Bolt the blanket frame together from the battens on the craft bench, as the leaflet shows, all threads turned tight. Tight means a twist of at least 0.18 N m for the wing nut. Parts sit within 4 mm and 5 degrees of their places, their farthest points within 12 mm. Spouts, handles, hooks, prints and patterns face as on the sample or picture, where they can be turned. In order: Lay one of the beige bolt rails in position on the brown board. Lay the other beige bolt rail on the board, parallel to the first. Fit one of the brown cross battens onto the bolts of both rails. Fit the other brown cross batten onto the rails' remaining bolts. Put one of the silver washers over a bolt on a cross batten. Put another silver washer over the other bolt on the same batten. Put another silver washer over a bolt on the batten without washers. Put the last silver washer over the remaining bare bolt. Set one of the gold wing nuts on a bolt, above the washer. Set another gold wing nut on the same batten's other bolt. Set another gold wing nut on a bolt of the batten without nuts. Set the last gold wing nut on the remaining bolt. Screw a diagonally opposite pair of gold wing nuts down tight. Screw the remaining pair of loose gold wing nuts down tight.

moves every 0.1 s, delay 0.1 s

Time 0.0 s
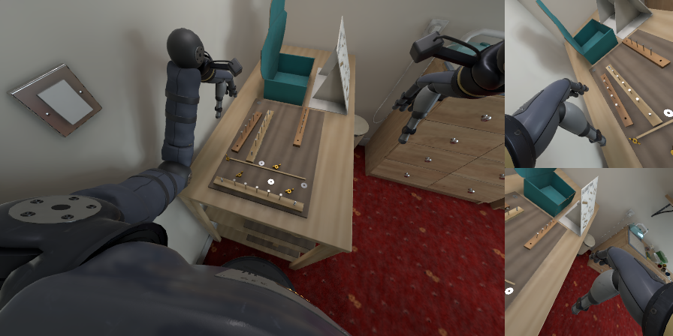C556 R586567328500600500536500593096t515488623i521606624m504606625r487607622l472604602e628556254 L479589374500600500464500407096t515512623i521394624m504394625r487393622l472396602e445606316 E521556

hold
E493499
E474498
E447496
E416493
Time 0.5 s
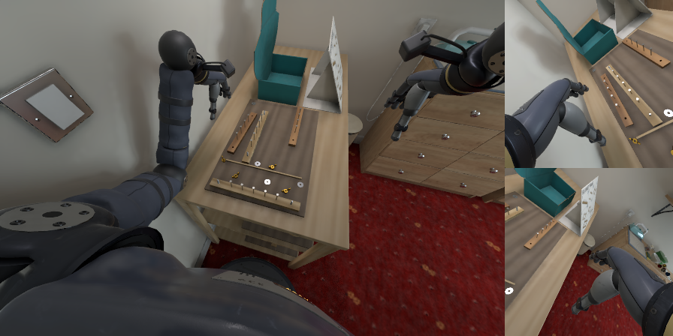C556 R583567331500600500533500595096t515488623i521606624m504606625r487607622l472604602e627556258 L474589374500600500467500406096t515512623i521394624m504394625r487393622l472396602e442606314 E519556

E388491
E365489
E348487
E338487
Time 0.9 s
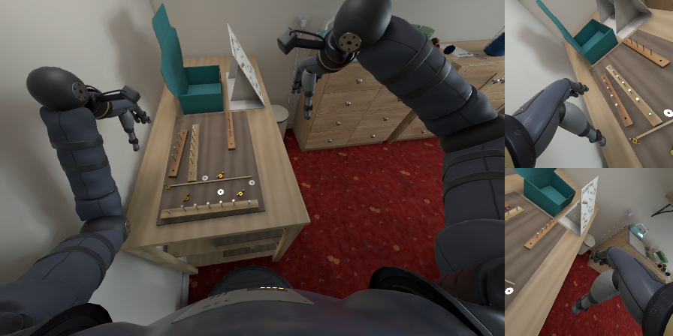C553 R523568358500600500482500598096t515488623i521606624m504606625r487607622l472604602e598557316 L408590342500600500518500402096t515512623i521394624m504394625r487393622l472396602e409607274 E489553

E337487
E343487
E358488
E379490
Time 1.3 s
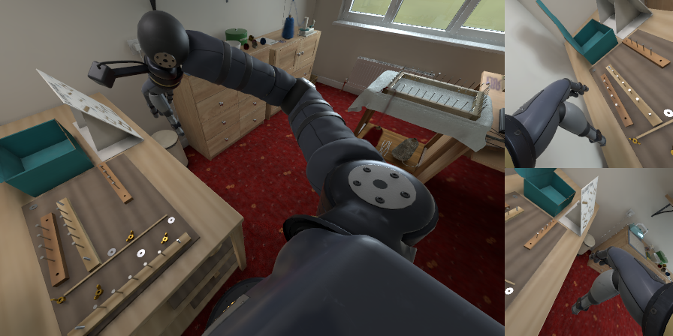C550 R435569342500600500423500563096t515488623i521606624m504606625r487607622l472604602e519558358 L358591255500600500577500437096t515512623i521394624m504394625r487393622l472396602e403608204 E449550

E407492
E439495
hold
hold
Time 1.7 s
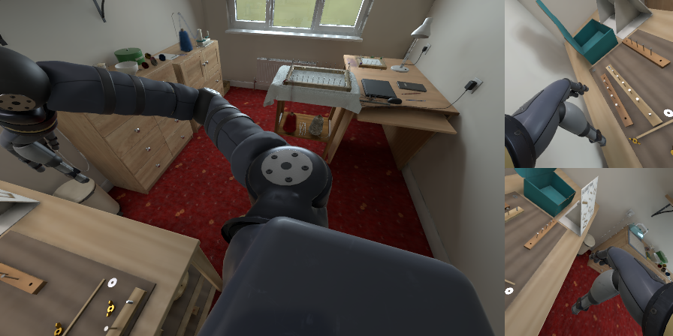C548 R397570308500600500404500529096t515488623i521606624m504606625r487607622l472604602e469559355 L359592198500600500596500471096t515512623i521394624m504394625r487393622l472396602e420609168 E427548

hold
hold
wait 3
B500500499
B500500495
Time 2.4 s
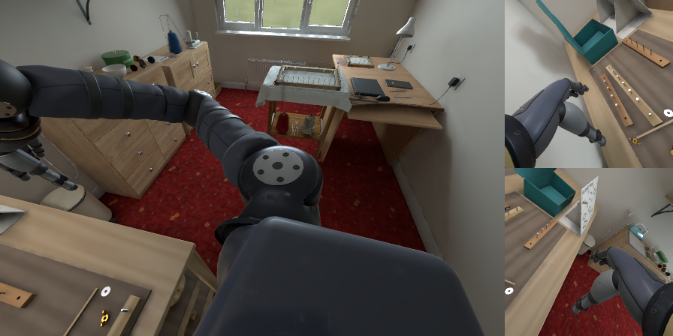C548 R395570305500600500404500526096t515488623i521606624m504606625r487607622l472604602e465559354 L360592194500600500596500474096t515512623i521394624m504394625r487393622l472396602e422609166 E425548

B500500490
B500500484
B500500479
R501500501 L500500501 B500500473
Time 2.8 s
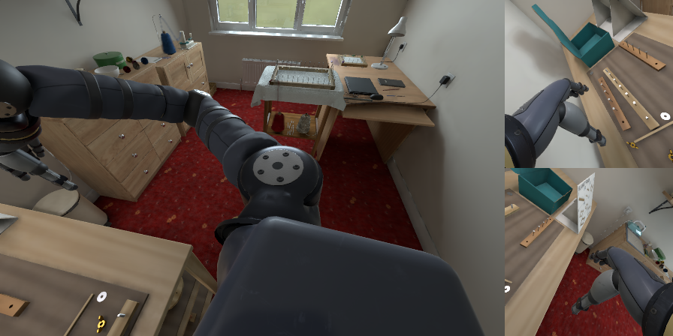C548 R395570305500600500404500526096t515488623i521606624m504606625r487607622l472604602e466559354 L360592194500600500596500474096t515512623i521394624m504394625r487393622l472396602e422609166 E425548

B500500469
B500500464
B500500459
L500499501 B500500455
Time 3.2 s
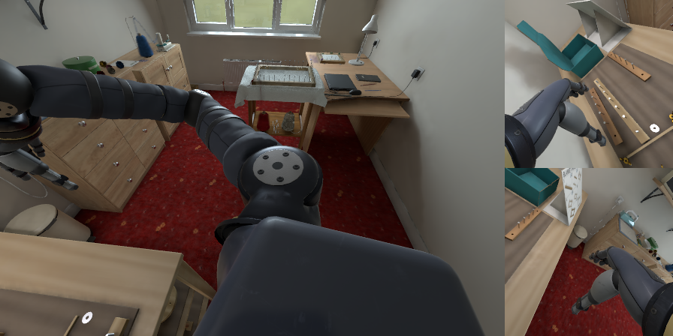C548 R395570306500600500404500526096t515488623i521606624m504606625r487607622l472604602e464559354 L360592194500600500596500474096t515512623i521394624m504394625r487393622l472396602e423609165 E425548

B500500451
B500500446
R501500501 B500500442
L501500501 B500500438
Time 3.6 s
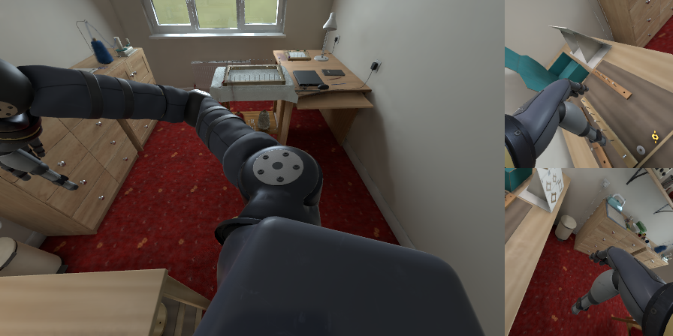C548 R395570306500600500404500526096t515488623i521606624m504606625r487607622l472604602e463559353 L360592195500600500596500474096t515512623i521394624m504394625r487393622l472396602e423608164 E425548

B500500435
B500500431
B500500428
B500500425
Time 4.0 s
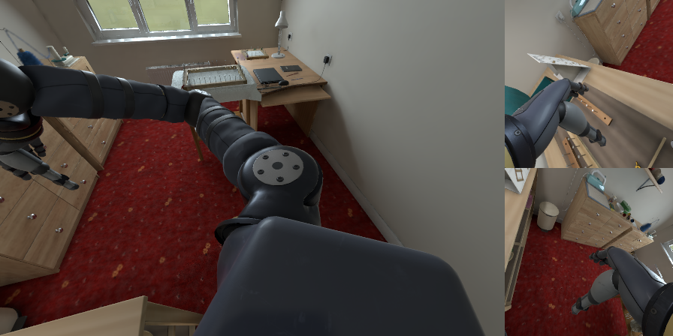C548 R396570306500600500404500526096t515488623i521606624m504606625r487607622l472604602e462559353 L360592195500600500596500474096t515512623i521394624m504394625r487393622l472396602e424609164 E425548

B500500423
B500500421
B500500419
B500500418
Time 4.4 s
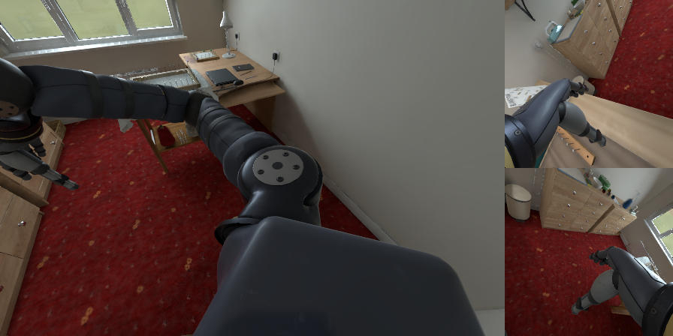C548 R396570306500600500404500526096t515488623i521606624m504606625r487607622l472604602e462559353 L360592195500600500596500474096t515512623i521394624m504394625r487393622l472396602e424609163 E425548

B500500416
B500500415
B500500414
B500500414
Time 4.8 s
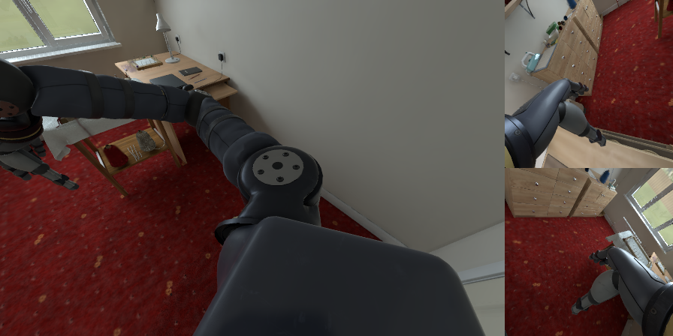C548 R396570306500600500404500526096t515488623i521606624m504606625r487607622l472604602e462559353 L360592195500600500596500474096t515512623i521394624m504394625r487393622l472396602e424608163 E425548

R501499500 B500500414
L500500500 B500500415
B500500415
B500500416
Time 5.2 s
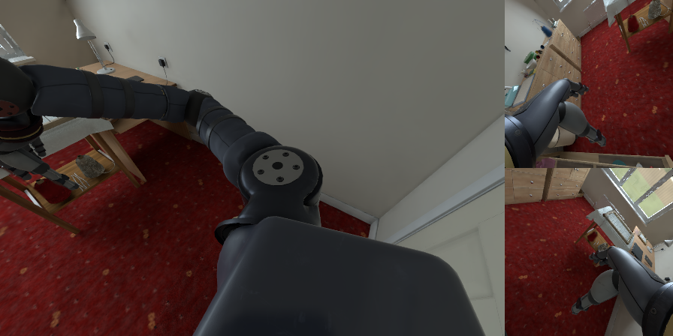C548 R396570306500600500404500526096t515488623i521606624m504606625r487607622l472604602e462559353 L360592195500600500596500474096t515512623i521394624m504394625r487393622l472396602e424608163 E425548

R500500500 B500500418
B500500420
B500500421
B500500424
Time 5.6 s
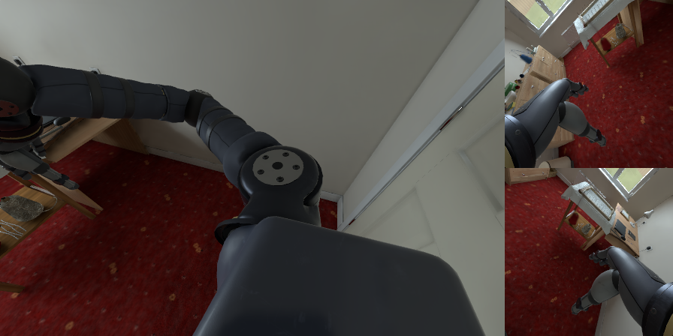C548 R396570306500600500404500526096t515488623i521606624m504606625r487607622l472604602e466559354 L360592195500600500596500474096t515512623i521394624m504394625r487393622l472396602e422608166 E425548

B500500427
B500500430
B500500432
B500500436
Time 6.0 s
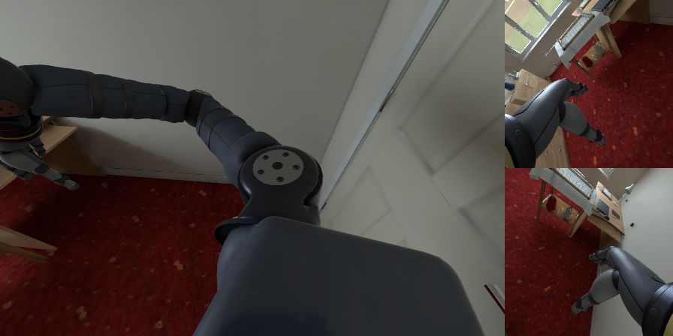C548 R396570306500600500404500526096t515488623i521606624m504606625r487607622l472604602e463559353 L360592195500600500596500474096t515512623i521394624m504394625r487393622l472396602e423608164 E425548

B500500440
R500500499 B500500444
B500500448
L501500499 B500500452
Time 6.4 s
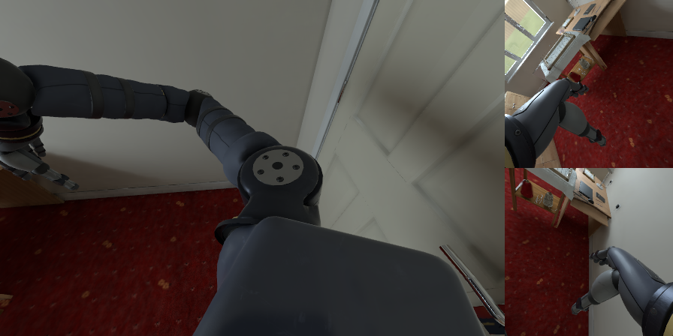C548 R396570306500600500404500526096t515488623i521606624m504606625r487607622l472604602e463559353 L360592195500600500596500474096t515512623i521394624m504394625r487393622l472396602e423608164 E425548

B500500457
R500499499 L500500499 B500500462
B500500467
B500500471
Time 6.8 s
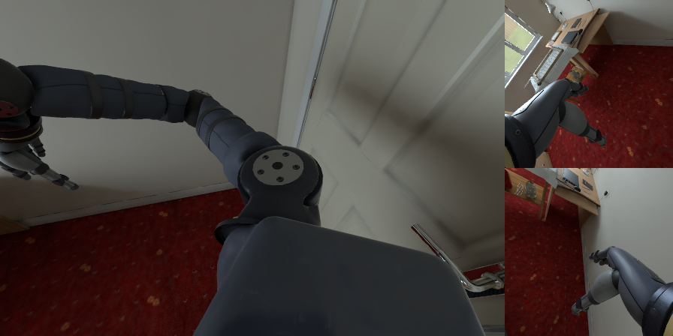C548 R395570306500600500404500526096t515488623i521606624m504606625r487607622l472604602e464559354 L360592195500600500596500474096t515512623i521394624m504394625r487393622l472396602e423609165 E425548

L500499499 B500500476
B500500481
B500500487
R499500499 L501500498 B500500492
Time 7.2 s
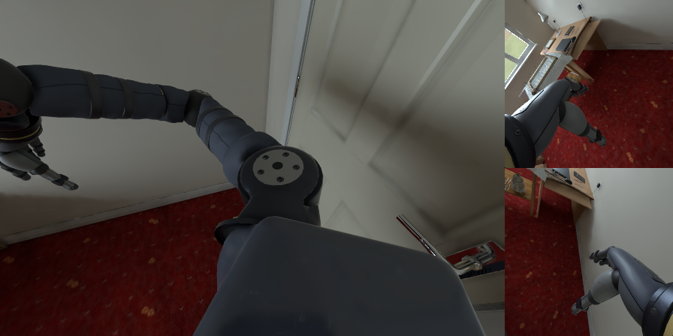C548 R395570306500600500404500526096t515488623i521606624m504606625r487607622l472604602e466559354 L360592194500600500596500474096t515512623i521394624m504394625r487393622l472396602e422608166 E425548

hold
L500501499 B502500503
B506500510
B511500516
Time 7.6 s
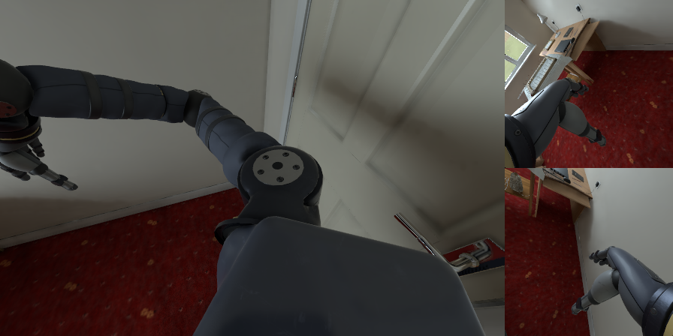C548 R395570306500600500404500526096t515488623i521606624m504606625r487607622l472604602e466559354 L360592194500600500596500474096t515512623i521394624m504394625r487393622l472396602e422609166 E425548

B516500522
R498501499 B520500528
B523501533
L500500499 B527501538
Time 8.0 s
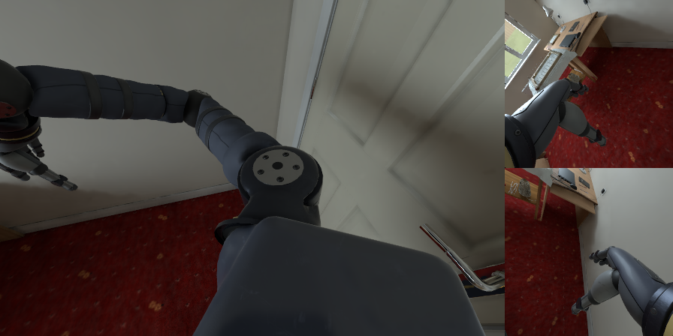C548 R395570305500600500404500526096t515488623i521606624m504606625r487607622l472604602e468559354 L360592194500600500596500474096t515512623i521394624m504394625r487393622l472396602e422609166 E425548

B531501543
R499500499 B534501548
B537502553
R499500499 L499500499 B541502558
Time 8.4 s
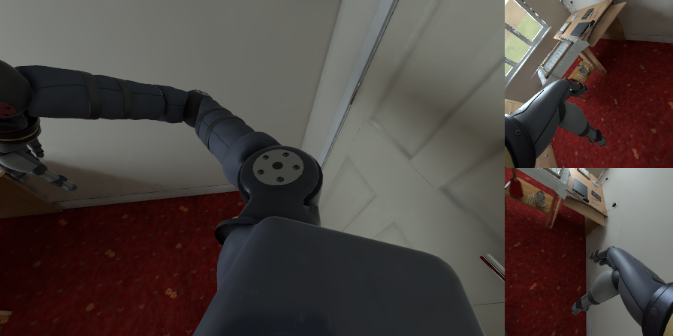C548 R395570305500600500404500526096t515488623i521606624m504606625r487607622l472604602e470559354 L360592194500600500596500474096t515512623i521394624m504394625r487393622l472396602e423609167 E425548

B545503561
B547503565
L499501499 B549503568
B552504571
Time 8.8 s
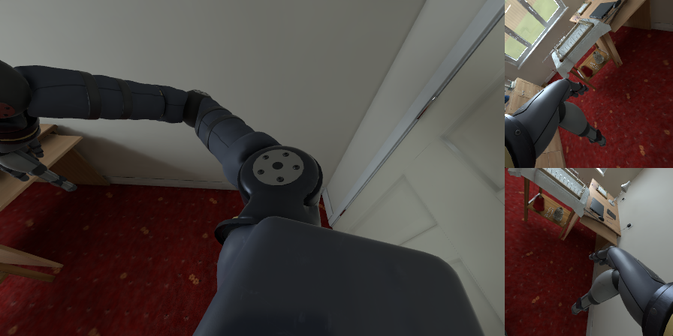C548 R395570305500600500404500526096t515488623i521606624m504606625r487607622l472604602e471559354 L360592194500600500596500474096t515512623i521394624m504394625r487393622l472396602e423609167 E425548

B554504575
R499500498 B556504577
B557504578
L500500499 B559505581
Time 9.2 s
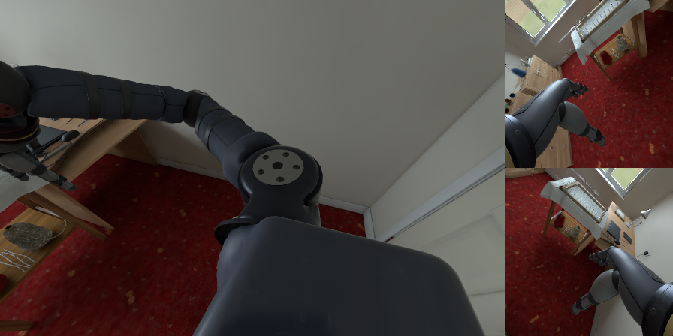C548 R395570305500600500404500526096t515488623i521606624m504606625r487607622l472604602e472559354 L360592194500600500596500474096t515512623i521394624m504394625r487393622l472396602e423609167 E425548

B560505583
B560505583
B560505582
L501500499 B560505583
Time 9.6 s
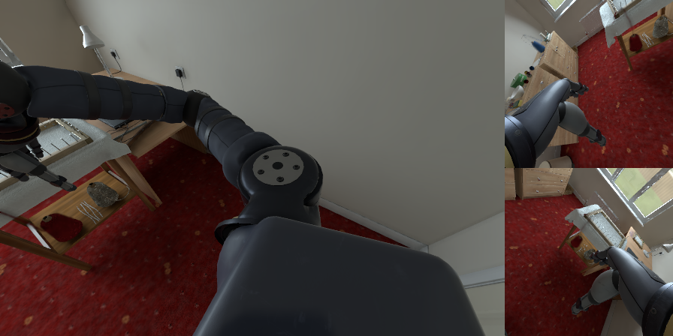C548 R395570305500600500404500526096t515488623i521606624m504606625r487607622l472604602e473559354 L360592193500600500596500474096t515512623i521394624m504394625r487393622l472396602e423609167 E425548

B560505583
B560505582
B559505581
B558505579
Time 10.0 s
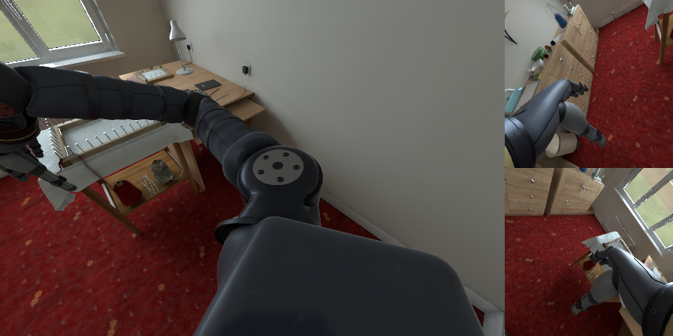C548 R395570305500600500404500526096t515488623i521606624m504606625r487607622l472604602e472559354 L360592193500600500596500474096t515512623i521394624m504394625r487393622l472396602e423609167 E425548

B556505577
B554505574
B552505571
B550504567
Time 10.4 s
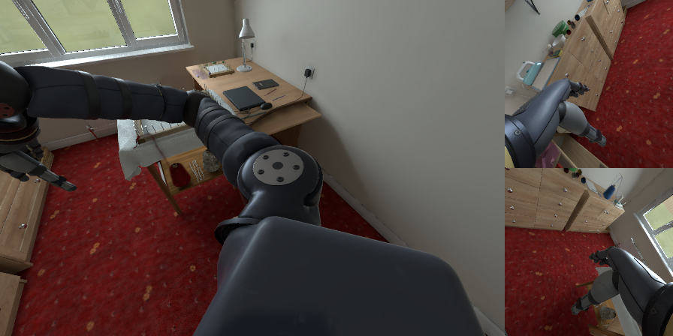C548 R395570305500600500404500526096t515488623i521606624m504606625r487607622l472604602e465559354 L360592193500600500596500474096t515512623i521394624m504394625r487393622l472396602e422609165 E425548

B548504563
B545504560
B542503556
B539503550
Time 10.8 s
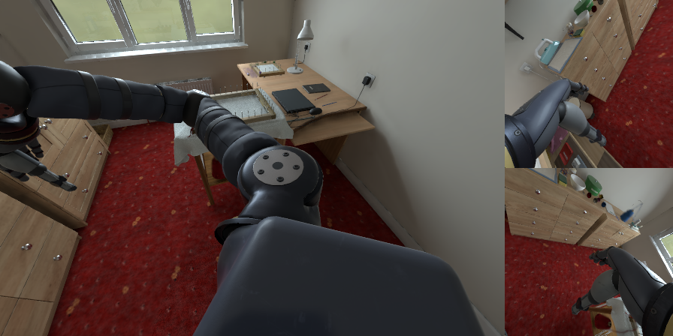C548 R395570305500600500404500526096t515488623i521606624m504606625r487607622l472604602e465559353 L360592193500600500596500474096t515512623i521394624m504394625r487393622l472396602e422609165 E425548

L501499500 B535503545
R501499501 B531502539
B528502532
L501499501 B524501527
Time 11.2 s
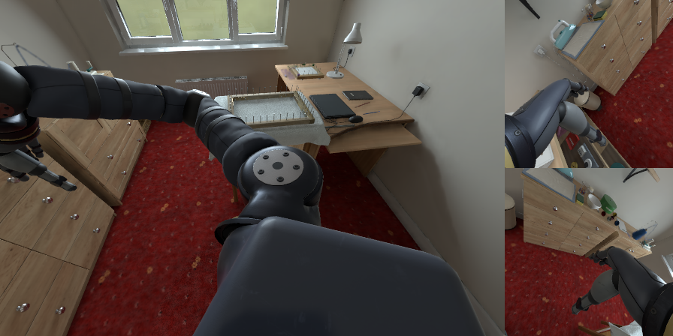C548 R395570305500600500404500526096t515488623i521606624m504606625r487607622l472604602e469559354 L360592194500600500596500474096t515512623i521394624m504394625r487393622l472396602e423609167 E425548

B520501522
R502500500 B516501517
R503499501 L502499501 B512501514
R502499501 B508501508
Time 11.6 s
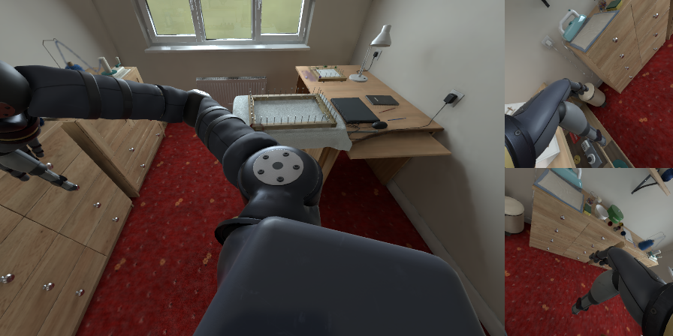C548 R395570305500600500404500526096t515488623i521606624m504606625r487607622l472604602e467559354 L360592194500600500596500474096t515512623i521394624m504394625r487393622l472396602e423609166 E425548

B503501504
hold
L501499500
hold
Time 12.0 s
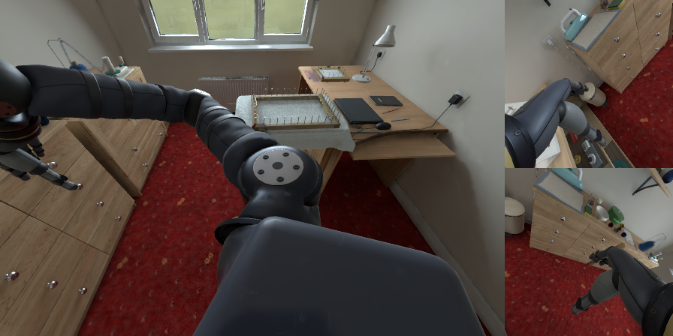C548 R395570306500600500404500526096t515488623i521606624m504606625r487607622l472604602e466559354 L360592194500600500596500474096t515512623i521394624m504394625r487393622l472396602e422609166 E425548

hold
hold
hold
hold
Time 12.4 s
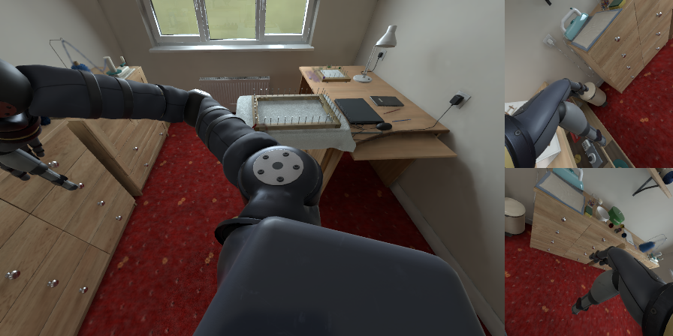C548 R395570306500600500404500526096t515488623i521606624m504606625r487607622l472604602e466559354 L360592194500600500596500474096t515512623i521394624m504394625r487393622l472396602e422609166 E425548

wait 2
B500500500
hold
Li501500500r500513502l500503502
Li502500500m501500500r501546492l502524507
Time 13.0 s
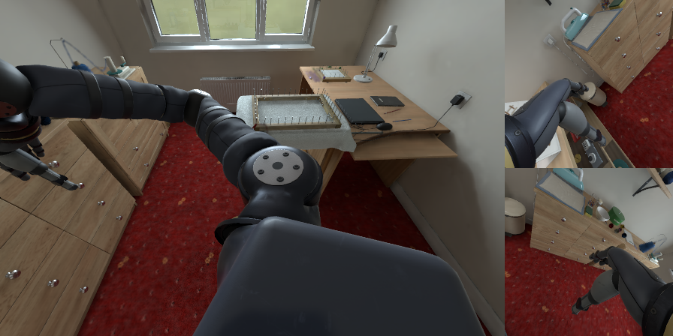C548 R395570306500600500404500526096t515488623i521606624m504606625r487607622l472604602e466559354 L360592194500600500596500474096t515512623i521394624m504394625r487394622l472396602e422609166 E425548

Li502500500m502500500r502561468l506556494
Lr502548450l507560465
Lr502521459l504537454
Ll501508467
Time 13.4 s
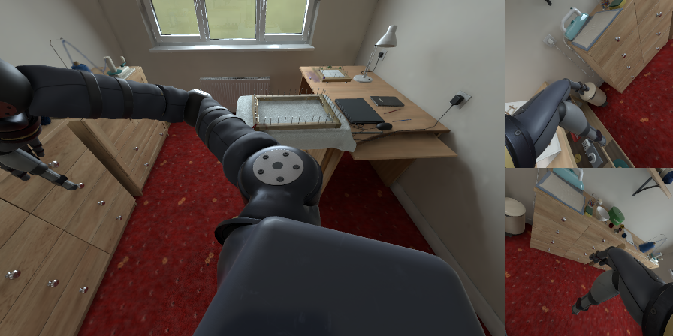C548 R395570305500600500404500526096t515488623i521606624m504606625r487607622l472604602e466559354 L360592194500600500596500474096t515512623i523394624m506394625r490459582l478460584e422609166 E425548

Ll500499486
Lt500499501i500503501m500502500r500499494l501499495
L502500498500497500500t500490501i500513501m500510500
L505501494500493500500t500488501i500514501m500512500e503502494
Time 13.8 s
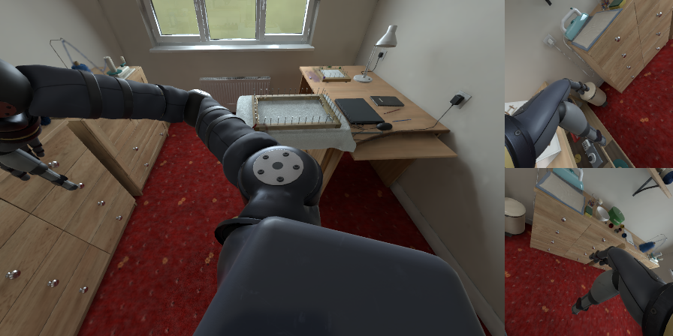C548 R395570305500600500404500526096t515488623i521606624m504606625r487607622l472604602e466559354 L360592194500600500597500474096t515511623i523396625m506395625r490460568l479461561e422609166 E425548

L507502492500488500500t500486501i501511500m500512500e504499481
L507502491500485500500t500496501i501499500m500501500l500500499e503494468
L507502491500483500500t500485501i500505501m500507500r500500498l500500498e501488462
L507502491500483500500t500497500i500503500m500505500r500500499l500500499e500483460
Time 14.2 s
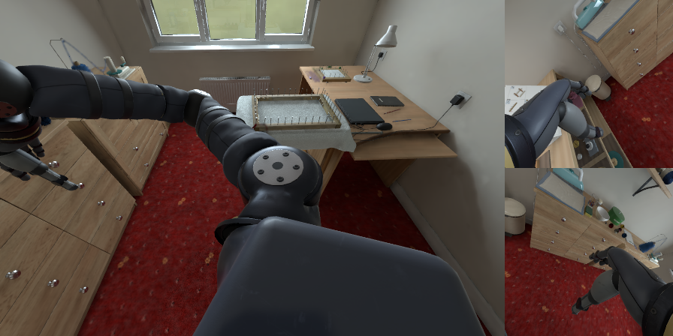C548 R395570305500600500404500526096t515488623i521606624m504606625r487607622l472604602e465559354 L363593191500600500600500493076t515498625i524408626m506406625r490460566l479461560e423608158 E425548

L507502492500483500500t500489500i499505500m500506500r500500499e499478460
L507502492500484500500t500505499i500497499m501501500r500500501e498473461
L507501492501484500500t500504499i500499499l500500501e497468463
L507502491501483500500e497464467
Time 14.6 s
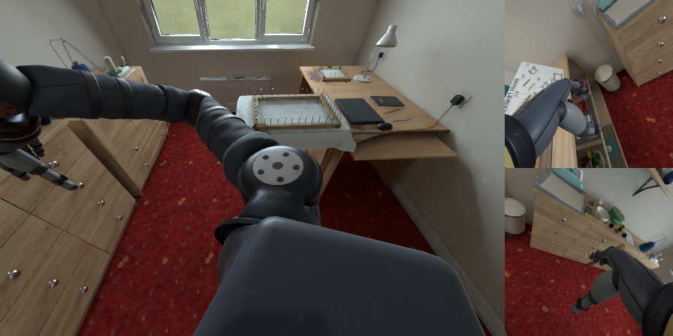C548 R395570306500600500404500526096t515488623i521606624m504606625r487607622l472604602e466559354 L366594187500600499599500515062t515490625i523412626m506412625r490460565l479461559e423598141 E425548

L507502491501485500500i500501500e499467473
L507502492501488500500e500473480
L505501494500492500500e500483488
hold
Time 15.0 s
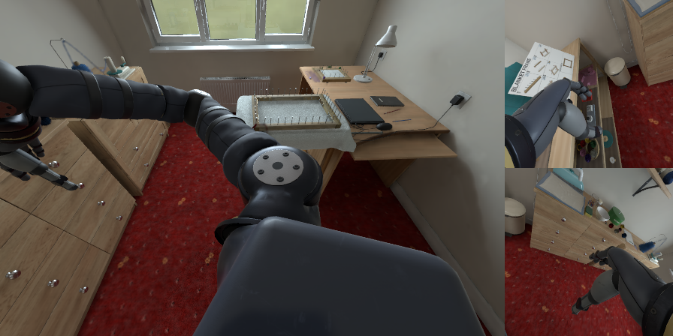C548 R395570305500600500404500526096t515488623i521606624m504606625r487607622l472604602e465559354 L369595183499600500592501538068t515495624i523411625m507412625r490460566l478461560e422585129 E425548

hold
hold
R500500499
R500501497498500500500
R500502492495500500500
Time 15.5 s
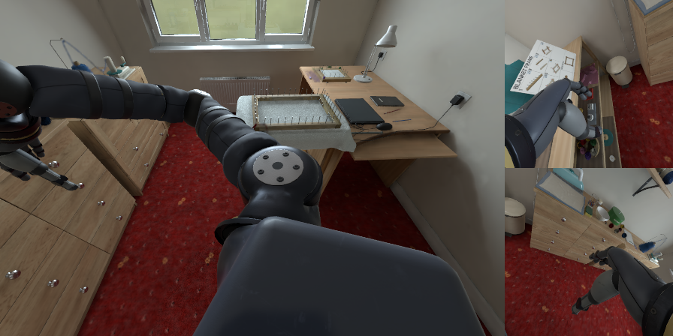C548 R395570305500600500404500526096t515488623i521606624m504606625r487607622l472604602e465559354 L369595183500600500592500539068t515495624i523411625m507412625r490460566l478461560e422583127 E425548

R500503487492500499500e499500499
R500504482490501499500e499498500
R500505477487502498500e499499500
R501505472484502497500e497501498
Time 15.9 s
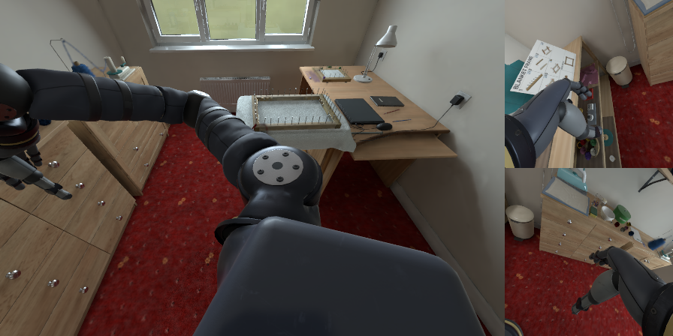C548 R395571300501599489404504527096t515488623i521606624m504606625r487607622l472604602e465558354 L369594183500600500592501539068t515495624i523411625m507412625r490460566l478461560e422583127 E425548

R503505467480502496500e498501498
R505504463477503494500e498502498
R506502460475505492500e497501498
R508500458473507489500e497502498
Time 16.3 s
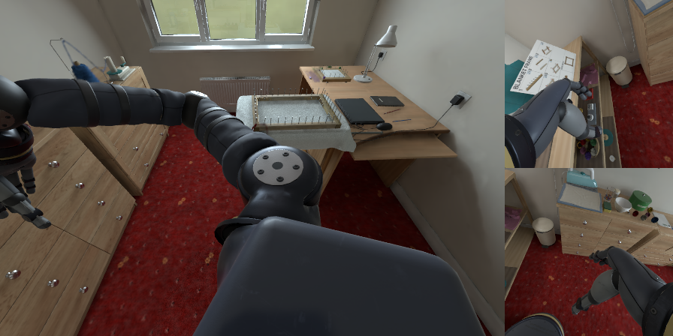C548 R396573284506592461405518527096t515488623i521606624m504606625r487607622l472604602e464559353 L369595183500600500592500539068t515495624i523411625m507412625r490460566l478461560e422583127 E425548

R510496456470508486500e497502498
R512493455468509483500e497502497
R513489455467511479500e496503496
R512485456466513474500e496502497
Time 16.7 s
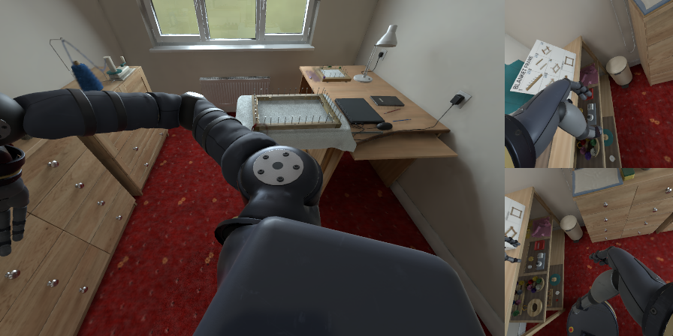C548 R400571266514569429414544525096t515488623i521606624m504606625r487607622l472604602e462559352 L369594183500600500592500539068t515495624i523411625m507412625r490460566l478461560e422583128 E425548

R511481459466514470500e495502496
R509477463466514466500e496502497
R506476467466515461500e497502498
R502475473466516456500e496503496
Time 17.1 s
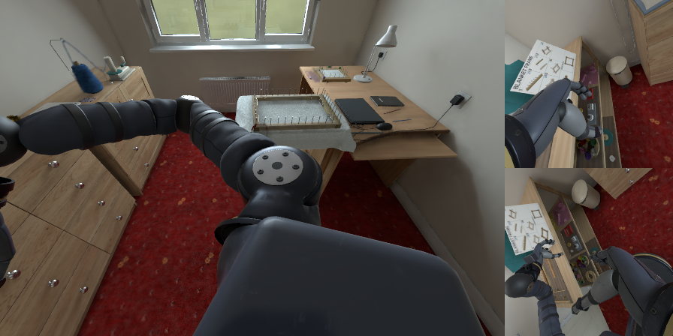C548 R406561244513511401450586503096t515488623i521606624m504606625r487607622l472604602e460561350 L369595183500600500592500539068t515495624i523411625m507412625r490460566l478461560e422583128 E425548

R496475478467516452500e495504495
R491478482468515448500e494504494
R486483487469515445500e495503495
R482488491470514443500e495503495
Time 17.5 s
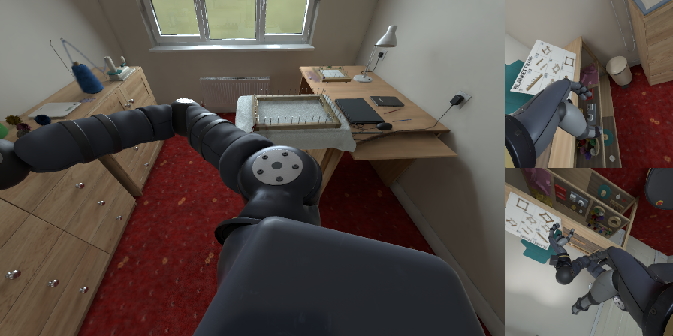C548 R403548234478464410513591460096t515488623i521606624m504606625r487607622l472604602e458562348 L369595183500600500592501539068t515495624i523411625m507412625r490460566l478461560e422583127 E425548

R479495494471513441500e495504495
R477501497471512439500e495503495
R476506498471512438500e494502494
R476508498471513438500
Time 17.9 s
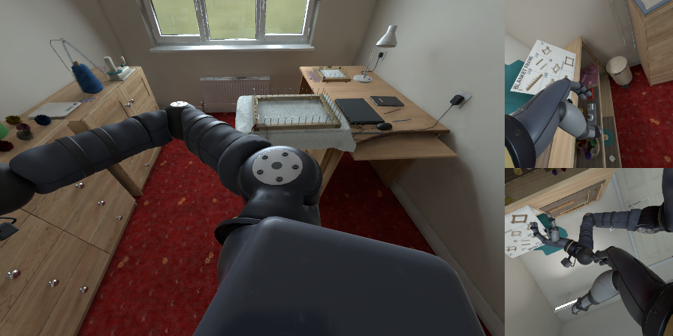C548 R392546232428472436558527423096t515488623i521606624m504606625r487607622l472604602e456563346 L369595183500600500592501539068t515495624i523411625m507412625r490460566l478461560e422583128 E425548

R480509496472513441500
R485509495475514447500
R491509494480515454500
R497512494485515458500
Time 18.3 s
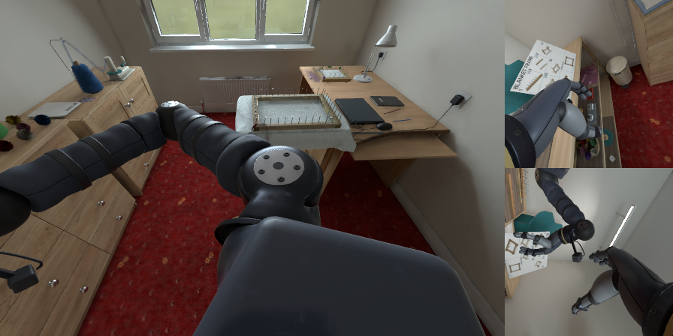C548 R382552231414523454529448419096t515488623i521606624m504606625r487607622l472604602e452560343 L369594183500600500592500539068t515495624i523411625m507412625r490460566l478461560e422583128 E425548

R502517495489515461500
R506521497492516464500
R510524499494516466500e492484491 Le500499500
R514526502497516468500e493482492 Le500499500
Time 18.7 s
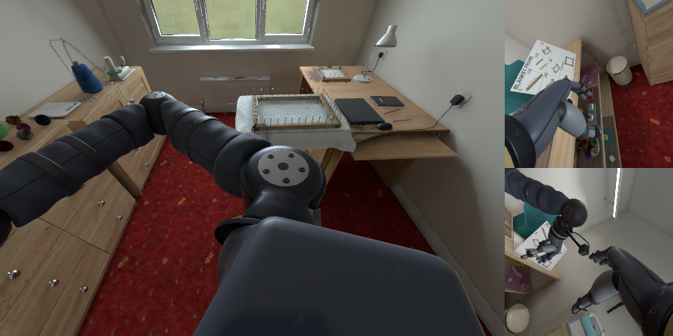C548 R383561230431564465473433431096t515488623i521606624m504606625r487607622l472604602e448553340 L369594183500600500592501539068t515495624i523411625m507412625r490460566l478461560e422583128 E425548

R517527505499516470500e494481491
R519527507501516473500e495484493
R521525509503516476500e495486492
R522523510505515478500e495485491
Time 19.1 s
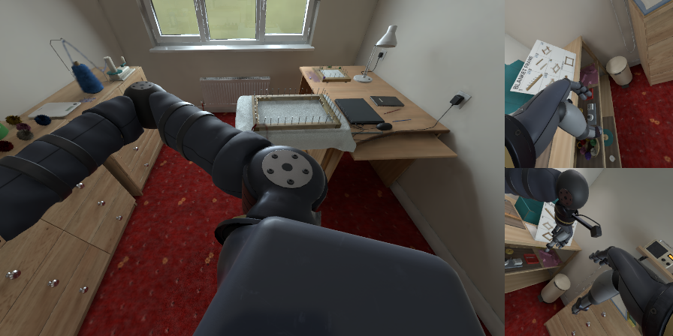C548 R391574232459588476431453445096t515488623i521606624m504606625r487607622l472604602e445546336 L369595183500600500592500539068t515495624i523411625m507412625r490460566l478461560e422583127 E425548

R521520512506514481500e496486492
R521517512506512484500e497488493
R520514512506511486500e498489495
R517511512506510488500e498490495
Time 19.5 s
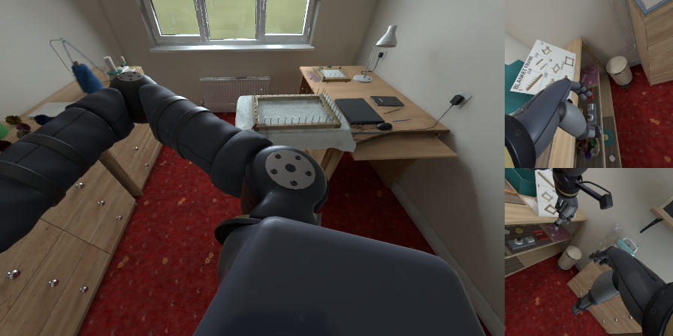C548 R401583237483598489410480460096t515488623i521606624m504606625r487607622l472604602e444541333 L369595183500600500592500539068t515495624i523411625m507412625r490460566l478461560e422583128 E425548

R514509510505508491500e499492497
R512507508505506493500
R509505506504505495500
R505502504502503497500
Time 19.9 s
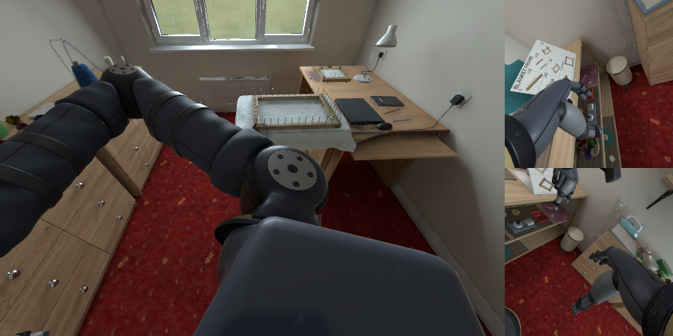C548 R408587242497600498404497471096t515488623i521606624m504606625r487607622l472604602e443537331 L369594183500600500592500539068t515495624i523411625m507412625r490460566l478461560e422583127 E425548

R503501502
hold
hold
hold
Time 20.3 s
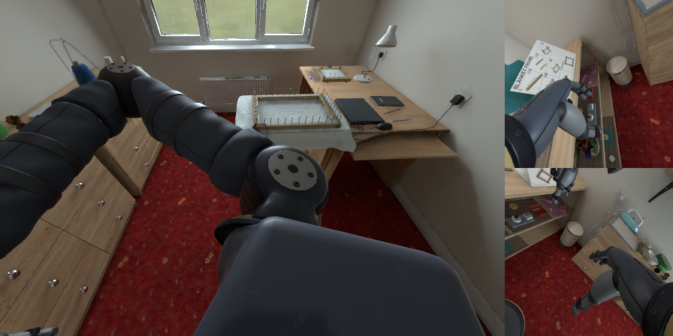C548 R410588243500600500404500474096t515488623i521606624m504606625r487607622l472604602e443536331 L369594183500600500592500539068t515495624i523411625m507412625r490460566l478461560e422583127 E425548

B505500506
B519500519
B534501535
B543502544
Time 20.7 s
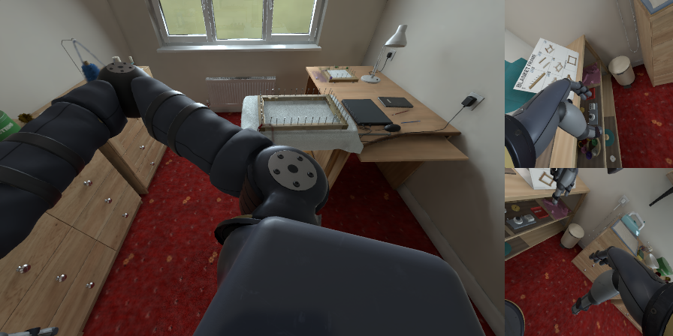C548 R409588243499600500404499474096t515488623i521606624m504606625r487607622l472604602e441536331 L369594183499600500592501539068t515495624i523412625m507412625r490460566l478461560e420583127 E425548

R493503499 L494504499 B542502543
B533501531
R505498499 B516500515
R508497501 L507496501 B505500506
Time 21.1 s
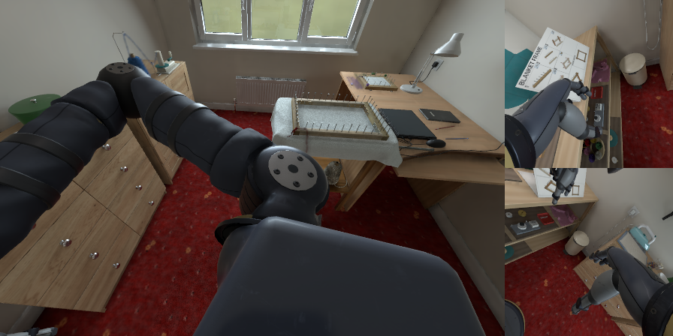C548 R410589243501600500404501474096t515488623i521606624m504606625r487607622l472604602e447536331 L370595183500600500592500539068t515495624i523412625m507412625r490460566l478461560e425583128 E425548

B504500511
B509500522
B514500532
L494504498 B519501539
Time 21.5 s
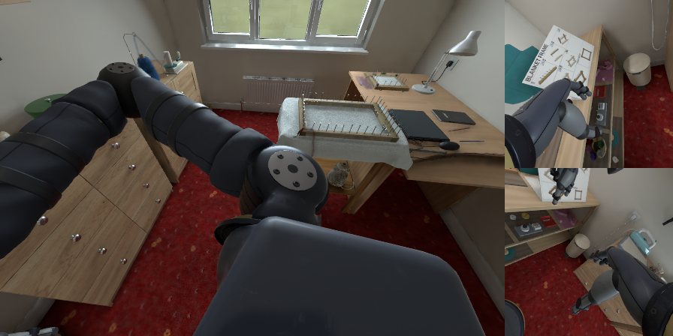C548 R410588243499600500404499474096t515488623i521606624m504606625r487607622l472604602e444537331 L369594183499600500592501539068t515495624i523412625m507412625r490460566l478461560e420583128 E425548

R498500499 B524501547
B527501553
R501499499 B530501559
L500500499 B533502566
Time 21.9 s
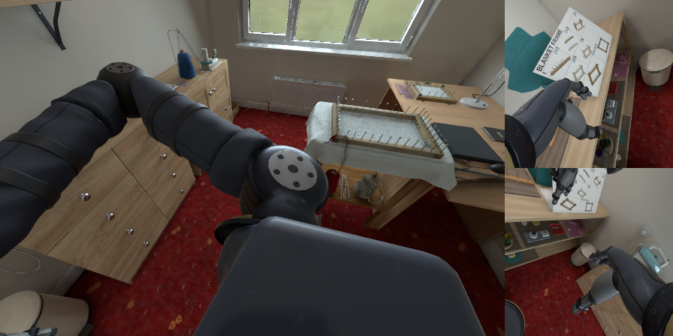C548 R410588243500600500404500474096t515488623i521606624m504606625r487607622l472604602e446536332 L369594183499600500592501539068t515495624i523412625m507412625r490460566l478461560e421583129 E425548

B535502572
B537503575
B538503577
B539503579
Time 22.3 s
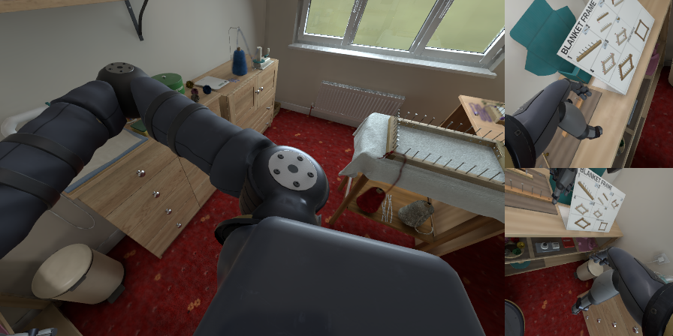C548 R410588243500600500404500474096t515488623i521606624m504606625r487607622l472604602e448536332 L369594183500600500592500539068t515495624i523412625m507412625r490460566l478461560e421583129 E425548

B540503579
B540503579
B539503578
B537503576
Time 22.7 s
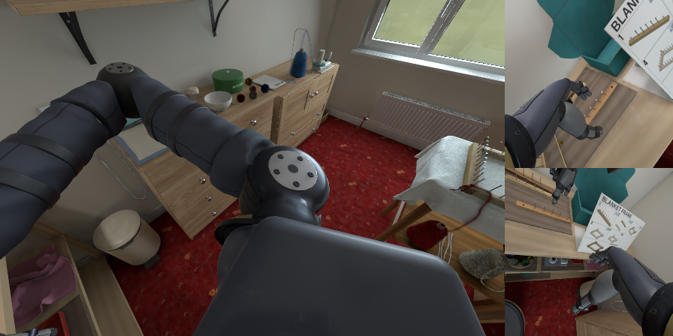C548 R410588243500600500404500474096t515488623i521606624m504606625r487607622l472604602e449536332 L369594183500600500592500539068t515495624i523412625m507412625r490460566l478461560e422583129 E425548

L501500499500499500500 B536503572
B533503566
B530502560
B527502554
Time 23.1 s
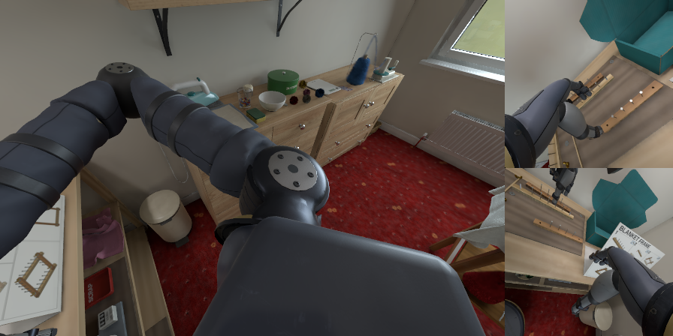C548 R410588243500600500404500474096t515488623i521606624m504606625r487607622l472604602e443536331 L369595183500600500592500540068t515495624i523412625m507412625r490460566l478461560e422583127 E425548

B524502547
L501499501 B520501540
B516501531
L501499501500501500500 B512501524
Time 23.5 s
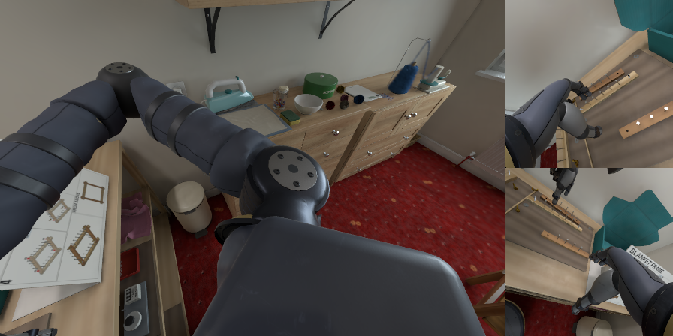C548 R410588243500600500404500474096t515488623i521606624m504606625r487607622l472604602e445536332 L369595183500600500592500540068t515495624i523412625m507412625r490460566l478461560e422583128 E425548

B507501515
R501500501 L501499501
hold
R502499501
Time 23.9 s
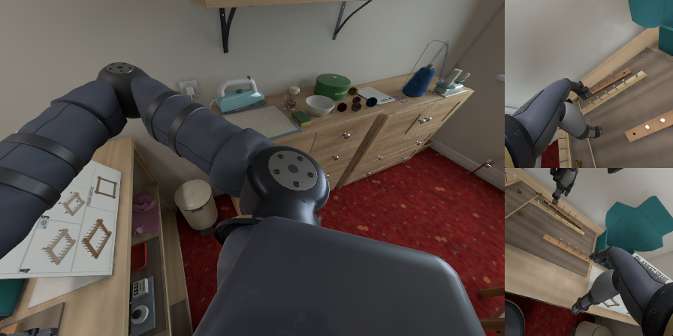C548 R410588243500600500404500474096t515488623i521606624m504606625r487607622l472604602e443536331 L369595183500600500592500539068t515495624i523412625m507412625r490460566l478461560e422583128 E425548

hold
hold
hold
hold
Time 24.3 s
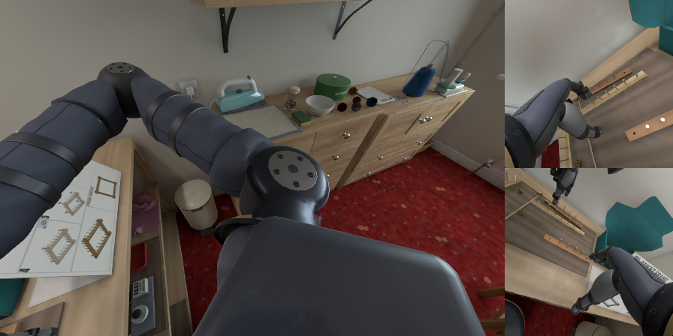C548 R410588243500600500404500474096t515488623i521606624m504606625r487607622l472604602e443536331 L369594183500600500592500539068t515495624i523412625m507412625r490460566l478461560e422583128 E425548

hold
E502500
E513499
E533498
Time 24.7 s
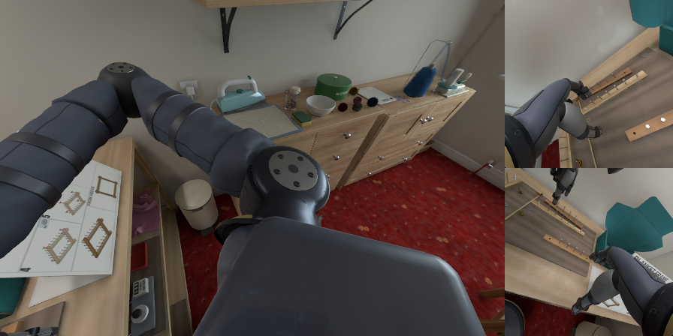C548 R410588244500600500403500474096t515488623i521606624m504606625r487607622l472604602e444536331 L369594184500600500592500539068t515495624i523412625m507412625r490460566l478461560e421583128 E425548

E560497
E587496
E613495
E635493
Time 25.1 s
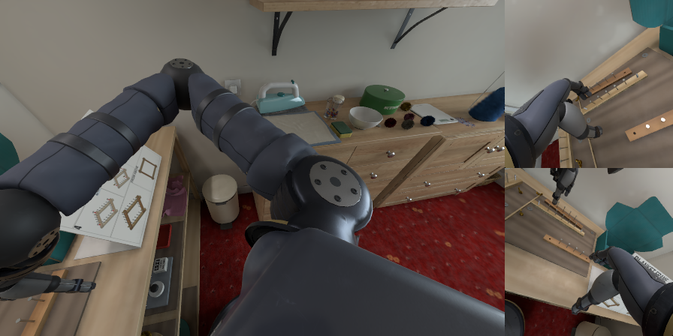C547 R417588267500600500400500501096t515488623i521606624m504606625r487607622l472604602e473537343 L361595220500600500599500513068t515495624i523412625m507412625r490460566l478461560e397583153 E441547

E652492
E664492
E670492
E671491
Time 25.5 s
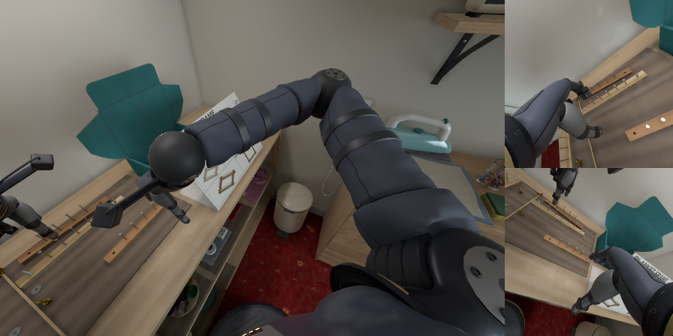C545 R451589306500600500416500555096t515488623i521606624m504606625r487607622l472604602e538537339 L379595296500600500590500457068t515495624i523412625m507412625r490460566l478461560e372584220 E473546

E666491
E656492
E640493
E619494
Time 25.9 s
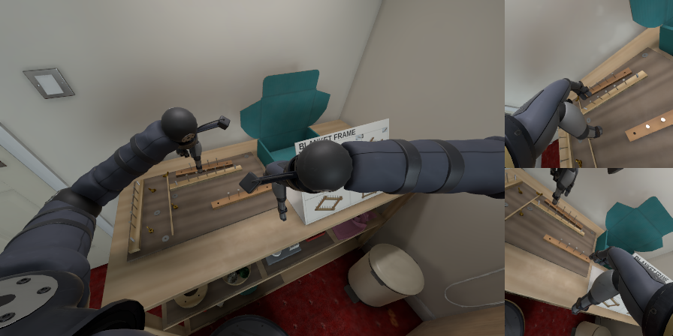C543 R522590317500600500482500598096t515488623i521606624m504606625r487607622l472604602e606538276 L465596363500600500531500405068t515495624i523412625m507412625r490460566l478461560e405585315 E520543

E594496
E566497
hold
hold
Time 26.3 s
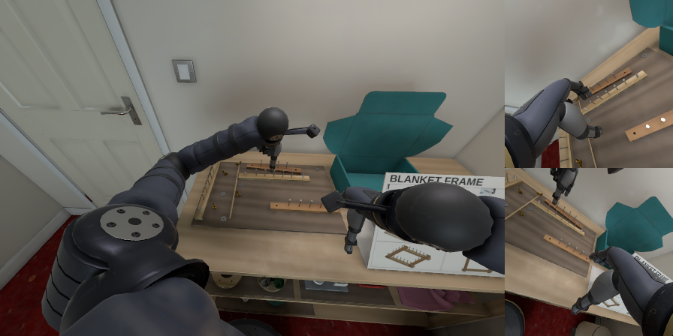C542 R555590301500600500522500598096t515488623i521606624m504606625r487607622l472604602e617539231 L521597366500600500492500400068t515495624i523412625m507412625r490460566l478461560e447585345 E543542

hold
hold
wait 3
R500501500 L500501500
R500505500e500505500 L500505500e500505500
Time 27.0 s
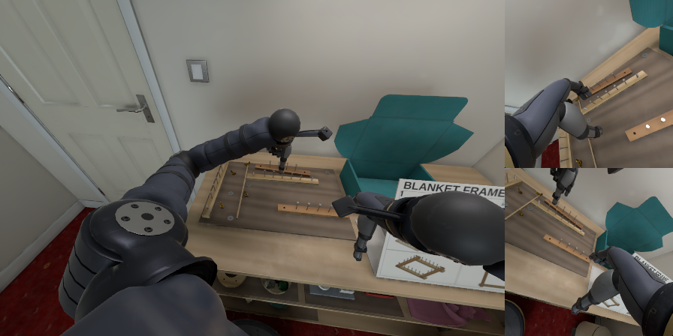C542 R557590299500600500525500597096t515488623i521606624m504606625r487607622l472604602e617539227 L525597365500600500488500401068t515495624i523412625m507412625r490460566l478461560e451585347 E545542

R500512500e500513500 L500512500e500513500
R500520500e500519500 L500520500e500519500
R500525500e500523500 L500525500e499523499
R500525500e500524500 L500526500e498523499
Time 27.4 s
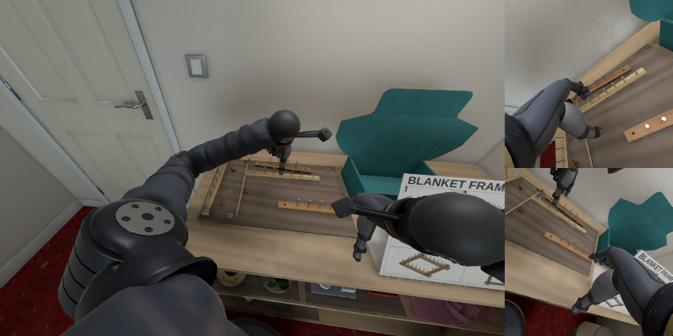C542 R557591299500600500525500597096t515488623i521606624m504606625r487607622l472604602e617538227 L525597365500600500488500401068t515495624i523412625m507412625r490460566l478461560e451584347 E545542

R500522500e500523500 L500523500e499522500
R500521500e500522500 L500521499e500522500
R500520500e500521500 L500520499e501521500
R500520500e500520500 L500519500e500520500
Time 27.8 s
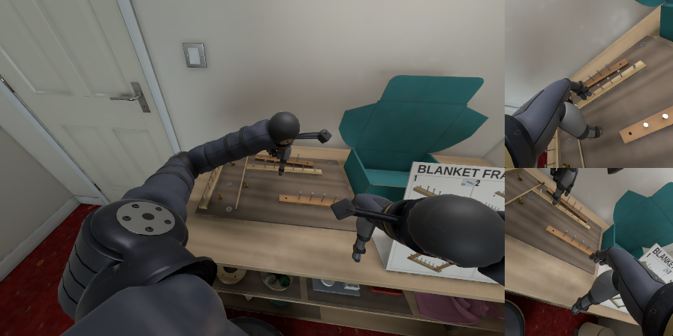C542 R557592300500600500525500597096t515488623i521606624m504606625r487607622l472604602e617540227 L525598365500600500488500401068t515495624i523412625m507412625r490460566l478461560e450586346 E545542

R500516499e500517499 L500515500e501518501
R500508499e500510499 L500508500e502512501
R500501500
hold
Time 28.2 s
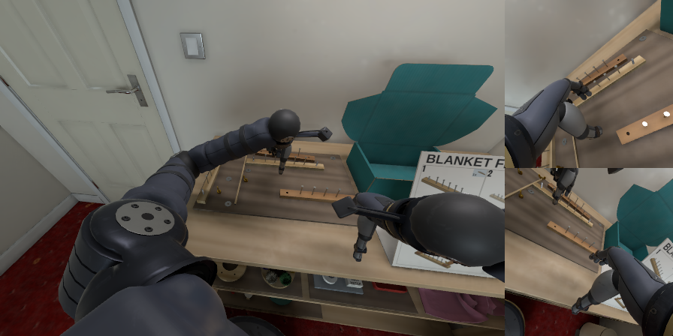C542 R557590299500600500525500597096t515488623i521606624m504606625r487607622l472604602e617539227 L525597365500600500488500401068t515495624i523412625m507412625r490460566l478461560e451585346 E545542

hold
hold
L502501504t500497500i500502500m500502500
L504502508t500489500i500510500m500510500e499494503
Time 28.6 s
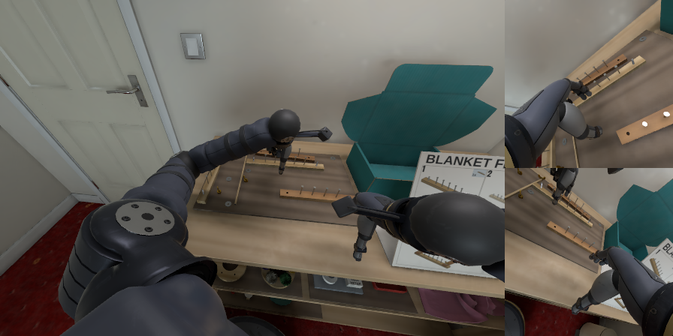C542 R557591299500600500525500597096t515488623i521606624m504606625r487607622l472604602e617539227 L525597365500600500488500401068t515495624i523412625m507412625r490460566l478461560e451586346 E545542

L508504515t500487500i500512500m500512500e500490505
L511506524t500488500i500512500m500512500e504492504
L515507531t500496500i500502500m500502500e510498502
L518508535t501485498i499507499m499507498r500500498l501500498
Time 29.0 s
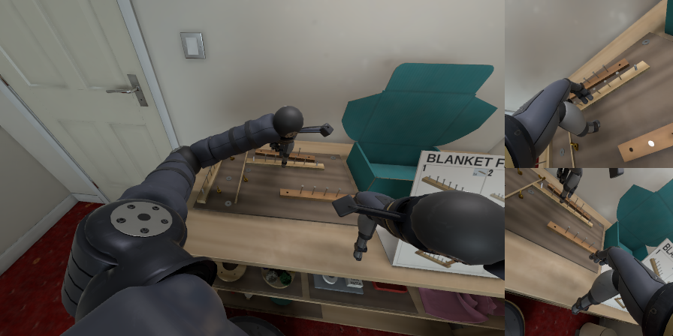C542 R557590300500600500525500597096t515488623i521606624m504606625r487607622l472604602e617539227 L529599373500600500488500401042t515482624i523425625m507425625r490460566l478461560e452582348 E545542

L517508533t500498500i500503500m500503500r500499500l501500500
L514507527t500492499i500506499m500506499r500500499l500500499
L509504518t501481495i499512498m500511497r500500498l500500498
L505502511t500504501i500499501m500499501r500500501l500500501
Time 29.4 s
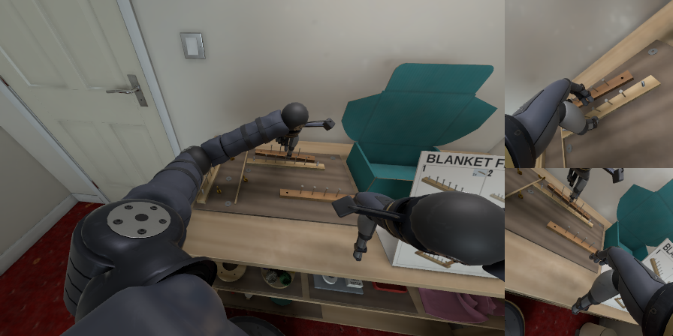C542 R557590299500600500525500597096t515488623i521606624m504606625r487607622l472604602e617539227 L536602386500600500488499401028t515473623i523430625m506430624r490460565l479461559e458583349 E545542

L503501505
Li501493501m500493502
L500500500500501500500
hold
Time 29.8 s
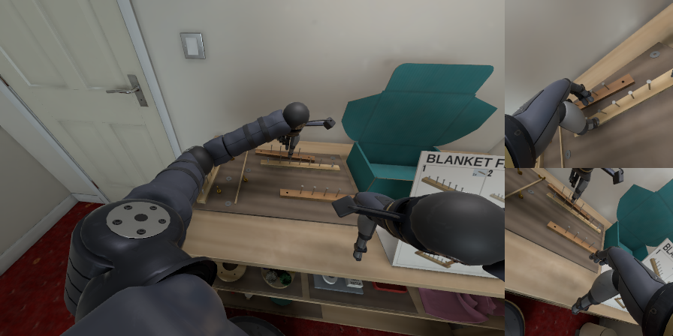C542 R557590299500600500525500597096t515488623i521606624m504606625r487607622l472604602e617539227 L537602388500600500488500401035t515478625i523428626m506428625r490460566l479461560e460583349 E545542

hold
L505500498
L512499497
L523499496
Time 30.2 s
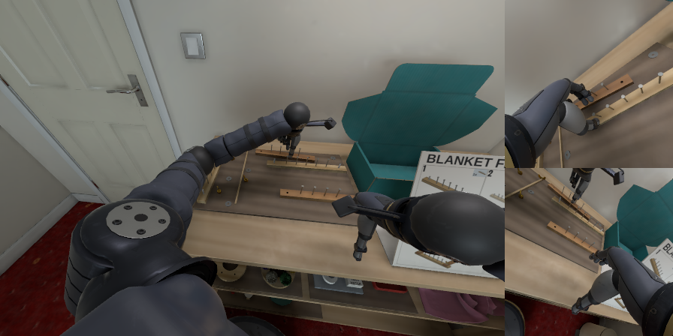C542 R557590299500600500525500597096t515488623i521606624m504606625r487607622l472604602e617539227 L539602388500600500487500401036t515479625i524428625m506428625r490460566l479461560e461583349 E545542

L533500495
L537501494
L535500495
L526499496
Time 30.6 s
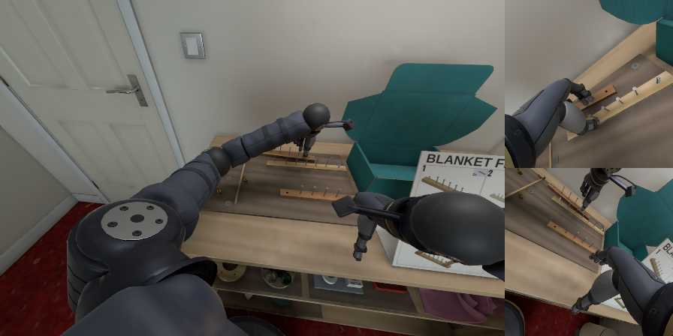C542 R557590299500600500525500597096t515488623i521606624m504606625r487607622l472604602e617539227 L552602386500600500487500401036t515479625i524428625m506428625r490460566l479461560e473583348 E545542

L516499497
L507500499
hold
hold
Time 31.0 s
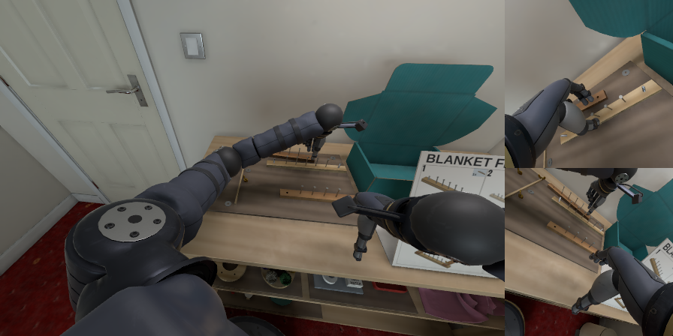C542 R557590299500600500525500597096t515488623i521606624m504606625r487607622l472604602e617539227 L559602385500600500488500401036t515479625i524428625m506428625r490460566l479461560e481582347 E545542

hold
L500505499
L500511499
L499520500e494506499
L499525500
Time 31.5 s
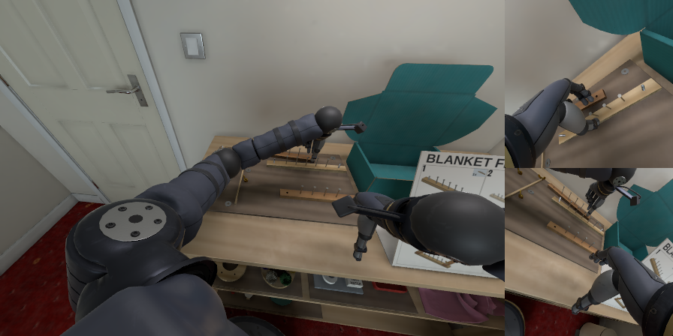C542 R557590300500600500525500597096t515488623i521606624m504606625r487607622l472604602e617539227 L559604385500600500487500401036t515479625i524428625m506428625r490460566l479461560e480584347 E545542

L499524500
L500518499
L500512500
L500509499
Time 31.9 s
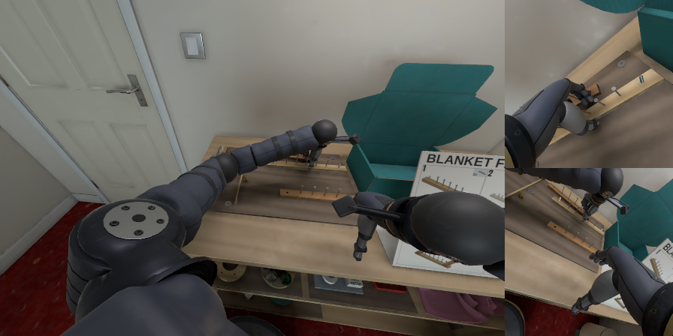C542 R557590299500600500525500597096t515488623i521606624m504606625r487607622l472604602e617539227 L559614385500600500487500401036t515479625i524428625m506428625r490460566l479461560e478587346 E545542

L500505497
L499501495
L499500494
L499501494
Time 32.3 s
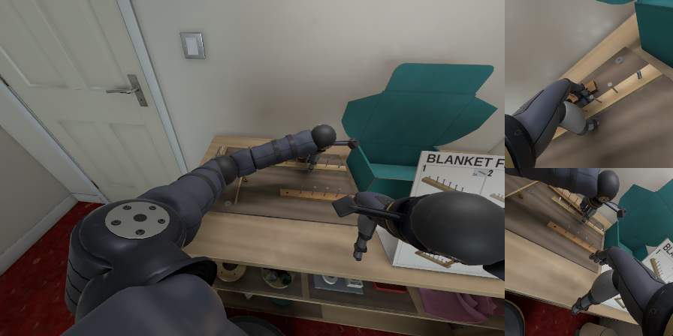C542 R557590299500600500525500597096t515488623i521606624m504606625r487607622l472604602e617539227 L558617384500600500487500401036t515479625i524427625m506427625r490460566l479461560e478588345 E545542

L500503495
L500504497
Lm500501500
hold
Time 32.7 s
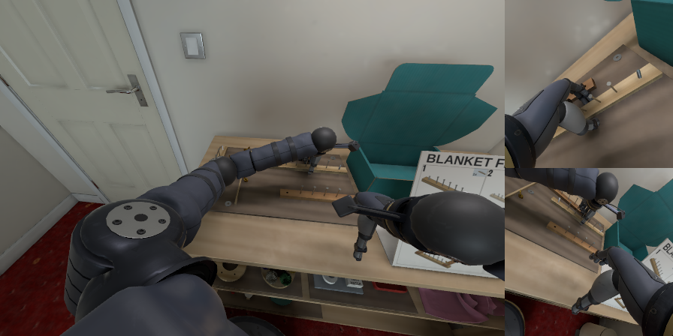C542 R557590299500600500525500597096t515488623i521606624m504606625r487607622l472604602e617539227 L558618382500600500487500401037t515479625i524427625m506427625r490460566l479461560e477589345 E545542

L500500500t500494500i500504500m500504500
Li500505500m500505500
Lt500494500i500505500m500505500
Lt500495500i500505500m500500499
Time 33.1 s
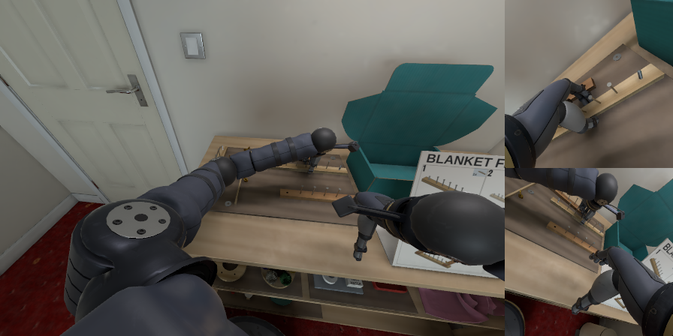C542 R557590299500600500525500597096t515488623i521606624m504606625r487607622l472604602e617539227 L558618382500600500487500401028t515474625i524431625m506431626r490460566l479461560e477589345 E545542

Lt500496499i500501500m500502499
Lt500490497i500503499m500504498r500500498l500500498
Lt501485496i499506498m500508498r500500497
Lt501484496i499508498r500500497l501500497
Lm499508498r500500497
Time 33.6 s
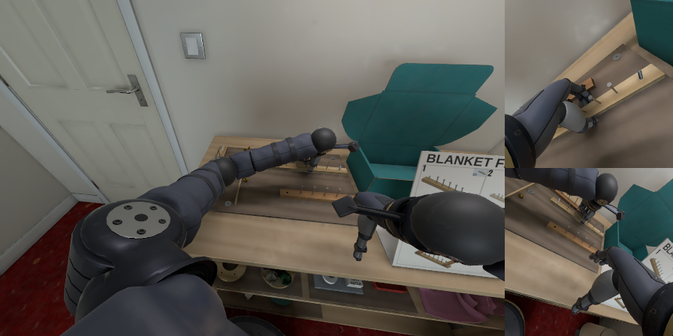C542 R557590299500600500525500597096t515488623i521606624m504606625r487607622l472604602e617539227 L558618382500600500487500401026t515473624i524432625m507432625r490460565l479461558e477590345 E545542

Li499508498r500500497l501499497
Lr500500497
Lt501484495r500500497l500500498
Lr500500497l500500498
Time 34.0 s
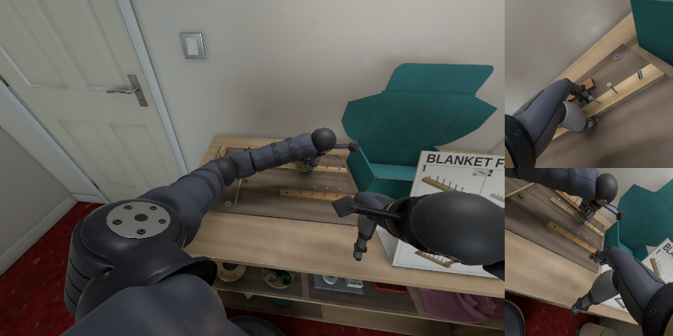C542 R557590299500600500525500597096t515488623i521606624m504606625r487607622l472604602e617539227 L558618382500600500487500401025t515473625i524432625m506432625r490460561l479460555e477590345 E545542

L500499500
L500495500500501500500r500499498l500499498
L500490500500503500500
L499480500500508500500
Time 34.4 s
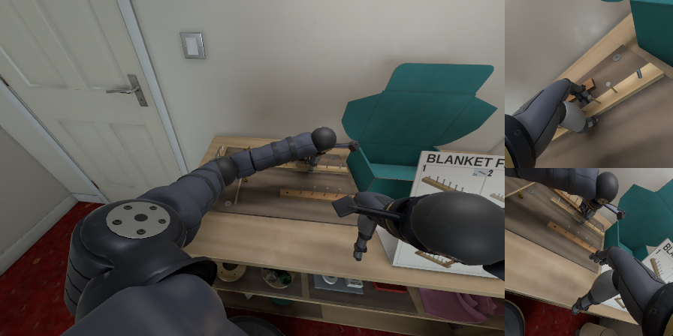C542 R557590299500600500525500597096t515488623i521606624m504606625r487607622l472604602e617539227 L558617382500600500486500401025t515472624i524432625m506432625r490459558l479459552e477589345 E545542

L497471498500512500500r499499498l500499499
L490468494500516500500
L483470491500518500500
L478478488500519500500r500498499e466490506
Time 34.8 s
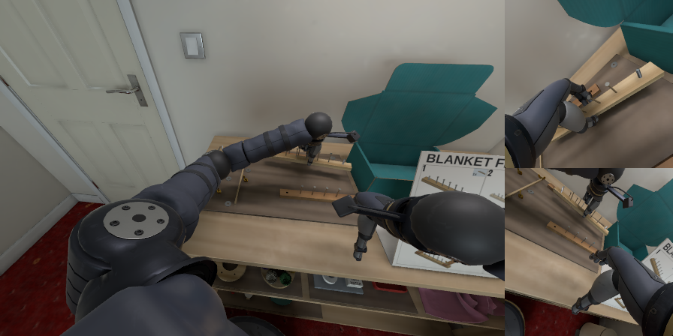C542 R557590299500600500525500597096t515488623i521606624m504606625r487607622l472604602e616539227 L555605380500600500467500406025t515472624i524432625m506432625r490458556l478458551e473585347 E545542

L474486486500519500500
L473493485499519500500
L473497485499519500500
L474499486500519500500
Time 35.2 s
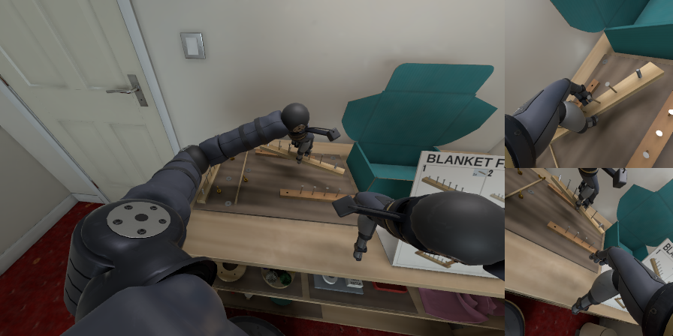C542 R557590299500600500525500597096t515488623i521606624m504606625r487607622l472604602e617539227 L544600374500600500441500419025t515472624i524432625m506432625r490457556l478458551e457582349 E545542

L474499486500519500500
L474499486499519500500
L475500486499519500500
L475500486500519500500
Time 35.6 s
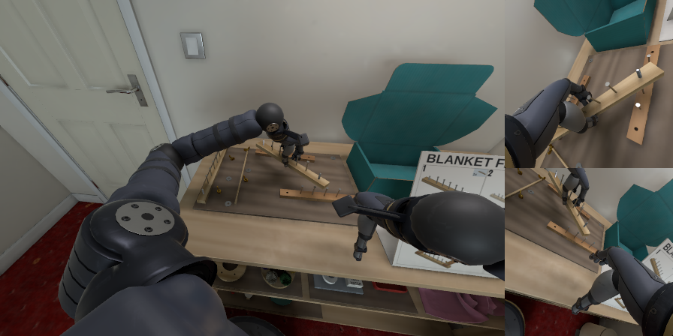C542 R557590299500600500525500597096t515488623i521606624m504606625r487607622l472604602e617539227 L533600368500600500420500440025t515472624i524432625m506432625r490457556l478458551e440579346 E545542

L475500486500519500500
L474499486499519500500
L474500486499519500500
L473502485500519500500
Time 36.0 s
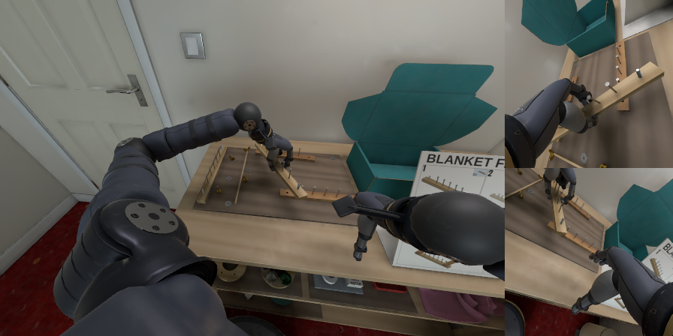C542 R557590299500600500525500597096t515488623i521606624m504606625r487607622l472604602e617539227 L522600362500600500406500465025t515472624i524432625m506432625r490457556l478458551e424571341 E545542

L473505485500519500500
L474509485499519500500
L475516486499519500500
L481525490500519500500
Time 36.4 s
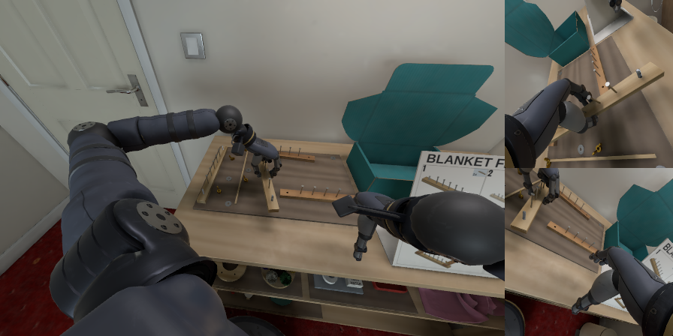C542 R557590299500600500525500597096t515488623i521606624m504606625r487607622l472604602e617539227 L510603355500600500400500493025t515472624i524432625m506432625r490457556l478458551e411556335 E545542

L488530494500517500500
L494528497500513500500
L498521499500509500500
L500514499500506501500
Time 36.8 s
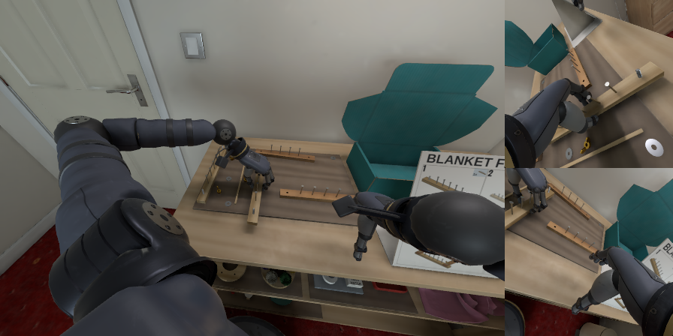C542 R557590299500600500525500597096t515488623i521606624m504606625r487607622l472604602e617539227 L505615353501600500401501516025t515472624i524432625m506432625r490457556l478458551e408552332 E545542

L500508499500504501500
L500504500
hold
hold
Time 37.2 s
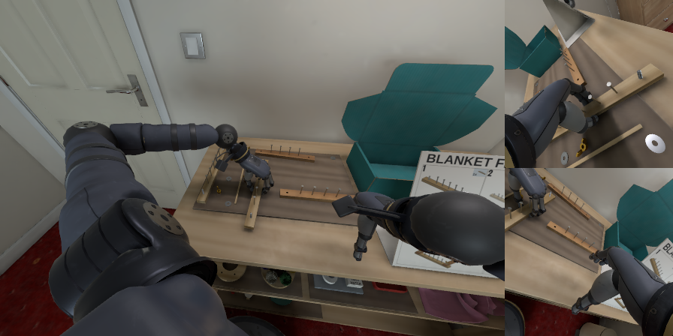C542 R557590299500600500525500597096t515488623i521606624m504606625r487607622l472604602e617539227 L505618353500600500402500521025t515472624i524432625m506432625r490457556l478458551e410556334 E545542

hold
Rr500499500
Ri501500500m501500500r500480501l501492504
Ri502500500m502500500r501448487l503463506
Ri502500500r502438457l507439486
Rr502459447l506447460
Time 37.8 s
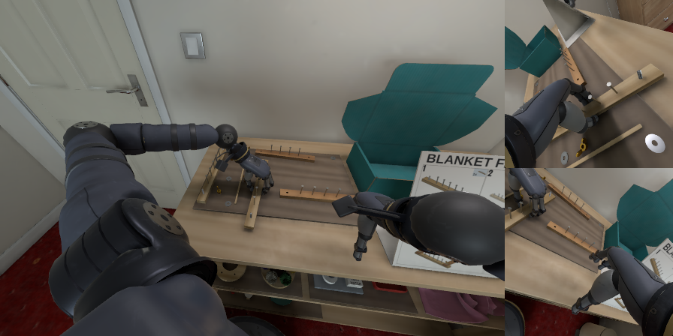C542 R557590299500600500525500597096t515488623i522605624m505606625r488581621l473591608e617539227 L505618353500600500402500521025t515472624i524432625m506432625r490457556l478458551e410556334 E545542

Rl504474456
Rr501499488l500497474
Rr500500498l500500492
Rt500504501i500493501m500496500r500500497l501501495 Lt501489497i499506498m500506498
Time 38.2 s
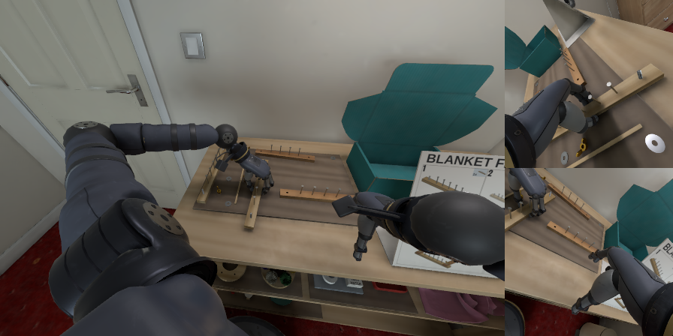C542 R557590299500600500525500597096t515488623i523606624m506606625r490540569l478538565e617539227 L505618353500600500402500521025t515472624i524432625m506432625r490457556l478458551e410556334 E545542

R500500502t500512501i500485501m500488500 Lt500496499i500502499m500502499
R500501504i501486501m500488500 L500499500t500501500i500499500m500499500
R500503508500499500500t500513500i501489500m500488500l500500499 L500494500t500502500i500498500m500498500
R500504513t500512500i500489500m500488500 L500487500t500503500i500497500m500497500
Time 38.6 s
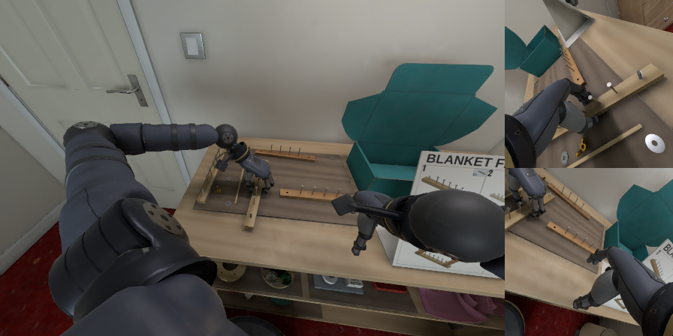C542 R557590300500600500525500597081t515498624i523592626m506596625r490540567l479539560e616539228 L505618353500600500402500521027t515474624i524432625m506431625r490457556l478458551e410556334 E545542

R501505519500499500500t500513500i500489500m500488500 L500476500t500504500i500496500m500496500
R501506523500498500500t500512500i500490500m501488500 L498467501t500505500i500496500m500496500r500502504l501502502
R501508526500498500500t500504500i500495500m501495500 L489465506500499500500t500506500i500495500m500495500l501503503
R501509529501498500500t500503500m500495500 L478468512500498500500r500502507l500502505
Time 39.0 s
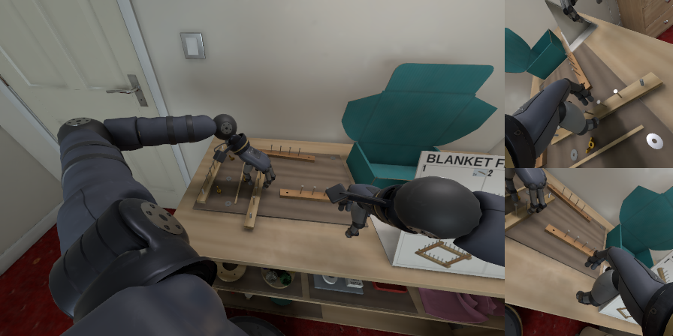C542 R557593308500600500523500597053t515513624i524579626m506581625r490540566l479539560e614541232 L505608353500600500402500521036t515478624i524427625m506427625r490457557l478459552e409553333 E545542

R500508531501497500500t500499500i500499500m500499500 L466481519500498500500t500503500r500500504e486465481
R500508531500497500500t500509499i500494499m500495499r500500498l500500499 L458494523500498500500r500500502l500500503e486470479
R501509531500497500500t500502500i500499500m500499500r500500499l501500500 L454500525500498500500r500500502
R501509531501497500500t500508499i500497499m500495499l500500499 L454500525500498500500r500500502l501500502
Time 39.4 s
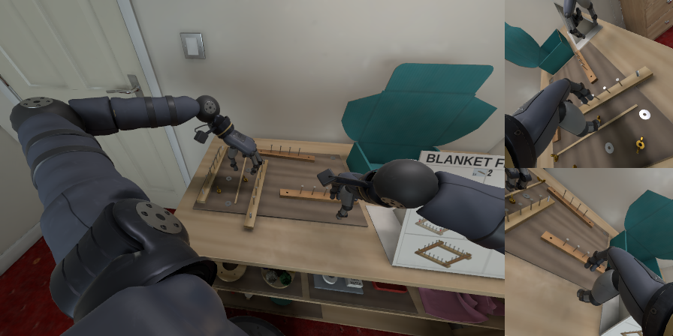C542 R558597322500600500519500598045t515516624i524575625m506577625r490540566l479539559e610544240 L491600361500600500402500518043t515482624i524424625m506424625r490459563l478461557e403539326 E545542

R501509530501497500500t500498500i500503500m500501500r500500501l500500501e487505517 L455500525500498500500r500500502
R501509530501497500500 L456501524500498500500r500500502l500500502
R501507528 L460503522l500500501
R501507524500499500500 L467506518r500501501
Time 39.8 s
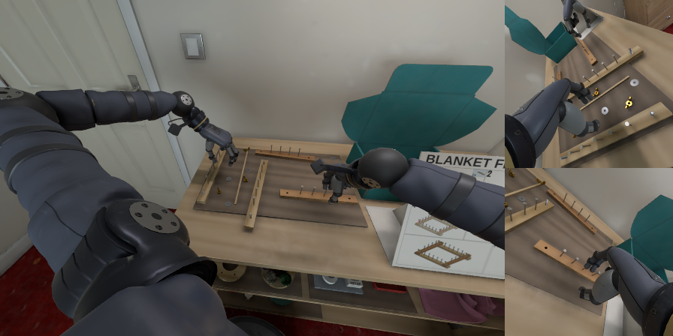C542 R558601335500600500514500599042t515519624i524575625m507576625r490540566l478539560e605548247 L471600372501600500401501514044t515482624i524424625m506424625r490459565l479461559e400534319 E545542

R501506519500499500500 L480509511
R501504515501499500500 L493510504
R501502510501499500500 L499506500
R500501506
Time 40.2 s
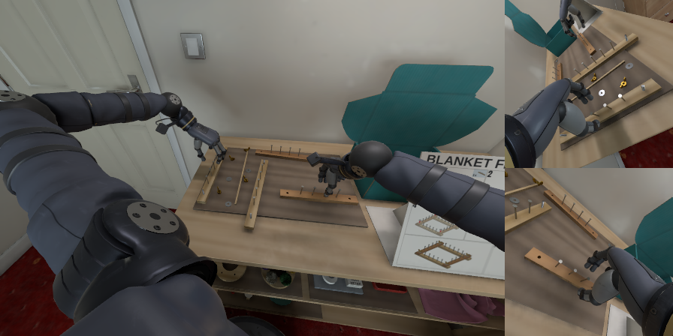C542 R559604344500600500513500599044t515517624i524576625m507576625r490540566l478539560e600551252 L462604377501600500401501514044t515482624i524424625m506424625r490460566l478461559e399535319 E545542

R500501502
hold
hold
hold
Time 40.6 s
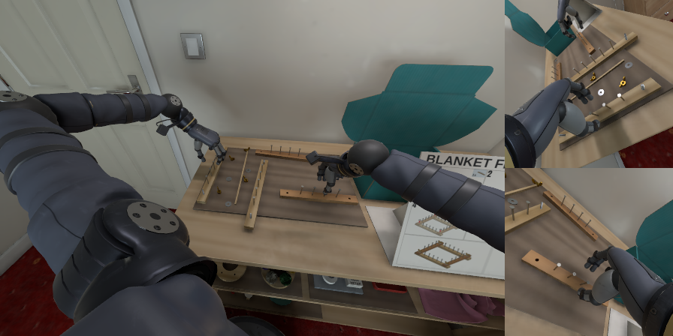C542 R559604346500600500512500599044t515517624i524576625m507576625r490540566l478539560e599551253 L462604377500600500401500514044t515482624i524424625m506424625r490460566l479461559e399535319 E545542

hold
R500504500 L500505500
R500511500 L501511500
R500520500 L501520500
R501525500 L501526499
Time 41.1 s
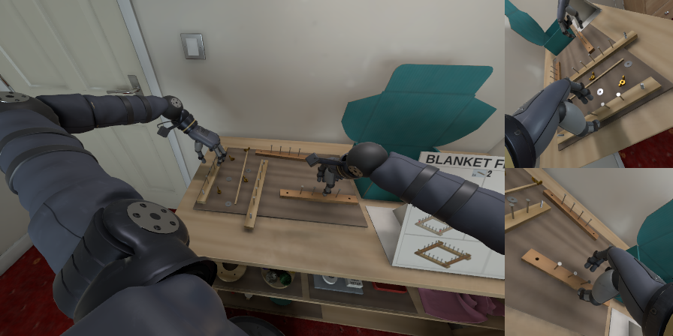C542 R559606346500600500512500599044t515517624i524576625m507576625r490540566l478539560e599552253 L462606377500600500401500514044t515482624i524424625m506424625r490460566l479461559e400536320 E545542

R500523499e499509501 L500523499
R500517499 L500517500
R500512499 L500512500
R500509500 L500508500
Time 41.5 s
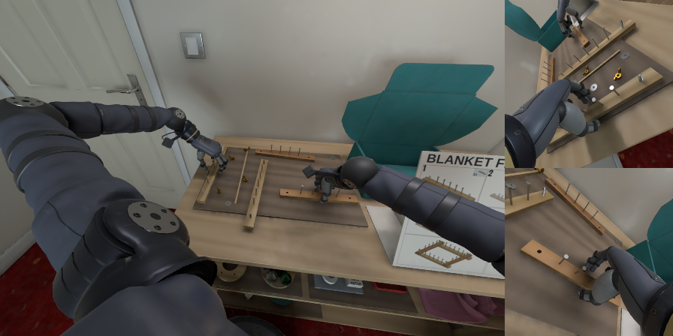C542 R559615346500600500512500599044t515517624i524576625m507576625r490540566l478539560e599556253 L462615377500600500401500514044t515482624i524424625m506424625r490460566l479461559e400538322 E545542

L500504500
hold
L500500499
Rt500505500i500495500m500496500 Lt500495500i500504500m500505500
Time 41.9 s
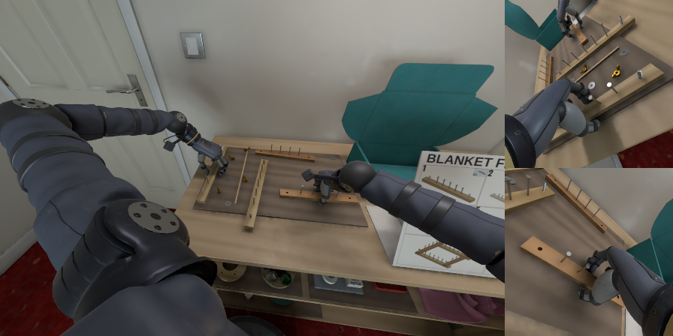C542 R559618346500600500512500599044t515517624i524576625m507576625r490540566l478539560e599558253 L462618377500600500401500514044t515482624i524424625m506424625r490460566l479461559e401539322 E545542

hold
Rm500496500 Lt500495500i500504500m500505500
Rt500503500i500496500m500496500 Lt500496500i500504500m500505500
Rt500503500i500496500m500496500 Lt500496500i500504500m500505500
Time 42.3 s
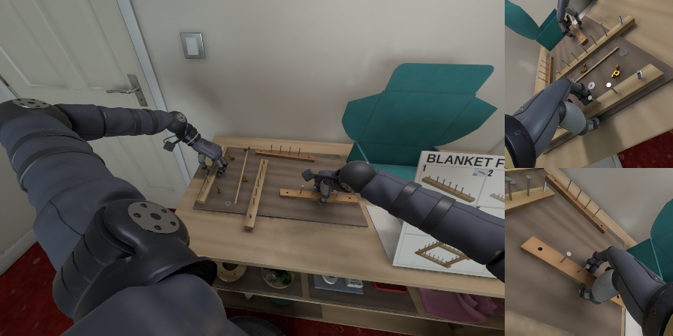C542 R559618346500600500512500599036t515521624i524572625m506573625r490540566l478539560e599558253 L462618377500600500401500514036t515478624i524427625m506428625r490460566l479461559e401539322 E545542

Ri500496500m500496500 Lt500496500i500504500m500505500
Rt500503500i500496500m500496500 Lt500496500i500504500m500502500
Rt500503500i500495500m500496500 Lt500501500i500504500m500499500
Rt500499500i500501500m500496500 Lt500499499i500499500m500501499
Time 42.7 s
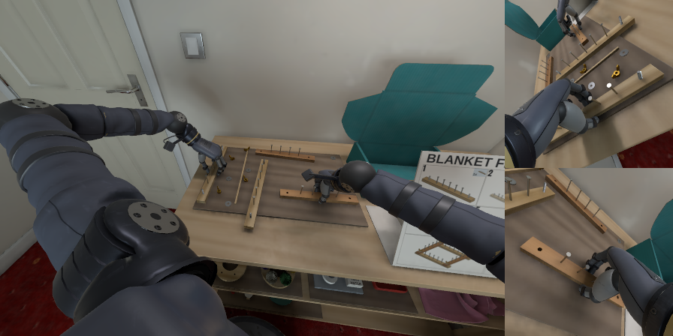C542 R559618346500600500512500599029t515524624i524568625m506568625r490540566l478539560e599558253 L462618377500600500401500514028t515475625i524432625m506433626r490460566l479461559e401539322 E545542

Rt500503500i500499500m500499500l501500499 Lt500492498i500502499m500505498r500500499
Rt500510498i499496499m500498499r500501498l501500498 Lt501485497i499504499m500507498r500500497l501500498
Rt501517496i499493498m499495498r500500497l501500497 Lt501483496i499507498m500508497
Ri499493498r500500497 Lr500500497l501499497
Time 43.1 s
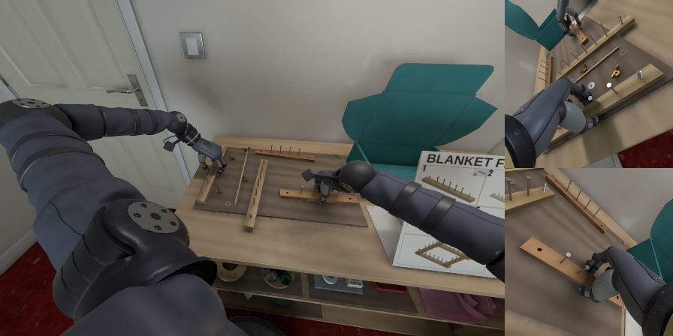C542 R559618346500600500512500599027t515525624i524566625m507567625r490540565l479539559e599558253 L462618377500600500401500514026t515473624i524433625m506433625r490460564l479461558e401539322 E545542

Rt501515496i499491498m500492497r500500497l501500497 Li499507498m500509497r500500497
Rm500492497r500500497 Lr500500497l501500498
Rr500500497l500500498 Lr500500497l500500498
Rr500500497l500500498
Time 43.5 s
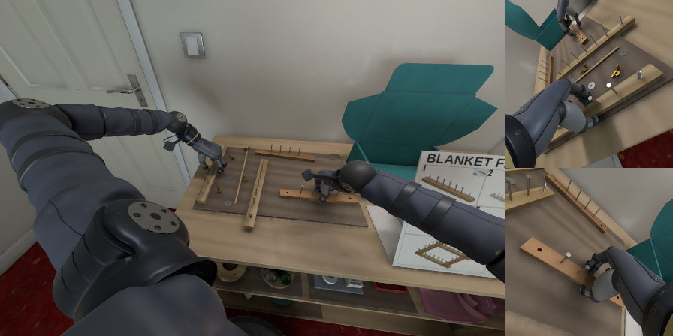C542 R559618346500600500512500599025t515526624i524566625m506566625r490540561l479539555e599558253 L462618377500600500401500514025t515473624i523433625m507433625r490460561l479460555e401539322 E545542

R500499498 L500497500r500499497l500500498
R500498494r500501497l500501498 L500493500
R499495488 L500484500l500499498
R498491481500501500500 L501473499
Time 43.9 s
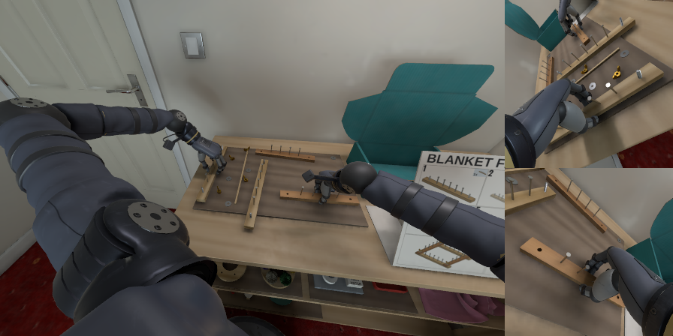C542 R559617344500600500512500599025t515526624i524566626m506566625r490540558l479540553e599558252 L462616377500600500401500514025t515473624i523433625m507433625r491459558l479460553e401539322 E545542

R497487472r500501499l500501498 L507465497r499499499
R496485464500502500500 L516461493e500489496
R496483460 L526466490l500499499
R495482459499502500500r499501499e515484481 L537477486499501500500r500499499
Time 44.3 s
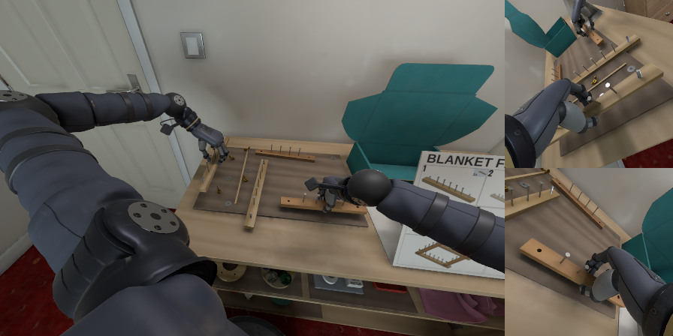C542 R557613333500600501514499599025t515526624i524566626m506566625r490541557l478541551e606554246 L466603376500600500401500514025t515473624i523433625m507433625r490459557l478459552e400535320 E545542

R495482459499502500500 L544488484
R495482459499502500500 L545496483500501500500
R495482459499502500500 L546499483
R495482458499502500500 L546499483
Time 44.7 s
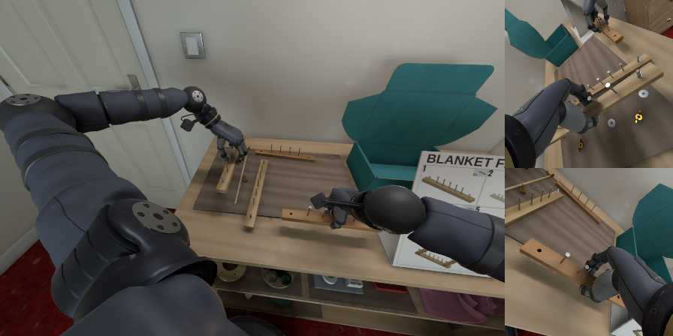C542 R555604313500600500517500598025t515526624i524566626m506566625r490542556l478541551e612549237 L486597368499600500401500516025t515473624i523433625m507433625r490458556l478458551e402538324 E545542

R495483461500502500500 L546500483500501499500
R495485465499502500500e507487485 L546500483
R496489473e504488489 L546500483500501500500
R498492483e503492492 L546499483
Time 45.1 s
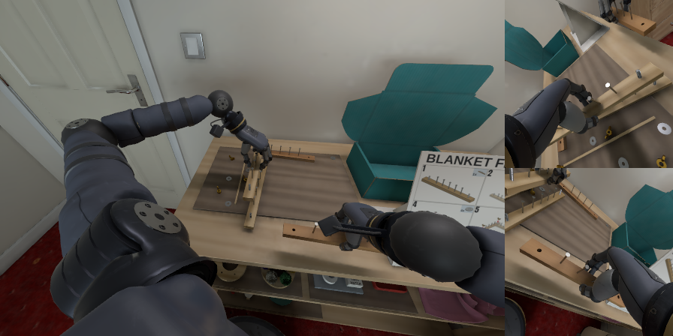C542 R553597297500600501520499598025t515526624i524566626m506566625r490542556l478541551e616544230 L506597361500600500401500517025t515473624i523433625m507433625r490458556l478458551e410554334 E545542

R499496491 L547499483
R500498496 L546499483500501499500
L546500482
L546500482501501500500
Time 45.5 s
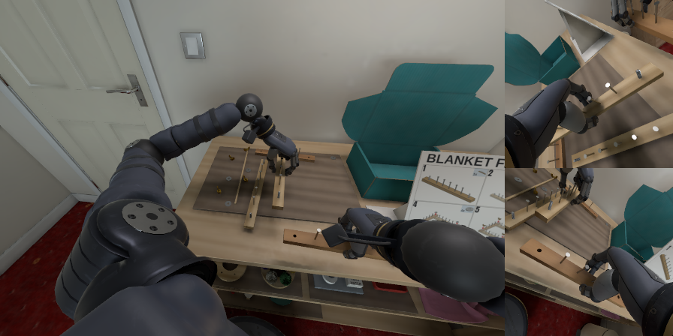C542 R552595293500600500520500598025t515526624i524566626m506566625r490542556l478541551e617541227 L524596354500600500402500518025t515473624i523433625m507433625r490458556l478458551e428573343 E545542

L545501483501501500500
L545502483
L543509484500501500500
L538520486
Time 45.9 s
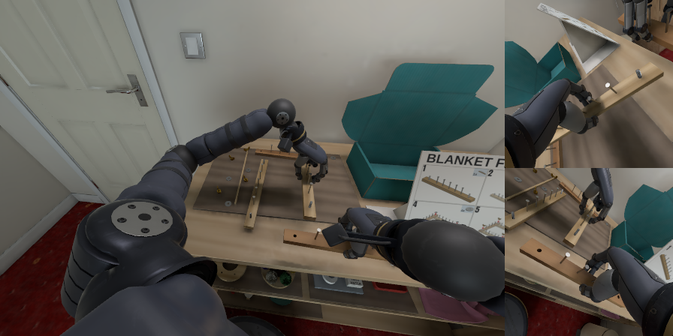C542 R552595293500600500520500598025t515526624i524566626m506566625r490542556l478541551e617541227 L546598346500600500402500519025t515473624i523433625m507433625r490458556l478458551e449581348 E545542

L528530489
L514536494500501499500
L504532498
L500522499
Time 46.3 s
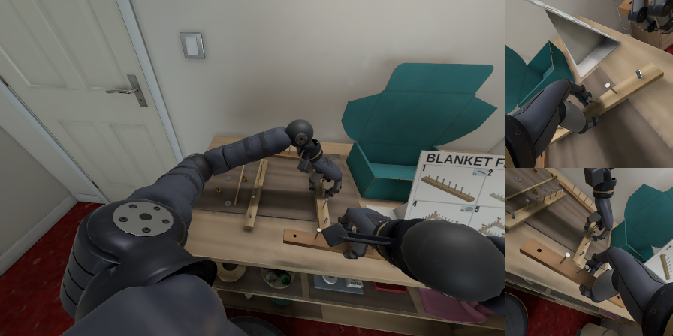C542 R552595293500600500520500598025t515526624i524566626m506566625r490542556l478541551e617541227 L556611342499600500402499521025t515473624i523433625m507433625r490458556l478458551e459588346 E545542

L500511500
L500504500
hold
hold
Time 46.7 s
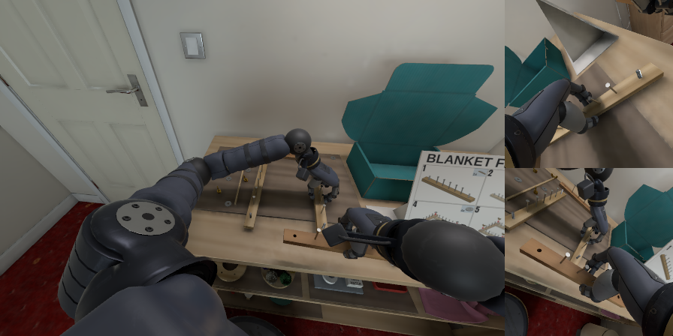C542 R552595293500600500520500598025t515526624i524566626m506566625r490542556l478541551e617541227 L556616342500600500402500521025t515473624i523433625m507433625r490458556l478458551e458591345 E545542

hold
hold
Rt502515496r500501499 L500500499501500500500
L501502499503500499500
L501503499503501499500
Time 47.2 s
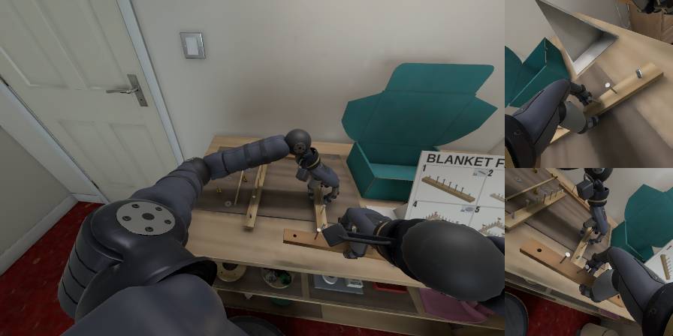C542 R552595293500600500520500598025t515526624i524566626m506566625r490542556l478541551e617541227 L556616342500600501402500521025t515473624i523433625m507433625r490458556l478458551e458591345 E545542

L500503499
L500503499
L500503500
hold
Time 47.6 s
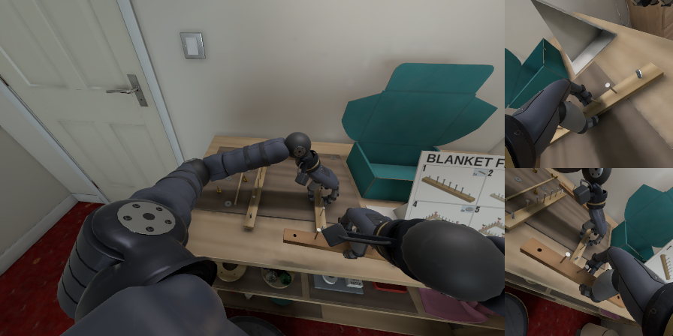C542 R552595293500600500520500598025t515526624i524566626m506566625r490543556l478541551e617541227 L557618342501600503402500522025t515473624i523433625m507433625r490458556l478458551e457591345 E545542

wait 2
L500500500t501492498i500503499m499505498
Lt501500500i500501500m500501500
Lt500501500i500499500m500498500
Lt500502500i500497500m500497500
Lt500503500i500496500m500496500
Lt500505500i500495500m500495500r500501502l500501501
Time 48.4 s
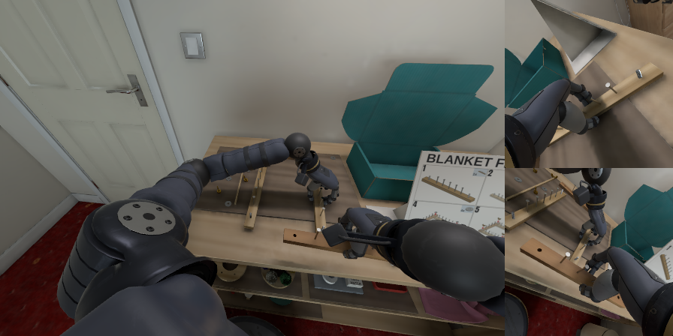C542 R552595293500600500520500598025t515526624i524566626m506566625r490543556l478541551e617541227 L557618342501600503402500522029t515476624i524431625m506431625r490458556l478458551e457591345 E545542

Li500497500r500503503l500501504
Lr500501506l500501503
Lr500501504l501501505
Lr500500503
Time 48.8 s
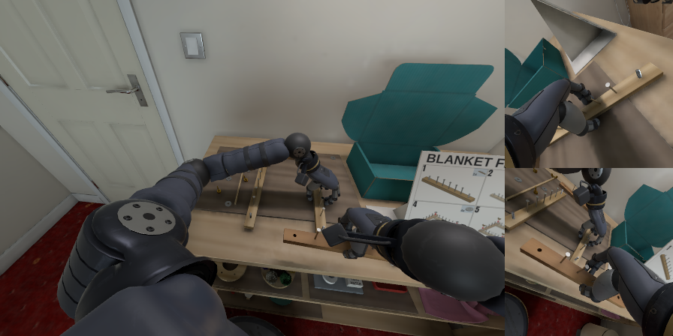C542 R552595293500600500520500598025t515526624i524566626m506566625r490543556l478541551e617541227 L557618342501600503402500522038t515480624i524427625m506427625r490460559l478459554e457591345 E545542

L500497499501499500500i500499500r500500502l500500503
L500492499501497500500r500500502l500500502
L500484500500494500500r500500502
L500473501499490500500r500500502
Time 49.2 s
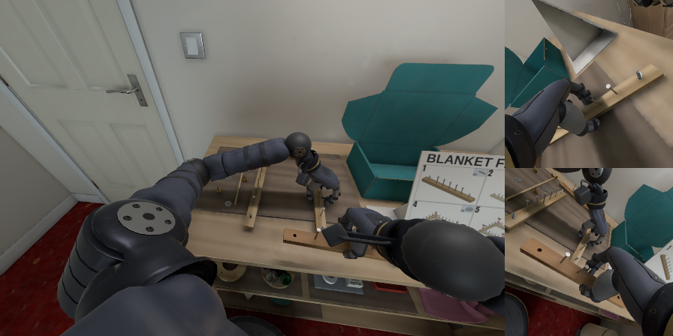C542 R552595293500600500520500598025t515526624i524566626m506566625r490543556l478541551e617541227 L557616342501600504402500520039t515480624i524426625m506426625r490460563l478460558e457591345 E545542

L497465507499484500500t500502500i500498500m500497500r500500502
L494462517500479500500l501501501
L490467528500475500500
L486478537499473500500
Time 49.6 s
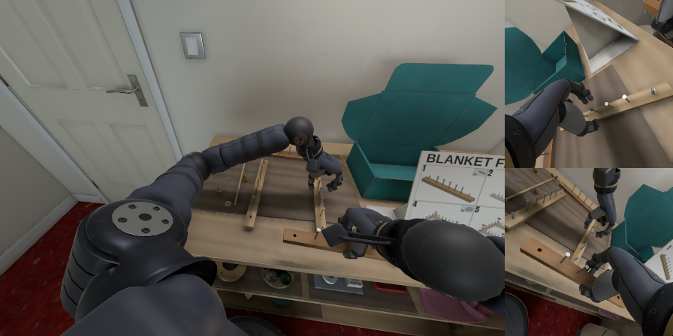C542 R552595293500600500520500598025t515526624i524566626m506566625r490543556l478541551e617541227 L555603345500600503400500497042t515482624i524425625m507424625r490460566l479461559e458586347 E545542

L484490544499471500500
L484496547499470500500e490491502
L484499546500469500500
L483500546500469500500
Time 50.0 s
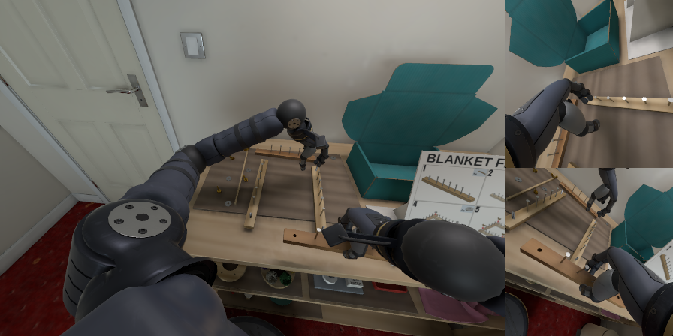C542 R552595293500600500520500598025t515526624i524566626m506566625r490543556l478541551e617542227 L549597364499600501411500455043t515482624i524424625m507423625r490460566l479461560e455581349 E545542

L483501546500470500500
L483500547500471500500
L484501546500472500500
L484502546500474500500
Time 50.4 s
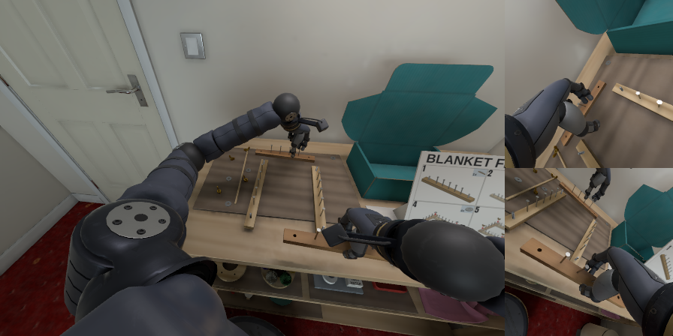C542 R552595293500600500520500598025t515526624i524566626m506566625r490543556l478541551e617542227 L542597384499600500440500420043t515482624i524424625m507423625r490460566l479461560e454580349 E545542

L486507541500477500500
L488512533501482500500
L492515522501488500500
L497514509501493500500
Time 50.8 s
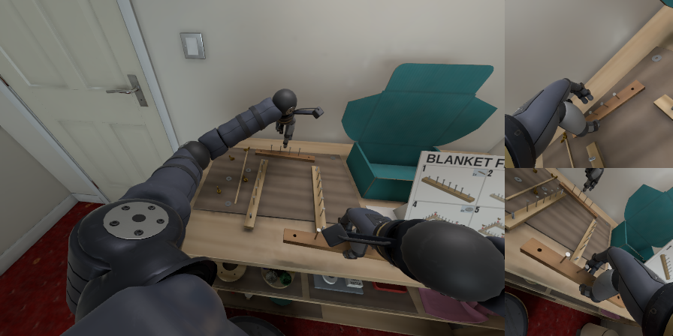C542 R552595293500600500520500598025t515526624i524566626m506566625r490543556l478541551e617542227 L535599402500600500471499404043t515482624i524424625m507423625r490460566l479461560e458579350 E545542

L500509502501496500500
L500504499
hold
hold
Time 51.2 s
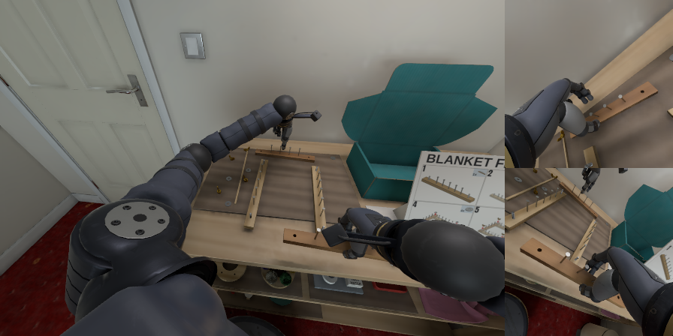C542 R552595293500600500520500598025t515526624i524566626m506566625r490543556l478541551e617542227 L534604405500600500479500402043t515482624i524424625m507423625r490460566l479461560e459581349 E545542

L500499500
hold
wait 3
L501504499
L501510499
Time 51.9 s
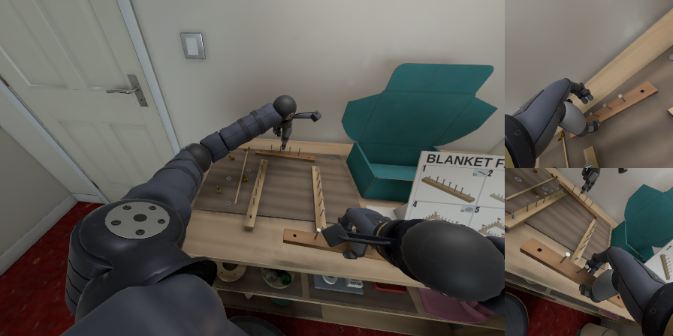C542 R552595293500600500520500598025t515526624i524566626m506566625r490543556l478541551e617542227 L534604405500600500478500402043t515482624i524424625m507423625r490460566l479461560e459581349 E545542

L500520499
L500526500e495507497
L500524500
L500517500
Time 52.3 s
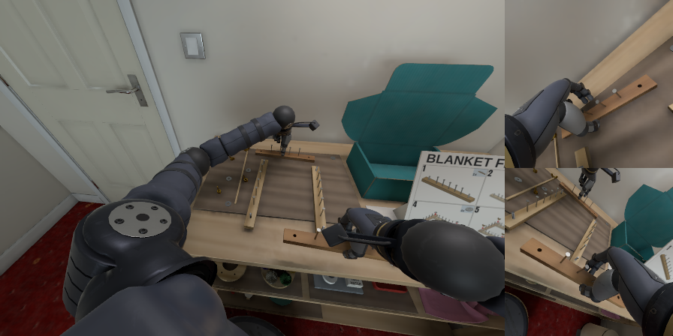C542 R552595293500600500520500598025t515526624i524566626m506566625r490543556l478541551e617542227 L535611404500600500478500402043t515482624i524424625m507423625r490460566l479461560e457584348 E545542

L500512499
L500509499
hold
hold
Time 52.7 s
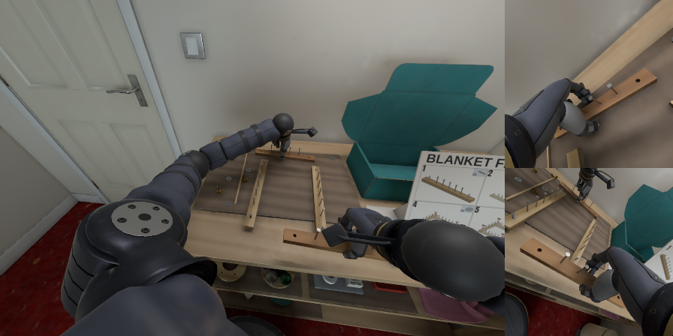C542 R552595293500600500520500598025t515526624i524566626m506566625r490543556l478541551e617542227 L535618404500600500478500402043t515482624i524424625m507423625r490460566l479461560e457586347 E545542

Lt500495500i500503500m500504500
Lt500494500i500504500m500505500
Lm500505500
Lt500496500i500504500m500505500
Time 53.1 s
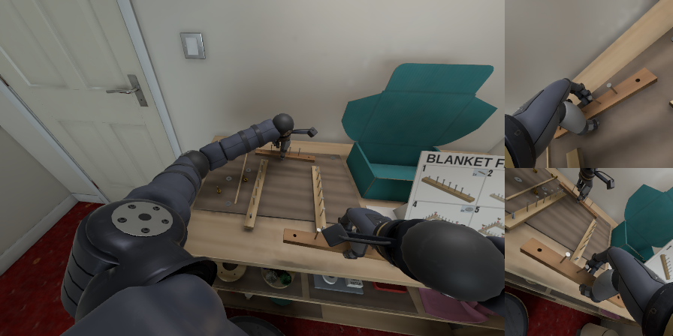C542 R552595293500600500520500598025t515526624i524566626m506566625r490543556l478541551e617542227 L535618404500600500478500402035t515478624i524427625m506427625r490460566l479461560e457586347 E545542

Lt500496500m500505500
Lt500496500i500504500m500505500
Lt500496500i500503501m500501500
Lt500501500i500504501
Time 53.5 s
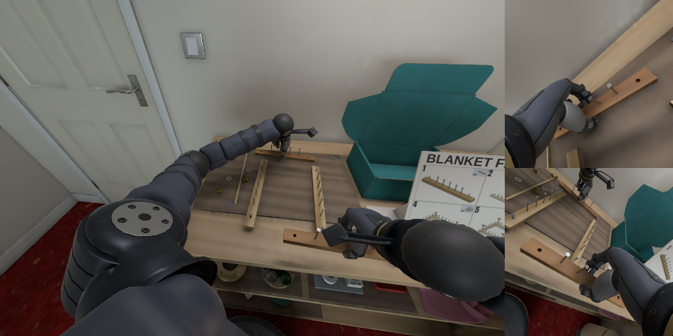C542 R552595293500600500520500598025t515526624i524566626m506566625r490543556l478541551e617542227 L535618404500600500478500402028t515474625i524431625m507432626r490460566l479461560e457586347 E545542

Lt500498499i500499500m500502499
Lt500492498i500502499m500505498r500499499l500500499
Lt501485496i499504498m500507498r500500497l500500497
Lt501483496i499507498m499508498l501500497
Lr500500497
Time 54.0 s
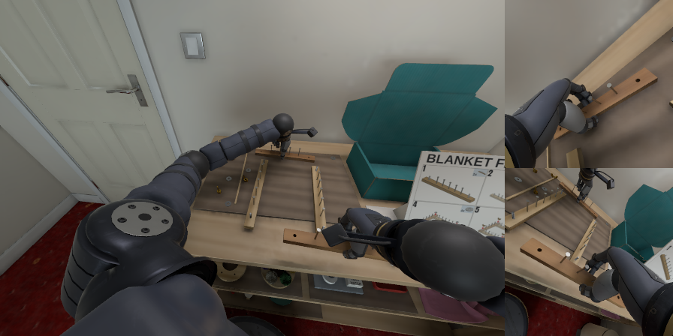C542 R552595293500600500520500598025t515526624i524566626m506566625r490543556l478541551e617542227 L535618404500600500478500402026t515473624i524432625m507432625r490460565l479461558e457586347 E545542

Lt501485496m499509497r500500497l501499497
Lr500500497
Lr500500497l500500498
Lr500500497l500500498
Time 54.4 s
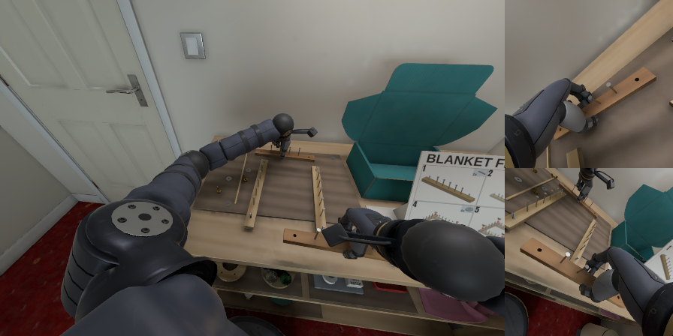C542 R552595293500600500520500598025t515526624i524566626m506566625r490543556l478541551e617542227 L535618404500600500478500402025t515472624i524432625m506433625r490460561l479460555e457586347 E545542

hold
L500497500
L500492500i499507498r500499498l500499499
L500484500
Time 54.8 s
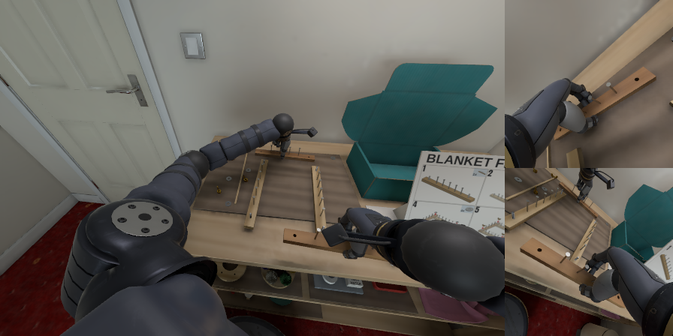C542 R552595293500600500520500598025t515526624i524566626m506566625r490543556l478541551e617542227 L535618404500600500478500402025t515472624i524432625m506433625r490460558l479460553e457586347 E545542

L500477498
L501471489m500508497r499499499l500499499
L502471479
L503479469
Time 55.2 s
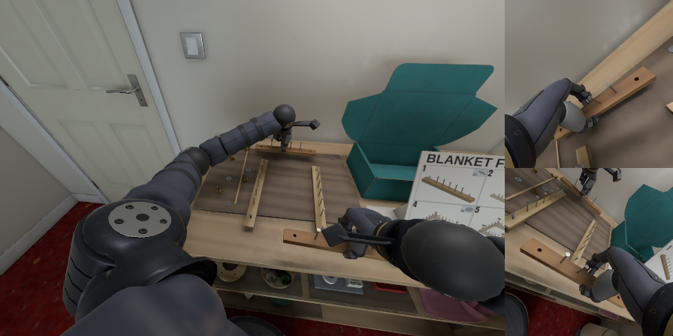C542 R552595293500600500520500598025t515526624i524566626m506566625r490543556l478541551e617542227 L535608402500600500478500402025t515473624i523432625m506433625r490459557l479459552e457583348 E545542

L503490462t500485496r500498499
L503500463
L503504470499499500500e497502499
L502507481e498502499
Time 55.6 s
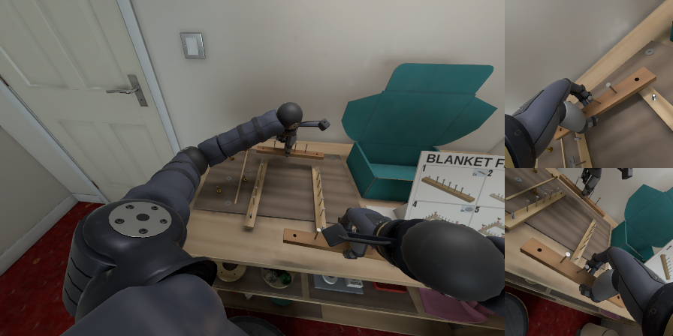C542 R552595293500600500520500598025t515526624i524566626m506566625r490543556l478541551e617542227 L536603388500600501479501402025t515473624i523432625m506433625r490457556l478459551e456583348 E545542

L501508492
L500506497
hold
L500499500
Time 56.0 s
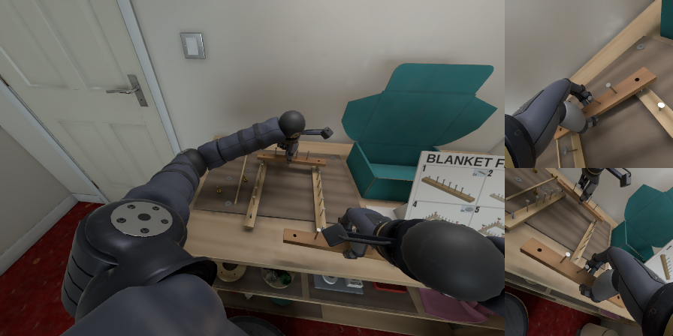C542 R552595293500600500520500598025t515526624i524566626m506566625r490543556l478541551e617542227 L536606383500600500479500402025t515473624i523432625m506433625r490457556l478459551e455584348 E545542

hold
hold
L500501500500501501500
L501503500501502501500
L501504500
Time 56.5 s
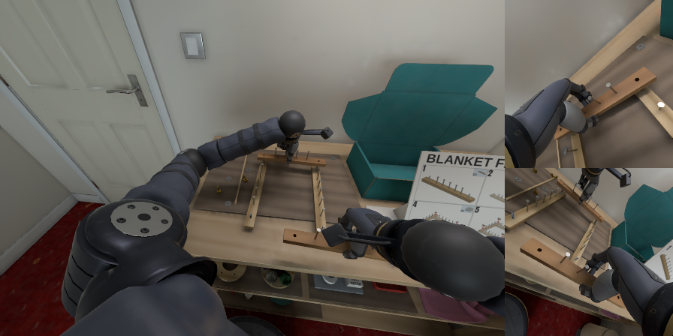C542 R552595293500600500520500598025t515526624i524566626m506566625r490543556l478541551e617542227 L536606383500600500479500402025t515473624i523432625m506433625r490457556l478459551e455584348 E545542

L500504499
L500504499
L500504500
L500506500
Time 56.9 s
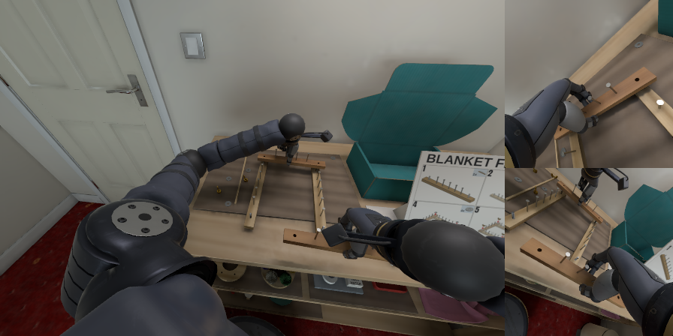C542 R552595293500600500520500598025t515526624i524566626m506566625r490543556l478541551e617542227 L537608382499600501478501403025t515473624i523432625m506433625r490457556l478459551e455585347 E545542

L500508500
L500508500
L500508500
L500507499
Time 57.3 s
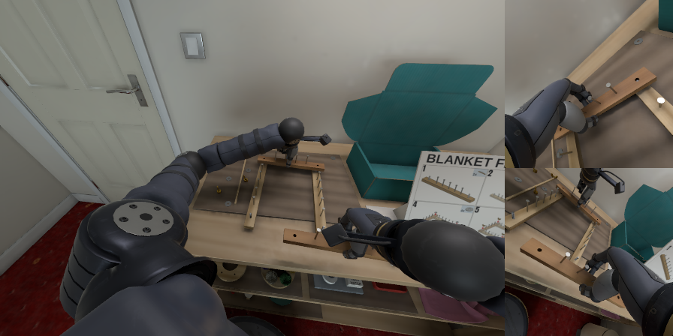C542 R552595293500600500520500598025t515526624i524566626m506566625r490543556l478541551e617542227 L537611383499600501478501403025t515473624i523432625m506433625r490457556l478459551e454586347 E545542

L500506499
L500503500
L500501500
hold
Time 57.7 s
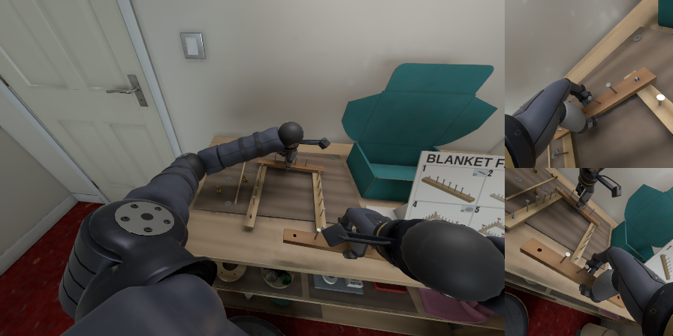C542 R552595293500600500520500598025t515526624i524566626m506566625r490543556l478541551e617542227 L537614383499600501478501403025t515473624i523432625m506433625r490457556l478459551e454587346 E545542

hold
R497501503 Lt500489497i500505499m500506498
R492502507 L500499500t500496499i500502499m500502499
R485504514 L500496500t500501500i500499500m500499500
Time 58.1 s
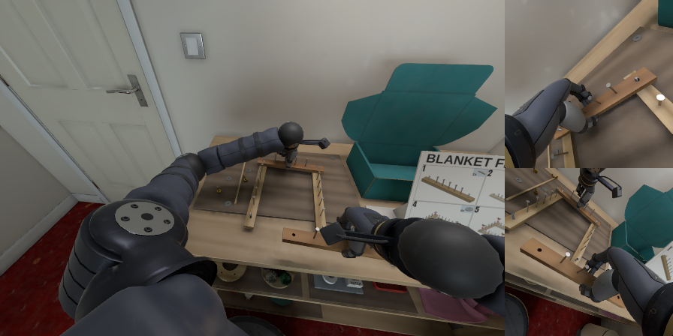C542 R551596294500600500520500598025t515526624i524566626m506566625r490543556l478541551e617542228 L537614383499600501478501403025t515473624i524432625m506433625r490457556l478459551e454587346 E545542

R479505520 L500491500t500502500i500498500m500498500
R474507525 L500483500t500503500i500497500m500497500
R470508528501501500500e474503536 L499476500t500504500i500496500m500496500
R468509529e470503536 L500473500t500505500m500496500r500502504l500500503
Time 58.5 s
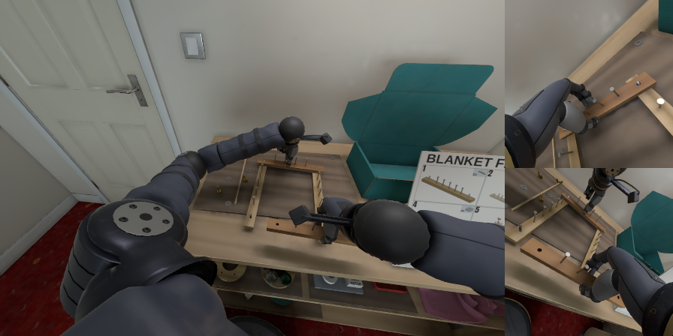C542 R542599304500600499521501598025t515526624i524566626m506566625r490543556l478541551e610543240 L537609383499600501478501403031t515476624i524429625m506430625r490457556l478459551e455586347 E545542

R469509529e471507532 L500474500r500501504l500501503
R473510526e473513527 L500481499r500502507l501502506
R478511521e478522521 L500488499
R486510513e487519512 Lr500500504l500500503
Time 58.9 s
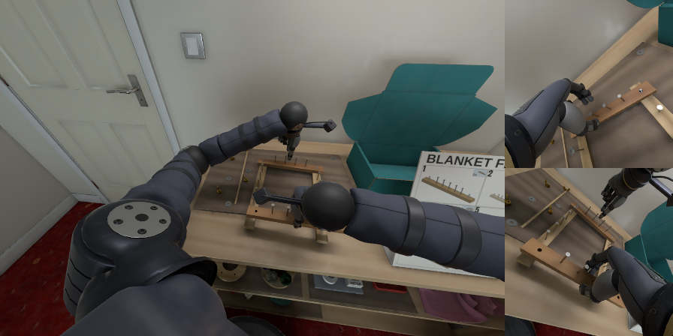C542 R529603316500600500521500598025t515526624i524566626m506566625r490543556l478541551e598547254 L537599382499600501478501403038t515480624i524427625m506426625r490459562l479460556e457582349 E545542

R494508505e494511505 L500498500i500499500r500500502l500500502
R499505501 Lr500500502
Rt500515496i499491497m500494498
Lr500500501l500500501
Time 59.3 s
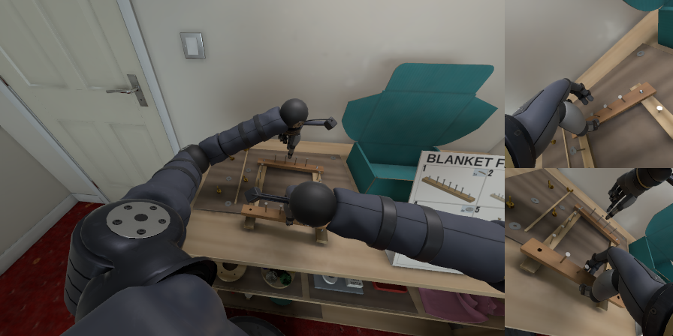C542 R526606318500600500521500598025t515526624i524566626m506566625r490543556l478541551e594552257 L537598383499600501478501403039t515480624i524426625m506426625r490459565l479461559e457582349 E545542

hold
hold
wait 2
Rt503515496m499493498 L500501500
hold
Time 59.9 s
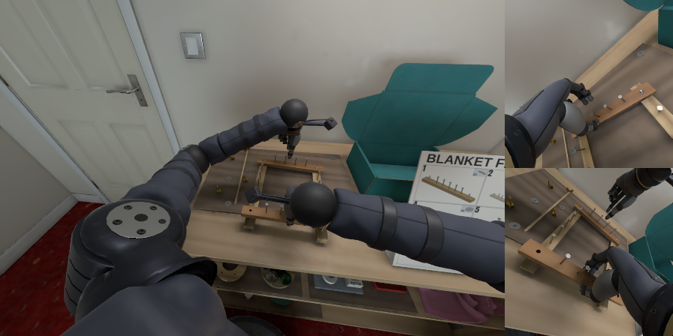C542 R526606318500600500521500598025t514526624i524565625m507566625r490543556l478541551e594552257 L537598383499600501478501403039t515480624i524426625m506426625r490459566l478461560e457582349 E545542

hold
hold
R500501500e499505501
R500503501500501500500e500510500
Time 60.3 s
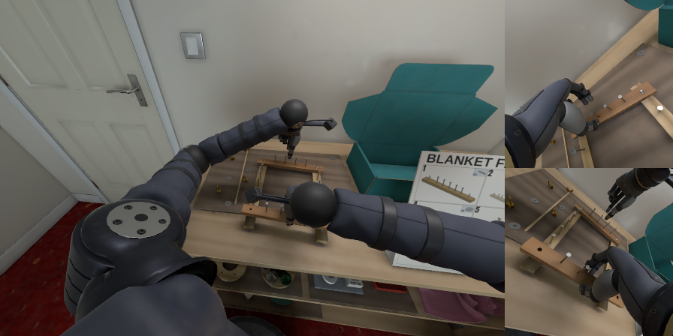C542 R526606318500600500521500598025t515526624i524565625m506566625r490543556l478541551e594552257 L537598383499600501478501403039t515480624i524426625m506426625r490459566l478461560e457582349 E545542

R499504501e498513501
R499504500e498511501
R500504500e498508501
R500503500
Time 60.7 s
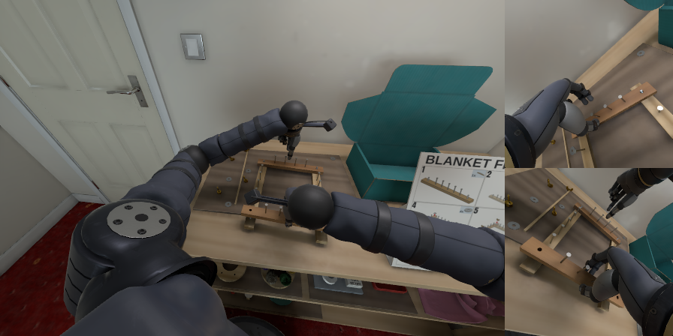C542 R526608319500600500522500598025t515526624i524565625m506566625r490543556l478541551e593557257 L537599383499600501478501403039t515480624i524426625m506426625r490459566l478461560e457582349 E545542

R500504500
R500507499
R500509499
R500509500e499513499
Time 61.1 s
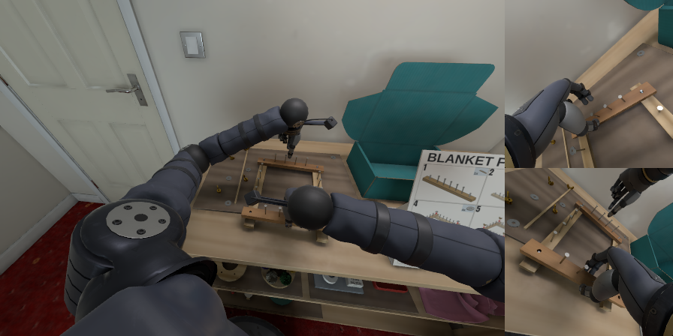C542 R526609319500600500522500598025t515526624i524565625m506566625r490543556l478541551e593558257 L537598383499600501478501403039t515480624i524426625m506426625r490459566l478461560e457581349 E545542

R500508500e498516499
R500506500e498514499
Re499510499
hold
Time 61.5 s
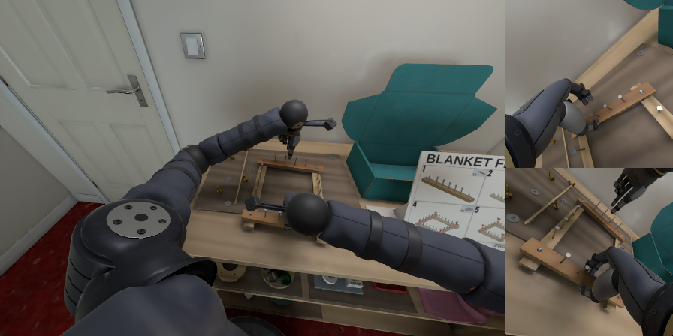C542 R526614319500600500522500598025t515526624i524565625m506566625r490543556l478541551e593565257 L537599383499600501478501403039t515480624i524426625m506426625r490459566l478461560e457582349 E545542

hold
R500500499
Lt500503501i499495502m500504498
Lt500513502i497485503m499517487
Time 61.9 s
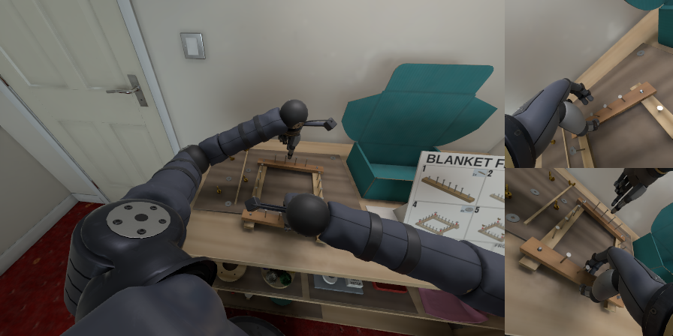C542 R526614319500600500522500598025t515526624i524565625m506566625r490543556l478541551e593566257 L537599383499600501478501403039t515480624i524426625m506426625r490459566l478461560e457582349 E545542

R500500500 Lt500524500i495476500m499529467
Lt500526498i494476497m500523459
Lt500519497i494484496m501511466
Lm501503485
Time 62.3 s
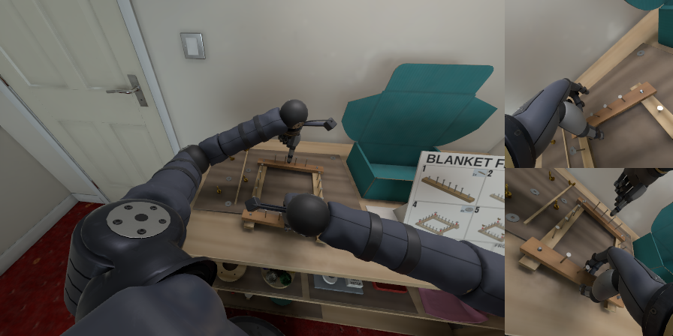C542 R526614319500600500522500598025t515526624i524565625m506566625r490543556l478541551e593566257 L537598383499600501478501403064t515506625i518398625m506456586r490459566l478461560e457582349 E545542

Lm500501494
Lm500500497
Lm500499497
hold
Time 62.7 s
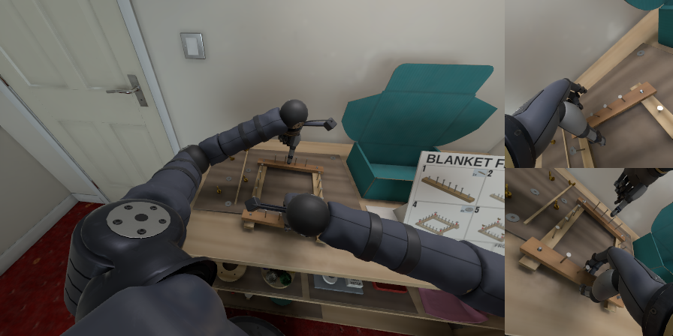C542 R526614319500600500522500598025t515526624i524565625m506566625r490543556l478541551e593566257 L537598383499600501478501403070t515512623i515396624m506457575r490459566l478461560e457582349 E545542

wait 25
Rt501516496i498492498m500493497
hold
hold
hold
hold
hold
hold
hold
hold
Rt501512497i500493498m500494498 L502500501t500492501i500503501
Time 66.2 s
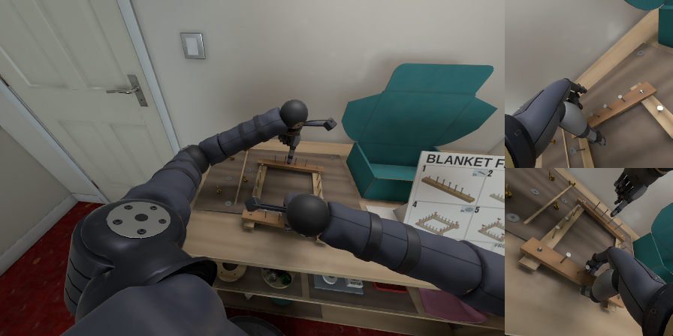C542 R526614319500600500522500598025t515526624i523566625m506566625r490543556l478541551e593566257 L537599383499600501478501403070t515512623i515396624m506456574r490459566l478461560e457582349 E545542

R500499500t500505499i500498499m500498499 L505501503t500485501i500512501
R500494500t500499500i500501500m500501500 L510502505500500499500t500485498i500512501
R500487499t500498500i499502500m500502500 L514503508t500488493i500511497
R501474499t500497500i499503500m500503500 L520504512500499497500t501488485i500510488
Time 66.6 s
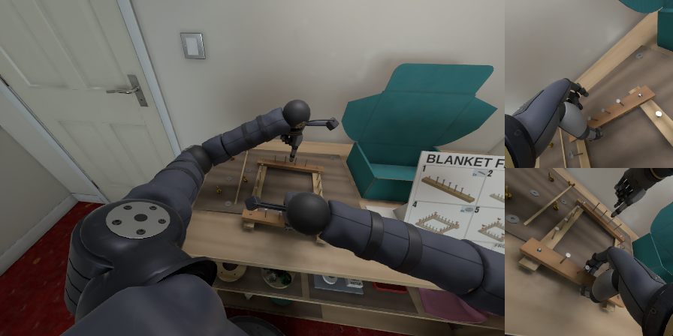C542 R526612319500600500522500598028t515524624i523567625m506567625r490543556l478541551e593565257 L540599384500600501478501403049t515496623i515408626m506456574r490459566l478461560e459582349 E545542

R505464497t500496500i500504500m500504500 L524505515499499496500t501490485i501512482
R516465488i500506500m500505500r500499502l501498502e515479490 L527506517499499496500t501488489i501510486
R528471479i501504500m500504500r500498506l501498505e526482479 L529506518500499495500t500495495i501510493
R538480473r500499504l500499504e533490469 L531506517499499494500t500497499i500503499
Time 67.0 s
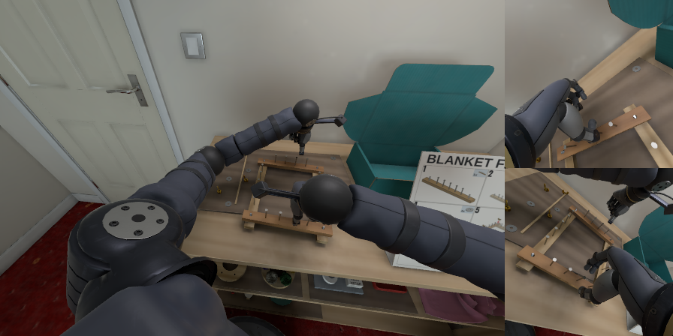C542 R531598315500600500522499598037t515520624i523572625m506572625r490542557l479540552e597559255 L551602391505600499479500402027t516482607i516423608m506456574r490459566l478461560e469583348 E545542

R542490469r500499507l500501504e536497461 L530506517499499494500t500497500i500502500
R543494468l500500504 L530507518500499494500t501494499i501504498m500500499r500500499l501500499
R543495469r500499504l501499504 L530508517500498494500t501499500i501503500m500501500r500500501l501500500
R543495469r500500502 L531509514499498494500t500498499i500504499m500500499r500501500
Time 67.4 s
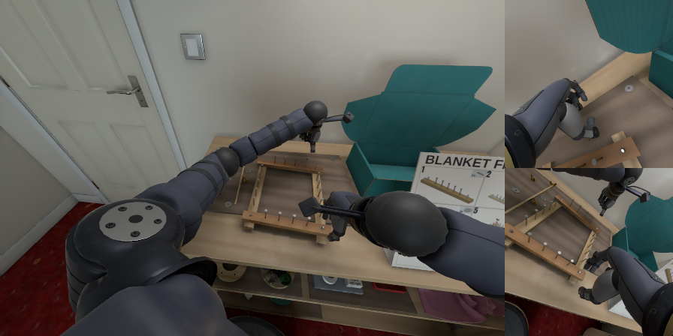C542 R549594302500600501522499598039t515520624i524573625m506574625r490540565l478540558e611557239 L564606399514599497481500402019t516477606i517429607m506456574r490459565l479461559e479583347 E545542

R543494469 L531510512499499494500t501490497i502511496m500500497r500500498l500500498
R542494469 L532511508500499494500t500499500i500502500m500499500r499500500l500501500
R542494469e517497441 L532513504500499494500i499496502m500500501r500500501l500500501
R543494468e511496439 L530514499500499495500
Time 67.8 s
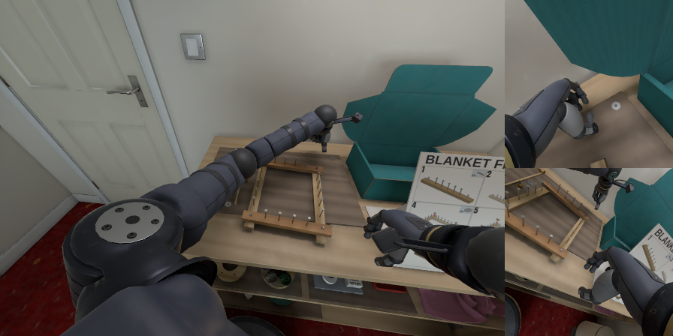C542 R568592288500600501522499598039t515520624i524573625m506574625r490540566l479539559e623557215 L578610403522597496482500402012t517473605i518435606m506456573r490460565l479461559e492581344 E545542

R543494469e507499437 L526514495500499495500m500500501
R542494469e501500439 L520513494500499496500
R542494469e496498440 L514513496500499498500
R538495472 L508510498500499499500
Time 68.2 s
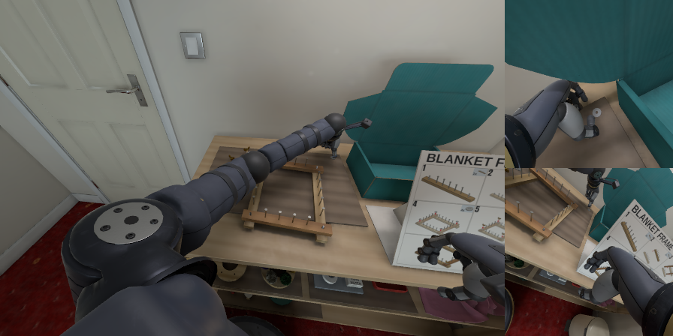C542 R587588274500600500522500598039t515520624i524573625m506574625r490540566l479539559e626556187 L589615402528596495484500401018t517476606i517429608m506456574r490460566l479461560e501581340 E545542

R533496476 L503507499
R524497483 L500503500500500499500
R514498490
R506499496
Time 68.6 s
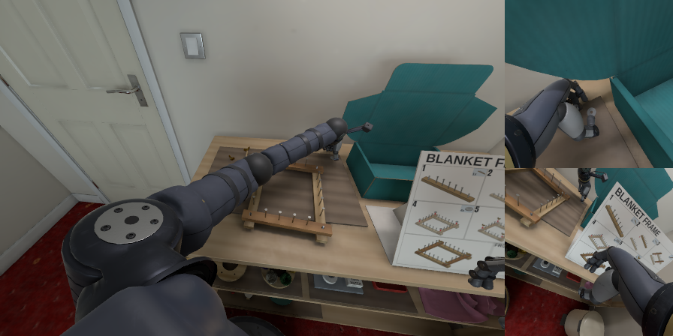C542 R599587265500600501522499598039t515520624i524573625m506574625r490540566l479539559e622555168 L591618401529596496484500401019t517476606i517429608m506456574r490460566l479461560e503582339 E545542

L499500501
hold
L500500500
L500501500
L500504500
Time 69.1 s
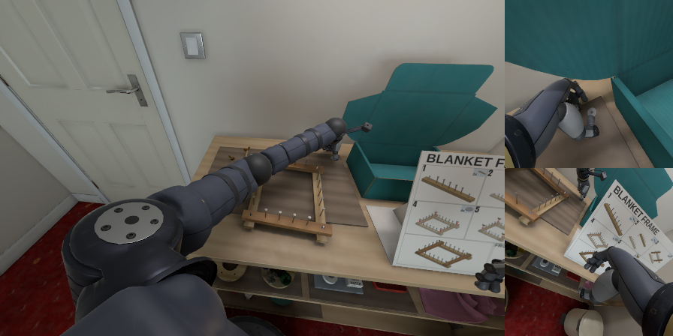C542 R600587264500600500522500598039t515520624i524573625m506574625r490540566l479539559e622555166 L591618402529596495484500401019t517476606i517429608m506456574r490460566l479461560e502582339 E545542

L500507499
L500509499
L500510500
L499508500
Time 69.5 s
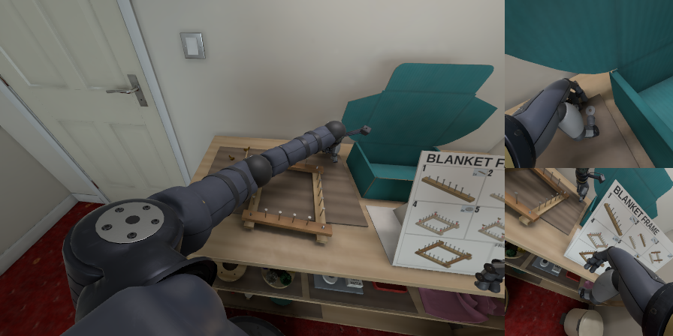C542 R600587264500600500522500598039t515520624i524573625m506574625r490540566l479539559e622555166 L591621401529596495484500401019t517476606i517429608m506456574r490460566l479461560e502583338 E545542

L500505500
L500503500
hold
Lt501496500i501504500
Li501505500
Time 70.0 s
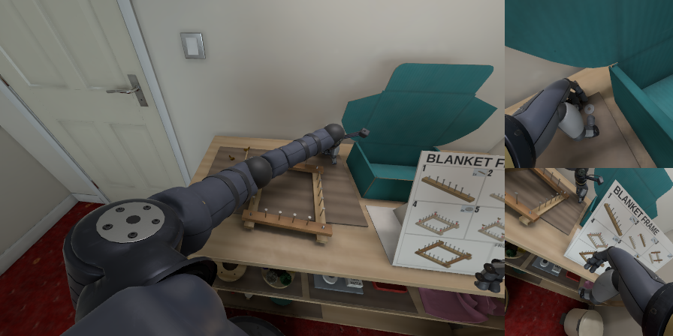C542 R600587264500600500522500598039t515520624i524573625m506574625r490540566l479539559e622555166 L590623402529596496484500401018t517476606i517429608m506456574r490460566l479461560e503584338 E545542

hold
Lt500497500i500505500
Li500505500
Li500505500
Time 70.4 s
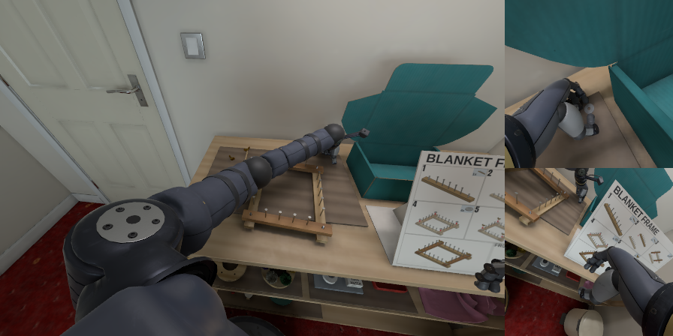C542 R600587264500600500522500598039t515520624i524573625m506574625r490540566l479539559e622555166 L590623401529596495484500401013t517473606i518434608m506456574r490460566l479461560e503584338 E545542

Lt500497500i501505500
Lt500496500i501505500
Lt500496500i501505500
Lt500499500i500502499
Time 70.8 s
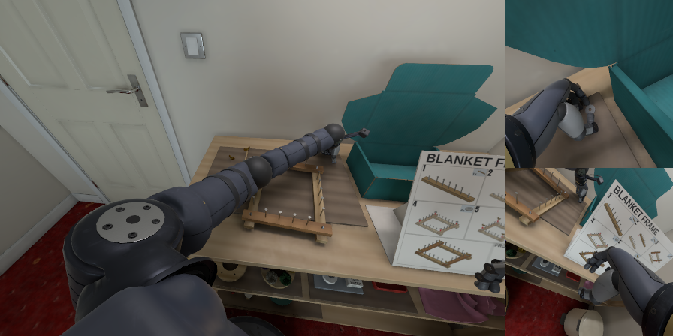C542 R600587264500600500522500598039t515520624i524573625m506574625r490540566l479539559e622555166 L590623401529596495484500401008t517471606i518439608m506456574r490460566l479461560e503584338 E545542

Lt500497498i500504497m500500497r500500497l500500498
hold
Lm500500497r500500497l501500497
Lm500500497r500500497
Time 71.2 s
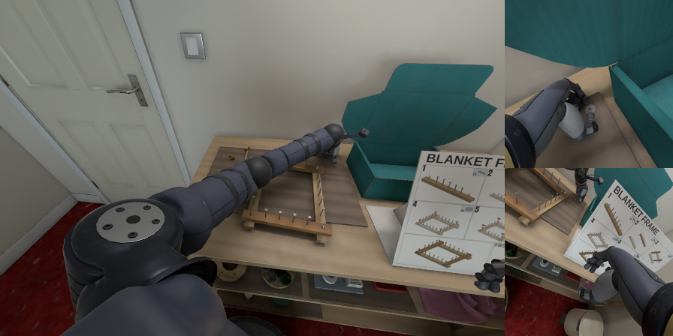C542 R600587264500600500522500598039t515520624i524573625m506574625r490540566l479539559e622555166 L590623401529596496484500401008t518470606i518439608m506456572r490460564l479461558e503584338 E545542

Lm500500497r500500497l501499498
Lm500500497r500500497l500500498
hold
L500500500m500500497r500499498l500500498
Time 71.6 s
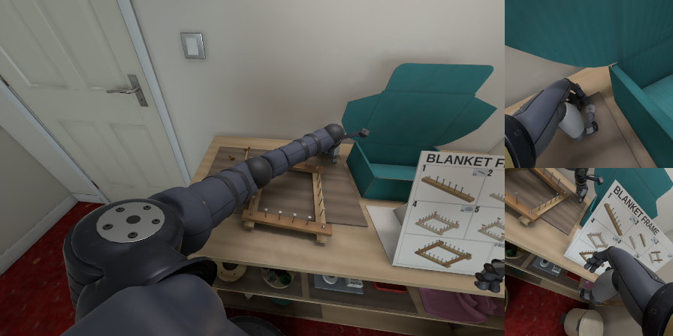C542 R600587264500600500522500598039t515520624i524573625m506574625r490540566l479539559e622555166 L590623401529596496484500401008t518470606i518439608m506456568r490460560l479460555e503584338 E545542

L500496500500501500500
L500490500500504500500
L496480496500508500500t499499499i501504498r499499499l500499499e487495508
L489474490500513500500t499500499i501503498m500500501r499499500l500499500
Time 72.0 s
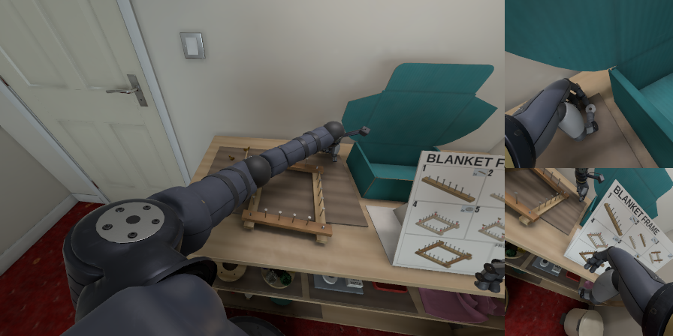C542 R600587264500600500522500598039t515520624i524573625m506574625r490540566l479539559e622555166 L590621401529596495481500402007t518470606i518439608m506456565r491459559l479460554e502583338 E545542

L478478480500520500500
L469487471499525500500m500500502r500500501
L464494466499527500500t499498499i500503499r500500501l501501501
L464497465499527500500
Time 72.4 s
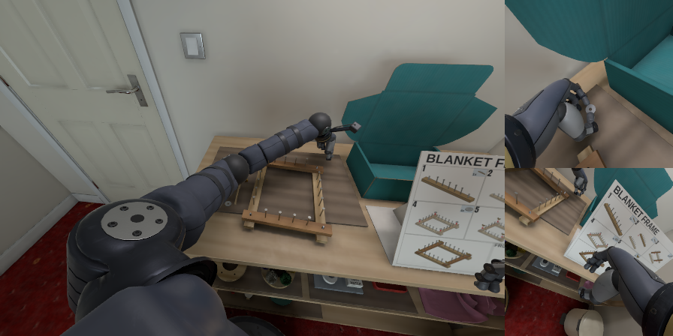C542 R600587264500600500522500598039t515520624i524573625m506574625r490540566l479539559e622555166 L582613393526596487455500411008t518471606i518439608m506456567r490458559l478459554e487586344 E545542

L468499468499523500500t500497499i501504499m500500499l501500500e456506504
L472500474499518500500t500497499i501506498r500499499l500499499
L480501483499511500500m500499498r500499498l500499498
L487501491499506500500
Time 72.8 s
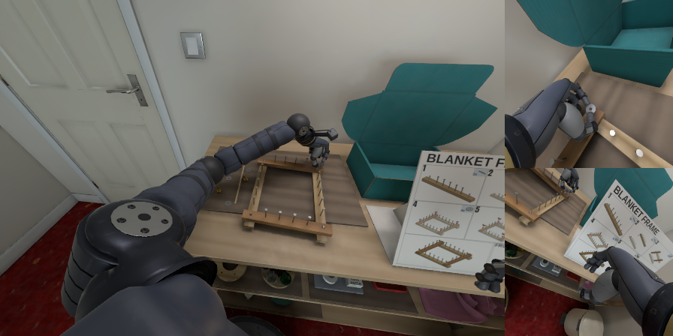C542 R600586264500600500522500598039t515520624i524573625m506574625r490540566l479539559e622555166 L566612378520596479427500432007t518470607i518439609m506456566r490458559l479459554e468590346 E545542

L494500496i501505498
Lt499499498i501504498
L500500500m500501501r500500501l500501501
Lm500501502r500501502l500501502
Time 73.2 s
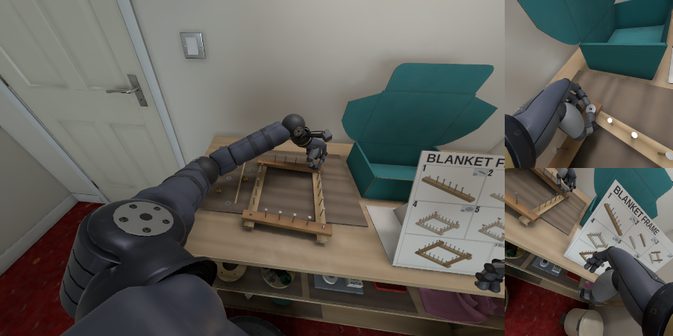C542 R600586264500600500522500598039t515520624i524573625m506574625r490540566l479539559e622555166 L564612376519596478425500434007t518470607i518439609m506455565r490458558l478459553e464590346 E545542

hold
L500501502
L500503503
L500505503
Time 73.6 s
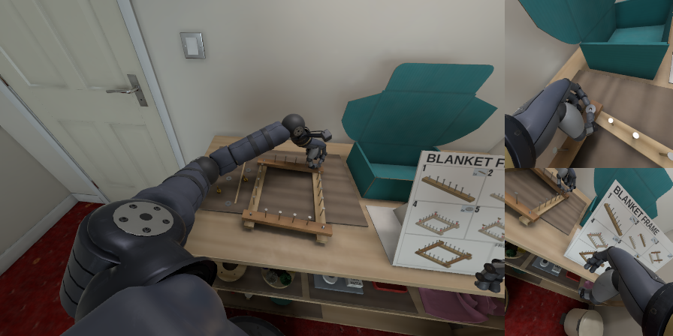C542 R600586264500600500522500598039t515520624i524573625m506574625r490540566l479539559e622555166 L564612377519596478425500434007t518470606i518439609m506456567r490459560l478460554e464590346 E545542

L500507501
L500507500
L500505500
L499503500
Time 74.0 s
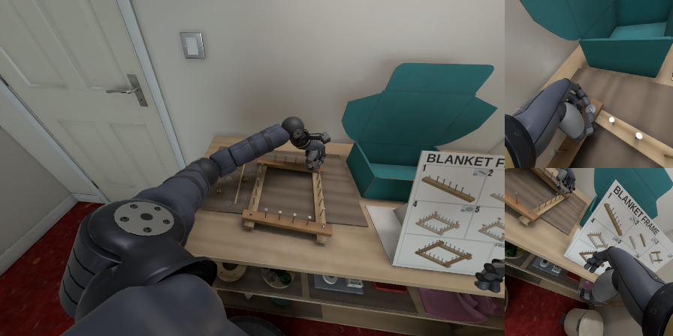C542 R600586264500600500522500598039t515520624i524573625m506574625r490540566l479539559e622555166 L564615378519596478425500434007t518470606i518439609m506456567r490459560l478460554e464591345 E545542

hold
hold
hold
Lt499499500i500502499
Lt500499500i500501500
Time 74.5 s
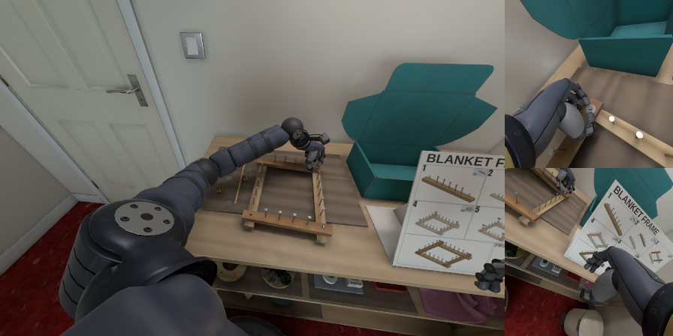C542 R600586264500600500522500598039t515520624i524573625m506574625r490540566l479539559e622555166 L564615378519596478425500434007t518470606i518439608m506456567r490459560l478460554e463591345 E545542

Lt500502500i500498500
Lt500504500i500497500
Lt500505501i500495500
Lt499506501i499492500m500500502r500500502l500500501
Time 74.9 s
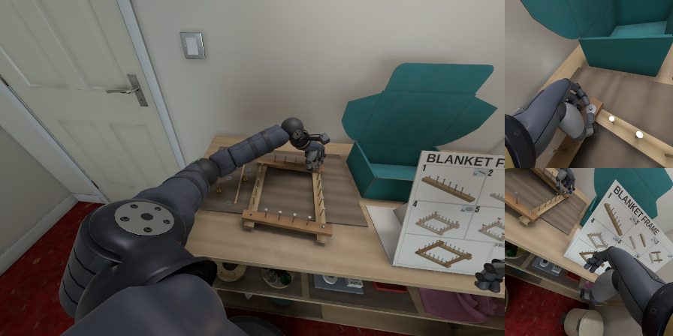C542 R600586264500600500522500598039t515520624i524573625m506574625r490540566l479539559e622555166 L564615378519596478425500434011t518473606i518437608m506456567r490459560l478460554e463591345 E545542

Lm500500504r500501503l501501502
Lt499504499i499497499m500500505r500501504l501501503
L500498500m500500504r500501503l501501503
L500492500501499500500i500501500m500500503r500500502
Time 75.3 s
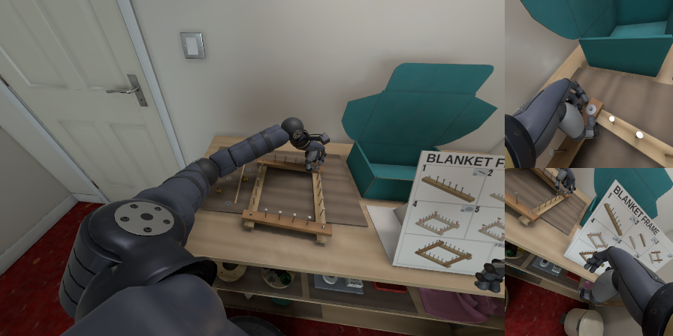C542 R600586264500600500522500598039t515520624i524573625m506574625r490540566l479539559e622555166 L564615378519596478425500434019t517478606i517431608m506456572r490460563l479461557e463591345 E545542

L499481500501497501500t500498500i500501500r500500502l500500502
L495471500502494502500t500496500
L483467500502491502500t500498500i500499500
L467472501502489503500
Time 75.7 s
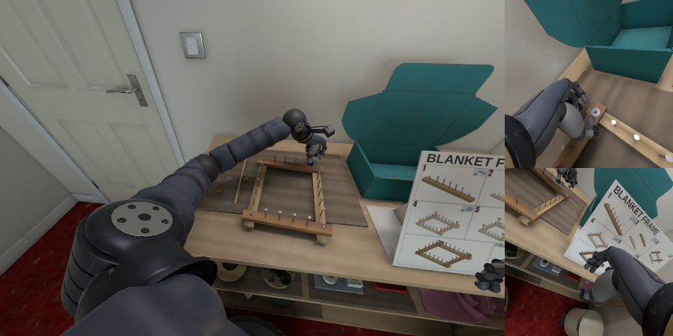C542 R600586264500600500522500598039t515520624i524573625m506574625r490540566l479539559e622555166 L562606378519596481429500429017t517476606i517432608m506456574r490460566l479461559e464588346 E545542

L455481502503487503500
L450491502503486504500
L448498502503485505500
L448500502503484505500
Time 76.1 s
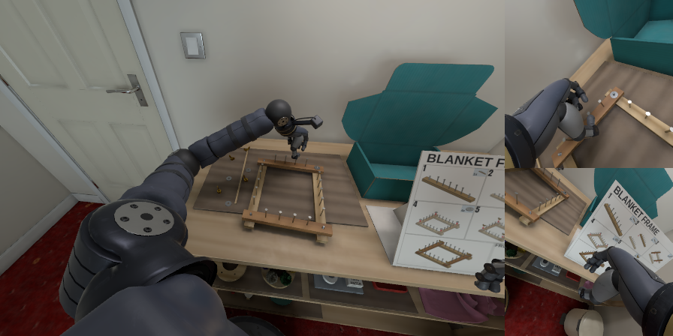C542 R600586264500600500522500598039t515520624i524573625m506574625r490540566l479539559e622555166 L542599379517598489445500416017t517476606i517431608m506456574r490460566l479461559e450584347 E545542

L449500502502484506500
L449500503501484506500e462480492
L449501503502484506500
L449502503502485506500
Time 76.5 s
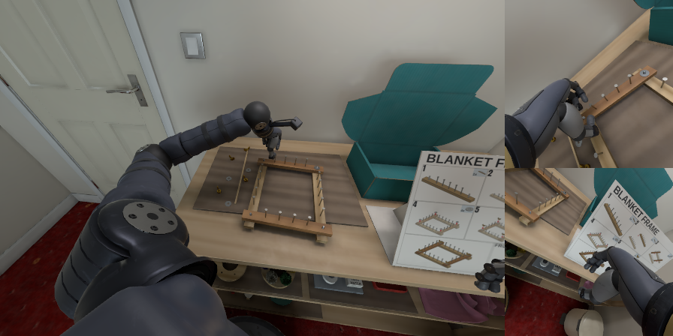C542 R600587264500600500522500598039t515520624i524573625m506574625r490540566l479539559e622555166 L519600381511599496467500405017t517476606i517431608m506456574r490460566l479461559e432578344 E545542

L451509502501485506500
L455519502500486505500
L467529502500488504500
L483535502500491504500
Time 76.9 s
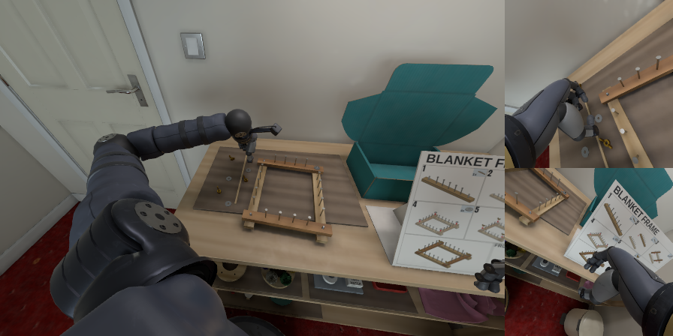C542 R600587264500600500522500598039t515520624i524573625m506574625r490540566l479539559e622555166 L499606382504600500489500401017t517476606i517431608m506456574r490460566l479461559e417566338 E545542

L494532501500493503500
L499523500500495502500
L500512499
L500504499
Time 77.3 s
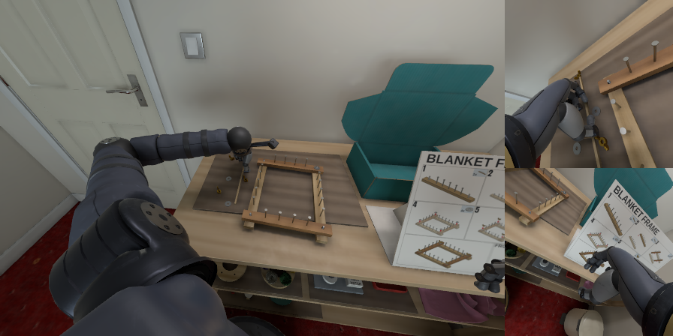C542 R600587264500600500522500598039t515520624i524573625m506574625r490540566l479539559e622555166 L496618382500600500498500400017t517476606i517431608m506456574r490460566l479461559e416568337 E545542

hold
hold
L500504501
L500507501
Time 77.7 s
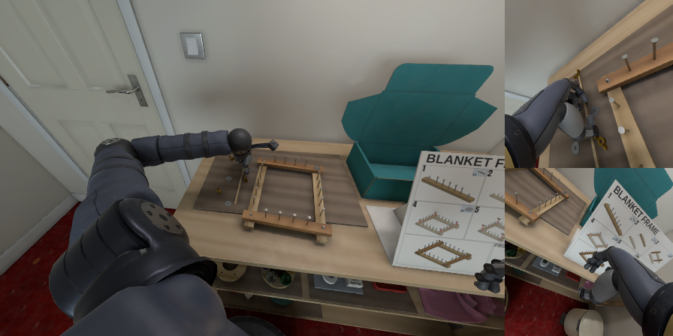C542 R600587264500600500522500598039t515520624i524573625m506574625r490540566l479539559e622555166 L496618382500600500498500400017t517476606i517431608m506456574r490460566l479461559e416569337 E545542

L500510500
L500511500
L500509500
L501505500
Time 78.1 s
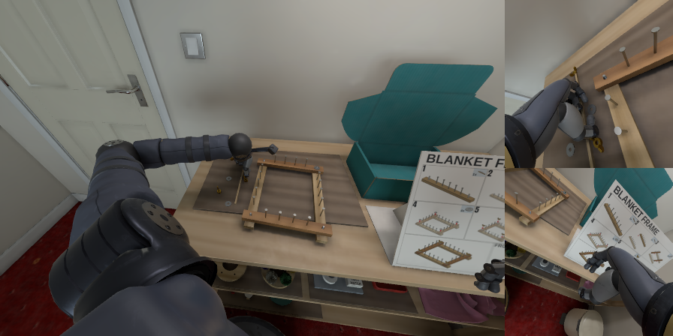C542 R600587264500600500522500598039t515520624i524573625m506574625r490540566l479539559e622555166 L496623382500600500498500400017t517476606i517431608m506456574r490460566l479461559e416570337 E545542

L501502499
L500501499
hold
Lt500496500i500504500
Lt501495500i501505500
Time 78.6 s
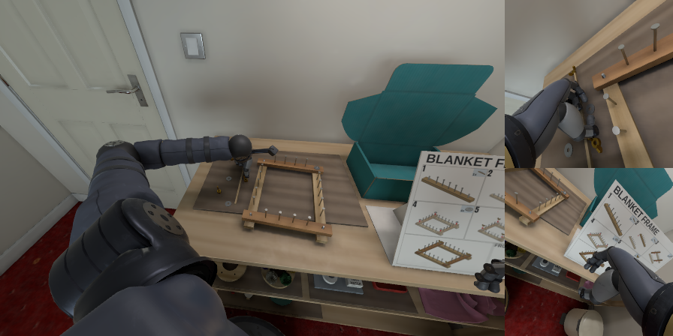C542 R600587264500600500522500598039t515520624i524573625m506574625r490540566l479539559e622555166 L496623382500600500498500400017t517476606i517430607m506456574r490460566l479461559e416570337 E545542

hold
Li501505500
Lt500499500i500504500
Lt500499500i500504500
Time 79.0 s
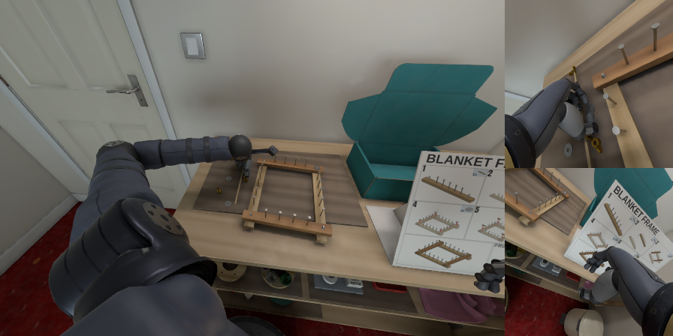C542 R600587264500600500522500598039t515520624i524573625m506574625r490540566l479539559e622555166 L496623382500600500498500400010t518471606i518435607m506456574r490460566l479461559e416570337 E545542

Lt500497500i500504500
Lt500497500i500504500
Lt500496500i500504500
Lt500499499i500502499
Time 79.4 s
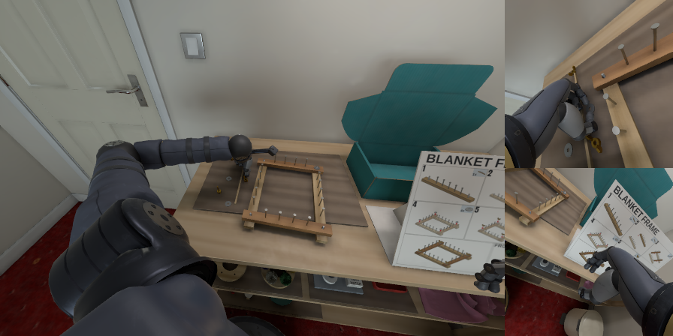C542 R600587264500600500522500598039t515520624i524573625m506574625r490540566l479539559e622555166 L496623382500600500498500400007t517469607i518438608m506456574r490460566l479461559e416570337 E545542

Lt501497498i501504498m500500497r500500497l500500498
Ll501500497
Lt500496498m500500497r500500497
Lm500500497r500500497l501499497
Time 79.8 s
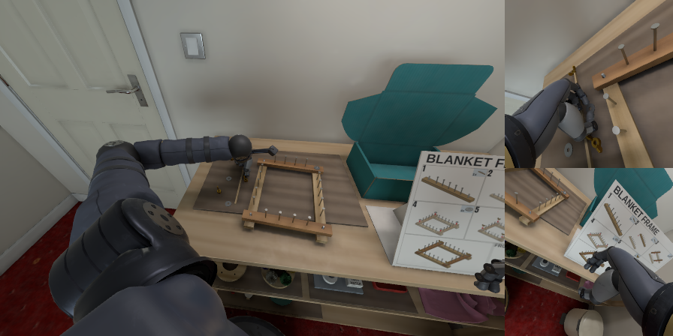C542 R600587264500600500522500598039t515520624i524573625m506574625r490540566l479539559e622555166 L496623382500600500498500400007t518469606i518438608m506456571r490460563l479461557e416570337 E545542

hold
Lm500500497r500500497l500500498
Lm500500497l500500498
L500500500
L500496500500503500500m500500497r500499498l500499499
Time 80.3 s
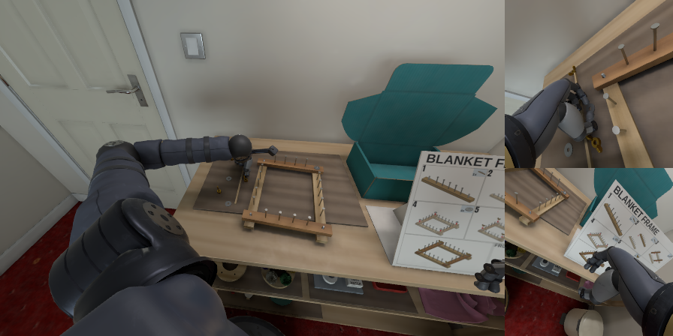C542 R600587264500600500522500598039t515520624i524573625m506574625r490540566l479539559e622555166 L496623382500600500498500400007t518469606i518438608m506456567r490460560l479460554e416570337 E545542

L501489500500507500500
L502478501500516500500
L505470503500525500500i501505498m500499500r499499499l500499499
L515471506500531500500
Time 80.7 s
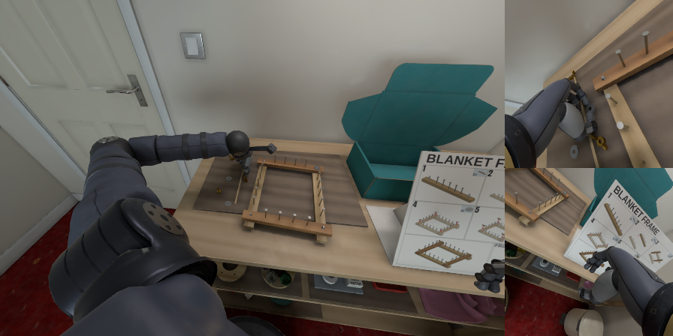C542 R600587264500600500522500598039t515520624i524573625m506574625r490540566l479539559e622555166 L496619382500600500485500401007t518469606i518438608m506456564r490459558l479460553e414565336 E545542

L526478510500535500500
L532491513500534500500
L532501513500530499500
L522507508500521499500
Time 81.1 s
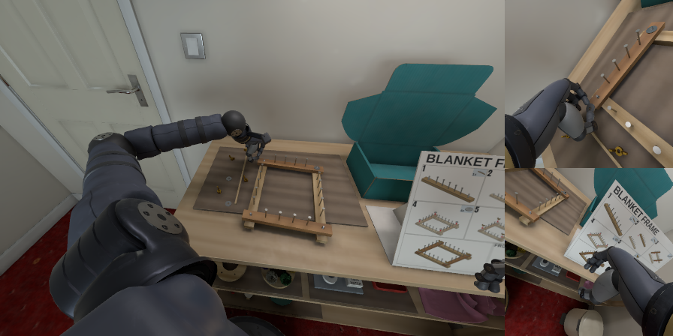C542 R600587264500600500522500598039t515520624i524573625m506574625r490540566l479539559e622555166 L506609386500600500440500420007t518469606i518438608m506455565r490458557l478459552e416566338 E545542

L510508504501512500500
L502505501
hold
L499501500500500500500
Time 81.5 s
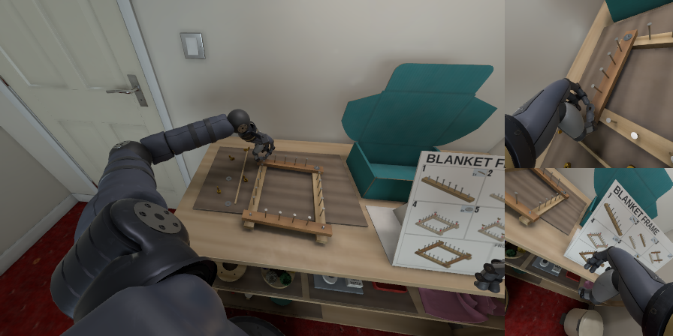C542 R600587264500600500522500598039t515520624i524573625m506574625r490540566l479539559e622555166 L512612388500600500425500434007t518469606i518438608m506455565r490458557l478459552e421572340 E545542

L500500500
hold
L500500500
L500502500
L500504501
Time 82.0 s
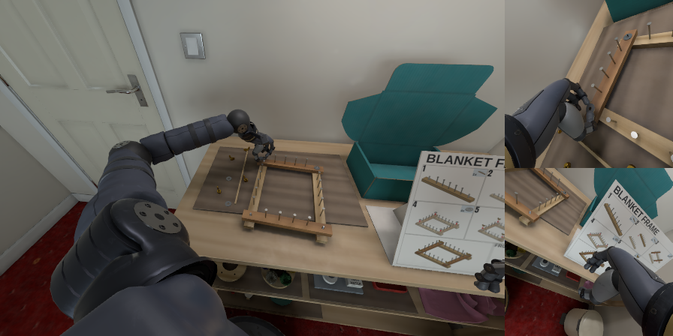C542 R600587264500600500522500598039t515520624i524573625m506574625r490540566l479539559e622555166 L512612388500600500424500434007t518469606i518438608m506455565r490458557l478459552e421572339 E545542

L500505501
L500506500
L500506499
L500504499
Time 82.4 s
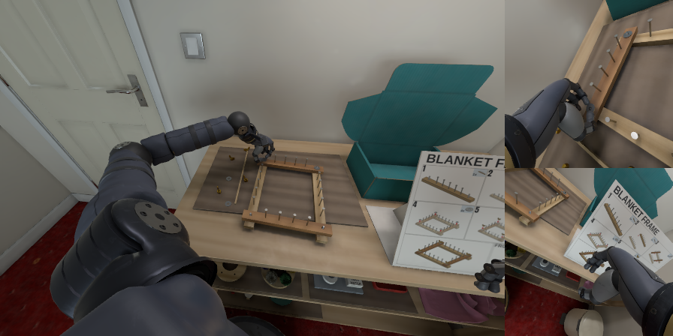C542 R600587264500600500522500598039t515520624i524573625m506574625r490540566l479539559e622555166 L512614389500600500424500434007t518469606i518438608m506455565r490458557l478459552e421573339 E545542

L500502500
hold
hold
hold
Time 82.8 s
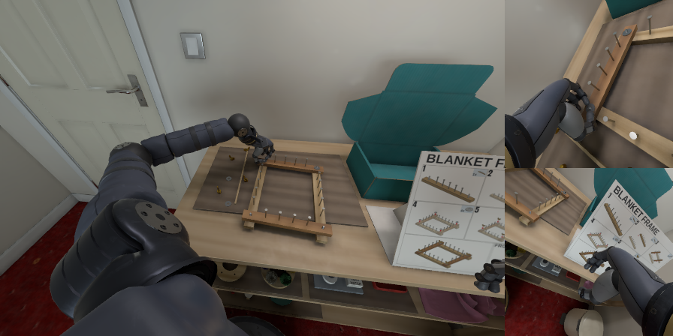C542 R600587264500600500522500598039t515520624i524573625m506574625r490540566l479539559e622555166 L512616389500600500425500434007t518469606i518438608m506455565r490458557l478459552e421573339 E545542

Lt500498499i500503499
Lt500500501i500501500
Lt500502500i500498500
Lt500504501i500497500
Lt500505500i500494500m500500501r500500501l500501501
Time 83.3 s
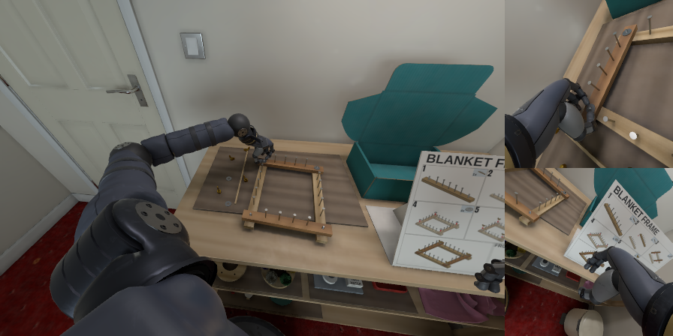C542 R600587264500600500522500598039t515520624i524573625m506574625r490540566l479539559e622555166 L512616389500600500425500434008t518470607i518437608m506455565r490458557l478459552e421573339 E545542

Li499495500m500501505r500502503l500501504
Lm500500506r500501506
Lm500500506l500500503
L500497500500502500500m500500505r500500504
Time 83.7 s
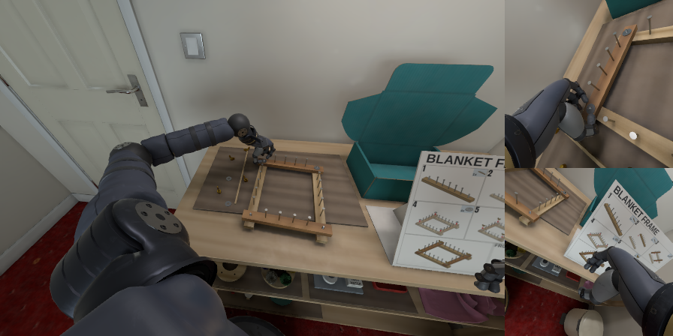C542 R600587264500600500522500598039t515520624i524573625m506574625r490540566l479539559e622555166 L512615389500600500425500434015t518474607i517432608m506456570r490460562l478460556e421573339 E545542

L500492500500505500500m500501503l500500502
L495485497500513500500r500500502
L487480492500523500500m500500501r500500502
L478481488500530500500t499502499i500498499l501500501
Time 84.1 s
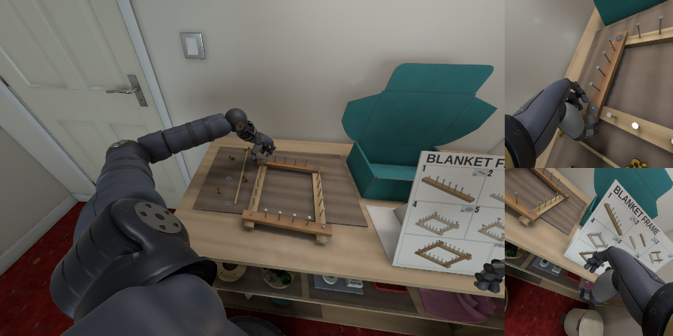C542 R600587264500600500522500598039t515520624i524573625m506574625r490540566l479539559e622555166 L510611388500600500416500446015t518475607i517432608m506456574r490460565l478460558e420571339 E545542

L472488485500535500500
L469494484499537500500l501501501
L470497484499538500500
L471499484499538500500
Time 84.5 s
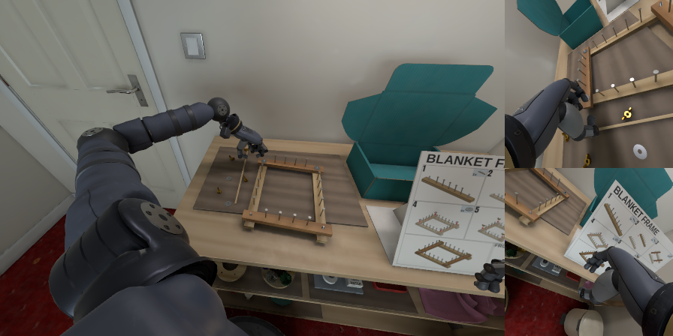C542 R600587264500600500522500598039t515520624i524573625m506574625r490540566l479539559e622555166 L499606381500600500400500496018t517476606i517430607m506456574r490460566l479460559e412561336 E545542

L471501483499538500500
L470504483500539500500
L469508483500539501500
L472515485499537501500
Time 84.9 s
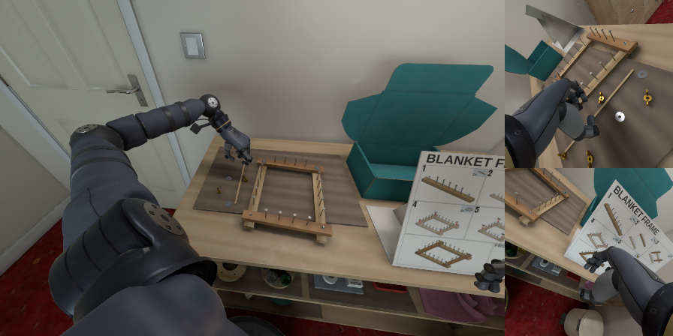C542 R600587264500600500522500598039t515520624i524573625m506574625r490540566l479539559e622555166 L486607374501600501414500551018t517476606i517430607m506456574r490460566l479461559e411558335 E545542

L479524488499534501500
L487526492499527501500e510520505
L494521496499517501500e510517505
L499512499500508501500e507510504
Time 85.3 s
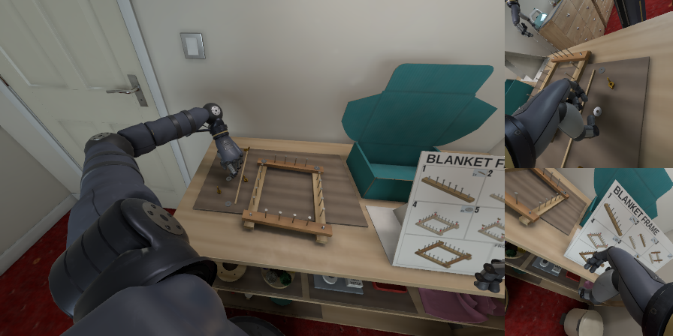C542 R600587264500600500522500598039t515520624i524573625m506574625r490540566l479539559e622555166 L478616370501600500445500583018t517476606i517430607m506456574r490460566l479461559e414564336 E545542

L500505499500503501500
hold
hold
hold
L501504500
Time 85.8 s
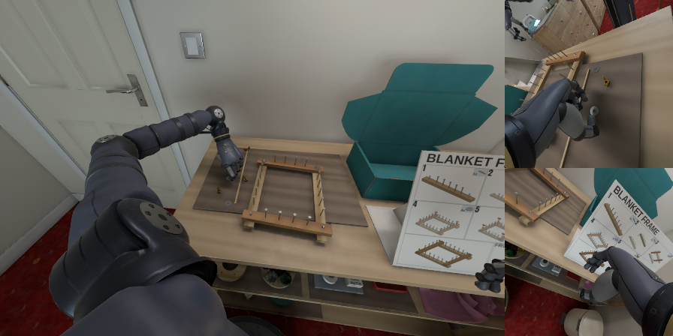C542 R600586264500600500522500598039t515520624i524573625m506574625r490540566l479539559e622555166 L478618370500600500449500586018t517476606i517430607m506456574r490460566l479461559e415566337 E545542

L501508500
L501511500
L501511500
L500509500
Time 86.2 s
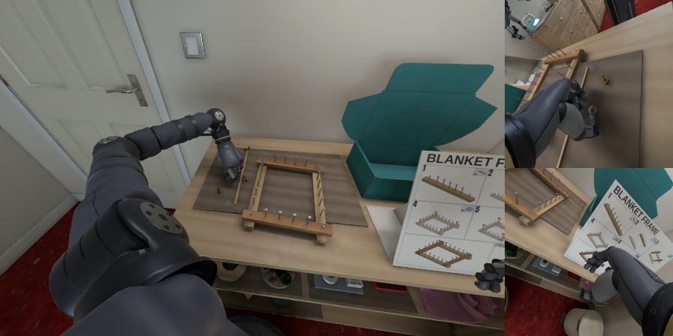C542 R600586264500600500522500598039t515520624i524573625m506574625r490540566l479539559e622555166 L478620370500600500449500586018t517476606i517430607m506456574r490460566l479461559e416568337 E545542

L500505500
L500502500
hold
Lt500495500i500504501
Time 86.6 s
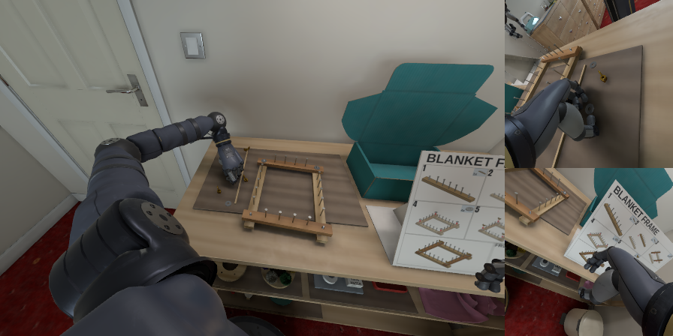C542 R600586264500600500522500598039t515520624i524573625m506574625r490540566l479539559e622555166 L478623370500600500449500586018t517476606i517430607m506456574r490460566l479461559e416569337 E545542

hold
Li500504501
Li501505500
Lt501499500
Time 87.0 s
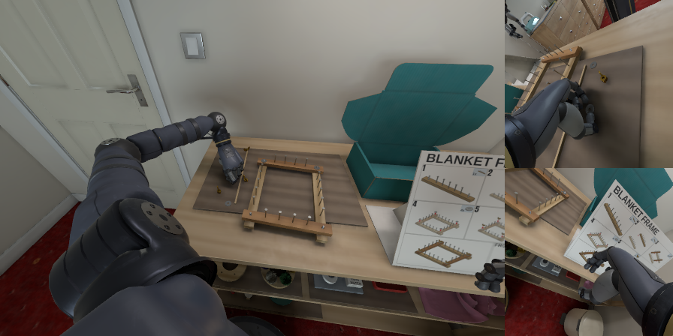C542 R600586264500600500522500598039t515520624i524573625m506574625r490540566l479539559e622555166 L479623370500600500449500586012t517472606i517433608m506456574r490460566l479461559e416569337 E545542

Lt501498500i501505500
Lt500498500i500504500
Lt500497500i500504500
Lt500499500i499500500
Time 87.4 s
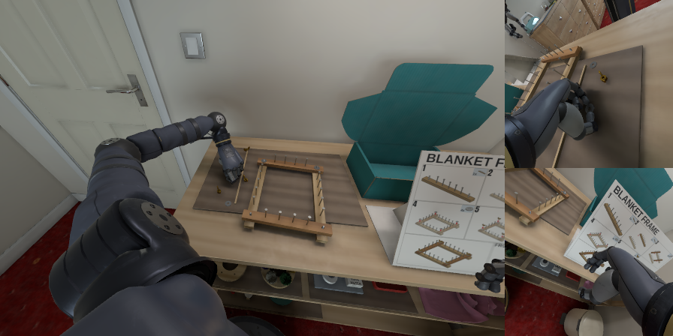C542 R600586264500600500522500598039t515520624i524573625m506574625r490540566l479539559e622555166 L478623370500600500449500586008t518470606i518438607m506456574r490460566l479461559e416569337 E545542

Lt500499499i500502499m500500499r500500499
Lt501498498i501504498m500500497r500500497l500500497
L500501500t500498499
Lt500497499m500500497r500500497l501500497
Lm500500497r500500497l501499498
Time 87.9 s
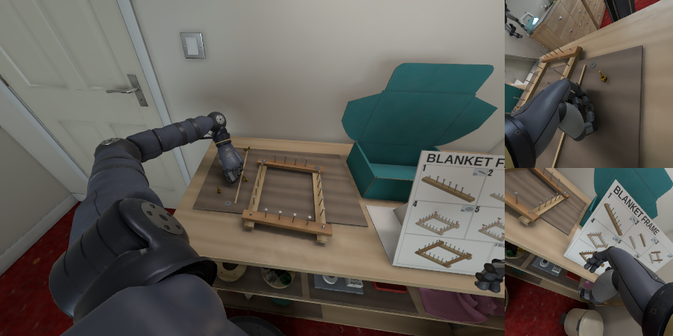C542 R600586264500600500522500598039t515520624i524573625m506574625r490540566l479539559e622555166 L478623370500600500449500586007t518469606i518438607m506456572r490460564l478461557e416569337 E545542

Lm500500497l501499498
Lm500500497r500500497l500500498
Lm500500497l500500498
L500498500500501500500
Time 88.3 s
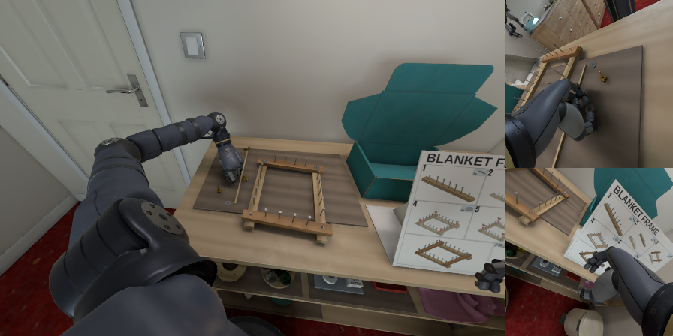C542 R600586264500600500522500598039t515520624i524573625m506574625r490540566l479539559e622555166 L478623370500600500449500586007t518469606i518437607m506456568r490460561l479460554e416569337 E545542

L500493500500503500500m500500497r500499498l500499499
L501482499500507500500i500504499
L501469498500512500500t500499499i500503500m500499500r500498500
L505462490500518500500m500500502l500500501
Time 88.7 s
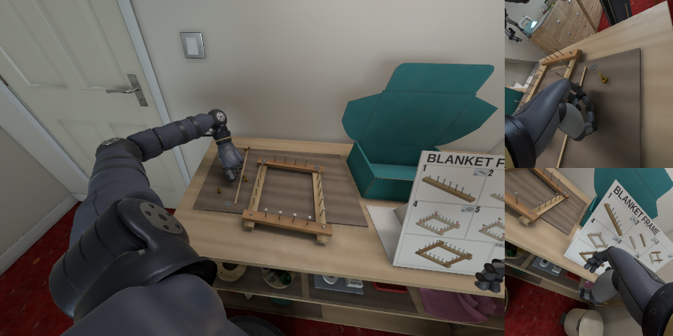C542 R600586264500600500522500598039t515520624i524573625m506574625r490540566l479539559e622555166 L479619370500600500453500588007t517469607i518438607m507456565r490460558l478459553e417569337 E545542

L511462477500523500500r500499501e511500507
L516471465500527500500t501498499i501503499m500501502r500500501l501501502e511495508
L519484457500530501500t501497499m500500501e513495509
L521494452499531501500i501504498e517500510
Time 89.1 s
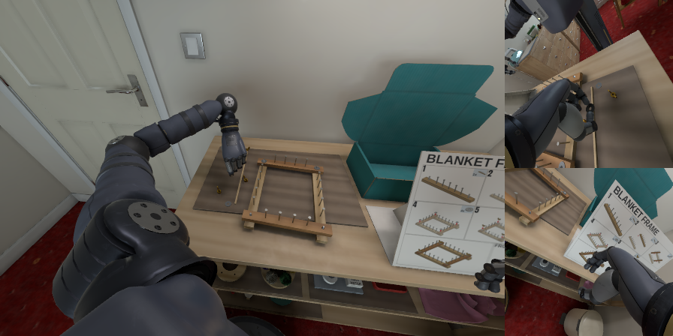C542 R600587264500600500522500598039t515520624i524573625m506574625r490540566l479539559e622555166 L483604361500600501485499599007t517469606i518438608m506456567r490458559l478459554e421568341 E545542

L523498451499531500500t500496498i500505498m500500499r500500499l500500499e520500511
L523501451499530500500m500500498r500499498l500499498e523500512
L522503451499529500500i501505498e529502513
L520509456499526500500e530503512
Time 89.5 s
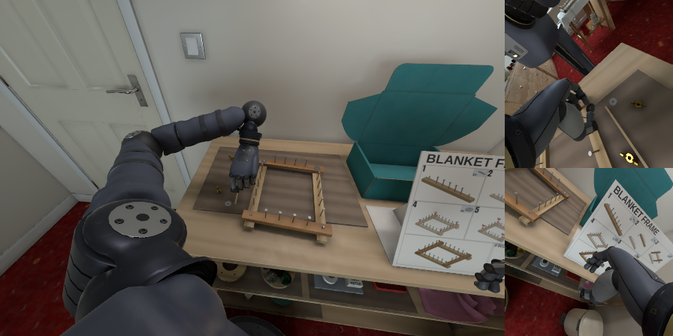C542 R600587264500600500522500598039t515520624i524573625m506574625r490540566l479539559e622555166 L492603340500600501532499595007t518469607i518438608m506456566r490458559l479460554e430568345 E545542

L516517465499521500500m500499499e526503509
L510521477499514499500e518502505
L504518490499508499500e508501502
L501512498499504500500e503501501
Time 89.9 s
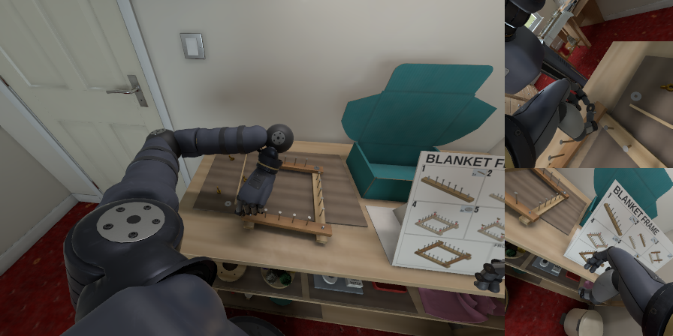C542 R600587264500600500522500598039t515520624i524573625m506574625r490540566l479539559e622555166 L499608325499600501559500581007t518469607i518438608m506456565r490458558l479459553e441569349 E545542

Lt500497499i500504498
Lt500498499m500501502r500500501l500500501
hold
Lm500501502r500501502
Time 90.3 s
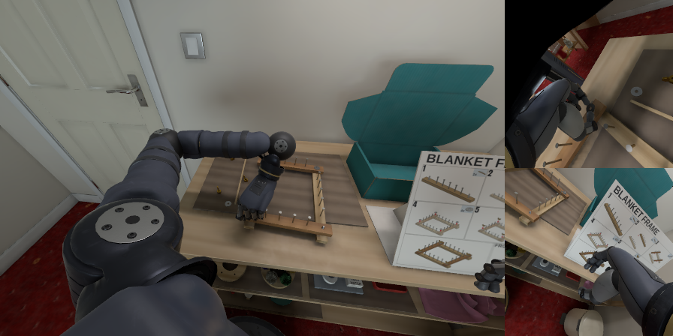C542 R600587264500600500522500598039t515520624i524573625m506574625r490540566l479539559e622555166 L499612323500600500563500578007t518469607i518438608m506455565r490458558l479459553e442569349 E545542

L500501501l500501501
L501502501
L502504500e502497501
L501505500e501495501
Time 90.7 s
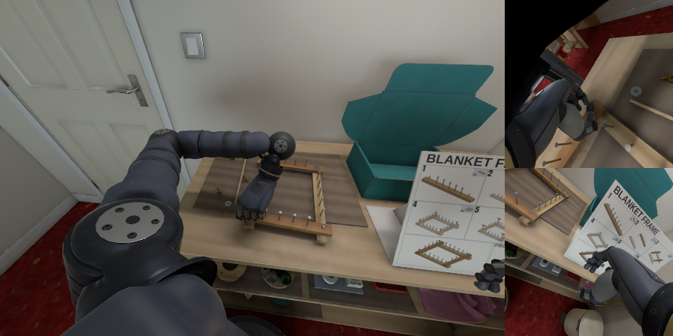C542 R600587264500600500522500598039t515520624i524573625m506574625r490540566l479539559e622555166 L500613324500600500563500578006t518469607i518438608m506456567r490459560l478460554e442569350 E545542

L500505500e500495501
L500506500
L500504500
hold
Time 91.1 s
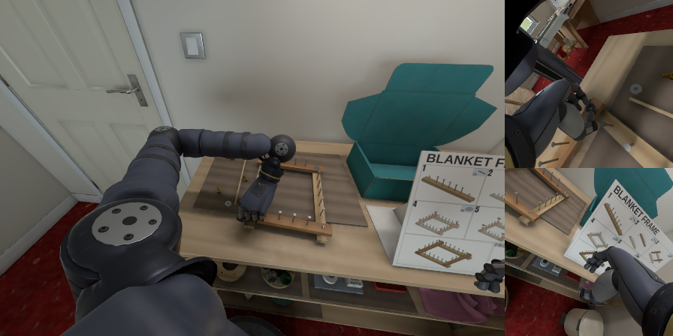C542 R600587264500600500522500598039t515520624i524573625m506574625r490540566l479539559e622555166 L500615324500600500563500578006t518469607i518438608m506456567r490459560l478460554e442568350 E545542

hold
hold
Lt500499499i500502499
Lt499500500i500501500
Lt500502500i500498500
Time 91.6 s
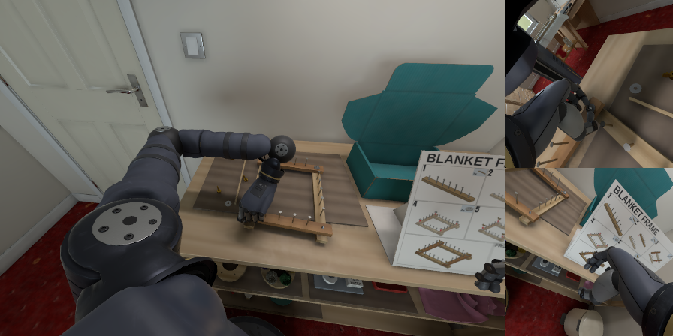C542 R600586264500600500522500598039t515520624i524573625m506574625r490540566l479539559e622555166 L500615324500600500563500578006t518469607i518438608m506456567r490459560l478460554e442568350 E545542

Lt500503500i500497500
Lt500506501i499493500m500500501r500500501l500500501
Lt500504500m500500504r500500502l501501502
Lm500500505r500501504l501501503
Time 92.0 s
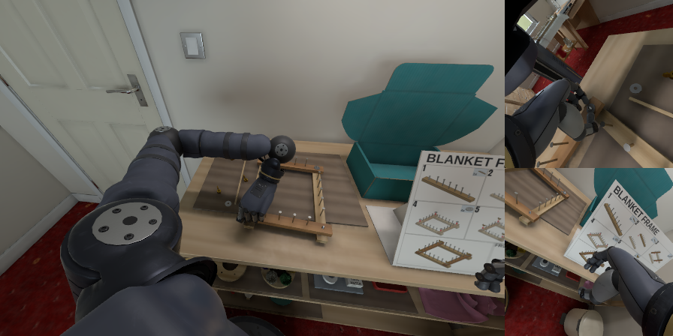C542 R600586264500600500522500598039t515520624i524573625m506574625r490540566l479539559e622555166 L500615324500600500563500578011t517472607i518435608m506456567r490459560l478460555e442568350 E545542

Li500499499m500500505
L500497500r500501503l500500502
L500492500500499500500m500500502l500500502
L498484502500495500500
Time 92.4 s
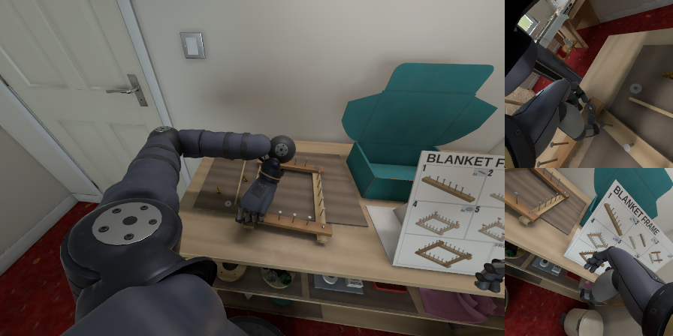C542 R600586264500600500522500598039t515520624i524573625m506574625r490540566l479539559e622555166 L500615324500600500563500578015t518475607i517432608m506457573r490460564l479461558e442568350 E545542

L493474506501491500500
L484473513500487500500t500502499i500498500r500500501
L471481522500483500500
L464494528500481500500
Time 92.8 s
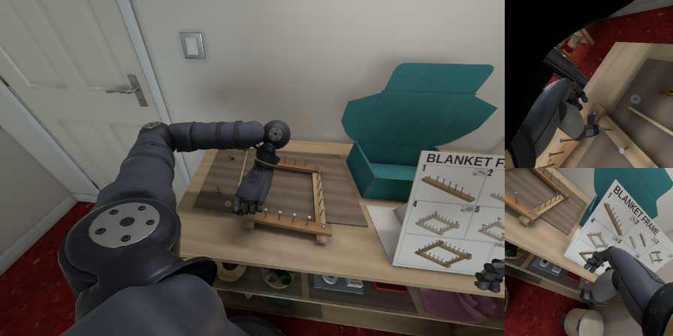C542 R600587264500600500522500598039t515520624i524573625m506574625r490540566l479539559e622555166 L496605327500600500553500585016t517475606i517431607m506457574r491460566l479461559e436563349 E545542

L463509529500481500500t499501500
L471522523500482500500
L484530513500485500500
L494529506501490500500
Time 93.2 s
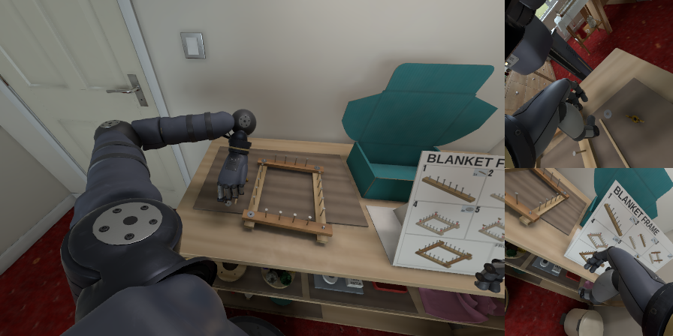C542 R600586264500600500522500598039t515520624i524573625m506574625r490540566l479539559e622555166 L482608338500600500526500596019t517477606i517430607m506457574r491460566l479461559e418558340 E545542

L498521502501495500500
L500512500500497500500
hold
L500500499500500500500
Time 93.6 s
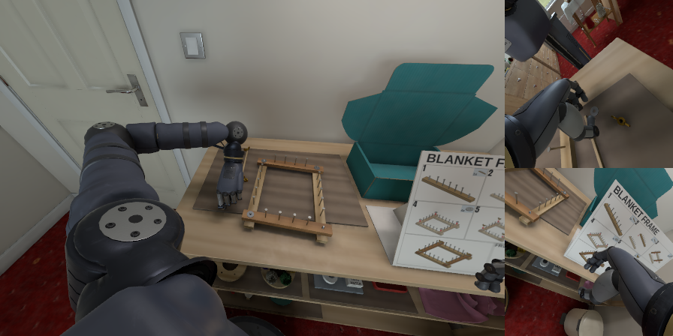C542 R600586264500600500522500598039t515520624i524573625m506574625r490540566l479539559e622555166 L480618340500600500516500599019t517477606i517430607m506457574r491460566l479461559e416559338 E545542

hold
hold
L501504500
L502507499
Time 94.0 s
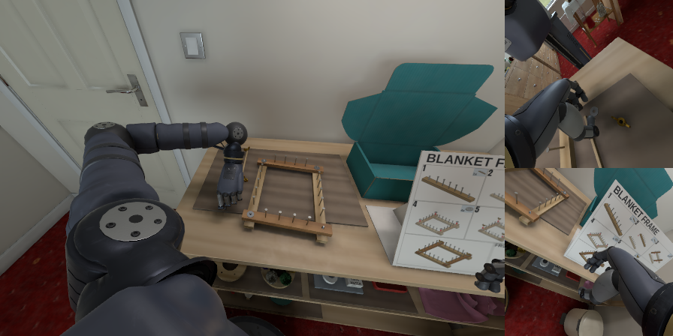C542 R600586264500600500522500598039t515520624i524573625m506574625r490540566l479539559e622555166 L480618340500600500516500599019t517477606i517430607m506457574r491460566l479461559e416559338 E545542

L501509499
L500510500
L500509500
L501506500
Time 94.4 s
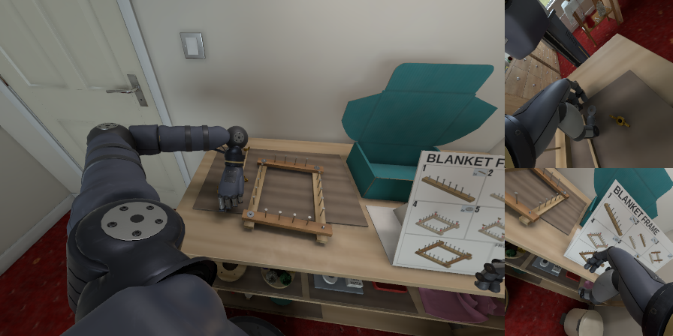C542 R600586264500600500522500598039t515520624i524573625m506574625r490540566l479539559e622555166 L481622339500600500516500599019t517477606i517430607m506457574r491460566l479461559e416559339 E545542

hold
hold
L500500500t501496501i500504501
hold
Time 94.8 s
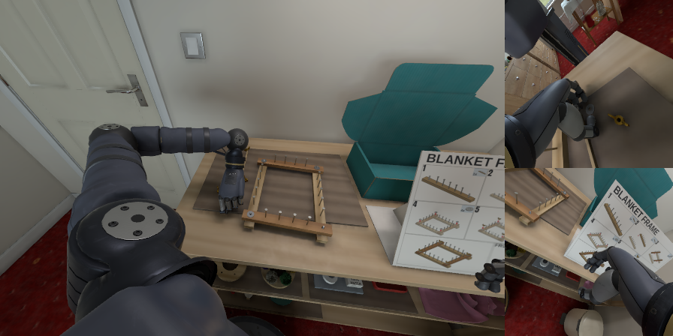C542 R600586264500600500522500598039t515520624i524573625m506574625r490540566l479539559e622555166 L481623339500600500516500599019t517477606i517430607m506457574r491460566l479461559e417560339 E545542

Lt500496500i500505500
Lt500497500i501505500
Li501505500
Lt500498500i500505500
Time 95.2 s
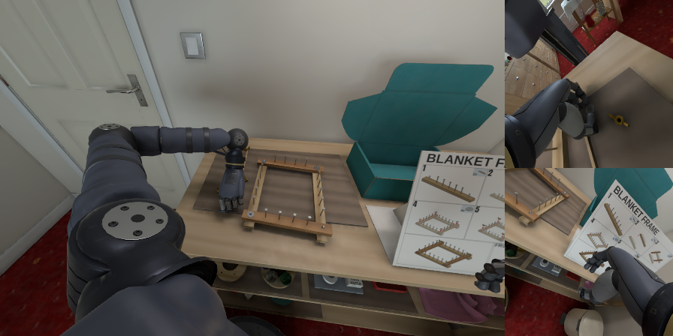C542 R600586264500600500522500598039t515520624i524573625m506574625r490540566l479539559e622555166 L481623339500600500516500599011t517472607i518435608m506457574r491460566l479461559e417560339 E545542

Lt500498500i500505500
Lt500497500i500505500
Lt500496500i500505500
Lt500499499i500502499r500499499
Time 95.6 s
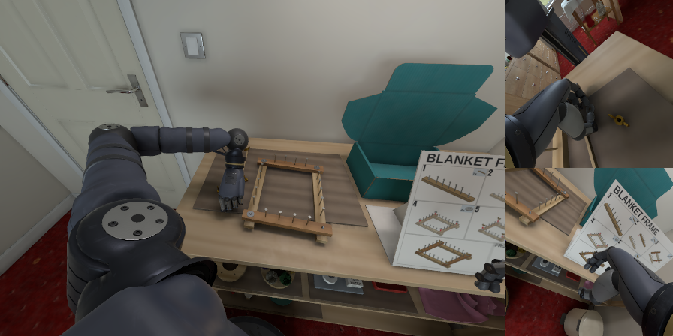C542 R600586264500600500522500598039t515520624i524573625m506574625r490540566l479539559e622555166 L481623339500600500516500599007t517470607i518439608m506457574r491460566l479461559e417560339 E545542

Lt501497497i501503497m500500497r500500497l500499498
Ll501500497
Lt501495498i501505498m500500497r500500497l501500497
Lt500497499m500500497r500500497l500500498
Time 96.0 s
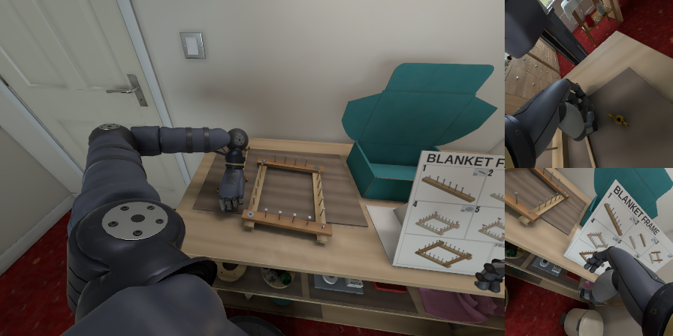C542 R600586264500600500522500598039t515520624i524573625m506574625r490540566l479539559e622555166 L481623339500600500516500599007t518469606i518439607m507457571r491460563l479461557e417560339 E545542

Lt500498499i500504499m500500497l500500498
Li500504499m500500497r499499498l500499498
Lt500497498i501505498
L500500500m500499498r500499499
L500495500t500496498i501506498r500499498l500499499
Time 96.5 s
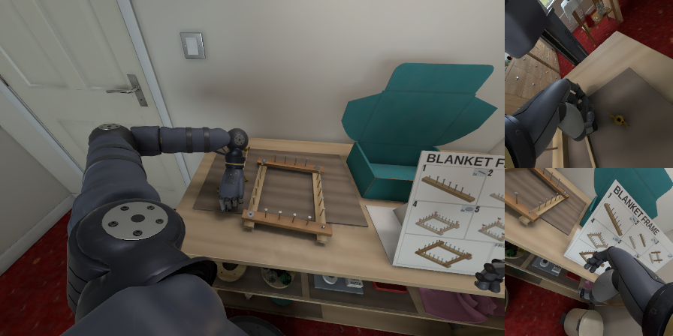C542 R600586264500600500522500598039t515520624i524573625m506574625r490540566l479539559e622555166 L481623339500600500516500599007t517470607i518439608m507456567r490459560l479460554e417560339 E545542

L500488500500501500500i501505498m500499498
L500477499500503500500t500498498i500504498m500500499
L502467498500504500500m500501501r500500501l500501501
L510461496500505500500i501504498
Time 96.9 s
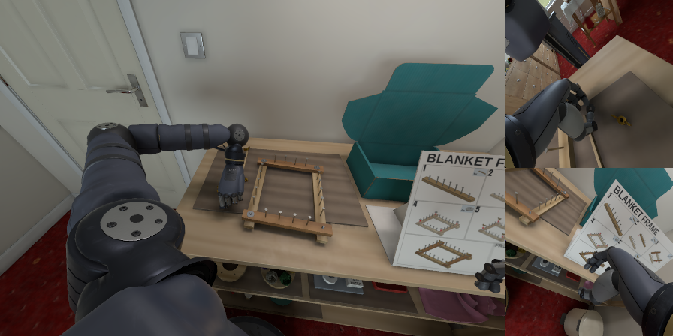C542 R600586264500600500522500598039t515520624i524573625m506574625r490540566l479539559e622555166 L481617339500600500518500598007t517469607i518439608m507455565r490459559l478459553e416559339 E545542

L520460493500507500500m500500502e519499513
L532469488500508501500
L542481485500508501500i501505498
L547492483500508500500t500498499
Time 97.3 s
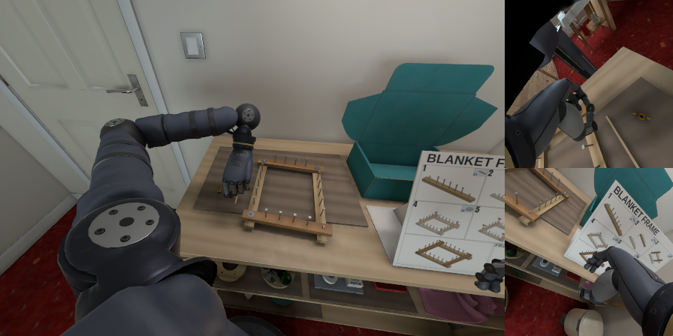C542 R600586264500600500522500598039t515520624i524573625m506574625r490540566l479539559e622555166 L489601336500600500527500596007t517469607i518439609m507456567r490459560l478460554e424559344 E545542

L548498482500509500500
L547500481500509500500
L547500481500509499500e553500511
L548500482499509499500e553491508
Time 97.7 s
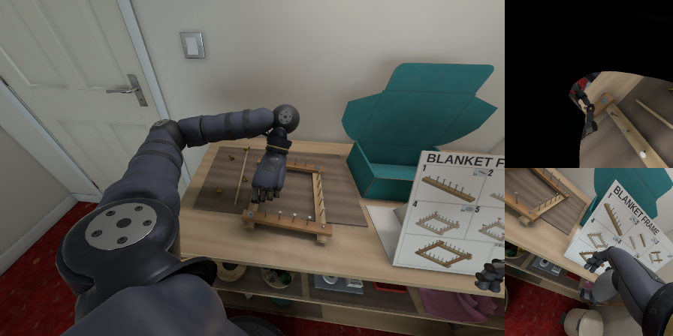C542 R600586264500600500522500598039t515520624i524573625m506574625r490540566l479539559e622555166 L510599328499600500540500592007t517469607i518439609m507456568r490459560l478460554e447564352 E545542

L548500482500509500500e555488504
L548500482500508500500e556492499
L547501482500508499500e554491495
L546506482500508499500e550491492
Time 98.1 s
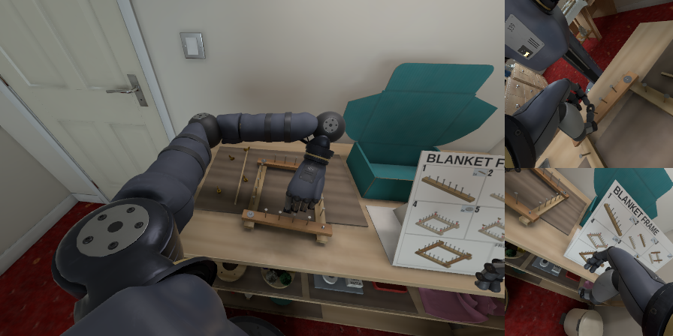C542 R600587264500600500522500598039t515520624i524573625m506574625r490540566l479539559e622555166 L531599320499600500552500585007t517469607i518439609m507456568r490459560l478460554e472560353 E545542

L543511483500507499500e547495489
L532520488500506499500t501497498i501505497m500500499
L519527493500504499500i501506497r500499499l501499499
L507524497500503499500i500505497m500500498
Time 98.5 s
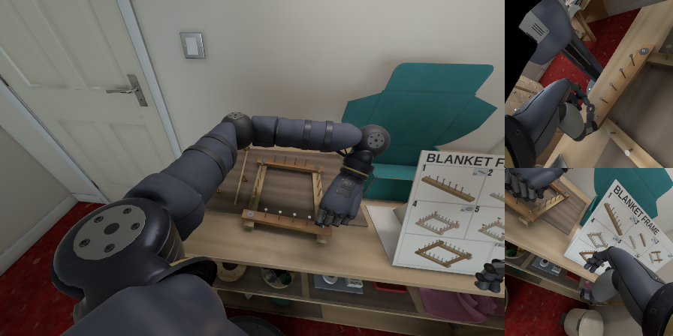C542 R600586264500600500522500598039t515520624i524573625m506574625r490540566l479539559e622555166 L549604313500600500561500579007t517469607i518439609m507456567r490459560l478460554e492559349 E545542

L501515500r500499498
L499507500l500500499
Li501506498m500500499
L500500500i501504498
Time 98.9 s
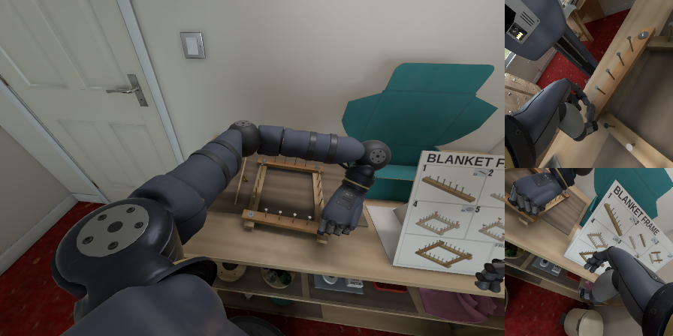C542 R600586264500600500522500598039t515520624i524573625m506574625r490540566l479539559e622555166 L551612312500600500563500578007t518470607i518439608m507456566r490458558l479459553e495563348 E545542

Lt499498498m500500501r500501501l500500501
L500500500m500500502r500501502
L501501500l500501502
L501503500
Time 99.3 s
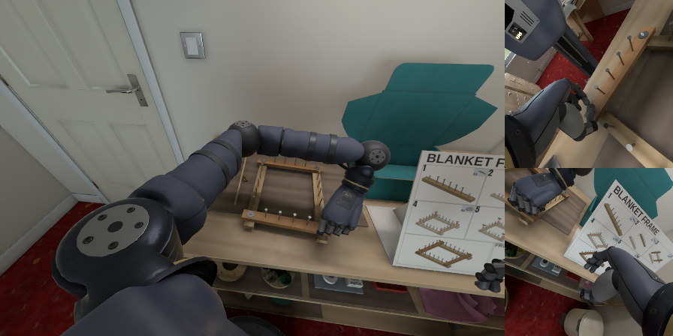C542 R600586264500600500522500598039t515520624i524573625m506574625r490540566l479539559e622555166 L551612312500600500563500578007t518469607i518439608m507456566r490458559l478459553e494563348 E545542

L501505500
L500506500
L500505500
L500504500
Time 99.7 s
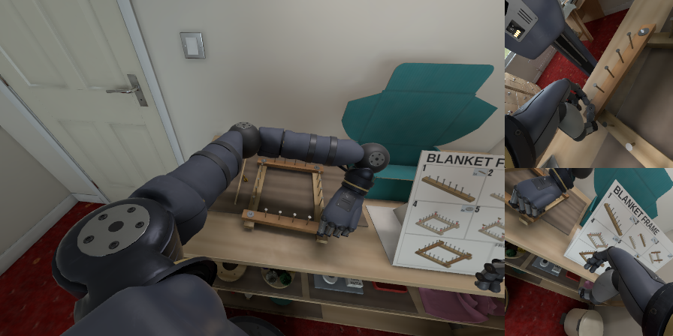C542 R600586264500600500522500598039t515520624i524573625m506574625r490540566l479539559e622555166 L551614312500600500563500578007t518469607i518439608m507456567r490459560l478460555e495564347 E545542

L500503500
hold
hold
Lt500499499i501503498m500500501
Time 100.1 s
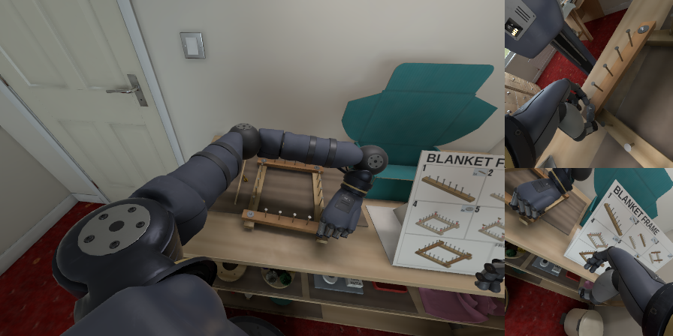C542 R600586264500600500522500598039t515520624i524573625m506574625r490540566l479539559e622555166 L551615312500600500563500578007t518469607i518439608m507456567r490459560l478460555e495564347 E545542

Li500501500
Lt500501500i500499500m500500499
Lt500503500i500498500m500500499
Lt500504500i500496500
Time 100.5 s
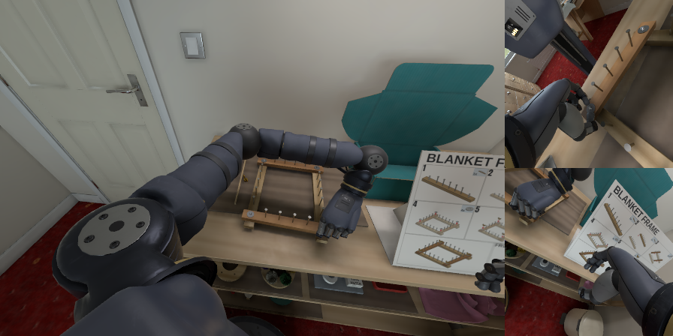C542 R600586264500600500522500598039t515520624i524573625m506574625r490540566l479539559e622555166 L551615312500600500563500578007t518469607i518439608m507456568r490459560l478460555e495564347 E545542

Lt500504500i499493500m500500503r500500502l500500502
Li499495500m500501505l501501502
Lt499501500m500500505l501501504
L500499500m500500504r500500502
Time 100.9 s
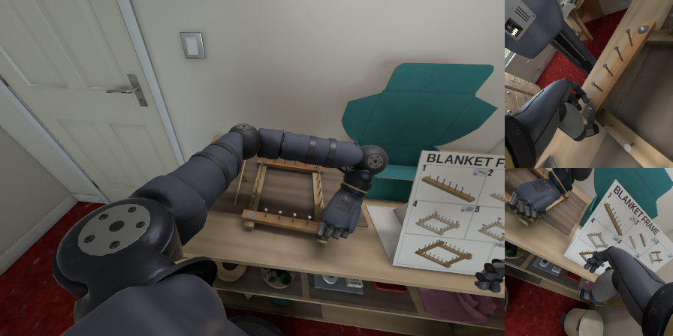C542 R600586264500600500522500598039t515520624i524573625m506574625r490540566l479539559e622555166 L551615312500600500563500578015t518474607i518433608m507456570r490459562l478460556e495564347 E545542

L500496500
L500491500m500500502r500500502
L500482500r500500502
L500474500e502484501
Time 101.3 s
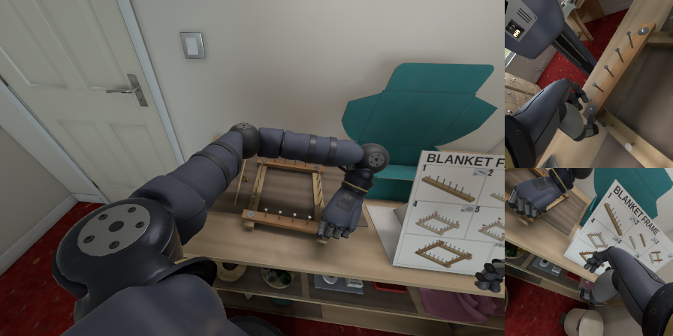C542 R600586264500600500522500598039t515520624i524573625m506574625r490540566l479539559e622555166 L551613312500600500563500578015t517474607i517432608m507456574r490459564l479461559e495564347 E545542

L500470500r500501501e502480501
L500472500r500501501e502474501
L499479500e501480501
L500487500e500491500
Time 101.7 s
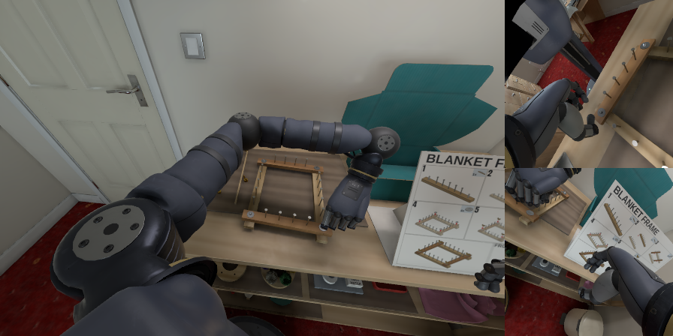C542 R600587264500600500522500598039t515520624i524573625m506574625r490540566l479539559e622555166 L551603312500600500563500578015t517474607i517432608m507456574r490459565l479461559e495555348 E545542

L500495500e500497500
L500499500
hold
hold
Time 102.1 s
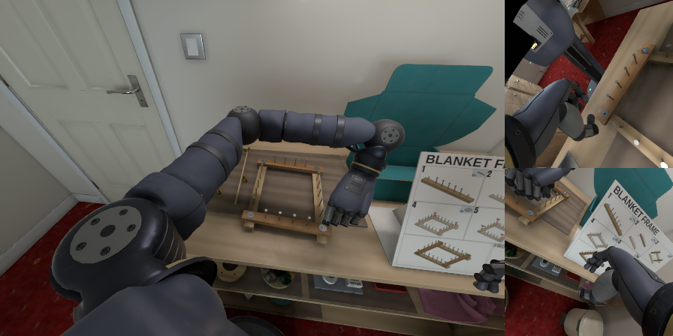C542 R600587264500600500522500598039t515520624i524573625m506574625r490540566l479539559e622555166 L551599312500600500563500578015t517474607i517432608m507456574r491460566l479461559e495553348 E545542

Lt500500501i499499502
Lt501506508i498492510
Lt500519516i497478516
Lt500530515i499470513
Lt500529508i500476505
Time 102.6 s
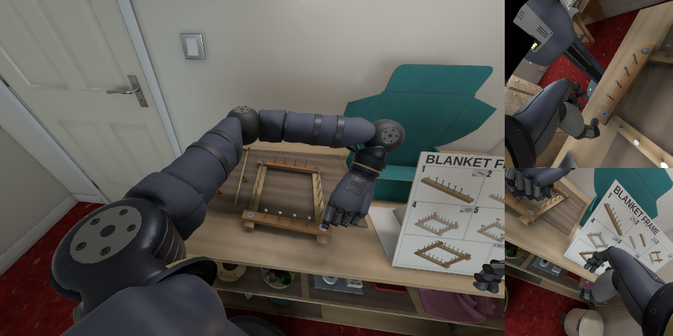C542 R600587264500600500522500598039t515520624i524573625m506574625r490540566l479539559e622555166 L551599312500600500563500578036t517487620i514415623m507456574r491460566l479461559e495553348 E545542

Lt499519501i501488500
Lt498509499i501494499
Li500497499
hold
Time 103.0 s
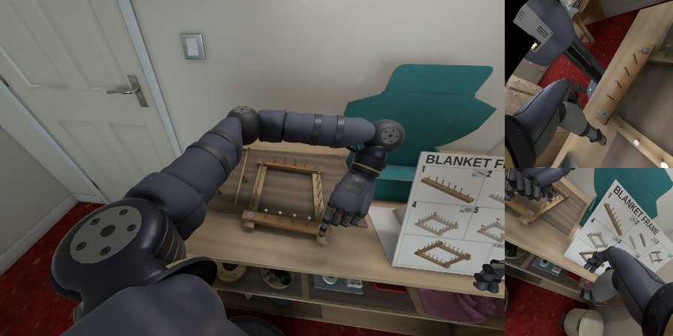C542 R600587264500600500522500598039t515520624i524573625m506574625r490540566l479539559e622555166 L551599312500600500563500578070t516511623i515396624m507456574r491460566l479461559e495553348 E545542

hold
hold
L499498501t500486502i500508502
L497496502t500483502i500511502
L493496506t500485501i500512501
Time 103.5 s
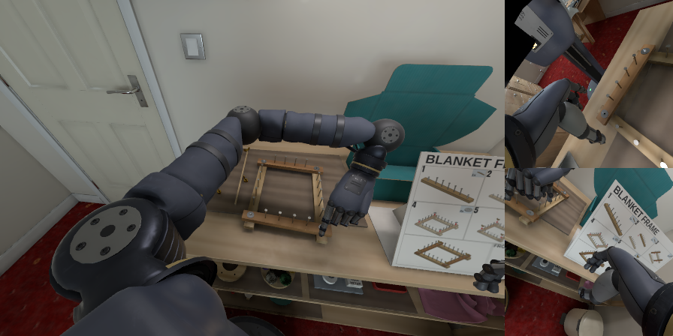C542 R600587264500600500522500598039t515520624i524573625m506574625r490540566l479539559e622555166 L551598313500600500563500578062t515505624i515399625m507456574r491460566l479461559e495553348 E545542

L488497511500501500500t500489500i500511500
L482498516t500489500i500511500e482495506
L478499520500501500500t500487500i500511500e476488507
L475499522500502501500t500489500i500511500e476488506
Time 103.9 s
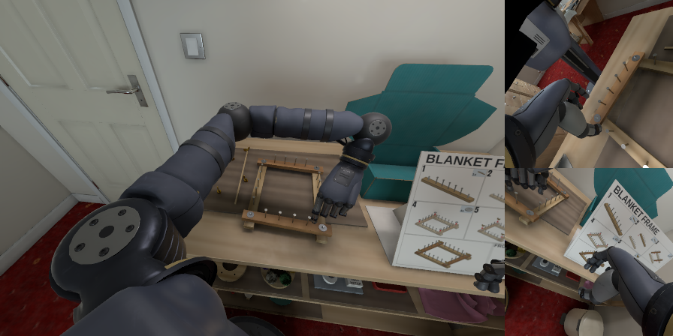C542 R600587264500600500522500598039t515520624i524573625m506574625r490540566l479539559e622555166 L545597318500600500564500577038t515488625i515414626m507456574r491460566l479461559e489551350 E545542

L474499523500502501500t500491500i500511500e473495506
L474500524500502500500t500491500i500512500e472492505
L474500525500502500500t500491500i500513500e472490504
L473500524t500498499i500505499e475490502
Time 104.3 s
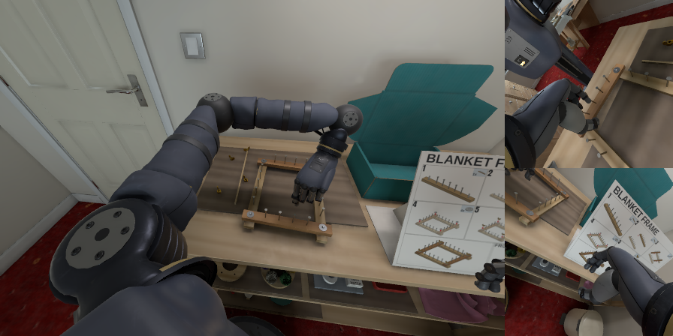C542 R600587264500600500522500598039t515520624i524573625m506574625r490540566l479539559e622555166 L534597329501600500566500575018t515476625i515429626m507456574r491460566l479461559e478547353 E545542

L473500524500502501500t501484495i502517495m500500498r500500498l500500499e475489501
L474499524500502500500t500498499i500504499m499500500r499500500l500500501e476489500
L474499524501502500500t501486496i502514496m500500498r500500499l500500499e476488499
L473500524501502501500t502478492i504521491m500500497r500500497l500500498e477490498
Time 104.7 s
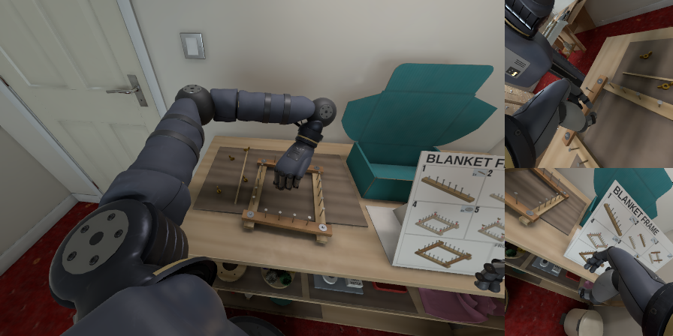C542 R600587264500600500522500598039t515520624i524573625m506574625r490540566l479539559e622555166 L522596339501600500568500573003t516467622i516441623m506456573r490460565l479461559e466543353 E545542

L474500524500502501500t500503501i500497501m500500501r500500501l500500501e480492498
L474500524500502500500t499503502i499496502m500500498r500499498l500499498e480495498
L474500524500502500500t499510503i498488504m500500502r500500502l500500502e479499498
L473501524500503500500m500500502r500500502e480503498
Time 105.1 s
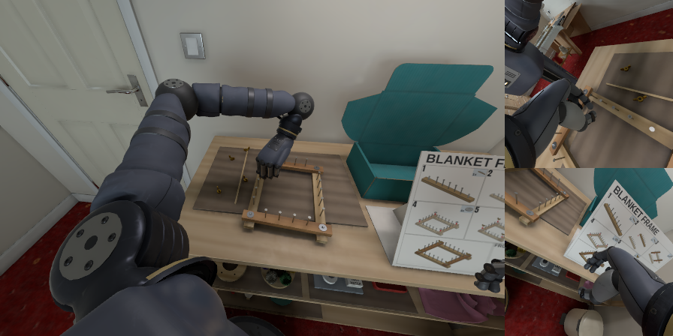C542 R600587264500600500522500598039t515520624i524573625m506574625r490540566l479539559e622555166 L510597350500600500570500571000t516464623i516444623m506456572r490459564l478461558e456539353 E545542

L474504524i499494502m500500502r500500502l500500502e482504498
L475509523501502501500t500502501m500500501r500500501
L477514521
L483520515500501500500
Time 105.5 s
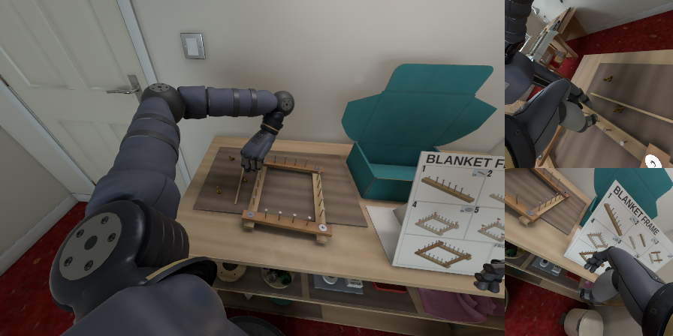C542 R600587264500600500522500598039t515520624i524573625m506574625r490540566l479539559e622555166 L499600360500600500573500569008t515470624i515437626m506456574r490460566l478461560e448541352 E545542

L490524510500502500500
L495523504
L499520501
L500513500
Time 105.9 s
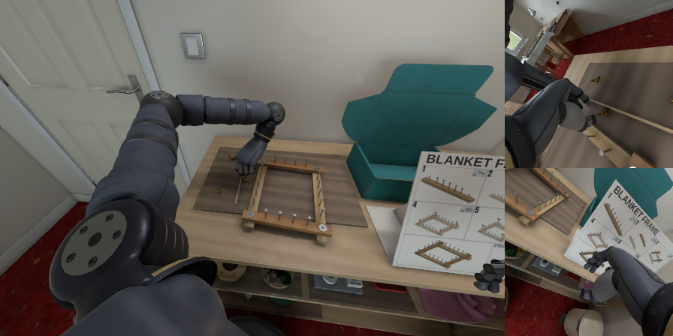C542 R600587264500600500522500598039t515520624i524573625m506574625r490540566l479539559e622555166 L495609364500600500574500567008t515470625i515437626m506456574r490460566l478461560e446545352 E545542

L500507500
L500503499
hold
hold
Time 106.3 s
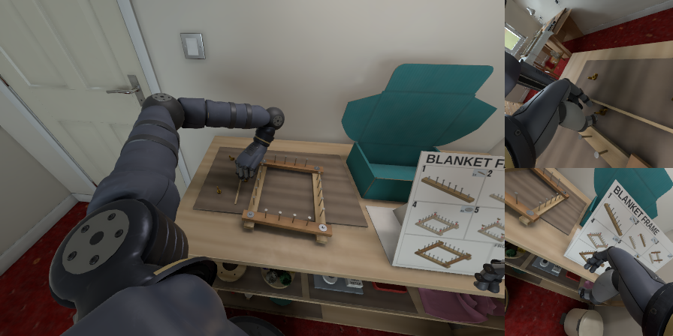C542 R600587264500600500522500598039t515520624i524573625m506574625r490540566l479539559e622555166 L495612364500600500574500567008t515470625i515437626m506456574r490460566l478461560e446547352 E545542

L500500500
hold
L501503500
L502506499
L501508499
L500509500500499500500e501500500
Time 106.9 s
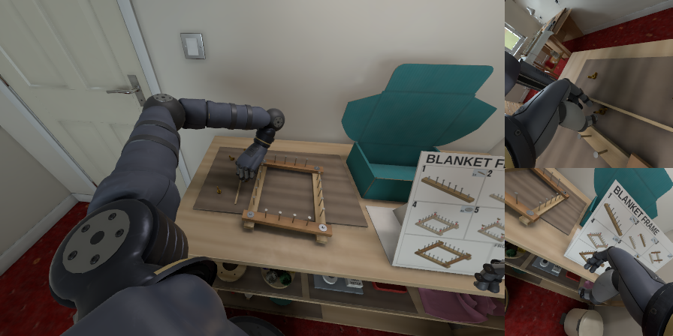C542 R600587264500600500522500598039t515520624i524573625m506574625r490540566l479539559e622555166 L496614364500600500574500567008t515470625i515437626m506456574r490460566l478461560e447547352 E545542

L500508500e501500500
L500505500e501499500
L501503500e501499500
hold
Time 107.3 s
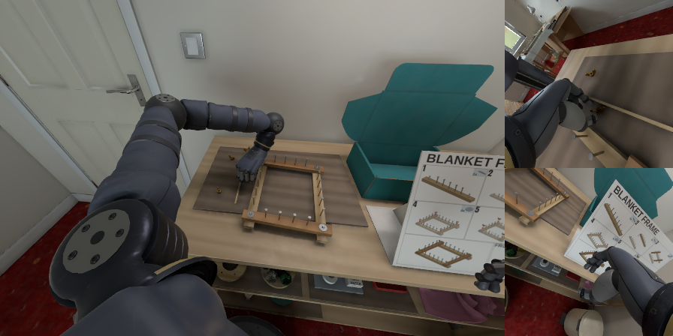C542 R600587264500600500522500598039t515520624i524573625m506574625r490540566l479539559e622555166 L496617364500600500573500568008t515470625i515437626m506456574r490460566l478461560e447547352 E545542

L500500500
Lt500495500i501505500
Lt500494500i501506500
Lt500494500i501506500
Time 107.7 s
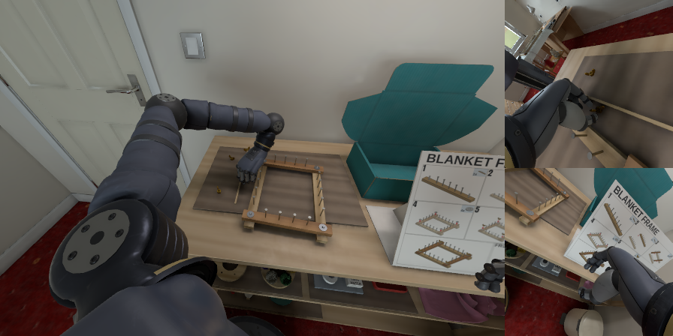C542 R600586264500600500522500598039t515520624i524573625m506574625r490540566l479539559e622555166 L496617364500600500573500568005t515467625i516439626m506456574r490460566l478461560e448547352 E545542

Lt500495500i500506500
Lt500495500i500506500
Lt500495500i501506500
Lt500497499i501504499
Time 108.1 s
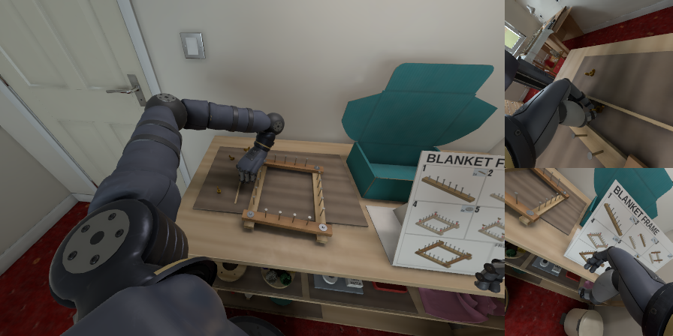C542 R600586264500600500522500598039t515520624i524573625m506574625r490540566l479539559e622555166 L496617364500600500573500568000t515462625i516445626m506456574r490460566l478461560e448547352 E545542

Lt500495498i501507498m500500499r500500499l501500499
Lt501490496i502510496m500500497r500500497l501500497
Lt501488495i502513495
Lm500500497r500500497l501500497
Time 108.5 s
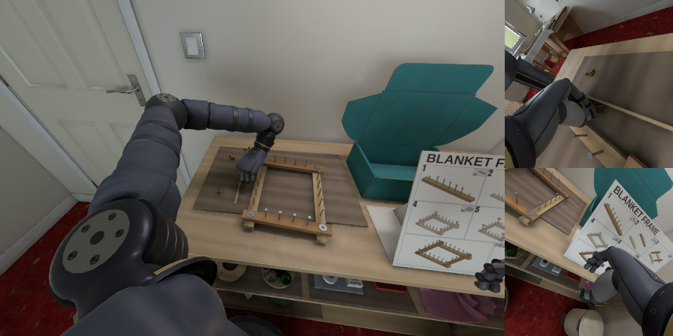C542 R600587264500600500522500598039t515520624i524573625m506574625r490540566l479539559e622555166 L496617364500600500573500568000t515461624i517447626m506456572r490460564l479461558e448547352 E545542

L500499500t501488496m500500497r500500497l501500498
L500495500500498500500m500500497l500500498
L500488499500496500500m500500497r500500497l500500498
L500478498500490500500
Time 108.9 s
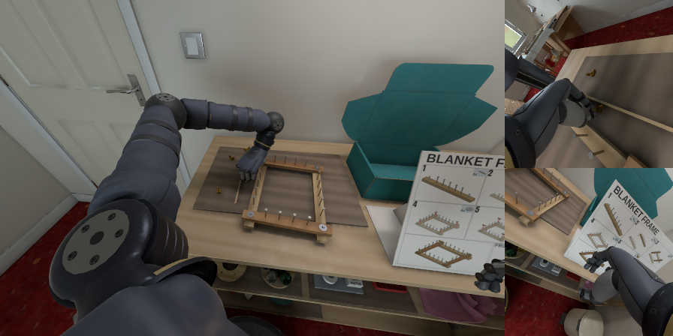C542 R600587264500600500522500598039t515520624i524573625m506574625r490540566l479539559e622555166 L496616364500600500573500569000t515460624i516447626m507456569r491460561l479461555e447547352 E545542

L501469494500484500500t502488496m500500497r500500497l500499498
L503467481500477500500
L505471466500471500500m500500497r499499498l500499498
L507482456500467500500e473497491
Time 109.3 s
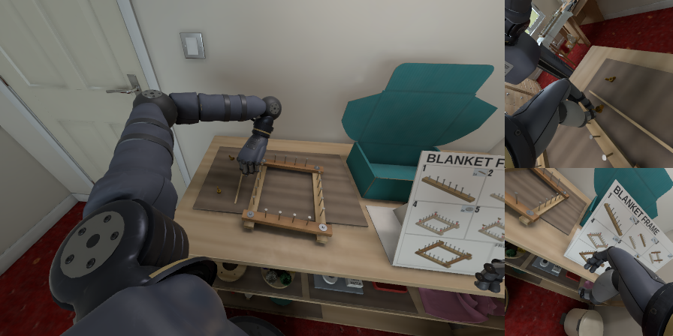C542 R600587264500600500522500598039t515520624i524573625m506574625r490540566l479539559e622555166 L497603358500600500550500587000t515460624i516447626m507456565r491460558l479460553e443545351 E545542

L508492450500465500500e469501489
L508499448499466500500m500499498r500499499l500499499e469505488
L508503450499468499500
L508508456499473499500
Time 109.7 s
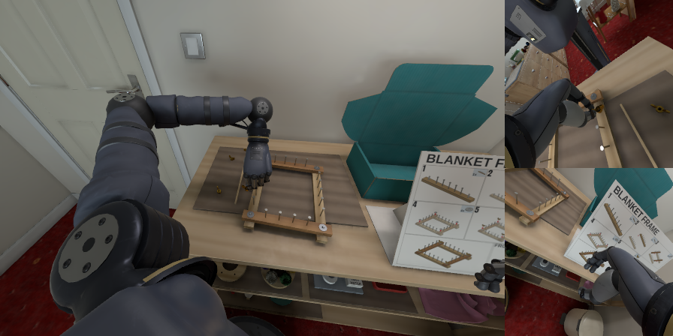C542 R600587264500600500522500598039t515520624i524573625m506574625r490540566l479539559e622555166 L500600337499600501502499600000t515460624i516447626m507455563r490459557l478459551e430545347 E545542

L506512464499479499500r500498499
L503514479499486500500
L501514492500492500500
hold
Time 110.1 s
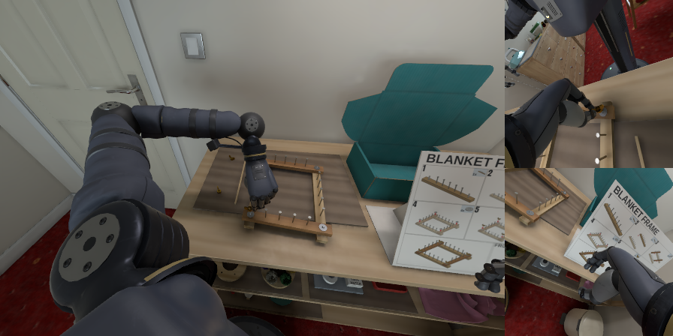C542 R600587264500600500522500598039t515520624i524573625m506574625r490540566l479539559e622555166 L502605324499600500474500597000t515460624i516447626m507455562r490457556l478458551e423548343 E545542

L500503500
hold
hold
L501501502494500499500
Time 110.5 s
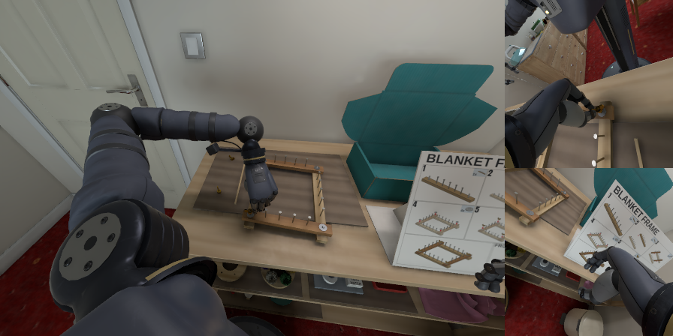C542 R600587264500600500522500598039t515520624i524573625m506574625r490540566l479539559e622555166 L502606324500600500473500596000t515460624i516447626m507455562r490457556l478458551e422549343 E545542

L501503504489500499500
L501504504491500499500
L501504502
L500504500499500500500
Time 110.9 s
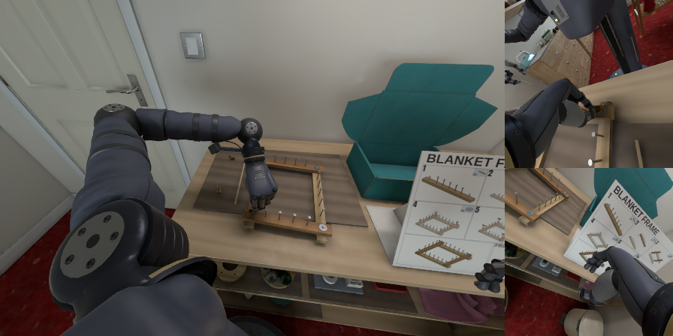C542 R600587264500600500522500598039t515520624i524573625m506574625r490540566l479539559e622555166 L503607325501599489473511596000t515460624i516447626m507455562r490457556l478458551e423550343 E545542

L500504499
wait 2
Lt501491497i501509497
Lt500497499i500503499
Lt500501500i500499500
Lt500502500i500498500
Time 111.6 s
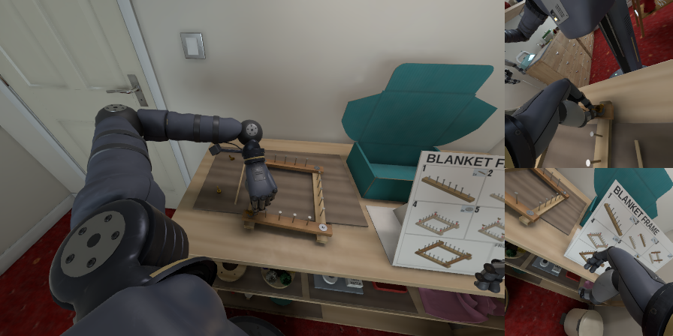C542 R600587264500600500522500598039t515520624i524573625m506574625r490540566l479539559e622555166 L503608325501599488473512595000t515461624i516447626m507455562r490457556l478458551e423550343 E545542

Lt500503500i500497500
Lt500504500i499496500
Lt500507500i499493500m500501505r500502504l500502504
L500500500t500504500m500501504l500501503
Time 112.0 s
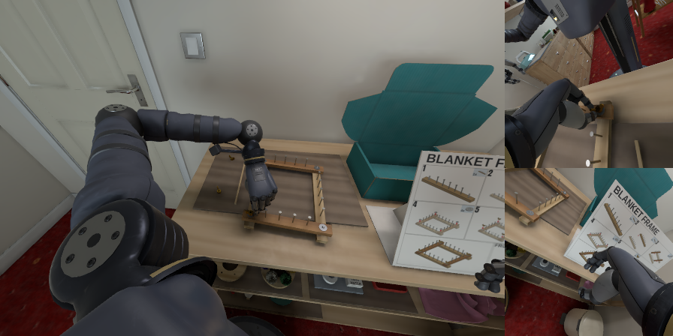C542 R600587264500600500522500598039t515520624i524573625m506574625r490540566l479539559e622555166 L503609325501599488473511595001t515465624i516443626m507455562r490457556l478458551e423550343 E545542

Lm500501508r500502507l501502506
Lm500500505
Lm500499504r500500504l500500503
L500499500m500500502r500500502l500500502
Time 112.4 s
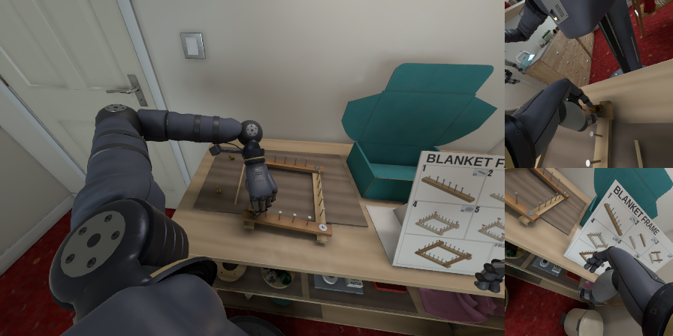C542 R600587264500600500522500598039t515520624i524573625m506574625r490540566l479539559e622555166 L503609325501599488473511595006t515468624i515438626m507456570r490460563l479461557e423550343 E545542

L500497500m499500502r500500502l500500502
L500494500
L500490500m500500502r500500501
L500485500
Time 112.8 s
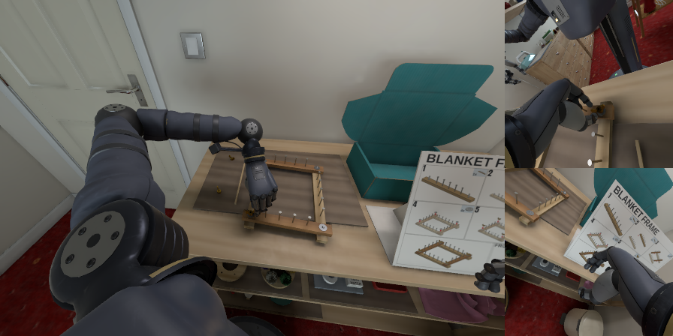C542 R600587264500600500522500598039t515520624i524573625m506574625r490540566l479539559e622555166 L503607325501599488473511595006t515468624i515438626m506456573r490460565l478461559e423550343 E545542

L498482501500499500500
L490485508500490500500
L480490517501479500500
L474495522502471501500
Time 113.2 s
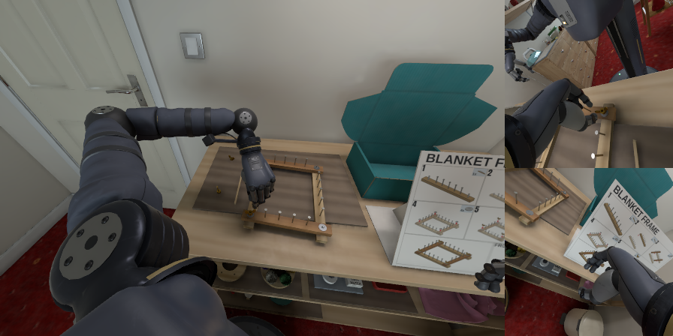C542 R600587264500600500522500598039t515520624i524573625m506574625r490540566l479539559e621555166 L500600328502599489463511592006t515468624i515438626m507456574r490460566l478461559e419550341 E545542

L473498523502467501500
L474500523502466501500
L476500522502466502500e470521463
L477500520502466502500
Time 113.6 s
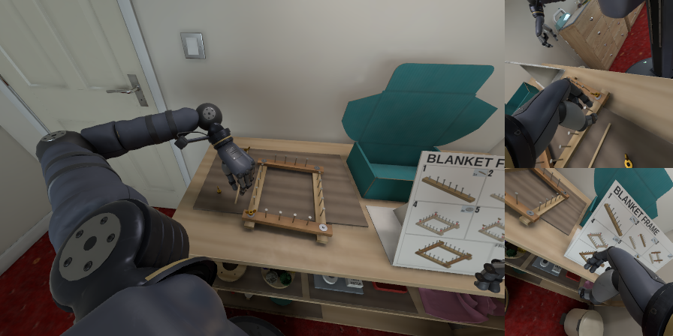C542 R600587264500600500522500598039t515520624i524573625m506574625r490540566l479539559e622555166 L489599338505600494423508563006t515468624i515438626m507456574r490460566l478461559e402557326 E545542

L478500520502466502500
L478501520501466502500
L478502521501466502500
L477507521501466503500e487508471
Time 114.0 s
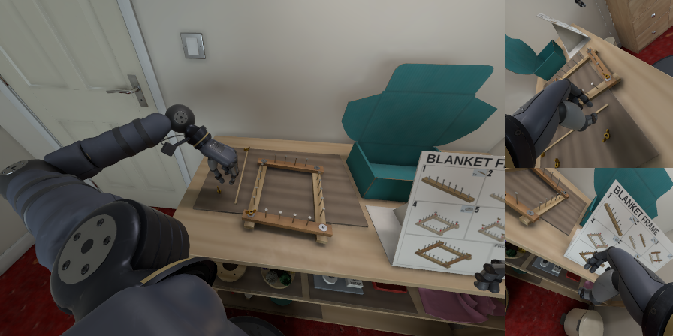C542 R600587264500600500522500598039t515520624i524573625m506574625r490540566l479539559e622555166 L480600346504600498403505523006t515468624i515438626m507456574r490460566l478461559e392564311 E545542

L478512520501466503500e490506474
L483519516500468502500e492504477
L489525510500472502500
L495523504500481501500
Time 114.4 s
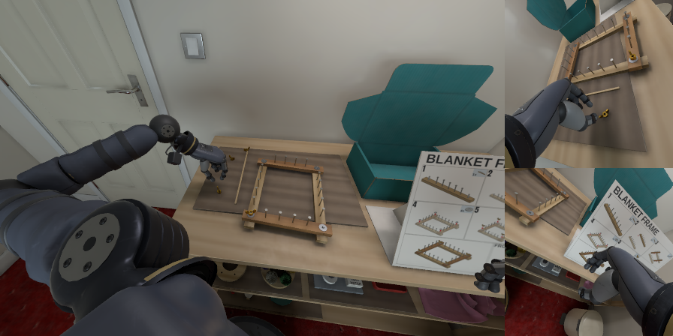C542 R600587264500600500522500598039t515520624i524573625m506574625r490540566l479539559e622555166 L470607355501600499406501467006t515468624i515438626m507456574r490460566l478461559e387567299 E545542

L499515501501490501500
L500507500501495501500
hold
hold
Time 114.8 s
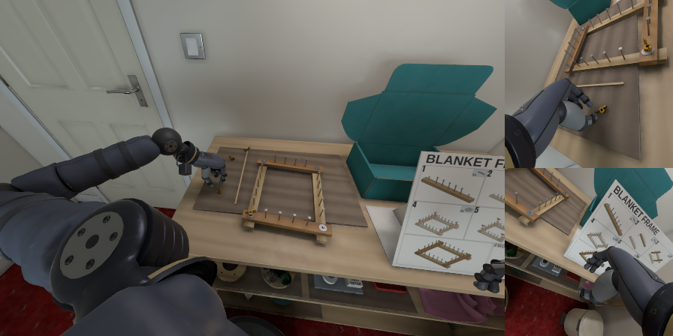C542 R600587264500600500522500598039t515520624i524573625m506574625r490540566l479539559e622555166 L469612356500600500412500453006t515468624i515438626m507456574r490460566l478461559e386566296 E545542

hold
L501503500
L501506500
L501509500
L500510500
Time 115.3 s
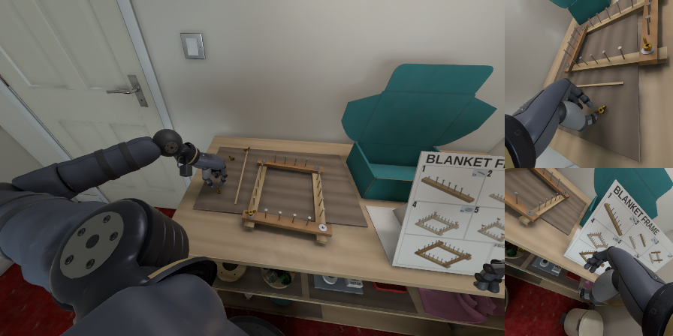C542 R600587264500600500522500598039t515520624i524573625m506574625r490540566l479539559e622555166 L470614356500600500411500454006t515468624i515438626m507456574r490460566l478461559e386566296 E545542

L500508500
L500506500
hold
hold
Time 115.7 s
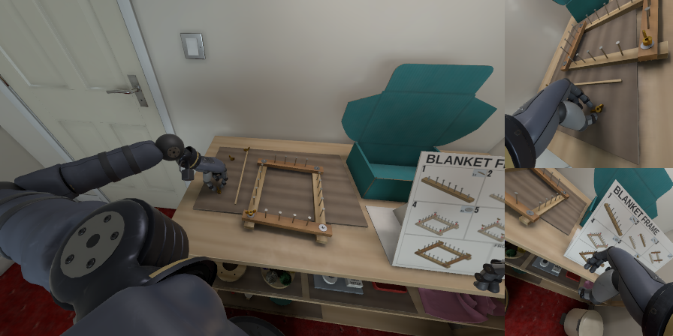C542 R600587264500600500522500598039t515520624i524573625m506574625r490540566l479539559e622555166 L470617356500600500411500454006t515468624i515438626m507456574r490460566l478461559e386565296 E545542

Lt500496500i501506500
Lt500495500
Lt500495500i501507500
Lt500496500i501507499
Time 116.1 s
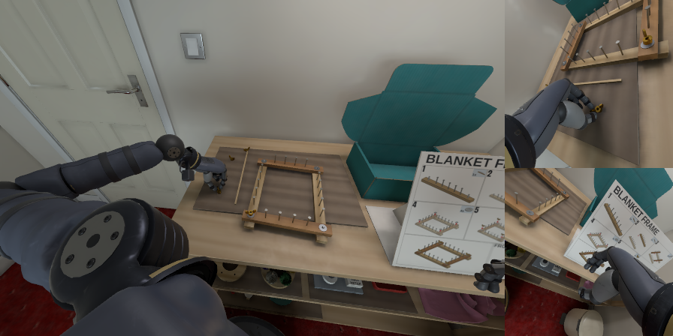C542 R600587264500600500522500598039t515520624i524573625m506574625r490540566l479539559e622555166 L470617356500600500411500454000t515464624i516443626m507456574r490460566l478461559e386565296 E545542

Lt500496500
Lt500496500
Lt500496499i500504499
Lt501493497i501508497m500500498r500500498l501500498
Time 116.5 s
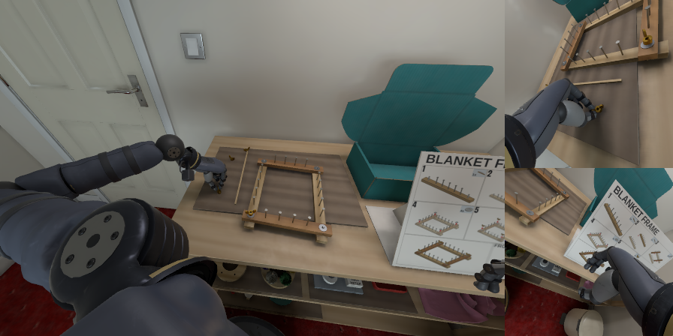C542 R600587264500600500522500598039t515520624i524573625m506574625r490540566l479539559e622555166 L470617356500600500411500454000t515462625i517447626m507456574r490460566l478461559e386565296 E545542

Lt501489495i502512495m500500497r500500497
Lm500500497l501500497
Lt501489496i502511496m500500497r500500497
Lm500500497r500500497l501500497
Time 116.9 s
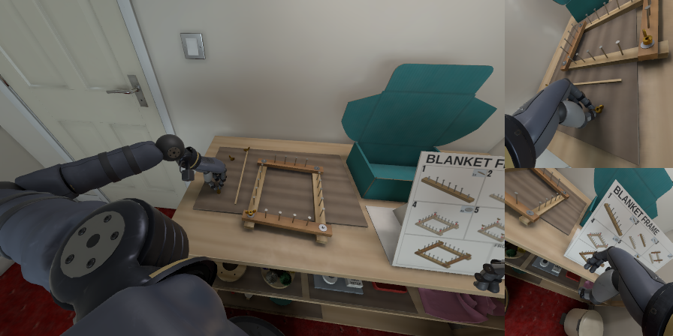C542 R600587264500600500522500598039t515520624i524573625m506574625r490540566l479539559e622555166 L470617356500600500411500454000t515461624i517448625m507456571r490460563l479461557e386565296 E545542

Lm500500497
L500499500m500500497r500500497l500500498
L500494500500501500500t502489497m500500497l500500498
L500487500500502500500e500503500
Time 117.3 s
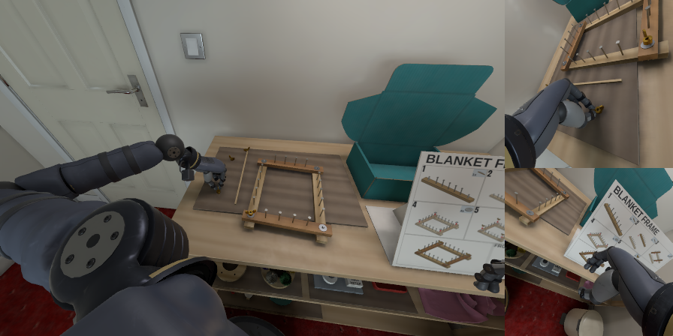C542 R600587264500600500522500598039t515520624i524573625m506574625r490540566l479539559e622555166 L470617356500600500411500454000t515461624i517448625m507456567r490460560l479461554e386565296 E545542

L501476499500503500500m500500497r499499498l500499498e501502502
L503465498499504500500e502501506
L511458495499505500500e504499513
L521458491500506500500m500499499r500499499l500499499
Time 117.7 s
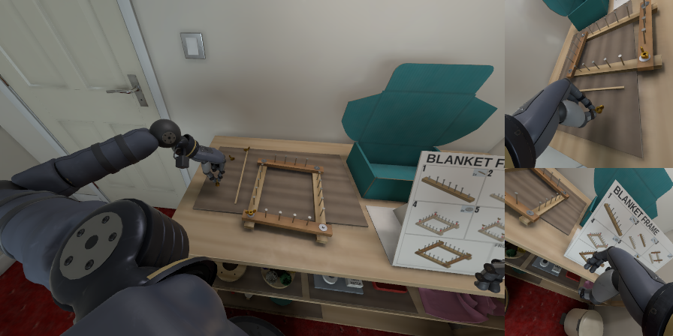C542 R600587264500600500522500598039t515520624i524573625m506574625r490540566l479539559e622555166 L471605355500600500409500458000t515461624i517448626m507456564r490459557l479460552e387566297 E545542

L533469485500508500500
L542482480500508500500
L546492477500508500500r500498499l500499499
L548498477499509500500e521489539
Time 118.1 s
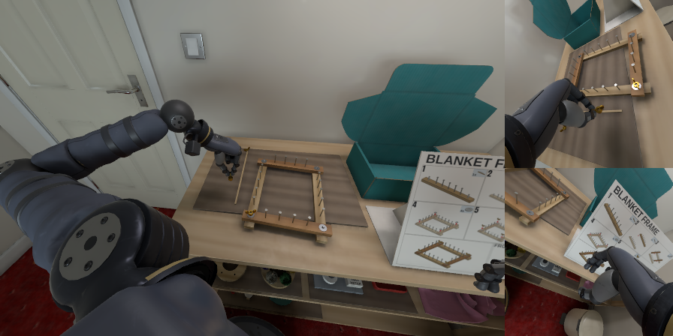C542 R600587264500600500522500598039t515520624i524573625m506574625r490540566l479539559e622555166 L486593348500600501405500469000t515461624i517448626m507455563r490458556l478459551e391562309 E545542

L548500477499510499500
L548500477500509499500
L548500476500509500500
L548500476500509500500
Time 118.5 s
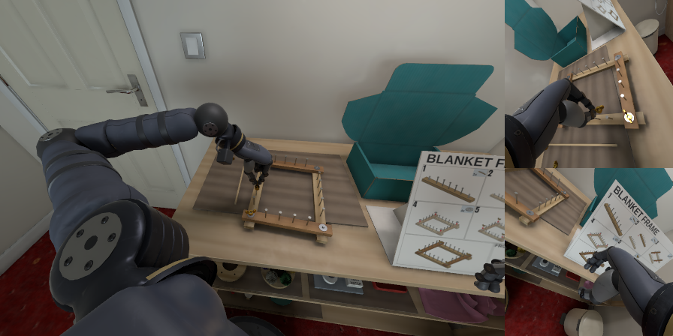C542 R600587264500600500522500598039t515520624i524573625m506574625r490540566l479539559e622555166 L507593338499600500402499483000t515461624i517448626m507455563r490457556l478458550e402556326 E545542

L548500477500509499500
L548500477500509499500
L547500477500509499500e553482528
L547500477500509499500e556483523
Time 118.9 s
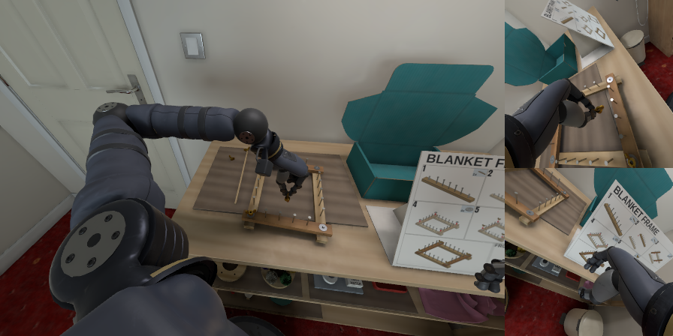C542 R600587264500600500522500598039t515520624i524573625m506574625r490540566l479539559e622555166 L528593327499600500400499497000t515461624i517448626m507455563r490457556l478458550e423549343 E545542

L547504478500508500500
L544511478500507500500
L533522484500506499500
L519529491500504499500
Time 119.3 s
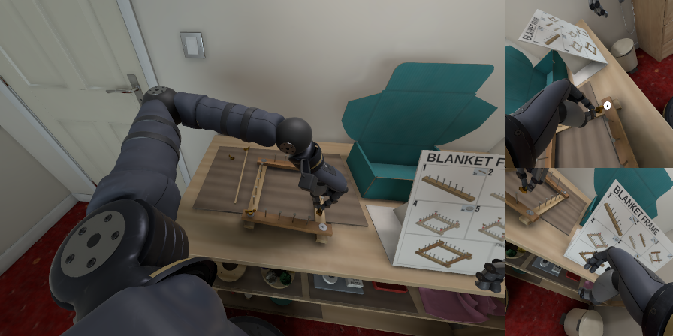C542 R600586264500600500522500598039t515520624i524573625m506574625r490540566l479539559e622555166 L548596317499600500400499509000t515461624i517448626m507455563r490457556l478458550e448543352 E545542

L507525496500503499500
L501517499
L500509500
hold
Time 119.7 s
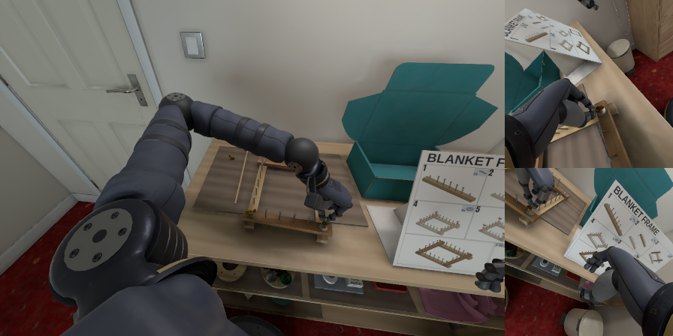C542 R600586264500600500522500598039t515520624i524573625m506574625r490540566l479539559e622555166 L551606316500600500401500512000t515461624i517448626m507455563r490457556l478458550e455547353 E545542

Lt503489496
hold
L499500501500500499500
L499501502498500496500
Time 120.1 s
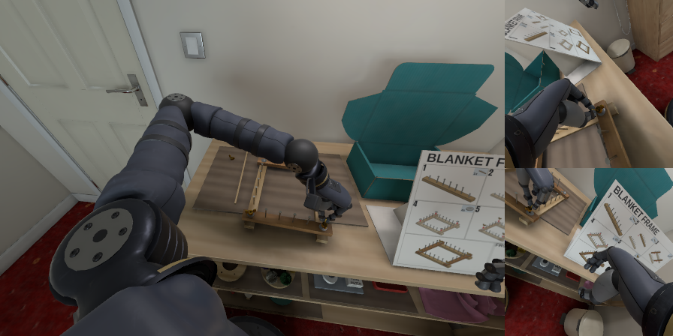C542 R600586264500600500522500598039t515520624i524573625m506574625r490540566l479539559e622555166 L551606316500600500401500512000t516461624i517448626m507455563r490457556l478458550e455548353 E545542

L500502502497500493500
L500503502497500494500
L500503501
L500504501
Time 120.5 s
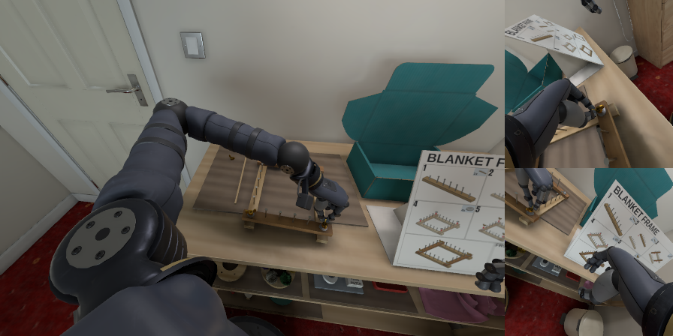C542 R600586264500600500522500598039t515520624i524573625m506574625r490540566l479539559e622555166 L552607317508600496401508512000t516461624i517448626m507455563r490457556l478458550e451550353 E545542

L500504500
hold
hold
Lt502492497i501509497
Lt500497499i500503499
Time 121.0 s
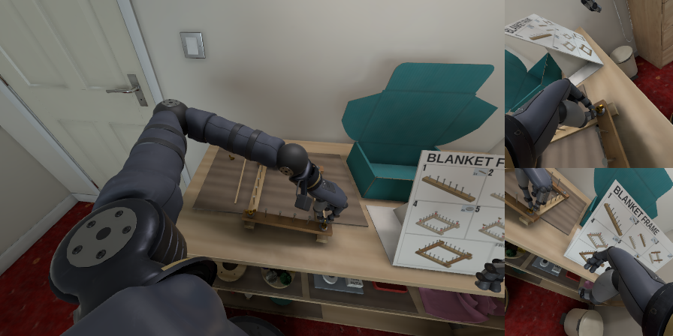C542 R600586264500600500522500598039t515520624i524573625m506574625r490540566l479539559e622555166 L552608317508600496401508512000t516461624i517448626m507455563r490457556l478458550e451551353 E545542

Lt500501500i500499500
Lt500502500i500498500
Lt500503500i500497500
Lt501504500i500496500
Lt500506500i499493499m500502503r500502504l500502504
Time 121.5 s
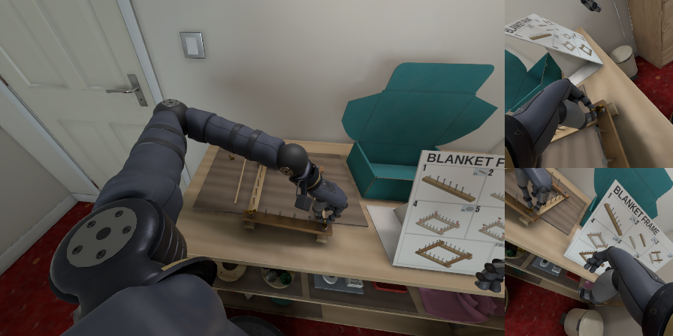C542 R600586264500600500522500598039t515520624i524573625m506574625r490540566l479539559e622555166 L552608317508600496401508512000t515464624i517445626m507455563r490457556l478458550e451551353 E545542

Lt500504500m500501504r500501503l500501503
Li499496500m500501508r500502507l501502505
Lr500501504
Lm500500503r500500504l500500502
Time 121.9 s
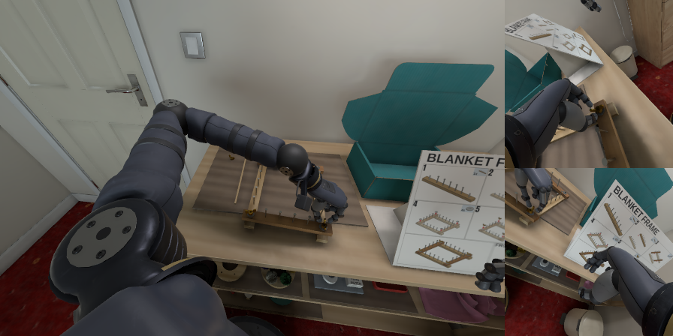C542 R600586264500600500522500598039t515520624i524573625m506574625r490540566l479539559e622555166 L552608317508600496401508512005t515468624i516438625m507457569r490459561l478460555e451551353 E545542

L500499500m500500502r500500502l500500502
L500497500m500500502r500500502
L500494500r500500502
L500490500m499500502r500500502l500500502e498492500
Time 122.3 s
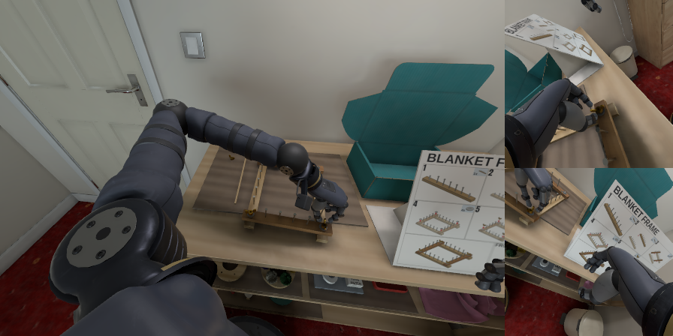C542 R600586264500600500522500598039t515520624i524573625m506574625r490540566l479539559e622555166 L552607317508600496401508512006t516468624i516438626m507457573r490459564l478461557e451551353 E545542

L500484500r500501501
L499482502r500501501l501500501
L490486511500498500500l501500501
L480491522500495500500
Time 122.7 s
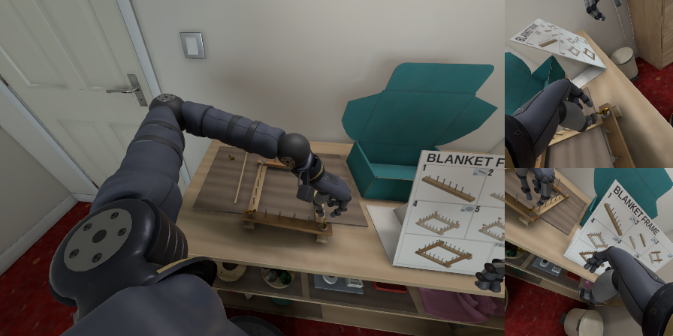C542 R600586264500600500522500598039t515520624i524573625m506574625r490540566l479539559e622555166 L551601318508600496401508512006t516468624i516438625m506457574r490460566l479461559e450548353 E545542

L472496530500492500500
L467499536500490501500
L465500538500489501500
L465500538500488501500
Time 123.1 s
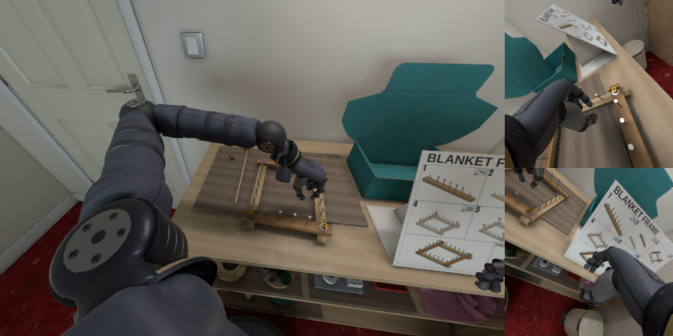C542 R600586264500600500522500598039t515520624i524573625m506574625r490540566l479539559e622555166 L538599332508600497400508499006t516468624i516438625m506457574r490460566l479461560e434549348 E545542

L466500538501487502500
L466500539501486502500
L466500539500486502500
L465500539500486502500
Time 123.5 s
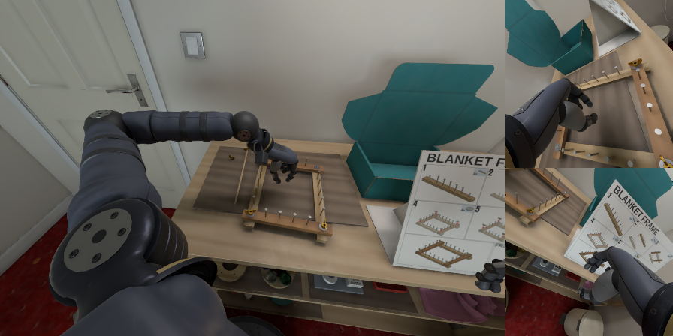C542 R600586264500600500522500598039t515520624i524573625m506574625r490540566l479539559e622555166 L523599349506600499402506479006t516468624i516438625m506457574r490460566l479461560e418552340 E545542

L465500539500485501500
L466500538500485501500
L466500538500485502500
L466500538500486502500
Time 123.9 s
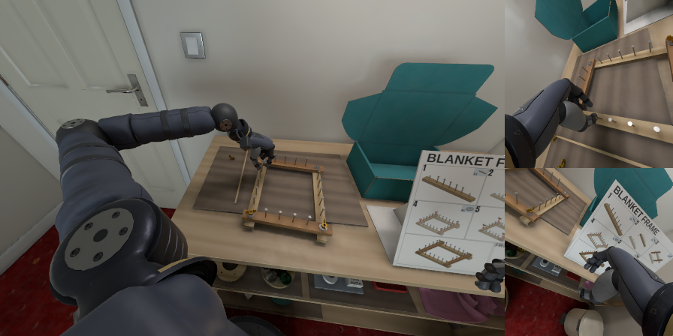C542 R600586264500600500522500598039t515520624i524573625m506574625r490540566l479539559e622555166 L508599366505600500409504458006t516468624i516438625m506457574r490460566l479461560e408554333 E545542

L466500539500486502500
L466499539500486502500
L466500538500486501500
L465501538500487501500
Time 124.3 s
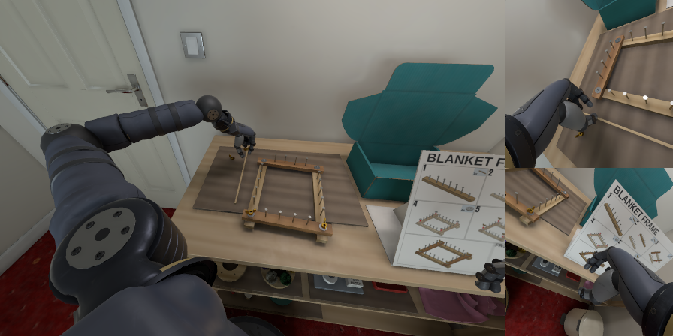C542 R600586264500600500522500598039t515520624i524573625m506574625r490540566l479539559e622555166 L495599381502600500419502441006t516468624i516438625m506457574r490460566l479461560e404554328 E545542

L466505538501488501500
L468511536500489502500
L476520527500491501500
L486527516500493501500
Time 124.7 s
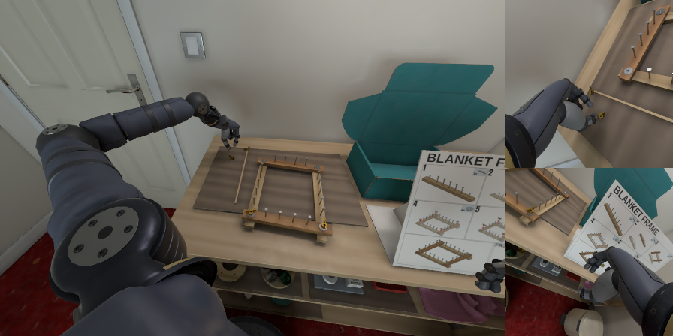C542 R600586264500600500522500598039t515520624i524573625m506574625r490540566l479539559e622555166 L479603399501600500433500426006t516468624i516438625m506457574r490460566l479461560e403554327 E545542

L494524507501495501500
L499516502501497500500
L501507499
hold
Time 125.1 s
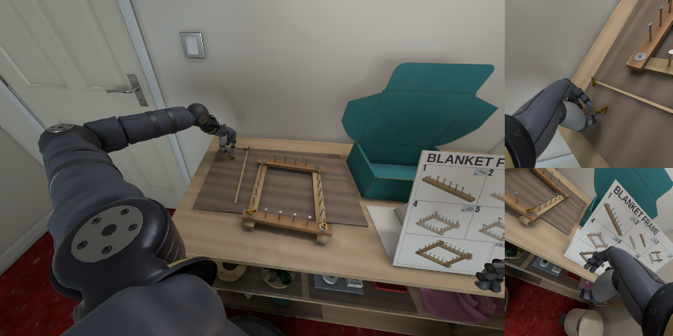C542 R600586264500600500522500598039t515520624i524573625m506574625r490540566l479539559e622555166 L476612402500600500437500422006t516468624i516438625m506457574r490460566l479461560e403554328 E545542

hold
L500500500
hold
L500503500
L500506501
L500508501
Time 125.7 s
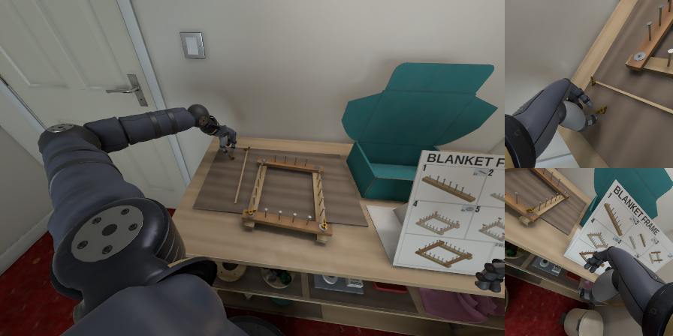C542 R600586264500600500522500598039t515520624i524573625m506574625r490540566l479539559e622555166 L476612402500600500437500422006t516468624i516438625m506457574r490460566l479461560e403554328 E545542

L500509500
L500508500
L500506500
hold
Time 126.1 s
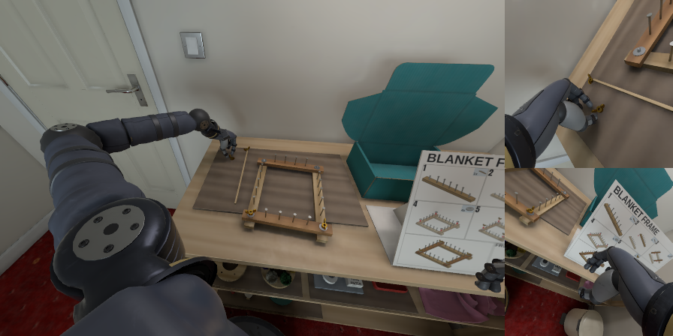C542 R600586264500600500522500598039t515520624i524573625m506574625r490540566l479539559e622555166 L476616402500600500437500422006t516468624i516438625m506457574r490460566l479461560e404554328 E545542

hold
Lt500497500i500504500
Lt499496500i500505500
Li500505500
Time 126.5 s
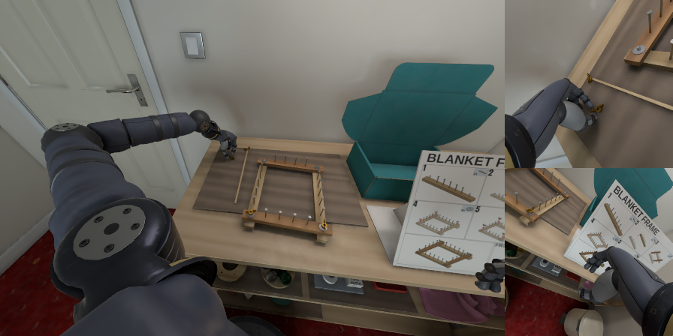C542 R600586264500600500522500598039t515520624i524573625m506574625r490540566l479539559e622555166 L476617402500600500437500422005t516468624i516439626m506457574r490460566l479461560e404554328 E545542

Lt500496500i501505500
Lt500496500i500505500
Li500506499
Lt500496500i500504499
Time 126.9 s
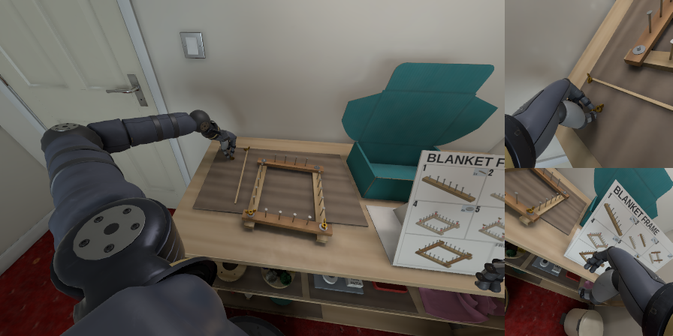C542 R600586264500600500522500598039t515520624i524573625m506574625r490540566l479539559e622555166 L476617402500600500437500422000t515463624i516445626m506457574r490460566l479461560e404554328 E545542

Lt500498499
Lt501494498i501507498m501500499r500500498l500500499
Lt501490496i502511496m501500497r500500497l500500497
Lt501489496i502512495
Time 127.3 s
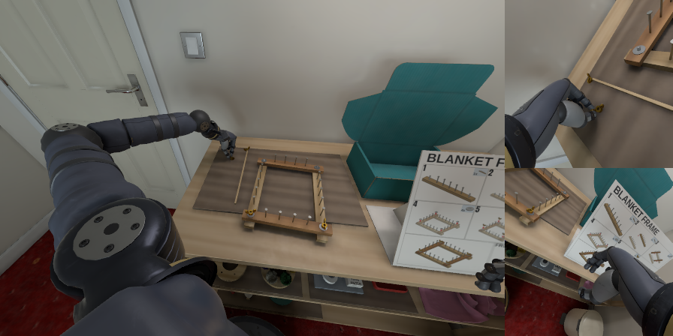C542 R600586264500600500522500598039t515520624i524573625m506574625r490540566l479539559e622555166 L476617402500600500437500422000t515462624i516447626m506457574r490460566l479461560e404554328 E545542

Lm500500497r500500497l501500497
L500495500i502511496m500500497r500500497
L500488500500499500500m500500497r500500497l501499498
L501476499m500500497r500500497l500500498
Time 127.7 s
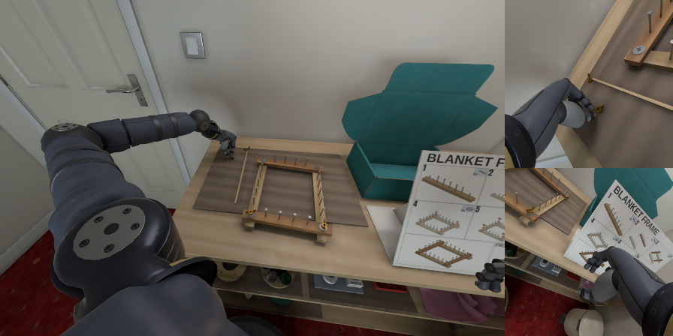C542 R600586264500600500522500598039t515520624i524573625m506574625r490540566l479539559e622555166 L476616402500600500437500422000t515461624i517448625m507457570r490460562l479460556e404554328 E545542

L503465499500498500500
L511458497500498500500m500500497r500499497l500500498
L521458494500498501500
L534468491499497501500t502489497m500500497l500499498
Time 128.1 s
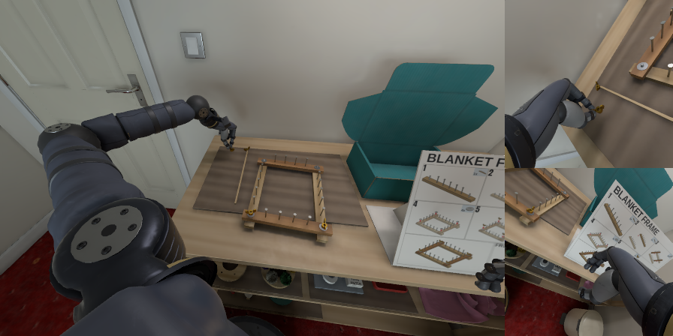C542 R600586264500600500522500598039t515520624i524573625m506574625r490540566l479539559e622555166 L478602402501600500440501420000t515461624i517448626m507457567r491460559l479460554e404554328 E545542

L543480489499496500500m500499498r499499498
L549491487500496500500
L550497486500496500500
L551500486500497500500m500499499r500498499l500499499
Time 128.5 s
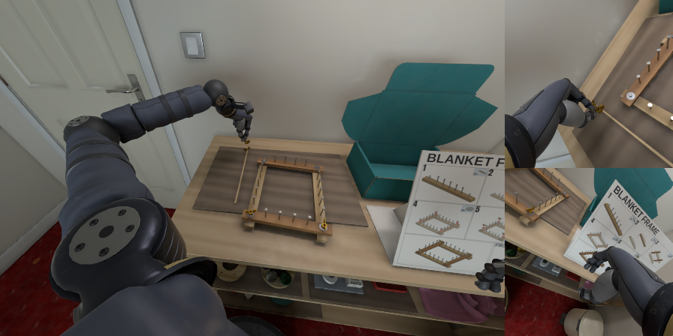C542 R600586264500600500522500598039t515520624i524573625m506574625r490540566l479539559e622555166 L495592397500600500444500417000t515461624i517448626m507456564r490459556l478459552e412553336 E545542

Re501500500 L551500487500497500500e535495522
L551500486500496500500
L550499486501496500500
L550501486500496500500
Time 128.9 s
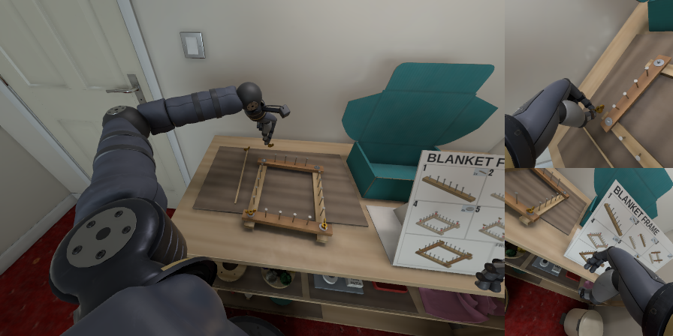C542 R600586264500600500522500598039t515520624i524573625m506574625r490540566l479539559e622555166 L518592391500600500449500414000t515461624i517448626m507455563r490457556l478458551e428551346 E545542

L550501487500496500500
L551500487500496500500
L551501486500497499500e548495509
L550505486500497499500
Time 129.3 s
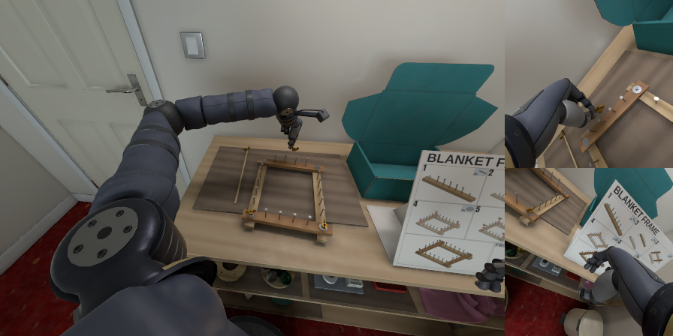C542 R600586264500600500522500598039t515520624i524573625m506574625r490540566l479539559e622555166 L540592385500600500454500411000t515461624i517448626m507455563r490457556l478458551e448551352 E545542

L546511488501497500500
L533522491500497500500
L519529495
L508525497
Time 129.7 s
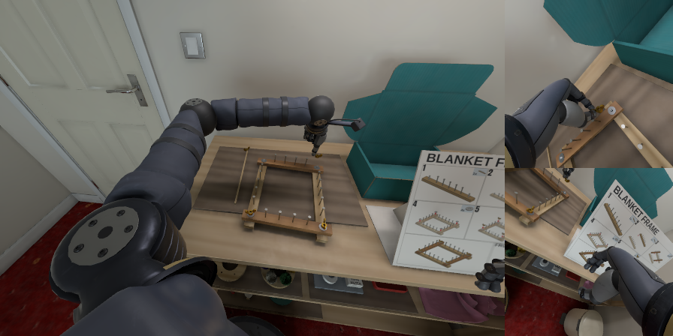C542 R600586264500600500522500598039t515520624i524573625m506574625r490540566l479539559e622555166 L559598379500600500458500409000t515461624i517448626m507455563r490457556l478458551e467552354 E545542

L501516499501499500500
L499507500
L500502499500500500500
L500500500
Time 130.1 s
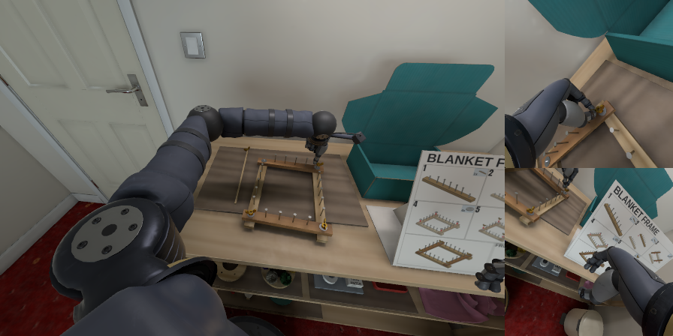C542 R600586264500600500522500598039t515520624i524573625m506574625r490540566l479539559e622555166 L561606379500600500459500409000t515461624i517448626m507455563r490457556l478458551e470555354 E545542

hold
hold
hold
L499501500503500497500
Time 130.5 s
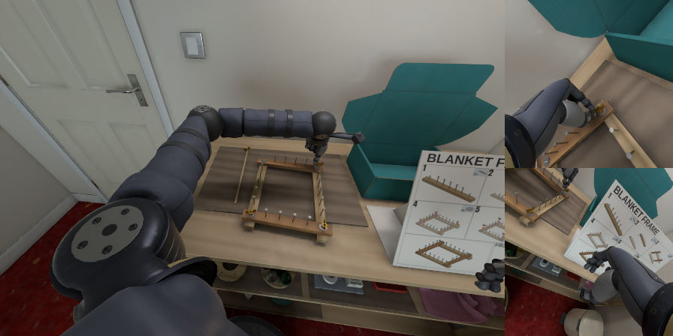C542 R600586264500600500522500598039t515520624i524573625m506574625r490540566l479539559e622555166 L561606379500600500459500409000t515461624i517448626m507455563r490457556l478458551e470555354 E545542

L498503500506500494500
L498504500505500494500
L498503501e495500500
L500504500e498499500
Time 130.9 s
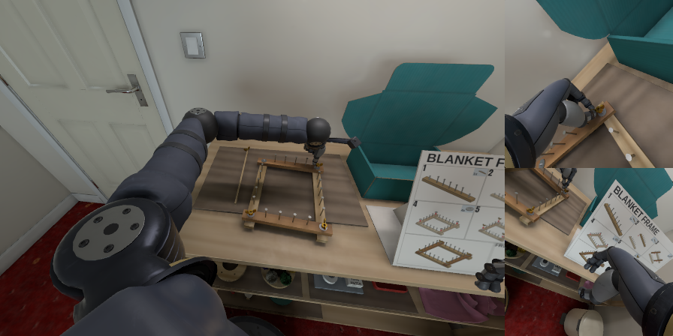C542 R600586264500600500522500598039t515520624i524573625m506574625r490540566l479539559e622555166 L561607379507600506460509409000t515461624i517448626m507455563r490457556l478458551e466557354 E545542

L500504499
hold
L500501500
hold
Lt503489496
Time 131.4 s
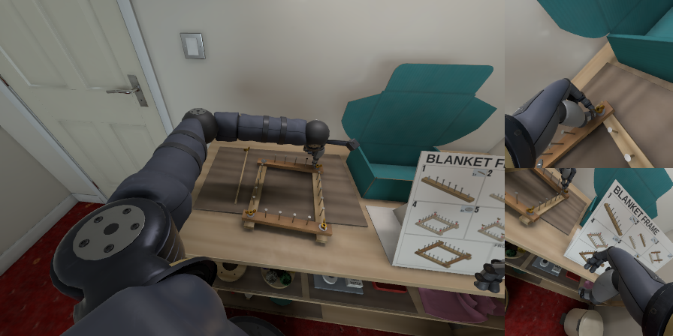C542 R600587264500600500522500598039t515520624i524573625m506574625r490540566l479539559e622555166 L561608379507600506459509409000t515461624i517448626m507455563r490457556l478458551e466557354 E545542

Lt502492497i501508497
Lt501497499i501503499
Lt500501500i500499500
Lt500502500i500498500
Lt500503500i499497500
Lt500504500i499496500
Lt500506500i499492499m500502503r500502504l500502504
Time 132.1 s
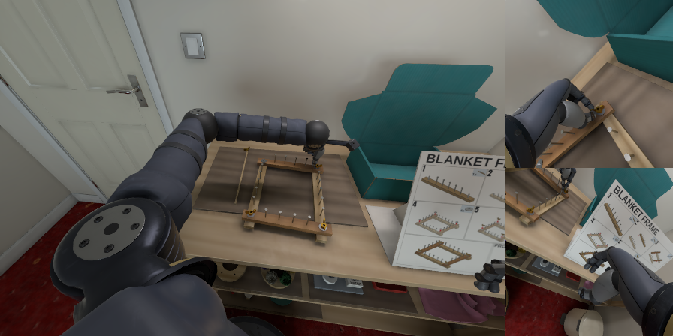C542 R600587264500600500522500598039t515520624i524573625m506574625r490540566l479539559e622555166 L561609379507600506459508409000t515463624i517446626m507455563r490457556l478458551e466557354 E545542

Lt500504500i499494500m500501503l500501503
L500500500m500501507r500502507l501502506
Ll501500503
Lr500500504l500500503
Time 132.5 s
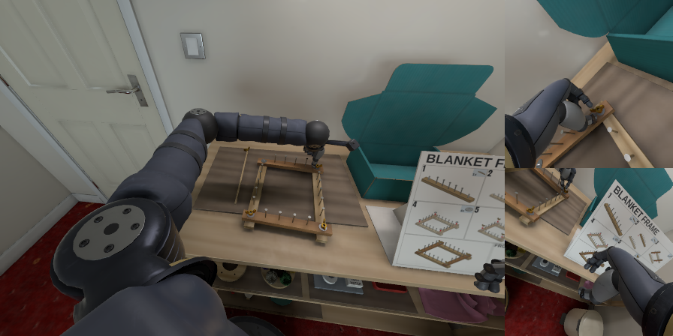C542 R600587264500600500522500598039t515520624i524573625m506574625r490540566l479539559e622555166 L561609379507600506459508409005t515468624i516439625m507456566r490459559l478460554e466557354 E545542

L500499500m500500502r500500502l500500502
L500497500m500500502r500500502
L500493500r500500502
L500489500m499500502l501500501
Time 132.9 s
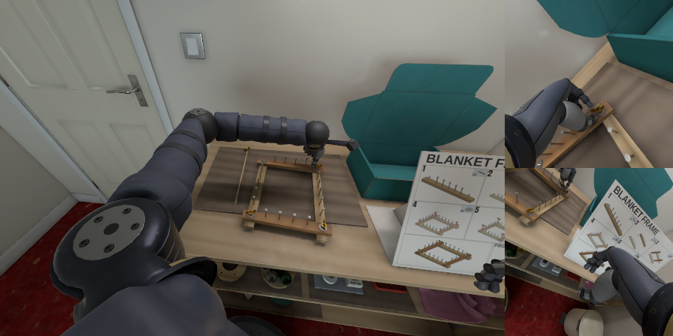C542 R600587264500600500522500598039t515520624i524573625m506574625r490540566l479539559e622555166 L561608379507600506459508409006t515468624i515438626m507457571r490460565l478460558e466557354 E545542

L499484500m499500502
L498481501m500500502
L490480505500496500500
L478482511500492500500
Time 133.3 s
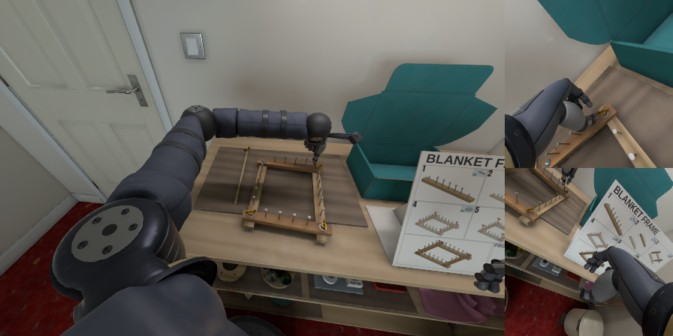C542 R600587264500600500522500598039t515520624i524573625m506574625r490540566l479539559e622555166 L561602379507600506459509409006t515468624i515438626m506457573r490459566l479460559e465555354 E545542

L465488517499489501500e478492499
L456494522499486501500e472493498
L453498524499483501500
L453500524498481501500
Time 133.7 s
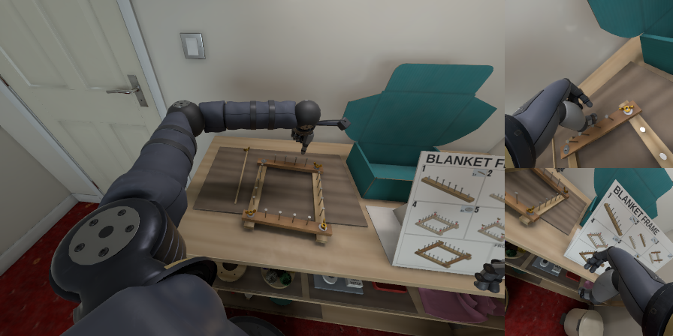C542 R600587264500600500522500598039t515520624i524573625m506574625r490540566l479539559e622555166 L547596386505600507475508404006t515468624i515438626m507457574r490459566l479460559e456552354 E545542

L453500523498481501500
L453501524498480501500
L452500524498480501500
L452500524498480501500e482498495
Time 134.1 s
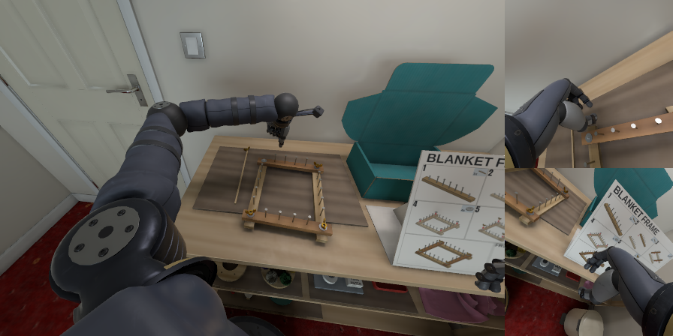C542 R600586264500600500522500598039t515520624i524573625m506574625r490540566l479539559e622555166 L528596395503600505499505400006t515468624i515438626m507457574r490459566l479460559e446552352 E545542

L453500524498480501500e483497495
L454501523498480501500e487499496
L455508523499482501500e488501496
L457516521499484501500
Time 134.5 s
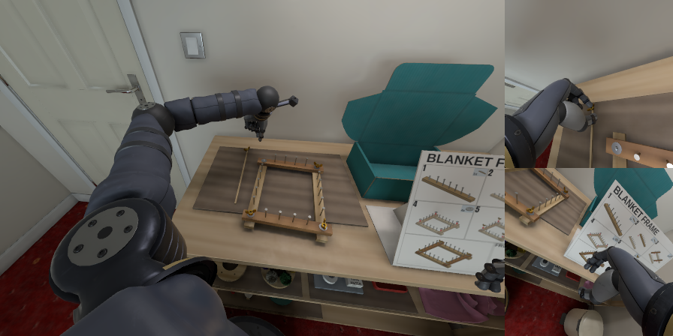C542 R600586264500600500522500598039t515520624i524573625m506574625r490540566l479539559e622555166 L505596407501600502533501406006t515468624i515438626m507457574r490459566l479460559e438552350 E545542

L470525515499486500500
L484532508499489500500
L494527503500493500500
L499517501500496500500
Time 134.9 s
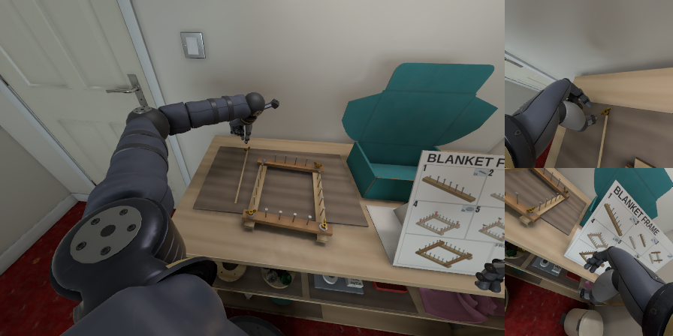C542 R600586264500600500522500598039t515520624i524573625m506574625r490540566l479539559e622555166 L492607414500600500553500415006t515468624i515438626m507457574r490459566l479460559e436554349 E545542

L501508500
hold
hold
hold
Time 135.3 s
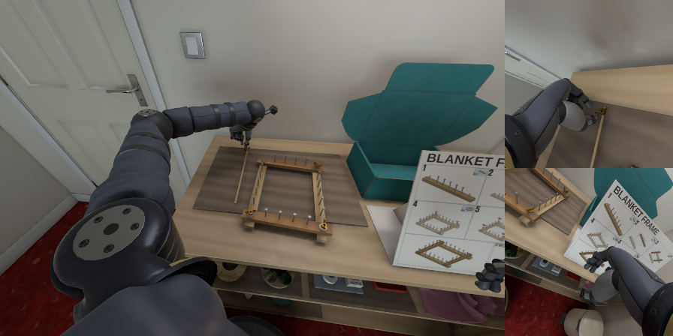C542 R600586264500600500522500598039t515520624i524573625m506574625r490540566l479539559e622555166 L491611414500600500556500417006t515468624i515438626m507457574r490459566l479460559e437556350 E545542

L499505499
L499510498
L500512499
L500509500
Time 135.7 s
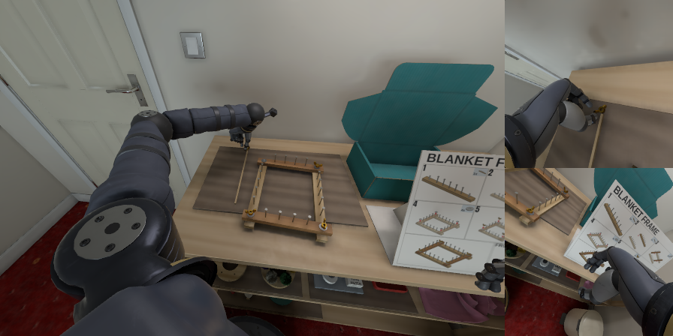C542 R600586264500600500522500598039t515520624i524573625m506574625r490540566l479539559e622555166 L491614414500600500556500417006t515468624i515438626m507457574r490459566l479460559e437556349 E545542

L500505500
hold
Lt500497500i501505500
Lt500496500i501506500
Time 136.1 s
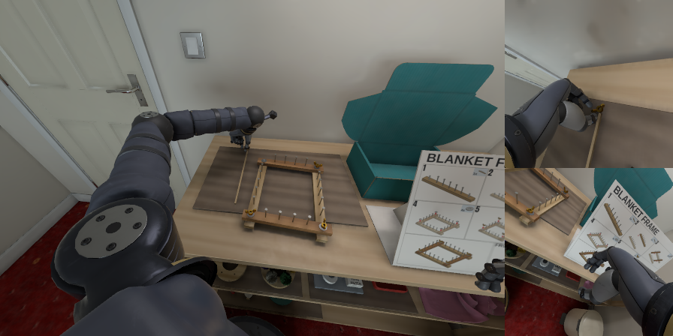C542 R600586264500600500522500598039t515520624i524573625m506574625r490540566l479539559e622555166 L491616414500600500556500417005t515468624i515438626m507457574r490459566l479460559e437557350 E545542

Li501506500
Lt500496500i500506500
Lt500496500i501506499
hold
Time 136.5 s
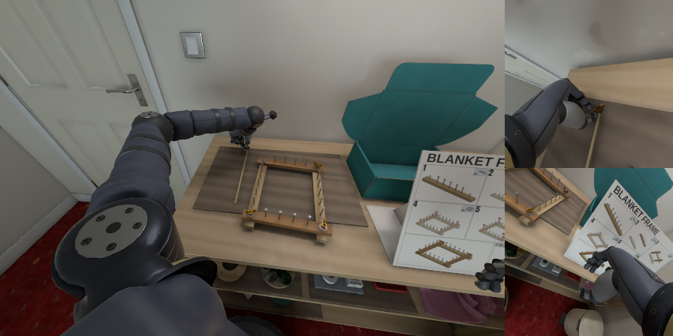C542 R600586264500600500522500598039t515520624i524573625m506574625r490540566l479539559e622555166 L491616414500600500556500417000t515464624i516445626m507457574r490459566l479460559e437557349 E545542

Lt500499500i500502499
Lt500496498i500505498
Lt501492497i502510497m500500497r500500497l500500498
Lt501489496i502512496
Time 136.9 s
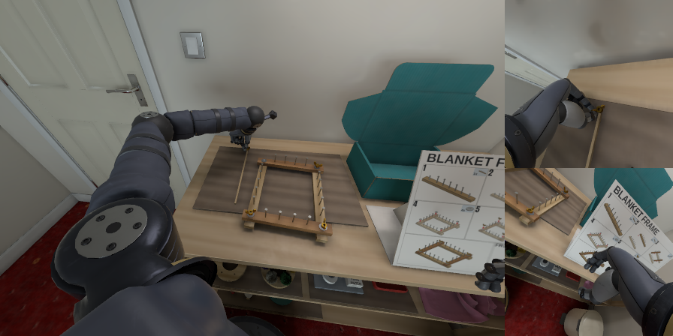C542 R600586264500600500522500598039t515520624i524573625m506574625r490540566l479539559e622555166 L491616414500600500556500417000t515463624i517448625m507457574r490459566l479460559e437557349 E545542

Lm500500497r500500497l500500497
L500499500m500500497r500500497
L500495500m500500497r500500497l501499498
L501489499m500500497r500500497l501499498
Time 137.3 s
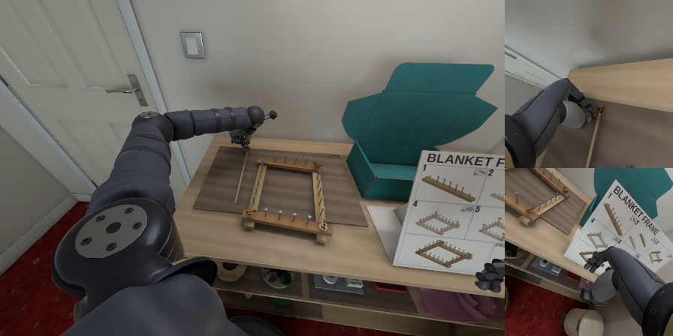C542 R600586264500600500522500598039t515520624i524573625m506574625r490540566l479539559e622555166 L491616414500600500556500417000t515462624i517449625m507457570r490459562l479460556e437557349 E545542

L502479496500501500500
L505472492500502500500t502490497m500500497r500499497l500500498
L514473480500503500500
L523480467500504500500m500500497r500499497l500500498e502492501
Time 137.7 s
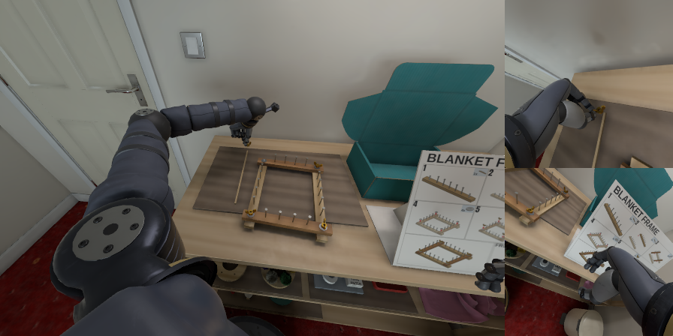C542 R600586264500600500522500598039t515520624i524573625m506574625r490540566l479539559e622555166 L493606411500600500554500416000t515462624i517449625m507457566r490459559l479459553e436555349 E545542

L528489460500504501500e505494503
L528497459500504501500e509499504
L525502464499503500500m500499499r499499499l500499499e510502504
L521504470499503500500e511501504
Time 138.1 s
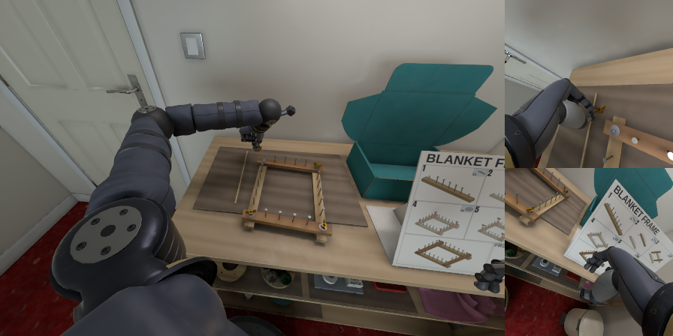C542 R600587264500600500522500598039t515520624i524573625m506574625r490540566l479539559e622555166 L503603396500600501549501413000t515462624i517449625m507457564r491458557l479459552e438554350 E545542

L514506480e508501503
L507507490e504501501
L502505497
hold
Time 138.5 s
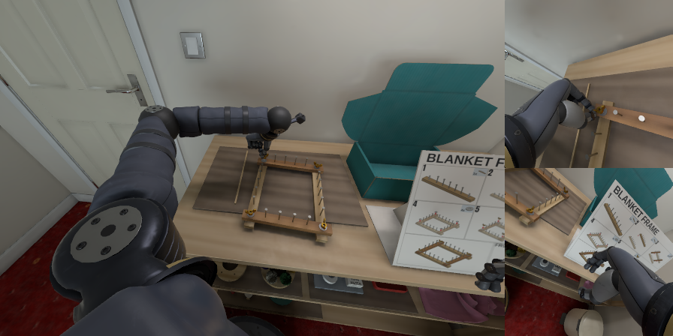C542 R600586264500600500522500598039t515520624i524573625m506574625r490540566l479539559e622555166 L510605387500600500547500412000t515462624i517449625m507456563r490458556l478458551e442554351 E545542

hold
hold
L499501500504500497500
L497502499507501496500
L497504499506500497500
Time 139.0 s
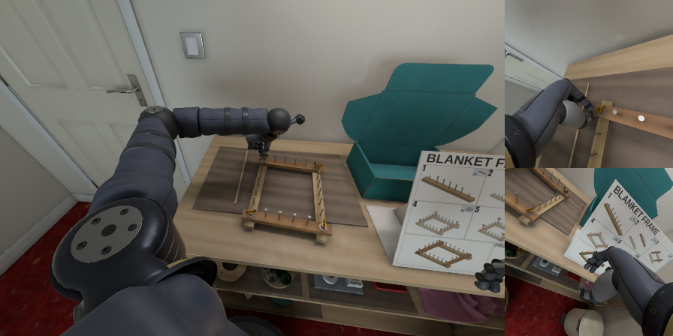C542 R600587264500600500522500598039t515520624i524573625m506574625r490540566l479539559e622555166 L509606387501600502547501412000t515462624i517449625m507456563r490458556l478458551e441554351 E545542

L498505500503500498500
L500505500
L500503500
L500502500
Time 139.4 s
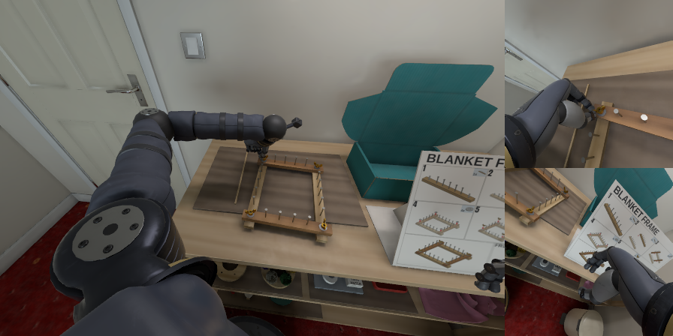C542 R600586264500600500522500598039t515520624i524573625m506574625r490540566l479539559e622555166 L509607387505600508547505412000t515462624i517449625m507456563r490458556l478458551e438555350 E545542

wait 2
Ri500501500
Rt500497501i499505501m499496498
Rt500487502i497515502m499483488
Rt500477501i495524501m499471468
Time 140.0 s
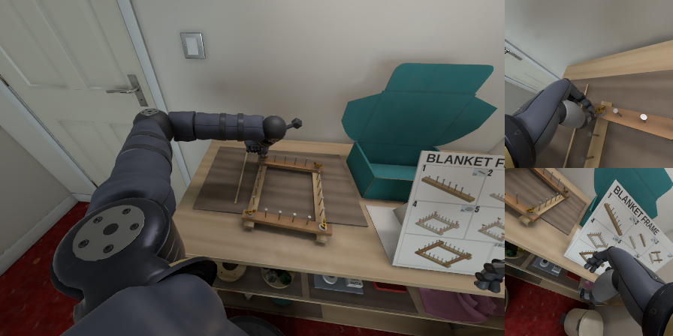C542 R600587264500600500522500598040t515519624i524575626m506573625r490540566l479539559e622555166 L509608387505600508547505412000t515462624i517449625m507456563r490458556l478458551e438556350 E545542

Rt501474498i495522498m500477459
Rt500481497i494516496m501489465
Rm501497485
Rt500496499m501499494
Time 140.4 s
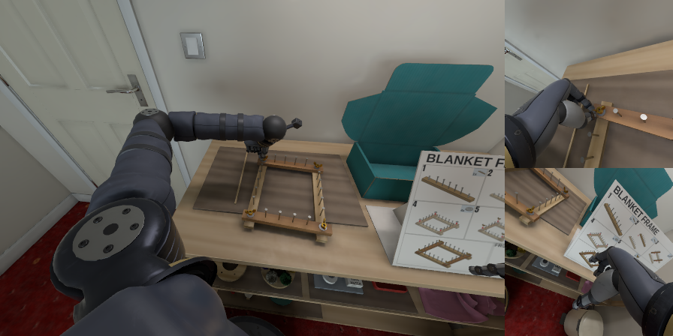C542 R600586264500600500522500598065t515492624i517599626m506544582r490540566l479539559e622555166 L509608387505600508547505412000t515462624i517449625m507456563r490458556l478458551e438556350 E545542

Rm500500497 Lt503489496i502510496m500499499r500499500
hold
Rt500504501i500496501 Lt502492497i501507497
R499500502t500511501i500488501 Lt500497499i500503499m500501501
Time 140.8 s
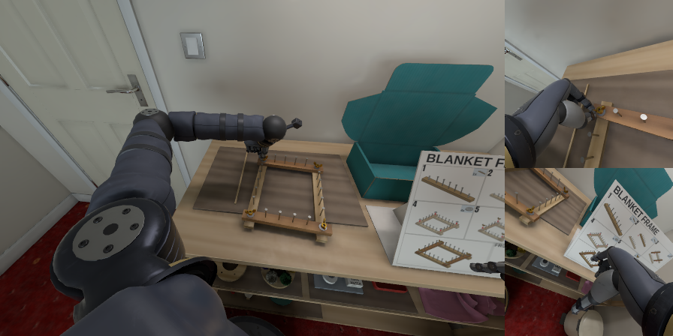C542 R600586264500600500522500598071t515488623i515604624m506543575r490540566l479539559e622555166 L509608387505600508547505412000t515462624i517449625m507455563r490457556l478458551e438556350 E545542

R497501503500499500500t500512501i500488501 Lt500501500i500499500r500501500
R494502506500498500500t500513500i500492499 L500500500t500502500i500498500
R491503509500496500500t500512500i500492499 L500498500t500504500i500497500
R488504512500494500500t500513500i500490500 L500494500t500504500i499496500
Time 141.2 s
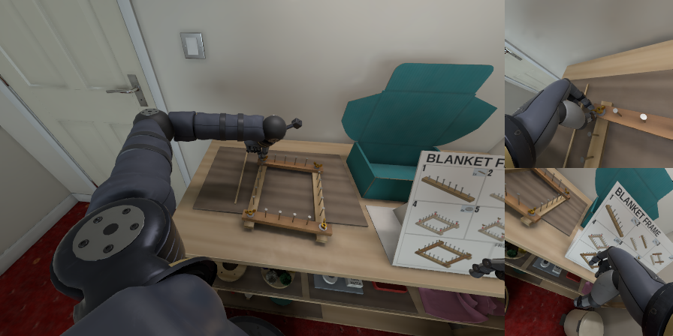C542 R599587266500600500521500598051t515501624i515590626m506543575r490540566l479539559e622556168 L509608387504600508547505412000t515464624i517447625m507456563r490458556l478458551e438556350 E545542

R485505514500493500500t500513500i500488500 L500489500t500505501i499492500m500502503r500501504l500500503
R482505517500491500500t500511500i500488500 L500484500t500501501m500501507l500501503
R480506520500488500500t500509500i500488500 L500482500500502500500r500501507l501502506
R479507521500487500500t500509500i500488500 L502490501499512501500t500499500l500501503
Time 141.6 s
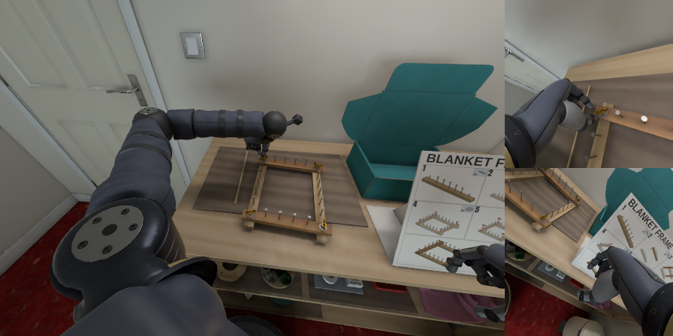C542 R593589272500600500510500600029t515517624i515577625m506543575r490540566l479539559e624557176 L509604387504600508547505412004t515468624i516440625m507457567r490459559l478459553e438554350 E545542

R478507521500486500500t500509500i500488500 L505499502497522502500m500500502r500501504l500500503
R478506521500485500500t500510500i500494500 L506502502497527503500m500500502r500500502l500500502
R478506521500485500500t500501500 L506502501497528503500m500500502r500500502
R478507520501485500500t501509498i502488497m500500498r500500499l500500499 L505502501497525503500m499500502
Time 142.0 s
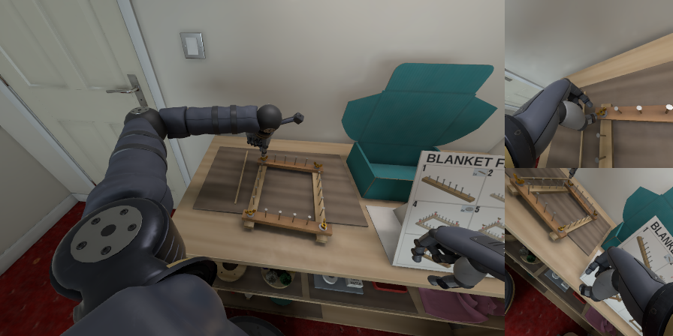C542 R583592281500600499488501599011t515527625i515563626m506543575r490540566l479539559e626560189 L511602387503600504520503402004t515467624i516438625m507457571r490460565l478460558e434554348 E545542

R479507520501484500500t500502500i500498500m500501500r500500501l500500501e498504527 L505502501498521502500m499500502l500500501
R479507521500484500500t501508498i501492498m500500499r500500499l500501500e498501528 L503502501499513501500
R479506521500485501500t502518494i503484493m500500497r500500497l500501498e496505529 Le498496500
R479506521500485501500t499499501i499504501m500500501r500501500l501500500e494506530 Ll501501501
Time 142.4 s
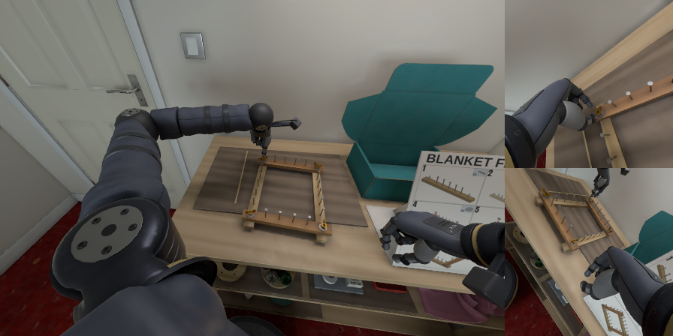C542 R574595290500600500465500594003t516533624i516558625m506544574r490540566l479539560e625561202 L512602388500600500490500401004t515467624i516438625m506457574r490460566l478460559e430554347 E545542

R479506521501485500500i498510503r500500501l500499501
R478507520501485500500t499493502m500500502l500500501
R478507520500486500500
R479507520500487500500
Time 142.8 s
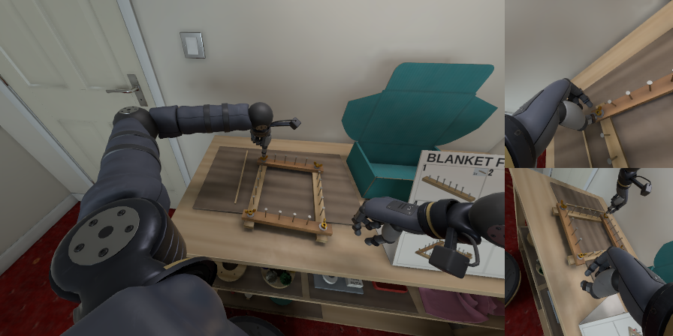C542 R564598300500600500444500583004t515533624i516560625m506544575r490540566l478539559e622564215 L512602388500600500489500401004t515467624i516438625m506457574r490460566l479461560e430553347 E545542

R480506520500488500500
R482506518501490500500
R483505516501491500500
R487504512500494500500
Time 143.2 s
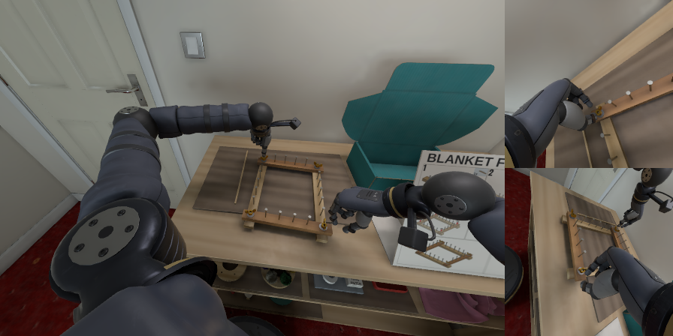C542 R555601308500600500430500572005t515532624i516561626m506544575r490540566l478539559e617566228 L512602388500600500489500401004t515467624i516438625m506457574r490460566l479461560e430553347 E545542

R490503509500496500500
R493502506500497500500
R496501504
hold
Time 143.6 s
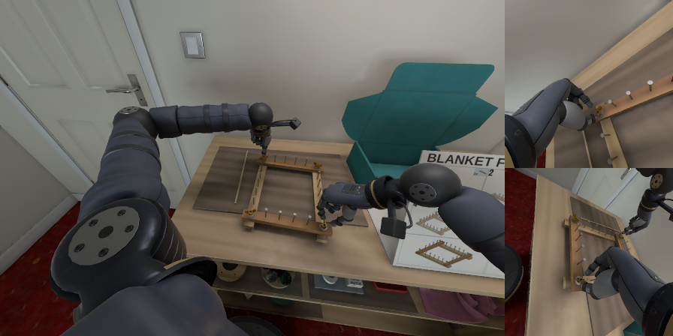C542 R551602313500600500425500566005t515532624i516561626m506544575r490540566l478539559e613567234 L512602388500600500489500401004t515467624i516438625m506457574r490460566l479461560e430553347 E545542

hold
hold
R500505500501498500500 L500505500
R500511500 L500510500500501500500
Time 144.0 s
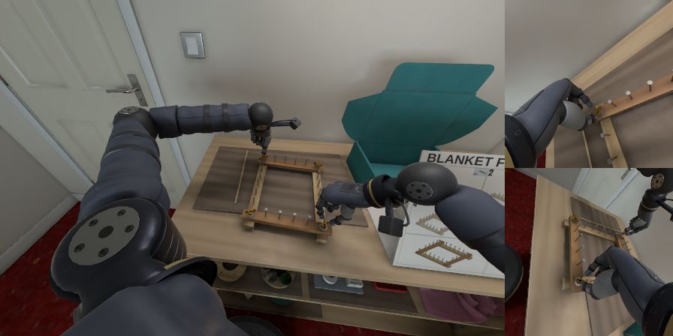C542 R550602313500600500424500565005t515532624i516561626m506544575r490540566l478539559e613567234 L512602388500600500489500401004t515467624i516438625m506457574r490460566l479461560e430553347 E545542

R500513500500499500500 L500513500
R500512500500500500500 L500512500500502500500
R500508500500507500500e502499497 L500508499500507500500
R501504499500516500500e504498494 L499503499500515500500
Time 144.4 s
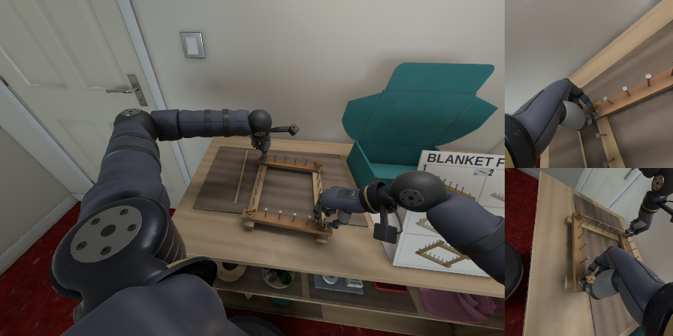C542 R550608313500600500424500565005t515532624i516561626m506544575r490540566l478539559e612570234 L512608388500600500486500401004t515467624i516438625m506457574r490460566l479461560e429554346 E545542

R501501498500529500500e504503492 L499501499500527500500
R500500499500540500500 L499500499500537500500
R499499500500543500500 L499500499500541499500
R499499500500543500500 L500500500500540499500
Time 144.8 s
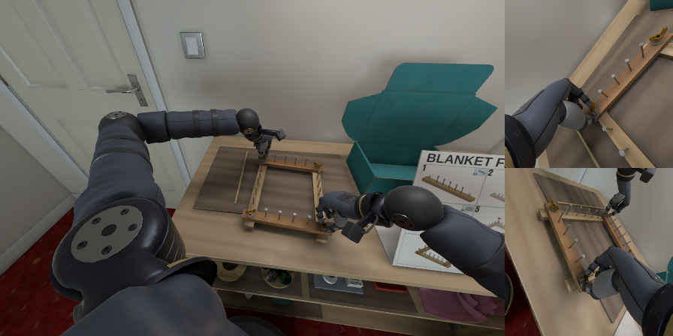C542 R551608313500600500463500593005t515532624i516562626m506544575r490540566l478539559e614570232 L512608388499600500445499417005t515467624i516438626m506457574r490460566l479461560e423554343 E545542

R499500500500542500500 L500500500500539499500
R500500500500541500500 L500500500500539500500i500502500
R500500500500541500500 L500500500500538500500
R499500500500542500500 L500500500500539500500
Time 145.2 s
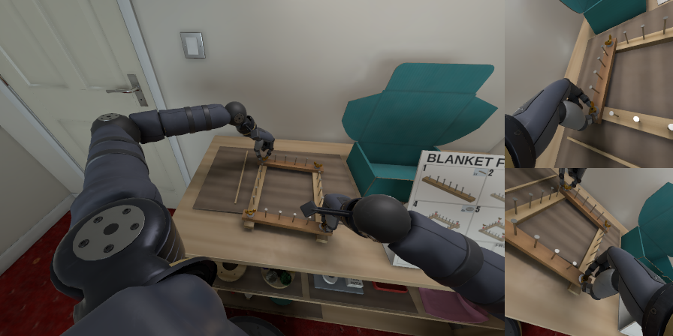C542 R551608313500600500524500597006t514532624i516562626m506544575r490540566l478539559e609571238 L512608388499600500408499461005t515468625i515437626m506457574r490460566l479461560e420555341 E545542

R499500500499544500500e474492532 L500500500500542500500i500503499
R499500501499546500500t502501500e473472535 L500500500500545500500t499500500
R500500501499548499500i500499499e472460534 L500500500500548499500i500504499
R500500500499547499500e470460530 L500500499500550499500
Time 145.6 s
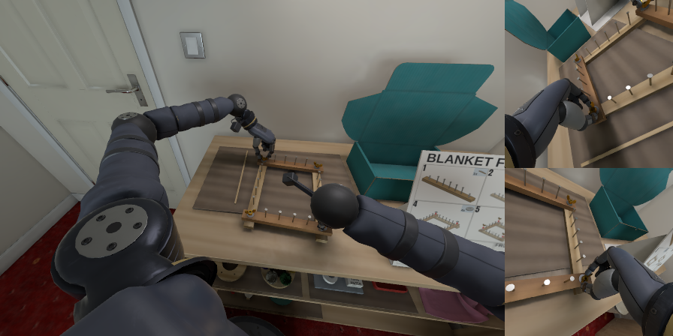C542 R550608313499600500579501561006t514532624i516562626m506544575r490540566l478539559e599567251 L512608388499600500403499524005t515468625i515438626m506457574r490460566l479461560e428556346 E545542

R500500500500540500500e473467523 L501500499500549500500
R501499500500530500500i499499500e481477516 L501500499500545500500e546499513
R501499500499517500500t501505499i500497499 L501499499500537500500
Rt501511497i501491497m500500497r500500498l501500498 L500499500501528501500
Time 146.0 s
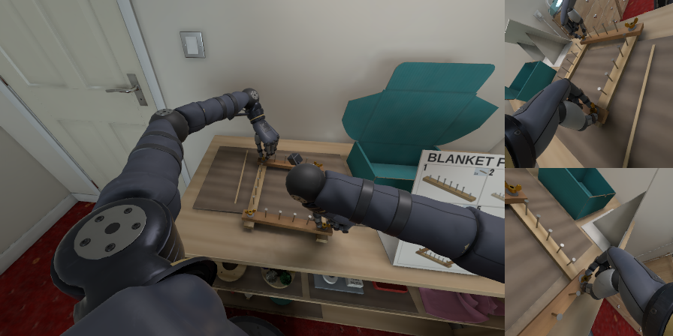C542 R550608313500600500599500512006t515532624i515561625m506544574r490540566l478539559e589553261 L512608388501600499441501580005t515469625i515439625m506457574r490460566l479461560e446557352 E545542

Rt502516495i502487495r500500497 L500500499501516501500t499499499
Rt502510497i502491497m500500497r500500497l501500497
Rt501503499i500498500m500500497r500500497 L499499500i500501499
Rm500500497r500500497l500500498
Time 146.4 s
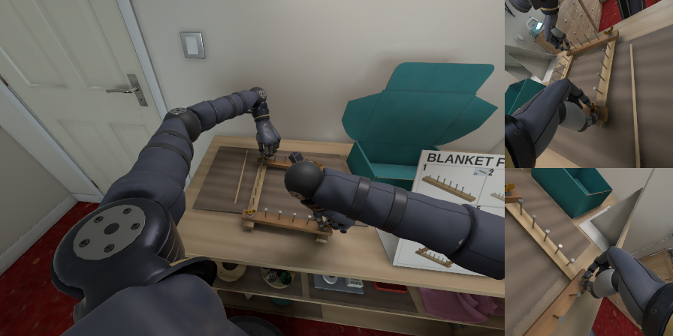C542 R550608314500600500599500510000t514538623i517556623m506544571r490540563l479540556e587553262 L512608388500600500458500591005t515469624i516440625m506457574r490460566l479461560e455557354 E545542

Rt502502500i500498500m500500497r500500497l500500498 L500500500500500500500t500498499
R500500500500499500500t501502500i500499500 L500499500500499500500
R500494500500492500500t500501500i500500499m500500501r500500501l501500500 L500492500500492500500t500493498i501506498m500500499r500500499l500500499
R500488500500482500500t500499500i500501500l500500502 L500486500500482500500t501486496i502513496m500500497r500500497l500500497
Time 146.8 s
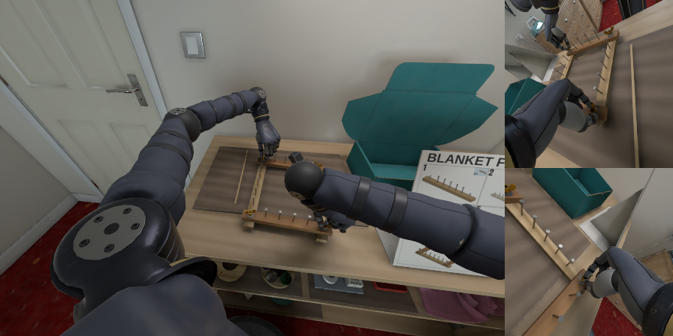C542 R550608313500600499599500513000t514537623i516555624m506544568r490540560l479540554e587553262 L512608388500600500456500590005t516468624i516440625m506457574r490460566l479461560e454557353 E545542

R500489499501466500500t500498500i500502500e523482483 L500489499500466500500t500488497i502511497l501500497
R500495499500452501500t500496500i499503501m500500502r500500502e531483475 L500494499500452500500t500494498i501505498m500500497r500500497
R500497499500446501500t501496500i499505501m500500502r500500502l500500502e536489468 L499497499500446500500t499508503i498491503m500500502r500500502l500500502
R501497499500446500500t501496501i499505502m500500502r500500502 L500498499500446499500r500500502l500500502
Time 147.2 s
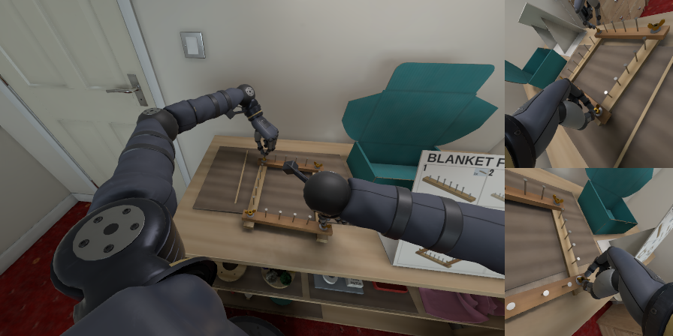C542 R550604314500600499577501564001t514535623i516557624m506544571r490540562l479540556e596547255 L512604388499600500415499552000t516460622i517447623m506457571r490460563l479461557e441555351 E545542

R501498499501450500500t501497501i499504501m500500502r500500502l500500502 L500498499500450499500
R500499500501455501500i500503501m500500502r500500502e526501468 L500498500500455499500m500500501r500500501l500500501
R500499500500458501500t501499500i500502500l500500501 L501498500501458499500m500500501r500500501
R501499500500460500500m500500501r500500501e515495477 L500499499500459500500i500499500
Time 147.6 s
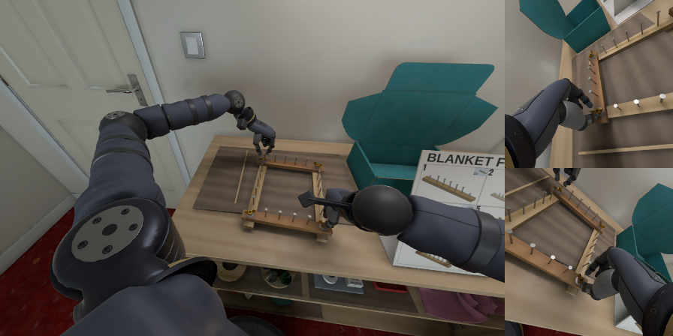C542 R550603314500600500514500599007t515531624i516562625m506544573r490540565l478540558e610546241 L512603388500600500402500482004t515467625i516440625m506457574r490460565l479461559e423554343 E545542

R501500500500461501500t500499500l501500501 L500500499500460500500
R501500500500461501500 L500500500500461500500
R501500501500462501500 L500500500500462500500e505497503
R501500501500463501500 L501500500500462500500
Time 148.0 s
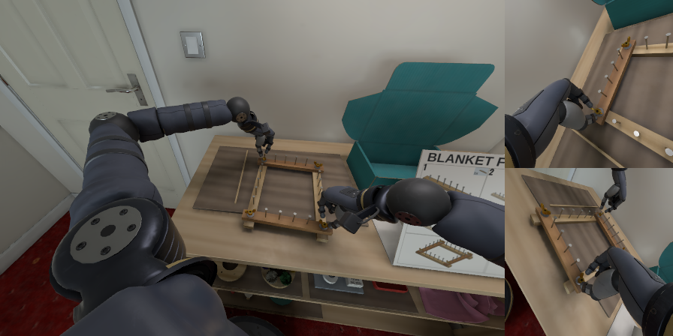C542 R551603313500600500456501590008t515530624i516563625m506544574r490540566l479539559e615545233 L512603388500600500429500430004t515468625i516439625m506456575r490460566l479461559e419554341 E545542

R500500501500462500500t500504499i500497499e499529505 L500500500500461500500
R500501500501459500500t501515496i502486496m500500498r500501498l500500498e492547513 L500500500500459500500e522497513
R500500500500457500500t501506499i501494499m500499500r500501500l500499500e486543518 L500500501500457500500
R501501499500452500500t502515495i503486495m500500498r500501498l500500498 L500500501500452500500
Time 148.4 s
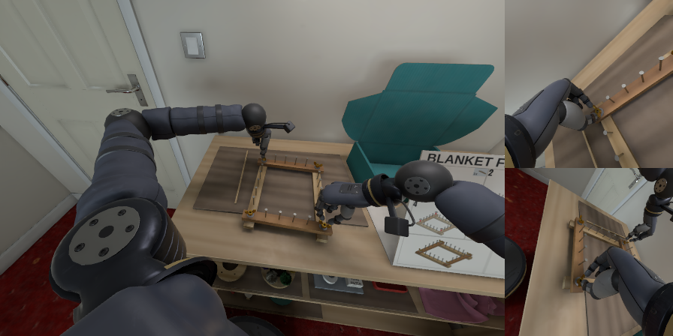C542 R551603314500600500418500557001t515535623i516558624m507544574r490540565l479540559e614558235 L512603387500600500473500404004t515468625i516439625m506456575r490460566l479461559e426553345 E545542

R500501500500447500500t499492503i498508503m500500501r500500501l500500501 L500501500500447500500
R500501500500445500500 L500501500500445501500e549499515
R500502500501447500500i498508502 L500503500499447501500
R500508500501460499500e472492527 L500507499499460501500e536501508
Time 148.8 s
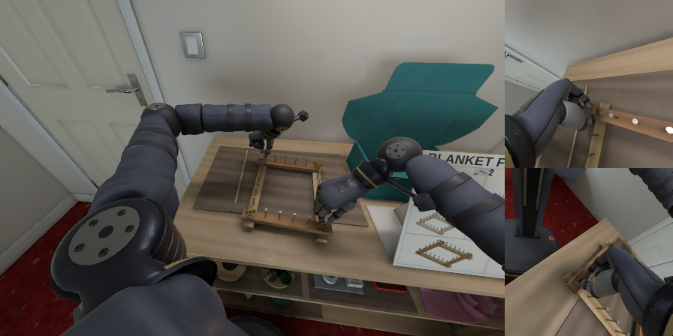C542 R551604313499600500403499475003t515534624i516560625m507544574r491541565l479539559e602564249 L512603388501600501555500417004t515468625i516439625m506456575r490460566l479461559e444552351 E545542

R500512500500476499500t500499500e481492518 L500513498499476501500e522498503
R500510500500495499500 L500510499500495500500e507497501
R501506500500513499500 L501505500500513500500e492499499
R502503499500533499500 L500502499500533500500e473498495
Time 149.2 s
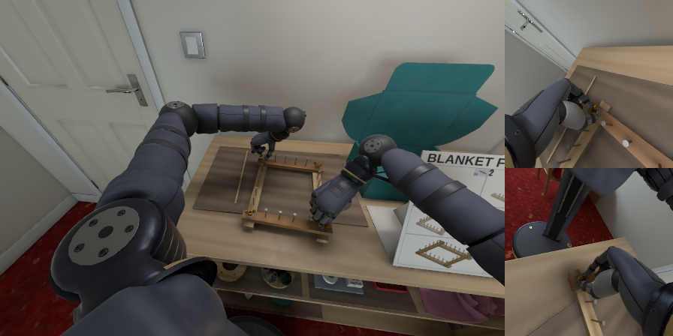C542 R550608313499600500413499451005t515532625i516561625m507544574r491541566l479539559e595563256 L512608387500600500574500433004t515468625i516439625m506456575r490460566l479461559e454552353 E545542

R501501499500548499500 L500500498500548500500
R500499499500554500500 L499499498500554500500
R500499499501554500500e532496461 L499499499500554500500
R500499499501550500500 L499499500500550499500
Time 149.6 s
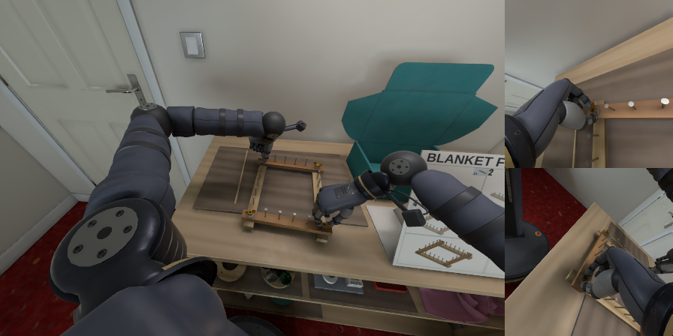C542 R551608314501600499400501509006t514532625i516562625m507544574r491541566l479539559e606565244 L512608387500600500524500403005t516468625i516438626m506456575r490460566l479461559e438552350 E545542

R500499499501545501500t501501500 L499499500500545499500
R499499499501542501500t502501500 L499500500500543499500t498500500
R499499499500541500500e507488490 L499500500500541500500
R499500499500540500500e502504496 L499500500500540500500t498500499
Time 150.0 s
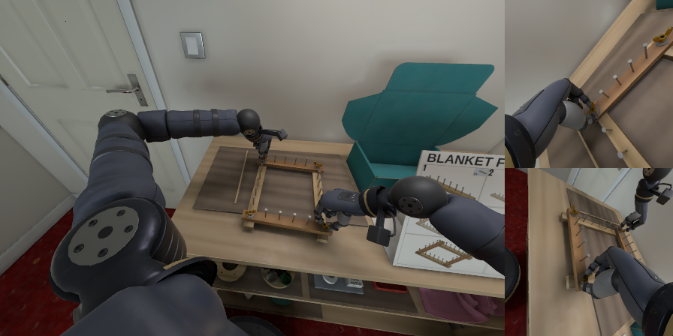C542 R551608313501600500435500576006t514532625i516562625m507544574r491541566l479539559e615560233 L512608387499600500449499414005t516468625i515438626m506456575r490460566l479461559e423553343 E545542

R499500500500539501500 L499500500500539499500t498500499
R500499500500539501500t502501499i499499500 L499499501500539499500t498500499
R500500500500539500500 L499499501500538499500t498500500
R499500501500540499500t502501499 L500499501500539499500i500502499
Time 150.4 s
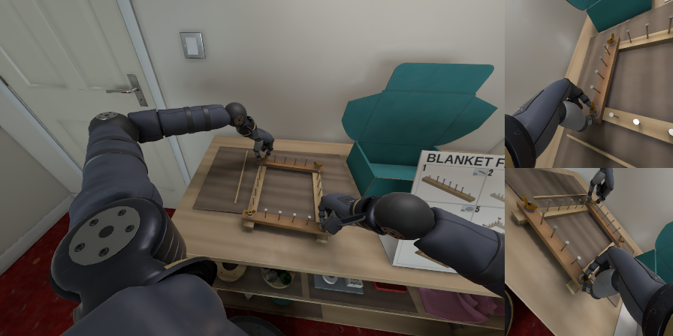C542 R551608313499600500481500598006t514532624i515562625m507544574r491541566l479539559e614561233 L512608387499600500413499451006t515468624i515437626m506456575r490460566l479461559e419554341 E545542

R499499501500541500500 L500500501500541500500i500503499
R499500500500543500500t503501500 L500500501500544500500
R500500500499549500500e470502535 L501499501500549500500e535501517
R499500501499553500500t501503500i501495499e464486539 L501499501500553500500
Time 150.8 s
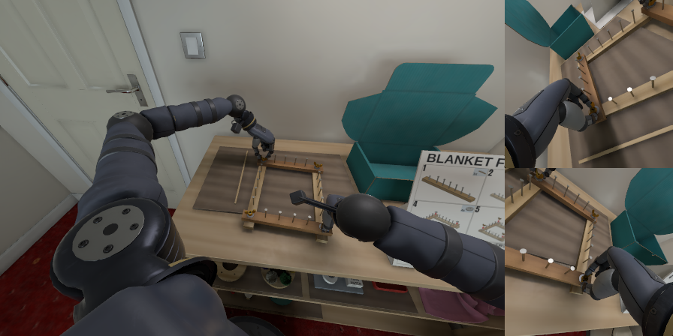C542 R550609313499600500550500587006t515532624i515562626m507544574r491541566l479539559e607563243 L511608388499600500402499519006t515468624i515438625m506456575r490460566l479461559e426555345 E545542

R500500501499552499500t500508498i502490497m500500497r499500498l500500498e465478535 L501499500500553500500
R500500500499549499500t500511497i502488496r500500497e467479529 L501500499500549500500
R500500499499540499500t501508498i501493498m500500497r500500497l501500497e472484522 L501500499500540500500
R500499500499529499500t501505499i500496499m500500497r500500497 L501499499500529500500e533497507
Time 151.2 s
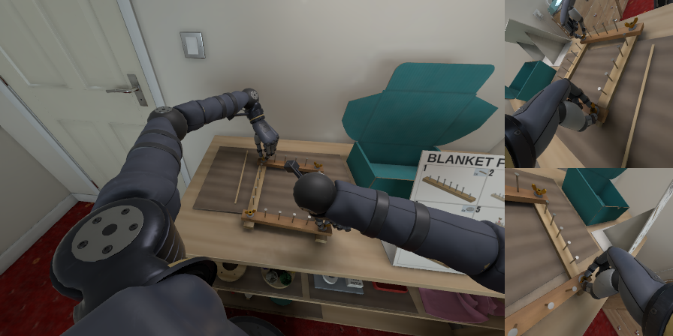C542 R550608313500600501595500530001t514535624i516557624m507544571r490540563l479539558e593556258 L512608388501600500441500581006t514469624i515439625m506456575r490460566l479461560e446555352 E545542

R500499500499516500500t502503500i500498500m500500497r500500497l501501498 L500499499500515501500t499498500
Rt502502500i500499500m500500497l500500498 L500499499500505501500i500501500
R500500499t502501500i500501500r500501499l500501499
R500500499500500500500m499500500
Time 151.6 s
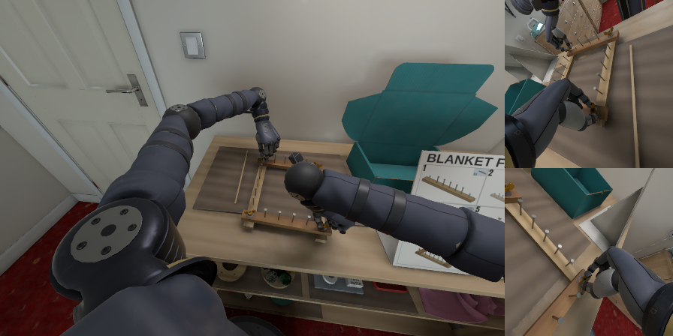C542 R550608313500600500599500510002t514534624i516558625m507544568r490541560l479540555e588555261 L512608388500600499458501591006t514468625i515439625m506456575r490460566l479461559e455554354 E545542

Rt502500500m500500502r500500501l500500501
R500498499500498500500i499501500m500500503r500500502l500499502 L500498500501498500500t500498499
R500492500500491500500t501499500r500500503l500499502 L500493500501491500500
R500488500500481500500m500500502 L500488500500480500500
R500490499500465500500l500500501e522483484 L500490499500465500500
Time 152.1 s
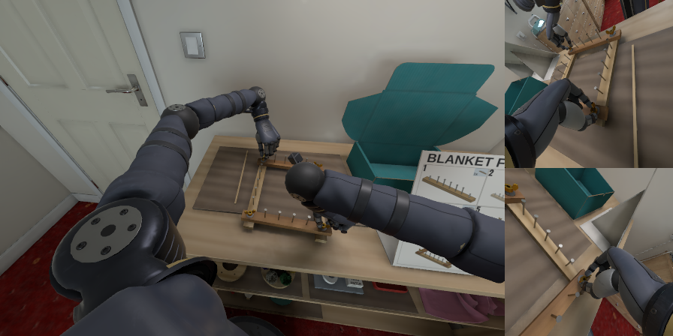C542 R550607313500600500599500516004t515533624i516560625m507544570r490541562l479539556e588554261 L512607388500600500453500588004t515467624i515439625m506456574r490460566l479461560e453554353 E545542

R501495499500451500500i500502500m500499503r499500502l500500502e534484473 L499495499500452500500t500501500i500499500
R501497499500446500500m500500502e537488467 L499497499500446500500
R500498499501458501500m500500502r500500502l500500502 L500498499500457499500
R500499500501480501500 L501498499500479499500
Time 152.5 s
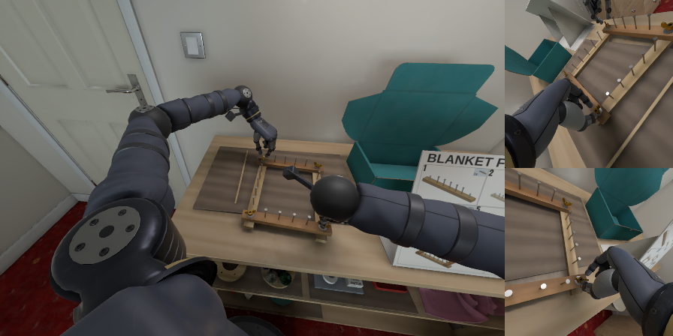C542 R551604313501600499568500573004t515533624i516561625m507543573r490541565l478539558e601547251 L512604388499600500409499541004t514467624i516439625m506457574r490460566l479461560e434553348 E545542

Rr500499501
hold
R500500500
R500499499500500500500
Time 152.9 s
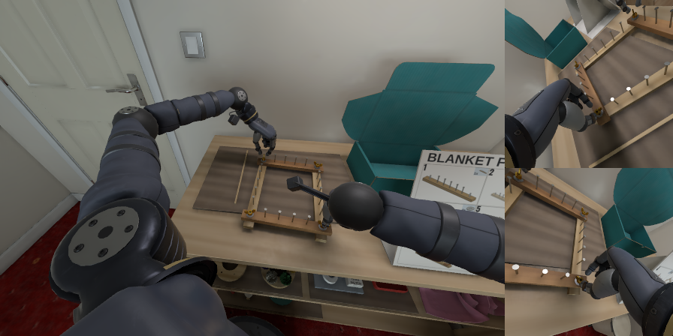C542 R550604313500600500554500584005t515533624i516561625m507544574r490540566l478539560e604547247 L512604388500600500403500524005t514467624i516439625m506456574r490460566l479461560e429553346 E545542

hold
hold
R500500500500495500500 L500500501500495500500 B500500500
R500499500500488500500 L500499501500488500500
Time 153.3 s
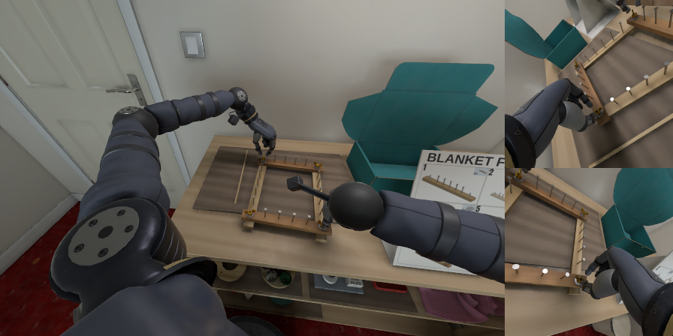C542 R550604313500600500554500584005t515533624i516561625m507544574r490540566l478539560e604547247 L512604388500600500403500524005t514467624i516439625m506456574r490460566l479461560e429553347 E545542

R500498500500476500500 L500498499500476500500
R500498500500464500500 L500498499501464500500
R501499499500459500500e519501474 L500498499501459499500
R500499499500459500500e515493477 L501498499500459499500
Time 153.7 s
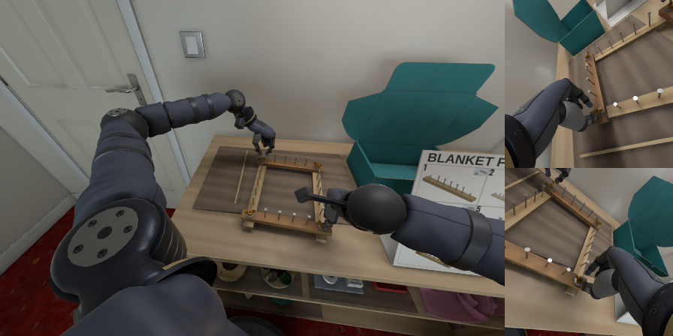C542 R550603314500600500530500595005t515533624i516561625m507544574r490540566l478539560e610548240 L512603388499600500400499497005t514467624i516439625m506456574r490460566l479461560e423553343 E545542

R500500500500460501500 L501500499499460500500
R500500501500461501500 L500500500500461500500
R500500500500462501500 L500500501500461500500
R500500500501462500500 L501499500500461500500
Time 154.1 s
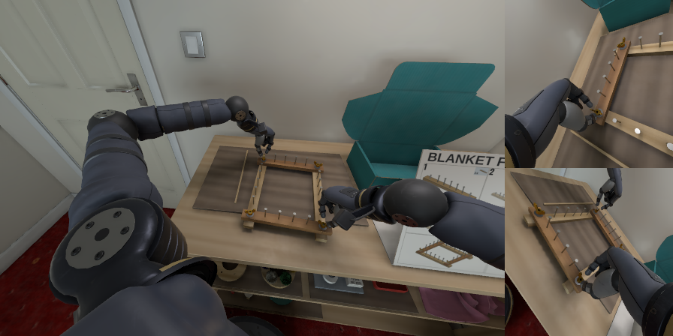C542 R550603313500600499463501593005t515533624i516561625m507544574r490540566l478539560e615547233 L512603388500600500424500435005t514467624i516439625m506456574r490460566l479461560e419552341 E545542

R500500501501461500500 L501499500500461500500e518495510
R500500500500460500500e492537512 L500500500500460500500
R500500500500458500500e486542518 L500500501500458500500
R501502499500452500500 L500501500500453501500e539496517
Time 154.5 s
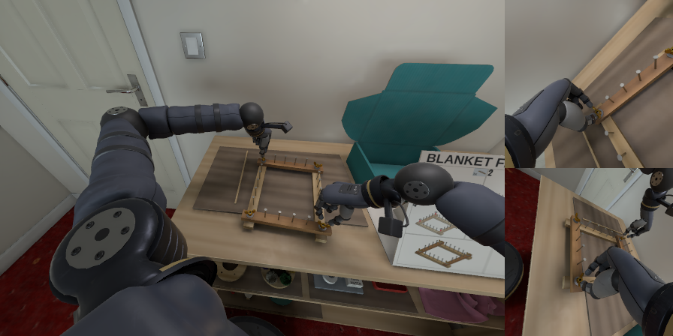C542 R550603314501600500423500563005t515533624i516561625m507544574r490540566l478539560e614558235 L512603388500600500466500406005t514467624i516439625m506456574r490460566l479461560e426552345 E545542

R500500500500447500500 L500500500500448501500
R499501500500445500500 L500502500500445501500e549494515
R499503500500447499500 L500504500499447500500
R500508501500460499500e471491527 L500507500499459501500
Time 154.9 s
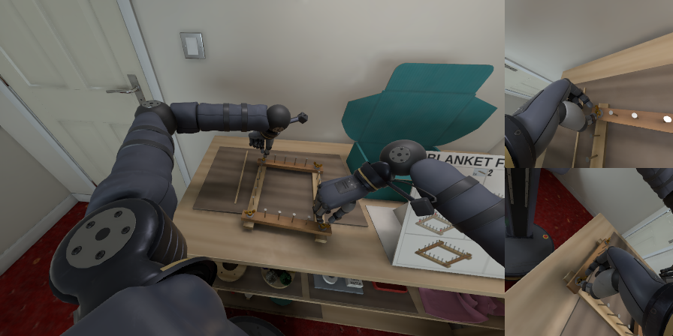C542 R550604314499600500400499495005t515533624i516561625m507544574r490540566l478539560e602565249 L512603388501600500537500407005t514467624i516439625m506456574r490460566l479461560e444550352 E545542

R500512500500476499500 L500513499499475501500e524503504
R501510500500495499500 L500510498500495500500e507497501
R501506500500513499500 L501505498500514500500e490494498
R501503499500533499500 L500502499500533500500e473495495
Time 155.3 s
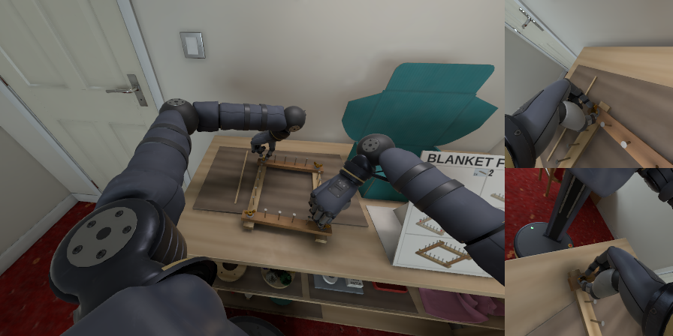C542 R550608314500600500414499449005t515533624i516561625m507544574r490540566l478539560e594563256 L512608387500600500577500436005t514467624i516439625m506456574r490460566l479461560e454550353 E545542

R501500499500548500500 L500500499500547500500
R501498499501554500500e536500461 L499499499500554500500
R500499499501554500500 L499500499500554500500
R499499499501550500500 L499500499500550499500
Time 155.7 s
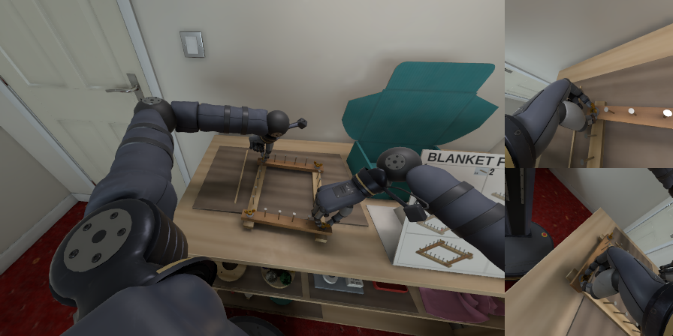C542 R550608314500600499400500499005t515533624i516562625m507544574r490540566l478539560e606564244 L512608387500600500534500406005t515468624i515438625m506456575r490460566l479461560e439549350 E545542

R499499500501545501500e518484476 L499500500500545499500t499500501
R499500500501542501500 L499500500500542499500
R500500499500541500500i499499501e507488490 L499500500500541499500
R500499499500540500500e502505496 L499500500500540500500i500502500
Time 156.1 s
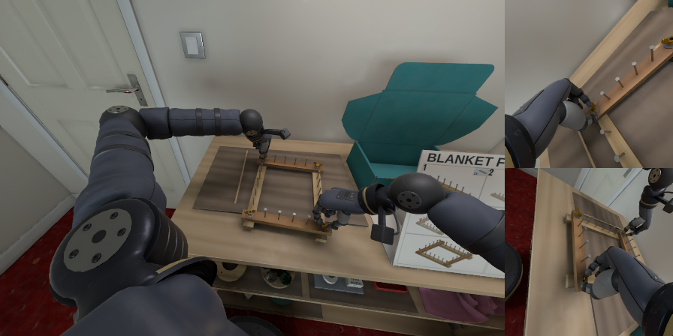C542 R550608314500600500430500571006t514532624i516562625m507544574r490540566l478539560e615559233 L512608387499600500456500410006t516468625i515438626m506456575r490460566l479461560e423551343 E545542

R500499500500539501500 L499500501500539500500
R500500500500539501500 L499500502499538499500
R500500500500539500500 L499500502499538499500t498500499i500503499
R499500501500539499500i500498499 L500500502500539499500
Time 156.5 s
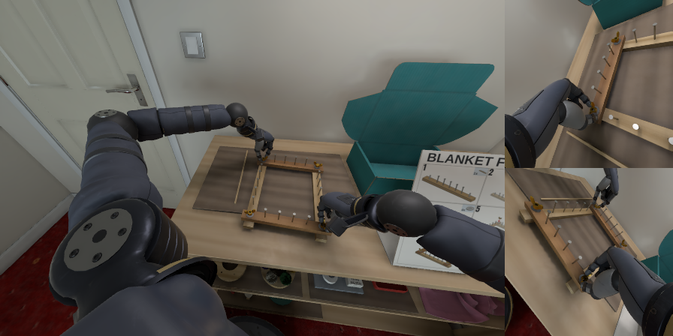C542 R550608313500600500474500597006t514532624i515562626m507544574r490540566l478539560e614560234 L512608387499600500417499444006t516468625i515437626m506456574r490460566l479461560e419552341 E545542

R500500501500540500500 L501499501500540499500i500503499
R500500500500542500500 L500499501499541500500
R500500500500547500500t502501500i500499499 L501499501499547500500
R499500500499552500500e466489537 L501500501500552500500
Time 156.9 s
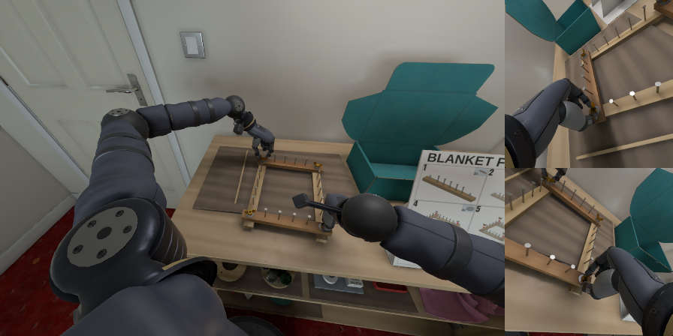C542 R550608313500600500540500592006t514532624i515561626m507544574r490540566l478539560e607562244 L511608388499600500400499508005t516468624i515439625m506457574r490460566l479461560e426553345 E545542

R499500500499553500500e464475536 L502500500500553500500
R500500500499550499500e464481531 L502499500500550500500t497499500
R500500500499541499500e472485522 L502499499499541500500
R501500499499530500500e480491515 L501499499499530500500
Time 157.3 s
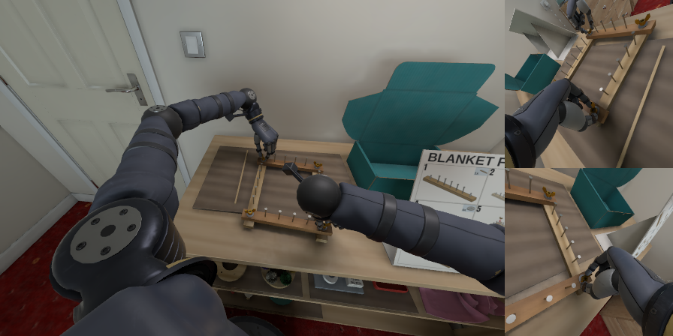C542 R550608313500600500593500538006t515532624i515561625m507544574r490540566l478539560e593555258 L512608388500600500434500575005t515468624i515439625m506457574r490460566l479461560e446554352 E545542

R501499499500517500500t502502500 L500499499500517501500i500501500
R500500499
hold
Rt501502500 Lt499499500
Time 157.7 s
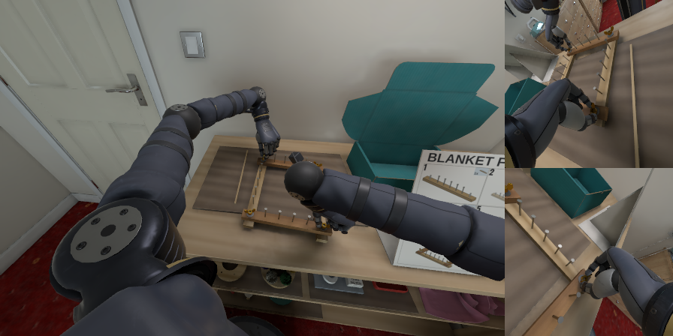C542 R550608313500600500600500510006t516532625i515561625m507544574r490540566l478539560e587554261 L512608388500600500458500591005t514468625i515439626m506457574r490460566l479461560e455554353 E545542

R500498500500498500500 L500498500500499500500t500499499
R500493500500492500500 L500493500500492500500
R500487500500482500500t500502499 L500488499500482500500
R500489499500466500500 L500489499501466500500t500499500
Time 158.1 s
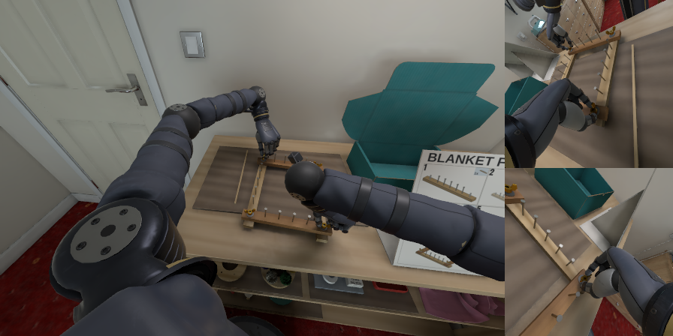C542 R550607313500600500599500515005t516532625i516561625m507544574r490540566l478539560e588553261 L512607388500600500453500588005t514468624i515439626m506457574r490460566l479461560e454554353 E545542

R500495499500452500500t499500500i500501501e531484475 L500494499501452500500t501500501i500499500e448495488
R500498499500446500500e535487469 L500497500500446500500
R500497499500446501500t499498500i500501500 L500498499500446499500
R501497500500450501500 L500498499500450499500
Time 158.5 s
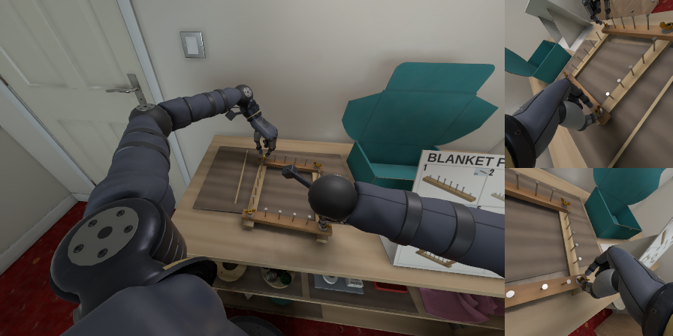C542 R550604313501600500570500572005t515533625i516561626m507544574r490540566l478539560e600547251 L512604388499600500410499543004t515467624i516439625m506457574r490460566l479461560e435552349 E545542

R501498500501455501500e527500467 L500498499500454499500
R500499500501458501500 L500499500500457499500
R500500500500460500500e515495477 L500499500500459499500
R501500500500461500500 L501500500500461500500
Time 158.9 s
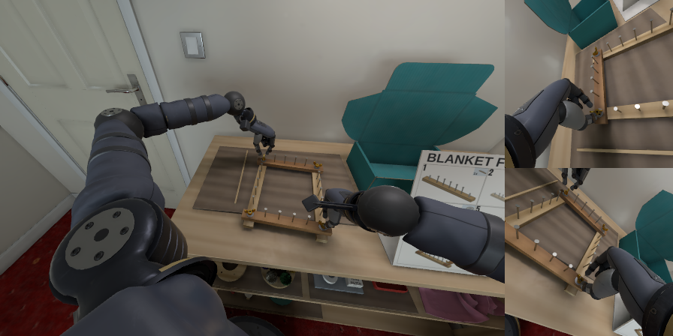C542 R550603313501600500506500600006t515532624i516561625m507544574r490540566l478539560e612547238 L512603388499600500404499474004t515467625i516439625m506456574r490460566l479461560e421552342 E545542

R501499500500461501500 L500500500500461500500
R501499501500462501500 L500500500500461500500e505495502
R501500501500462501500 L501500500500461500500
R500501501500460500500e498531506 L501499501500460500500
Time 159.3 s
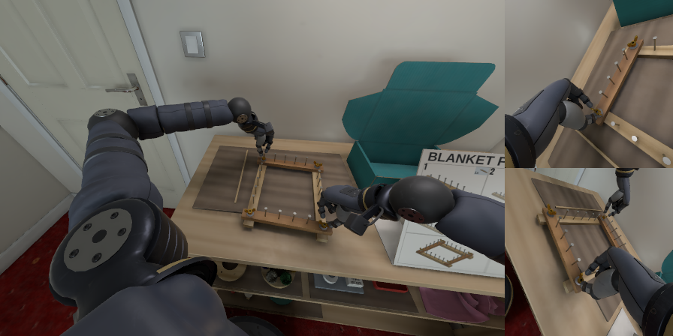C542 R550603313501600500450500587006t515532624i516561625m507544574r490540566l478539560e615547232 L512603388500600500434499425004t515467625i516439625m506456574r490460566l479461560e420552342 E545542

R500501500500458500500e492545513 L500500501500459500500e523496513
R501500500500456500500 L500500501500456500500
R501500500500452500500 L500500500500451500500
R500501500500447500500 L500501499500447501500
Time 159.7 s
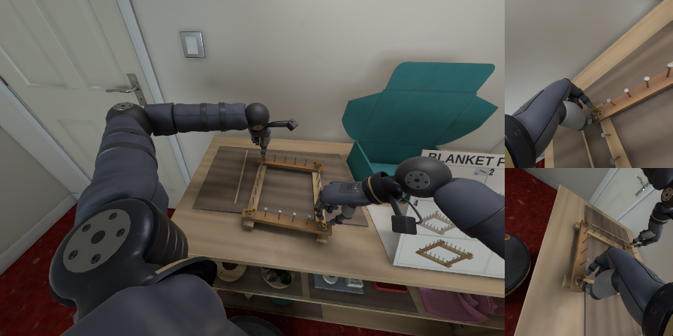C542 R551603313500600500409500542006t515532624i516561625m507544574r490540566l478539560e612561237 L512603388501600500490500400004t515467625i516439625m506456574r490460566l479461560e430550346 E545542

R500501500500445500500 L500501500499445501500e550496515
R500503500500448500500 L500504500499448501500
R500509500500461499500e472492526 L500509499500461501500
R499513500500477499500 L500513499500477501500
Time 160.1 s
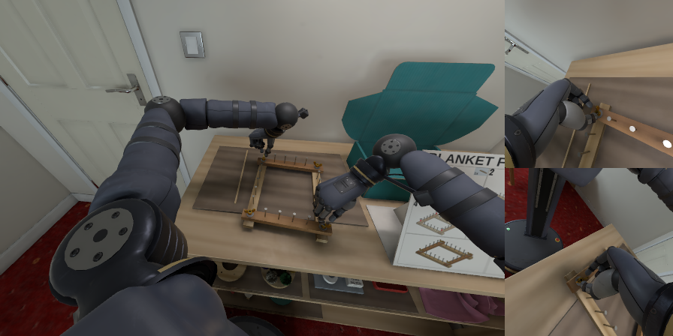C542 R550604313499600500406499465006t515532624i516561625m507544574r490540566l478539560e598563252 L512604388501600500564500423004t515467625i516439625m506456574r490460566l479461560e449549352 E545542

R501510500500497499500 L500510499499497500500
R501505500500515499500 L501505499499515500500
R501502499501534499500e527504476 L500502499500534500500e472496496
R501501499501549499500 L500500498500549500500
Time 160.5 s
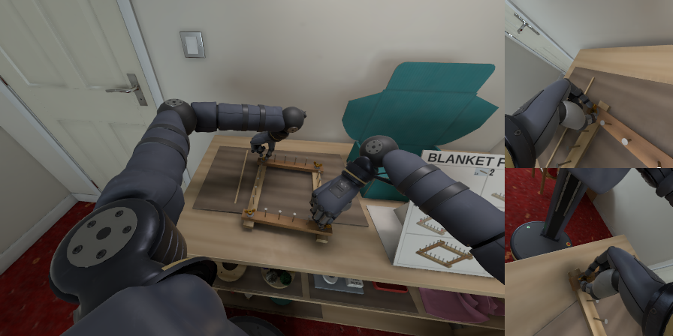C542 R551608313500600499410500456006t515532624i516561625m507544574r490540566l478539560e596563254 L512608388500600500571500429004t515467625i516439625m506456574r490460566l479461560e452551353 E545542

R501499499500555500500 L499498498500554500500
R500499499500554501500e531492463 L499499499500554500500
R500499500501549501500t501501500 L499499500500550499500
R500499500501545500500 L499499500500545499500
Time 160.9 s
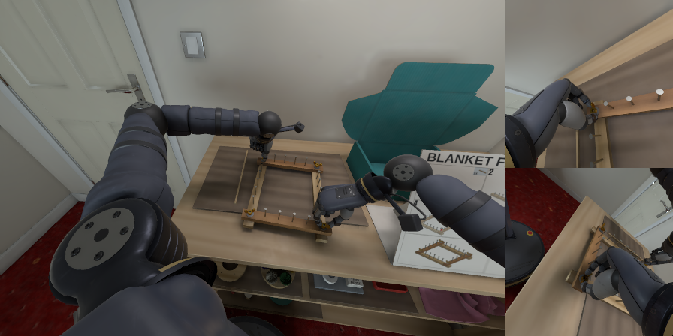C542 R551608313501600499405501531006t514532624i516562625m507544574r490540566l478539560e610563239 L512608388499600499502499400005t516467625i515438626m506456575r490460566l479461560e433551348 E545542

R500499500501542500500 L499499500500542499500
R500499499500540501500i499499500e507491489 L500499500500541499500t498501499
R499500499500540501500t502501500e502507496 L499500500500540499500i500502499
R500500500500540500500 L499500500500539499500
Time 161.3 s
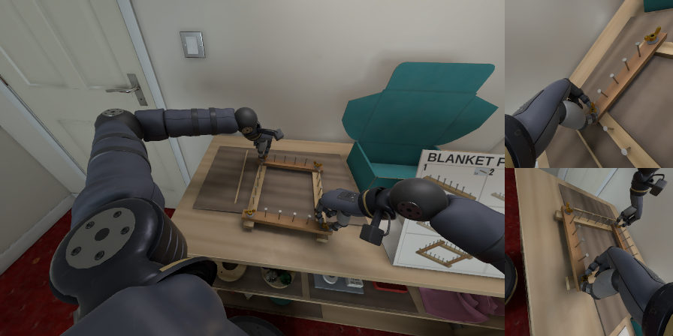C542 R551608313500600500442500581006t514532624i515562625m507544574r490540566l478539560e616556232 L512608388499600500441499419005t516468625i515438626m506456575r490460566l479461560e421553342 E545542

R500499500500539500500t502501500i500498500 L499499501500538499500t498500500
R499500500500539500500 L500499501500538499500t498500500
R499500500500539500500 L500499501500539500500e511498506
R500500501500540500500 L500499501500540500500i500501500
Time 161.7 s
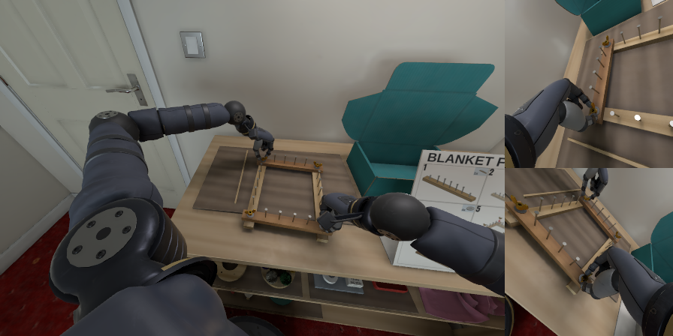C542 R551608313500600500497500600006t515532624i515562626m507544574r490540566l478539560e613559235 L512608388500600500407500464006t516469624i515439625m506456575r490460566l479461560e420553341 E545542

R500500501500542499500 L501499501500542499500t498499500
R499500500499548499500t502502500 L501500501500548500500
R499500500499553500500e465498537 L501500501500553500500
R499500501499553500500e464483535 L501500500500553500500t497498500i500501500
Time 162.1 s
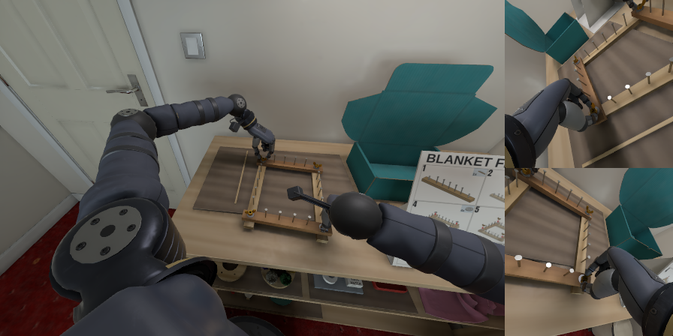C542 R551609313500600500558500581006t515532625i515561626m507544574r490540566l478539560e604561248 L512609388500600500404500528006t515469624i515439625m506456575r490460566l479461560e431554347 E545542

R500500501499549499500i500498499e465484530 L501499500500549500500
R500500500499540499500e473487521 L501499499500540500500
R501500499499529500500i500499499e480486513 L501500499500529501500e533496506
R501499499500516500500 L501499499500516501500
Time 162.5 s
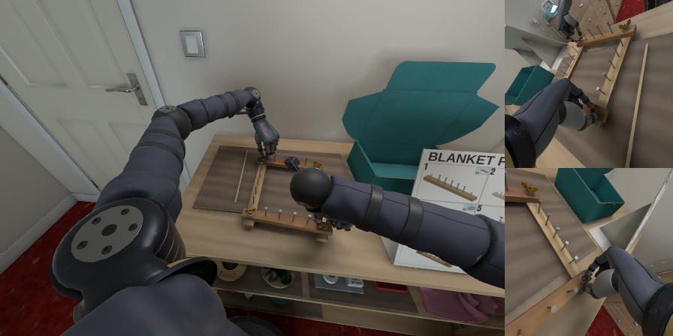C542 R550608313500600500597500524006t515532625i515561625m507544574r490540566l478539560e590554260 L512607388501600500446501584005t514468625i515438626m506456575r490460566l479461560e450555353 E545542

Rt501502499
Lt499499500
Lt500499499
R499498500500498500500 L499498500500498501500
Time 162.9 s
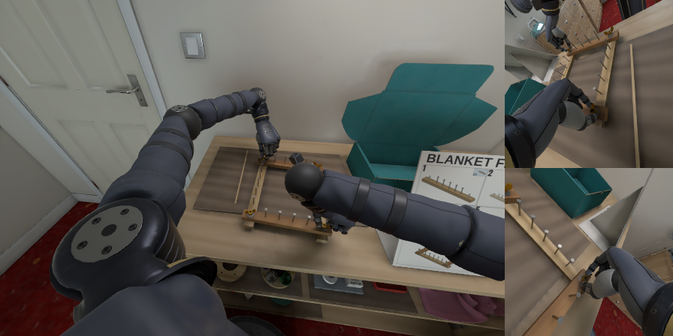C542 R551609313500600500600500510005t516532624i516561625m507544574r490540566l478539560e588553261 L512609388501600499458501591005t514468625i515438626m506456574r490460566l479461560e455555354 E545542

R500492500500491500500 L500492500501491500500
R500488500500480500500 L500487499501481500500t500499500
R500490499500464500500t500502500i500501501e521483484 L499490499500465500500
R500495499500452500500t499500500e530484475 L499495500500451500500t501500500e448496488
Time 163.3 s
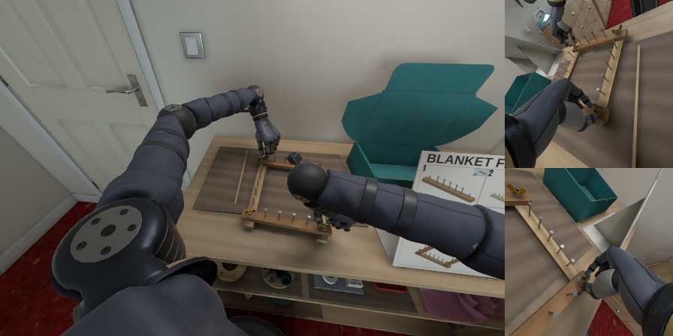C542 R550606314500600500597500525004t516533624i516560625m507544574r490540566l478539560e590551260 L512606388500600500445500584004t514467624i515439625m506457574r490460566l479461560e450554353 E545542

R500497499500446500500t499499500e537489467 L500497500500445500500t501501500i500499500e447495482
R500498499500446500500 L500497499500446499500
R501498499500451501500 L500498499500451499500
R501498500500455501500e526501468 L501498499500455499500
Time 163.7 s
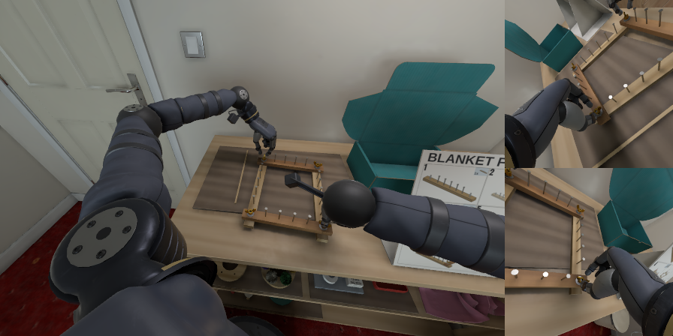C542 R550604314501600500552500585005t515533624i516562626m507544574r490540566l478539560e604545247 L512604388499600500402499522005t515467624i516439625m506457574r490460566l479461560e430552347 E545542

R501499500500458501500 L501499500500458499500
R500500500500460501500e515495477 L500499500500459500500
R500500500500461501500 L500500499500460500500
R501499501501462501500 L500500499500461500500
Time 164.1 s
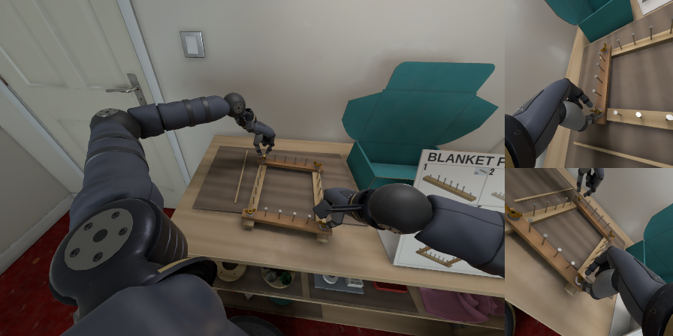C542 R550603313501600499490501599005t515533624i516562626m507544574r490540566l478539560e613544236 L512603388500600500409499458005t515468624i516439625m506456574r490460566l479461560e420552341 E545542

R501500501500462501500 L501499501500462500500e506495503
R501501501500463500500 L502499501500463500500
R501500501501462500500e499532506 L501500501500461500500
R501500500500459500500e492546513 L500501500500459500500
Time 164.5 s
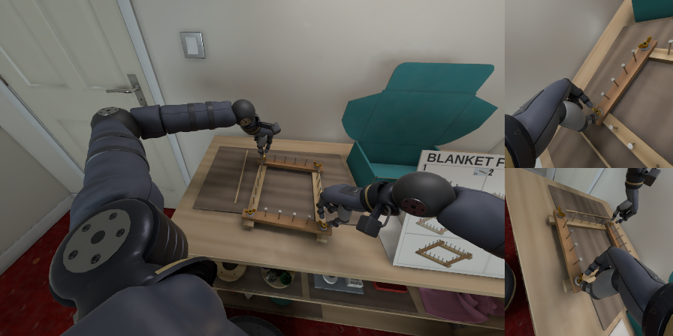C542 R551603314500600500438500579005t515533624i516562626m507544574r490540566l478539560e615548233 L512603388500600500446500416005t515468624i516439625m506456574r490460566l479461560e422551343 E545542

R501501499500456500500 L500500501500456500500
R501501499500451500500 L501500500500451500500
R500501500500447500500 L500501500500447501500e548492517
R499501501500445500500 L500502501500445501500
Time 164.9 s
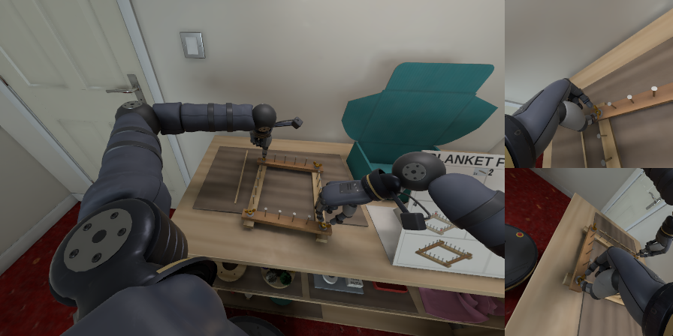C542 R551604313500600500403500524005t515533624i516562626m507544574r490540566l478539560e609563241 L512603388501600500510500400005t515468624i516439625m506456574r490460566l479461560e434550349 E545542

R500503500500448500500e464495537 L500503500499448501500
R500508500500461499500 L500509499499461501500
R500512500501477499500e483496515 L500513499500477501500
R500511500500497499500 L500510499500497500500
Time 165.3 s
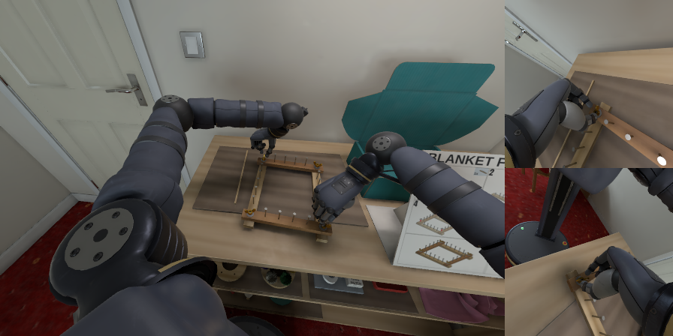C542 R551605313499600500412499453005t515533624i516562626m507544574r490540566l478539560e596562255 L513605388500600500573500432005t515468624i516439625m506456574r490460566l479461560e453549353 E545542

R501505500500515499500 L501505499499515500500
R501502499500534499500 L500501499499534500500
R501500499500549499500e535505465 L500500498500549500500
R501500499501555500500 L499499498500555500500
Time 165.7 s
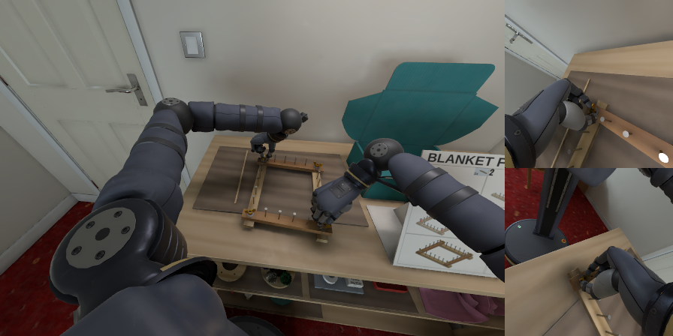C542 R551608314500600500407500462005t515533624i516562626m507544574r490540566l478539560e599564251 L513608388500600500566500425005t515468624i516439625m506456574r490460566l479461560e449550352 E545542

R501499499501554500500e532492462 L499499498500554499500e452501484
R500499500501549501500i500499499 L500500499500549499500i500501500
R500500500501545501500 L500500500500545499500
R500499499501542501500 L499500500500542499500i500502500
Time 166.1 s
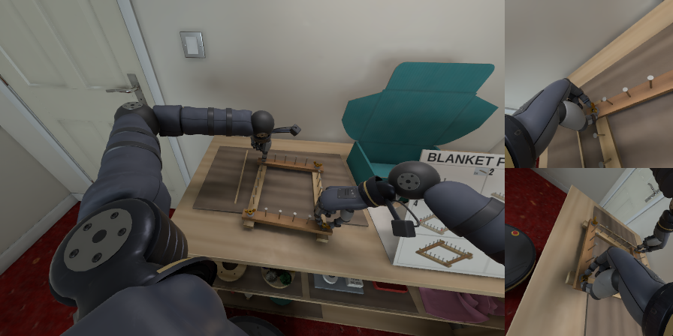C542 R551608313501600499408501539006t514532624i516562626m507544574r490540566l478539560e613561236 L512608388499600499493499400006t516468624i515437626m506456575r490460566l479461560e430551347 E545542

R500499499500540500500t501500501e506485491 L499500500500540499500t498500500
R499500499500538500500i499499500e501501498 L499500500500538499500
R500500500500538500500 L499500500500538500500i500503499
R500500500500539501500t502501500i499498500 L499500500500538500500
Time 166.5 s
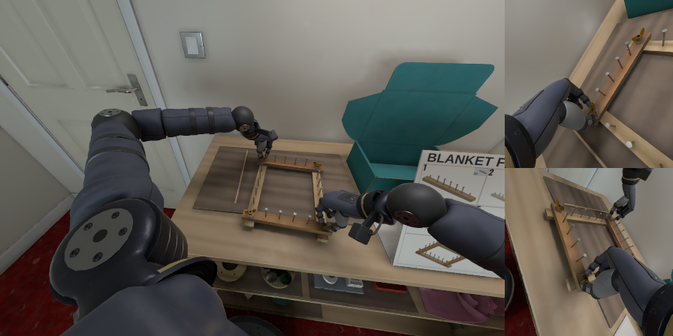C542 R551608313501600500448501585006t514532625i516562625m507544574r490540566l478539560e616557232 L512608388499600500436500423006t516468624i515437626m506456574r490460566l479461560e420552342 E545542

R500499500500539500500 L499500500499538499500e504497501
R499500500500539500500i500498499e488505519 L500500501499539499500
R499500501500540500500 L500499501500540499500
R499500500500542500500t502501499i500498499 L500499501501542500500t498499500
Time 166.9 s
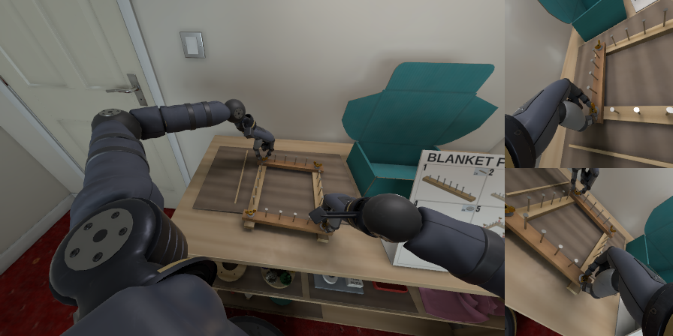C542 R551608313500600500503500600006t515532625i515562626m507544574r490540566l478539560e612558237 L512608388499600499405499470006t515468624i515438626m506456574r490460566l479461560e422552342 E545542

R499500501500547500500 L500500501500547500500i500502499
R499500501499552500500e465496537 L501500501500552500500
R499500501499553500500e464486535 L501500500500553500500i500502499
R499500500499549499500t502502500e464482531 L501500500500550500500t499498500
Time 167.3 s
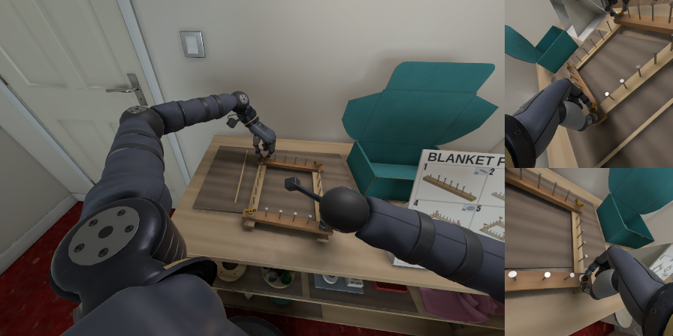C542 R551608313499600500572500570006t515531624i515561625m507544574r490540566l478539560e601559251 L512608388500600500411500545005t515468625i515439625m506456574r490460566l479461560e435553349 E545542

R500500500499541499500e470488523 L501499499500541500500
R500499500500531500500t501503500 L501499499500530500500
R500499499500517500500 L500500499500517501500i500501500
R500500499t501503499
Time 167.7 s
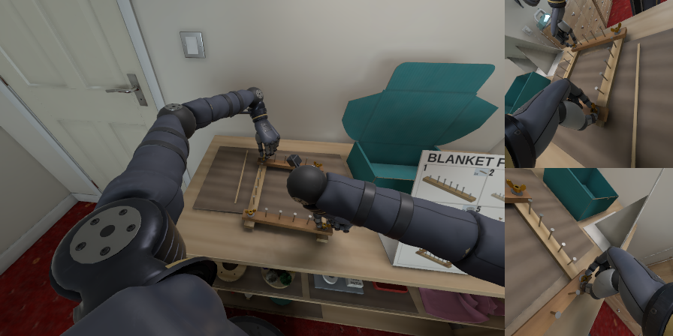C542 R551608314500600501599500515006t515531625i515561625m507544574r490540566l478539560e589555261 L513608388501600500453501588005t515468625i516439625m506456574r490460566l479461560e453554353 E545542

hold
Ri499499500
R500498500500499500500 L500499500500499500500t500498499i500501500
R500493500500492500500 L500493500500492500500
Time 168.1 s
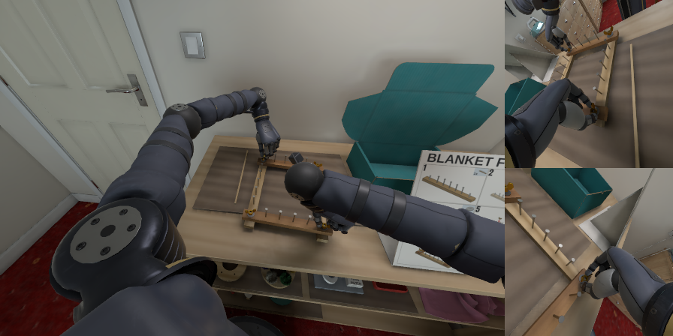C542 R551609314500600500599500510005t516532624i515561625m507544574r490540566l478539560e588556261 L512608388500600500458500591005t514468625i515439625m506456574r490460566l479461560e455554354 E545542

R500488500500482500500 L500488499500482500500
R500489499500466500500t500502500e522480484 L499489499501466500500
R500494499500452500500t499500500i500501500e532482475 L499494500501452500500t500501500i500499500e449497487
R500497499500446500500t499498500e536488468 L500496500500446500500e447495484
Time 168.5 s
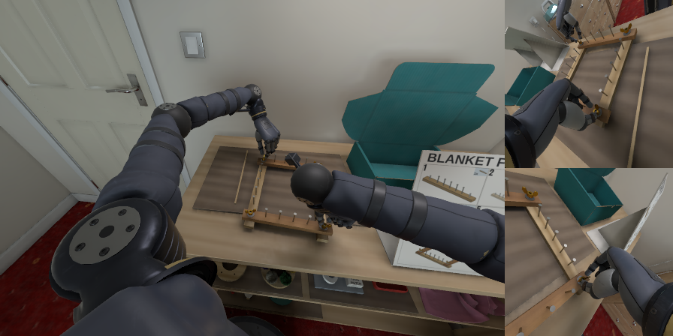C542 R551605314500600500592500538003t516534624i516560625m507544574r490540566l478539560e593550258 L512605388500600500434500575003t515466624i516440625m506457574r490460566l479461560e446553352 E545542

R501498499500446501500 L501497499500446499500
R501498499500450501500 L501498499500450499500
R500498500500455500500e527500468 L500498499500454499500
R500499500500458500500 L500498500500457499500
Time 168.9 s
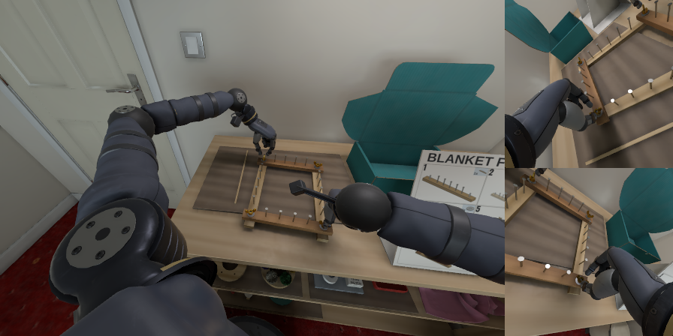C542 R551604314500600500538500593005t515532624i516561625m507544574r490540566l478539560e607548244 L512604388499600500400499506004t514467624i516439625m506456574r490460566l479461560e426552345 E545542

R500500500500460501500e516496476 L500499500500459499500
R501501500500461501500 L500500499500461500500
R502500500500461501500 L500500500500461500500
R501500500500461501500 L501500501500461500500
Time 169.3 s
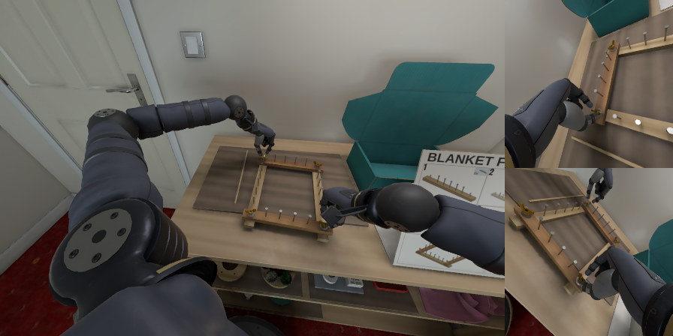C542 R551603314501600500484500599005t515532624i516561625m507544574r490540566l478539560e614547234 L512603388500600500412500453004t514467624i516439625m506456574r490460566l479461560e420552341 E545542

R501500501500462501500 L501500501500461500500
R501500501500462500500 L500500501500461500500e517493509
R500500500500460500500e492538512 L500500500500460500500
R500500500500458500500e485542520 L500499500500458500500
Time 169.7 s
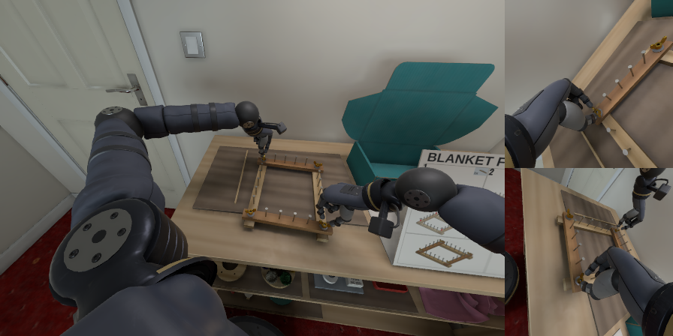C542 R551603314500600500428501569005t515532624i516561625m507544574r490540566l478539560e615552233 L512603388500600500459500409004t514467624i516439625m506456574r490460566l479461560e424551344 E545542

R501502500500452500500 L501500500500453501500
R501501500500447500500 L501501501499447501500
R500501500500445500500 L500502501499445500500e550496515
R500502500500447500500e464492538 L500504499500447501500
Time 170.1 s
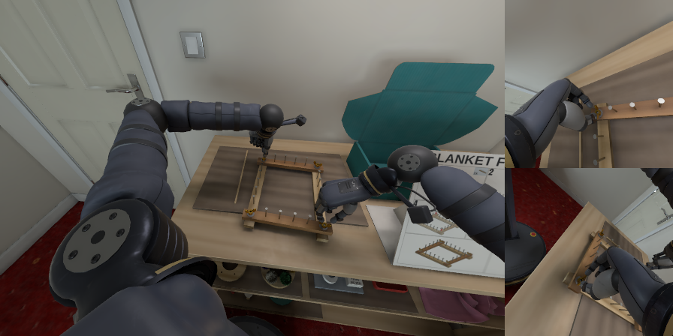C542 R551603314500600500400500505005t515532624i516561625m507544574r490540566l478539560e606565245 L512603388501600500528500404004t514467624i516439625m506456574r490460566l479461560e439549350 E545542

R499507500500460499500e471490528 L500508499500459501500
R500513500500476499500e482495515 L500513499499475501500
R501511500500495499500 L500511499499495500500
R501506500500513499500 L501505499500514500500
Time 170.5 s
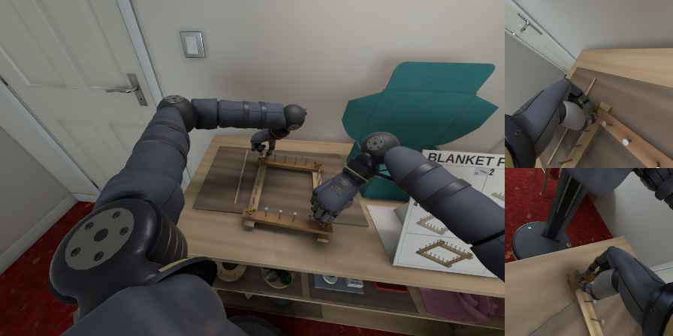C542 R551607313499600500415499448005t515532624i516561625m507544574r490540566l478539560e594562256 L512607388500600500577500437004t514467624i516439625m506456574r490460566l479461560e455549353 E545542

R501502499501533499500 L500502498500533500500
R501500499501548499500 L500500498500547500500
R501499499500554500500e536499461 L499499498500554500500
R500499499500554501500 L499499499500554500500
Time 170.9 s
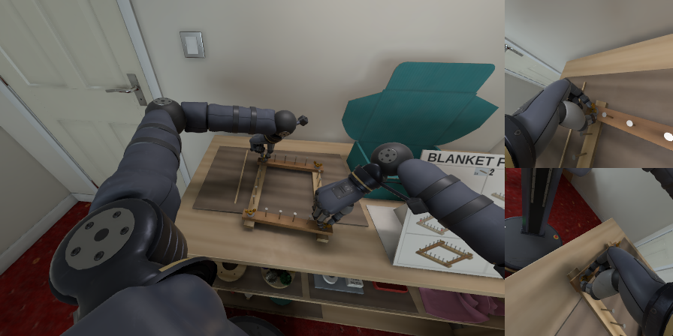C542 R551608314501600500401501488006t515532624i516561625m507544574r490540566l478539560e603565248 L512608388500600500544500410005t515467624i516439625m506456575r490460566l479461560e444550352 E545542

R500499499501550501500 L499500500500550499500e456501482
R500499500501546500500t501501501 L499500500500545499500t499500500
R500499499501543500500 L499499499500542499500
R500500499501540501500e507490489 L499500500500541500500i500501500
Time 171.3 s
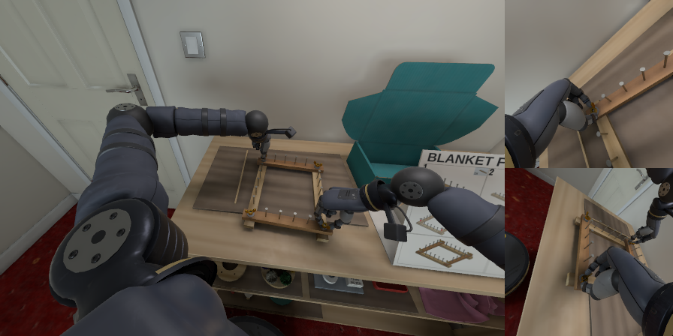C542 R551608314501600499420501560006t514532624i516562625m507544574r490540566l478539560e614560235 L512608388500600500470500405005t516468624i515438626m506456575r490460566l479461560e426551345 E545542

R499500499500539501500e501507497 L499500500500540500500
R500500500500539500500t502501500i500499500 L500500500499539499500t498500500i500502500
R499500500500539500500 L500500501499538499500
R499499500500539500500i499498500 L499500501500538499500
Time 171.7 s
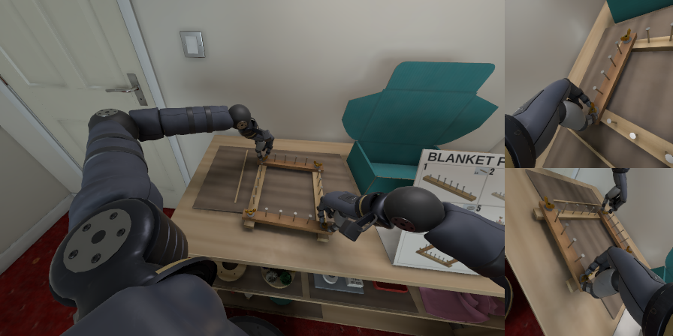C542 R551608313500600500460500592006t514532625i516562626m507544574r490540566l478539560e615559232 L512608387499600500426499433005t516468624i515437626m506456575r490460566l479461560e420552341 E545542

R499500500500540500500 L499500501500539500500i500502499
R500500500500540500500t502500499 L500500501500540500500
R499500501500542500500i500497499 L500499501500542499500i500502499
R499500501500547500500 L500499500500547499500
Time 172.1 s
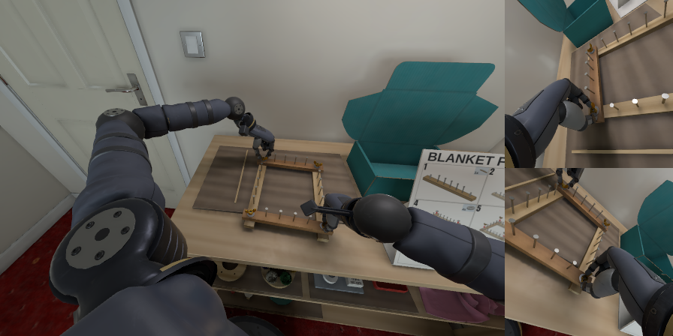C542 R551608313500600500525500597006t515532625i515562626m507544574r490540566l478539560e610560240 L512608388499600500400499492005t515468624i515439625m506457574r490460566l479461560e424553344 E545542

R499500500499552500500e466490537 L501500500500552500500
R499500501499552500500e465478535 L501500500500553500500t498500500
R500500501499549499500e464483531 L501500500501550500500
R500500500499541499500t502502500e471485523 L501500499501541500500
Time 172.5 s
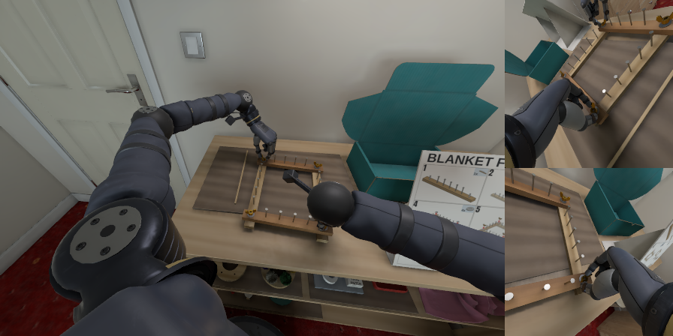C542 R551609313499600500584501554006t515531624i515561625m507544574r490540566l478539560e597558254 L512609388500600500421500561005t515468624i515439625m506456574r490460566l479461560e441554351 E545542

R500499500500531500500t501503500e479490515 L501499499500531501500
R500499500500517500500t501503500 L500499500500517501500i500501500
Ri499500500 Lt499499500
hold
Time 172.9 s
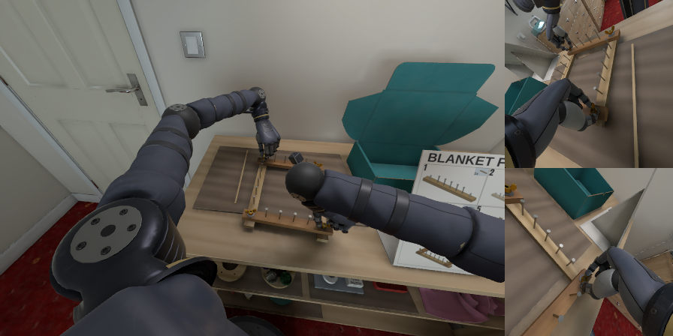C542 R551608314500600500599500512006t515531624i515560625m507544574r490540566l478539560e588554261 L512608388501600500456501590006t515469625i515439625m506456574r490460566l479461560e455554353 E545542

Lt499499500
Lt499498500
R501499499500499500500 L500499499
R500493500500492500500t501503499 L500493499500493500500t499499499
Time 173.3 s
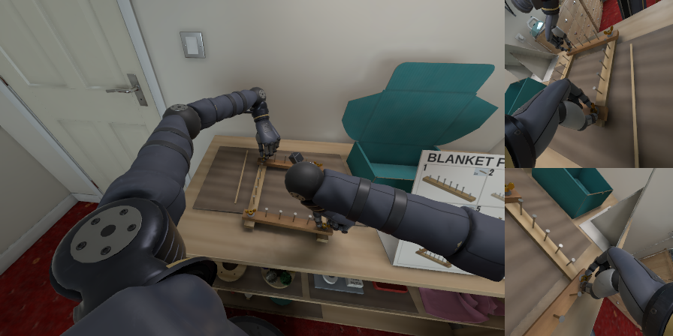C542 R551608314500600500599500511006t515532625i515561626m507544574r490540566l478539560e588554261 L512608388500600500457500590005t515468625i515439625m506456574r490460566l479461560e455554353 E545542

R500488500500482500500 L500488500500482500500i500501500
R500489499500466500500i500500499e521483484 L500489499500466500500e463493494
R500494499500453500500t500499500e530483476 L499494499500452500500t501500500
R500498499500447500500t499498501i500501500e535489469 L499497499500446500500i500499500
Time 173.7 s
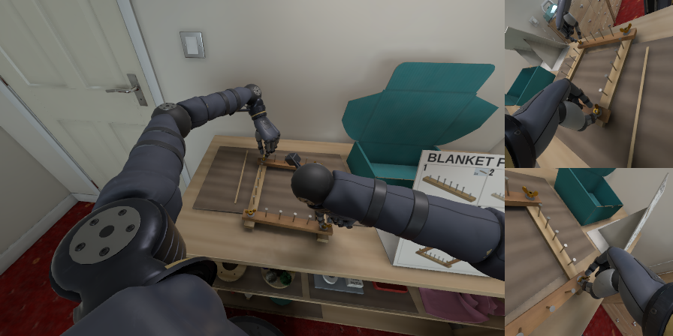C542 R551605314500600500592500539003t516535624i515561625m507544574r490540566l478539560e593550258 L512605388500600500434500575004t514467624i516440625m506457574r490460566l479461560e446552352 E545542

R500498500500446501500 L500497500500445500500
R501498500500450501500e532499465 L501498500500450499500
R501498500501455501500 L501498499501455499500
R500499499501458501500 L500499499501458500500
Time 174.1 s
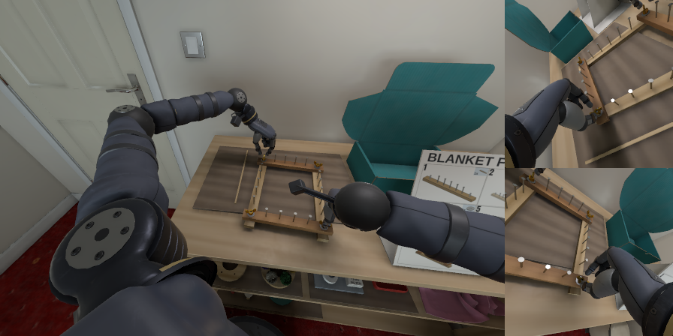C542 R551604314500600499538500592005t515533625i516561625m507544574r490540566l478539560e607547244 L512604388499600500400499506004t515467624i516439625m506456574r490460566l479461560e426552345 E545542

R500500500500459501500e515495477 L500499500500459499500t500501500
R501500500500460501500 L500500500500460499500
R501499501500461501500 L500500500500461500500
R501500501500462501500 L501500500500461500500
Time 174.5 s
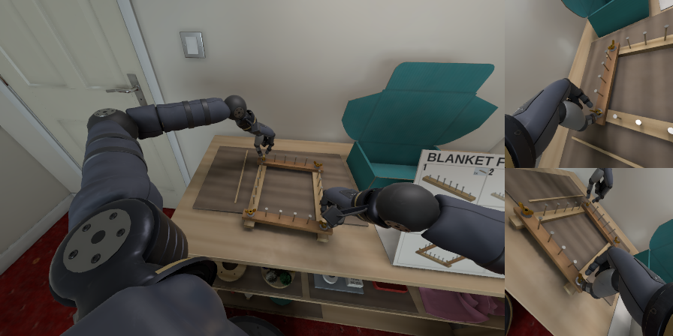C542 R551604314501600500477500597005t515532625i516561625m507544574r490540566l478539560e614546234 L512603388500600500415500447005t515468624i516439625m506456574r490460566l479461560e419552341 E545542

R501500501500462500500 L501500501500461500500
R501500500501461500500e498530506 L500500501500460500500e518493510
R500500500501459500500e492543512 L500500500500458500500
R500501500500456500500 L500499501500456500500
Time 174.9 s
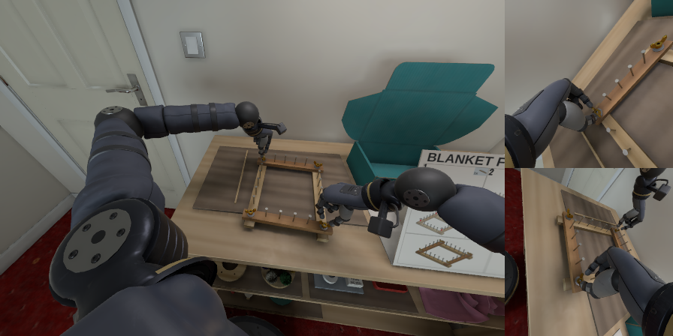C542 R551603314500600500427500569005t515533625i516561625m507544574r490540566l478539560e615553234 L512604388500600500459500409005t515468624i516439625m506456574r490460566l479461560e424551344 E545542

R501501500500451500500 L500501500500452500500
R500500500500447500500 L500501501499447501500
R499501500500445500500 L500501501499445501500
R500503500500448500500e464494537 L500503499499448501500e548499511
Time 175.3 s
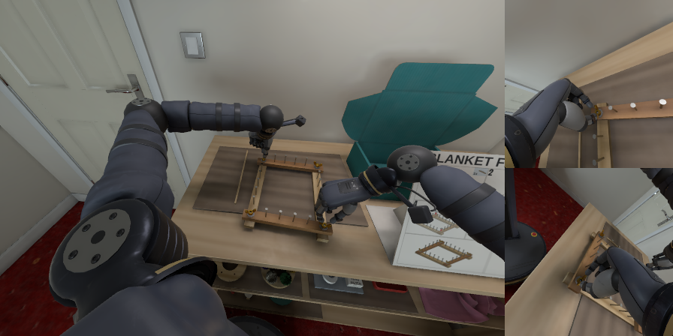C542 R551604314500600500401500514005t515533625i516561625m507544574r490540566l478539560e606564245 L512604388501600500519500402005t515468624i516439625m506456574r490460566l479461560e439549350 E545542

R500509500500461499500 L500509499500461501500
R500512500500477499500e482497515 L500513499500477501500
R500510500500497499500e497499503 L500510499500497500500
R501505500500515499500 L501505499499515500500
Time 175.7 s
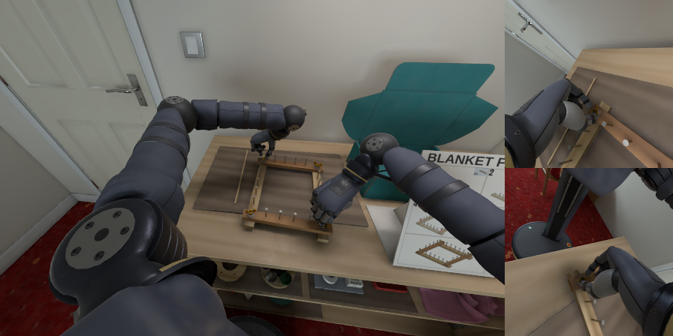C542 R551606314499600500413499450005t515533625i516561625m507544574r490540566l478539560e594563256 L512606388500600500576500435005t515468624i516439625m506456574r490460566l479461560e454550353 E545542

R502502499500534499500 L500502499499534500500e472496495
R501500499501549499500 L500500498500549500500
R501500499501555500500e536501461 L499499498500554500500
R500499499501554501500 L499499499500554499500
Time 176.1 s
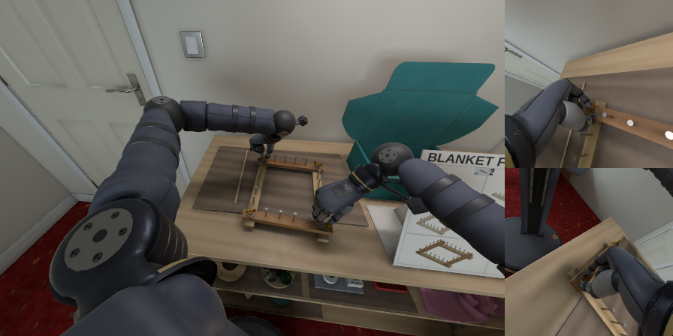C542 R551608314501600500400501490005t515532625i516562625m507544574r490540566l478539560e603564247 L512608388500600500541500409005t515468624i516439625m506456575r490460566l479461560e444549351 E545542

R500499499501550501500 L499499500500550499500t499499500
R500500499501545501500e517481477 L499499499500545499500
R500499499500542500500 L500499500500542499500
R499499499500540500500t502500499i500499500e506489491 L500499500500541499500t498500500
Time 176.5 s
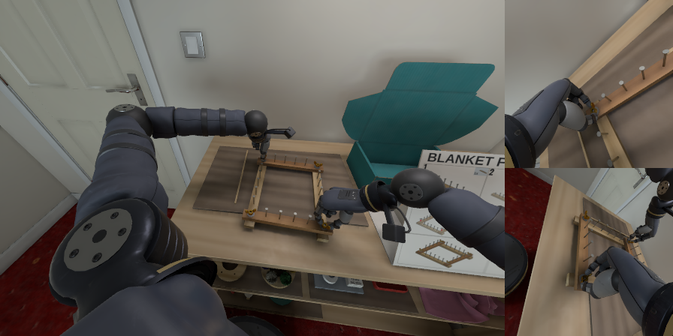C542 R551609314500600500421500561006t514532625i516562625m507544574r490540566l478539560e614559234 L512608388499600499469499405006t516468624i515438626m506456575r490460566l479461560e426551345 E545542

R499500499500539501500e501509497 L499500500500540499500i500502499
R500500500500540501500 L500500500500539499500
R500499500500539500500 L500499501500538500500
R499500500500539500500i499498500 L499499501500538499500i500502500
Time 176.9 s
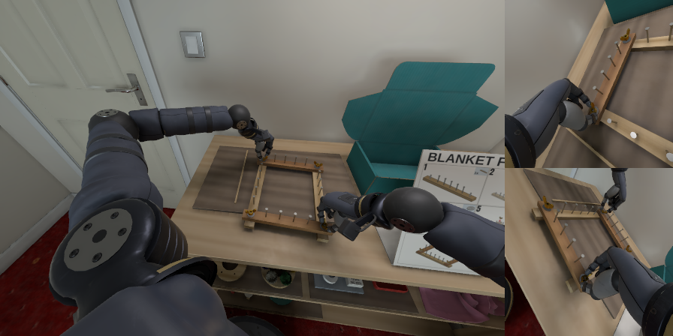C542 R551608313500600499469500595006t515532624i516562626m507544574r490540566l478539560e615558232 L512608388499600500420499440005t515468624i515438625m506456575r490460566l479461560e420552341 E545542

R499500501500540500500 L499500501500539499500t498499500e510498505
R499499501500540500500 L500499501500540499500
R499500500500542499500t502502500 L500499501500542500500
R499500501500548499500 L500500501500548500500
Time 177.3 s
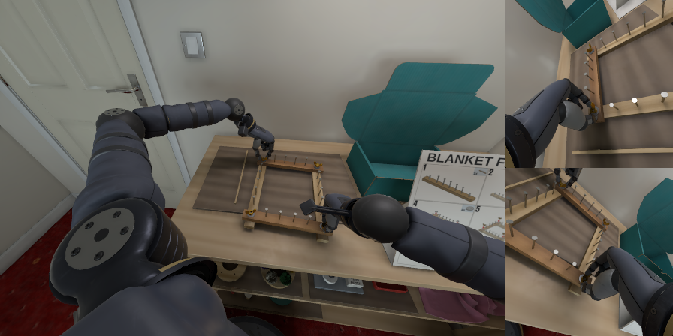C542 R551609313499600500527500596007t515531624i515561626m507544574r490540566l478539560e610559241 L512609388500600500400500493005t515468625i515438626m506456574r490460566l479461560e424552344 E545542

R499500501499552500500e466499536 L501500500500553500500
R499501501499552500500t502502500i500499499e463490535 L501500500500553500500i500502499
R500500501499549499500e465485530 L501499500500549500500
R500500500499540499500e472483522 L501500499500540500500i500502499
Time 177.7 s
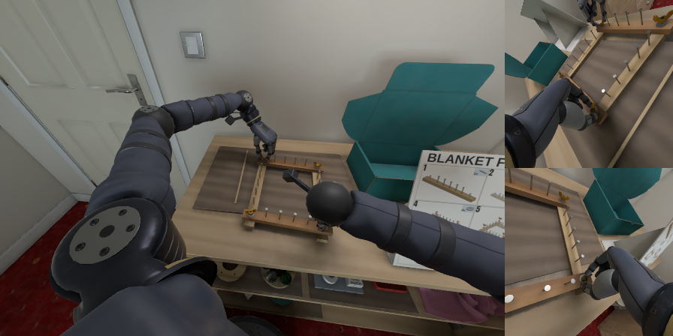C542 R551609314499600500585500553006t515531624i515561626m507544574r490540566l478539560e596559255 L512609388500600500422500563005t515468625i515439626m506457574r490460566l479461560e441554351 E545542

R500500500499530500500t502503500e481485514 L501500499500529500500
R500499500500516500500 L500499499500516501500t498499499i500502500
hold
Rt501502500 Lt499499499
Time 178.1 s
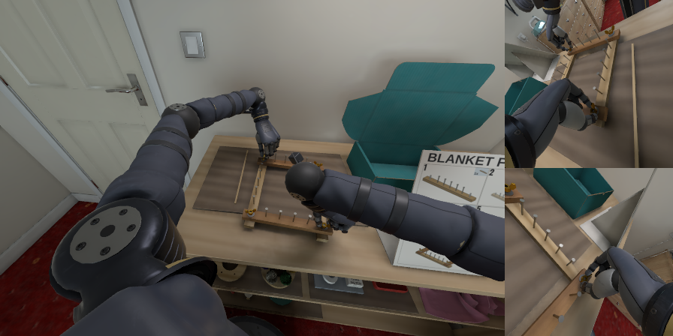C542 R551608314500600500599500512006t515532625i515561625m507544574r490540566l478539560e588553261 L512608388501600500456501590005t515468625i515439625m506456574r490460566l479461560e455554353 E545542

Li500501500
R500498500499498500500 L500498500500498500500
R500493500500491500500 L500492500500491500500
R500488499500481500500 L500487500501481500500t500499500
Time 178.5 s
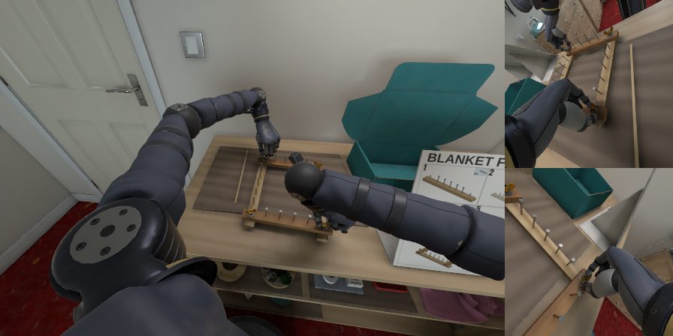C542 R551608314500600500599500512005t516532625i515561625m507544574r490540566l478539560e588553261 L512608388500600499457501590005t514468624i515439626m506457574r490460566l479461560e455554353 E545542

R500490499500465500500i499500500e523482483 L499490499501465500500
R501495499500452500500t500500499i500501500e532483474 L499495499500451500500i500499500
R500497499500446500500t499499500e535489468 L499497500500445500500t501500501e446496484
R500497499500446501500 L500497500500446500500
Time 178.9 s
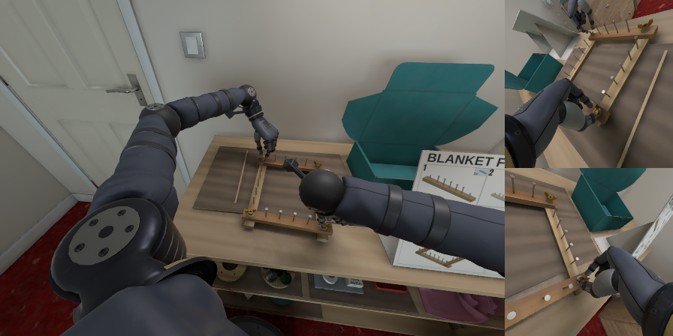C542 R551605314500600500582500557003t516534624i516561625m507544574r490540566l478539560e597547255 L512605388499600500419499559004t514467624i516440625m506457574r490460566l479461560e440553350 E545542

R501498499500450501500t499499500e533499464 L501497499500451499500
R501499500500455500500 L501498499500455499500
R500499500500458500500 L500499499500458499500
R500500500500460501500e515497477 L500500500500459499500
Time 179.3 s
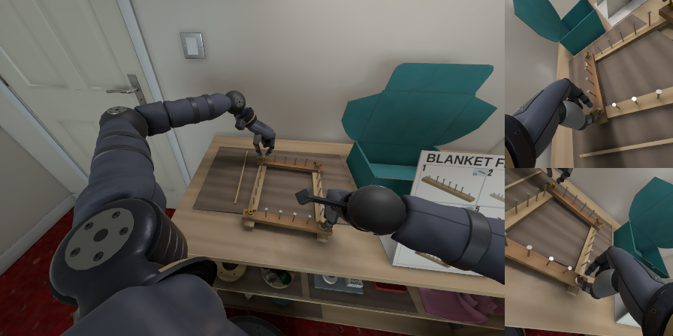C542 R551604314501600500521500598005t515533624i516561625m507544574r490540566l478539560e610546241 L512604388499600500401499488004t515467625i516439626m506456574r490460566l479461560e423552343 E545542

R501500500500461501500 L501500500500460500500
R501499501500462501500 L501500500500461500500
R501500501500463501500 L501500500500462500500
R501500501500463501500 L500500501500462500500e511495506
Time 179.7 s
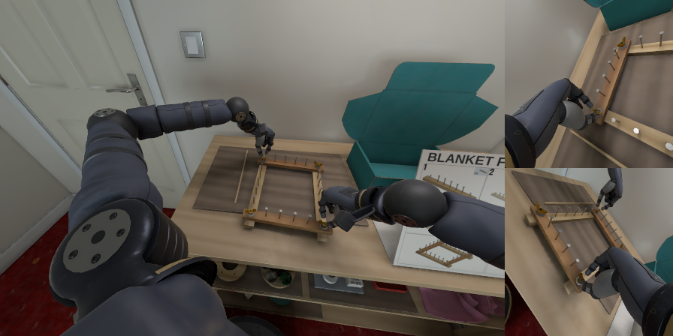C542 R551603314501600500462501592005t515532624i516561625m507544574r490540566l478539560e615546233 L512603388500600500425500434004t515467625i516439626m506456574r490460566l479461560e420552341 E545542

R500500501500461501500e498529506 L500500501500461500500
R500500500500459500500e493544511 L501499501500459500500
R501501499500456500500 L501500501500456501500
R501501500500451500500 L501500500500452501500e540491517
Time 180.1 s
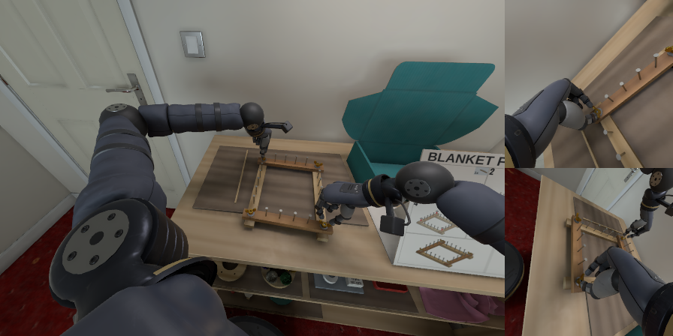C542 R551603314500600500417500556005t515532624i516561625m507544574r490540566l478539560e613557236 L512603388500600500474500403004t515467625i516439626m506456574r490460566l479461560e427550345 E545542

R500501500500447500500 L500501500500447500500
R499501500501445500500 L499501501500445500500
R500504500501448500500 L500504500499448501500e548498511
R500509500500461499500e471492528 L501509499499461501500
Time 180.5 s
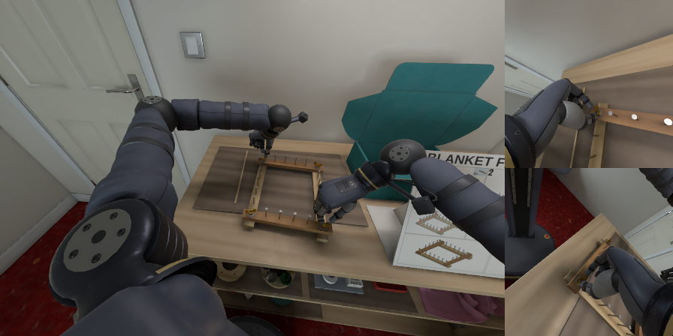C542 R551604314499600500402499483005t515532624i516561625m507544574r490540566l478539560e602563249 L512604388501600501549500413004t515467625i516439626m506456574r490460566l479461560e445548352 E545542

R500512500500477499500 L501512499500477501500
R501509500500497499500 L499510498500497500500
R501505500500515499500 L500505499499515500500
R501502499500534499500 L500502499499534500500
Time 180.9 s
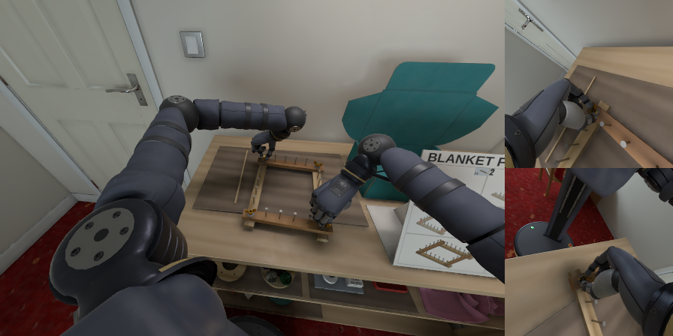C542 R551608314499600500414499449005t515532624i516561625m507544574r490540566l478539560e594562256 L512608388500600501576500435004t515467625i516439626m506456574r490460566l479461560e454549353 E545542

R501501499500549499500e536503464 L500500499500548500500
R501500499501555500500 L499499498500554500500
R500499499501554500500 L499499499500554499500e453502484
R500499499501550501500 L500499500500550499500t499500499
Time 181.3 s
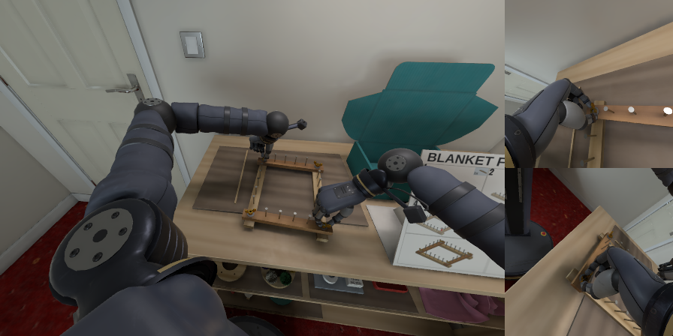C542 R551609314501600499400501501006t515532624i516562625m507544574r490540566l478539560e607564243 L512609388500600499532500405005t516467625i515438626m506456575r490460566l479461560e438550350 E545542

R500499499501545501500 L500499500501545499500
R500500499501541501500e511478485 L499500500501542499500t498500499
R500500499500539500500t502500500e507485490 L499500500500540499500
R499499499500539500500e502506496 L499499500499538500500
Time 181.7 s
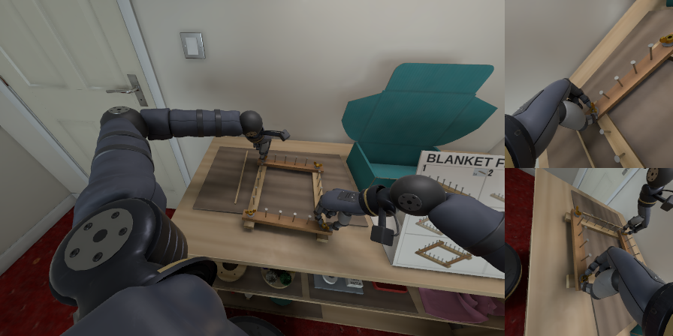C542 R551609314500600500431500572006t514532624i516562625m507544574r490540566l478539560e615557233 L512609388499600500454500411005t516468624i515438626m506456575r490460566l479461560e423552343 E545542

R499500500500539501500i499499500 L500499500499538500500i500501499
R500500500500539501500 L500499500500538499500t498500500
R500499500500538500500t502501500 L499499501500538499500t498500500
R499500500500539499500i500498500 L499500501500539500500i500502500
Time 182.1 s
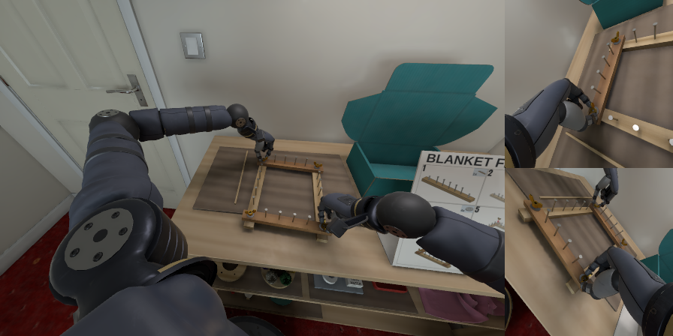C542 R551609313500600500481500598006t515532624i515562625m507544574r490540566l478539560e614559233 L512609388499600500413499450006t515468624i515438625m506456575r490460566l479461560e420552341 E545542

R499500500500540500500 L501499501500540499500
R499500500500542500500e477500530 L501499500500542499500
R499500501500547500500 L500500500500547500500t498499500
R499500501499552500500e464496538 L500500500500552500500
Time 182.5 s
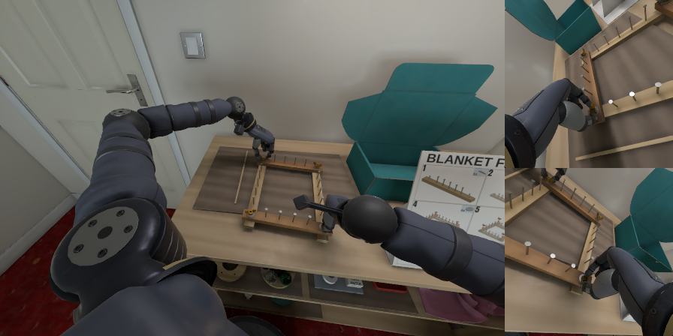C542 R551609313500600500540500592006t515532624i515561626m507544574r490540566l478539560e608560243 L512609388500600500400500508006t515469624i515439626m506457574r490460566l479461560e426553345 E545542

R499500501499553500500e464488535 L501500500500553500500
R500500501499549499500e465485530 L501500500500550500500
R500500500499541499500t502502500e470488523 L501499499500541500500t498499500
R500500500499531500500 L501499499501531500500
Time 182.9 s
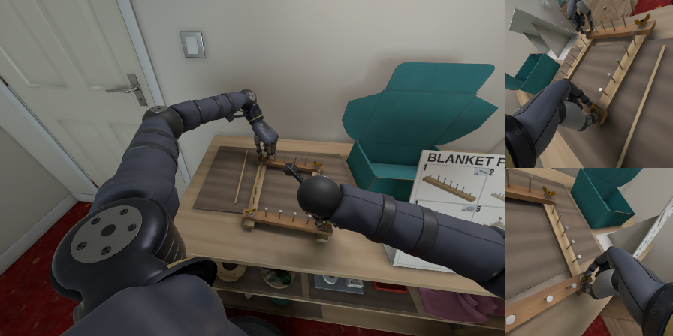C542 R551609314500600501592500539006t515531625i515561626m507544574r490540566l478539560e593557257 L512609388500600500434501575006t515468625i515439626m506457574r490460566l479461560e446554352 E545542

R500500499499517500500 L500500499501517501500
R500500499500506500500 Lt499498499
hold
Rt501503500 L500499500500500500500i500501499
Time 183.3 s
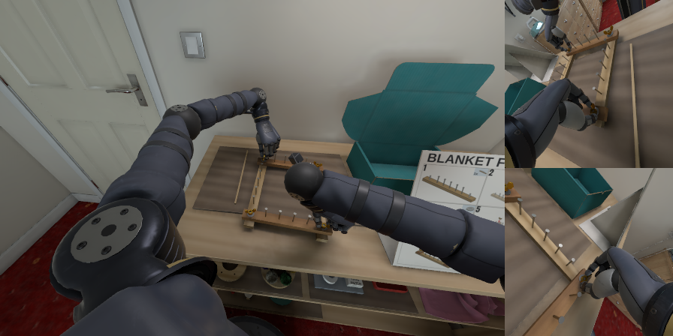C542 R551609314500600500600500510006t516532625i515561626m507544574r490540566l478539560e587556261 L512609388500600500458500591005t514468625i515439626m506457574r490460566l479461560e455555353 E545542

Rt501503499
Lt500498500
Rt500502499i499500500
R501498500500498500500 L500499500500499500500i500501500
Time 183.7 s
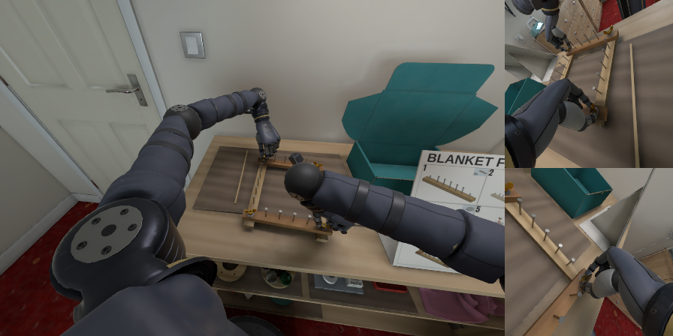C542 R551609314500600500599500510005t516532625i515561626m507544574r490540566l478539560e588557261 L512609388500600500458500591005t514468624i515439625m506456575r490460566l479461560e455555354 E545542

R501493500500492500500i500500499e506489497 L500493500500492500500
R500488500500482500500 L500487499500482500500
R500489499500466500500 L499489499500466500500
R500494499500452500500t500499500 L499494499500452500500t501501500
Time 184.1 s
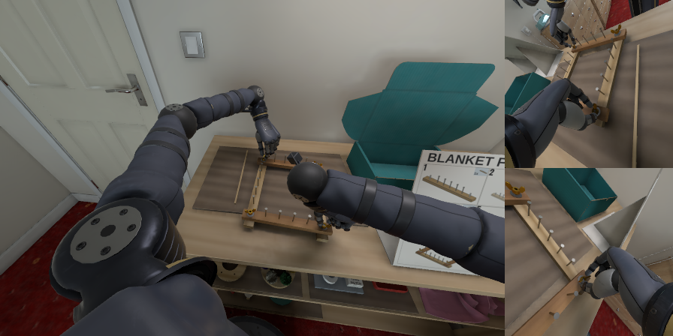C542 R551606314500600500597500524004t515533624i516561625m507544574r490540566l478539560e590552260 L512606388500600500446500584003t514467624i516439625m506456575r490460566l479461560e451554353 E545542

R500497499500446500500i500501501e536489468 L499497500500446500500i500499500e446496484
R500498499500446500500 L500498500500446500500
R500498499500451501500e532497465 L501498499500450499500
R500499500500455501500 L501498499501454499500
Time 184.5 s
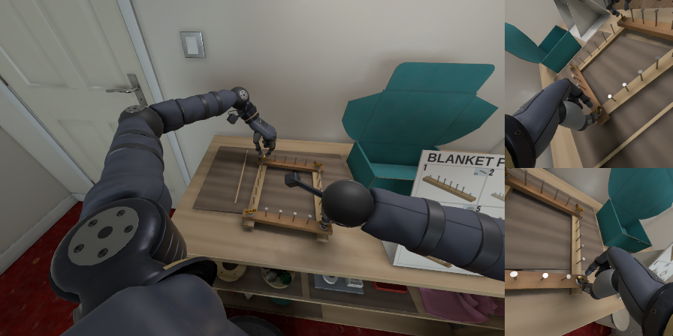C542 R551604314501600500554500584005t515533624i516562626m507544574r490540566l478539560e604548248 L512604388499600500403499524004t515467624i516439625m506456575r490460566l479461560e430553347 E545542

R501499501500458501500 L500499499501457499500
R500500500500459501500e516495476 L500499500500459499500
R501500500500460501500 L500500500499461500500
R501499500500462501500 L500500500499461500500
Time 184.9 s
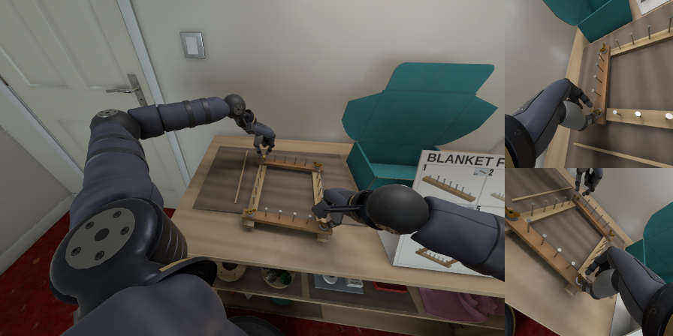C542 R550604314501600499491501600005t515533624i516562626m507544574r490540566l478539560e613547236 L512604388500600500409500459005t515467624i516439625m506456575r490460566l479461560e420552341 E545542

R501500501500462501500 L501500500500461500500e505496502
R501500501501462501500 L501500501501461500500
R501500501501461500500e498524505 L500500501500461500500
R500500500500460500500e492539512 L500500500500460500500
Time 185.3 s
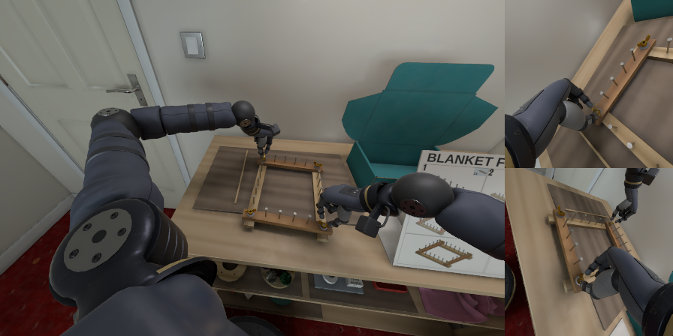C542 R551604314500600500438500579005t515533624i516562626m507544574r490540566l478539560e615550233 L512604388500600500446500416005t515468624i516439625m506456575r490460566l479461560e422552342 E545542

R500500500500458500500e486539518 L501499501500458500500
R501501500500453500500 L501500501500453500500e540493517
R500501500500447499500 L500501500499447501500
R499501500500445500500 L500502500499445501500e550494515
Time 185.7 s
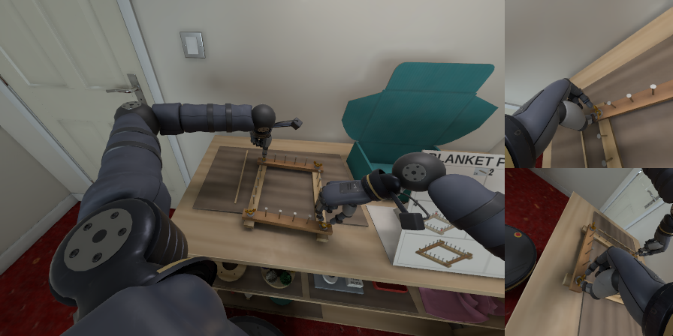C542 R551604314500600500403500526005t515533624i516562626m507544574r490540566l478539560e609564241 L512604388501600500507500400005t515468624i516439625m506456575r490460566l479461560e434550348 E545542

R499503500500447500500 L500504500499447501500
R500508500500459499500e470493528 L500508500500459501500
R500512500500475499500e481495516 L500513499500475501500
R501510500500495499500e496499503 L500510499499494500500
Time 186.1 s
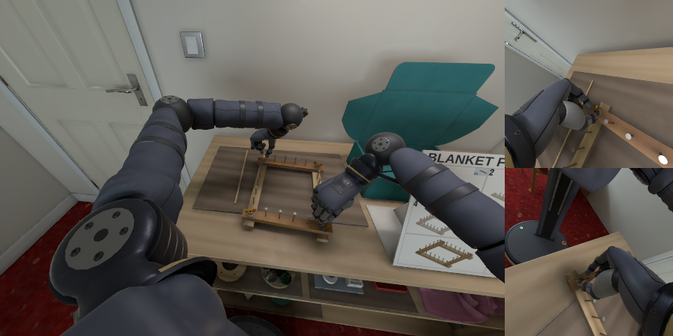C542 R551606314499600500411499454005t515533624i516562626m507544574r490540566l478539560e595563255 L512605388500600500573500431005t515468624i516439625m506456575r490460566l479461560e452549353 E545542

R501506500500513499500 L500505499499512500500
R502503500501532499500 L500502499500530500500
R501501499501546499500 L500500498500543500500
R501499498500553500500e536502462 L500499498500548500500e457498490
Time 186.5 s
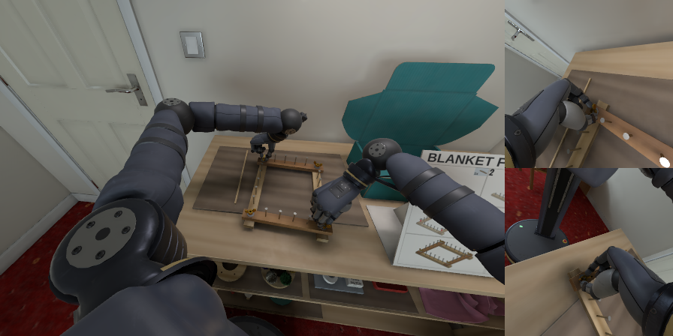C542 R551609314500600500408500460005t515533624i516562626m507544574r490540566l478539560e599564252 L513609388500600500568500427005t515468624i516439625m506456575r490460566l479461560e450550353 E545542

R500499499500553501500 L500499499500549500500
R500499499501549501500 L500500500500545499500t499500500
R500499499501545500500i500499499e519482475 L500500500500541499500i500501500
R500499499501543500500 L499500499500539499500t498500500
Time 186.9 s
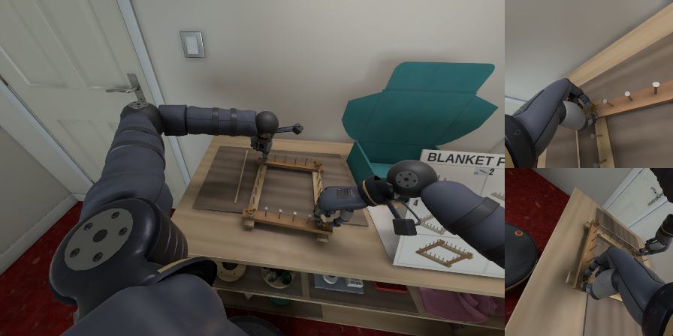C542 R551609314500600499410501543006t514532624i516562626m507544574r490540566l478539560e612563237 L513608388500600500496500400005t516468625i515438625m506456575r490460566l479461560e432551348 E545542

R499499499501541500500e507484490 L499500499500538499500
R499499499500540501500i499498500 L499500500500537499500i500501500
R500499500500540501500e498497503 L500500501500537500500t498500500i500502500
R500499500500541500500 L500500500500538500500t497500500
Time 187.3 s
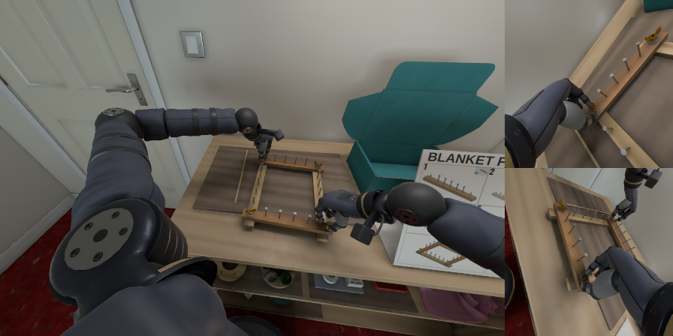C542 R551608313500600500452500588006t514532624i516562625m507544574r490540566l478539560e616556232 L512608388500600500442500419006t516468625i515438626m506456575r490460566l479461560e422552342 E545542

R499500500500541500500t502501501 L499500500499538499500
R499500500500541500500 L499500501499537499500
R499499501500541500500i500498499 L499500501500537500500
R499500501500542500500t503501500e478500529 L500500501501538500500i500503499
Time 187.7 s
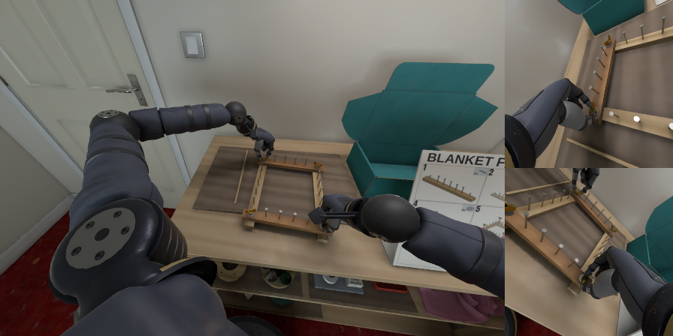C542 R551609313500600500503500600006t514532625i515562626m507544574r490540566l478539560e612557238 L512608388500600499410500456006t515468625i515438626m506457574r490460566l479461560e421553342 E545542

R499500501500544499500 L500500501500541500500t497499499e522499511
R499500501500545499500t503502499 L500500501500542500500t497499499
R499500501500543500500e469495530 L500500500500541500500
R500500501499540500500t504503499 L501500499500538500500e533501514
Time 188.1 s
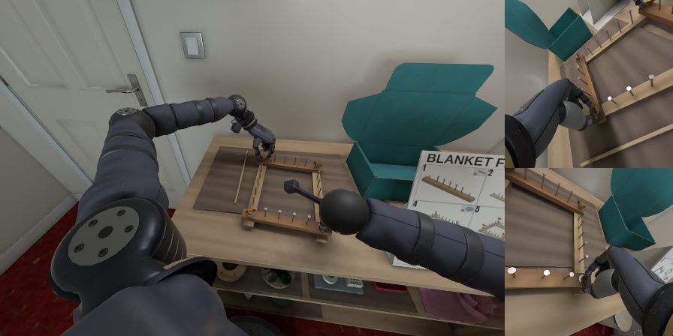C542 R551609314500600501568500573007t514531625i515561625m507544574r490540566l478539560e601559250 L512609388500600500402500520006t516468624i515437626m506457574r490460566l479461560e429553346 E545542

R500499501499537500500e474495521 L501500500500534500500t496499499i500504499
R500500501499533500500t506504499e476492518 L501500500500531500500
R500500500499530499500t507505499e480490514 L500500499500528500500t494498499
R500499501500526500500t508505499e483493512 L500500499500524500500i501504499
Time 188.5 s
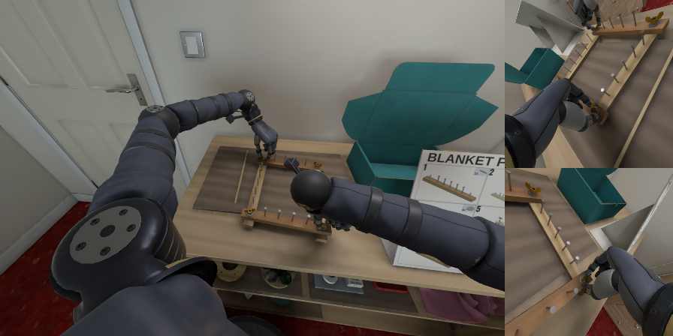C542 R550609314500600500596500526007t511530625i516561625m507544574r490540566l478539560e590555260 L513608389501600500425501566007t517469624i515438626m506457574r490460566l479461560e443554351 E545542

R501499501500522500500t509506499i499499500e486493508 L500500499500520501500i501505499e514499503
R501500500500517500500t511506499e488491507 L500500499501516501500t492497499
R500499500500513500500t512506499 L500500500500512501500t491496499
R500499501499509500500t513507499i499499500e494495503 L500499500500508500500
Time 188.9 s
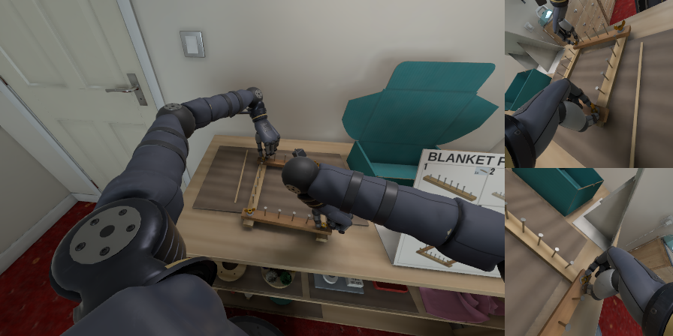C542 R550608314500600500600500497007t510530624i516561625m507544574r490540566l478539560e584551263 L513608388501600500446500584007t518470624i515438626m506457574r490460566l479461560e452554353 E545542

Rt514507499 Lt490495499i501505498
Rt515508499 L500500499
Rt515508498 Lt489495498
R501500500t516508498 Lt488494498
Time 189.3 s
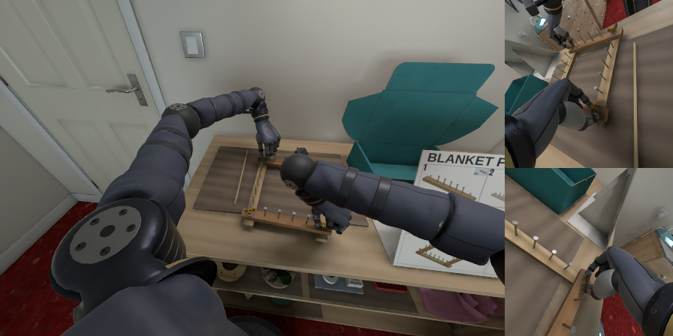C542 R550609314501600500599499487007t511531624i516562626m507544574r490540566l478539560e583551264 L513608389501600500454500589007t518469625i515438625m506456574r490460566l479461560e455554353 E545542

R501500500500497501500 L500500499500497501500i501506499
R501500500500490501500t516508498 L500500499500491501500t487494497
R501499500500485501500t516508497 L500500499500487500500
R501499501500483500500t515509497 L500500499500486499500t488494497
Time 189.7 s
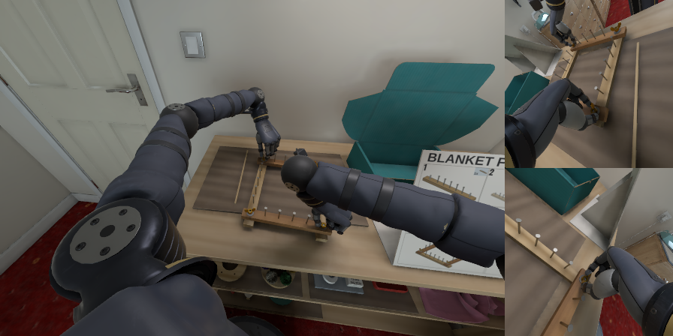C542 R550609314500600500600500494007t514531625i515562626m507544574r490540566l478539560e584550264 L513608389500600500448500585007t516469625i515438626m506456575r490460566l479461560e453554353 E545542

R501500501500483500500t514506498i499501499 L500500499500486500500t490496497i501503498
R500500501500482500500t512505498 L500500499500486500500
R500500500500486501500t510504498i499502499 L500500500500489500500t493497497
R499501499t508503498 L500501500t494497498i500501499
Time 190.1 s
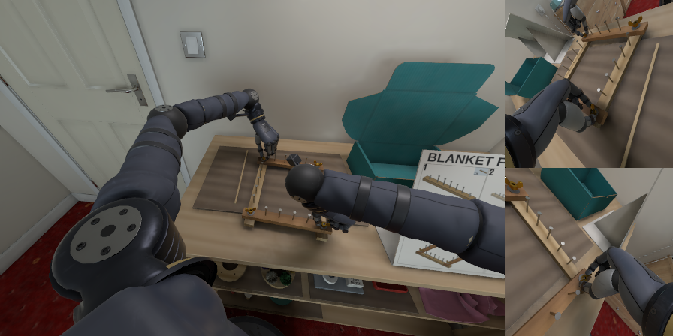C542 R551609314501600500598499521006t520533624i515562625m507544574r490540566l478539560e588548261 L513609388500600500430500572006t511469624i516439625m506456575r490460566l479461560e445554352 E545542

R500502499t505502499 L500502500t496497499
R500503500t504501499 L500503500t497498500i500499500
R501502500500499500500t497502500i500498500e502506499 L499503499500499500500t503497500i500501500m500500499
R504502501500498500500t495507498i501492498m500500498r500501498l501500498e505510497 L498503498500498500500t505492498i501507498m500500497r500500498l500499498e495497499
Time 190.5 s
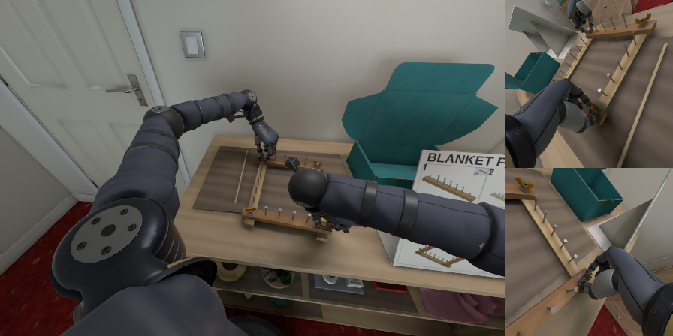C542 R551609314500600500597500526005t521533623i515564625m507544574r490540566l478539560e590548260 L513609389500600500427500568006t510469623i516439624m506456575r490460566l479461560e444554352 E545542

R509502503500495500500t497514496i503486496m500500497r500500497e508508495 L497502497500496500500t505487496i502512496r500500497l501500497
R515501505500492500500i502488496m500500497r500500497l501500497e511500492 L494501494500493500500t503490497i502510497m500500497l501500497
R520500508500490500500t502511497i501494498m500500497r500500497e516501488 L492501490500490500500t500492498i501508498m500500497r500500497l501500497
R523500510499488500500t502507498i500499500m500500497r500500497l501500498e518503486 L491501488499488500500t500493498i501507498m500500497r500500497
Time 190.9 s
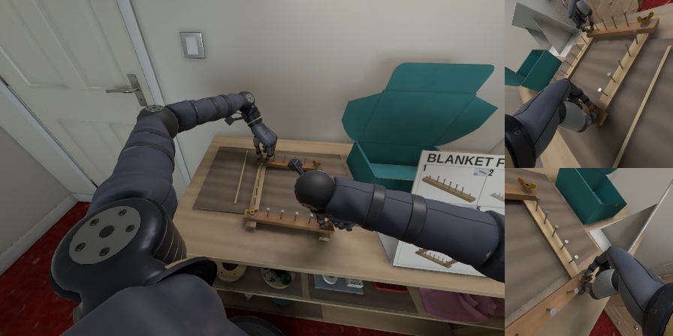C542 R554610315500600500594500533002t517534623i517558624m507544571r490540564l479539557e593550258 L511610387500600500422500563003t514466623i516441624m506456572r490460563l479461557e440553350 E545542

R525501512499487499500t502505499i499501501m500500497r500500497l501500498 L491501488499486500500i501506498m500500497r500500497l500500498
R523501513498486498500t501503500i499502501m500500497r500500497l500500498 L491501487500486500500t499496499i501503499m500500497r500500497l500500498
R521500514497486498500t500501500i499502501m500500497r500501498l500501498 L490501485500486500500t499498500i501501500m500500497l500499498
R520501516497486498500t500501500i500503500m500500499r500502499l500501499e508501492 L491501485500486500500t499500500i500501500m500500497r499499499
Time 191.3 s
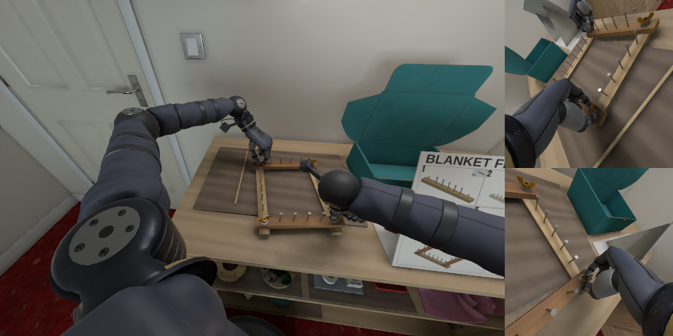C542 R563611320501600498586500551003t517533624i516560625m507544567r490540560l479540555e599551253 L508611382500600500411500546003t513467623i516440624m506456568r491460560l479461554e428554346 E545542

R520501517497486497500t499501500m500500502r500501501l500500501e506503494 L492501484500487500500i500501500m500500499r499498500l500499500e476504486
R518500517497486496500t498498500i499503500m499500505r500500504l500499504e503500497 L493501483499487500500t501501500i500499500m500500501r500499501l500500501
R516500517497487496500t498498500i499502501e500496500 L493501483499486500500m500500503r500499502l500500502
R514501517496487496500 L492501483500486500500t501501500i500499500m500500504r500500503l500501503
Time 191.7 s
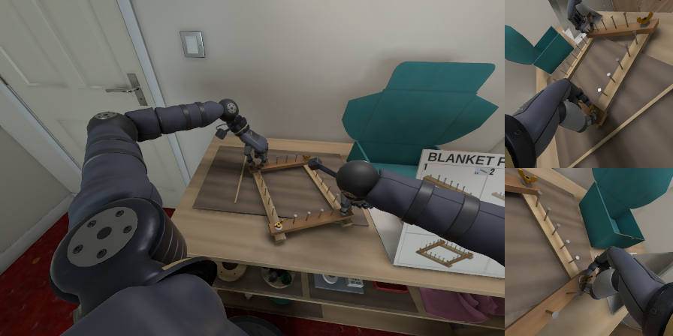C542 R572610327506600493573500568008t516530625i516563625m507544569r490541561l478540555e601550250 L504610375500600500404500527005t513468623i516439625m506456566r490459559l479459553e418553340 E545542

R512500518497486496500m500500502r500500502l500500502 L493500482500486500500t502498500i500502500
R511500519497486496500t500503499m500500502r500500502 L494500482500486500500t501502501i499499501m500500505r500501505l500501504
R510500519497486496500t500504499m500500502r500500502 L495500481500487500500m500501504r500502503l501501504
R509501519498486496500t500505499m500500502r500500502l501500501 L495501481500487500500r500501503l501501502
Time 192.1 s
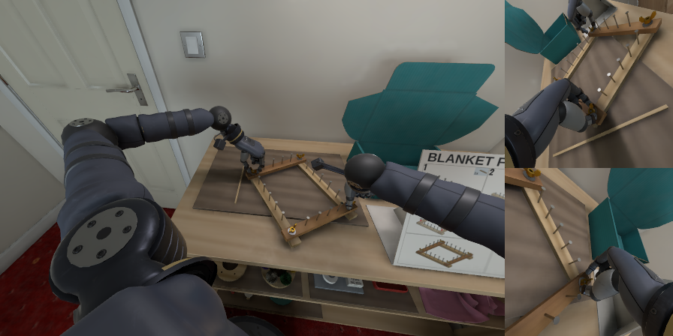C542 R578610334514598489558500582013t514526625i515564626m506544572r490541564l478539558e600549252 L501610368500600500400500506006t515468624i515437625m506456571r490459563l478461557e409554333 E545542

R506501519499486496500t500505499m500500502 L496500481499486500500m500500502l501500501
R505500519499487496500 L497500480499486500500r500499501
R504500519500487497500t500505499 L498500480500486500500
R503500520500486498500 L498500481500487500500i500502499
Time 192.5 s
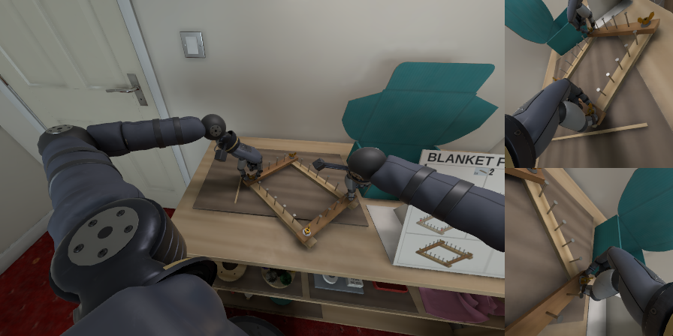C542 R581610342521597490542500591010t515529624i515564626m506543574r490540566l479539559e598550254 L499610361500600500401500487009t515470624i515435626m507457574r490460566l479461559e403555327 E545542

R502499520500486499500e495509505 L498500480500487500500
R500499520501486500500e495515504 L499500480500486500500i500503499e495498494
R498500518501487500500e494518504 L499499482500487500500e495501493
R497501516500489500500t500502500e492514506 L499499484499488500500
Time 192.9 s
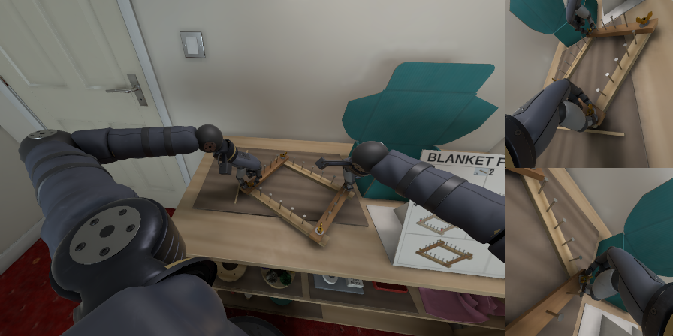C542 R582610352526597495519500598008t515531624i515564626m506543574r490541566l479539559e596554256 L498610351500600500406500465009t515470624i515436625m507457574r490460566l479461560e399554322 E545542

R497500513500491500500 L500499487499491500500
R497500509501494500500 L500500492500494500500i500502500
R499500504501497500500 L500500496500497500500
R500500501
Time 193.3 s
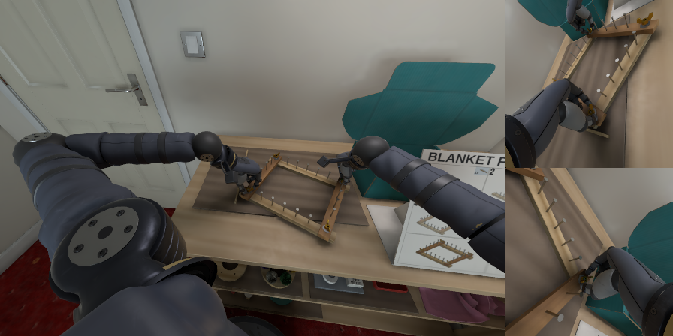C542 R581609358526597498506500600008t515530624i515564626m506543574r490541566l479539559e593557258 L498609345500600500412500452008t515470624i515436625m507457574r490460566l479461560e398555320 E545542

L500500499
Rt501502500
hold
R500500500500497500500t501502499 L500500500500498500500
R500500500500491500500 L499499501500496500500i500502499
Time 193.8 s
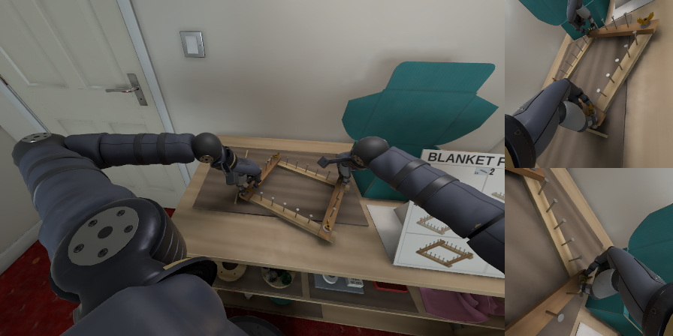C542 R580609358526596499504500600009t515530625i515564626m506543574r490541566l479539559e593558258 L498609345500600500413500451009t515470624i515436626m507457574r490460566l479461560e397555320 E545542

R501499500500488500500 L499497501500494500500
R501495499500489500500 L499494502500493500500
R500489499500492501500 L499490502500494500500
R499484500500495501500t499500500 L499485501500495500500i500499500
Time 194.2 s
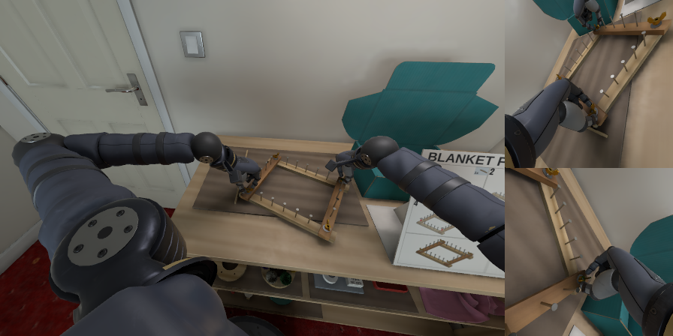C542 R581608358526596503490500600008t516531624i515564626m506543574r490541566l479539559e595558256 L498608346500600500417500444008t515470624i515437625m507457574r490460566l479461560e397555320 E545542

R500482500500498500500t499499501 L500482501500494500500
R500480499t499498501 L501480502500492500500
R497481494500498501500t500501500i500496499 L505480506500489500500t500496499i500502500
R492483486500494502500t501510497i502488497m500500498r500500498l500500499 L510483510500484500500t502485495i502512496m500500498r500500498l500500498
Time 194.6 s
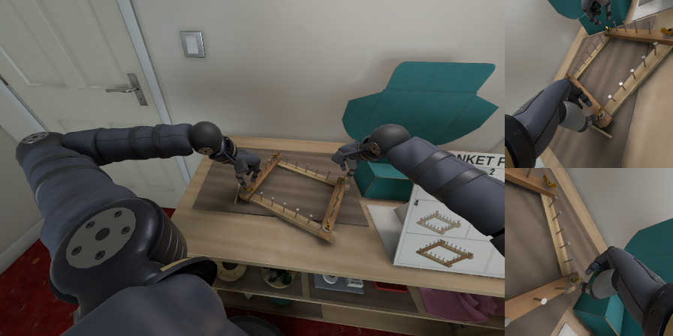C542 R580600358526597504485500599009t515530625i515564626m506543574r490541566l479539559e596555256 L498600347500600500424500435008t515470624i515437625m507456574r490460566l479461560e398555321 E545542

R487487476499489503500t501505499i501495499m500500499r500500499l500499500e518494484 L515488518500479501500t500496499i500502499m499500500r499500500l499500500
R482493466498485505500t501510497i501492497m500500498r500500498l500500498e523498477 L520493530500475501500t502488496i502511496m500500498r500500498l500500499
R478497460498481506500t499496502i499506502m500500501r500500501l500500501 L524498538500473500500t502481492i503517492m500500497r500500497l501500497
R477500459497479507500i499506502 L524500541500473500500t503477489i504522489l501499497
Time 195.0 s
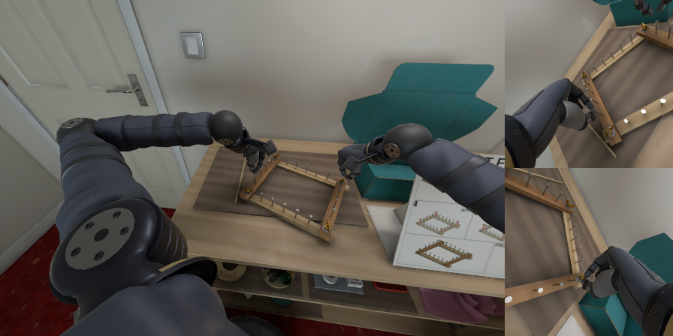C542 R573596346519598507467500594000t516539622i517554623m506544572r490540565l479539558e603553249 L505596357500600500450500414000t516459621i517447622m506456573r490460565l478461559e409553333 E545542

R476501459496478507500m500500502 L524500541501473500500t499509503i498491503m500500502r500500502l500500502
R475501459495478507500 L524500541501472500500t499512504i498490504m500500502r500500502l500500502e549493526
R476501459495478506500 L524501541500473500500m500500502r500500502
R476502459495479505500e508509487 L523502541500475501500m500500501r500500501l500500501
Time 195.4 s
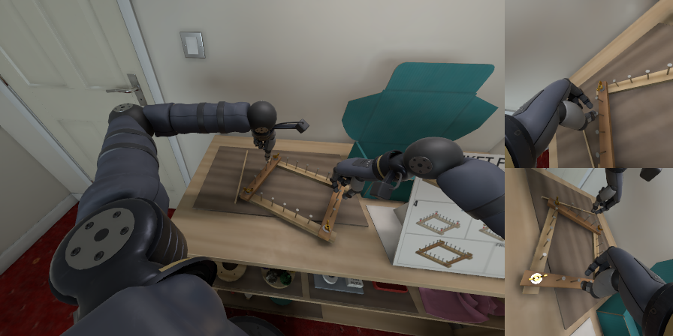C542 R564595330509599507442500581004t515533625i516561625m506544574r490540566l479539560e611558239 L514596373500600499484500401000t515463623i516442624m506456573r490460565l479461559e429551346 E545542

R478506463495482505500e506509489 L521506537501479501500t500502500
R482511470495486504500e504509492 L517510530501484500500r500500501
R487513480496490503500e502510495 L511513520501490500500
R494512491498494501500 L504513509501494500500
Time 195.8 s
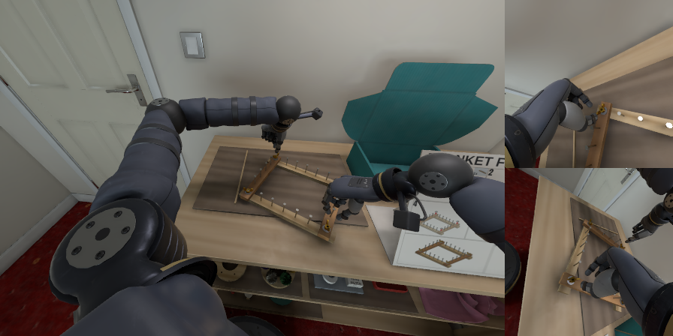C542 R553599314501600501421500562005t515533625i516561625m506544575r490540566l479539560e614562234 L524599390500600499518499402006t515468624i515438626m506456574r490460566l478461559e447550352 E545542

R498509497499497501500 L501508502
L499504500500499500500t500499500
hold
hold
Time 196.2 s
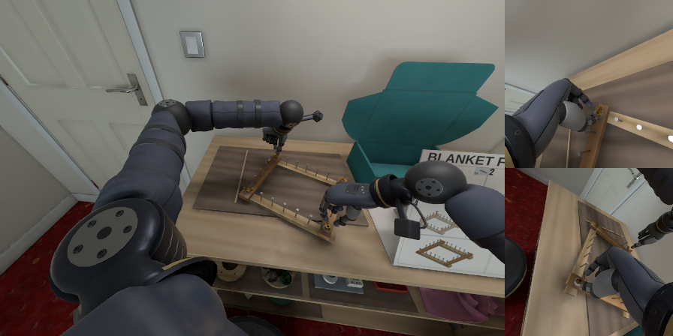C542 R552601312500600500419500558005t515533625i516561625m506544575r490540566l479539560e614565233 L525602391500600500522500402006t515468624i515438626m506456574r490460566l478461560e450551353 E545542

hold
R500505500500499500500 L500505500500501500500
R500511500500498500500 L500510500
R499513500 L500512500500501500500
R500512500 L500512500500502500500
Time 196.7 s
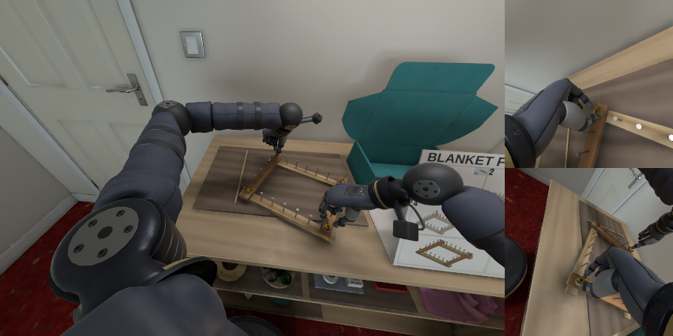C542 R553604312500600500418500557005t515533625i516561625m506544575r490540566l479539560e614566233 L525604391500600500521500402005t515468624i515438626m506456574r490460566l478461560e450552353 E545542

R500508500500506499500 L500508499500508500500
R500504500500515500500 L500504499500516500500
R500500499500527500500 L499501499500530499500
R500500498500537500500e504504491 L499500499500542499500e465498491
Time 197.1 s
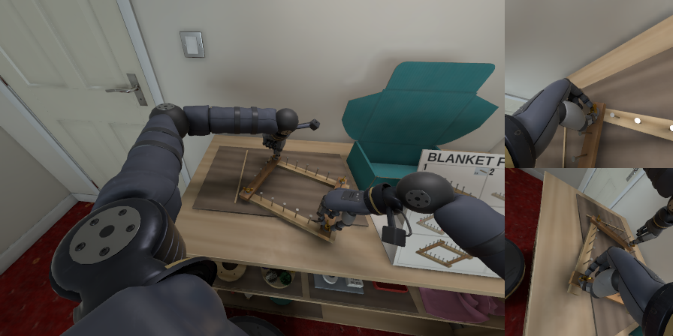C542 R552608312500600500424500565005t515533625i516561625m506544575r490540566l479539560e614567232 L525608391500600500508500400005t515468624i515438626m506456574r490460566l478461560e447553352 E545542

R499499499500541500500 L499499499500546500500
R500500500500542500500 L499499500500547500500
R500500501500540500500 L499500501500545499500
R500499501501537500500 L499500501500541499500t499500500i500501500
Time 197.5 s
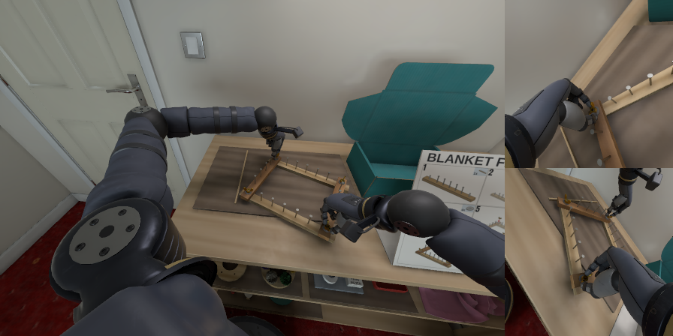C542 R553608312500600499473500596005t514532625i516561626m506544575r490540566l479539560e615568231 L525608391499600500445499416006t516468624i515437626m506456574r490460566l478461560e434554348 E545542

R500500500500535500500t502500499 L500500501500539499500t498500500
R500500500500534500500 L500500501500538499500
R500500500500534499500e484496524 L500499501500538499500i500502499
R500500500499534499500 L500500500500539500500t497500500
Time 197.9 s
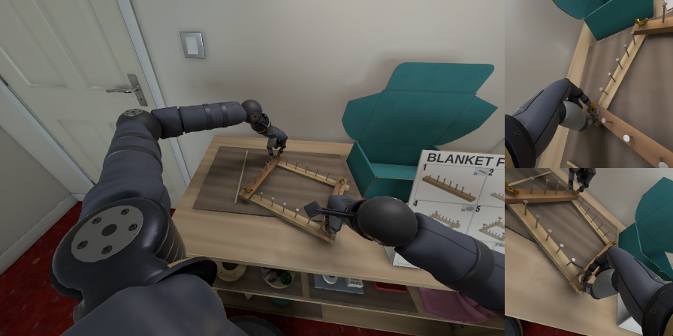C542 R552608312499600500526500597006t514532624i516561626m506544575r490540566l479539560e610570238 L524608391500600500408500462006t516468624i515437626m506456574r490460566l478461560e431555347 E545542

R500500501499538500500t502501500e478488529 L500500501500543500500
R499500500500542500500e477470531 L500500501500548500500i500502500
R500500500500543500500e475462530 L500500500500549500500
R500500501500543500500e474470526 L500500500500548500500
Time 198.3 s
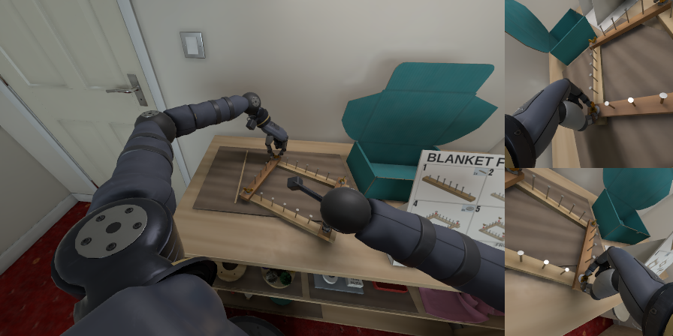C542 R552608312500600500574500567006t515532624i516561626m506544575r490540566l479539560e601563250 L524608391500600500403500525006t515468624i515438625m506456574r490460566l478461560e441557351 E545542

R501500500500537500500e475482521 L501500499500541500500t498500500i501503499
R501499500500528500500i499500499 L501499499500532501500
R500499500500516500500 L500499499500519501500
R500500499500506500500e495490503 Le509500500
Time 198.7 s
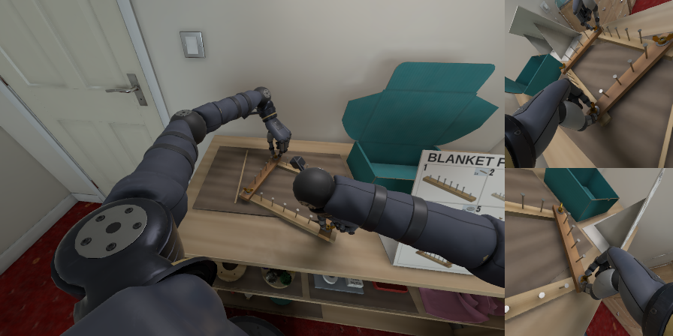C542 R553608312500600500598500519006t515531624i516561625m506544575r490540566l479539560e591555259 L525608391501600500435500576006t514468625i516438625m506456574r490460566l478461560e460558354 E545542

Rt501503499i500498499 L500499499500502500500
Rt500509498i501492498m500500498r500500498l500500498 Lt500499500i500502500
Rt501515496i502486496m500500497r500500497 L500500500
R500499500t501510497i502490497r500500498l501500498 L500499500500499500500
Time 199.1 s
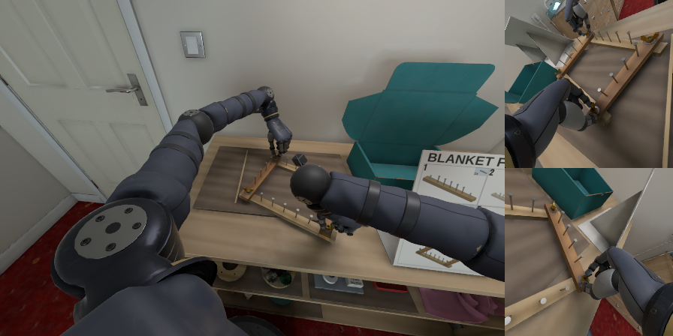C542 R553608312500600500599500513005t516532624i516561625m506544575r490540566l479539560e590552260 L525608391501600500440501580006t514469625i516439625m506456574r490460566l478461560e463558354 E545542

R499494500500493500500t501501500i500500499m500500501r500500501l501500500 L500494500500493500500
R499488501500484500500t501493501i499506501r500500502l500500502 L500488500500484500500t500498499
R500489500500469500500t501491502m500500502 L499488500501469500500
R500494499500455500500i499506502e529484475 L499493499501455501500t500499500i499499500
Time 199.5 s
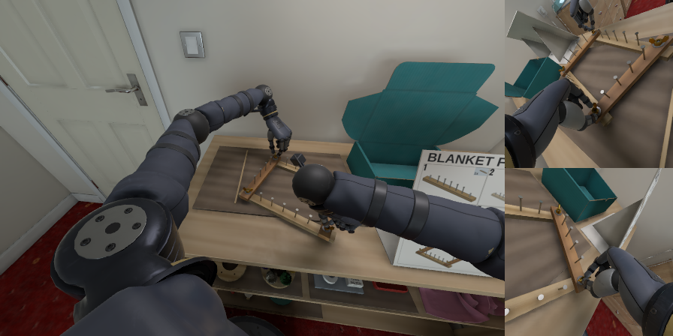C542 R552605312500600500597500525000t515538623i516556623m506544573r490540565l479539559e592550258 L525605391500600500431500573004t514468625i516440625m506456574r490460566l478461560e459557354 E545542

R500497499500450500500t500496501 L500497499500449500500t500501500i499497500
R500498499500450500500i499503501 L500498499500450499500
R501499499500453500500 L500499499500453499500i500498500
R501499499500458501500e524499469 L501498500500457499500
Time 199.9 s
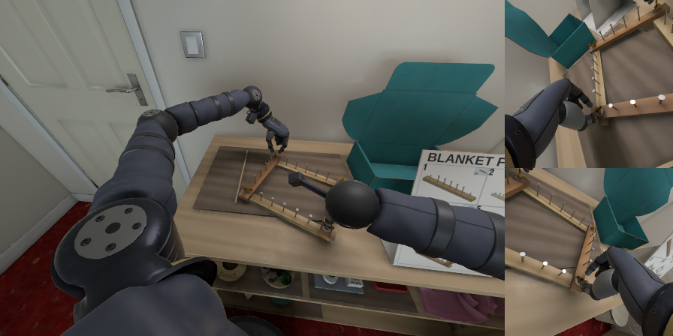C542 R552603312501600500557500582007t515531624i515562625m506544574r490540566l479539560e605545246 L524603391499600500401499510005t514467624i515438625m506456574r490460566l478461560e438556350 E545542

R500499500500460501500i500501500 L501498500500460499500e485493495
R500499500500460501500 L500499499500461499500
R501500500500461501500e512498480 L500499499500460500500
R501500500500461501500 L500500500500460500500
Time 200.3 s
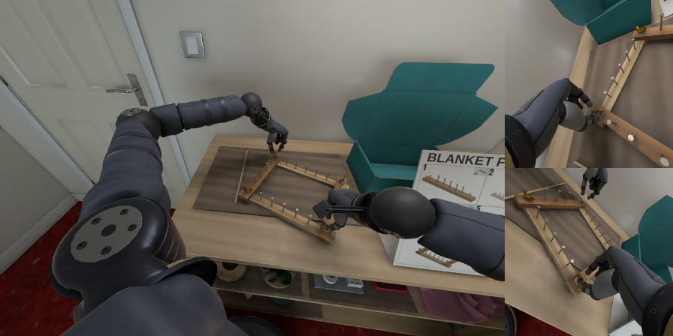C542 R552603312501600500498500600008t515531624i515563625m506544574r490540566l479539560e614545234 L524603391500600500413500451006t514468624i516438625m506456574r490460566l478461560e430554347 E545542

R501499501500462501500 L501500500500461500500
R501500501500463501500 L501500500500462500500
R501500501501463500500t500502500i500498500e500525503 L501500500500462500500
R501500500501460500500t500507499i501494499m500500499l500500499e496542508 L500500500500460500500e528505510
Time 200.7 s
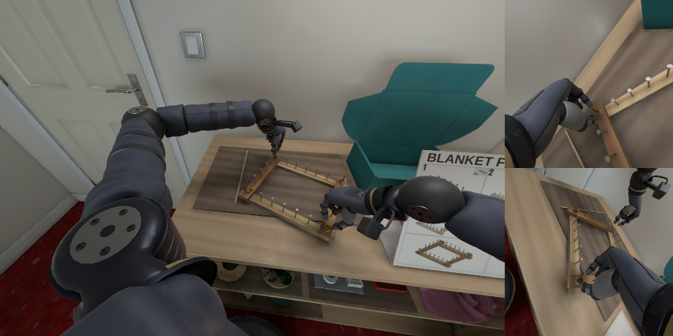C542 R553603312500600499444501583008t515530624i515563625m506544574r490540566l479539560e616547230 L525603391500600500455500411006t514468624i516438625m506456574r490460566l478461560e434553349 E545542

R500501499500456500500t500501500i500499500m499500500l501500500e489540517 L500500500500456500500
R500501500500451500500t500508498i501493498m500500499l500500499 L500501500499452500500
R500500501500447500500t499498501i499502501m500500501l500500501 L500500500499448501500
R500501500500445500500 L500502499499446501500e550501506
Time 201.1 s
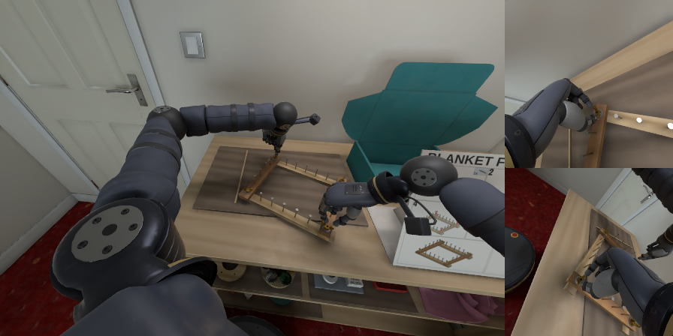C542 R553603312500600500405500532002t516535624i516559625m506544574r490540566l479539559e612562237 L524603391501600500519500402006t514468624i516438625m506456574r490460566l478461560e448555353 E545542

R500502500500445499500 L501502499499445501500e550492503
R500505500500453499500t500498500 L500505499500453501500
R500511500500467499500e476495522 L500511499500467501500e529487498
R500513500l500500499e490498509 L500513499e514483499
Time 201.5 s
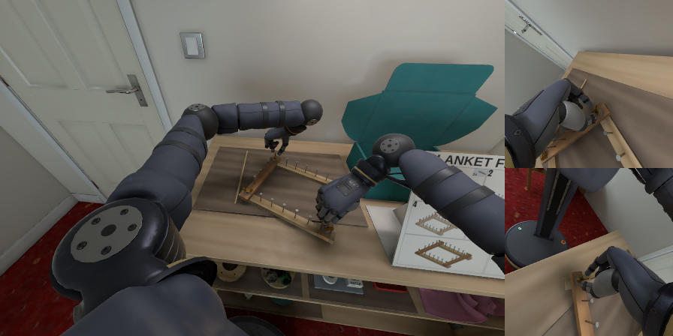C542 R553605312499600500410499456005t515533625i515561626m506544575r490540566l478539560e598563253 L525605391500600500582500443006t514468624i516438625m506456574r490460566l478461560e468555354 E545542

R501507500500504499500 L500505500500504500500e500488500
R501503499500523500500 L501503499500523500500e484494501
R501501499501541500500 L500501499500541500500
R501500499501552499500 L500500499500552499500
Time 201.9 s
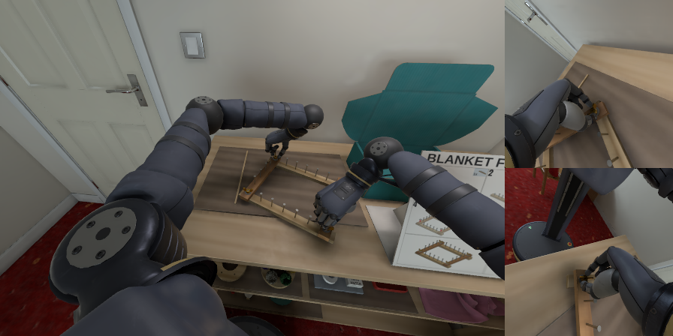C542 R553608312500600500409500458005t515532624i515561626m506544575r490540566l478539559e598563252 L525608390500600500581500441006t514468624i516438625m506456574r490460566l478461560e469549354 E545542

R501500499500555500500e534499460 L499500498500555499500
R500500500500553501500 L499499499500552500500t500499500i500501500
R500500500501548501500 L499499499500546500500t500494498i501507498m500500499r500500499l501500499
R500500500501544500500 L499500500500543500500t501488496i502512496m500500497r500500497l501500497
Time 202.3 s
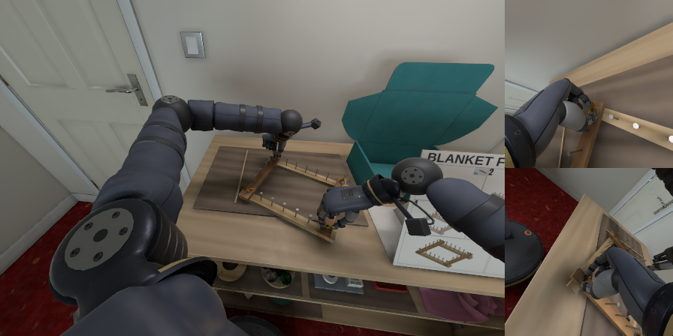C542 R553608312500600499406501535006t514532624i515562626m506544575r490540566l478539559e612562237 L525608390500600500515500401006t516468624i515437626m506456574r490460566l478461560e449549353 E545542

R500500499500541500500i500500499e510477485 L499500500500541499500t500486496i502515495e467501490
R500500499500539500500t501501500e505483492 L499499500500539499500t500488496i502514495m500500497r500500497l501500497e482499493
R500500499500538500500 L500499500500537499500t500490496i502513495m500500497r500500497l501500497
R500500499500537500500t502501500 L500500500499537499500t500492498i501509497m500500497
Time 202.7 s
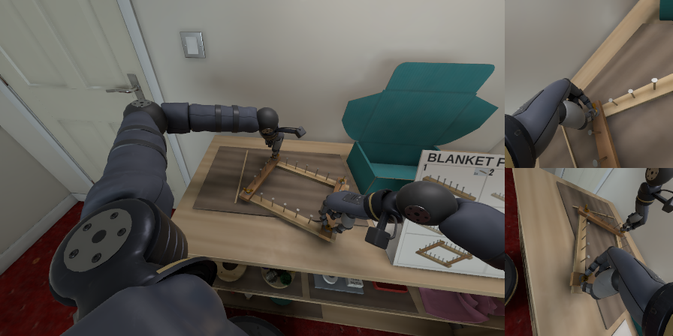C542 R553608312501600500444501583006t514532624i515562625m506544575r490540566l478539559e617554230 L524608390499600500454500411000t516459622i516444624m507456571r490460563l479461557e435549349 E545542

R500500500500537500500i500499500 L499500501499537500500t499500500i500501500m500500497r500500497l500500498
R500499501501538500500t501505499i500497499m500500499 L499500501500537500500t499503501i500498501m500500497l500499498
R500499501501537500500t501508498i501494498m500500497r500500498l501500498 L499500501501536500500t499504501i500497501m500500497r500499498l500499499
R500500500500537500500t501508498i501494498r500500497 L499501501500536500500t498504501m500500499r499498500l500499500
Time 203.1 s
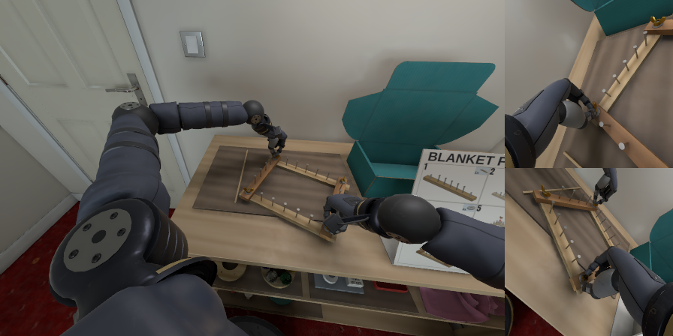C542 R553607311500600500497500600006t515532624i516562625m506544575r490540566l478539559e615553234 L524607390500600500414500449000t517459622i516445624m507456567r490460559l479461554e430550347 E545542

R499500500500538500500t502507498i501493498m500500497l501500497 L499501501500538500500t497504501m500500501
R498500501500541500500t502507498i501493498m500500497r500500497 L500501502500542500500t497505501m500500502r500499502l500500502
R499500501500545500500t502507498i501492498m500500497r500500497l500500498 L499501502500546501500t497504502m500500503r500500502
R499500501499548500500i500495499m500500497l500500498e468495534 L500501501499549501500i499499501m500500503r500501502l500501502
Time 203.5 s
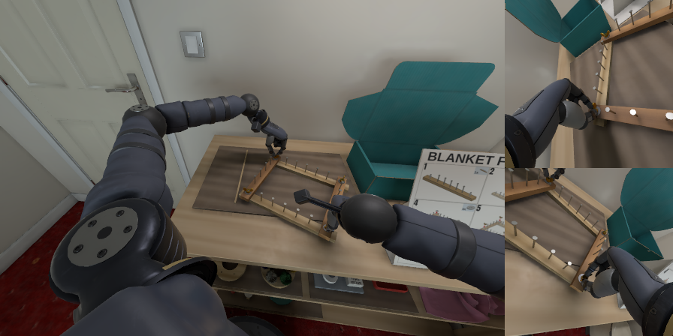C542 R553607312500600500545500589000t515537623i516559624m506544571r491540563l479539557e607554245 L524607391500600501400500495000t519460623i516442624m507456567r490459559l479460554e436553349 E545542

R500501501499549500500t501504499i500497500m500500497r499500497l500501498e466490532 L501501500499549500500m500500503r500501502l500501502e550512511
R500501501500543500500t501502500i500499500m500500497l501501498 L501501499499544500500r500500502
R501500500500534500500t501500500i500502500m500500497r500501498l500501499e478501517 L500502498499535501500t497501500m500500502r500500502l501500502
R501501499499521500500t501500500m500500499r500502500 L501500498500521501500i500501500
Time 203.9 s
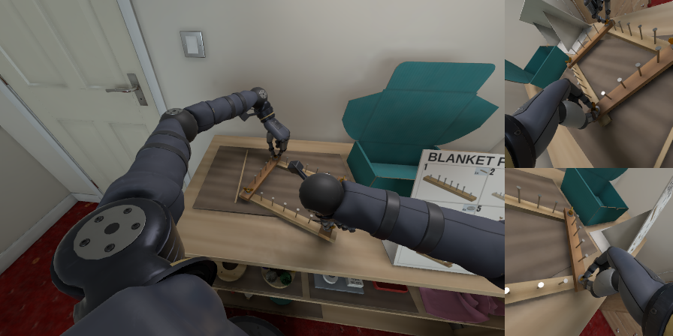C542 R553607312500600500592500539000t515539623i516555624m506544567r490540559l479540554e594554257 L525607391501600500421501561001t518464624i516440626m507456570r490460562l478461556e455557353 E545542

R500501499499509500500t501499500i499503501m500500502r500501501l500500501 L500501499500509501500r500500501
Ri499503501m500499503r500500503l500500502 Lm499500501r500500501
R500500500i499503501m500499503l500499503 L500500499
Rt501499501m500500503r500499503 Ll500500501
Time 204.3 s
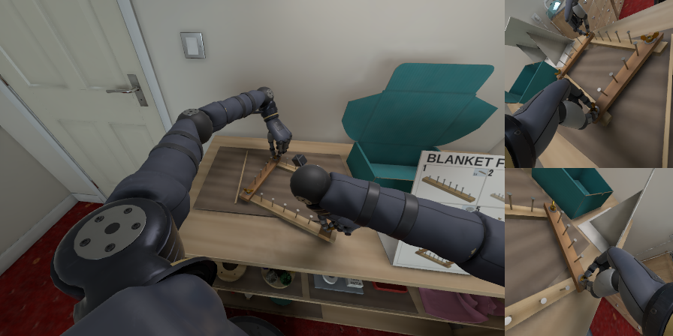C542 R553608312500600500599500513000t514537623i516557624m507544568r490541560l478540554e590555260 L525608391501600500440501580002t517465624i515440626m507456572r490459564l479461558e463557354 E545542

R501500499500499500500i499503501m500500503
R501496499500494500500r500500502l501500501 L500495500500494500500
R500489500500486500500m500500502l501500501 L500488500500485500500
R500488500501471500500t500498500l501500501e519480485 L500488500500471500500m500500501
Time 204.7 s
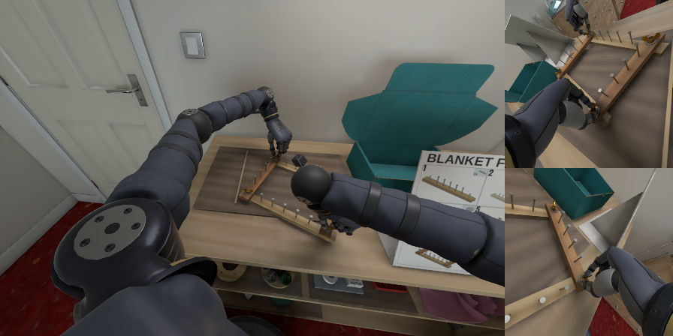C542 R553608312500600500599500517001t515536624i516560625m507543571r490540563l478539557e591554259 L524608391500600500437500578002t516466625i515440626m506456572r490459565l479461559e461557354 E545542

R500493499500455500500t500497500i500501500m500500502r500500502l500500502e529476475 L499493500500456500500t499500500m500500502r500500502l500500501
R500497499500449500500t500497500m500500502e533484469 L499496499500449500500t500502500i500498500
R500498499500463500500l500500502 L501497499500462499500
Rr500499501 L501499499500484499500t500502500
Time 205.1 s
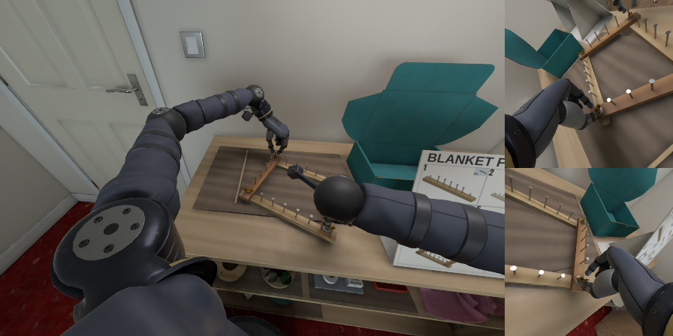C542 R553604312500600500579500562003t515534624i516561625m507543573r490541565l479539558e602546250 L524604391499600500408499539002t515465624i516441626m506456574r490460566l479461559e443555351 E545542

R500501501500497501500
L500501501
hold
hold
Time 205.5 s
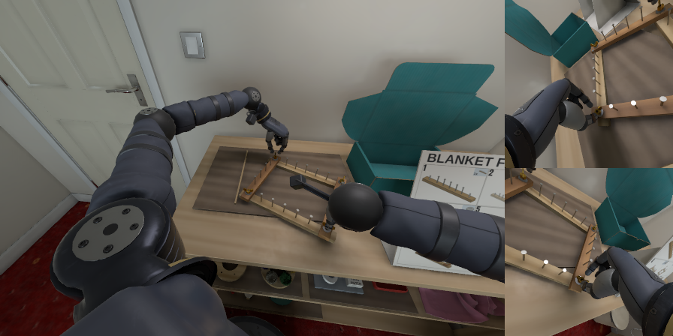C542 R553604312500600500562500578005t515533624i516561625m507543574r490540566l479539560e604546247 L524604391500600500401500516005t515468625i516439626m506456574r490459566l478461560e439555350 E545542

R500500499500505500500 L500499499500505500500
R500500499500511500500 L500500499500511500500
R500500500500513500500 L500501500500513500500
R500500500500509500500 L500501499500509500500
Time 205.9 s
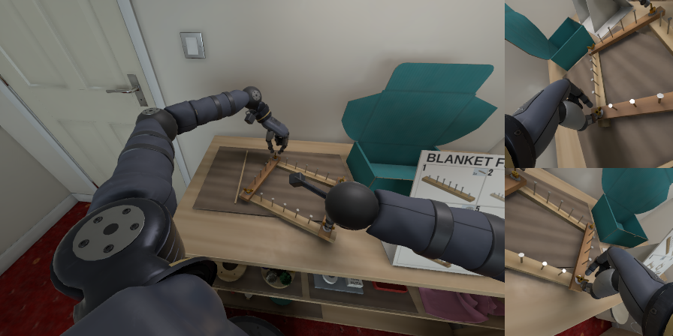C542 R553604312500600500568500573005t515533624i516561625m507543574r490540566l479539560e603546249 L524604391500600500403500524005t515468625i516439626m506456574r490459566l478461560e440555351 E545542

R500499499500487500500 L500499499500487500500
R500498499500464500500e521496476 L500498499500464501500
R501497498500457500500 L499496498500457500500
R501498499501458500500 L500497498501459499500
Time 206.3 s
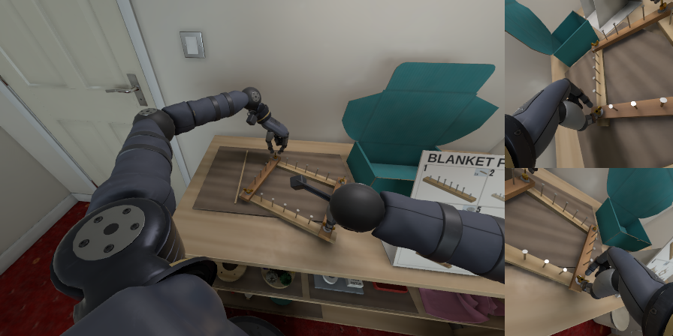C542 R553604312500600499554500584005t515533624i516561625m507543574r490540566l479539560e606546245 L524604391499600500400499506005t515468625i516439626m506456574r490459566l478461560e437555349 E545542

R500499500501459500500e520502472 L501499500500460499500
R500499500500460500500e515495476 L501499501500460500500
R501499500500460501500e510493481 L500499500500460500500
R501499500500460501500 L500500499500460500500
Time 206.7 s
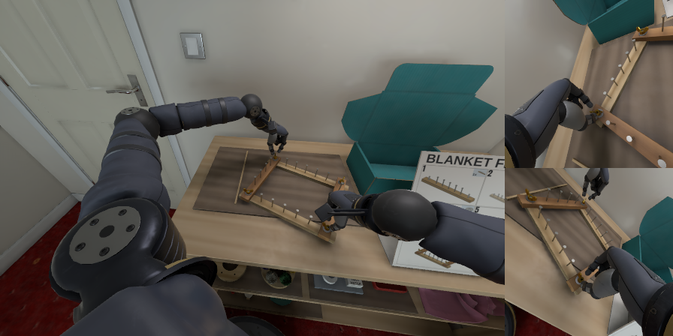C542 R553604312501600500503500600005t515533624i516561625m507543574r490540566l479539560e614546234 L524603390500600500411500455005t515468625i516439626m506456574r490459566l478461560e430553347 E545542

R501499500501462501500 L501500500500461500500
R501500501501463501500 L501500501500463500500
R501500501500462500500e499529505 L500500501500462500500
R500500501500459500500e493545513 L500500499500459500500
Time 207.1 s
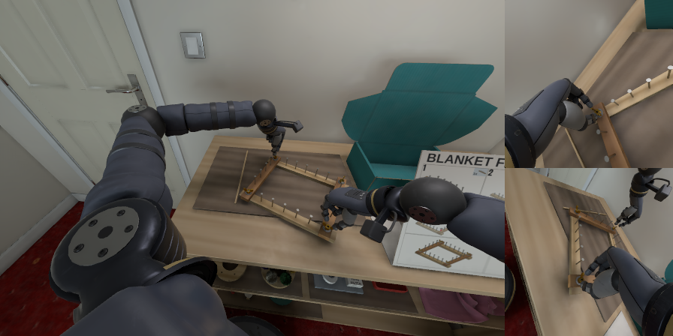C542 R553603312500600500442500581005t515533624i516561625m507543574r490540566l479539560e616548230 L524603390500600500457500410005t515468625i516439626m506456574r490459566l478461560e435553349 E545542

R500500500500455500500e487545518 L500500499500455500500
R501500500500451500500 L500500500500451500500
R501500500500447500500 L500501500499447500500e549499508
R500501500501445500500 L500502500499445501500e550497505
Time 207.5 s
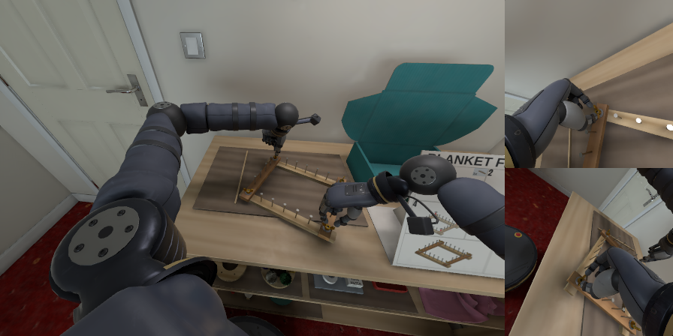C542 R553603312500600500407500537005t515533624i516561625m507543574r490540566l479539560e611564238 L524603390501600501513500401005t515468625i516439626m506456574r490459566l478461560e449552353 E545542

R499502500501445499500 L501502499499446501500
R500506500500455499500 L501507498499456501500
R500512500500470499500 L500513499499470501500
R500512500500490499500e491502508 L499511500500489500500e512479498
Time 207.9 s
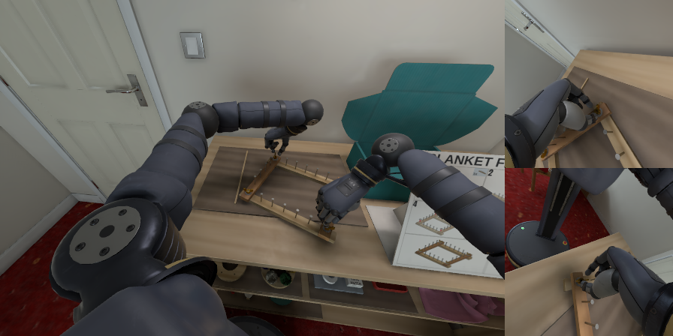C542 R553605312499600500412499453005t515533624i516561625m507543574r490540566l479539560e597564253 L524604390500600500583500445005t515468625i516439626m506456574r490459566l478461560e468553354 E545542

R501507500500508499500e505500497 L500506500500508500500
R502502499500527499500 L500500499500527500500
R501501499500544499500 L500501498500544500500
R501501500500553500500 L499500499500552500500
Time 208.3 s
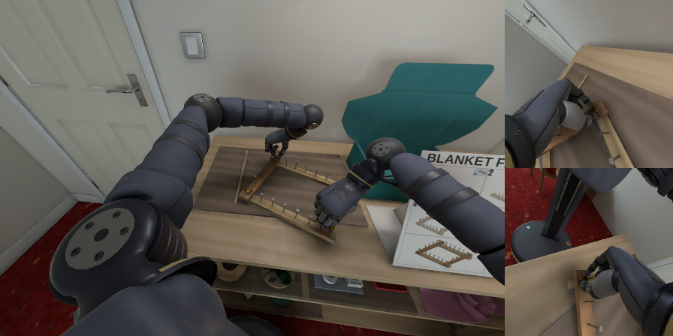C542 R553608312500600500408500461005t515533624i516561625m507543574r490540566l479539560e599565252 L525608390500600500579500438005t515468625i516439626m506456574r490459566l478461560e468548354 E545542

R500499499501555500500e533500459 L499500499500555500500e451497495
R500499499501552500500 L500500499500552499500
R500499499501548501500 L500500499500547499500
R500499499501545501500 L500500500500544500500i500501499
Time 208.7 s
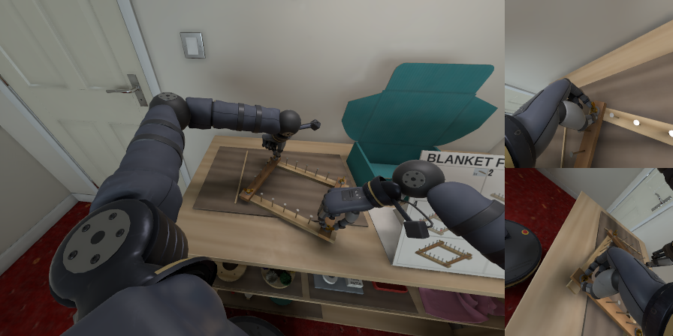C542 R554608312501600500407501538006t514532624i516562625m507543574r490540566l479539560e612566236 L524608390500600500511500401006t516468625i515438626m506456574r490459566l478461560e448547352 E545542

R500500499501542500500 L499500500500542500500t499500500
R500500499500541500500t502500500 L499500499500541500500e472503490
R500499499500540501500i499499500e501496499 L499500500500540500500t498500500
R500499500500539501500 L499500501500538500500i500502500
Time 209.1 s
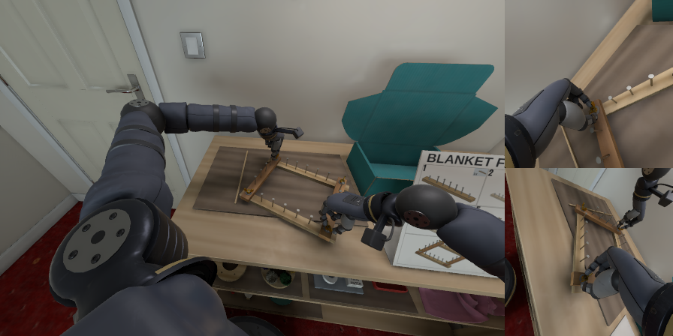C542 R553608311501600500449500586006t514532624i516562625m507543574r490540566l479539560e617560229 L524608390499600500449500414006t516468625i515438625m506456574r490459566l478461560e434549348 E545542

R500500500500538500500 L500500501500537500500
R500500500500537500500i500498500 L499500501500537500500
R499500500500537500500 L499500501500537500500t498499499
R499500500500537500500 L500500501500537500500
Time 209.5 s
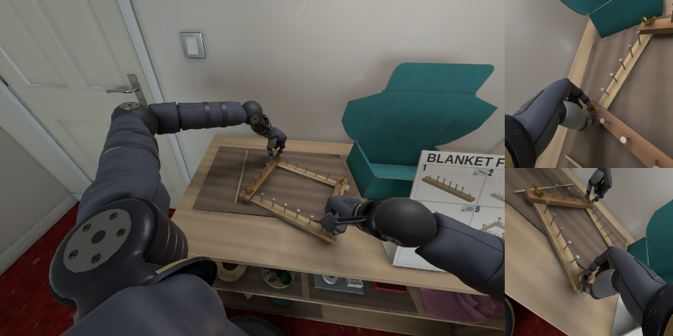C542 R553608311500600500503500600006t515532624i515562626m507543574r490540566l479539560e614562233 L524608390499600500411499455006t515468625i515438626m506456574r490459566l478461560e430550347 E545542

R499500500500539500500t501501500e479500529 L501500501500539500500i500502499e517510508
R500500500500544500500i500497499 L501499501500544500500
R499500500499547499500e470491535 L500500500500548500500i500502499e536514512
R499500500499548500500e469473534 L501500500500549500500
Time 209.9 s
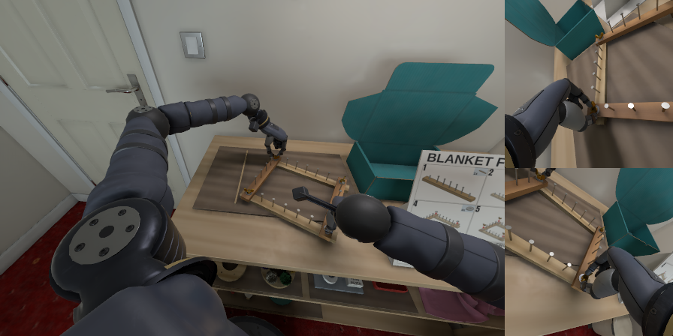C542 R553608311499600501560500580006t515532625i515562626m507543574r490540566l479539560e606563245 L524608391499600500401499512005t515468624i515438625m506456574r490459566l478461560e438554350 E545542

R500500500500547500500e470474529 L501500499500547500500
R501500500500539499500e474485522 L501499499500539500500i500502500
R501499500499528499500 L501499499500528500500
R500499499500514500500 L500499499500515501500t499499500
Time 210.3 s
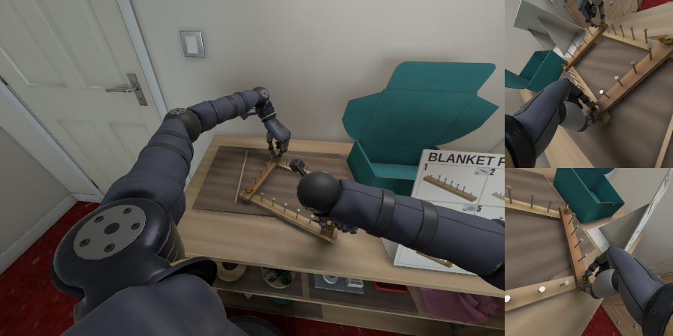C542 R553608312500600500597500526006t515532625i515561625m507543574r490540566l479539560e593554258 L524607390501600500430500571005t514468624i515439625m506456574r490459566l478461560e457557353 E545542

R500500499t501502499e499498501
R500500499500500500500
Lt500499500
hold
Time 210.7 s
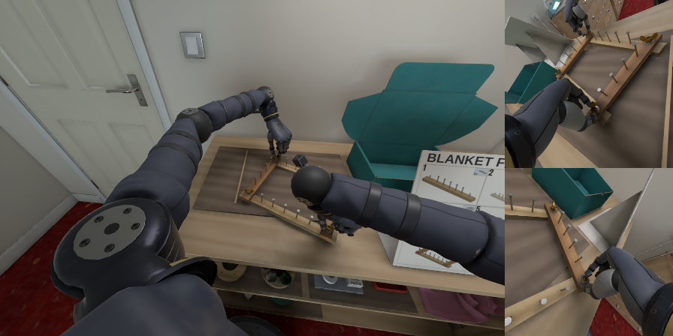C542 R553608312500600500599500514006t515532624i515560625m507543574r490540566l479539560e591554259 L524608390500600500440500580005t514468624i515439626m506456574r490459566l478461560e462557354 E545542

R500497500500497500500 L500498500500497500500
R500491500500490500500 L500492499500490500500
R500487500500479500500i500499500 L500488499500479500500
R500490499500463500500t500502500i500501500e524479480 L499491500501463500500t500499500
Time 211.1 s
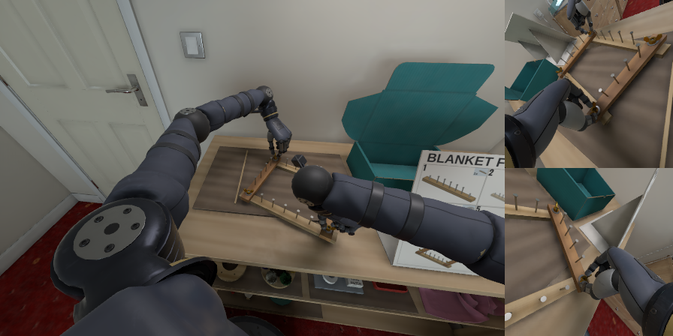C542 R553607312500600500598500520005t515532624i516560625m507543574r490540566l479539560e592552259 L524607390500600500435500576005t515468624i515440625m506456574r490459566l478461560e459557354 E545542

R500496499500452500500t499500500e531480472 L499495500501452500500t501500500i500499500
R500497499500450500500e532488468 L500497499500449499500
R500498499500451501500 L501498499500451499500
R501498500500455501500e527498467 L501498499500455499500
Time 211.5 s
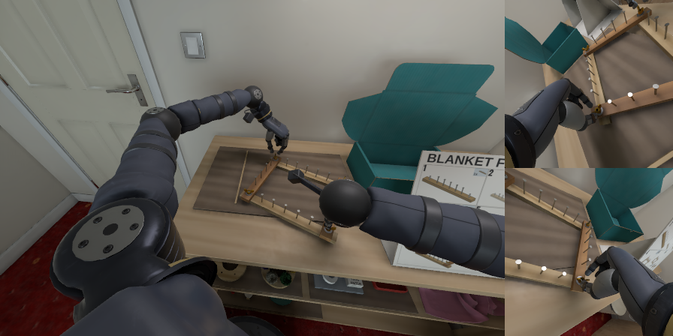C542 R553604312501600500566500575004t515533624i516561625m507543574r490540566l479539560e603545248 L524604391499600500402499521004t515467624i516440625m506456574r490459566l478461560e440555351 E545542

R501498500501459501500 L501498499500459499500
R500498500501460500500 L500498500500460499500e487492493
R500499500500460500500 L500499499500460500500
R501500500500461501500 L500500499500460500500
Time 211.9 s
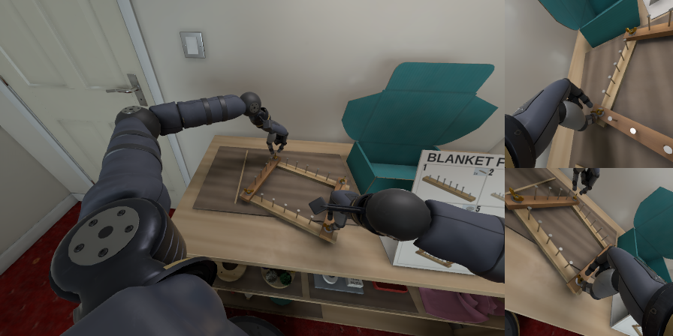C542 R553603312501600500507500600004t515533624i516561625m507543574r490540566l479539560e613545235 L524603391500600500409500458004t515467624i516440625m506456574r490459566l478461560e430552347 E545542

R501501500500461501500 L500500500500460500500
R501500500500462501500 L501500500500461499500
R501500501500462500500 L501500500500462500500
R501500501500460500500e498526506 L500500500500460500500
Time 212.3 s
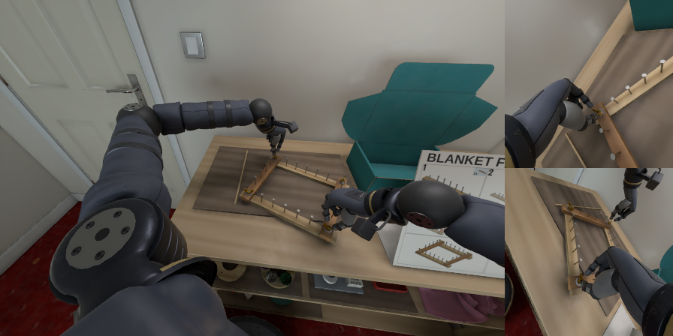C542 R553603311500600500451500587004t515533624i516561625m507543574r490540566l479539560e616548230 L524603390500600500448500415004t515467624i516440625m506456574r490459566l478461560e433551348 E545542

R501500500500457500500e493533513 L501500499500457500500
R501501499500454500500 L501500499500454500500
R500500499500450500500 L501500500500450500500
R500500500500446500500 L500500499499446500500e551500508
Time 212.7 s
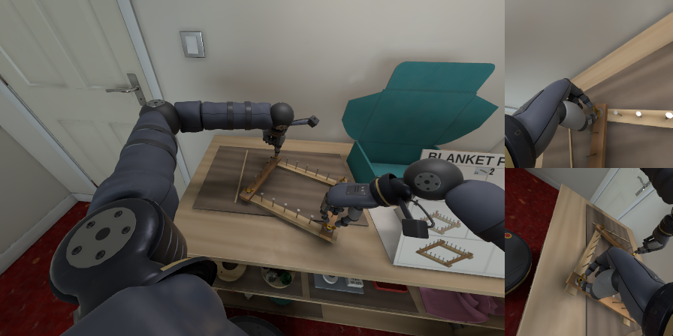C542 R553603312500600500409501541004t515533624i516561625m507543574r490540566l479539560e613558235 L524602390501600501509501400004t515467624i516440625m506456574r490459566l478461560e446551352 E545542

R500501500500444500500 L500502499499445501500
R500503500500447500500 L500504499499447501500
R499509500500460500500 L500510499499459501500
R500513500500476499500 L500512499499476500500
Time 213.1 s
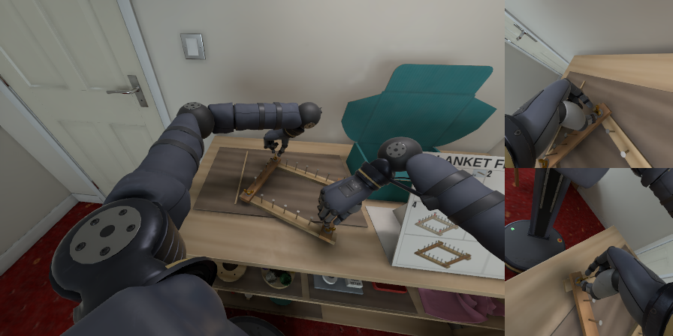C542 R553605311499600500407499462004t515533624i516561625m507543574r490540566l479539560e600562251 L524605390500600501578500437004t515467624i516440625m506456574r490459566l478461560e466554354 E545542

R501511499500495499500 L500510499500496500500
R501505499500513499500 L500505499500513500500
R501502500500533499500 L500501499500533500500
R501501500500548499500 L500500499500548500500
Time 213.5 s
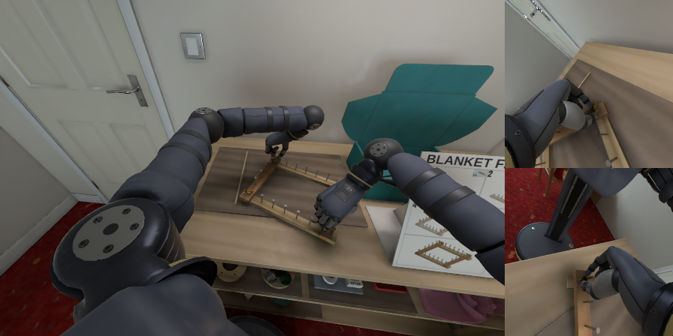C542 R553609311499600500414499448004t515533624i516561625m507543574r490540566l479539560e598564253 L525609389500600500587500450004t515467624i516440625m506456574r490459566l478461560e469557354 E545542

R501500499501554500500e535504460 L500500498500554500500e458459496
R500499498501554500500 L500499498500554500500
R501499498501551500500t501500500 L498499499500554500500
R500499499501546501500t501500501 L497500499500548499500
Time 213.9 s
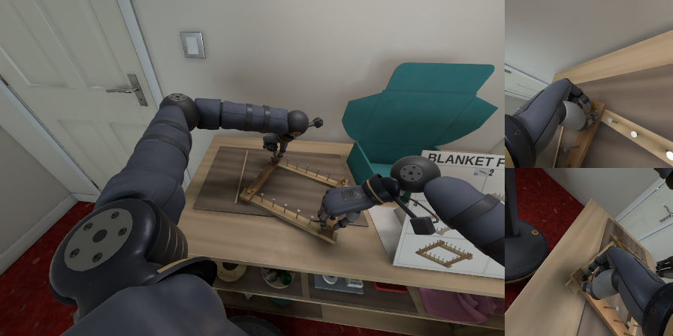C542 R554608311501600500401501516005t514532624i516561625m507543574r490540566l479539560e611565238 L525608389500600500537500407005t516468624i515438625m506456574r490459566l478461560e452546353 E545542

R499499500500543501500t502500501e512482482 L498500500500543499500t498500500
R499500499500541501500 L498500500500541500500
R499500498500540500500e503503494 L498499500500539500500t497500500
R499500499500539500500i499500500e498516501 L498500501499538500500
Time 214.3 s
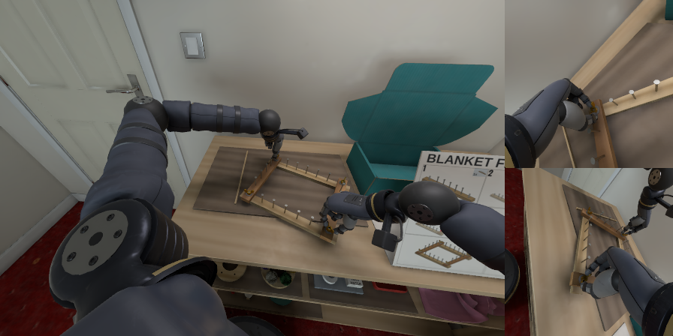C542 R554609311500600500439500580006t514532625i516562625m507543574r490540566l479539560e617559229 L524609389499600500459500409006t516468624i515438626m506456574r490459566l478461560e435548349 E545542

R499500500500538500500 L498500502499537500500
R499500500500537500500t502501500 L498500502500536499500t498500500i500502500
R499500500500537500500i500499500 L499500502500536499500
R499500500500537500500 L499500503499535500500
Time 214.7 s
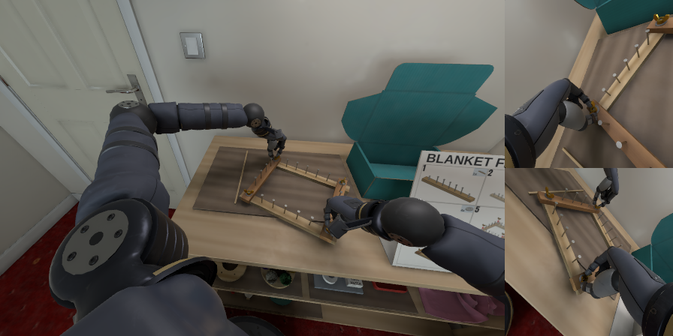C542 R553608311500600500492500600006t514532625i515562626m507543574r490540566l479539560e615563231 L524608389499600500416500445006t515468624i515437626m506456574r490459566l478461560e429550346 E545542

R499500501500536500500t503500499 L499500503499535500500i500503499
R500500501500538500500e480501528 L500500502500538500500e516512508
R499500501499543500500i500498499e474498533 L500500502500543500500
R499500501499546500500e472484535 L501500501499546500500e537513511
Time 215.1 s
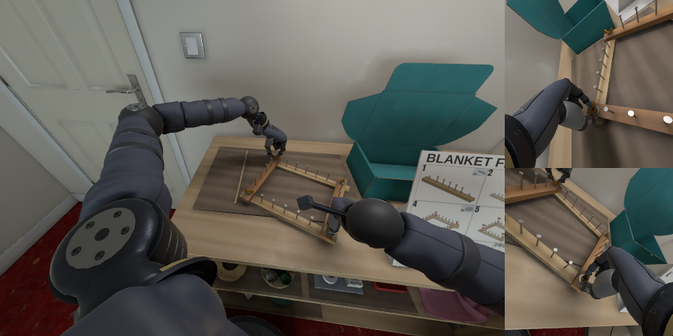C542 R553608311499600501546500589006t516532624i515562626m507543574r490540566l479539560e608565242 L523608390499600501400499497005t515468625i515438626m506456574r490459566l478461560e434552348 E545542

R499500501499548500500t501501500e469467535 L501500501499548500500i500503499
R500500501499546499500 L501501500499546500500
R501499501500539499500e473484523 L502500499500539500500
R501500500500528500500t500502500 L502500499500528500500
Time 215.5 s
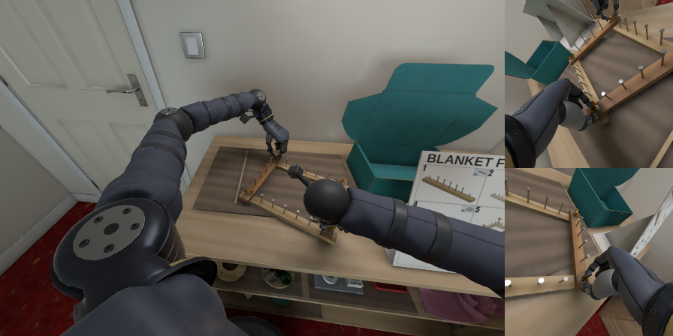C542 R553609311500600500592500539006t516531624i516561625m507543574r490540566l479539560e596558255 L524608390500600500421500562006t515468625i515439625m506456574r490459566l478461560e452556353 E545542

R500499499500514500500t500502500e491488507 L501499499500514500500e518501501
Rt500503500i499500501 L500500499500504501500i500501500
Lt499498499
Li500501500
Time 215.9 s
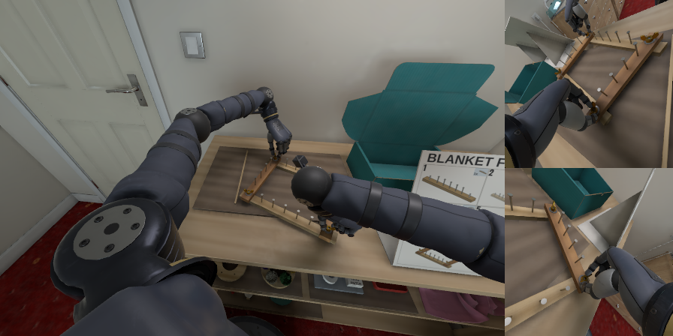C542 R553608311500600501599500514006t515532625i515561625m507543574r490540566l479539560e591552259 L524608390500600500440500580006t514469625i516439625m506456574r490459566l478461560e461557354 E545542

hold
R501498500500498500500t500502499 L500497500500498500500i500501500
R501492500500491500500i500500499 L500491500500490500500t500498500
R500488500500479500500 L500487500501479500500i500501500
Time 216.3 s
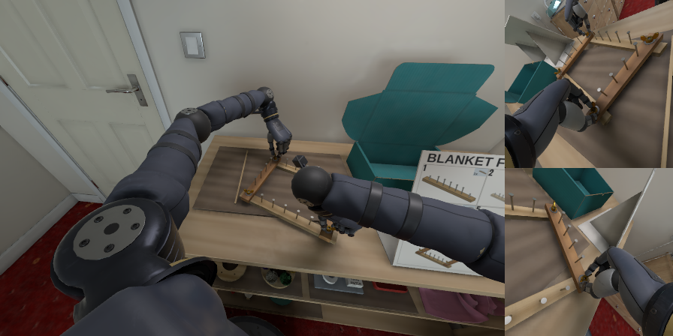C542 R553608311500600500599500515005t515533625i515561626m507543574r490540566l479539560e591552259 L524608390500600500439500579005t514468624i515439626m506456574r490459566l478461560e461557354 E545542

R500490500500463500500e522479481 L500490499501463500500i500499500e456494495
R500495499500452500500t500499500e530479472 L499495499500451500500t501500500e447493490
R500498499500449500500e533488467 L499497499500449499500t501501500e451494489
R500498499500451501500 L500498499500451499500
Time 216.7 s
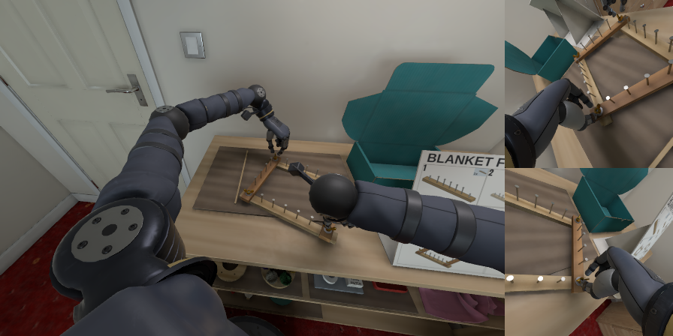C542 R553604312500600500585500553003t515534624i515561625m507543574r490540566l479539560e600545251 L524604390499600501412499548004t514467624i516440625m506456574r490459566l478461560e445554352 E545542

R500498499500455501500 L501498500500455499500
R500499500500459500500e523500470 L501498500500459499500
R500499500500460500500 L501498499500460499500
R500499500500460501500 L500500499500460500500
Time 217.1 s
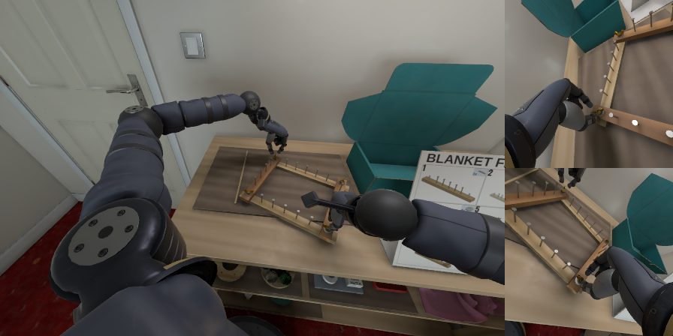C542 R553604312501600500522500598004t515533624i515561625m507543574r490540566l479539560e611544238 L524603390499600500404500472005t515468624i516439625m506456574r490459566l478461560e431552347 E545542

R501500500500461501500 L500500499500461500500
R502501500500462501500 L500500500500461499500
R501500500500462501500 L500500500500461499500
R500500501501463501500 L501500500500462500500
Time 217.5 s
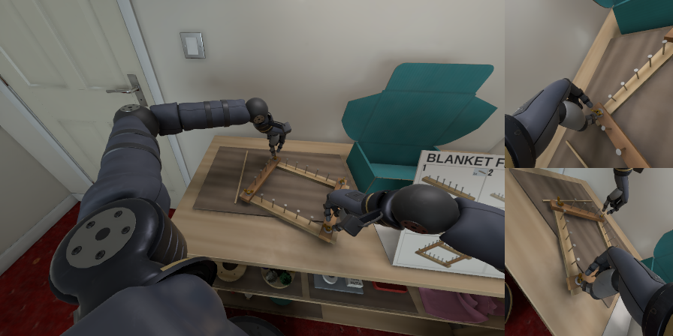C542 R553603311501600499471501596004t515533624i515561625m507543574r490540566l479539560e616546230 L524603390500600500430500429005t515468624i516439625m506456574r490459566l478461560e431552347 E545542

R500500501501462500500e499529504 L501499500500461501500e525494509
R501500500500458500500e493546512 L501500500500458501500
R501500499500454500500e485541522 L500500500500455500500
R501501499500450500500 L500501499500450500500
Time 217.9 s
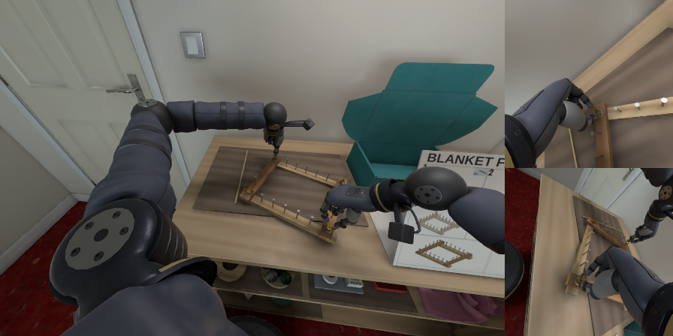C542 R553603312500600500418500558004t515533624i515561625m507543574r490540566l479539560e615558232 L524603390500600500490500401005t515468624i516439625m506456574r490459566l478461560e441550351 E545542

R500501500500446499500 L500500499499446500500
R499501500500445499500 L500501499499445501500e552501505
R499502500500447500500 L500503499499447501500e547495501
R500507500500458500500 L500508499499458501500
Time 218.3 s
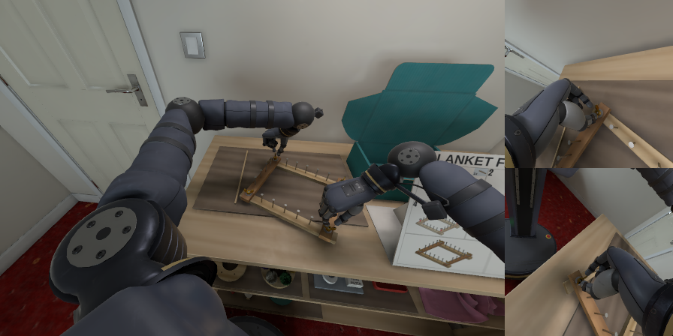C542 R553603311500600500400500493004t515533624i515561625m507543574r490540566l479539560e604564247 L524603389501600500554500416005t515468624i516439625m506456574r490459566l478461560e461550354 E545542

R500513500500473499500 L500512500500473500500
R501511500500493498500e494498505 L500511499500493500500
R501506500500512499500 L500506499500512500500
R501502499501531499500 L500502499500531500500
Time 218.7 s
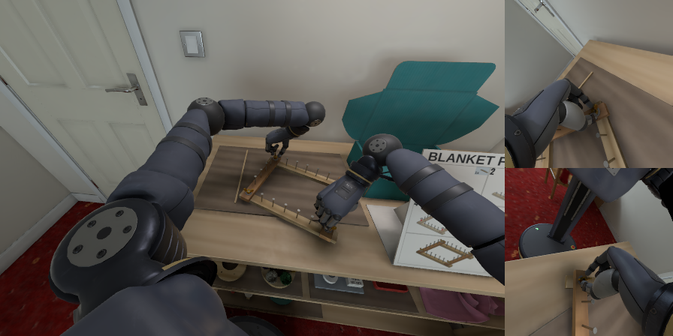C542 R553607311500600500416499445004t515533624i515561625m507543574r490540566l479539560e596564254 L524607389500600500589500454005t515468624i516439625m506456574r490459566l478461560e471550353 E545542

R501501499500547499500 L500501498500546500500
R501500499500554500500e534505460 L500499498500554500500e455494497
R500499499501555501500 L499499499500555500500
R500499499501551501500t501499500e526493464 L499499499500551500500
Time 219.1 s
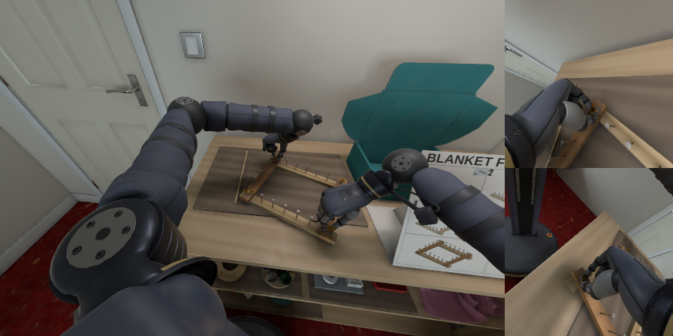C542 R554609311501600499400501503005t514533624i515561625m507543574r490540566l479539560e607567242 L524608389500600500545500411006t516468624i515438626m506456574r490459566l478461560e456549354 E545542

R500500499501547500500t501499501 L499500499500546500500t499500500
R500499499501544500500 L499500499500543500500
R500499499501542501500t502500501e508490487 L499500500500542500500t498500500i500502499
R500500499500541501500 L499500500500541499500
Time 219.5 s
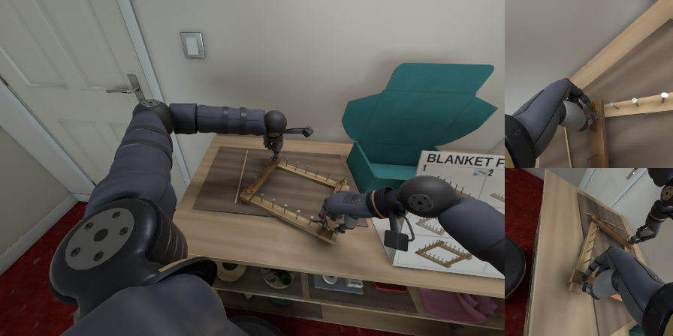C542 R554609311501600500427501569006t514531625i515562625m507543574r490540566l479539560e616562230 L524608389499600500475500403006t516468624i515437626m506456574r490459566l478461560e438550350 E545542

R499500499500540500500t502501500 L499500500499539499500
R499500500500539500500 L498500501499538500500i500503499
R499499500500538500500i500499500 L498500501500537500500i500503500
R499500500500537500500 L499500501500536500500e500499499
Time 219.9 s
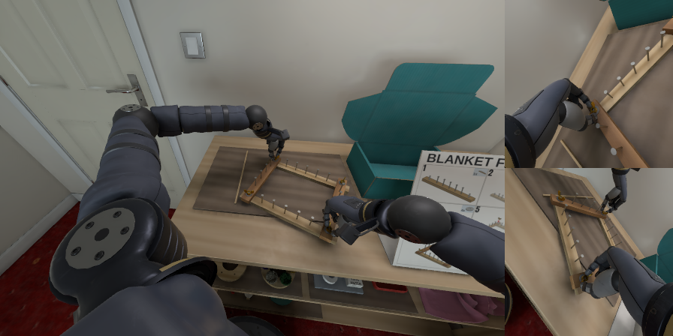C542 R554609311500600500479500598006t515532625i515562625m507543574r490540566l479539560e616560230 L524608389499600500424500434006t515468624i515438625m506456574r490459566l478461560e430552347 E545542

R499500500500537500500t502501499 L499500502499536500500
R499500500500537500500i500499500 L500500502499537500500
R499500501500540500500 L500500502500540500500
R499500501500545500500e472504534 L500500502500545500500t498499500i500502499e528518510
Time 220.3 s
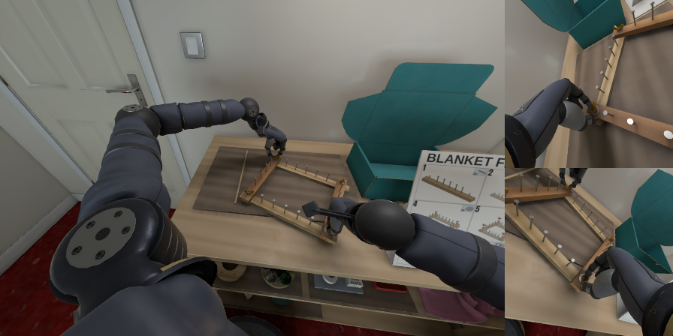C542 R553608311500600500527500596006t515532624i515562626m507543574r490540566l479539560e611562239 L523608389499600500403499476005t516468624i515438626m506456574r490459566l478461560e432552348 E545542

R499500501499548500500e469488536 L501500501500548500500
R499500501499549500500i500498500e467473535 L501501500499549500500
R500500501499545500500e469476529 L501500500499546500500
R501500501499537500500e476486520 L501500499500537500500
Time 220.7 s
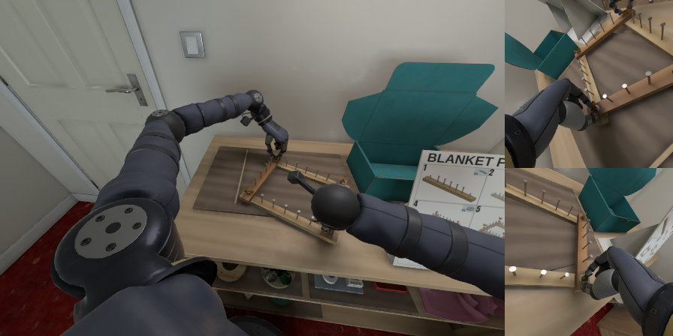C542 R553608311499600500581500558006t515532624i515562626m507543574r490540566l479539560e598557253 L524608390500600501409500542005t515468625i515439625m506456574r490459566l478461560e447557352 E545542

R501500500499525500500t502502500 L501500499500525501500
R500500500500512499500 L501500499500512501500
Rt501503500
Ri500500499 Li500499500
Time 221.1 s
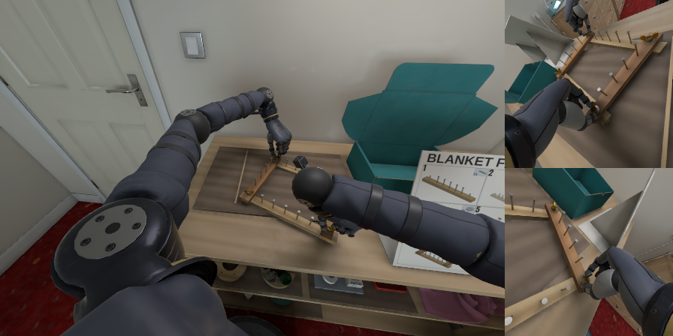C542 R553609311500600500599500514006t515531624i515561626m507543574r490540566l479539560e591555259 L524608390500600500440500580005t514468625i516440625m506456574r490459566l478461560e461558354 E545542

hold
hold
R500493499500492501500 L500493500500492500500
R500487499500481501500 L500487500500481500500
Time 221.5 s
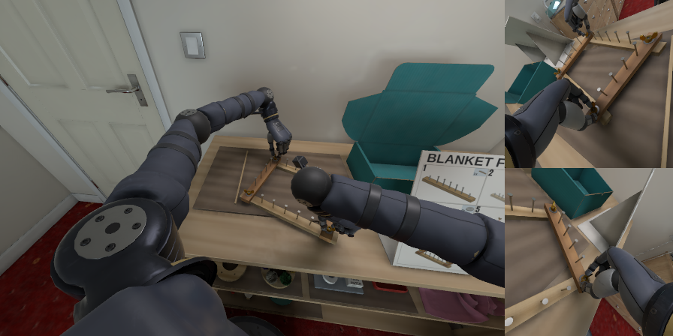C542 R553609311501600500599499514005t515532625i516561625m507543574r490540566l479539560e591555259 L524608390500600500440500580005t514468625i516439625m506456574r490459566l478461560e461558354 E545542

R500489500500466500500e519476484 L499489500501466500500t500499499
R500495500500453500500t500500499e527475475 L499495499501453500500t501500500
R500497499500449500500t499499500e532485468 L499497499500449499500
R500497499500450500500 L500497499500450499500
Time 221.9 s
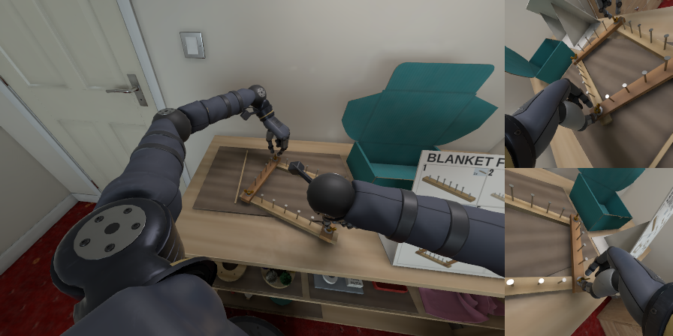C542 R553605312500600500581500558003t516534624i516561625m507543574r490540566l479539560e599547252 L524605390499600501410499543004t514467624i516439625m506456574r490459566l478461560e445556352 E545542

R501498499500454500500 L501498499500454499500
R501498500500458501500e524501469 L501498500500458499500
R500499500500460501500 L500498500500460499500
R500500500501461501500 L500499499500460499500
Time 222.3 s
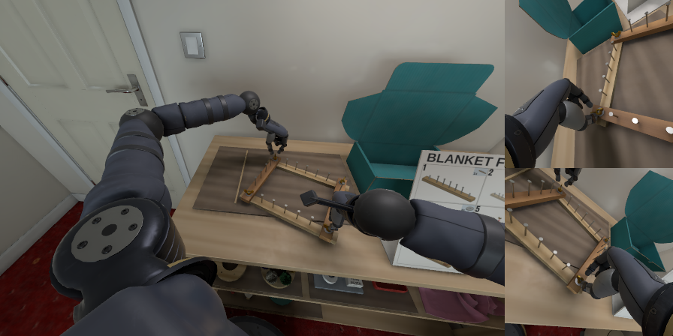C542 R553604311501600499525500597005t515533624i516561625m507543574r490540566l479539560e611546238 L524604390499600500403500475005t515468625i516439625m506456574r490459566l478461560e431554347 E545542

R500501499500461501500 L500500499500460500500
R501500500500461501500 L500500500500461500500
R501499501500462501500 L501500500500462500500
R501500500500463500500 L501500500500462500500
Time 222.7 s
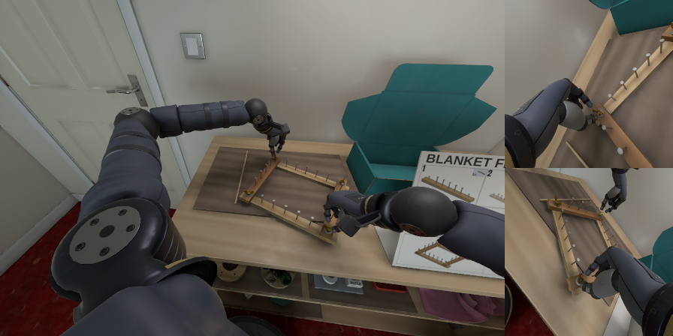C542 R553604311501600500473501596005t515533624i516561625m507543574r490540566l479539560e616547230 L524604390500600500428500430005t515468625i516439625m506456574r490459566l478461560e431553347 E545542

R501500500501462500500 L500500500500462500500
R501500500500459500500e494532511 L500500499500459500500
R501501499500457500500 L501500499500457500500
R500501499500453500500 L501501500499453500500
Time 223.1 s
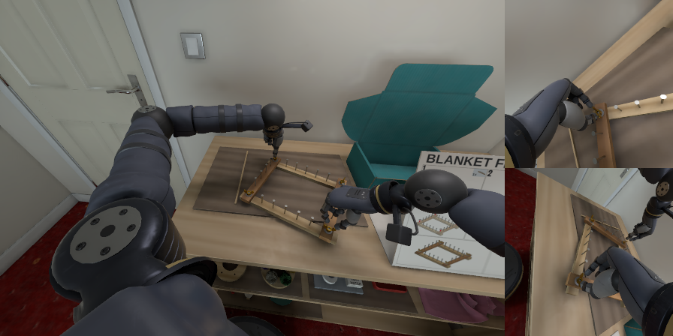C542 R554604311501600500420501561005t515533624i516561625m507543574r490540566l479539560e616556232 L524604389500600500486500401005t515468625i516439625m506456574r490459566l478461560e440554351 E545542

R500500500500448500500 L500501499499448500500e547500509
R500501500500445500500 L500501499499446501500
R500502500500445500500 L500502499499445501500
R500506500500454500500e468497533 L500507498499454501500e542484499
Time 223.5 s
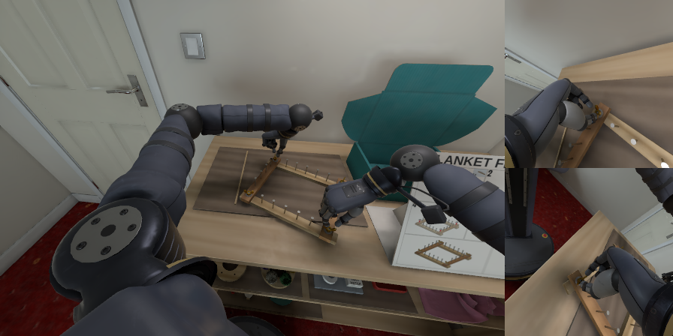C542 R554604311500600500401500489005t515533624i516561625m507543574r490540566l479539560e606562245 L524604389501600500557500418005t515468625i516439625m506456574r490459566l478461560e459554354 E545542

R500512500500468499500e477500522 L500512499500469501500e528477499
R500511499500487499500e489507509 L500508501501487500500e514484499
R500507500500506499500 L501507499500505500500e499489499
R501504500500526499500 L501503499499525500500e483489500
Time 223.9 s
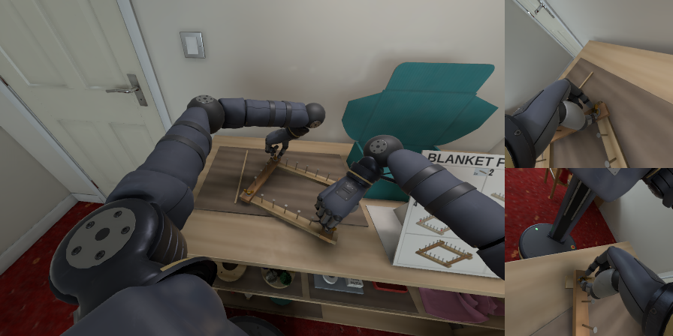C542 R554607311499600500417499444005t515533624i516561625m507543574r490540566l479539560e596563254 L524607389500600501589501454005t515468625i516439625m506456574r490459566l478461560e471548353 E545542

R501501500500543499500 L500501499499543500500
R501499499501552500500 L499499498500552500500
R501500498501555500500e534501457 L499499498500555499500
R500500498500553500500i500500501 L500499499500552499500
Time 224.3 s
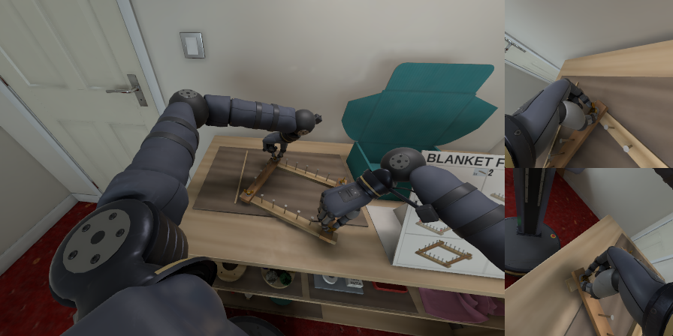C542 R554609311501600500400501497005t514532624i516561625m507543574r490540566l479539560e607566243 L524609389499600500551500414005t515468625i516438625m506456574r490459566l478461560e459545354 E545542

R500499499500548500500 L499500499500548500500i500501500
R500500499501545501500t502500500e516483476 L499500499500544500500
R500500499501542501500 L499500500500542499500
R499500498501540500500e505497491 L499500500500540499500i500502500
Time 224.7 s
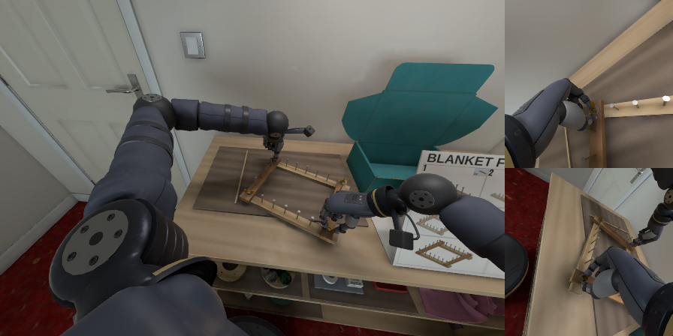C542 R554608311501600499419501559006t514532624i516562626m507543574r490540566l479539560e616561230 L524608388499600500487500401006t516468625i515437626m506456574r490459566l478461560e440547350 E545542

R499500499500539500500i500499499e499513499 L499500500500539499500t498500500i500503500
R499500500500538501500t502500500 L499500501499537500500
R499500500500538500500i499499499 L499500501499536500500
R499500500500537500500 L499500501500536500500t499500499
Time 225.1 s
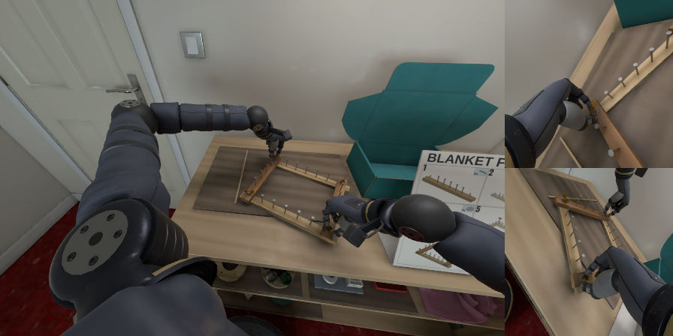C542 R554608310500600500473500596006t514532624i516562626m507543574r490540566l479539560e617563229 L524608388499600500429499430006t515468625i515437626m506456574r490459566l478461560e430549347 E545542

R499500500500536500500i500498499 L498500502500536500500i500504498e503499501
R499499500500536500500i500498499 L499500502500536500500
R499500500500537500500t502501500 L500499501500537499500e512510506
R499500501500541500500 L501499501500541499500
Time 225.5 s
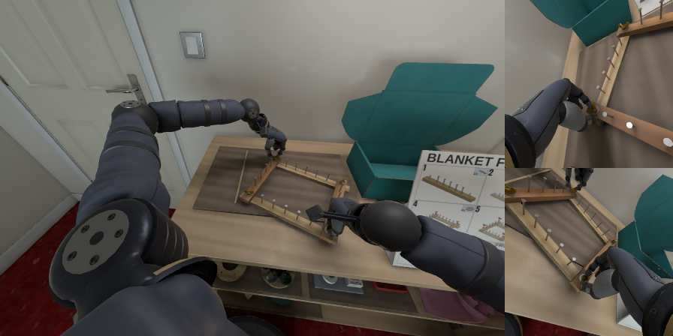C542 R553608310500600500527500596006t515532624i515562625m507543574r490540566l479539560e612564237 L523608389499600500403499477005t515468624i515439625m506456574r490459566l478461560e431550347 E545542

R499499501499544500500e472492534 L500500501500545500500e531519512
R499500501499547500500e471471535 L501500501501548500500
R500500501499548499500t501501500i500498500e469464533 L501501500500549500500t498500500i500501500
R501499501500542499500e471479526 L502499500500542500500
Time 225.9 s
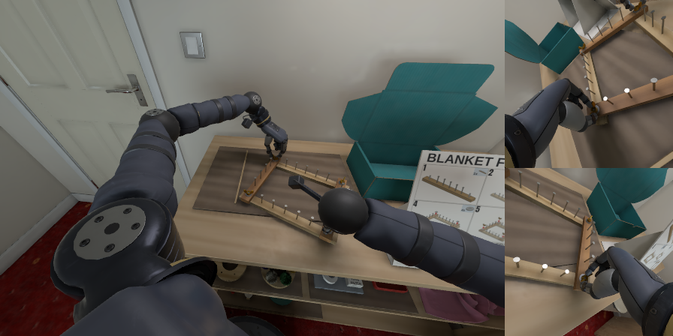C542 R553609311499600500580501560006t516532625i515561625m507543574r490540566l479539560e601560251 L524608390500600500409500541005t515468624i516440625m506456574r490459566l478461560e444557351 E545542

R501499501500533500500e479488518 L502500500500533500500t498499501
R501500500500520500500 L501499499501520501500
Rt501502499
Ri499500500 Li500500501
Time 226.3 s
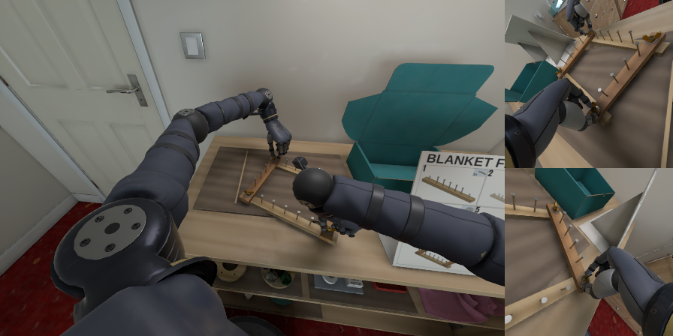C542 R553609311500600500599500515006t515531625i516560625m507543574r490540566l479539560e591554259 L524609389501600500439501579005t515469625i516440625m506456574r490459566l478461560e460557354 E545542

L500500500500500500500
Rt500502499 Li500499500
R500499500 Lt499499499i500500499
R500494500500493500500t500503500 L500495500500493500500
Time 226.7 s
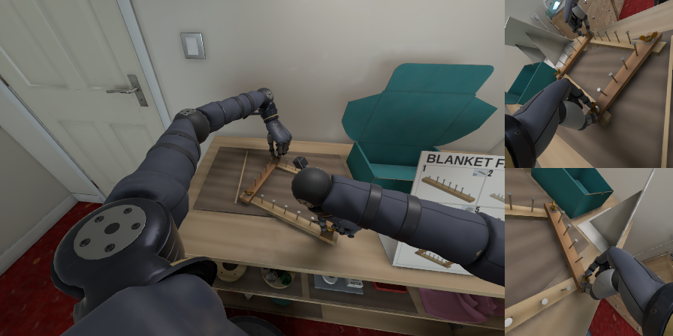C542 R553609311500600500599500514006t515532624i515561625m507543574r490540566l479539560e591554259 L524609389500600500440500580005t514468625i516439626m506456574r490459566l478461560e460557354 E545542

R500488500500484500500i499500500e509486493 L500488500500484500500
R500488499500470500500e518478485 L500488500500469500500t500498499i500499500
R500493499500455500500t501500500i500501500e526477476 L500493499500455500500t501499500
R500497499500449500500t500498500e533485468 L499497499500449500500t501501500
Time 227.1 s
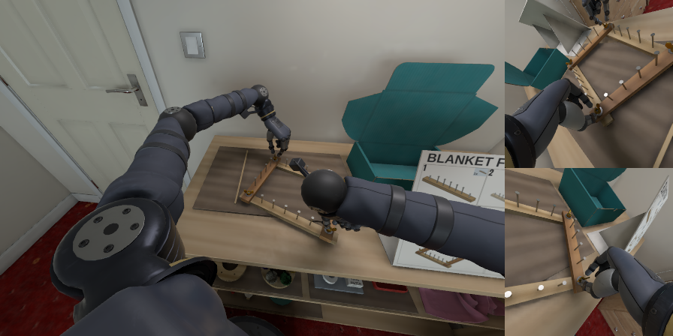C542 R553605311500600500589500546003t515534624i515561625m507543574r490540566l479539560e595548256 L524605390500600500416500555004t514467624i516439625m506456574r490459566l478461560e452556353 E545542

R500498499500450501500 L499498499500450500500
R501498500500454501500e529497466 L500498500500453499500
R501499500500457500500 L501498500500457499500
R500499500501460500500 L501498499500460499500
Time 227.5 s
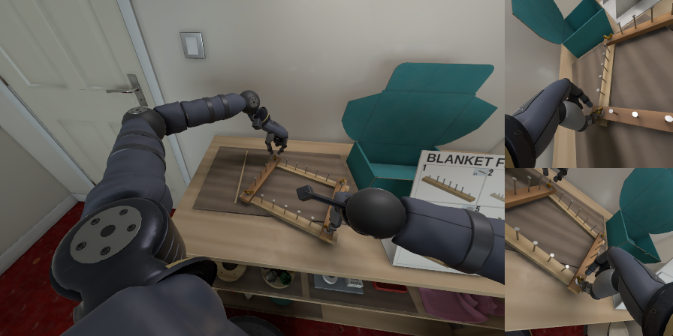C542 R553604311501600499535500594005t515532624i516562625m507543574r490540566l479539560e608544242 L524604390500600500401500485005t515468624i516439625m506456574r490459566l478461560e433554348 E545542

R500500500500461501500 L500499499500461500500
R501500499500461501500e513500478 L500500499500461500500
R501500499500461501500 L500500500500460500500
R501500500500462501500 L500499500500461500500
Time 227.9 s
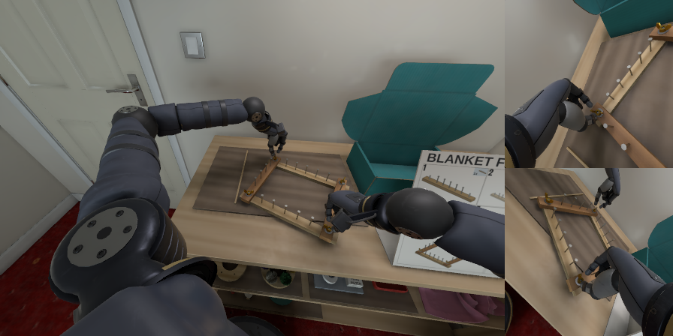C542 R553603311501600500476500597006t515532624i516562625m507543574r490540566l479539560e615544232 L524603389500600500426500433005t515468624i516439625m506456574r490459566l478461560e429552347 E545542

R501500501500462501500 L500500500500462500500
R501500501500462500500e501525502 L501501500500462500500
R501500500500460500500e496544509 L501500500500459500500
R501501499500456500500e489547517 L501500499500456500500
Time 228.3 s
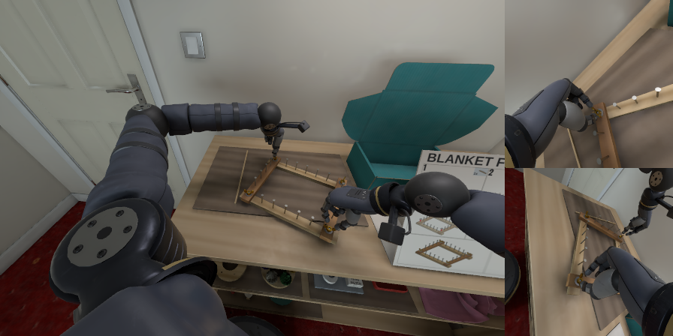C542 R554603311501600500428501569006t515532624i516562625m507543574r490540566l479539560e617550230 L524603389500600500475500403005t515468624i516439625m506456574r490459566l478461560e436552349 E545542

R501501499500452500500 L501500499500452501500
R500500500500448500500 L500500499499448501500e549499509
R500500501501445500500 L500501499499446500500e550497506
R500502500501444500500 L500503499499445500500e548491502
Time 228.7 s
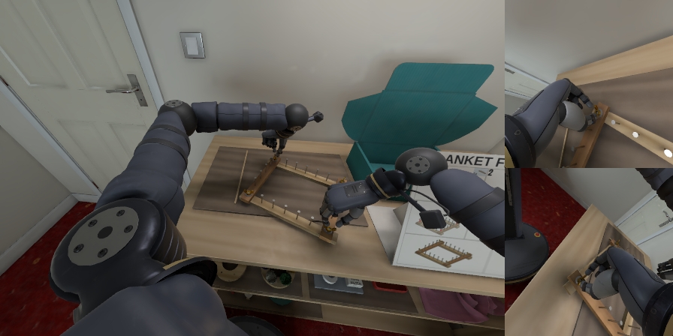C542 R554604311500600500400500502006t515532624i516562625m507543574r490540566l479539560e610564240 L524604389501600500547500412005t515468624i516439625m506456574r490459566l478461560e453552353 E545542

R500505500500453499500 L500506499499453501500e544487500
R500510500500467499500 L500509500500467501500e530486498
R500512500 L500511499e516492499
R500510499500504499500 L500508499500504500500e501497500
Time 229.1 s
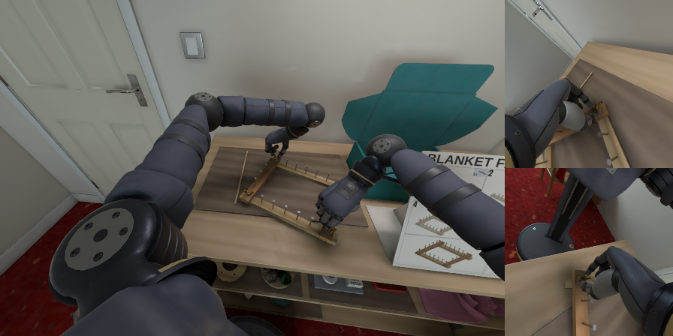C542 R554607311499600500417499445006t515532624i516562625m507543574r490540566l479539560e597563254 L524607389500600500589500454005t515468624i516439625m506456574r490459566l478461560e471547353 E545542

R501503500500523499500 L501504499500523500500
R501501500500541499500 L500501499500541500500
R501500499500552500500 L499499499500551500500
R500500498501555500500e534502457 L499499498500555500500
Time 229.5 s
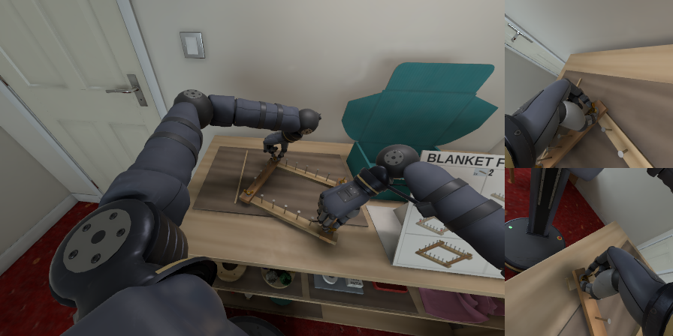C542 R554609311501600500403501475006t515532624i515562625m507543574r490540566l479539560e603566248 L524609388500600500569500427005t515468624i516439625m506456574r490459566l478461560e464545353 E545542

R500499498501553500500i500499500 L500499499500553500500
R500499499501549501500 L499499499500548500500i500501500
R500499499501545501500 L499500499500544499500i500502500
R500500498500542500500 L499500500500542499500
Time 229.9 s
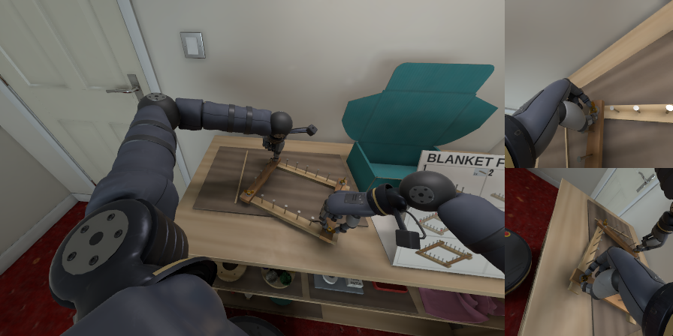C542 R554609311501600500418500558006t514532624i516562626m507543574r490540566l479539560e615565232 L524609388499600500489500401006t516468624i515437626m506456574r490459566l478461560e444547351 E545542

R499500499500541500500 L499500500500541499500i500503500
R499500499500541501500t502501501e501495498 L498500500499540500500t498499501e477501490
R499500499501539501500i500498500 L498500501499539500500i500503499
R499500500500538500500 L499500501499537500500i500504499
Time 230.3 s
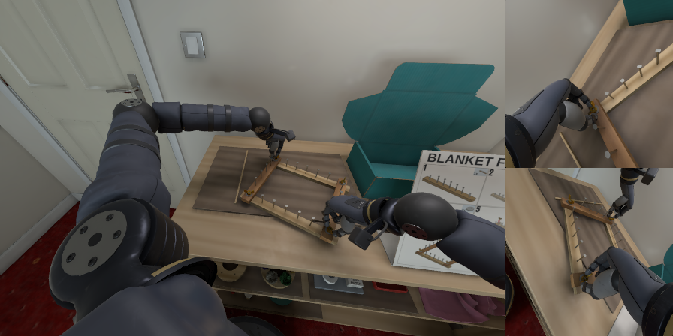C542 R554608310500600500466500594006t514532625i516562626m507543574r490540566l479539560e617560228 L523608388499600500433500425006t515468625i515437626m506456574r490459566l478461560e431548347 E545542

R499500500500537500500t502501500 L499500501500536500500
R499500500500536500500i500497499 L499500502500536499500
R499500500500536500500t502501499 L499500502500535499500t499500499
R499500501500537500500 L500500502500537500500i500504499e514509507
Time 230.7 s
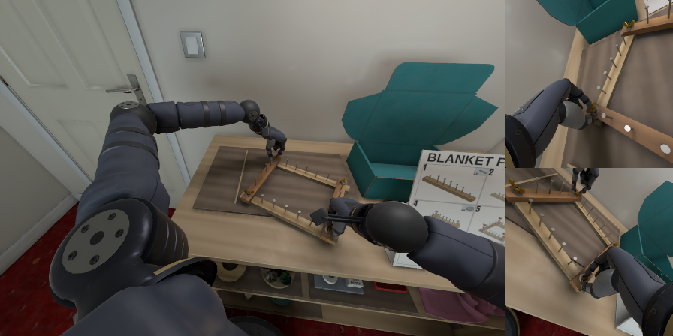C542 R554608310500600500520500598005t515532625i515562626m507543574r490540566l479539560e614562234 L523608389500600500404500471005t515468625i515438626m506456574r490459566l478461560e430550346 E545542

R499500501499541500500i500497499e474501533 L501500501500541500500e522516510
R499500501499545500500e471496535 L501500501500545500500
R499500501499547500500e469481535 L500500501500547500500i500503498
R500500501499548500500e469475532 L501500501500548500500
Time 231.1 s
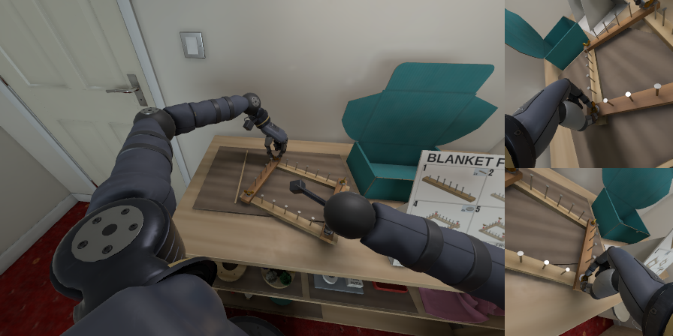C542 R553609311499600500574500567006t515532624i515561625m507543574r490540566l479539560e604562247 L524608389500600500405500532005t515468624i515439626m506456574r490459566l478461560e439555350 E545542

R500500501499542499500e470480527 L502500500500542500500t499499499
R500499501500533499500e478488518 L502500499500533500500
R500499500500520500500 L501499499501520501500i500501500
L500499499501508501500t499498500
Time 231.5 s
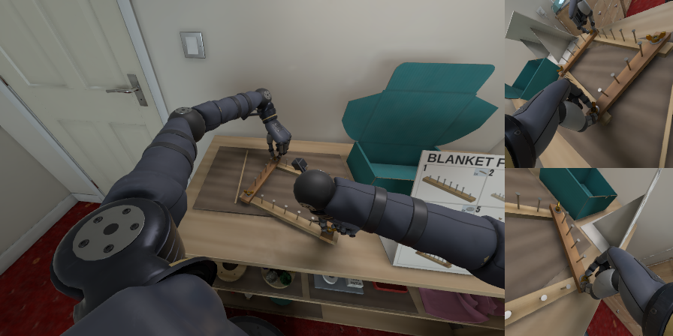C542 R553609311500600501599500517006t515531624i516560625m507543574r490540566l479539560e592554258 L524609389501600500437501578005t515469624i516441624m506456574r490459566l478461560e458556354 E545542

Ri500499499 Li500500501
Rt501502499 Li500499501
Ri499500500 L500499500
R501494500500494500500 L500494500500493500500t499497500
R501488500500485500500 L500488500500484500500
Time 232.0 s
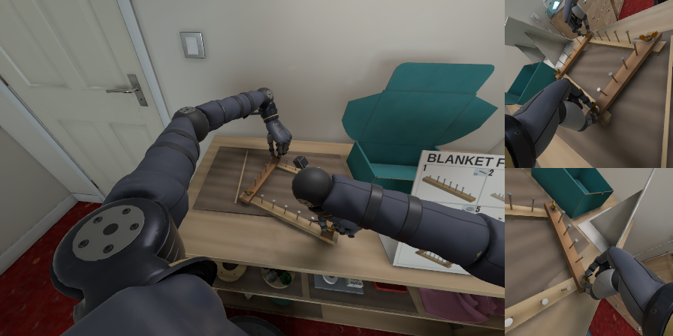C542 R553609311500600500599500514005t515532624i516560625m507543574r490540566l479539560e591555259 L524608389500600500440500580005t515468624i516440626m506456574r490459566l478461560e460556354 E545542

R500488500500469500500t501503500e520480484 L500488500500469500500i499499500
R499494499500454500500t500501500i500501500e528477475 L500494499500455500500t500500499
R500497499500450500500t499499501e532484469 L499497499500450500500t501502500i500499500
R500498499500452500500 L499498499500451499500
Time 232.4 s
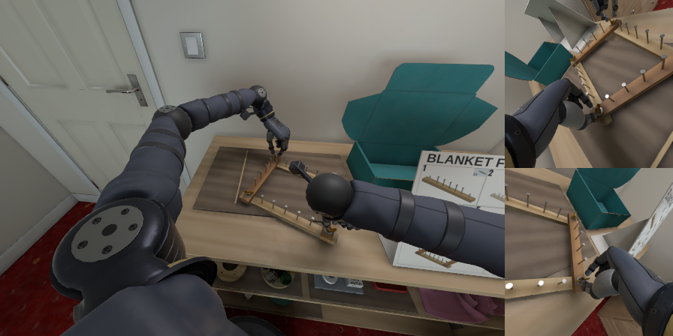C542 R553605311500600500583500555003t516534624i515561625m507543574r490540566l479539560e599547253 L524605389499600500412499547003t514466624i515439626m506456574r490459566l478461560e446554352 E545542

R500498499500455500500 L501498500500454499500
R500499499500457501500e526500467 L501499499500458499500
R501499500500459501500 L500498500500460499500
R501499500500461501500 L500499499500460500500
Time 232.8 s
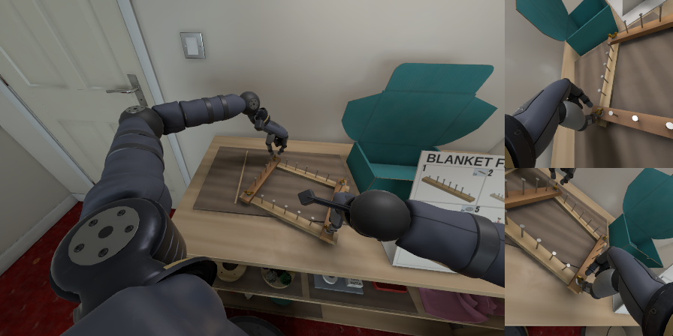C542 R553604311501600499529500596005t515532625i516561625m507543574r490540566l479539560e611546239 L524604389500600500402500479005t515468624i516439626m506456574r490459566l478461560e431552347 E545542

R500500500500461501500 L500500499500460500500
R500500500500461501500 L500500500500461500500
R501500500501462501500 L500499500500461500500
R501500500501463501500 L500499500500462500500
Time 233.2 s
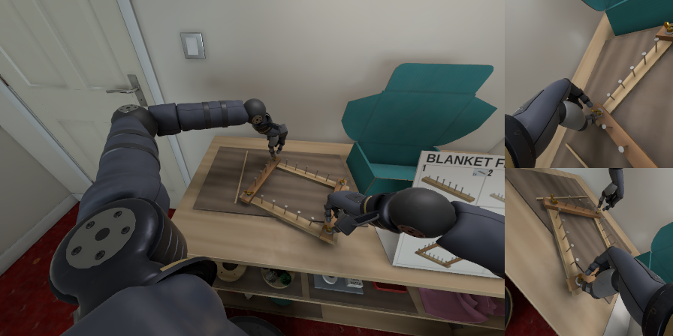C542 R553604311501600499470501596005t515532625i516561625m507543574r490540566l479539560e616547230 L524604389500600500430500428005t515468624i516439626m506456574r490459566l478461560e430552347 E545542

R501500500500463500500 L501500500500463500500
R500500500500460500500e495530510 L501500500500460500500
R500500500500457500500e490542516 L500500499500457500500e535496511
R501501499500454500500 L500500499500454500500
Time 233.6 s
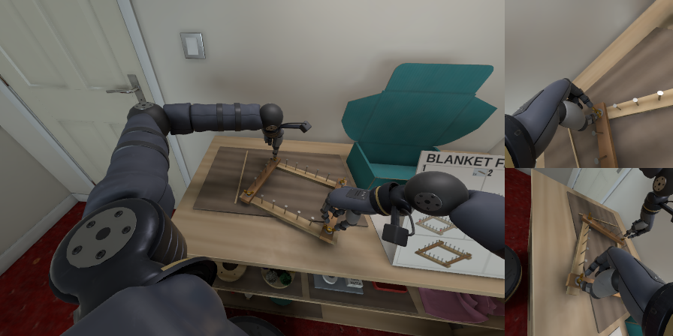C542 R554604311500600500424500564005t515532625i516561625m507543574r490540566l479539560e616555231 L524604389500600500481500402005t515468624i516439626m506456574r490459566l478461560e439551350 E545542

R501500499500449500500 L500500499500450500500
R500500500500446500500 L500501499499446501500e551501507
R499502500500445500500 L500502500499445501500e552497504
R500504500501450499500 L500505499499450500500e544497501
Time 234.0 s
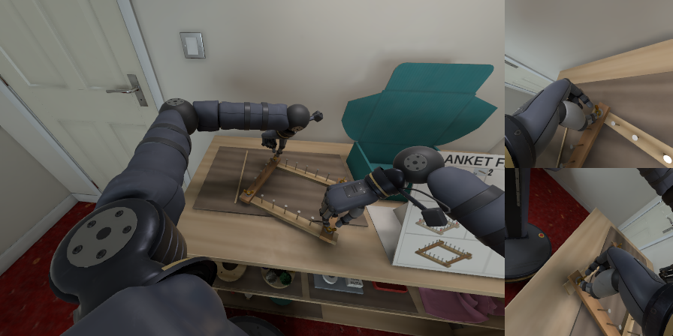C542 R554604311500600500400500495005t515532625i516561625m507543574r490540566l479539560e607564244 L524604389501600501553500415005t515468624i516439626m506456574r490459566l478461560e457551354 E545542

R500510500501464499500 L500510499499464500500e529501499
R500513500500482499500 L500512499500482501500
R501509500499501499500e498509499 L500509499500501501500
R501504500500519499500e512508487 L500505499500519500500
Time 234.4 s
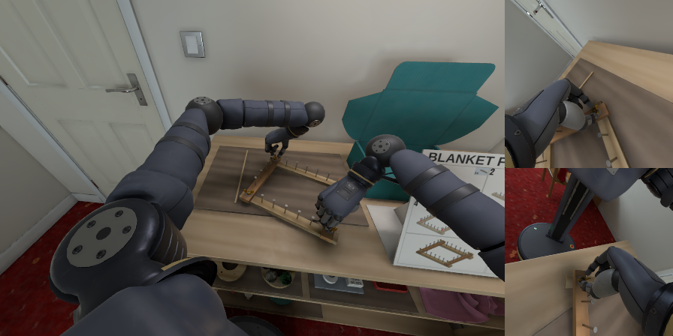C542 R554607311499600500417499445005t515532625i516561625m507543574r490540566l479539560e597563254 L524607388500600501589500454005t515468624i516439626m506456574r490459566l478461560e471550354 E545542

R501502499501538499500 L500501499500538499500
R501500498500550500500 L500499499500550500500
R501499499500554500500 L499499498500554500500
R500500499500554500500e529497461 L499499498500553500500e451498494
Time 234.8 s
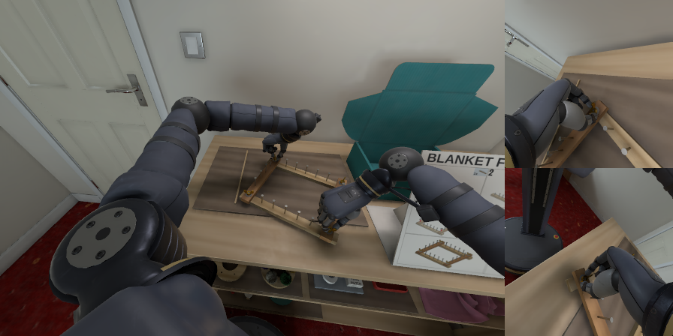C542 R554609311501600500402501481005t515532625i516561625m507543574r490540566l479539560e606568244 L524609388500600500564500423005t515468624i516439626m506456574r490459566l478461560e459550354 E545542

R499499498501551500500 L499499499500550500500
R499499498501547501500 L499500499500547500500
R499500499501545501500t502500499 L499500500500545499500t498500500
R499500499500543500500e506496490 L499500500500543499500i500502499
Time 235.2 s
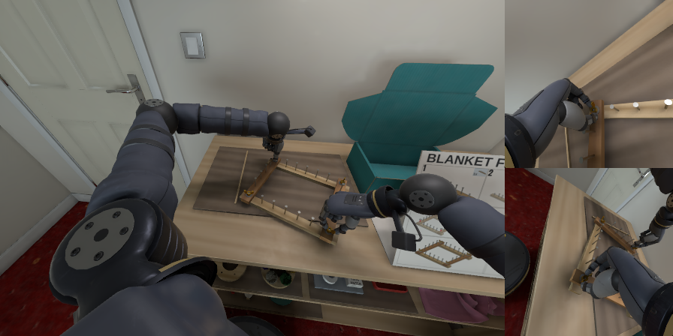C542 R554609310501600500417501556006t514532625i516562625m507543574r490540566l479539560e616566230 L524609388499600500492500400006t516468625i515437626m506456574r490459566l478461560e440550350 E545542

R499499499500542500500 L498500500499541499500
R499499500501540500500t502501500i499499500 L499500501499539500500i500503499
R499499500501538500500 L499500501499537500500e491499495
R499500500500537500500t503501500i500498500 L499500502499537499500t498499499i500503499
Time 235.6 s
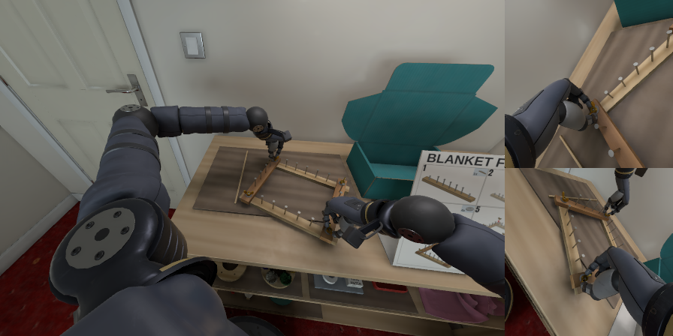C542 R554609310500600500473500596006t514532624i515562625m507543574r490540566l479539560e617564229 L523609388499600500428499430006t516468625i515438625m506456574r490459566l478461560e430552347 E545542

R499500500500537500500t503501500 L499499502500537499500
R499500501500537500500i500498500 L499500502500536500500
R499500501500538500500e481500528 L501499502500538500500i500503500
R499500501499543500500t501501501 L501499502500543500500
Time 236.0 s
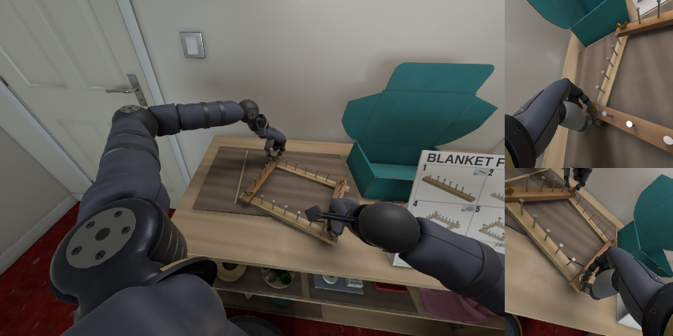C542 R553609310500600500528499596006t516532624i515562626m507543574r490540566l479539560e611566237 L523609389499600501402499478005t515468624i515439625m506456574r490459566l478461560e430552347 E545542

R499500501499547500500e471489536 L501499501499547500500t498499500e534518512
R499501501499548500500t501502500e471469535 L501500501499549500500
R501500502499548500500t501502500i500499499e469468532 L501501500499548500500
R501500501500541500500e473483524 L502500499499540500500i500502499
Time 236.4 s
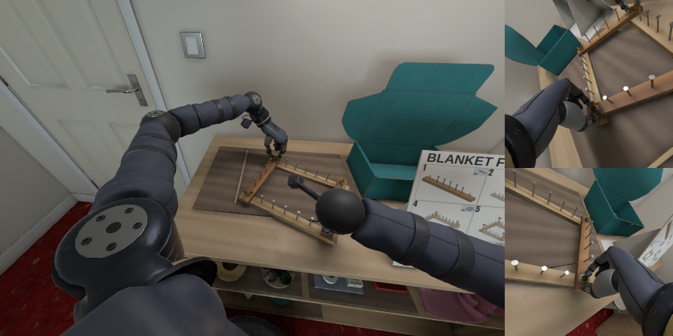C542 R553609311500600500582500557006t516532625i515561626m507543574r490540566l479539560e600560251 L523609389500600501410499544005t515468624i515439626m506456574r490459566l478461560e444558351 E545542

R501500501500531500500e479487517 L502500499499530500500
R501500500499517500500t501502499 L502499499500517500500
Lt499499500i500501500
Ri500501500 L500500499500501501500i500499500
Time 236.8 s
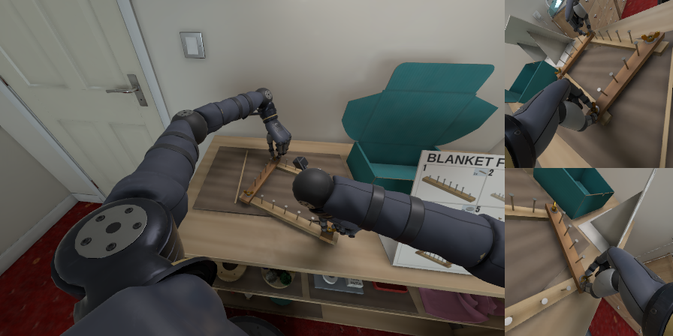C542 R553609311500600501599500515005t515532625i516560625m507543574r490540566l479539560e592554259 L524609389501600500439501579005t514468624i516440625m506456574r490459566l478461560e459558354 E545542

Rt501502499
R500500500
R500499500500499500500 L500499500500499500500
R500493500500492500500t500503499 L500493500500492500500t500498500
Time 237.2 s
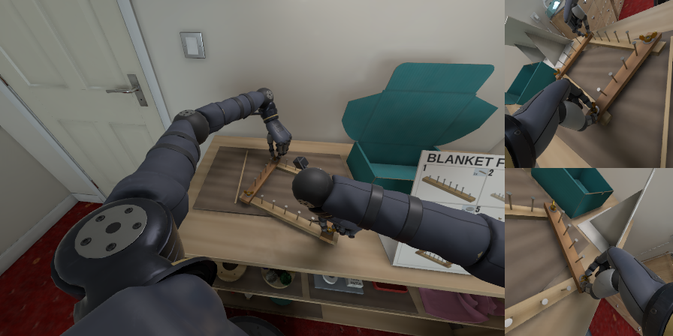C542 R553609311500600500599500514006t515532624i516561625m507543574r490540566l479539560e591554259 L524609389500600500440500580006t514469625i516440625m506456574r490459566l478461560e460558354 E545542

R500488500500482500500i499500501 L500488500500482500500
R500489500500466500500e519478484 L500489499501466500500t500498500
R500494499500453500500t500500501e528476474 L500495499501452500500t501500500
R500497499500449500500t500498501e532485468 L499497499500449499500i500499501
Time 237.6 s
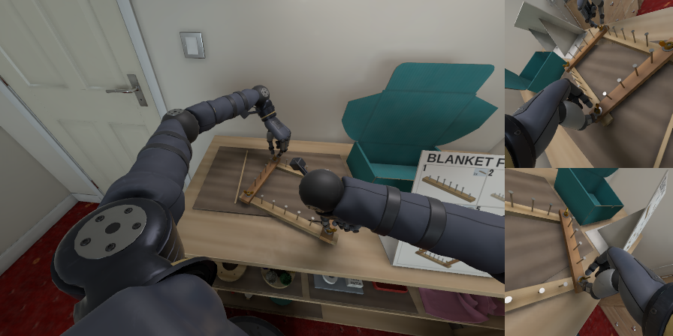C542 R553606311500600500591500542003t515534623i515562626m507543574r490540566l479539560e596549255 L524605389499600500420499560004t514467625i516440625m506456574r490459566l478461560e450557353 E545542

R500498499500451501500 L500497499500451499500
R501498499500455501500i500500499 L501497500500454499500t500501500
R501499499501458500500e523499469 L501499499500458499500
R500499500501460501500 L500499499500460499500
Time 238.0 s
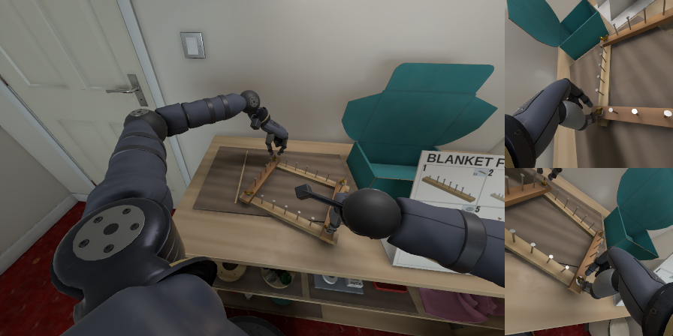C542 R553604311500600499540500592005t515533624i515561626m507543574r490540566l479539560e609546241 L524604389499600500401499490005t515467625i516439626m506456574r490459566l478461560e433555348 E545542

R500499500500460501500 L500499499500460500500
R501500500499461501500 L500500500500460500500
R501500500500461501500 L501499500500461499500
R501500500501462501500 L500500500500462499500
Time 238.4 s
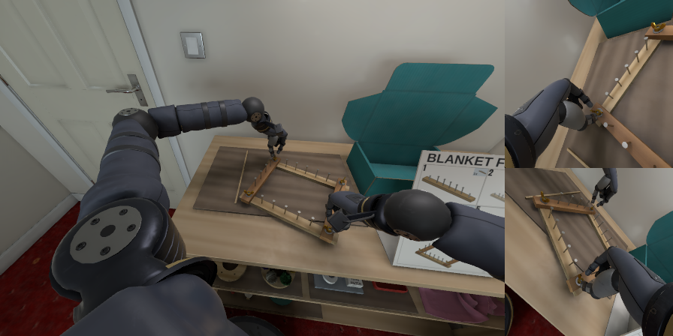C542 R553604311501600499481501598005t515533624i515561625m507543574r490540566l479539560e616546231 L524604389500600500423500436005t515468625i516439626m506456574r490459566l478461560e429554347 E545542

R501500500501463500500 L500500500500462500500
R501500500500462500500 L500500500500462500500
R501500500500460500500e494531512 L501500500500459500500
R500500500500457500500 L501500500500457500500
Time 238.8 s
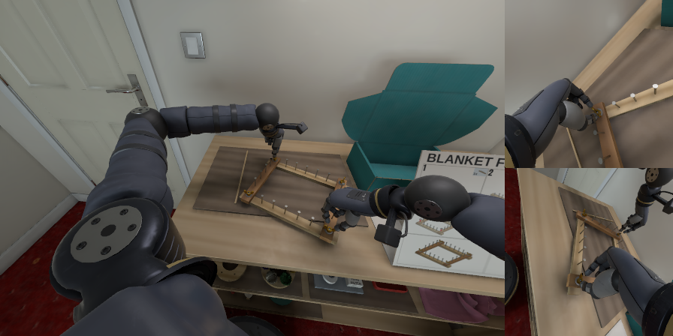C542 R554604311500600500431500572005t515532624i515561625m507543574r490540566l479539560e617551230 L524604389501600500470500405005t515468625i516439626m506456574r490459566l478461560e436554349 E545542

R501501499500452500500 L500500499499453501500e542498511
R500500499500448500500 L499501499499448501500
R500501500500446500500 L500501499499445501500e550499507
R500502500500445500500 L501502499499445500500
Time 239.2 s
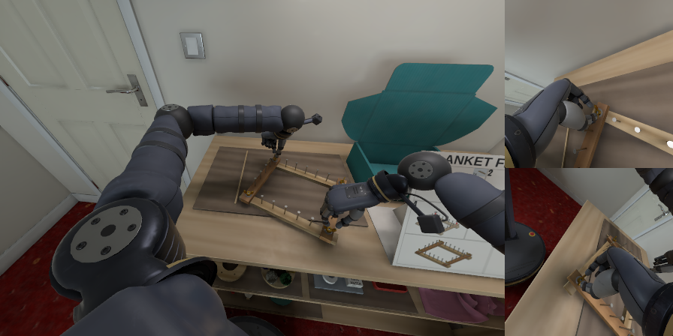C542 R554604311500600500402500520005t515532624i515561625m507543574r490540566l479539560e610561240 L524604388501600500530500405005t515468625i516439626m506456574r490459566l478461560e453554353 E545542

R500506500500454499500 L500505500500454501500
R499511500500468499500 L500512499500469501500
R500512500500487499500e490500509 L500512499500488500500e511489500
R500508500500505499500 L500507499500505500500e497487500
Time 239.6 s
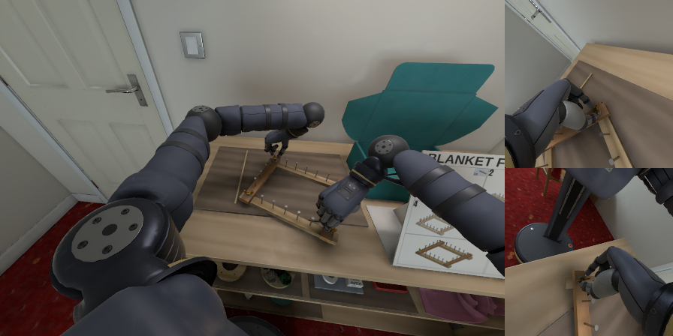C542 R554607310499600500416499446005t515532624i515561625m507543574r490540566l479539560e597562254 L524607388500600501588500452005t515468625i516439626m506456574r490459566l478461560e469555354 E545542

R502503499501524499500 L500502499500524500500
R501501499501541499500 L500501499499542500500
R501500499500550500500 L500500499499551500500
R500499499500552501500 L499499499500553500500e455496496
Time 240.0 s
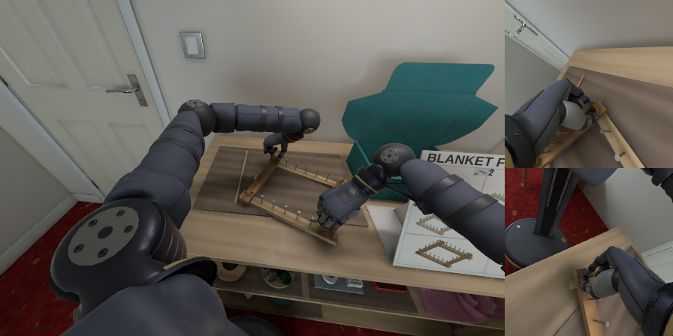C542 R554609311501600500406501466005t515532624i515561625m507543574r490540566l479539560e604564247 L524609388500600500575500434005t515468625i516439626m506456574r490459566l478461560e463551354 E545542

R500499499501551501500 L499499499500551500500i500501499
R500500498501548500500 L499500498500548499500
R500500498501545500500 L499500499500545499500
R499499499501542501500 L499499500500542500500
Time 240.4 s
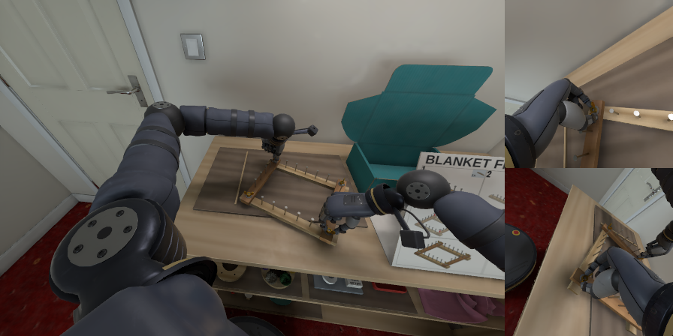C542 R554610310501600500412501548006t514532624i515562625m507544574r490540566l479539560e615563232 L524610388500600500498500400006t516468625i515437626m506456574r490459566l478461560e443552351 E545542

R499499499500540501500e505492492 L498499500500540500500t498500499i500502499
R499500499500538501500e502499497 L498499501500539499500i500503499e477499490
R499499499500538500500t502501500 L499499501500538499500
R498499500500538500500 L499499501499538499500
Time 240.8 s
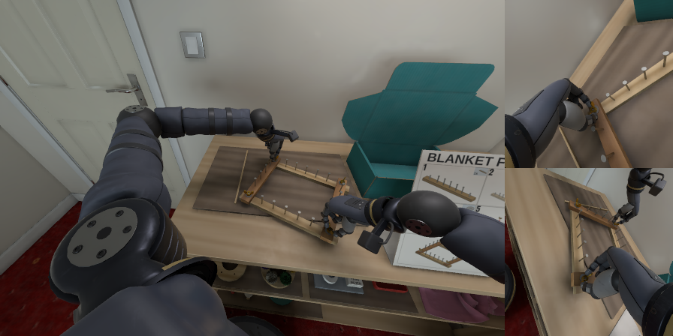C542 R554609310500600500455500589006t514532624i515562625m507543574r490540566l479539560e618558228 L523609388499600500440500420006t516468624i515437625m506456574r490459566l478461560e431552347 E545542

R498500501500539500500 L499500502499537500500t497499500i500503500
R498500501500540500500i500499501 L500499503500536500500
R499500501500541500500t503501499e482502528 L500499503500537499500t497498500
R499500502500543500500i500498500 L500499503499538499500t496498500
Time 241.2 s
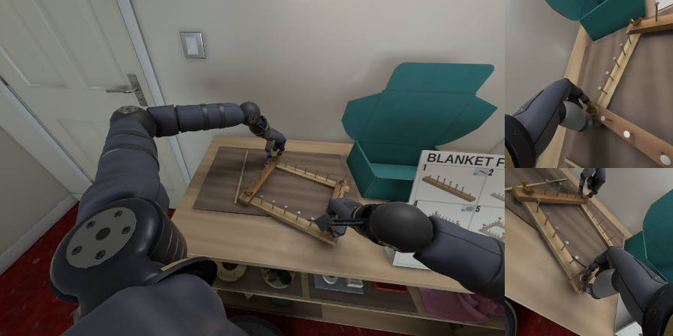C542 R553609310500600500512500599006t514532625i515562626m507543574r490540566l479539560e614559234 L523609388499600501407500464007t516469624i515438626m506456574r490459566l478461560e429552346 E545542

R499500502500545500500 L501499502499539500500t495497500
R500500502499543500500e473500532 L502500501499537500500
R500500501499540500500t503502500e474484529 L502500501499534500500t494498499i500504499
R500500500500537499500t504503500e475473526 L501499500500531500500
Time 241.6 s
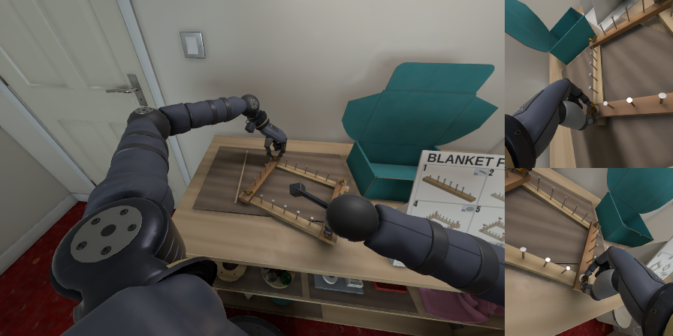C542 R553609311499600501564500577007t514531624i516561626m507543574r490540566l479539560e604560248 L523609389500600501401500513006t517468625i515437626m506456574r490459566l478461560e437555350 E545542

R501500501500533499500t505504500i499499499e478482521 L501500500500528500500t493498498i501505498
R502499501500530500500t506505500i499500499 L501500499500523500500i501506498
R501500501500527500500e484503513 L502499499500518501500t492498499
R501500501500522500500t508506499e486498510 L501499499500514501500t491498499i501506498e517498503
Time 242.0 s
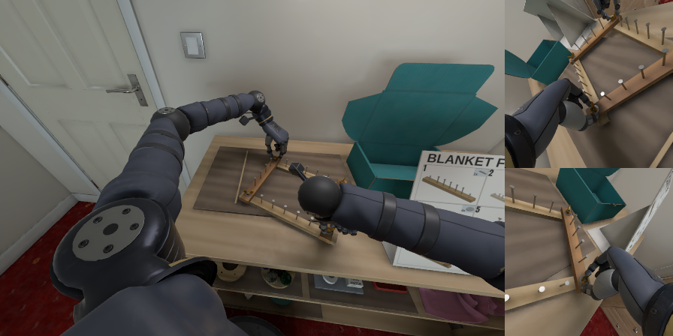C542 R553609311500600500596500529008t512529625i516560625m507543574r490540566l479539560e594554257 L524609389501600500418500557006t518468624i515437626m506456574r490459566l478461560e449556352 E545542

R501499500500518500500t509507499 L500499499500510500500t490497499i501507498
R501500500500514500500t511507499i499500500e493498506 L500499499500505500500
R500500500500509500500t512507499 Lt489497498
R500499500500505500500t512508499e498496502 Li501508498
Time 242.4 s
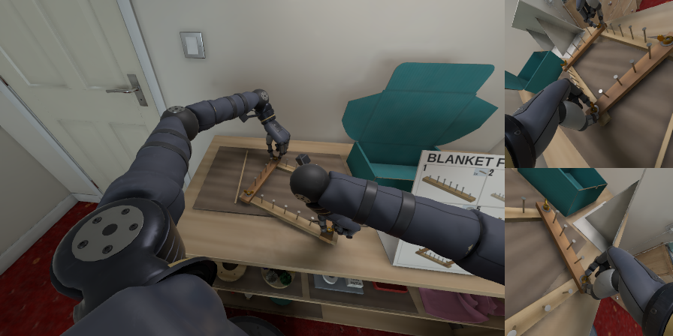C542 R553609311500600500600500502007t511530625i516561625m507543574r490540566l479539560e589554260 L524609389501600500426500568007t518469625i515437626m506456574r490459566l478461560e453555353 E545542

Rt513508499 Lt488496498
R501500500
Rt514508498 Lt487496498i501509498
Rt515508498 L500499500
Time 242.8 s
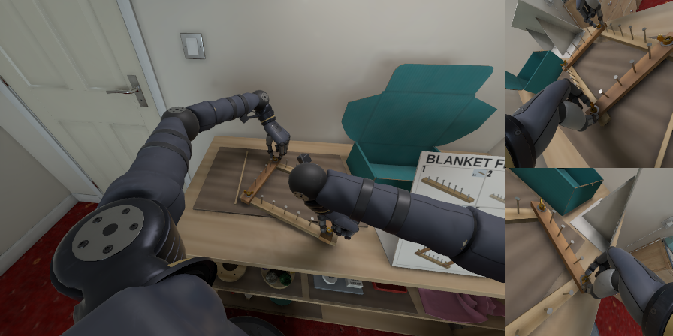C542 R553610311500600500600500499007t511531625i516562625m507543574r490540566l479539560e589554261 L524610389500600500426500567007t517469624i515437626m506456574r490459566l478461560e454556353 E545542

Lt487495498
Rt514508497 Lt487495498
R501499500500498500500t514508497i498498500 L500499499500499500500i502510497
R500500500500490500500 L500499499500491500500t487495497
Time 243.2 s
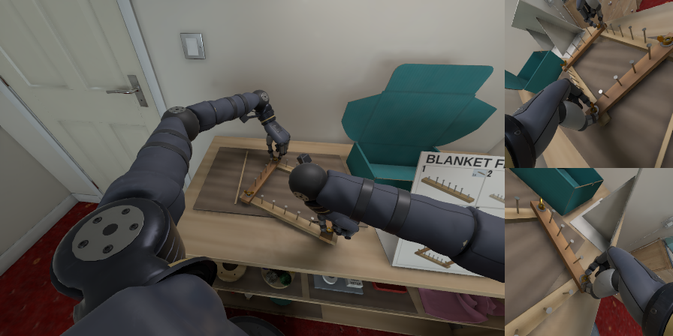C542 R553610311500600500600500499007t513531625i516562626m507543574r490540566l479539560e589554261 L524610389500600500426500567007t516469625i515437626m506456574r490459566l478461560e454556353 E545542

R500499500500480500500t515509497 L500499499500481500500t487495497
R500499500500470500500i499498499 L499499499500470500500
R500498500500465500500t511506497i498500499e520487484 L499498500500465500500t490497497i501506497
R500494499500470500500t508505498i498501499 L500494499500470499500t493498498
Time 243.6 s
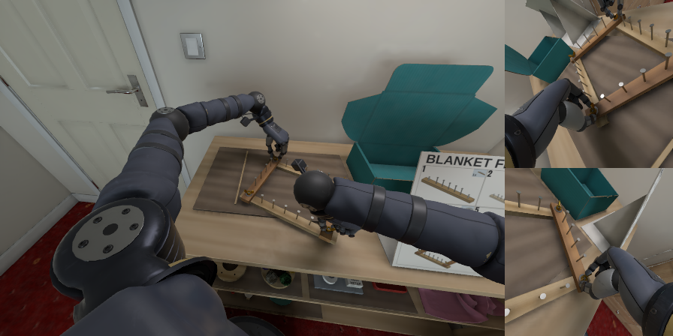C542 R553610311500600500596500528005t519533624i515562626m507543574r490540566l479539560e593551257 L524610389500600500410500544006t510469624i515439625m506456574r490459566l478461560e445556352 E545542

R500491499501478500500t504503498i498502499 L500490499500478499500t497498498i501503498
R500488500501482500500t502501499 L500487499500481500500t500499499i500501499
R500485500500483500500t496498501i499501500 L500485500500483500500t502499500
R500483499500486500500t491494502 L500483500500486500500t504500501i499498501
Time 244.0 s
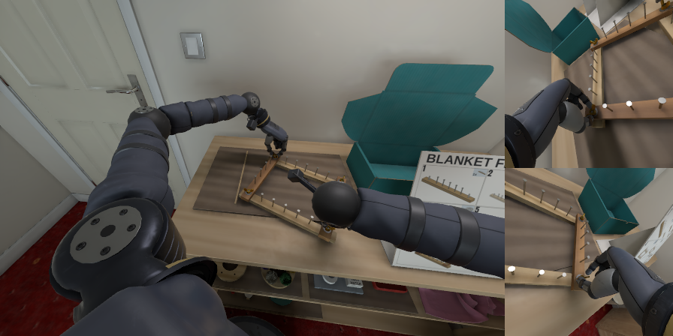C542 R553606311500600500579499562002t526536622i515563625m507544574r490540566l479539560e600546251 L524606389500600500400500507004t506468622i516442623m506456574r490459566l478461560e435553349 E545542

R500480499500490501500t491488502i500507500e507486490 L500480499500490500500t507508502i499489502
R500473496t493482501i500515500 L498472496500495500500t507517501i499480502
R499466490t497476500i500522500 L495465491t505524501i499474501e491489495
R497463477t498474500i500525500 L490462480t502526500i499473500
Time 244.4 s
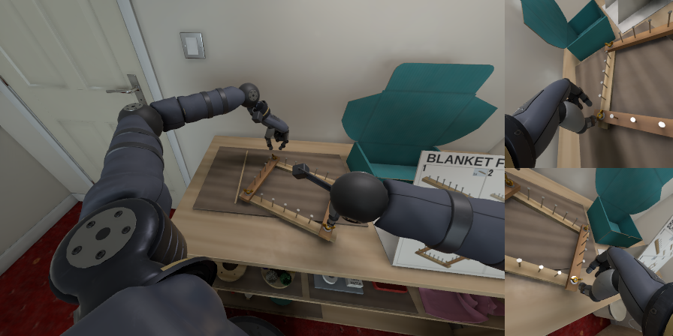C542 R553596311500600500568500573018t517524624i515570625m507543574r490540566l479539560e603540247 L524596388500600500400500492016t513475624i515432625m506456574r490459566l478461560e432551348 E545542

R497463466t499474499i500525499 L485464470t501525500i500475500
R498468464t500480499i500518499e506473481 L484469467t500520499i500483499
R498475468i500510498e503467480 L485475471t500512498i501490498
R498483477t500495499e501476485 L489483480
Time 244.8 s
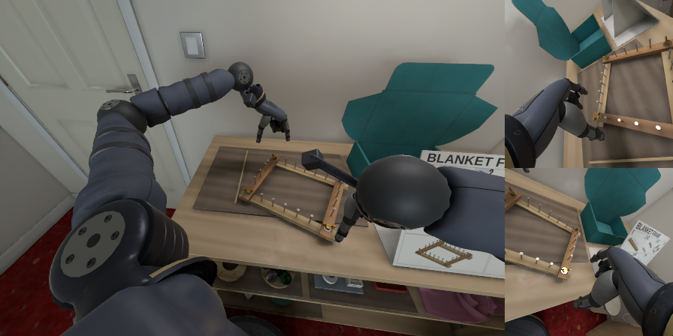C542 R552581299500600501568500573066t515492624i515602625m507543574r490540566l479539560e606530240 L518581378500600500400500491064t515507624i515399625m506456574r490459566l478461560e424548344 E545542

R499490486 L494490488500500500500
Li500497499
L500499499
R500500500
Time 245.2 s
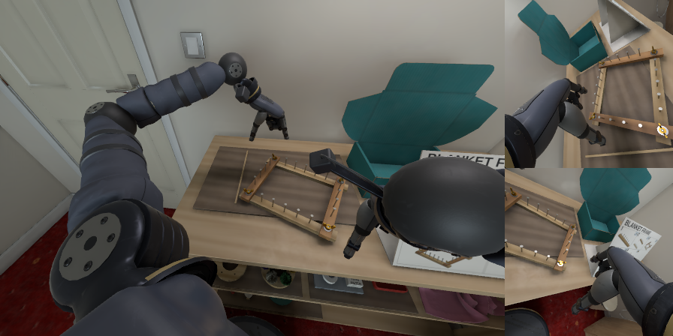C542 R552576292500600501568500573070t515488623i515601625m507543574r490540566l479539560e607523236 L515576372500600501400500491070t515512623i515397625m506456574r490459566l478461560e420548341 E545542

L500500500
hold
hold
hold
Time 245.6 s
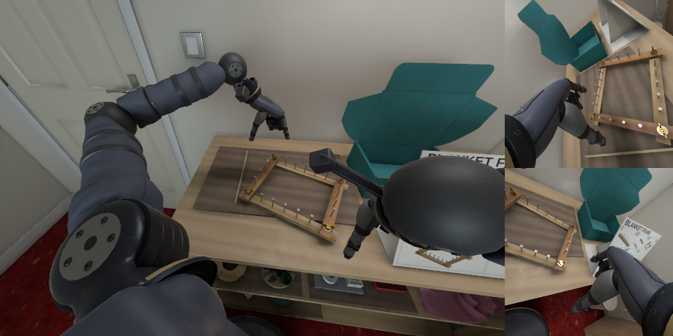C542 R552576291500600500568500573070t515487623i515601625m507543574r490540566l479539560e607523236 L515576371500600500400500491071t515512623i515395624m506456574r490459566l478461560e420548341 E545542

hold
hold
hold
hold
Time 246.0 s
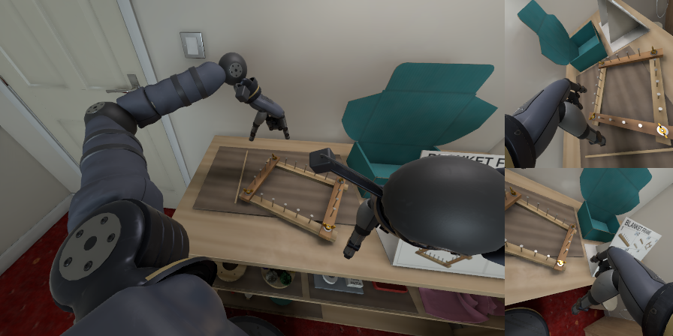C542 R552576292500600500568500573070t515487623i515601625m507543574r490540566l479539560e607523236 L515576371500600500400500491071t515512623i515395624m506456574r490459566l478461560e420548341 E545542

hold
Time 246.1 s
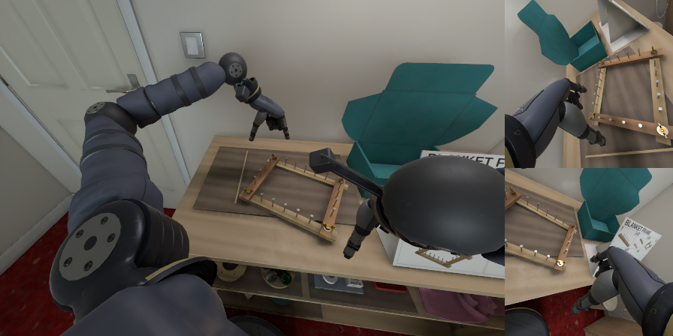C542 R552576292500600500568500573070t515487623i515601625m507543574r490540566l479539560e607523236 L515576371500600500400500491071t515512623i515395624m506456574r490459566l478461560e420548341 E545542

hold
hold
hold
hold
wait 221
done
